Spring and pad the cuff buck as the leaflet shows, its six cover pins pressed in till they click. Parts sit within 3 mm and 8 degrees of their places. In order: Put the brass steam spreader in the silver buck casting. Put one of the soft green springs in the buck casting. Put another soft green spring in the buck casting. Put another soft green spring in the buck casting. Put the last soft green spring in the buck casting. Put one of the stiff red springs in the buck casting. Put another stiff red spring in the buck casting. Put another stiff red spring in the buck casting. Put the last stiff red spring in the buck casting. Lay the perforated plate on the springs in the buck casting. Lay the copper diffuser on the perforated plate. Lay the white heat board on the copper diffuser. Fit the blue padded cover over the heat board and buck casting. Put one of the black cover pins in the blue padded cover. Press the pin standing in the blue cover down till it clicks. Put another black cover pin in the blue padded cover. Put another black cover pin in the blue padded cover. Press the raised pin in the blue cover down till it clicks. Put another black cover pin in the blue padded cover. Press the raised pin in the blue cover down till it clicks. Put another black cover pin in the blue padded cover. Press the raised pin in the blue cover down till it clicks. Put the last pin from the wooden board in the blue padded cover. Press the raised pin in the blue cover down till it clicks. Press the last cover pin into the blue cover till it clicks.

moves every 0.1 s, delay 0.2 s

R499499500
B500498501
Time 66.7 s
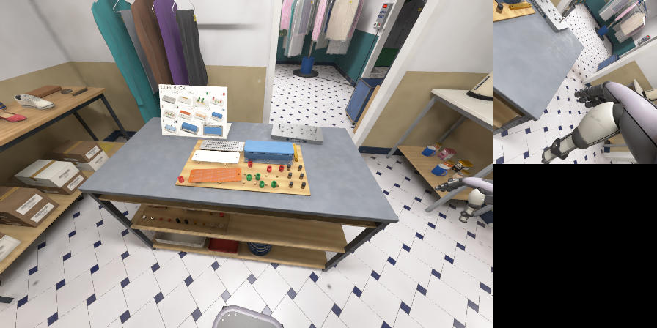C544 R640593311500600500523500597081t513490603i518589604m503590605r489590602e576521256 E513544

B501494504
B501487507
B502480511
B503474515
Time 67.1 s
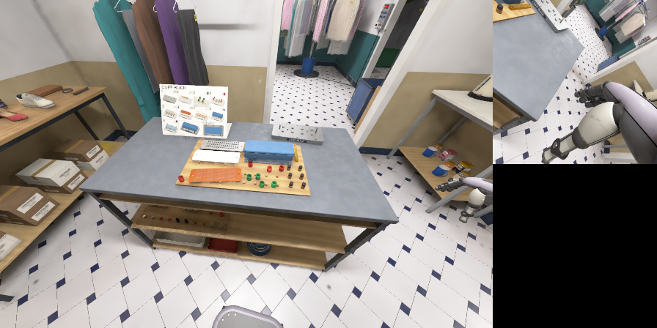C544 R640593311500600500523500597081t513490603i518589604m503590605r489590602e576521256 E513544

B504468518
B505462522
B505457525
B506452528
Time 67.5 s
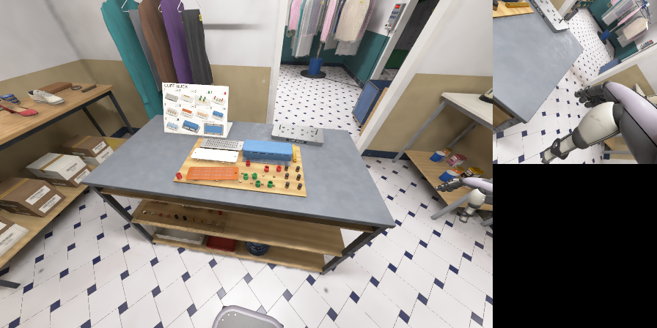C544 R640593311500600500523500597081t513490603i518589604m503590605r489590602e577521256 E513544

B507447530
B508442533
B508439536
B509435538
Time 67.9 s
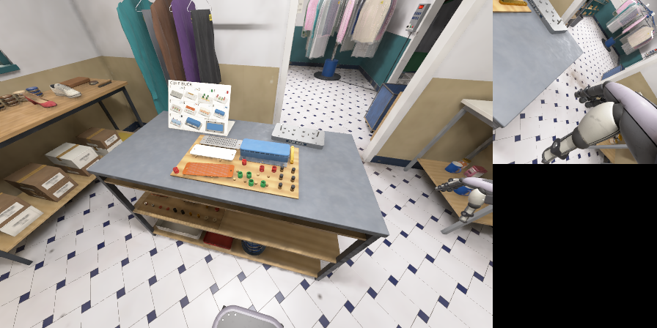C544 R640593311500600500523500597081t513490603i518589604m503590605r489590602e577521256 E513544

B509432539
B509430540
B510429541
B510427542
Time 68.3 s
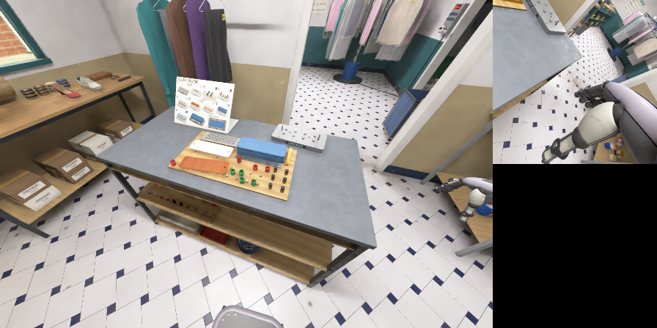C544 R640593311499600500523500597081t513490603i518589604m503590605r489590602e576521256 E513544

B510426542
B510427542
B511428542
B510428542
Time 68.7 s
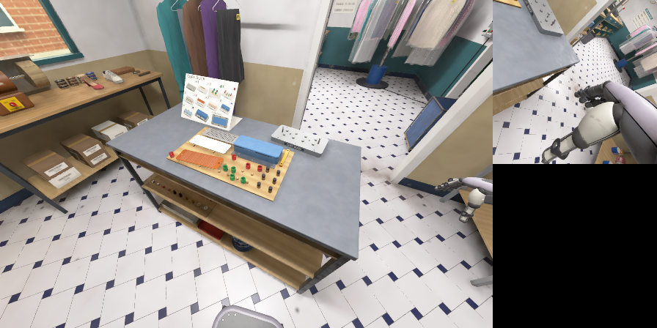C544 R640593312499600500523500597081t513490603i518589604m503590605r489590602e573521256 E513544

B510430541
B509432539
B509435537
B508438535
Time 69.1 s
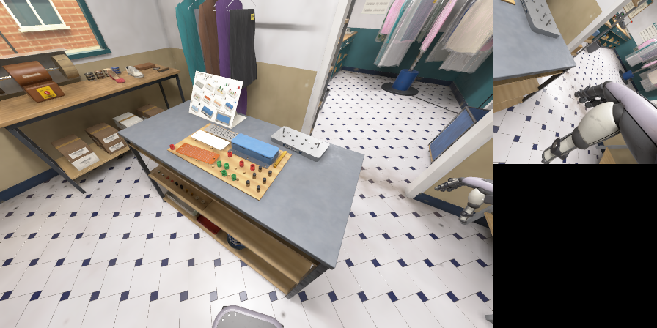C544 R640593312499600500523500597081t513490603i518589604m503590605r489590602e576521256 E513544

B508443533
B507447531
B506452528
B505456525
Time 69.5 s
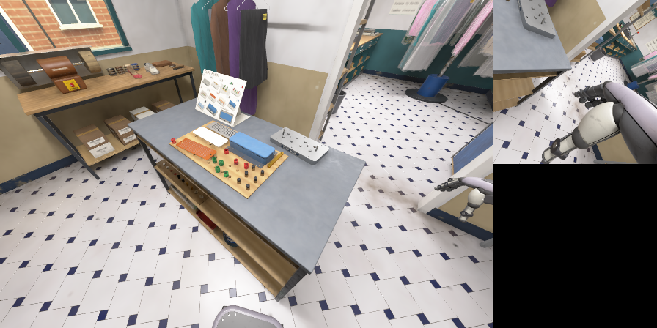C544 R639593312499600500523500597081t513490603i518589604m503590605r489590602e576521256 E513544

B505462522
B504468519
B503474515
B502480511
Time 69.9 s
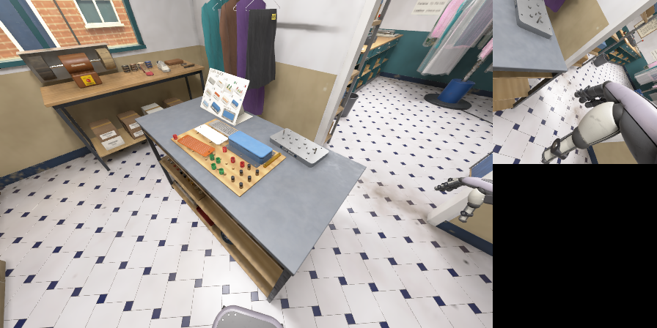C544 R639593312499600500523500597081t513490603i518589604m503590605r489590602e574521256 E513544

B501487508
B500494504
B500496503
B500494507
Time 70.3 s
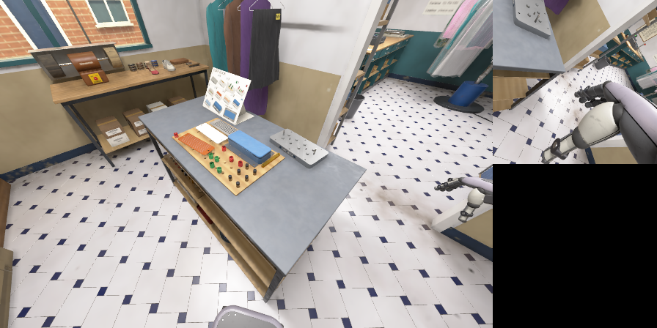C544 R639593312499600500523500597081t513490603i518589604m503590605r489590602e575521256 E513544

B500487514
B499480521
B499473528
B499467535
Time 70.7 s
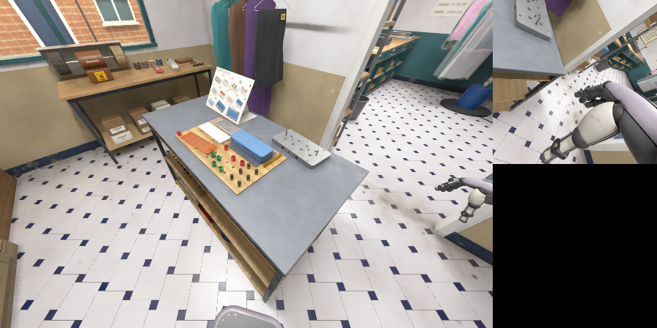C544 R640593311500600500523500597081t513490603i518589604m503590605r489590602e577521256 E513544

B499461542
B500455548
B500450554
R500500500 B500446559
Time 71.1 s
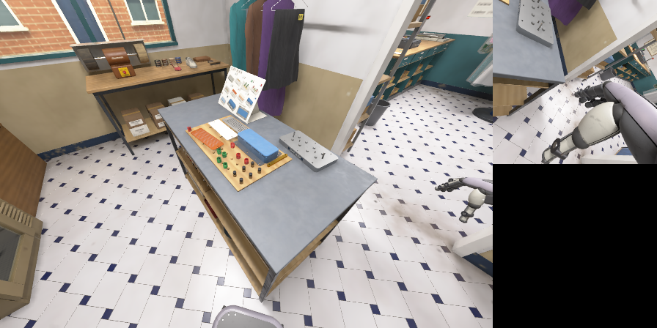C544 R640593311500600500523500597081t513490603i518589604m503590605r489590602e577521256 E513544

B500441564
B501437568
B501434571
B501431574
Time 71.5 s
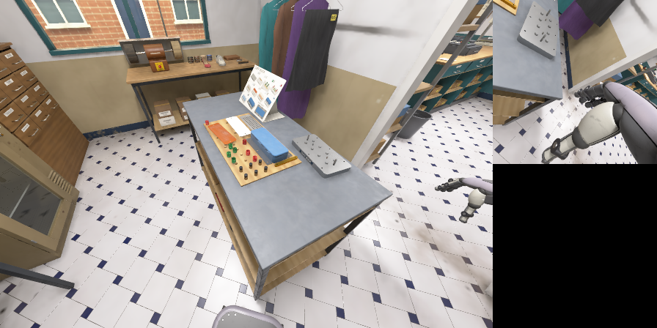C544 R640593311500600500523500597081t513490603i518589604m503590605r489590602e574521255 E513544

B501429577
B501427579
B501426579
B502426580
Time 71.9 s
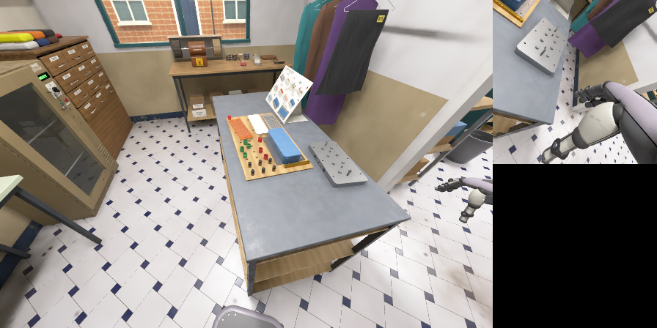C544 R640593311499600500523500597081t513490603i518589604m503590605r489590602e576521256 E513544

B502426580
B501427579
B501429577
B501431574
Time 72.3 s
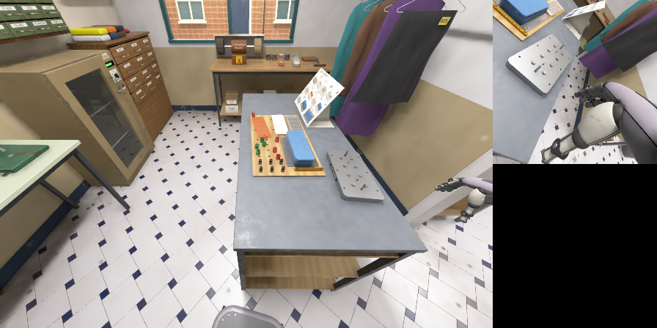C544 R640593311499600500523500597081t513490603i518589604m503590605r489590602e576521256 E513544

B501433572
B501437568
B501441564
B500445560
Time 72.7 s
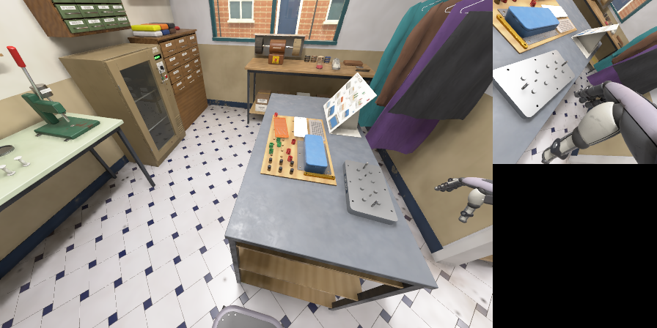C544 R639593312499600500523500597081t513490603i518589604m503590605r489590602e576521256 E513544

B499450555
B499455549
B500460542
B500466536
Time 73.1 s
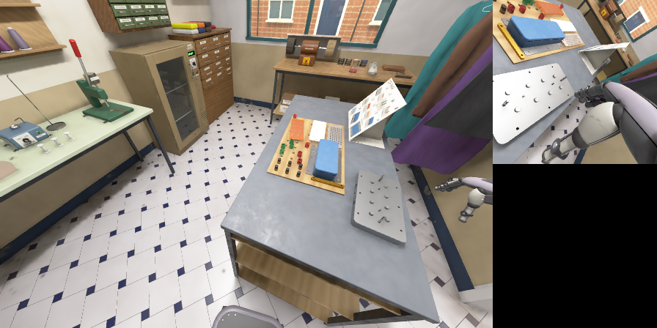C544 R639593312499600500523500597081t513490603i518589604m503590605r489590602e574521256 E513544

B499473530
B499479523
B499486515
B500492508
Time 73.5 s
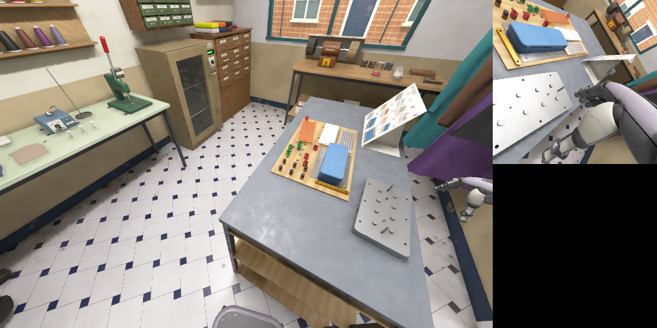C544 R639593311499600500523500597081t513490603i518589604m503590605r489590602e575521256 E513544

hold
B500499501
B500499502
B500498503
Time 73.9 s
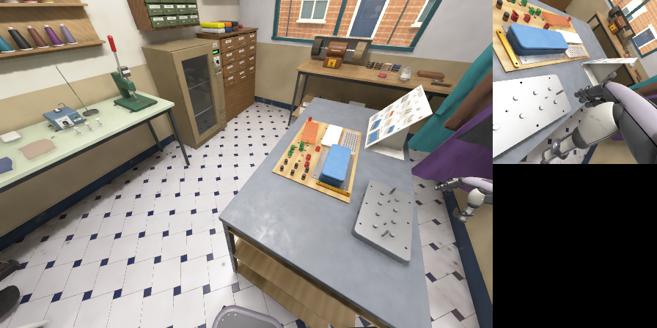C544 R639593311499600500523500597081t513490603i518589604m503590605r489590602e576521256 E513544

B500496504
B499495505
B499494506
B500494506
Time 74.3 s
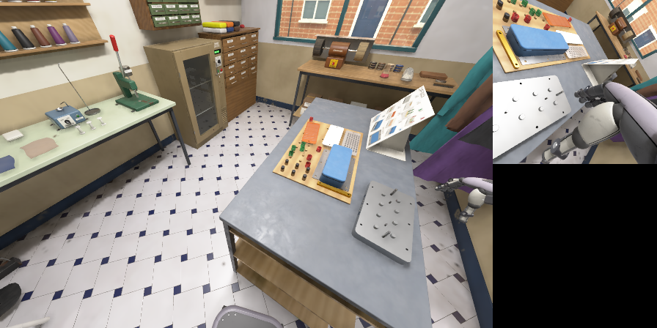C544 R640593311499600500523500597081t513490603i518589604m503590605r489590602e576521256 E513544

B500493507
B500492508
B499492509
B499491510
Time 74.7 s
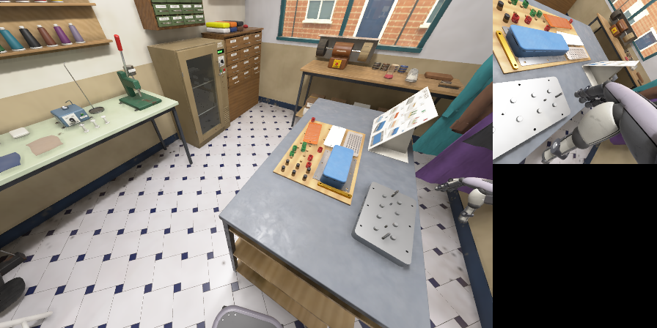C544 R640593311499600500523500597081t513490603i518589604m503590605r489590602e576521256 E513544

B500491511
B500490511
B500490511
B499489511
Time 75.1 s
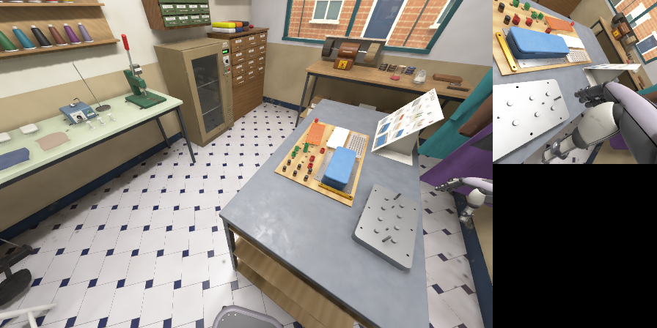C544 R640593311499600500523500597081t513490603i518589604m503590605r489590602e576521256 E513544

B499489512
B499489512
B500489512
B500489511
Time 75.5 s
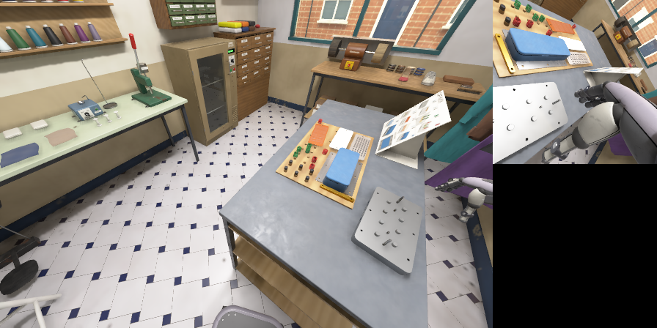C544 R640593311499600500523500597081t513490603i518589604m503590605r489590602e576521256 E513544

B500489511
B499490512
B499490512
B500490511
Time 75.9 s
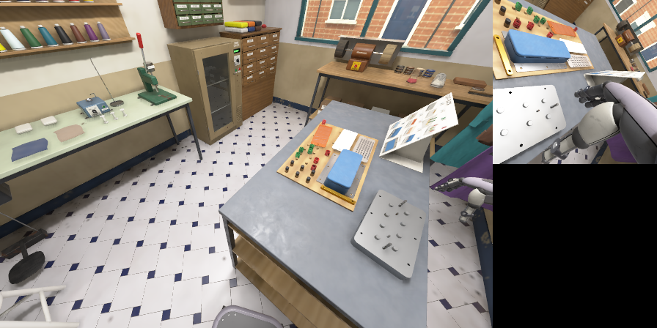C544 R640593311499600500523500597081t513490603i518589604m503590605r489590602e576521256 E513544

B500490510
B500491509
B499492509
B500493508
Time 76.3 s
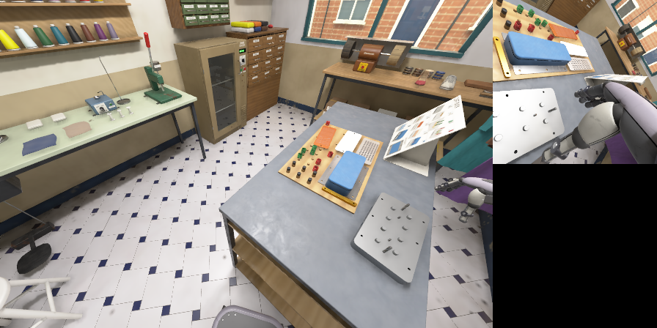C544 R640593311499600500523500597081t513490603i518589604m503590605r489590602e576521256 E513544

B500493507
B500494506
B499495506
B499495505
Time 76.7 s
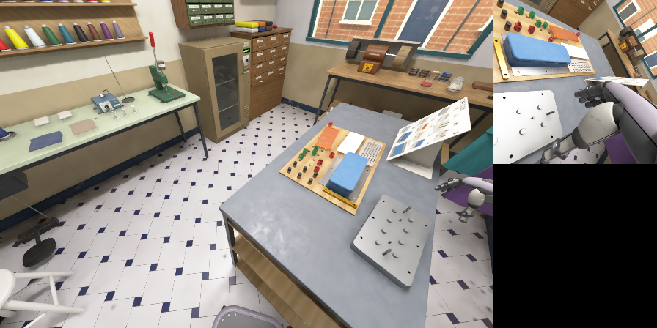C544 R640593311499600500523500597081t513490603i518589604m503590605r489590602e576521256 E513544

B500496504
B500497503
hold
hold
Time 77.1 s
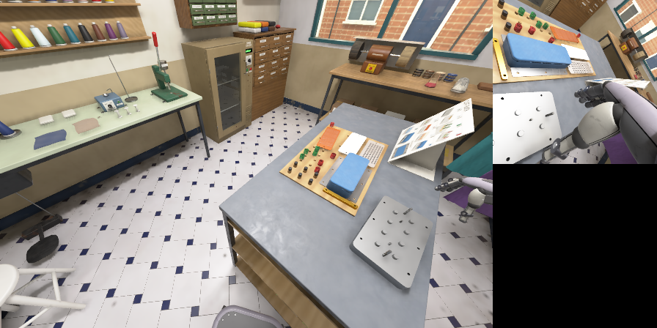C544 R640593311499600500523500597081t513490603i518589604m503590605r489590602e576521256 E513544

hold
hold
hold
hold
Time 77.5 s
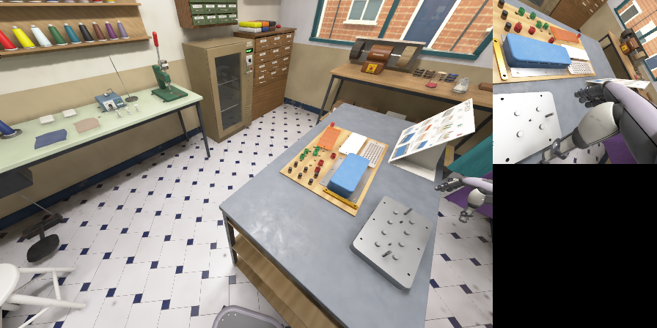C544 R640593311499600500523500597081t513490603i518589604m503590605r489590602e576521256 E513544

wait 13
Rr500495501
Ri501500500m501500500r500472498
Ri502500500m502500500r501448478
Rr502452460
Rr501471457
Rr501492475
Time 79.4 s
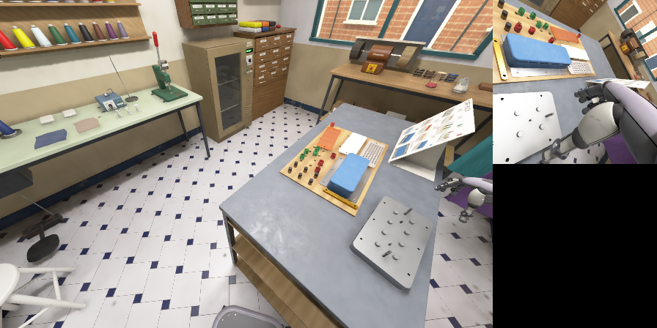C544 R640593311499600500523500597081t513490603i519589604m505590605r491541584e576521256 E513544

hold
Rr500500495
R499500501
R498502505501500499500
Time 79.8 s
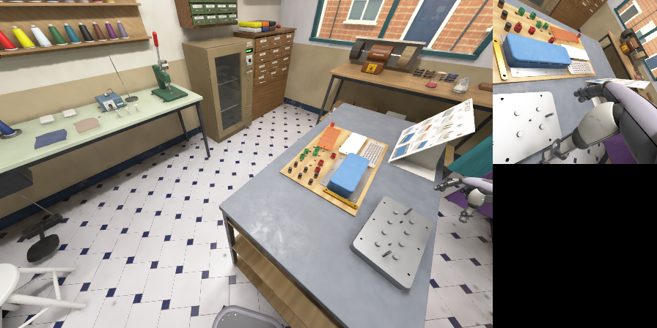C544 R640593311499600500523500597081t513489603i520589604m505590605r492533559e576521256 E513544

R496507515504500498500r500500499
R493514527506501497500e506507503
R489521539509503496500e509510504
R484526549511505496500e511513505
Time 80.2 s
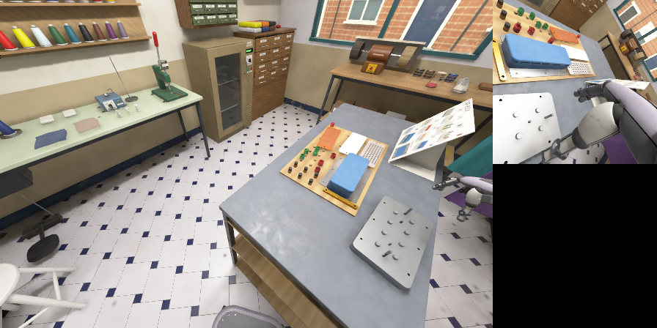C544 R639595316501600503523497597081t513489603i520589604m505590605r491534555e577522257 E513544

R479528555512508496500e513515506
R473529556512510496500
R468529553510514497500
R463527547507516499500
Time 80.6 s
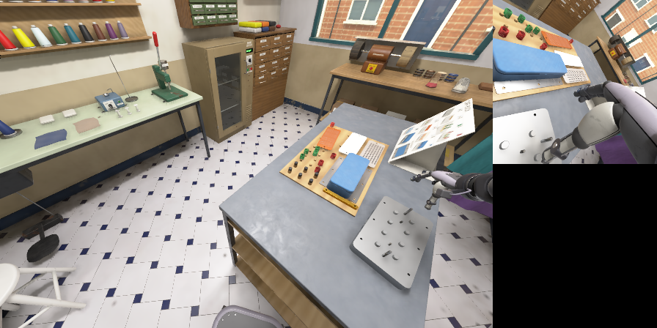C544 R633604333506599515530484594081t513489603i520589604m505590605r491534555e581527259 E513544

R459525538503518501500e515521504
R457521527499519503500e516521501
R456516517495519505500e516520499
R457511507492517506500e514518499
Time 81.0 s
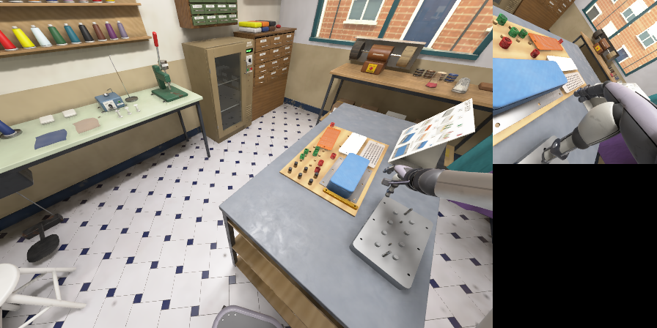C544 R623613346510598519545478587081t513489603i520589604m505590605r491534555e585533261 E513544

R458508500490514507500e511515499
R462504496490511507500e509513499
R468501494490508506500e507511499
R476500493492505505500e506508499
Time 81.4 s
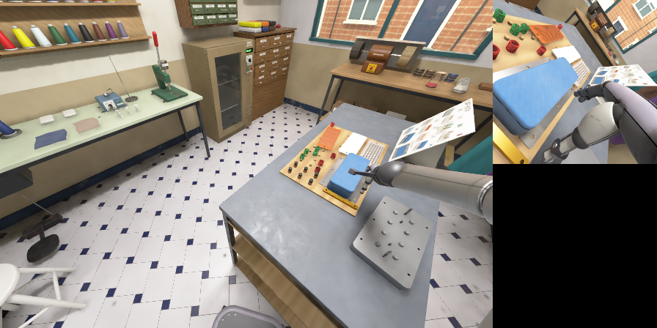C544 R608617349505600508563491577081t513489603i520589604m505590605r491534555e589538261 E513544

R485499494494503503500e504505499
R492499496
R496499498499501501500
hold
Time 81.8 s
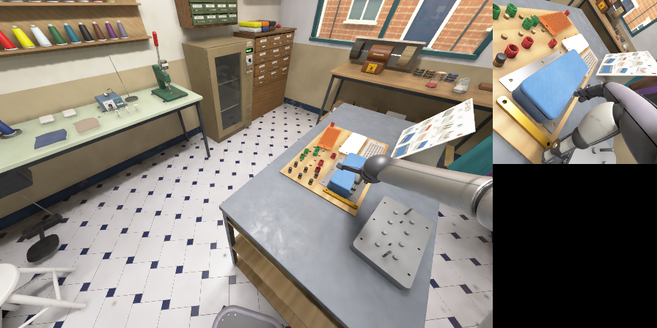C544 R602617347501600500567499574081t513489603i520589604m505590605r491534555e590541260 E513544

hold
hold
hold
hold
R498498500
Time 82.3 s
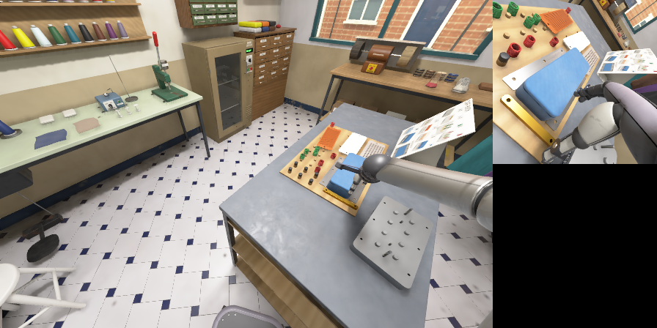C544 R601617346500600500567500574081t513489603i520589604m505590605r491534555e590541260 E513544

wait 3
R500500498t500501500i500499500m500499500
R503505495t500509501i500488501m500491500
R508513492t500511501i500485501m500488500
R514523487t500515501i500486501m500488500
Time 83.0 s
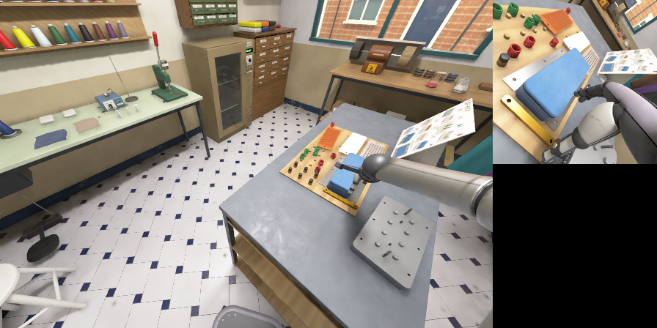C544 R601617346500600500567500574081t513490603i520588604m505589605r491534555e591541260 E513544

R518531483t500513500i500489500m500488500
R518535483t500512500i500489500m500488500
R514536486t500513500i500490500m500488500
R509531491t500513500i500489500m500488500
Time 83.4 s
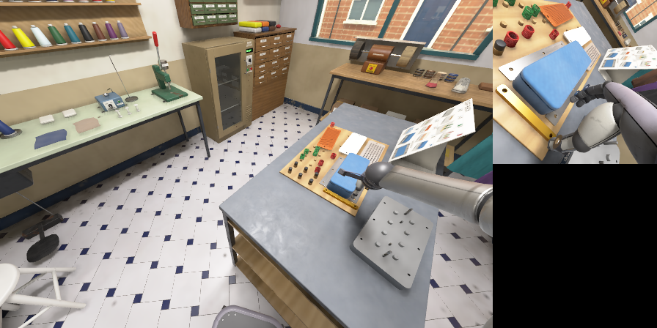C544 R606625342500600500567500574054t513506605i520571606m505574605r491534555e593544259 E513544

R504524495i500494500m500489500
R501514498t500503500i500495500m500495500
Rt500503500m500496500
Rt500506499i500495499m500497499r500500499
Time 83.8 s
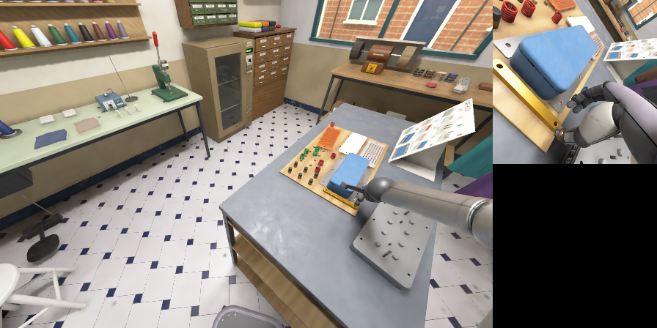C544 R609635339500600500567500574027t513519605i520559606m505559605r491534555e594548260 E513544

Rt500502500i500499500m500499500r501500500
Rr501500500
Rr500500501
R498503499
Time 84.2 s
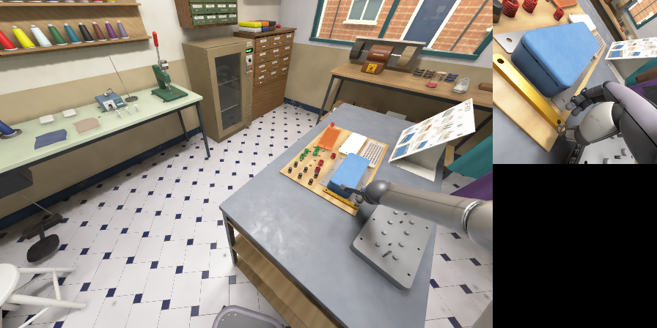C544 R609636339500600500567500574023t513522604i520557606m505558605r492534555e594548260 E513544

R497510498e502507501
R497515497
R498517498
R498514499
hold
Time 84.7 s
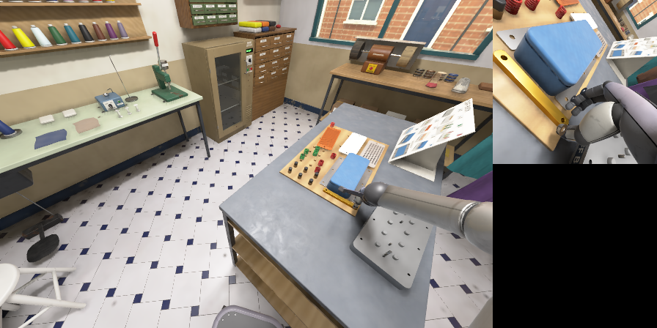C544 R609639339500600500567500574024t513521605i520557606m505558605r492534556e595550261 E513544

hold
hold
hold
Rt500505500i500495500m500496500
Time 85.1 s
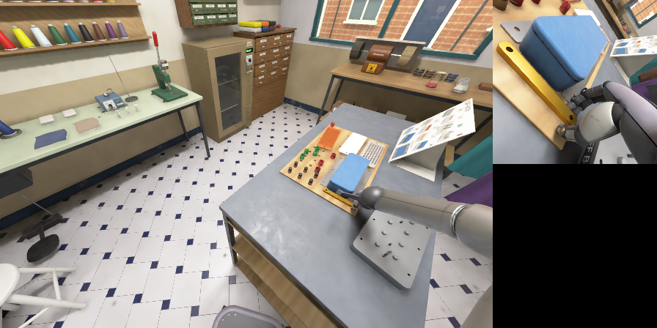C544 R609642339500600500567500574024t513521605i520557606m505558605r492534556e594552262 E513544

Ri500494500m500495500
Rt500505500i500494500m500495500
Rt500505500i500493500m500495500
Rt500505500i500498500m500495500
Rt500500499i500499499m500494500
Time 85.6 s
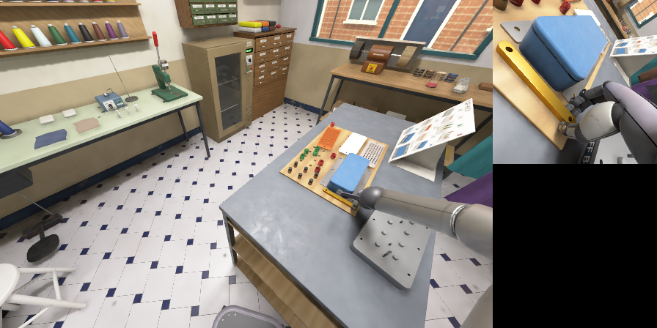C544 R609642339500600500567500574015t513526605i520553606m505553605r492534556e594552262 E513544

Rt500506498i499495498m500498499r500500499
Rt501513496i499491497m500495497r500500498
Rt502522493i498488497m500493496r500500497
Rt502523492m499492496
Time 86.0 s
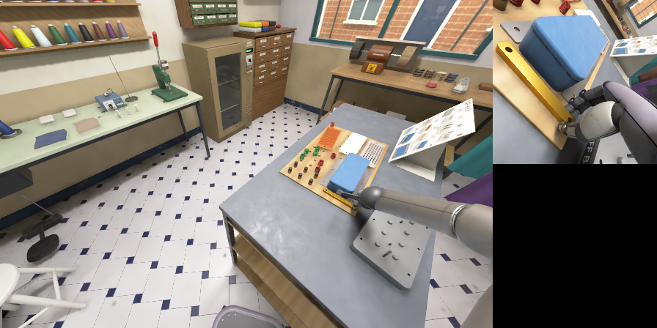C544 R609642339500600500567500574012t513526605i520550605m505550606r492534555e594552262 E513544

Ri498488496m499492496r500500498
Rt502521492r500500498
R500499499r500500498
R503499496r500500498
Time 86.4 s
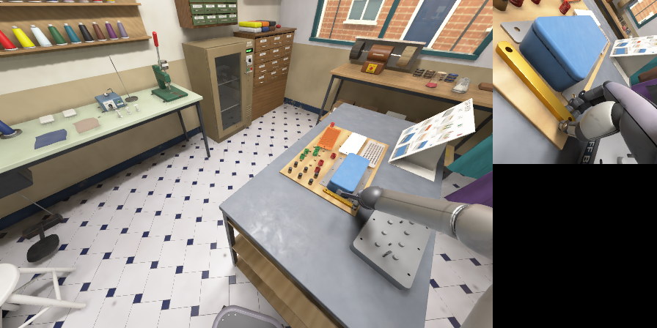C544 R609642339500600500567500574011t513527605i520550606m505550605r492534552e594551262 E513544

R507499492
R509499489r500500498
R510499487
R510499487
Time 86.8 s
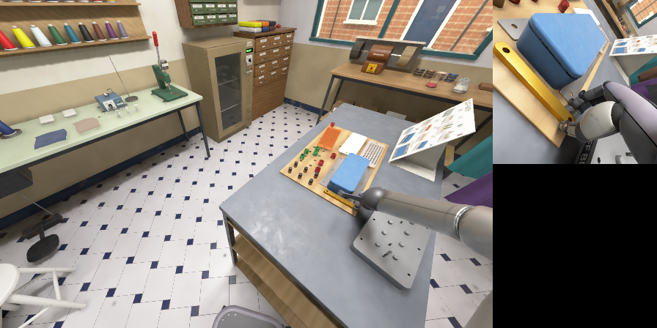C544 R611642337500600500567500574011t512527605i520550606m505550605r492534550e596551260 E513544

R510499487r500501498
R510499488
R509499489
R506498492
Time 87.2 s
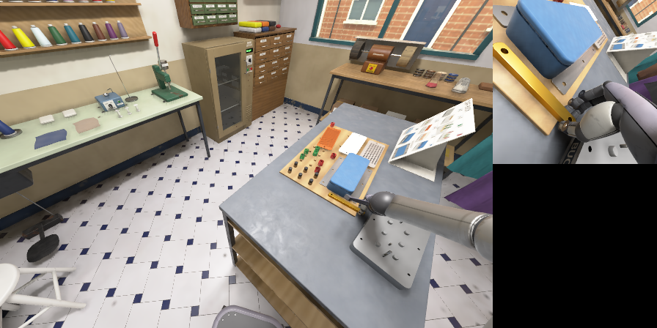C544 R614642333500600500567500574011t512527605i520550606m505551605r492535548e598551256 E513544

Rr500501499
hold
hold
Rt502516495i498491497m500493497
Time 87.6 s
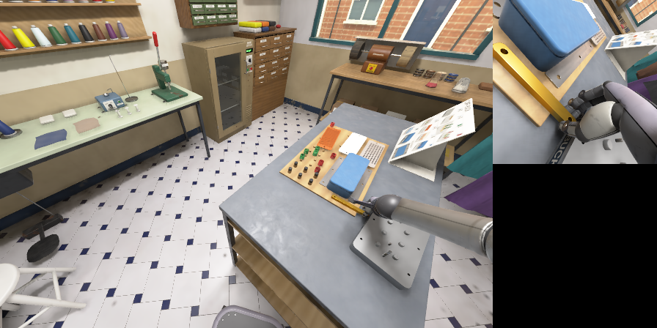C544 R616642331500600500567500574011t512527605i520550606m505551605r492536547e598551255 E513544

Rt501506499i499497499m500498499
Rt500499500i500501500m500501500
Rt500498500i500502500m500502500
Rt500497500i500503500m500503500
Rt500496500i500504500m500504500
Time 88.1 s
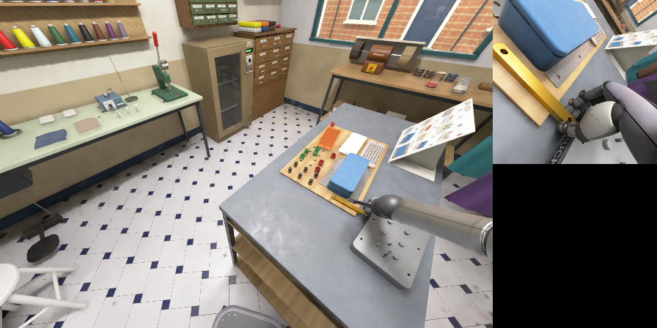C544 R616642331500600500567500574014t512525605i520551606m505552605r492536547e599551255 E513544

Rt500495499i500507499m500505500r500499504
Rt501497499i500505499
Rr500500505
Rt501500500r500499505
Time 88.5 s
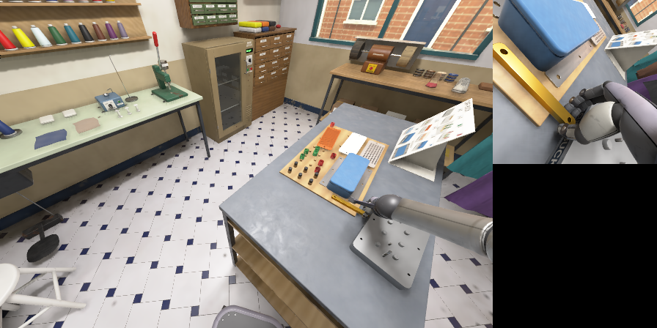C544 R616642331500600500567500574023t512521605i520556606m505556605r492535549e599551255 E513544

R499498499r500499504
R499489500r500499503
R497480502t500501500i500499500
R487479512500501499500r500500501
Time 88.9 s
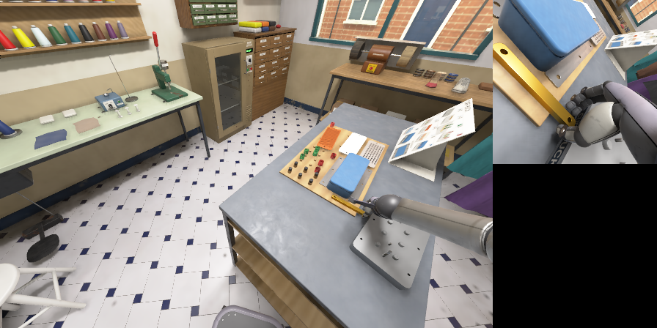C544 R616642331500600500567500574025t513520604i520558605m505558605r492534554e598551254 E513544

R476484521
R472492525
R475497521
R484500513
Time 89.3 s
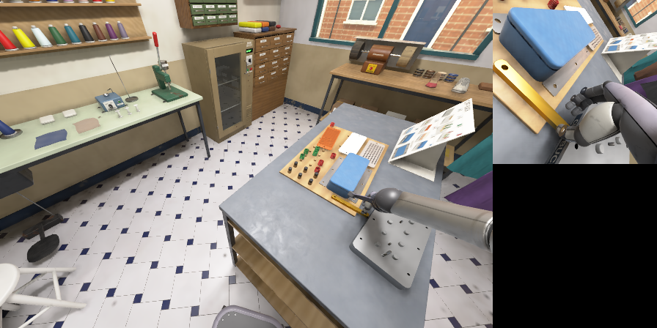C544 R612636335500600500568500573024t513521604i520557605m505558605r492534555e595547258 E513544

hold
R497499502500500500500
hold
hold
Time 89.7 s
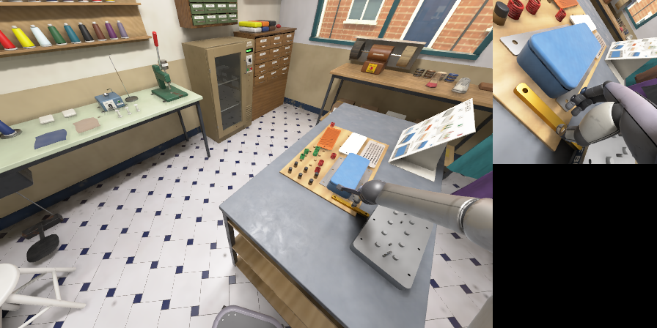C544 R607636340501600500568500573024t513521604i520557605m505558605r492534555e593547261 E513544

R499499499
R499503498500499500500
R498509497500498500500
R497515497500497501500
R498517497
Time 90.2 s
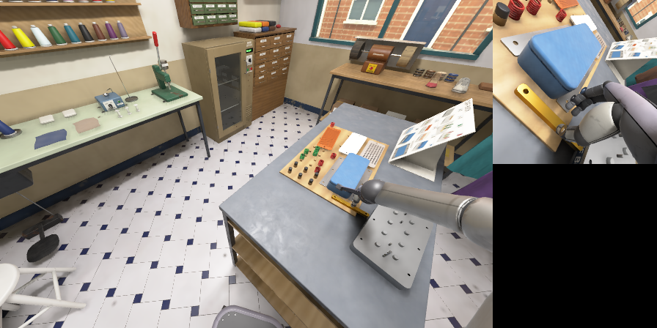C544 R607637340500600500568500574024t513521604i520557605m505558605r492534555e593548262 E513544

R499514499
R499508499
hold
hold
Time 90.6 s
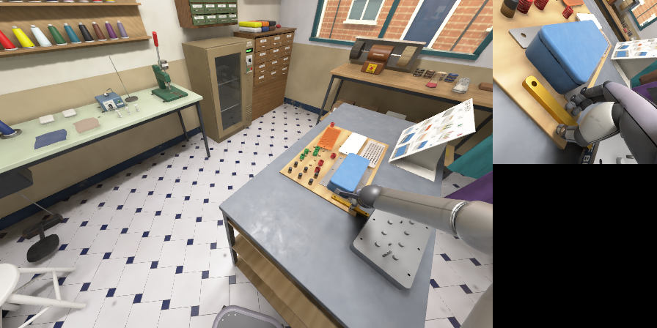C544 R607642339500600500566501575024t513521604i520557605m505558605r492534555e593550263 E513544

hold
Rt500505500i500496500m500495500
hold
Ri500495500m500495500
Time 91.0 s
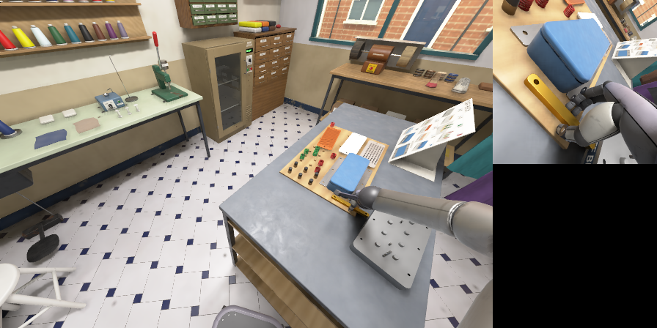C544 R606642339500600500566501575023t513522604i520557605m505557605r492534555e593550263 E513544

Rt500504500i500495500m500494500
Rt500504500i500495500m500494500
Rt499500500i499500500m500499500
Rt500507498i499498499m500498498r500500499
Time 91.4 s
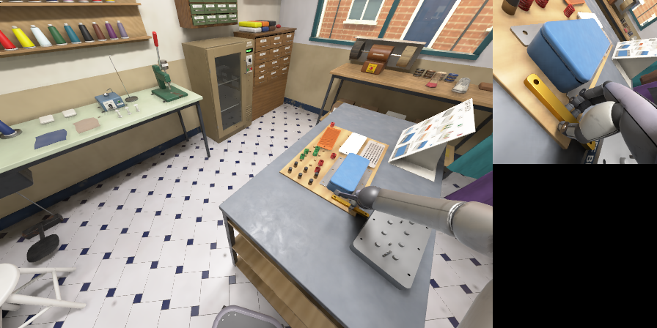C544 R606642339500600500566500575013t513525605i521552606m505551606r492534555e593550263 E513544

Rt501514495i499495498m500495496r500500497
Rt502518494i499492498m499492496
Rt502516494i499493497
R499494500i498492497m499491496r500500498e502500497
R499484500r500500498
R499476500r500500498
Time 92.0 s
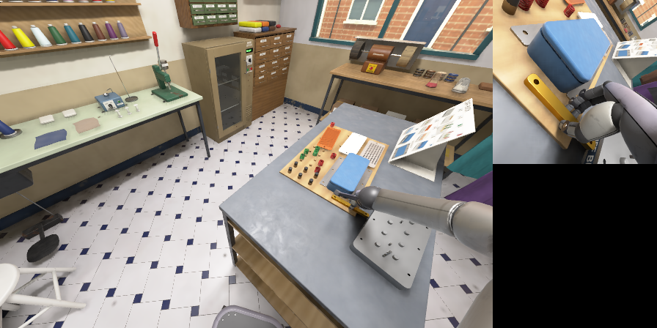C544 R606642339500600500566501575011t513528604i520551605m505551605r492534552e594551263 E513544

R499472499t501516495m500492497r500500498
R499477499
Rr500501498
hold
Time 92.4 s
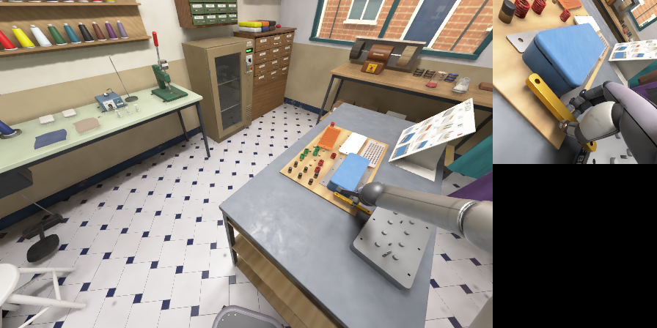C544 R606636339500600500566500575011t513527604i519551605m505551605r492534550e594547260 E513544

hold
Rr500501498
hold
R498497499
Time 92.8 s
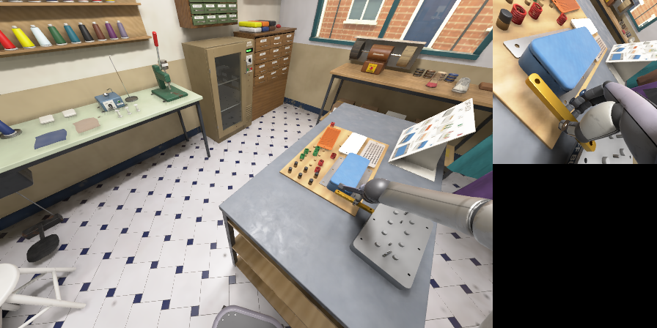C544 R606634339500600500566501575011t513528604i519551605m505551605r492535548e594546259 E513544

R499490499
R500482498500498499500
R504481494500492499500
R507485490500486500500
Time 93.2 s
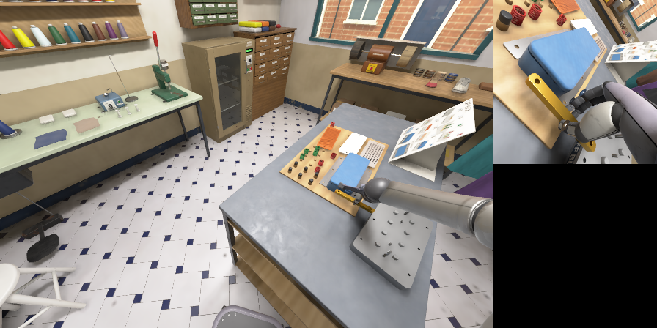C544 R607630339500600500565500576011t513528604i519551605m505551605r492536547e594545258 E513544

R510492487500481500500
R512496486500478500500
R512498485500477500500t500516494r500501500e516510472
R512498485500477500500
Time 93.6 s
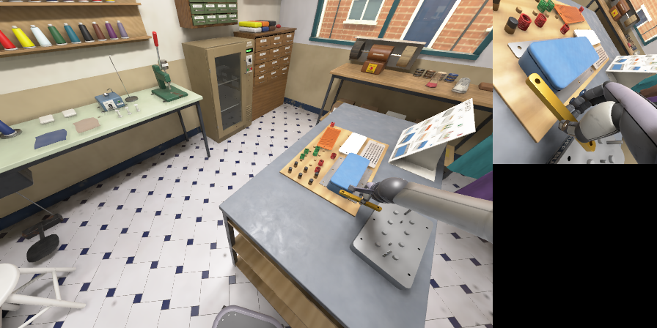C544 R610628335500600499548500588011t513528604i519551605m505551605r492536547e597544251 E513544

R513498485500477500500
R513498485500476500500
R513499485500476500500
R513499485500476500500
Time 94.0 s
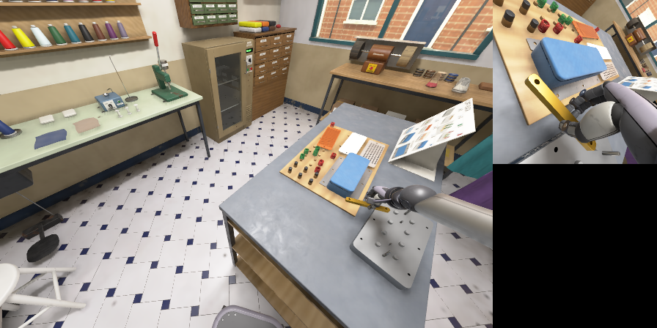C544 R615628330500600499523501597011t512528604i519551605m505551605r492537547e603549242 E513544

R513499484500476500500
R513498484500476500500
R512498484500476500500
R512498485500476500500
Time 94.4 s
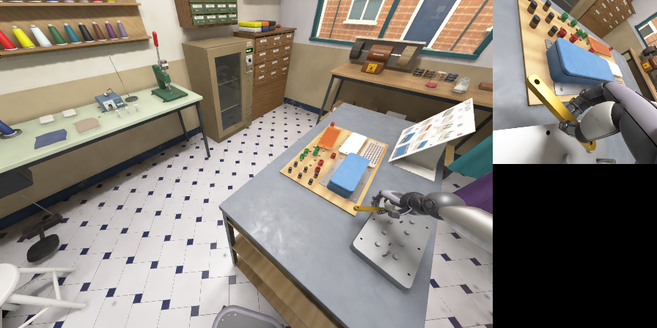C544 R619628326500600499500501600011t512528604i519551605m505551605r492537547e607558234 E513544

R513499485501476500500
R513499485500476500500
R513499485500476500500
R513498485500476499500
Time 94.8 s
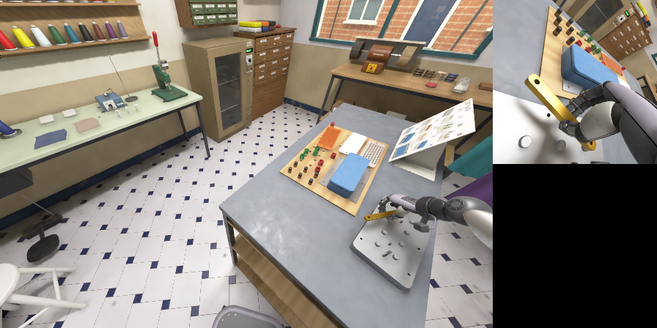C544 R624628320500600499470501595011t512528604i519551605m505551605r492537547e607563233 E513544

R512498485501476499500
R512498485501476500500
R511500486501477500500
R510502487500480500500
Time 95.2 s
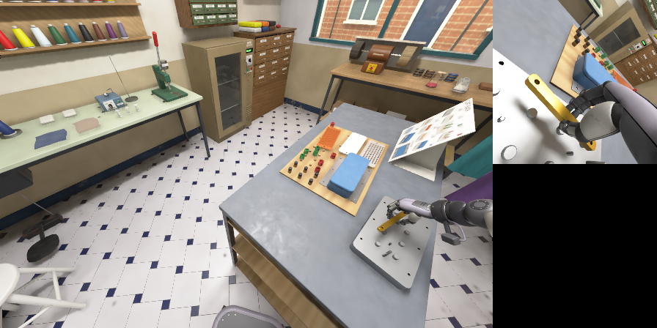C544 R629628315500600500445500584011t512528604i519551605m505551605r492537547e607565235 E513544

R507507491500486500500
R504511494500491500500
hold
R500505499
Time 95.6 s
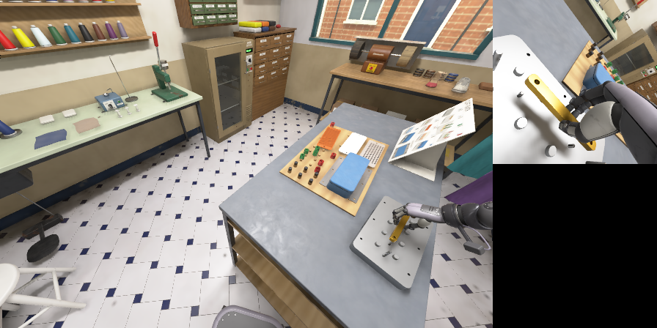C544 R631630312500600500433500574011t512528604i519551605m505551605r492537547e607566239 E513544

hold
hold
hold
R499502497500501501500
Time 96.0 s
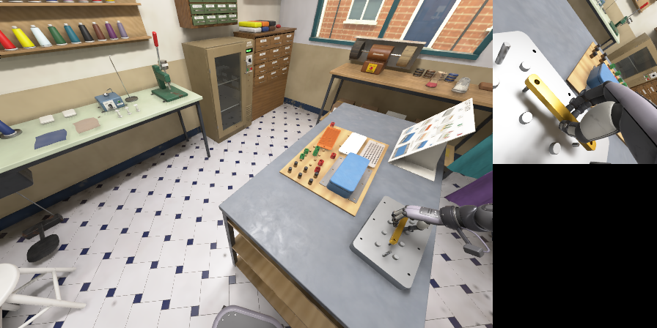C544 R631631312500600500432500573011t512528604i519551605m505551605r492537547e606567241 E513544

R500504496500502502500
R500504496
hold
hold
hold
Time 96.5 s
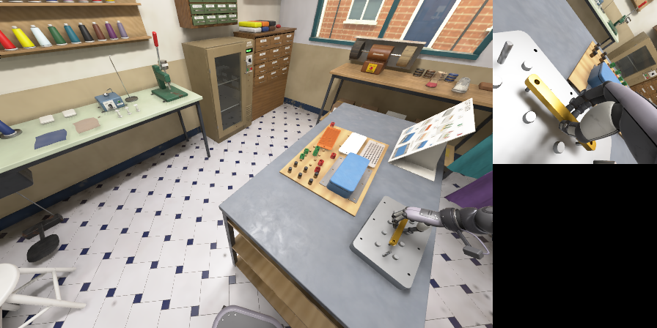C544 R632633311498600500433499574011t512528604i519551605m505551605r492537547e606568240 E513544

R498500499501500500500
R498502499
R498505499501500501500
R498506499
R498508499
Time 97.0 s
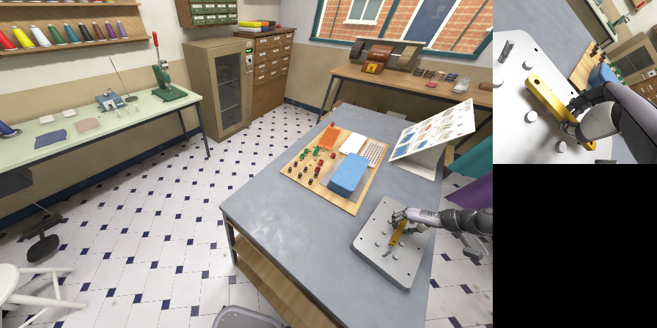C544 R632633311498600501433498574011t512528604i519551605m505551605r492537547e607568240 E513544

R499508500
R499507499
hold
hold
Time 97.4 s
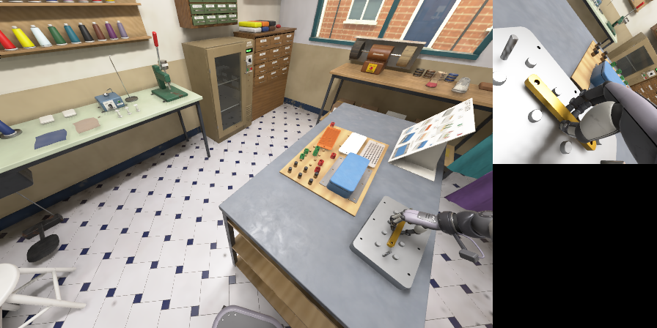C544 R631637311497600501433497574011t512528604i519551605m505551605r492537547e606569241 E513544

hold
hold
E498500
E483500
E455501
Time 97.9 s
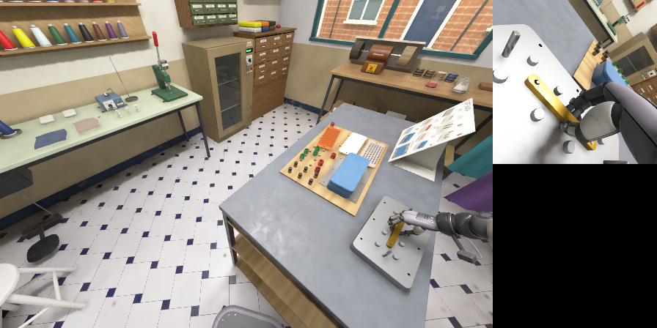C544 R631637312497600501433497574011t512528604i519551605m505551605r492537547e606569241 E513544

E420502
E389503
E368504
E361504
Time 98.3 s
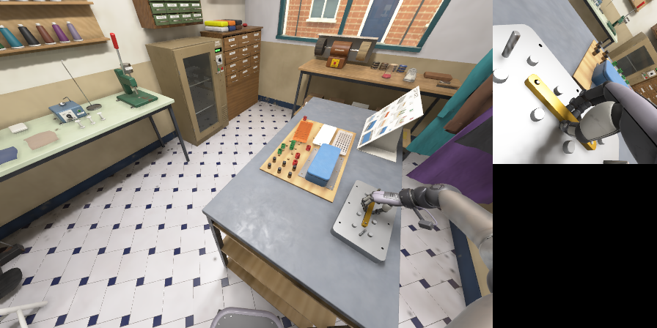C545 R604637344497600501416497554011t512528604i519551605m505551605r492537547e599569270 E498545

R499499499t501515495i500492498m500491496 E369504
E391503
E425502
hold
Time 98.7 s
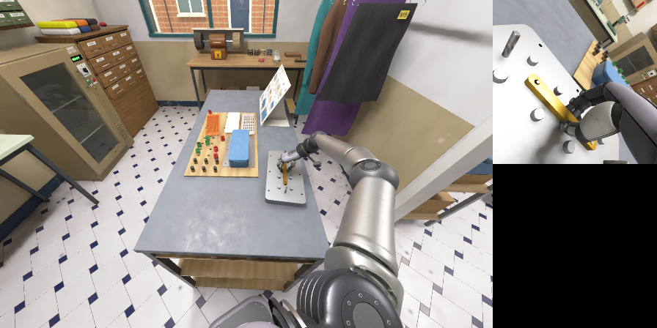C546 R526637383497600499400497500011t512528604i520551605m505551605r492537547e562569317 E465546

hold
hold
hold
hold
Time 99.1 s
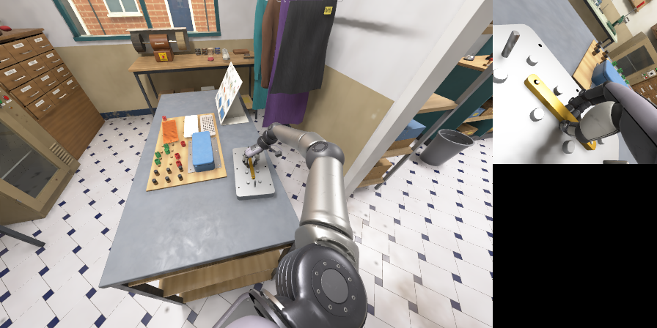C546 R504636385497600499401497486011t512528604i520551605m506551605r492537547e549569325 E457546

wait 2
Rt500508498i499497499m499495498
Rt501500500i500499500m500499500
Rt500499500i500502500m500502500
Rt500497500i500503500m500503500
Rt500497500i500504500m500504500
Rt500492500i500508500m500508500r500499502
Rt500490500i500508500m500508500r500499504
Rt500489500r500499504
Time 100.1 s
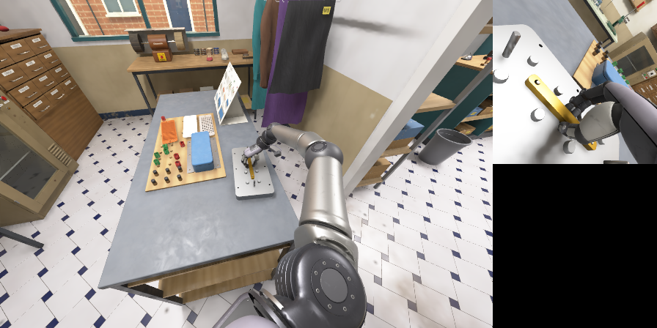C546 R504636385497600498401497486020t512524604i520556606m505556606r492536547e549569325 E457546

Rt500491500i500502500r500499505
Rr500499504
R500493499t501497500r500499504
R500483499t501499500
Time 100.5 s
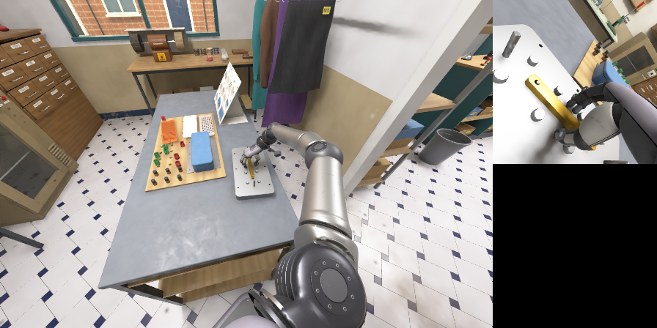C546 R504636385497600499401497486036t512513604i520562606m505562606r492535553e549569325 E457546

R505477503500505500500t500503500
R514478508500511500500t500505500
R523483513500518499500
R529488517500522499500
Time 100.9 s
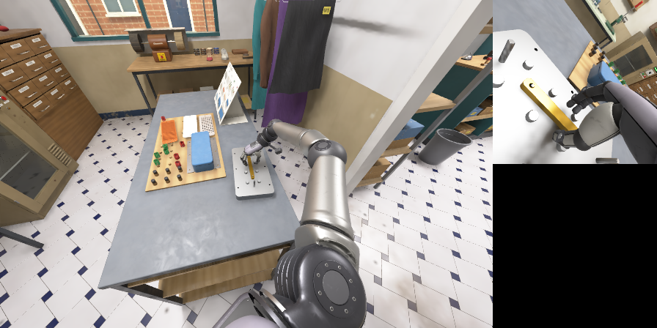C546 R507630387497600499400497493034t513515604i520561606m505562606r492534555e551567324 E457546

R531490519501523499500
R532492519501524499500
R532492519500524500500
R531492519500525500500
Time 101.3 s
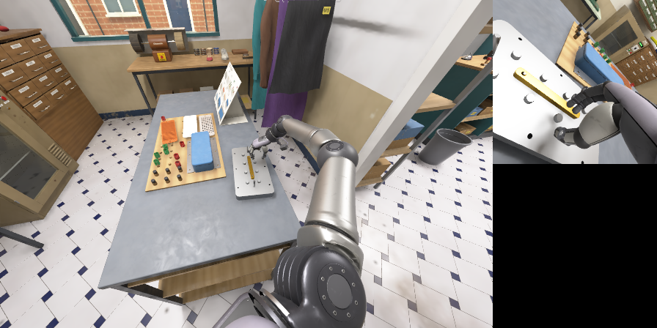C546 R517627393498600500402498519033t513517604i520561606m505562606r492534555e556566322 E457546

R532492520500524500500
R532491520500524499500
R532492520500524499500
R532492519500525499500
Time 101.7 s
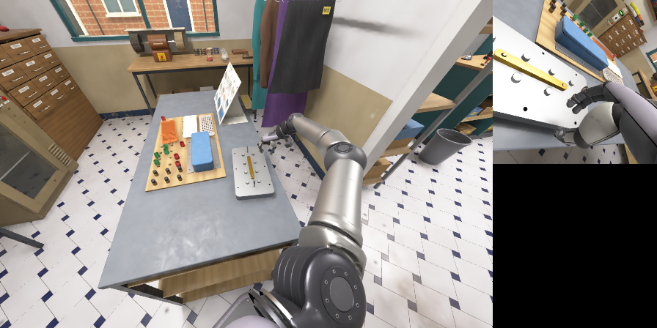C546 R526625399498600500410498543033t513517604i520561606m505562606r492534555e559566320 E457546

R531491519501525499500
R532492519501525499500
R531491519501524499500
R532492520500524499500
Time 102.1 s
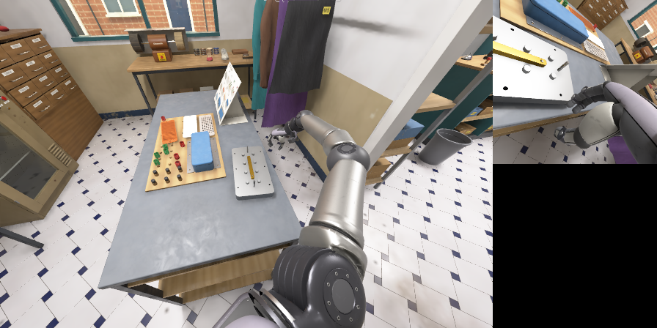C546 R539623407499600500428499569033t513517604i520561606m505562606r492534555e560566319 E457546

R531491519500524499500
R530492519500523499500
R526493516500520499500
R520494512500516499500
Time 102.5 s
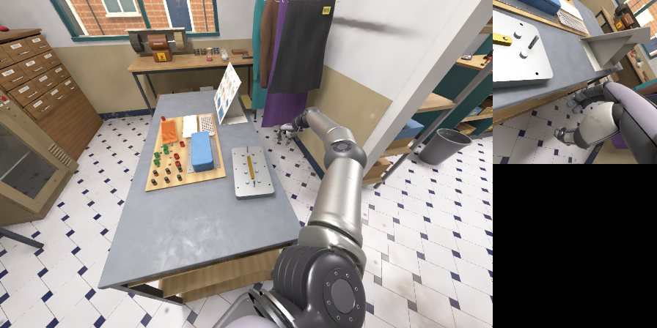C546 R549620413499600500449500586033t513517604i520561606m505562606r492534555e558565321 E457546

R512496508501511499500
R506497503
hold
hold
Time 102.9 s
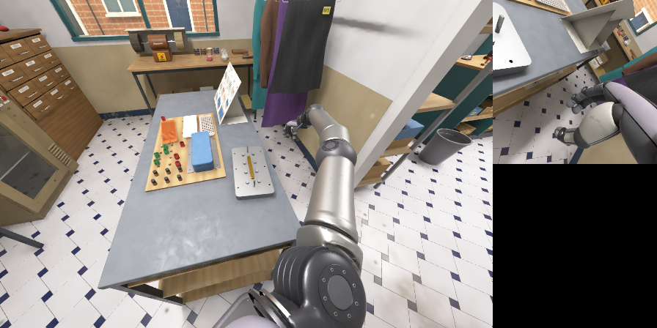C546 R554619416500600500459500591033t513517604i520561606m505562606r492534555e554566323 E457546

R500499498500500500500
hold
hold
R499499499 B500501501
B502509510
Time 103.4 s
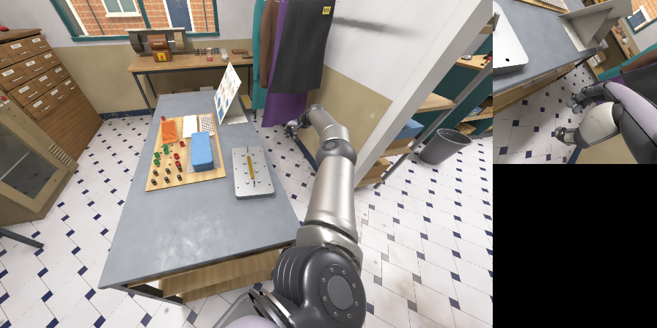C546 R554619416500600500460500591033t513517604i520561606m505562606r492534555e554566323 E457546

B504524526
B506539541
B507548550
B507549551
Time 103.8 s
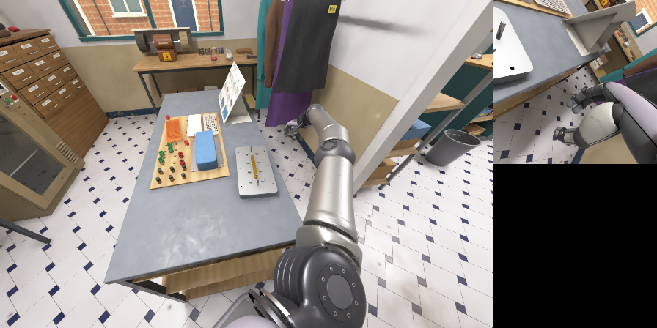C546 R553620416500600500459500591032t513517604i520561606m505562606r492534555e547566321 E457546

B506541545
B505527531
B503512515
B508507512
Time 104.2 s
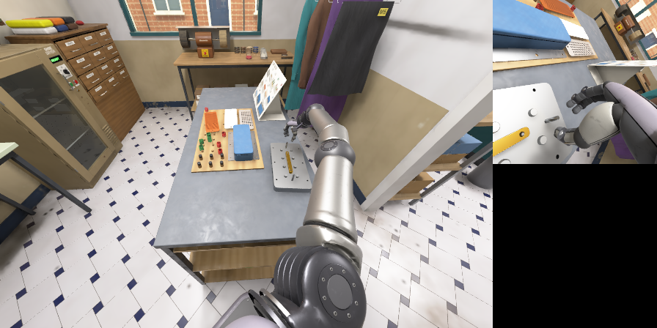C546 R555619417501600501460500591032t513517604i520561606m505562606r492534555e554566324 E457546

B519511525
B532520543
B542527557
B547532564
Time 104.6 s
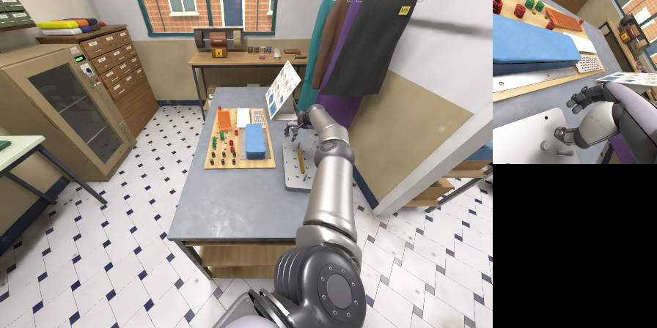C546 R553619417499600501460499591032t513517604i520561606m505562606r492534555e551566324 E457546

B547532565
B544530561
B537524551
B526517537
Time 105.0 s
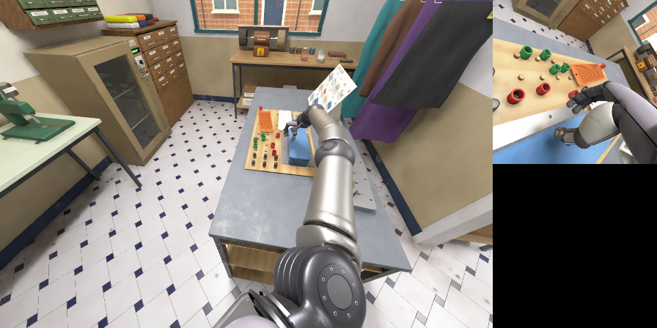C546 R554619416500600500459500591032t513517604i520561606m505562606r492534555e549566324 E457546

B513509519
hold
hold
hold
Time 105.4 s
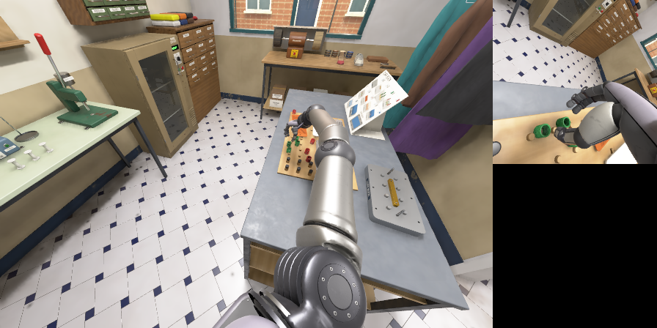C546 R555619416501600500460500591032t513517604i520561606m505562606r492534555e555566323 E457546

hold
hold
hold
hold
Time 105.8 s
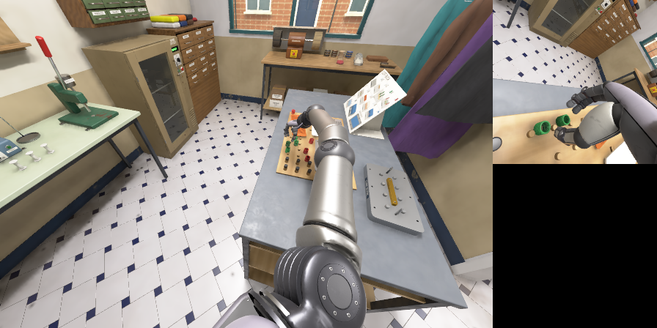C546 R554619416500600500460500591032t513517604i520561606m505562606r492534555e553566323 E457546

R500501498500503500500
R500504499500507500500
R500508499500513500500
R500512499500516500500
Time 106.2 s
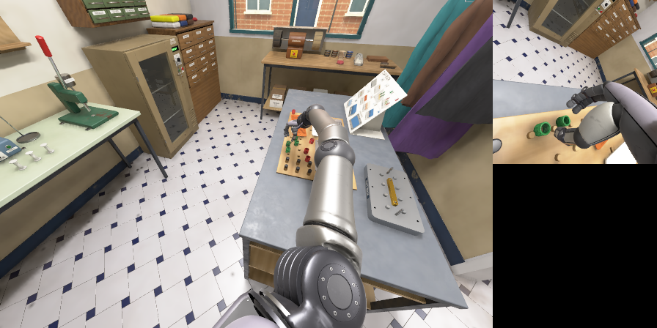C546 R554620416500600500462500593032t513517604i520561606m505562606r492534555e554566323 E457546

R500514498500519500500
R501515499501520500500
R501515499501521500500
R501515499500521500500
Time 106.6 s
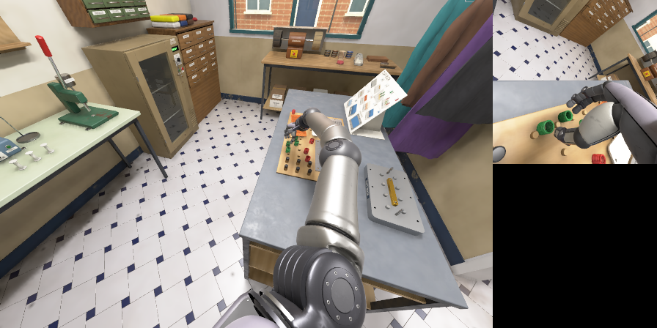C546 R554624417500600500478500598032t513517604i520561606m505562606r492534555e556564321 E457546

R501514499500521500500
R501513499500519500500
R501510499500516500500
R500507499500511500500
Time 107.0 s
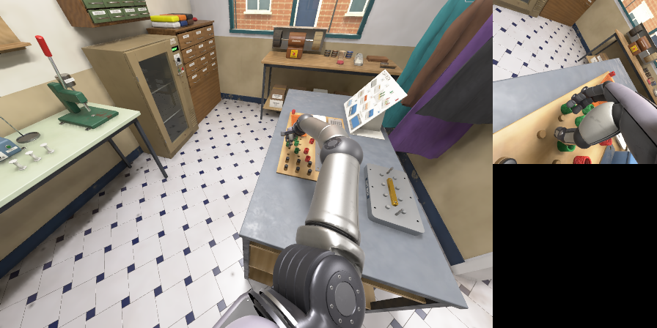C546 R555629417500600500502500600032t513517604i520561606m505562606r492534555e554562322 E457546

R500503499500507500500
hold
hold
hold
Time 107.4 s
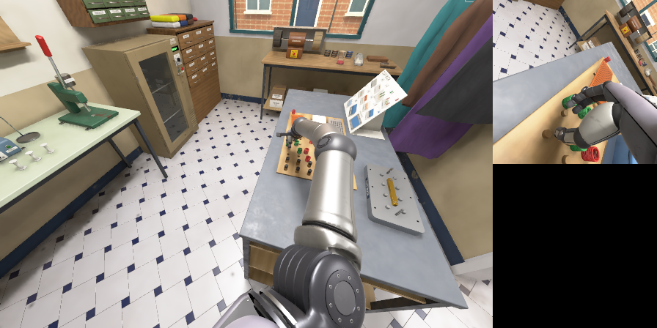C546 R555632417500600500515500599032t513517604i520561606m505562606r492534555e552561323 E457546

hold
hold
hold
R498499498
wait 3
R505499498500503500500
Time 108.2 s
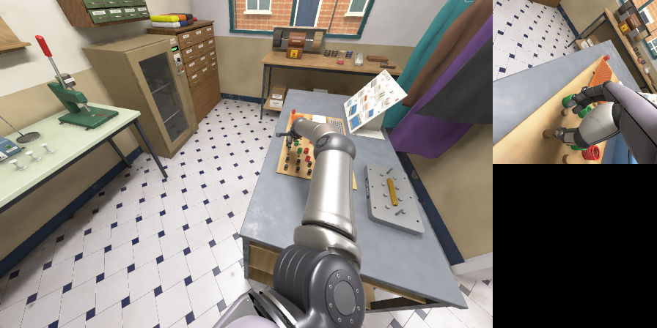C546 R555632417500600500515500599032t513517604i520561606m505562606r492534555e552561323 E457546

R512499497500506500500
R521498496501510500500
R528498495501513500500
R530498495501514500500
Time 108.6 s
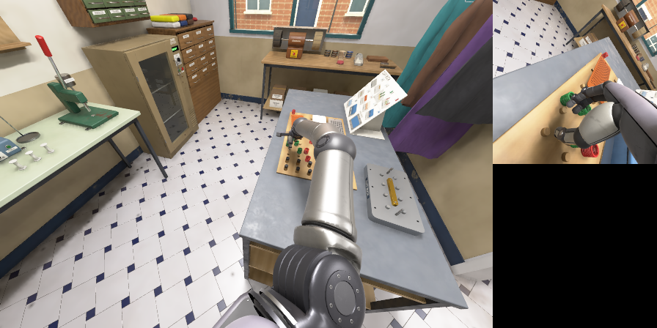C546 R559632416500600500522500597032t513517604i520561606m505562606r492534555e552561323 E457546

R529499496500514500500
R524499496500512500500
R518499497500509500500
R510499497
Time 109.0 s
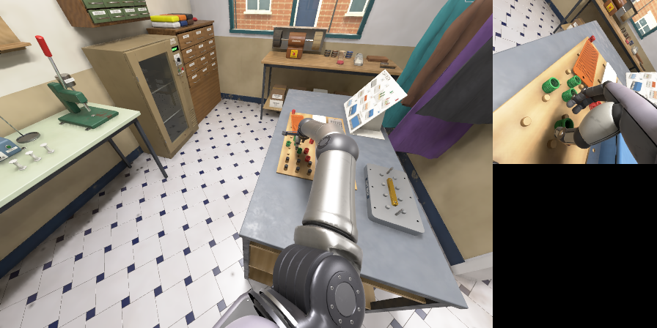C546 R567632415499600500536500593032t513517604i520561606m505562606r492534555e553562323 E457546

hold
R501499498500501499500
hold
hold
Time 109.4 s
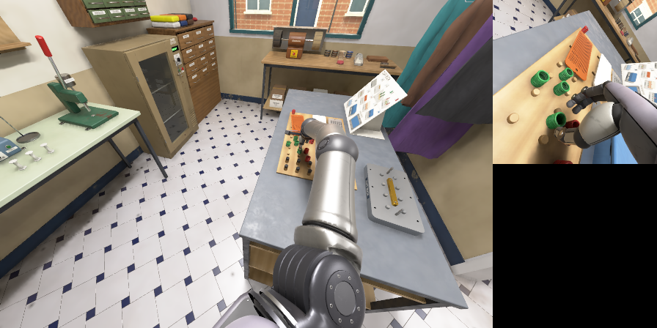C546 R570632415500600501540500592032t513517604i520561606m505562606r492534555e553562323 E457546

hold
R499506501
R499513503
R499518503
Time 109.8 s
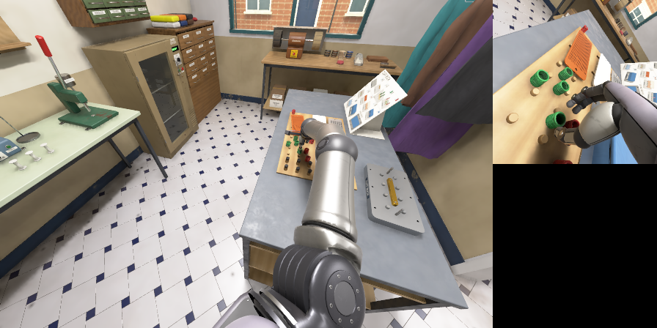C546 R570632415500600500540500592032t513517604i520561606m505562606r492534555e553562323 E457546

R500517501
R500512499
hold
hold
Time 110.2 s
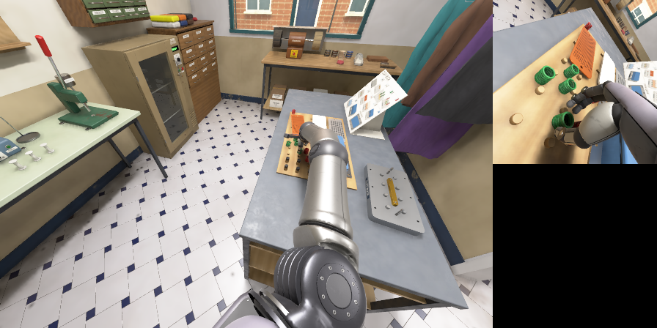C546 R571638416500600500540500592032t513517604i520561606m505562606r492534555e550568324 E457546

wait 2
Rt500505500i499494500m500494500
hold
Ri500494500m500494500
Rt500504500i500494500m500494500
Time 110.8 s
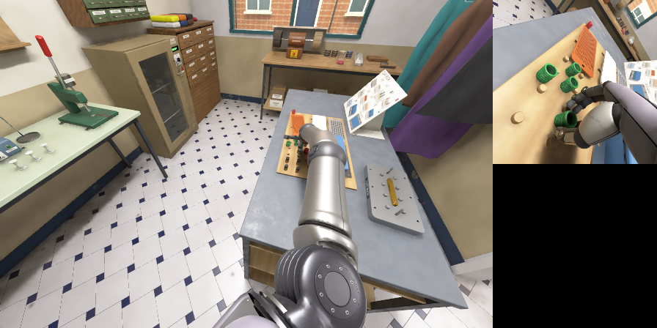C546 R571639416500600500540499592028t513518604i520559606m505560606r492534555e550569325 E457546

Rt500504500i500494500m500494500
Rt500504500i500494500m500494500
Rt500499500i500493500m500500499
Rt500505499i500498499m500497498
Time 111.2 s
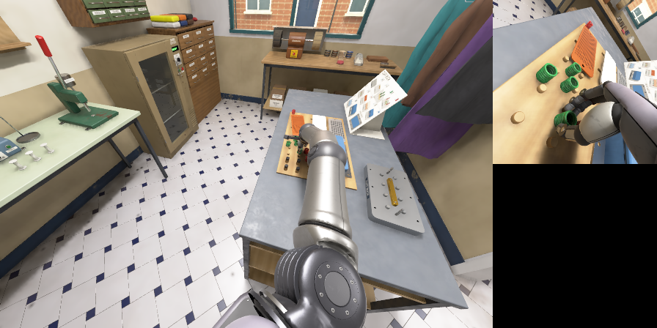C546 R571638416500600500540499592019t513522605i520552606m505554606r492534555e550569325 E457546

Rt500510497i499497498m500495497r500500498
Rt501513497m500494498
R499493498t501510498m500495499r500500498
R499483498r500500498
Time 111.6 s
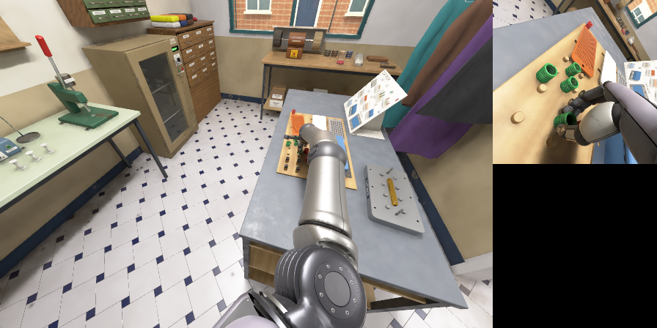C546 R571639416500600500540500592017t513522604i520550605m506553605r492534554e550569325 E457546

R497473496m499494498r500500498
R492466491r500500498
R488462487i499496499r500500498
R485458483r500500498
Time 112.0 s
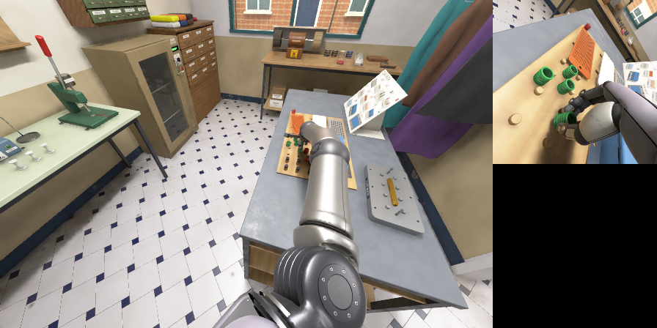C546 R570633416500600500540500592017t513523605i520551605m505553606r492534552e552562323 E457546

R485456480r500500498
R487461480t500511497m500493497r500500498
R490469483t500512497i500496499r500501498
R494480489
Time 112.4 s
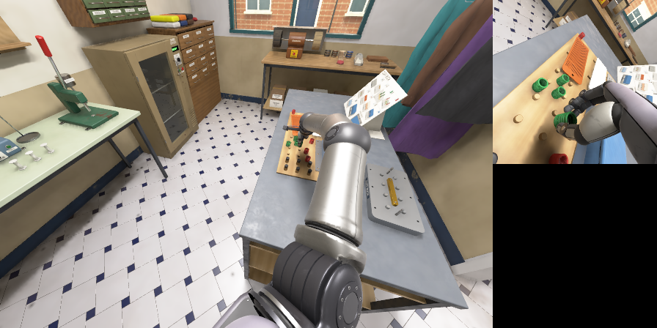C546 R565620411500600501540499592016t513523605i520550605m505553606r492534549e554547318 E457546

hold
Rr500501499
R499498499499500500500
hold
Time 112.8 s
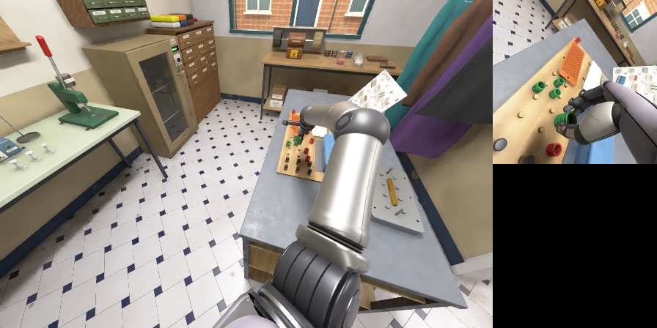C546 R563614408500600501540499592016t513523605i520550605m505553606r492535548e554542316 E457546

hold
hold
R499499499 B500500498
B498502487
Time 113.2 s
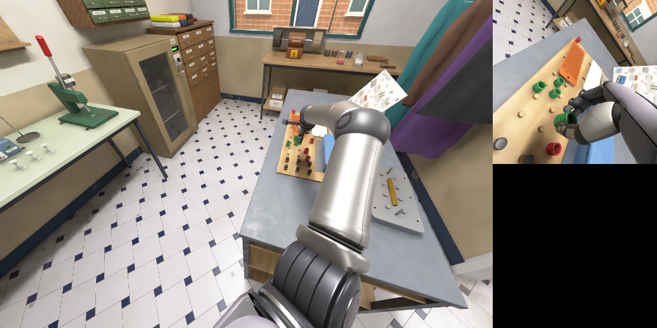C546 R563614408500600500540500592016t513523605i520550605m505553606r492536547e554542316 E457546

B495505471
B493507454
B492509442
B491510435
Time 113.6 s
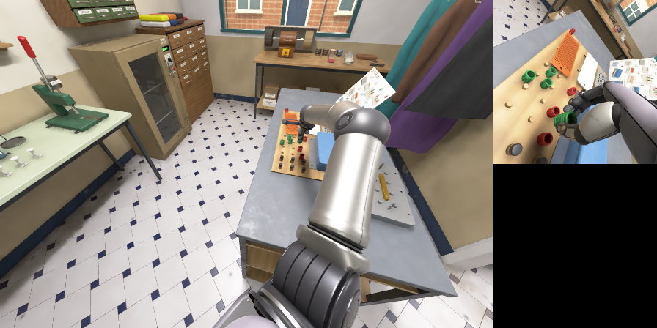C546 R563614408500600500540500592016t513523605i520550605m505553606r492536547e555542315 E457546

B491511433
B491510435
B492509443
B494507456
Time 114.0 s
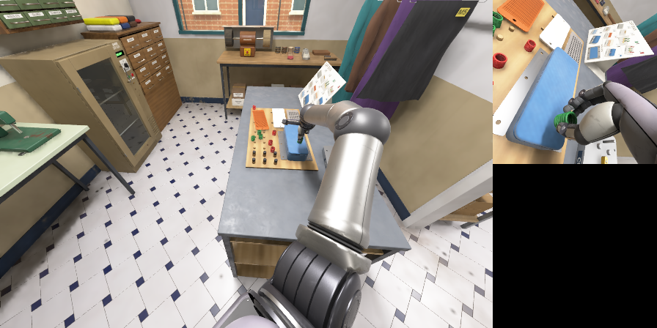C546 R563614408500600500540500592016t513523605i520550605m505553606r492536547e552542318 E457546

B496504472
B498500486
B502492485
B506481471
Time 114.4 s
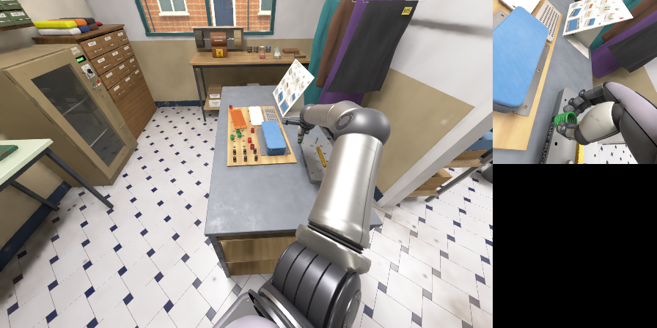C546 R563614408500600500540500592016t513523605i520550605m505553606r492536547e554542317 E457546

B508471457
B509469453
B507474460
B504485476
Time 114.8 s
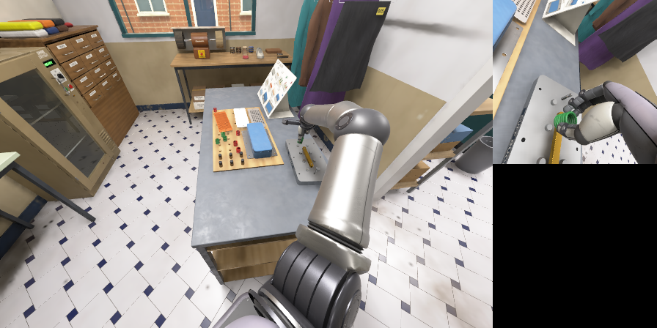C546 R563615408500600500540500592016t513523605i520550605m505553606r492536547e554542316 E457546

hold
hold
hold
hold
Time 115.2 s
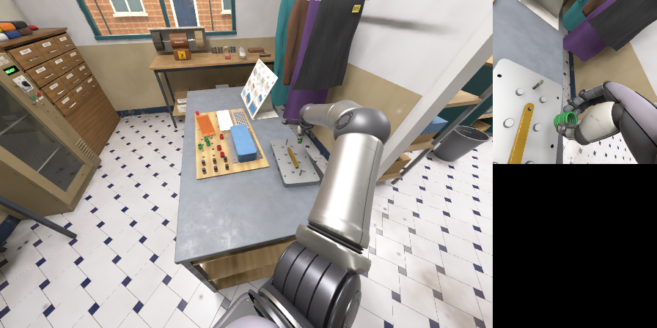C546 R563613408500600500540500592016t513523605i520550605m505553606r492536547e555541316 E457546

hold
hold
hold
hold
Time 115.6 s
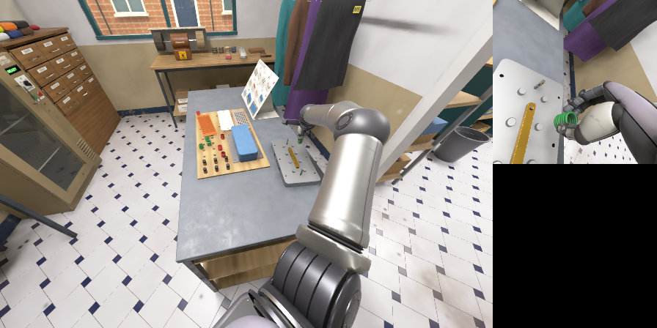C546 R563614408500600500540500592016t513523605i520550605m505553606r492536547e554542316 E457546

hold
hold
Re505504499
Re511508498
Re516512496
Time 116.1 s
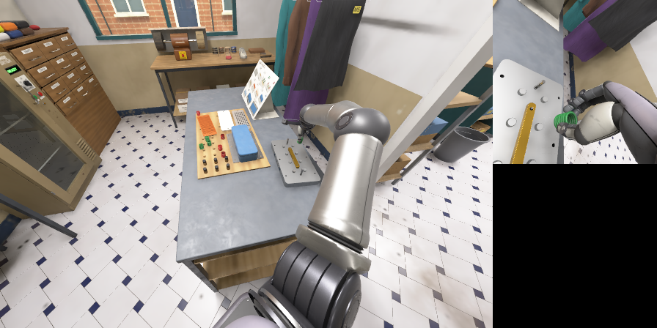C546 R563614408500600500540500592016t513523605i520550605m505553606r492536547e555542316 E457546

Re519515496
Re519517496
hold
Rt499512496i499496498
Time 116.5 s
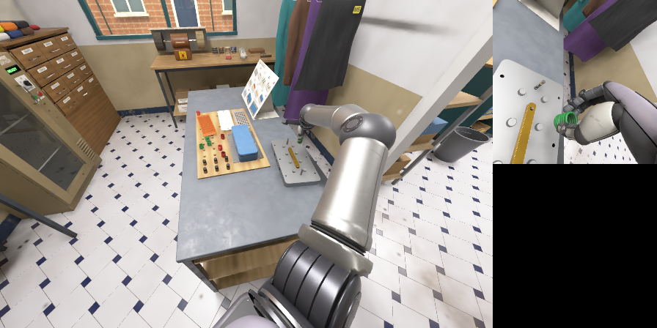C546 R563614408500600500540500592016t513523605i520550605m505553606r492536547e560546315 E457546

hold
hold
hold
R499501499
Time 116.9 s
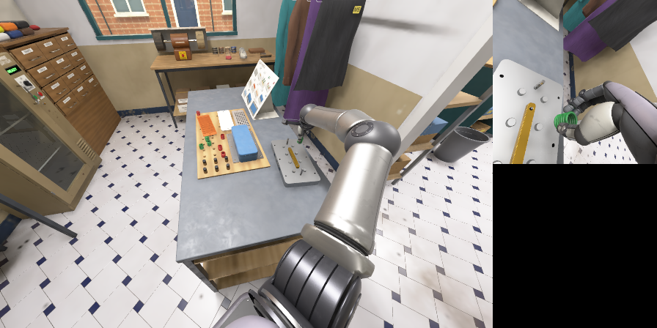C546 R563614408500600500540500592016t512523604i520550605m505553606r492536547e562547314 E457546

R500508499
R501518499e495505505
R501529499
R502536499
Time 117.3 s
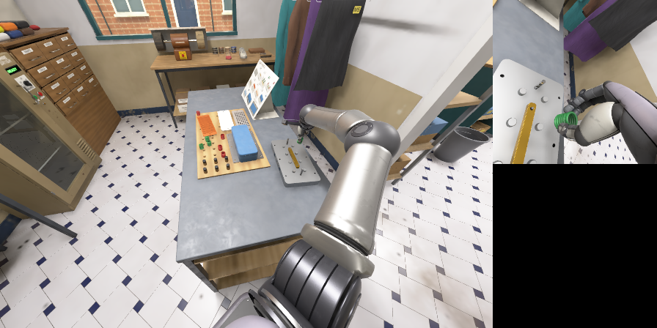C546 R563615408500600500540500592016t512523604i520550605m505554606r492536547e561548315 E457546

R501534498501500500500
R502527498
R500515498
Rt501511497
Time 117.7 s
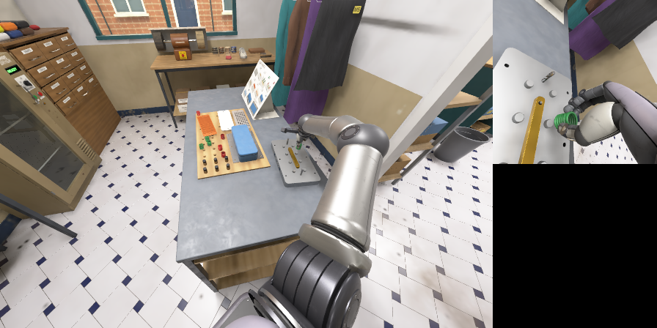C546 R564627408500600500540500592016t512523604i520550605m505554606r492536547e559552317 E457546

R499502499
hold
hold
hold
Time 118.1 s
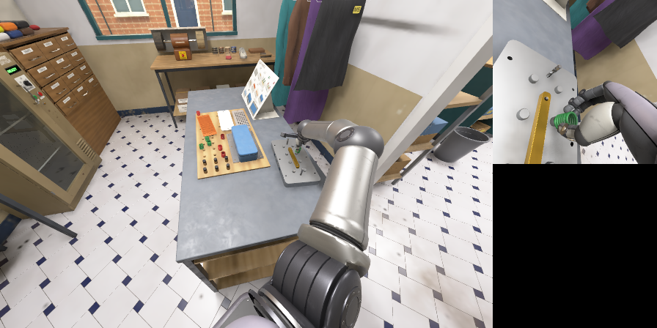C546 R564630408500600500540499592016t512523604i520550605m505554606r492536547e559553318 E457546

R499499499499500499500
R498500500499500498500
R498500501498500497500
R498501501498501496500
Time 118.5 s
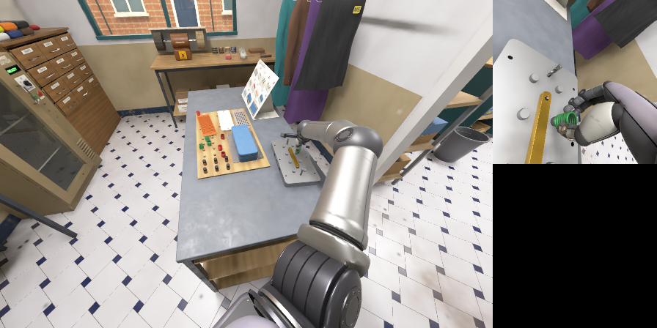C546 R564630408501600500540500592016t512523604i520550605m505554606r492536547e558553318 E457546

R498500501
R497501501499500497500
R498502501499500498500
R499504500
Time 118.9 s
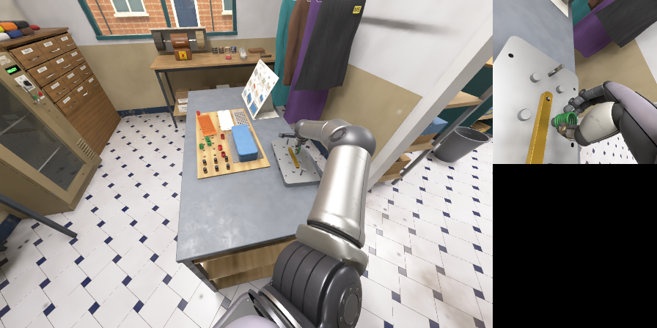C546 R564631409505600498540500591016t512523604i520550605m505554606r492536547e556554320 E457546

R500506499
R500508499500500499500t502511497m500492497
hold
hold
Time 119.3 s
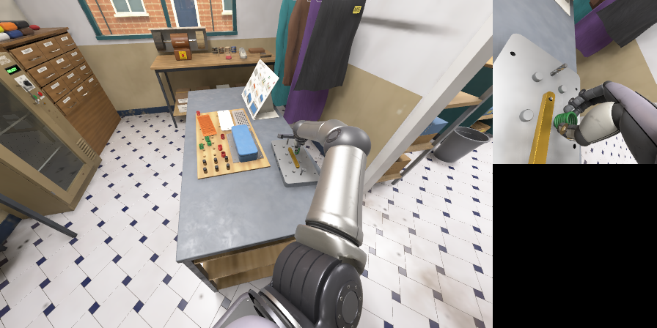C546 R564633409506600497540500591016t513523604i520550605m505553606r492536547e555555321 E457546

R499500499
hold
hold
hold
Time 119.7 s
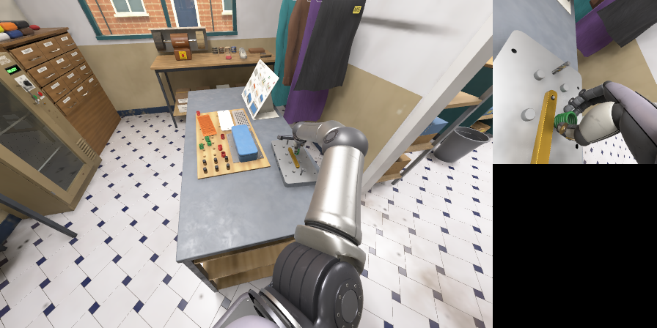C546 R564633409506600497541500591016t514523604i520550605m505553606r492536547e554555321 E457546

hold
Rt500506499i499498500m500496499
Rt499500500i500500501m500499500
Rt500498500i500501500m500502500
Rt500497500i500503500m500503500
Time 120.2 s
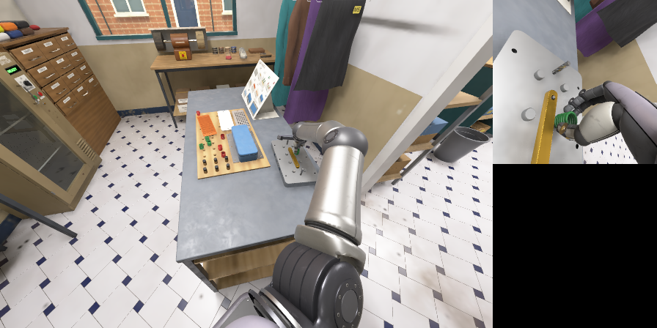C546 R564633409507600497540500591018t513522604i520551606m505554606r492536547e554555321 E457546

Rt500497500i500504500m500504500
Rt500494500i500509500m500508500r500499502
Rt500496500i500508500m500506499r500499504
Rt500498500i500507500r500499504
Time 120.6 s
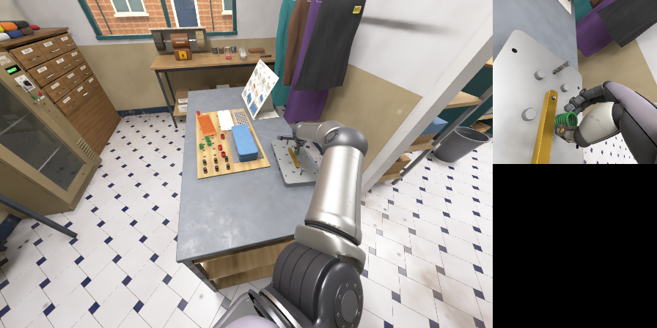C546 R564634409506600497540500591025t513519604i520555605m505558606r492536547e554555321 E457546

Rr500499505
Rr500499504
R499492499t499501500r500499504
R498482499
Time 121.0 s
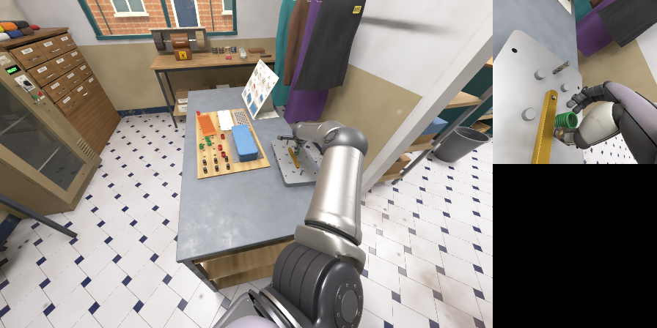C546 R564634409506600497540500591033t513516604i520561605m505562605r492534553e554555321 E457546

R488473501500496501500
R471471505501490503500
R455473509501485504500e499494498
R445476511501482505500
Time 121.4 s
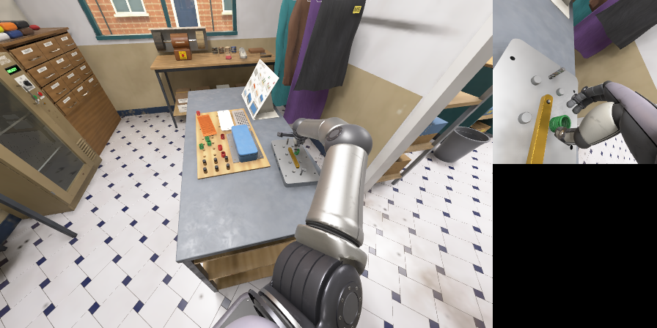C546 R558626410505600498535500594032t512517604i520561605m505562605r492534555e555552320 E457546

R448480511501483504500
R458485508501486503500
R471490505501491503500
R484494502501495502500
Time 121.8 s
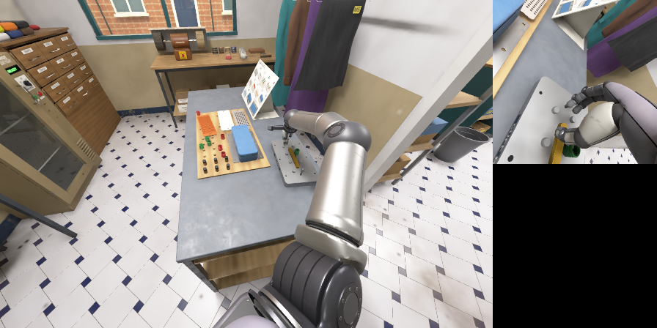C546 R543620414501600499517500599032t512517604i520561605m505562605r492534555e553551321 E457546

hold
hold
hold
hold
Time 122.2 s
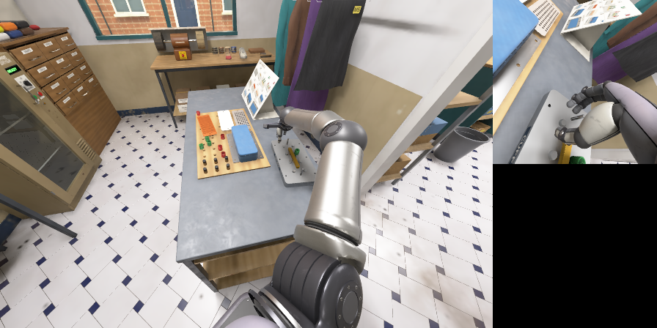C546 R540619414500600500514500599032t512517604i520561605m505562605r492534555e552551321 E457546

B501502500
B506509501
B512519502
B518529503
B523538504
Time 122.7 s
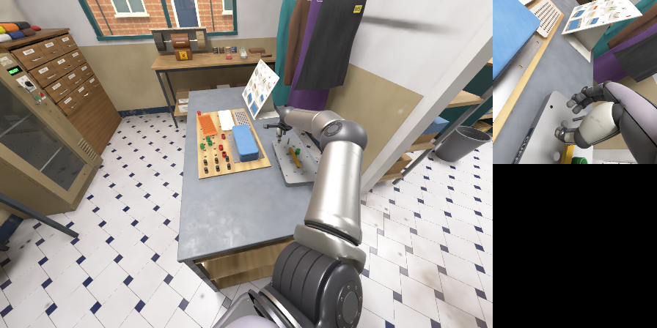C546 R539619414499600500514500599032t512517604i520561605m505562605r492534555e550551321 E457546

B528546505
B532551506
B534554506
B535556506
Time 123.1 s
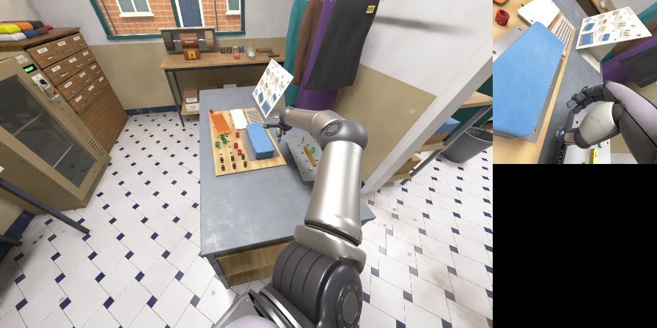C546 R539619414499600500514500599032t512517604i520561605m505562605r492534555e551551321 E457546

B534556506
B533554506
B531550506
B528545505
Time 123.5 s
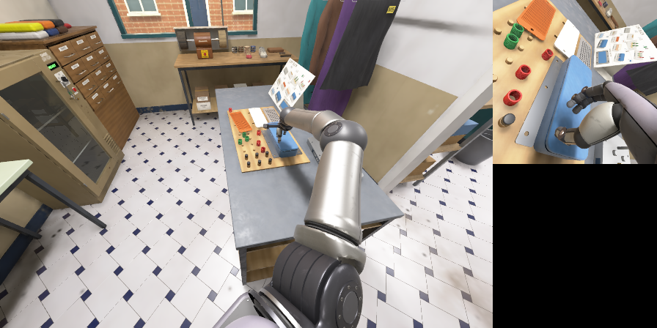C546 R540619414500600500514500599032t512517604i520561605m505562605r492534555e552551321 E457546

B523537504
B518528503
B512519502
B506509501
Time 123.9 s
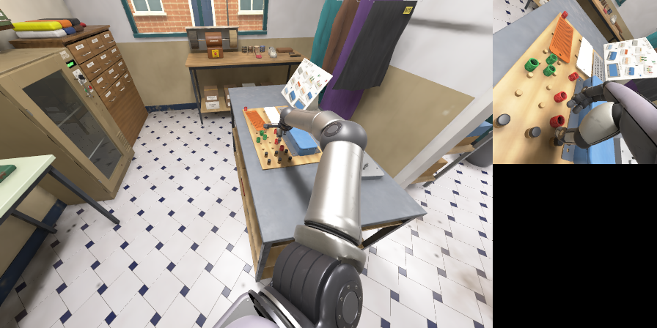C546 R541619414500600500515500599032t512517604i520561605m505562605r492534555e554552321 E457546

B507502499
B518500496
B534501493
B548503491
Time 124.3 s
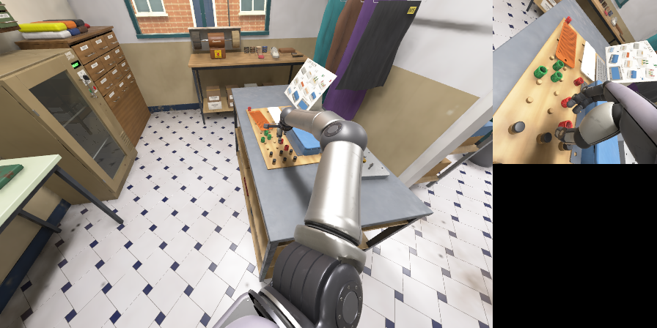C546 R540619415499600500514500599032t512517604i520561605m505562605r492534555e550552322 E457546

B556503490
B557503490
B553503490
B545502491
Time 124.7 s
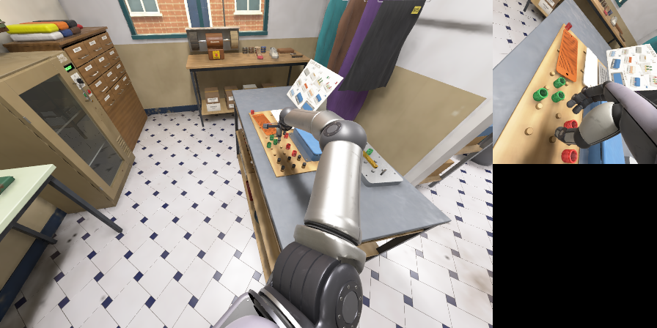C546 R540619414500600500514500599032t512517604i520561605m505562605r492534555e553551321 E457546

B532501494
B516501497
hold
hold
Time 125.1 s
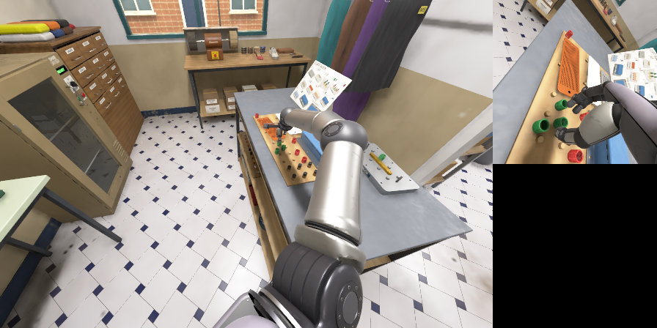C546 R541620414500600500514500599032t512517604i520561605m505562605r492534555e553551319 E457546

hold
hold
hold
hold
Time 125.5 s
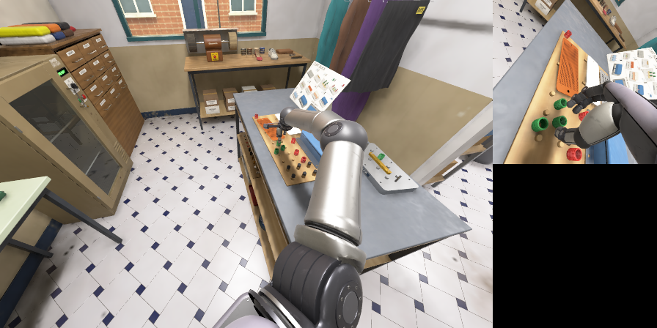C546 R540619414500600500514500599032t512517604i520561605m505562605r492534555e552551321 E457546

hold
R500506498
R499515499
R499524499
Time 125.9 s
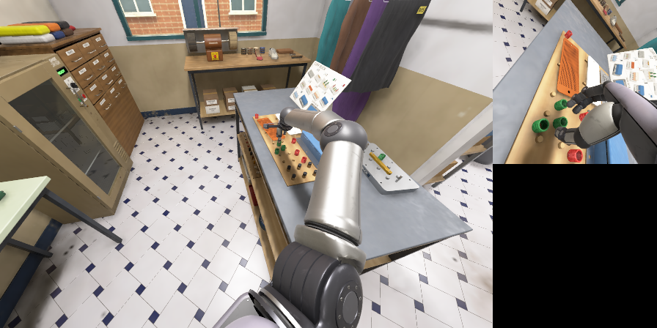C546 R540620414500600500514500599032t512517604i520561605m505562605r492534555e552551321 E457546

R499529499
R500526498
R500521498
R499512498
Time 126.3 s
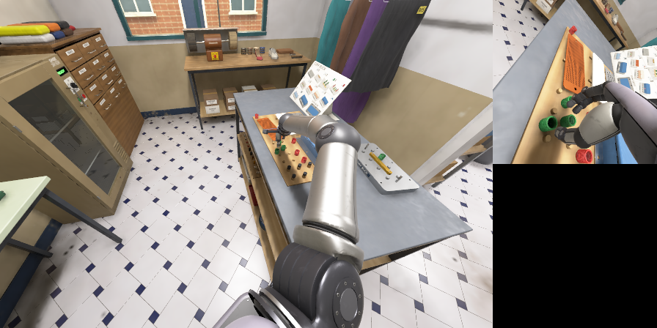C546 R540629414500600500514500599032t512517604i520561605m505562605r492534555e550555323 E457546

hold
hold
hold
hold
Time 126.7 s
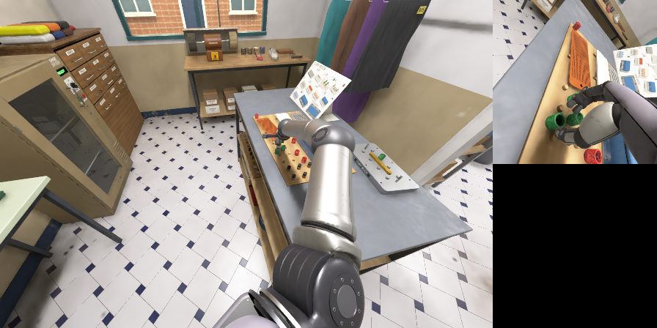C546 R540632414500600500514500599032t512517604i520561605m505562605r492534555e549556324 E457546

R500506500500501499500
R500513501
R500518501
R500518500
R500512499
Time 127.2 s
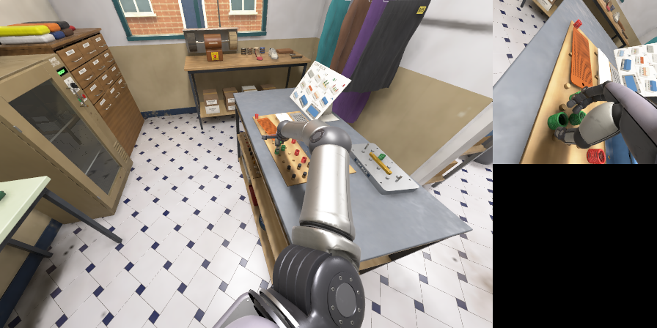C546 R540635415500600500515500599032t512517604i520561605m505562605r492534555e547558325 E457546

hold
hold
R499499499
hold
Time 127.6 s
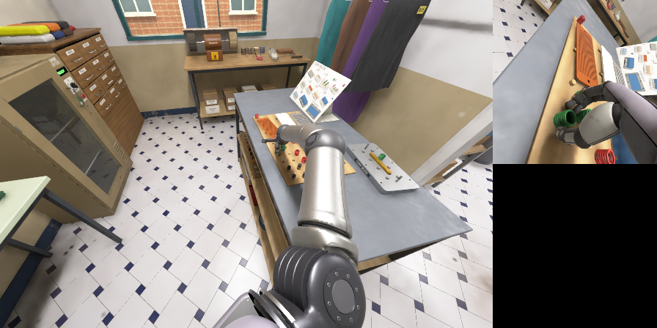C546 R540638415500600500515500599032t512517604i520561605m505562605r492534555e546560325 E457546

hold
Rt500505500i500495500m500496500
hold
Ri500495500m500496500
Rt500504500i500495500m500495500
Rt500504500i500495500
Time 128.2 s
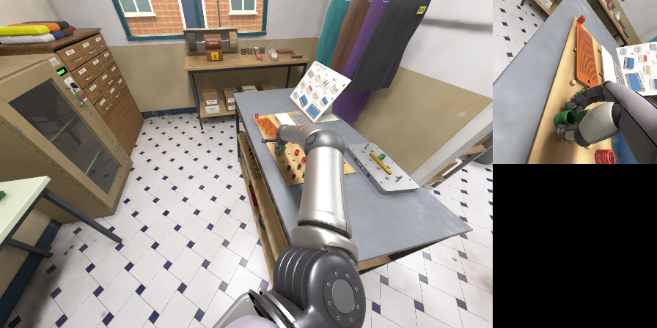C546 R540638415500600500515500599024t512522604i520557605m505558605r492534555e546560325 E457546

Rt500504500i500495500m500495500
Rt500499500i500498500m500499500
Rt500504499i499498499m500498499
Rt501509497i499496498m500497498r500500498
Rt501513496i499495498m500496498
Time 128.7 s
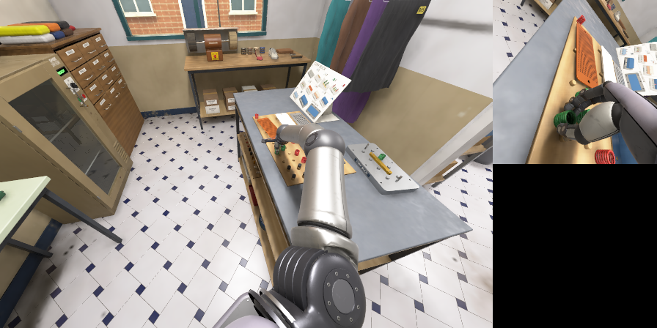C546 R540638415500600500515500599020t512522605i520553606m505555605r492534555e546560325 E457546

R500493499t501512497r500500497
R500482499t501507498i499496499m500496499
R500468499r500500498
R500455498r500500498e513481492
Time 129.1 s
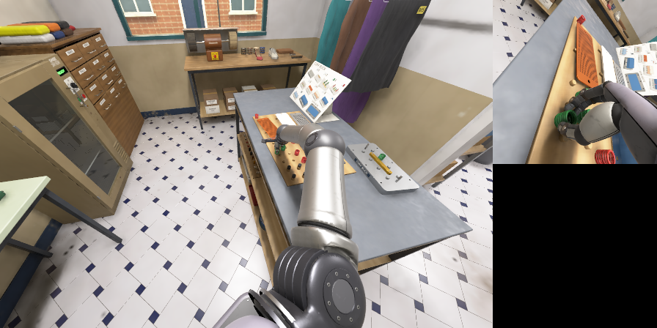C546 R540637415500600500515500599017t513524604i520553605m505556605r492534553e546559325 E457546

R499453498r500500498e513481490
R500459498
R500472498r500500498
R500484499
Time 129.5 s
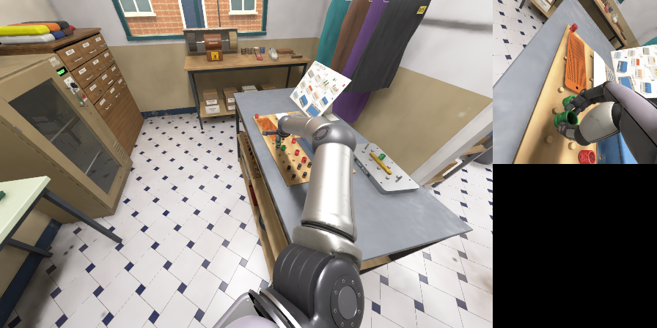C546 R540624415500600500515500599018t513524604i520553605m505555605r492534551e550553322 E457546

hold
Rt500507499r500501499
hold
hold
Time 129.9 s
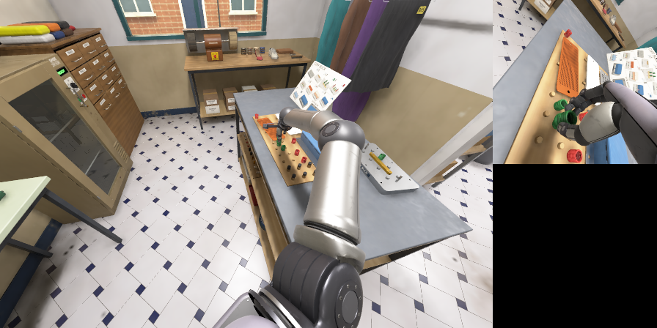C546 R540619415500600500515500599018t513524604i520553605m505555605r492534549e551551321 E457546

B499500499
Rt500508498i500497500r500501499 B491501493
B477503483
B462506471
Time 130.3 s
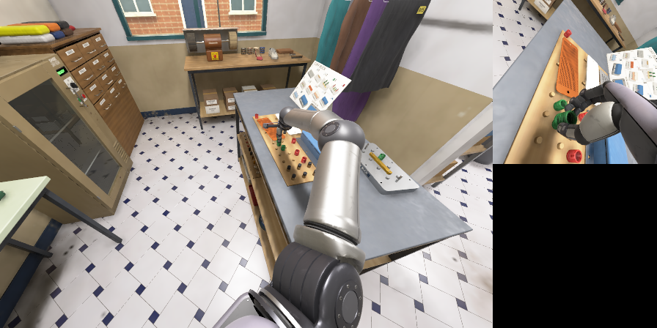C546 R540620415501600500515500599018t512524604i520553605m505555605r492535548e552551320 E457546

B451509462
R502496494 B445510457
B445509457
B451508462
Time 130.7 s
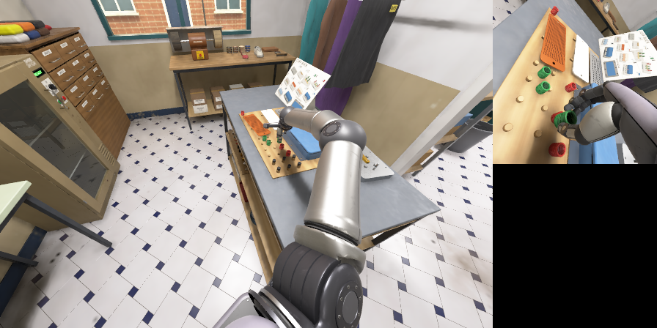C546 R540619414500600500515500599018t512524604i520553606m505555605r492536548e555551317 E457546

B463506470
B478504481
B492499491
B500490492
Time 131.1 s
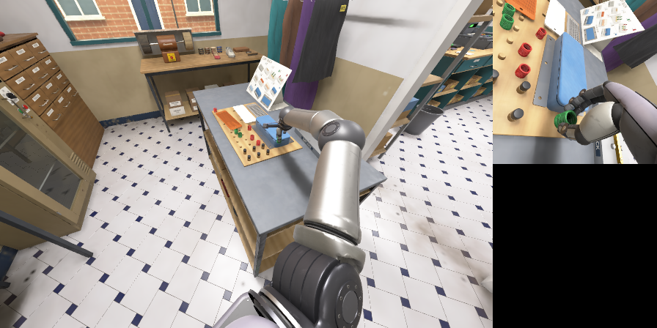C546 R539619415500600500515500599018t512524604i520553606m505555605r492536548e550551322 E457546

B503477483
B504464472
B503453462
B503444455
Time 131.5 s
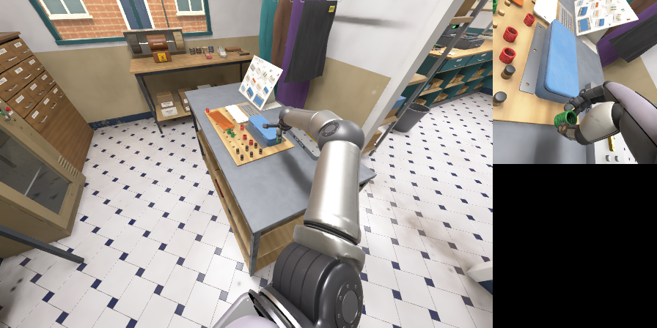C546 R541619415501600500515500599018t512524604i520553606m505555605r492536547e552551322 E457546

B503439451
B503437450
Rt502507498 B503439451
B503443454
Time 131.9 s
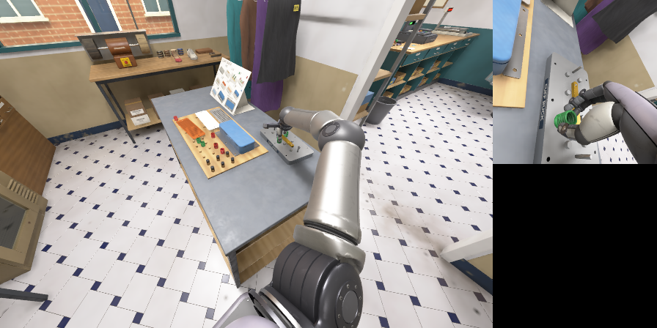C546 R540619415500600500515500599018t512524604i520553606m505555605r492536548e555551323 E457546

B503451460
B503461468
B502473478
B501486489
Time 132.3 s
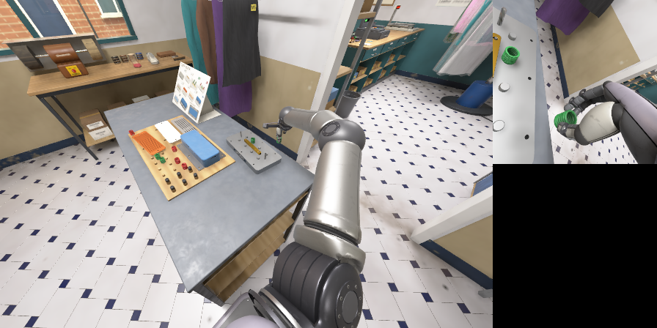C546 R540620414500600500515500599018t513524604i520553606m505555605r492536547e552551321 E457546

hold
hold
hold
hold
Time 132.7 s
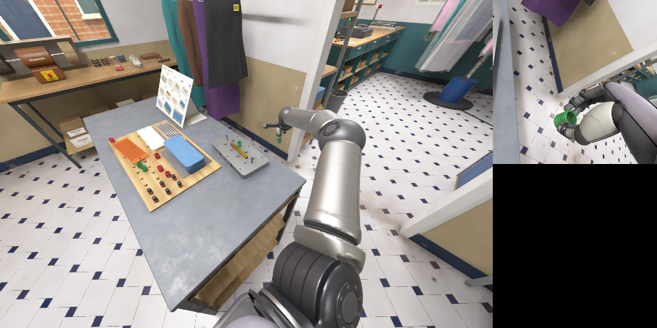C546 R540619415500600500515500599018t513524604i520553606m505555605r492536547e551551321 E457546

hold
hold
hold
R490499497500498500500t499507498i499496498
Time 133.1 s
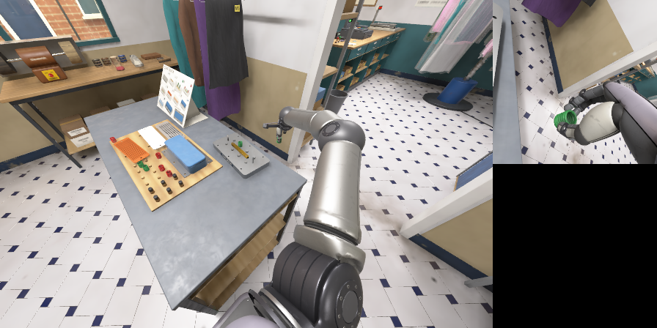C546 R540619415500600500515500599018t513524604i520553606m505555605r492536547e551551321 E457546

R479501497500496500500
R464503496500493500500
R453504495500491500500
R444504494500489500500
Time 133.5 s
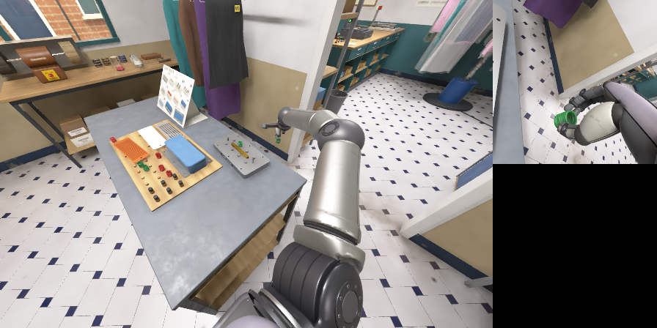C546 R535620414500600500512500599017t512524604i520552605m505555605r492536547e549551322 E457546

R440505493500489500500
R438505494500488500500
R440506494500488500500t502508499i500498500
R448510494500490500500
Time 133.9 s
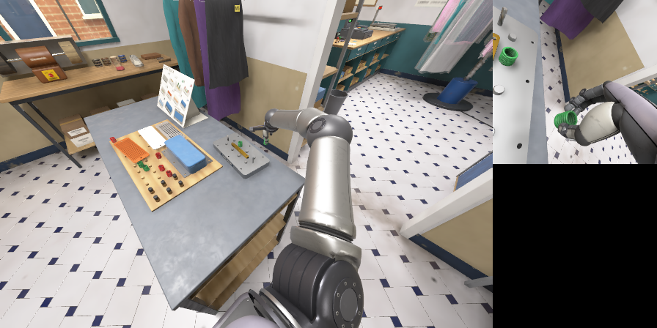C546 R516622413501600500499500600017t512524604i520552605m505555605r492536547e541549324 E457546

R459515495501492500500
R474518496
R486518497500497501500e493512504
R494512498t500507498i499496499e499510503
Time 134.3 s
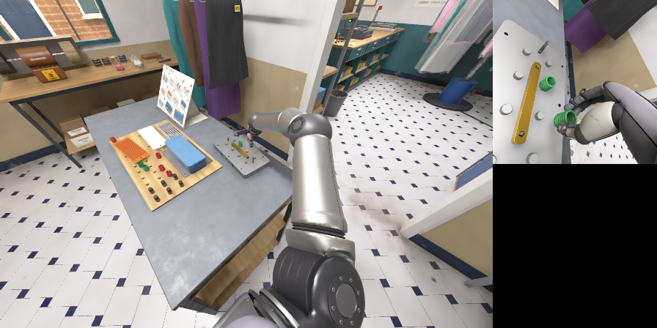C546 R502625412501600500490500599017t513524605i521553606m505555605r492536547e532550326 E457546

hold
hold
R500499499501500500500
hold
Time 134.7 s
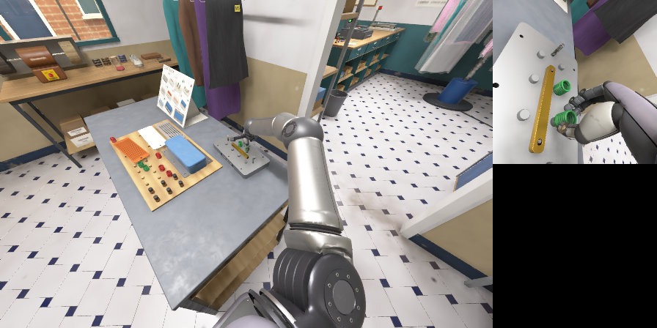C546 R500630411500600500488500599017t513524605i520553606m505555605r492536547e532553327 E457546

hold
hold
R498499498501500499500
R498501498502500499500
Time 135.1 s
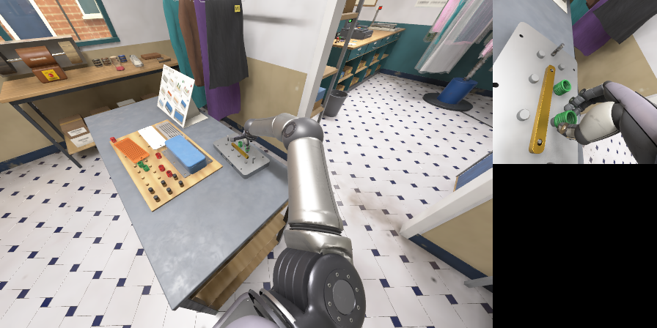C546 R500630411500600500488500599017t513524604i520552606m505555605r492536547e532553327 E457546

R498503499
R499505499501500499500
R500507499
R500508499
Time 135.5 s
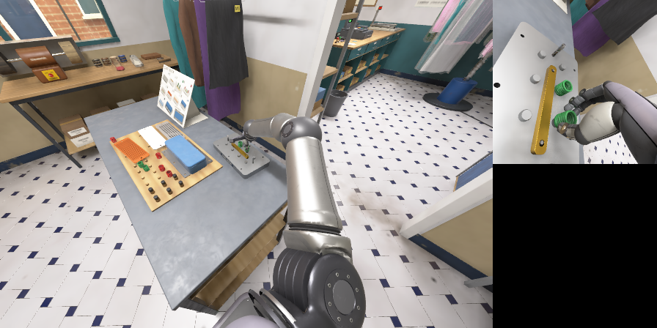C546 R499631412501600502488498599017t513524604i520552606m505555605r492536547e530553327 E457546

hold
hold
hold
hold
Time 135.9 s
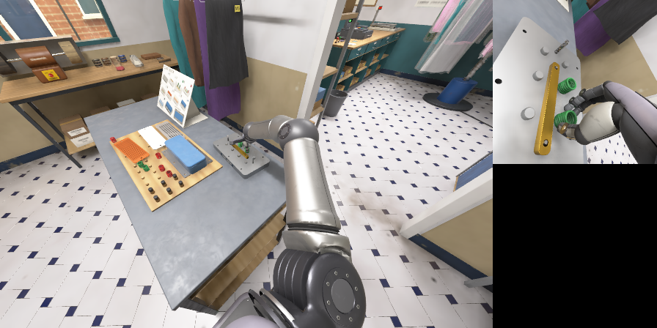C546 R499633412502600502488498599017t513524604i520552606m505555605r492536547e530554327 E457546

Rt500504499i500498499m500498499
Rt500499500i500499500m500499500
Rt500498500i500502500m500502500
Rt500497500i500503500m500503500
Rt500497500i500505500m500505500
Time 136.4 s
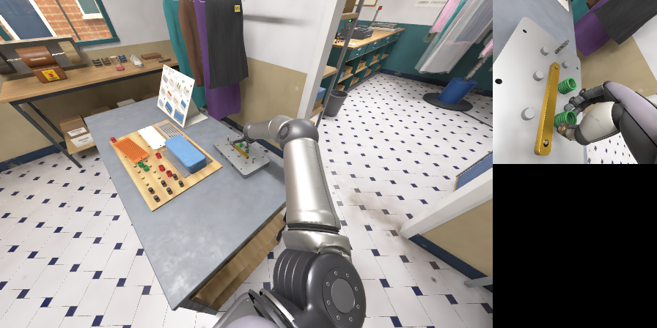C546 R499633412502600502488498599020t512522605i521553606m506556605r492536547e529554327 E457546

Rt500495500i500508500m500506500r500499502
Rm500504500r500499504
Rr500498505
Rr500499505
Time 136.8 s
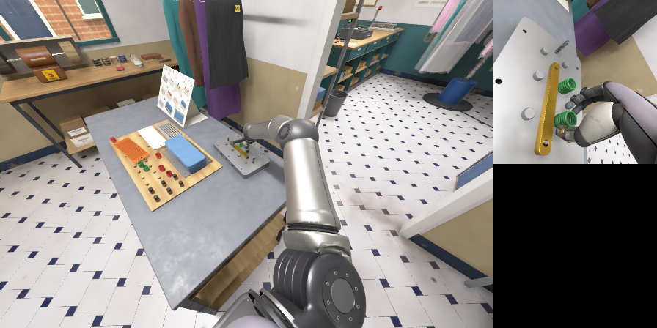C546 R499633412502600502488498599031t512517605i520561606m506562605r492535550e529554327 E457546

Rr500499504
R499494498r500500503
R499484498
R497476492500499500500
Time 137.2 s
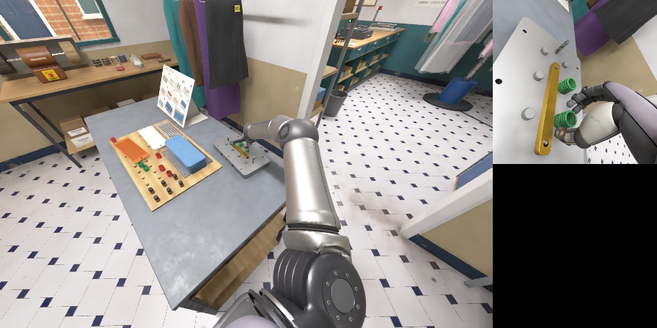C546 R499633412502600502488498599033t512517605i520562606m506562605r492534555e530554327 E457546

R493473480500497500500
R488478465500495500500i499500500e510465486
R483487451500493500500e505460482
R481494442499492500500
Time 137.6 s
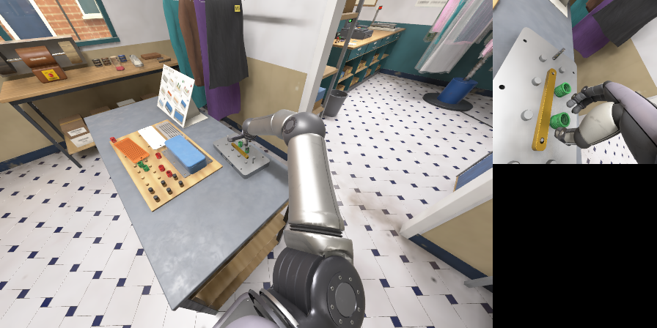C546 R497625405501600502484498599033t512517605i520562606m506562605r492534555e532546325 E457546

R480498437499491501500
R480499436498491501500e494464479
R480500435498491501500e505474483
R480500437498492500500
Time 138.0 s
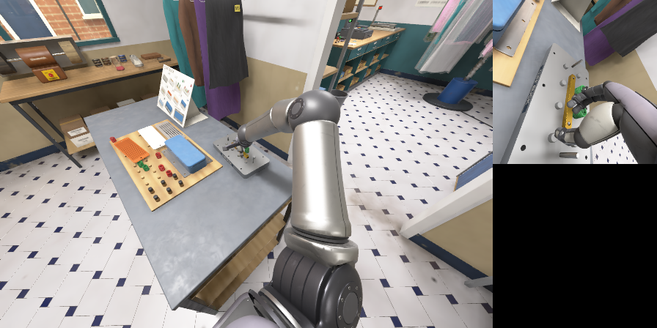C546 R490624385501600502474499597033t512517605i520562605m506562605r492534555e530532318 E457546

R480500440499492501500
R482500448499492500500
R485499459
R490499473499496500500
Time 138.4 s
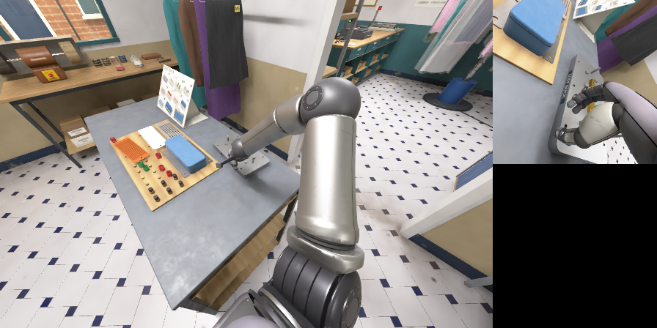C546 R484624366500600501466500594033t512517605i520562605m506562605r492534555e535528314 E457546

hold
R497500494
hold
hold
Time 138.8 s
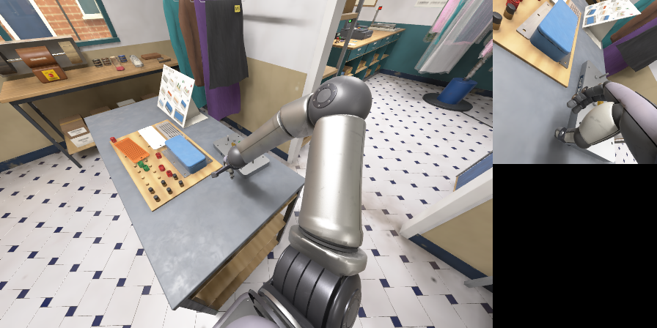C546 R482624362500600500464500593033t512517605i520562605m506562605r492534555e537527313 E457546

hold
hold
hold
R500500499
R501500500
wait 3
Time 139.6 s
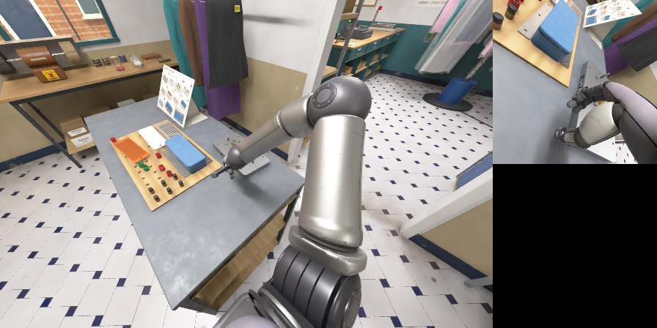C546 R482625362500600500464500593033t512517605i520562605m506562605r492534555e537527313 E457546

hold
B500503500
B500510498
B499520496
B499531494
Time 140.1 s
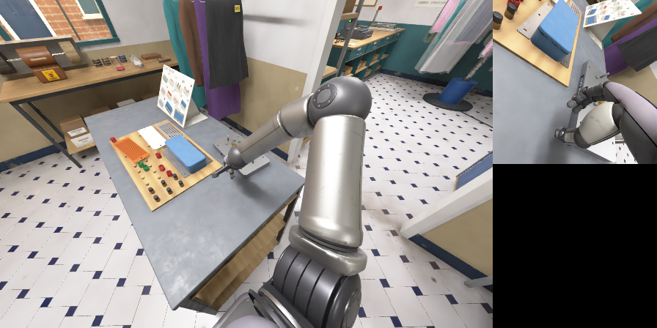C546 R482625362500600500464500593033t512517605i520562605m506562605r492534555e536527312 E457546

B499541492
B499549491
B499556490
B499562488
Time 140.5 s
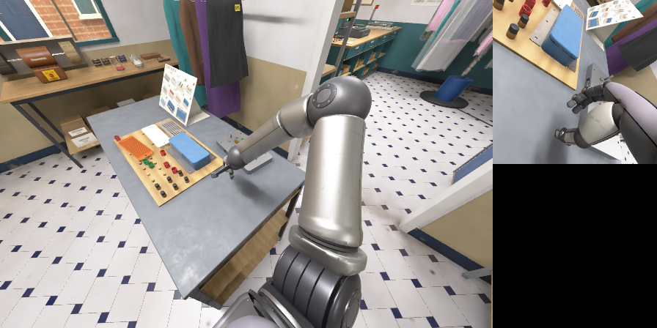C546 R482624361500600500463500593033t512517605i520562605m506562605r492534555e534527311 E457546

B499566487
B498568487
B498569488
B499567488
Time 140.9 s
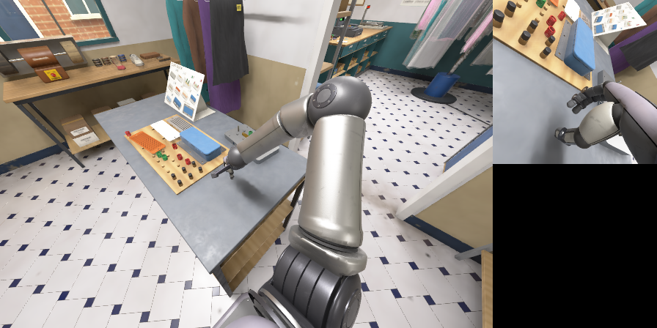C546 R482624362500600500463500593033t512517605i520562605m506562605r492534555e537527313 E457546

B499564488
B499559488
R500500500 B499553490
B499545492
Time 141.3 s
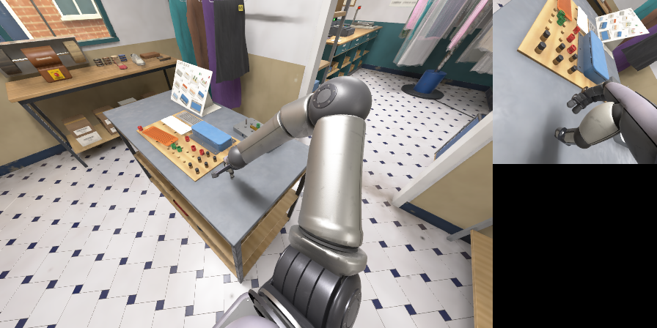C546 R482625362500600500464500593033t512517605i520562605m506562605r492534555e537527314 E457546

B499536493
B499526495
B500516497
hold
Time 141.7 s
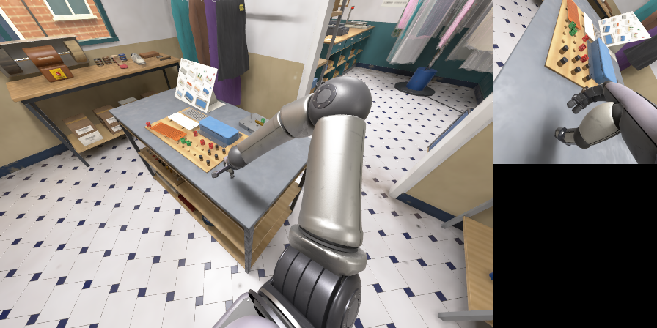C546 R482624362500600500464500593033t512517605i520562605m506562605r492534555e537527313 E457546

B505502499
B513502498
B523504497
B531506496
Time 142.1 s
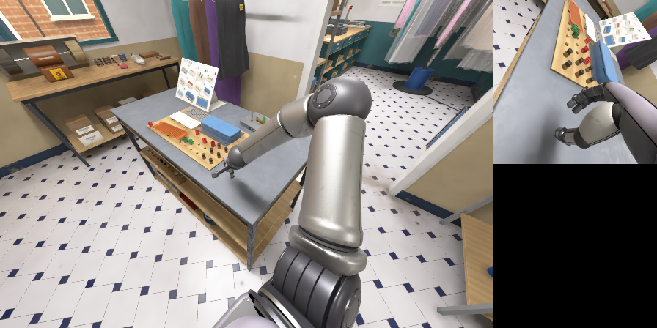C546 R482624362500600500464500593033t512517605i520562605m506562605r492534555e536527314 E457546

B539508494
B546509493
B552510493
B557511492
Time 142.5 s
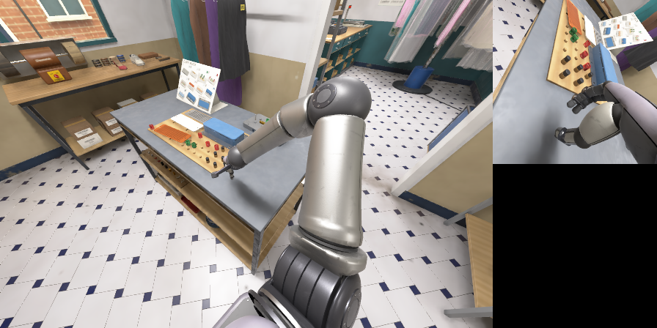C546 R482624362500600500464500593033t512517605i520562605m506562605r492534555e535527315 E457546

B562511491
B566512490
B568513490
B570513490
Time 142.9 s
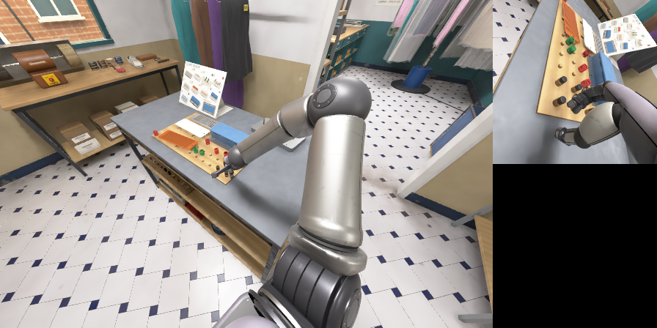C546 R482624362500600500464500593033t512517605i520562605m506562605r492534555e534527316 E457546

B570513490
B570513490
B568513490
B565512491
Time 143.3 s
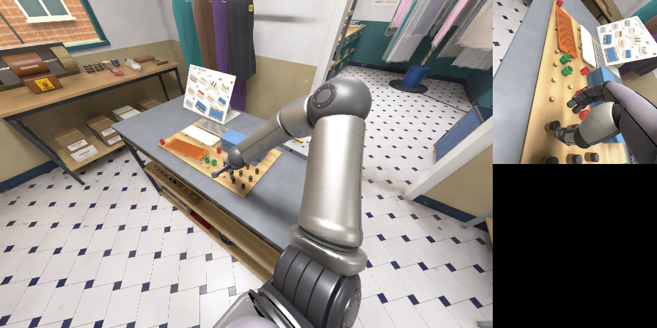C546 R482625362500600500464500593033t512517605i520562605m506562605r492534555e534527316 E457546

B560511491
B556510492
B550510493
B544509494
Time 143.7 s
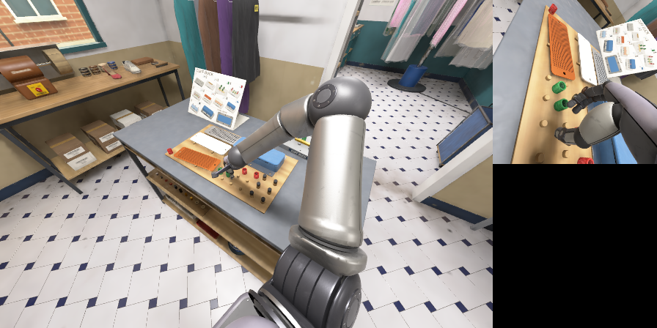C546 R482625362500600500464500593033t512517605i520562605m506562605r492534555e535527315 E457546

B536507494
B529505495
B520504497
B511502499
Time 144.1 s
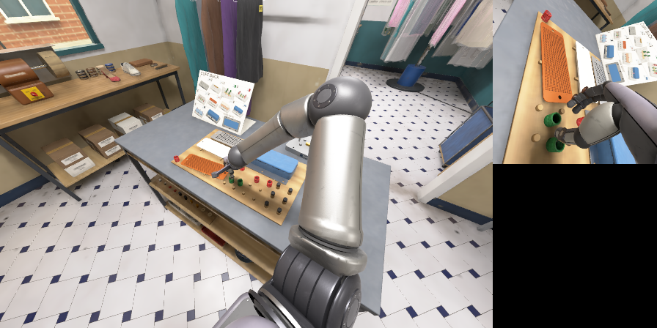C546 R482625362500600500464500593033t512517605i520562605m506562605r492534555e537527314 E457546

hold
hold
hold
hold
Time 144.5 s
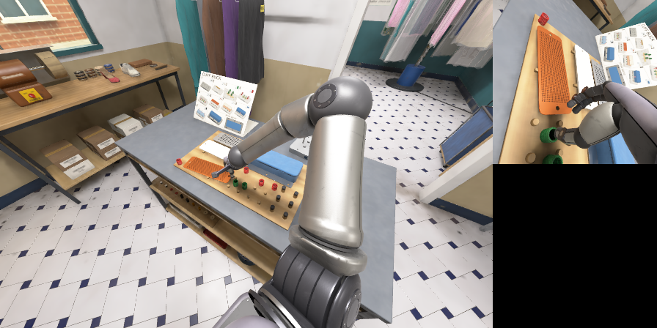C546 R482625362500600500464500593033t512517605i520562605m506562605r492534555e538527313 E457546

hold
R504508499
R509515498
R512520498500501500500
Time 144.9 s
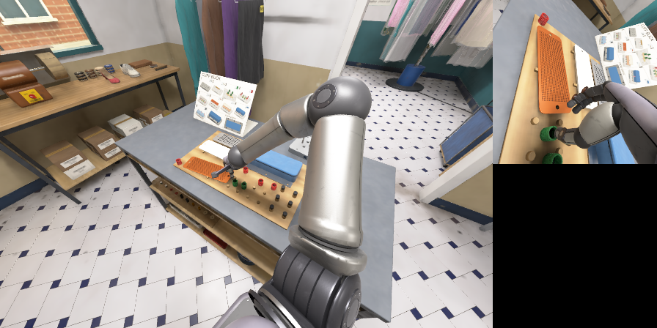C546 R482625362500600500463500593033t512517605i520562605m506562605r492534555e537528314 E457546

R511519498
R507513499
hold
hold
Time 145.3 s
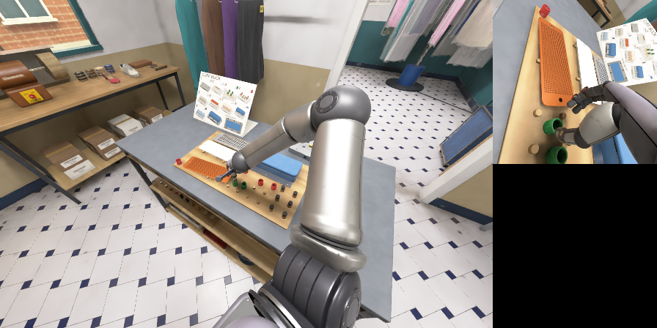C546 R485631361500600500464500593033t512517605i520562605m506562605r492534555e541533316 E457546

hold
R500499499
hold
R500503499
R500510499
R500516499501501500500
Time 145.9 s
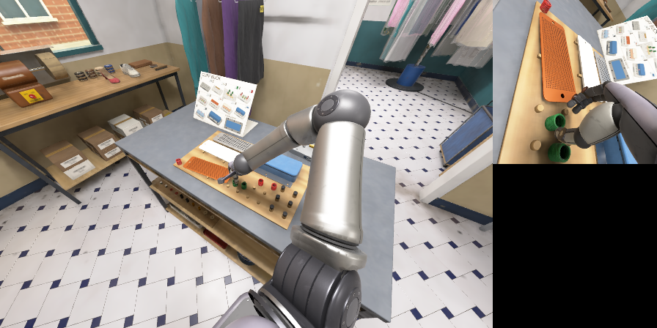C546 R486632361500600500464500593033t512517605i520562605m506562605r492534555e542534317 E457546

R500518499
R500514499
R500509499
hold
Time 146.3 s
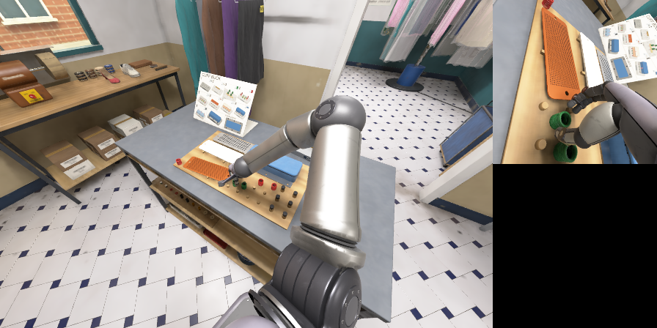C546 R486637361500600500465500594033t512517605i520562605m506562605r492534555e543539319 E457546

hold
hold
Rt500505500i500495500m500496500
Rm500495500
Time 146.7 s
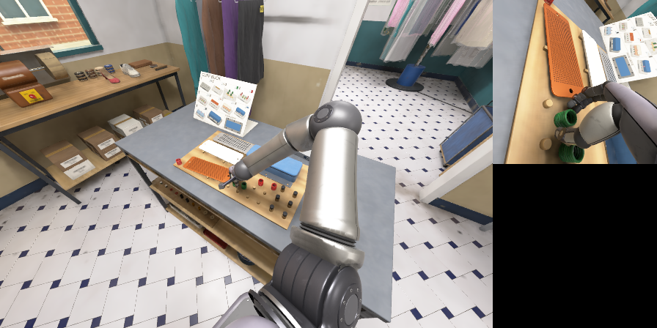C546 R486639361500600501465499594033t512517605i520562605m506562605r492534555e543540320 E457546

Rt500505500i500494500m500495500
Rt500505500i500494500m500495500
Rt500505500i500494500m500495500
Ri500494500m500495500
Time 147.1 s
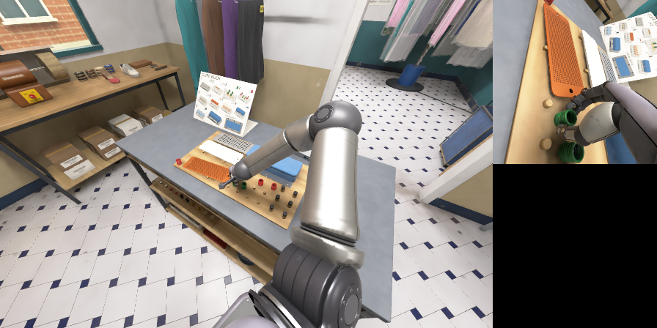C546 R486639361500600500465500594020t512522605i520555606m506556605r492534555e543540320 E457546

Rt500502499i500498499m500499499
Rt501506498i500497499m500498499r500500499
Rt501511497i499496498m499497498r500500497
Rt501513496i499495498m499495498
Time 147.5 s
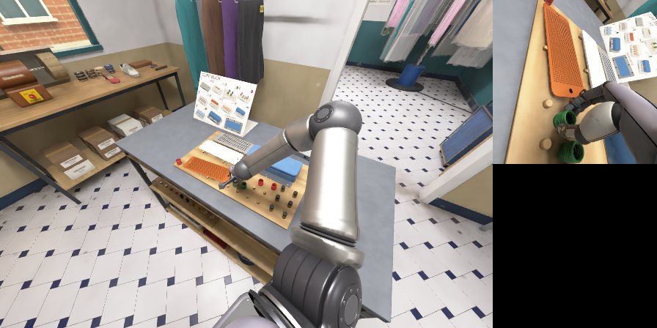C546 R486639361500600500465500594018t512523604i520553606m506555605r492534555e543540320 E457546

R499497499t501512497i499494498
R499486499r500500498
R500473500m500494498r500500498
R503459501500501499500r500500498e495463479
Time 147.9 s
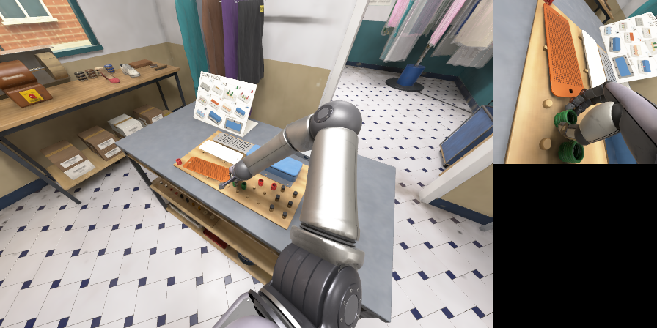C546 R486637361500600500465500594017t512524604i520553605m505555605r492534552e543539319 E457546

R509451502500502499500e493456471
R520453506500505500500m500495498r500500498e496457468
R532461511500509500500e502466470
R545474516500512500500e506476476
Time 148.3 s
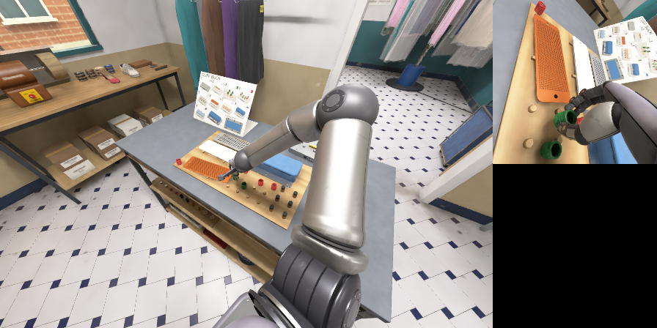C546 R490622363500600500468500595017t512524604i520553605m505554605r492534550e542527312 E457546

R556485520500515500500r500501498e506484482
R563493523500517500500
R567496524500518500500
R568498524500518499500
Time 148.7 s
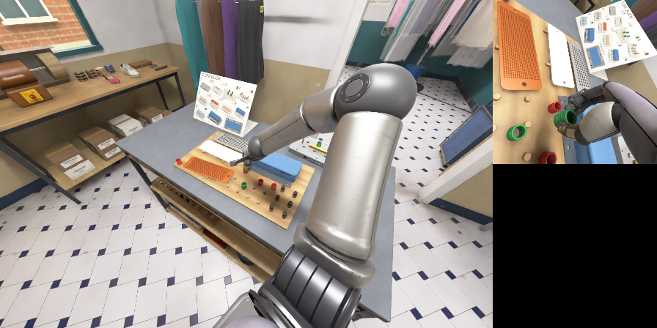C546 R506618369500600500482500598017t512524604i520553605m505554605r492535548e544520305 E457546

R569498524500518499500i499493498r500501499
R568498524500518499500
R568499524501519499500
R568498525501519499500
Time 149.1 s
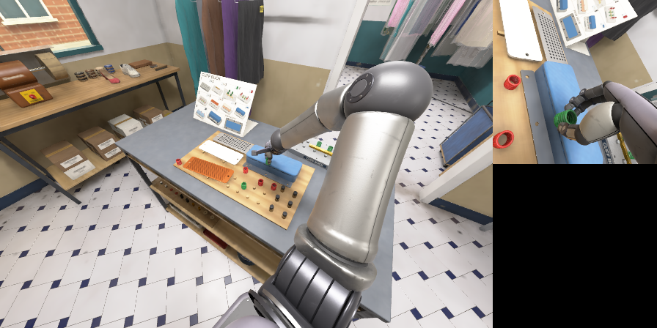C546 R531617378500600500505500600017t512524604i520553605m505554605r492536547e545520304 E457546

R569498525501518499500
R569498525500518500500e537525504
R569499524500518500500e539529504
R569500524500518500500e532530506
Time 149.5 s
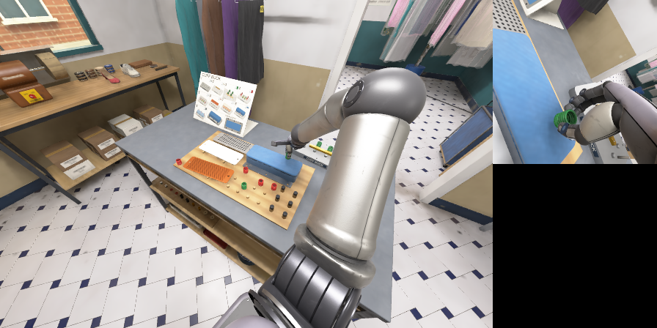C546 R554617387500600500526500597017t512524604i520553605m505554605r492536547e550524305 E457546

R568499524500518499500e524530509
R568499524500518499500
R567499524500518499500
R565502524501518499500
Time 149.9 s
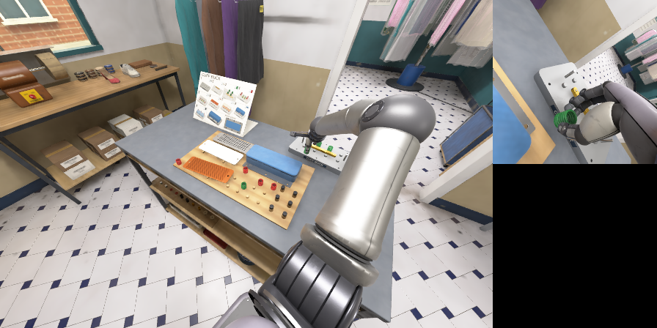C546 R574617394500600500543500590017t512524604i520553605m505554605r492536547e560534308 E457546

R560507522501516499500
R549517518501513499500
R536527512500510499500
R523530506500507499500
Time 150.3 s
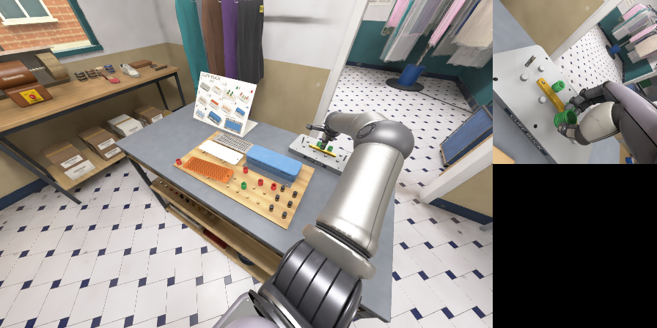C546 R594619402500600500559500581017t512524604i520553605m505554605r492536547e565550313 E457546

R513528501
R506518499
hold
R500502499501500500500
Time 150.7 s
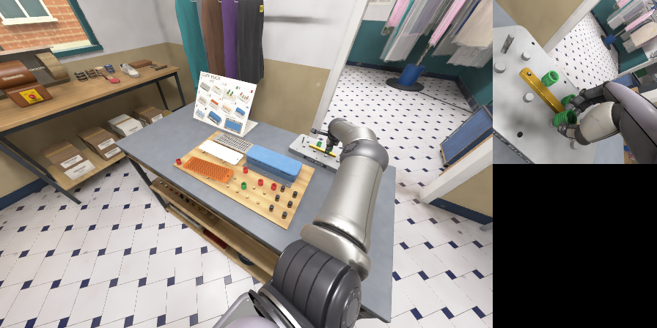C546 R600629403501600499564500577017t512524604i520553605m505554605r492536547e565562316 E457546

hold
hold
hold
hold
hold
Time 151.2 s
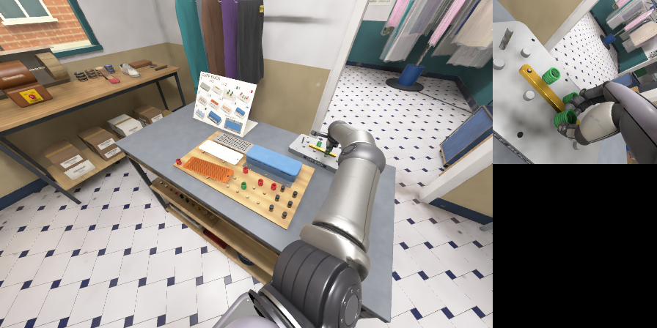C546 R601630404501600500564500577017t512524604i520553605m505554605r492536547e565563316 E457546

R498498497
hold
hold
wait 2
R498500499500500499500
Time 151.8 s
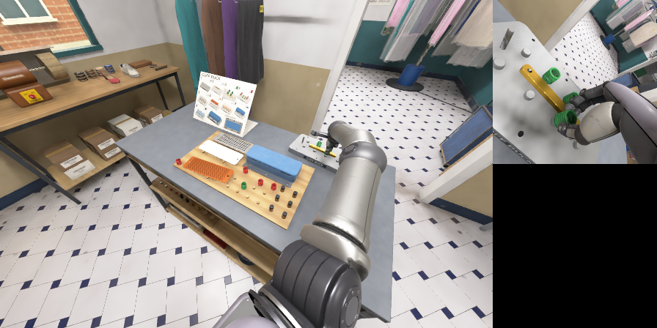C546 R600629403501600500563500577017t512524604i520553605m505554605r492536547e565562316 E457546

R498501499501500498500
R498502499501500497500
R499503499501500497500
R499504499
R499505499
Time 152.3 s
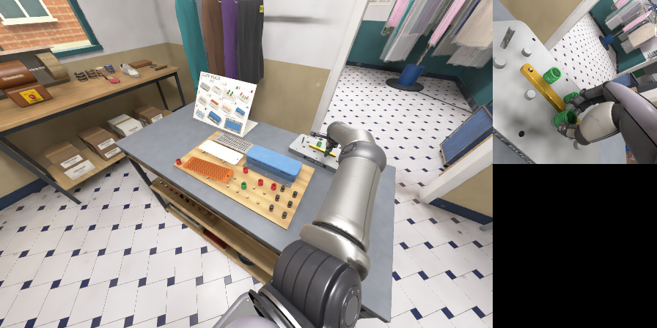C546 R600630403503600501563497577017t512524604i520553605m505554605r492536547e564561316 E457546

R499506499500500499500
R499507498
R499505498
hold
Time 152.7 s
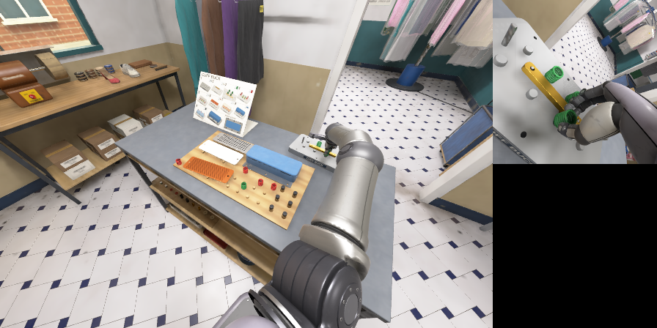C546 R600633404505600501563497577017t512524604i520553605m505554605r492536547e564563317 E457546

hold
hold
Rt501508498i499495499m501497499
Rt500503500i500498500m500499500
Rt500499500i500501500m500501500
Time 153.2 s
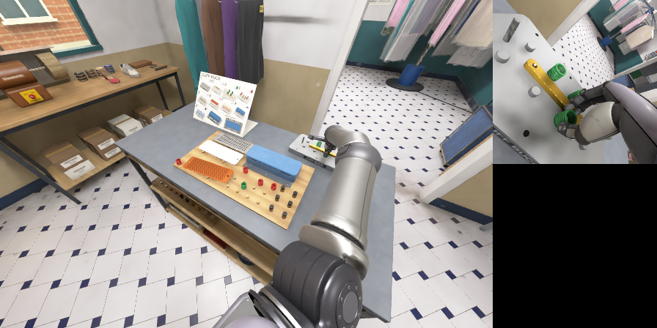C546 R600634403505600501563496577017t512524604i520553605m505554605r492536547e564563317 E457546

Rt500498500i500502500m499502500
Rt500497500i500504500m500503500
Rt500496500i500504500m500504500
Rt500495500i500506500m500505500r500499504
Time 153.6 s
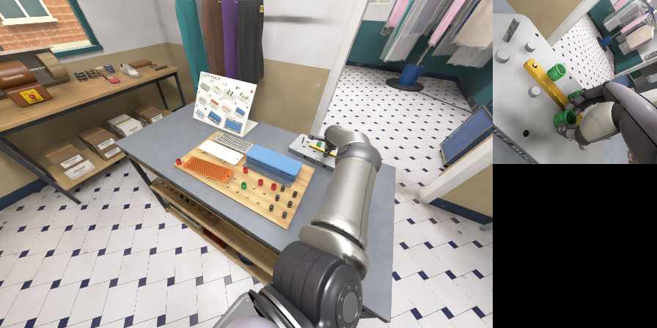C546 R600633403505600501563496577021t512522605i520555606m505556605r492536547e564563317 E457546

Rm500504500r500498506
Rt501498500r500498507
hold
R499497499r500500503
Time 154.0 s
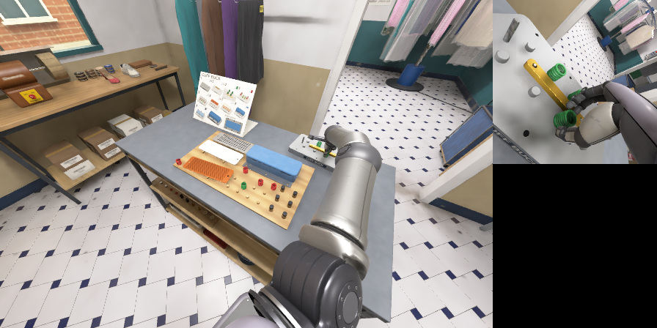C546 R600633403505600501563496577031t512517604i520560606m505561605r492534551e564563317 E457546

R498488499r500500502e504496496
R496477498
R487470494499499499500
R476469488496499497500e488456497
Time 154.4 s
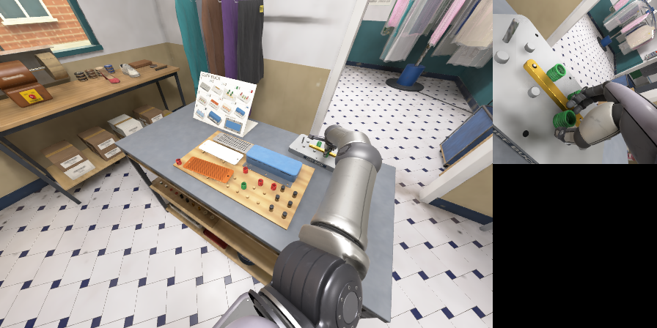C546 R600631404505600501563496577032t513517605i520561606m505561605r492534555e564561316 E457546

R461476481493498495500e475448500
R449484476490498494500e465449501
R441492472490497494500e461455501
R438496471490496494500e460461500
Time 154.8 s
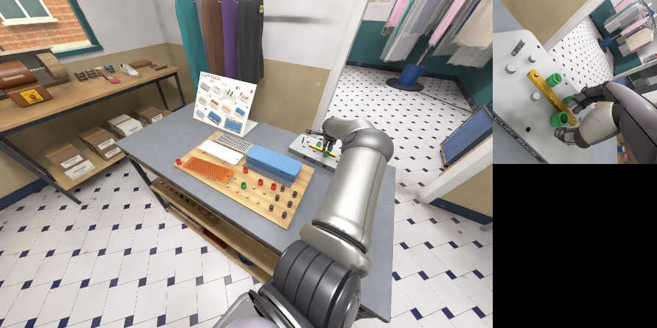C546 R591623400508600497562498579032t513517605i520561606m505562605r492534555e558546316 E457546

R437498470492493495500e461465497
R436498471494491497500e464468494
R436499471496488500500
R436500470498486502500
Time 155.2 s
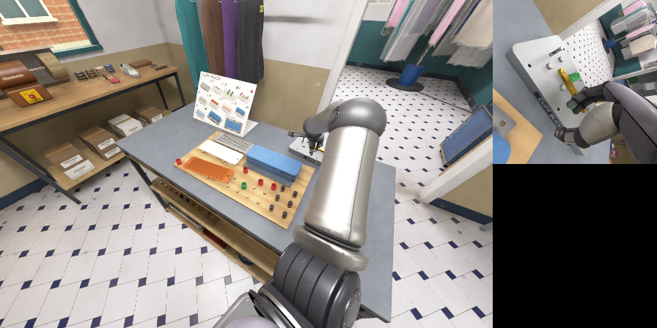C546 R572622391515598487557502582032t513517605i520561606m505562605r492534555e545533315 E457546

R437500470500484504500
R437500470501483505500e462476486
R437500471502482506500e456479485
R437501470503482507500e452483484
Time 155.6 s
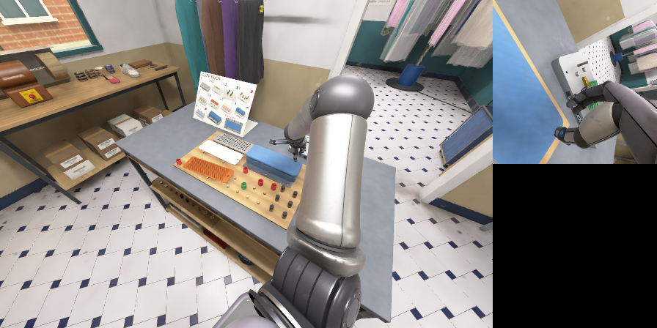C546 R551622382516598488543504590032t513517605i520561606m505562605r492534555e532523311 E457546

R438502469502482507500e467485484
R438503468501483507500e496487485
R438503468501483507500e521490489
R438502470502482507500e529495494
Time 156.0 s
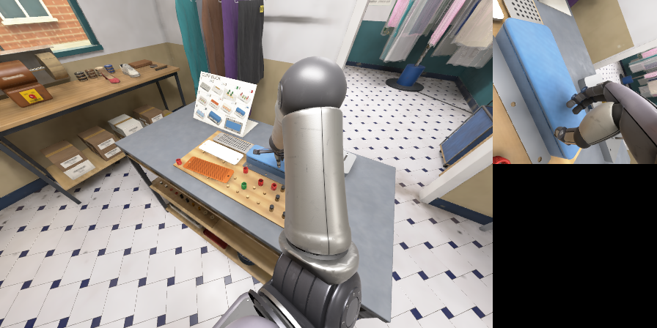C546 R530622373511599494523503597032t513517605i520561606m505562605r492534555e521518306 E457546

R438501471503482506500e526499498
R439502473503482506500e521504503
R448510477503485505500e517512511
R460519482502488504500e514519519
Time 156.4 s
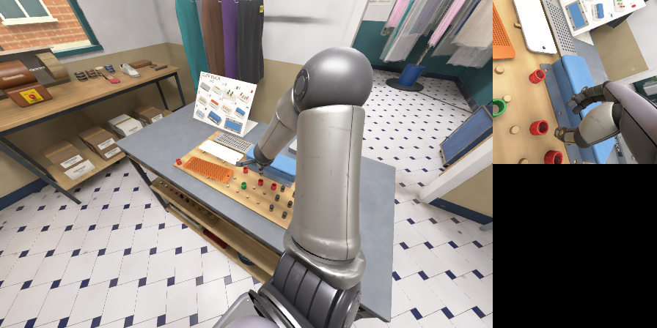C546 R507623362504600498501502600032t513517605i520561606m505562605r492534555e529517304 E457546

R475524488501493503500
R487523494e514524521
R495515497
hold
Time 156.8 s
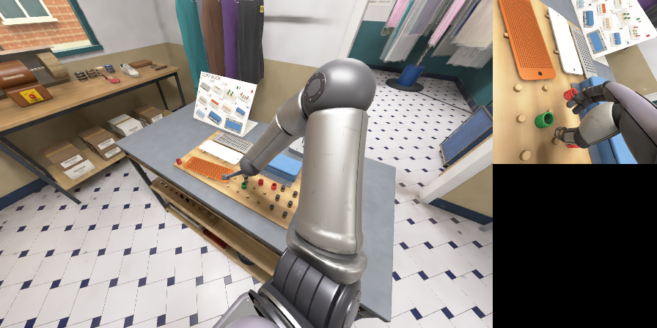C546 R497629357501600500491500600032t513517605i520561606m505562605r492534555e533523311 E457546

R499502499
hold
hold
hold
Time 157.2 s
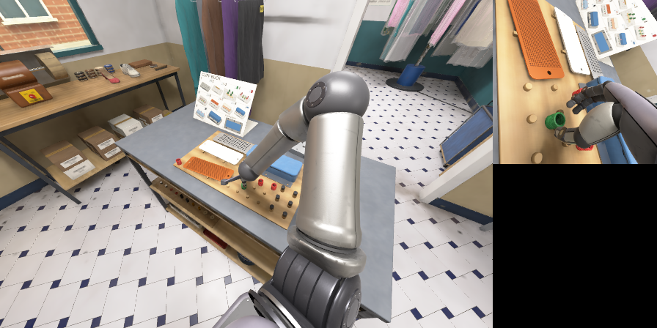C546 R496632357500600500490500600032t513517605i520561606m505562605r492534555e534525312 E457546

hold
hold
R501500499
hold
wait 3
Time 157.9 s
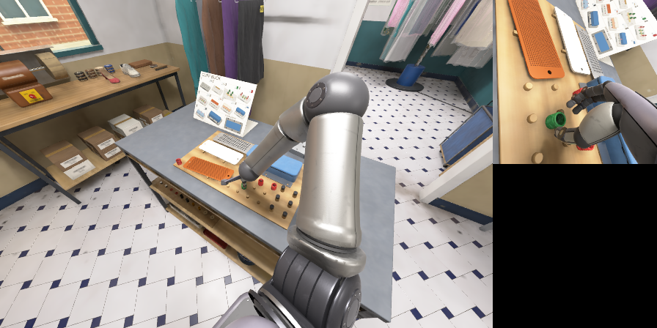C546 R497632357500600500490500600032t513517605i520561606m505562605r492534555e535526313 E457546

R498506500
R498512501500499500500
R498517501
R498516501
R499511500
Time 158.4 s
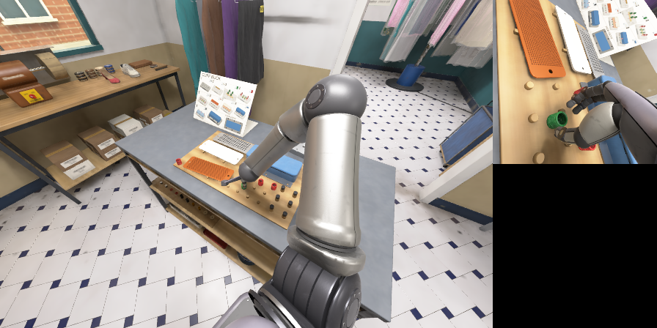C546 R496635358500600500490500599032t513517605i520561606m505562605r492534555e535528315 E457546

hold
hold
hold
Rt500505500i500495500m500496500
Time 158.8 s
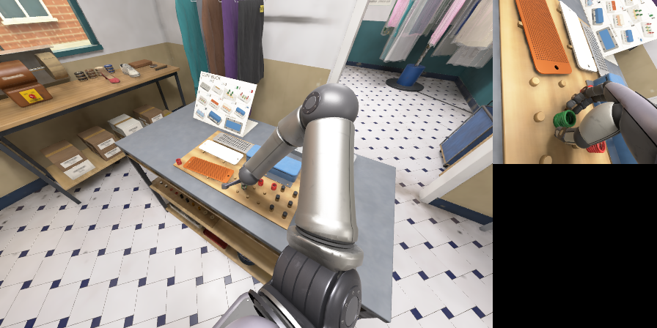C546 R496638358500600500489500599032t513517605i520561606m505562605r492534555e535531317 E457546

Ri500494500m500495500
Rt500505500i500494500
Rt500505500i500494500m500495500
Rt500504500i500494500m500495500
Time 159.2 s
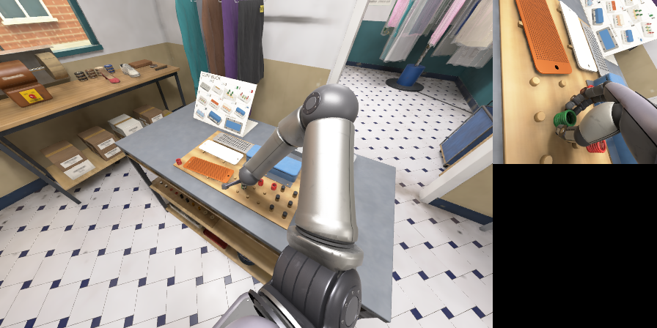C546 R496638358500600500489500599023t513521605i520556606m505557605r492534555e535531317 E457546

Rt500502500i500494500m500495500
Rt500502499i499498499m500499499
Rt500508498i499497499m500498499r500500499
Rt501513496i499496498m500497498r500500497
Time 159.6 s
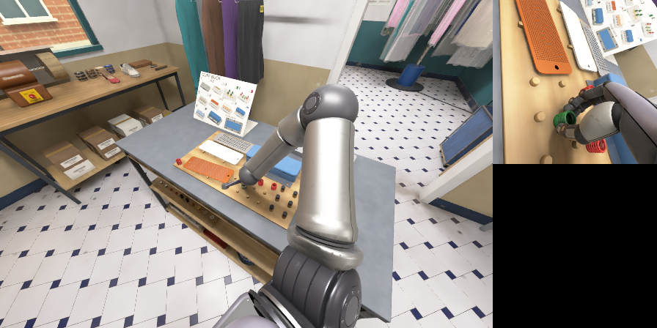C546 R496638358500600500489500599019t513522605i521552606m505554606r492534555e535531317 E457546

Ri499495498m500496498
R499497499t501512497i499494498m500494498
R499488499r500500498
R500476499r500500498
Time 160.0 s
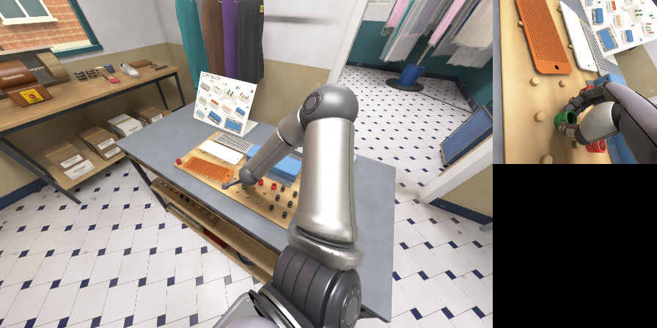C546 R496638358500600500489500599016t513525604i520552605m505555605r492534553e535531317 E457546

R504462501500501500500r500500498
R509454503500503499500e488460466
R518455508499506498500r500500498
R528461512498508497500
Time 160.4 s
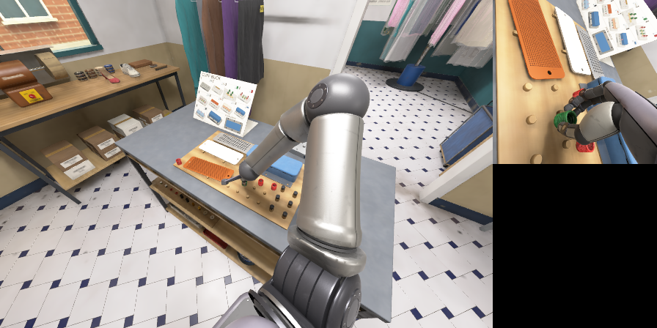C546 R497628358500600500490500600016t513524604i520552605m505555605r492534550e534523310 E457546

R540472518497511497500
R549481522497514496500r500501498
R556490524496516496500e434499492
R556493525497516496500e399519499
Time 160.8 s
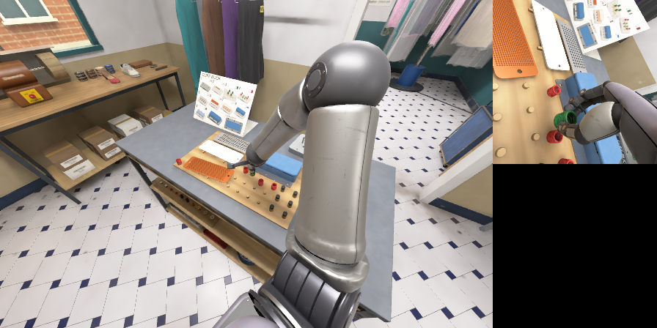C546 R509618363503600496502504600016t513524604i520552605m505555605r492534549e526514301 E457546

R554492528498515495500
R553490528498515495500r500501500
R556492527496516495500
R562494527496517495500
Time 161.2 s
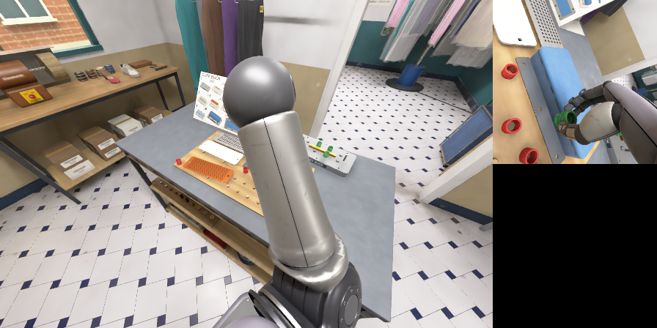C546 R529617372507599492520507598016t513524604i520552605m505555605r492535547e498522303 E457546

R564496527497517496500e504540534
R563496527498516496500e517536534
R563496526500515497500e527532533
R564496526501514498500e534531531
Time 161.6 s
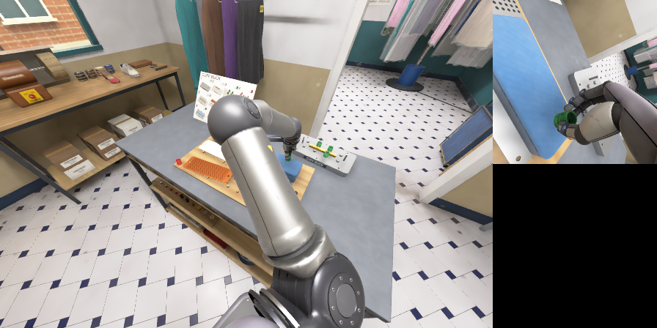C546 R551615382509598485540510591016t513524604i520552605m505555605r492535547e496536313 E457546

R564497526503513499500e542528528
R564497526504511500500
R564498526505510502500
R564498525507509503500
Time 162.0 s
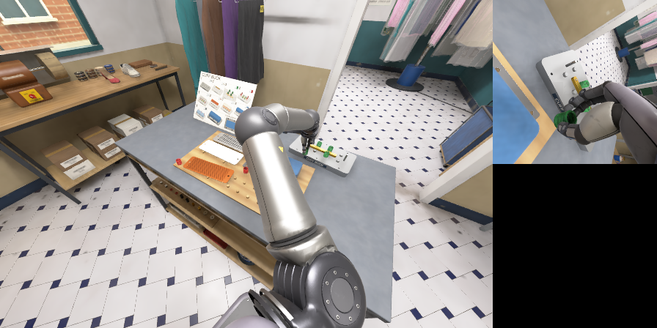C546 R572614391508599486553508584016t513524604i520552605m505555605r492535547e508545323 E457546

R562499524508507503500
R560499523510506504500
R550499519509504504500
R539499514508503504500
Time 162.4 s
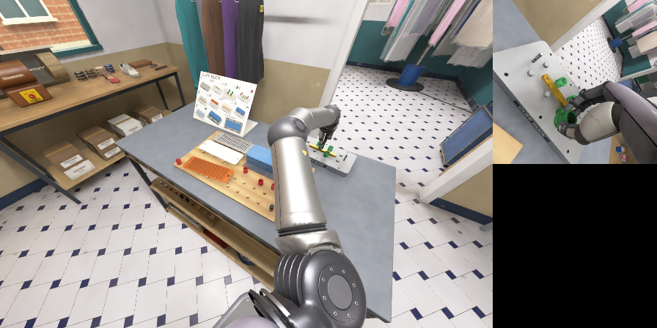C546 R590614399504600492560504580016t513524604i520552605m505555605r492535547e528555328 E457546

R524499509506502502500
hold
hold
hold
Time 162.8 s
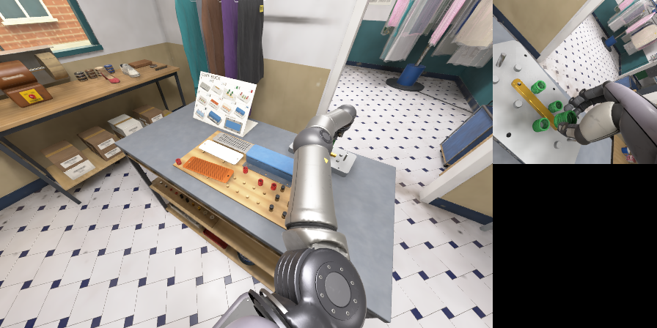C546 R601614403500600499562500578016t513524604i520552605m505555605r492535547e540560327 E457546

hold
hold
B502501500
B512503499
B527506497
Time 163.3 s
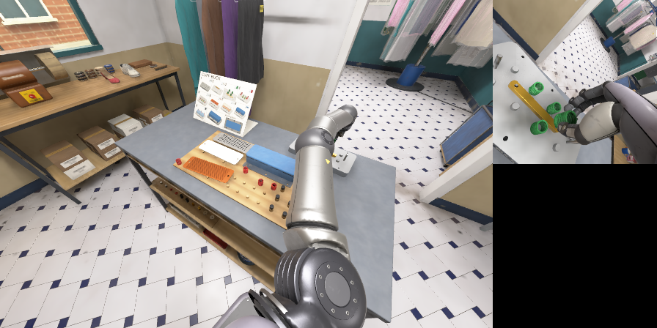C546 R601614404500600500562500578016t513524604i520552605m505555605r492535547e540560327 E457546

B538508496
B540509496
B531507497
hold
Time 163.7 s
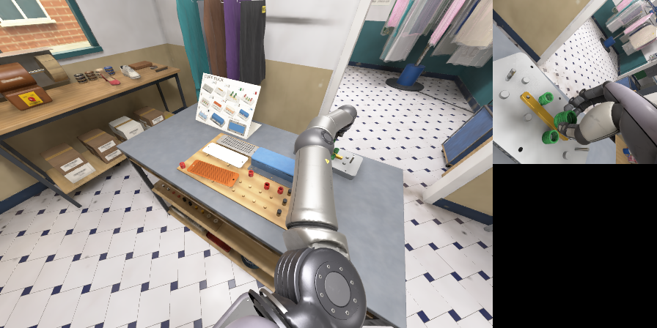C546 R601614404500600500562500579016t513524604i520552605m505555605r492535547e541560326 E457546

hold
hold
hold
Rm500493497r499501499
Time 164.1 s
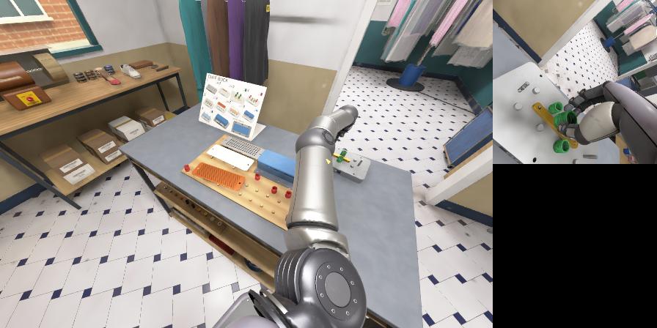C546 R601614404500600500562500578016t513524604i520552605m505555605r492535547e540560327 E457546

hold
hold
hold
R500508498
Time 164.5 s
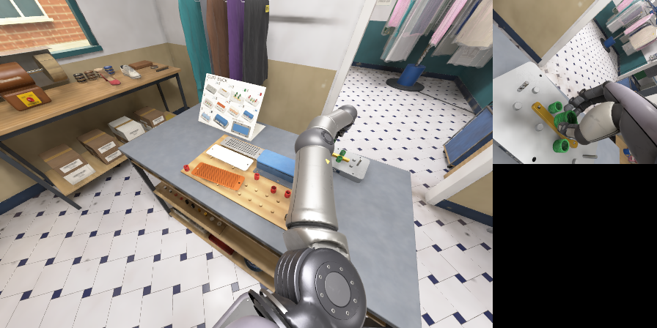C546 R601614404500600500562500578016t513524604i520552605m505554605r491536547e541560327 E457546

R500517499
R501529499
R502535499
R502533498
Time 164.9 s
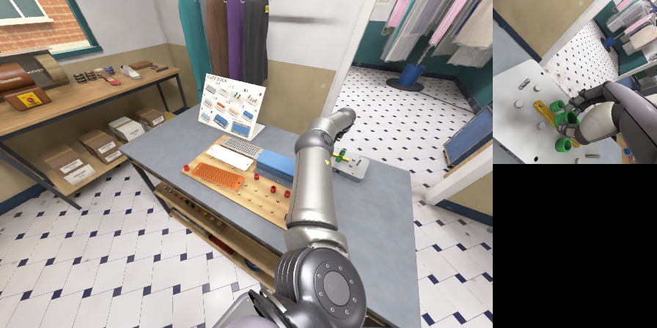C546 R601619404500600500562500578016t513524604i520552605m505554605r491536547e541563327 E457546

R502526498
R500514498
R500506498
hold
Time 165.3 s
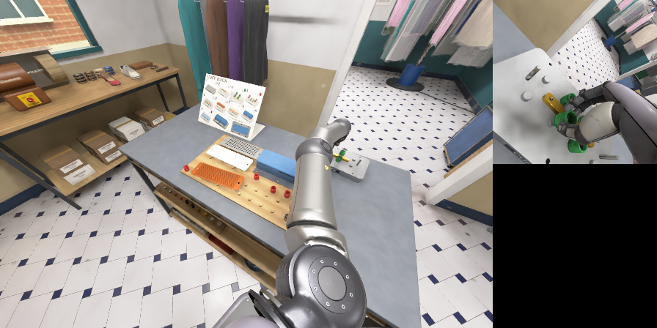C546 R602629404500600500562500578016t513524604i520552605m505554605r491536547e543569327 E457546

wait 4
R498498499
hold
hold
hold
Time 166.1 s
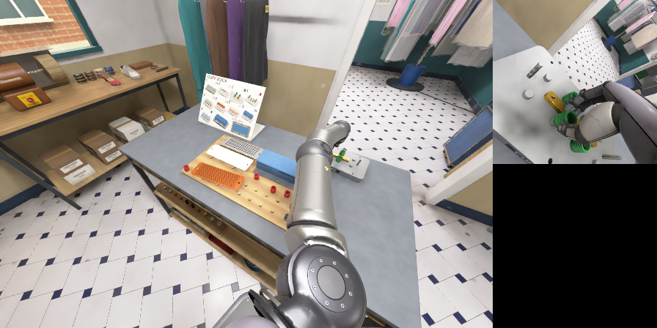C546 R602629404500600500562500578016t513524604i520552605m505554605r491536547e543569327 E457546

R498500499500500499500
R497501499500500498500
R497502500500500497500
R497503500499500496500
R498504500
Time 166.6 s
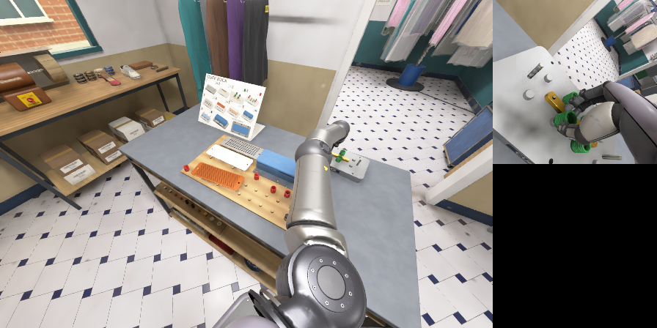C546 R601630404501600500562499578016t513524604i520552605m505554605r491536547e541569327 E457546

R498505499
R499506499
R499507499
R500505498
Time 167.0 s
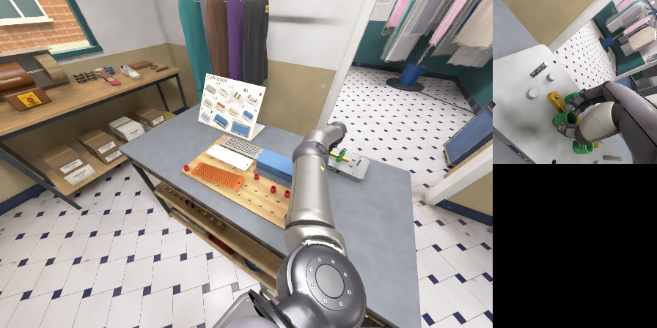C546 R601631404504600499562498578016t513524604i520552605m505554605r491536547e541571327 E457546

hold
hold
R499499499
hold
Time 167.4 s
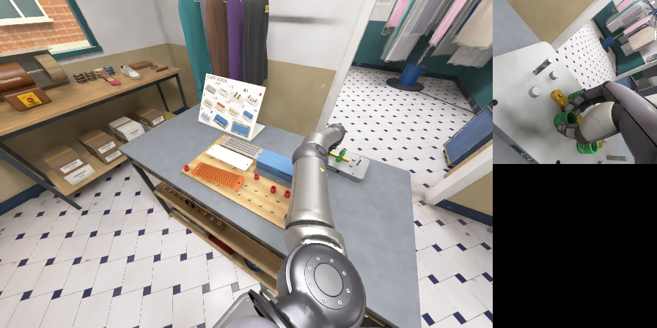C546 R601633404505600499562498578016t513524604i520552605m505554605r491536547e541572327 E457546

hold
hold
Rt501506499i499498500m500497499
Rt500501500i500499500m500499500
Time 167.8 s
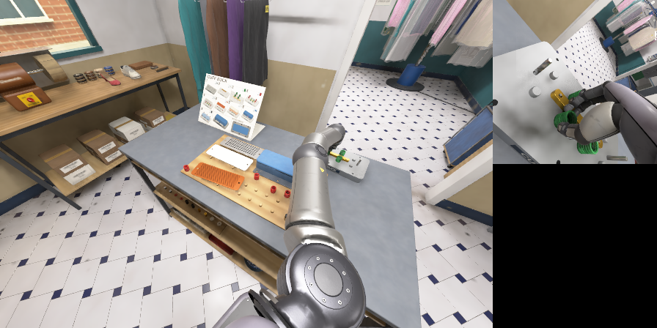C546 R601633404505600499562498578016t513524604i520552605m505554605r491536547e541572327 E457546

Rt500499500i500501500m500502500
Rt500497500i500503500m500503500
Rt500496500i500504500m500504500
Rt500494500i500509500m500506500r500499502
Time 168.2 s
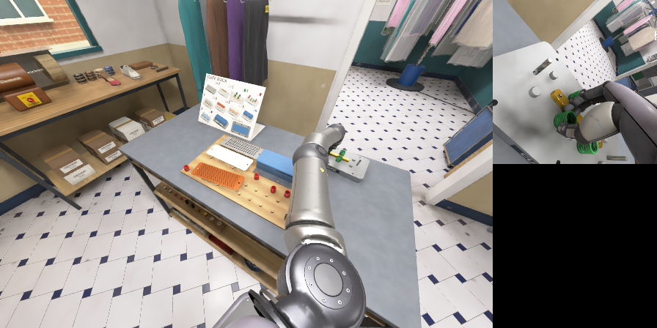C546 R601633404505600499562498578019t513523605i521553606m505556605r491536547e541572327 E457546

Rt500496500m500504500r500499504
Ri500505500
Rr501499505
Rr501499504
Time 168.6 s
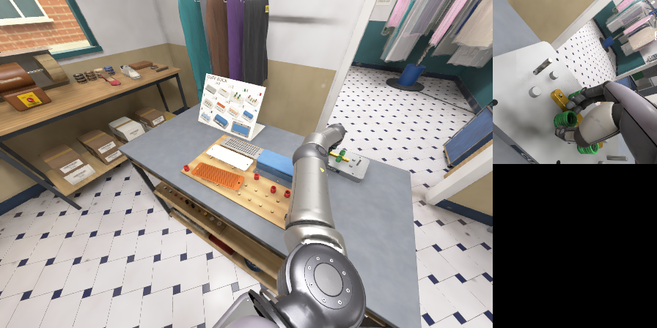C546 R601633404505600499562498578031t513518605i520561606m505561605r491535549e541572327 E457546

R499493498r500499504
R499483498r500499503
R499468499
R499452499
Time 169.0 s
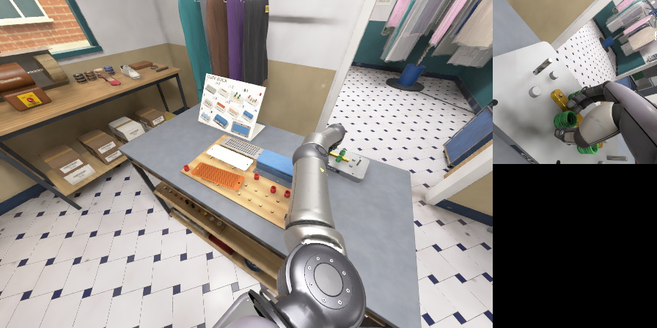C546 R601632404504600499562498578032t512517605i520562606m505561605r491534554e541571327 E457546

R499442499
R499439498e498468497
R500445497
R500456498
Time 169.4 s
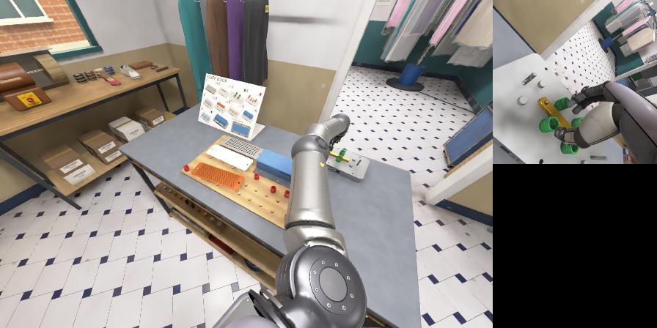C546 R601618404504600499562498579032t512517605i520562606m505561605r492534555e539562327 E457546

R500471498
R499484499
hold
hold
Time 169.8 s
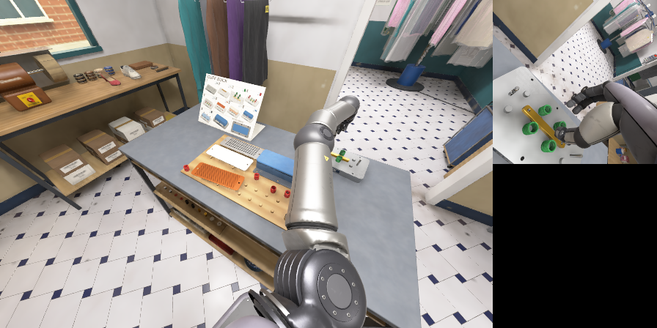C546 R601604404504600499562498578032t512517605i520562606m505561605r492534555e539556327 E457546

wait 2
R499500499
R496501501501498500500
R490504506502495500500
R481507512504492501500
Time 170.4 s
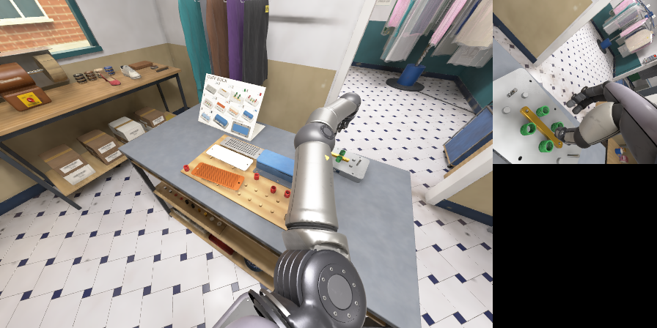C546 R601603404505600499562498579032t512517605i520562606m505561605r492534555e539556326 E457546

R471510519505488501500
R461512525507484502500
R451514530509481501500
R442515533511480501500e489500502
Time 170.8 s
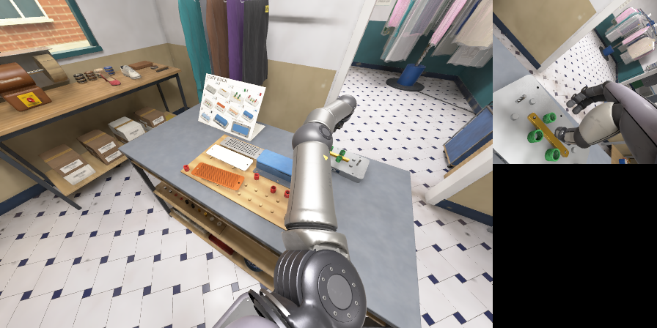C546 R594606409503600504554495584032t512517605i520562606m505561605r492534555e537557327 E457546

R433516535512479501500
R423515536514479501500
R415514535515479500500
R407513531515480499500e481501502
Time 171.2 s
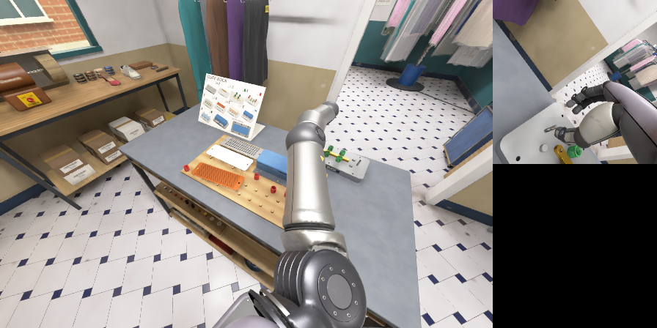C546 R575612421500599516533485593032t512517605i520562606m505561605r492534555e532557328 E457546

R402512526514482498500e480501501
R397510520512485498500e479500500
R393508513510487497500
R390507505507489497500e475500498
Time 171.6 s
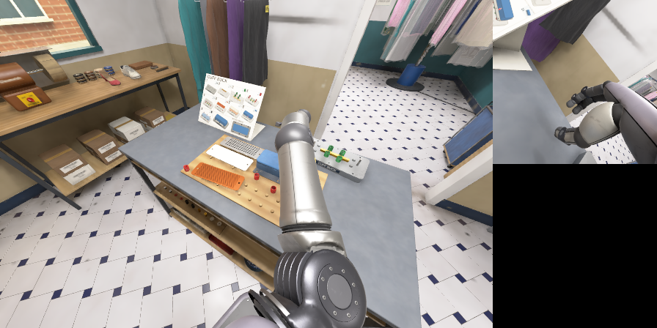C546 R545616432496595532512469594032t512517605i520562606m505561605r492534555e525557328 E457546

R388507495504489497500e474500499
R388506485500490496500e474498496
R388505475496489496500e474498496
R390505465492488495500e475497494
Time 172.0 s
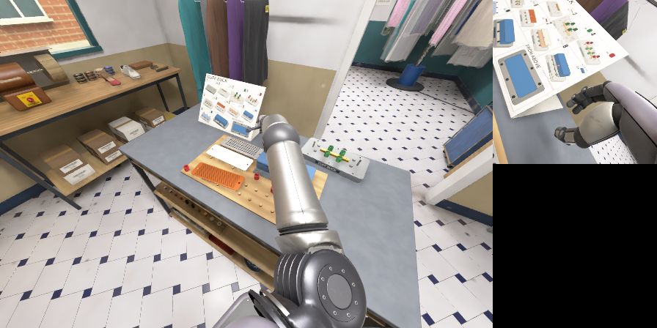C546 R504619434495592538497461592032t512517605i520562606m505561605r492534555e516557328 E457546

R393503455489486494500e476496495
R398499448487484494500e479495494
R405496443486482494500e480495494
R413493440486480494500e482496494
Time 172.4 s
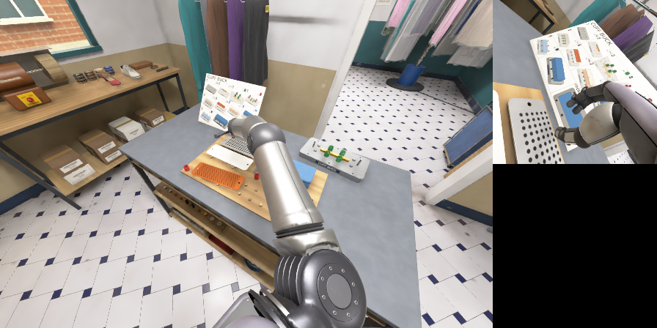C546 R469621421496596528482472594032t512517605i520562606m505561605r492534555e508556326 E457546

R421490439486479495500e483496494
R431488441487479496500e486497495
R441487445488481497500e489497494
R453487451490482497500e491498496
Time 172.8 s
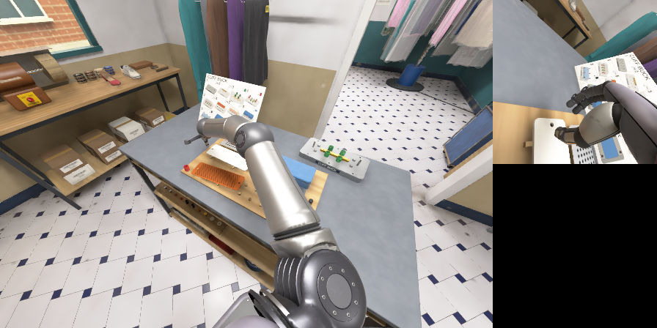C546 R444619404498599514462486592032t512517605i520562606m505561605r492534555e502554324 E457546

R463488458492485498500
R473490468494488498500
R482493478496492499500
hold
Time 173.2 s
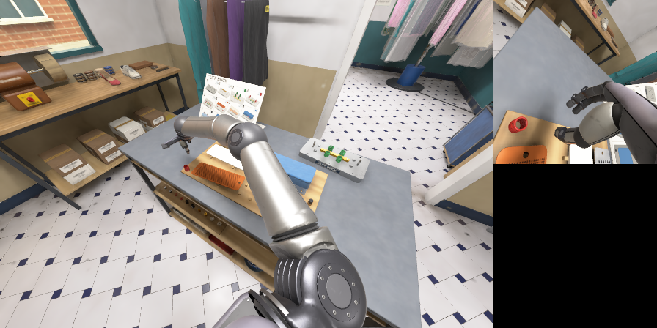C546 R429615388499600502445498583032t513517605i520562606m505561605r492534555e499553322 E457546

R496498494
hold
hold
hold
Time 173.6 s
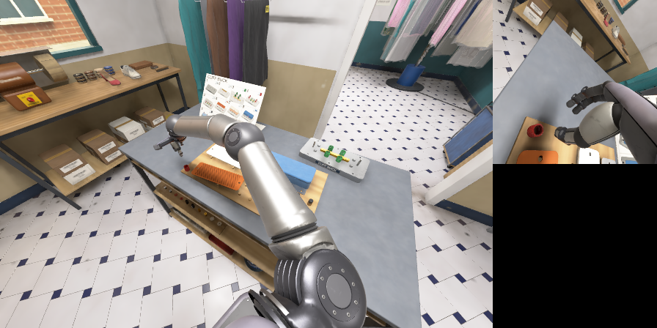C546 R425614384500600500440500580032t512517605i520562606m505561605r492534555e498553322 E457546

hold
hold
R501498498
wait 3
R500509499
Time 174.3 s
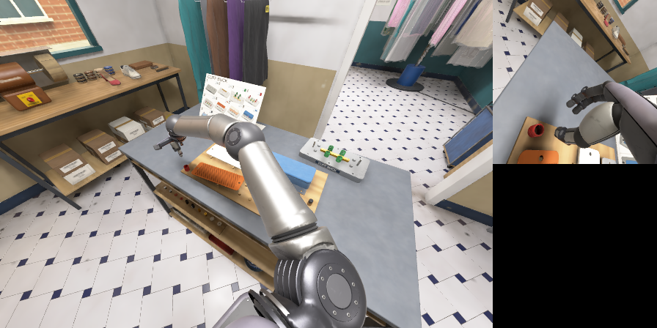C546 R426614384500600500441500580032t512517605i520562606m505561605r492534555e499553322 E457546

R500521499
R500535499
R500541499
R500539499501500500500
R500530498
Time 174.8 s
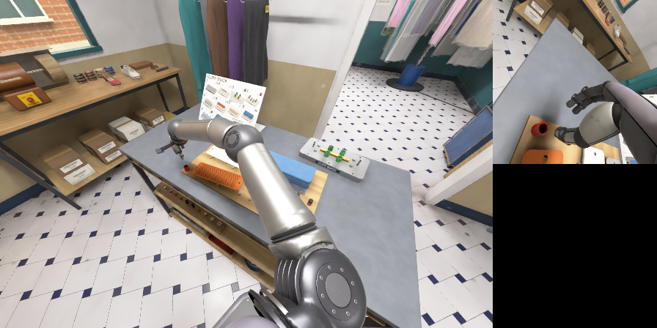C546 R426623384500600500441500580032t512517605i520562606m505561605r492534555e497557322 E457546

R500517498
hold
hold
hold
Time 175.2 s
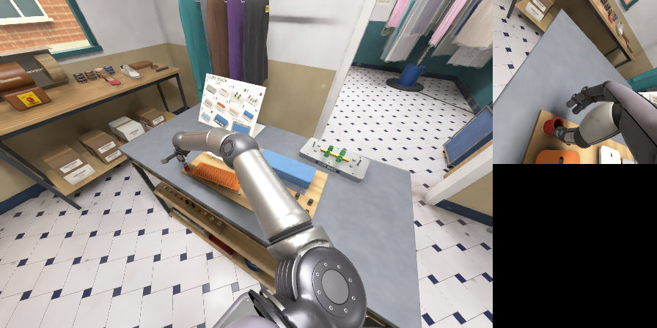C546 R426631384500600500441500580032t512517605i520562606m505561605r492534555e496561322 E457546

hold
hold
R502506499
R503513498
R503518498
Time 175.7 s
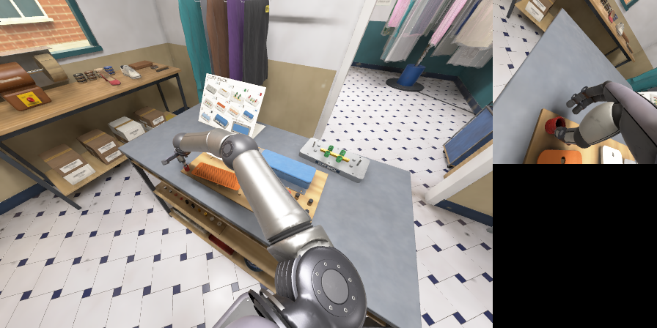C546 R426632384500600500441500580032t512517605i520562606m505561605r492534555e495561322 E457546

R502517498
R501511499
hold
R500501499
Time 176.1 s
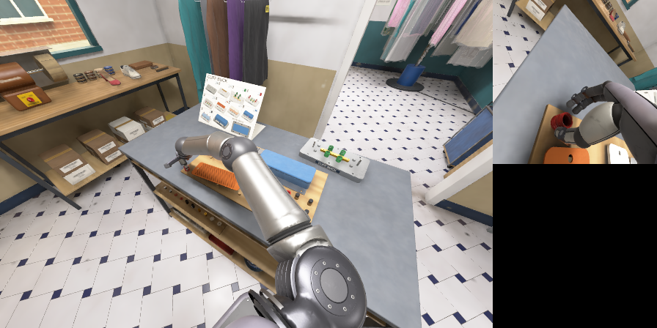C546 R427638384500600500441500580032t512517605i520562606m505561605r492534555e495564322 E457546

hold
hold
Rt500505500i499494500m500496500
Rm500495500
Rt500505500i500493500
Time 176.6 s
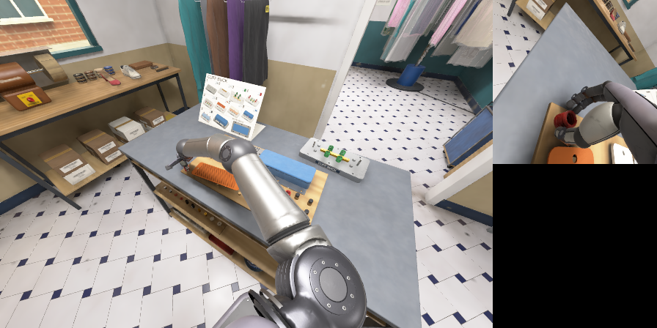C546 R427638384500600500441500580031t513518605i520561606m505561605r492534555e495565322 E457546

Rt500505500i500493500m500495500
Rt500505500i500494500m500495500
Ri500493500m500495500
Rt500503499i500497499m500499499
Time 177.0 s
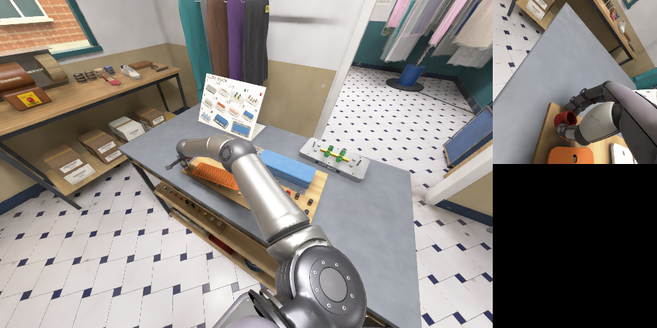C546 R427638384500600500441500580019t513523605i520553606m505555606r492534555e495565322 E457546

Rt501508497i499496498m500498498r500500499
Rt501513496i499496497m500496497r500500497
hold
R500497498i499494498m500494498
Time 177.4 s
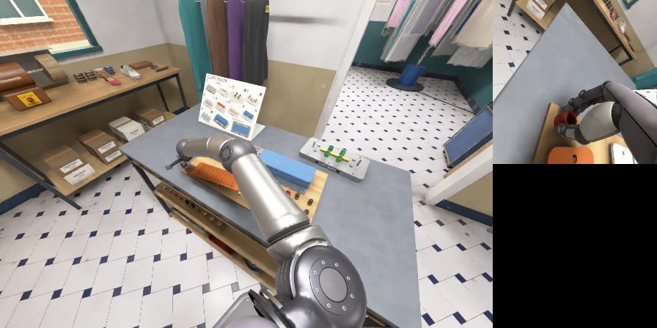C546 R427638384500600500441500580017t513524604i520551605m505555605r492534554e495565322 E457546

R501489498r500500498e507495502
R504480499500499500500r500500498
R518476500500498500500r500500498
R535479500500497500500
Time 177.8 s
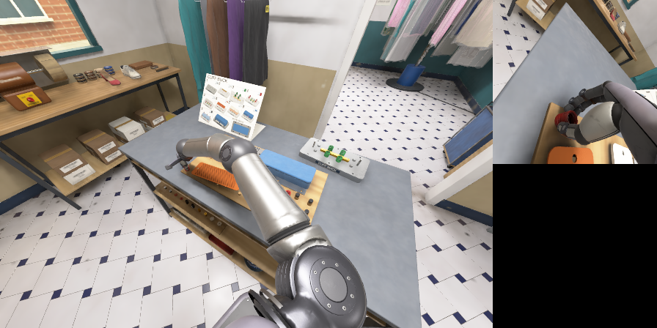C546 R427636384500600500440500580016t513524604i520551605m505555605r492534551e496563323 E457546

R551484500500495500500r500500498
R560488499499494500500
R564491499499494500500
R565492499499494500500r500501498
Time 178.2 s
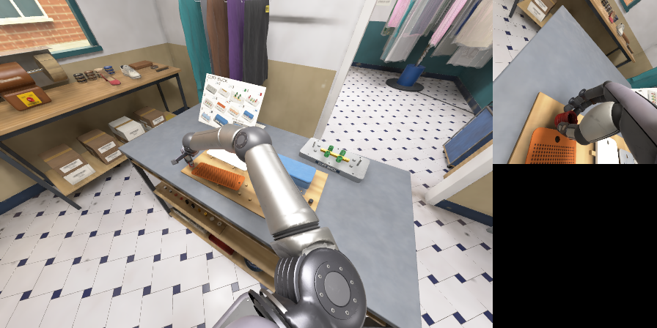C546 R441630385500600501437500577016t513524604i520551605m505555605r492534549e510554326 E457546

R565492499500494500500
R565491499500494500500e567502497
R565491499500494500500
R565492499499494500500i499495499r500501499
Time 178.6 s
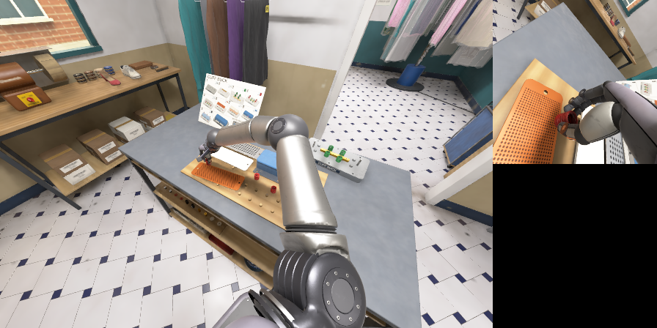C546 R460628385500600500432499573016t513524604i520551605m505555605r492535548e531550326 E457546

R562492499499494500500
R557493499499494500500
R545494499500495500500
R533496499500496499500
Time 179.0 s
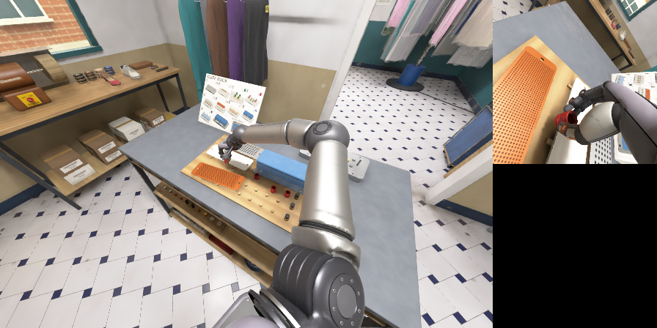C546 R481625385499600500427499569016t513524604i520551606m505555605r492535547e552555322 E457546

R519497499
hold
R502499499500500500500
R500499499
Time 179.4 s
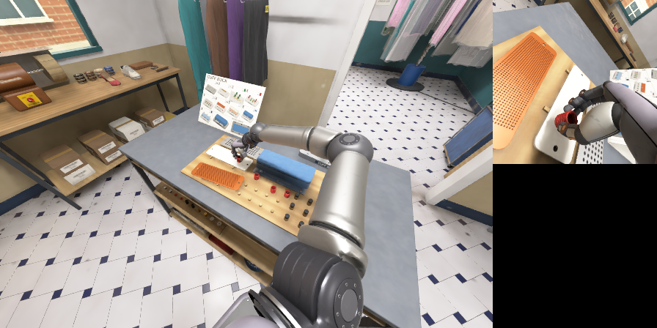C546 R492624385500600500424500566016t513524604i520551606m505555605r492536547e559559319 E457546

hold
hold
B498500501
B494500505
B488500511
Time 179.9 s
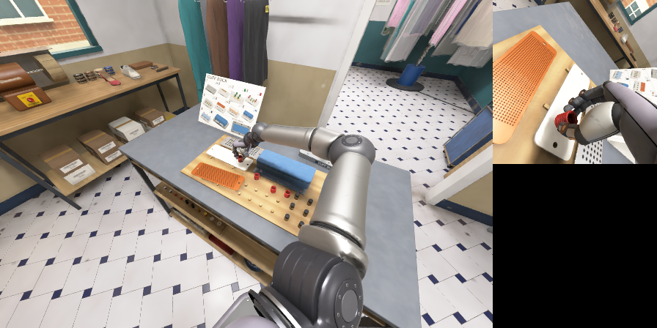C546 R492624385500600500425500566016t513524604i520551606m505555605r492536547e560559319 E457546

B482500518
B475500524
B469500529
B463500534
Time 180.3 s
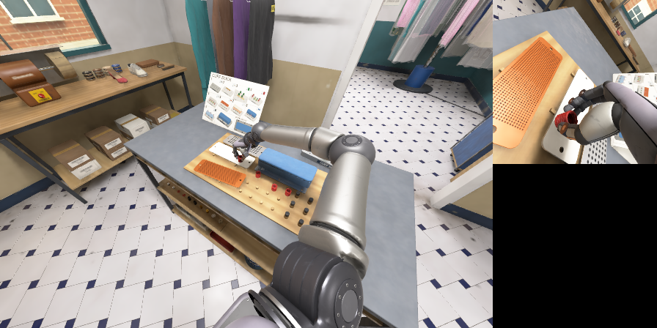C546 R492624385500600500425500566016t513524604i520551606m505555605r492536547e560559319 E457546

B457499539
B452499544
B447499549
B443499553
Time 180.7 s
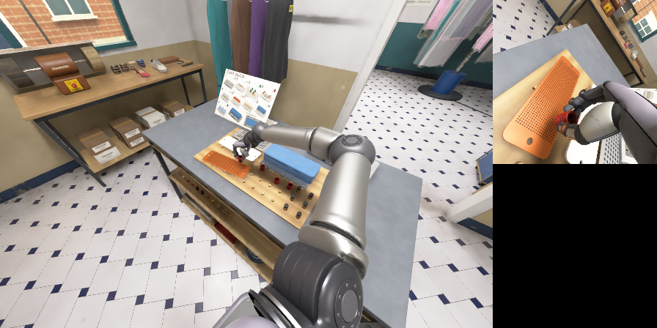C546 R492624385500600500425500566016t513524604i520551606m505555605r492536547e560559320 E457546

B439498557
B436497560
B432497563
B430497565
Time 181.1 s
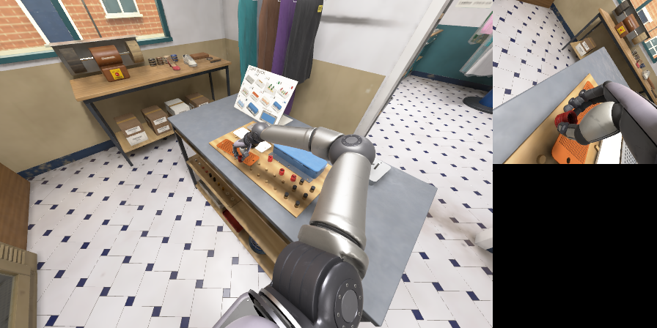C546 R492624385500600500425500566016t513524604i520551606m505555605r492536547e560559321 E457546

B428497567
B427497568
B426497569
B426497569
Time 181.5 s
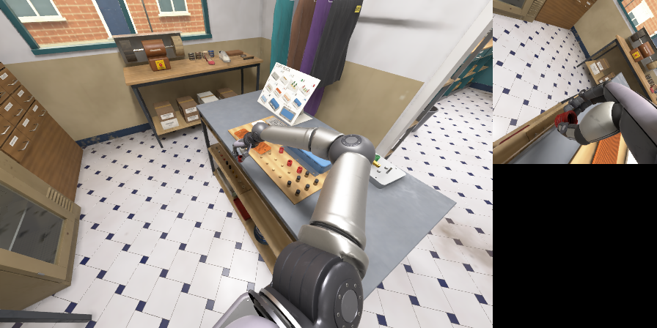C546 R492624385500600500425500566016t513524604i520551606m505555605r492536547e560559321 E457546

B426497569
B427497568
B429497567
B431497565
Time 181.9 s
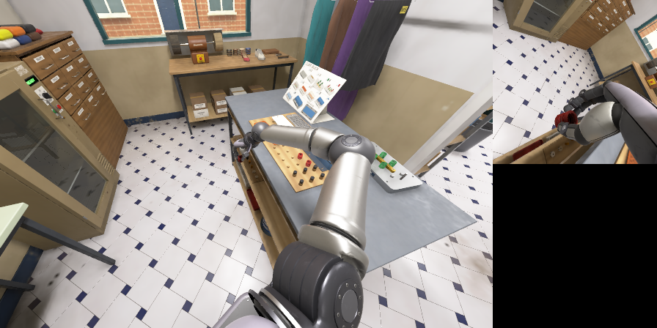C546 R492624385500600500425500566016t513524604i520551606m505555605r492536547e559559321 E457546

B433497562
B436498559
B440498556
B444499552
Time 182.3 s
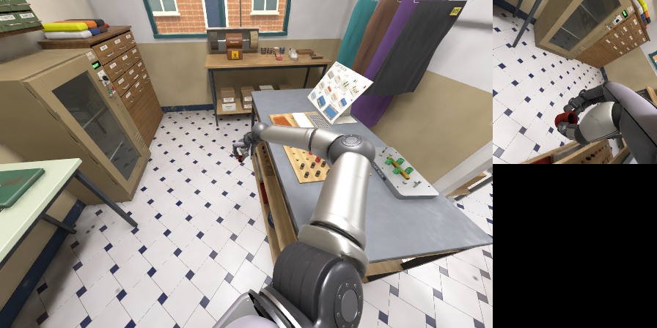C546 R492624385500600500425500566016t513524604i520551606m505555605r492536547e559559321 E457546

B449499547
B454499543
B459499538
B464500533
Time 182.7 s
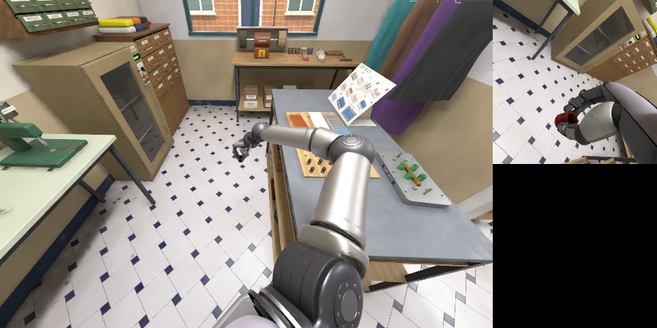C546 R492624385500600500425500566016t513524604i520551606m505555605r492536547e559559320 E457546

B470500528
B477500522
B483500516
B490500510
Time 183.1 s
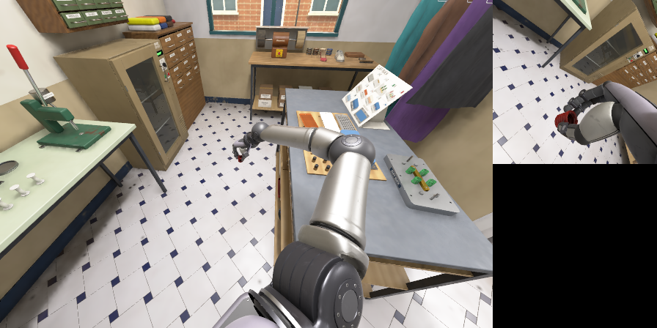C546 R492624386500600500425500566016t513524604i520551606m505555605r492536547e559559320 E457546

B495500504
B497498501
B493494501
B488490501
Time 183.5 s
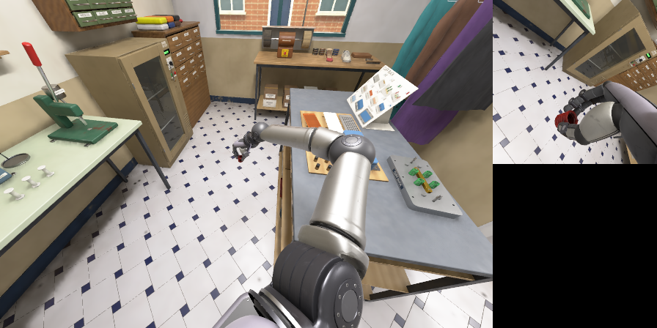C546 R492624385500600500425500566016t513524604i520551606m505555605r492536547e560559319 E457546

B482486502
B476482503
B471478504
B467475504
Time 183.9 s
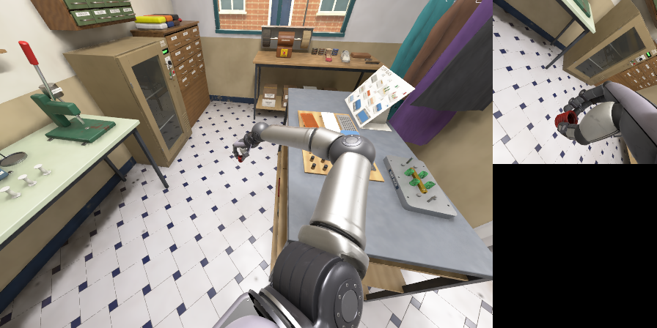C546 R492624385500600500425500566016t513524604i520551606m505555605r492536547e558559319 E457546

B463472505
B459469505
B456465506
B452462506
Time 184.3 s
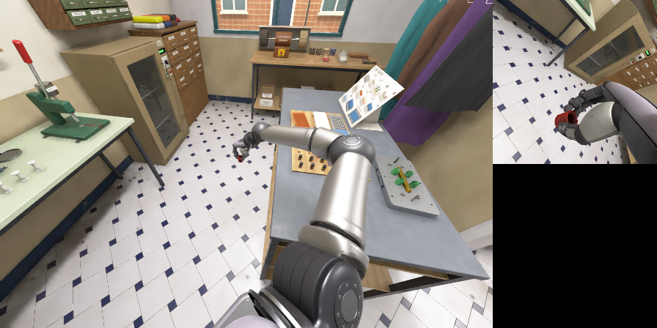C546 R492624385500600500425500566016t513524604i520551606m505555605r492536547e557559320 E457546

B449460507
B447459507
B445457507
B443456507
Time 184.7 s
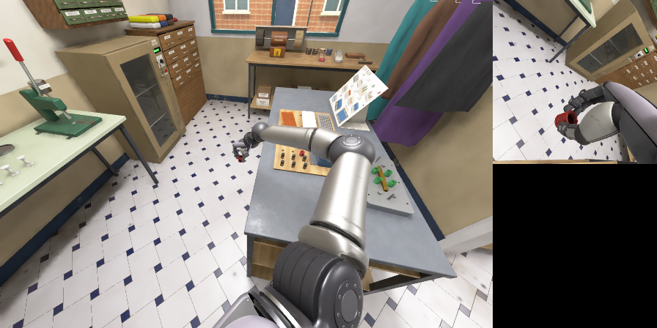C546 R492624385500600500425500566016t513524604i520551606m505555605r492536547e556559320 E457546

B442455507
B441455508
B441455508
B442455508
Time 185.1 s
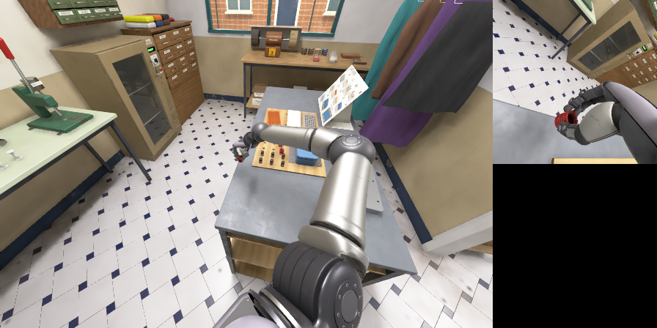C546 R492624385500600500425500566016t513524604i520551606m505555605r492536547e559559319 E457546

B443456507
B445457507
B447458507
B449460507
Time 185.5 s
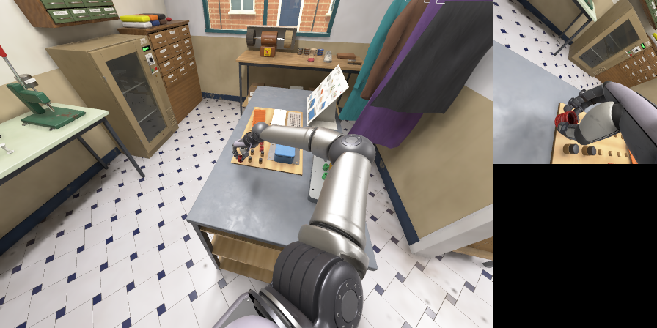C546 R492624385500600500425500566016t513524604i520551606m505555605r492536547e556559320 E457546

B451463506
B455465505
B458468505
B462471505
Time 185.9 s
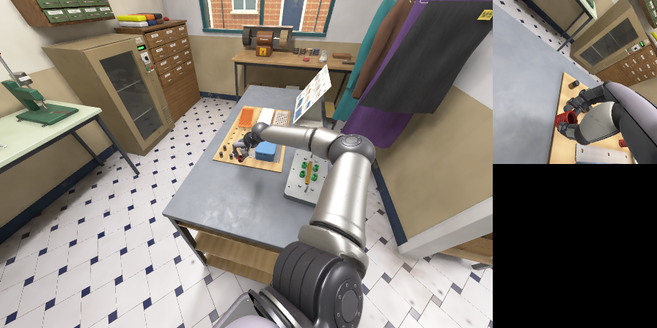C546 R492624385499600500425500566016t513524604i520551606m505555605r492536547e556559320 E457546

B467474505
B472478504
B476482503
B481486502
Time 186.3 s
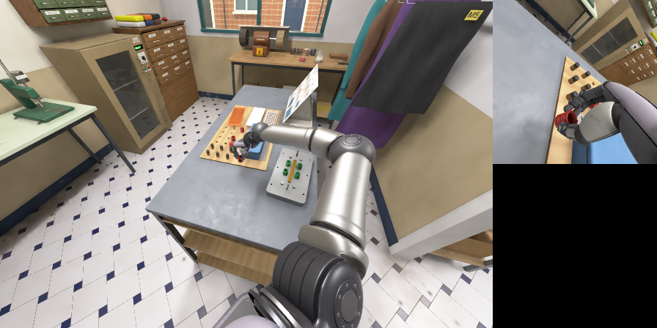C546 R492624385499600500425500566016t513524604i520551606m505555605r492536547e559559319 E457546

B486489502
B492493501
hold
hold
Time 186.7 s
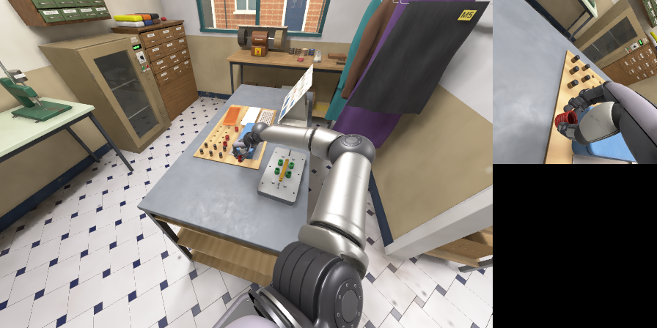C546 R491624385499600500425499566016t513524604i520551606m505555605r492536547e558559319 E457546

hold
hold
hold
R510499502500501500500
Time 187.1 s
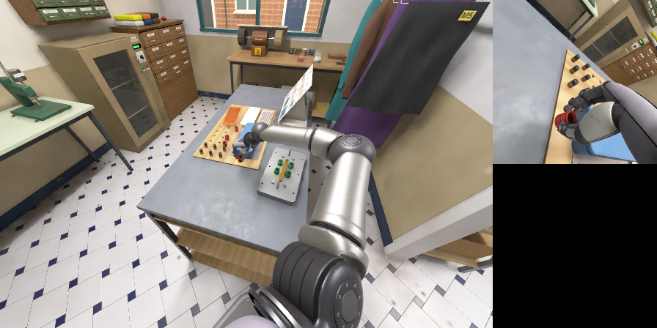C546 R492624385500600500425500566016t513524604i520551606m505555605r492536547e559559319 E457546

R521499506500502500500t501511497i499494498m500495499r500501500
R537499511500504500500
R549499514500505500500
R557499516500506500500
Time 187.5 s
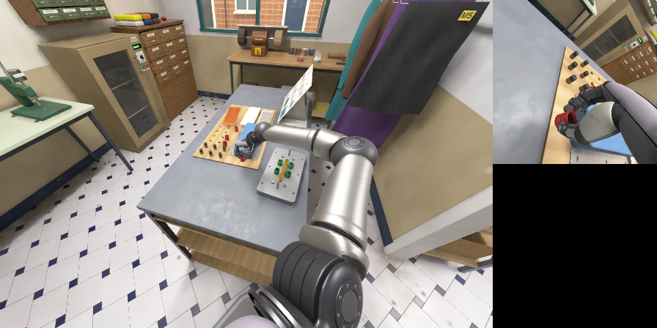C546 R498624387500600500426500567016t513524604i520551605m505555605r492536547e563561318 E457546

R560499517500507500500
R561499518500507499500
R562500519500507499500
R562500519500507499500
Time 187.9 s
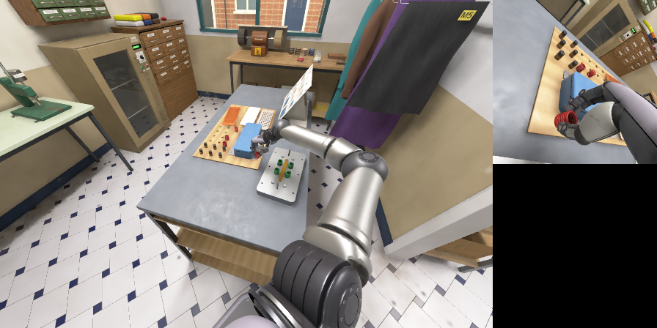C546 R517624393499600500431499572016t513524604i520551605m505555605r492536547e570569313 E457546

R561500518500507500500
R556503516501506500500
R547507514501505499500
R532512509500504499500
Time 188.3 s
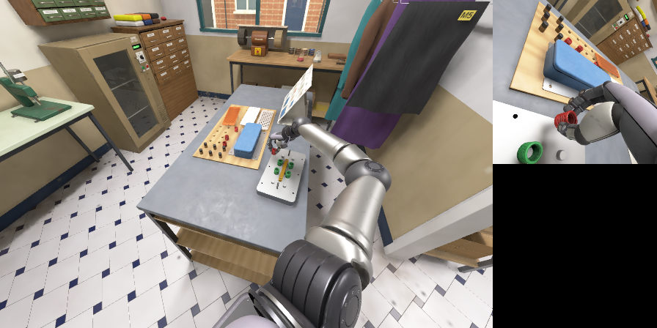C546 R539625400499600500437499578016t513524604i520551605m505555605r492536547e572573311 E457546

R517514505
R507511502
hold
hold
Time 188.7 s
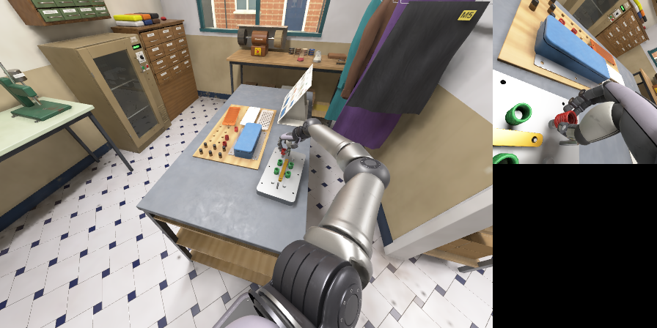C546 R546629402500600500439500580016t513524604i520551605m505555605r492536547e570571313 E457546

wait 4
R499499498
R498499498
hold
Rt502511497m500494497
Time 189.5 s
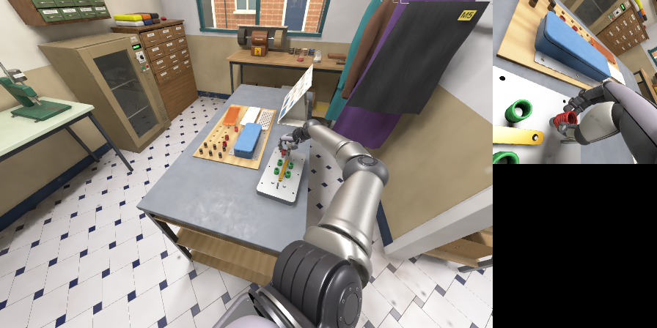C546 R546630402500600500439500580016t513524604i520551605m505555605r492536547e570570313 E457546

hold
hold
R499500498501500500500
R498501497502500500500
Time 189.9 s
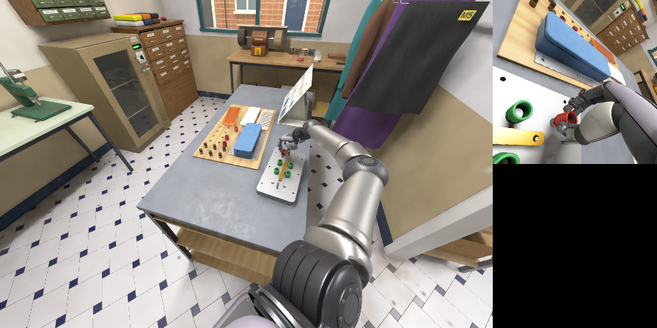C546 R545630402500600500440500580016t514524604i520551605m505554605r492536547e570570313 E457546

R498501496503500500500
R498502496503500500500
R499503497
R499504498
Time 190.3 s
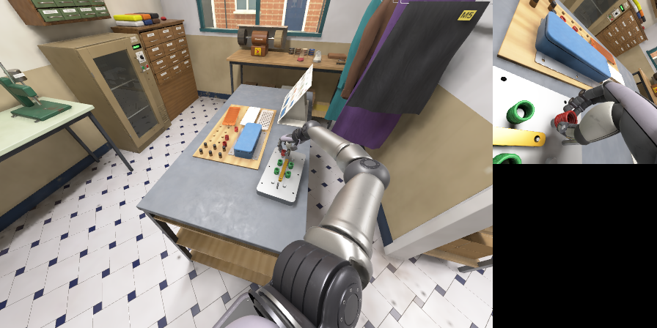C546 R545630402500600503440498580016t514524604i520551605m505554605r492536547e572573311 E457546

R499506499
R499507499
R500505499
hold
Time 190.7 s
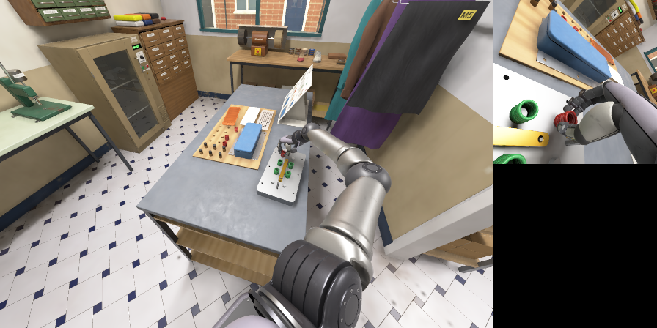C546 R545632402500600503440497580016t514524604i520551605m505554605r492536547e571573311 E457546

hold
hold
Rt500508498i499496499m500496499
Rt500503500i500499500m500499500
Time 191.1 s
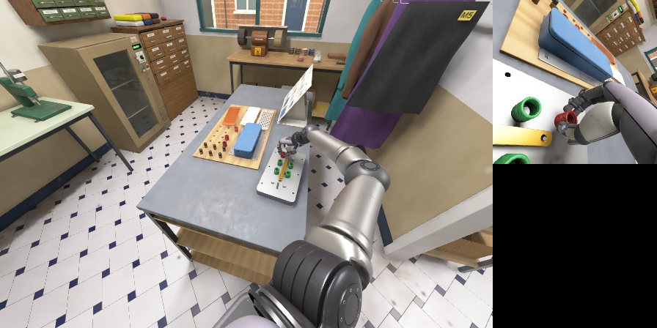C546 R545633402500600503440497580016t514524604i520551605m505554605r492536547e571573311 E457546

Rt500499500i500501500m500501500
Rt500498500i500502500m500502500
Rt500497500i500503500m500503500
Rt500496500i500504500m500504500
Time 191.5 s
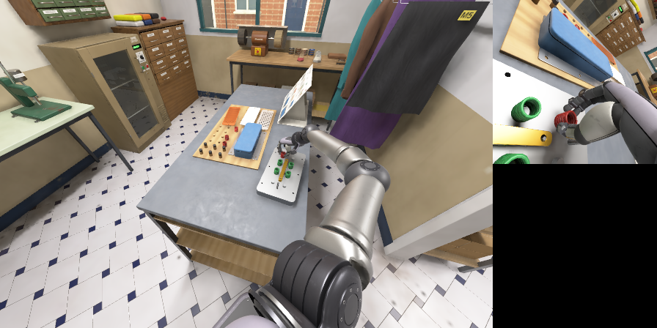C546 R545633402500600503440497580019t513522605i521552606m505556605r492536547e571573312 E457546

Rt500495500i500509500m500506500r500499504
Rm500504500r500497505
Ri499505500r500498506
Rt499499500r500499505
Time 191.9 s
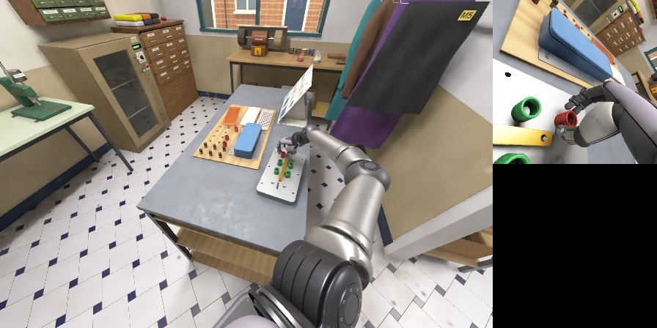C546 R545633402500600503440497580031t513518605i521561606m505562605r492534550e571573311 E457546

R499497498r500500504
R498488498
R494478500
R480475505500503500500
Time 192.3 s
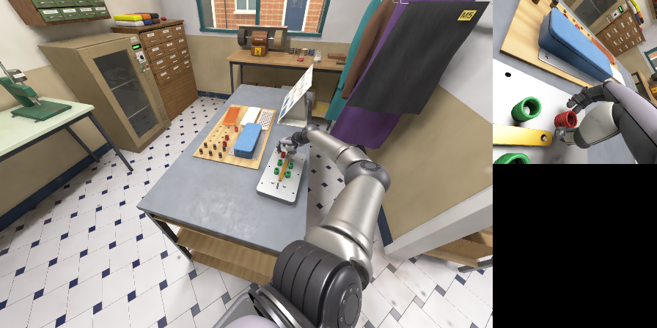C546 R545632401500600503439497580032t512517605i520561606m505562605r492534555e572574311 E457546

R463477510499507499500
R447482515499510499500
R438486517499511500500
R434488519499511500500
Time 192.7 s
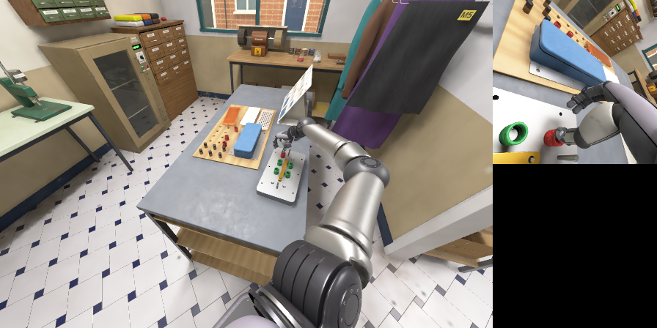C546 R533624405501600502446498584032t512517605i520561606m505562605r492534555e567567315 E457546

R433489518499511500500
R434489518499511500500
R438490517500510501500
R449492513500508501500
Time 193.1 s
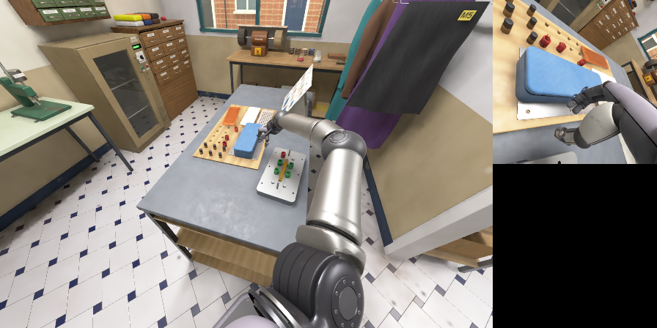C546 R515621411501600501455500590032t512517605i520561606m505562605r492534555e550556323 E457546

R462494509500506501500
R478496505
R490497501500502500500
hold
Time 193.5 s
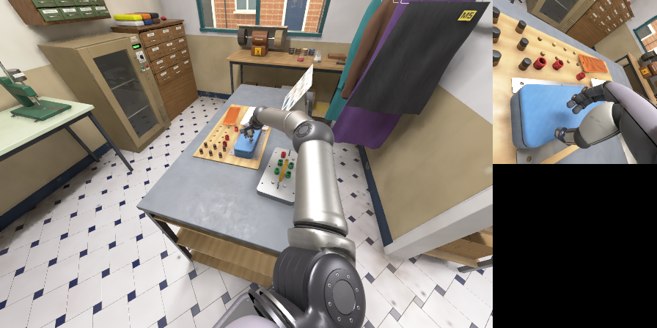C546 R500619415500600500463500593032t512517605i520561606m505562605r492534555e536555327 E457546

hold
R500499499
hold
hold
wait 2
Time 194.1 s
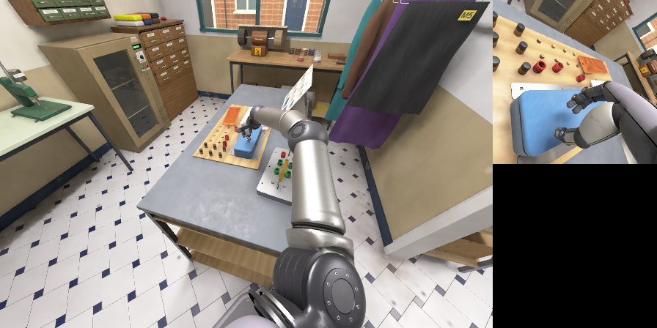C546 R500619415501600500463500593032t512517605i520561606m505562605r492534555e535555327 E457546

hold
R501498499
hold
R501498499
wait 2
B498499503
B492496510
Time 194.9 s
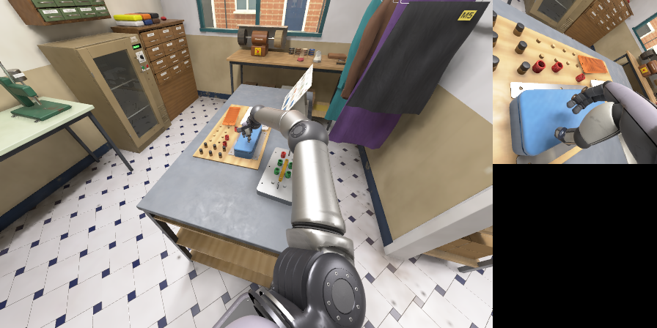C546 R500619415500600500463500593032t512517605i520561606m505562605r492534555e535555327 E457546

B483492522
B473488534
B465484544
B458479553
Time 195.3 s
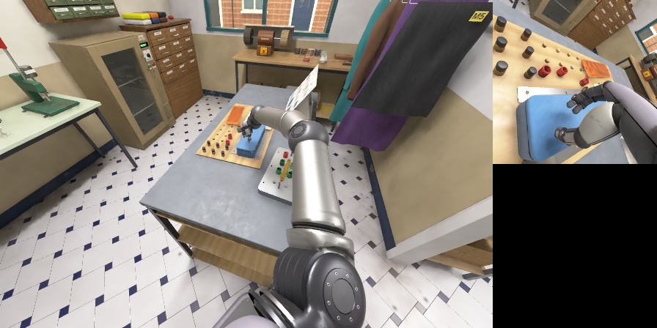C546 R501619415501600500463500593032t512517605i520561606m505562605r492534555e537555326 E457546

B452476562
B447473569
B443471574
B440469578
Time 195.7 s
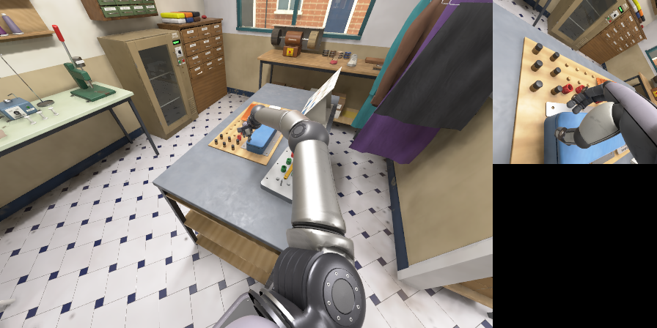C546 R501619415501600500463500593032t512517605i520561606m505562605r492534555e536555327 E457546

B439468579
B440468579
B441469577
B444471574
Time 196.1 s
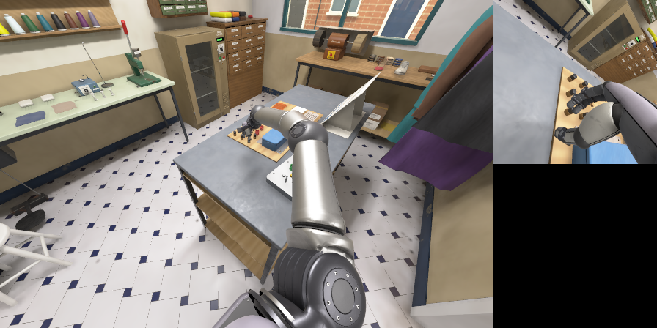C546 R500619416500600500463500593032t512517605i520561606m505562605r492534555e535555328 E457546

B448473568
B453476561
B459480552
B467484543
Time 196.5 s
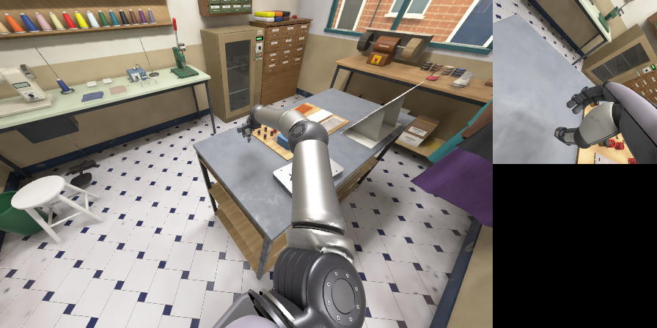C546 R500619416500600500463500593032t512517605i520561606m505562605r492534555e535555327 E457546

B475488532
B484492521
B493497509
B498497503
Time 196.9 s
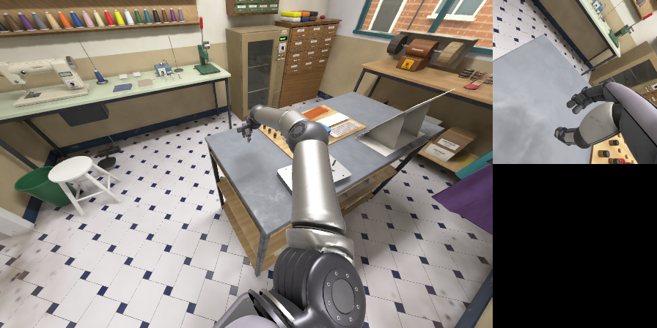C546 R500619416500600500463500593032t512517605i520561606m505562605r492534555e535555327 E457546

B496494503
B492488506
B489482508
B485476511
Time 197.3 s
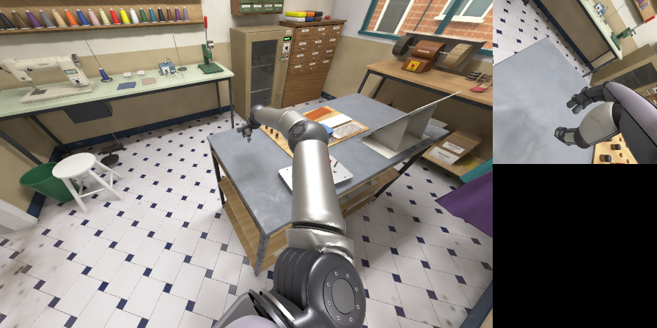C546 R501619415501600500463500593032t512517605i520561606m505562605r492534555e535555327 E457546

B482471514
B479466516
B477462518
B474457520
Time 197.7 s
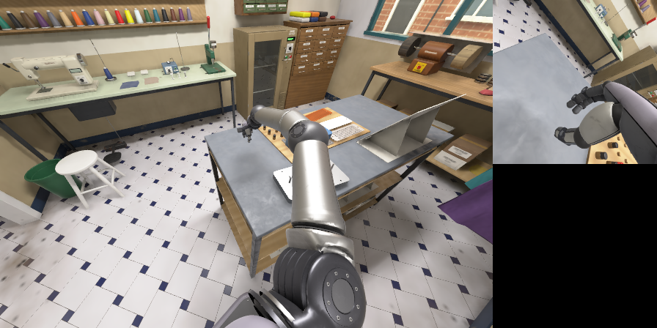C546 R501619416501600500463500593032t512517605i520561606m505562605r492534555e534555326 E457546

B472453523
B469449524
B468447526
B466444527
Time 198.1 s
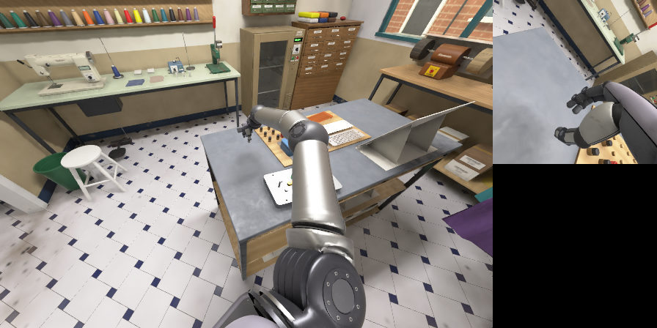C546 R500619415501600500463500593032t512517605i520561606m505562605r492534555e533555326 E457546

B465441528
B463439529
B463437530
B462436530
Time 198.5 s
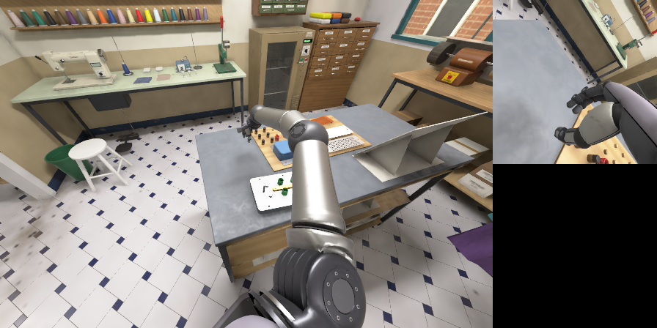C546 R500619415501600500463500593032t512517605i520561606m505562605r492534555e533555326 E457546

B462436530
B462436531
B463437531
B463438530
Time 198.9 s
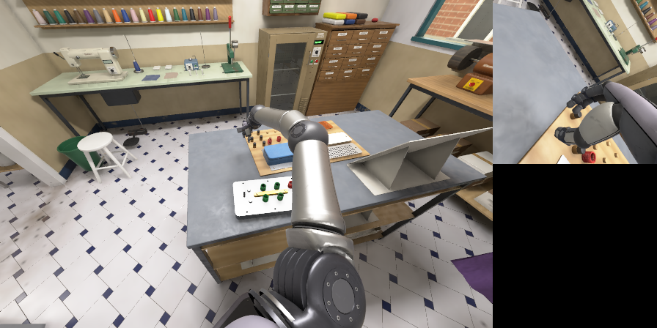C546 R500619415500600500463500593032t512517605i520561606m505562605r492534555e533555326 E457546

B464439528
B465441528
B466444527
B468447525
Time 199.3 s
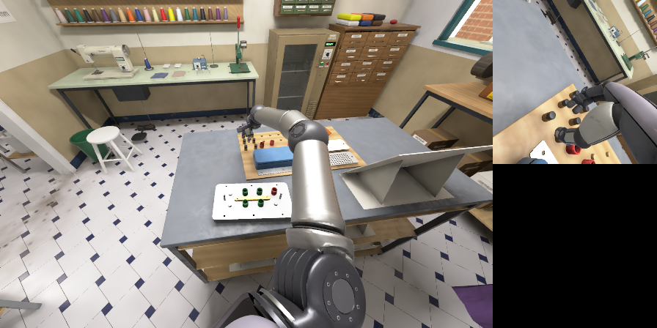C546 R500619415500600500463500593032t512517605i520561606m505562605r492534555e535555327 E457546

B470450524
B472454522
B474458520
B477463518
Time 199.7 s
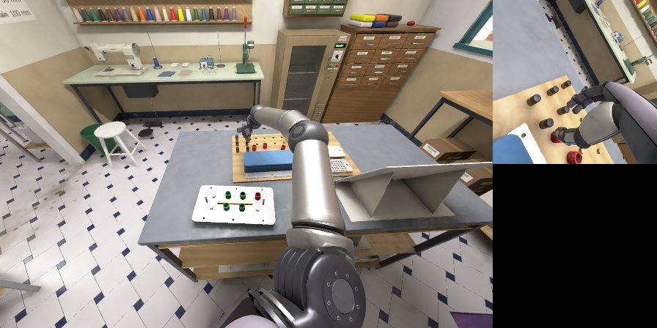C546 R500619415500600500463500593032t512517605i520561606m505562605r492534555e535555327 E457546

B480467516
B483472513
B486477511
B489483509
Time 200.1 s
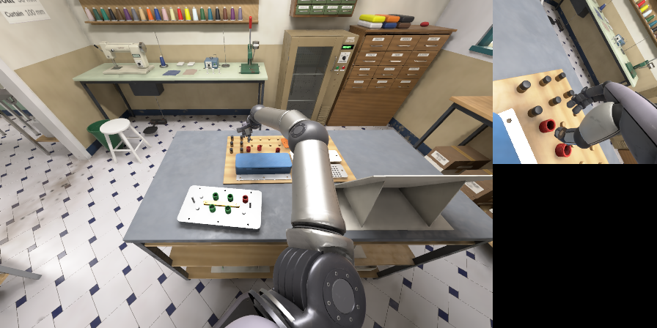C546 R500619415500600500463500593032t512517605i520561606m505562605r492534555e535555327 E457546

B493489506
B496494503
hold
hold
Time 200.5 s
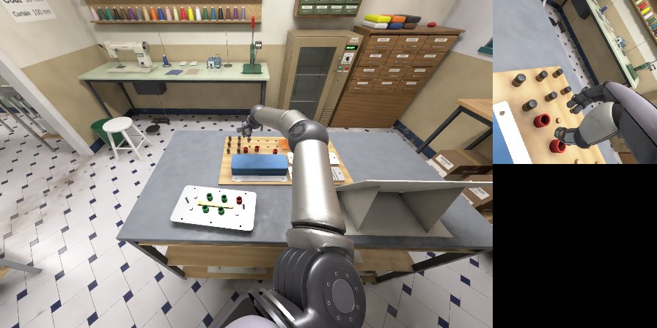C546 R500619415500600500463500593032t512517605i520561606m505562605r492534555e535555327 E457546

hold
hold
hold
R499506500
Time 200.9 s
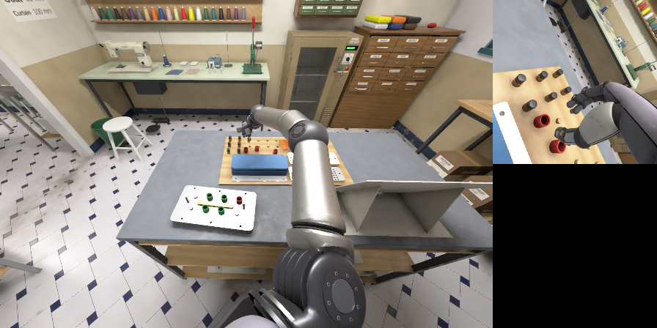C546 R500619415501600500463500593032t512517605i520561606m505562605r492534555e535555327 E457546

R497514502500499500500
R496524504
R495529506
R496527505500499500500
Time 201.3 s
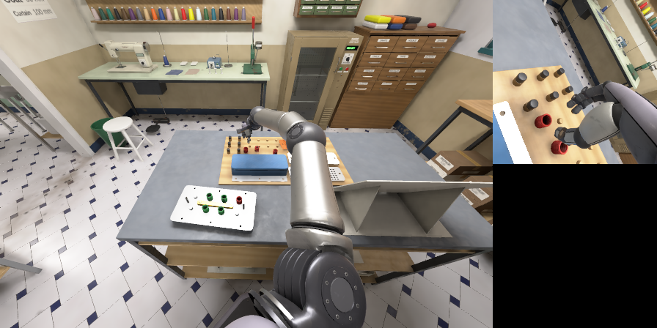C546 R499624417500600500463500593032t512517605i520561606m505562605r492534555e534558328 E457546

R497521504
R498512501
R499505500
hold
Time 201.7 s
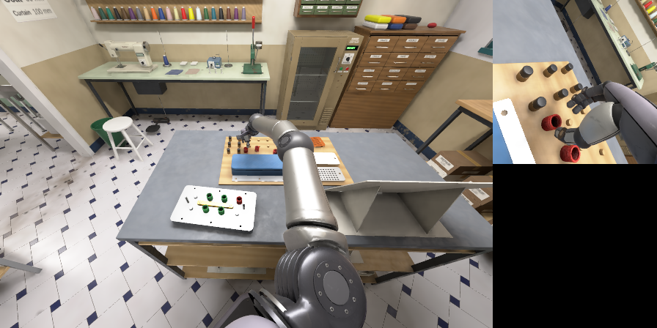C546 R499631418500600499462501593032t512517605i520561606m505562605r492534555e530565329 E457546

hold
hold
R499506498
R499514497501500501500
R499518497
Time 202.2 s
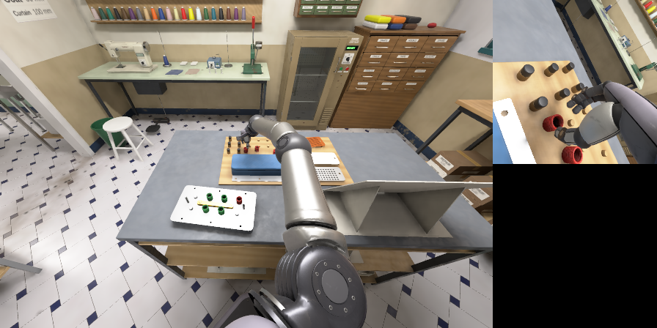C546 R499632418500600500462500593032t512517605i520561606m505562605r492534555e529566329 E457546

R500517497
R500512498
hold
hold
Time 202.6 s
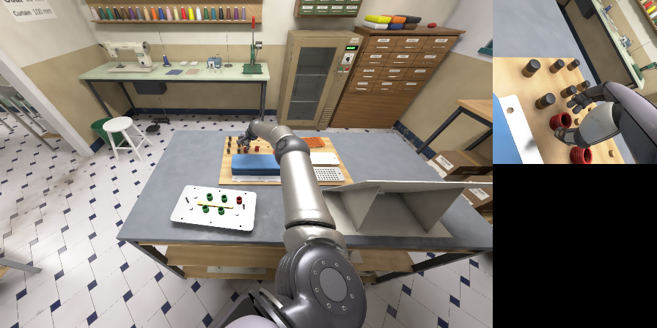C546 R498637418499600500462499593032t512517605i520561606m505562605r492534555e529569329 E457546

hold
hold
Rt500505500i500494500m500495500
hold
Rt500505500i500493500m500495500
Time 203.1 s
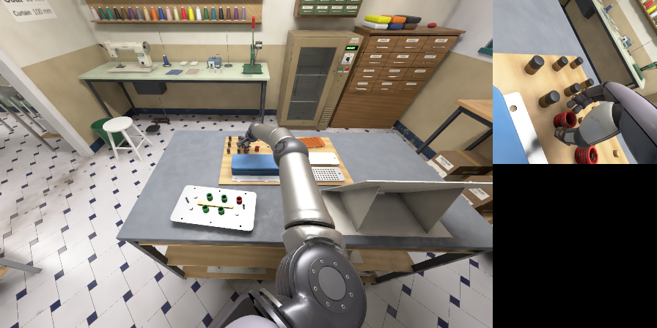C546 R498639418500600501462499593028t512519605i520559606m505560605r492534555e529569329 E457546

Rt500505500i500493500m500495500
Rt500504500i500493500m500495500
Rt500502500m500495500
Rt500503499i500497499m500499499
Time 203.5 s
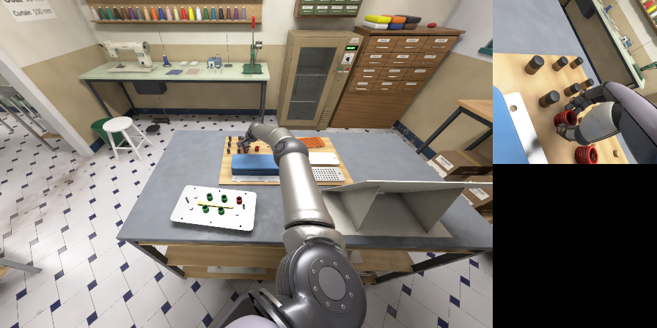C546 R498639418499600501462499593019t512522605i520553606m505555605r492534555e529569329 E457546

Rt501508498i499496498m500498499r500500499
Rt501513497i499495498m500497498r500500497
Rt502513496i499494498m500496498
R500492498t501513497i499493498m500495498
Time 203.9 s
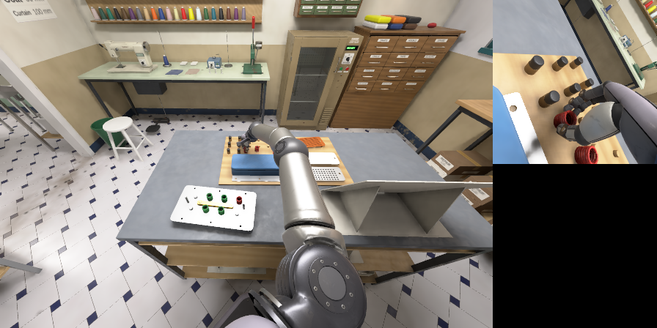C546 R498639418500600501462499593017t512523605i520552606m505554605r492534553e529569329 E457546

R500480498i499492498r500500498
R499466497500499500500r500500498
R497455493500497500500t502512497r500500498
R493453486500494500500
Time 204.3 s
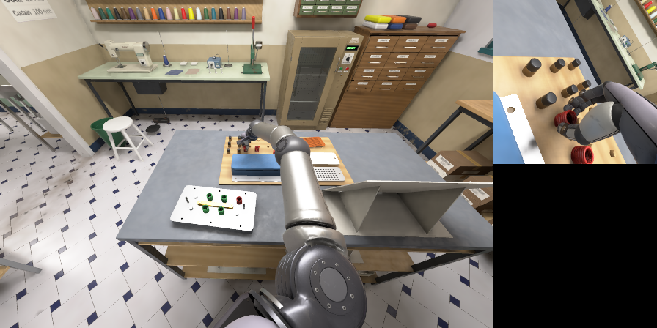C546 R498634418499600501462499592017t512524605i521551606m506554605r492534551e530566329 E457546

R489457479500490500500r500500498
R484468470500486500500
R479479461499482500500e528481490
R475488455499478500500r500501498
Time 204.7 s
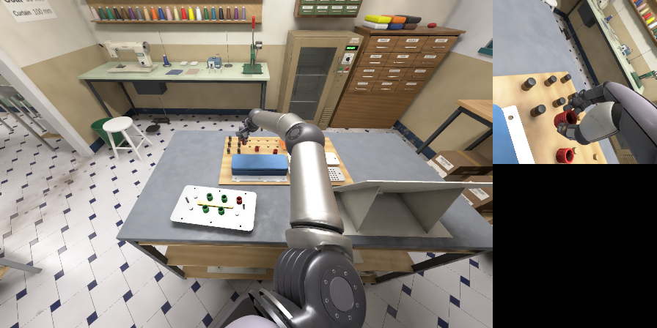C546 R495620412499600501453499588017t512523605i521551606m506554605r492534549e536555327 E457546

R473493451500476500500
R472495450500476500500
R471496449500476500500
R471497449499475500500r500501499
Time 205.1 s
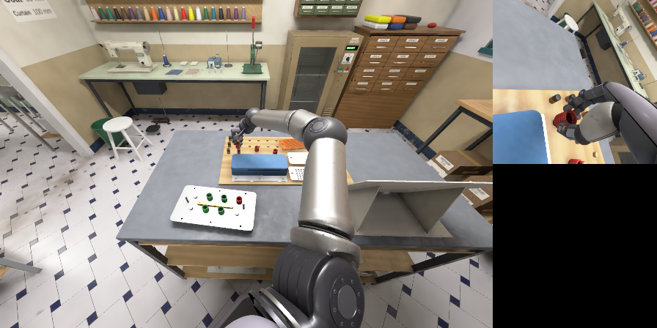C546 R487617398499600501432499574017t512523605i521551606m506554605r492535547e545551323 E457546

R471497449499475500500
R471497449499475500500
R471496449500476500500
R471497449500476500500
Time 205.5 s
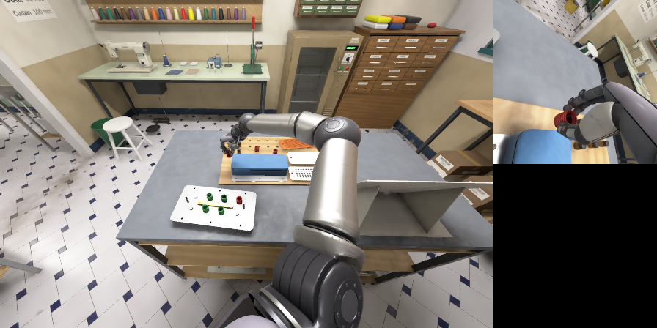C546 R477616381500600500415500552017t512523605i521551606m506554605r492536546e549550322 E457546

R471497449500476500500e502502500
R471497449499475500500e499504502
R472497449499475500500
R472497450499475500500
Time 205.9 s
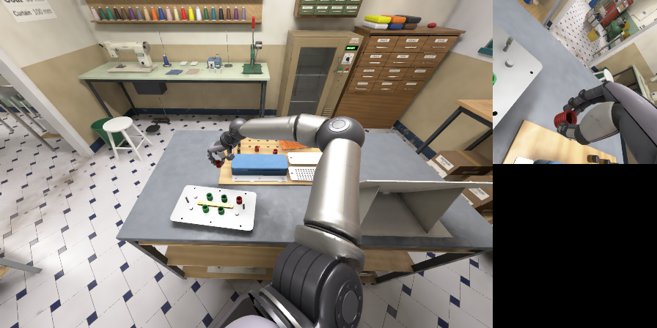C546 R467616365500600500404500527017t512523605i521551606m506554605r492536546e550550322 E457546

R472497450500476500500
R471497450500476500500
R472497449500476501500t503512496i498492497
R472497450499476501500
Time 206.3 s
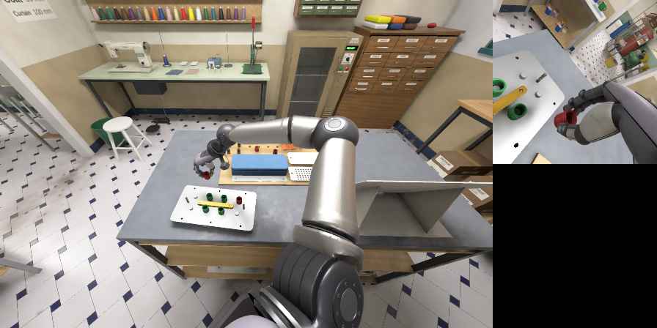C546 R457615346500600500400500495017t512523605i521551606m506554605r492536546e546549323 E457546

R473497452499477500500
R476497458500479500500
R481498466500484500500
R487498477500489500500
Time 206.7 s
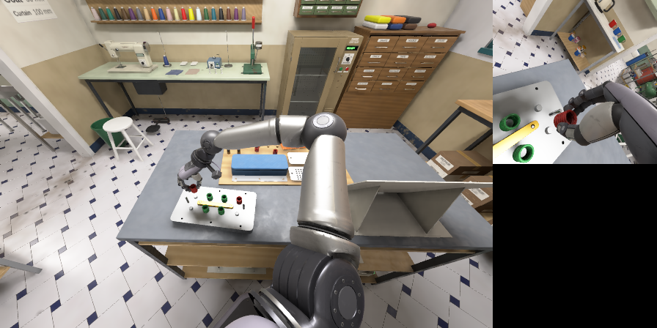C546 R449614333500600500404500473017t514523604i520551606m506554605r492536546e539548324 E457546

R493499487
hold
hold
R500499499
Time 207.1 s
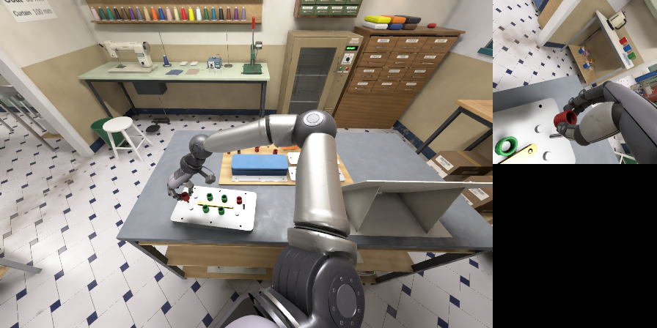C546 R446614327500600500407500463017t514523604i520551606m506554605r492536546e536547325 E457546

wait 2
B501495504
B503489507
B503489507
hold
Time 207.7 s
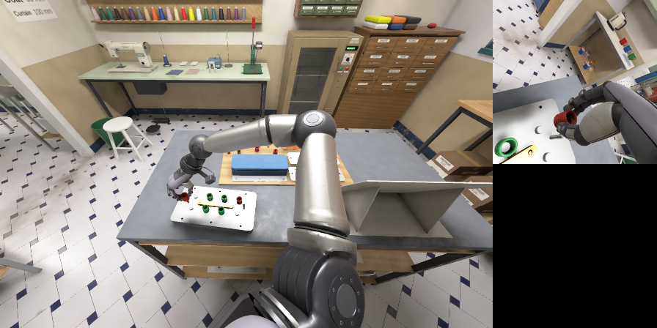C546 R446614328500600500407500463017t514523604i520551606m506554605r492536546e536547326 E457546

hold
Rt501512497
hold
hold
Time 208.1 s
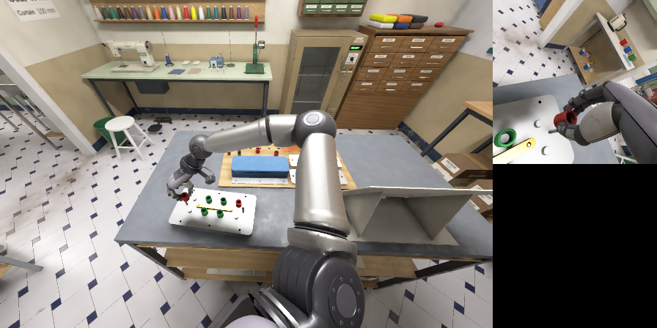C546 R446614327500600500407500463017t514523604i520551606m506554605r492536546e536547325 E457546

hold
hold
hold
R499509498
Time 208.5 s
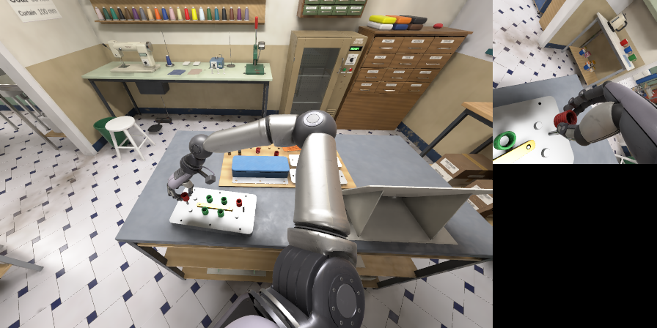C546 R446614327500600500407500463017t513523604i520551606m506554605r492536546e536547324 E457546

R499519499
R499531499
R498537499
R498535499
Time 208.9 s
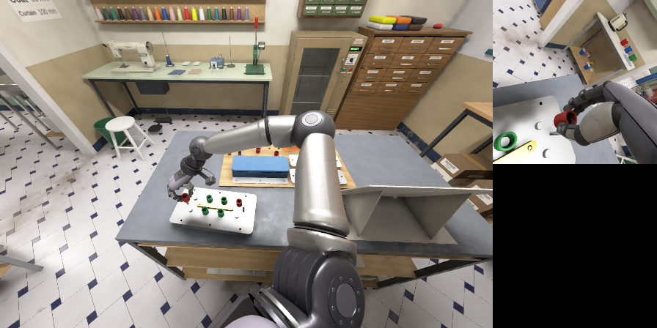C546 R446618327500600500407500463017t513523604i520551606m506554605r492536546e534549326 E457546

R499528499
R499517499
hold
hold
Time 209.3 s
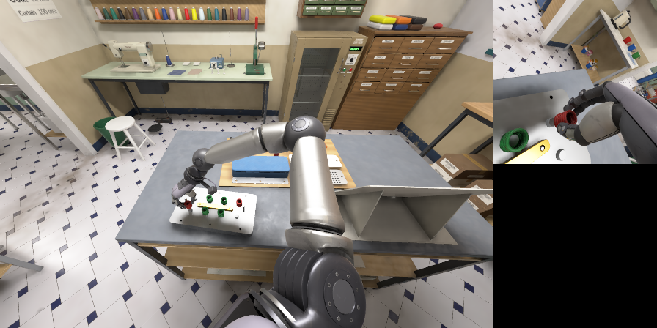C546 R446629327500600499407500463017t513523604i520551606m506554605r492536546e532553327 E457546

hold
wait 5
R500500498500500501500
R500501497500500502500
R500502497500500503500
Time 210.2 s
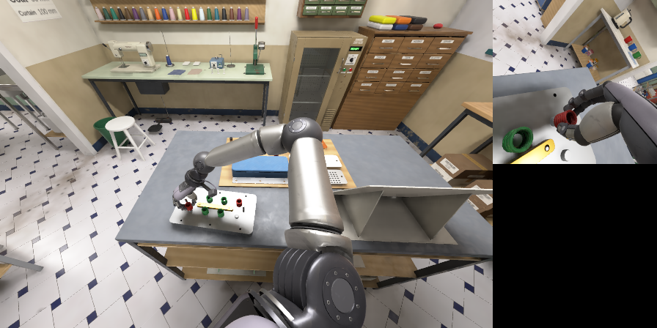C546 R446630327500600500407500463017t513523604i520551606m506554605r492536546e531553327 E457546

R500503497500500503500
R500504498
R500505498
R500506498
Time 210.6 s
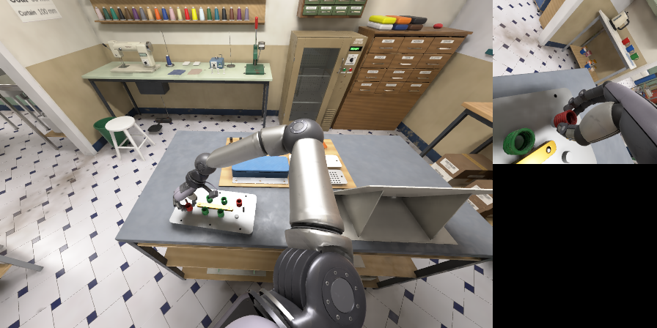C546 R446631327497600500407497464017t513523604i520551606m506554605r492536546e533554327 E457546

R500507499
R500506499
hold
hold
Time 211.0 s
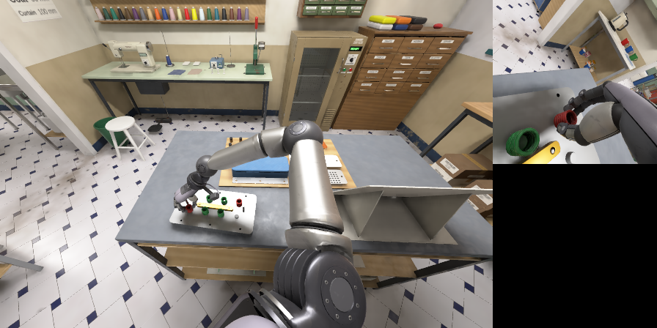C546 R446633327496600500407496463017t513523604i520551606m506554605r492536546e532555328 E457546

hold
Rt500506499i499496499m500498500
Rt501500500i500500501m500499500
Rt500498500i500502500m500502500
Rt500497500i500503500m500503500
Rt500496500i500504499m500504500
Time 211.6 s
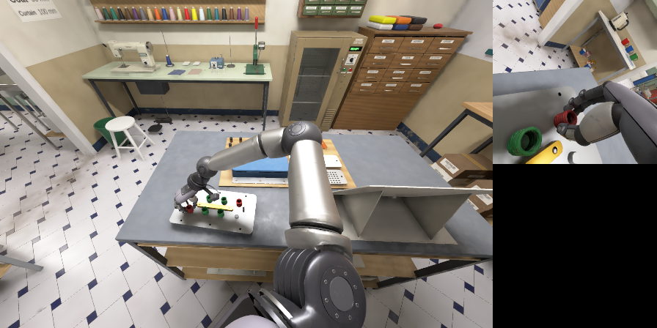C546 R446633327496600500407496463019t513522604i521552606m506554605r492536546e532555328 E457546

Rt500494500i500510499m500506500r500499502
Rt500497500i500508500r500498505
Rr500497506
Rr500498505
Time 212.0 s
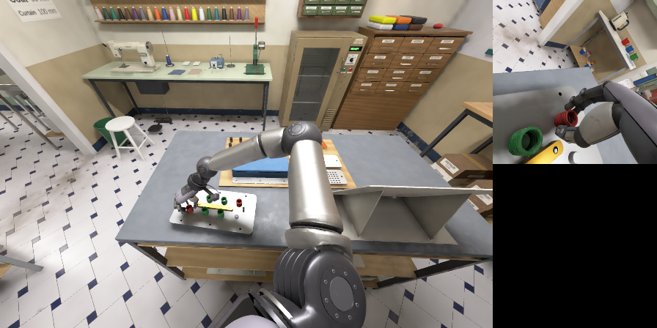C546 R446634327496600499407497463029t513517604i521559605m506559605r492535547e532556328 E457546

Rr500500504
R500493499r500501503
R500482499i499499499
R503473503500503500500
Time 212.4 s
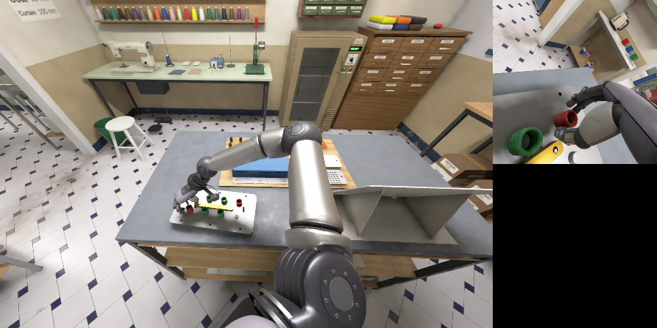C546 R446633327496600500407496463032t513517604i521562606m506561605r492534554e532555328 E457546

R508470510500507500500r500500501
R516475521500513500500
R523484530500518500500
R528492536500521500500e531498492
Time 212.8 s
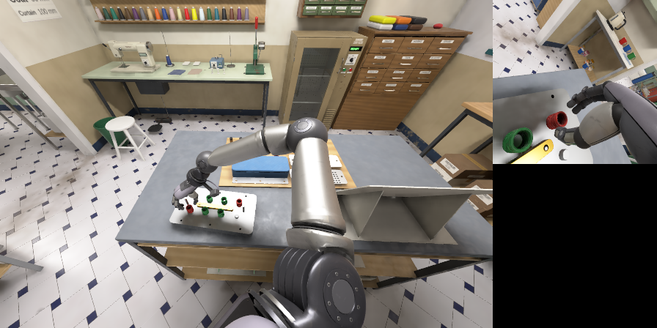C546 R448625330496600500405496470032t513517604i520561605m506561605r492534555e537551326 E457546

R531497539500523499500e529501492
R531499541500524499500
R531499541500524499500
R531499541500524499500
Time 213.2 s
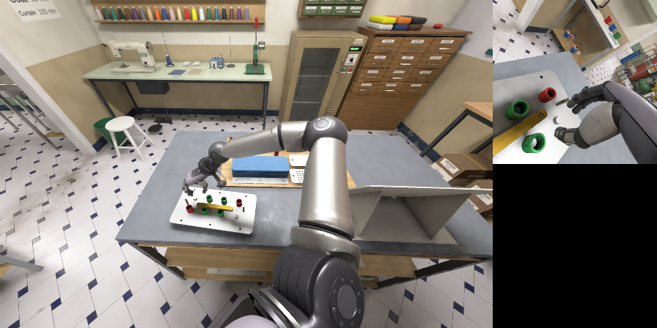C546 R456623341496600500400496491032t513517604i520561605m506561605r492534556e546551323 E457546

R532499541500525499500
R532499541500525500500
R532499541500524500500
R531499541500524499500
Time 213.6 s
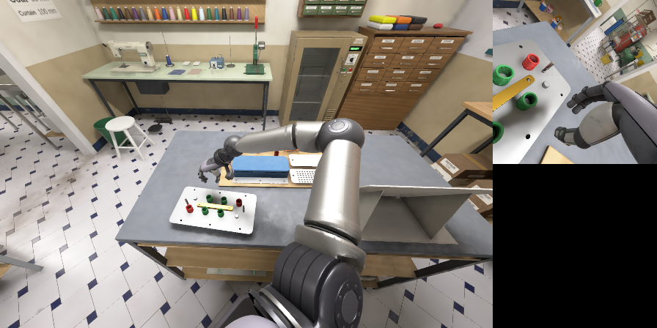C546 R467623355497600500402497519032t513517604i520561605m506561605r492534556e552550321 E457546

R531499541500524499500e505495496
R531499541500524499500e503495497
R531499541500524499500e500495498
R531499541500524499500e496494500
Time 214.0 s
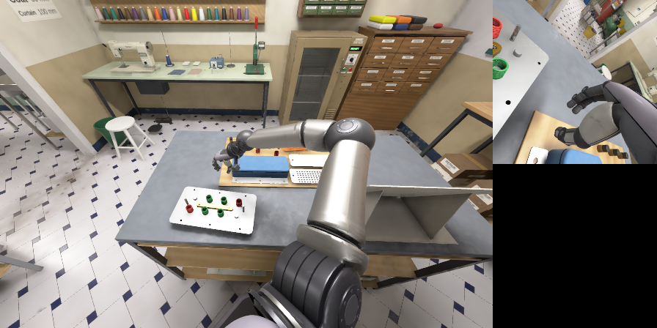C546 R477623369498600500411498545032t513517604i520561605m506561605r492534556e554549319 E457546

R531499541500524499500e493493501
R531499541500525499500e491494502
R532499541500525499500e488495503
R531499541501524500500
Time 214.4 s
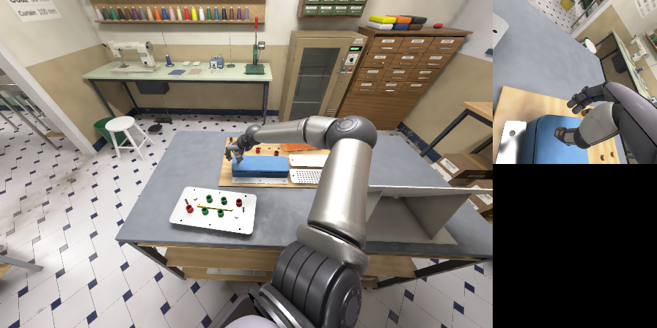C546 R489623384499600500429499570032t513517604i520561605m506561605r492534556e553547319 E457546

R531499540501524500500
R531498541501524499500
R531498541500524499500
R531499541500524499500
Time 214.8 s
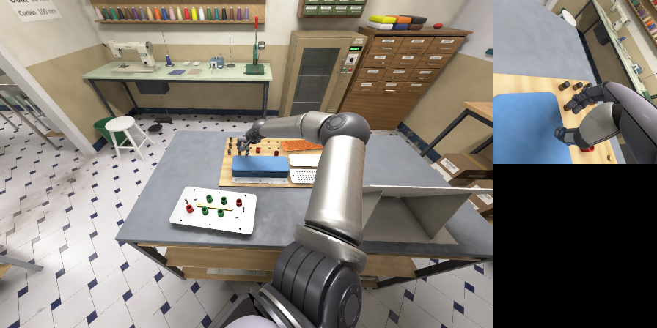C546 R498623396499600500448499585032t513517604i520561605m506561605r492534556e548546321 E457546

R530499540500524499500
R528504537500522499500
R523512530501518500500
R516520521501513500500
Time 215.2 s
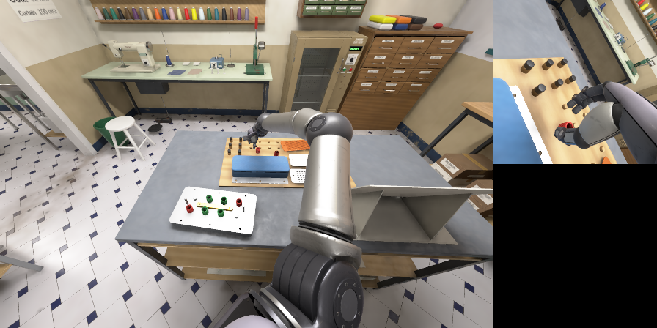C546 R509623410500600500473500596032t513517604i520561605m506561605r492534556e540550324 E457546

R509523512501508500500
R505519505
R502512501
hold
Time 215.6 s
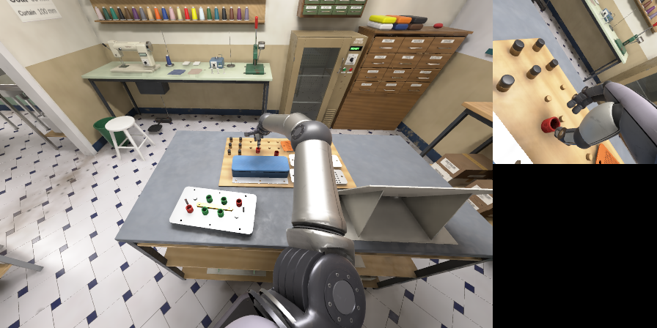C546 R514629417500600500488500599032t513517604i520561605m506561605r492534556e536557327 E457546

hold
hold
hold
R499506498
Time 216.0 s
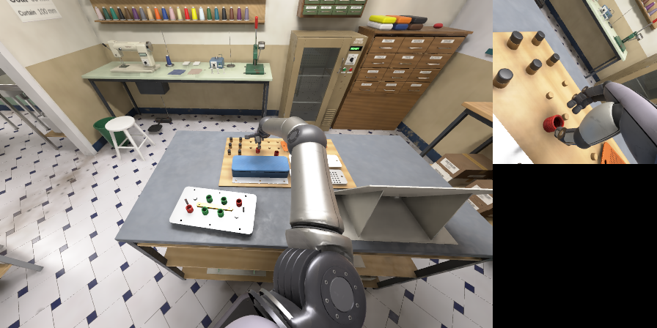C546 R515632417500600500488500599032t513517604i520561605m506561605r492534556e535558327 E457546

R499513497
R499517497
R499517498
hold
R500506499
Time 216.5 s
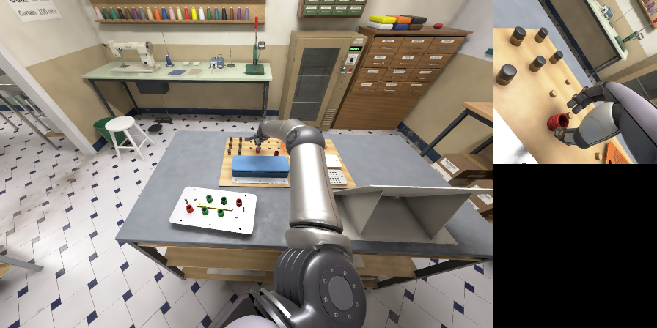C546 R515636417500600500488500599032t513517604i520561605m506561605r492534556e534560328 E457546

R500501499
hold
hold
hold
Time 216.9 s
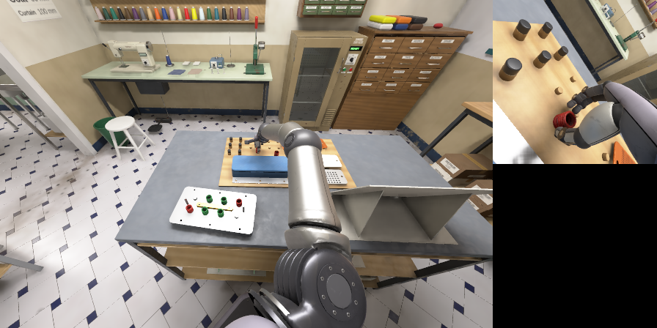C546 R515638417500600500488500599032t513517604i520561605m506561605r492534556e534562328 E457546

Re507505500
Re510507499
Re513511500
Re513511499
Re513512499
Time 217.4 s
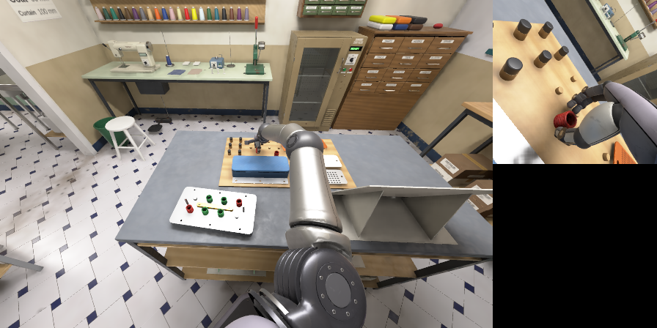C546 R514638417500600500488500599032t513517604i520561605m506561605r492534556e536563328 E457546

R499498499500500500500e512514499
Re512516499
Re511515498
hold
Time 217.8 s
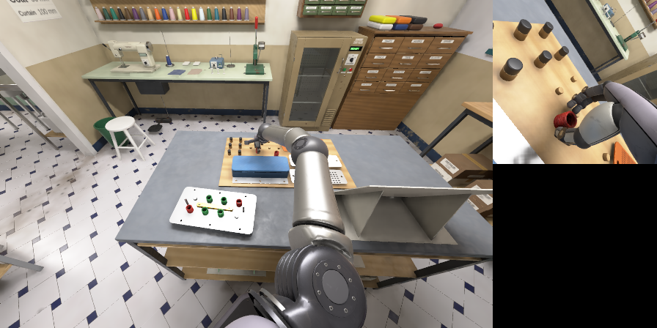C546 R514638417500600500488500599032t513517604i520561605m506561605r492534556e541568328 E457546

hold
hold
hold
Rt500501500m500499500
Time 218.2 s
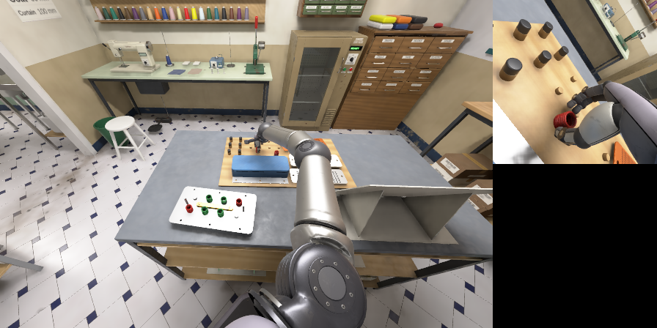C546 R514638417500600500488500599032t513517604i520561605m506561605r492534556e542570327 E457546

Rt500505500i500496500m500495500
hold
Rm500495500
Rt500504500i500496500m500495500
Rt500504500m500495500
Rt500504500i500497500m500497500
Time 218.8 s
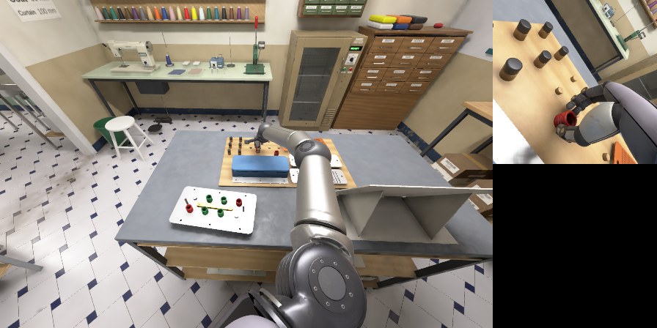C546 R514638417500600500488500599023t513521604i520557605m506556605r492534556e542570327 E457546

Rt500499500i500496501m499500500
hold
Ri500496500m500500499
Ri500493500
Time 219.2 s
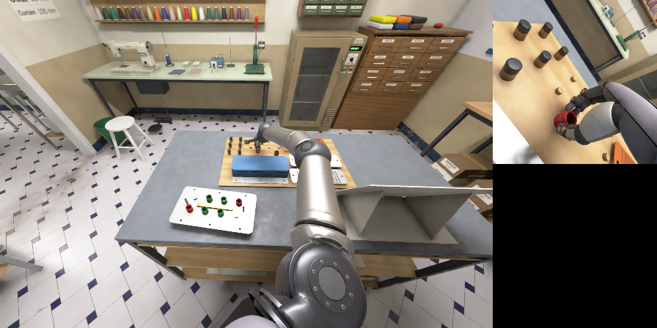C546 R514638417500600500488500599020t513521605i520553606m505555606r492534556e542570327 E457546

Ri500493500
Rt500505499i500498499m500498499
Rt500508498i499498498m500497499r500500498
Rt500507499i500500499
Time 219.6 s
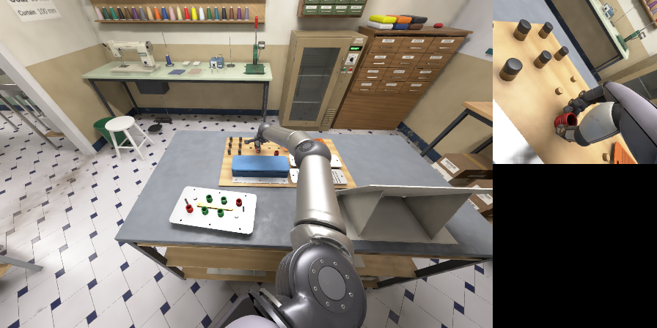C546 R514638417500600500488500599018t513521605i520547606m506555605r492534556e542570327 E457546

R500492498t500506499i500498499m500496499r500500497
R500480498t500507499i500497499m500495499
R499466497r500500498
R496454494500499500500t500508498m499494498r500500498
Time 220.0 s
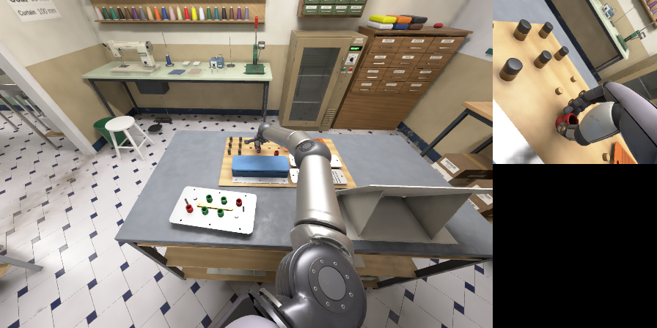C546 R515636417500600500488500599015t513523604i520548605m506555605r492534553e543569327 E457546

R490452487500497500500m499494498r500500498
R483456480500494500500t500507498i500499500r500500498
R475468470500492500500m500493498r500500498
R467479461500489500500t500507498r500500498
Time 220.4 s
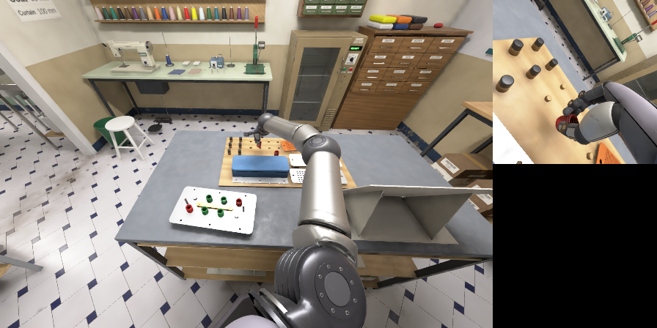C546 R513623415500600500486500599012t513525604i520545604m505554605r492534551e548562325 E457546

R461489453500487500500t500508498i499499499m500492497r500501498e522499490
R457494449500485500500t500509498i499498499e518502492
R454497447500485500500r500501499e512504495
R453498446499485500500m500491497r500501499
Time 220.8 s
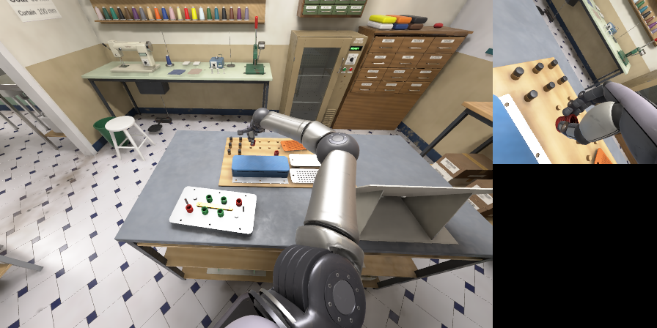C546 R500616401500600501472499596011t513526604i519545604m505554605r492535548e556561322 E457546

R453499445499484500500
R454499446499484500500t499510498
R454499446500484500500
R454500446500485500500
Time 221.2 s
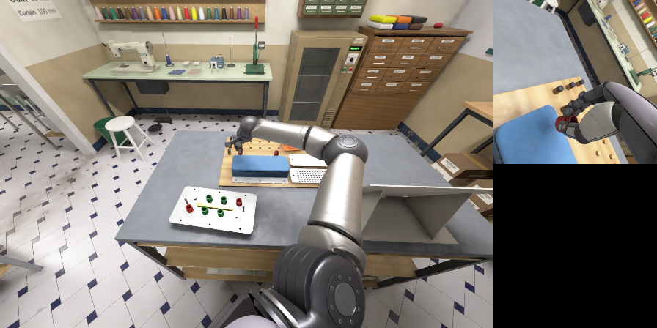C546 R485616383500600500456500590011t513525604i519544604m506553606r492536547e557561321 E457546

R454500446500485500500
R454500446499484500500
R454499446499484500500e481492507
R453499445499484500500
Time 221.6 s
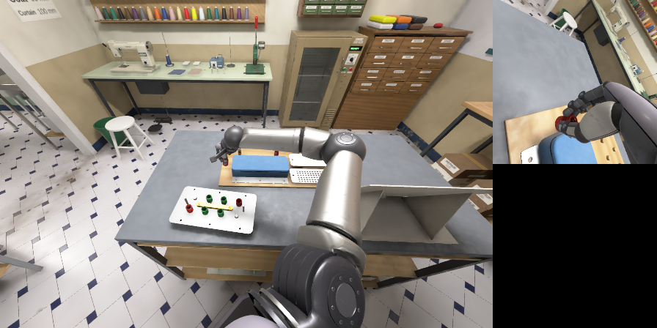C546 R470616366500600501441500580011t513525605i519544604m506553606r492536547e553558322 E457546

R455502447500485500500
R458506450500486501500
R465515458500488501500
R473524468499491501500
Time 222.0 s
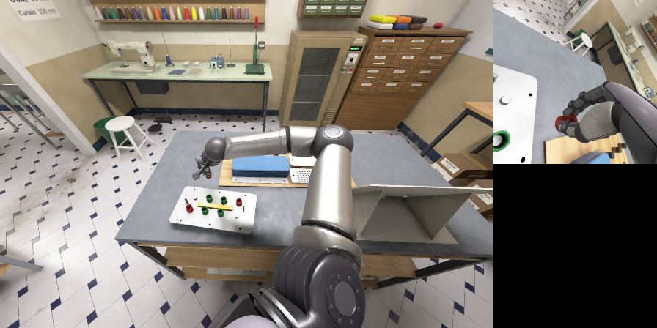C546 R456617351501600500429500570011t513525605i519544604m506553606r492536547e544555325 E457546

R483530480499494500500t499510497i500500501m499491496
R491529489
R496522494
hold
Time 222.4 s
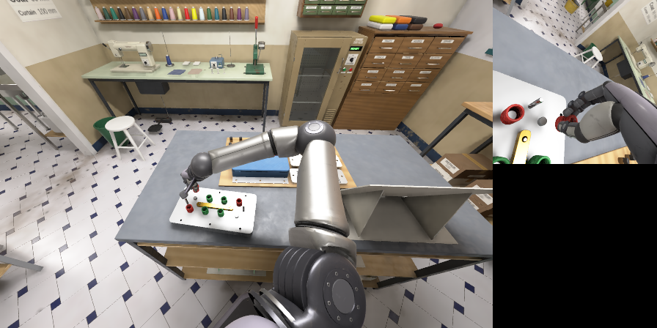C546 R448624341500600500422500563011t513525605i519544604m506553606r492536547e537555327 E457546

hold
hold
hold
R497499498502500499500
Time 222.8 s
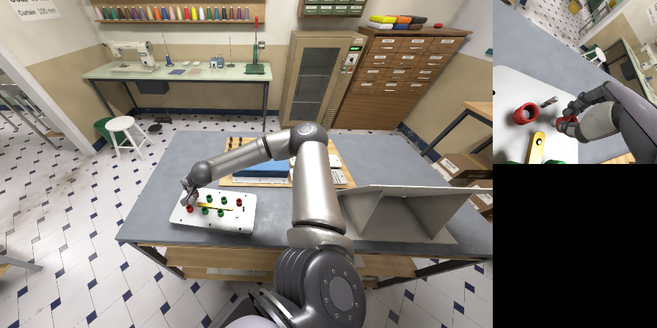C546 R447629340500600499422500562011t513526605i519544605m505553606r492536547e536556327 E457546

R495500497503500497500
R494500496503500496500
R495500496503500496500
hold
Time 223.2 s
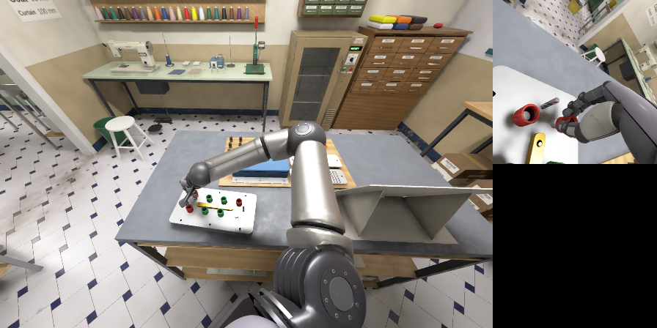C546 R446629339502600502422501562011t513526605i519544605m505553606r492536547e533555327 E457546

R498499497t498510497i500499499
R499499498
hold
hold
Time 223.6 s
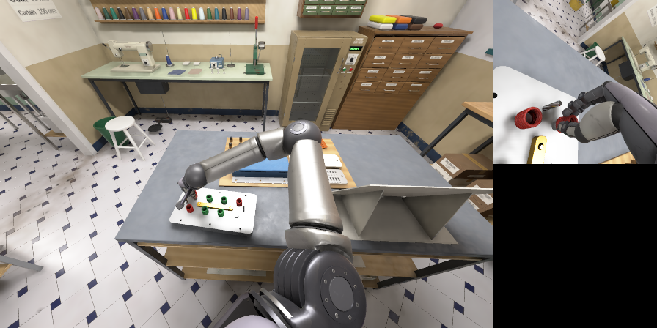C546 R446629339505600503422501562011t512525605i519544604m505553606r492536547e531555328 E457546

R500500499500500498500
R500501498500500497500
R500503498
R499505498
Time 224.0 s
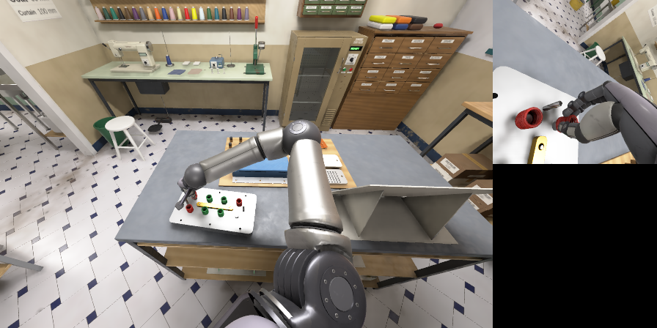C546 R446629339506600503422503562011t512525605i519544604m505553606r492536547e531555328 E457546

R499507499
R500508499e498506501
R500506499e499505501
Re500505501
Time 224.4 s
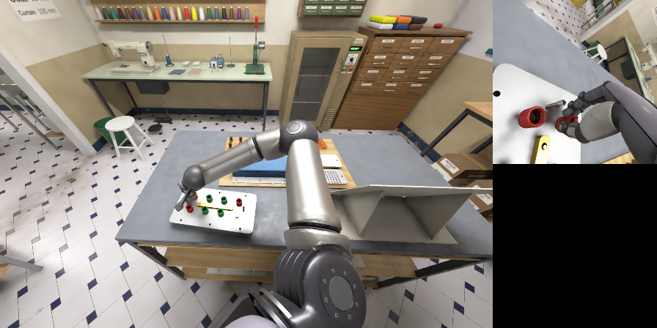C546 R446631339507600503422504562011t512525605i519544604m505553606r492536547e530555328 E457546

hold
hold
hold
hold
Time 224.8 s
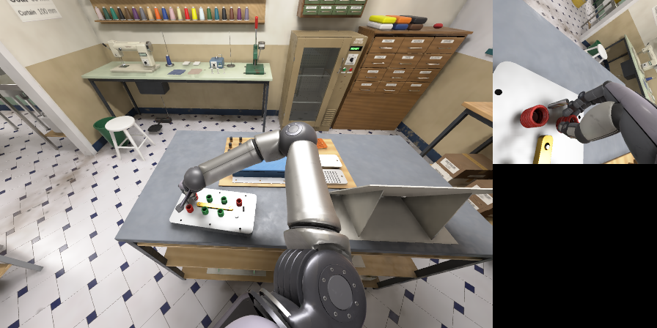C546 R446632339507600503422504562011t512525605i519544604m505553605r492536547e530556328 E457546

Re495490498
Re490481496
Re484472493
Re481469491
Re479469489
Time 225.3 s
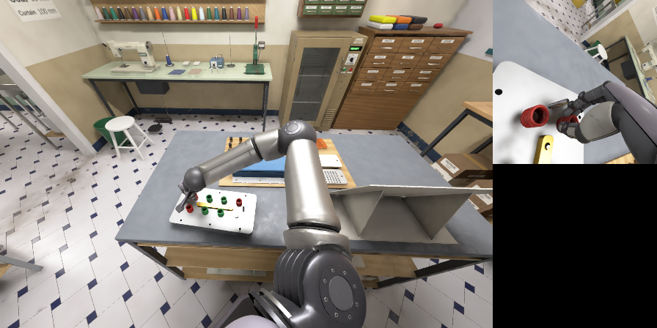C546 R446633339507600503422503562011t512525605i519544604m505553605r492536547e527552327 E457546

Re483475490
hold
hold
hold
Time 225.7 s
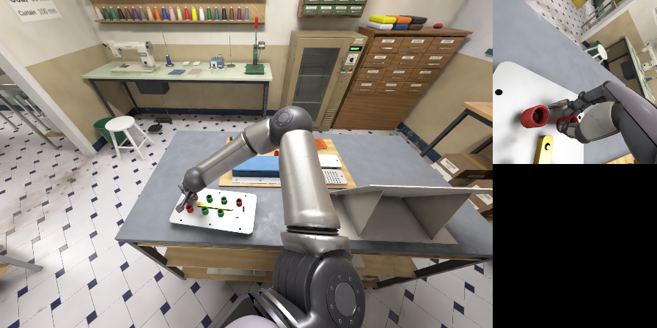C546 R446632339507600503422504562011t512525605i519544604m505553605r492536547e522543324 E457546

hold
Rt500508498i500499500m499492497
Rt500503499m500497499
Rt500499500i500501500m500501500
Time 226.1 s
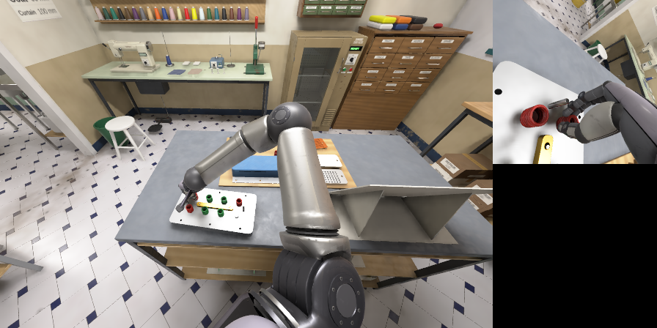C546 R446632339507600503422504562011t512525605i519544604m505553605r492536547e521542324 E457546

Rt500498500i500502500m500502500
Rt500497500i500504500m500503500
Rt500496500i500505500m500504500
Rt500492500i500514501m500508500r500499503
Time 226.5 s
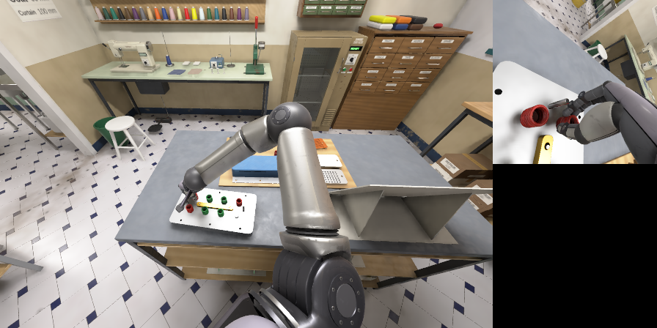C546 R446632339507600503422504562015t512523605i519545604m505555606r492536547e521543324 E457546

Rt500495500i501514502m500505500r500498505
Ri501511501r500498505
Rr500499505
Ri500502500
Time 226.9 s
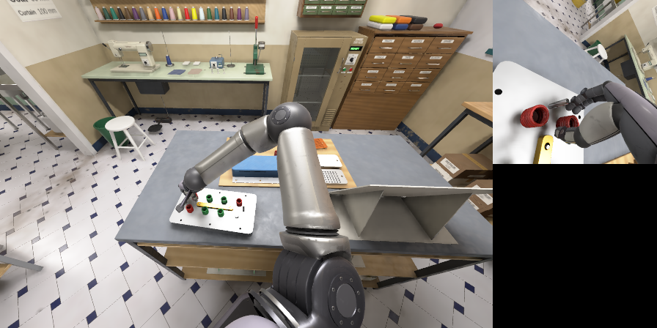C546 R446632339507600503422504562031t512517605i520559605m505561606r492534552e521543324 E457546

Rr500500503
Ri500501500
R500490499
R501479500
R508471506500501500500
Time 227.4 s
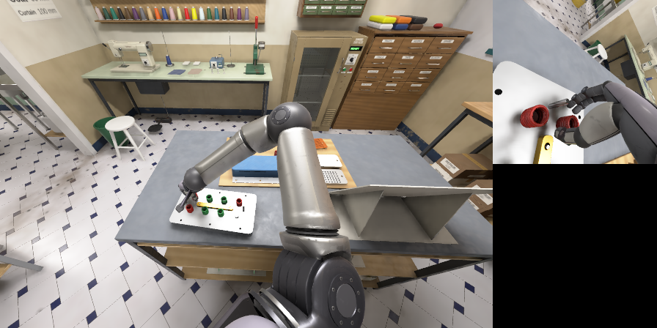C546 R446632339507600503422504562032t512516605i520561605m505561606r492534555e522542324 E457546

R519470513
R533477524500503500500
R545487533500504500500
R552494539500504501500
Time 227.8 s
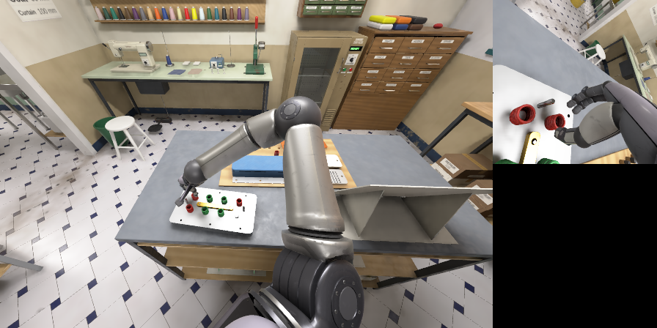C546 R449624342507600503422504563032t512516605i520561605m505561606r492534556e529538321 E457546

R555498541500504501500e552515495
R555499541499505501500e551518493
R555499542499505501500e548520491
R556499542500505501500e543522490
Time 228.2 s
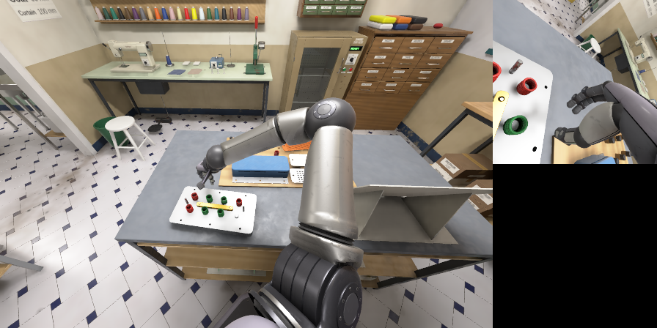C546 R468622356506600503426503567032t512516605i520561605m505561606r492534556e546541319 E457546

R556499542500504501500e540524489
R556499542500504501500e536526489
R556500542500504500500e532530490
R555500541500505500500e527531491
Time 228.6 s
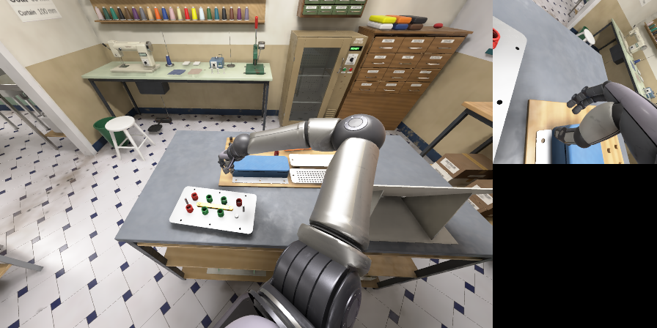C546 R487621370504600502429502571032t512516605i520561605m505561606r492534556e560549316 E457546

R555500541500505501500
R555499541500505501500e513520495
R556499542500504501500e506516499
R555498542500504500500e501515502
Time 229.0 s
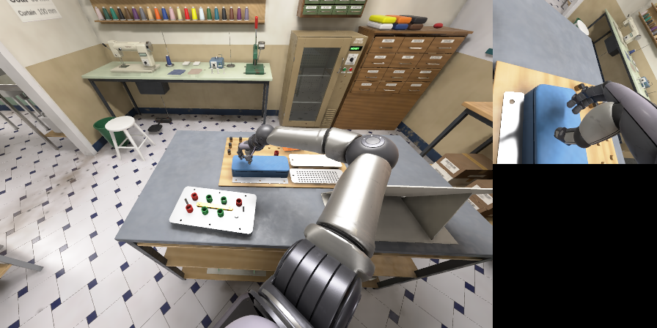C546 R503622383503600501433501574032t512516605i520561605m505561606r492534556e568559313 E457546

R555499542500504500500e495511506
R556500542500505501500
R555501541500505501500
R546507536
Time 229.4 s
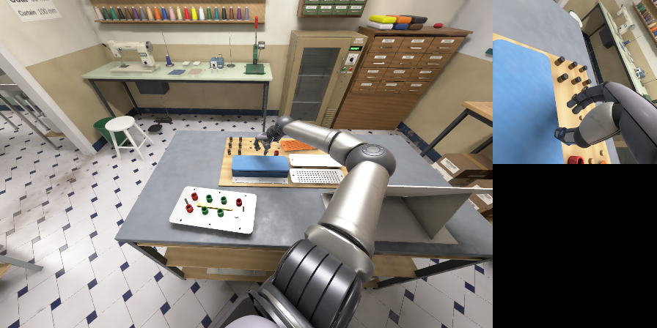C546 R524622399502600500437501578032t512516605i520561605m505561606r492534556e567562315 E457546

R535515528501503501500
R522522518
R513524510
R506518504
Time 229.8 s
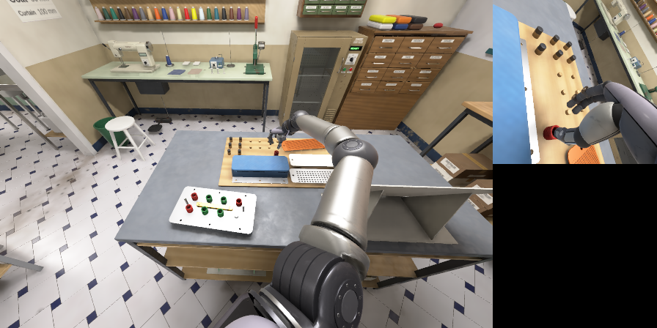C546 R537626409500600500440500580032t512516605i520561605m505561606r492534556e559563320 E457546

R502510500
hold
hold
hold
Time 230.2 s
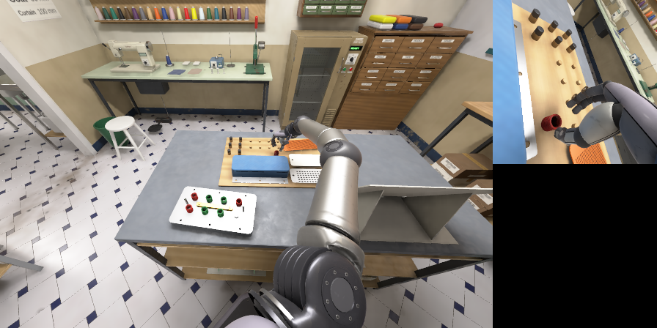C546 R539630410500600500440500580032t512516605i520561605m505561606r492534556e556566322 E457546

hold
R499507498
R498514498
R498519498
R498519498
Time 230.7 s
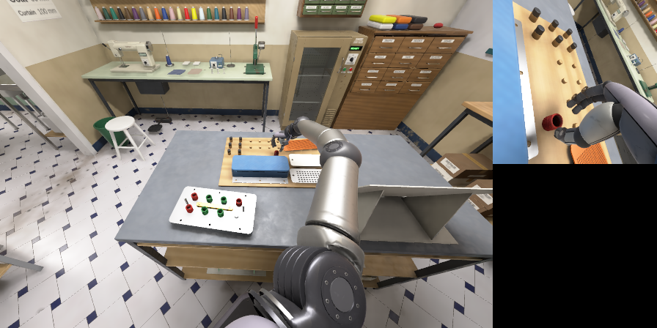C546 R539633410500600500441500580032t512516605i520561605m505561606r492534556e556567322 E457546

R499513498
hold
hold
hold
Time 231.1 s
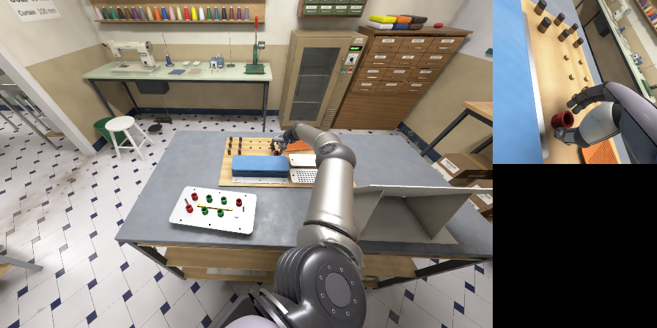C546 R539638410500600500441500580032t512516605i520561605m505561606r492534556e555569323 E457546

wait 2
Rt500506500i500496500m500495500
Rt500507500i500495500m500494500
hold
Rt500506500i500495500m500494500
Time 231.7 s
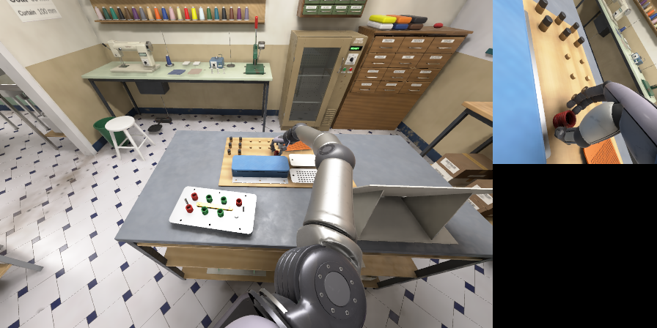C546 R539638410500600500441500580026t512520605i520559605m505558606r492534556e555569323 E457546

Rt500505500i500495500m500494500
Rt500500499i500495500m500499499
Rt500503499i500499500m500498499
Rt501508498i500499499m500496498r500500499
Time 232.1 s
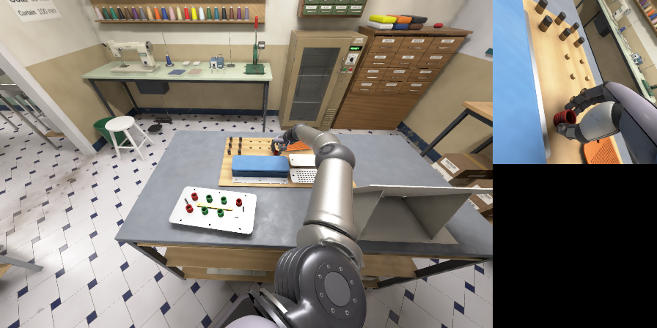C546 R539638410500600500441500580019t512523605i520554606m505554606r492534556e555569323 E457546

Rt501513497i499498499m500494498r500500498
Ri499497499r500500497
R500497499t501510497i499496499
R500488499t501509498r500500498
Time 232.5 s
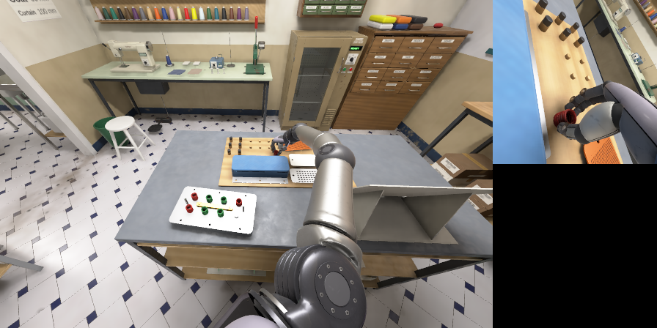C546 R539638410500600500441500580017t513524605i520554605m505554606r492534554e555569323 E457546

R499476499r500500498
R496462497
R491454494500499500500r500500498
R483455489500497500500
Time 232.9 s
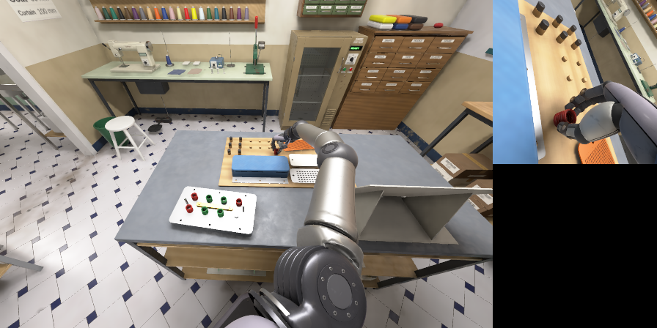C546 R538630410500600500440500580017t513524605i520554605m505554606r492534551e556566322 E457546

R473461485499495500500r500500498
R462472479499493500500
R453482475500491499500e510492493
R445489471500490500500t500510497r500501499
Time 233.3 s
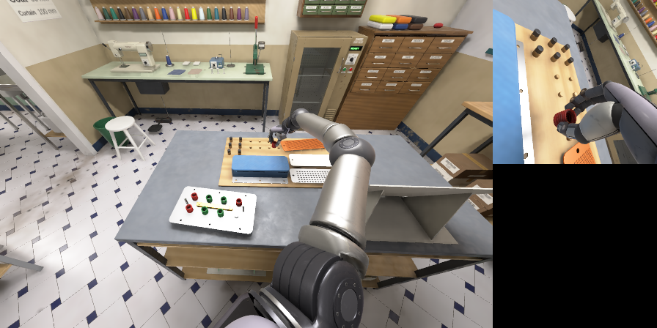C546 R531619406500600500437500578017t513524605i520554605m505554606r492534549e561560318 E457546

R441493470500489500500t500511497r500501499
R439495468500488500500t500512497i499495499m500493498
R439496468500488500500t500513496i499494498r500501499
R439496468500488500500
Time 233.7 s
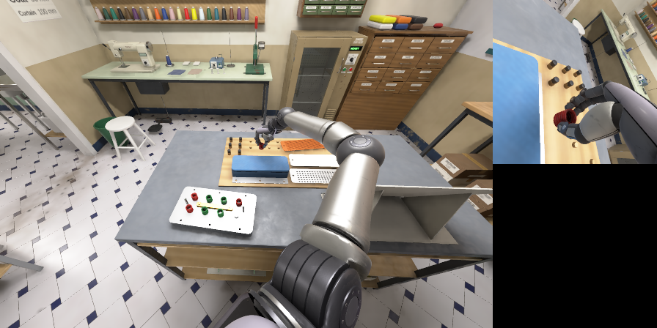C546 R510617396501600500427501568017t512525605i520554605m506554606r492535548e562557317 E457546

R439497468500489500500
R439497468500489501500t501512497m499492497r500501499
R439497468500489501500t502511497i499495499m499493497e476486507
R439496468499488501500t501509498i500496499m499494498e473488508
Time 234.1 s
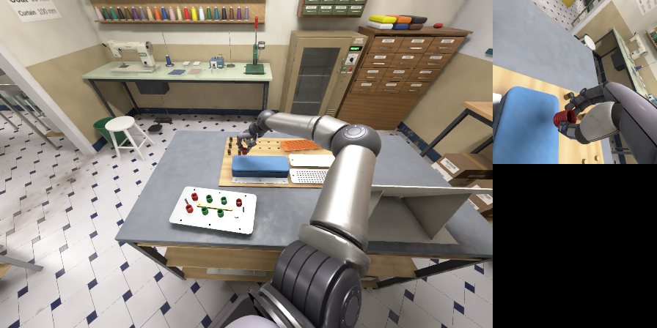C546 R492616387501600500420501559017t512525605i520554605m506554606r492536548e556550319 E457546

R439497468499488500500e469488508
R439497468499488500500e466488508
R440497468500489500500e464489507
R442497469500489501500
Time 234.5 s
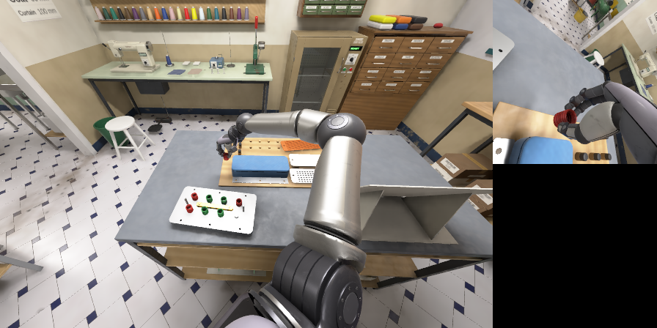C546 R472615377501600500412501548017t512524605i520554605m505554606r492536547e546546321 E457546

R446497471500490501500
R456498476500492501500
R467498482500494500500
R481498489
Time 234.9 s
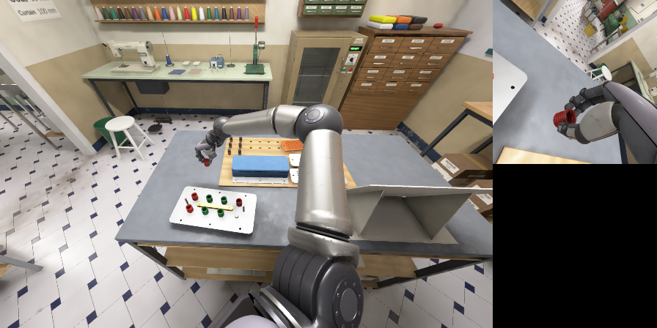C546 R453614367500600500407500537017t512524605i520554605m505554606r492536547e534543323 E457546

hold
R497498497500499501500
hold
hold
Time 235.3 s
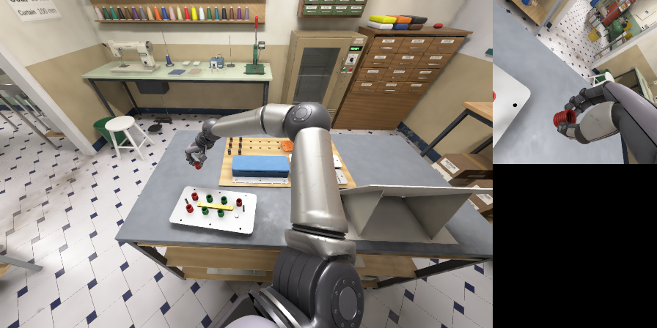C546 R449614365500600500406500535017t512524605i520554605m505554606r492536547e531542323 E457546

hold
B498498499
B492491497
R501499499 B483480494
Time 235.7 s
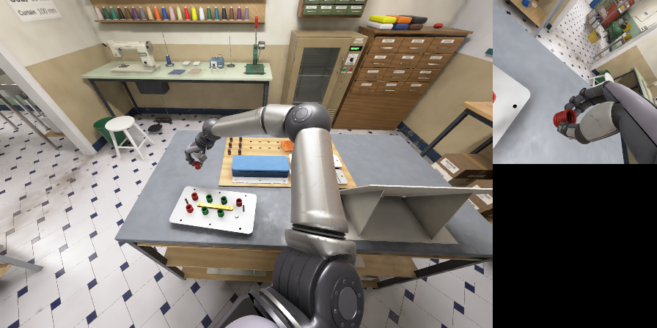C546 R450614365500600500406500534017t512524605i520554605m505554606r492536547e531542323 E457546

B474470492
B466462489
B461457487
B459454486
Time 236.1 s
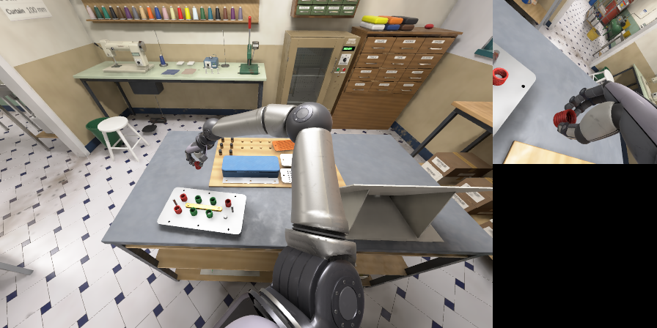C546 R450614365500600500406500534017t512524605i520554605m505554606r492536547e532542323 E457546

B458453486
B460455486
B463459488
B469466490
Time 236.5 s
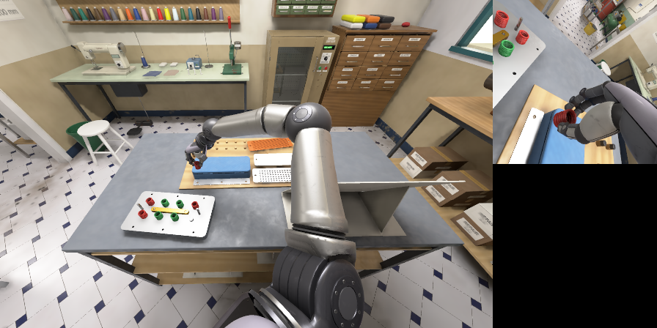C546 R449614365500600499406500534017t512524605i520554605m505554606r492536547e527543323 E457546

B477474492
B486484495
B494492496
B493490487
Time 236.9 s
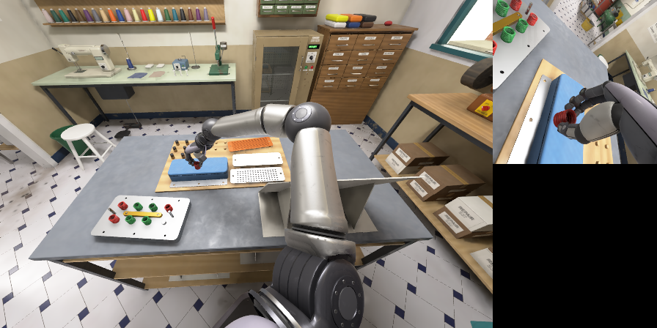C546 R449613365500600500406500534017t512524605i520554605m505554606r492536547e529542323 E457546

B486480470
B478468455
B474463449
B477467454
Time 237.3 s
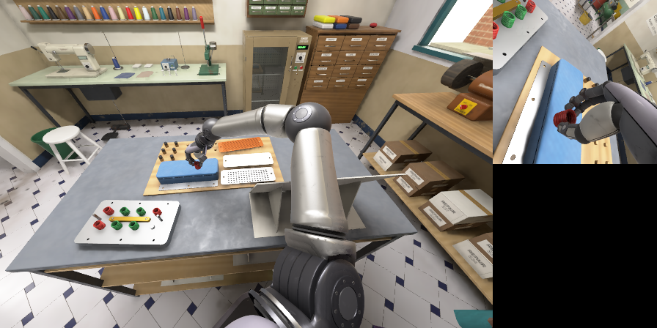C546 R451614365501600500406501535017t512524605i520554605m505554606r492536547e534542324 E457546

B484478469
hold
hold
hold
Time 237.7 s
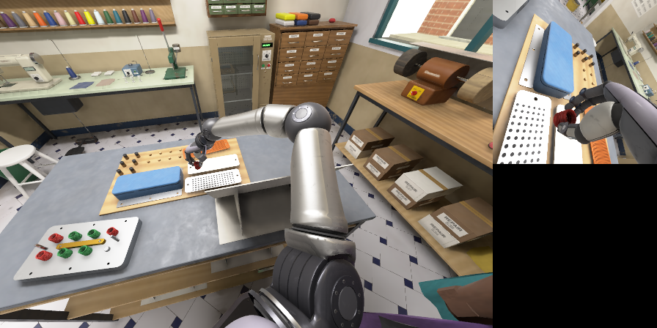C546 R448613365499600500406499534017t512524605i520554605m505554606r492536547e528542323 E457546

hold
hold
hold
hold
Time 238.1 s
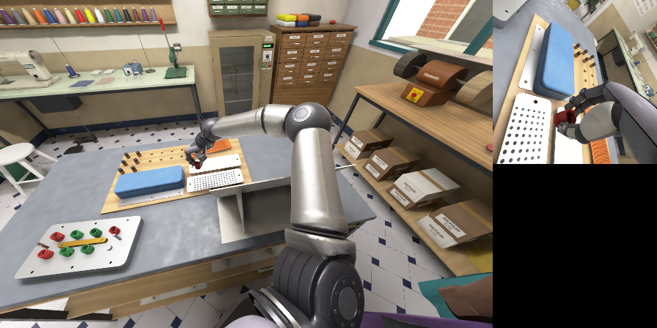C546 R449614365500600499406500534017t512524605i520554605m505554606r492536547e531543323 E457546

hold
hold
hold
hold
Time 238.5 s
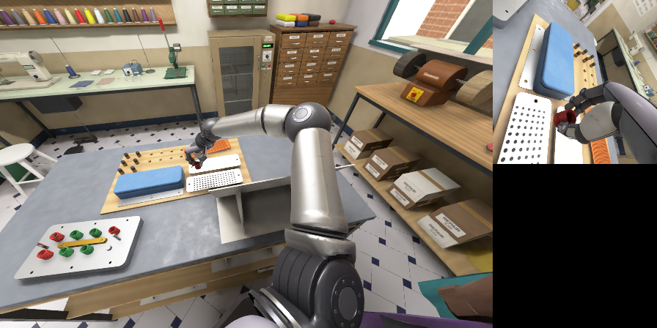C546 R449614365500600500406500534017t512524605i520554605m505554606r492536547e531543323 E457546

Re506509503
R499499498e510516505
Re513523507
Re513525507
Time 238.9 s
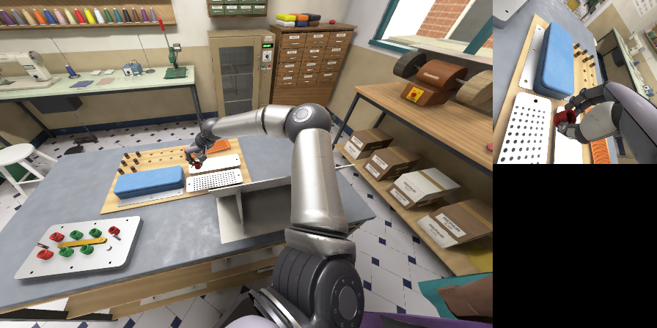C546 R449614365500600500406500534017t512524605i520554605m505554606r492536547e532545324 E457546

Re512525506
Re511525505
hold
hold
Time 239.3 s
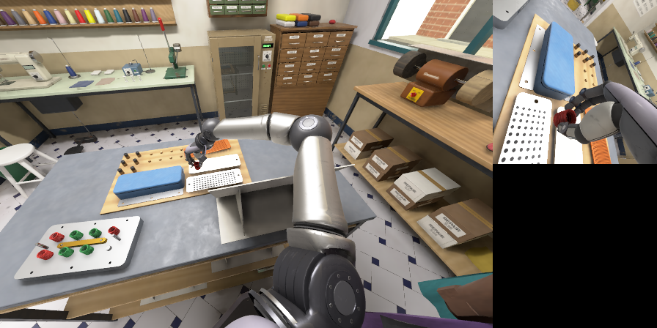C546 R449614365500600500406500534017t512524605i520554605m505554606r492536547e536553326 E457546

hold
hold
R500499499
hold
hold
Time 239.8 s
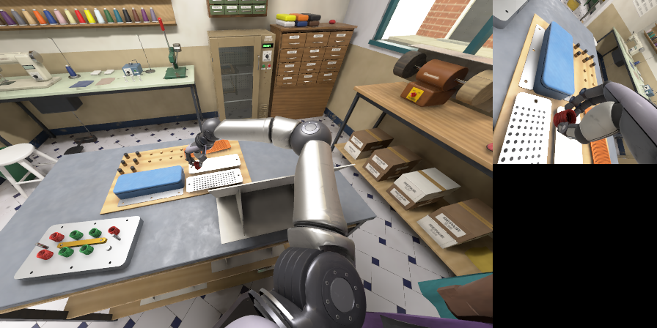C546 R449613365500600500406500534017t512524605i520554605m505554606r492536547e537555327 E457546

R493499490500499500500
R484499481
R472499467500497500500e485494501
R464499458500497500500e479490500
R459499451500496500500e473490500
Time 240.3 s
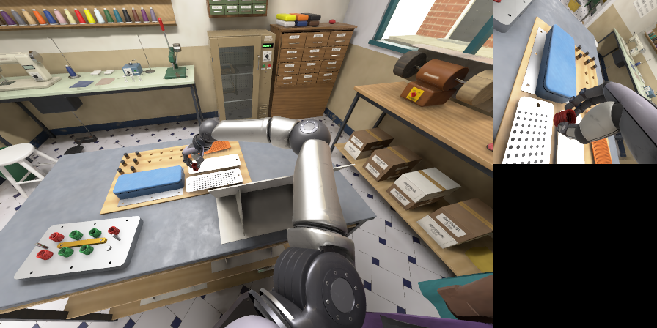C546 R445613361500600500406500533017t512524605i520554605m505554606r492536547e535553327 E457546

R457499448501496500500
R456499447501496500500
R456499446500496500500
R456499446500496501500e459489493
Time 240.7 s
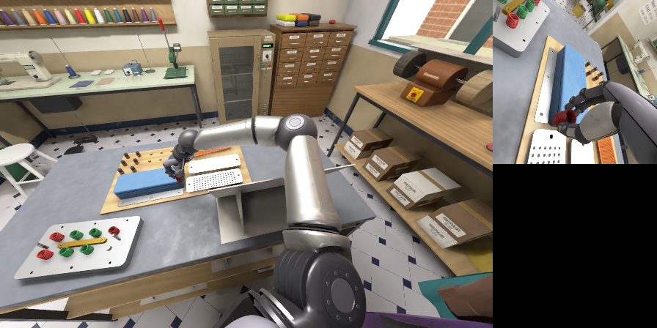C546 R430614342500600500404500529017t512524605i520554605m505554606r492536547e524549326 E457546

R456499446500495501500e457491491
R456500446500495500500e455494489
R455500446500496500500e453494485
R455500446500496500500e453495482
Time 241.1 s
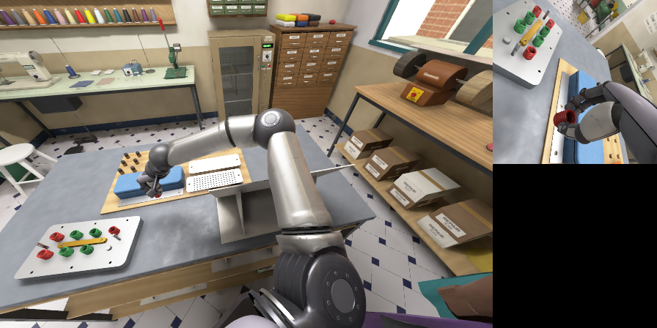C546 R417613327500600500403500524017t512524605i520554605m505554606r492536547e510546323 E457546

R455499446500496501500e453497480
R456499447500496501500e454499478
R457501448500496501500e455503476
R462508453500496500500e458507476
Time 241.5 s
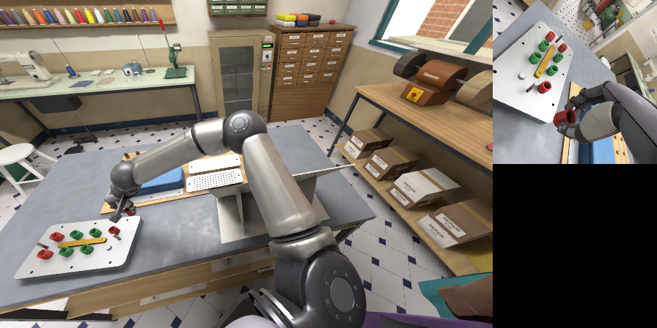C546 R400614308500600500402500519017t512524605i520554605m505554606r492536547e495544317 E457546

R467516459501496500500e462512478
R475526469
R482533478
R490533487500499501500
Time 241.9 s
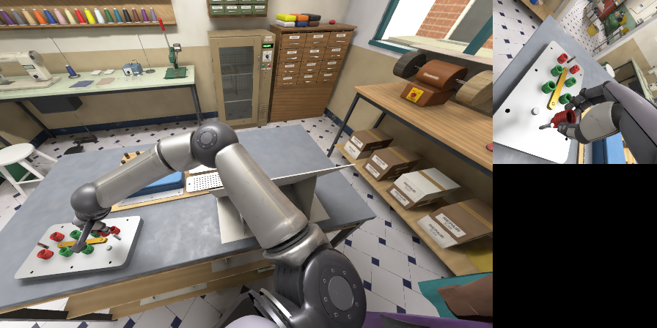C546 R391618296500600500401500515017t512524605i520554605m505554606r492536547e482548310 E457546

R495528493
R499518497
hold
hold
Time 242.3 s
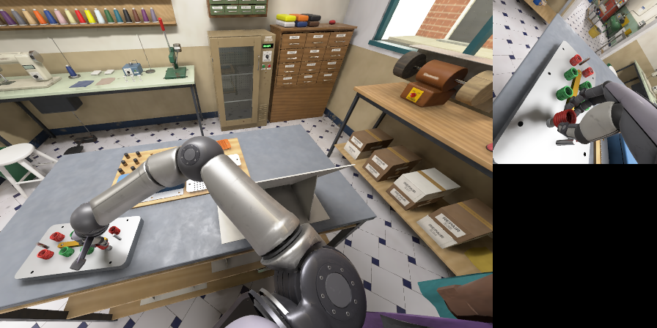C546 R388628293500600500401500515017t512524605i520554605m505554606r492536547e477552307 E457546

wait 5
R501499500
hold
hold
hold
R500500499501500500500
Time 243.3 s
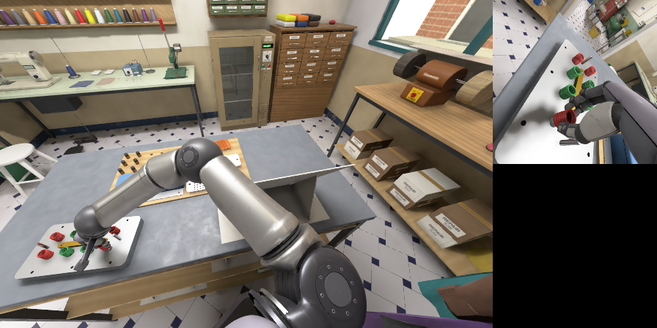C546 R388629293500600500401500515017t512524605i520554605m505554606r492536547e477553308 E457546

R501501498502500501500
R501501498503500501500
R501501498503500502500
R500502498
R500502498502500501500
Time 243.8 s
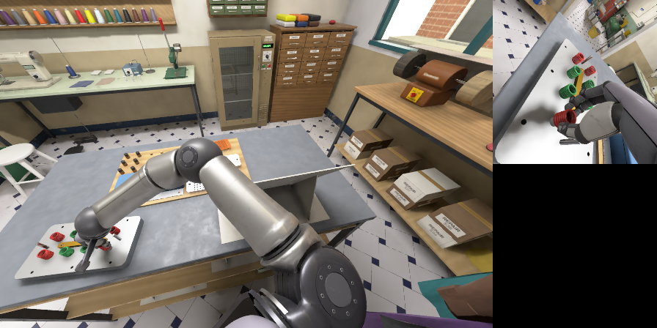C546 R388629293499600503401498515017t512524605i520554605m505554606r492536547e477552307 E457546

R501504498
R501505499
R501506499501500500500
R500507499
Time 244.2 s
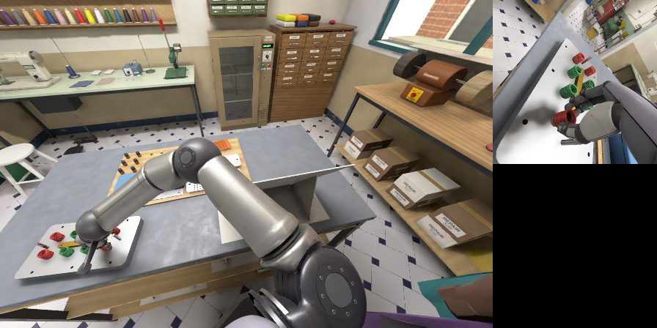C546 R388631293498600504401497515017t512524605i520554605m505554606r492536547e476552306 E457546

R500505499
hold
hold
hold
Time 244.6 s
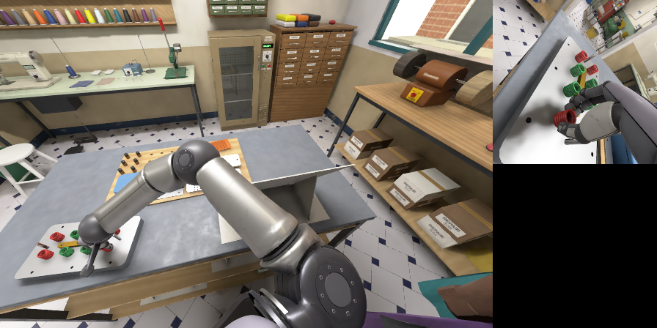C546 R388633293498600505401497515017t512524605i520554605m505554606r492536547e475553306 E457546

Rt501505499i499498500m500497499
Rt500499500i500499500m500499500
Rt500498500i500502500m500502500
Rt500497500i500503500m500503500
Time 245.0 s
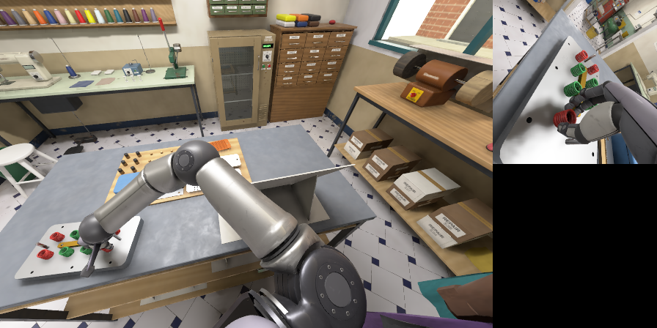C546 R388633293498600505401497515018t512524605i520554605m505554606r492536547e475553306 E457546

Rt500497500i500504500m500504500
Rt500494500i500506500m500507500r500499502
Rt500495500r500498505
Rt500497500m500503499r500498506
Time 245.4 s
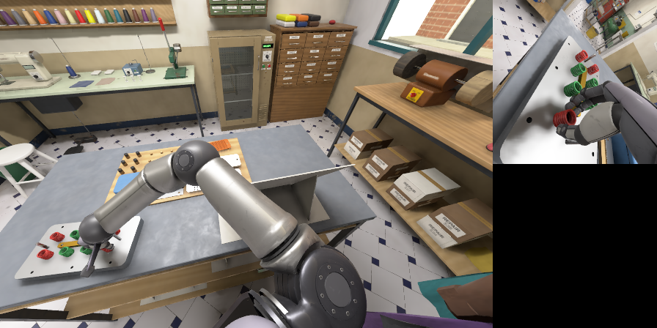C546 R388633293498600505401497515024t512521605i520557605m505558606r492536547e475553306 E457546

Rr500499505
Rr500500504
R500495499
R500488499r500500502e505496503
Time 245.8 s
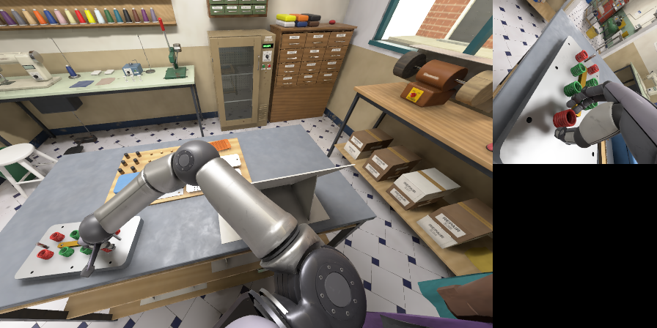C546 R388633293498600505401497515032t512517605i520561605m505562605r492534553e475553306 E457546

R500478499
R501471499
R501469499
R501473499
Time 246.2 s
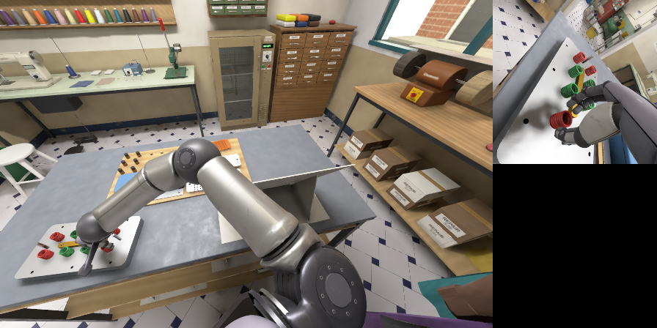C546 R388628293498600505401497515032t512517605i520561605m505561605r492534555e477551307 E457546

R500480499
hold
hold
hold
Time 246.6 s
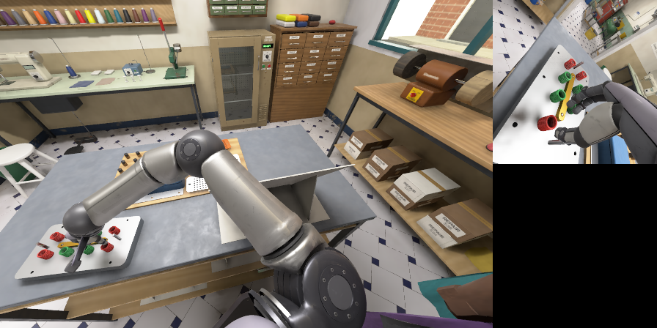C546 R388620293498600505401497515032t512517605i520561605m505561605r492534555e479547307 E457546

hold
Ri499501500
Rt500495500i500508500m501503500r500500501
Rt500479500i499525498m500516500r499501513
Rt498464493i499539490m500533495r498521536
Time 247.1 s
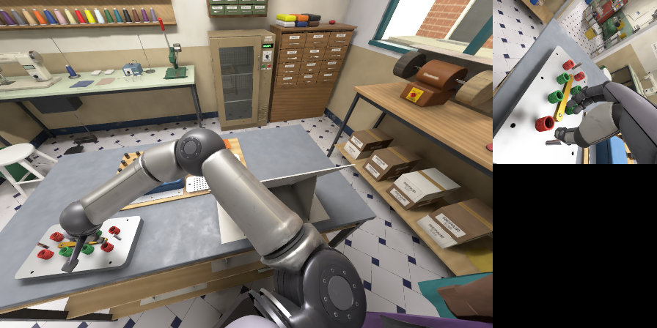C546 R388620293498600505401497515037t512515605i520565605m505563605r492534556e479547307 E457546

Rt500461487i498538486m498540489r496552540
Rt500470485i498524488m498534486r498575519
Rt501483488i499513491r500561499
Rt501493493i499506496m500510494
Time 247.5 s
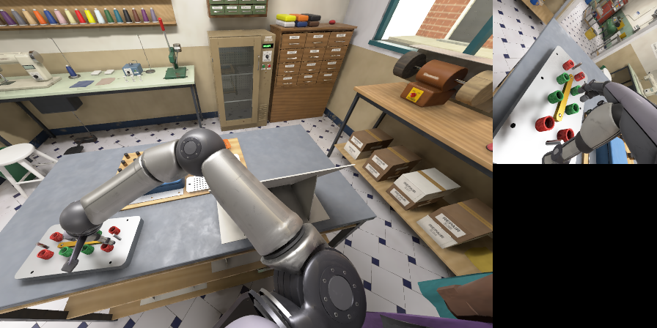C546 R388620293498600505401497515081t512473594i518606593m504605595r488591597e479547307 E457546

Rr501511494
R502499500500501500500t501502502i500497503m500496504r500496504
R509500507500504501500t500509508i500488509m500488509r500488509
R518501517499508501500t500511509i500487509m500487509r500487509
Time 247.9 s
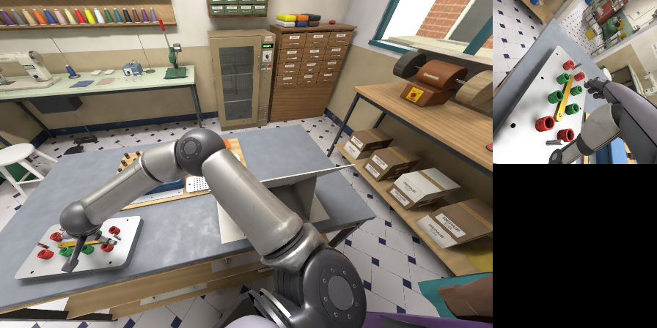C546 R388620293498600505401497515081t513470590i518609590m504610592r490610589e479547307 E457546

R530503529499513501500t500510507i500487509m500487508r500489507e524492516
R540504539498517501500i500495504m500494504r500495503e532492521
R546504544498520501500t500504502i500496503m500496503r500497502e537493523
R549505547498522501500t500504502e540494523
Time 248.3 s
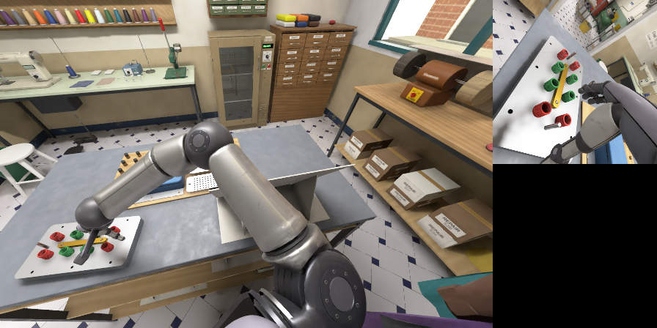C546 R396620301497600504404496527081t513481599i518596601m504595602r490596599e485544311 E457546

R550505548498523501500t500501501i500495502m500497501r500499501e542496522
R551505548498522501500t500508502i500490503m500494501e543498520
R551505548498522501500t500498500i500499500m499500500e543500518
R551505548498522501500t500501501i500503499m500502500e543503516
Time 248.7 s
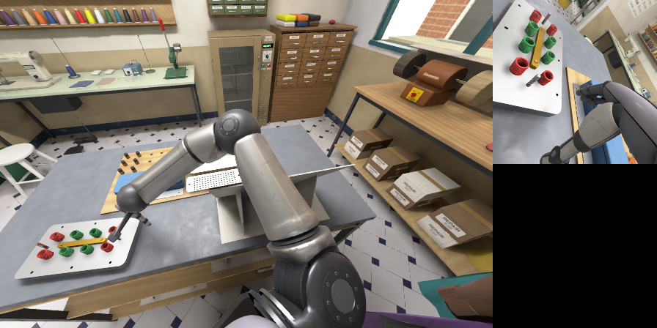C546 R412622317496600502414495550081t513485601i518590603m504592604r490594600e499542318 E457546

R550505547498522501500t500498499m500503499
R550505548499523501500t500501500
R550505548499523501500
R550505547498523501500
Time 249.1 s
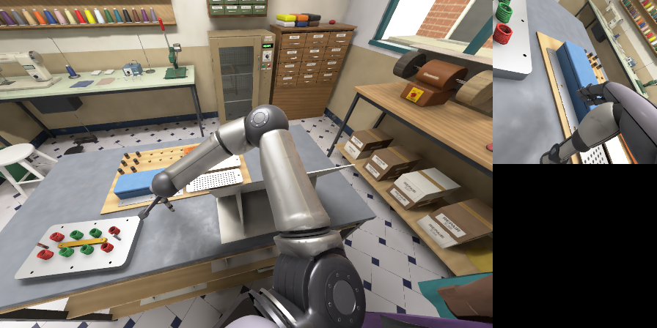C546 R429624333495600501429496570081t513486601i518593602m503593603r490594600e513543323 E457546

R550504547498522501500
R550504547498522501500
R550505548498522501500e536510502
R549506547499522501500e533511501
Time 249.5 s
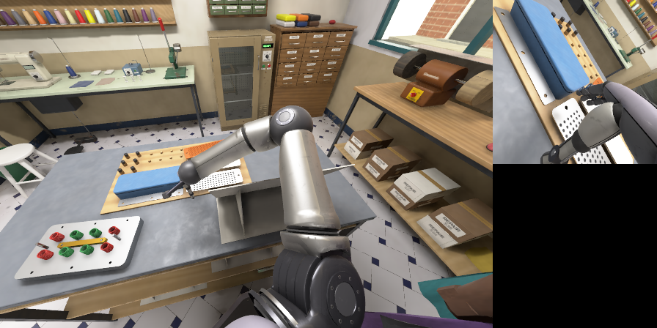C546 R448626351493600500452497588081t513486601i518594602m503594603r490594600e526545325 E457546

R545510543499520500500e527512501
R538513536499517500500e518514502
R525517524499512500500
R514519513
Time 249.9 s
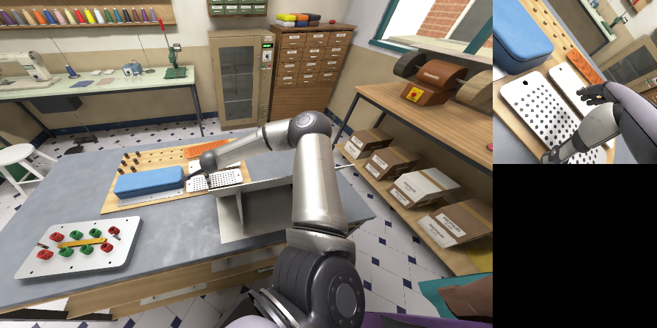C546 R461629364493600500471498596081t513486601i518594602m503594603r490594600e535549325 E457546

R505514504
hold
R500502499
R500500499
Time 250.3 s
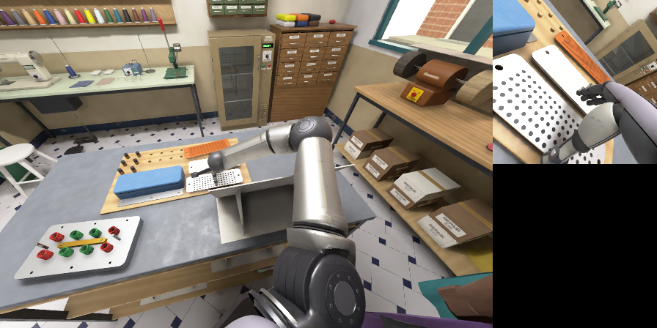C546 R464634367493600500476499597081t513486601i518594602m503594603r490594600e536552326 E457546

hold
hold
R497503496
R494506493
R492508491501501500500
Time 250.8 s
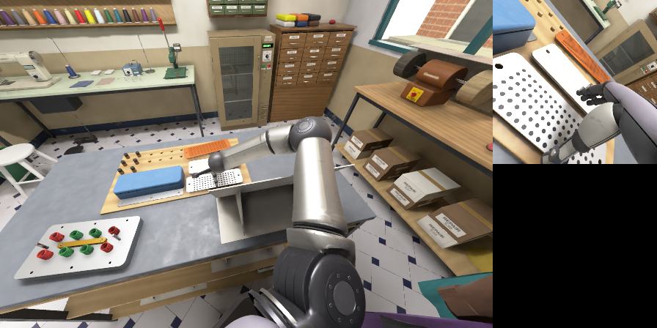C546 R464635367493600500476499597081t513486601i518594602m503594603r490594600e536552326 E457546

R493508492
R495507494
R498506497
R499505499
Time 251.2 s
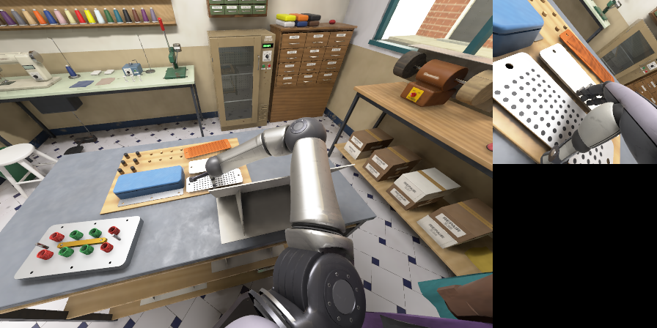C546 R462638365493600500477498597081t513486601i518594602m503594603r490594600e533553327 E457546

R500505500
R499503501
R499501502
R498500504
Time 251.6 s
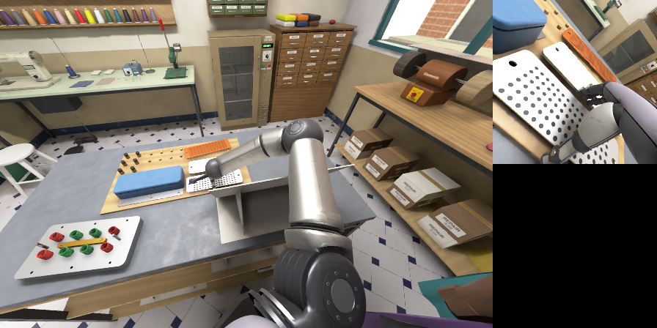C546 R462639365493600501477498597081t513486601i518594602m503594603r490594600e532554327 E457546

R498499504
R499499502
R500500499
R501504497
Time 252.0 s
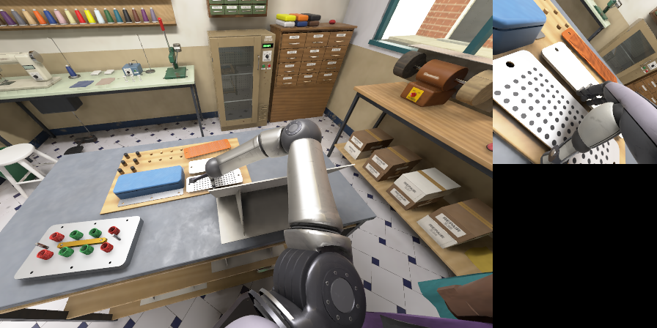C546 R461639367492600500477498597081t513486601i518594602m503593603r490594600e531554327 E457546

R501507497
R500506498
R499503499
hold
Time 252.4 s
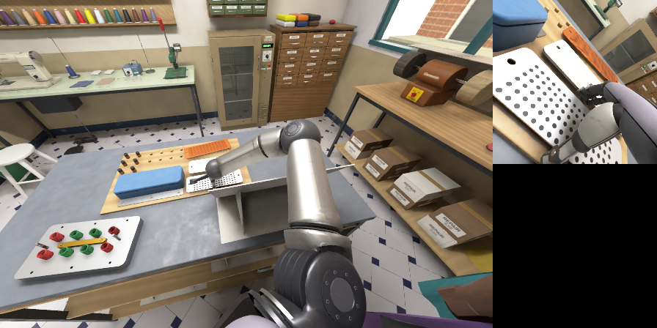C546 R462641366493600500477498597081t513486601i518594602m503593603r490594600e531555328 E457546

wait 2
Rt498510503i500494502m500494501r499494502
Rt498512503
Ri500494502m500494501r499494502
Rt499508502i500494502m500494501r500494502
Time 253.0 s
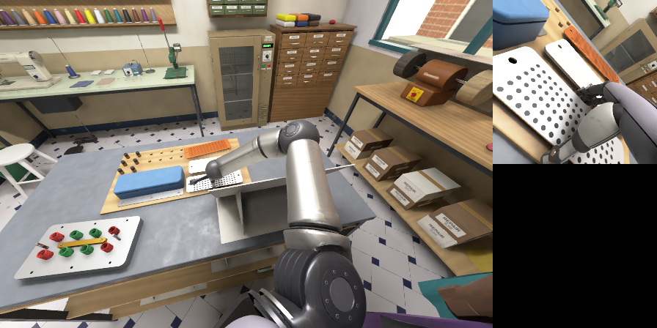C546 R462642366493600501477498597081t512489603i518591603m503591603r489592601e530555328 E457546

Rt498508502i501494502m500494501r500494501
Rt496509502r501494501
Rr501493501
Rt498511502i500497501m499497500
hold
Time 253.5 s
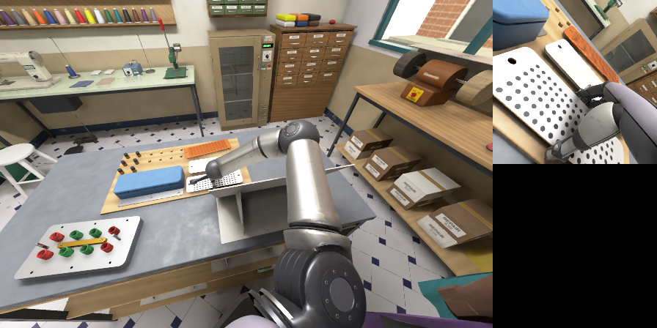C546 R462641366493600500477498597081t509492604i518587605m503586604r489586603e530555328 E457546

Rt500511502
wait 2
R500489499
R500477499
R500460499
R500447499
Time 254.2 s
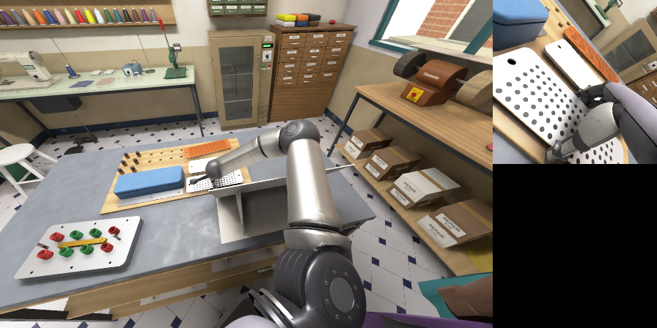C546 R462638366493600500477498597081t510492604i518587605m503586604r489586603e532554327 E457546

R500438498
R500434499e519478489
R500433498e518480489
R499432499e515482489
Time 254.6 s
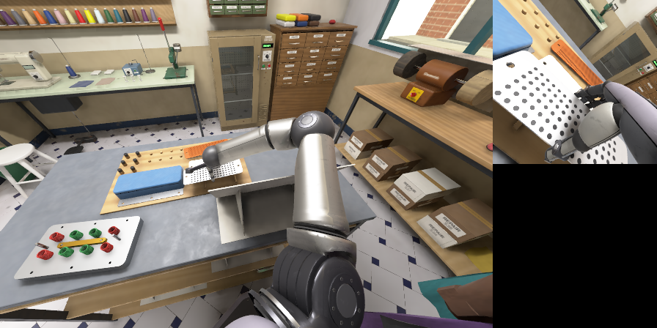C546 R462621366492600501477498597081t510492604i518587605m503586604r489586603e537546324 E457546

R500432499
R499432499
R499433498
R499433498
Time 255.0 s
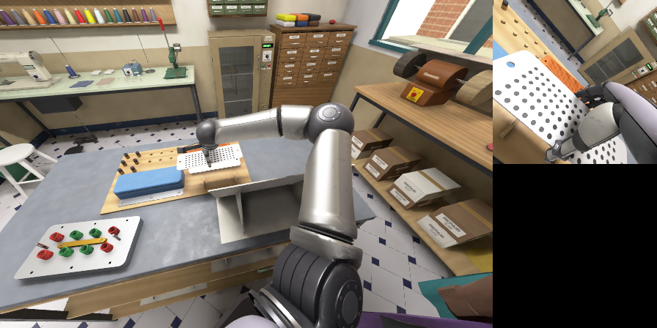C546 R462596366492600501477498597081t510492604i518587605m503586604r489586603e542540320 E457546

R500436498e501484490
R500440498e499486492
R500451498
R499464498
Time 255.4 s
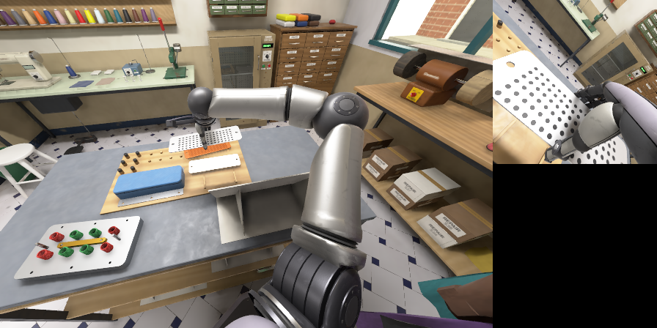C546 R462576366492600500477498597081t510492604i518587605m503586604r489586603e542534317 E457546

R499479498
R499490499
hold
hold
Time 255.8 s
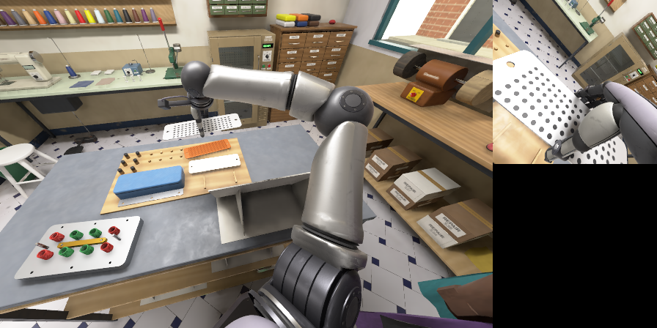C546 R462569366492600500477498597081t510492604i518587605m503586604r489586603e541532315 E457546

R500498499
hold
B500501499
B500504497
B499508495
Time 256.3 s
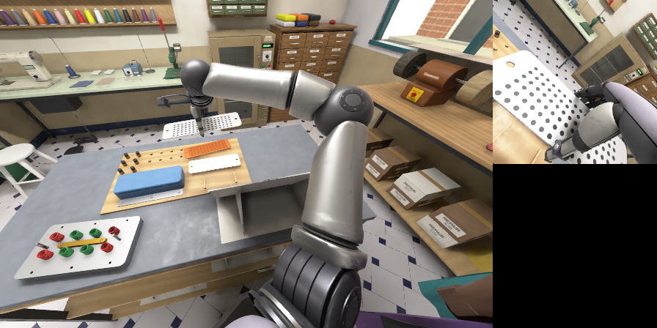C546 R462569366492600500477498597081t510492604i518587605m503586604r489586603e541532315 E457546

B499513492
B499518489
B499522485
B499526483
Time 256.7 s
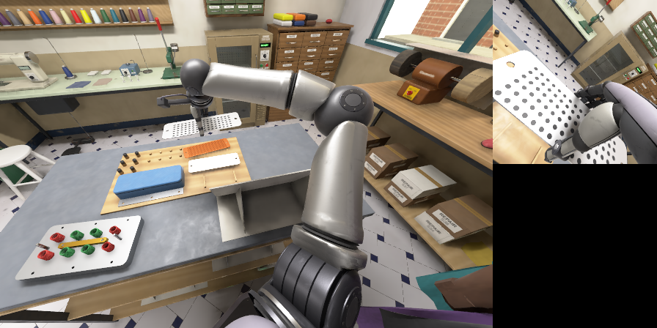C546 R461569366492600500477498597081t510492604i518587605m503586604r489586603e541531315 E457546

B498531480
B498535477
B498538474
B498542472
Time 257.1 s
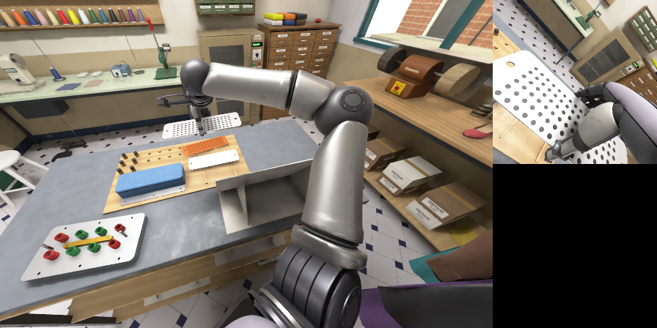C546 R461569366492600500477498597081t510492604i518587605m503586604r489586603e541531315 E457546

B498546470
B498550468
B498553465
B498556463
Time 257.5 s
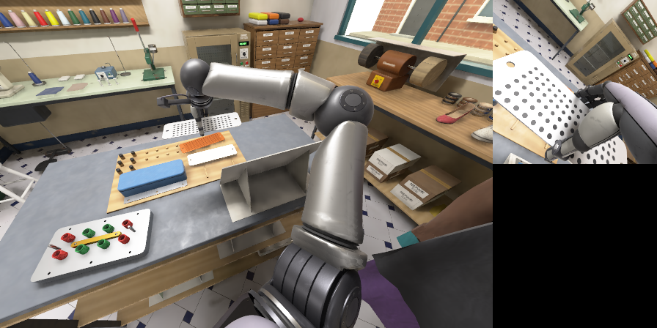C546 R461569366492600500477498597081t510492604i518587605m503586604r489586603e542531318 E457546

B498559461
B498562459
B498565457
B498567456
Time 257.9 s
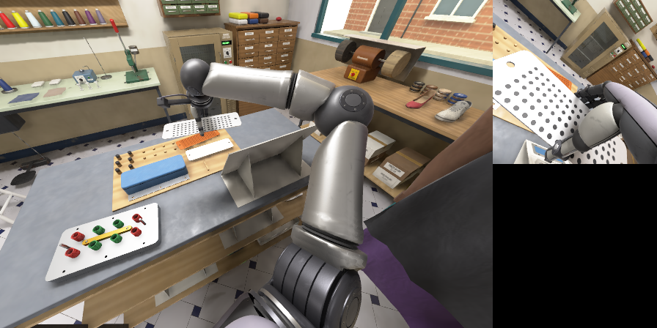C546 R462569366492600500477498597081t510492604i518587605m503586604r489586603e542531318 E457546

B498569455
B498571454
B498573452
B498574451
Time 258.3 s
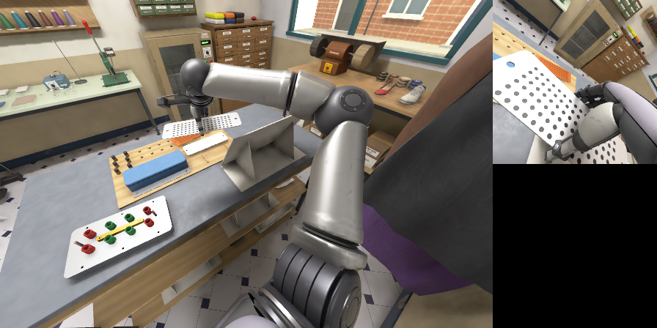C546 R462569366492600500477498597081t510492604i518587605m503586604r489586603e542531319 E457546

B498575451
B498576450
B498576450
B498576450
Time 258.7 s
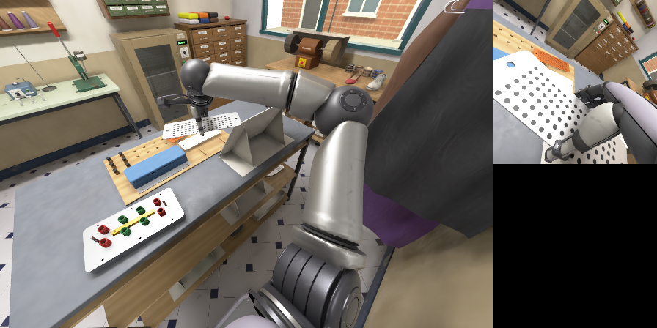C546 R462569366492600500477498597081t510492604i518587605m503586604r489586603e541532316 E457546

B498577450
B498577449
B498576450
B498575451
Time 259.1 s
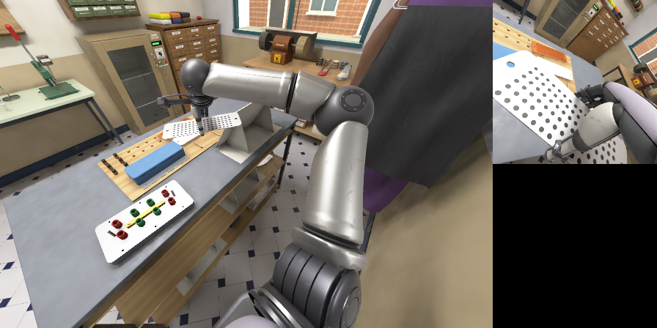C546 R462569366492600501477498597081t510492604i518587605m503586604r489586603e542532319 E457546

B498574451
B498573452
B498571453
B498569454
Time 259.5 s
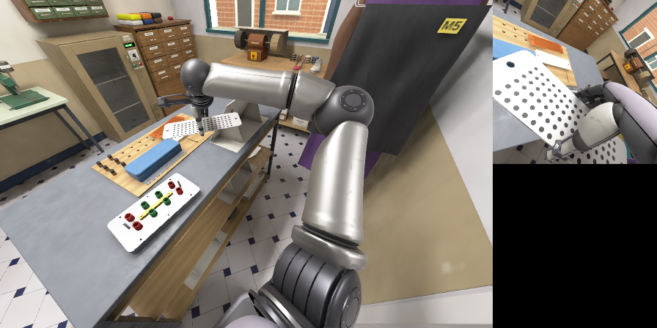C546 R462569366492600501477498597081t510492604i518587605m503586604r489586603e541532316 E457546

B498567456
B498565457
B498563459
B498560461
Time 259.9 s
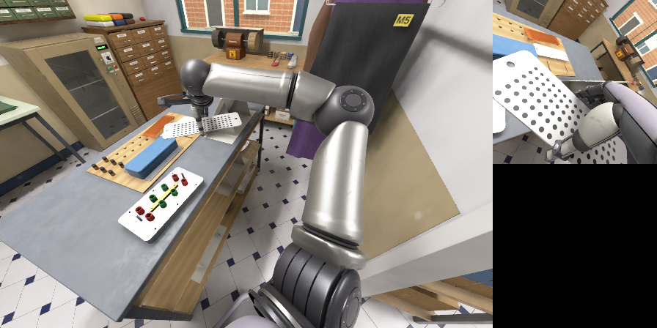C546 R462569366492600501477498597081t510492604i518587605m503586604r489586603e542532319 E457546

B498557463
B498554464
B498551466
B498547469
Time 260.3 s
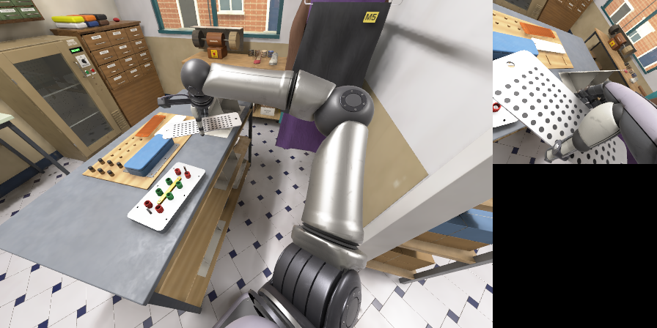C546 R462569366492600501477498597081t510492604i518587605m503586604r489586603e541532316 E457546

B498543472
B498539474
B498535477
B499531479
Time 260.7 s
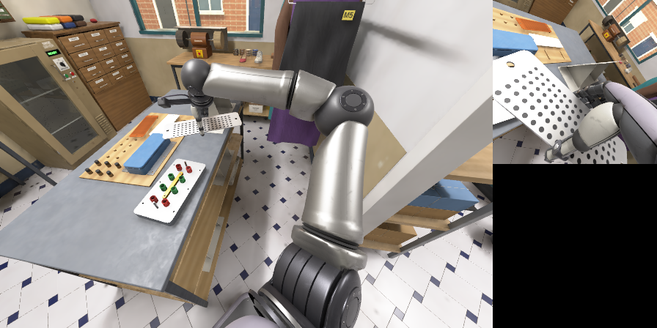C546 R462569366492600501477498597081t510492604i518587605m503586604r489586603e542532317 E457546

B499527482
B499523485
B499519488
B499514491
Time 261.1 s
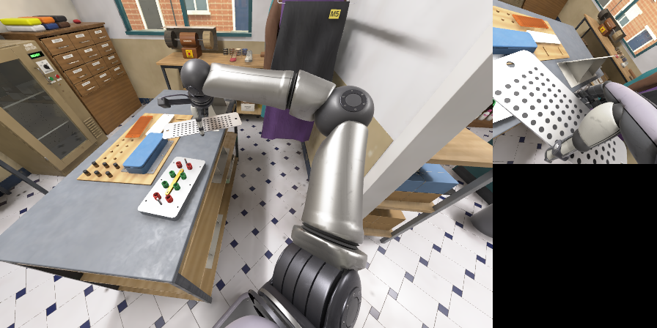C546 R462569366492600501477498597081t510492604i518587605m503586604r489586603e542532316 E457546

B499510494
B499505496
R500499499
hold
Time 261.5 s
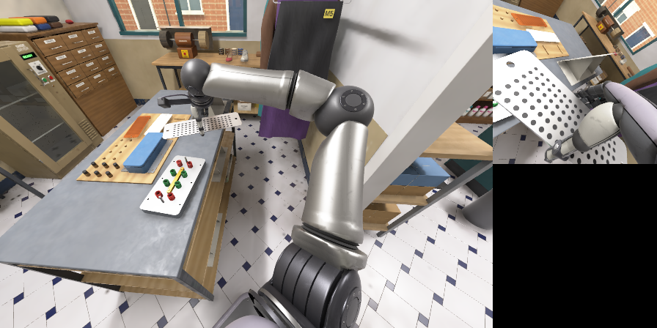C546 R462569366492600501477498597081t510492604i518587605m503586604r489586603e542532316 E457546

hold
hold
hold
R495505498500496500500
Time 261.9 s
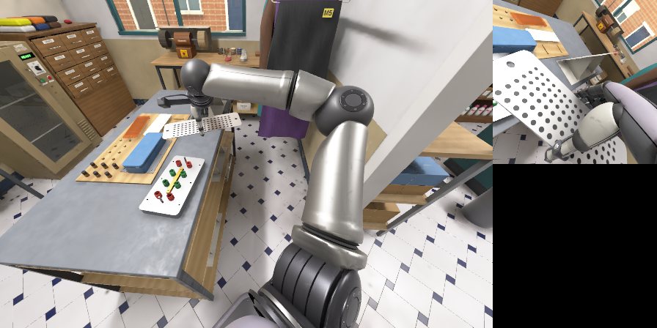C546 R462569366492600500477498597081t510492604i518587605m503586604r489586603e541532315 E457546

R490513498500492500500
R483523497499486500500
R478530497499482500500
R474534496499479501500
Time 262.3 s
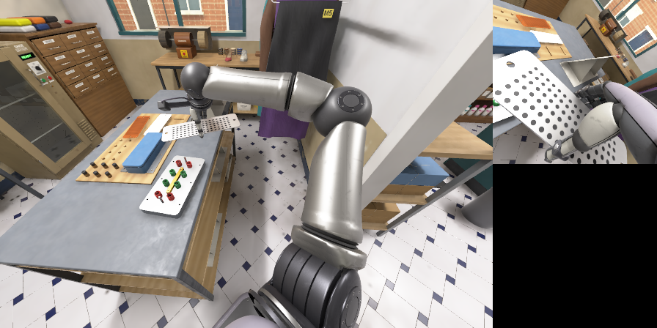C546 R458574366493600499467498595081t510492604i518587605m503586604r489586603e540533316 E457546

R472537496499478501500
R471537495499477501500
R471538495499477501500
R472538495500477501500e484521513
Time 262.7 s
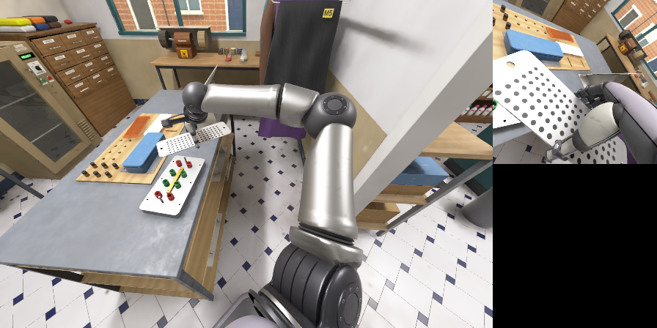C546 R450585365493600496448499585081t510492604i518587605m503586604r489586603e537537320 E457546

R472538496500477501500
R472538496499477501500
R471538496499477501500
R471538495499477501500
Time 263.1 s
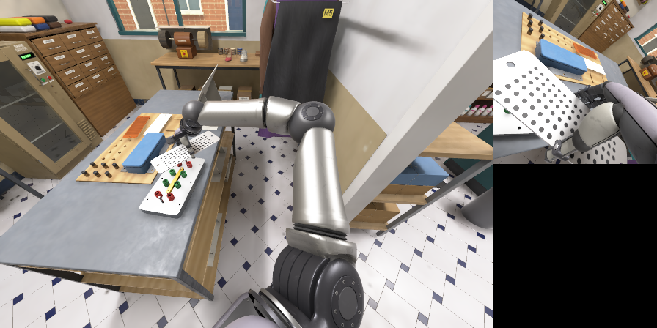C546 R441598364493600494427499568081t510492604i518587605m503586604r489586603e531544324 E457546

R471538495499477501500
R471538495499477501500
R472538495500477501500
R473537496500478501500
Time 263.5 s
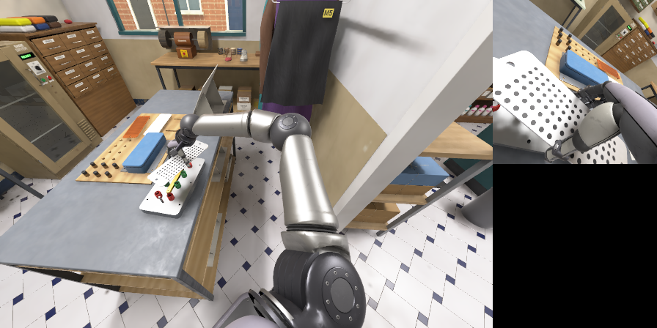C546 R430612363495599490410500544081t510492604i518587605m503586604r489586603e521553327 E457546

R475534496500479501500
R479527496500483501500
R485519496500487501500
R491510497
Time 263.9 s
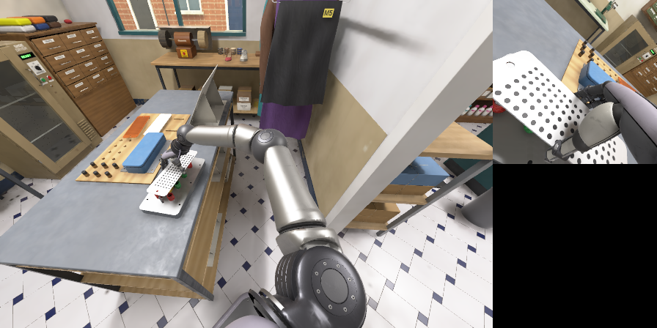C546 R423623362497599489403500523081t510492604i518587605m503586604r489586603e511564328 E457546

hold
hold
hold
R500499499
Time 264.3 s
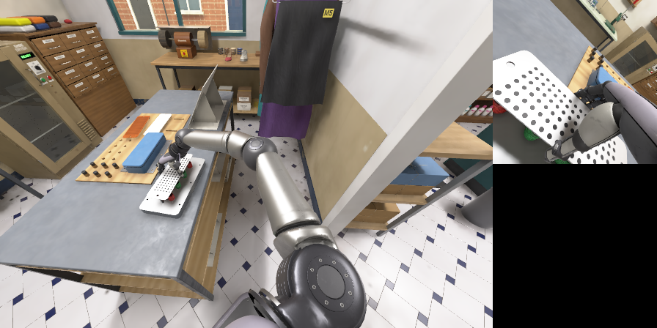C546 R421625361497599489402499518081t510492604i518587605m503586604r489586603e508567327 E457546

hold
R500501499
R500503499500499500500
R500505499
R500506499
R500506499
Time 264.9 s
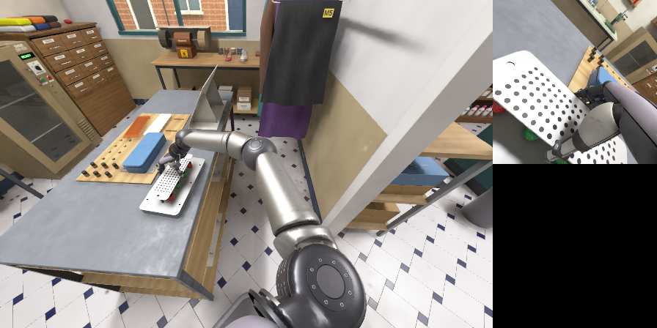C546 R421627362497599488402499518081t510492604i518587605m503586604r489586603e508568327 E457546

R500506499
R500506499
R500507499
R500506499
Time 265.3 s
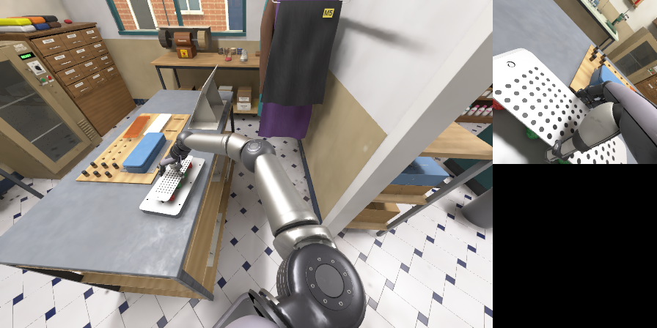C546 R421629362497599488402499518081t510492604i518587605m503586604r489586603e507569327 E457546

R500504499500500500500
hold
hold
hold
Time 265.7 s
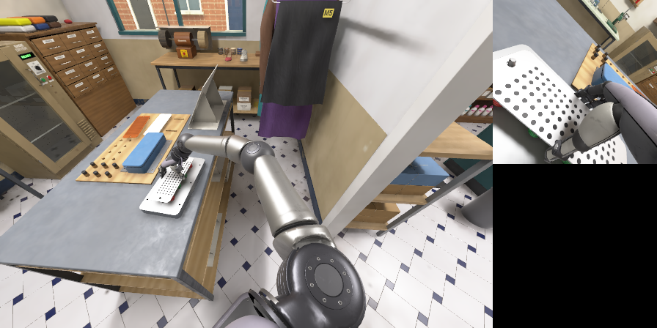C546 R421631362497599488402499518081t510492604i518587605m503586604r489586603e507570327 E457546

R500500498t499505501i500498500m500499500r500497501
R500498498t500501500i500499500m500500501r500500501
R500489498t500499500i500502500m500502500r500502500
R503479499t500498500i500502500m500503500r500503500e506492502
R517473503501503500500t500497499i500504499m500504499r500504499e522487505
R534475506501507500500t501494498i500506497m500507498r500508496
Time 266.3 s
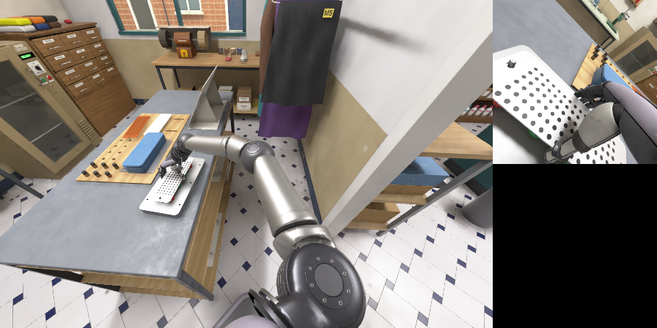C546 R421629362497599488402499518081t510490603i518589604m503588604r489588603e508569327 E457546

R550480509502510500500t502495498i500504498r500505497
R559485509502511499500m501503499
R561488509502511499500t502499499
R558490508502511499500
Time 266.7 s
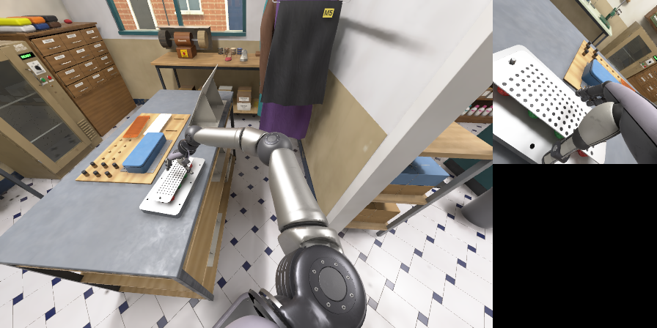C546 R435621365496599491404499527081t511485601i518591604m503594603r489594600e522563329 E457546

R547492507502509500500
R535494505502507500500
R520497502
R509498501
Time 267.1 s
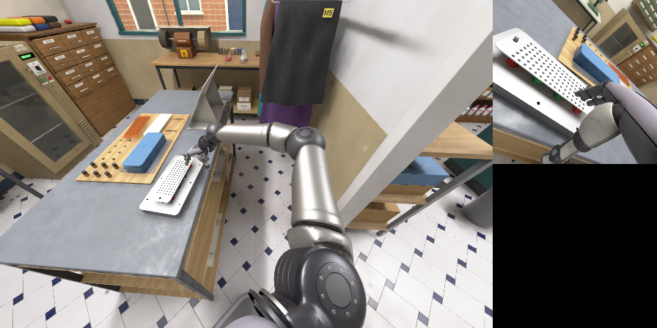C546 R451619368495600494407498537081t513485601i518590604m503594603r489594600e538560327 E457546

hold
hold
R500499499
hold
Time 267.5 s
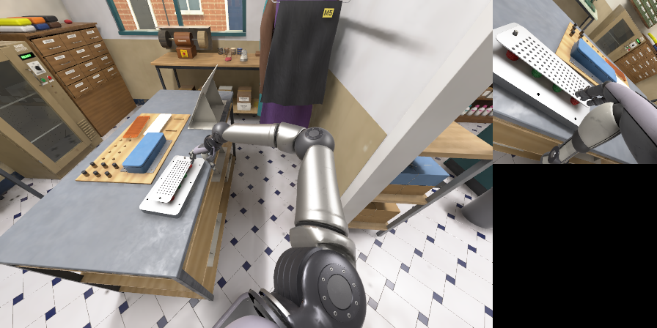C546 R454619368495600494408498538081t513485601i518590604m503594603r489594600e540559327 E457546

B500501499
B501503498
B502507497
B503511495
B504516493
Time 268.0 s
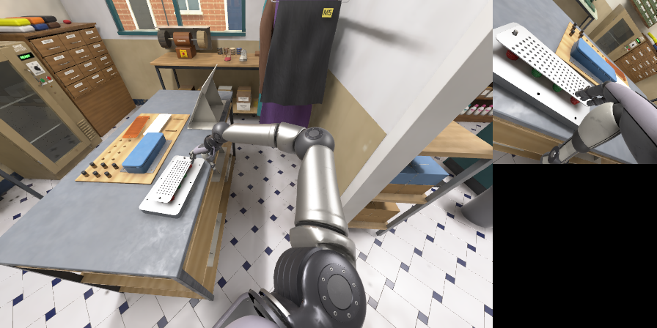C546 R453619368495600494408498538081t513485601i518590604m503594603r489594600e540559327 E457546

B506519491
B507523489
B507526487
B508530485
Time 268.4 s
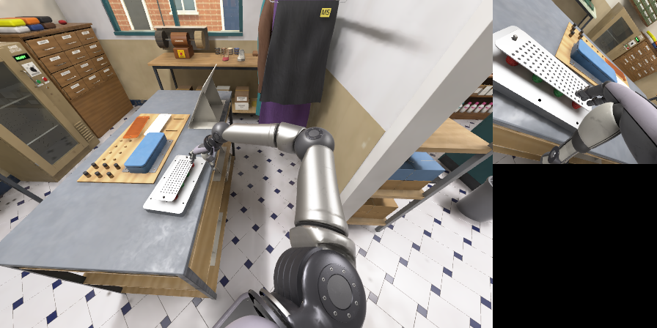C546 R453618368495600494408498538081t513485601i518591604m503594603r489594600e540559327 E457546

B510534484
B511537482
B512540480
B512544479
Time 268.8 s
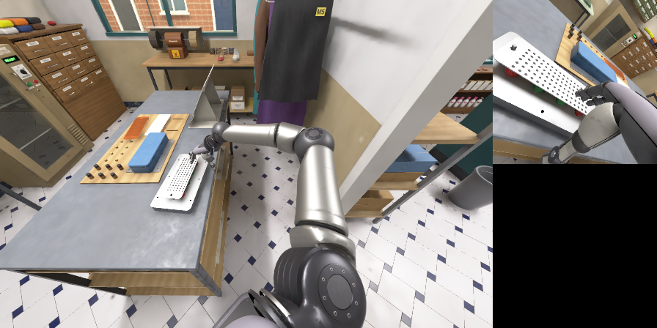C546 R453618368495600494408498538081t513485601i518591604m503594603r489594600e540559327 E457546

B513547478
B515549476
B516552474
B516555473
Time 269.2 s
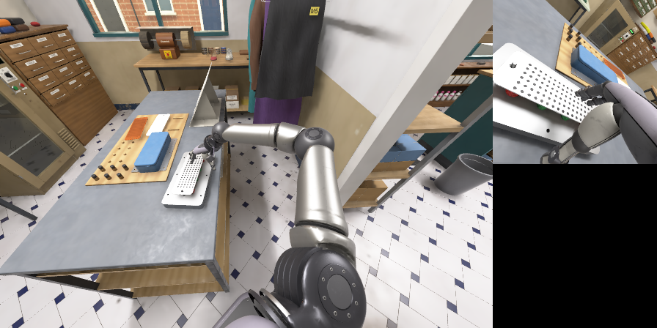C546 R453618368495600494408498538081t513485601i518591603m503594603r489594600e540559327 E457546

B517558472
B518560471
B519562470
B519564469
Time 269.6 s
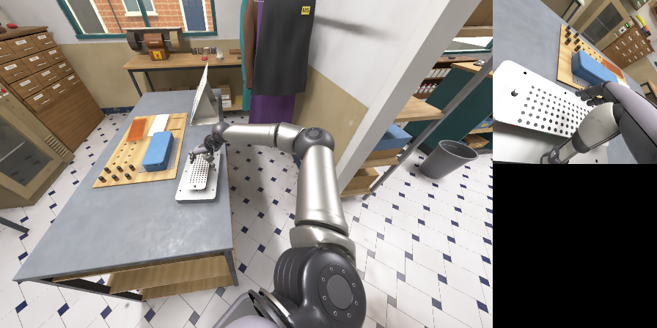C546 R453618368495600494408498538081t513485601i518591603m503594603r489594600e540559327 E457546

B520566468
B521568467
Ri500502499 B521569466
B521570466
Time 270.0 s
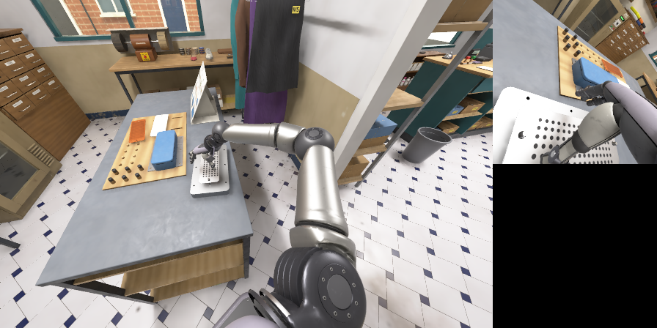C546 R454618368495600494408498538081t513485601i518592603m503594603r489594600e542559329 E457546

B522571465
B522573464
B522573464
B523574465
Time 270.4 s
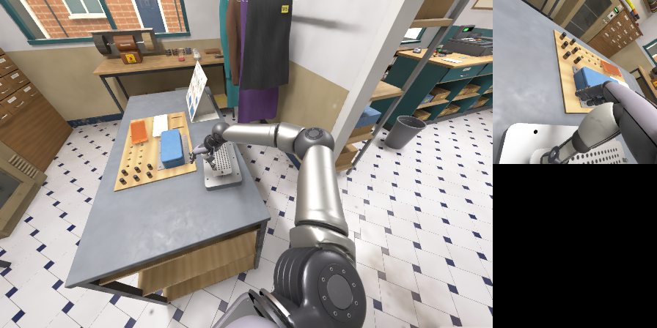C546 R454619368495600494408498538081t513485601i518591603m503594603r489594600e542559329 E457546

B523574464
B523574464
B522573464
B522573464
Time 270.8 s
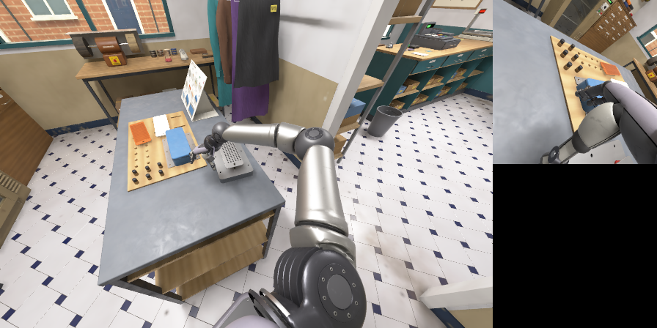C546 R454619368495600494408498538081t513485601i518591603m503594603r489594600e540559327 E457546

B522573464
B522573465
B522571466
B522570466
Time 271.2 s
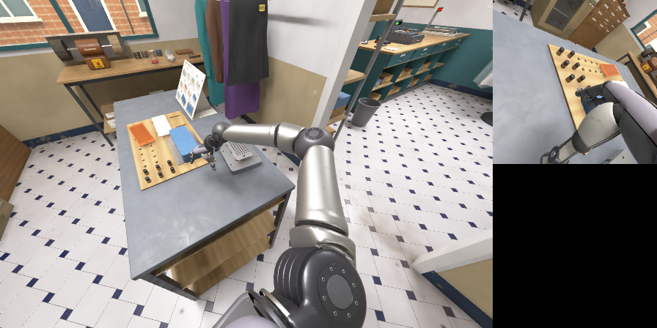C546 R454619368495600494408498538081t513485601i518591603m503594603r489594600e540559327 E457546

B521569466
B520568467
B520565468
B520563469
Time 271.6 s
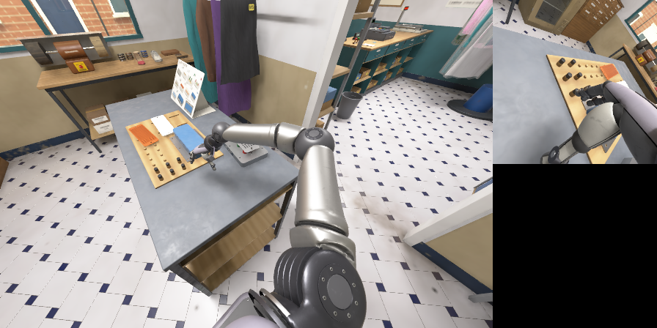C546 R454619368495600494408498538081t513485601i518592603m503594603r489594600e542559329 E457546

B519562470
B518560471
B517557472
B516554473
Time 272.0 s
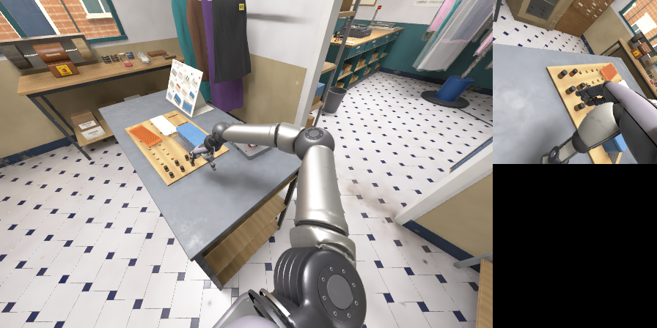C546 R454619368495600494408498538081t513485601i518592603m503594603r489594600e541559327 E457546

B515552475
B514549476
B513546478
B513543479
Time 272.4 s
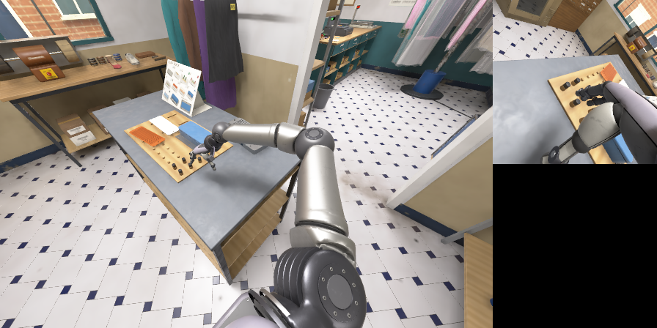C546 R454619368495600494408498538081t513485601i518592603m503594603r489594600e541559327 E457546

B512540481
B510537482
B509533484
B509529486
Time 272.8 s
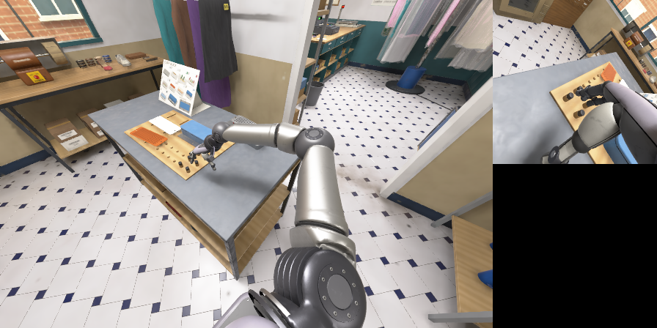C546 R454619368495600494408498538081t513485601i518592603m503594603r489594600e541559327 E457546

B508526487
B506522489
B505518491
B504514493
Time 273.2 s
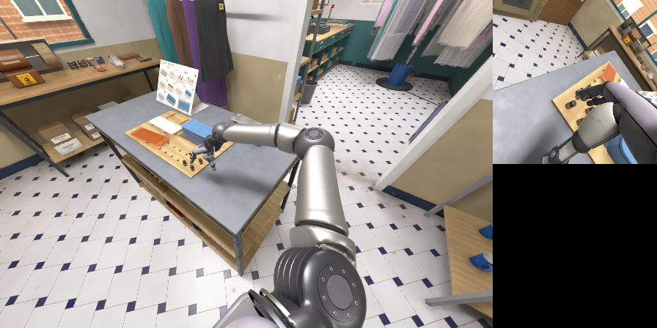C546 R454619368495600494408498538081t513485601i518592603m503594603r489594600e541559327 E457546

B503511495
B502507497
hold
B502502499
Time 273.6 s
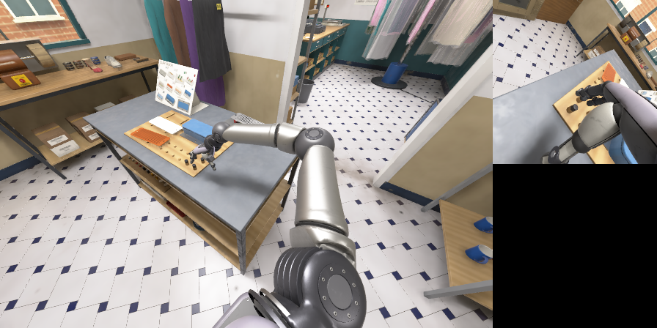C546 R454619368495600494408498538081t513485601i518592603m503594603r489594600e541559327 E457546

B505504498
B509508496
B513511494
B517514493
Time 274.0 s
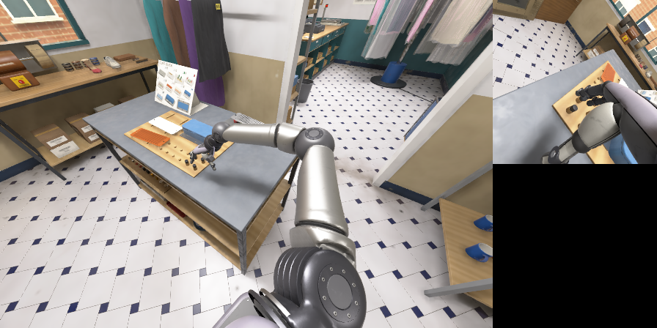C546 R453618368495600494408498538081t513485601i518592603m503594603r489594600e540559327 E457546

B521518491
B525521489
B529524488
B532526487
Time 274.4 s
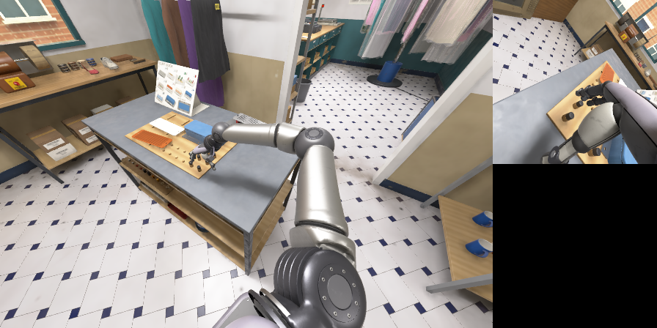C546 R453618368495600494408498538081t513485601i518592603m503594603r489594600e540559327 E457546

B535529485
B539532483
B542534482
B545536481
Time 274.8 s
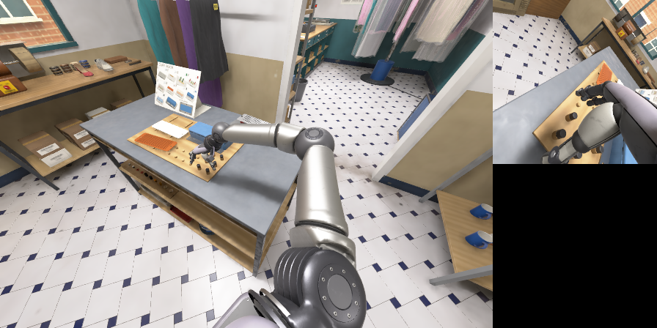C546 R453618368495600494408498538081t513485601i518592603m503594603r489594600e540559327 E457546

B547539480
B549541479
B552542478
B554543478
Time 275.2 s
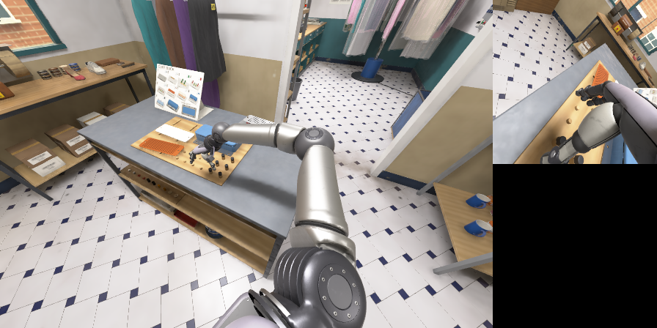C546 R454619368495600494408498538081t513485601i518592603m503594603r489594600e540559327 E457546

B555545477
B556546476
B558547476
B559547476
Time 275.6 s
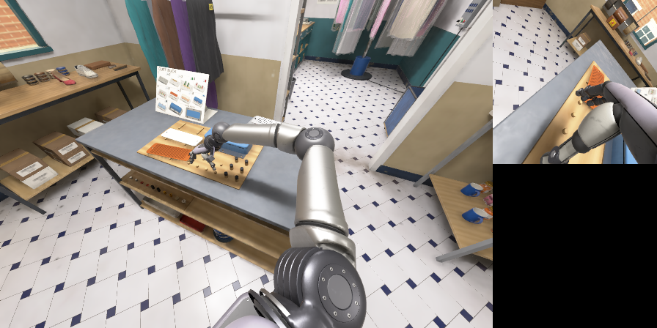C546 R454619368495600494408498538081t513485601i518592603m503594603r489594600e540559327 E457546

B559547475
B559547475
B559548475
B558548475
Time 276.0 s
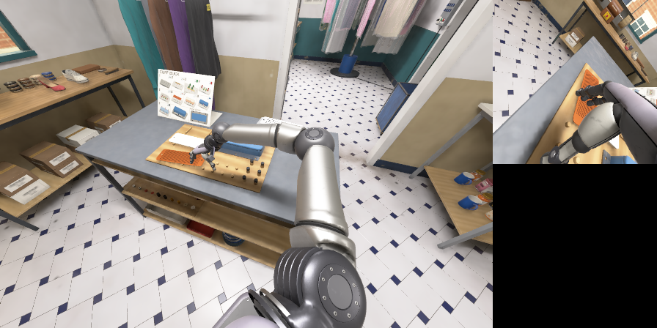C546 R454619368495600494408498538081t513485601i518592603m503594603r489594600e540559327 E457546

B557547475
B557546476
B556545477
B554543478
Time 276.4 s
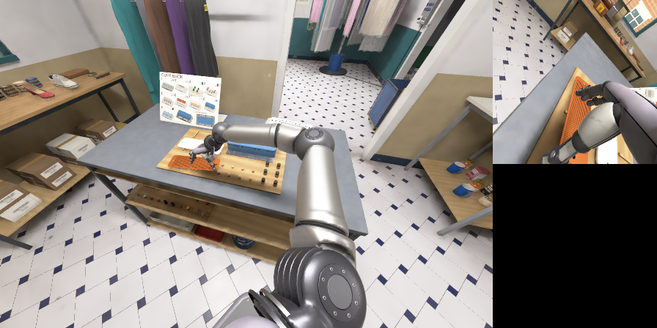C546 R454618368495600494408498538081t513485601i518592603m503594603r489594600e540559327 E457546

B552542478
B550541479
B548539480
B545537481
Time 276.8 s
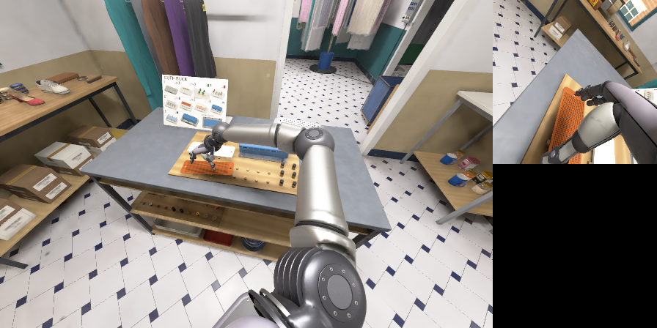C546 R454619368495600494408498538081t513485601i518592603m503594603r489594600e543559327 E457546

B543535482
B540532483
B536530484
B532527486
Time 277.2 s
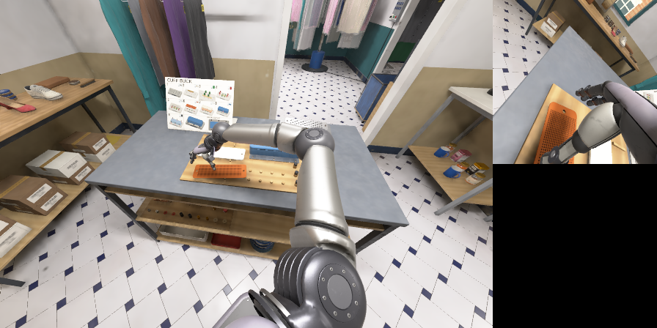C546 R454619368495600494408498538081t513485601i518592603m503594603r489594600e541559327 E457546

B529524487
B526521489
B522519491
B518515492
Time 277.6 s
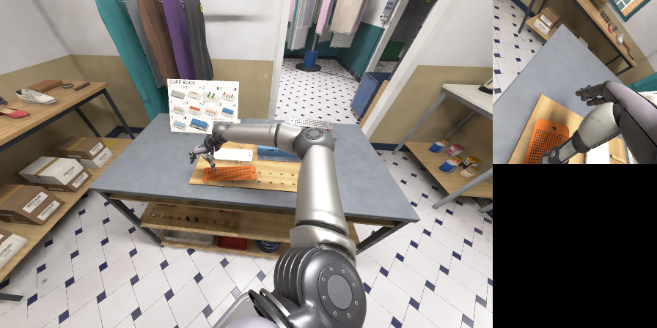C546 R454619368495600494408498538081t513485601i518592603m503594603r489594600e541559327 E457546

B514512494
R501498498500500500500 B511509496
B507505497
hold
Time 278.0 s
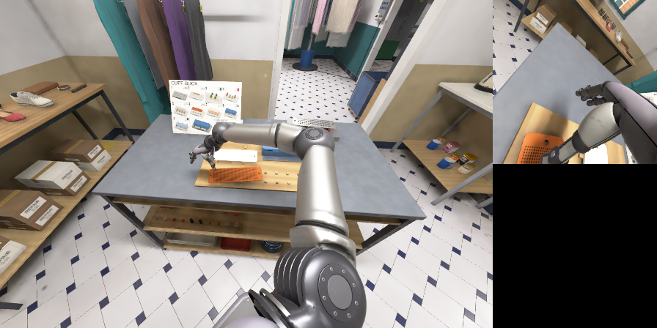C546 R454619368495600494408498538081t513485601i518592603m503594603r489594600e541559327 E457546

hold
hold
hold
hold
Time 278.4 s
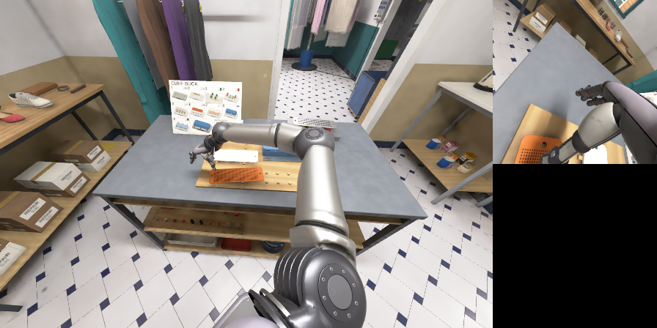C546 R454618368495600494408498538081t513485601i518592603m503594603r489594600e540559327 E457546

hold
hold
R501499499500501500500
R504501499500504500500
R509503500500509500500
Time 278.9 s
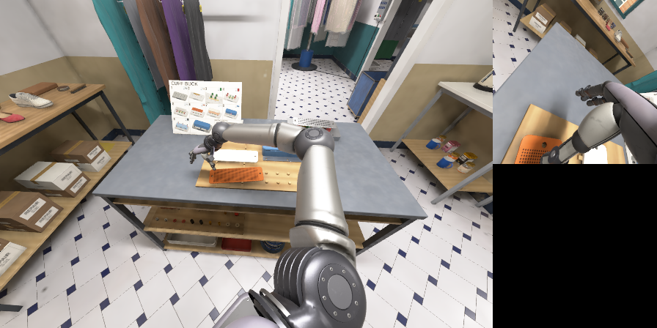C546 R454618368496600494408498538081t513485601i518592603m503594603r489594600e540559327 E457546

R515506501500514500500
R520508502500519500500
R523510502500522500500
R524511502501524500500
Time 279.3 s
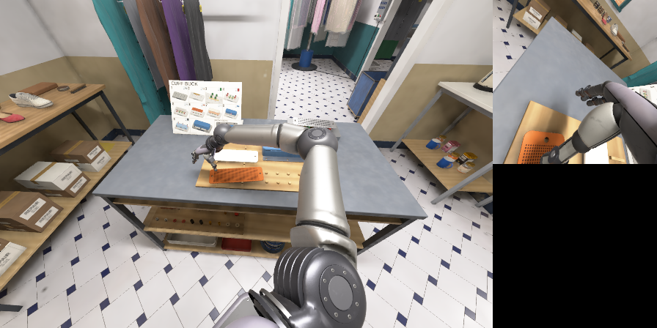C546 R458620369495600494414498551081t513485601i518592603m503594603r489594600e544558326 E457546

R524511502501524500500
R524511502501525500500
R524511502500525500500
R525511502500525500500e516510495
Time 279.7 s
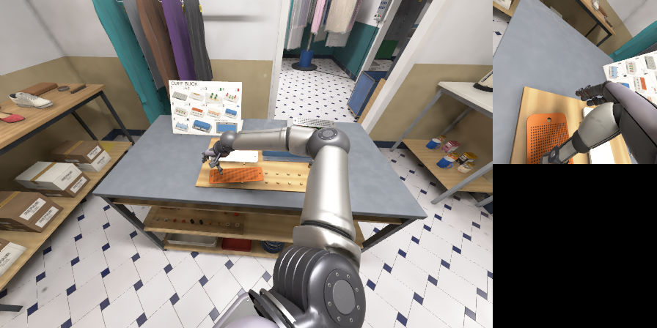C546 R465624370494600496428498570081t513485601i518592603m503594603r489594600e550558324 E457546

R525511503500525500500
R525511503500525500500
R524511502500525500500
R524511502500524500500
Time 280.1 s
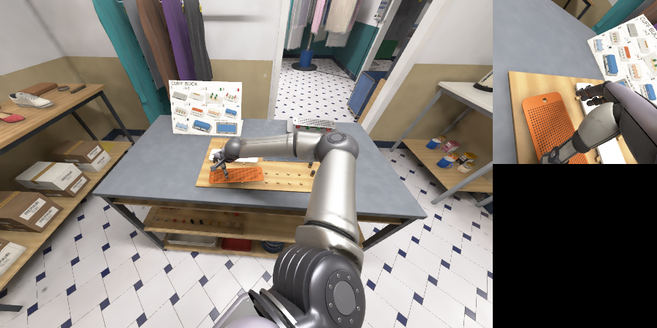C546 R473628371493600498451498587081t513485601i518592603m503594603r489594600e554561322 E457546

R524510502500524500500
R523510502501522500500
R518508502501518500500
R513506501500514499500
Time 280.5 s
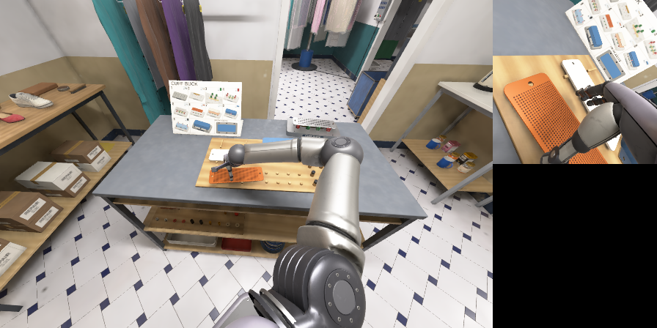C546 R481632372492600500477498597081t513485601i518592603m503594603r489594600e557563321 E457546

R507503500
hold
R501500499500501500500
hold
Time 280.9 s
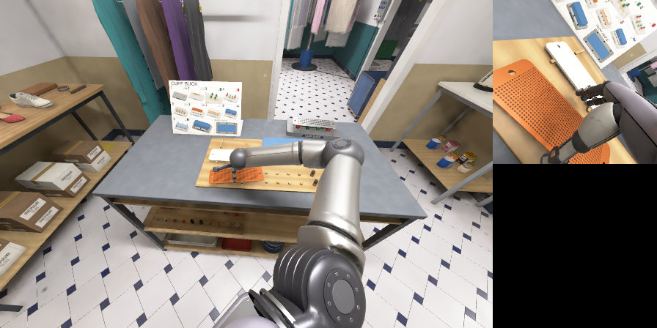C546 R486634373493600501492498600081t513485601i518592603m503594603r489594600e557563321 E457546

hold
hold
hold
hold
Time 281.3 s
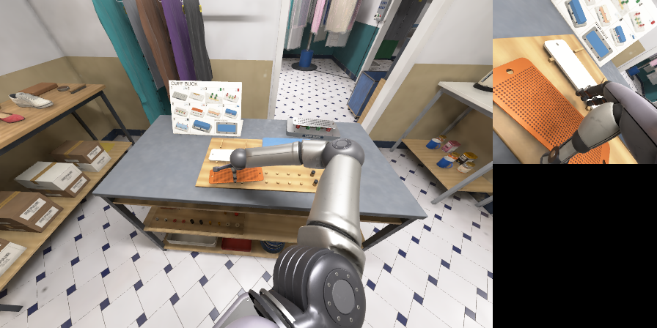C546 R486634372493600501492498600081t513485601i518592603m503594603r489594600e557564321 E457546

R499499499
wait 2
R499507501
R500515502500501500500
R500521502
R500520501
R500514500
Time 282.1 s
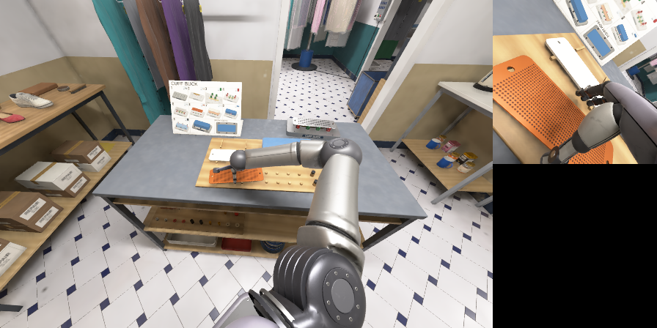C546 R486638373493600501493498600081t513485601i518592603m503594603r489594600e555564322 E457546

hold
hold
hold
hold
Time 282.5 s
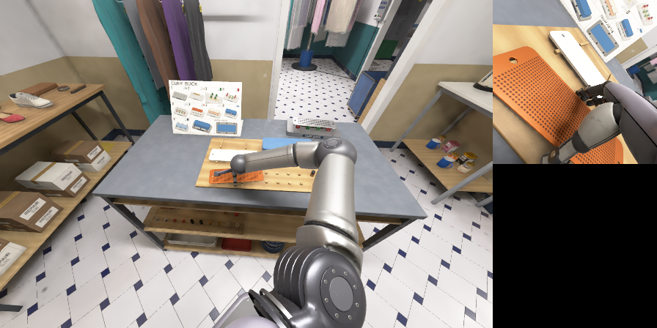C546 R486641373493600501493498600081t513485601i518592603m503594603r489594600e554564323 E457546

Rt501508503i501500500m500494501r500494502
Rt499506502i500499500
Rt497511503m500494501r500494502
Rt497509502i500501500m500494501r500494501
Rt498508502i500503499m500494501r500494501
Rt498511502m500494501r500494501
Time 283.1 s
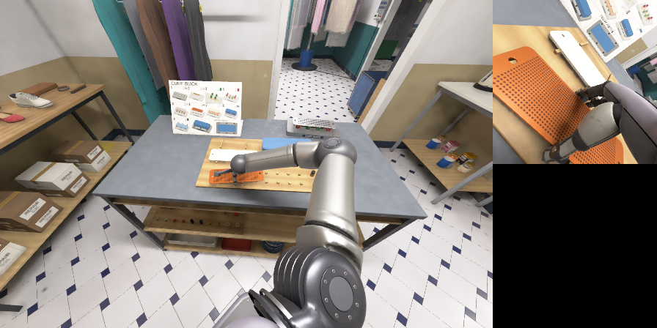C546 R486641373493600501493498600081t511493603i518590604m503588604r489588602e554564323 E457546

Rt498514502m500494500r500494501
Rt499514502r500494501
Rr500493501
Rm500493501
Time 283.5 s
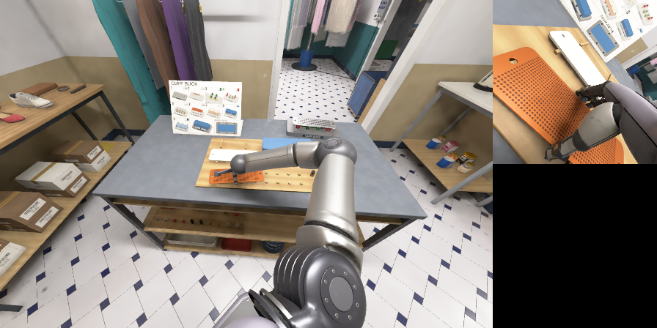C546 R486641373493600501493499600081t510494604i518592603m503587604r489587602e554564323 E457546

Rr501493501
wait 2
R499488499
R498477499501499499500
R493469497501495500500
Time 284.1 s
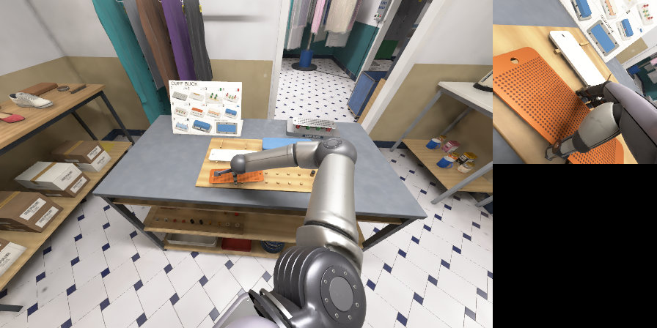C546 R486640373493600501493499600081t511494604i518592603m503587604r489587602e554564323 E457546

R487470495501490500500
R479477492500485500500
R473484491500481499500
R469489491500478499500
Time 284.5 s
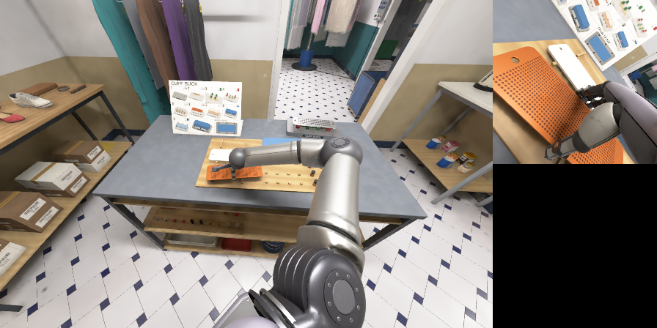C546 R482632372493600501484498599081t511494604i518592603m503587604r489587602e556562322 E457546

R468492491500477500500
R468492490500476500500
R468492489500476500500
R468492490500476500500
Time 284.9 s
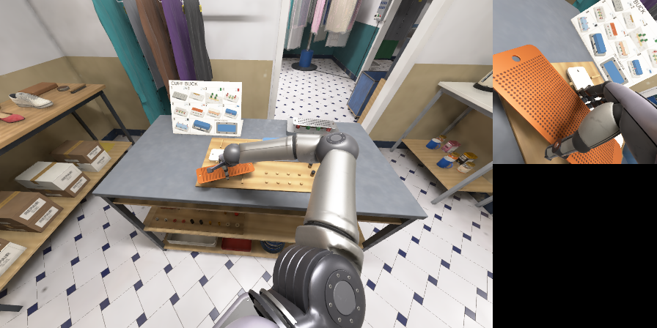C546 R472629369493600499459498591081t511494604i518592603m503587604r489587602e552560323 E457546

R468492490500477500500e484496505
R468493490500477500500
R468493489500477500500
R469492490500476501500
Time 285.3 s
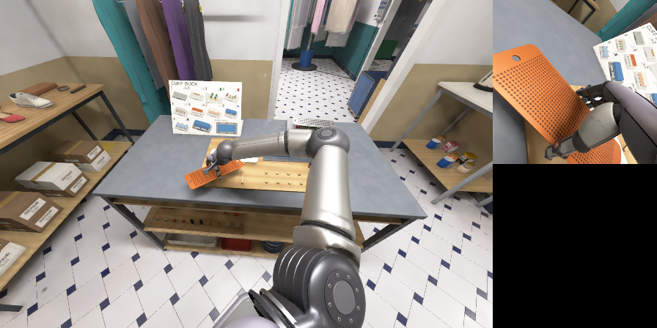C546 R462627366494600497436499577081t511494604i518592603m503587604r489587602e546557325 E457546

R469492490500476500500
R468492490500476500500
R468492490500476500500
R468493489500476500500
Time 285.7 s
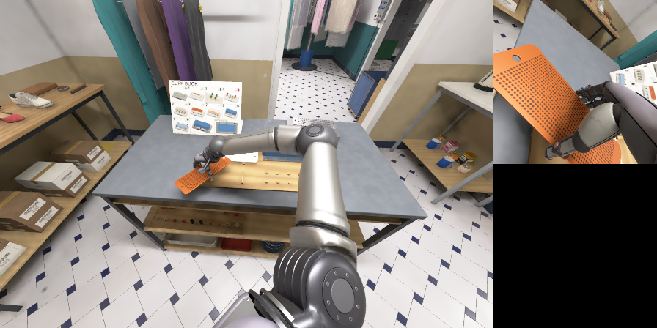C546 R452624363496600495418499557081t511494604i518592603m503587604r489587602e539556327 E457546

R468492489500476500500
R468492489500477500500
R468492489500477500500
R468492489500476501500
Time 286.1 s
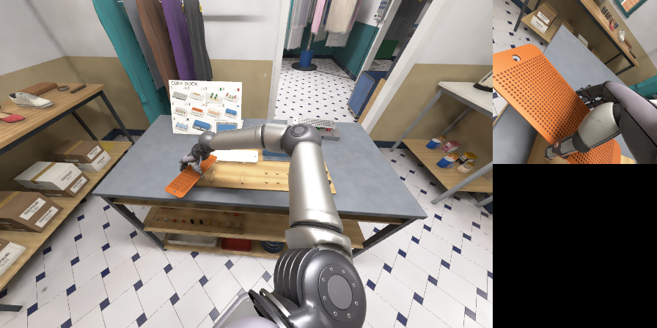C546 R441622360497600494406500533081t511494604i518592603m503587604r489587602e530558328 E457546

R468493489500476501500
R469493490500477501500
R472493490500479500500
R477494491500483500500
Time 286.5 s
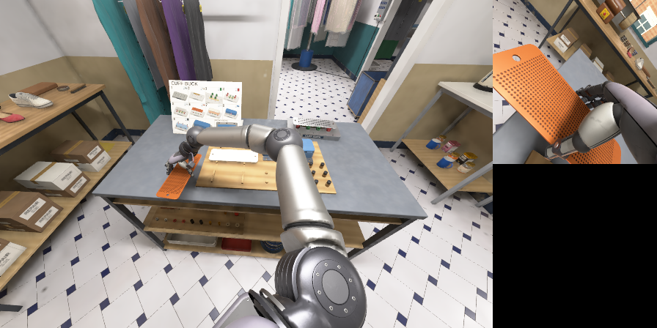C546 R431620357499600493400499507081t511494604i518592603m503587604r489587602e520562329 E457546

R483495493501487500500
R490496495
hold
hold
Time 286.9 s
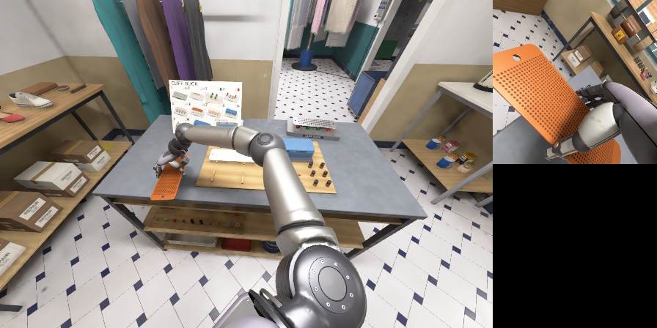C546 R424619355500600493401499490081t511494604i518592603m503587604r489587602e512564328 E457546

R500499499500499500500
R500499499
hold
hold
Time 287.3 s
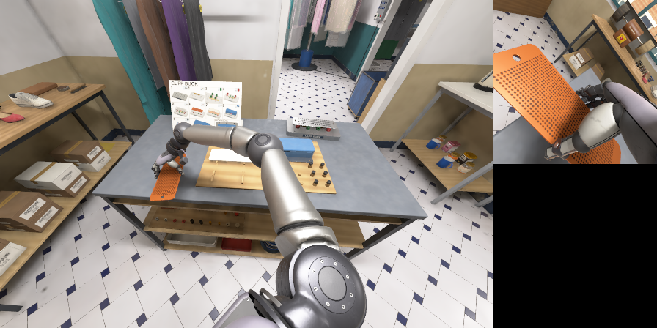C546 R424619355500600493401499489081t511494604i518592603m503587604r489587602e511564328 E457546

B499499500
B497496500
B493491501
B489486502
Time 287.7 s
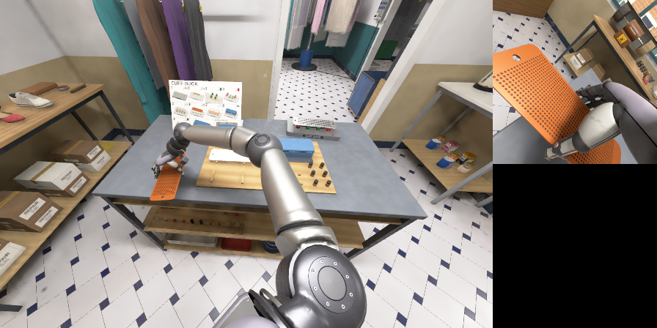C546 R425619355500600493401499489081t511494604i518592603m503587604r489587602e511564328 E457546

B485482502
B482478502
B478473502
B475469503
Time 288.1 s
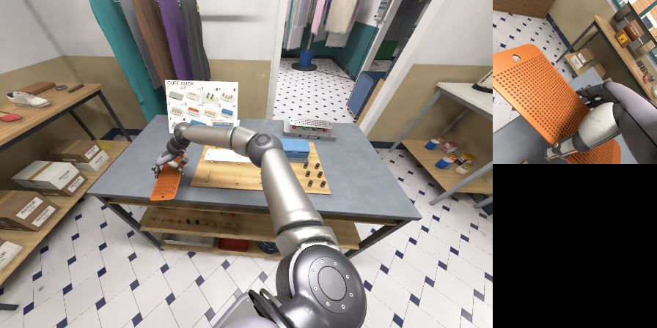C546 R425619355500600493401499489081t511494604i518592603m503587604r489587602e512564328 E457546

B472465503
B469461504
B466458504
B464455504
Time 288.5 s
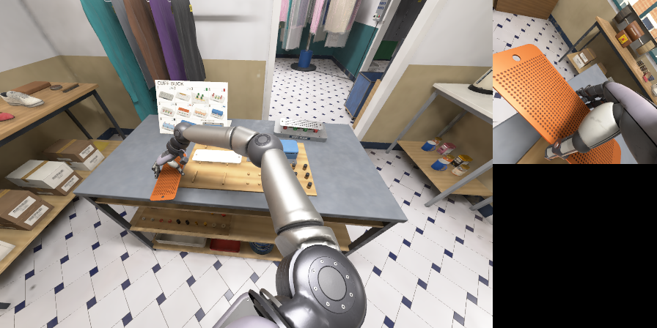C546 R425619355500600493401499489081t511494604i518592603m503587604r489587602e509564328 E457546

B462452504
B460449505
B458447505
B456445505
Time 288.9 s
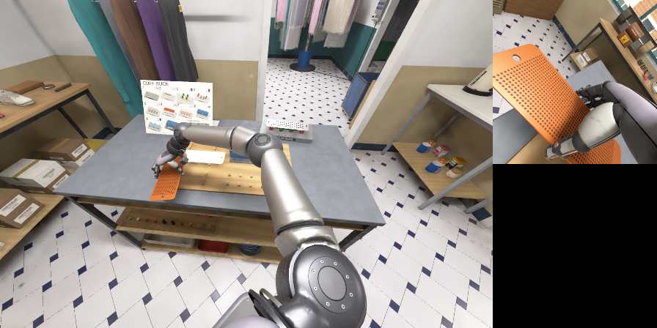C546 R424619355500600493401499489081t511494604i518592603m503587604r489587602e512564328 E457546

B455444505
B454443506
B453442506
B453441506
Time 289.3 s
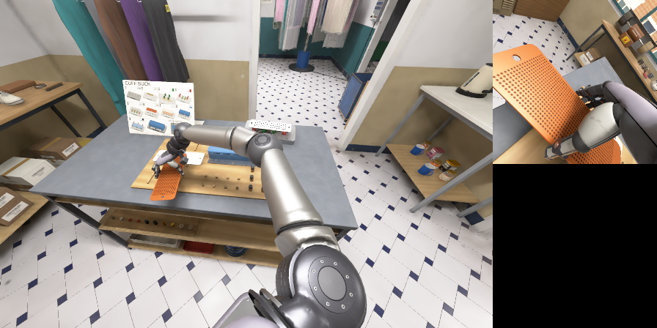C546 R424619355500600493401499489081t511494604i518592603m503587604r489587602e508564328 E457546

B453442505
B454442505
B454443505
B455443506
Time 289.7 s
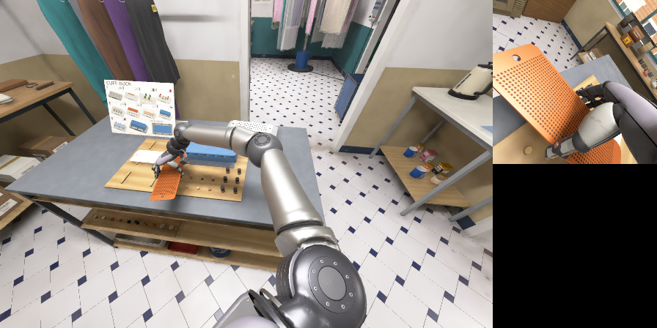C546 R424619355500600493401499489081t511494604i518592603m503587604r489587602e511564328 E457546

B456445505
B458447505
B460450505
B462452505
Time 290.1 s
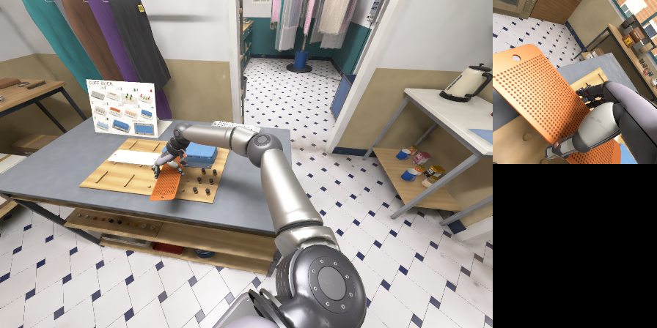C546 R424619355500600493401499489081t511494604i518592603m503587604r489587602e511564328 E457546

B463455504
B466458504
B469461504
B472465503
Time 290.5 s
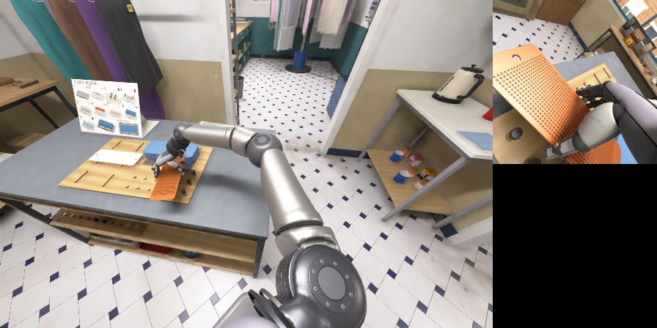C546 R424619355500600493401499489081t511494604i518592603m503587604r489587602e511564328 E457546

B475469503
B478473503
B482477502
B485482501
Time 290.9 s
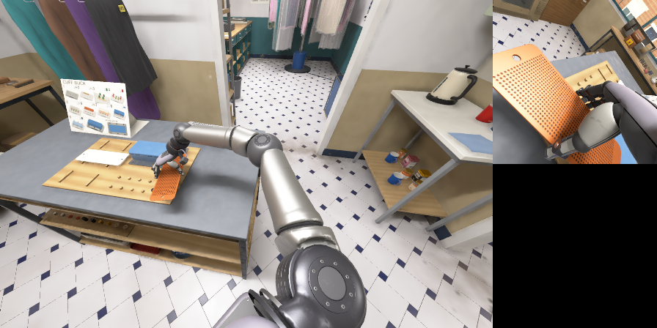C546 R424619355500600493401499489081t511494604i518592603m503587604r489587602e511564328 E457546

B489486501
B493491501
B497496501
B499498501
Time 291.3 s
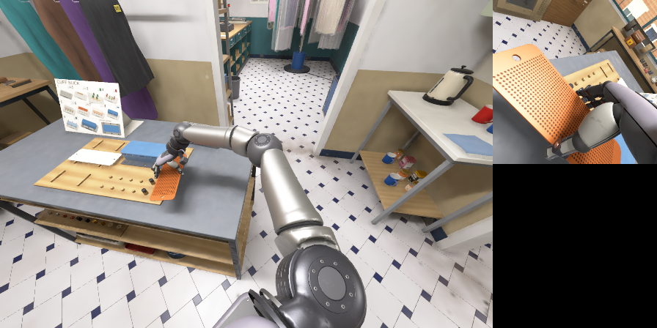C546 R424619355500600493401499489081t511494604i518592603m503587604r489587602e510564328 E457546

B500495503
B500491505
B499486508
B499482510
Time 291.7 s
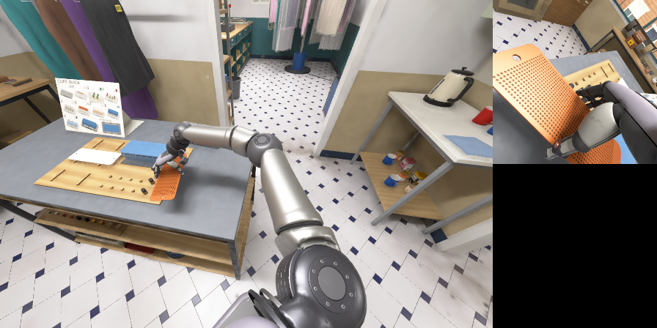C546 R424619355500600493401499489081t511494604i518592603m503587604r489587602e512564328 E457546

B499477513
B499473515
B499469518
B499465520
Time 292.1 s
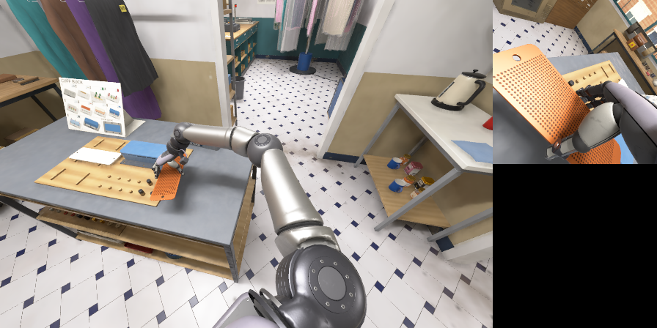C546 R424619355500600493401499489081t511494604i518592603m503587604r489587602e511564327 E457546

B498461523
B498457525
B499454527
B499450528
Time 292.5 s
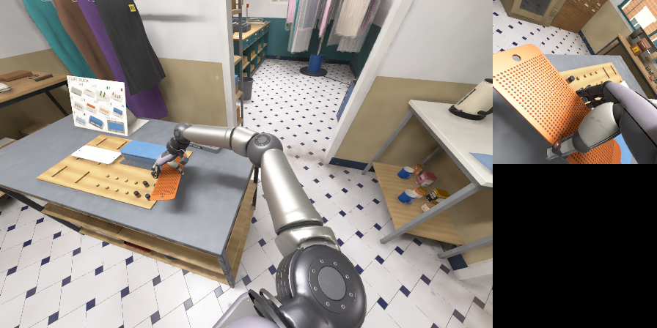C546 R424619355500600493401499489081t511494604i518592603m503587604r489587602e510564327 E457546

B498447530
B498443533
B499440535
B499438536
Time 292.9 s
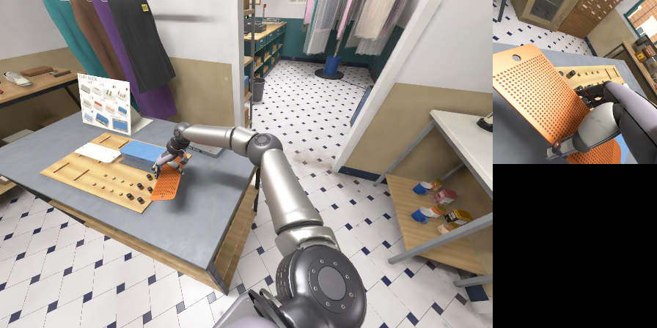C546 R424619355500600493401499489081t511494604i518592603m503587604r489587602e511564328 E457546

B499436537
B499433538
B499431540
B498429541
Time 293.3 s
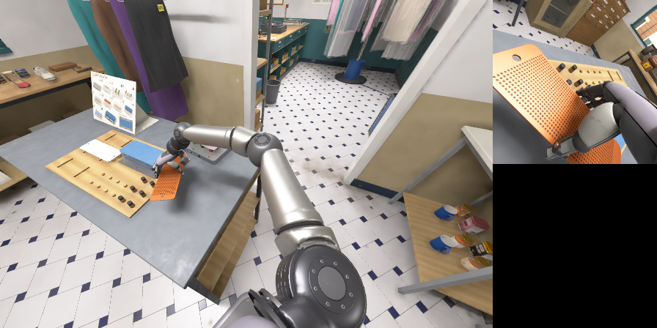C546 R424619355500600493401499489081t511494604i518592603m503587604r489587602e511564328 E457546

B498427542
B499426542
B499425543
B499424544
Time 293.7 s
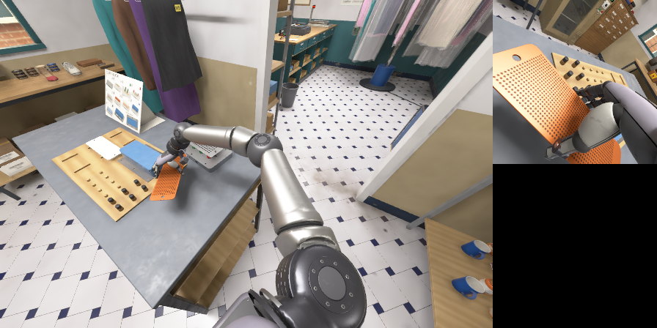C546 R424619355500600493401499489081t511494604i518592603m503587604r489587602e509564326 E457546

B499424544
B499424544
B499423544
B499423544
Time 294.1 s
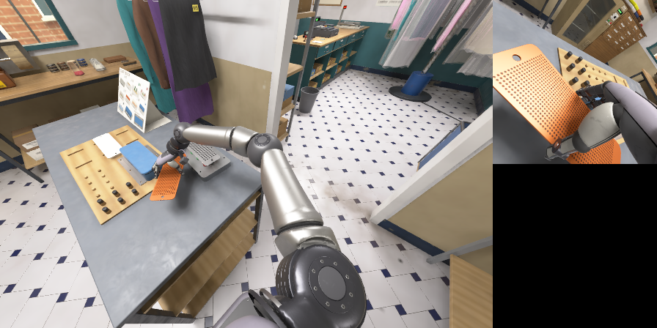C546 R424619355500600493401499489081t511494604i518592603m503587604r489587602e510564325 E457546

B499424544
B499425544
B499425543
B499427542
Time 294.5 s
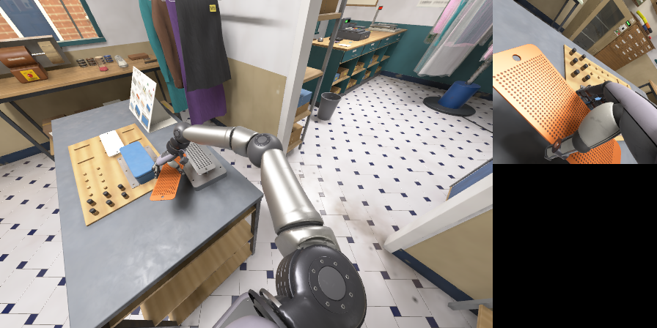C546 R424619355500600493401499489081t511494604i518592603m503587604r489587602e511564328 E457546

B499428541
B499430540
B498432539
B498435538
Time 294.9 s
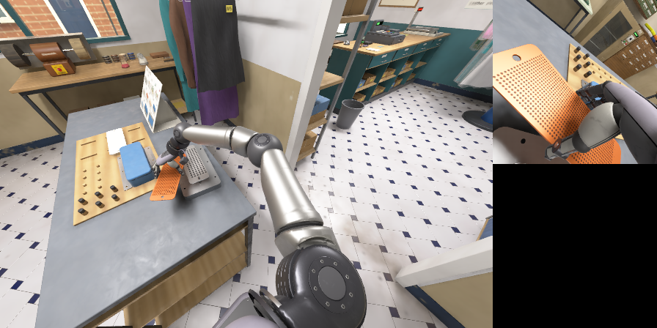C546 R424619355500600493401499489081t511494604i518592603m503587604r489587602e511564328 E457546

B499437537
B499439535
B499442533
B498445532
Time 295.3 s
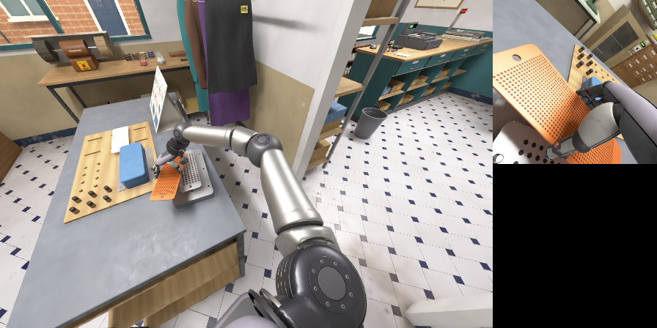C546 R424619355500600493401499489081t511494604i518592603m503587604r489587602e511564328 E457546

B498449530
B499452528
B499456525
B499459523
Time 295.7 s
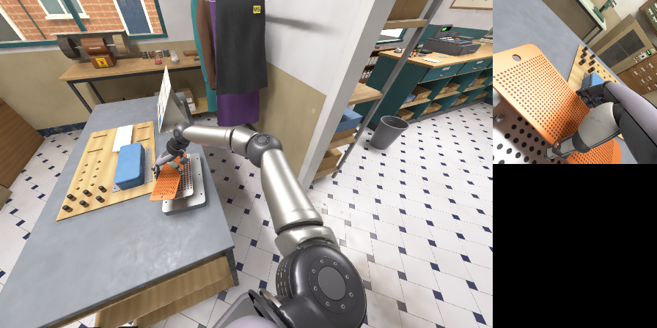C546 R424619355500600493401499489081t511494604i518592603m503587604r489587602e510564326 E457546

B498463521
B499467519
B499472517
B499476514
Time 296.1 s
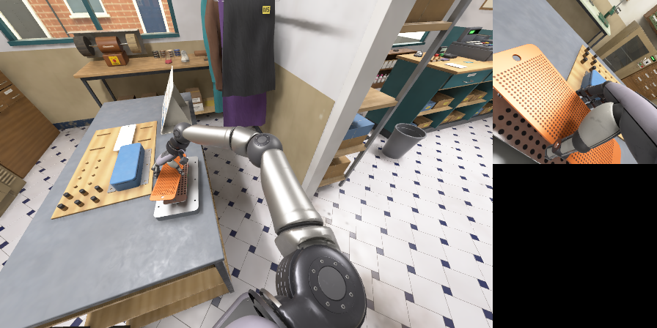C546 R424619355500600493401499489081t511494604i518592603m503587604r489587602e511564328 E457546

B499480512
B499484509
B499489506
B500493504
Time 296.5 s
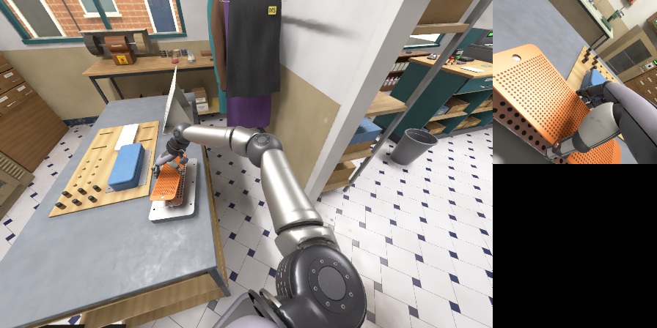C546 R424619355500600493401499489081t511494604i518592603m503587604r489587602e511564328 E457546

hold
hold
hold
hold
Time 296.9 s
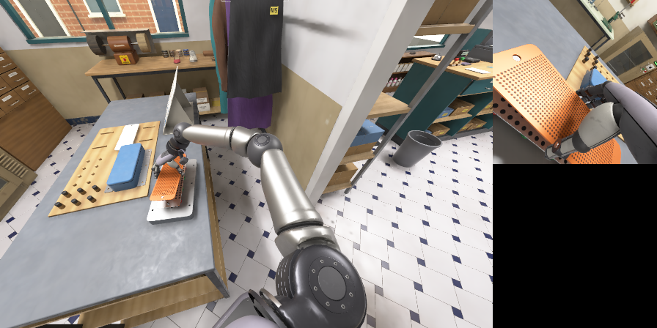C546 R424619355500600493401499489081t511494604i518592603m503587604r489587602e511564328 E457546

hold
hold
hold
R498506499502498499500
R497513499503496499500
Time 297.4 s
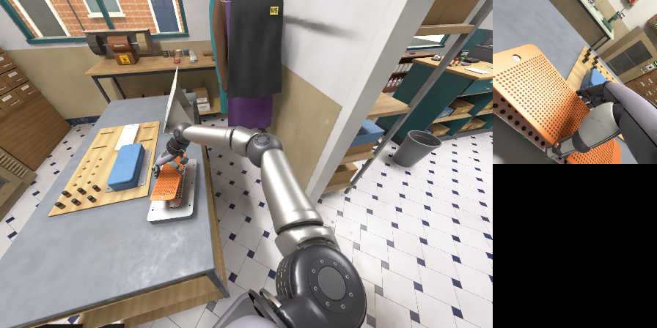C546 R424619355500600493401499489081t511494604i518592603m503587604r489587602e511564328 E457546

R496517500504495499500
R496516500504495499500
R497510500
hold
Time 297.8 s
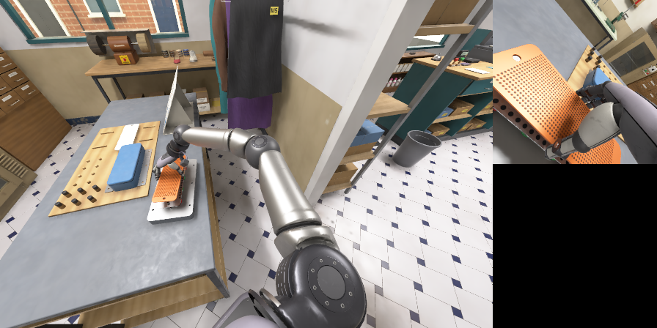C546 R423623355501600496401501485081t511494604i518592603m503587604r489587602e509567327 E457546

hold
hold
hold
R501502498501500499500
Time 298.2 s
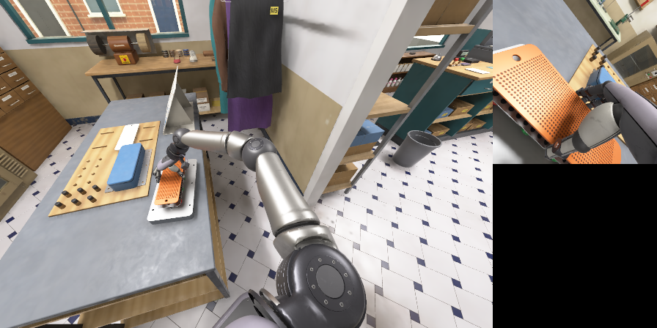C546 R423625356502600498402501483081t511494604i518592603m503587604r489587602e508567327 E457546

R501505497
R501507497
R501507498
R501508498
R500508499
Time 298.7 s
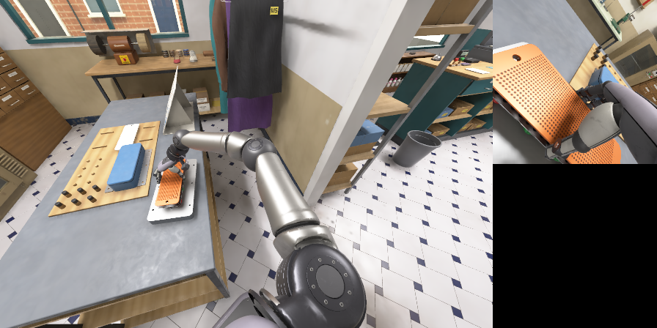C546 R423628356503600499402502483081t511494604i518592603m503587604r489587602e508568327 E457546

hold
R500503499
hold
hold
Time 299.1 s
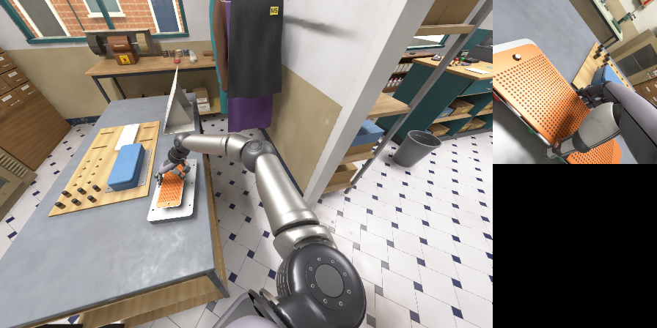C546 R423630356503600499402502483081t511494604i518592603m503587604r489586602e507569327 E457546

Rt499507501m500497500r500497501
R500498499t501500500m500499500r500500501
R500489499t500499500i500502499m500502500r500502500
R500478499500502500500t500498500i500503498m500503500r500503500
R498475500500507501500t500497499i500505497m500504500r500504499
R497478502500513501500t500493498i500509495m500507498r500507498
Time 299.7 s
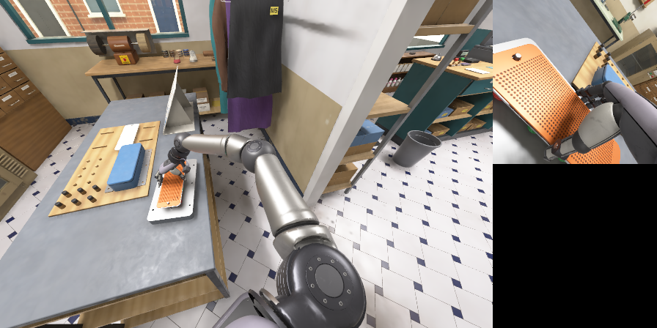C546 R423629356503600499402503483081t512492604i518593603m503588604r488588602e508568327 E457546

R495486504500519501500i500505497m500505499r501505498
R494491505499522501500t501495498i500500499m501502499
R494493506499524502500e503487499
R494494506499524502500t501500499i500499500e500489499
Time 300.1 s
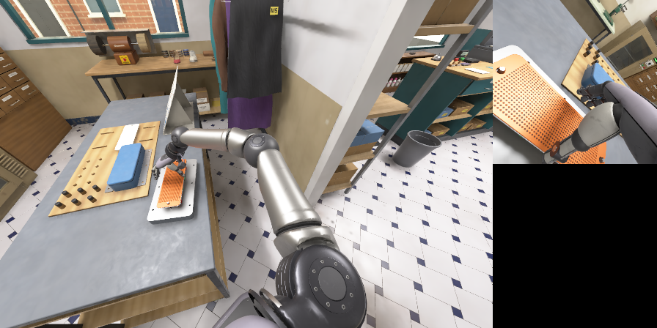C546 R422622357502600498400502501081t512486602i518595602m503595603r489594600e509562327 E457546

R494494506499524502500
R493494506500524502500
R493494505500524502500
R493495505500524501500
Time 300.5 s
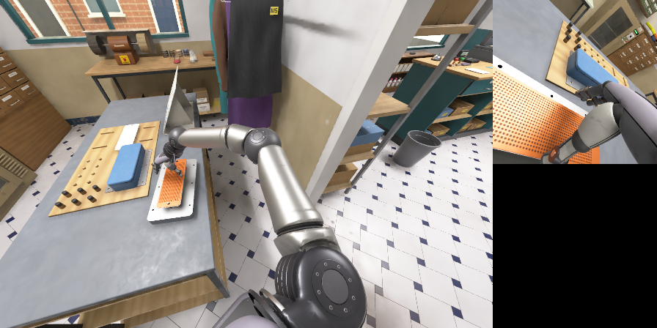C546 R420621359499600497403500525081t513486601i518591604m504594603r489595600e509558326 E457546

R494495505499524501500
R494495506499525501500
R494495506499524502500
R494495505500522502500
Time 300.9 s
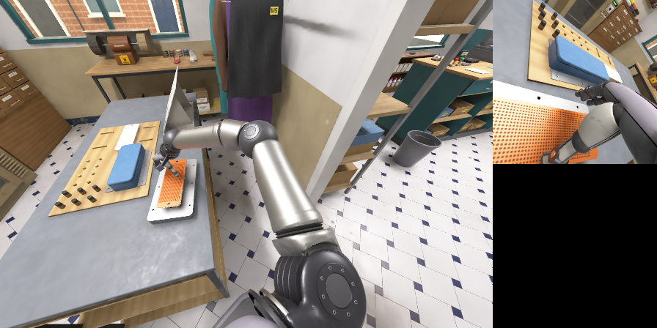C546 R418619361497600496414499550081t513486601i518591604m504594603r489595600e504551324 E457546

R495495504500518502500
R496496503500514501500
hold
R499498500
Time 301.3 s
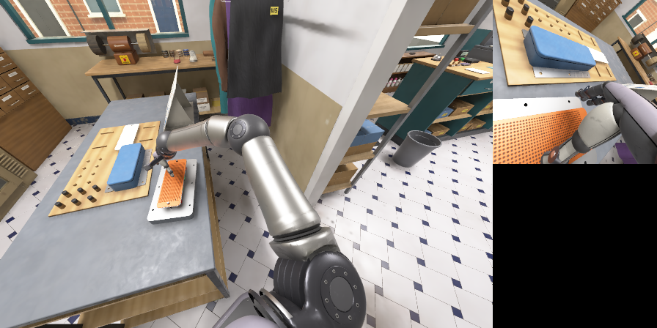C546 R416618363494600497428498570081t513486601i518591604m504594603r489595600e499547320 E457546

hold
hold
hold
hold
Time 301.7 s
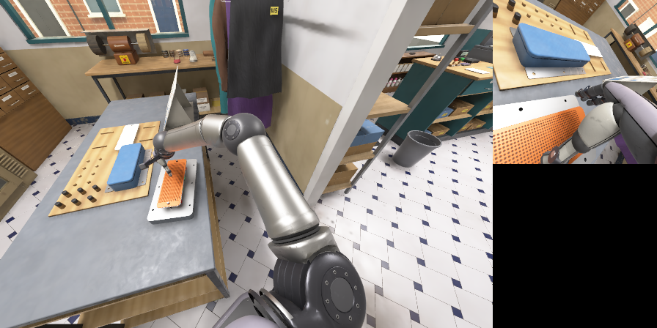C546 R415618364494600497432498573081t513486601i518591603m504594603r489595600e498546320 E457546

hold
R500499498
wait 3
B500498503
B499490511
B499480523
R502499500 B499469536
B499459547
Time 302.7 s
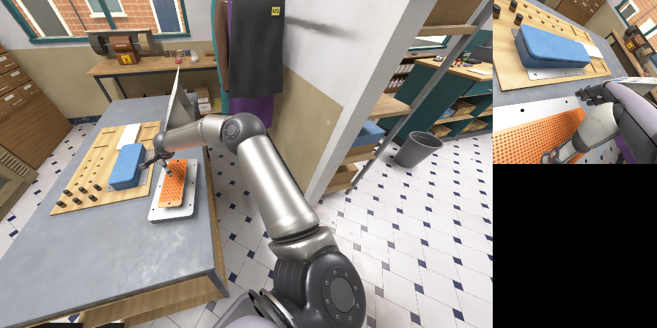C546 R416618364494600497432498573081t513486601i518591603m504594603r489595600e499546320 E457546

B499450556
B500444564
B500439571
B501435576
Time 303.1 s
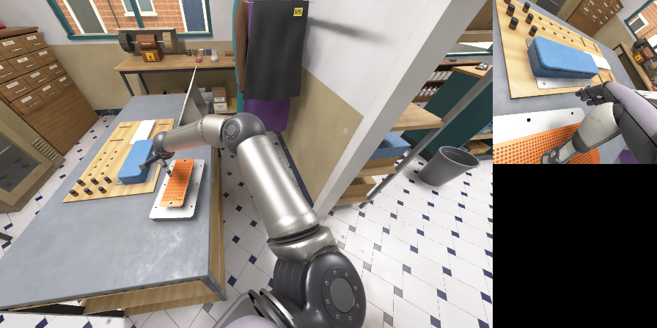C546 R416617364494600497432498573081t513486601i518591603m504594603r489595600e498546322 E457546

B501432578
B501432578
B500434577
Ri500502499 B500438573
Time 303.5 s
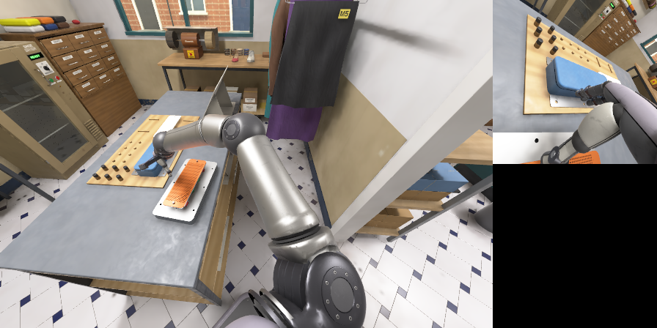C546 R415617364494600497432498573081t513486601i518592603m504594603r489595600e498546322 E457546

B500443567
B500449559
B499457549
B499467538
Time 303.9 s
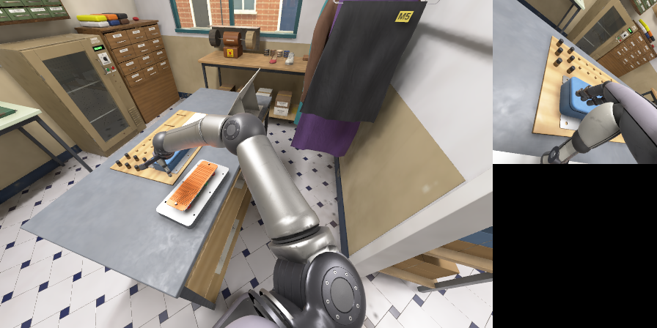C546 R415618363494600497432498573081t513486601i518591603m504594603r489595600e497546319 E457546

B499477527
B500488515
B500495505
B501495501
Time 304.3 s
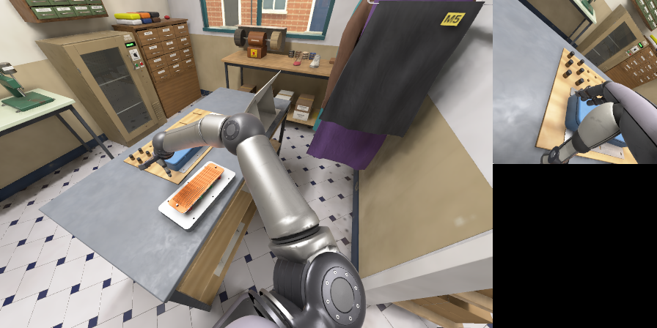C546 R415618363494600497432498573081t513486601i518591603m504594603r489595600e497546319 E457546

B503489503
B505482505
B506475507
B508469508
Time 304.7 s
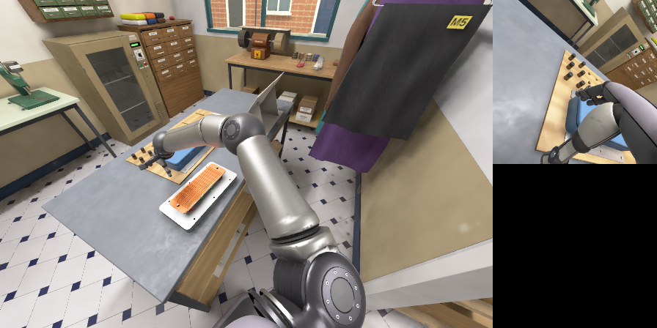C546 R416617364494600497432498573081t513486601i518592603m504594603r489595600e498546320 E457546

B509463510
B511458512
Ri500501499 B512453514
B514449515
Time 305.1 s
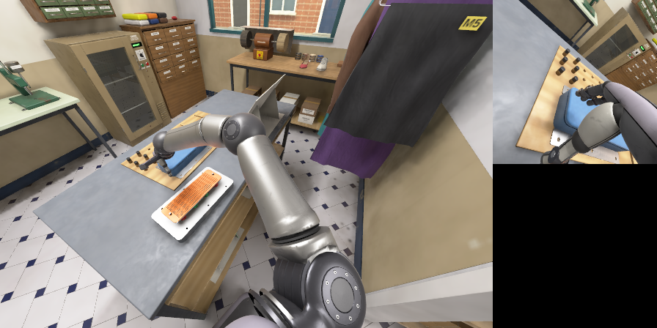C546 R416618364494600497432498573081t513486601i518592603m504594603r489595600e499546322 E457546

B515444516
Ri500503498 B516440516
Ri500504498 B517437517
B518435519
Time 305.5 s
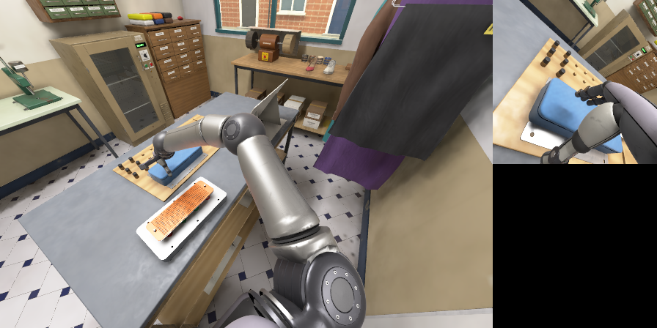C546 R416618364494600497432498573081t513486601i518590604m504594603r489595600e500546323 E457546

B518432520
B518430520
B519429520
B520429520
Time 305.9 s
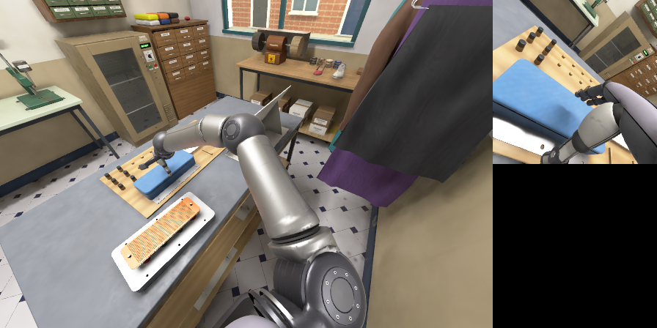C546 R416618364494600497432498573081t513486601i517590604m504594603r489595600e498546320 E457546

B519428520
B519429520
B519430520
B519432520
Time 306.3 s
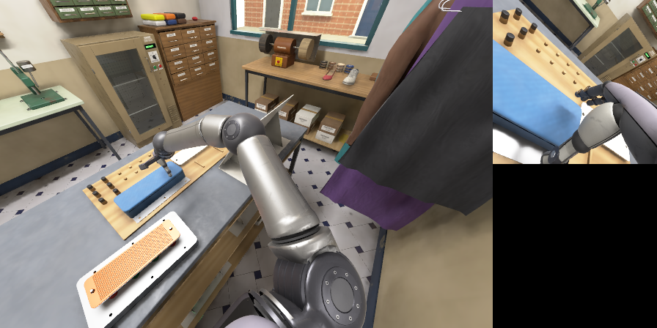C546 R416618364494600497432498573081t513486601i517590604m504594603r489595600e500546323 E457546

B518433519
B517436518
B516440517
B515444516
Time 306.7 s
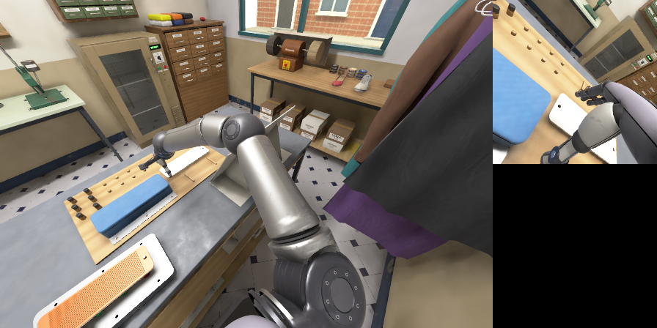C546 R415618363494600497432498573081t513486601i517590604m504594603r489595600e499546322 E457546

B514447515
B512452514
B511457512
B510463511
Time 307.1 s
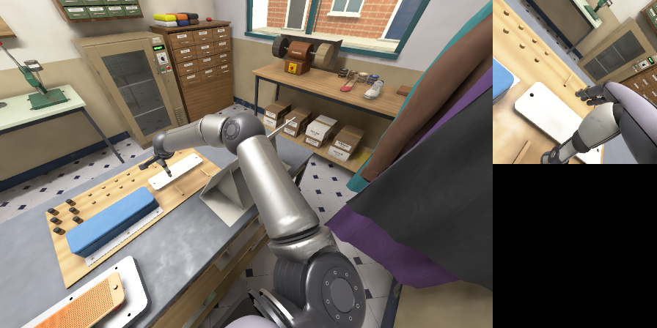C546 R415618363494600497432498573081t513486601i517591604m504594603r489595600e499546321 E457546

B508468509
B506474507
B505480506
B504487504
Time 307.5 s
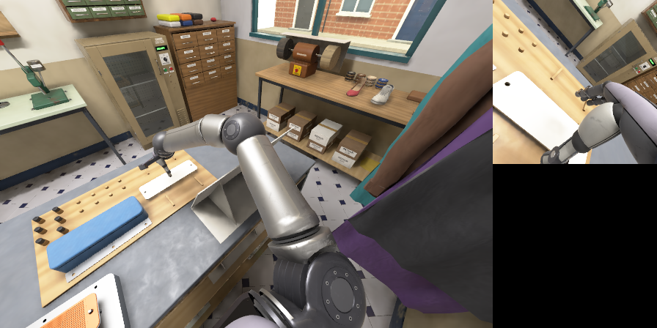C546 R415618363494600497432498573081t513486601i518591604m504594603r489595600e498546320 E457546

B502493502
hold
hold
hold
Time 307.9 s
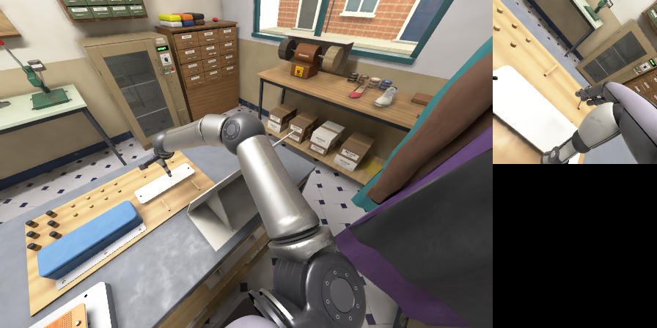C546 R415618363494600497432498573081t513486601i518591603m504594603r489595600e498546319 E457546

hold
hold
R496508499
R491518498500499500500
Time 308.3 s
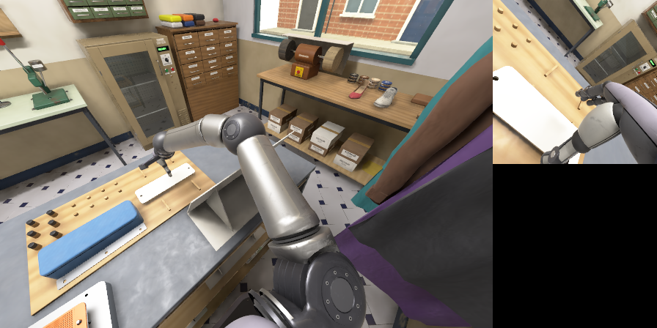C546 R415618364494600497432498573081t513486601i518591603m504594603r489595600e498546320 E457546

R486531498
R484538498500498500500
R485536498
R488528498
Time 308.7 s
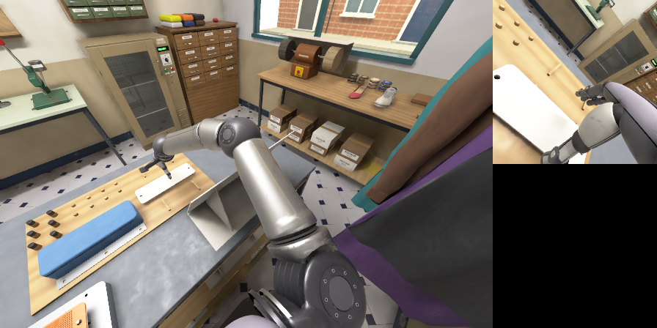C546 R412626364494600496431498572081t513486601i518591603m504594603r489595600e493552319 E457546

R492517498
hold
Ri500502499
hold
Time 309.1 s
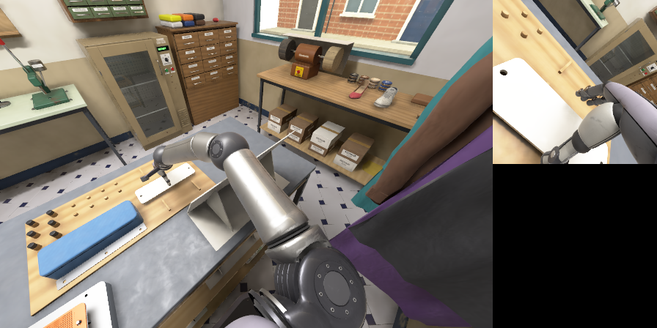C546 R409634363494600496430498572081t513486601i518592603m504594603r489595600e489558319 E457546

hold
R501507498
R501514498
R501520498
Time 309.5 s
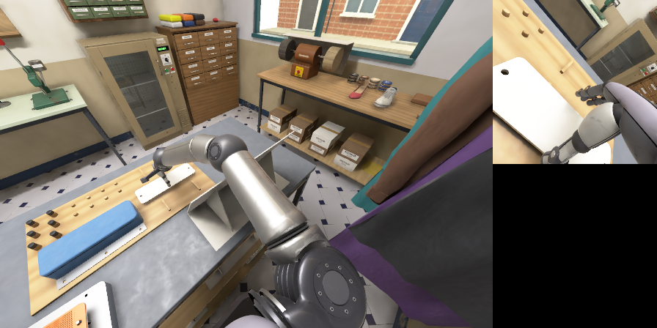C546 R409634363494600496430498572081t513486601i517591603m504594603r489595600e489558318 E457546

R501519498
R500513498
hold
R500501499
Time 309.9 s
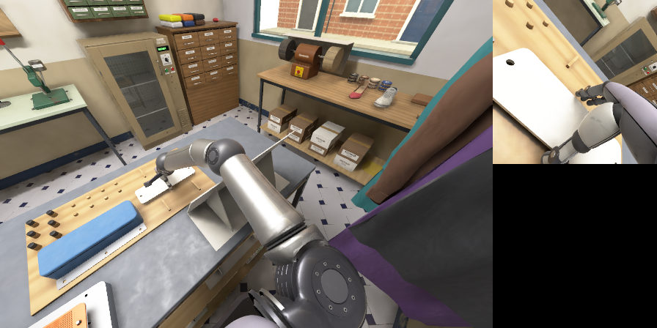C546 R409641363494600496430498572081t513486601i517591603m504594603r489595600e488562318 E457546

hold
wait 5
Rt501508503i501501500m500494501r500494502
Rt499505502i501500500
Rt497510503i501499500m500494501r500494502
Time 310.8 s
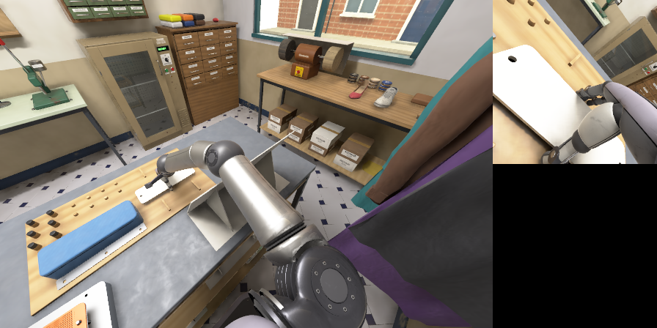C546 R409641363494600496430498572081t513487601i518592603m504593603r489594600e487562318 E457546

Rt497508502i500498501m500494501r500494502
Rt498509502i500496501m500494500r500494501
Rt498512502i500495501r500493501
R501499500t499514503i500497501m499494501
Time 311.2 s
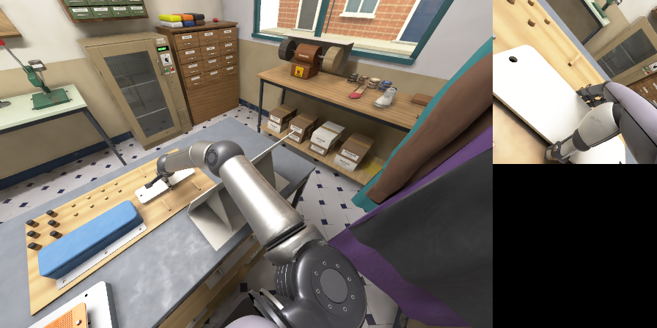C546 R409641363494600496430498572081t511493604i518589604m503587604r489587602e487562318 E457546

Ri499494502r499493501
Rt499514502i499494502m500495501
hold
hold
hold
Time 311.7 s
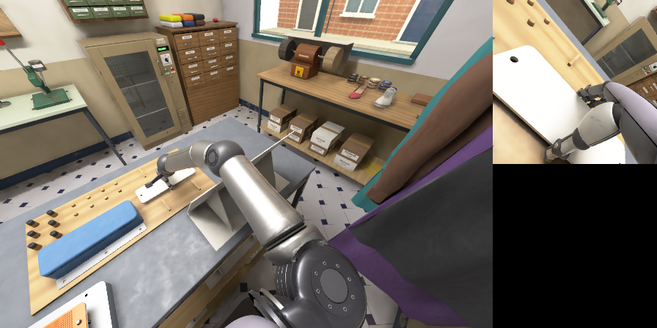C546 R409641363494600496430498572081t511493604i517588604m503587604r488586602e487562318 E457546

R500491498
R499482498
R499467498e509482502
R499458498
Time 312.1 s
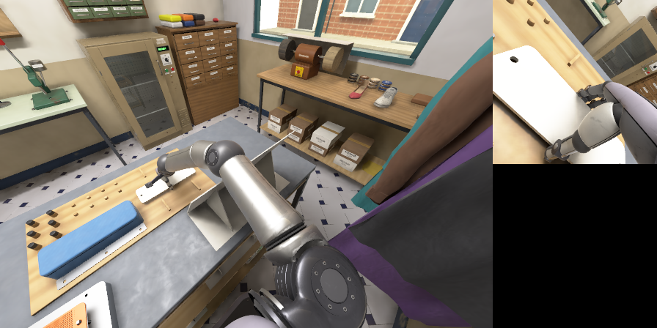C546 R409640363494600496430498572081t511493604i517588604m503587604r488586602e488561318 E457546

R499453498
R500455498
R500462498
R500472498
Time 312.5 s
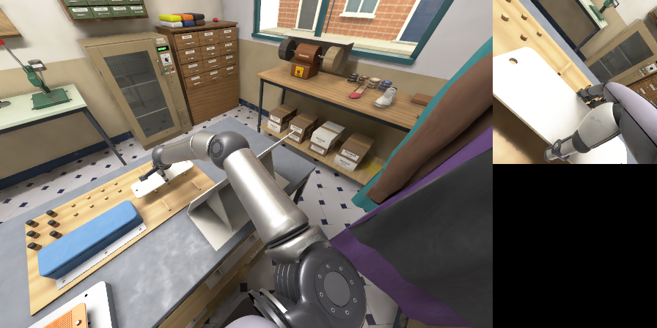C546 R409627363493600497430498572081t511493604i517588604m503587604r488586602e491553319 E457546

R500483498
hold
hold
hold
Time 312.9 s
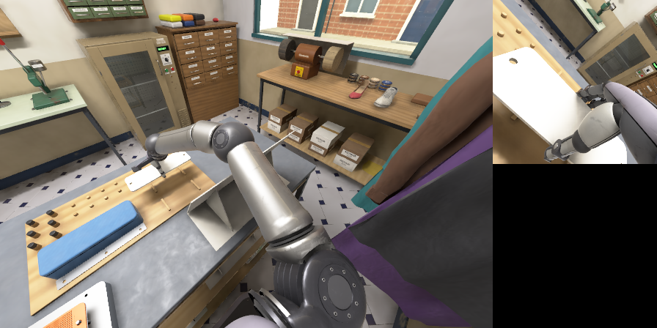C546 R409619363494600496430498572081t511493604i517588604m503587604r488586602e493550318 E457546

hold
B499504500
B498512501
B497522501
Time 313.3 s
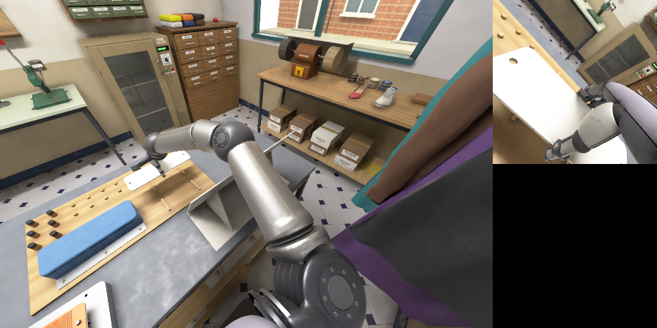C546 R409618363493600496430498572081t511493604i517588604m503587604r488586602e492550318 E457546

B496531501
B495540501
B494547502
B492553502
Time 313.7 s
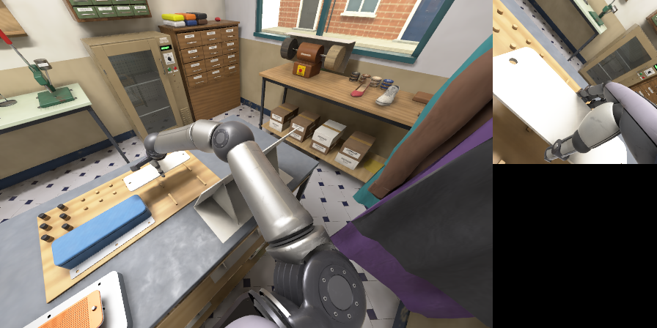C546 R408618362494600496430498572081t511493604i517588604m503587604r488586602e492550318 E457546

B491558503
B491563503
B491567503
B490569503
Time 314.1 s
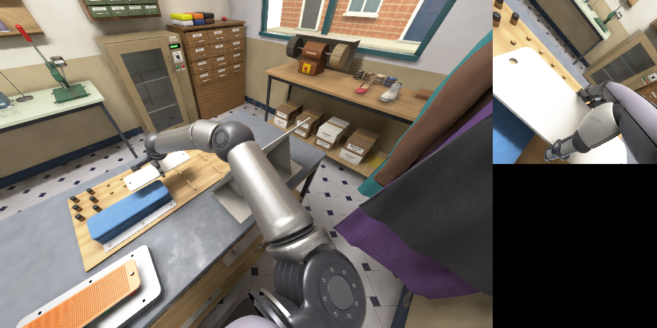C546 R409618363493600496430498572081t511493604i517588604m503587604r488586602e492550318 E457546

B490570503
B490570503
B491568502
B491565502
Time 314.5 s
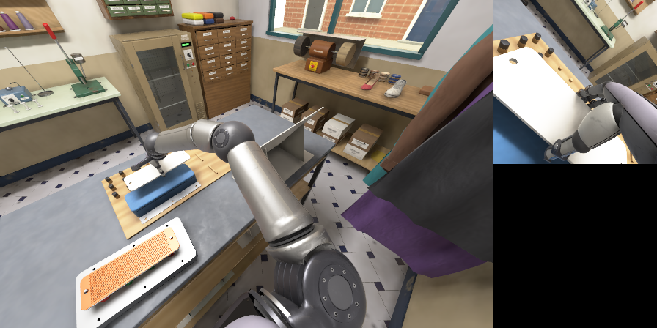C546 R409618363494600496430498572081t511493604i517588604m503587604r488586602e495550321 E457546

B491562503
B492557503
B493551502
B494544501
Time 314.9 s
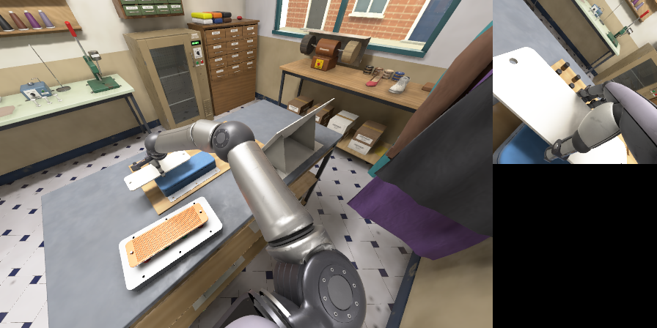C546 R409618363494600497430498572081t511493604i517588604m503587604r488586602e495550321 E457546

B495537501
B496529501
B497520501
B498510501
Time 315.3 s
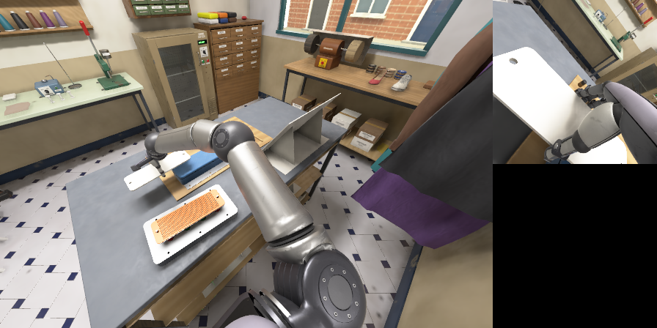C546 R409618363494600497430498572081t511493604i517588604m503587604r488586602e494550320 E457546

hold
hold
hold
hold
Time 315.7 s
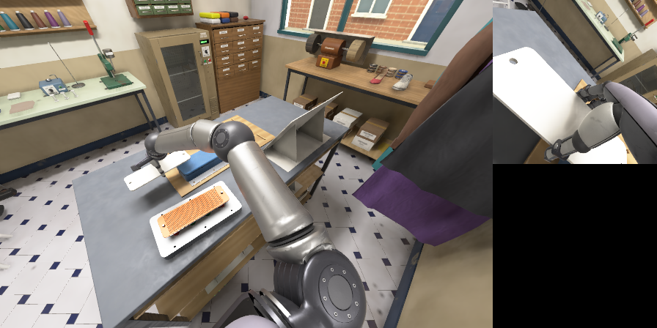C546 R409618363494600496430498572081t511493604i517588604m503587604r488586602e492550318 E457546

hold
hold
hold
R508498491500501500500
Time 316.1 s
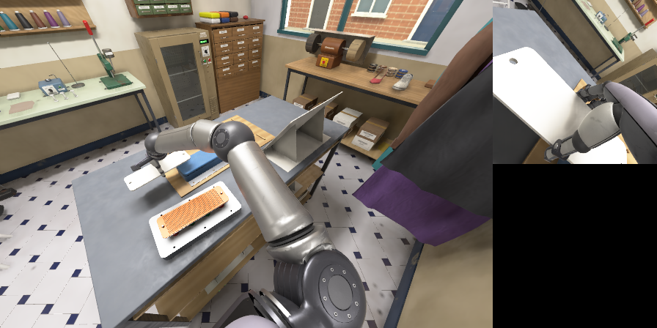C546 R409618363494600496430498572081t511493604i517588604m503587604r488586602e493550318 E457546

R517498482
R530498470500503500500
R540498462500504500500e520452485
R547499456499505500500
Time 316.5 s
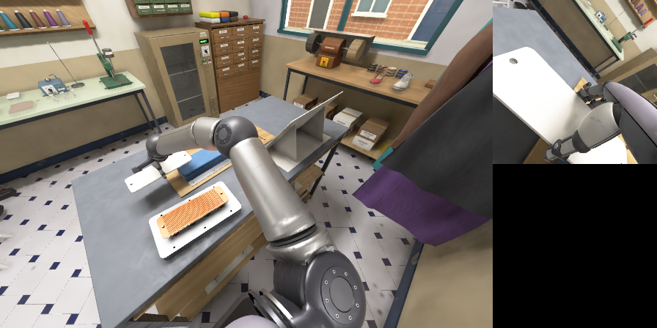C546 R415618357493600497432498573081t511493604i517588604m503587604r488586602e496543317 E457546

R550499453499505500500e518450473
R552500452498505499500e523458477
R553500451499505499500e533470487
R552500451499505500500
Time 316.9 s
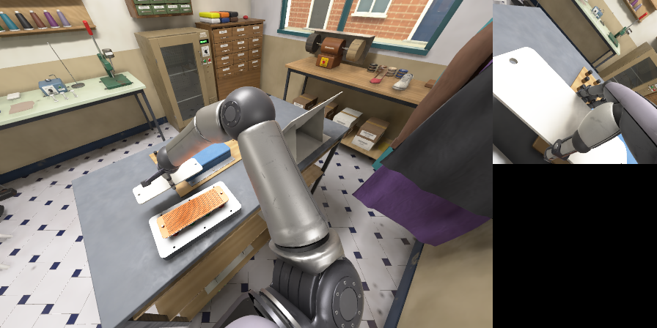C546 R428618344493600496435498576081t511493604i517588604m503587604r488586602e502527310 E457546

R550500452499504500500
R543505457499503500500
R535511464499503500500
R522517475
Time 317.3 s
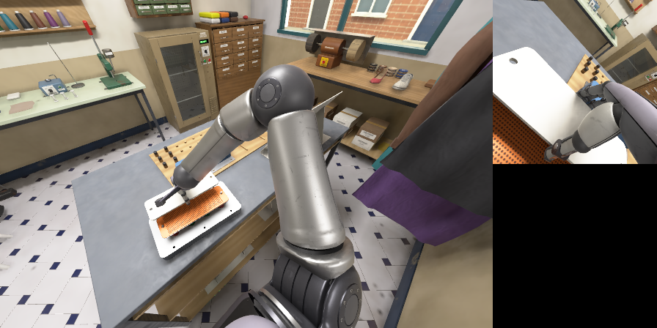C546 R447619328493600495440499580081t511493604i517588604m503587604r488586602e515522309 E457546

R511518486
R504514494
hold
hold
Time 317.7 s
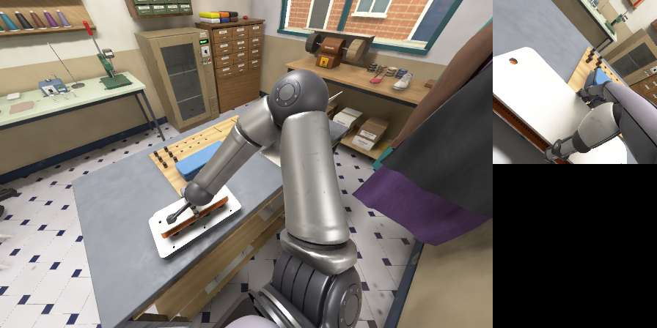C546 R451625323492600495441499581081t511493604i517588604m503587604r488586602e519526313 E457546

hold
hold
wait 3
R499499499
hold
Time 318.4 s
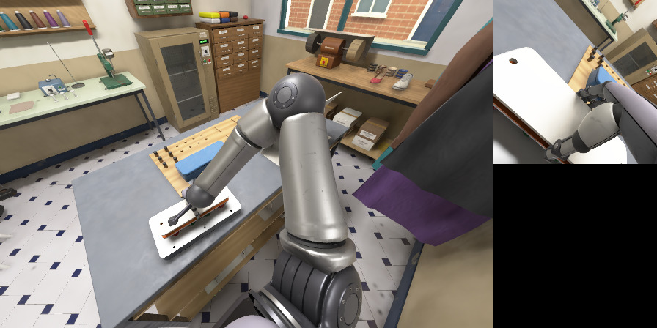C546 R451625323492600495441500581081t511493604i517588604m503587604r488586602e519526314 E457546

hold
R498503499
R498505499
R498507499
R499507499
R499507499
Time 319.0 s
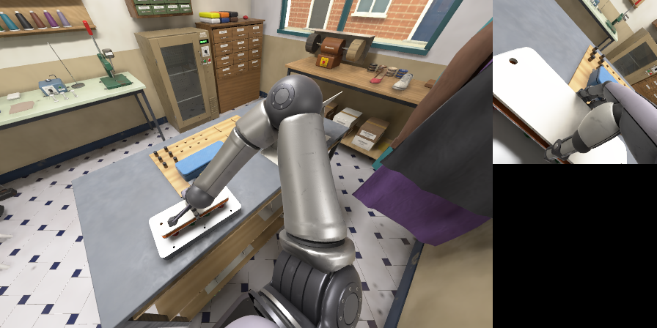C546 R451626323492600495441500581081t511493604i517588604m503587604r488586602e518527315 E457546

R500507499501500500500
hold
hold
hold
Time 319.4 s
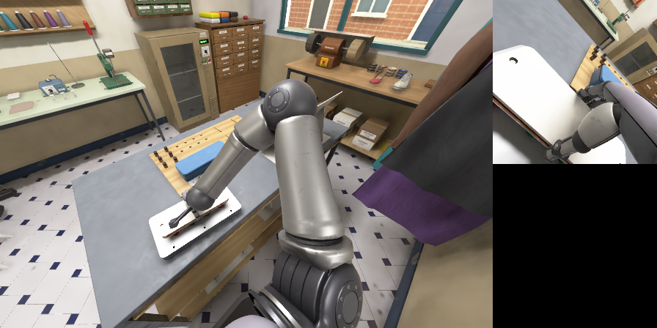C546 R451629323492600496441499581081t511492603i517588604m503586604r488586602e517530316 E457546

hold
Re503505504
R499501499e514517513
Re525531521
Re532540524
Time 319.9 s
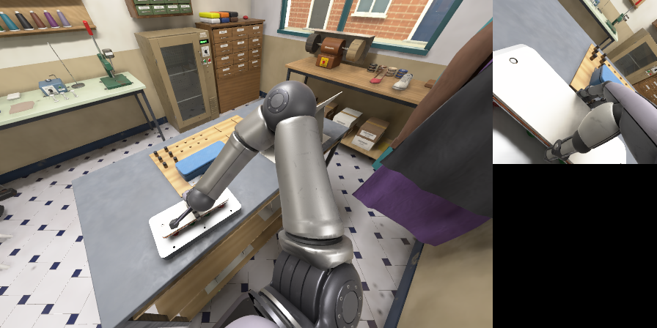C546 R450629323493600496441499580081t510492603i517588604m503586604r488586602e519531318 E457546

R500500499e531544522
Re528546518
Re527546515
Re523546511
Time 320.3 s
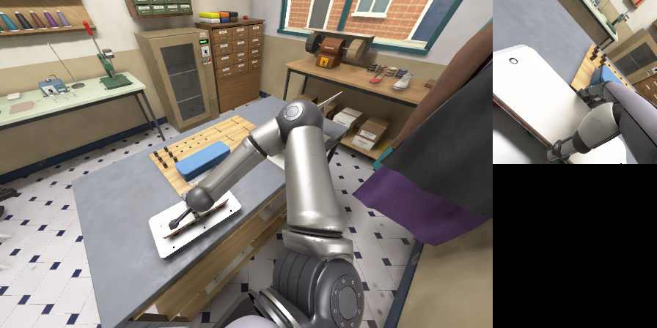C546 R450629323492600496441499581081t510492603i517588604m503586604r488586602e528544325 E457546

Re520545508
Re519543506
Re513537503
hold
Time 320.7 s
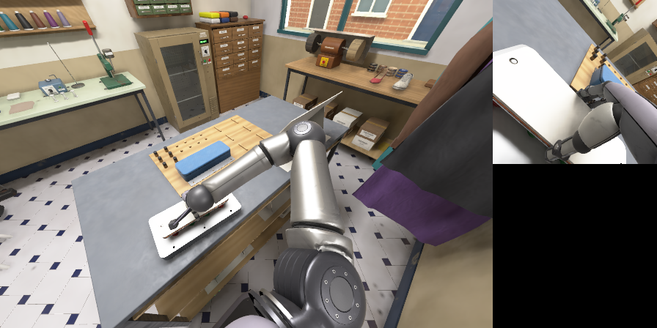C546 R450629323493600496441499581081t510492603i517588604m503586604r488586602e535559328 E457546

R500500499500500500500
hold
hold
Rt499514502
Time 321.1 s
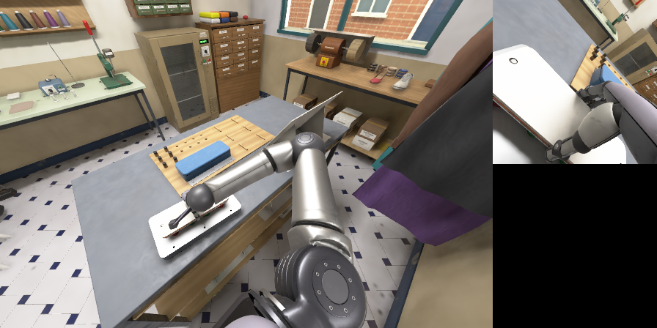C546 R451629323493600496441499581081t510492603i517588604m503586604r488586602e537564328 E457546

Rt500506501i500498500m500498500r500497501
Rt500499500i500501500m500501500r500501500
Rt500498500i500502500m500502500r500502500
Rt500497499i500502499m500503500r500503500
R499500499t500497499i500502499m500504500r500504499
Rt501494497i500510495m500508497r500508496
Rt501489494i500515489m500513493r501510494
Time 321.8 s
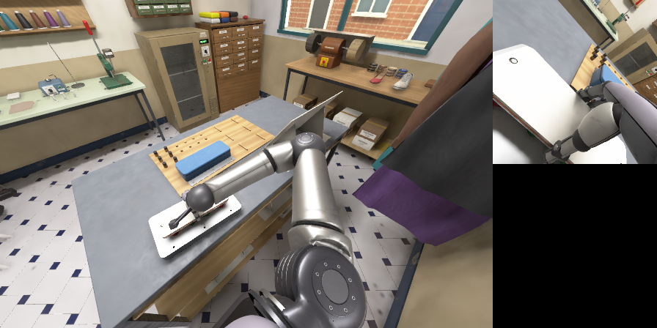C546 R451629323493600496441499581081t510489603i517590604m503589604r488589602e537564328 E457546

Rt503489494i500515489m501510494
Ri500506495r501507496
Rt502497498i500501500
Ri500498502
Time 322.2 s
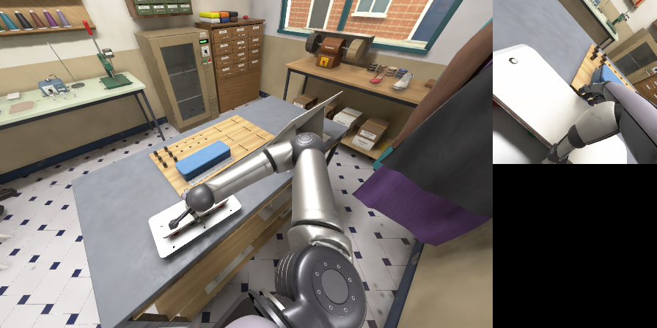C546 R450629323493600496441499581081t513478597i517604595m503601598r489599596e537564328 E457546

Rr501501499
Rt497501499
Rt499500499
R500493500
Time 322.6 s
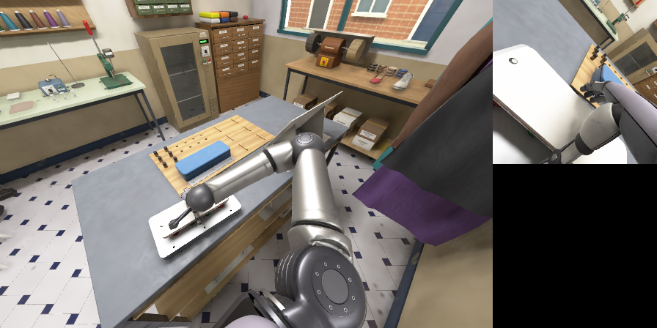C546 R450629323493600496441499581081t514477597i517602597m503602598r489602595e537564328 E457546

R500482500t501500500
R499477512500499500500
R498480529
R497489548500498499500
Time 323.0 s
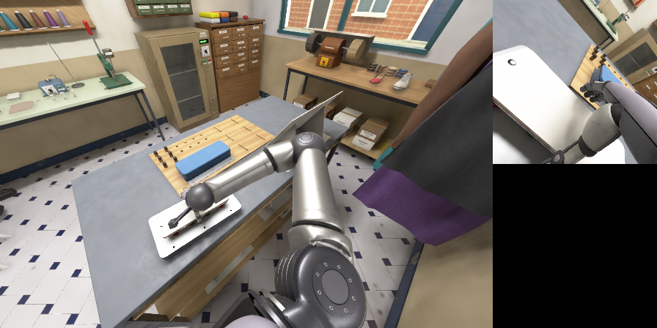C546 R450625324493600496441499580081t513478596i517602597m504602598r490602595e538562328 E457546

R496497560500497499500
R495501567501496499500e502503500
R495502569e494505502
R495503570501497499500
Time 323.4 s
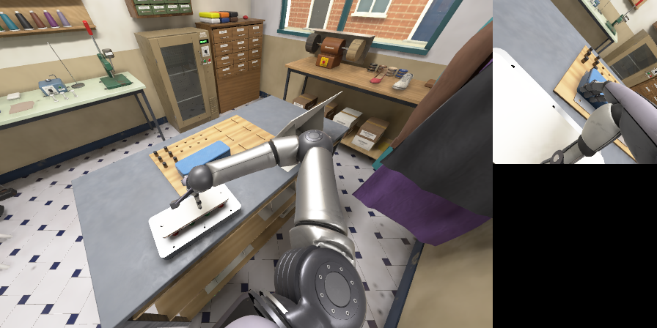C546 R449623342494600495438500579081t513478596i517602597m504602598r490602595e540562327 E457546

R496503570501497499500
R496503570502496499500
R496503570502497499500
R495503568502497499500
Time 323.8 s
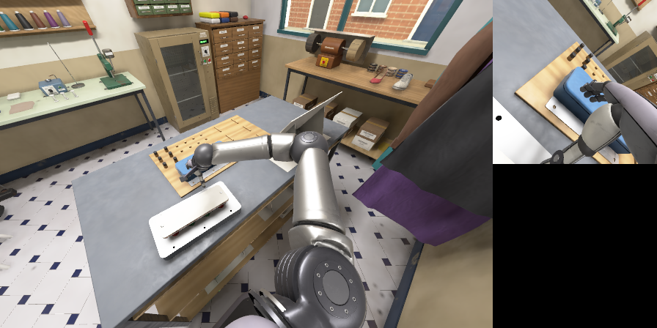C546 R448624362495600495436501576081t513478596i517602597m504602598r490602595e536563328 E457546

R495503565501497499500e463516503
R495502555e464517501
R497502543501498500500
R498501527
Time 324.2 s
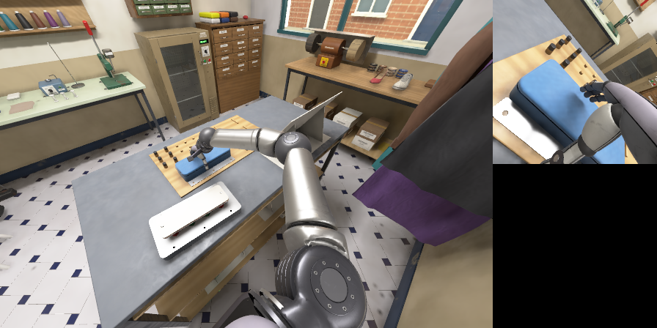C546 R447625385497600496433501574081t513478596i517602597m504602598r490602595e524567329 E457546

R499500513
hold
hold
hold
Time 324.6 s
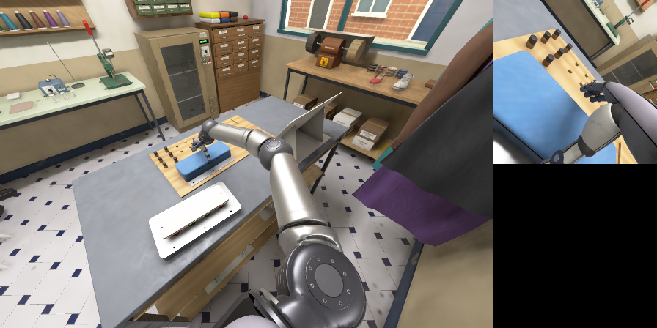C546 R446626394497600497432500573081t513478596i517602597m504602598r490602595e518570329 E457546

hold
hold
hold
R500498498
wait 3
R501505499
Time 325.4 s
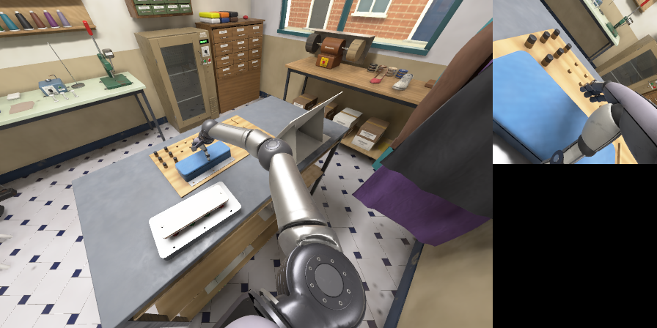C546 R446626394497600497432500573081t513478596i517602597m504602598r490602595e518570329 E457546

R502511499501500499500
R502516499
R501516499
R501515499
R500512498
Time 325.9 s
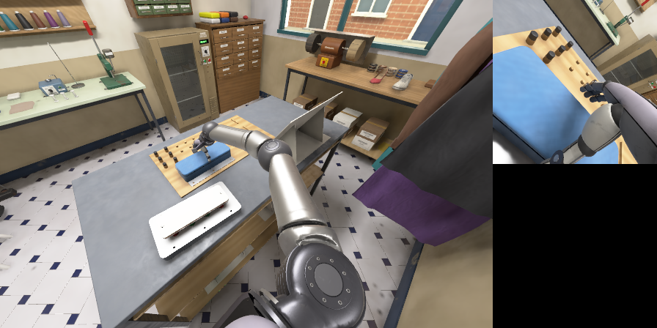C546 R447630394498600497432500573081t513478596i517602597m504602598r490602595e518571329 E457546

R500508498
hold
hold
hold
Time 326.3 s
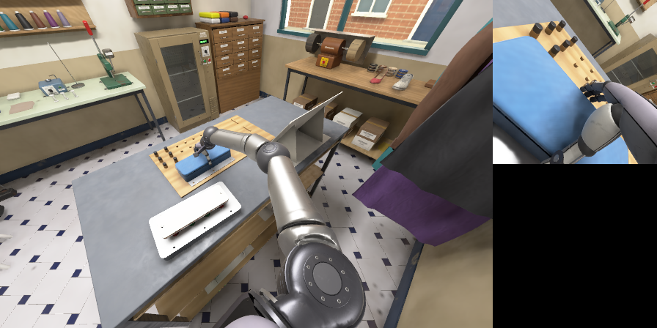C546 R447634394498600498432500573081t513478596i517602597m504602598r490602595e517573329 E457546

R500499499t502499501i501497502m500497503r499497503
Rt502498500i501494503m500493502r499492503
Rt502500501i501492503m500492502r499492503
Rt503506504i500492503m500492502r500492503
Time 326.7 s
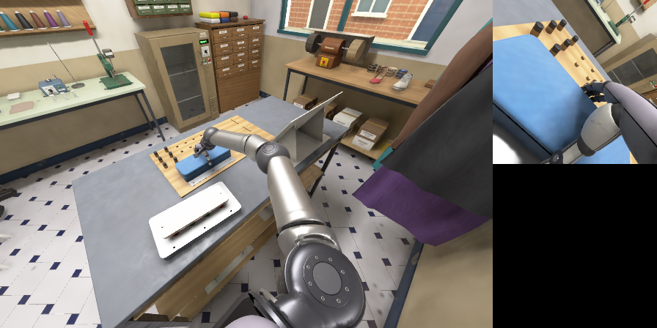C546 R447634394498600498432500573081t514476597i518598599m504597600r489597597e517573329 E457546

Rt504512506i500492503m500494502r500492502
Rt505510505i500493502m500494502r500492502
Rt504509504i500492502m499494502r500492502
Rt499509504i500493502r500492502
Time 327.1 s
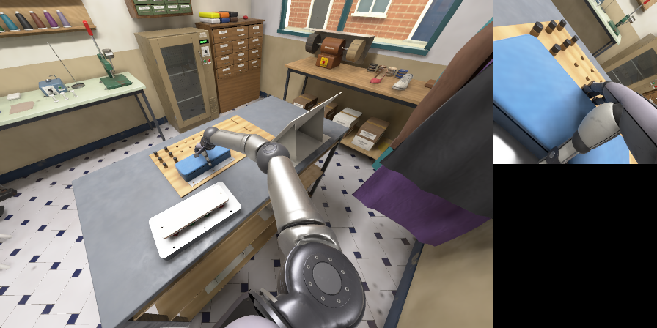C546 R447634394498600497432500573081t515479599i518593600m504592601r489592599e517573329 E457546

Rt493510504r500492502
Rt492511504m500496501r500492502
Ri501495502
hold
hold
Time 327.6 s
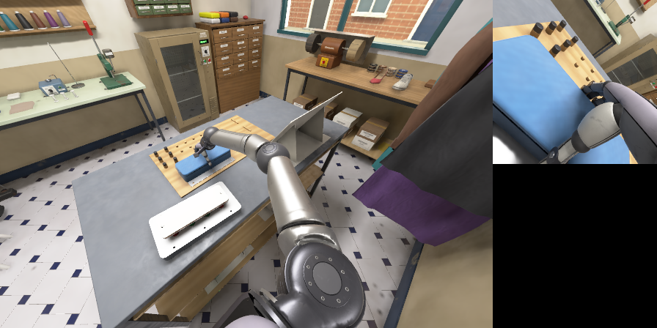C546 R447634394498600497432500573081t513478598i518592600m503591602r488590599e517573329 E457546

R501492499
R501482499
R501468499
R500455499
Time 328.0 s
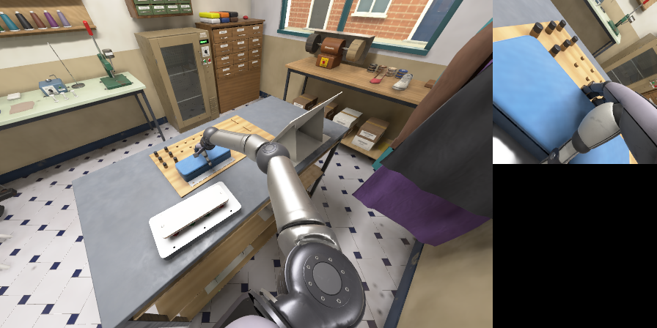C546 R447634394498600497432501573081t511479598i518592601m503591602r488590600e518572329 E457546

R500450498
R500452498e505484499
R501460498
R501470498
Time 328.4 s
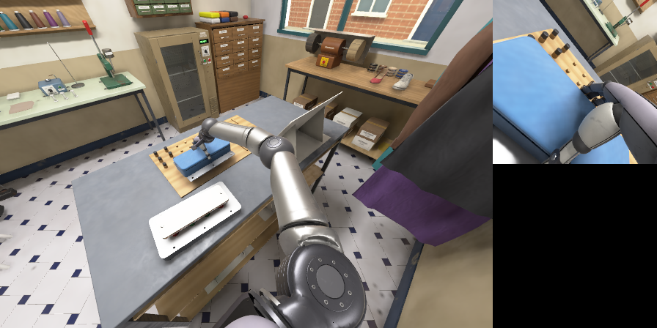C546 R447619394498600498432500573081t510479598i518591601m503591602r488591600e520565329 E457546

R500481498
R500490498
hold
hold
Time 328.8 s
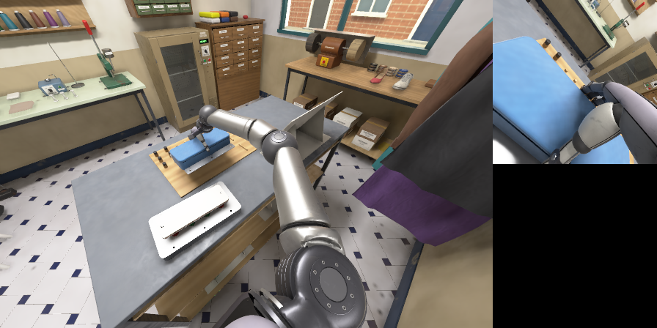C546 R447612394498600497432500573081t510479598i518591601m503591602r488591600e520563329 E457546

hold
B500502499
B500507497
B501514493
B502522488
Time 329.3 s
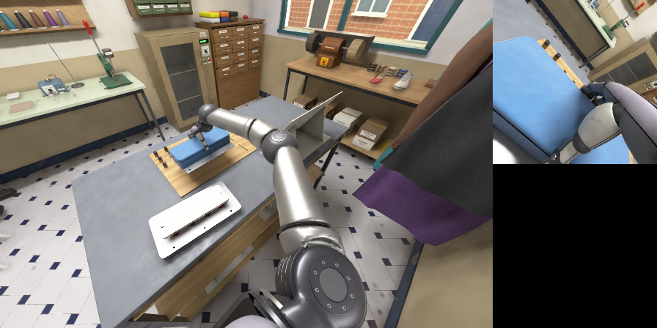C546 R447611394498600497432500573081t510479598i518591601m503591602r488591600e520563328 E457546

B502530484
B503537481
B503543478
B504549475
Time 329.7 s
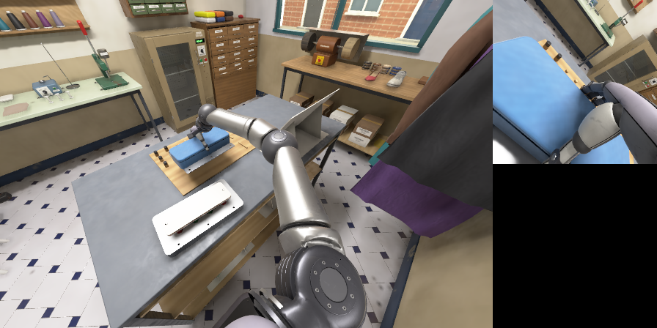C546 R447611394498600497432500573081t510479598i518591601m503591602r488591600e520563328 E457546

B504555472
B505560469
B506564467
B506567466
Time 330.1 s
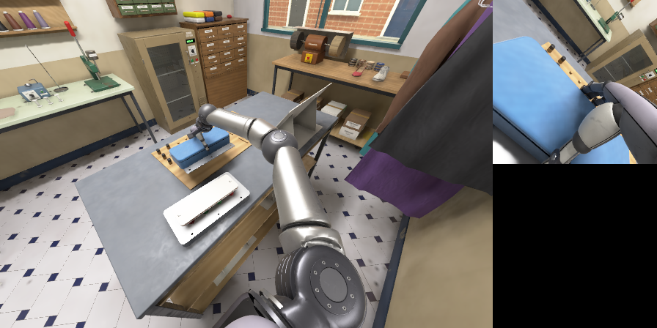C546 R447611394498600497432500573081t510479598i518591601m503591602r488591600e519563326 E457546

B506569465
B506571463
B507572462
B507572463
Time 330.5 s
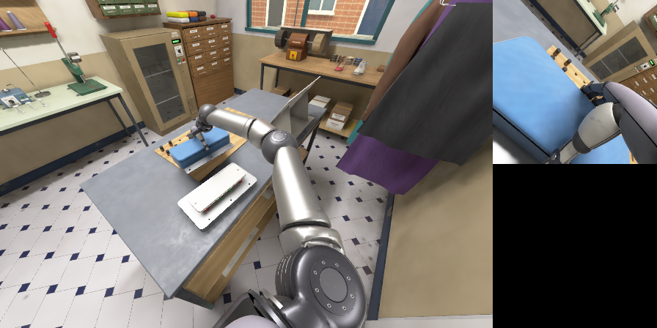C546 R447611394498600497432500573081t510479598i519591601m503591602r488591600e519563326 E457546

B507572463
B506570464
B506568465
B506564467
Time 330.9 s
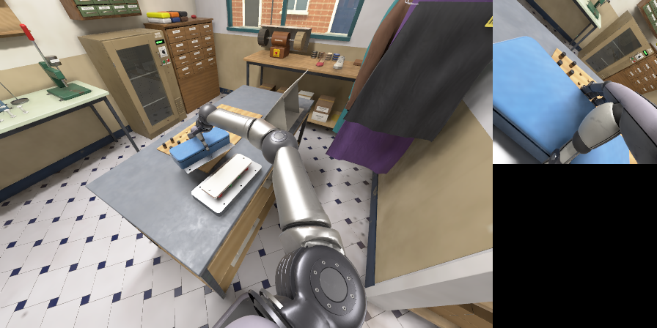C546 R447611394498600497432500573081t510479598i519591601m503591602r488591600e519563326 E457546

B505561469
B504556471
B504550474
B504544477
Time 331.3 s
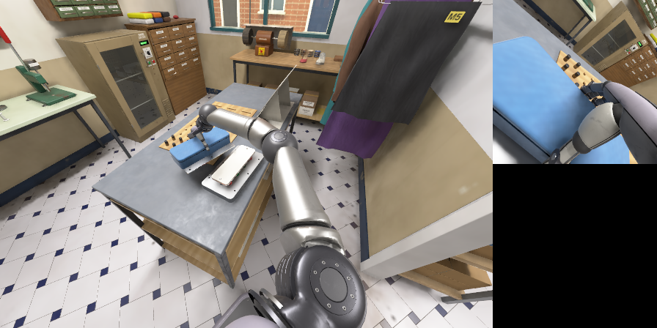C546 R448611394498600497432500573081t510479598i519591601m503591602r488591600e520563327 E457546

B503538480
B502532484
B502524488
B501516491
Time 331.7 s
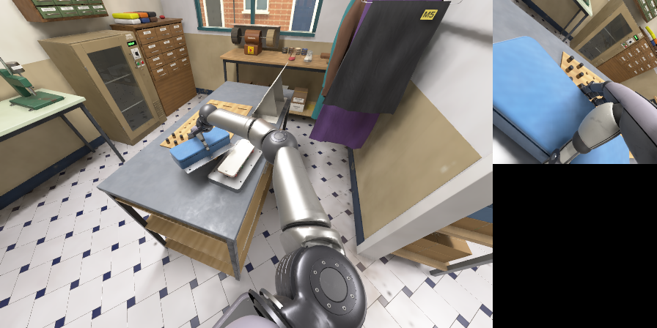C546 R448611394498600497432500573081t510479598i519591601m503591602r488591600e521563329 E457546

B501509495
B502505497
B508506495
B517513490
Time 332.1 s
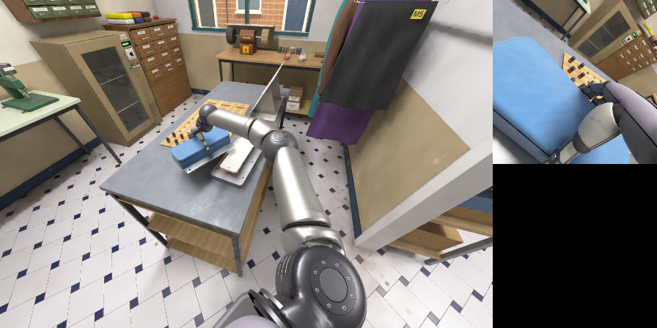C546 R447611394498600498432500573081t510479598i519591601m503591602r488591600e520563329 E457546

B526520484
B534527479
B541532474
B547536471
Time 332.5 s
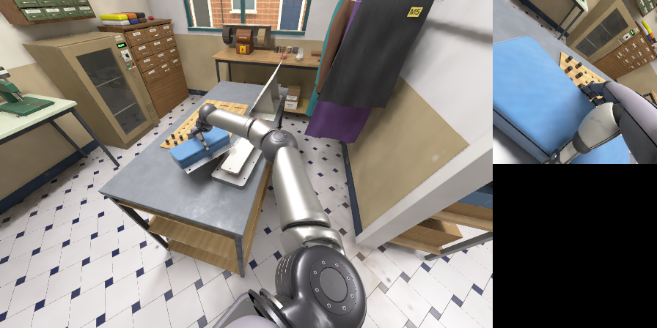C546 R447611394498600498432500573081t510479598i519591601m503591602r488591600e520563329 E457546

B551539468
B553540467
B554540467
B553539468
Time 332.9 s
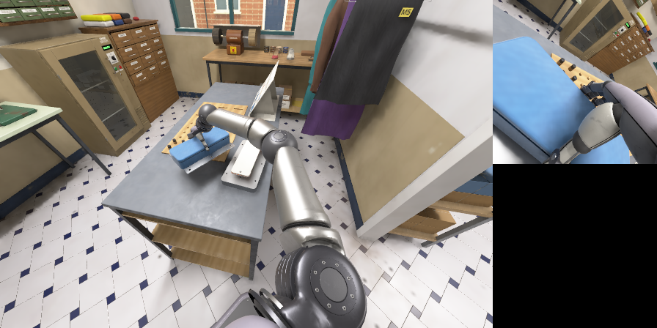C546 R447611394498600497432500573081t510479598i519591601m503591602r488591600e518563329 E457546

B549538469
B544535472
B539530475
B532524480
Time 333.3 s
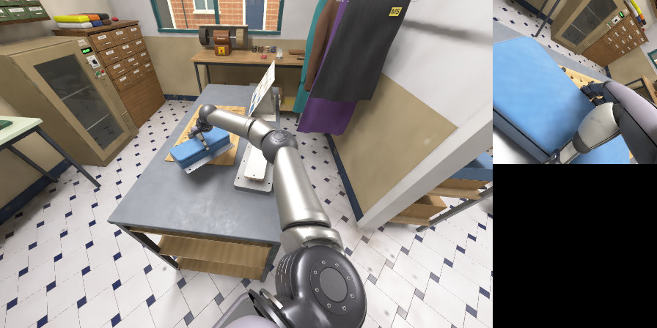C546 R448612394498600497432500573081t510479598i519591601m503591602r488591600e521563328 E457546

B523518485
B514511491
hold
hold
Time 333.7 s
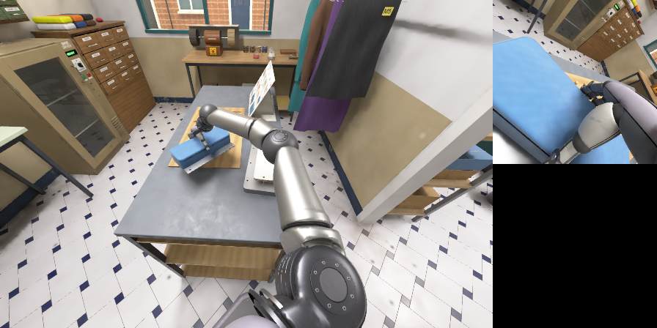C546 R448612394498600497432500573081t510479598i519591601m503591602r488591600e522563328 E457546

hold
hold
hold
hold
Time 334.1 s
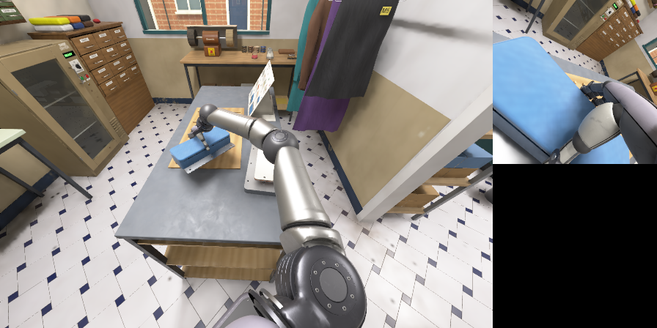C546 R447611394498600497432500573081t510479598i519591601m503591602r488591600e520563329 E457546

hold
hold
R512497497500497500500
R524497495500494500500
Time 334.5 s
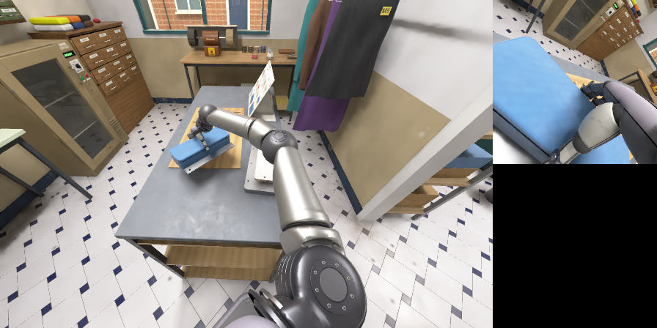C546 R447611394498600497432500573081t510479598i519591601m503591602r488591600e520563329 E457546

R542497493500489500500
R556497492500486500500
R565498491500483500500
R568497490500482500500
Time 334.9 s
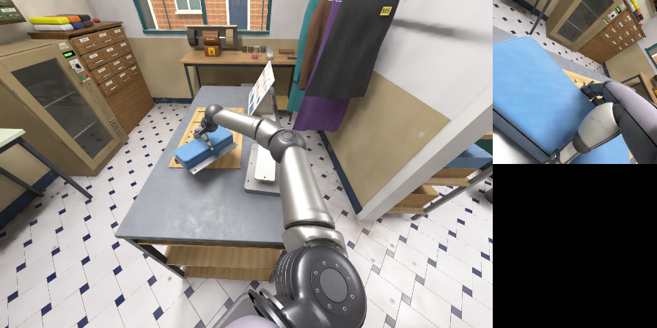C546 R459611393498600497425500566081t510479598i519591601m503591602r488591600e532563328 E457546

R569497489500482500500
R570497489500482500500
R571498489500481500500
R571498490500481500500
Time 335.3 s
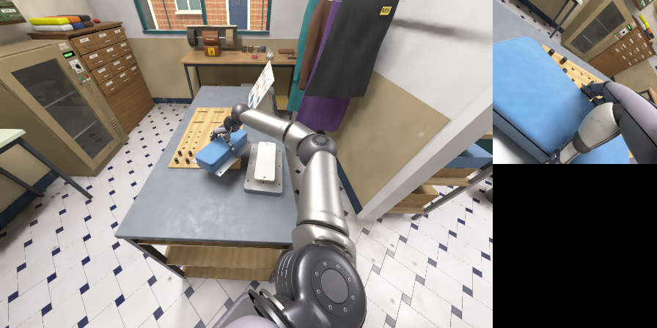C546 R478611390498600497414500552081t510479598i519591601m503591602r488591600e550565324 E457546

R570498490499481500500
R569498490499482499500
R566499490500483500500
R560501491500484500500
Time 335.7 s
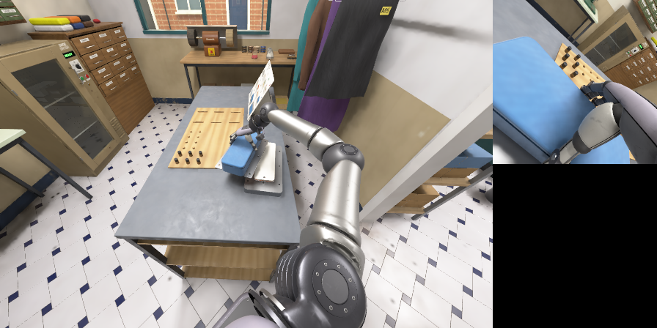C546 R501612388499600497406500533081t510479598i519591601m503591602r488591600e562568318 E457546

R543506493500488500500
R525510496
R510509498
hold
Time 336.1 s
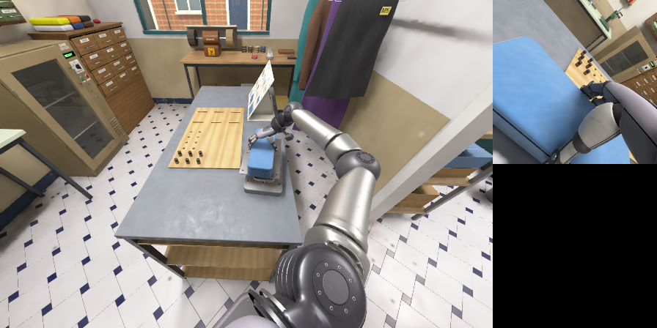C546 R520614385499600497401500516081t510479598i519591601m503591602r488591600e566569315 E457546

hold
hold
R500498498
hold
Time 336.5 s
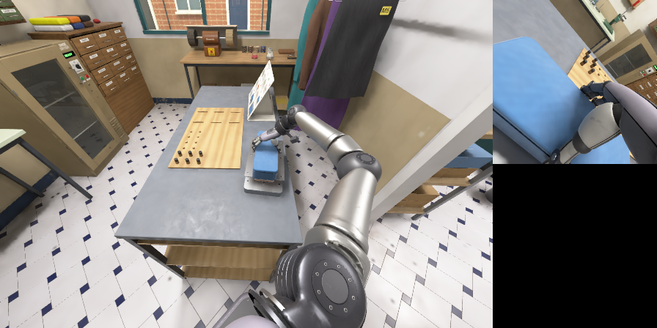C546 R521615385500600497401500516081t510479598i519591601m503591602r488591600e566569315 E457546

R500500498
R500503499
R499505499499500500500
R499505499
R499507499
R499510498
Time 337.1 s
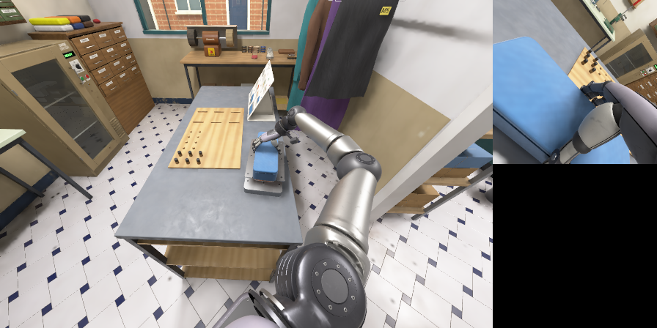C546 R521617385500600496401500516081t510479598i519591601m503591602r488591600e566570316 E457546

R500515498
R500520498
R500520499
R499517499
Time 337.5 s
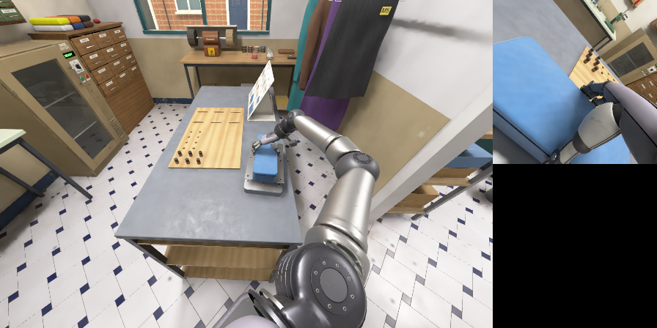C546 R521622385499600496401500516081t510479598i519591601m503591602r488591600e566570316 E457546

R499512499
hold
hold
hold
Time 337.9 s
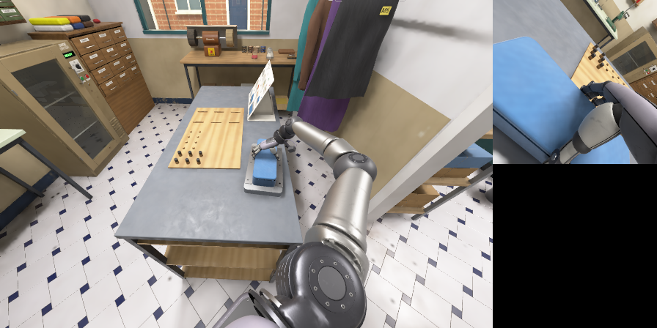C546 R521628385499600496401500516081t510479598i519591601m503591602r488591600e565571316 E457546

R500498499
R500499500
hold
hold
hold
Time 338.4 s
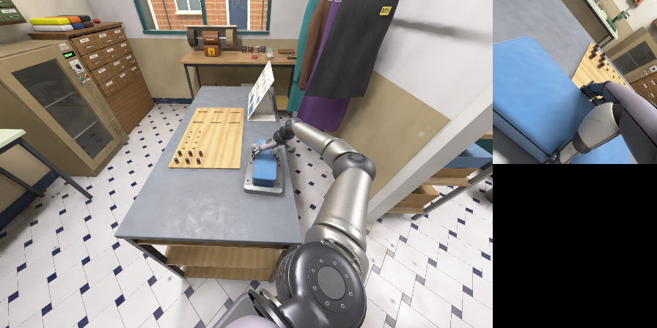C546 R521628385499600496401500516081t510479598i519591601m503591602r488591599e565571317 E457546

R500497499
R500495500
R500495500500501500500
hold
hold
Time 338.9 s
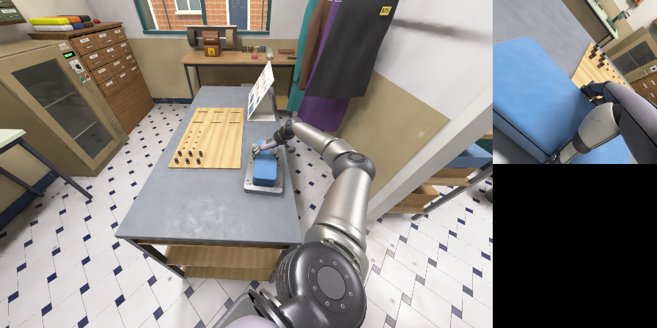C546 R521628386499600496401500516081t510479598i519591601m503591602r488591600e565571316 E457546

hold
R499499499
R499500499
hold
R500500499
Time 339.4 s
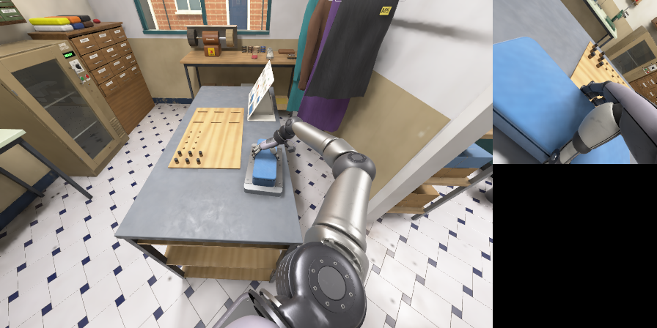C546 R521628386499600496401500516081t510479598i519591601m503591602r488591600e565571317 E457546

hold
hold
hold
Rt508498500i501505498m500508498r499508497
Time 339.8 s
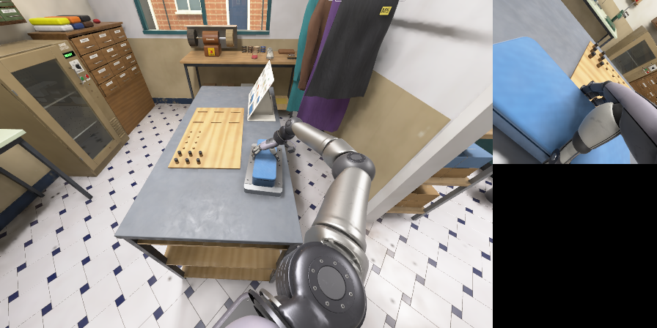C546 R521628386499600496401500516081t510479598i519591601m503591602r488591599e565571317 E457546

Rt509496498i501508497
Rt509495498i501508497m501508498r499508497
Rt508492495i501508496m500505499r499506497
R499501499t501495497i500505498m500502501r500503499
Rt496496497i500503499r500501500
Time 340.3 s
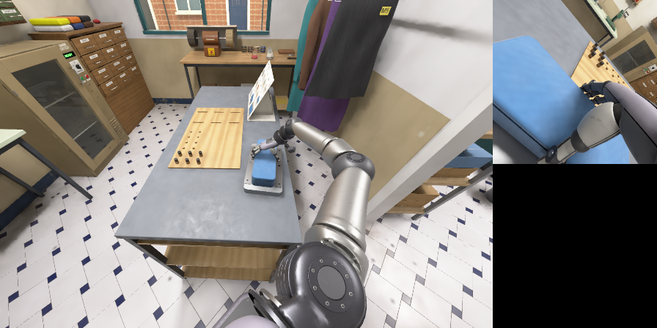C546 R521628386499600496401500516081t519478599i520599598m503599600r488599597e564571317 E457546

R499500499i499498501m500500501r501499502
Rt497501501i499497502m500501501
hold
Rt499502501i500498501m500502500r500501500
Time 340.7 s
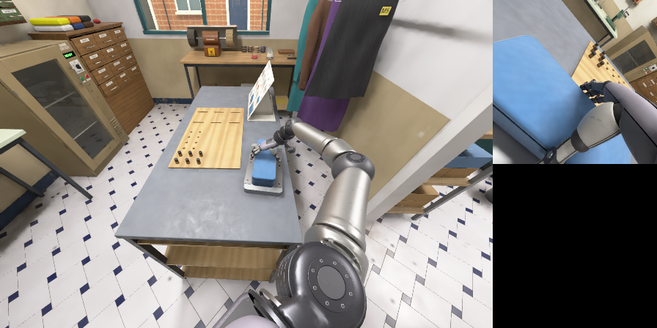C546 R521628386499600496401500516081t516474596i519601597m503601602r488600597e564571317 E457546

Rt495499499i500500501m500502500r500502500
Rt494497497
Rt496497498i500501500r500501500
Rt497498498i500501499
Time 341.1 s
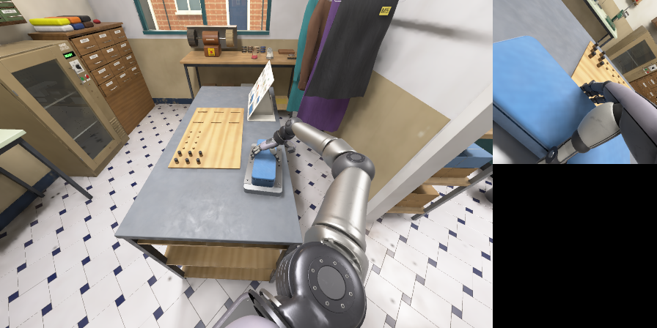C546 R521628386499600496401500516081t513476597i519602598m503604602r488602597e564571317 E457546

Rt500499500i500502499
Rt498501501i500501500
Rt500502501
R499500500t497500500i500500499
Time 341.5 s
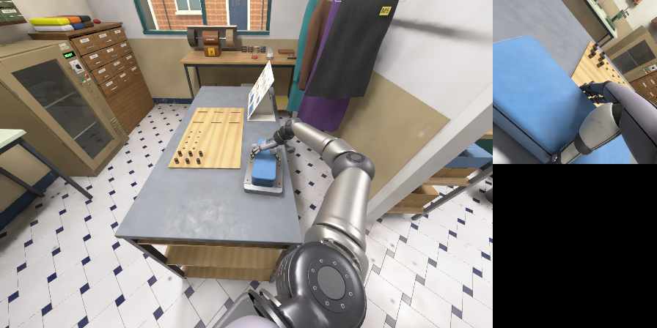C546 R521628386499600496401500516081t511477598i519603597m503604602r488602597e564571317 E457546

Rt497497497i500501499
R499500500t499495497i500499500
Rt499495496
Rt502496498i500499501
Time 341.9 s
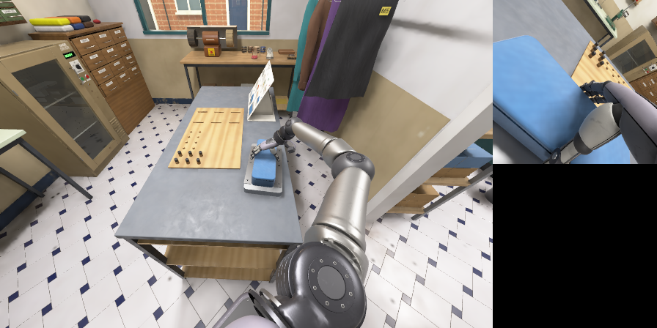C546 R521628386499600496401500516081t510476597i519602597m503604602r488602597e564571317 E457546

Rt500498498
R500494499t497499499
R500486498t494502500
R499475499t498503502
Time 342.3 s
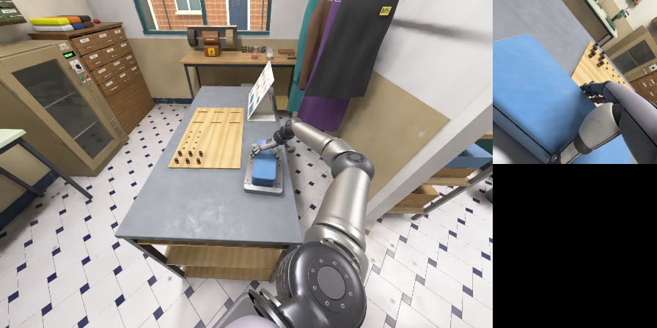C546 R521628386499600496401500516081t509473595i519602598m503604602r488602597e564571317 E457546

R499466498t503502502
R499463499t506501501i500499500
R499468498
R500478499
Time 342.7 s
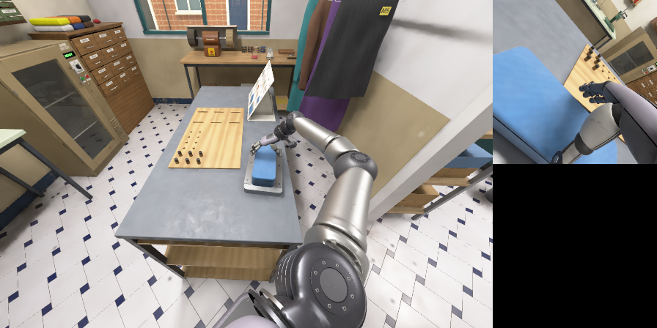C546 R521617386499600496401500516081t511476597i519601598m503604602r488602597e566570316 E457546

R500488499t501499500i500499501
Ri500498501
Ri500499501
Ri500501500
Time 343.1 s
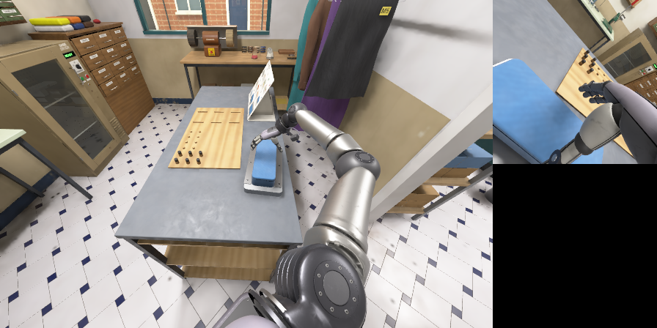C546 R521614386499600496401500516081t513476597i519600599m503604602r488602597e566569316 E457546

R499499499i500501500
Ri500501500
R499499499
hold
R498499499
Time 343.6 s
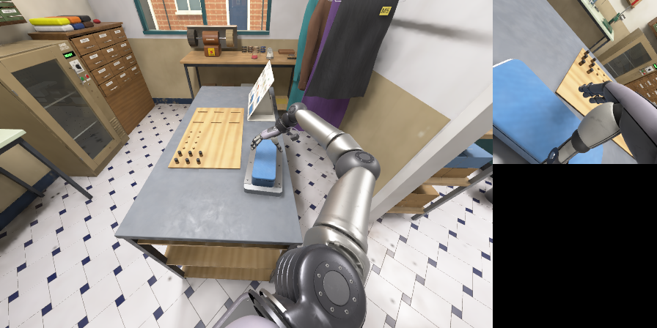C546 R521613386499600496401500516081t513476597i519600599m503604602r488602597e566569316 E457546

hold
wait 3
Rm500499501
Rt500502501i498497501m500482504r500492503
Rt500507503i496493503m500452496r501462503
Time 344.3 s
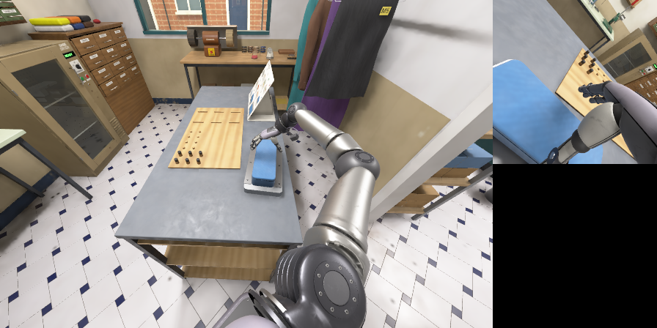C546 R521613386499600496401500516081t513476597i519600599m503603602r488602597e566569316 E457546

Rt500511505i494491504m501440475r503437484
Rt500511505i496493502m502452459r503442461
Rm502476466r505467456
Ri499499500m501493483r503491472
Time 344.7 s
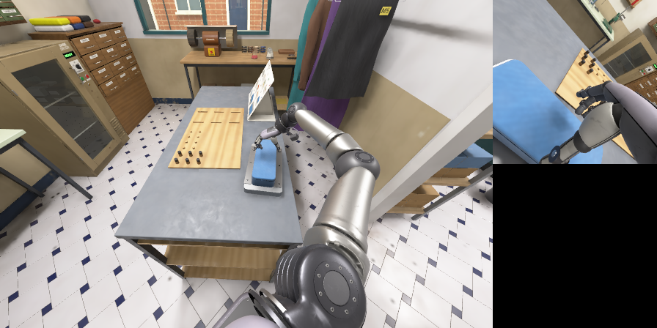C546 R521613386499600496401500516065t513487602i513589604m504540575r492537575e566569316 E457546

Rm500498494r500499489
Rm500500496r500500496
Rm500500497
R496499499500501500500t500506502i500488502
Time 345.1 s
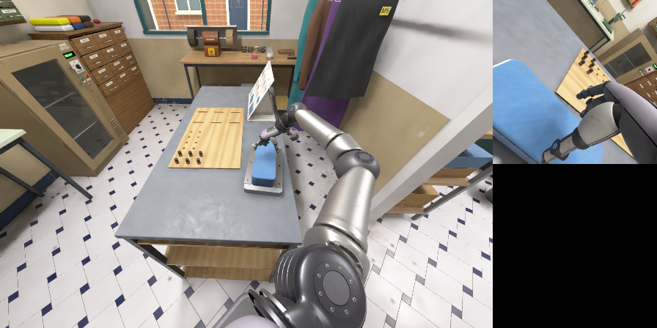C546 R521613386499600496401500516061t513489603i513589603m505537563r492533556e566569316 E457546

R487501500500505500500t500512502i500482502
R474504502500509501500
R459507504499515501500t500512500i500488500
R448510505498519502500t500509499i500489500
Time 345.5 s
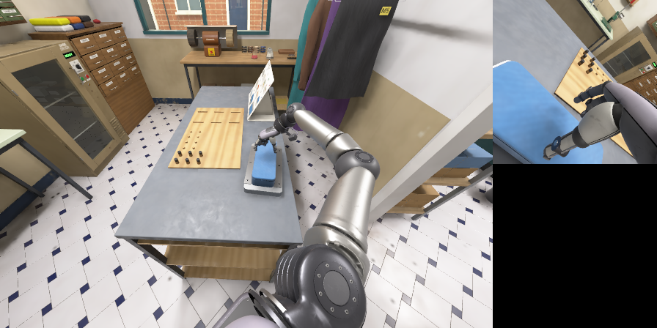C546 R518614386499600496402500521044t513499605i513574606m505537562r492533555e565569316 E457546

R440511505498521502500t500508499i500489500
R437512505498522502500t500510500i500490500
R436512505498523502500t500511500i500495500
R436512505498523502500t500511500i500497500
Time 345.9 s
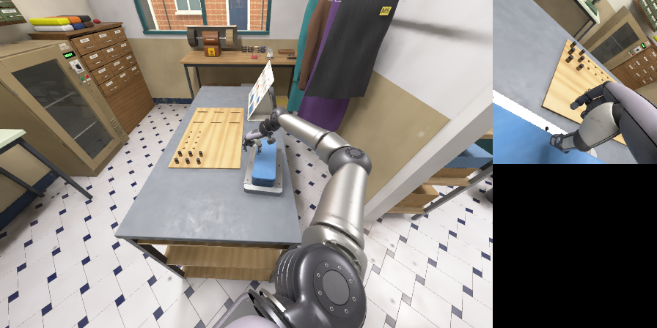C546 R500618388496600494409499542028t513509604i513561606m505537562r492533555e560568320 E457546

R435512505499523503500t500503500i500494499
R435511506499523503500i500499500
R435511506499524503500t500501500i500497500e454495515
R435511506498524502500t501515497i502488497m500500498r500501498e448497513
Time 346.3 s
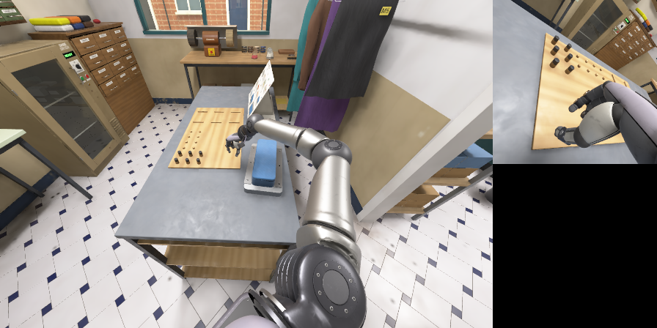C546 R476622391491599492426499567018t513516605i513557605m505537562r492533555e549566325 E457546

R435512506498524502500t500504500i500501500m500501500r500501500e442496510
R436512506499523502500m500500501e438499507
R439511505499522502500m500500501r500500501e436501503
R444510505499520502500
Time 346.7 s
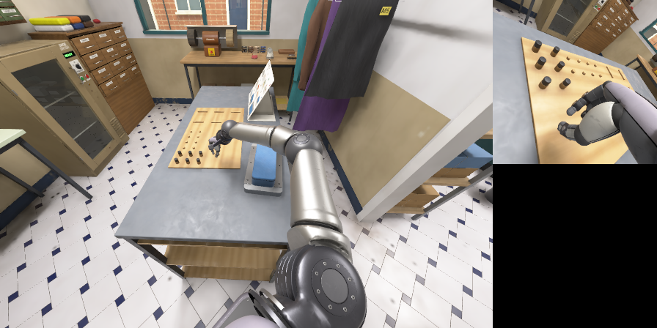C546 R457626393488599492443499582010t513523604i514555605m505537562r492534555e530564329 E457546

R456507504499517502500
R468504502500512501500
R482502501500507501500
hold
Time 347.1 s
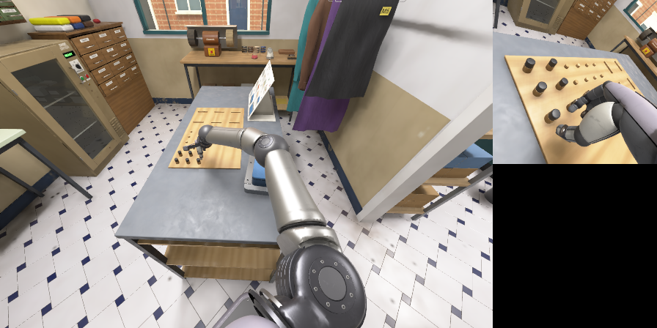C546 R441629395484599493461500592014t513521605i513558605m505537562r492534555e513566328 E457546

hold
hold
hold
hold
hold
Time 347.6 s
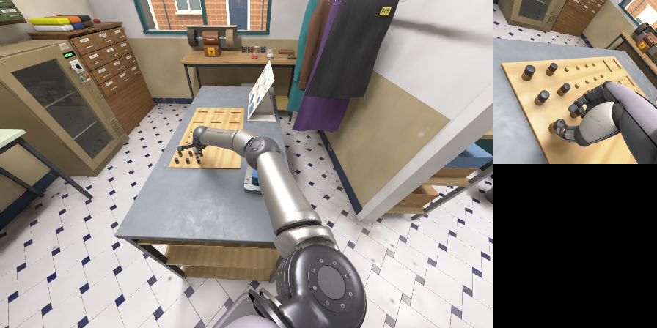C546 R439630395484598494463500593014t513520605i513558605m505537562r492534555e510567328 E457546

R501498498
hold
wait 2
R501506500
R501513500
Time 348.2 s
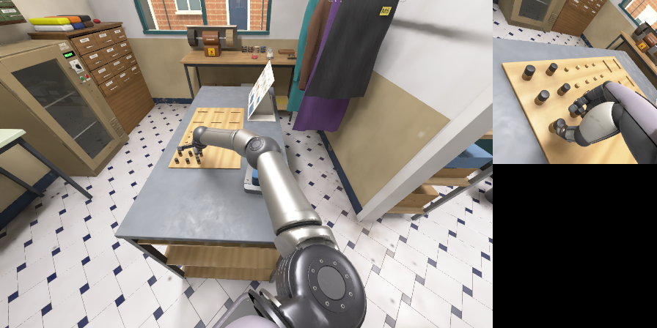C546 R439630395484598494463500593014t513520605i513558605m505537562r492534555e510567328 E457546

R500518500
R500517499
R500512499
hold
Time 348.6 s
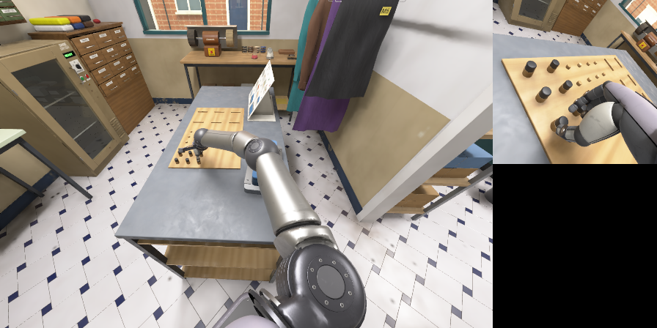C546 R440635395484598494463500593014t513520605i513558605m505537562r492534555e509569328 E457546

hold
hold
hold
Rt500506500i500495500
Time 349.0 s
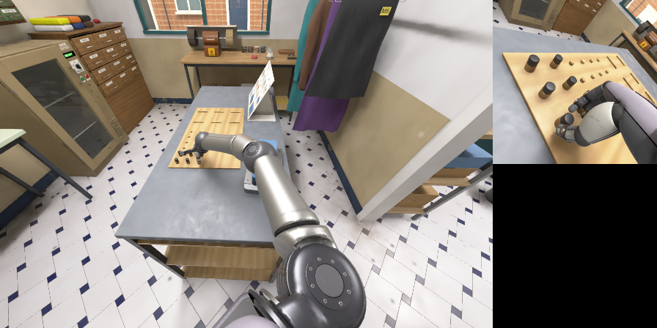C546 R440636395484598494463500593014t513520605i513558605m505537562r492534555e508570328 E457546

hold
Rt500506500
Rt500505500i500495500
Rt500503500i500495500
Rt500500499i500496500
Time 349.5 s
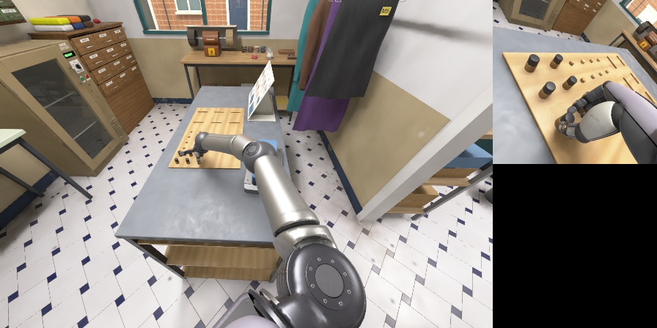C546 R440636395484598494463500593006t513526605i513553606m505537562r492534555e508570328 E457546

Rt501507498i501494498
Rt501513496i502489496m500500497r500500498
Rt502518494i503486494
Rr500500497
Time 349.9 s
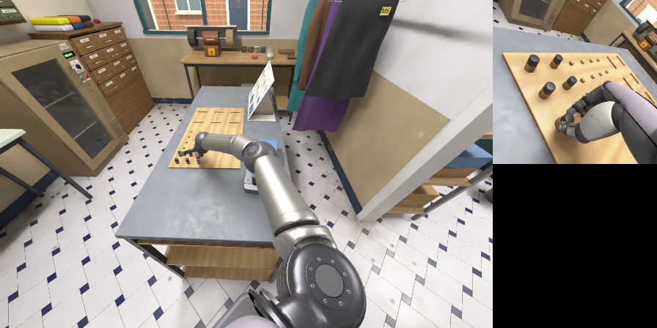C546 R440636395484598494463500593005t513527605i513551605m505537562r492534555e508570328 E457546

R500492498t502517494i502485494m500500497
R500481498r500500498
R501465499t502511497i500490497m500500497r500500498
R502451499t502507498i500494498m500500497r500500498
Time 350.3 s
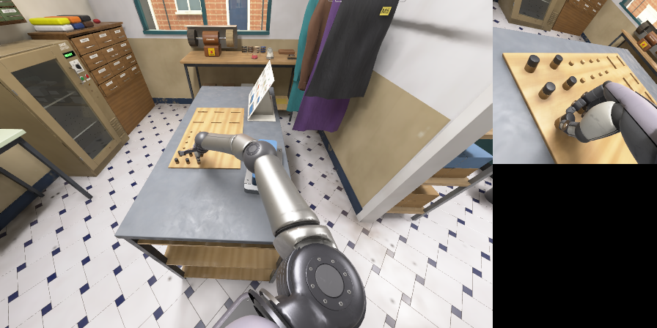C546 R440633395484598494463500593003t512528604i514551605m505537558r492534552e509569328 E457546

R508445500500501499500r500500498e515475501
R515447501t501507498m500500498r500500498
R528456503500502500500i501492498m500501498
R540468505500503500500
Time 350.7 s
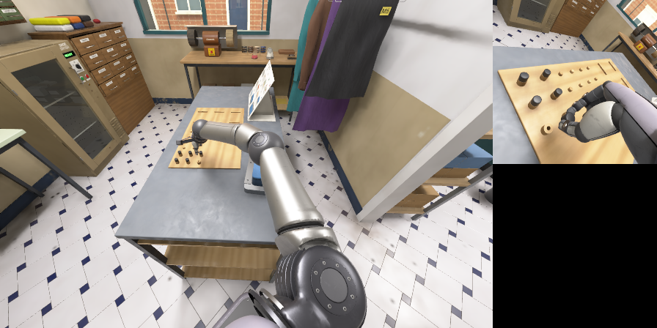C546 R443617396484599494464500593004t513528604i513552605m505537555r492534549e514561328 E457546

R552480507500504500500r500501499
R561489508500504500500
R567495509500505500500e553502497
R569498509500505500500
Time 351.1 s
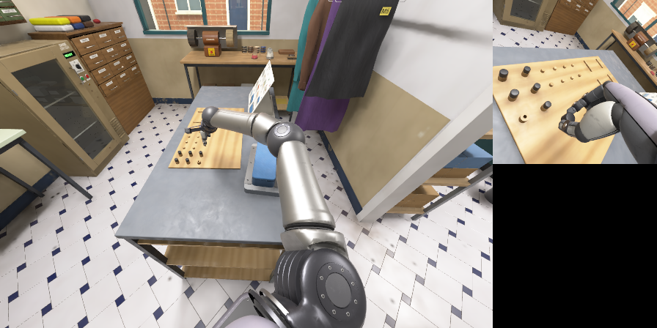C546 R457611398484599495467500595005t513528604i513552606m505538554r492535548e527556328 E457546

R570499509500505500500
R570499509500505500500
R570499509500505500500
R570499509500505499500
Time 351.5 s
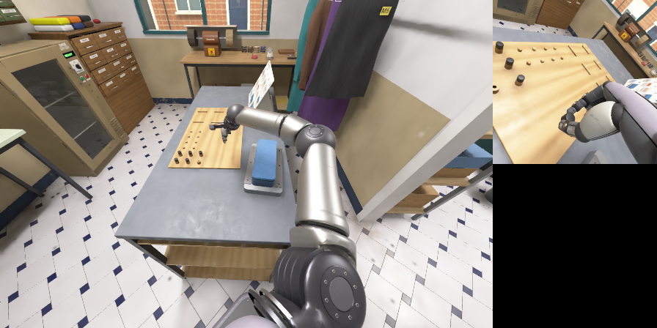C546 R480610402483598496473499596005t513528604i513552606m505538554r492535548e544558325 E457546

R569499510500505499500
R569499510499505499500
R569499510500505500500
R570499510500505500500
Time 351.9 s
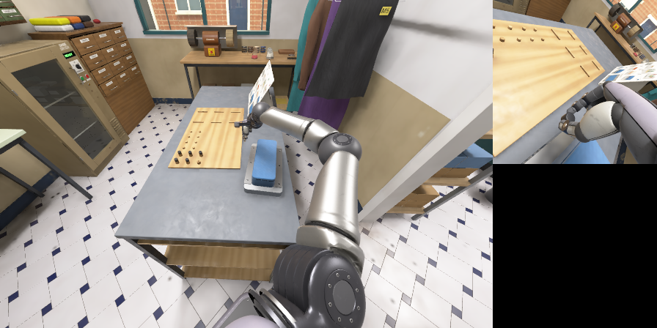C546 R506610406483599497479500598005t513528604i513552606m505538554r492535548e557561321 E457546

R569500510500505500500
R567501509500505500500t500508498i501491497
R561507508500505500500
R553516507500504500500t500509497i501490496r500501499
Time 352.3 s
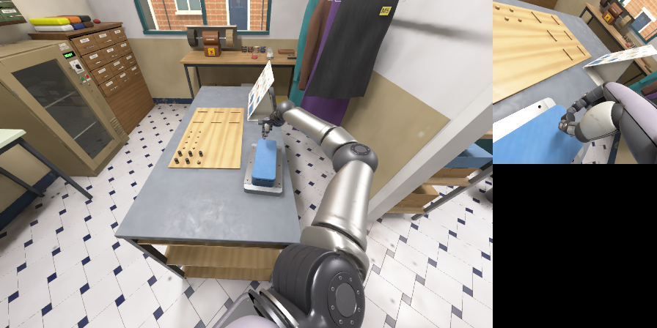C546 R526610409483598498484500599005t513528604i513552606m505538554r492535548e564565317 E457546

R540527506500503499500t501508498i502492498
R528537504500502499500t501510497i501491497
R516540502t502512497i502489497m500500499
R508537500t501510497i501490497
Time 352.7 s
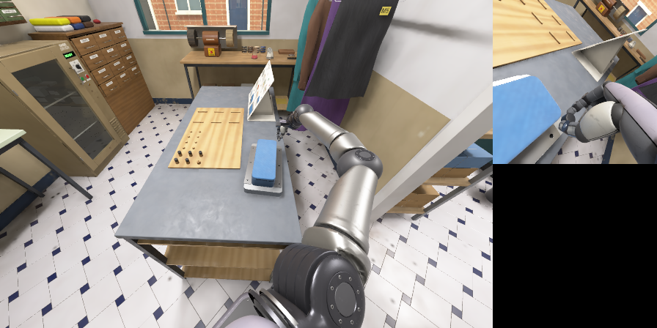C546 R541618411483599498488500599005t512527604i513551605m505538554r492536547e566568316 E457546

R503527499t501507498i501493498
hold
Rm500500501
hold
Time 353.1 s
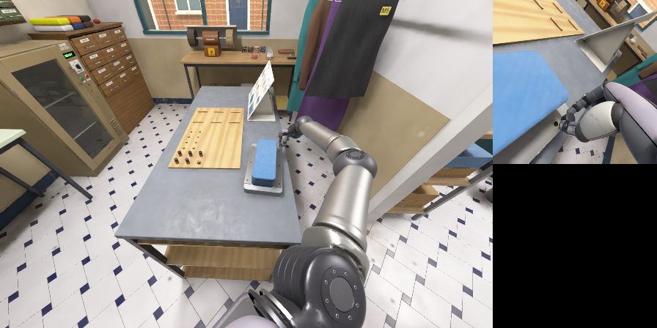C546 R543628411483599498488500599005t513527604i513551605m505538553r492536547e564569317 E457546

hold
hold
hold
R499499499
R498499499
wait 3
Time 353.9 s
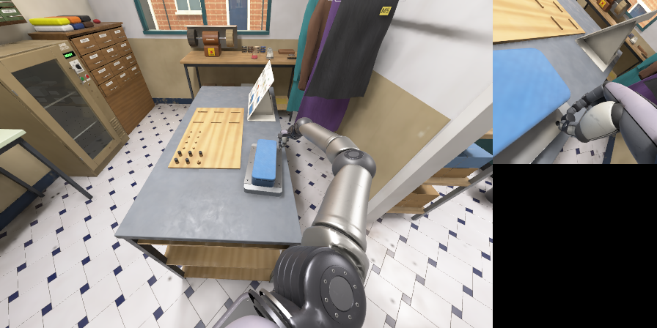C546 R543628412483599498488500599005t513527604i513551605m505538554r492536547e564569317 E457546

R498502499
R497505499
R497507499
R498507499
R499506499
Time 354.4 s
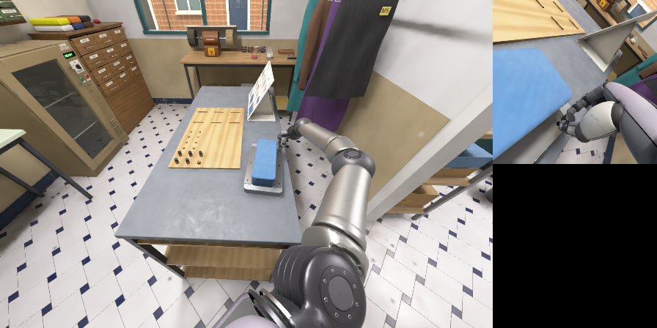C546 R542630412483599498488500599005t513527604i513551605m505538554r492536547e563569318 E457546

R499506498
R499505498
hold
Rt500508498i501491497
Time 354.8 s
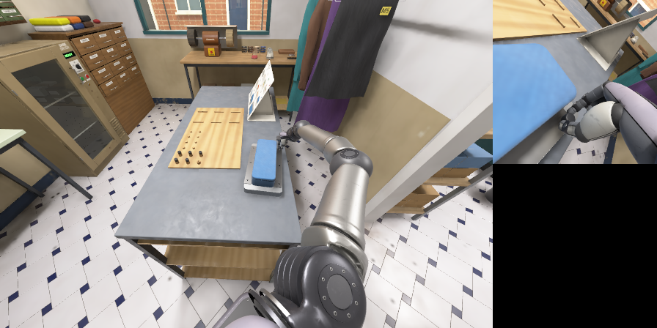C546 R542632412483599498488500599005t513527604i513551605m505538554r492536547e563569318 E457546

R500501499t501509498i502490497
Rt501511497i502488496m500500499
Rt501513496i502487495
R500502499t501515495i502485494
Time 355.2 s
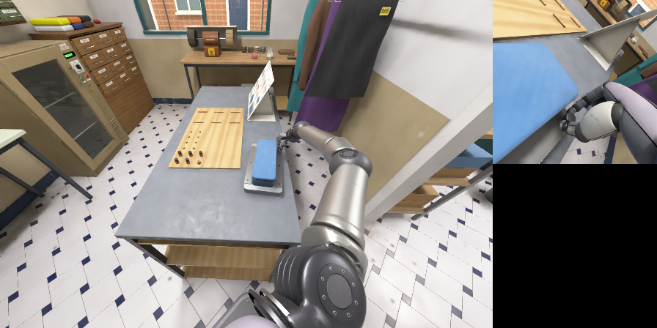C546 R542632412483599498488500599004t513527604i513551605m505538554r492536547e563569318 E457546

R500503499t502516495i503485494
R500505499
R500506499
R500506499t501515495
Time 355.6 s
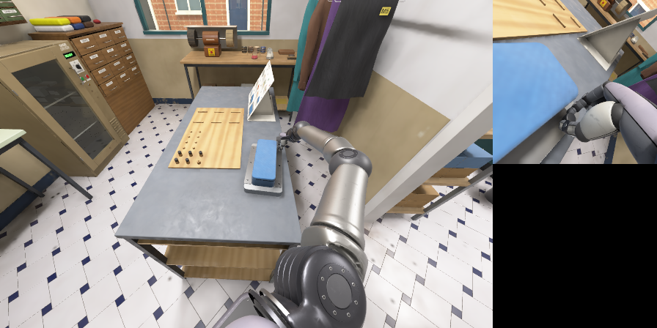C546 R542632412483599499488500599004t513528604i514550605m505538553r492536547e562569319 E457546

hold
hold
R501501498t501512496i500489496
R501499499t500504499i500496499
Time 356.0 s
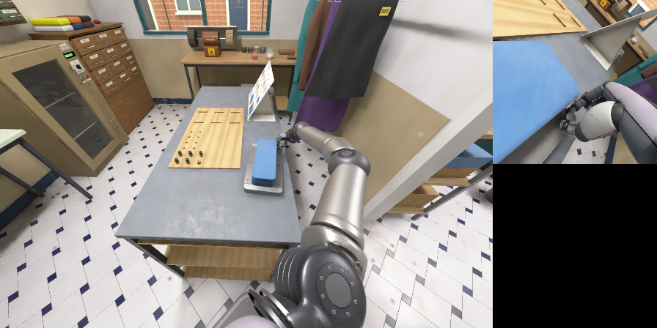C546 R542633412483599499488499599003t513528605i515550605m505538553r492536547e562570319 E457546

R501498499t500499500i500501500
R500497498t500498500i501502500
R500490497t501497500i501503500
R500484495t500496500i500504500
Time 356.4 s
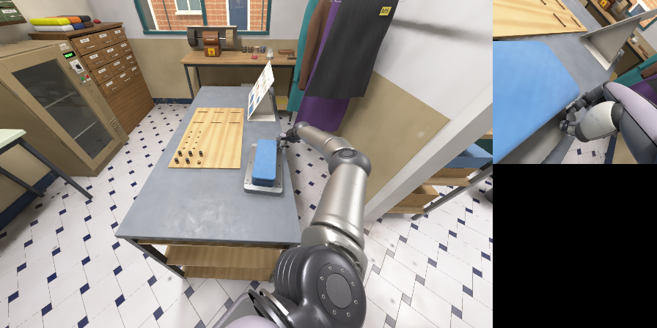C546 R542633412483599498488500599006t512526605i514552605m505538553r492536547e562569318 E457546

R500483490t500495500i499505500m500499504r500499503
R501488485m500500505r500498505
R501496487i498502500m500500505r500498506
R501502492m500500505r500499505
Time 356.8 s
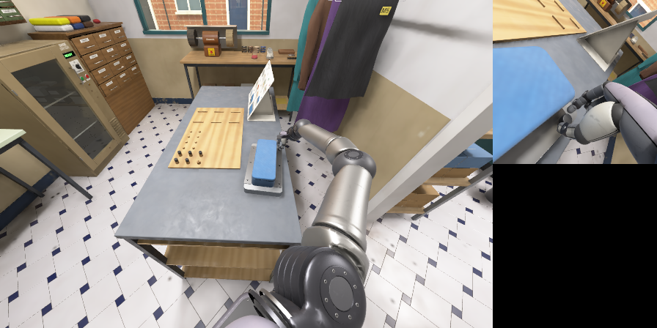C546 R542629409483599498488500599013t512522605i514557605m505537556r492535550e567570315 E457546

R500505496m500499504
R499507498r500500502
R500507498m500500502
R502509498m500500502
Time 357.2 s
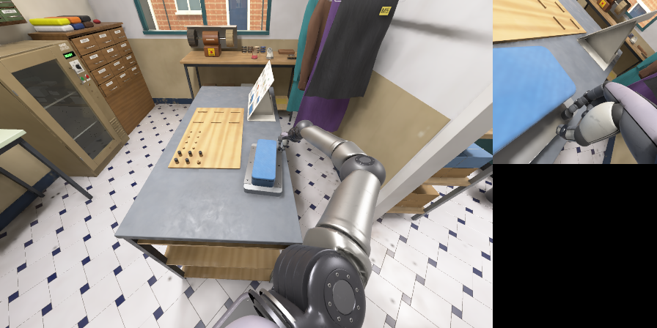C546 R543629408483599499488499599014t512521605i513558605m505536561r492534555e569571314 E457546

R502511498
R502512499i500501501
hold
R500511499
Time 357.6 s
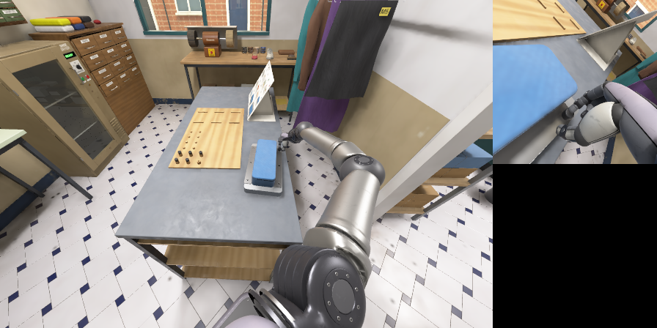C546 R543630409483599500488498599013t512521605i513557605m506536562r492534555e568571315 E457546

R499509500
Ri499502501
R500509499
R500509499
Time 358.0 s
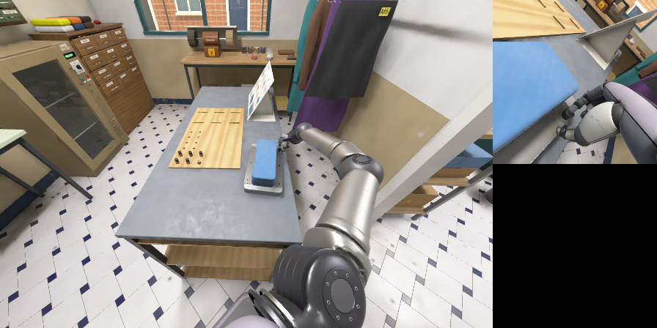C546 R543631409483599500488498599013t512521605i513556605m506536562r492534555e568571316 E457546

hold
Ri500504500
Ri500505500
hold
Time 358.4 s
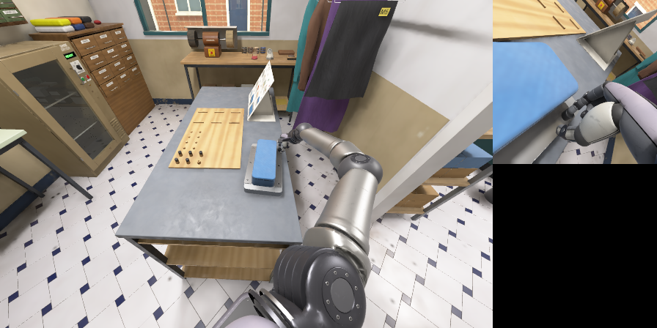C546 R543631409483598500488498599013t512521605i513556605m506536562r492534555e567570316 E457546

Ri499506501
hold
R500504498i499506502
R500496498i499506502
R500489497i499506502
R500483498i499506501
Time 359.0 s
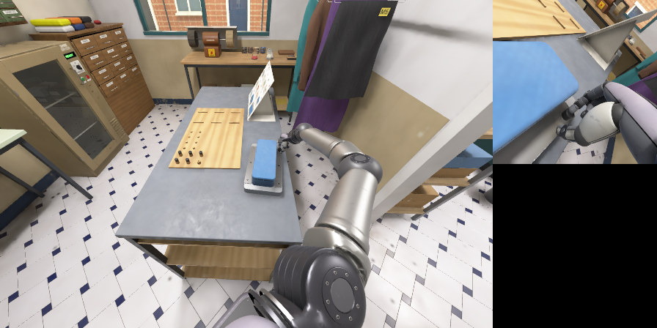C546 R543631409483599499488499599014t512521605i513557605m506536563r492534555e568571315 E457546

R499482497i500501500
R499487497i500497499
Ri500496499
hold
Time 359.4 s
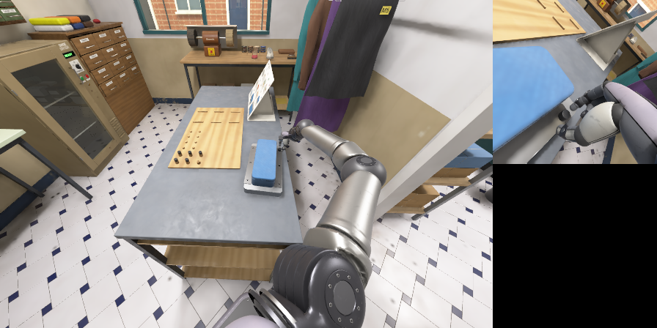C546 R543627408483599498488500599016t512521605i512562606m506536563r492534555e569571313 E457546

Ri500498500
hold
R499497498
R498488498
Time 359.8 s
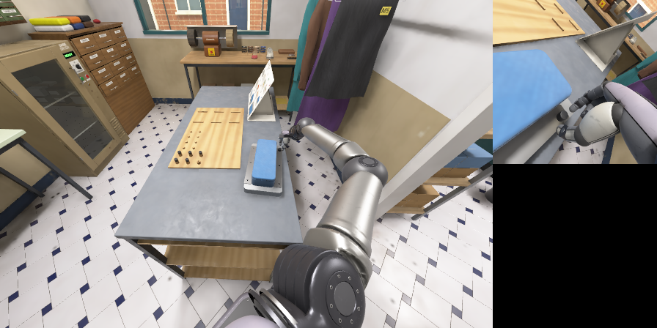C546 R543626408483599498488500599014t512521605i512559605m506536563r492534555e569571313 E457546

R495478497500499500500
R484471493500496500500
R472470488500492500500
R456478482500487500500
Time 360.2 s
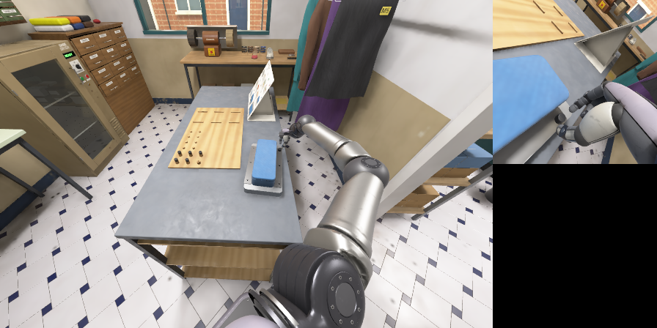C546 R541620406483599498486500599014t512521605i512558606m506536563r492534555e570571312 E457546

R443487477500484500500
R435495474500481500500
R431498472500480500500
R431499472499480500500
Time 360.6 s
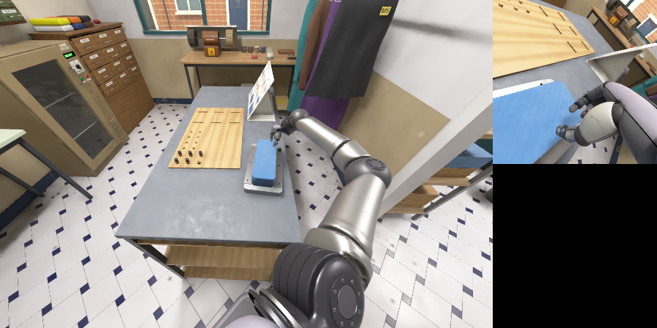C546 R525615401484599496471500596014t512521605i512558606m506536563r492534555e570570312 E457546

R431500471499480500500
R431499472500480501500e481489515
R430499471500480501500e478490515
R430499471500480501500e474489516
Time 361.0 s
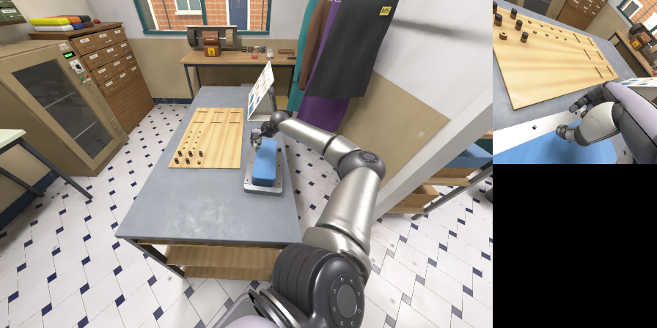C546 R503615392486599492450500587014t512521605i512558606m506536563r492534555e566567316 E457546

R430499471500480500500e469487517
R431499472500480500500e466488517
R431500472500480500500
R431500472499480501500
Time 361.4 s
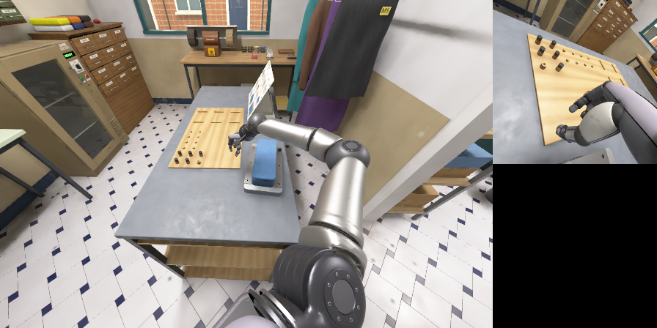C546 R477615381488599488430500571014t512521605i512558606m506536563r492534555e556563321 E457546

R430500472499480501500
R430499472500480501500
R430499471500480500500
R431499471500480500500
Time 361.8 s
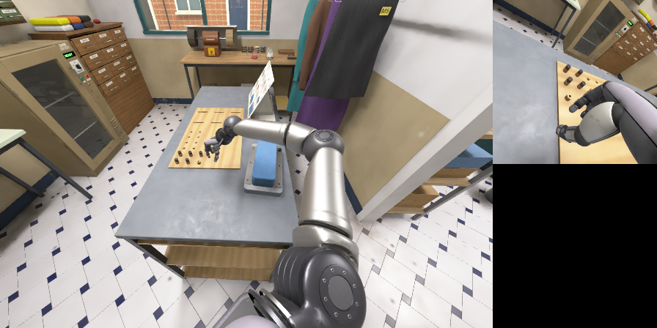C546 R454616373491598485415500553014t512521605i512558606m506536563r492534555e541560327 E457546

R431499471500480500500e443506505
R431499472500480501500e442510501
R432500472500480501500e439513497
R439505474500483501500e442515494
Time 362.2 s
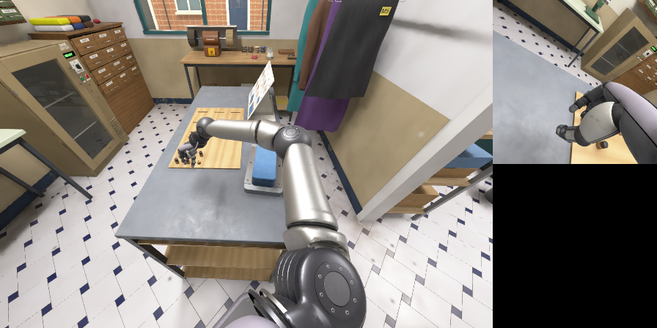C546 R435615365495598483406501535014t512521605i512558606m506536563r492534555e523560329 E457546

R449512478500486501500
R466519485500490500500
R482521491
R493515495
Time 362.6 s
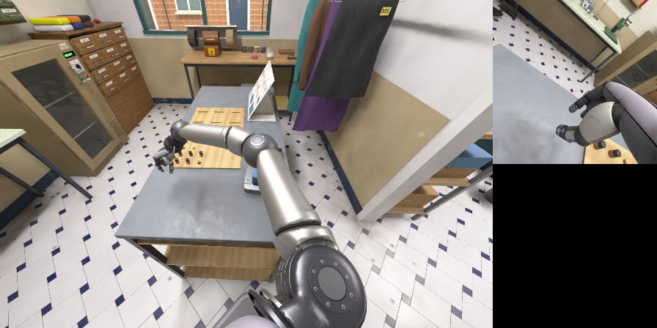C546 R416620357497598482401500517014t512521605i512558606m506536563r492534555e505565327 E457546

R498508497
R500502499501500501500
R500500499
hold
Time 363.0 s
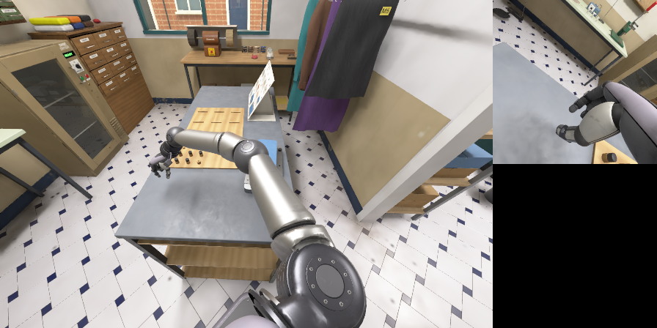C546 R415623357497598483401500515014t512521605i512558606m506536563r492534555e502568326 E457546

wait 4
R501499498
hold
hold
hold
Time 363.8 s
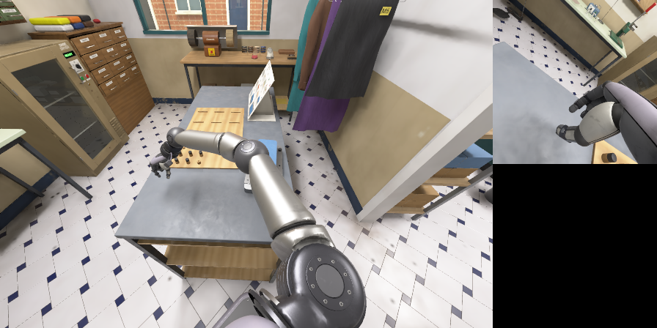C546 R415623357497598483401500516014t512521605i512558606m506536563r492534555e503568326 E457546

hold
B502502497
B507509489
R499499499 B514518477
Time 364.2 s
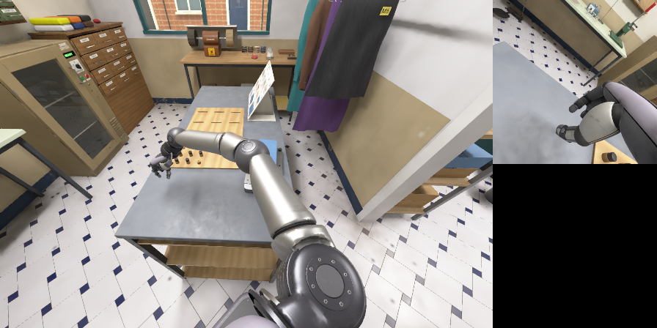C546 R415623357497598483401500516014t512521605i512558606m506536563r492534555e503568326 E457546

B522528464
B529536453
B535542445
B539546439
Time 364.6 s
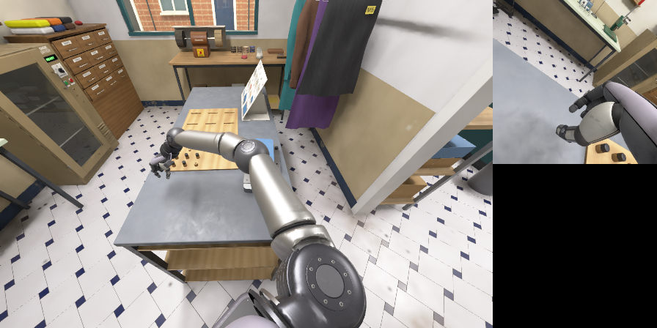C546 R415623357497598483401500515014t512521605i512558606m506536563r492534555e503568326 E457546

B541549434
B542550433
B541549435
B539546439
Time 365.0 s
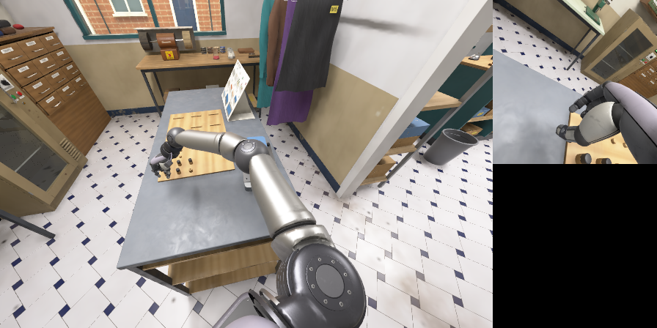C546 R415623357497598483401500516014t512521605i512558606m506536563r492534555e503568326 E457546

B535541445
B529535454
B521527464
B514518476
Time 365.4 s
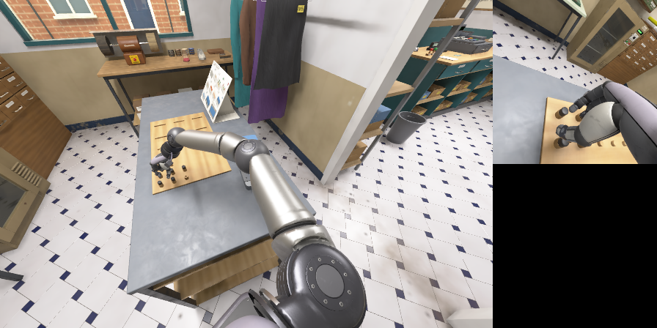C546 R416623357497598483401500516014t512521605i512558606m506536563r492534555e504568326 E457546

B507509489
hold
hold
hold
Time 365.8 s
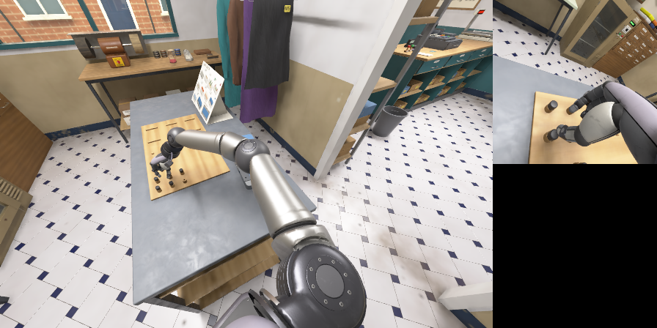C546 R416623357497598483401500516014t512521605i512558606m506536563r492534555e504568326 E457546

hold
hold
hold
hold
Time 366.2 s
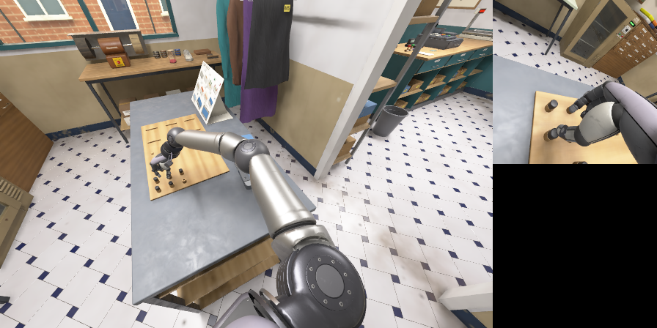C546 R415623357497598483401500516014t512521605i512558606m506536563r492534555e503568326 E457546

R502506500
R503514502500501500500
R504519503
R504518502500502500500
R503511501
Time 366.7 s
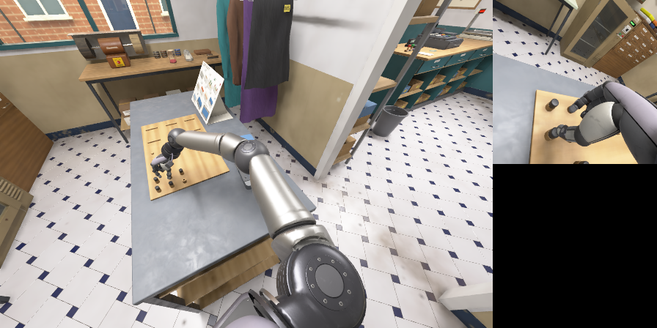C546 R416626358497598483401500516014t512521605i512558606m506536563r492534555e503570326 E457546

hold
hold
hold
R500507500
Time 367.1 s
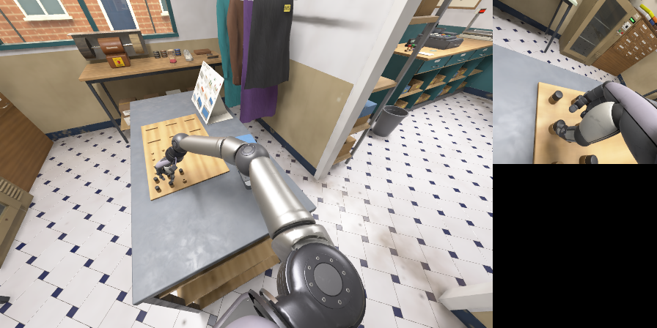C546 R417630358497598483402500517014t512521605i512558606m506536563r492534555e503571326 E457546

R500514501501500499500
R499518500
R499517500
R500512499
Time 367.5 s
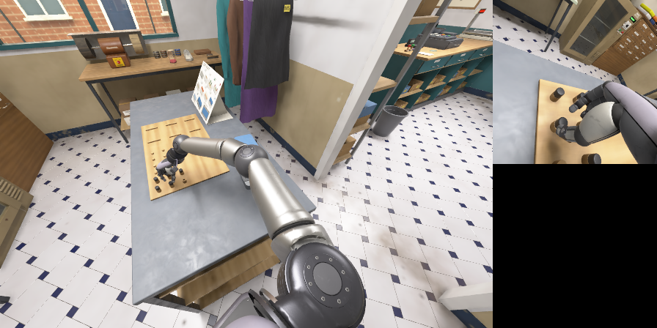C546 R417633359497599483402500517014t512521605i512558606m506536563r492534555e502573326 E457546

hold
hold
hold
hold
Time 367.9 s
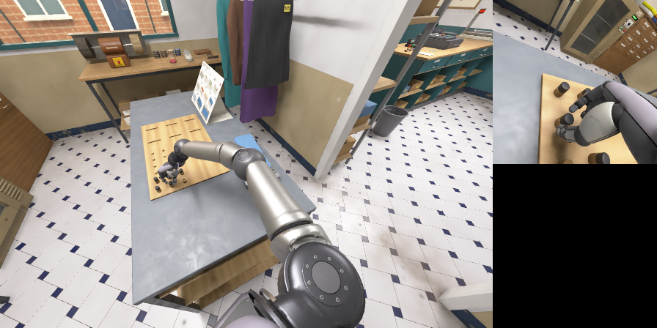C546 R417636359497599483402500517014t512521605i512558606m506536563r492534555e501574325 E457546

Rt500505500i500494500
hold
Rt500505500i501494500
Rt500505500i501493500
Rt500505500i501494500
Rt500502499i500497499
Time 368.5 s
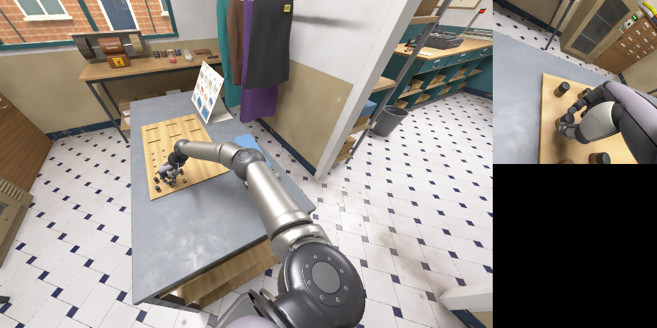C546 R417636359497599483402500517007t512525605i513553606m506536563r492534555e501575325 E457546

Rt501507497i501493497m500500499r500500499
Rt501513495i502487494m500500497r500500497
Rt502517494i503485494
Rm500500497
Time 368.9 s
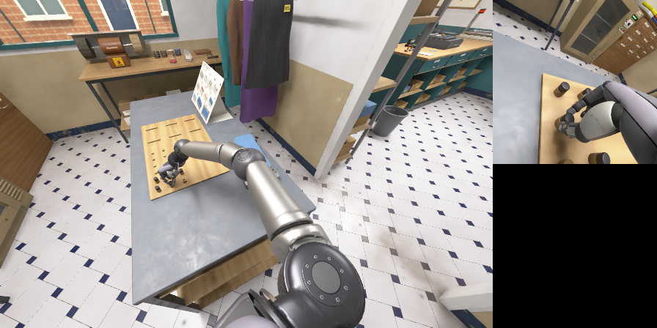C546 R417636359497599483402500517005t513526604i513551605m506537562r492534555e501574325 E457546

R500492499m500500497r500500498
R500482499t502515495r500500498
R501466499m500500497r500500498
R502452499
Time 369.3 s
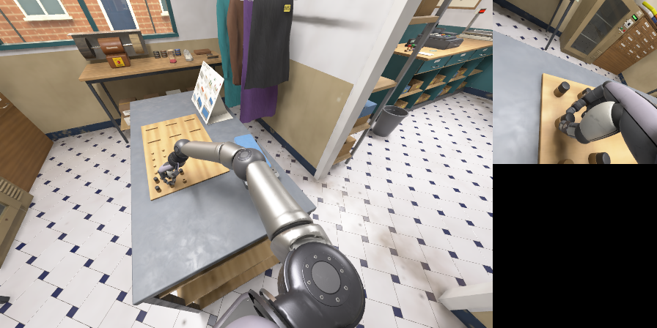C546 R417635359497599483402500517004t513527604i514550605m506537558r492534551e502573326 E457546

R507446501500502500500m500500497r500500498
R514448504500504500500e521474504
R525457509500507500500
R536468514500510500500m500501498r500501498
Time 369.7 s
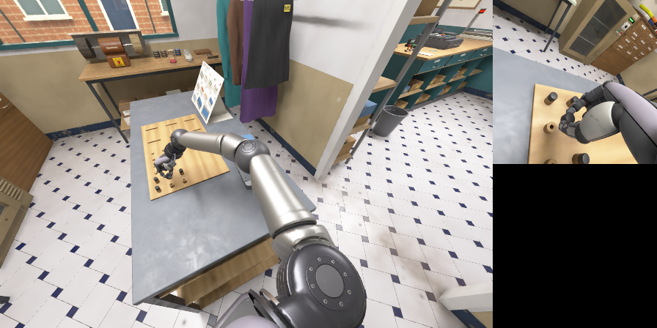C546 R419619360497599484402500519004t513527604i514550605m506537555r492534549e506564327 E457546

R547480519500513500500
R555489522500516500500
R560495524499517500500
R563498525499518500500t503515495r499501499e554498498
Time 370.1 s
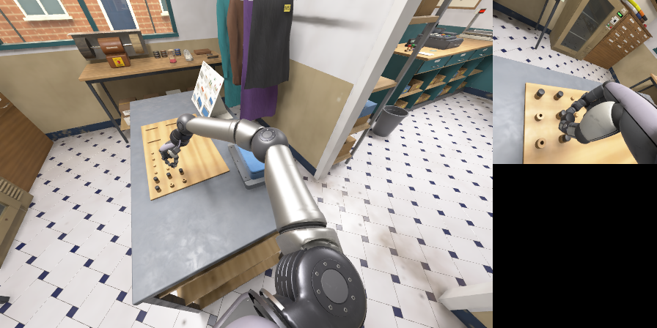C546 R430611365495599484405500530004t513527604i514550605m506538553r492535547e520558328 E457546

R564499525500518500500e552501496
R564499526500519500500e550503493
R564499526500519499500
R564499526500518499500
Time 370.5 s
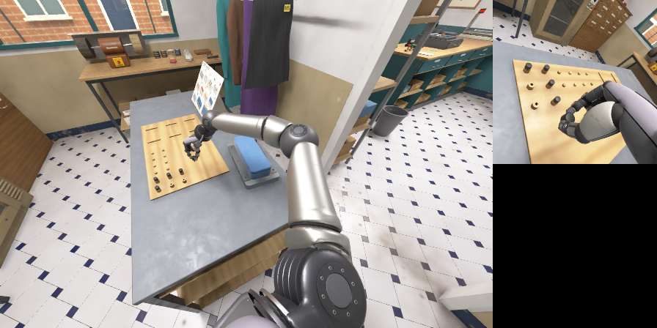C546 R453610375491599486414500551004t513527604i514550605m506538553r491536547e537558327 E457546

R564500526500518499500
R564500526500518500500
R564499526500519500500
R563499526500519500500
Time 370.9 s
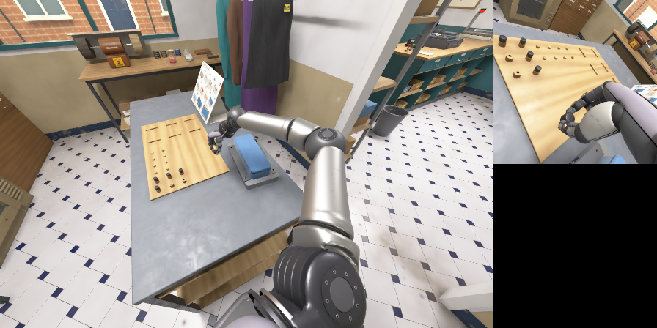C546 R474610384488599487427500568004t513527604i514550605m506538553r491536546e551560323 E457546

R563500525500518500500
R563500526500518500500
R563501526500518499500
R561502525500518499500
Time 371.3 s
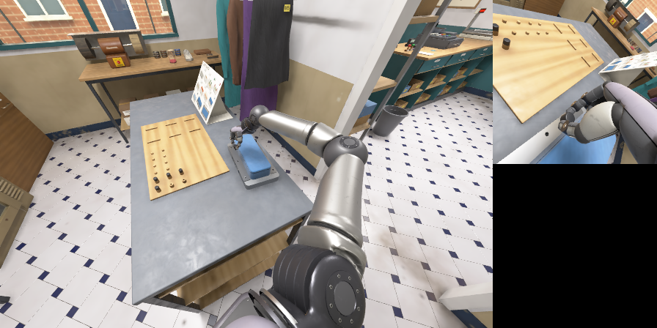C546 R493610392486598490441500581004t513527604i514550605m506538553r491536546e560563319 E457546

R555508522500516499500
R547517519500514500500
R536528514500511500500
R524538510
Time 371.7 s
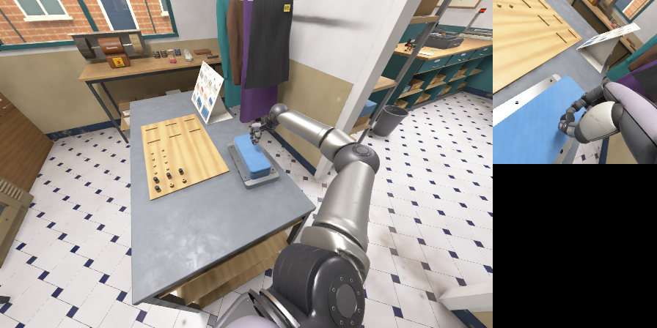C546 R514613401484598493459500591004t513527604i514550605m506538553r491536546e565566317 E457546

R514540505500504499500
R506536502
R502526500
hold
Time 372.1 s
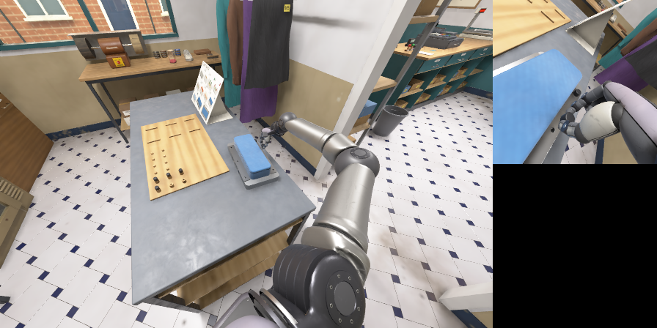C546 R520624403484598493465501594004t513527604i514550605m506538553r491536546e564567317 E457546

R500505499
hold
hold
hold
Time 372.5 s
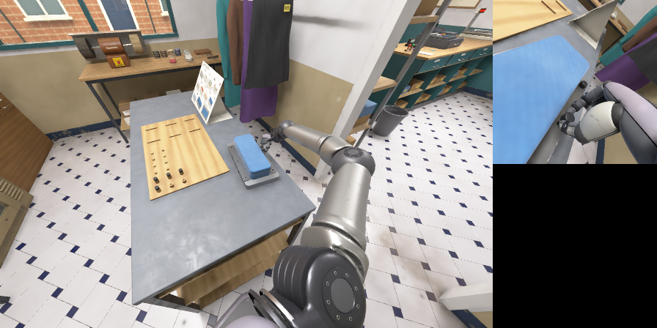C546 R521629404484599493466501594004t513527604i514550605m506538553r491536546e563568318 E457546

hold
R499499499
R498499499
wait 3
R499500499501500499500
R499500499502500499500
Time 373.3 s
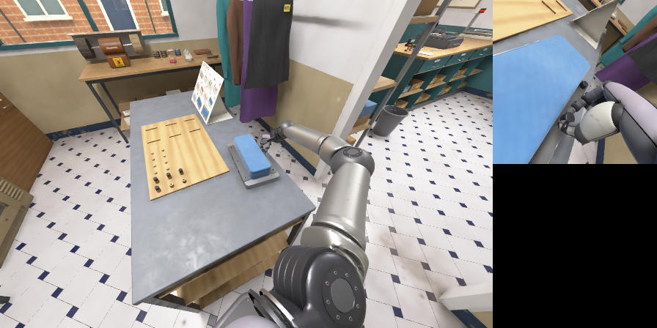C546 R521629404484599493466501594004t513527604i514550605m506538553r491536546e563568318 E457546

R499501500503500498500
R500501500503500498500t503515495
R499502500503500498500
R499504499502500498500
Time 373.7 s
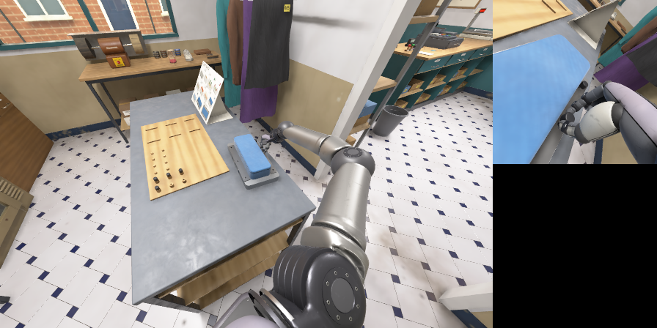C546 R521630404486599496465499594004t513527604i514550605m506538553r491536546e563568318 E457546

R499506499
R500507499
R500505499
hold
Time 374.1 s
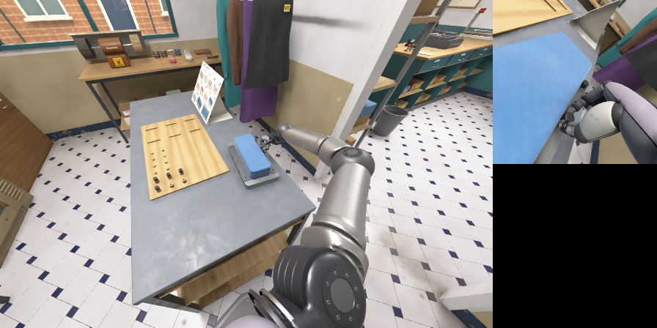C546 R521632404488599497465498594004t514527604i514550605m506538553r491536546e563568318 E457546

hold
hold
R500502499
R499504499
R499505499
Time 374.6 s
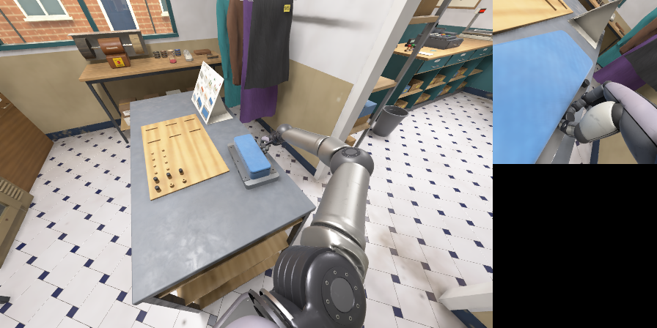C546 R521632404488599498465498594004t514527604i514550605m506538553r491536546e563568318 E457546

R500506499
R500506499
hold
hold
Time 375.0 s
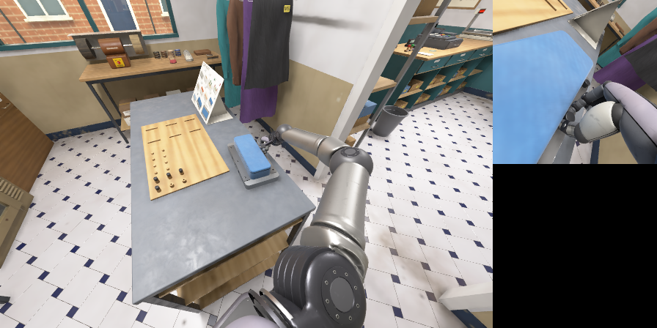C546 R520632405487599498465498594004t515527604i514550605m506538553r491536546e562568319 E457546

R500503499t501511497i501489496
R501500499t500504499i500496499
R501499499t500499500i500501500
R500497499t500498500i500502500
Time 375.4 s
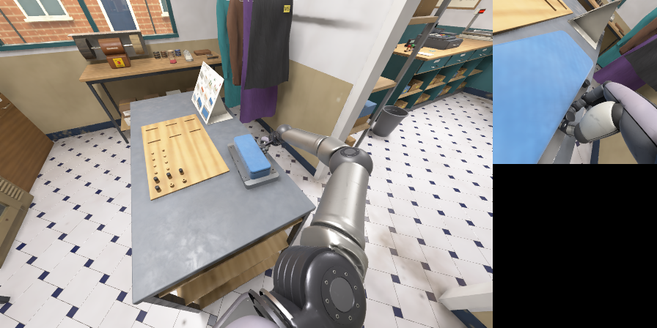C546 R520632405488599498465498594005t515527604i514550605m506538553r491536546e562568319 E457546

R499491499t500497500i500503500
R500485498t500496500i500504500
R502484494500497500500
R504487490499494500500i500504500m500499504r500499504
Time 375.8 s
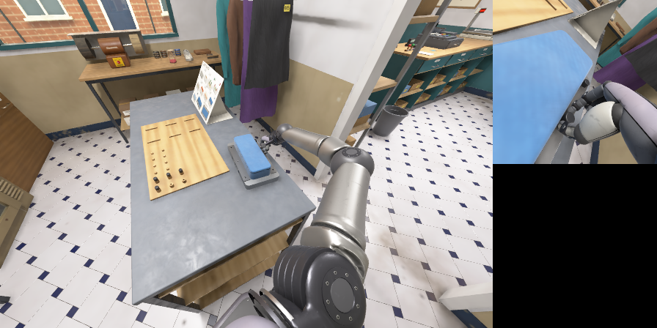C546 R521631404488599497465498594009t514524604i514553605m506538553r491536546e563568318 E457546

R505493488499493499500t499499500i499503500m500500505r501498505
R504496489499494499500t499499500m500500505r501498506
R503500493500496500500m500500505r500499505
R501503496t499499500m500499504r500500504
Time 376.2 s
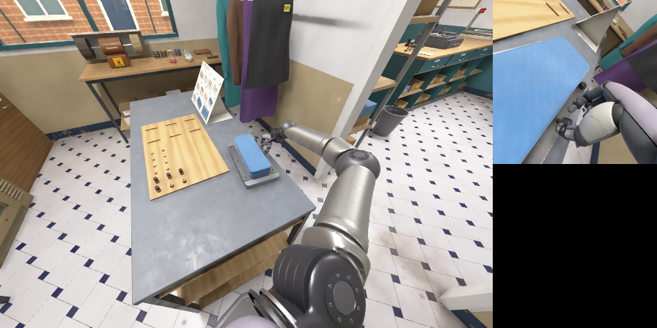C546 R522627402488599496460499592013t514522604i514557605m506537557r491534550e567569315 E457546

R500506498500499500500m500500502
R500507499m500500502
R499507499r500500501
R500508499
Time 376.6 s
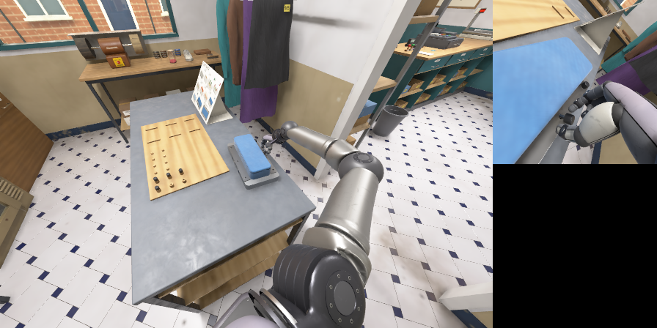C546 R523629400489599496458499591014t513521604i513558605m506537561r492534555e567569315 E457546

R500507499
R499506499
R499504499
R499504499
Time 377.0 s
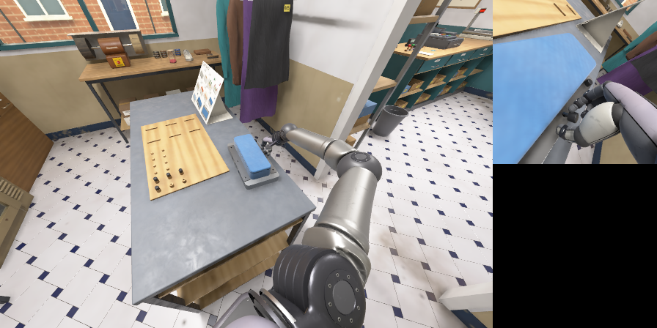C546 R522631401488599496458499591014t513521604i513558605m506537562r492534555e566569316 E457546

R499503500i499500500
hold
R500502500i499500500
R499500500
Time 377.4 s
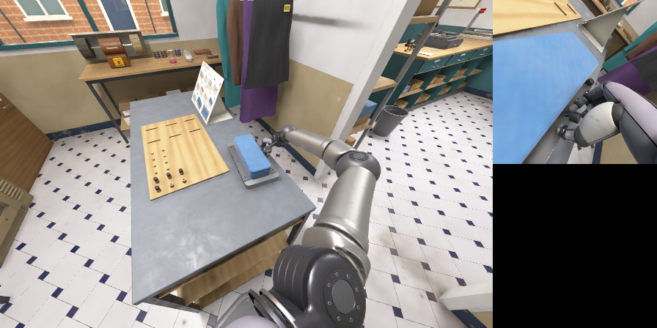C546 R522633401489599496458499591014t513521604i513558605m506537562r492534555e566569316 E457546

R499499500
hold
hold
hold
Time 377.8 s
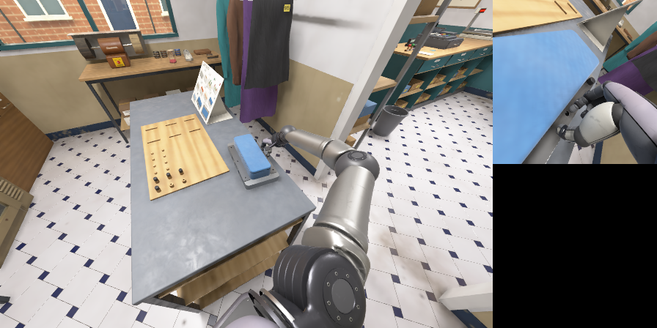C546 R522633401489599495458499591014t513521604i512558605m506537562r492534555e565569316 E457546

hold
hold
hold
hold
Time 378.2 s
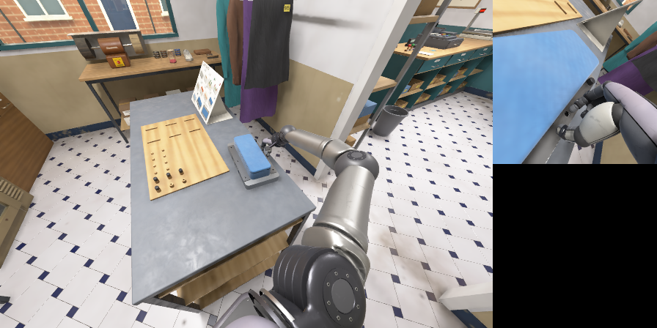C546 R522633401489599495458499591014t513521604i512558605m506537562r492534555e565569316 E457546

hold
R500491498
R500483497
R500479497
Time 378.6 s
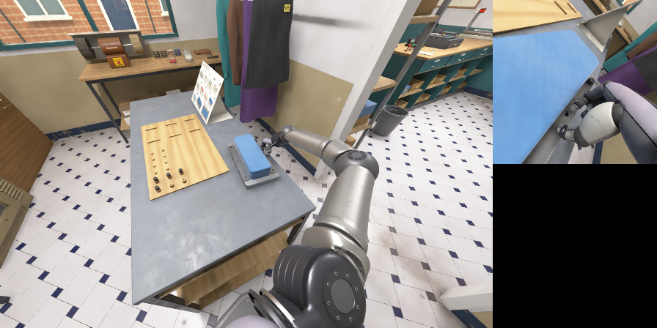C546 R522633401489599495458499591014t513521604i512558605m506537562r492534555e565569316 E457546

R501480497
R500487498
hold
R499497499
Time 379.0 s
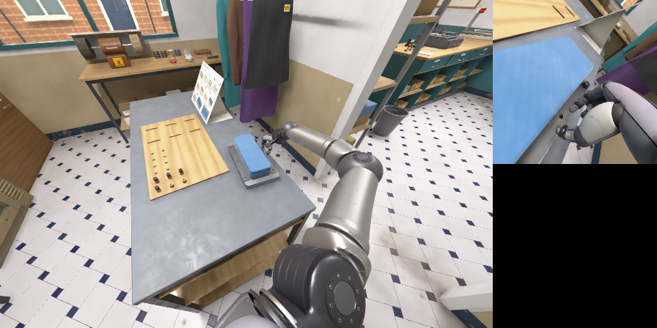C546 R523627400489599496458499591014t513521604i512558605m506537562r492534555e567569315 E457546

hold
hold
R499488498
R496477497501500499500
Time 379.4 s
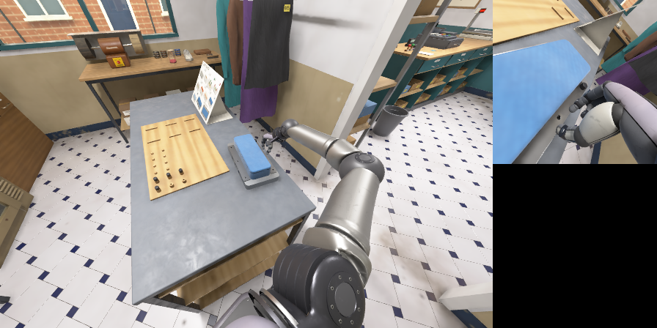C546 R523626400489599495458499591014t513521604i512558605m506537562r492534555e568569315 E457546

R488471494502499495500
R478472490504498490500
R465480485507497485500
R456488481510497482500
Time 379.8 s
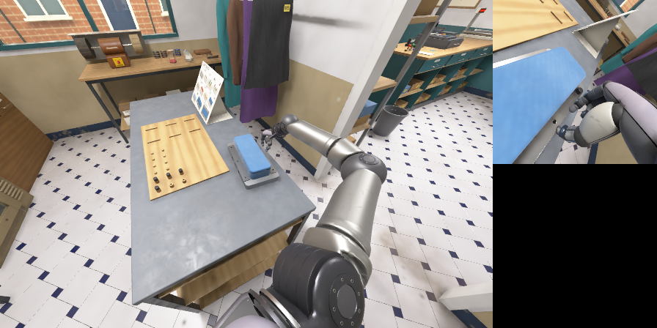C546 R520619399493600497457500590014t513521604i512558605m506537562r492534555e568569314 E457546

R451495478511496480500e485490511
R449499477512496479500e479488514
R450502478511496479500
R452506479511496481500
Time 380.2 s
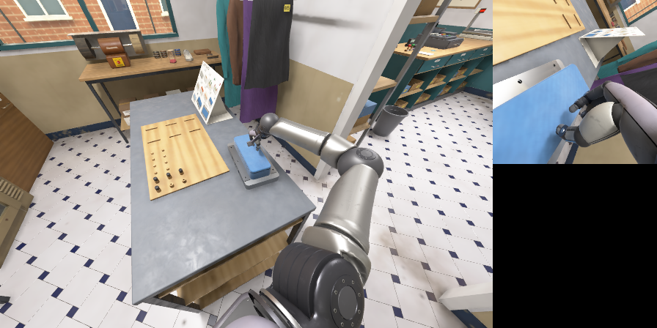C546 R506616393515599508453500588014t513521604i512558605m506537562r492534555e564565317 E457546

R460516483509497484500
R470525486507498488500
R483529491504498492500
R491527495
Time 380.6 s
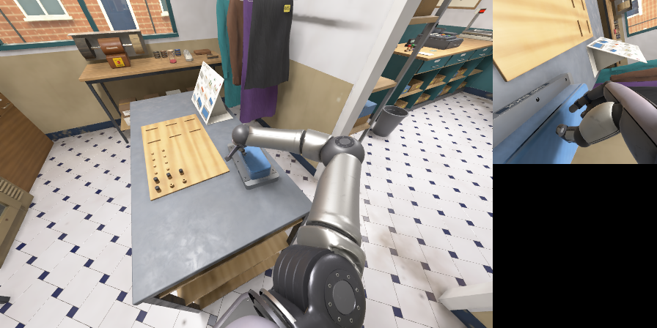C546 R492622387535592520450500586014t513521604i512558605m506537562r492534555e554561323 E457546

R497518497
R499509498500500500500
hold
R500500499
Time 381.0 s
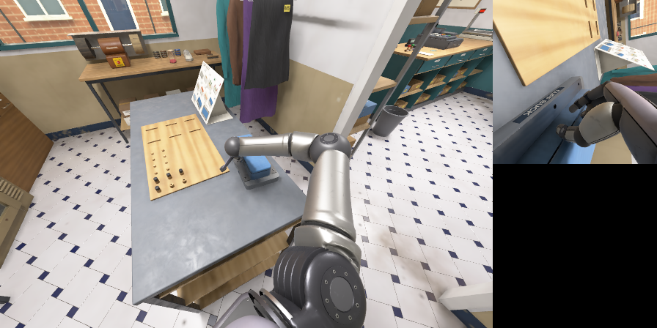C546 R491628387537591521449500586014t513521604i512558605m506537562r492534555e550562324 E457546

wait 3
R501499500
R502499500
R503499500
R503499500
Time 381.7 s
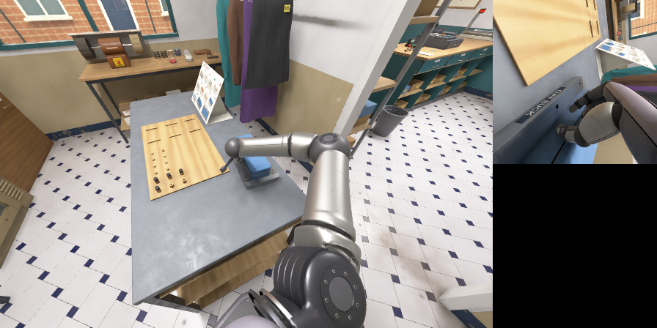C546 R491628387536591521449500586014t513521604i512558605m506537562r492534555e550562324 E457546

R503499500
R503499500
R502499500
hold
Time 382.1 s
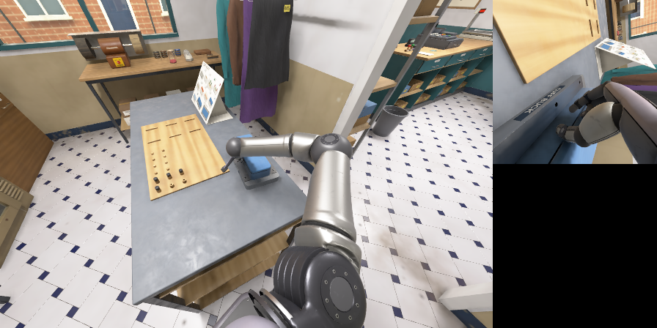C546 R492628387536591521449500586014t513521604i512558605m506537562r492534555e551562324 E457546

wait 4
R501499500t499500501
hold
hold
Rt498499500
hold
R500500499t497499500
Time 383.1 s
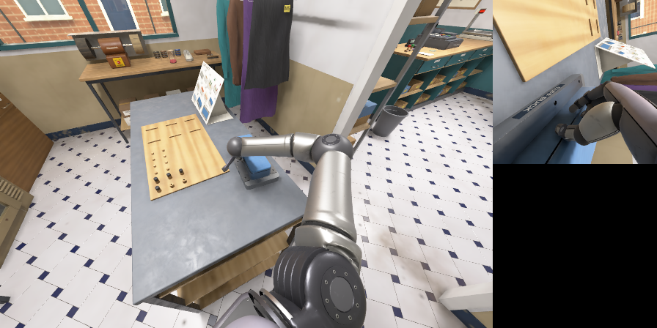C546 R493628388536591521449500586014t514521605i512558605m506537562r492534555e551562324 E457546

R500500499
Rt497499500
R501500500
Rt497499499
R502499500
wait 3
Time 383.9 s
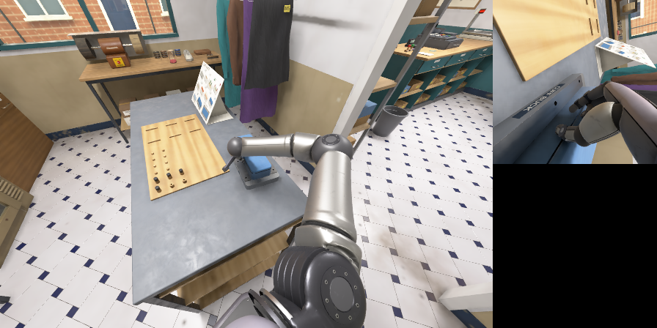C546 R493628388536591521449500586015t513520604i512558605m506537562r492534555e551562324 E457546

R500499499t497500500
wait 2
R497491498
R496482498
R501473498499500503500
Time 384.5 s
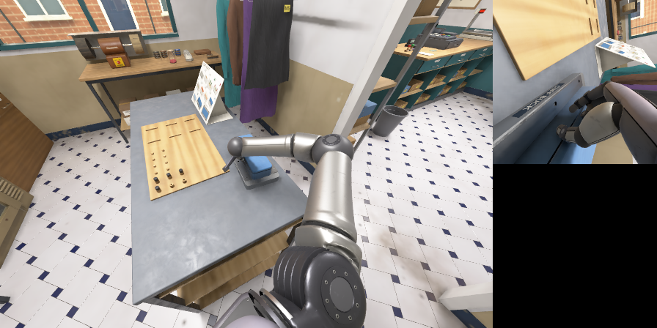C546 R493628388536591521449500586015t512520604i512558605m506537562r492534555e551562324 E457546

R510469500497500506500t501500500
R523476502493500511500t502500500
R534485504491500515500
R541494505489500518500
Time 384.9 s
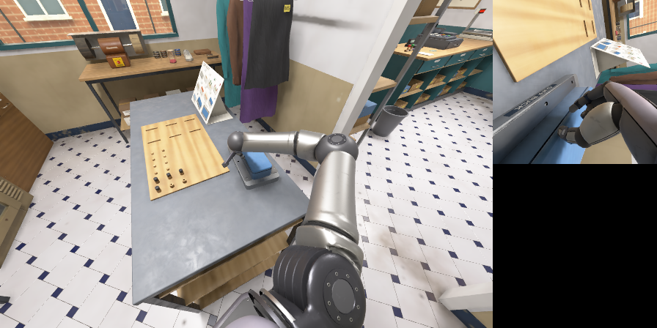C546 R494620388533592519449500586015t510520604i512558605m506537562r492534555e557562321 E457546

R544497506489500520500
R544498506489500520500
R544499506489500520500
R545500506488500520500
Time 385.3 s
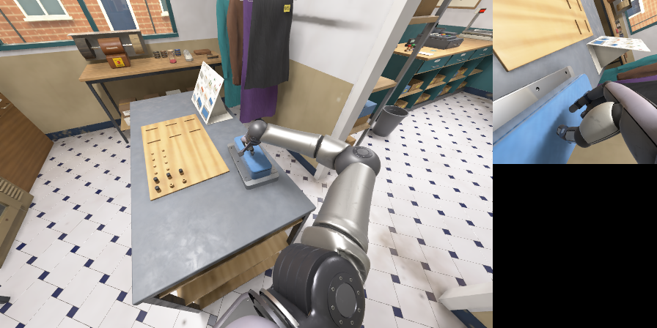C546 R508618389510599506449500586015t512520604i512558605m506537562r492534555e569569314 E457546

R545500507488500520500
R543502506489500519500
R539506506490500518500
R533515504491500515500
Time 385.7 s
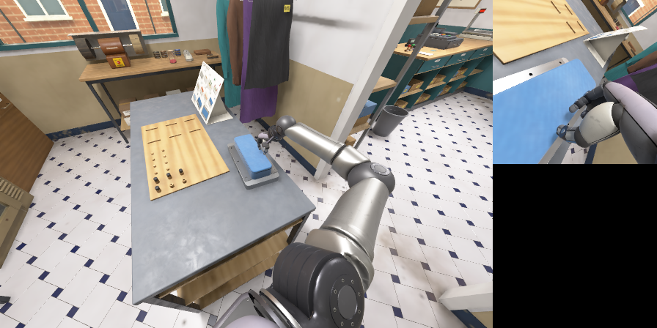C546 R521618391490599494449500586015t512520604i512558605m506537562r492534555e574574309 E457546

R527525504493500512500
R518535502495500508500
R511541501497500505500
R506538500
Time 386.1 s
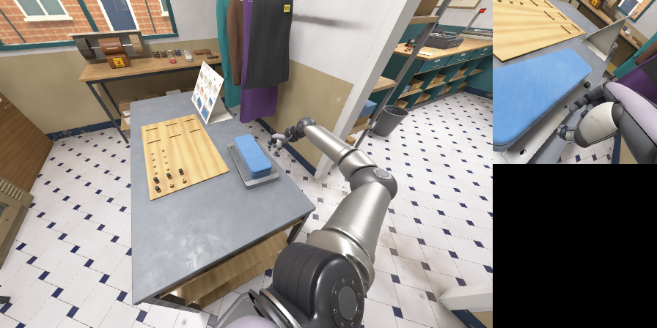C546 R531624392474595484449500586015t512520604i512558605m506537562r492534555e574575309 E457546

R503531500500501501500
R501519500
hold
hold
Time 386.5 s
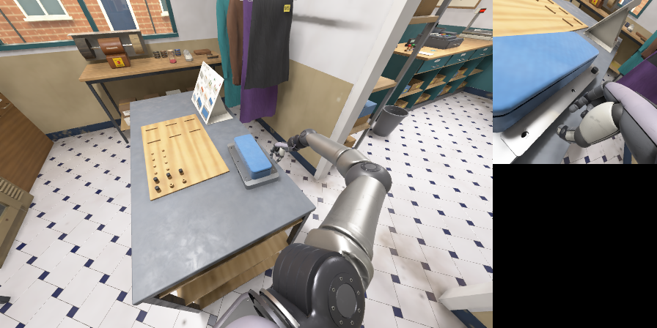C546 R533637393470594483449500586015t512520604i512558605m506537562r492534555e571573312 E457546

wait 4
R499499498
R498499498
hold
hold
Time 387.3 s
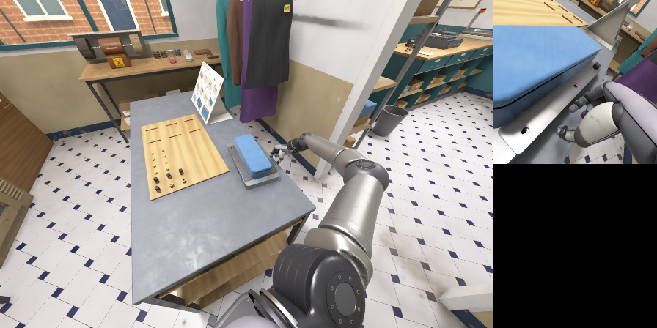C546 R533637393470594483450500586015t512520604i512558605m506537562r492534555e571573312 E457546

hold
R498499498
R497499498
R496499497
R495498497
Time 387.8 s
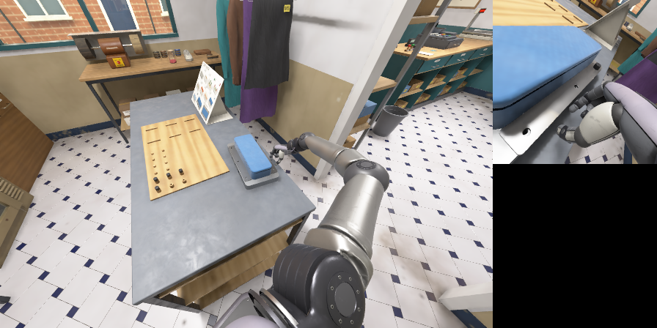C546 R533637393470594483449500586015t512520604i512558605m506537562r492534555e571573312 E457546

R495498497
hold
R496499498i501500500
hold
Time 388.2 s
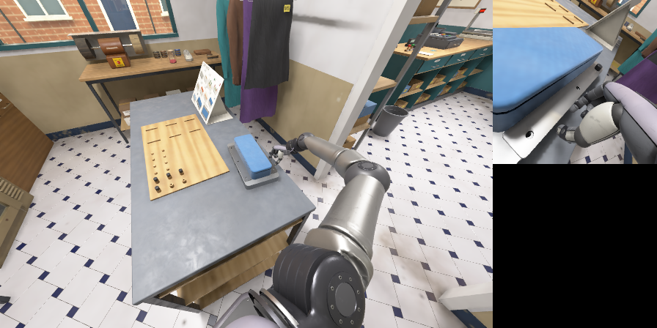C546 R532637392471594483450500586015t512520604i512558605m506537562r492534555e571573311 E457546

Ri501500500
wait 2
R501494499
R503488500
R503480500
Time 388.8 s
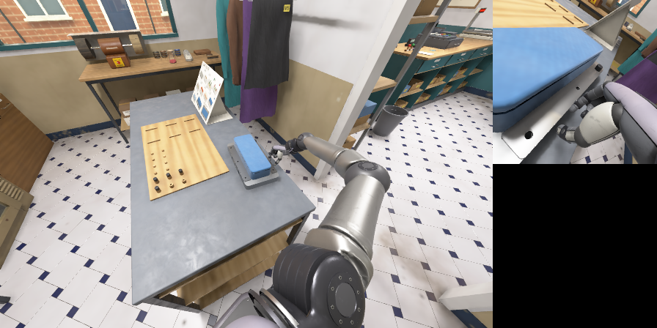C546 R531637392470594483450500586014t512520604i512558605m506537562r492534555e571573311 E457546

R502475500
R501475499
R501480499
R500487499
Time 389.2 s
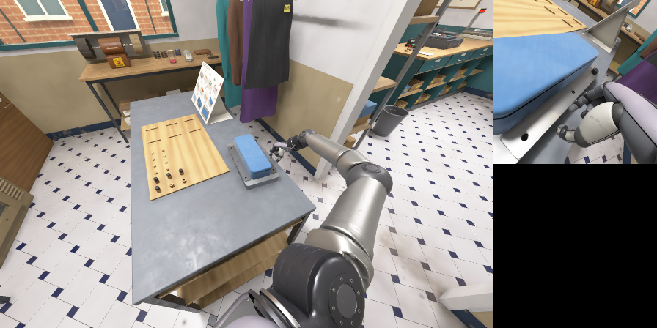C546 R532630393470594483449500586014t512520604i513558605m506537562r492534555e573574310 E457546

hold
hold
hold
hold
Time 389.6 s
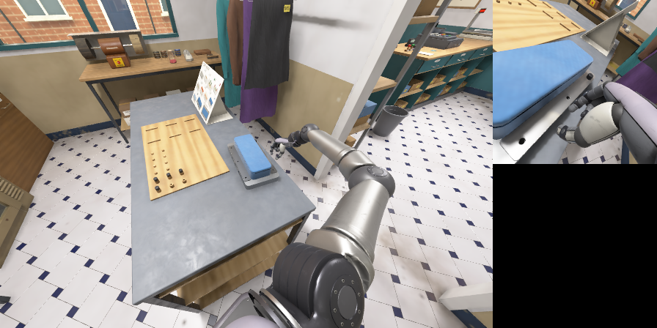C546 R533627393470594483450500586014t512520604i513558605m506537562r492534555e574575309 E457546

R498488498
R495477497501499499500
R487468495502498498500
R477466492503497497500
R462473487505495496500
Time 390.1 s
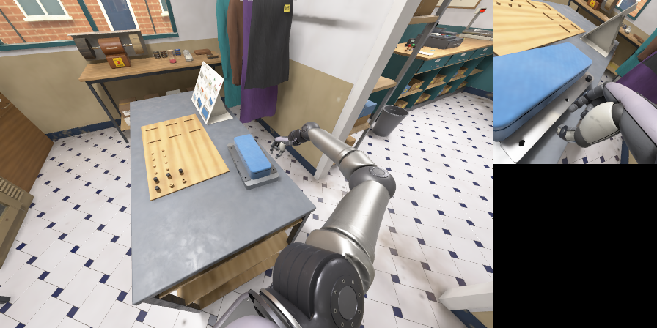C546 R531622392471594483449499586014t512520604i513558605m506537562r492534555e574575308 E457546

R448482482506494494500
R438491479508493493500
R433496477509492492500
R431498476509491492500
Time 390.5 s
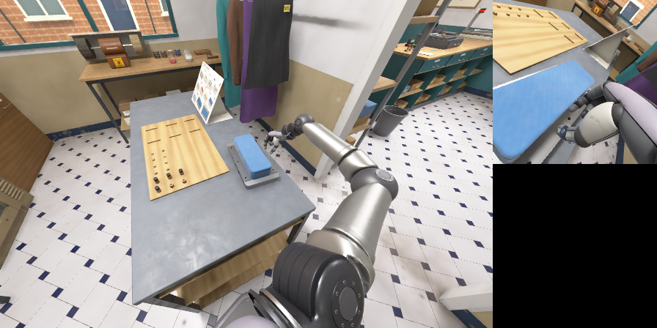C546 R519615388477596487444498583014t512520604i513558605m506537562r492534555e574575308 E457546

R430499475509491492500
R430499476509491493500
R430500476509491493500
R431500476509491492500
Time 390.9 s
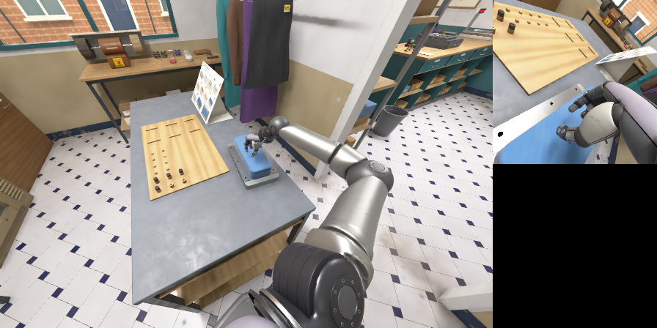C546 R495615380488599496435495576014t512520604i513558605m506537562r492534555e569569313 E457546

R430499475509491492500e459475523
R431499475509491492500e453475522
R430500475509491492500e449478520
R430500475509491492500
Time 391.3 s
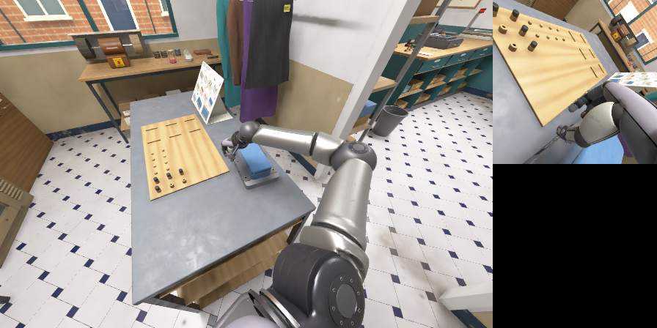C546 R472615373498600506427494569014t512520604i513558605m506537562r492534555e556560321 E457546

R431500476509491492500
R431500476509491493500
R431499476509491493500
R431499475509491493500
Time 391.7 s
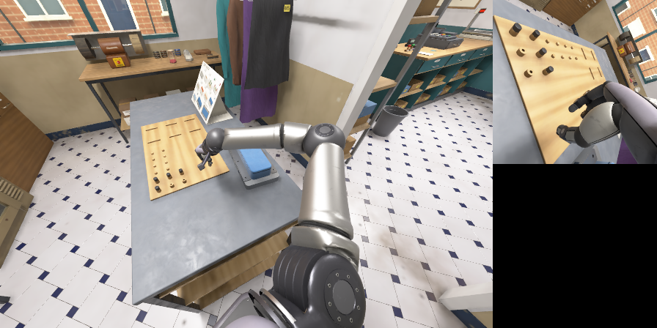C546 R453615367505599515421495561014t512520604i513558605m506537562r492534555e536553326 E457546

R431499475510491492500e430494495
R431500475510491492500
R432501475509491492500
R438507477508492493500
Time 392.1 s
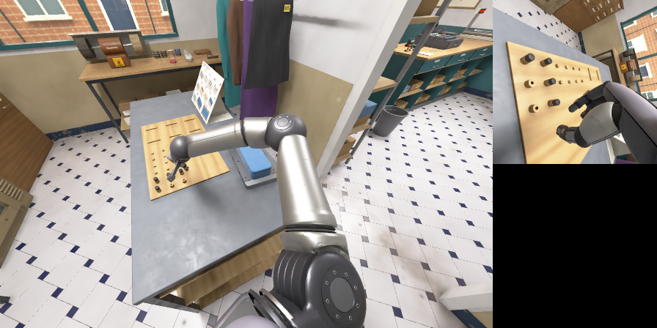C546 R427615359513595527414497551014t512520604i513558605m506537562r492534556e513550325 E457546

R446514479507493494500
R459525484506494496500
R471533489505496497500e466524488
R483534493503497499500e478523493
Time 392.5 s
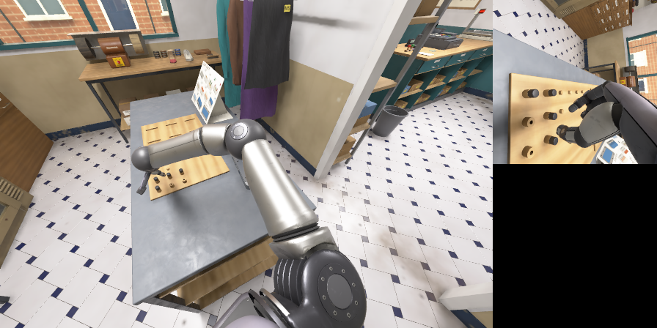C546 R411618353517592535410500545014t512520604i513558605m506537562r492534555e493553319 E457546

R492529496e487520497
R497518498
hold
hold
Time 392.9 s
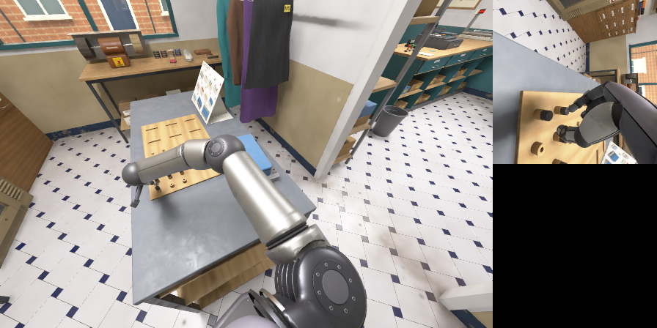C546 R405628351518591538409500542014t512520604i513558605m506537562r492534555e487559318 E457546

hold
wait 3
R502499499
hold
hold
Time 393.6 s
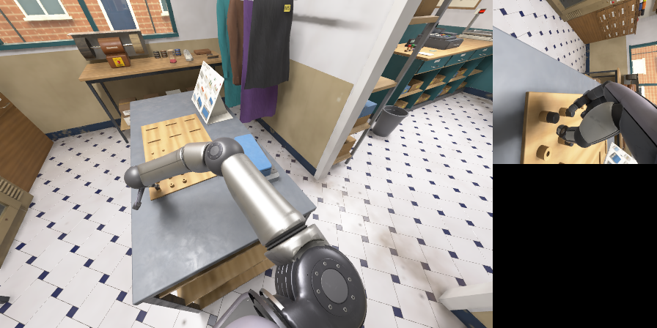C546 R404630351517591538409500541014t512520604i513558605m506537562r492534555e487560318 E457546

hold
hold
R499506500
R498513501
R498518500
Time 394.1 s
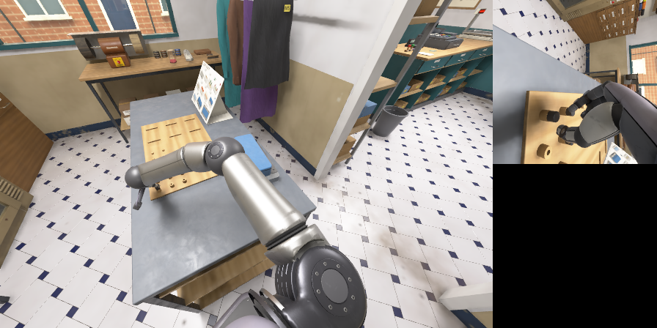C546 R405630351517591538409500541014t512520604i513558605m506537562r492534555e487560318 E457546

R499517499
R500511499
hold
hold
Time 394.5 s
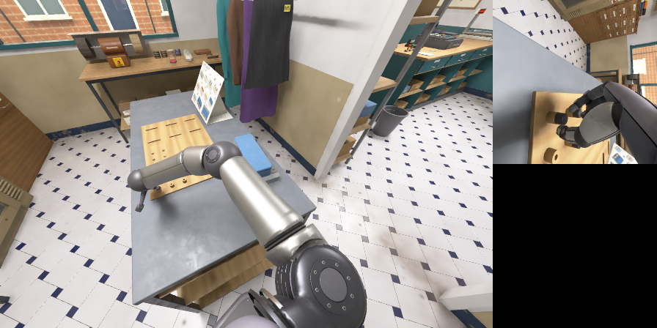C546 R404635352518591538409500541014t512520604i513558605m506537562r492534555e486563317 E457546

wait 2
Rt501504500i500496500
hold
Ri500496500
Rt500503500i500496500
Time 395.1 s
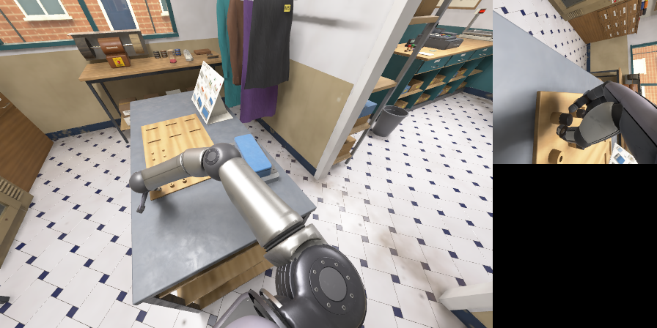C546 R404636352517591538409500541012t512522604i513557605m506537562r492534555e486563317 E457546

Rt500503500i500496500
Ri500496500
Rt500503500i500495500
Ri500496499
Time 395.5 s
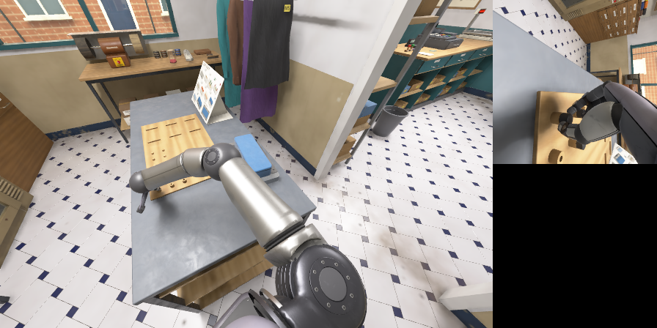C546 R404636352517591538409500541006t513525604i513552606m506537562r492534555e486563317 E457546

Rt501508498i502491497m500500498r500500498
Rt502514495i503486494m500500497
R500494499t501515495r500500497
R501483499t502516495i502486495m500500497
R506473499500501499500m500500497r500500498
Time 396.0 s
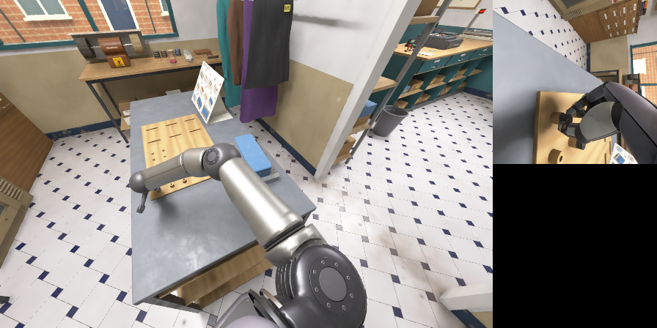C546 R404636352517591538409500541004t513527604i514550605m506537560r492534554e486563317 E457546

R516468501500503500500r500500498e518479508
R531473503500506500500i501485494m500500497r500500498e529477512
R547482506500508500500e540479516
R559491508500510500500m500500498r500500498e547482517
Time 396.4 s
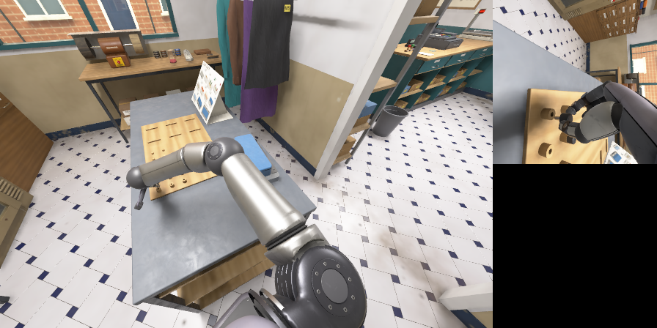C546 R409628352519591538410500544004t512527604i514550605m506537557r492534551e491557319 E457546

R565496509500510500500m500500498r500500498e551486516
R567498509500511499500e553490514
R568499509500511499500m500501498r500501498e554492511
R568499509500511499500
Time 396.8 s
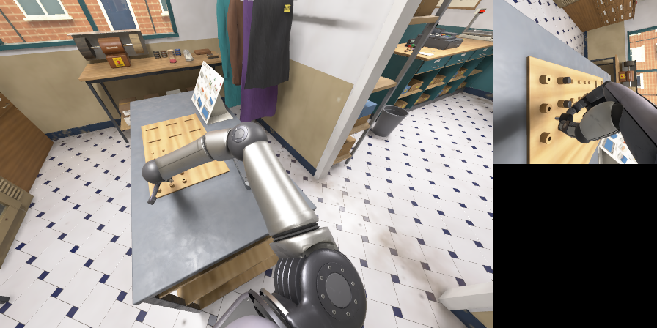C546 R426625355522591536415500552004t513527604i513550605m506537554r492534549e507552325 E457546

R567499509500511500500
R567499509500511500500
R567499509500511500500r500501499
R567499509500511499500
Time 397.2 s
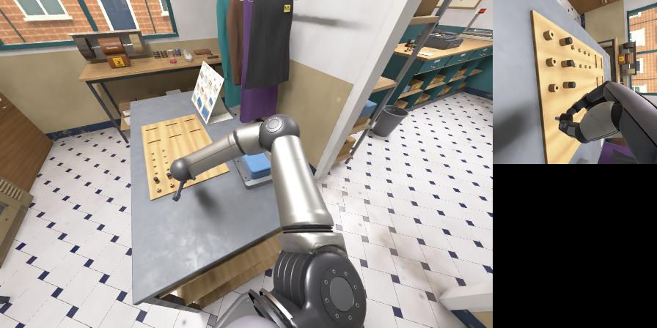C546 R449625358526591533422500562004t513527604i513550605m506538553r492535548e525550327 E457546

R566499509500511499500e560512492
R566499509500511499500
R567499509500511499500
R564500509500511500500
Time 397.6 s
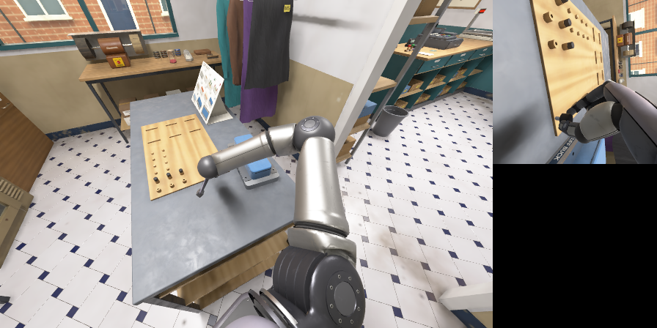C546 R471625362530591530430500572004t513527604i513550605m506538553r492536547e545553324 E457546

R560502508500510500500
R548506506500508500500
R531511503500505499500
R515512501500503499500
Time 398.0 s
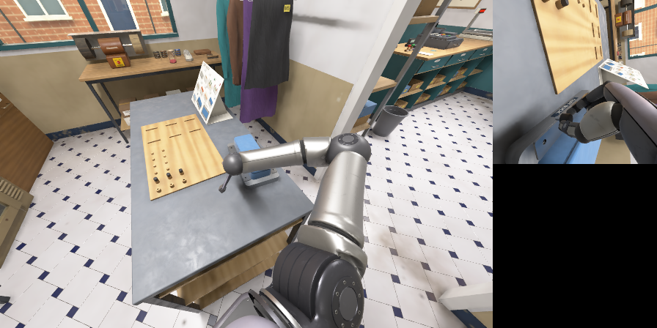C546 R492625365533591526439499579004t513527604i513550605m506538553r492536547e563563317 E457546

R505508500
hold
hold
hold
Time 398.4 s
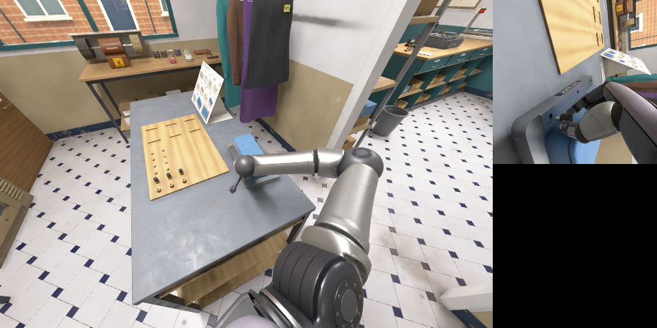C546 R498629366535590525442500581004t513527604i513550605m506538553r492536547e566566316 E457546

hold
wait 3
R498499499
hold
hold
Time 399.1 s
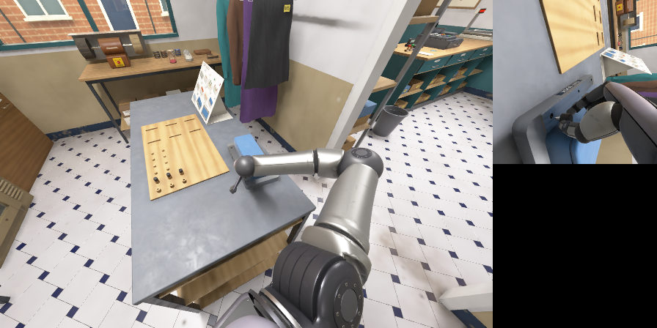C546 R498629366535590525442500582004t513527604i513550605m506538553r492536547e566566316 E457546

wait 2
R499502500
R499505499501500501500
R499507499
R499507499
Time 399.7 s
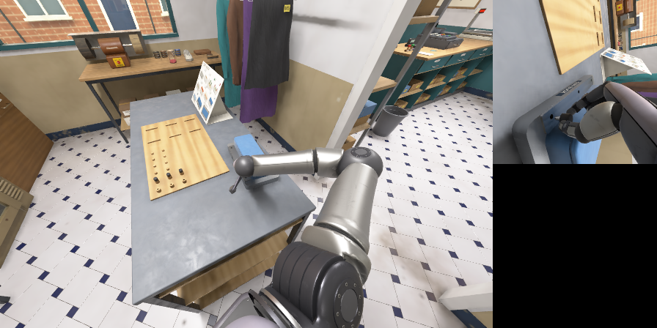C546 R497629366534591525442500582004t513527604i513550605m506538553r492536547e565566316 E457546

R499507500
R499507500
hold
hold
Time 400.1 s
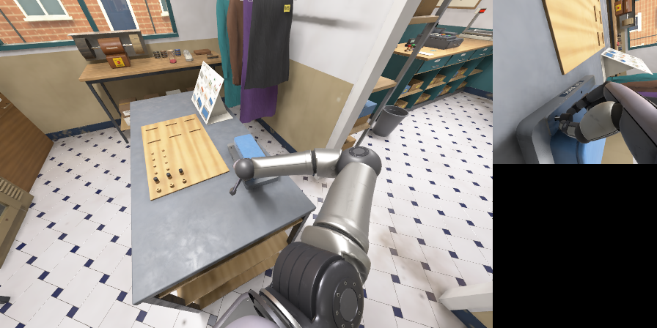C546 R497632366534591525442499582004t513527604i513550605m506538553r492536547e565565317 E457546

hold
R501504500
R500505499
R500506499
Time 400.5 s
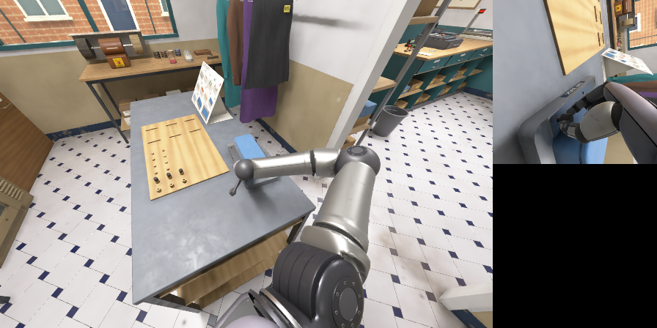C546 R497632366534591526442498581004t512527604i513550605m506538553r492536547e564565317 E457546

R500505499
R501505500
hold
R501504500
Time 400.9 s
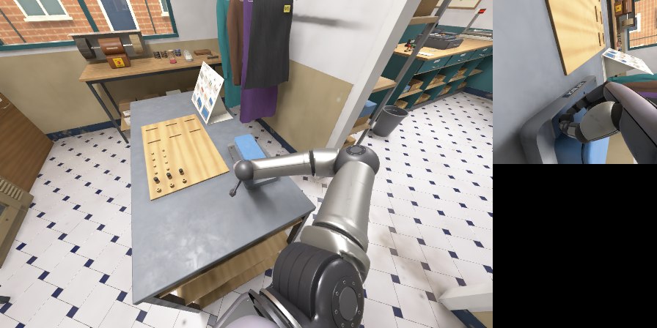C546 R497633366534591526442498581004t512527604i513550605m506538553r492536547e564565318 E457546

hold
hold
R501502500t502508498i501493498
R501500500t501500500i500499500
R501499500t500498500i500501500
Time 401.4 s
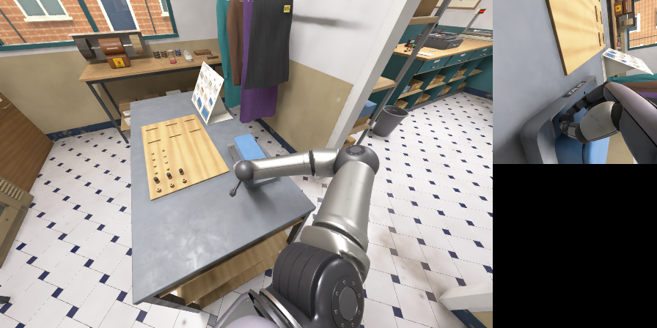C546 R497633366534591526442498581004t511527604i513550605m506538553r492536547e564565318 E457546

R501497499t500497500i500502500
R502490498t500496500i500504500
R503483496499500501500t500495500i499506500m500500502r500499502
R507483492497500503500t501497500i500506499m500499505r500499504
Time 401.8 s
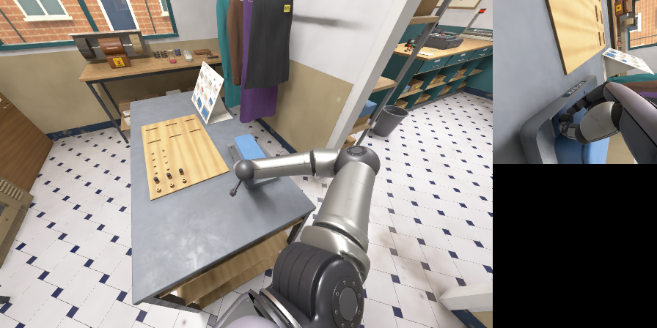C546 R498633366534591525442499582008t511525604i513552606m506538553r492536547e565566317 E457546

R509488489495500505500t501498500i500503500m500499504r500500505
R508496491m499499506r500499505
R504502494m499500505r500499504
R501506497m500500502r500499504
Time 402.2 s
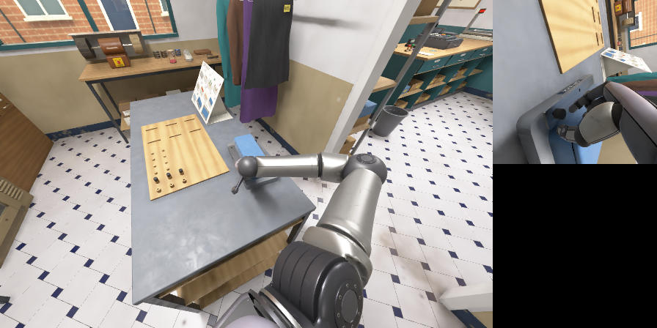C546 R500628363530593522442500582014t512521604i513558605m506537557r492535551e571572312 E457546

R500507499m500500502
R500508499m500500502
R500509499m500500502
R500511499
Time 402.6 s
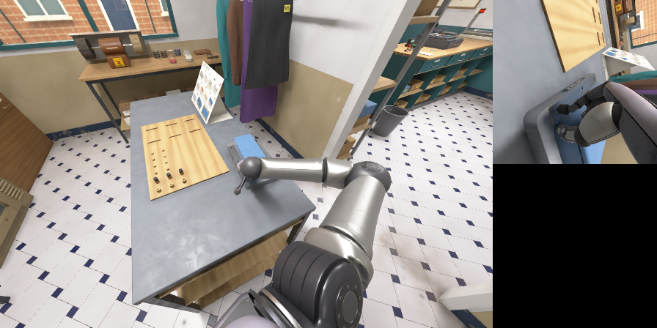C546 R500630363529593522442499582014t512521604i513558605m505536561r492534555e572573312 E457546

R501512500
R501512500
R501512500i501498500
R500509501
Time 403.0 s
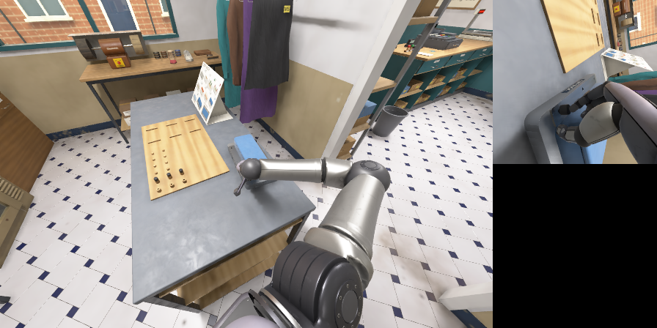C546 R500631363529593523442498581015t512521604i512559605m505537562r492534555e571573313 E457546

R500510501
hold
hold
Ri501502501
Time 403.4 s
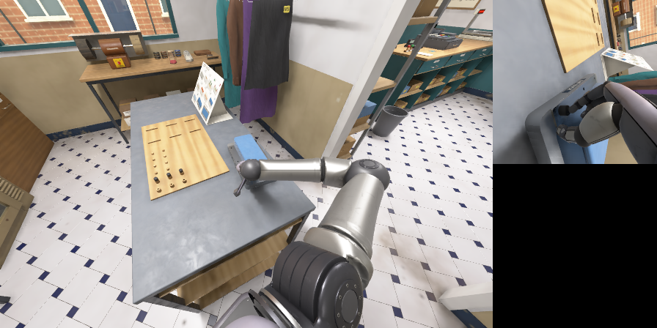C546 R500631364529593523442498581013t512521604i512556605m505537562r492534555e570572313 E457546

hold
Ri501503501
hold
Ri501504501
hold
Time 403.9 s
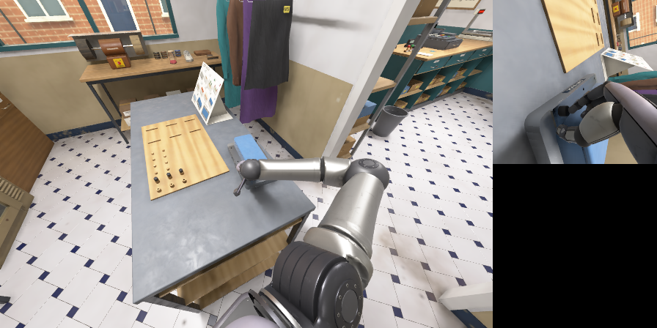C546 R500631364529593523442498581013t512521604i512556605m505537562r492534555e570572313 E457546

Ri501505502
R501504499
R501496499i501506502
R501489499
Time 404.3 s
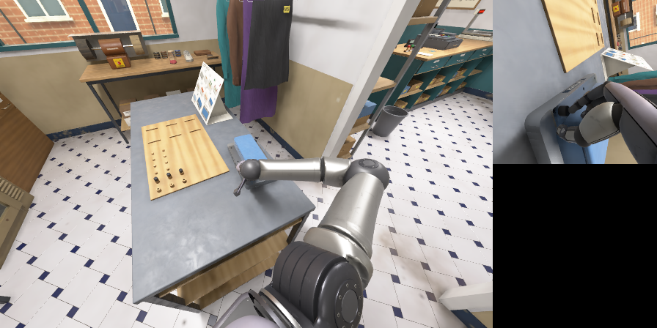C546 R500631364529593523442498582013t512521604i512556605m505537562r492534555e570572313 E457546

R500484499
R500483498i499500500
Ri499497499
hold
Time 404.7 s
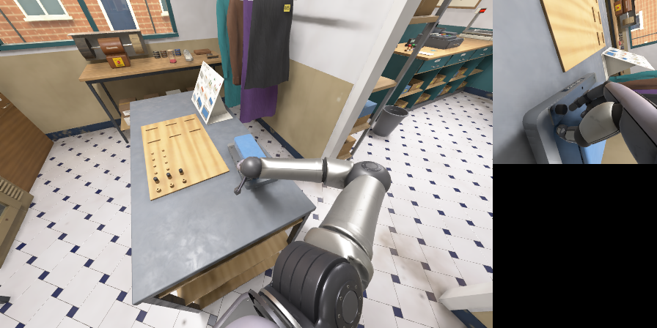C546 R500628363529593521442500582016t512521604i513562606m505537562r492534555e572574311 E457546

hold
hold
R487500500500497500500
R473499500500494500500
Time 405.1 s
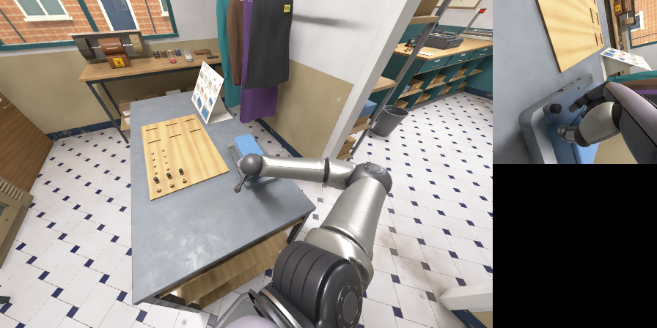C546 R501626362530593521442500582014t512521604i513559605m505537562r492534555e572574311 E457546

R454499500501490499500
R441499500501488499500e446454531
R432500499501485499500e437458529
R428500498501484500500
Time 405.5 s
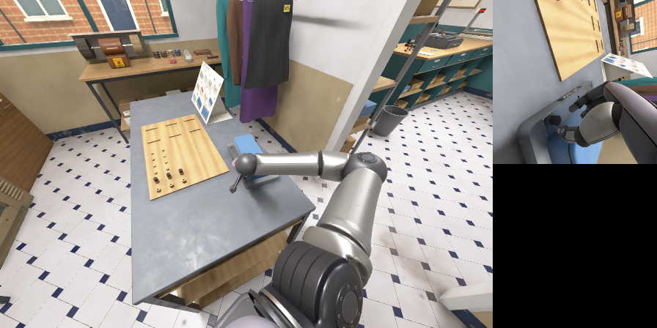C546 R491626363529593524436500577014t512521604i513559605m505537562r492534555e561562318 E457546

R426500498501484500500
R426500498501484500500
R426500498501483500500
R426500498501483500500
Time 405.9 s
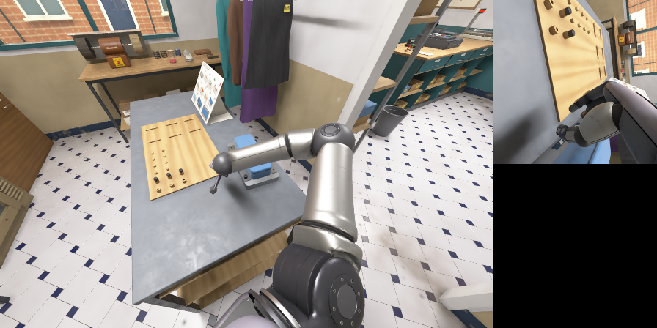C546 R465626363525592530423500564014t512521604i513559605m505537562r492534555e539552325 E457546

R426499499501483500500
R427499499501483500500
R427498499501483500500e442508495
R427498499502484500500e443513492
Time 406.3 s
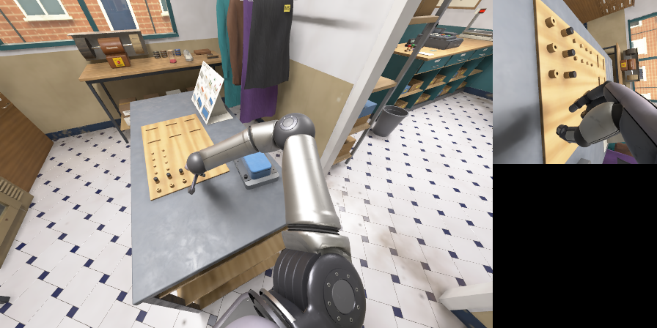C546 R444627363520592534413500550014t512521604i513559605m505537562r492534555e518550326 E457546

R427498500502484500500e444518489
R428498500502484500500
R430499501502484500500
R436500500502485500500
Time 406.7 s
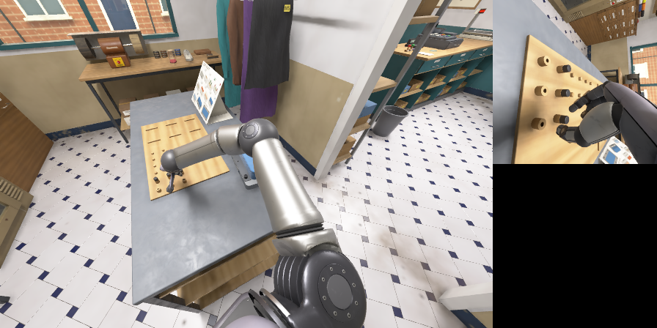C546 R420627363514591538406501533014t512521604i513559605m505537562r492534555e499555323 E457546

R453505500501489501500
R472510500501493501500
R488509501
hold
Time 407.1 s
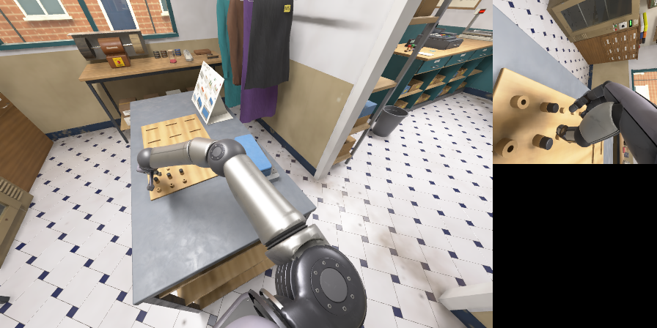C546 R399629363508591541402501517014t512521604i513559605m505537562r492534555e485565317 E457546

hold
hold
hold
hold
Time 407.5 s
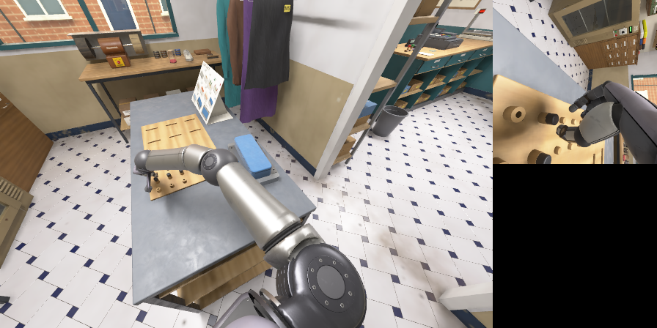C546 R398630364507591541401500516014t512521604i513559605m505537562r492534555e484567316 E457546

hold
R502499499
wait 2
R501498499
R500498499
hold
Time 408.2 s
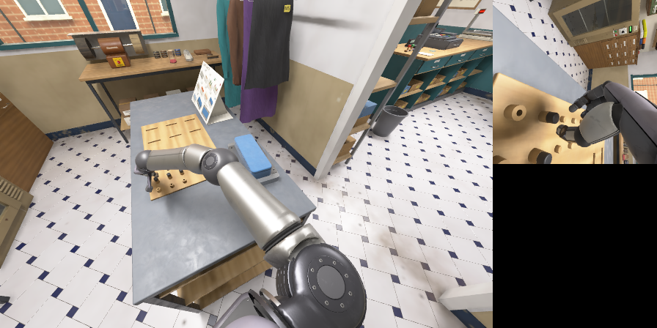C546 R398630364507591541401500516014t512521604i513559605m505537562r492534555e484567316 E457546

hold
R500506499
R500513499
R500517499
R500517499
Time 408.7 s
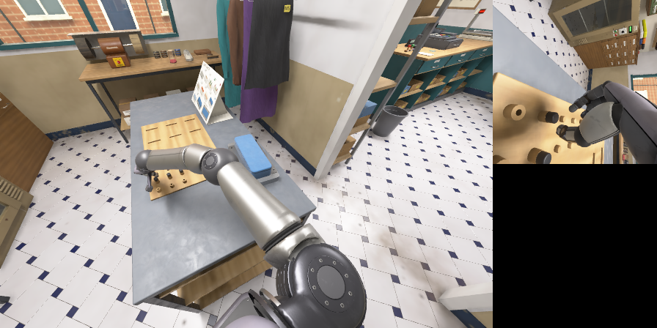C546 R398631364507591541401500516014t512521604i513559605m505537562r492534555e484568316 E457546

R500511499
hold
hold
hold
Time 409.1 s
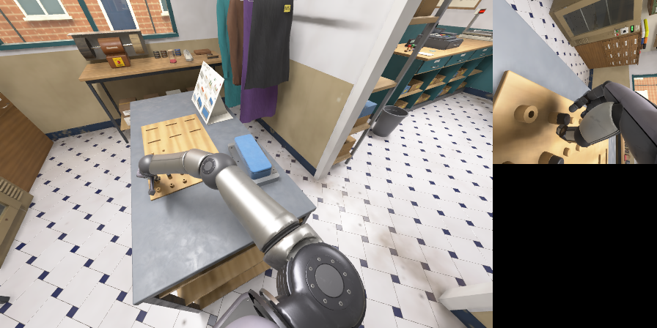C546 R398636364507591541401500516014t512521604i513559605m505537562r492534555e483571316 E457546

hold
hold
hold
R499499498
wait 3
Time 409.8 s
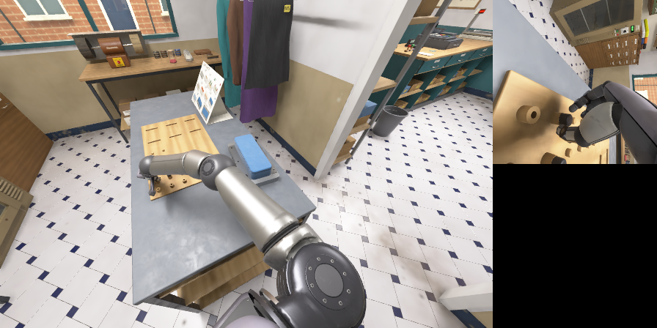C546 R398636364507591541401500516014t512521604i513559605m505537562r492534555e482571315 E457546

hold
Rt500504500i500495500
hold
Ri500495500
Rt500504500i500494500
Ri500495500
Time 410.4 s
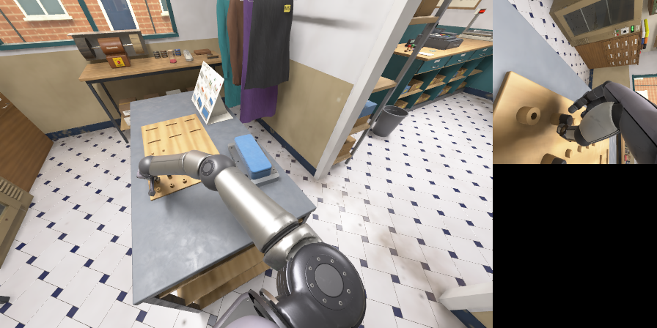C546 R398637364507591541401500516009t512524604i513554605m505537562r492534555e482571315 E457546

Rt501504500i501494500
Rt500501500i500498499
Rt501507498i501492497m500500499r500500499
Rt501513496i502487495m500500497r500500497
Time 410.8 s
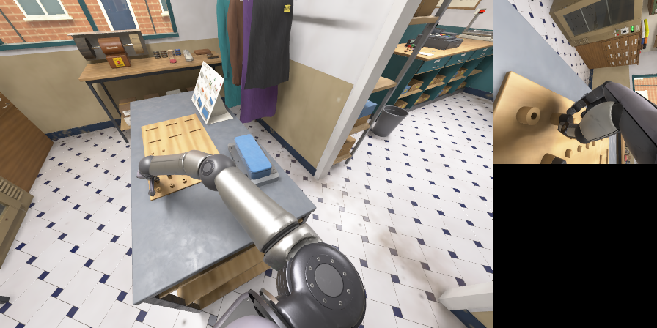C546 R398636364507591541401500516006t512525605i513551606m505537562r492534555e482571315 E457546

Rt502516494i503485494
R501493499m500500497
R501482499i503485494m500500497r500500498
R506472502501502500500r500500498e510483507
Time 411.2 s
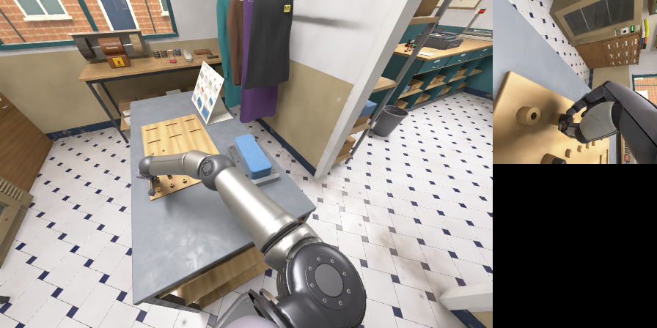C546 R398636364507591541401500516004t513527604i514549605m505537560r492534553e482571315 E457546

R515468508501504500500t501510497i500489496m500500497r500500498
R528473517500508500500t501505499i499493498r500500498
R540482527500511500500m500500498r500500498
R550492533500514500500t501506499i501493498m500500498
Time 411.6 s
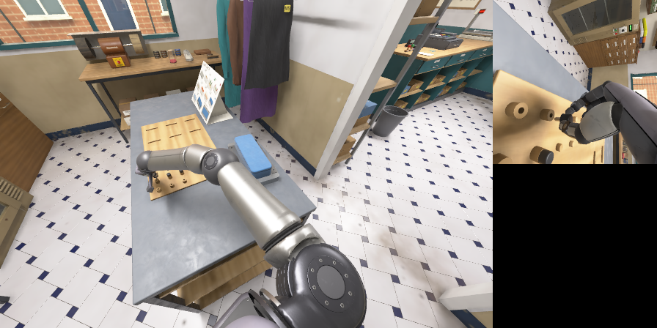C546 R401628366508590542402500519004t512527604i514549605m505537556r492534551e487564318 E457546

R555497536500516500500t501507498r500501498
R557498537500516500500e534491514
R557498537500516500500e534495513
R557498537500516500500
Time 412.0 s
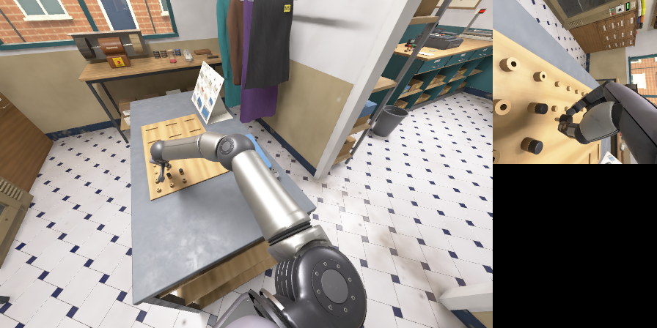C546 R419625378515591540407500536005t513526604i513549605m506537554r492535548e498559323 E457546

R557499537500517500500
R557499537500517499500
R557499537500517499500
R557499537500516500500e524504506
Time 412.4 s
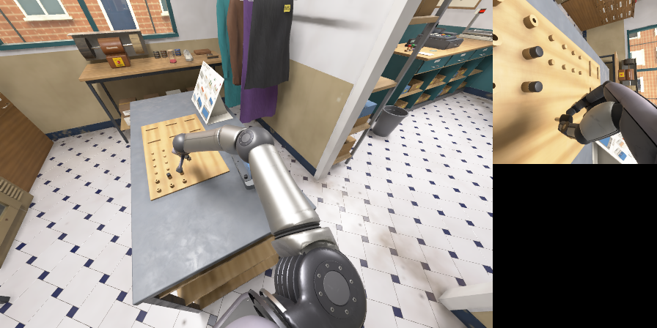C546 R438625391522591536415500553005t513526604i513549605m506537554r492535548e508558326 E457546

R557498537500516500500e524506505
R557498538500516500500
R557498538500516500500
R555499536501516500500t501508498
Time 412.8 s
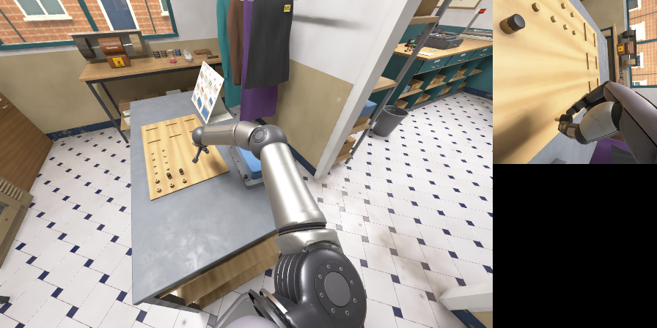C546 R455625402528591532425500566005t513526604i513549605m506537554r492535548e515559328 E457546

R552501534501515500500
R542504527501512499500t501509498i501492498m500501499r500501499
R528509518500508499500
R514510508t501510497i501491497
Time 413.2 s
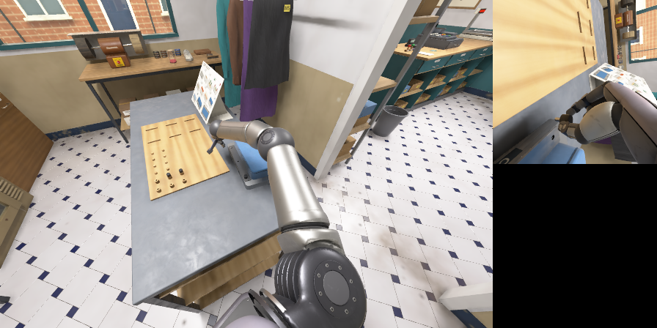C546 R473626414533591526438500578005t513526604i513549605m506537554r492535548e518562329 E457546

R505507503500502500500
Rt501507498i501493497
R500500499
Ri501493498r500500501
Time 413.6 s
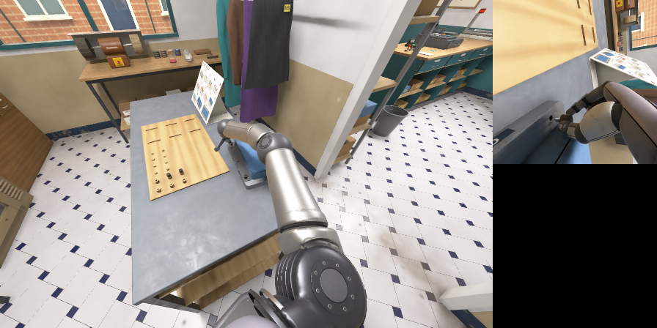C546 R478629417534591524442500582005t513526604i513550606m506538553r492536547e517565329 E457546

Rm500500501
R500499498501500500500
R500501498502500500500
R499503498
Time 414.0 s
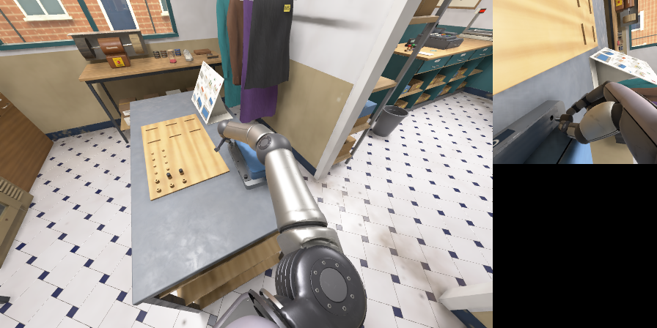C546 R478629417534591524442500582005t513526604i513550606m506538554r492536548e517565329 E457546

R499505498502500500500
R499506498502500500500
R500506498
R500506498
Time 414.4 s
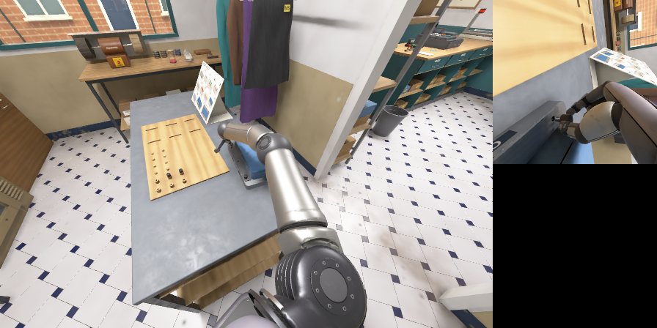C546 R478630417534590526442498582005t513526604i513550606m506538554r492536548e517565329 E457546

R500505498
hold
Rt501508498i502491497
Rt501509497i502489496m500500499
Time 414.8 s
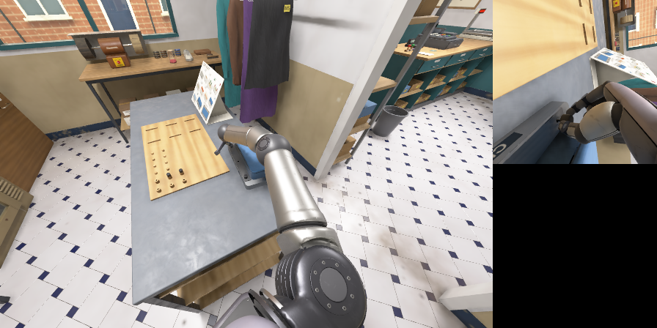C546 R478632417534590527442497582005t513527604i513550606m506538554r492536548e517566329 E457546

Rt501511497i502488496r500500499
Rt502512496i502487495
Rt502515495i503485494
R501503499
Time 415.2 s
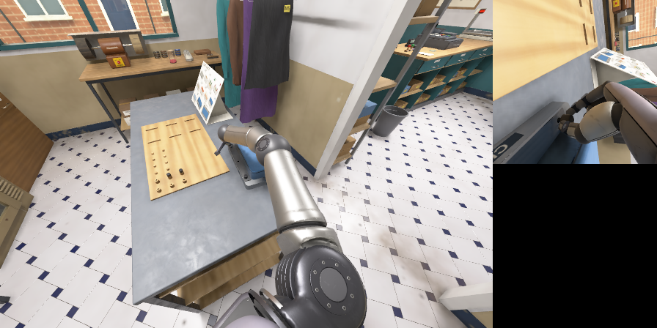C546 R478632417534590527442497582004t513527604i513549605m506538553r492536547e517566329 E457546

R501504499i502485494
R501506499
hold
R501504499
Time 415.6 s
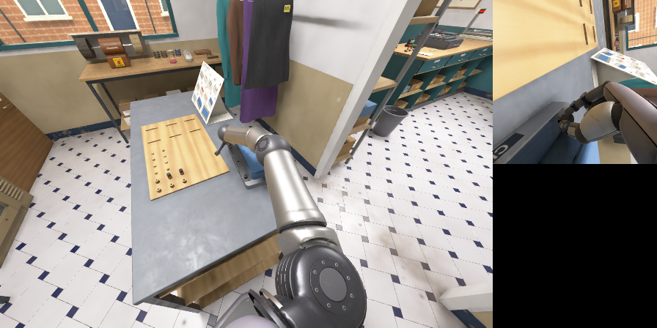C546 R478633417534590527442497582003t512528604i515549605m506538553r492536547e516566329 E457546

hold
hold
R501501499t503510497i501489496
R501499499t501504499i500496499
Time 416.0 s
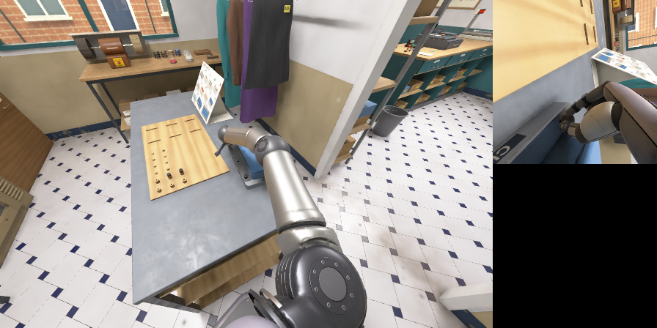C546 R478633417534590527442497582003t511528604i514549605m506538553r492536547e516567329 E457546

R501498499t500499500i500501500
R501496499500500500500t500498500i500502500e505501501
R501489499t500497500i500503500
R502483497499501501500t500496500i500504500
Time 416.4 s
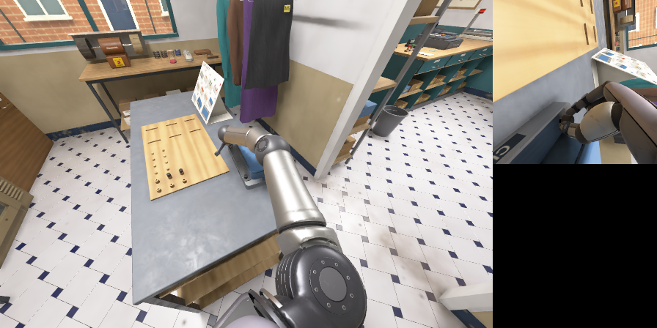C546 R478633417534590527442498582006t511526604i513551605m506538553r492536547e517566329 E457546

R505482494498503502500t501495500i500507500m500498503r500499504
R507487491496505504500t501497501m500499503
R509493490495507504500i499504500m500498506r500499504
R508497491496506504500m500500505r500499504
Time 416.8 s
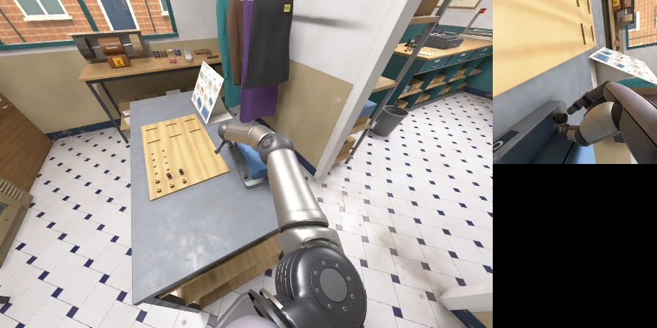C546 R479629416533591524444498583013t512521604i513557605m506536555r492535550e520564329 E457546

R505500494497504502500m500500505r500499504
R502503496m500500502r500499504
R500505498m500500502
R500506498
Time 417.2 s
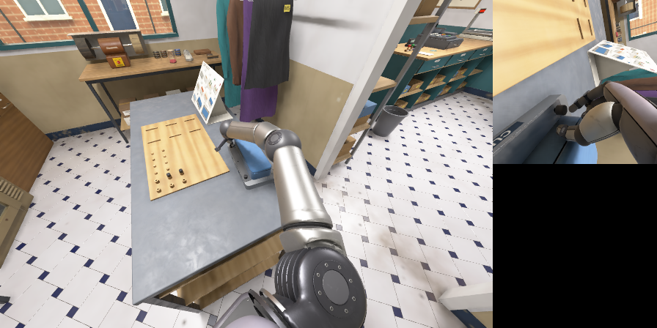C546 R481628414531593519449499586014t512521605i513558605m506536560r492534554e522562329 E457546

R500507499
R500508498m499501501
R500510499
R501511499i501499500
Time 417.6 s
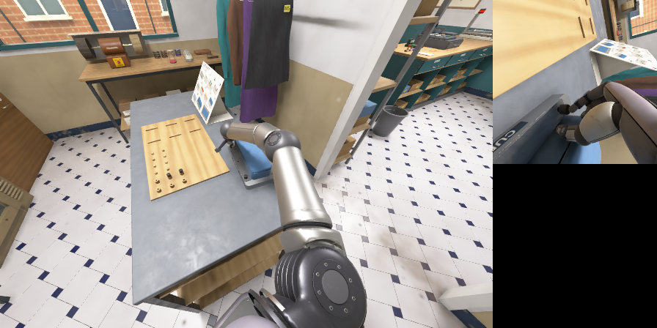C546 R481630414531593519449499586014t512521605i512559605m506536562r492534555e522563330 E457546

R501511500
R501512500i501498500
hold
R501512500i501498500
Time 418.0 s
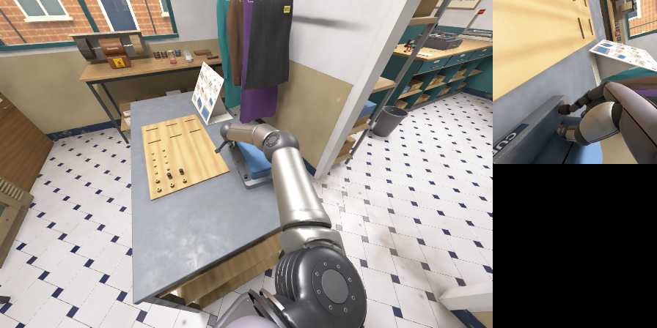C546 R481631415530593520449498586014t512521605i512559605m505537562r492534555e521564330 E457546

hold
hold
hold
R503503499i502498501
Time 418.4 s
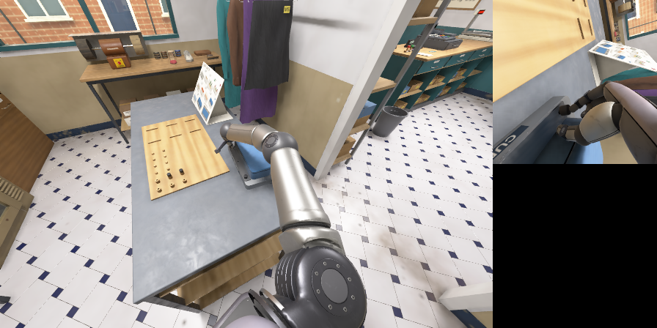C546 R480631415530593521449497586014t512521605i512559605m505537562r492534555e521564330 E457546

R503495498
R503489498i502497501
R502485497
R501485496i500499500
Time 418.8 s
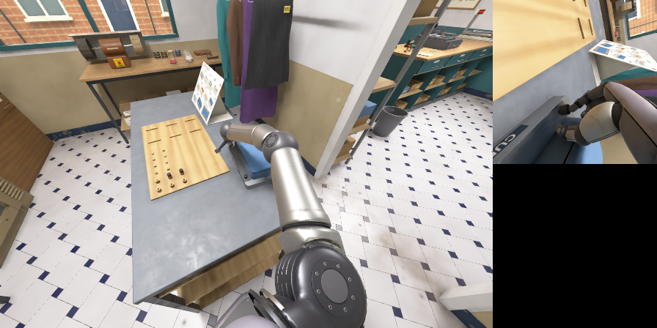C546 R481630414531593519449499586014t512521605i514557606m505537562r492534555e522563329 E457546

Ri499501500
hold
R500499499
hold
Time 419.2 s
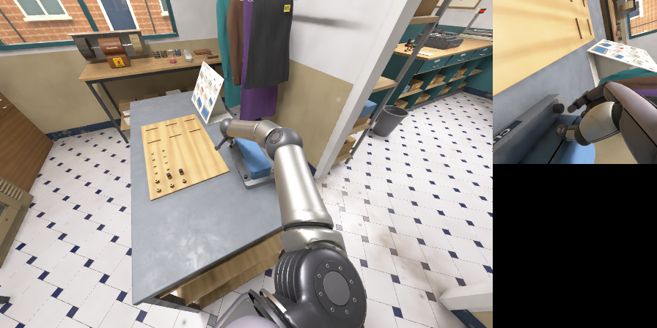C546 R481626413531593519449500586013t512521605i514557606m505537562r492534555e523561329 E457546

hold
R499503499
R499507500500501500500
R499509500
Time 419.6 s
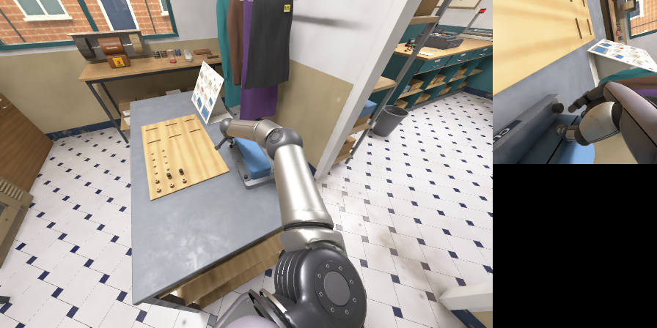C546 R481627414531593519449500586014t512521605i513557606m505537562r492534555e523561329 E457546

R499508500
R500507499
R500507499
R500507499
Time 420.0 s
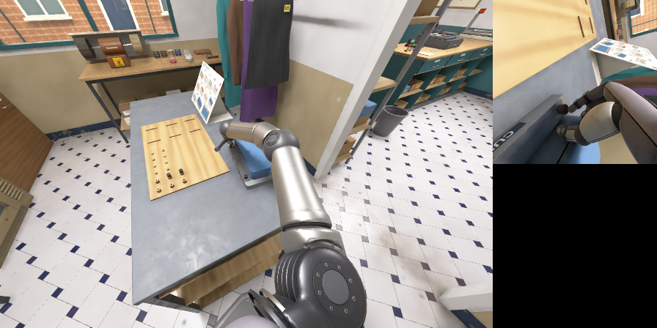C546 R481630414531593518450500587014t512521605i513557606m505537562r492534555e521563329 E457546

R500509499
R500511499i500502500
R501513499
R501513499i500502500
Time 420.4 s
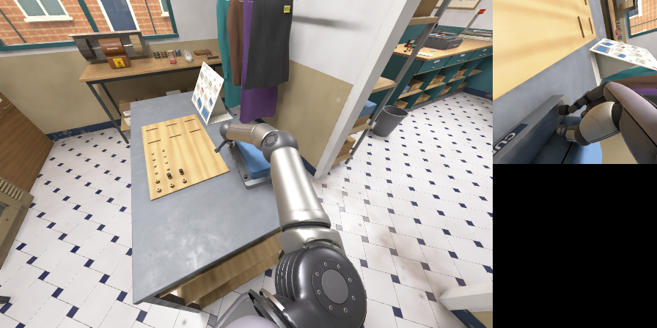C546 R480631415531593520450498586014t512521605i512558605m505537562r492534555e520564330 E457546

R501513499
R500511500
R500511500
R500511500
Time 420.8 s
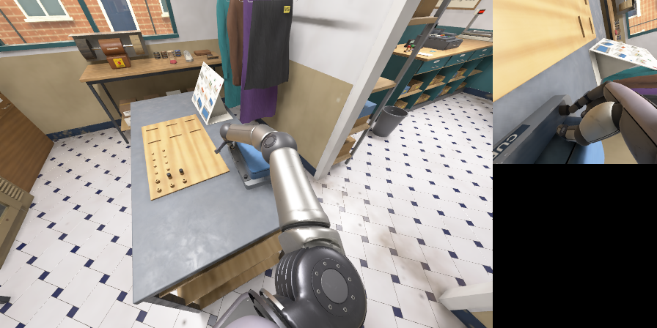C546 R480632415531593520450498587013t512521605i512557605m505537562r492534555e520564330 E457546

R500511500
hold
Ri501504501
Ri501505501
hold
Ri501506502
hold
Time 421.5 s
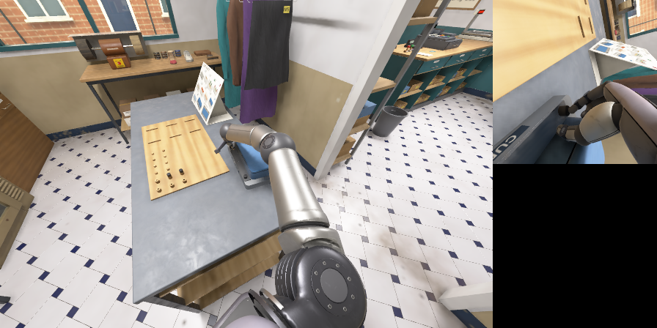C546 R480632416530593520450498587013t512521605i512556605m505537562r492534555e519565330 E457546

R500506499i501507502
R501498498
R501490498i501507502
R501484498e510492499
R500482498i500502501
R500486497i499497499
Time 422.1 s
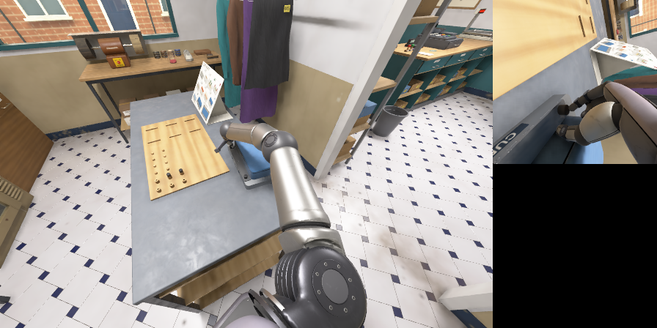C546 R481630414531593518450500587016t512521605i514563606m505537562r492534555e521563329 E457546

Ri499495499
hold
hold
R491499493500498500500
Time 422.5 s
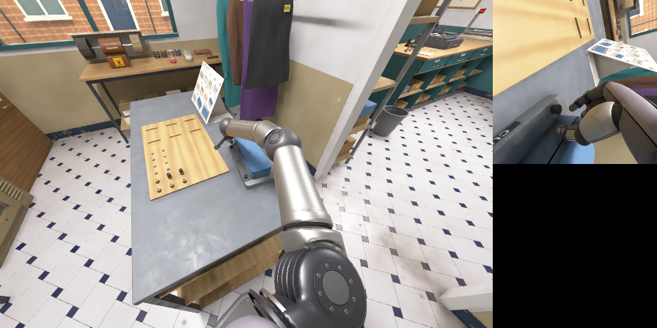C546 R481626414531593518450500587014t512521605i513559606m505537562r492534555e522562329 E457546

R480498486501495500500
R465498476501491500500
R455498470501488499500
R448499465501487499500
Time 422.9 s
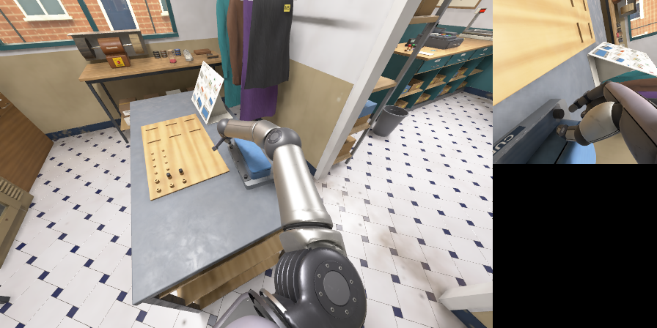C546 R474626409530593521444499583014t512521605i513559606m505537562r492534555e521560329 E457546

R444499463501486499500e482493497
R443499462501486499500e480496497
R443499462501486499500
R443499462501486499500
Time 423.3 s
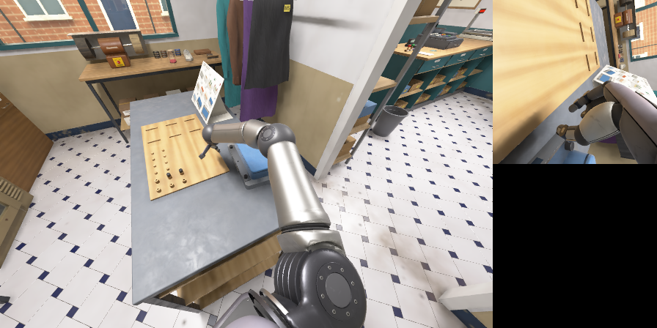C546 R458626400528592526434499575014t512521605i513559606m505537562r492534555e516557328 E457546

R442499461501485499500
R442499462501485499500
R443499462501485499500e470503492
R443499462501486499500e469505490
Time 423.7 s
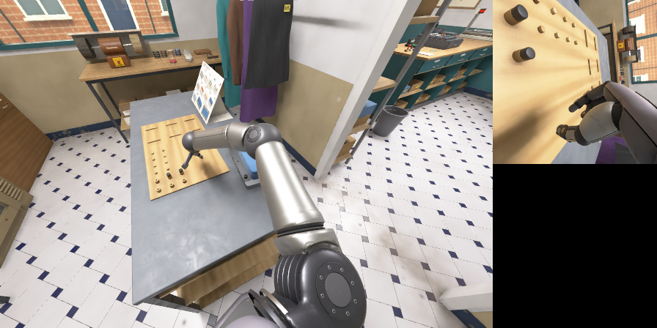C546 R439626388525592531422500563014t512521605i513559606m505537562r492534555e506556326 E457546

R444499462502486500500e468506489
R446500464501486500500e467507487
R451502467501487500500e469509487
R464506476501491500500e476511490
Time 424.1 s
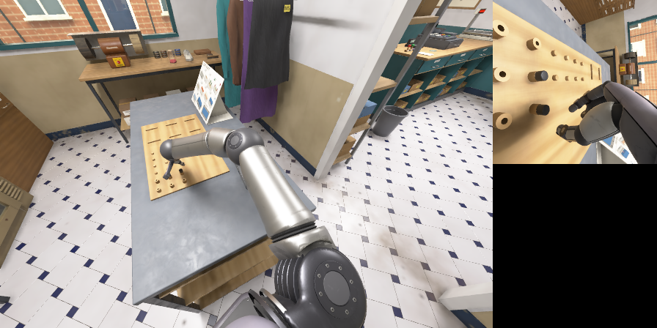C546 R420626376520591536413500549014t512521605i513559606m505537562r492534555e496558322 E457546

R479511485501495500500
R491509493
R497505497500499500500
hold
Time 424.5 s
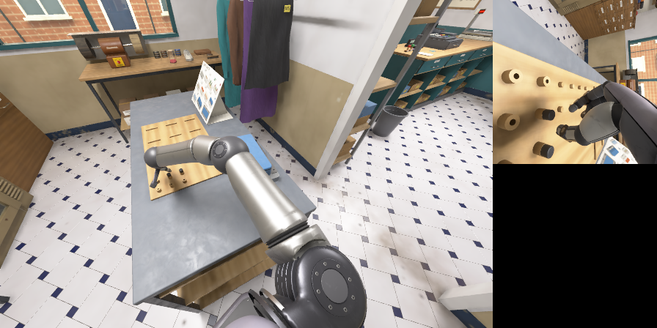C546 R411629370517591538409500542014t512521605i513559606m505537562r492534555e490561319 E457546

hold
hold
hold
R500507499
R500514500
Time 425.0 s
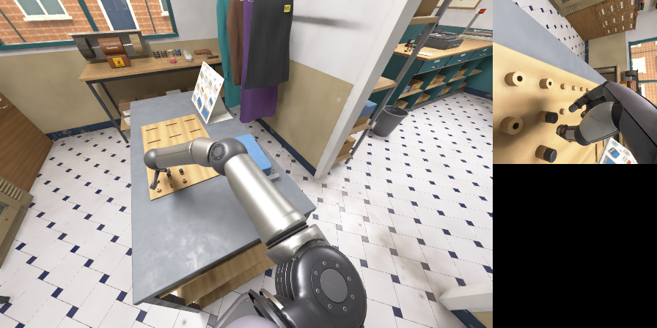C546 R410630370517591538409500542014t512521605i513559606m505537562r492534555e489562319 E457546

R500519499
R500518499
R500512499
hold
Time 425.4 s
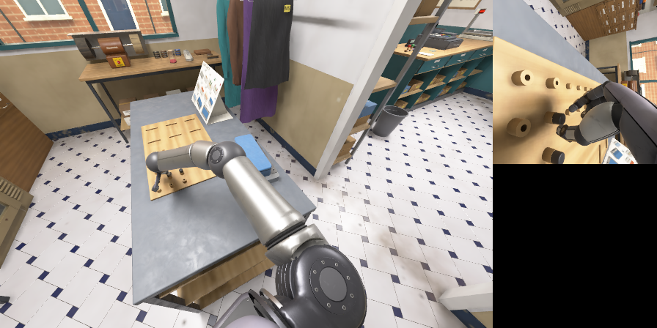C546 R410636370517591538409500542014t512521605i513559606m505537562r492534555e488565319 E457546

hold
hold
Rt501505500i500494500
Rt501506500
Ri500493500
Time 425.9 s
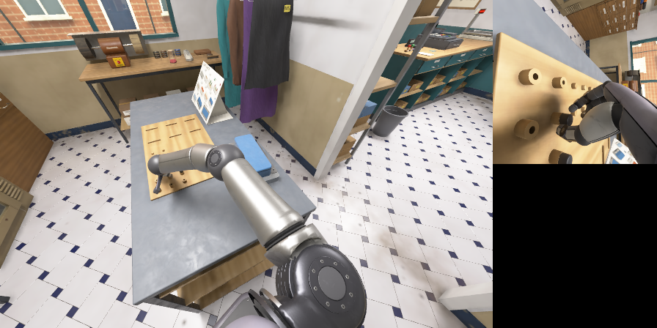C546 R410637370517591538409500542014t512521605i513558606m505537562r492534555e487566319 E457546

Rt500506500i500493500
Rt500502500i501493500
Rt500504498i501495498
Rt501510496i502490496m500500498r500500498
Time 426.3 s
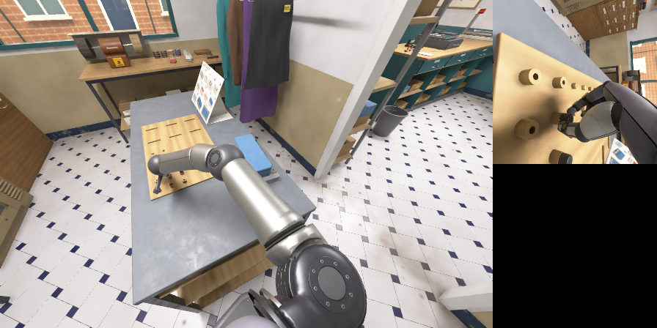C546 R410637370517591538409500542006t513526605i513552606m505537562r492534555e487566319 E457546

Rt502517494i503486494m501500497
R501497498t502518494i502485494r500500497
R501488498i502485494m500500497
R502478499m500500497r500500498
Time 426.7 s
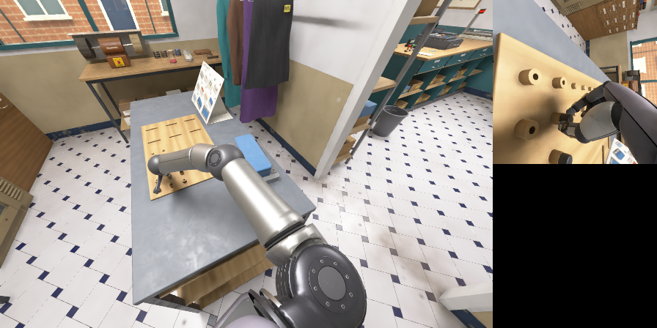C546 R410637370517591538409500542004t513527604i514550606m505537560r492534554e487566319 E457546

R510470502501502499500r500500498
R521469505500504499500m500500497r500500498
R537477509500508499500e531478512
R550487513500510500500m500500498r500500498
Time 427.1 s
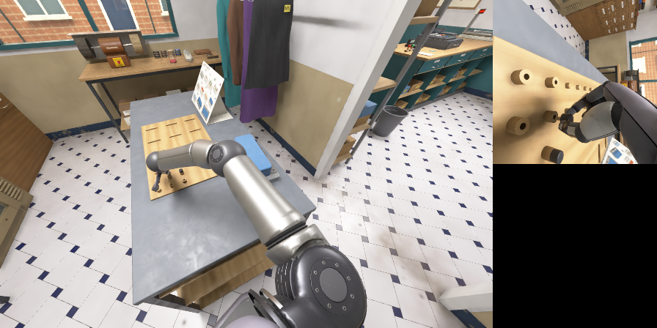C546 R412630371518591538410500543004t512527604i513550605m505537557r492534551e491559320 E457546

R559495515500512500500m500500498r500500498
R563497517500512500500
R564498516500512500500
R564498516500512500500m500501498r500501499e547491508
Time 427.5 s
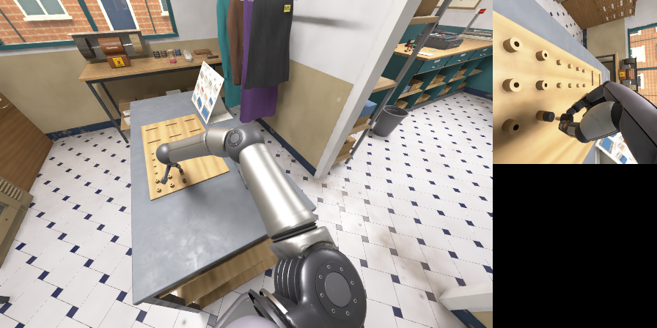C546 R431626376523591536416500554004t512527604i513550605m505537554r492534549e504553324 E457546

R564499516500513500500e546494506
R564499517500513500500e546497504
R563499517500513500500e545499502
R563499516500512499500r500501499
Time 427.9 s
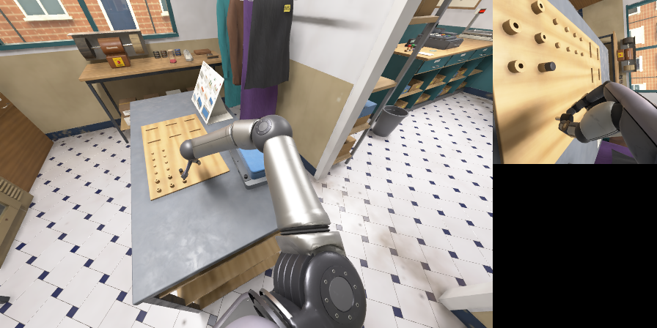C546 R449625381527591533423499564004t512527604i513550605m505538553r492535548e519550326 E457546

R563499516500512499500
R563499516500512499500
R559500516500512500500
R553502513500511500500
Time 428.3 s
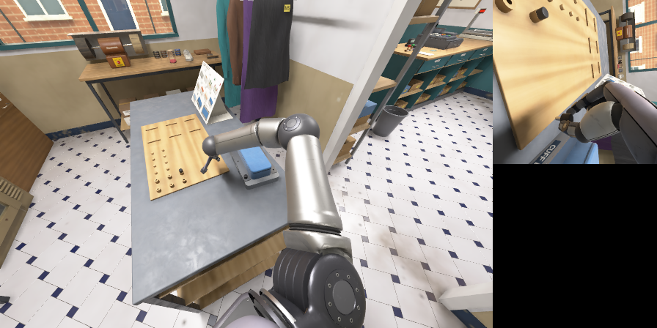C546 R470625387531591529433500574004t512527604i513550605m505538553r492536547e534550326 E457546

R538507509500508500500
R522511505
R509510502
hold
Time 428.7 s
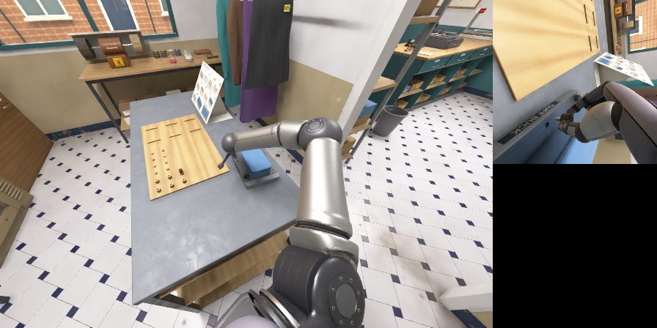C546 R487627391534591525441499581004t512527604i513550605m505538553r492536547e542552325 E457546

hold
hold
hold
R499501498501500500500
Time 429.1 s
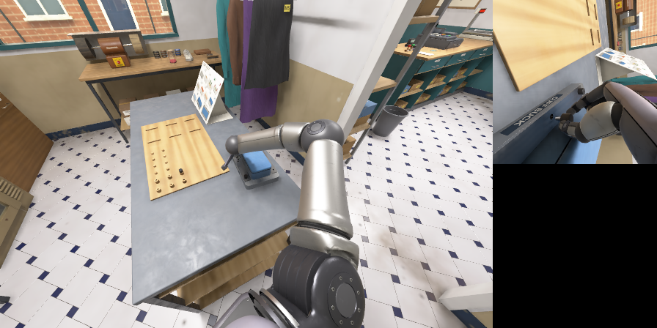C546 R488629392534591525442500582004t512527604i513550605m505538553r492536547e542553325 E457546

R498503498503500501500
R498505498
R498506498
R499507499501500500500
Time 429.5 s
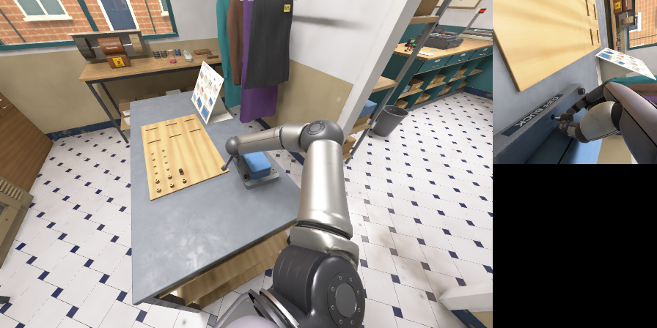C546 R488630391534590527442498582004t512527604i513550605m505538553r492536547e542553325 E457546

R499508499501500500500t503516494
hold
hold
R500502499
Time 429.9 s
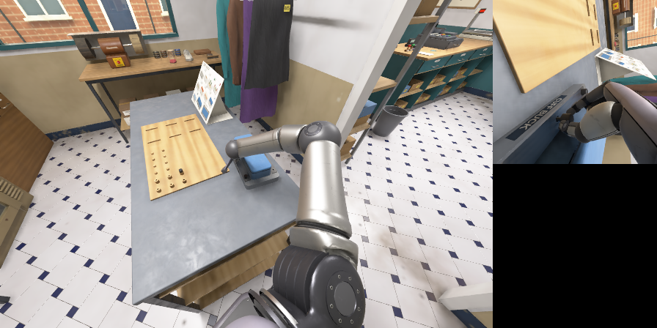C546 R488632391534590528442497581004t513527604i513550605m505538553r492536547e541554326 E457546

hold
hold
hold
R500503499
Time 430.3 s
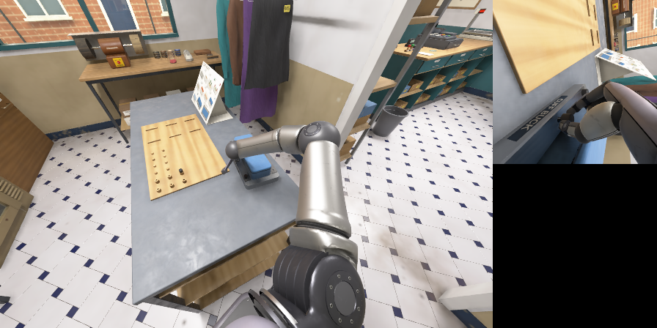C546 R488632392533590528442496581004t513527604i513550605m505538553r492536547e541555326 E457546

R500504499
R500505499
R501506500
Re501505501
hold
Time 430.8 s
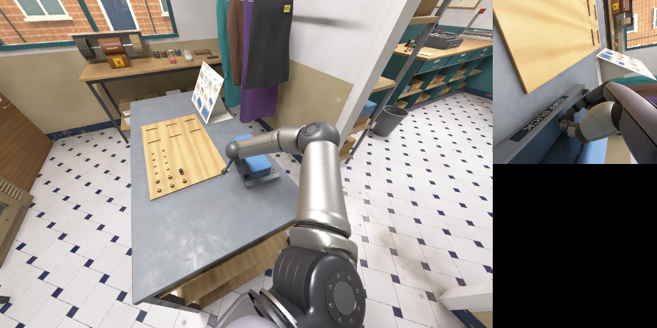C546 R487633391533590528442496581004t512528604i513550605m505538553r492536547e541555326 E457546

hold
hold
hold
R501501499t502508498i501492498
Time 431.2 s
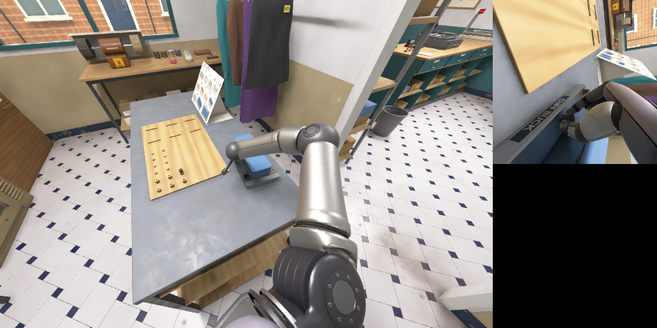C546 R487633392533590528442496581004t512528604i513550605m505538553r492536547e541556326 E457546

R501499499t501500500i500499500
R501498499t500498500i500501500
R500497499t500497500i500502500
R500490499t500497500i500503500
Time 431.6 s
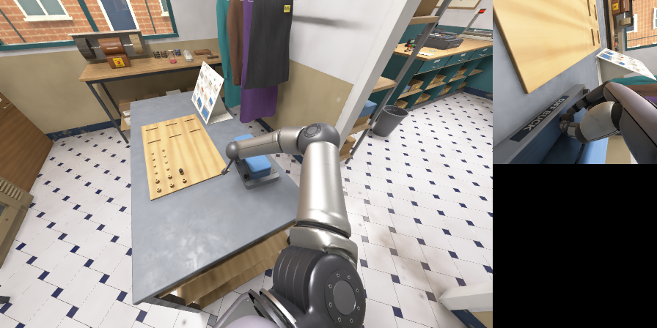C546 R488633391534590528442496581006t512526604i513552606m505538553r492536547e542555326 E457546

R501483498499501501500t500495500i500506499m500500502r500499502
R503482495497504502500m500498504r500499504
R506487492495506503500m500497505r500498505
R507493491495507503500m500499506r500499505
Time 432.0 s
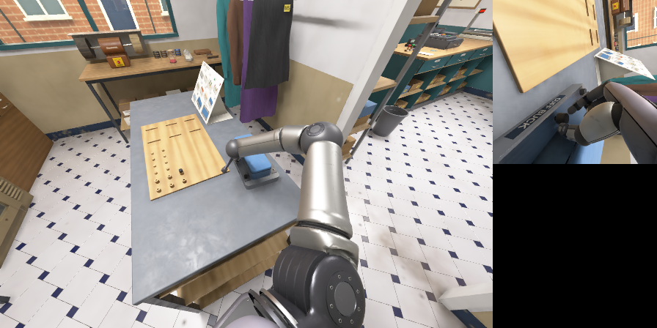C546 R488629391533591526443497582013t512522604i513557605m505538554r492535549e543554325 E457546

R507497491495506503500m500500505r500499504
R504501494m500501505r500500503
R502503496m500500502r500500502
R500505498m500500502
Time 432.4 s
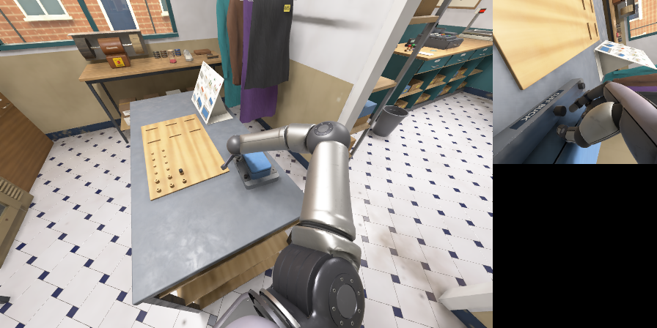C546 R490628388531593519449500586014t512520604i513559605m506536561r492534554e546554324 E457546

R500506499
R500508499
R500508499
R500510499i500500501
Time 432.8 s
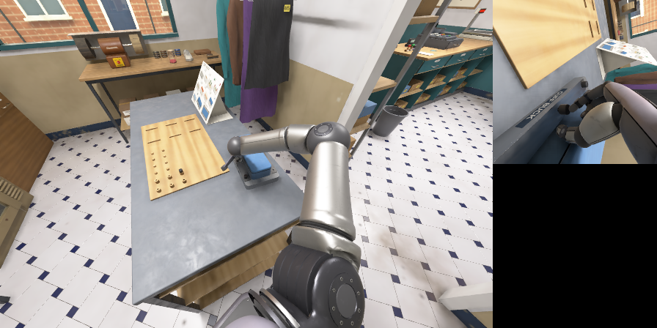C546 R490630388531593519449500586014t512520604i513558605m506536562r492534555e546554324 E457546

R501511500i500499501
R501511500
R502511500
R502512500i501497500
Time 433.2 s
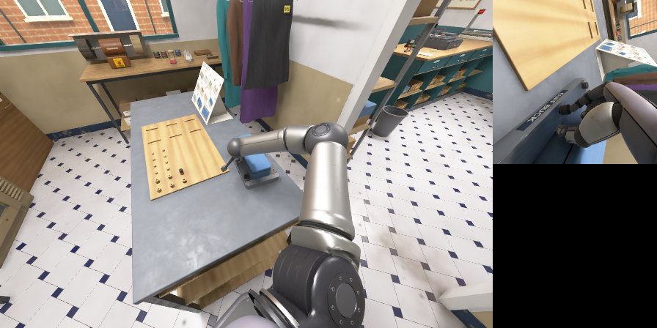C546 R490630389531593520449498586015t512520604i512560605m506536562r492534555e545555325 E457546

R502512501
Ri502496500
R502512500
hold
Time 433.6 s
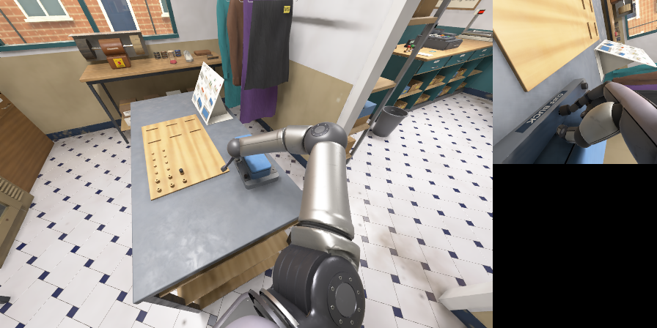C546 R489631390530593521449497586015t512520604i512559605m506536562r492534555e545555326 E457546

hold
R503503499i502496501
R504495498
R504489498
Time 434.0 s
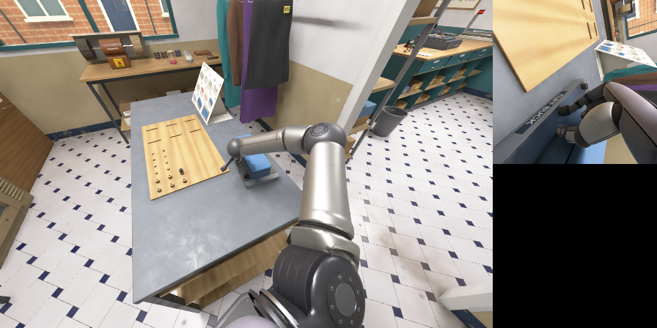C546 R489630389530593520449498586015t512520604i513559606m506536562r492534555e544555326 E457546

R503485497
R500486497i500500499
R499491497i499502499
Ri499503499
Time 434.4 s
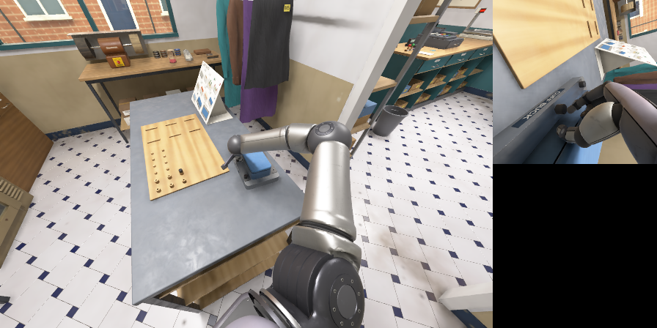C546 R490627388531593519449500586013t512520604i514555606m506536562r492534555e546553324 E457546

hold
hold
hold
R500502499
R500506500
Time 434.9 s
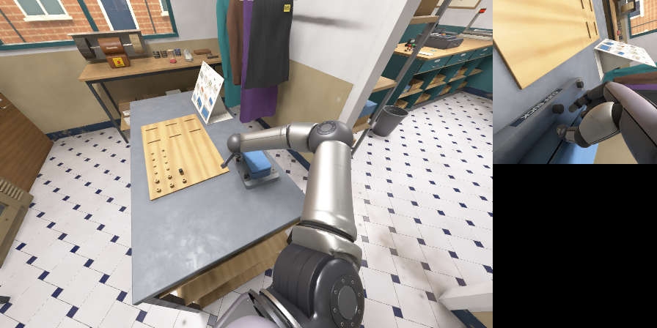C546 R490626388531593518449500586014t512520604i513558605m506536562r492534555e547553324 E457546

R500509500
R499509500
R499508499
R499506499
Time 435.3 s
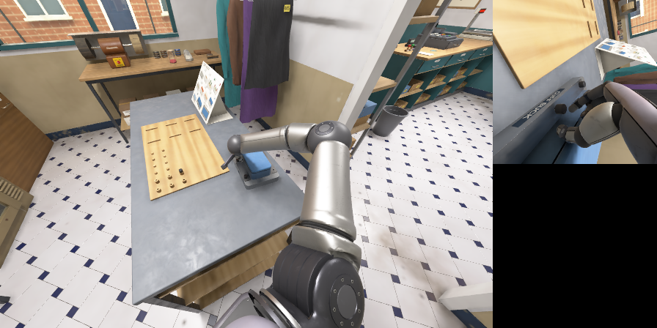C546 R490629388532593518449500586014t512520604i513558605m506536562r492534555e546553324 E457546

R500507499
R500508499e500508502
R501510499i500501501e500508502
R501511499e499507502
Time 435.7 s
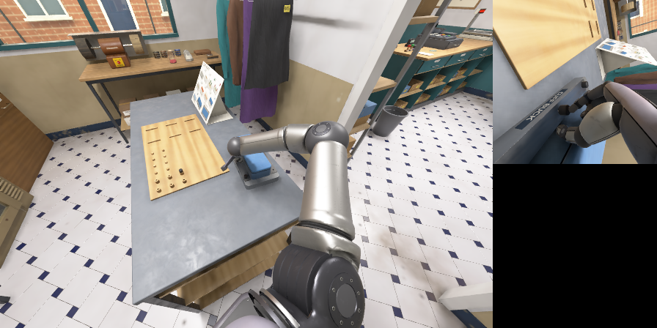C546 R490630389531593519449499586014t512520604i512557605m506536562r492534555e545554325 E457546

R502512500e499504501
R502513500e496503502
R502512501
hold
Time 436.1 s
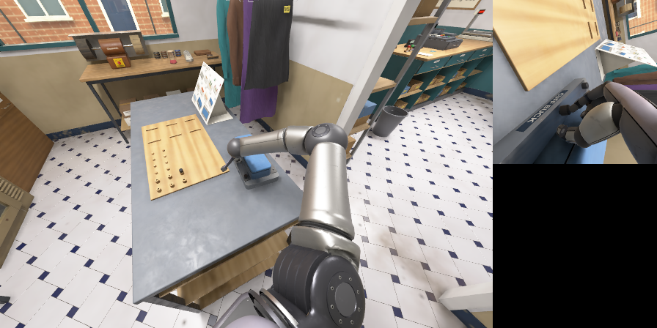C546 R490631389530593520449498586015t512520604i512559605m506536562r492534555e545555326 E457546

R502512501
hold
Ri501500501
hold
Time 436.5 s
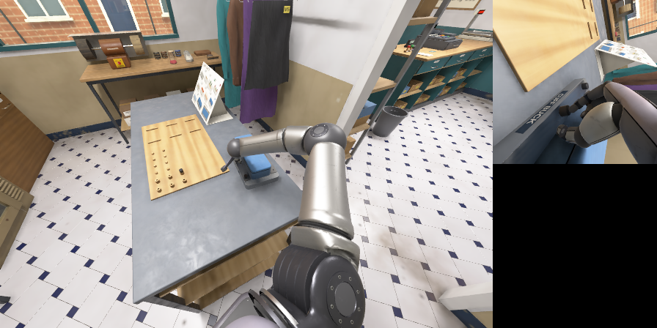C546 R489631390530593521449498586014t512520604i512558605m506536562r492534555e544555326 E457546

hold
R504512498
R504512497
hold
R504512498i502501500
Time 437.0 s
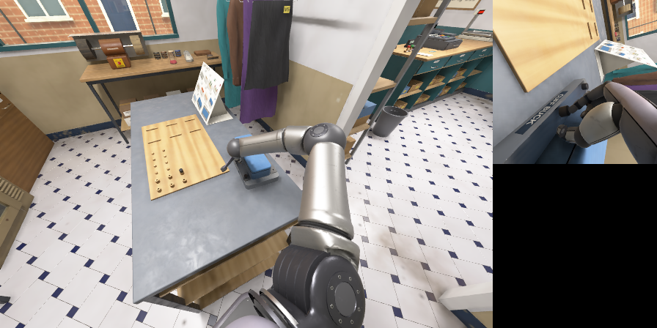C546 R489631390530593521449497586014t512520604i512558606m506536562r492534555e545555326 E457546

Ri502500500
hold
hold
R504512498i502498500
R505513496
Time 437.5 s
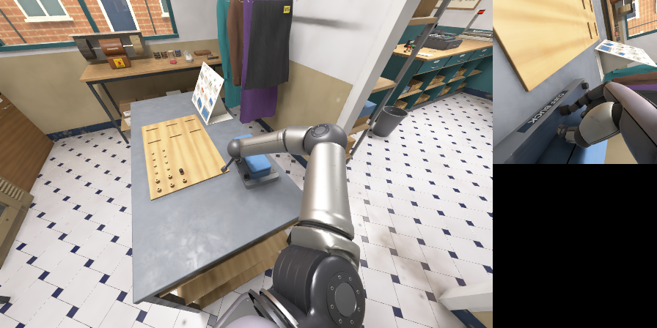C546 R489631389530593521449497586015t512520604i512560605m506536563r492534555e545555326 E457546

hold
hold
Ri503498501
hold
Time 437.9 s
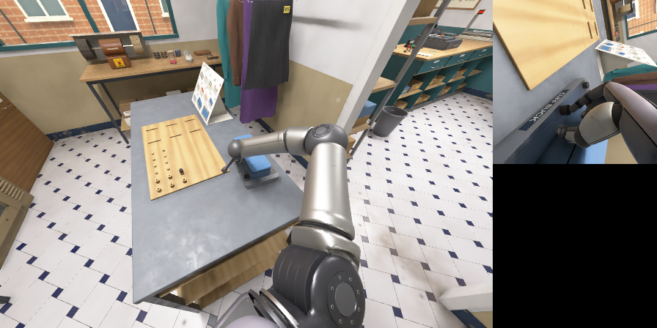C546 R490631389530593521449497586015t512520604i512559605m506536563r492534555e546556326 E457546

hold
Ri503498501
hold
Ri503497501
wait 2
R501503499
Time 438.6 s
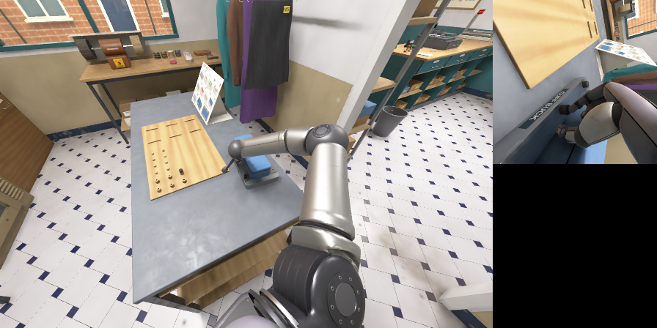C546 R490631389530593521449497586014t512520604i512558606m506536562r492534555e546556326 E457546

R501494500
R500487501
R499482501
R498484500i499500499
R499490499500500500500i498502499
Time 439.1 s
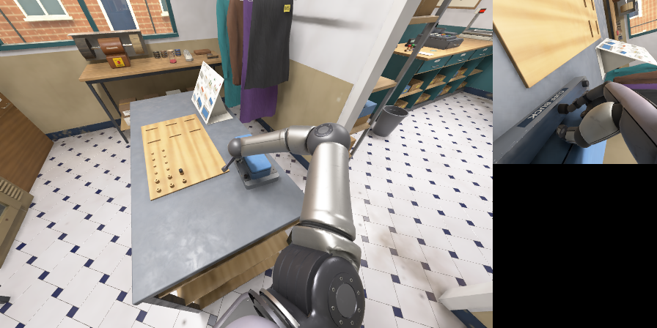C546 R491629388531593519449500586013t512520604i515556606m506536562r492534555e547554323 E457546

hold
hold
Ri499501500
hold
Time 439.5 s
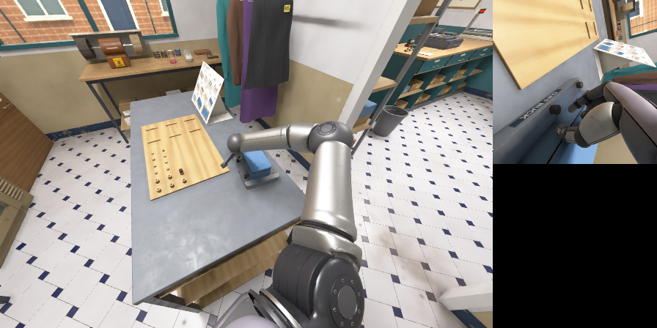C546 R490626388531593518449500586014t512520604i513558605m506536562r492534555e547553324 E457546

R494499498499499501500
R484499497498498503500
R470499495496496505500
R456499492494494508500
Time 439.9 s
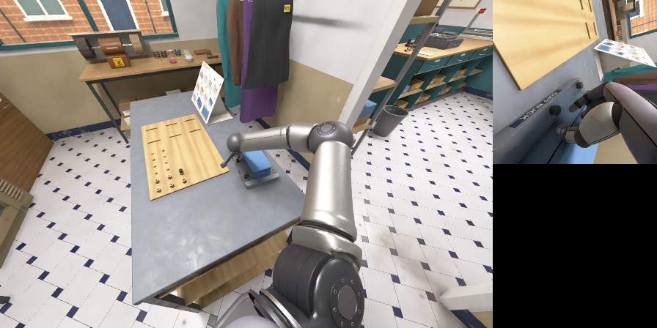C546 R488626388529594517448500586014t512520604i513558605m506536562r492534555e546553324 E457546

R446499490492492510500
R440499490491491511500
R438499489490491511500e466506507
R437499489490491512500
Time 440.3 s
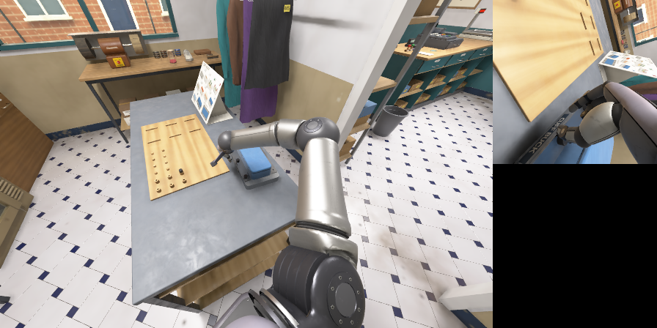C546 R473626385520597512442502582014t512520604i513558605m506536562r492534555e537552326 E457546

R436499489490491512500
R436499489491490512500
R435499489491490512500
R436499489491490512500
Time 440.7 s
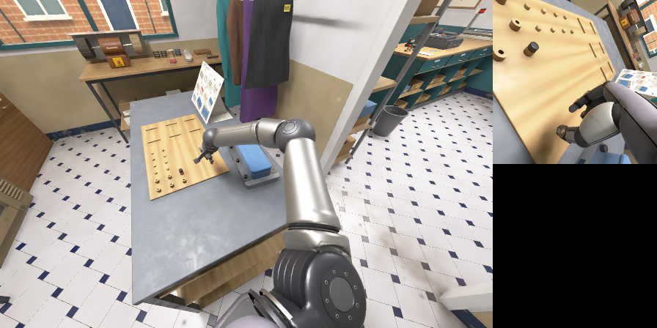C546 R451626382506600502434503575014t512520604i513558605m506536562r492534555e524555328 E457546

R438500489491491512500
R443501490491492511500
R455505492493494509500
R471510494496496506500
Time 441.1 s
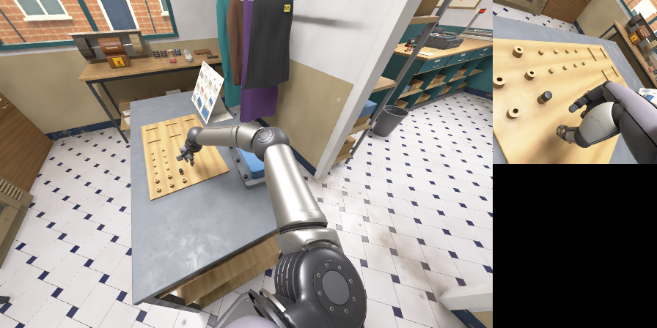C546 R430626378494599491426501567014t512520604i513558605m506536562r492534555e511562328 E457546

R485511496498498504500
hold
hold
hold
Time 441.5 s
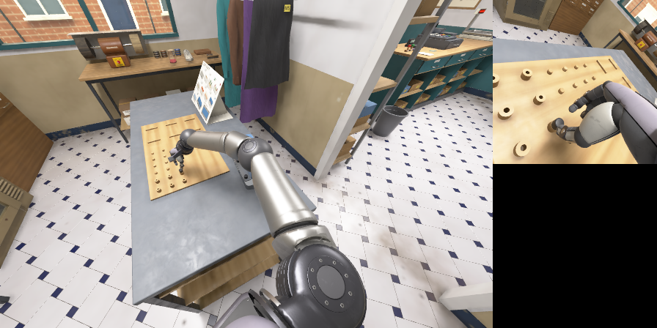C546 R423629377489598487423500564014t512520604i513558605m506536562r492534555e505568327 E457546

hold
hold
R500507499
R500513500500499499500
R500518500
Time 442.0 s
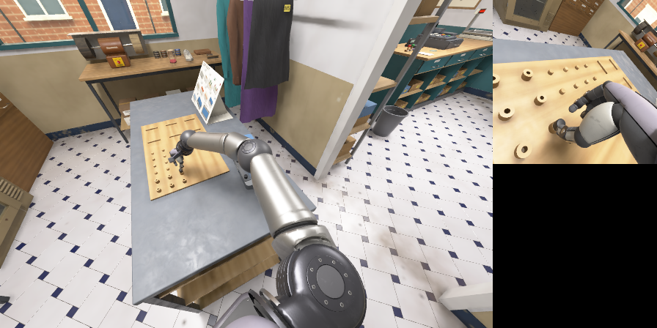C546 R423630377488598487423500564014t512520604i513558605m506536562r492534555e505568327 E457546

R500517499
R500512498
hold
hold
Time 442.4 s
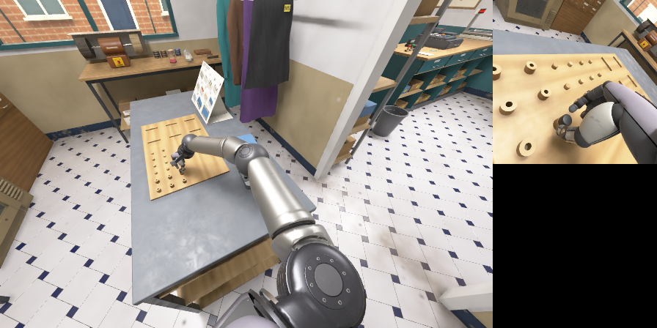C546 R423636377489599486423501564014t512520604i513558605m506536562r492534555e503572326 E457546

hold
R500499499
hold
Rt501504500i500495500
hold
Ri500495500
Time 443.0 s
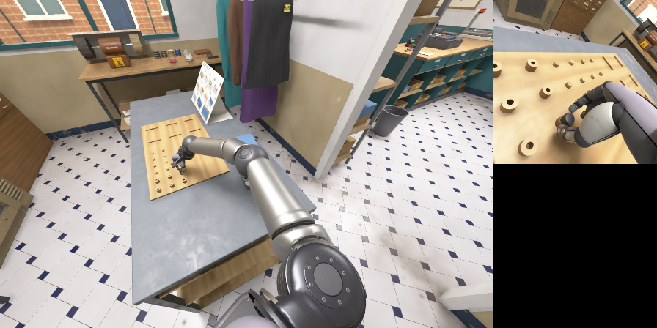C546 R423636377489599486423500564014t512521604i513558605m506536562r492534555e503572326 E457546

Rt500503500i500495500
Rt500503500i501495500
Ri501495500
Rt500501500i500497499
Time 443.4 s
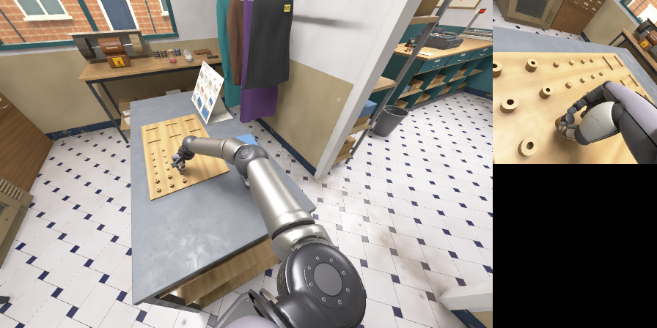C546 R423636377489599486423500564006t513525604i513551606m506536562r492534555e503572326 E457546

Rt501507498i501492497m500500498r500500499
Rt501513496i502487495m500500497r500500497
Rt502515495i503486494
R500493499t502515495i503485494m500500497
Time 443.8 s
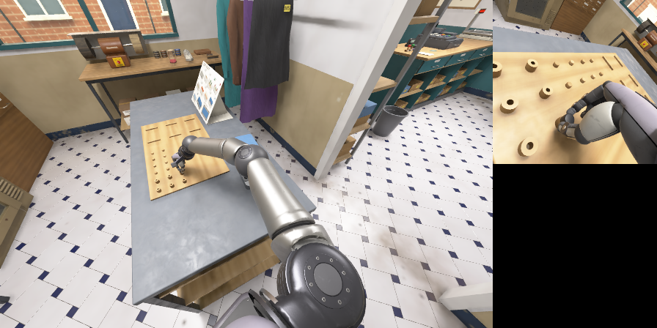C546 R423636377489599486423500564005t513526604i513550605m506536561r492534554e503572326 E457546

R500482499m500500497r500500498e506493502
R501466499i501486495r500500498
R502452499t501512497i500488496m500500497r500500498
R507446500500501500500t501507498i500493498r500500498
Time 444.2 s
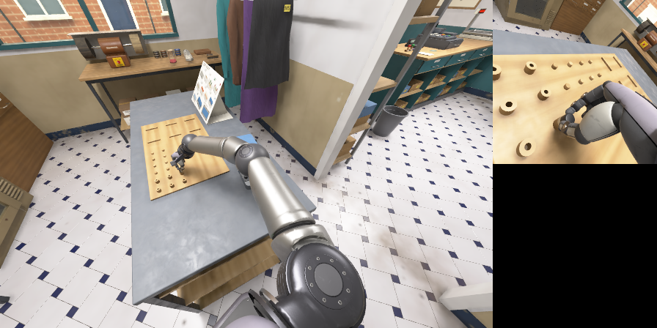C546 R423632377489599486423500564004t513526604i515549605m506536558r492534551e504570326 E457546

R515448502501502500500t501505499i501494498m500500497r500500498
R526457505500504500500r500501498
R538468509500506500500m500501498
R549480512500508500500t501507498e545488504
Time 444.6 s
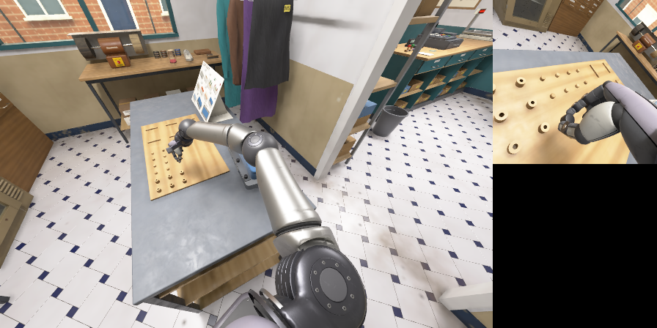C546 R427616379489599487424500565005t513525604i513550605m506537555r492534549e510560327 E457546

R558489514500509500500
R564495515500510500500t501508498i501493498r500501499
R566498516500510500500
R566499516500510500500t501508498
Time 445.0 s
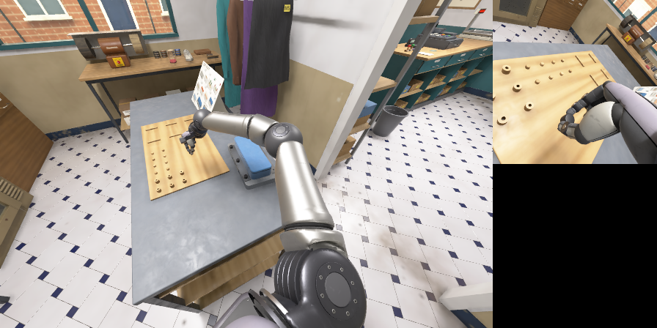C546 R447610384487599489432500573005t513526604i513550605m506537554r492535548e526557328 E457546

R567499516499510500500i501492498m500500499
R567499516499510500500t501509498i501491497
R567499516500510500500
R567500517500510500500e541513488
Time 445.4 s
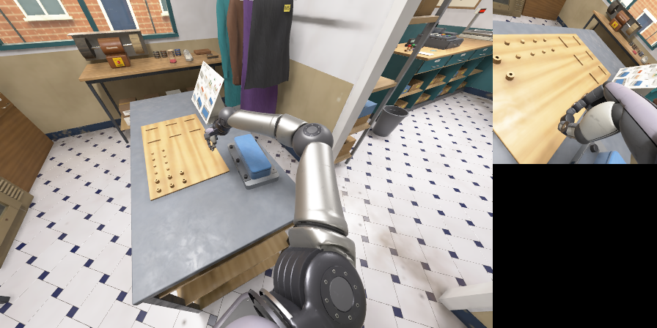C546 R467610389486598490440500580005t513526604i513550606m506538553r492536547e542557326 E457546

R567500517500510499500t501510497
R567500517500510499500
R566499517500510499500
R565500516500510500500
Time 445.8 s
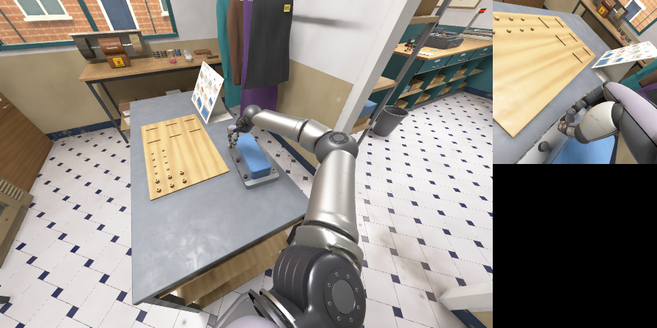C546 R491611396485598492451500587005t513526604i513550605m506537553r492536547e555561322 E457546

R564502516500510500500
R558508514500509500500t501506498i501494498
R549518512500508500500m500500501
R537528509500506499500
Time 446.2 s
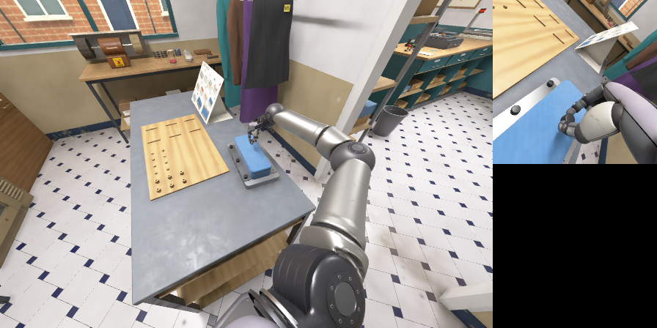C546 R510612401484598493459500591005t513526604i513550605m506537553r492536547e563565318 E457546

R525538506500504499500
R515540504
R507536502
R502526500500501500500
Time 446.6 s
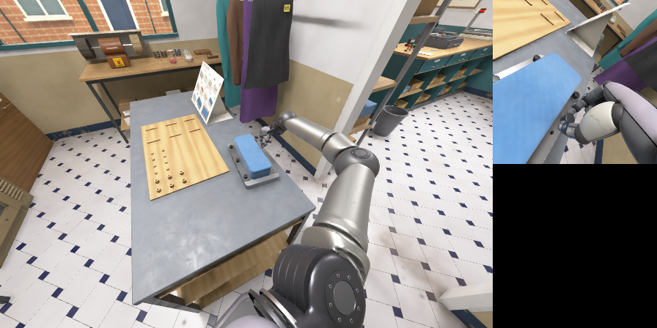C546 R520624404484598494465500593005t513526604i513550605m506537554r492536547e564567317 E457546

hold
hold
hold
hold
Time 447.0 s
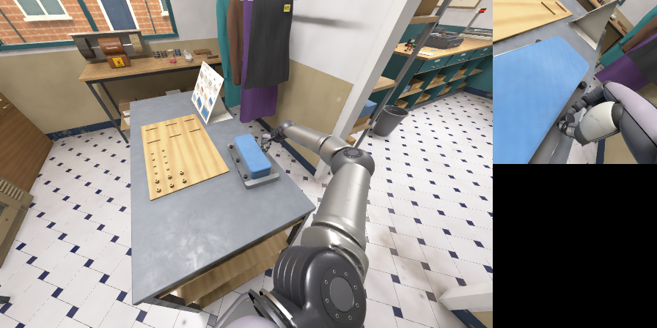C546 R521629404484598494465500594005t513526604i513550605m506537554r492536547e563568318 E457546

hold
hold
R499499499
R498499499
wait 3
R500501500501500500500
R500503501501500499500
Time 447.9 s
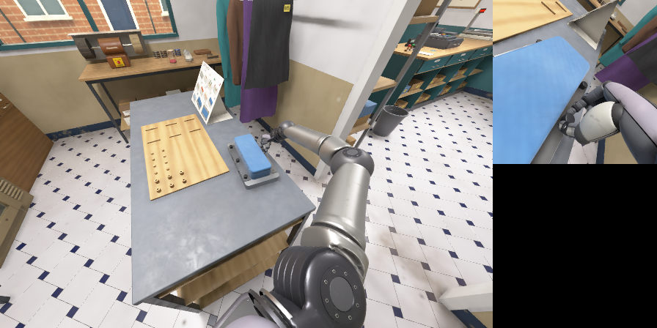C546 R521629404484598494465500594005t513526604i513550605m506537554r492536547e563568318 E457546

R500505501
R499505500
R499506499
R500506499
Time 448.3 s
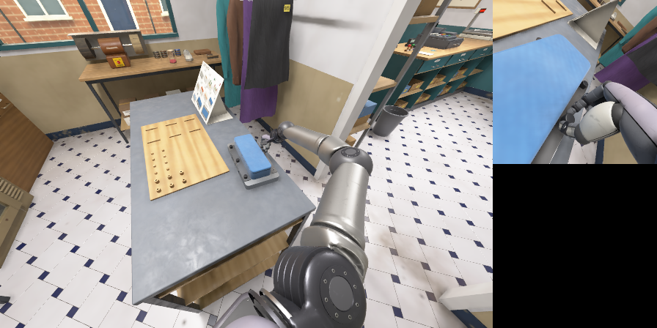C546 R521631405485599494465500594005t513526604i513550605m506537554r492536547e562568318 E457546

R500504499
Rt499507499i501492498r500500501
Rt499508498i501491497
Rt500510497i502489496r499500500
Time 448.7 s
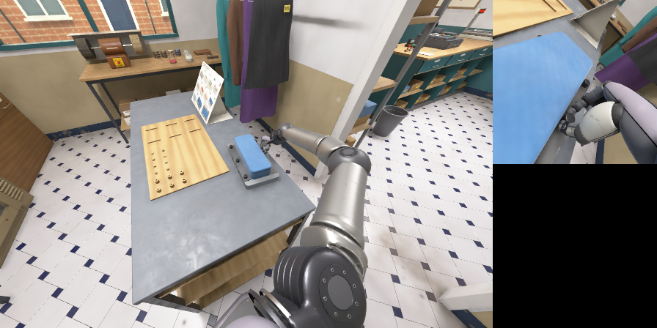C546 R521632405485599495465500594005t513526604i513550605m506537554r492536548e562568319 E457546

Rt500512497i502488496m500500499
Rt500513496i502487496
R499502499t501515495i503486495
R499503499
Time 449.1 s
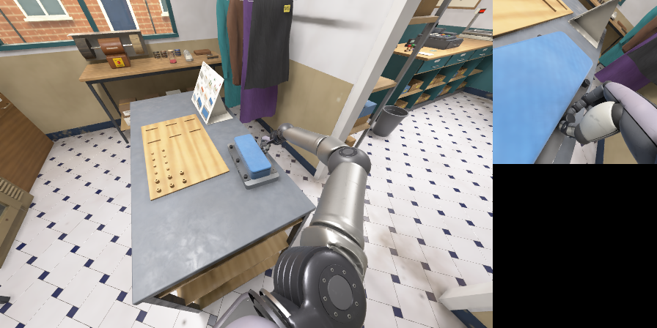C546 R521632405485599495465500594005t513526604i513549605m506537553r491536548e562568319 E457546

R499505499i502486494r501501499
R500506499
hold
R500504499
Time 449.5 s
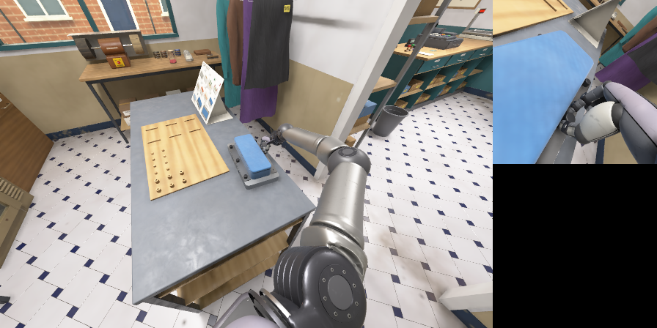C546 R521633405484599495465500594004t513527604i513549605m506537553r491536547e561568319 E457546

hold
hold
hold
R500501500t500507498i501493498
R500499500t499500500i500500501
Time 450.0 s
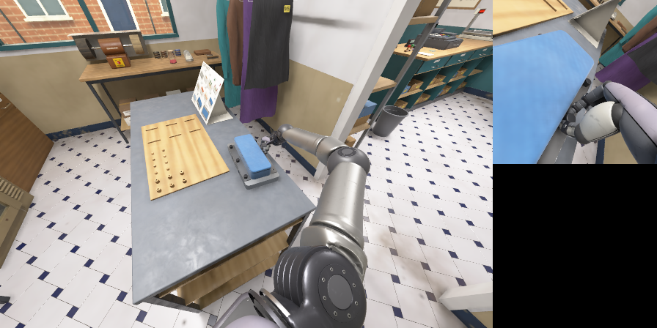C546 R521633405484599495465499594004t513527604i513549605m506537553r492537547e561568320 E457546

R500498499t500499500i500502500
R500497499t500497500i500502500
R500490497t500497500i500503499
R501483495t500495500i500506499m500500502r500499502
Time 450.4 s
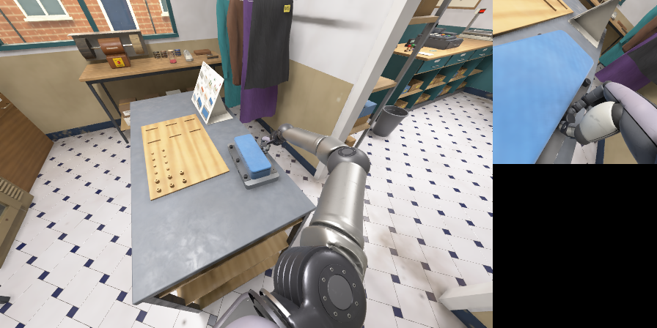C546 R521633405485599495465500594007t513525604i513551606m506537553r492537547e562568319 E457546

R504483489t500497500m500498503r500499504
R506489485i500504500m500499507r500499504
R505497487m500499506r500499505
R503502492m499500505r500499504
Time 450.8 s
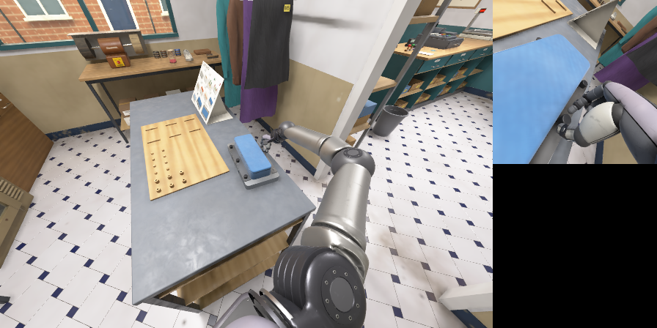C546 R522629403485599495465500594013t513521604i513557605m506536555r492536549e566569316 E457546

R500505497m499501504r500499504
R499506499m500500502r500499503
R499507499i499500500
R500508499m500500501
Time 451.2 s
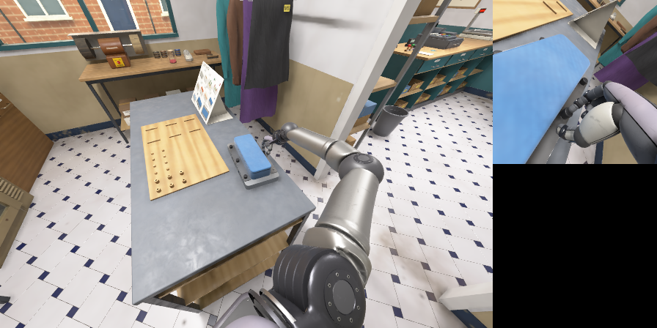C546 R523630400485599495465500594014t513521604i513558605m505536561r492534554e567570315 E457546

R500510498i499501501
R501512499
R501512499i500502501
R501512499
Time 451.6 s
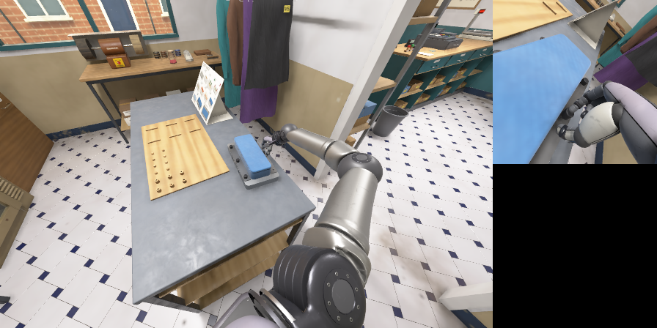C546 R522630401484599496465498594013t513521604i513557605m505536562r492534555e567570316 E457546

R500510500
R500510500i499504501
hold
Ri499506502
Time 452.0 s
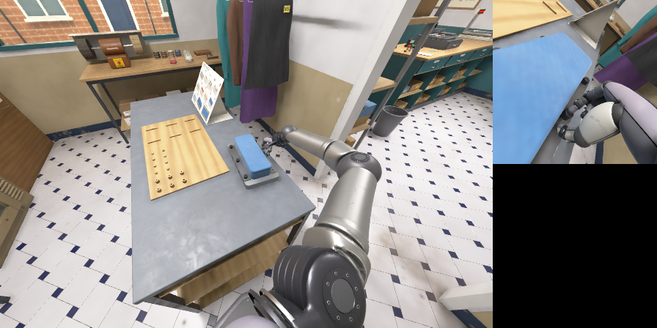C546 R522631402484599496465498594013t513521604i513555605m505536562r492534555e566570317 E457546

hold
Ri499507502
Ri499508501
Ri499509501
Ri499510501
Ri499510502
R500505499i499511502
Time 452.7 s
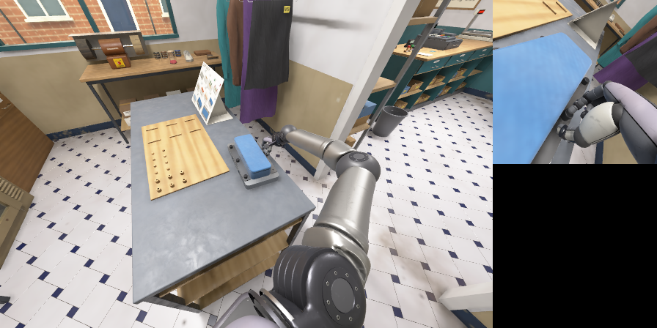C546 R522631402484599496465498594012t513521604i513555605m505536562r492534555e566570317 E457546

R501497498i499512502
R501489498i498512502
R500484499
R499483498i500499500
R499487497i501493499
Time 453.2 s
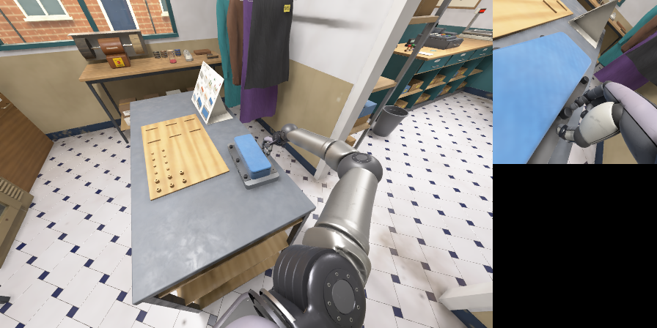C546 R523629401484599495465500594018t513521604i512567607m505536562r492534555e567570314 E457546

Ri501492499
hold
hold
R499489499
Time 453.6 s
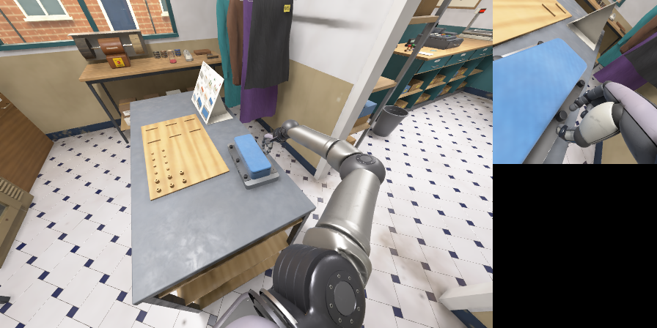C546 R523626401485599495465500594015t513521604i513560606m505536562r492534555e568570314 E457546

R497477498
R489468494501500499500
R480467490501499498500
R465476483501499497500
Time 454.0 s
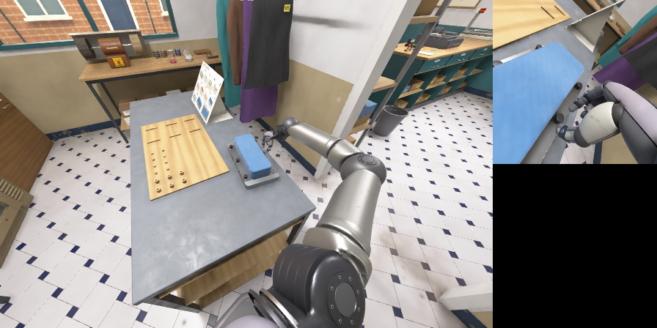C546 R522621400485599495465500594014t513521604i513559606m505536562r492534555e569570314 E457546

R452486478502499495500
R442495474502498495500
R438501472502498494500
R436504471502498494500e478488515
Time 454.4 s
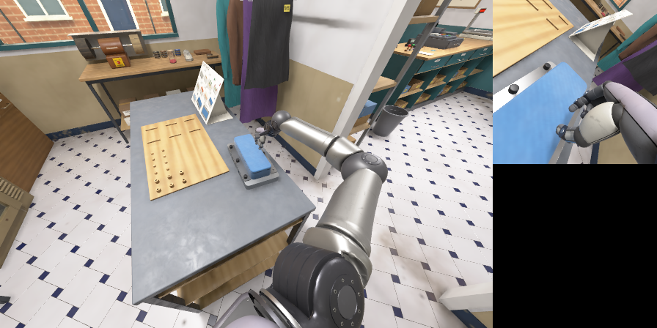C546 R508615394489599496464500593014t513521604i513559606m505536562r492534555e567568315 E457546

R436504470502498494500e473486516
R437504471502498495500
R442503473502498496500
R452503478502499496500
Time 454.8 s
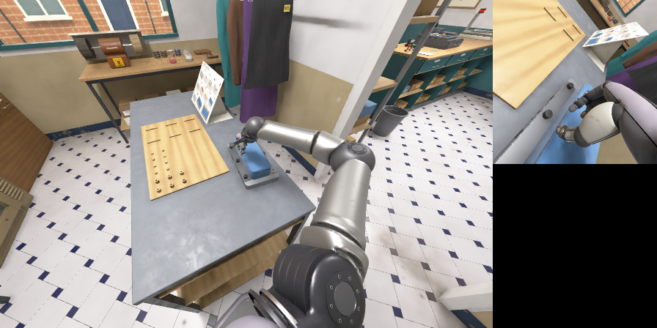C546 R488616385496600498462500592014t513521604i513559606m505536562r492534555e559563320 E457546

R465502483
R479501489
hold
hold
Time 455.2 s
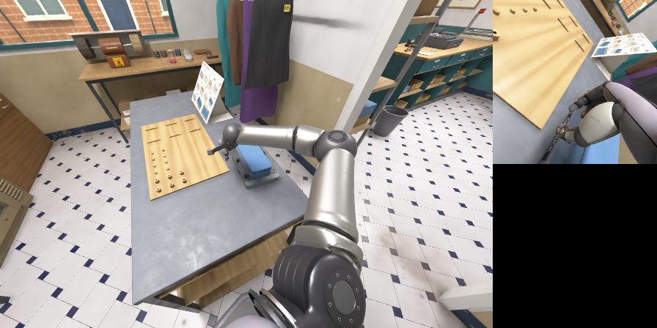C546 R475617379500600500461500592014t513521604i513559606m505536562r492534555e550558324 E457546

hold
hold
B499497496
B497487484
B493473468
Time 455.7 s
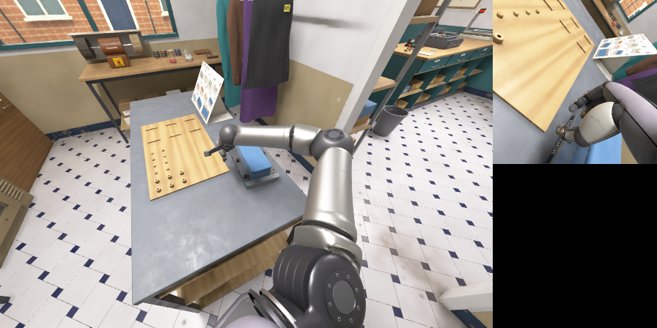C546 R474617379500600500461500592014t513521604i513559606m505536562r492534555e550558324 E457546

B490460453
B487450441
B484444433
B483442431
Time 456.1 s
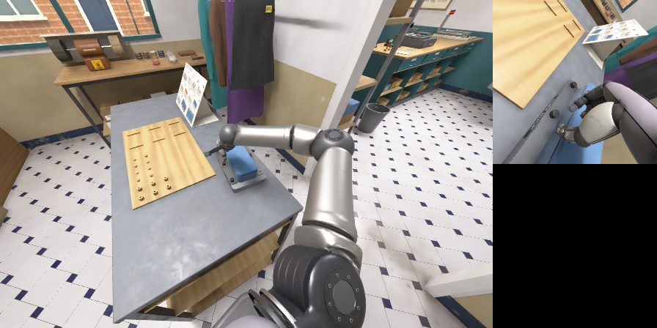C546 R475617379500600500461500592014t513521604i513559606m505536562r492534555e556558324 E457546

B484445433
B486451440
B489460451
B493471466
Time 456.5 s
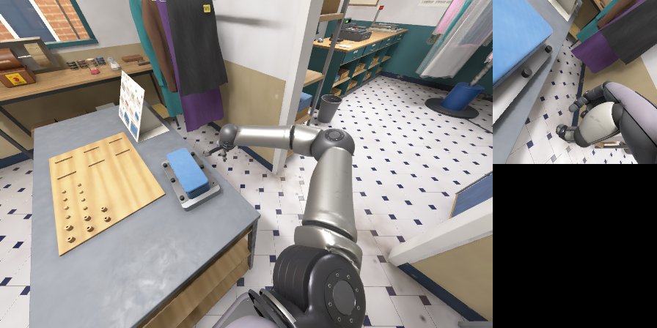C546 R474617378499600500461500592014t513521604i513559606m505536562r492534555e553558323 E457546

B497486483
B500494495
B501492498
B502483496
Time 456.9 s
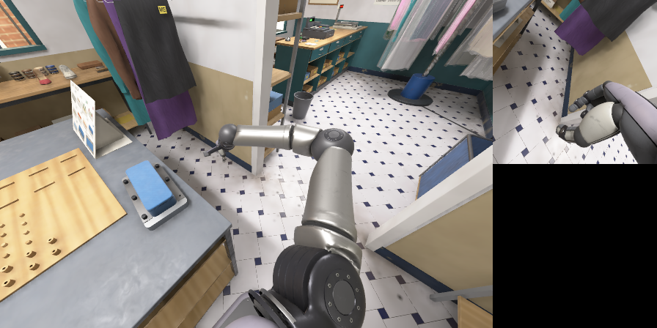C546 R473617378499600500461500592014t513521604i513559606m505536562r492534555e549558324 E457546

R505501503500500500500 B502473493
B503464491
R502500501 B503456490
B504450488
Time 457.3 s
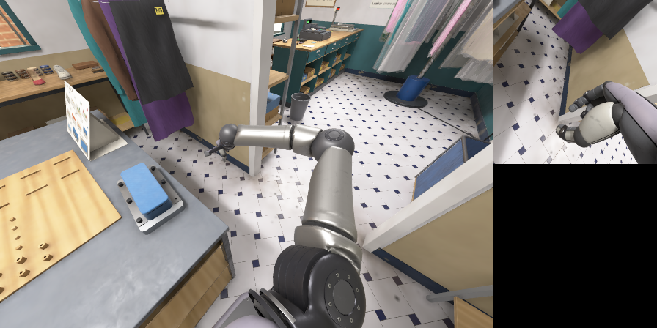C546 R474617379500600500461500592014t513521604i513559606m505536562r492534555e552558326 E457546

B504445486
B504440484
B504435483
B505431483
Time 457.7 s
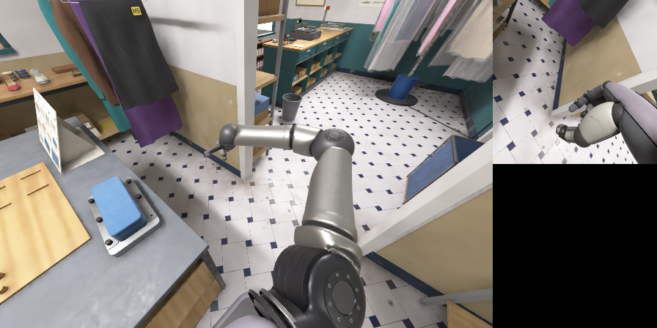C546 R474617379500600500461500592014t513521604i513559606m505536562r492534555e553558326 E457546

B505430483
B505429482
B505429482
B505430482
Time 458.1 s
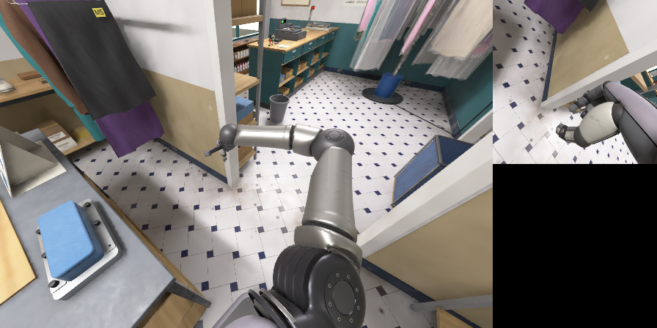C546 R474617379500600500461500592014t513521604i513559606m505536562r492534555e553558326 E457546

B505433483
B504437484
B504441485
B504447486
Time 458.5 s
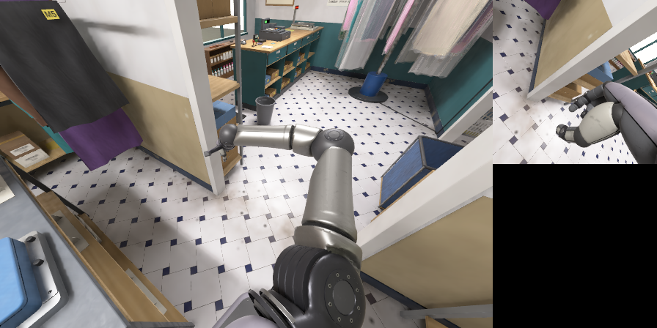C546 R474617379500600500461500592014t513521604i513559606m505536562r492534555e549558323 E457546

B504453488
B503460490
B502468492
B502476494
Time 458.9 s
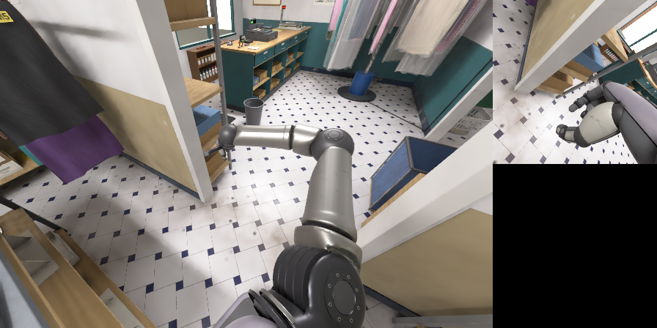C546 R474617378500600500461500592014t513521604i513559606m505536562r492534555e549558323 E457546

B501485496
B501493498
hold
hold
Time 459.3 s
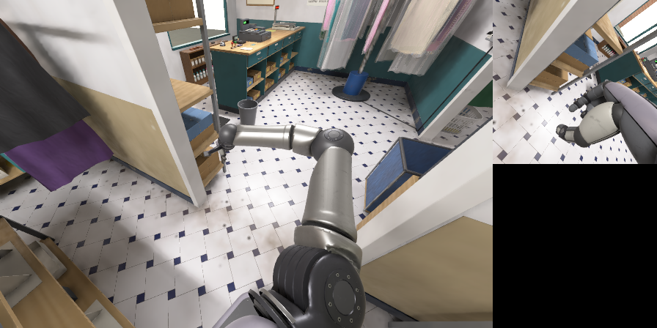C546 R474617378500600500461500592014t513521604i513559606m505536562r492534555e549558323 E457546

hold
hold
E501500
E514503
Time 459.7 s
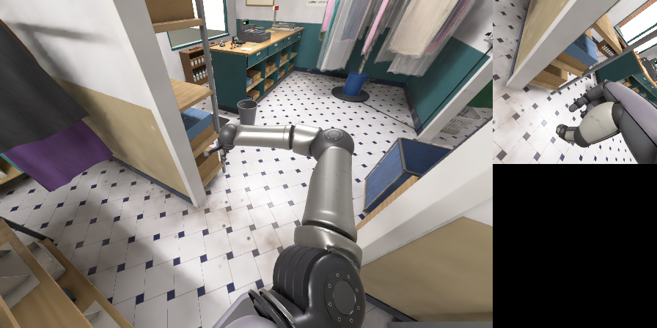C546 R474617379500600500461500592014t513521604i513559606m505536562r492534555e550558324 E457546

E540507
E574514
R499499499 E606519
E631524
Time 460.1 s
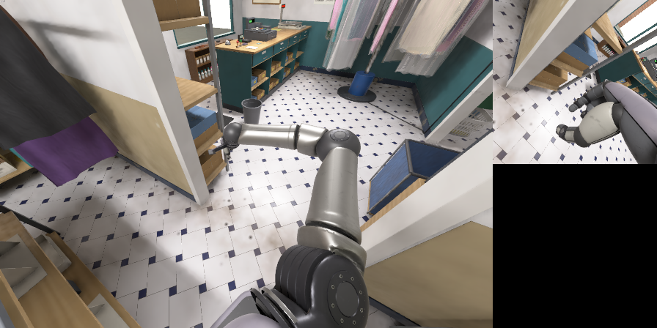C547 R488617381500600500469500595014t513521604i513559606m505536562r492534555e558558319 E462547

E644526
E644526
E630524
E604519
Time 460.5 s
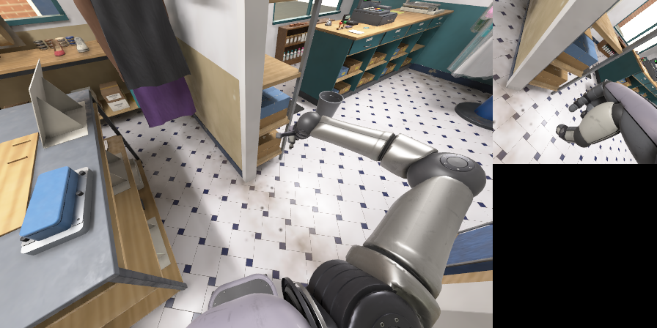C552 R568615367500600500523500597014t513521604i513559606m505536562r492534555e596556277 E494552

E569513
hold
hold
hold
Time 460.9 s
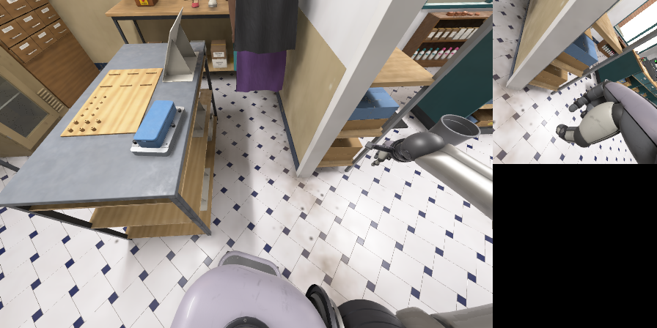C557 R619613325500600500563500578014t513521604i513559606m505536562r492534555e606554233 E519557

hold
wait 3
E509499
E531496
E562492
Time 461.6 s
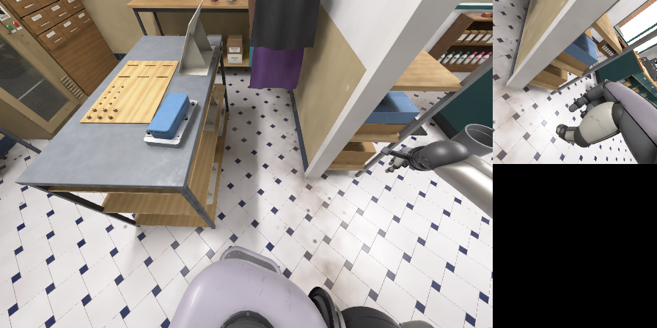C557 R621613323500600500564500577014t513521604i513559606m505536562r492534555e606554231 E520557

E595487
E623484
E641482
E647481
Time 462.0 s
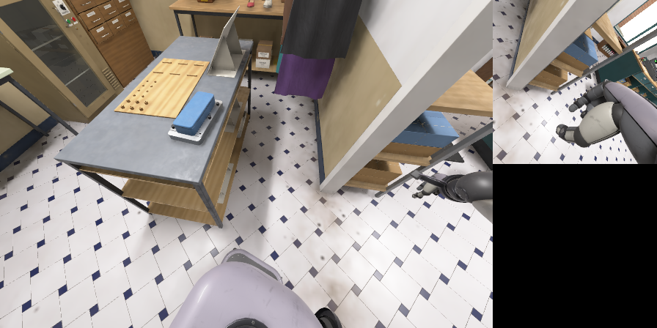C555 R641614286500600500583500556014t513521604i513559606m505536562r492534555e602555201 E536555

E640482
E621484
E593488
E557492
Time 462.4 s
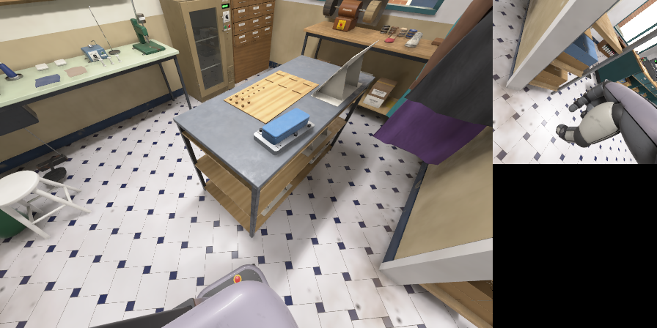C551 R646615193500600500600500499014t513521604i513559606m505536562r492534555e565556146 E571551

hold
hold
hold
hold
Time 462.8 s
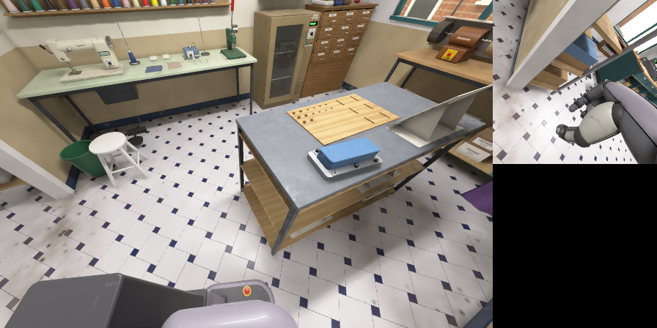C548 R632616157500600500596500473014t513521604i513559606m505536562r492534555e542557132 E586549

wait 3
E492500
E477500
E456500
E434500
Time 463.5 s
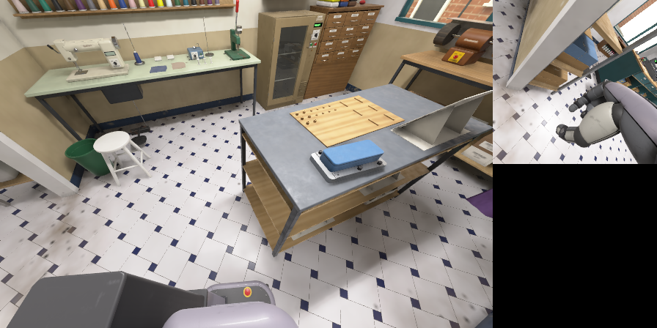C548 R633616158500600500597500474014t513521604i513559606m505536562r492534555e543557132 E585549

E411500
E389500
E370500
E353500
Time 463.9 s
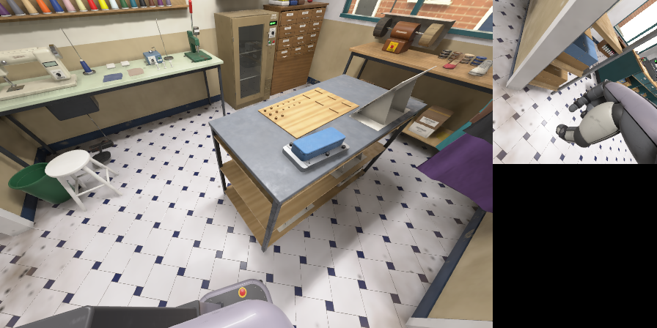C548 R649616209500600500600500509014t513521604i513559606m505536562r492534555e574557153 E565549

E339500
E327500
E319500
E314500
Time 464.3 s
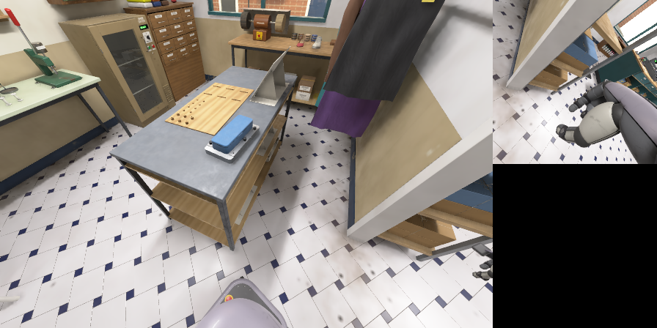C549 R631616306500600500573500569014t513521604i513559606m505536562r492534555e605557216 E527549

E313500
E316500
E321500
E330500
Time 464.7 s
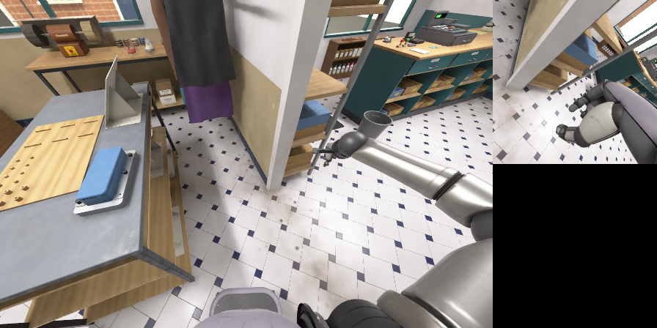C549 R550616373500600500511500599014t513521604i513559606m505536562r492534555e589557288 E486549

E342500
E358500
E376500
E396500
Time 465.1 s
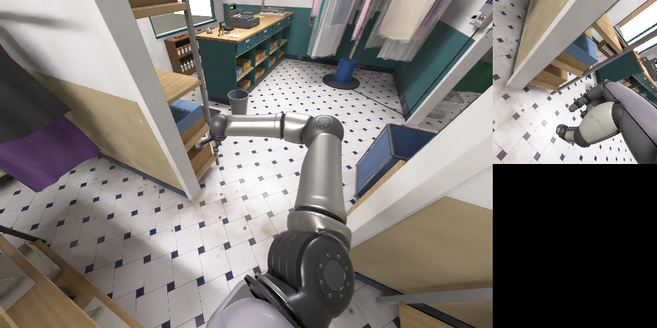C549 R442616371500600500442500582014t513521604i513559606m505536562r492534555e528557333 E445549

E417500
E441500
E465500
hold
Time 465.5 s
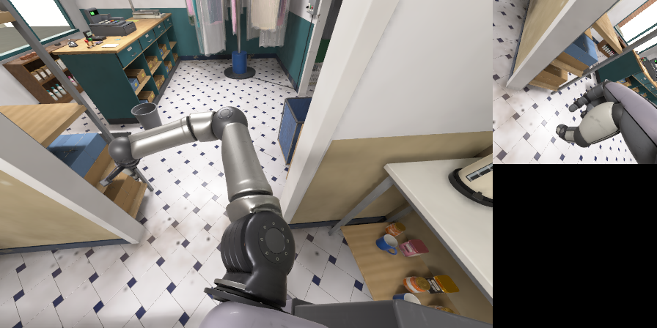C549 R384616329500600500411500546014t513521604i513559606m505536562r492534555e478557335 E417549

hold
hold
hold
hold
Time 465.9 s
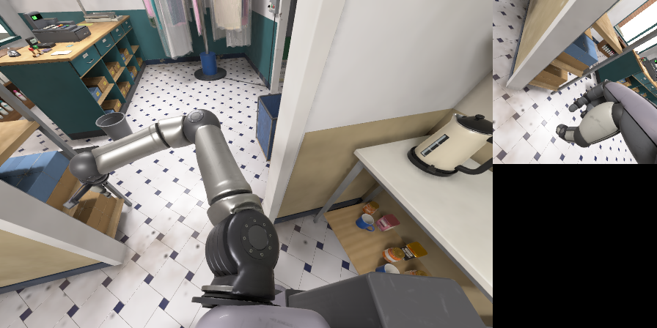C549 R379616322500600500409500541014t513521604i513559606m505536562r492534555e472557334 E414549

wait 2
E509498
E528495
E554489
E581484
E607478
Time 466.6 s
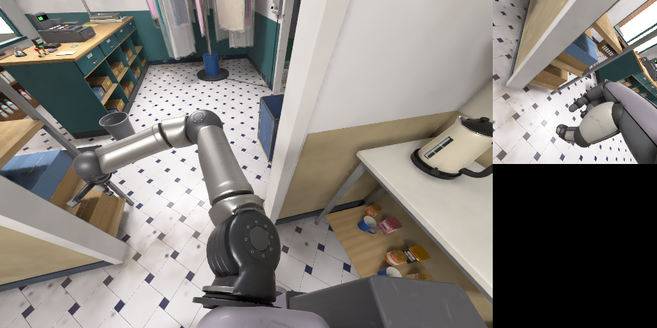C548 R385616329500600500411500546014t513521604i513559606m505536562r492534555e478557335 E418548

E629473
E649469
E663467
E672465
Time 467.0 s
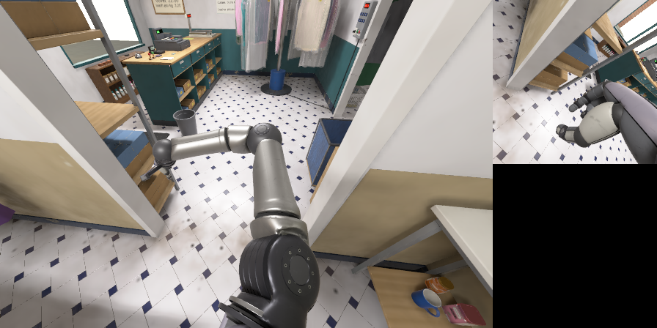C542 R441618368500600500441500581014t513521604i513559606m505536562r492534555e527559332 E444543

E676464
E675464
E668466
E655468
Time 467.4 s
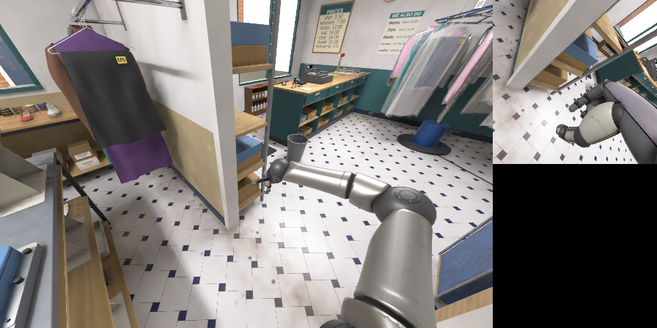C534 R550622369500600500511500599014t513521604i513559606m505536562r492534555e589563284 E486534

E638472
E616476
E591482
E563487
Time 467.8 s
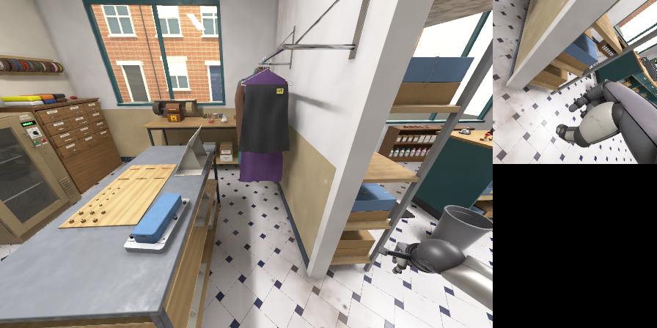C526 R627625306500600500570500572014t513521604i513559606m505536562r492534555e606566215 E524526

hold
hold
hold
hold
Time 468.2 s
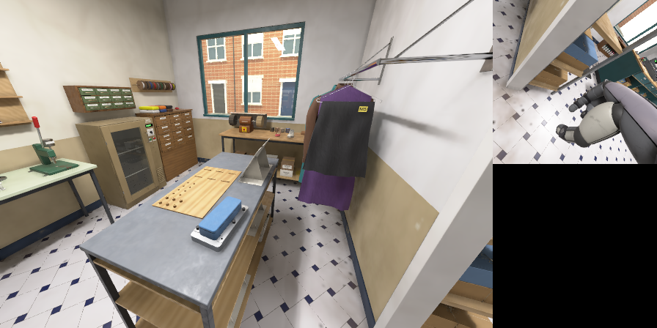C523 R644626269500600500586500551014t513521604i513559606m505536562r492534555e600568187 E540523

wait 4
R499501500
R499504500e500506499
R499509500e500510499
R499513500e500515499
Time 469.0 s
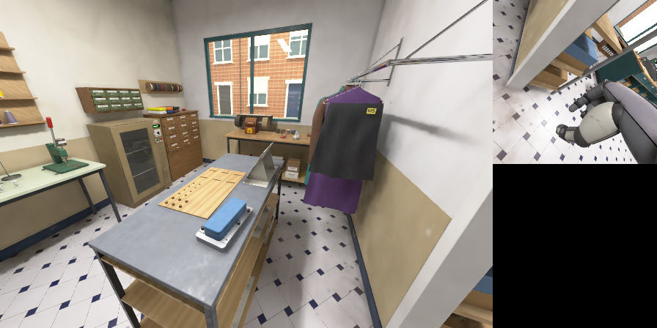C523 R645627267500600500587500550014t513521604i513559606m505536562r492534555e599568186 E540523

R499517500e500518500
R499521500e500522500
R499525500e500524500
R499528501e500525501
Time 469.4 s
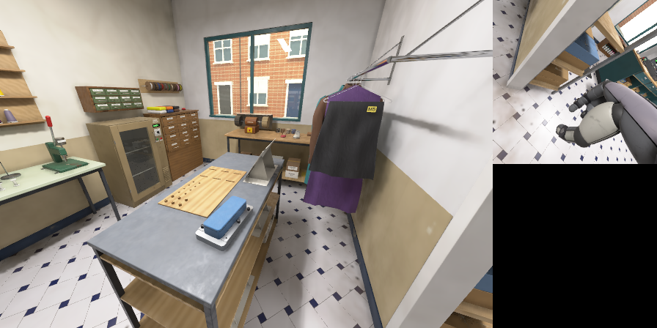C523 R645627267500600500587500550014t513521604i513559606m505536562r492534555e599569185 E540523

R499530501e500527501
R499530500e500529500
R499529500e500530499
R499527500e500529499
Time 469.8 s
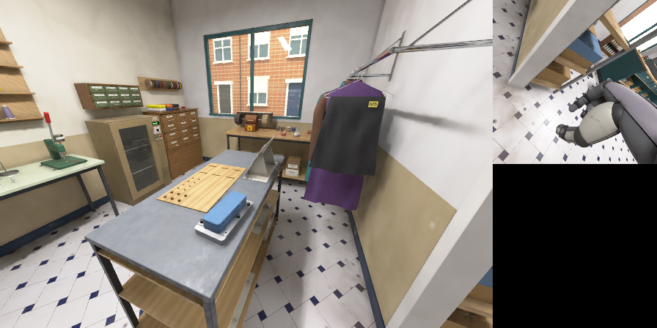C523 R645628267500600500587500550014t513521604i513559606m505536562r492534555e599569186 E540523

R499526500e500528500
R499526500e500528500
R499527500e500528500
R499527500e500528500
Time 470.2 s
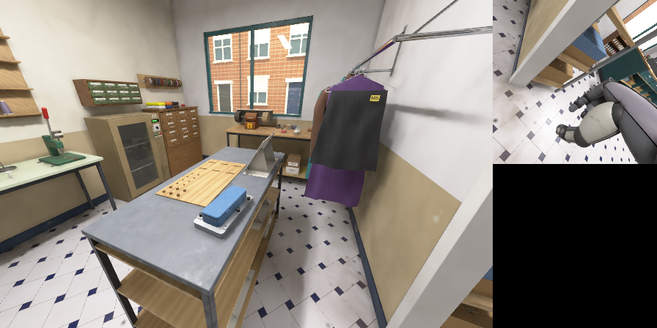C523 R645628267500600500587500550014t513521604i513559606m505536562r492534555e599569186 E540523

R499528500e500528500
R499527500e500528500
R499527501e500528500
R499526501e500528500
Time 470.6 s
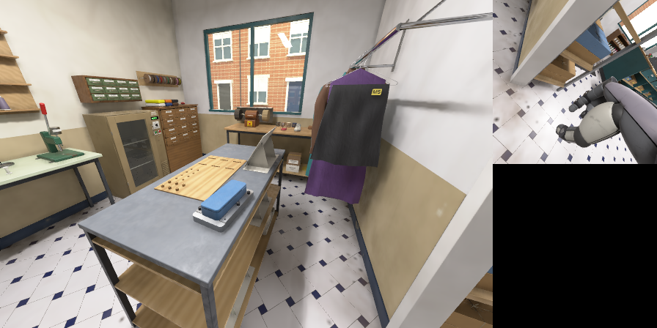C523 R645628267500600500587500550014t513521604i513559606m505536562r492534555e599568186 E540523

R499528500e500528500
R499527500e500528499
R499525500e500526499
R499524500e500525500
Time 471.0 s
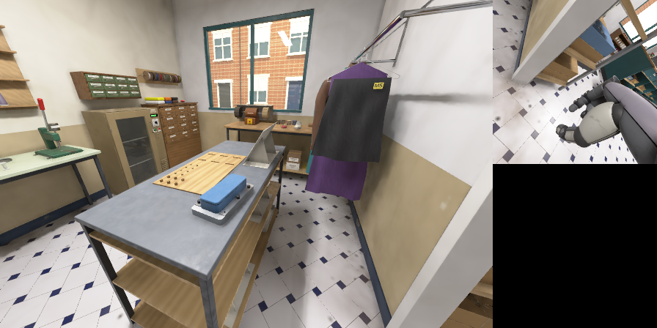C523 R645628267500600500587500550014t513521604i513559606m505536562r492534555e599569186 E540523

R499524500e500526500
R499525500e500527500
R499525500e500527500
R499527500e500527500
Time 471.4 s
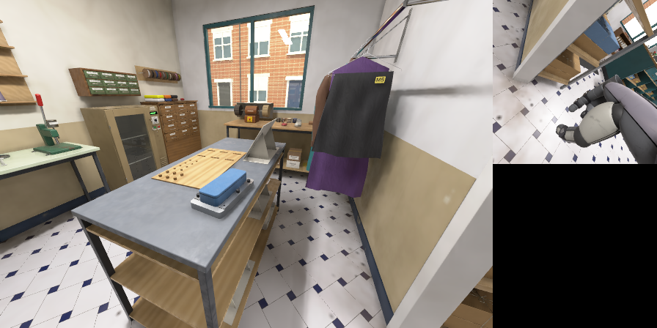C523 R645628267500600500587500550014t513521604i513559606m505536562r492534555e599569186 E540523

R499526500e500527500
R499526501e500527500
R499526501e500527500
R499526500e500527500
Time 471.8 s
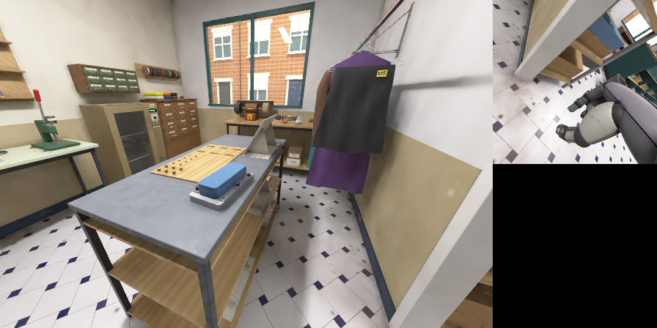C523 R645628267500600500587500550014t513521604i513559606m505536562r492534555e599569186 E540523

R499527500e500528500
R499527500e500528499
R499525500e500527500
R499526500e500527500
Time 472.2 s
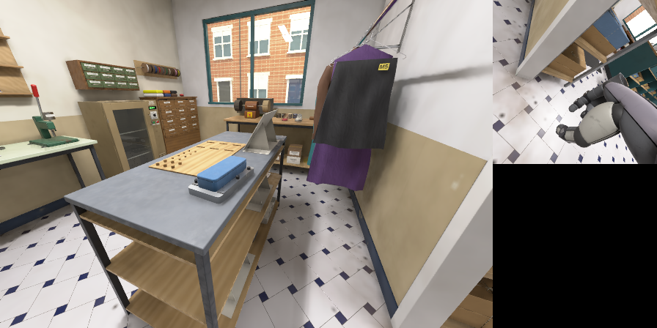C523 R645628267500600500587500550014t513521604i513559606m505536562r492534555e599569186 E540523

R499526500e500528500
R499527500e500528500
R500527500e500528500
R500527500e500528500
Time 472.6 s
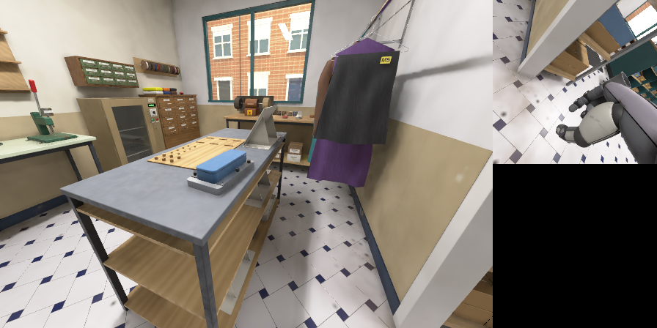C523 R645628267500600500587500550014t513521604i513559606m505536562r492534555e599569186 E540523

R500526500e500528500
R499527501e500528500
R499527500e500528500
R499526500e500528500
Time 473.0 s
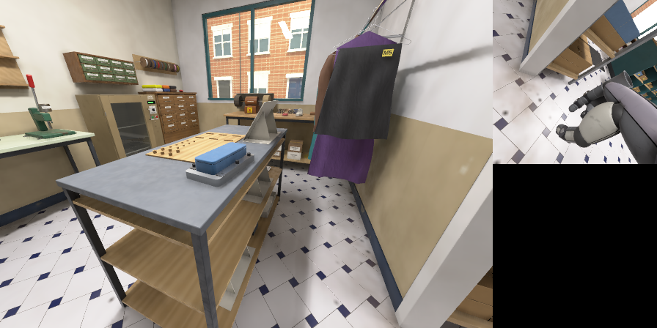C523 R645628267500600500587500550014t513521604i513559606m505536562r492534555e599569186 E540523

R499523500e500528499
R499519500e500526499
R499516500e500521499
R500512500e500514500
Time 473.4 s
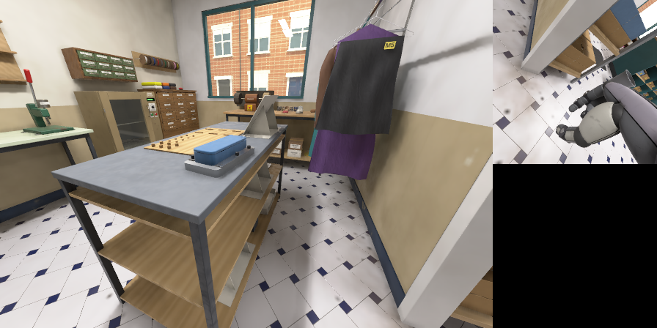C523 R645627267500600500587500550014t513521604i513559606m505536562r492534555e599569185 E540523

Re500508501
hold
hold
R499500500
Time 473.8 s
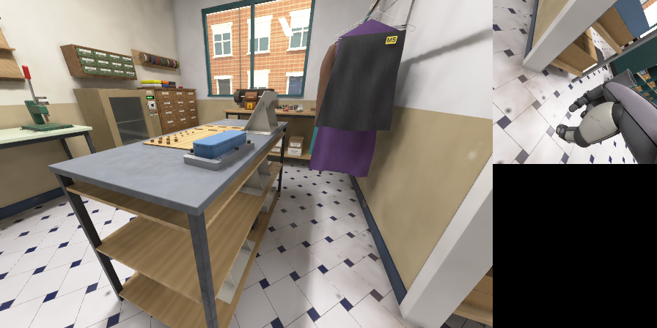C523 R645626267500600500587500550014t513521604i513559606m505536562r492534555e599568185 E540523

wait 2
R499501500
R499503500
R499507500e500508500
R499511500e500513500
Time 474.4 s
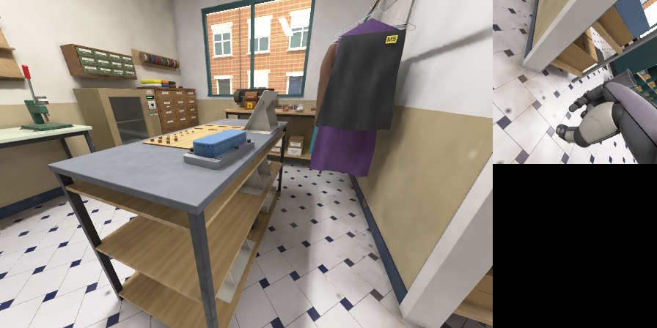C523 R645627267500600500587500550014t513521604i513559606m505536562r492534555e599568185 E540523

R500516500e500519500
R500520500e500522500
R500525500e500526500
R499530500e500529500
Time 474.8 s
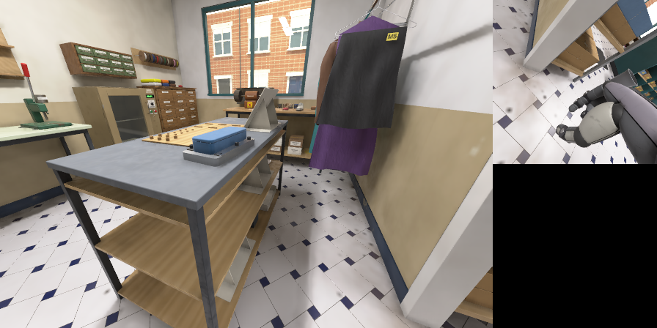C523 R645626267500600500587500550014t513521604i513559606m505536562r492534555e599566185 E540523

R499533501e500531501
R499535501e501531501
R499529500e500527501
R500528500e500527500
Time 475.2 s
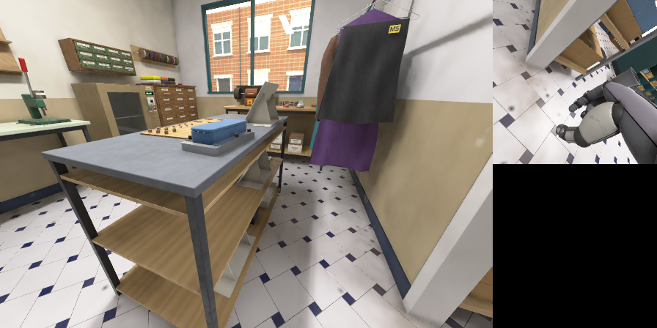C523 R645628267500600500587500550014t513521604i513559606m505536562r492534555e599567186 E540523

R500526500e500528500
R500528500e500529500
R499527500e500529500
R499528500e500529500
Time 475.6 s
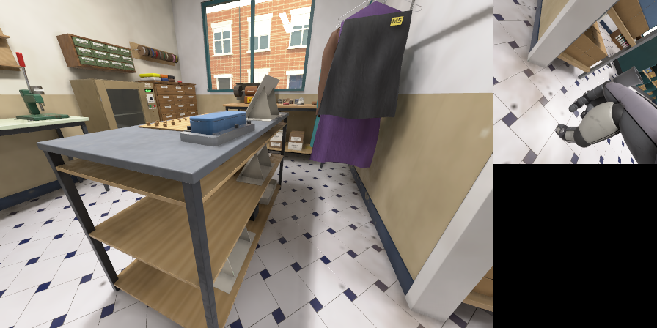C523 R645628267500600500587500550014t513521604i513559606m505536562r492534555e599568186 E540523

R499527500e500529500
R500528500e500529500
R500528500e500529500
R500527500e500529500
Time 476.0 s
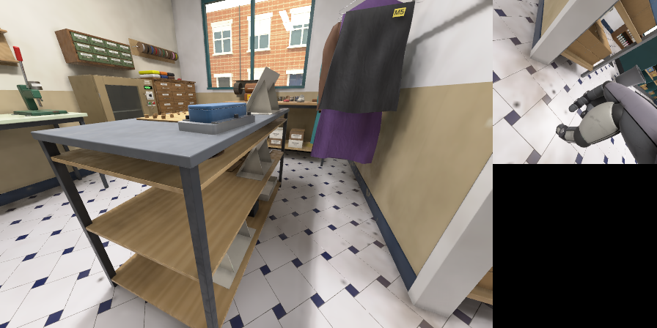C523 R645628267500600500587500550014t513521604i513559606m505536562r492534555e599567186 E540523

R499528500e500529500
R499529500e500529500
R499528500e500529500
R500528500e500529500
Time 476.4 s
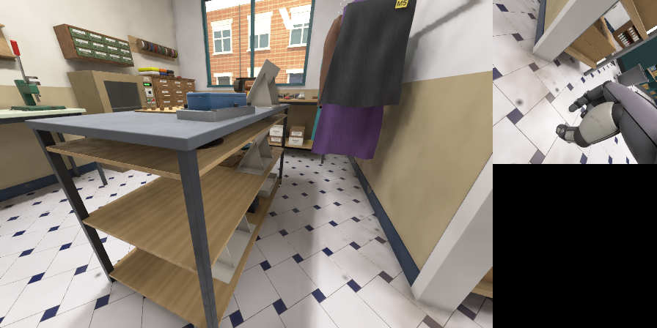C523 R645628267500600500587500550014t513521604i513559606m505536562r492534555e599568186 E540523

R500528501e500529500
R500528500e500529500
R499528500e500529500
R499528500e500530500
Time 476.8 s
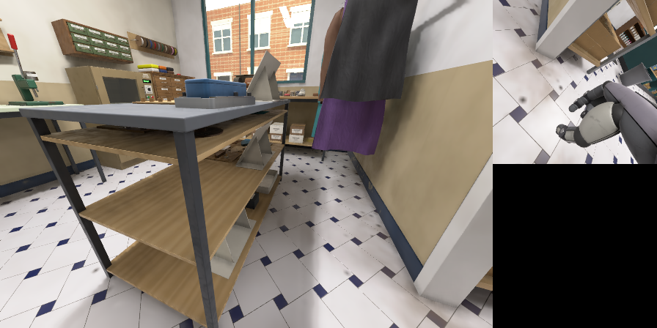C523 R645628267500600500587500550014t513521604i513559606m505536562r492534555e599568186 E540523

R500529500e500530500
R500528500e500530500
R500528500e500530500
R499528500e500530500
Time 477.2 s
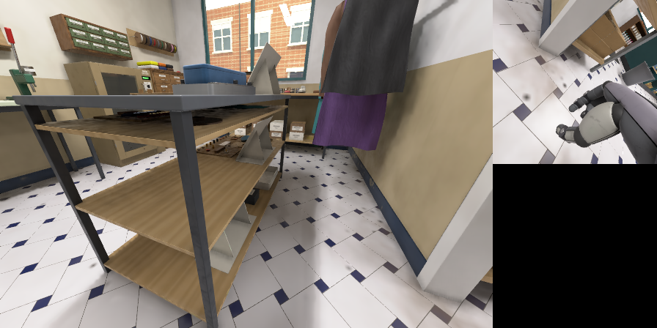C523 R645628267500600500587500550014t513521604i513559606m505536562r492534555e599568186 E540523

R499529500e500530500
R500529500e500530500
R500529500e500530500
R500527500e500530500
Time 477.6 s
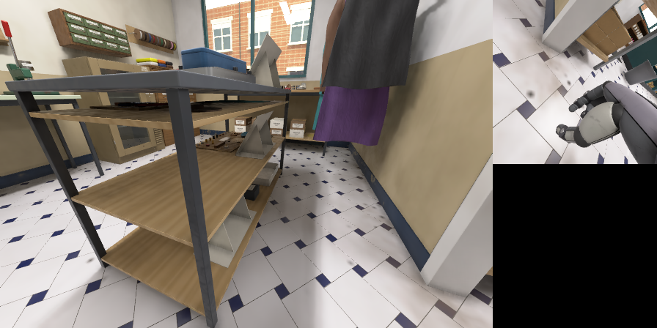C523 R645628267500600500587500550014t513521604i513559606m505536562r492534555e599568186 E540523

R500524500e500529499
R500520500e500526499
R500516500e500520499
R500511500e500513500
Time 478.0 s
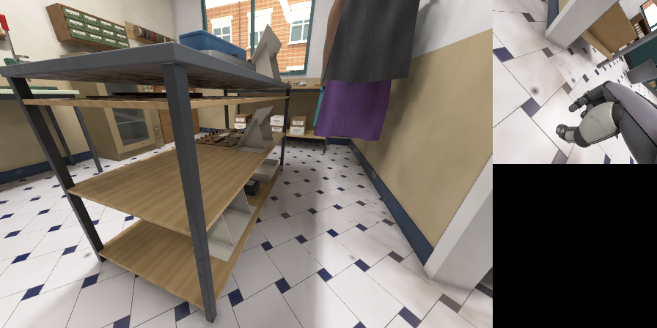C523 R645627267500600500587500550014t513521604i513559606m505536562r492534555e599568185 E540523

hold
hold
hold
hold
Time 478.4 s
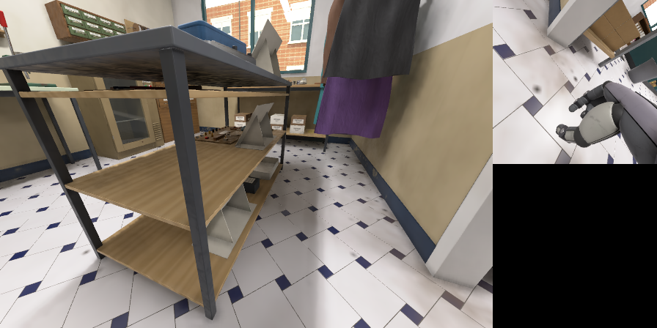C523 R645627267500600500587500550014t513521604i513559606m505536562r492534555e599568185 E540523

R499500500
R498502500499499501500
R496506499497497502500
R493510498495495504500
R490515497492492506500
R486519496490489509500
R482523495489486511500
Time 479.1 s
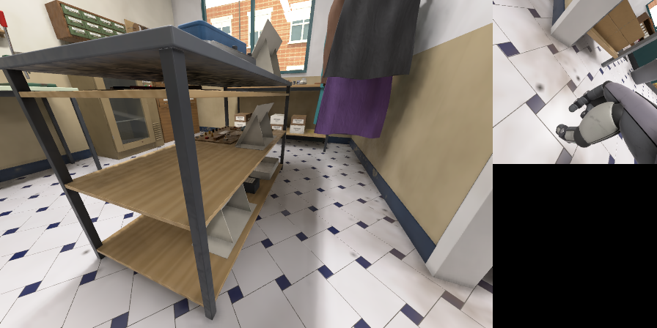C523 R643629267497600496585504553014t513521604i513559606m505536562r492534555e600568186 E540523

R477526494488483514500
R474527494488480516500
R470528495489477518500
R466527496491474520500
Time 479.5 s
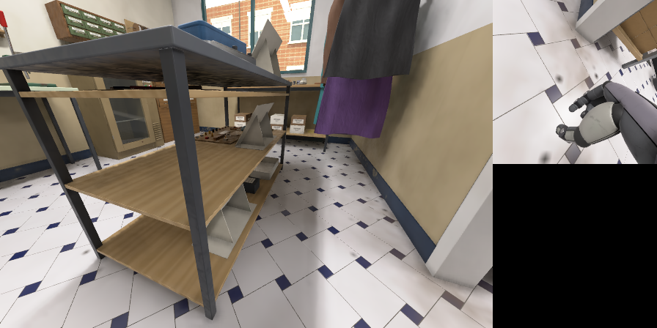C523 R636638264484597480571525566014t513521604i513559606m505536562r492534555e601568190 E540523

R463526498493471522500
R461524499497469523500e503506518
R460522502501467524500e503508520
R459519505506467525500e502508519
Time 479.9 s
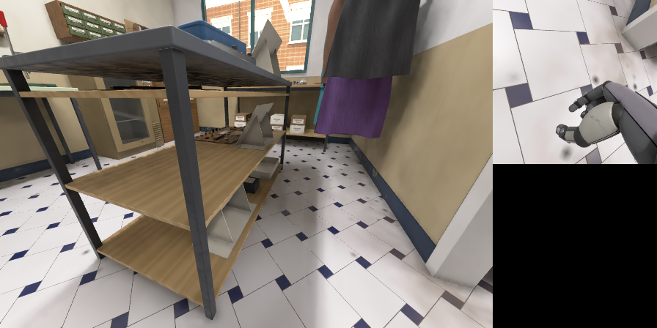C523 R625646263472590466544543579014t513521604i513559606m505536562r492534555e602571195 E540523

R460516509512468525500e502511519
R461513513517469524500e502513520
R464510517522471523500e501514520
R467508521527473521500e500515520
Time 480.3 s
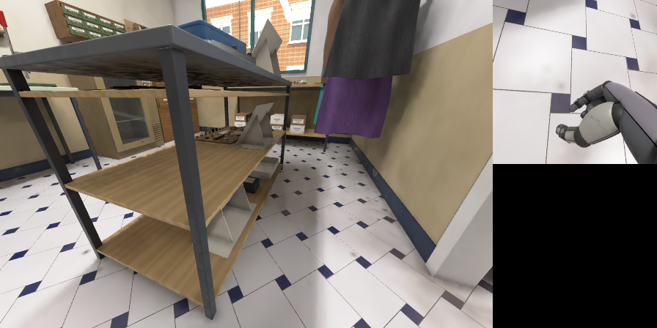C523 R612652264462583460500543590014t513521604i513559606m505536562r492534555e602574201 E540523

R471506524531477519500e500517520
R475504527535481516500e500516519
R479502530537486512500e499515518
R483502532538490509500e498516518
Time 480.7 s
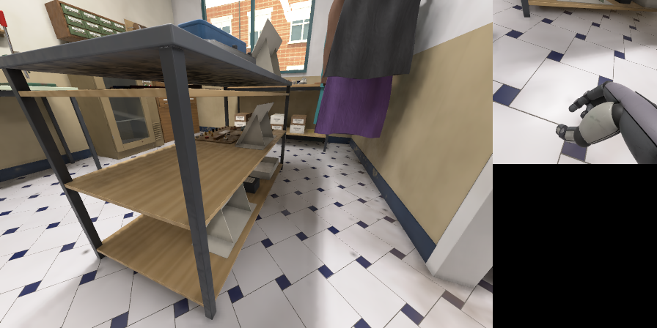C523 R599654273451584475462505592014t513521604i513559606m505536562r492534555e602579208 E540523

R488501533538494505500e498517516
R492501533537497503500e497519514
R496501532536500500500e496516513
R500500530533503498500e497517512
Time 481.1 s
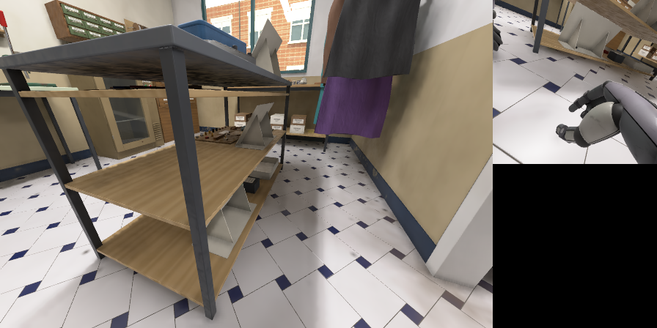C523 R595655284446584506455464582014t513521604i513559606m505536562r492534555e602584213 E540523

R503500527530505496500e497515510
R504500524527506495500e497514509
R505500521524507495500e497512509
R506500518520507495500e496508507
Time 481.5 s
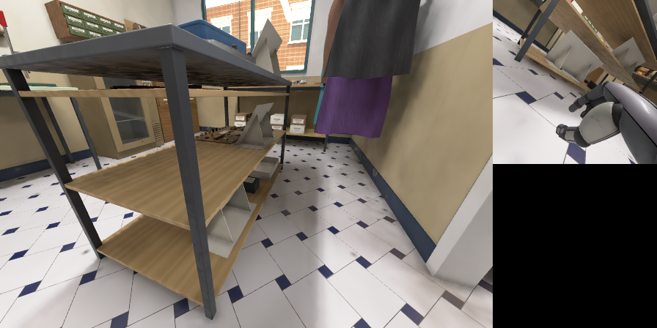C523 R595655294448578534456441568014t513521604i513559606m505536562r492534555e601589217 E540523

R505500514515506495500e498508506
R505500510511505495500e499507503
R503500507507503497500e498503502
R502500504504502498500
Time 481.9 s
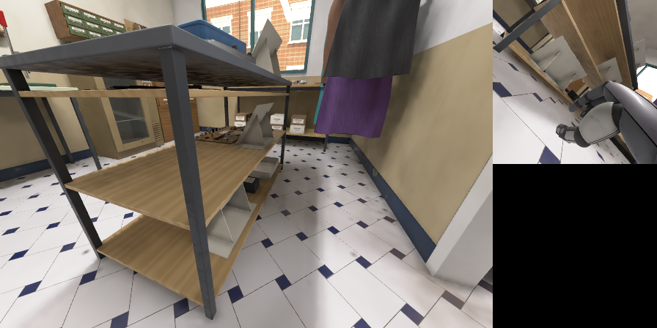C523 R597655300455571554456430557014t513521604i513559606m505536562r492534555e600592219 E540523

hold
hold
R500499500
hold
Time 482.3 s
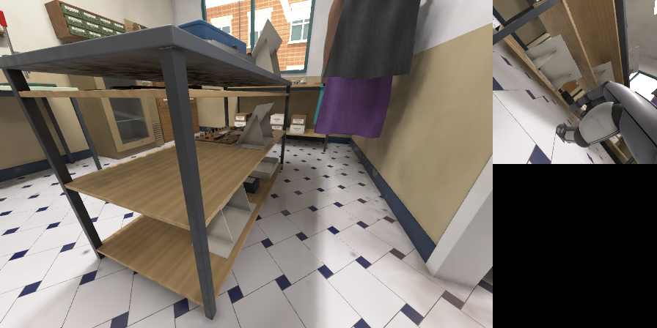C523 R598656302458570558456428554014t513521604i513559606m505536562r492534555e599592220 E540523

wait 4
R501499499
hold
hold
hold
R503499497499503503500
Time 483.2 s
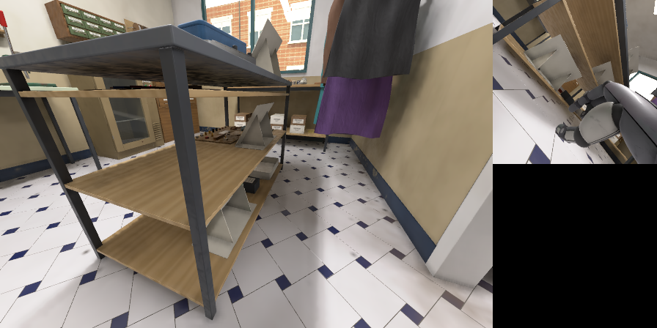C523 R598656301458570558456428554014t513521604i513559606m505536562r492534555e599592220 E540523

R507498493497506506500
R512496487495509510500
R515495483493512512500
R518494480491514514500
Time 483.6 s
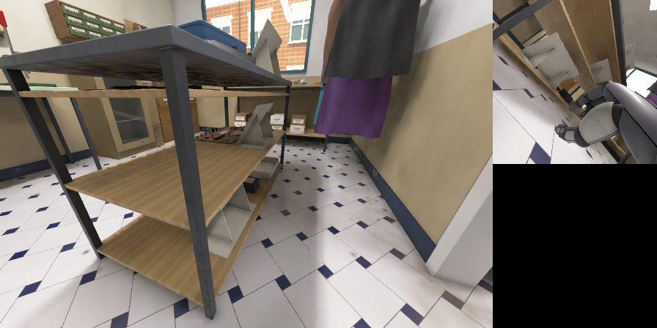C523 R600655299458569559463428558014t513521604i513559606m505536562r492534555e600592217 E540523

R519495478491515515500
R520494478491515516500
R520494478491515516500
R520494478491516516500
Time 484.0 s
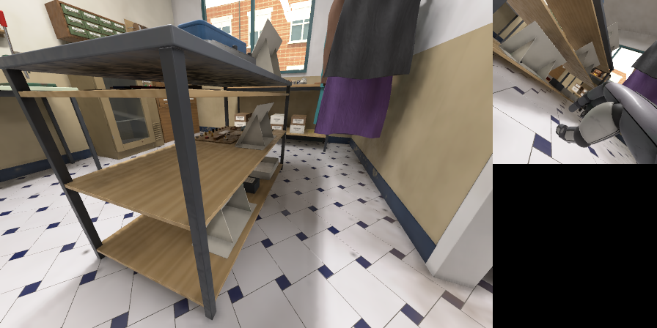C523 R606654293456567559486430570014t513521604i513559606m505536562r492534555e602589209 E540523

R520494478491516516500
R520494478491516516500
R520494478491515516500
R520495478490515516500
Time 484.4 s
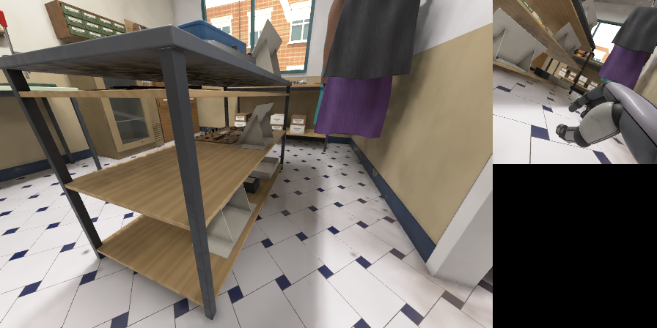C523 R613652285454565560512437577014t513521604i513559606m505536562r492534555e602586200 E540523

R520494478491515516500
R519494478491515516500
R519494479491515516500
R520494479490516516500
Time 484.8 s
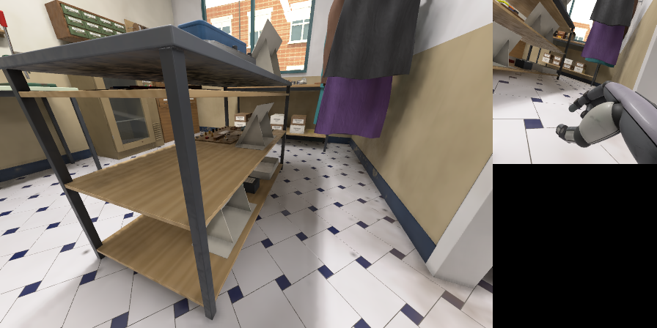C523 R620650277453563562539452579014t513521604i513559606m505536562r492534555e602583192 E540523

R520494479490516515500
R520494478491516515500
R520495478491515515500
R519495478491515516500
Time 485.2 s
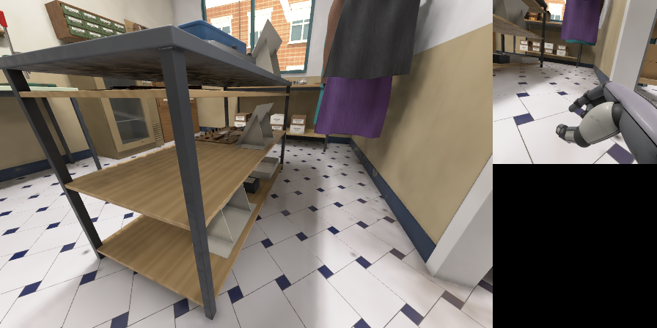C523 R626648271453561563557467575014t513521604i513559606m505536562r492534555e600580185 E540523

R519494478491515516500
R519494478491515515500
R518494480491514514500
R515495484493512511500
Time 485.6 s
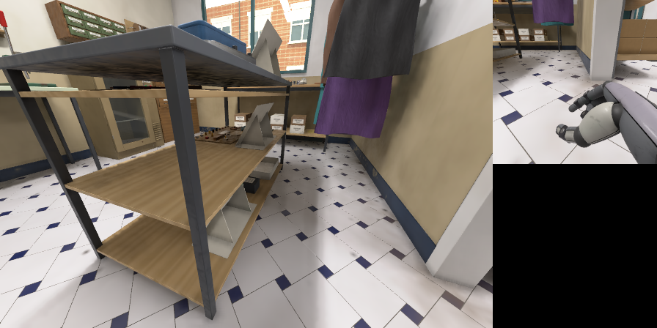C523 R633646263453559566576488564014t513521604i513559606m505536562r492534555e599576179 E540523

R511496488495509508500
R506498493497505505500
hold
hold
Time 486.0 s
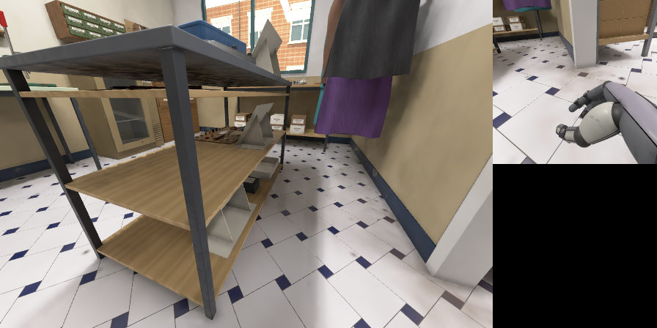C523 R636645259454558567582499557014t513521604i513559606m505536562r492534555e598574177 E540523

hold
R500499500
hold
B500500502
B502499508
B503498516
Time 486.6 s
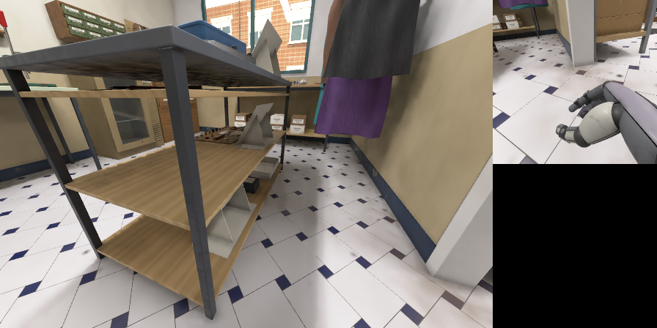C523 R637645259454558567582500557014t513521604i513559606m505536562r492534555e598573177 E540523

B505497525
B507496533
B509495542
B510494549
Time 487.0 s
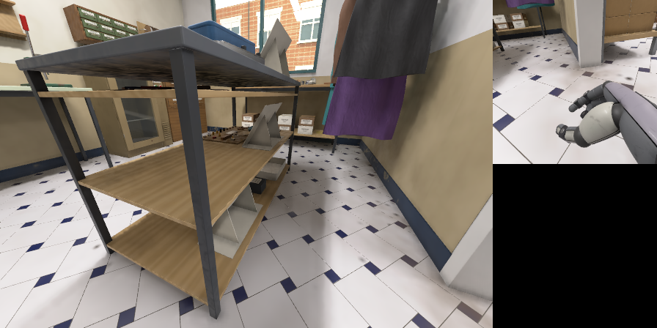C523 R637645259454558567582500557014t513521604i513559606m505536562r492534555e597573175 E540523

B511494556
B513493562
B514493568
B515492573
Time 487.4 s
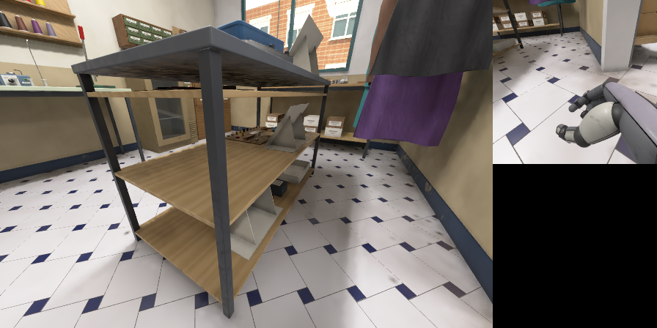C523 R637645259454558567582500557014t513521604i513559606m505536562r492534555e596573174 E540523

B516492577
B517491580
B517491582
B517491583
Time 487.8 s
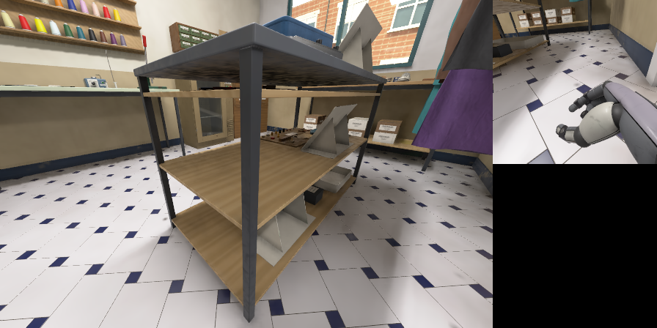C523 R637645259454558567582500557014t513521604i513559606m505536562r492534555e595573174 E540523

B518491584
B518491583
B517491582
B516491579
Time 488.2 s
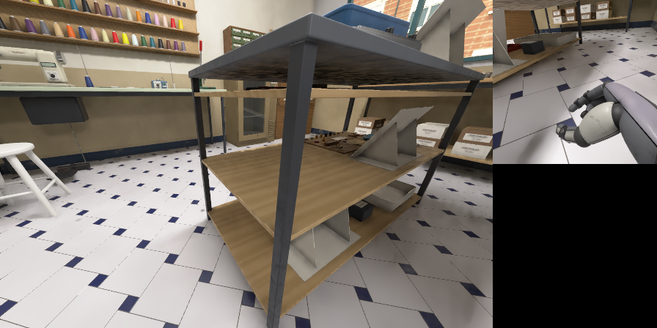C523 R637645259454558567582500557014t513521604i513559606m505536562r492534555e598573177 E540523

B516492576
B515492572
B514493567
B512493561
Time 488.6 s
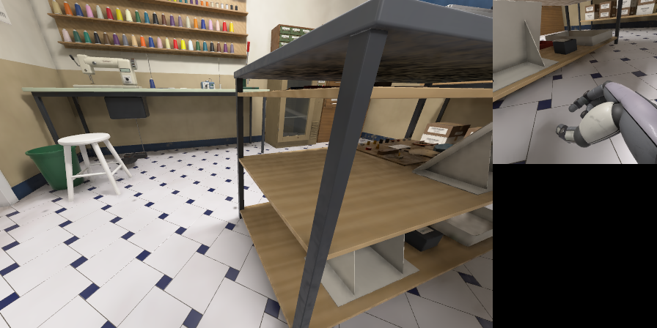C523 R637645259454558567582500557014t513521604i513559606m505536562r492534555e596573174 E540523

B511494554
B510495547
B508496539
B506496532
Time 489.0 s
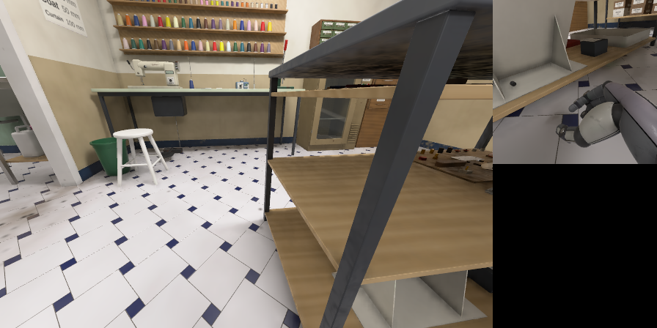C523 R637645259454558567582500557014t513521604i513559606m505536562r492534555e598573177 E540523

B504497523
B503498514
B501499506
hold
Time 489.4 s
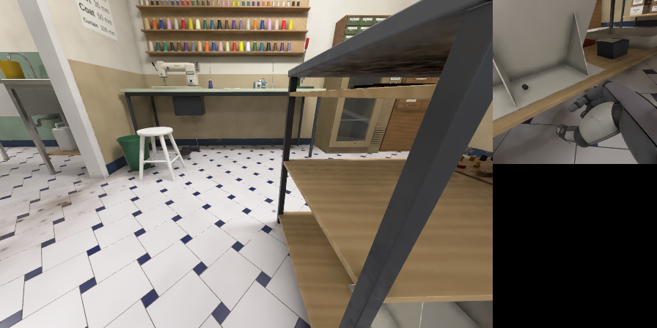C523 R637645259454558567582500557014t513521604i513559606m505536562r492534555e598573177 E540523

hold
hold
R501501510500502500500
R502502522499503499500
R503504535499505499500
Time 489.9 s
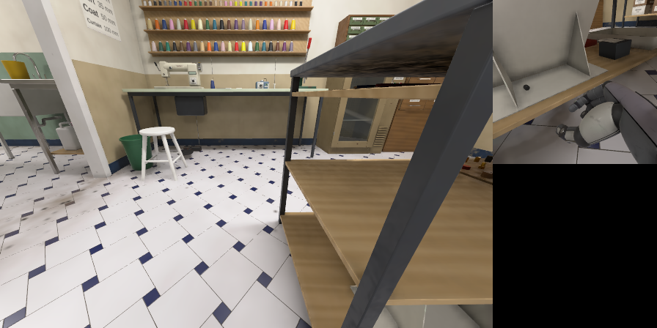C523 R637645259454558567582500557014t513521604i513559606m505536562r492534555e598573178 E540523

R504506544499506499500
R505507550499507499500
R504507552498508499500
R502507552498508499500
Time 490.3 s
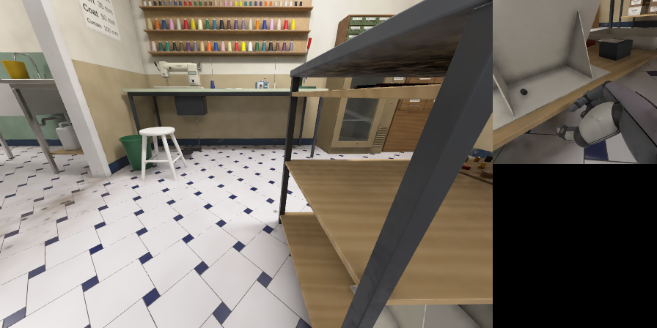C523 R638647273459560569586500552014t513521604i513559606m505536562r492534555e601576186 E540523

R499508550499507500500
R497508545499505500500
R496508538499504500500
R495507533
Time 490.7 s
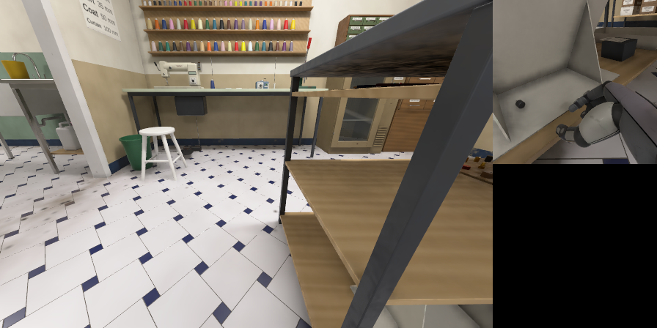C523 R639650288464561571589500545014t513521604i513559606m505536562r492534555e602581196 E540523

R494506529500502499500
R492506528500502499500
R491506527
R490506526
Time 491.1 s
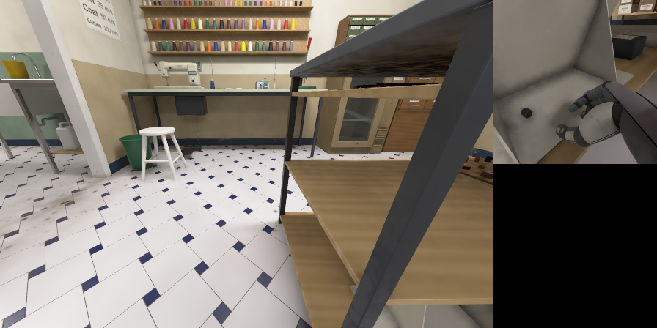C523 R637652299466561571590500543014t513521604i513559606m505536562r492534555e602588202 E540523

R491506525
R491506523
R492506519
R494504513
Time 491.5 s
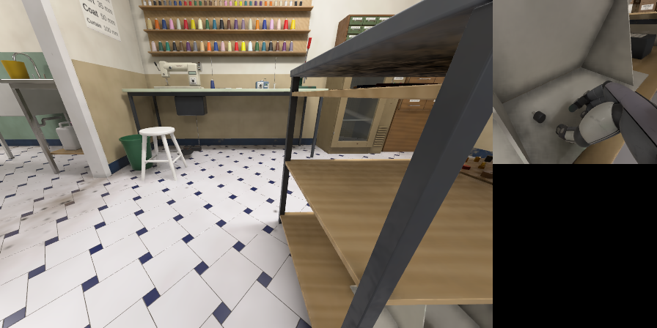C523 R634655307467562571591500542014t513521604i513559606m505536562r492534555e600597205 E540523

hold
hold
hold
hold
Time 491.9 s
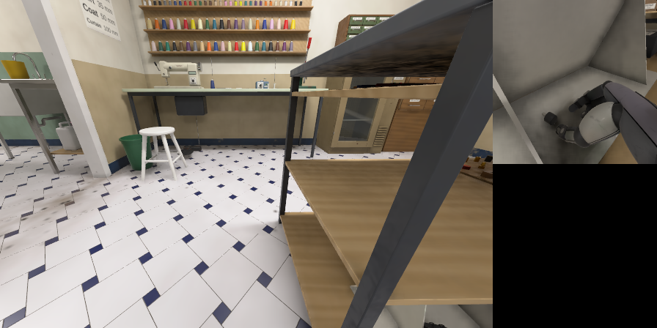C523 R632656311467562572591500542014t513521604i513559606m505536562r492534555e599601207 E540523

hold
R495501505500501500500
R493503508500503500500e490527498
R492505510500505500500e487533499
R494506509500506500500
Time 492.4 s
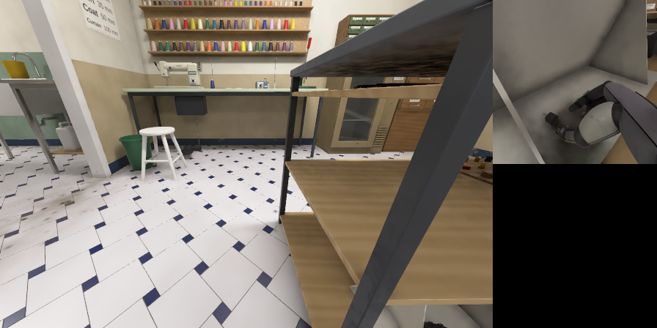C523 R631657313468562572591500541014t513521604i513559606m505536562r492534555e598604207 E540523

R496505508500505500500
R496503509
R497502509
R497501509
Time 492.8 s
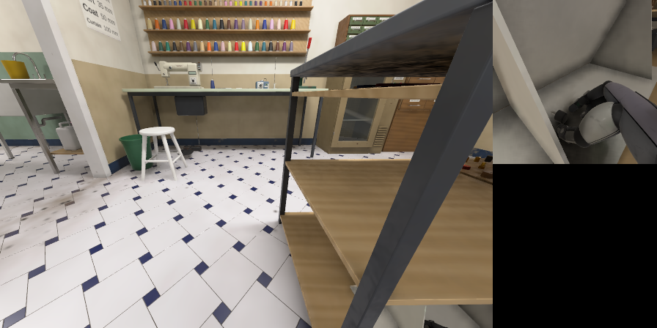C523 R630659316471562573593500536014t513521604i513559606m505536562r492534555e595611208 E540523

R498500506
hold
hold
hold
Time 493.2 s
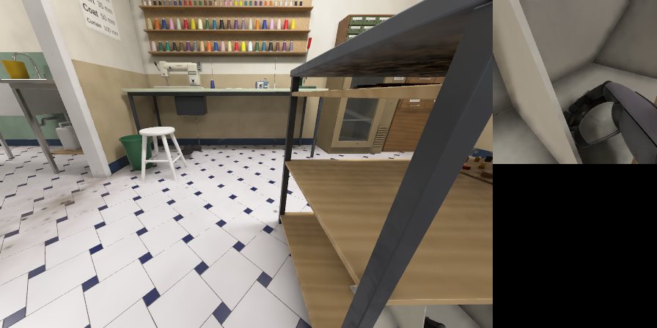C523 R629659318472562573593500536014t513521604i513559606m505536562r492534555e594612210 E540523

Rt500502501i500494500
Ri500493500
Rt499503500
Rt500505500i501493500
Rt500505500i501493500
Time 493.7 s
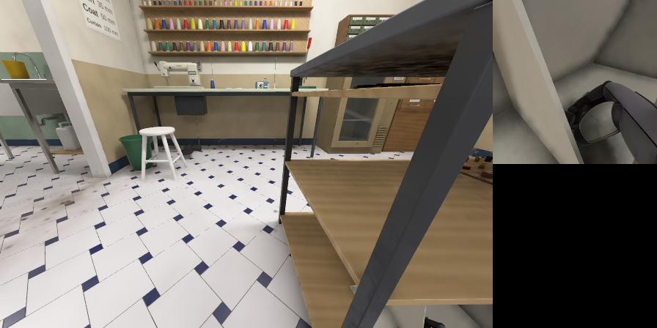C523 R629659318472562573593500536010t513522605i513553606m505536562r492534555e594612210 E540523

Ri501493500
Rt500504499i501494498
Rt501510497i502489495m500500498r500500498
Rt501516494i502484492m500500497
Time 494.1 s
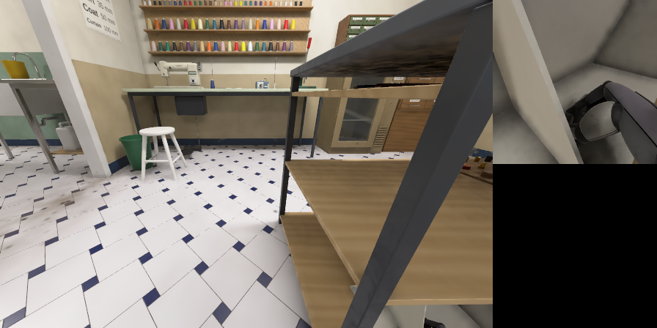C523 R629659318472562573593500536006t513524605i513550607m505536562r492534555e594612210 E540523

Rr500500497
Rt502518494i503484494m500500497
Rm500500497r500500498
Rt502517495r500500498
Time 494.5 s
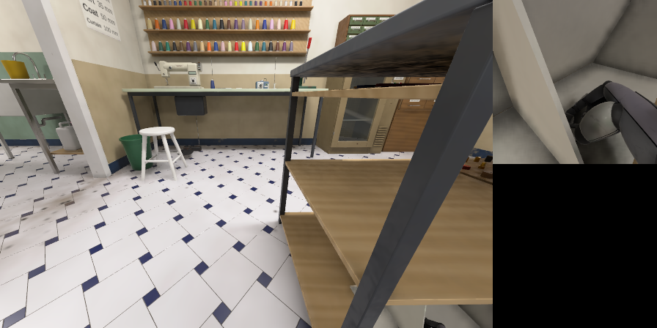C523 R629659318472562573593500536005t512525604i514549605m505536559r492534552e594612210 E540523

Rm500500497r500500498
hold
R501496497t504516495i501483493m500500497r500500498
R503493493500499500500t504513496i500485494r500500498
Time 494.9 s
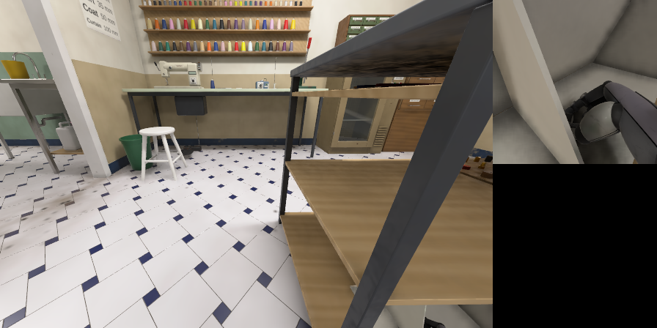C523 R629659318472562573593500536004t511526604i516549606m505537556r492534551e594612210 E540523

R506491488500497499500t504508498i499490496m500500498
R507492484501496499500m500501498r500501498
R509493481501495500500t504509498i500490497
R510493478500495500500t502508498i500492498
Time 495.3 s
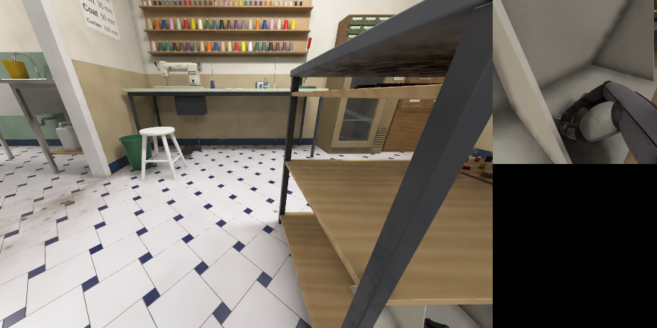C523 R630657314470562573592500539006t514525605i514549606m505537553r492534548e596609207 E540523

R512492477500496500500m500500501r499501500
R512491475t500509498i501491497
R513491474e512455496
R513491472500499500500i501490497
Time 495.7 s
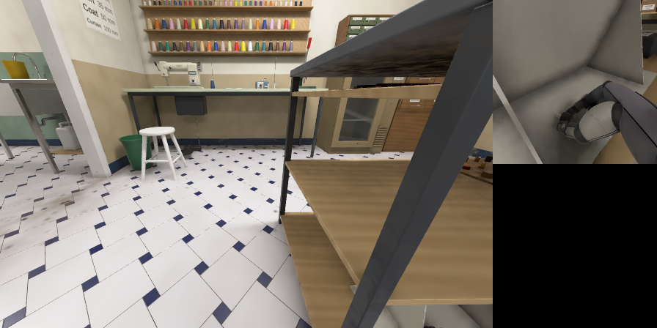C523 R633655308467561572591499542006t515525605i513550606m505537553r491535548e600599204 E540523

R514491471t500510497m500500499
R512493469499498500500r500501499
R508493469i502489496
R506492467t500510497i502488496
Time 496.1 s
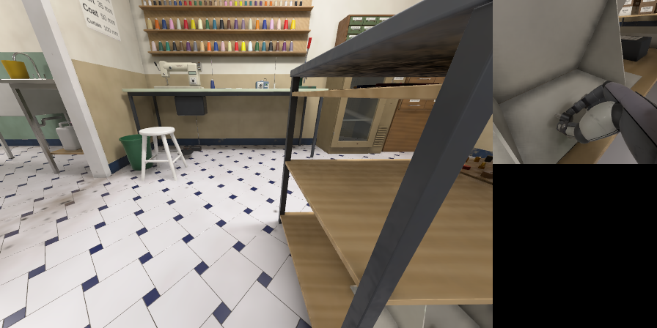C523 R638652299466561572590499543006t514525604i513550606m505537553r491536548e602586203 E540523

R504492463500498500500m500501500
R502492458t500511497
R499491455500498500500i502488496
R496492453500498501500t500512497
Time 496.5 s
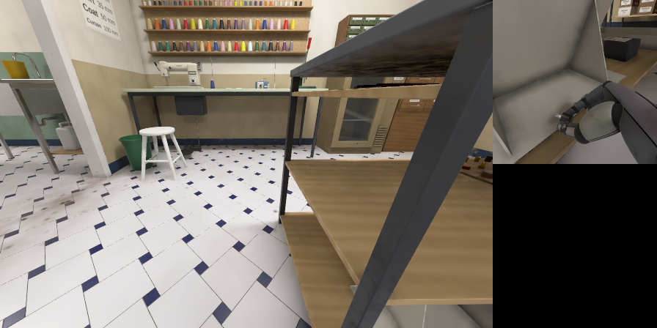C523 R640650287465561571589499545006t514525604i513549606m505538553r491537547e602580195 E540523

R495492453t500513496i502486495
R495492453501498501500t501515495i503485494
R495493458t501516495i503483493
R495494466
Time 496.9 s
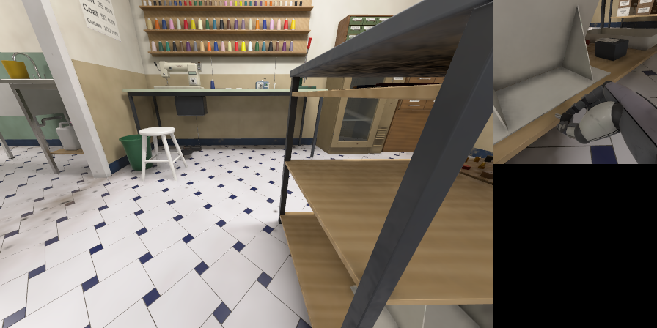C523 R638647271463561570589500546006t513525604i513549606m505538553r491537547e600576183 E540523

R496496478
R498498488500499500500
hold
hold
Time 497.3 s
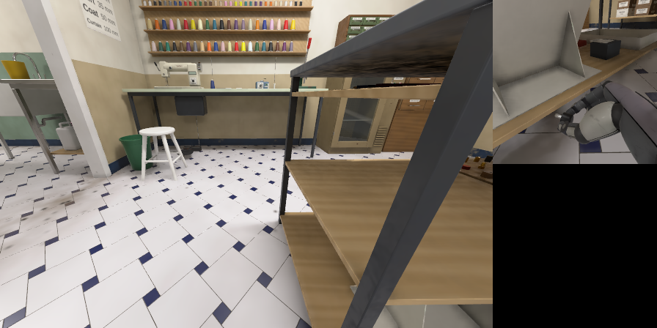C523 R637646262463560571588500547006t513525604i513549606m505538553r491537547e597575175 E540523

hold
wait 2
R500497501
R500493501e501493502
R500489500e501488502
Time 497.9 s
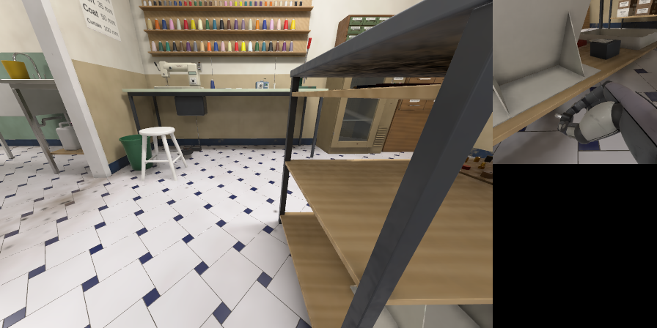C523 R637646262462560570588500548006t513525604i513549606m505538553r491537547e597575175 E540523

R500484500e501484502
R499481500e500482500
R499477500e500478500
R500473500e500474500
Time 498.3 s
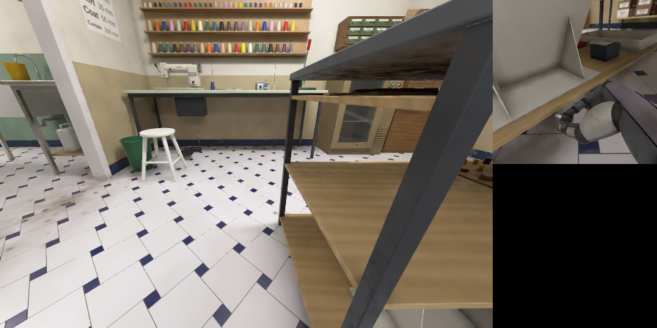C523 R637646262462560570588500548006t513525604i513549606m505538553r491537547e597575175 E540523

R500469500e500471500
R500466500e499469499
R500468500e499471498
R500470500e499472499
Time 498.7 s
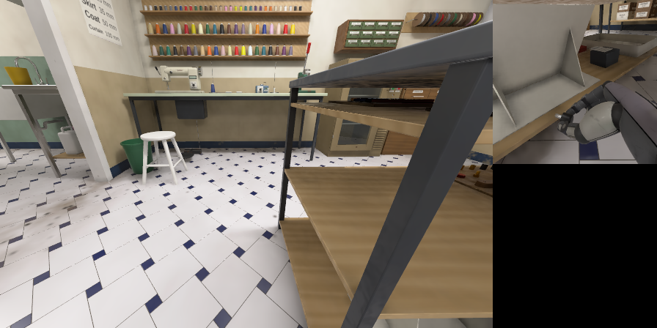C523 R637645262462560570588499548006t513525604i513549606m505538553r491537547e597574175 E540523

R499475500e500476500
R499477500e500477500
R499476500e500477500
R500477500e500477500
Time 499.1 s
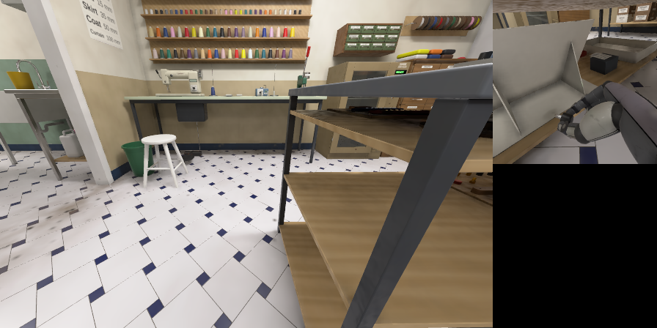C523 R637644262462560570588500548006t513525604i513549606m505538553r491537547e597573175 E540523

R500474500e500476500
R500474500e500476500
R500475500e500477500
R500478500e500478500
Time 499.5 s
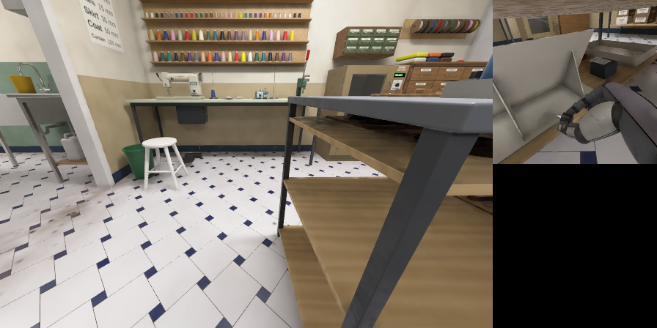C523 R637644262462560570588499548006t513525604i513549606m505538553r491537547e596574175 E540523

R499478500e500478500
R499478500e500478500
R500476500t500516495e500477500
R500475500e500476500
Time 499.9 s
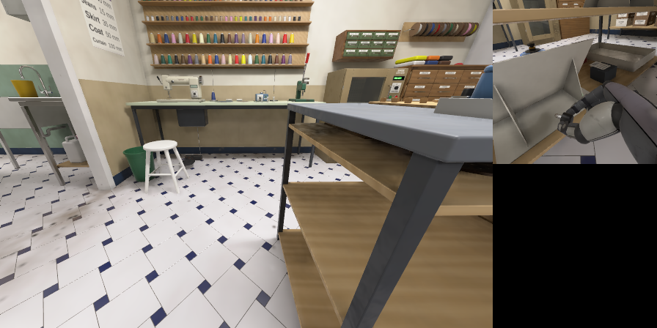C523 R637644262462560570588500548006t513525604i513549606m505538553r491537547e596573175 E540523

R500473500e500475500
R500475500e500476500
R499477500e500477500
R499477500e500477500
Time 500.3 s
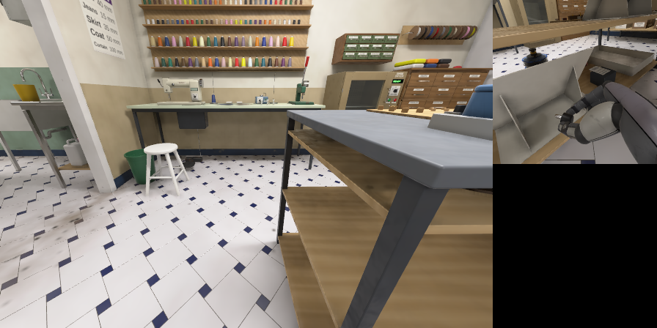C523 R637644262462560570588499548006t512526604i513549606m505538553r491537547e596573175 E540523

R499476500e500477500
R500476500e500477500
R500476500e500477500
R500475500e500476500
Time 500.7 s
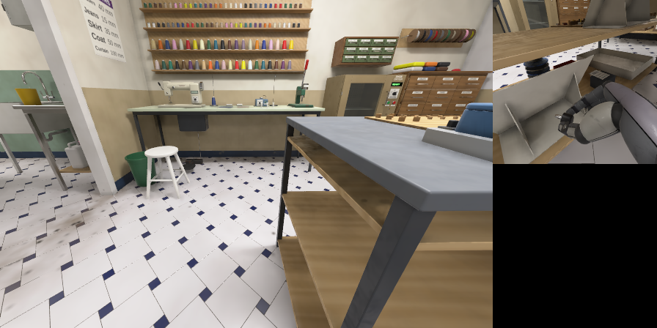C523 R637644262462560570588499548006t512526604i513549606m505538553r491537547e596573175 E540523

R500474500e500475500
R500474500e500475500
R499474500e500475500
R499474500e500475500
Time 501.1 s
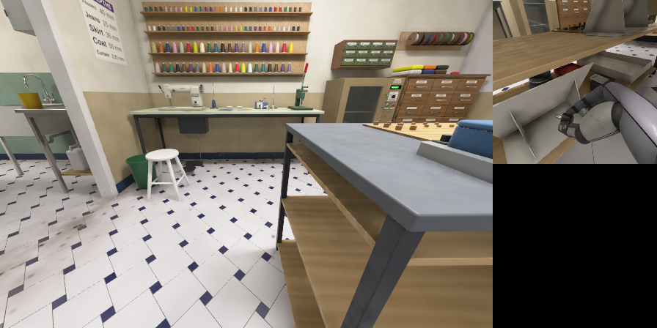C523 R637644262462560570588500548005t512526604i513549606m505538553r491537547e596574175 E540523

R499474500e500475500
R500475500e500475500
R500474500e500474500
R500474500e501474501
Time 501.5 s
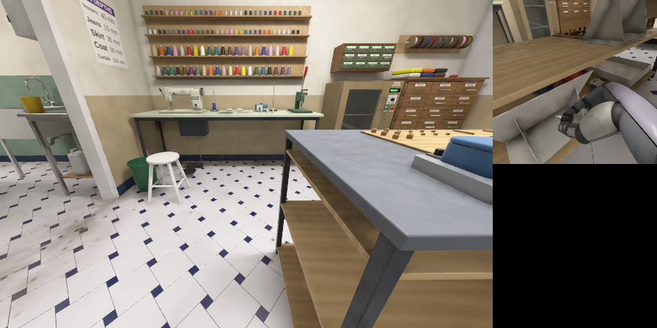C523 R637644262462560570588499548005t512526604i513549606m505538553r491537547e596573175 E540523

R500471501e500472500
R499470501e500471500
R499469500e500470500
R499469500e500470500
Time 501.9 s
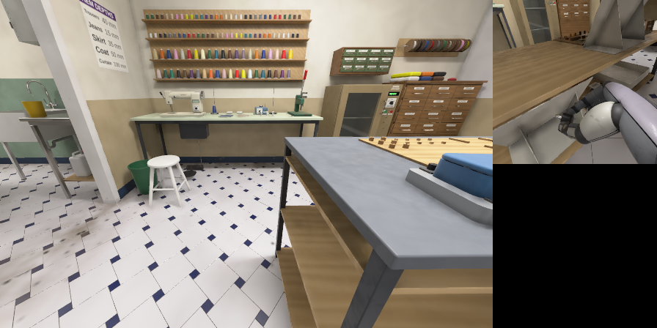C523 R637644262462560570588499548005t512526604i513549606m505538553r491537547e596574175 E540523

R499470500t503516495e500471500
R500471500e500472500
R500471500e500472500
R500473500e501473501
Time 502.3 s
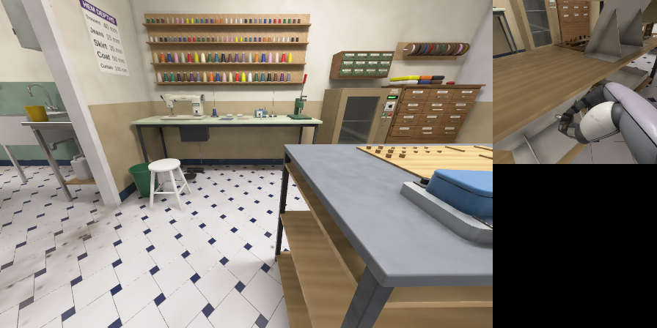C523 R637644262462560570588500548006t513525604i513549606m505538553r491537547e596575175 E540523

R499475500e501474502
R499479500e501477502
R499483501e501482502
R500488500e501487502
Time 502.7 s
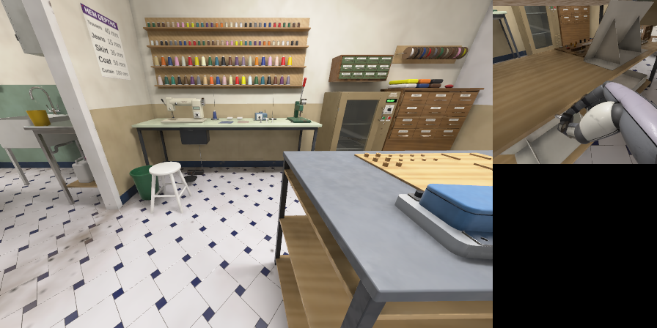C523 R637645262462560570588500548006t513525604i513549606m505538553r491537547e597574175 E540523

R500492500
hold
hold
hold
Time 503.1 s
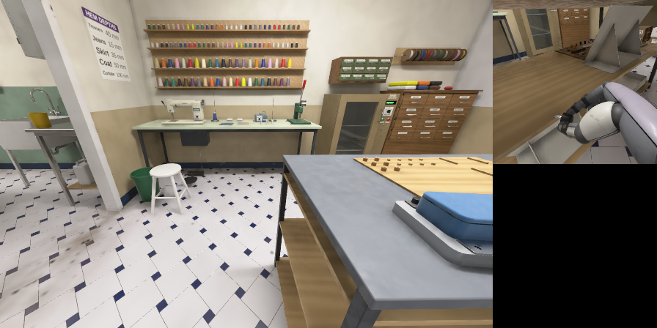C523 R637646262462560570588500548006t513525604i513549606m505538553r491537547e597574175 E540523

hold
R499498501
R499495501e500497500
R499491500e500493499
R499487500e500488500
R500482500e500483500
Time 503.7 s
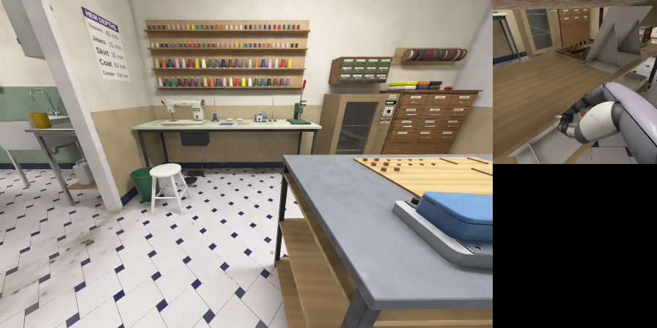C523 R637645262462560570588500548006t513525604i513549606m505538553r491537547e597574175 E540523

R500478500e500479500
R500473500e500475500
R499469500e499472498
R499468500e499471498
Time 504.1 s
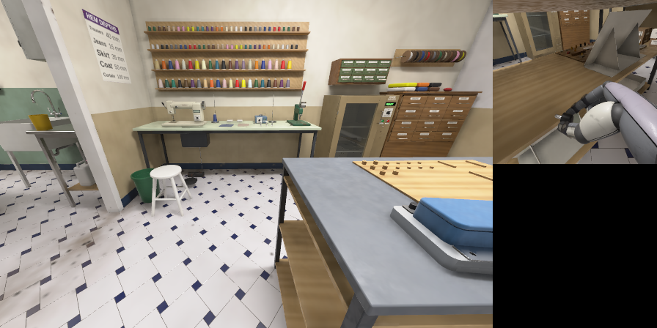C523 R637645262462560570588500548006t513525604i513549606m505538553r491537547e597574175 E540523

R499468501e500471499
R499470500e500470500
R499470500e500469500
R499468500e500469500
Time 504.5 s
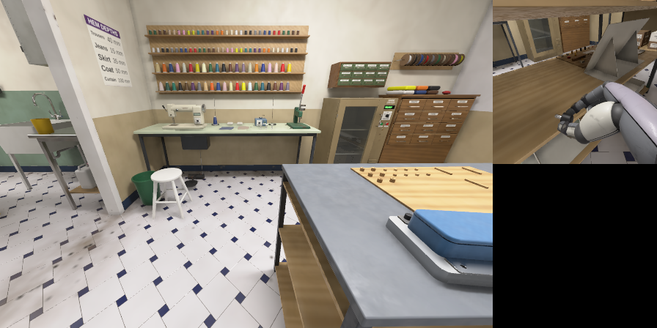C523 R637644262462560570588499548006t513525604i513549606m505538553r491537547e596574175 E540523

R499468501e500470500
R499469500e500471500
R500472500e500473500
R500473500e500474500
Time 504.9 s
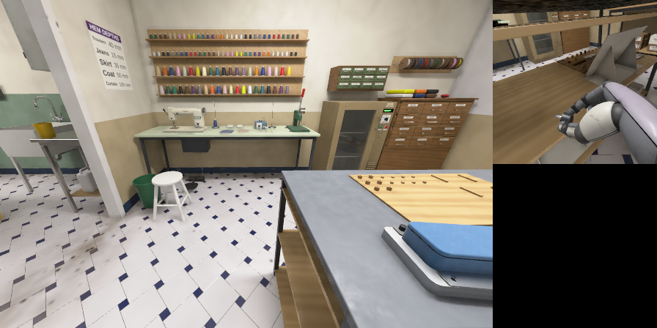C523 R637644262462560570588500548006t513525604i513549606m505538553r491537547e596574175 E540523

R500474501e501474501
R499472501e500472501
R499474500e500474500
R499472500e500473500
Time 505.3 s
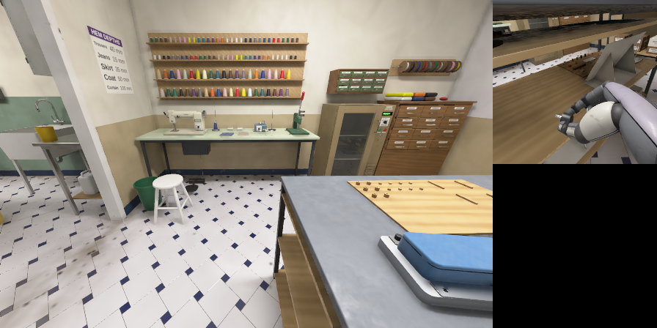C523 R637644262462560570588500548006t513525604i513549606m505538553r491537547e596573175 E540523

R499472500e500473500
R499472500e500473500
R499473501e500474500
R499472501e500474500
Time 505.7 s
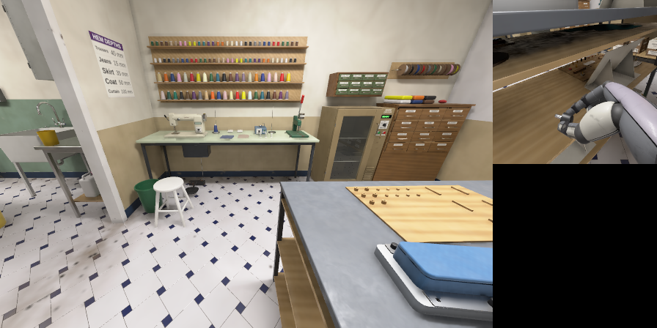C523 R637644262462560570588500548006t513525604i513549606m505538553r491537547e596572175 E540523

R500474500e500474500
R500473500e500474500
R500472500e500473500
R499471500e500472500
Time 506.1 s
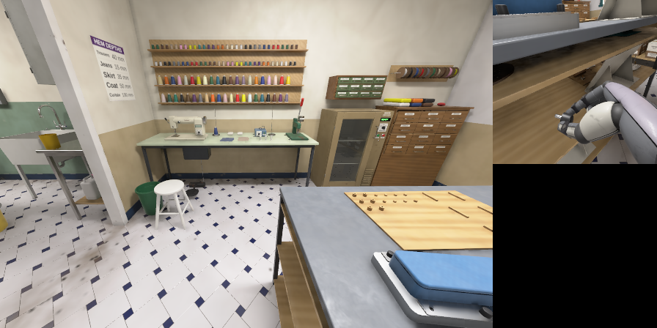C523 R637644262462560570588500548006t513525604i513549606m505538553r491537547e596573175 E540523

R499471500e500472500
R499472500e500472500
R499471501e500472500
R499471501e500472500
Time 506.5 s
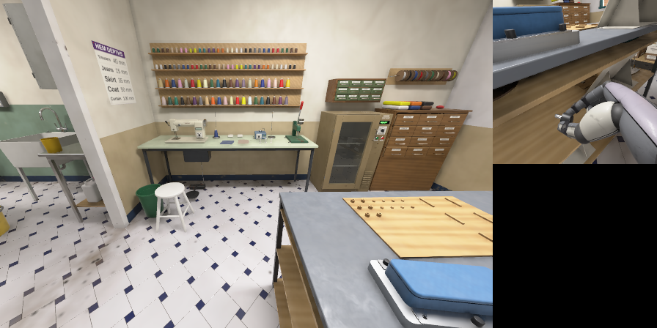C523 R637644262462560570588500548006t513525604i513549606m505538553r491537547e596572175 E540523

R499471500e500472500
R499473500e500473500
R499472500e500473500
R499472501e500473500
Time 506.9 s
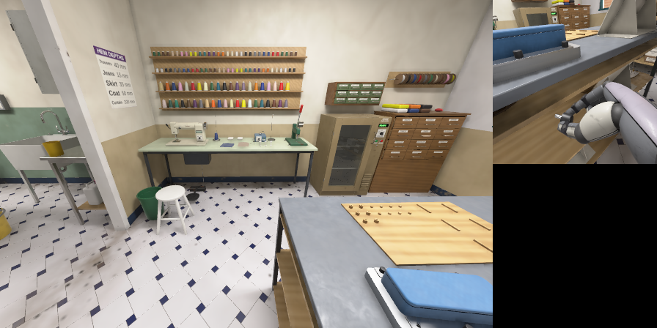C523 R637644262462560570588500548006t513525604i513549606m505538553r491537547e596574175 E540523

R499473500e500473500
R499475500e501474502
R499479500e501476502
R499483501e501481502
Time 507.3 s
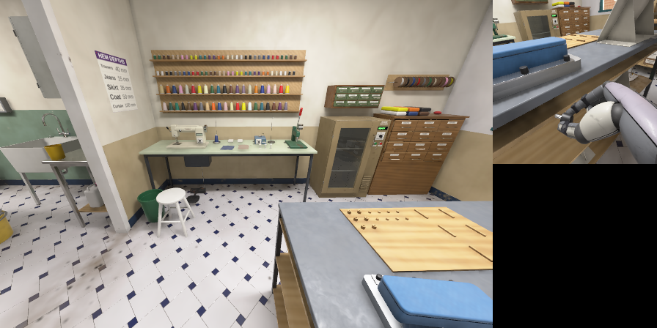C523 R637645262462560570588499548006t513525604i513549606m505538553r491537547e596574175 E540523

R499488501e501487502
hold
hold
hold
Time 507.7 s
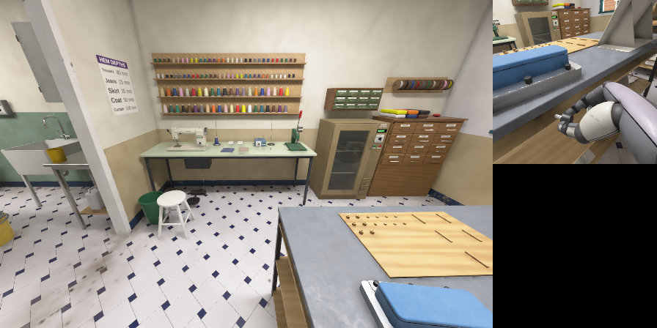C523 R637646262462560570588500548006t513525604i513549606m505538553r491537547e597575175 E540523

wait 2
R498497502500499500500
R495496504499497499500
R492494508498495499500
R488491512497492498500e502492507
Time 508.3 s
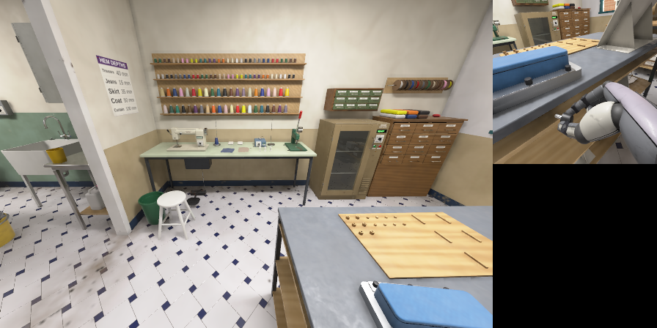C523 R636646263461560570587500549006t513525604i513549606m505538553r491537547e597574176 E540523

R483489516496490497500e502488509
R478487519495487497500e502487510
R474485522493484495500e503484515
R469484524492481494500e502480517
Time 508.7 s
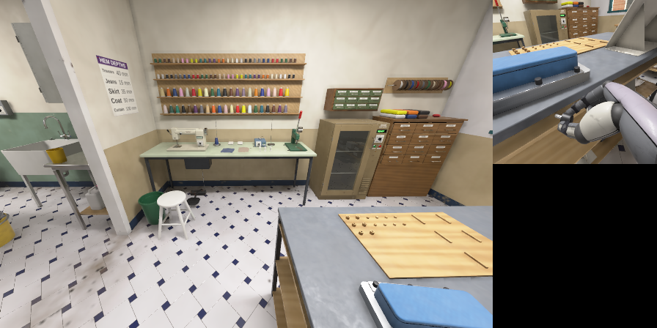C523 R632643267456564563582499557006t513525604i513549606m505538553r491537547e597571178 E540523

R465483524491478492500e502478520
R461483523490476490500e501477521
R459483522490474488500e499475521
R457484520489474485500e498476520
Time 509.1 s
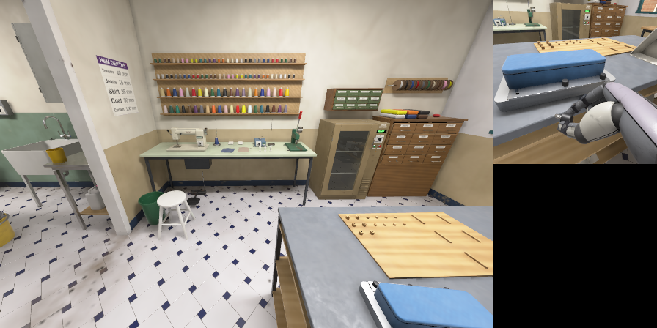C523 R622639273450572548569500573006t513525604i513549606m505538553r491537547e598564184 E540523

R457486517489473482500e497477519
R458489514490473480500e496478518
R462490511491474478500e494477517
R466492508492476476500e493478516
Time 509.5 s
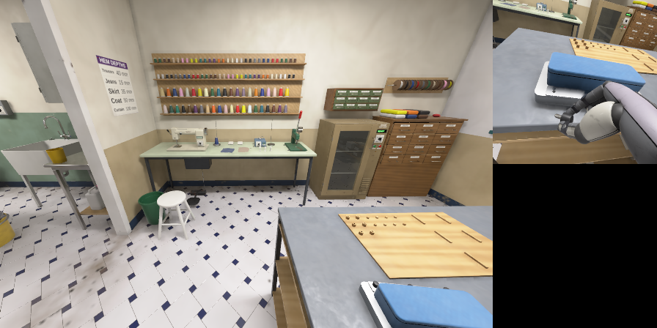C523 R609635279453585523544500590006t513525604i513549606m505538553r491537547e597556191 E540523

R471493507493478474500e492477515
R475494505494481474500e490477515
R480494505496483475500e489476516
R485494505497486477500e487475517
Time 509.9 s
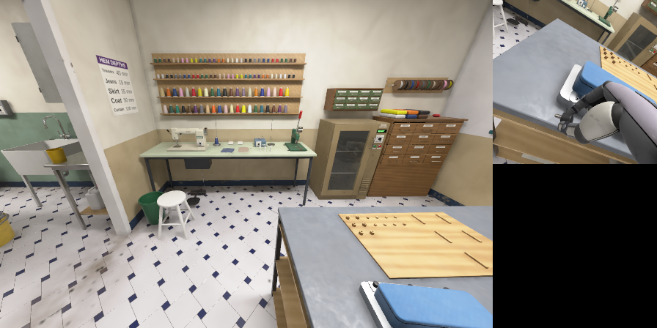C523 R599633281474596504518500598006t513525604i513549606m505538553r491537547e595549196 E540523

R489494505498489479500e486476517
R492495504499491482500e487479516
R494495503500493485500e490486510
R496495504500494487500e497495503
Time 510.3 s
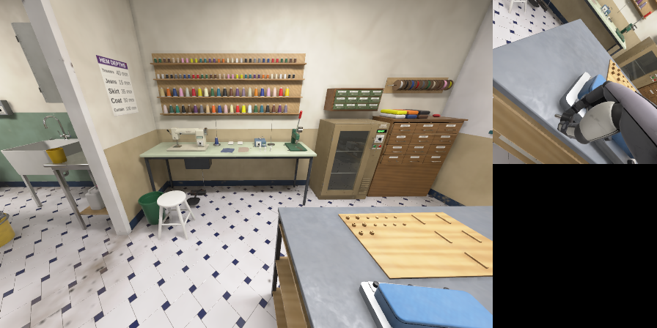C523 R595631282502600499502501600006t513525604i513549606m505538553r491537547e590540202 E540523

R496494505500495487500e503505497
R497492508501494484500e510515491
R498488512501494480500e514522489
R500482517502493476500e513522494
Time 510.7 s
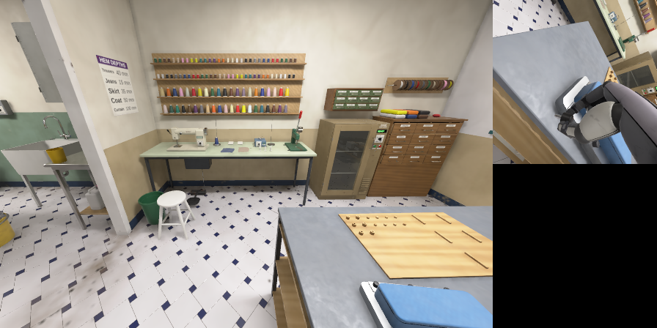C523 R594629284517598499495502600006t513525604i513549606m505538553r491537547e590541202 E540523

R500474523503492474500e509516503
R499468528503492475500e505509510
R496464531504492478500e502503515
R492462533503492481500e498497518
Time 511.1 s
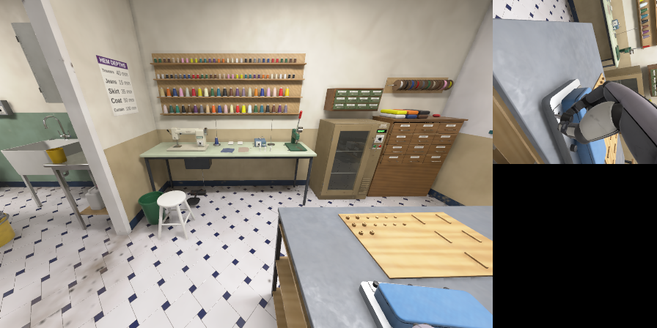C523 R595623289540592503488502599006t513525604i513549606m505538553r491537547e594546202 E540523

R489462531503491484500e494491518
R488467526503492488500
R489475519502494492500
R493485511501496495500
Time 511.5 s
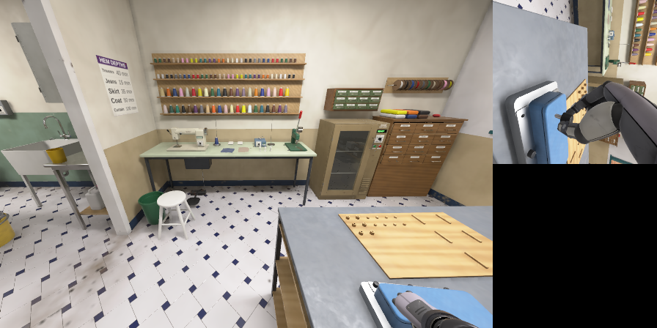C523 R593610301559580512478502598006t513525604i513549606m505538553r491537547e593544207 E540523

hold
R497497502
hold
hold
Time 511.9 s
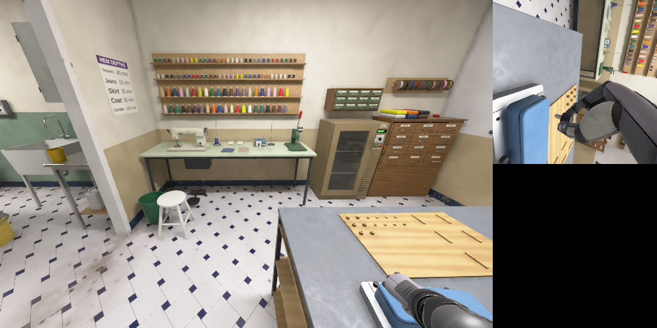C523 R591606304562577515475502597006t513525604i513549606m505538553r491537547e591542209 E540523

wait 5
R498500501
hold
hold
hold
R498500501
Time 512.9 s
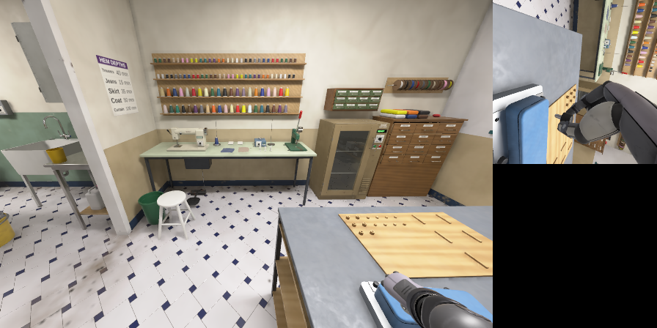C523 R591606304562577515475502597006t513525604i513549606m505538553r491537547e591542209 E540523

R491503506
R483506513
R472511523
R463515531
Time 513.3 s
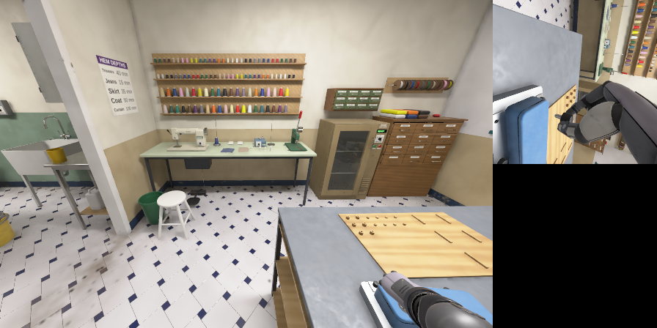C523 R588607306562577515475502597006t513525604i513549606m505538553r491537547e591542212 E540523

R456518537
R453519539501500500500
R454519538t501516495
R457517535e479513548
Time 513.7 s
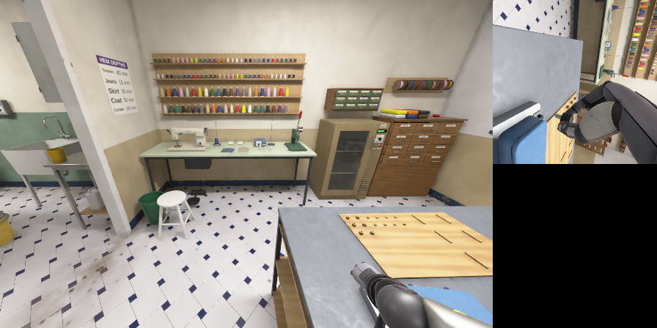C523 R576612316562577514475502597006t513525604i513549606m505538553r491537547e586542228 E540523

R465514528
R474510520
R485506511
hold
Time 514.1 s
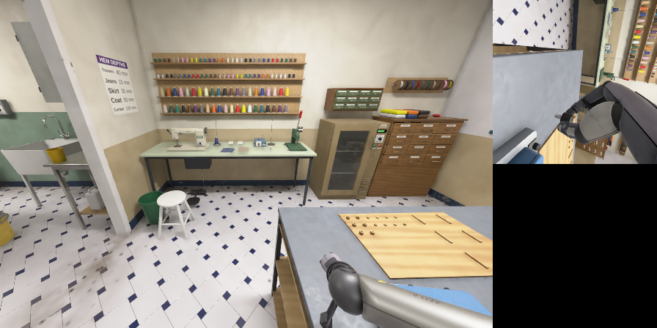C523 R564618327562577515475502597006t513525604i513549606m505538553r491537547e579546242 E540523

hold
R499499500
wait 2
B500499501
B500494505
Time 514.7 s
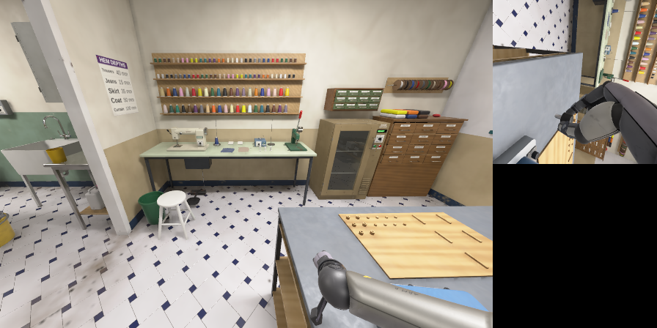C523 R563618328562577515475501597006t513525604i513549606m505538553r491537547e578547244 E540523

B500488510
B501481515
B501474520
B501468525
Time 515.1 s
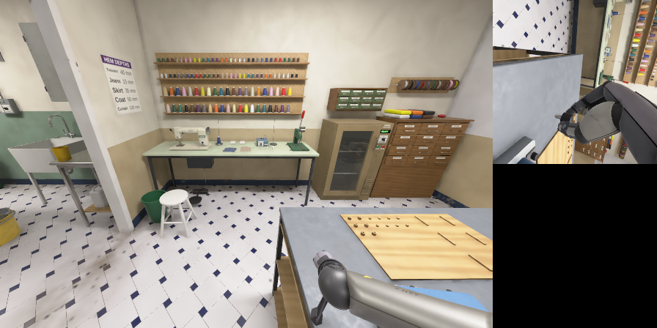C523 R563618328562577515475501597006t513525604i513549606m505538553r491537547e578547244 E540523

B501462530
B501457534
B502451538
B503446542
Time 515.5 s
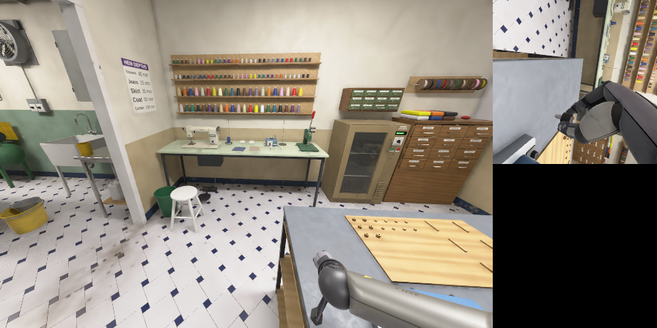C523 R563618328562577515475501597006t513525604i513549606m505538553r491537547e579547244 E540523

B503442546
B503439549
B503435551
B504432554
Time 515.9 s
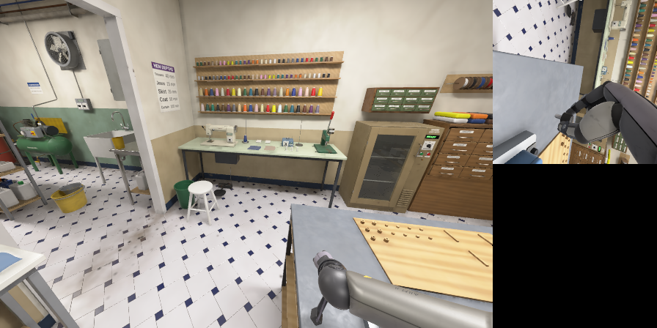C523 R563618328562577515475501597006t513525604i513549606m505538553r491537547e579547244 E540523

B504429556
B504428557
B504427558
B505426558
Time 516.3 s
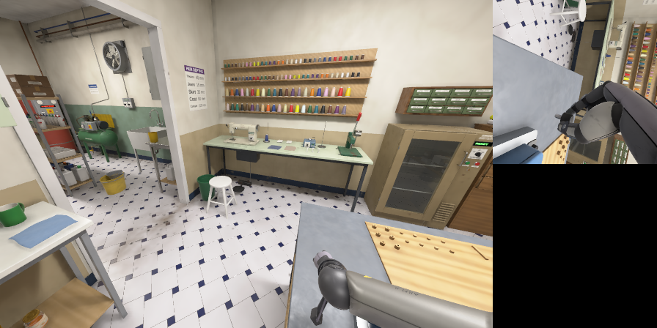C523 R563618328562577515475501597006t513525604i513549606m505538553r491537547e578547244 E540523

B505425559
B505426558
B504428557
B504430556
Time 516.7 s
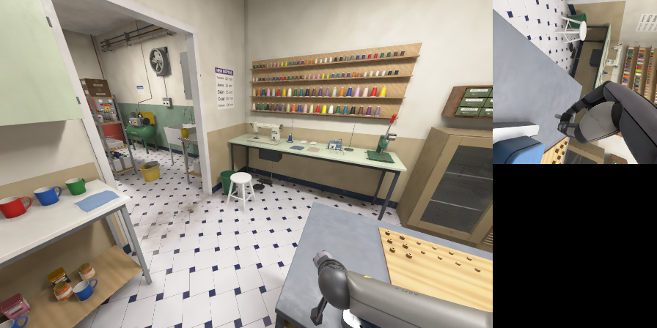C523 R563618328562577515475501597006t513525604i513549606m505538553r491537547e578547244 E540523

B504432554
B504435552
B503438549
B503442546
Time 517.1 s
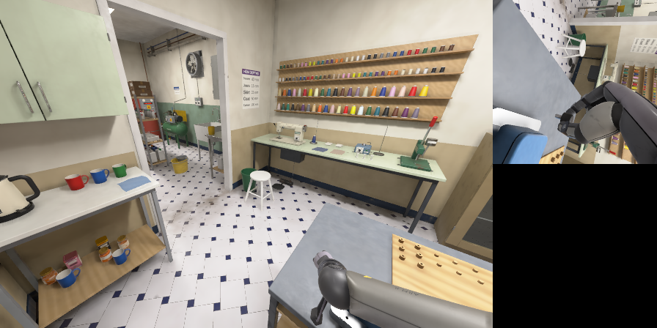C523 R563618328562577515475501597006t513525604i513549606m505538553r491537547e576547245 E540523

B502446542
B502451538
B502457534
B501463530
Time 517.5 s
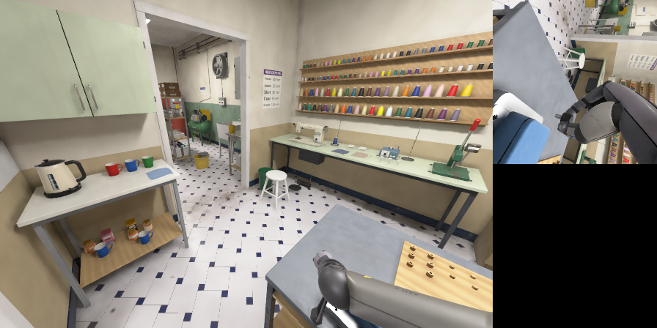C523 R563618328562577515475501597006t513525604i513549606m505538553r491537547e578547244 E540523

B501468525
B501474520
B501481516
B500487511
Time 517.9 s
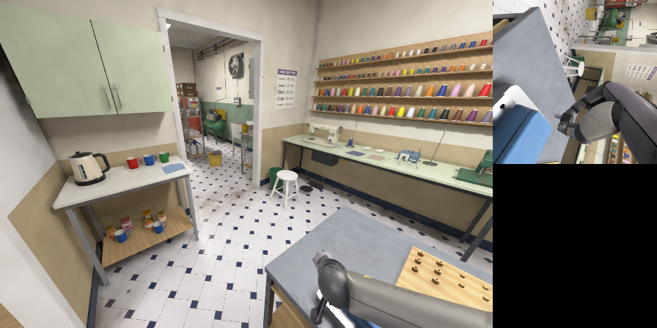C523 R563618328562577515475501597006t513525604i513549606m505538553r491537547e578547244 E540523

hold
hold
hold
hold
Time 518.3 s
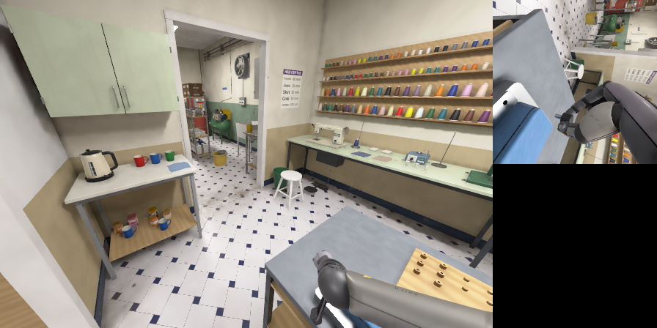C523 R563618328562577515475501597006t513525604i513549606m505538553r491537547e578547244 E540523

hold
R500507498
R500517497
R500530495
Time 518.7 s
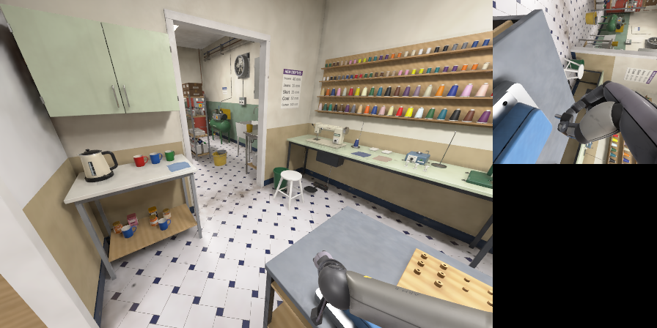C523 R563619328562577515475501597006t513525604i513549606m505538553r491537547e578547244 E540523

R501539494
R502542493
R502541493
R501533494
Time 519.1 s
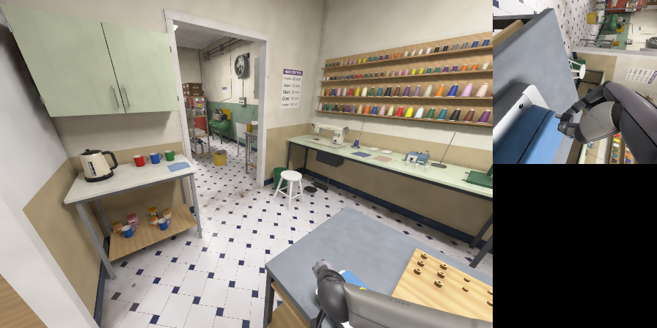C523 R564630326562577515475501597006t513525604i513549606m505538553r491537547e580553247 E540523

R500525495
R500514497
hold
hold
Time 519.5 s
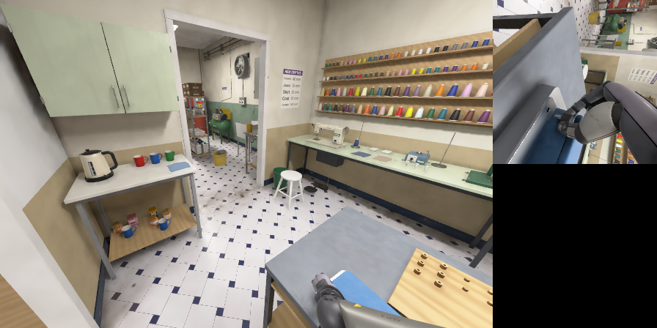C523 R564640324562577515475501597006t513525604i513549606m505538553r491537547e581559249 E540523

R499500500
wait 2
E491507
E468528
E434556
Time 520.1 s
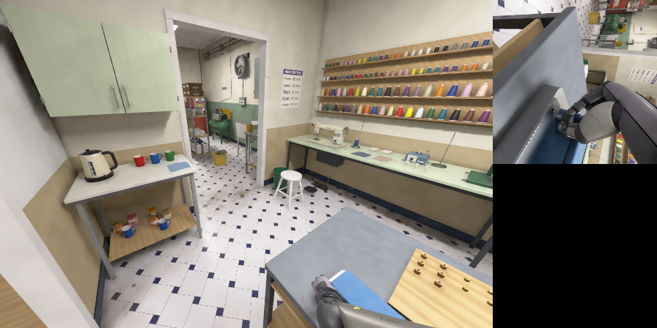C523 R564640324562577515475501597006t513525604i513549606m505538553r491537547e581559249 E540523

E404581
E387595
E391592
E414573
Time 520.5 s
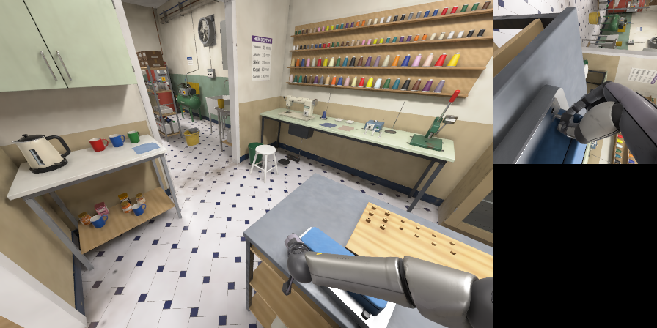C536 R534634341555577531449501586006t513525604i513549606m505538553r491537547e571553273 E524536

E448544
hold
hold
hold
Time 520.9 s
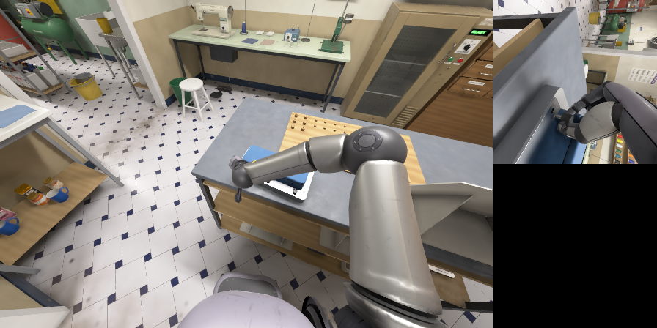C553 R492628351541577549423501563006t513525604i513549606m505538553r491537547e550547300 E504554

hold
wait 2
R499501500
R497502500
R496503500
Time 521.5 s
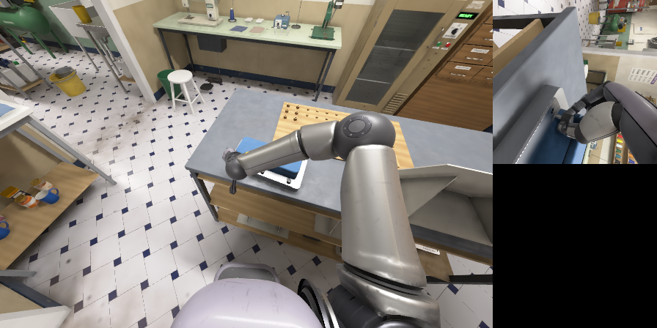C554 R490628351540577549422501562006t513525604i513549606m505538553r491537547e549547301 E503554

R496503500
hold
hold
hold
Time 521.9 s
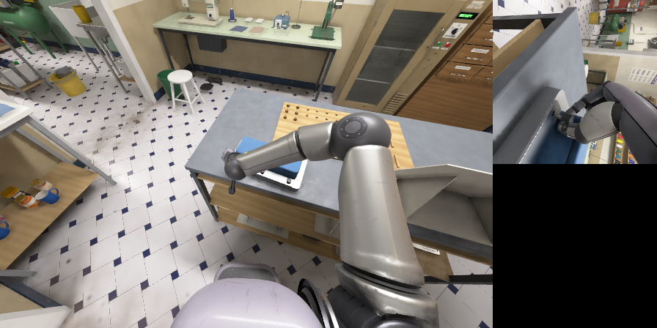C554 R489629351540577549422501562006t513525604i513549606m505538553r491537547e548548301 E503554

hold
R499501500
R499502500
R499504500
R499504499
R499505499
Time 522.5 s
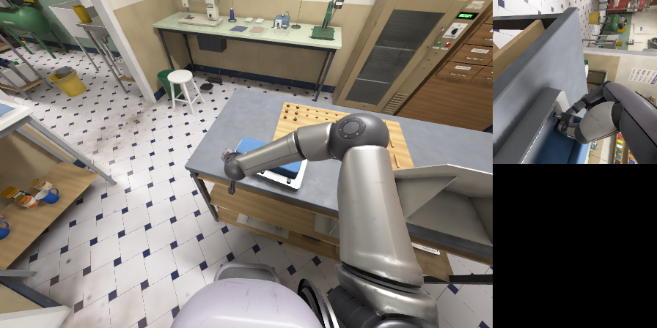C554 R489629351540577549422501562006t513525604i513549606m505538553r491537547e548548302 E503554

R499505499
hold
R500503500
Rt505516495
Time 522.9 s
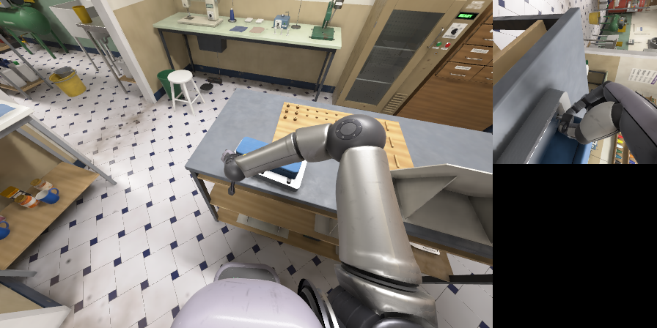C554 R489631351540577550422501562005t511526604i513549606m505538553r491537547e547549302 E503554

hold
R500502500
hold
R500502500
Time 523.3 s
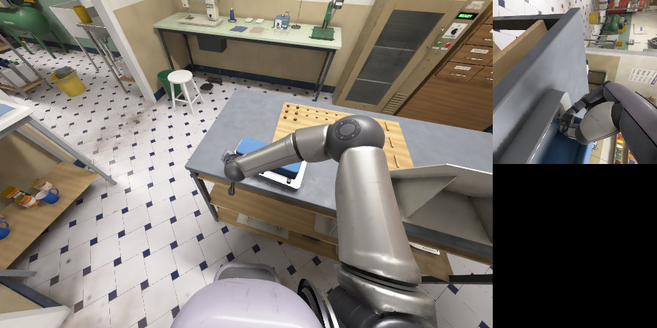C554 R489631351540577549422501562006t512525604i513549606m505538553r491537547e547549302 E503554

R500503500
R500504500
R500505500
R499506500
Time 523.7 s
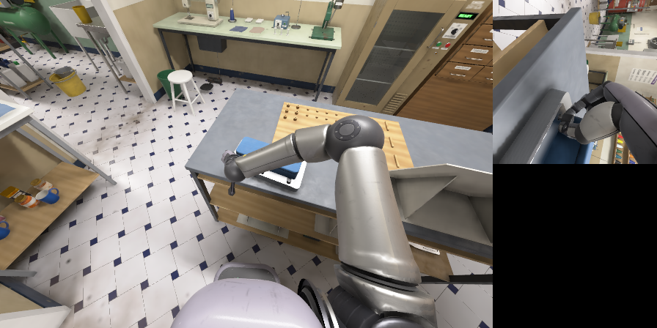C554 R489631351540577550422501562006t512525604i513549606m505538553r491537547e547550302 E503554

hold
hold
R500504500t506517494i503485494
hold
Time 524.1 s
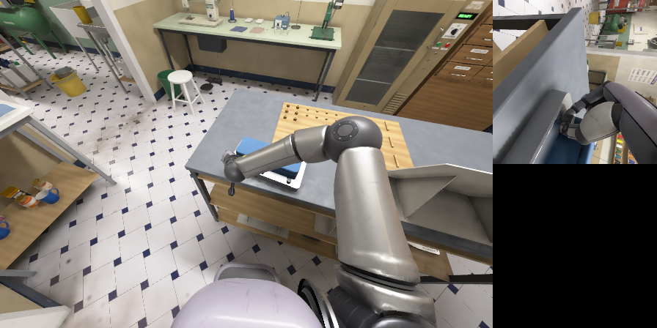C554 R489632352540577550422501562006t511525604i513549606m505538553r491537547e547550303 E503554

hold
R500502500t503508498i500492497
R500500500t500499501i499499500
R500499500t500498501i499501500
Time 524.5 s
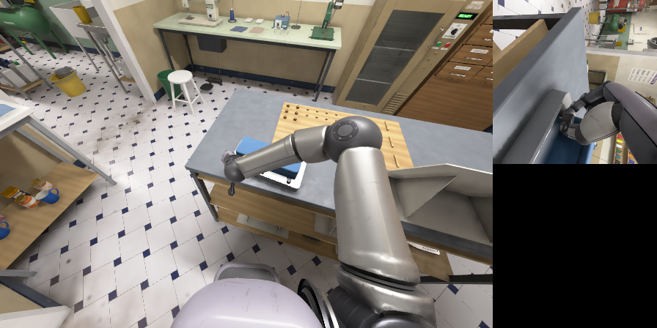C554 R489632352540577550422501562005t511526604i515549606m505538553r491537547e547550303 E503554

R500497500t500497500i499502500e503501500
R500488499t500497499i499503499
R501481499499500501500t500494499i499509499m500500502r500499502
R503481498496500503500t501496500i499508500m500499505r500499504
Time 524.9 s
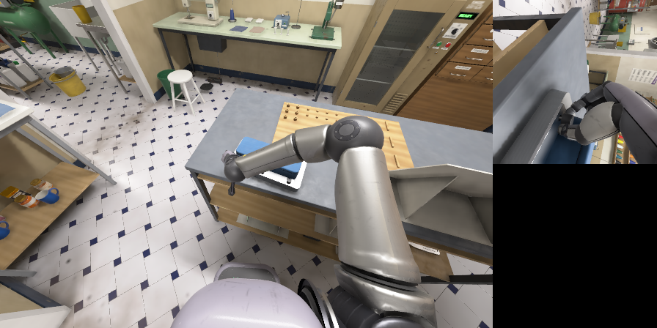C554 R489631351540577549422501562010t511522604i514551606m505538553r491537547e548550302 E503554

R505487497492500506500t501499500i499505500m500499504
R506493497490500508500m500499506r500499505
R507496497489500510500m500499504r501499504
R507497496489500510500t501501501r501499504
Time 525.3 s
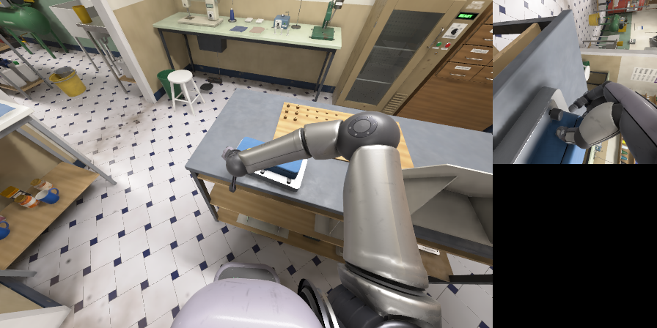C554 R490626351536582544421502562016t512519604i513558605m505537557r491535551e552546300 E503554

R508497496489500510500m500500502
R507498497490500509500t501501500m500500502r500499502
R506499497492500507500
R503501498494500504500
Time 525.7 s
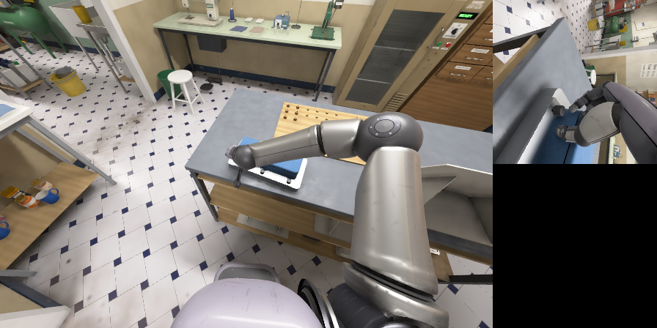C554 R492626349526591533421500562015t512520605i513558605m505536561r492534555e559545298 E503554

R501503499497500502500
R499506499
R499507499
R499508499
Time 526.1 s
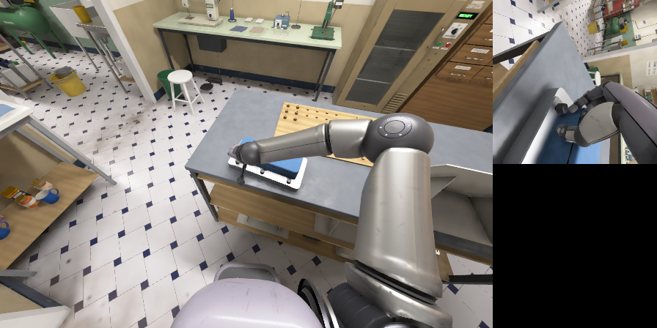C554 R493627349523593528421500562014t513521604i513558605m505536562r492533556e560546298 E503554

R500509499
R500511499
R500512499
R500512499
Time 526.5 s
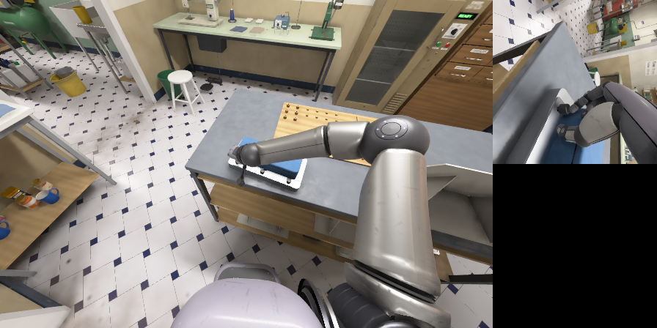C554 R493628349522593530421499562015t513521604i512560605m505536562r492533556e561547299 E503554

R500512499i501497500
R500512499
R500513499
R500513499i502496500
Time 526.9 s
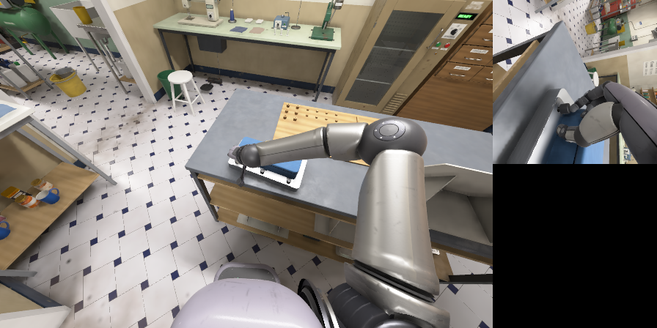C554 R493629350521593531421498562015t513521604i512560605m505536562r492533556e560548299 E503554

R500512499
R500512499
Ri502496500
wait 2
R502513497
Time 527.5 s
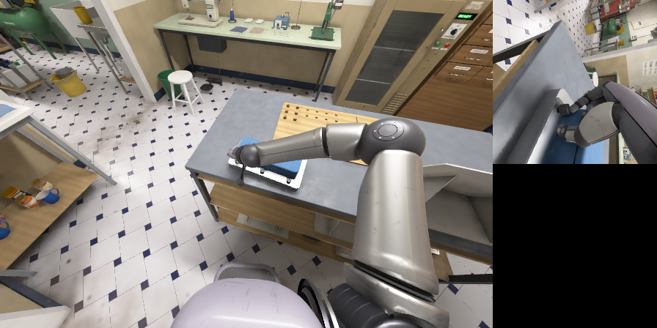C554 R492629350521593531421497562014t513521604i512559605m505536562r492533556e560548299 E503554

R503513496
Ri502496501
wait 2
Ri503494500
Ri503493499
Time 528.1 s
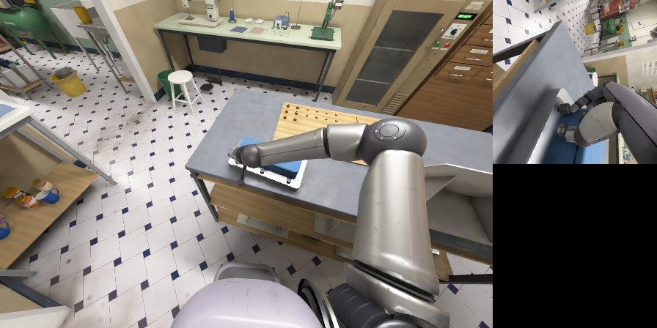C554 R493628350521593531421497562015t513521604i512560606m505536562r492533556e561548299 E503554

hold
Ri503493499
Ri503492499
hold
hold
R503513496i504491498
R504514495
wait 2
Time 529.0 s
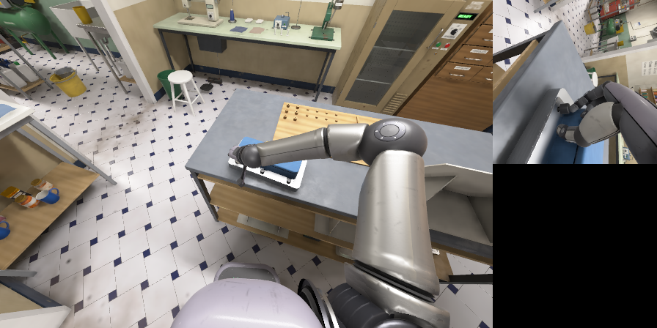C554 R493629350521593531421497562015t513521604i512561605m505536562r492533556e561548299 E503554

R503513495i504488498
hold
Ri504486498
hold
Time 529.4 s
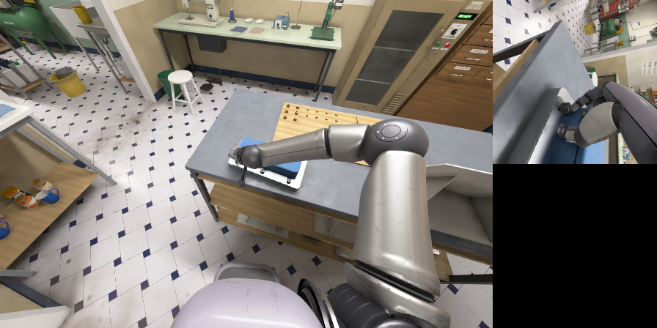C554 R493629349521593531421497562016t513521604i512562605m505536562r492533556e562548299 E503554

Ri504485498
Ri504484498
Ri504483497
hold
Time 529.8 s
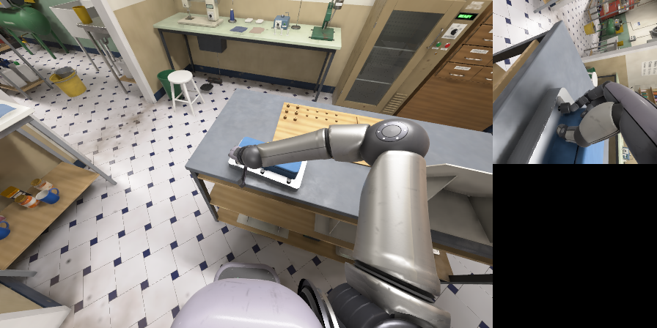C554 R493629349521593531421497562015t513521604i512561606m505536562r492533556e562548299 E503554

hold
R502503498
R501495498
R500488499
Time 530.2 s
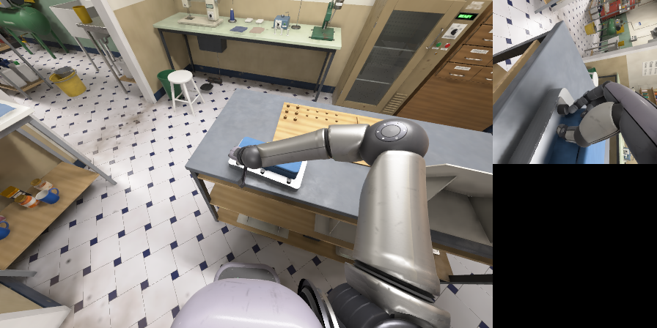C554 R493629349521593531421498562013t513521604i513557605m505536562r492533556e562548299 E503554

R499483500i501495499
R498485500i498508502
Ri497512502
Ri497511502
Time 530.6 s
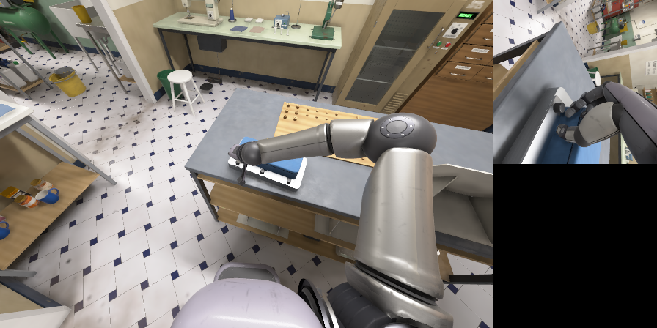C554 R493625349523593529421500562009t513521604i515549604m505536562r492533556e561544297 E503554

R499499500
hold
hold
R499489499t500492500i500508500
R499479499t500490500i500511500
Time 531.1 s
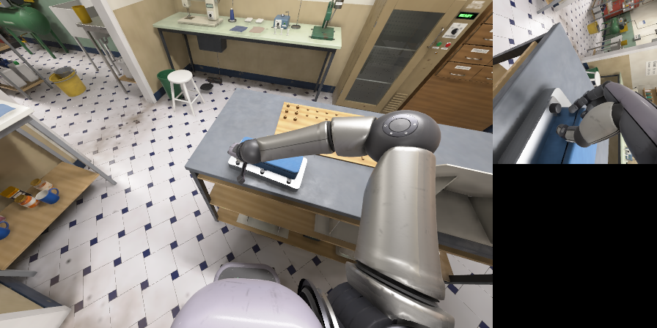C554 R493624349523593528421500562014t513521604i513558605m505536562r492533556e561543297 E503554

R499465496i500509500e505479489
R500457491
R500453482
R501454473
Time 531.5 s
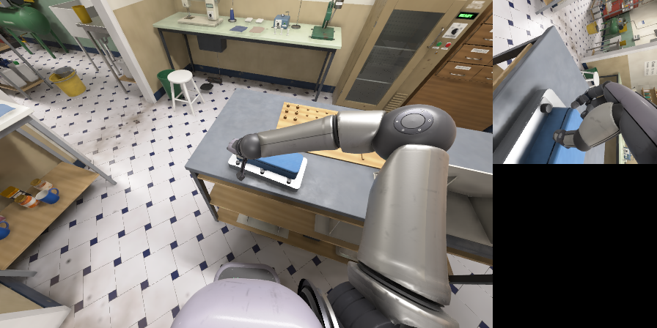C554 R493613347523593529421500562028t512511604i513567605m505536562r492533556e562538294 E503554

R500460465
R501467462
R500475466
R500482474
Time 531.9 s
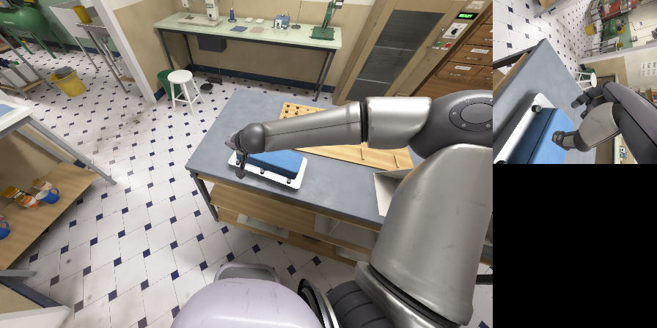C554 R494601338522593529421500561028t513511604i513568605m505536562r492533556e565528286 E503554

R500490484e505495492
Re504500497
hold
hold
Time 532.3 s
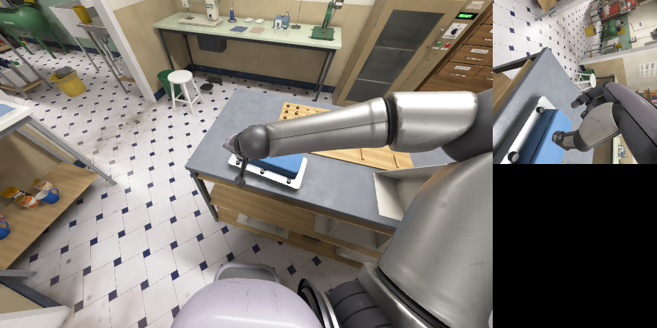C554 R494597331523593529421500562028t513511604i513568605m505536562r492533556e568525283 E503554

hold
hold
hold
hold
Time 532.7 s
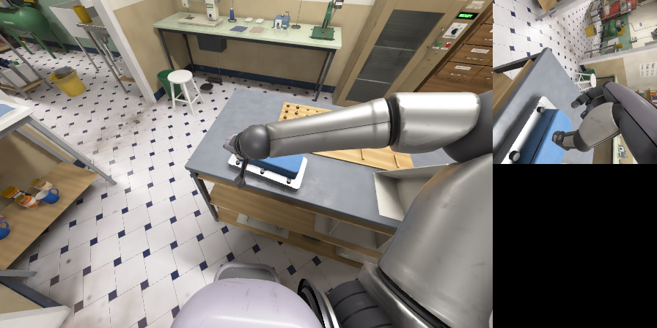C554 R494597331523593529421500562028t513511604i513568605m505536562r492533556e568525283 E503554

hold
hold
hold
hold
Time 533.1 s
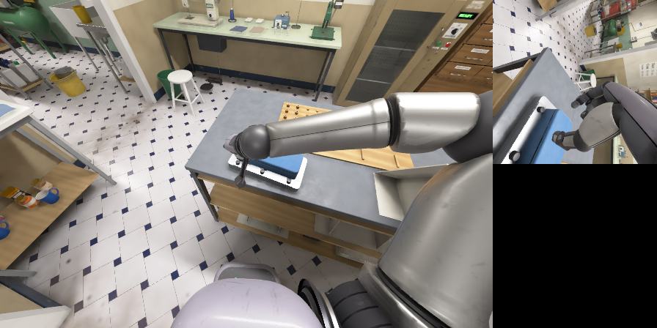C554 R494597331523593529421500562028t513511604i513568605m505536562r492533556e568525283 E503554

done
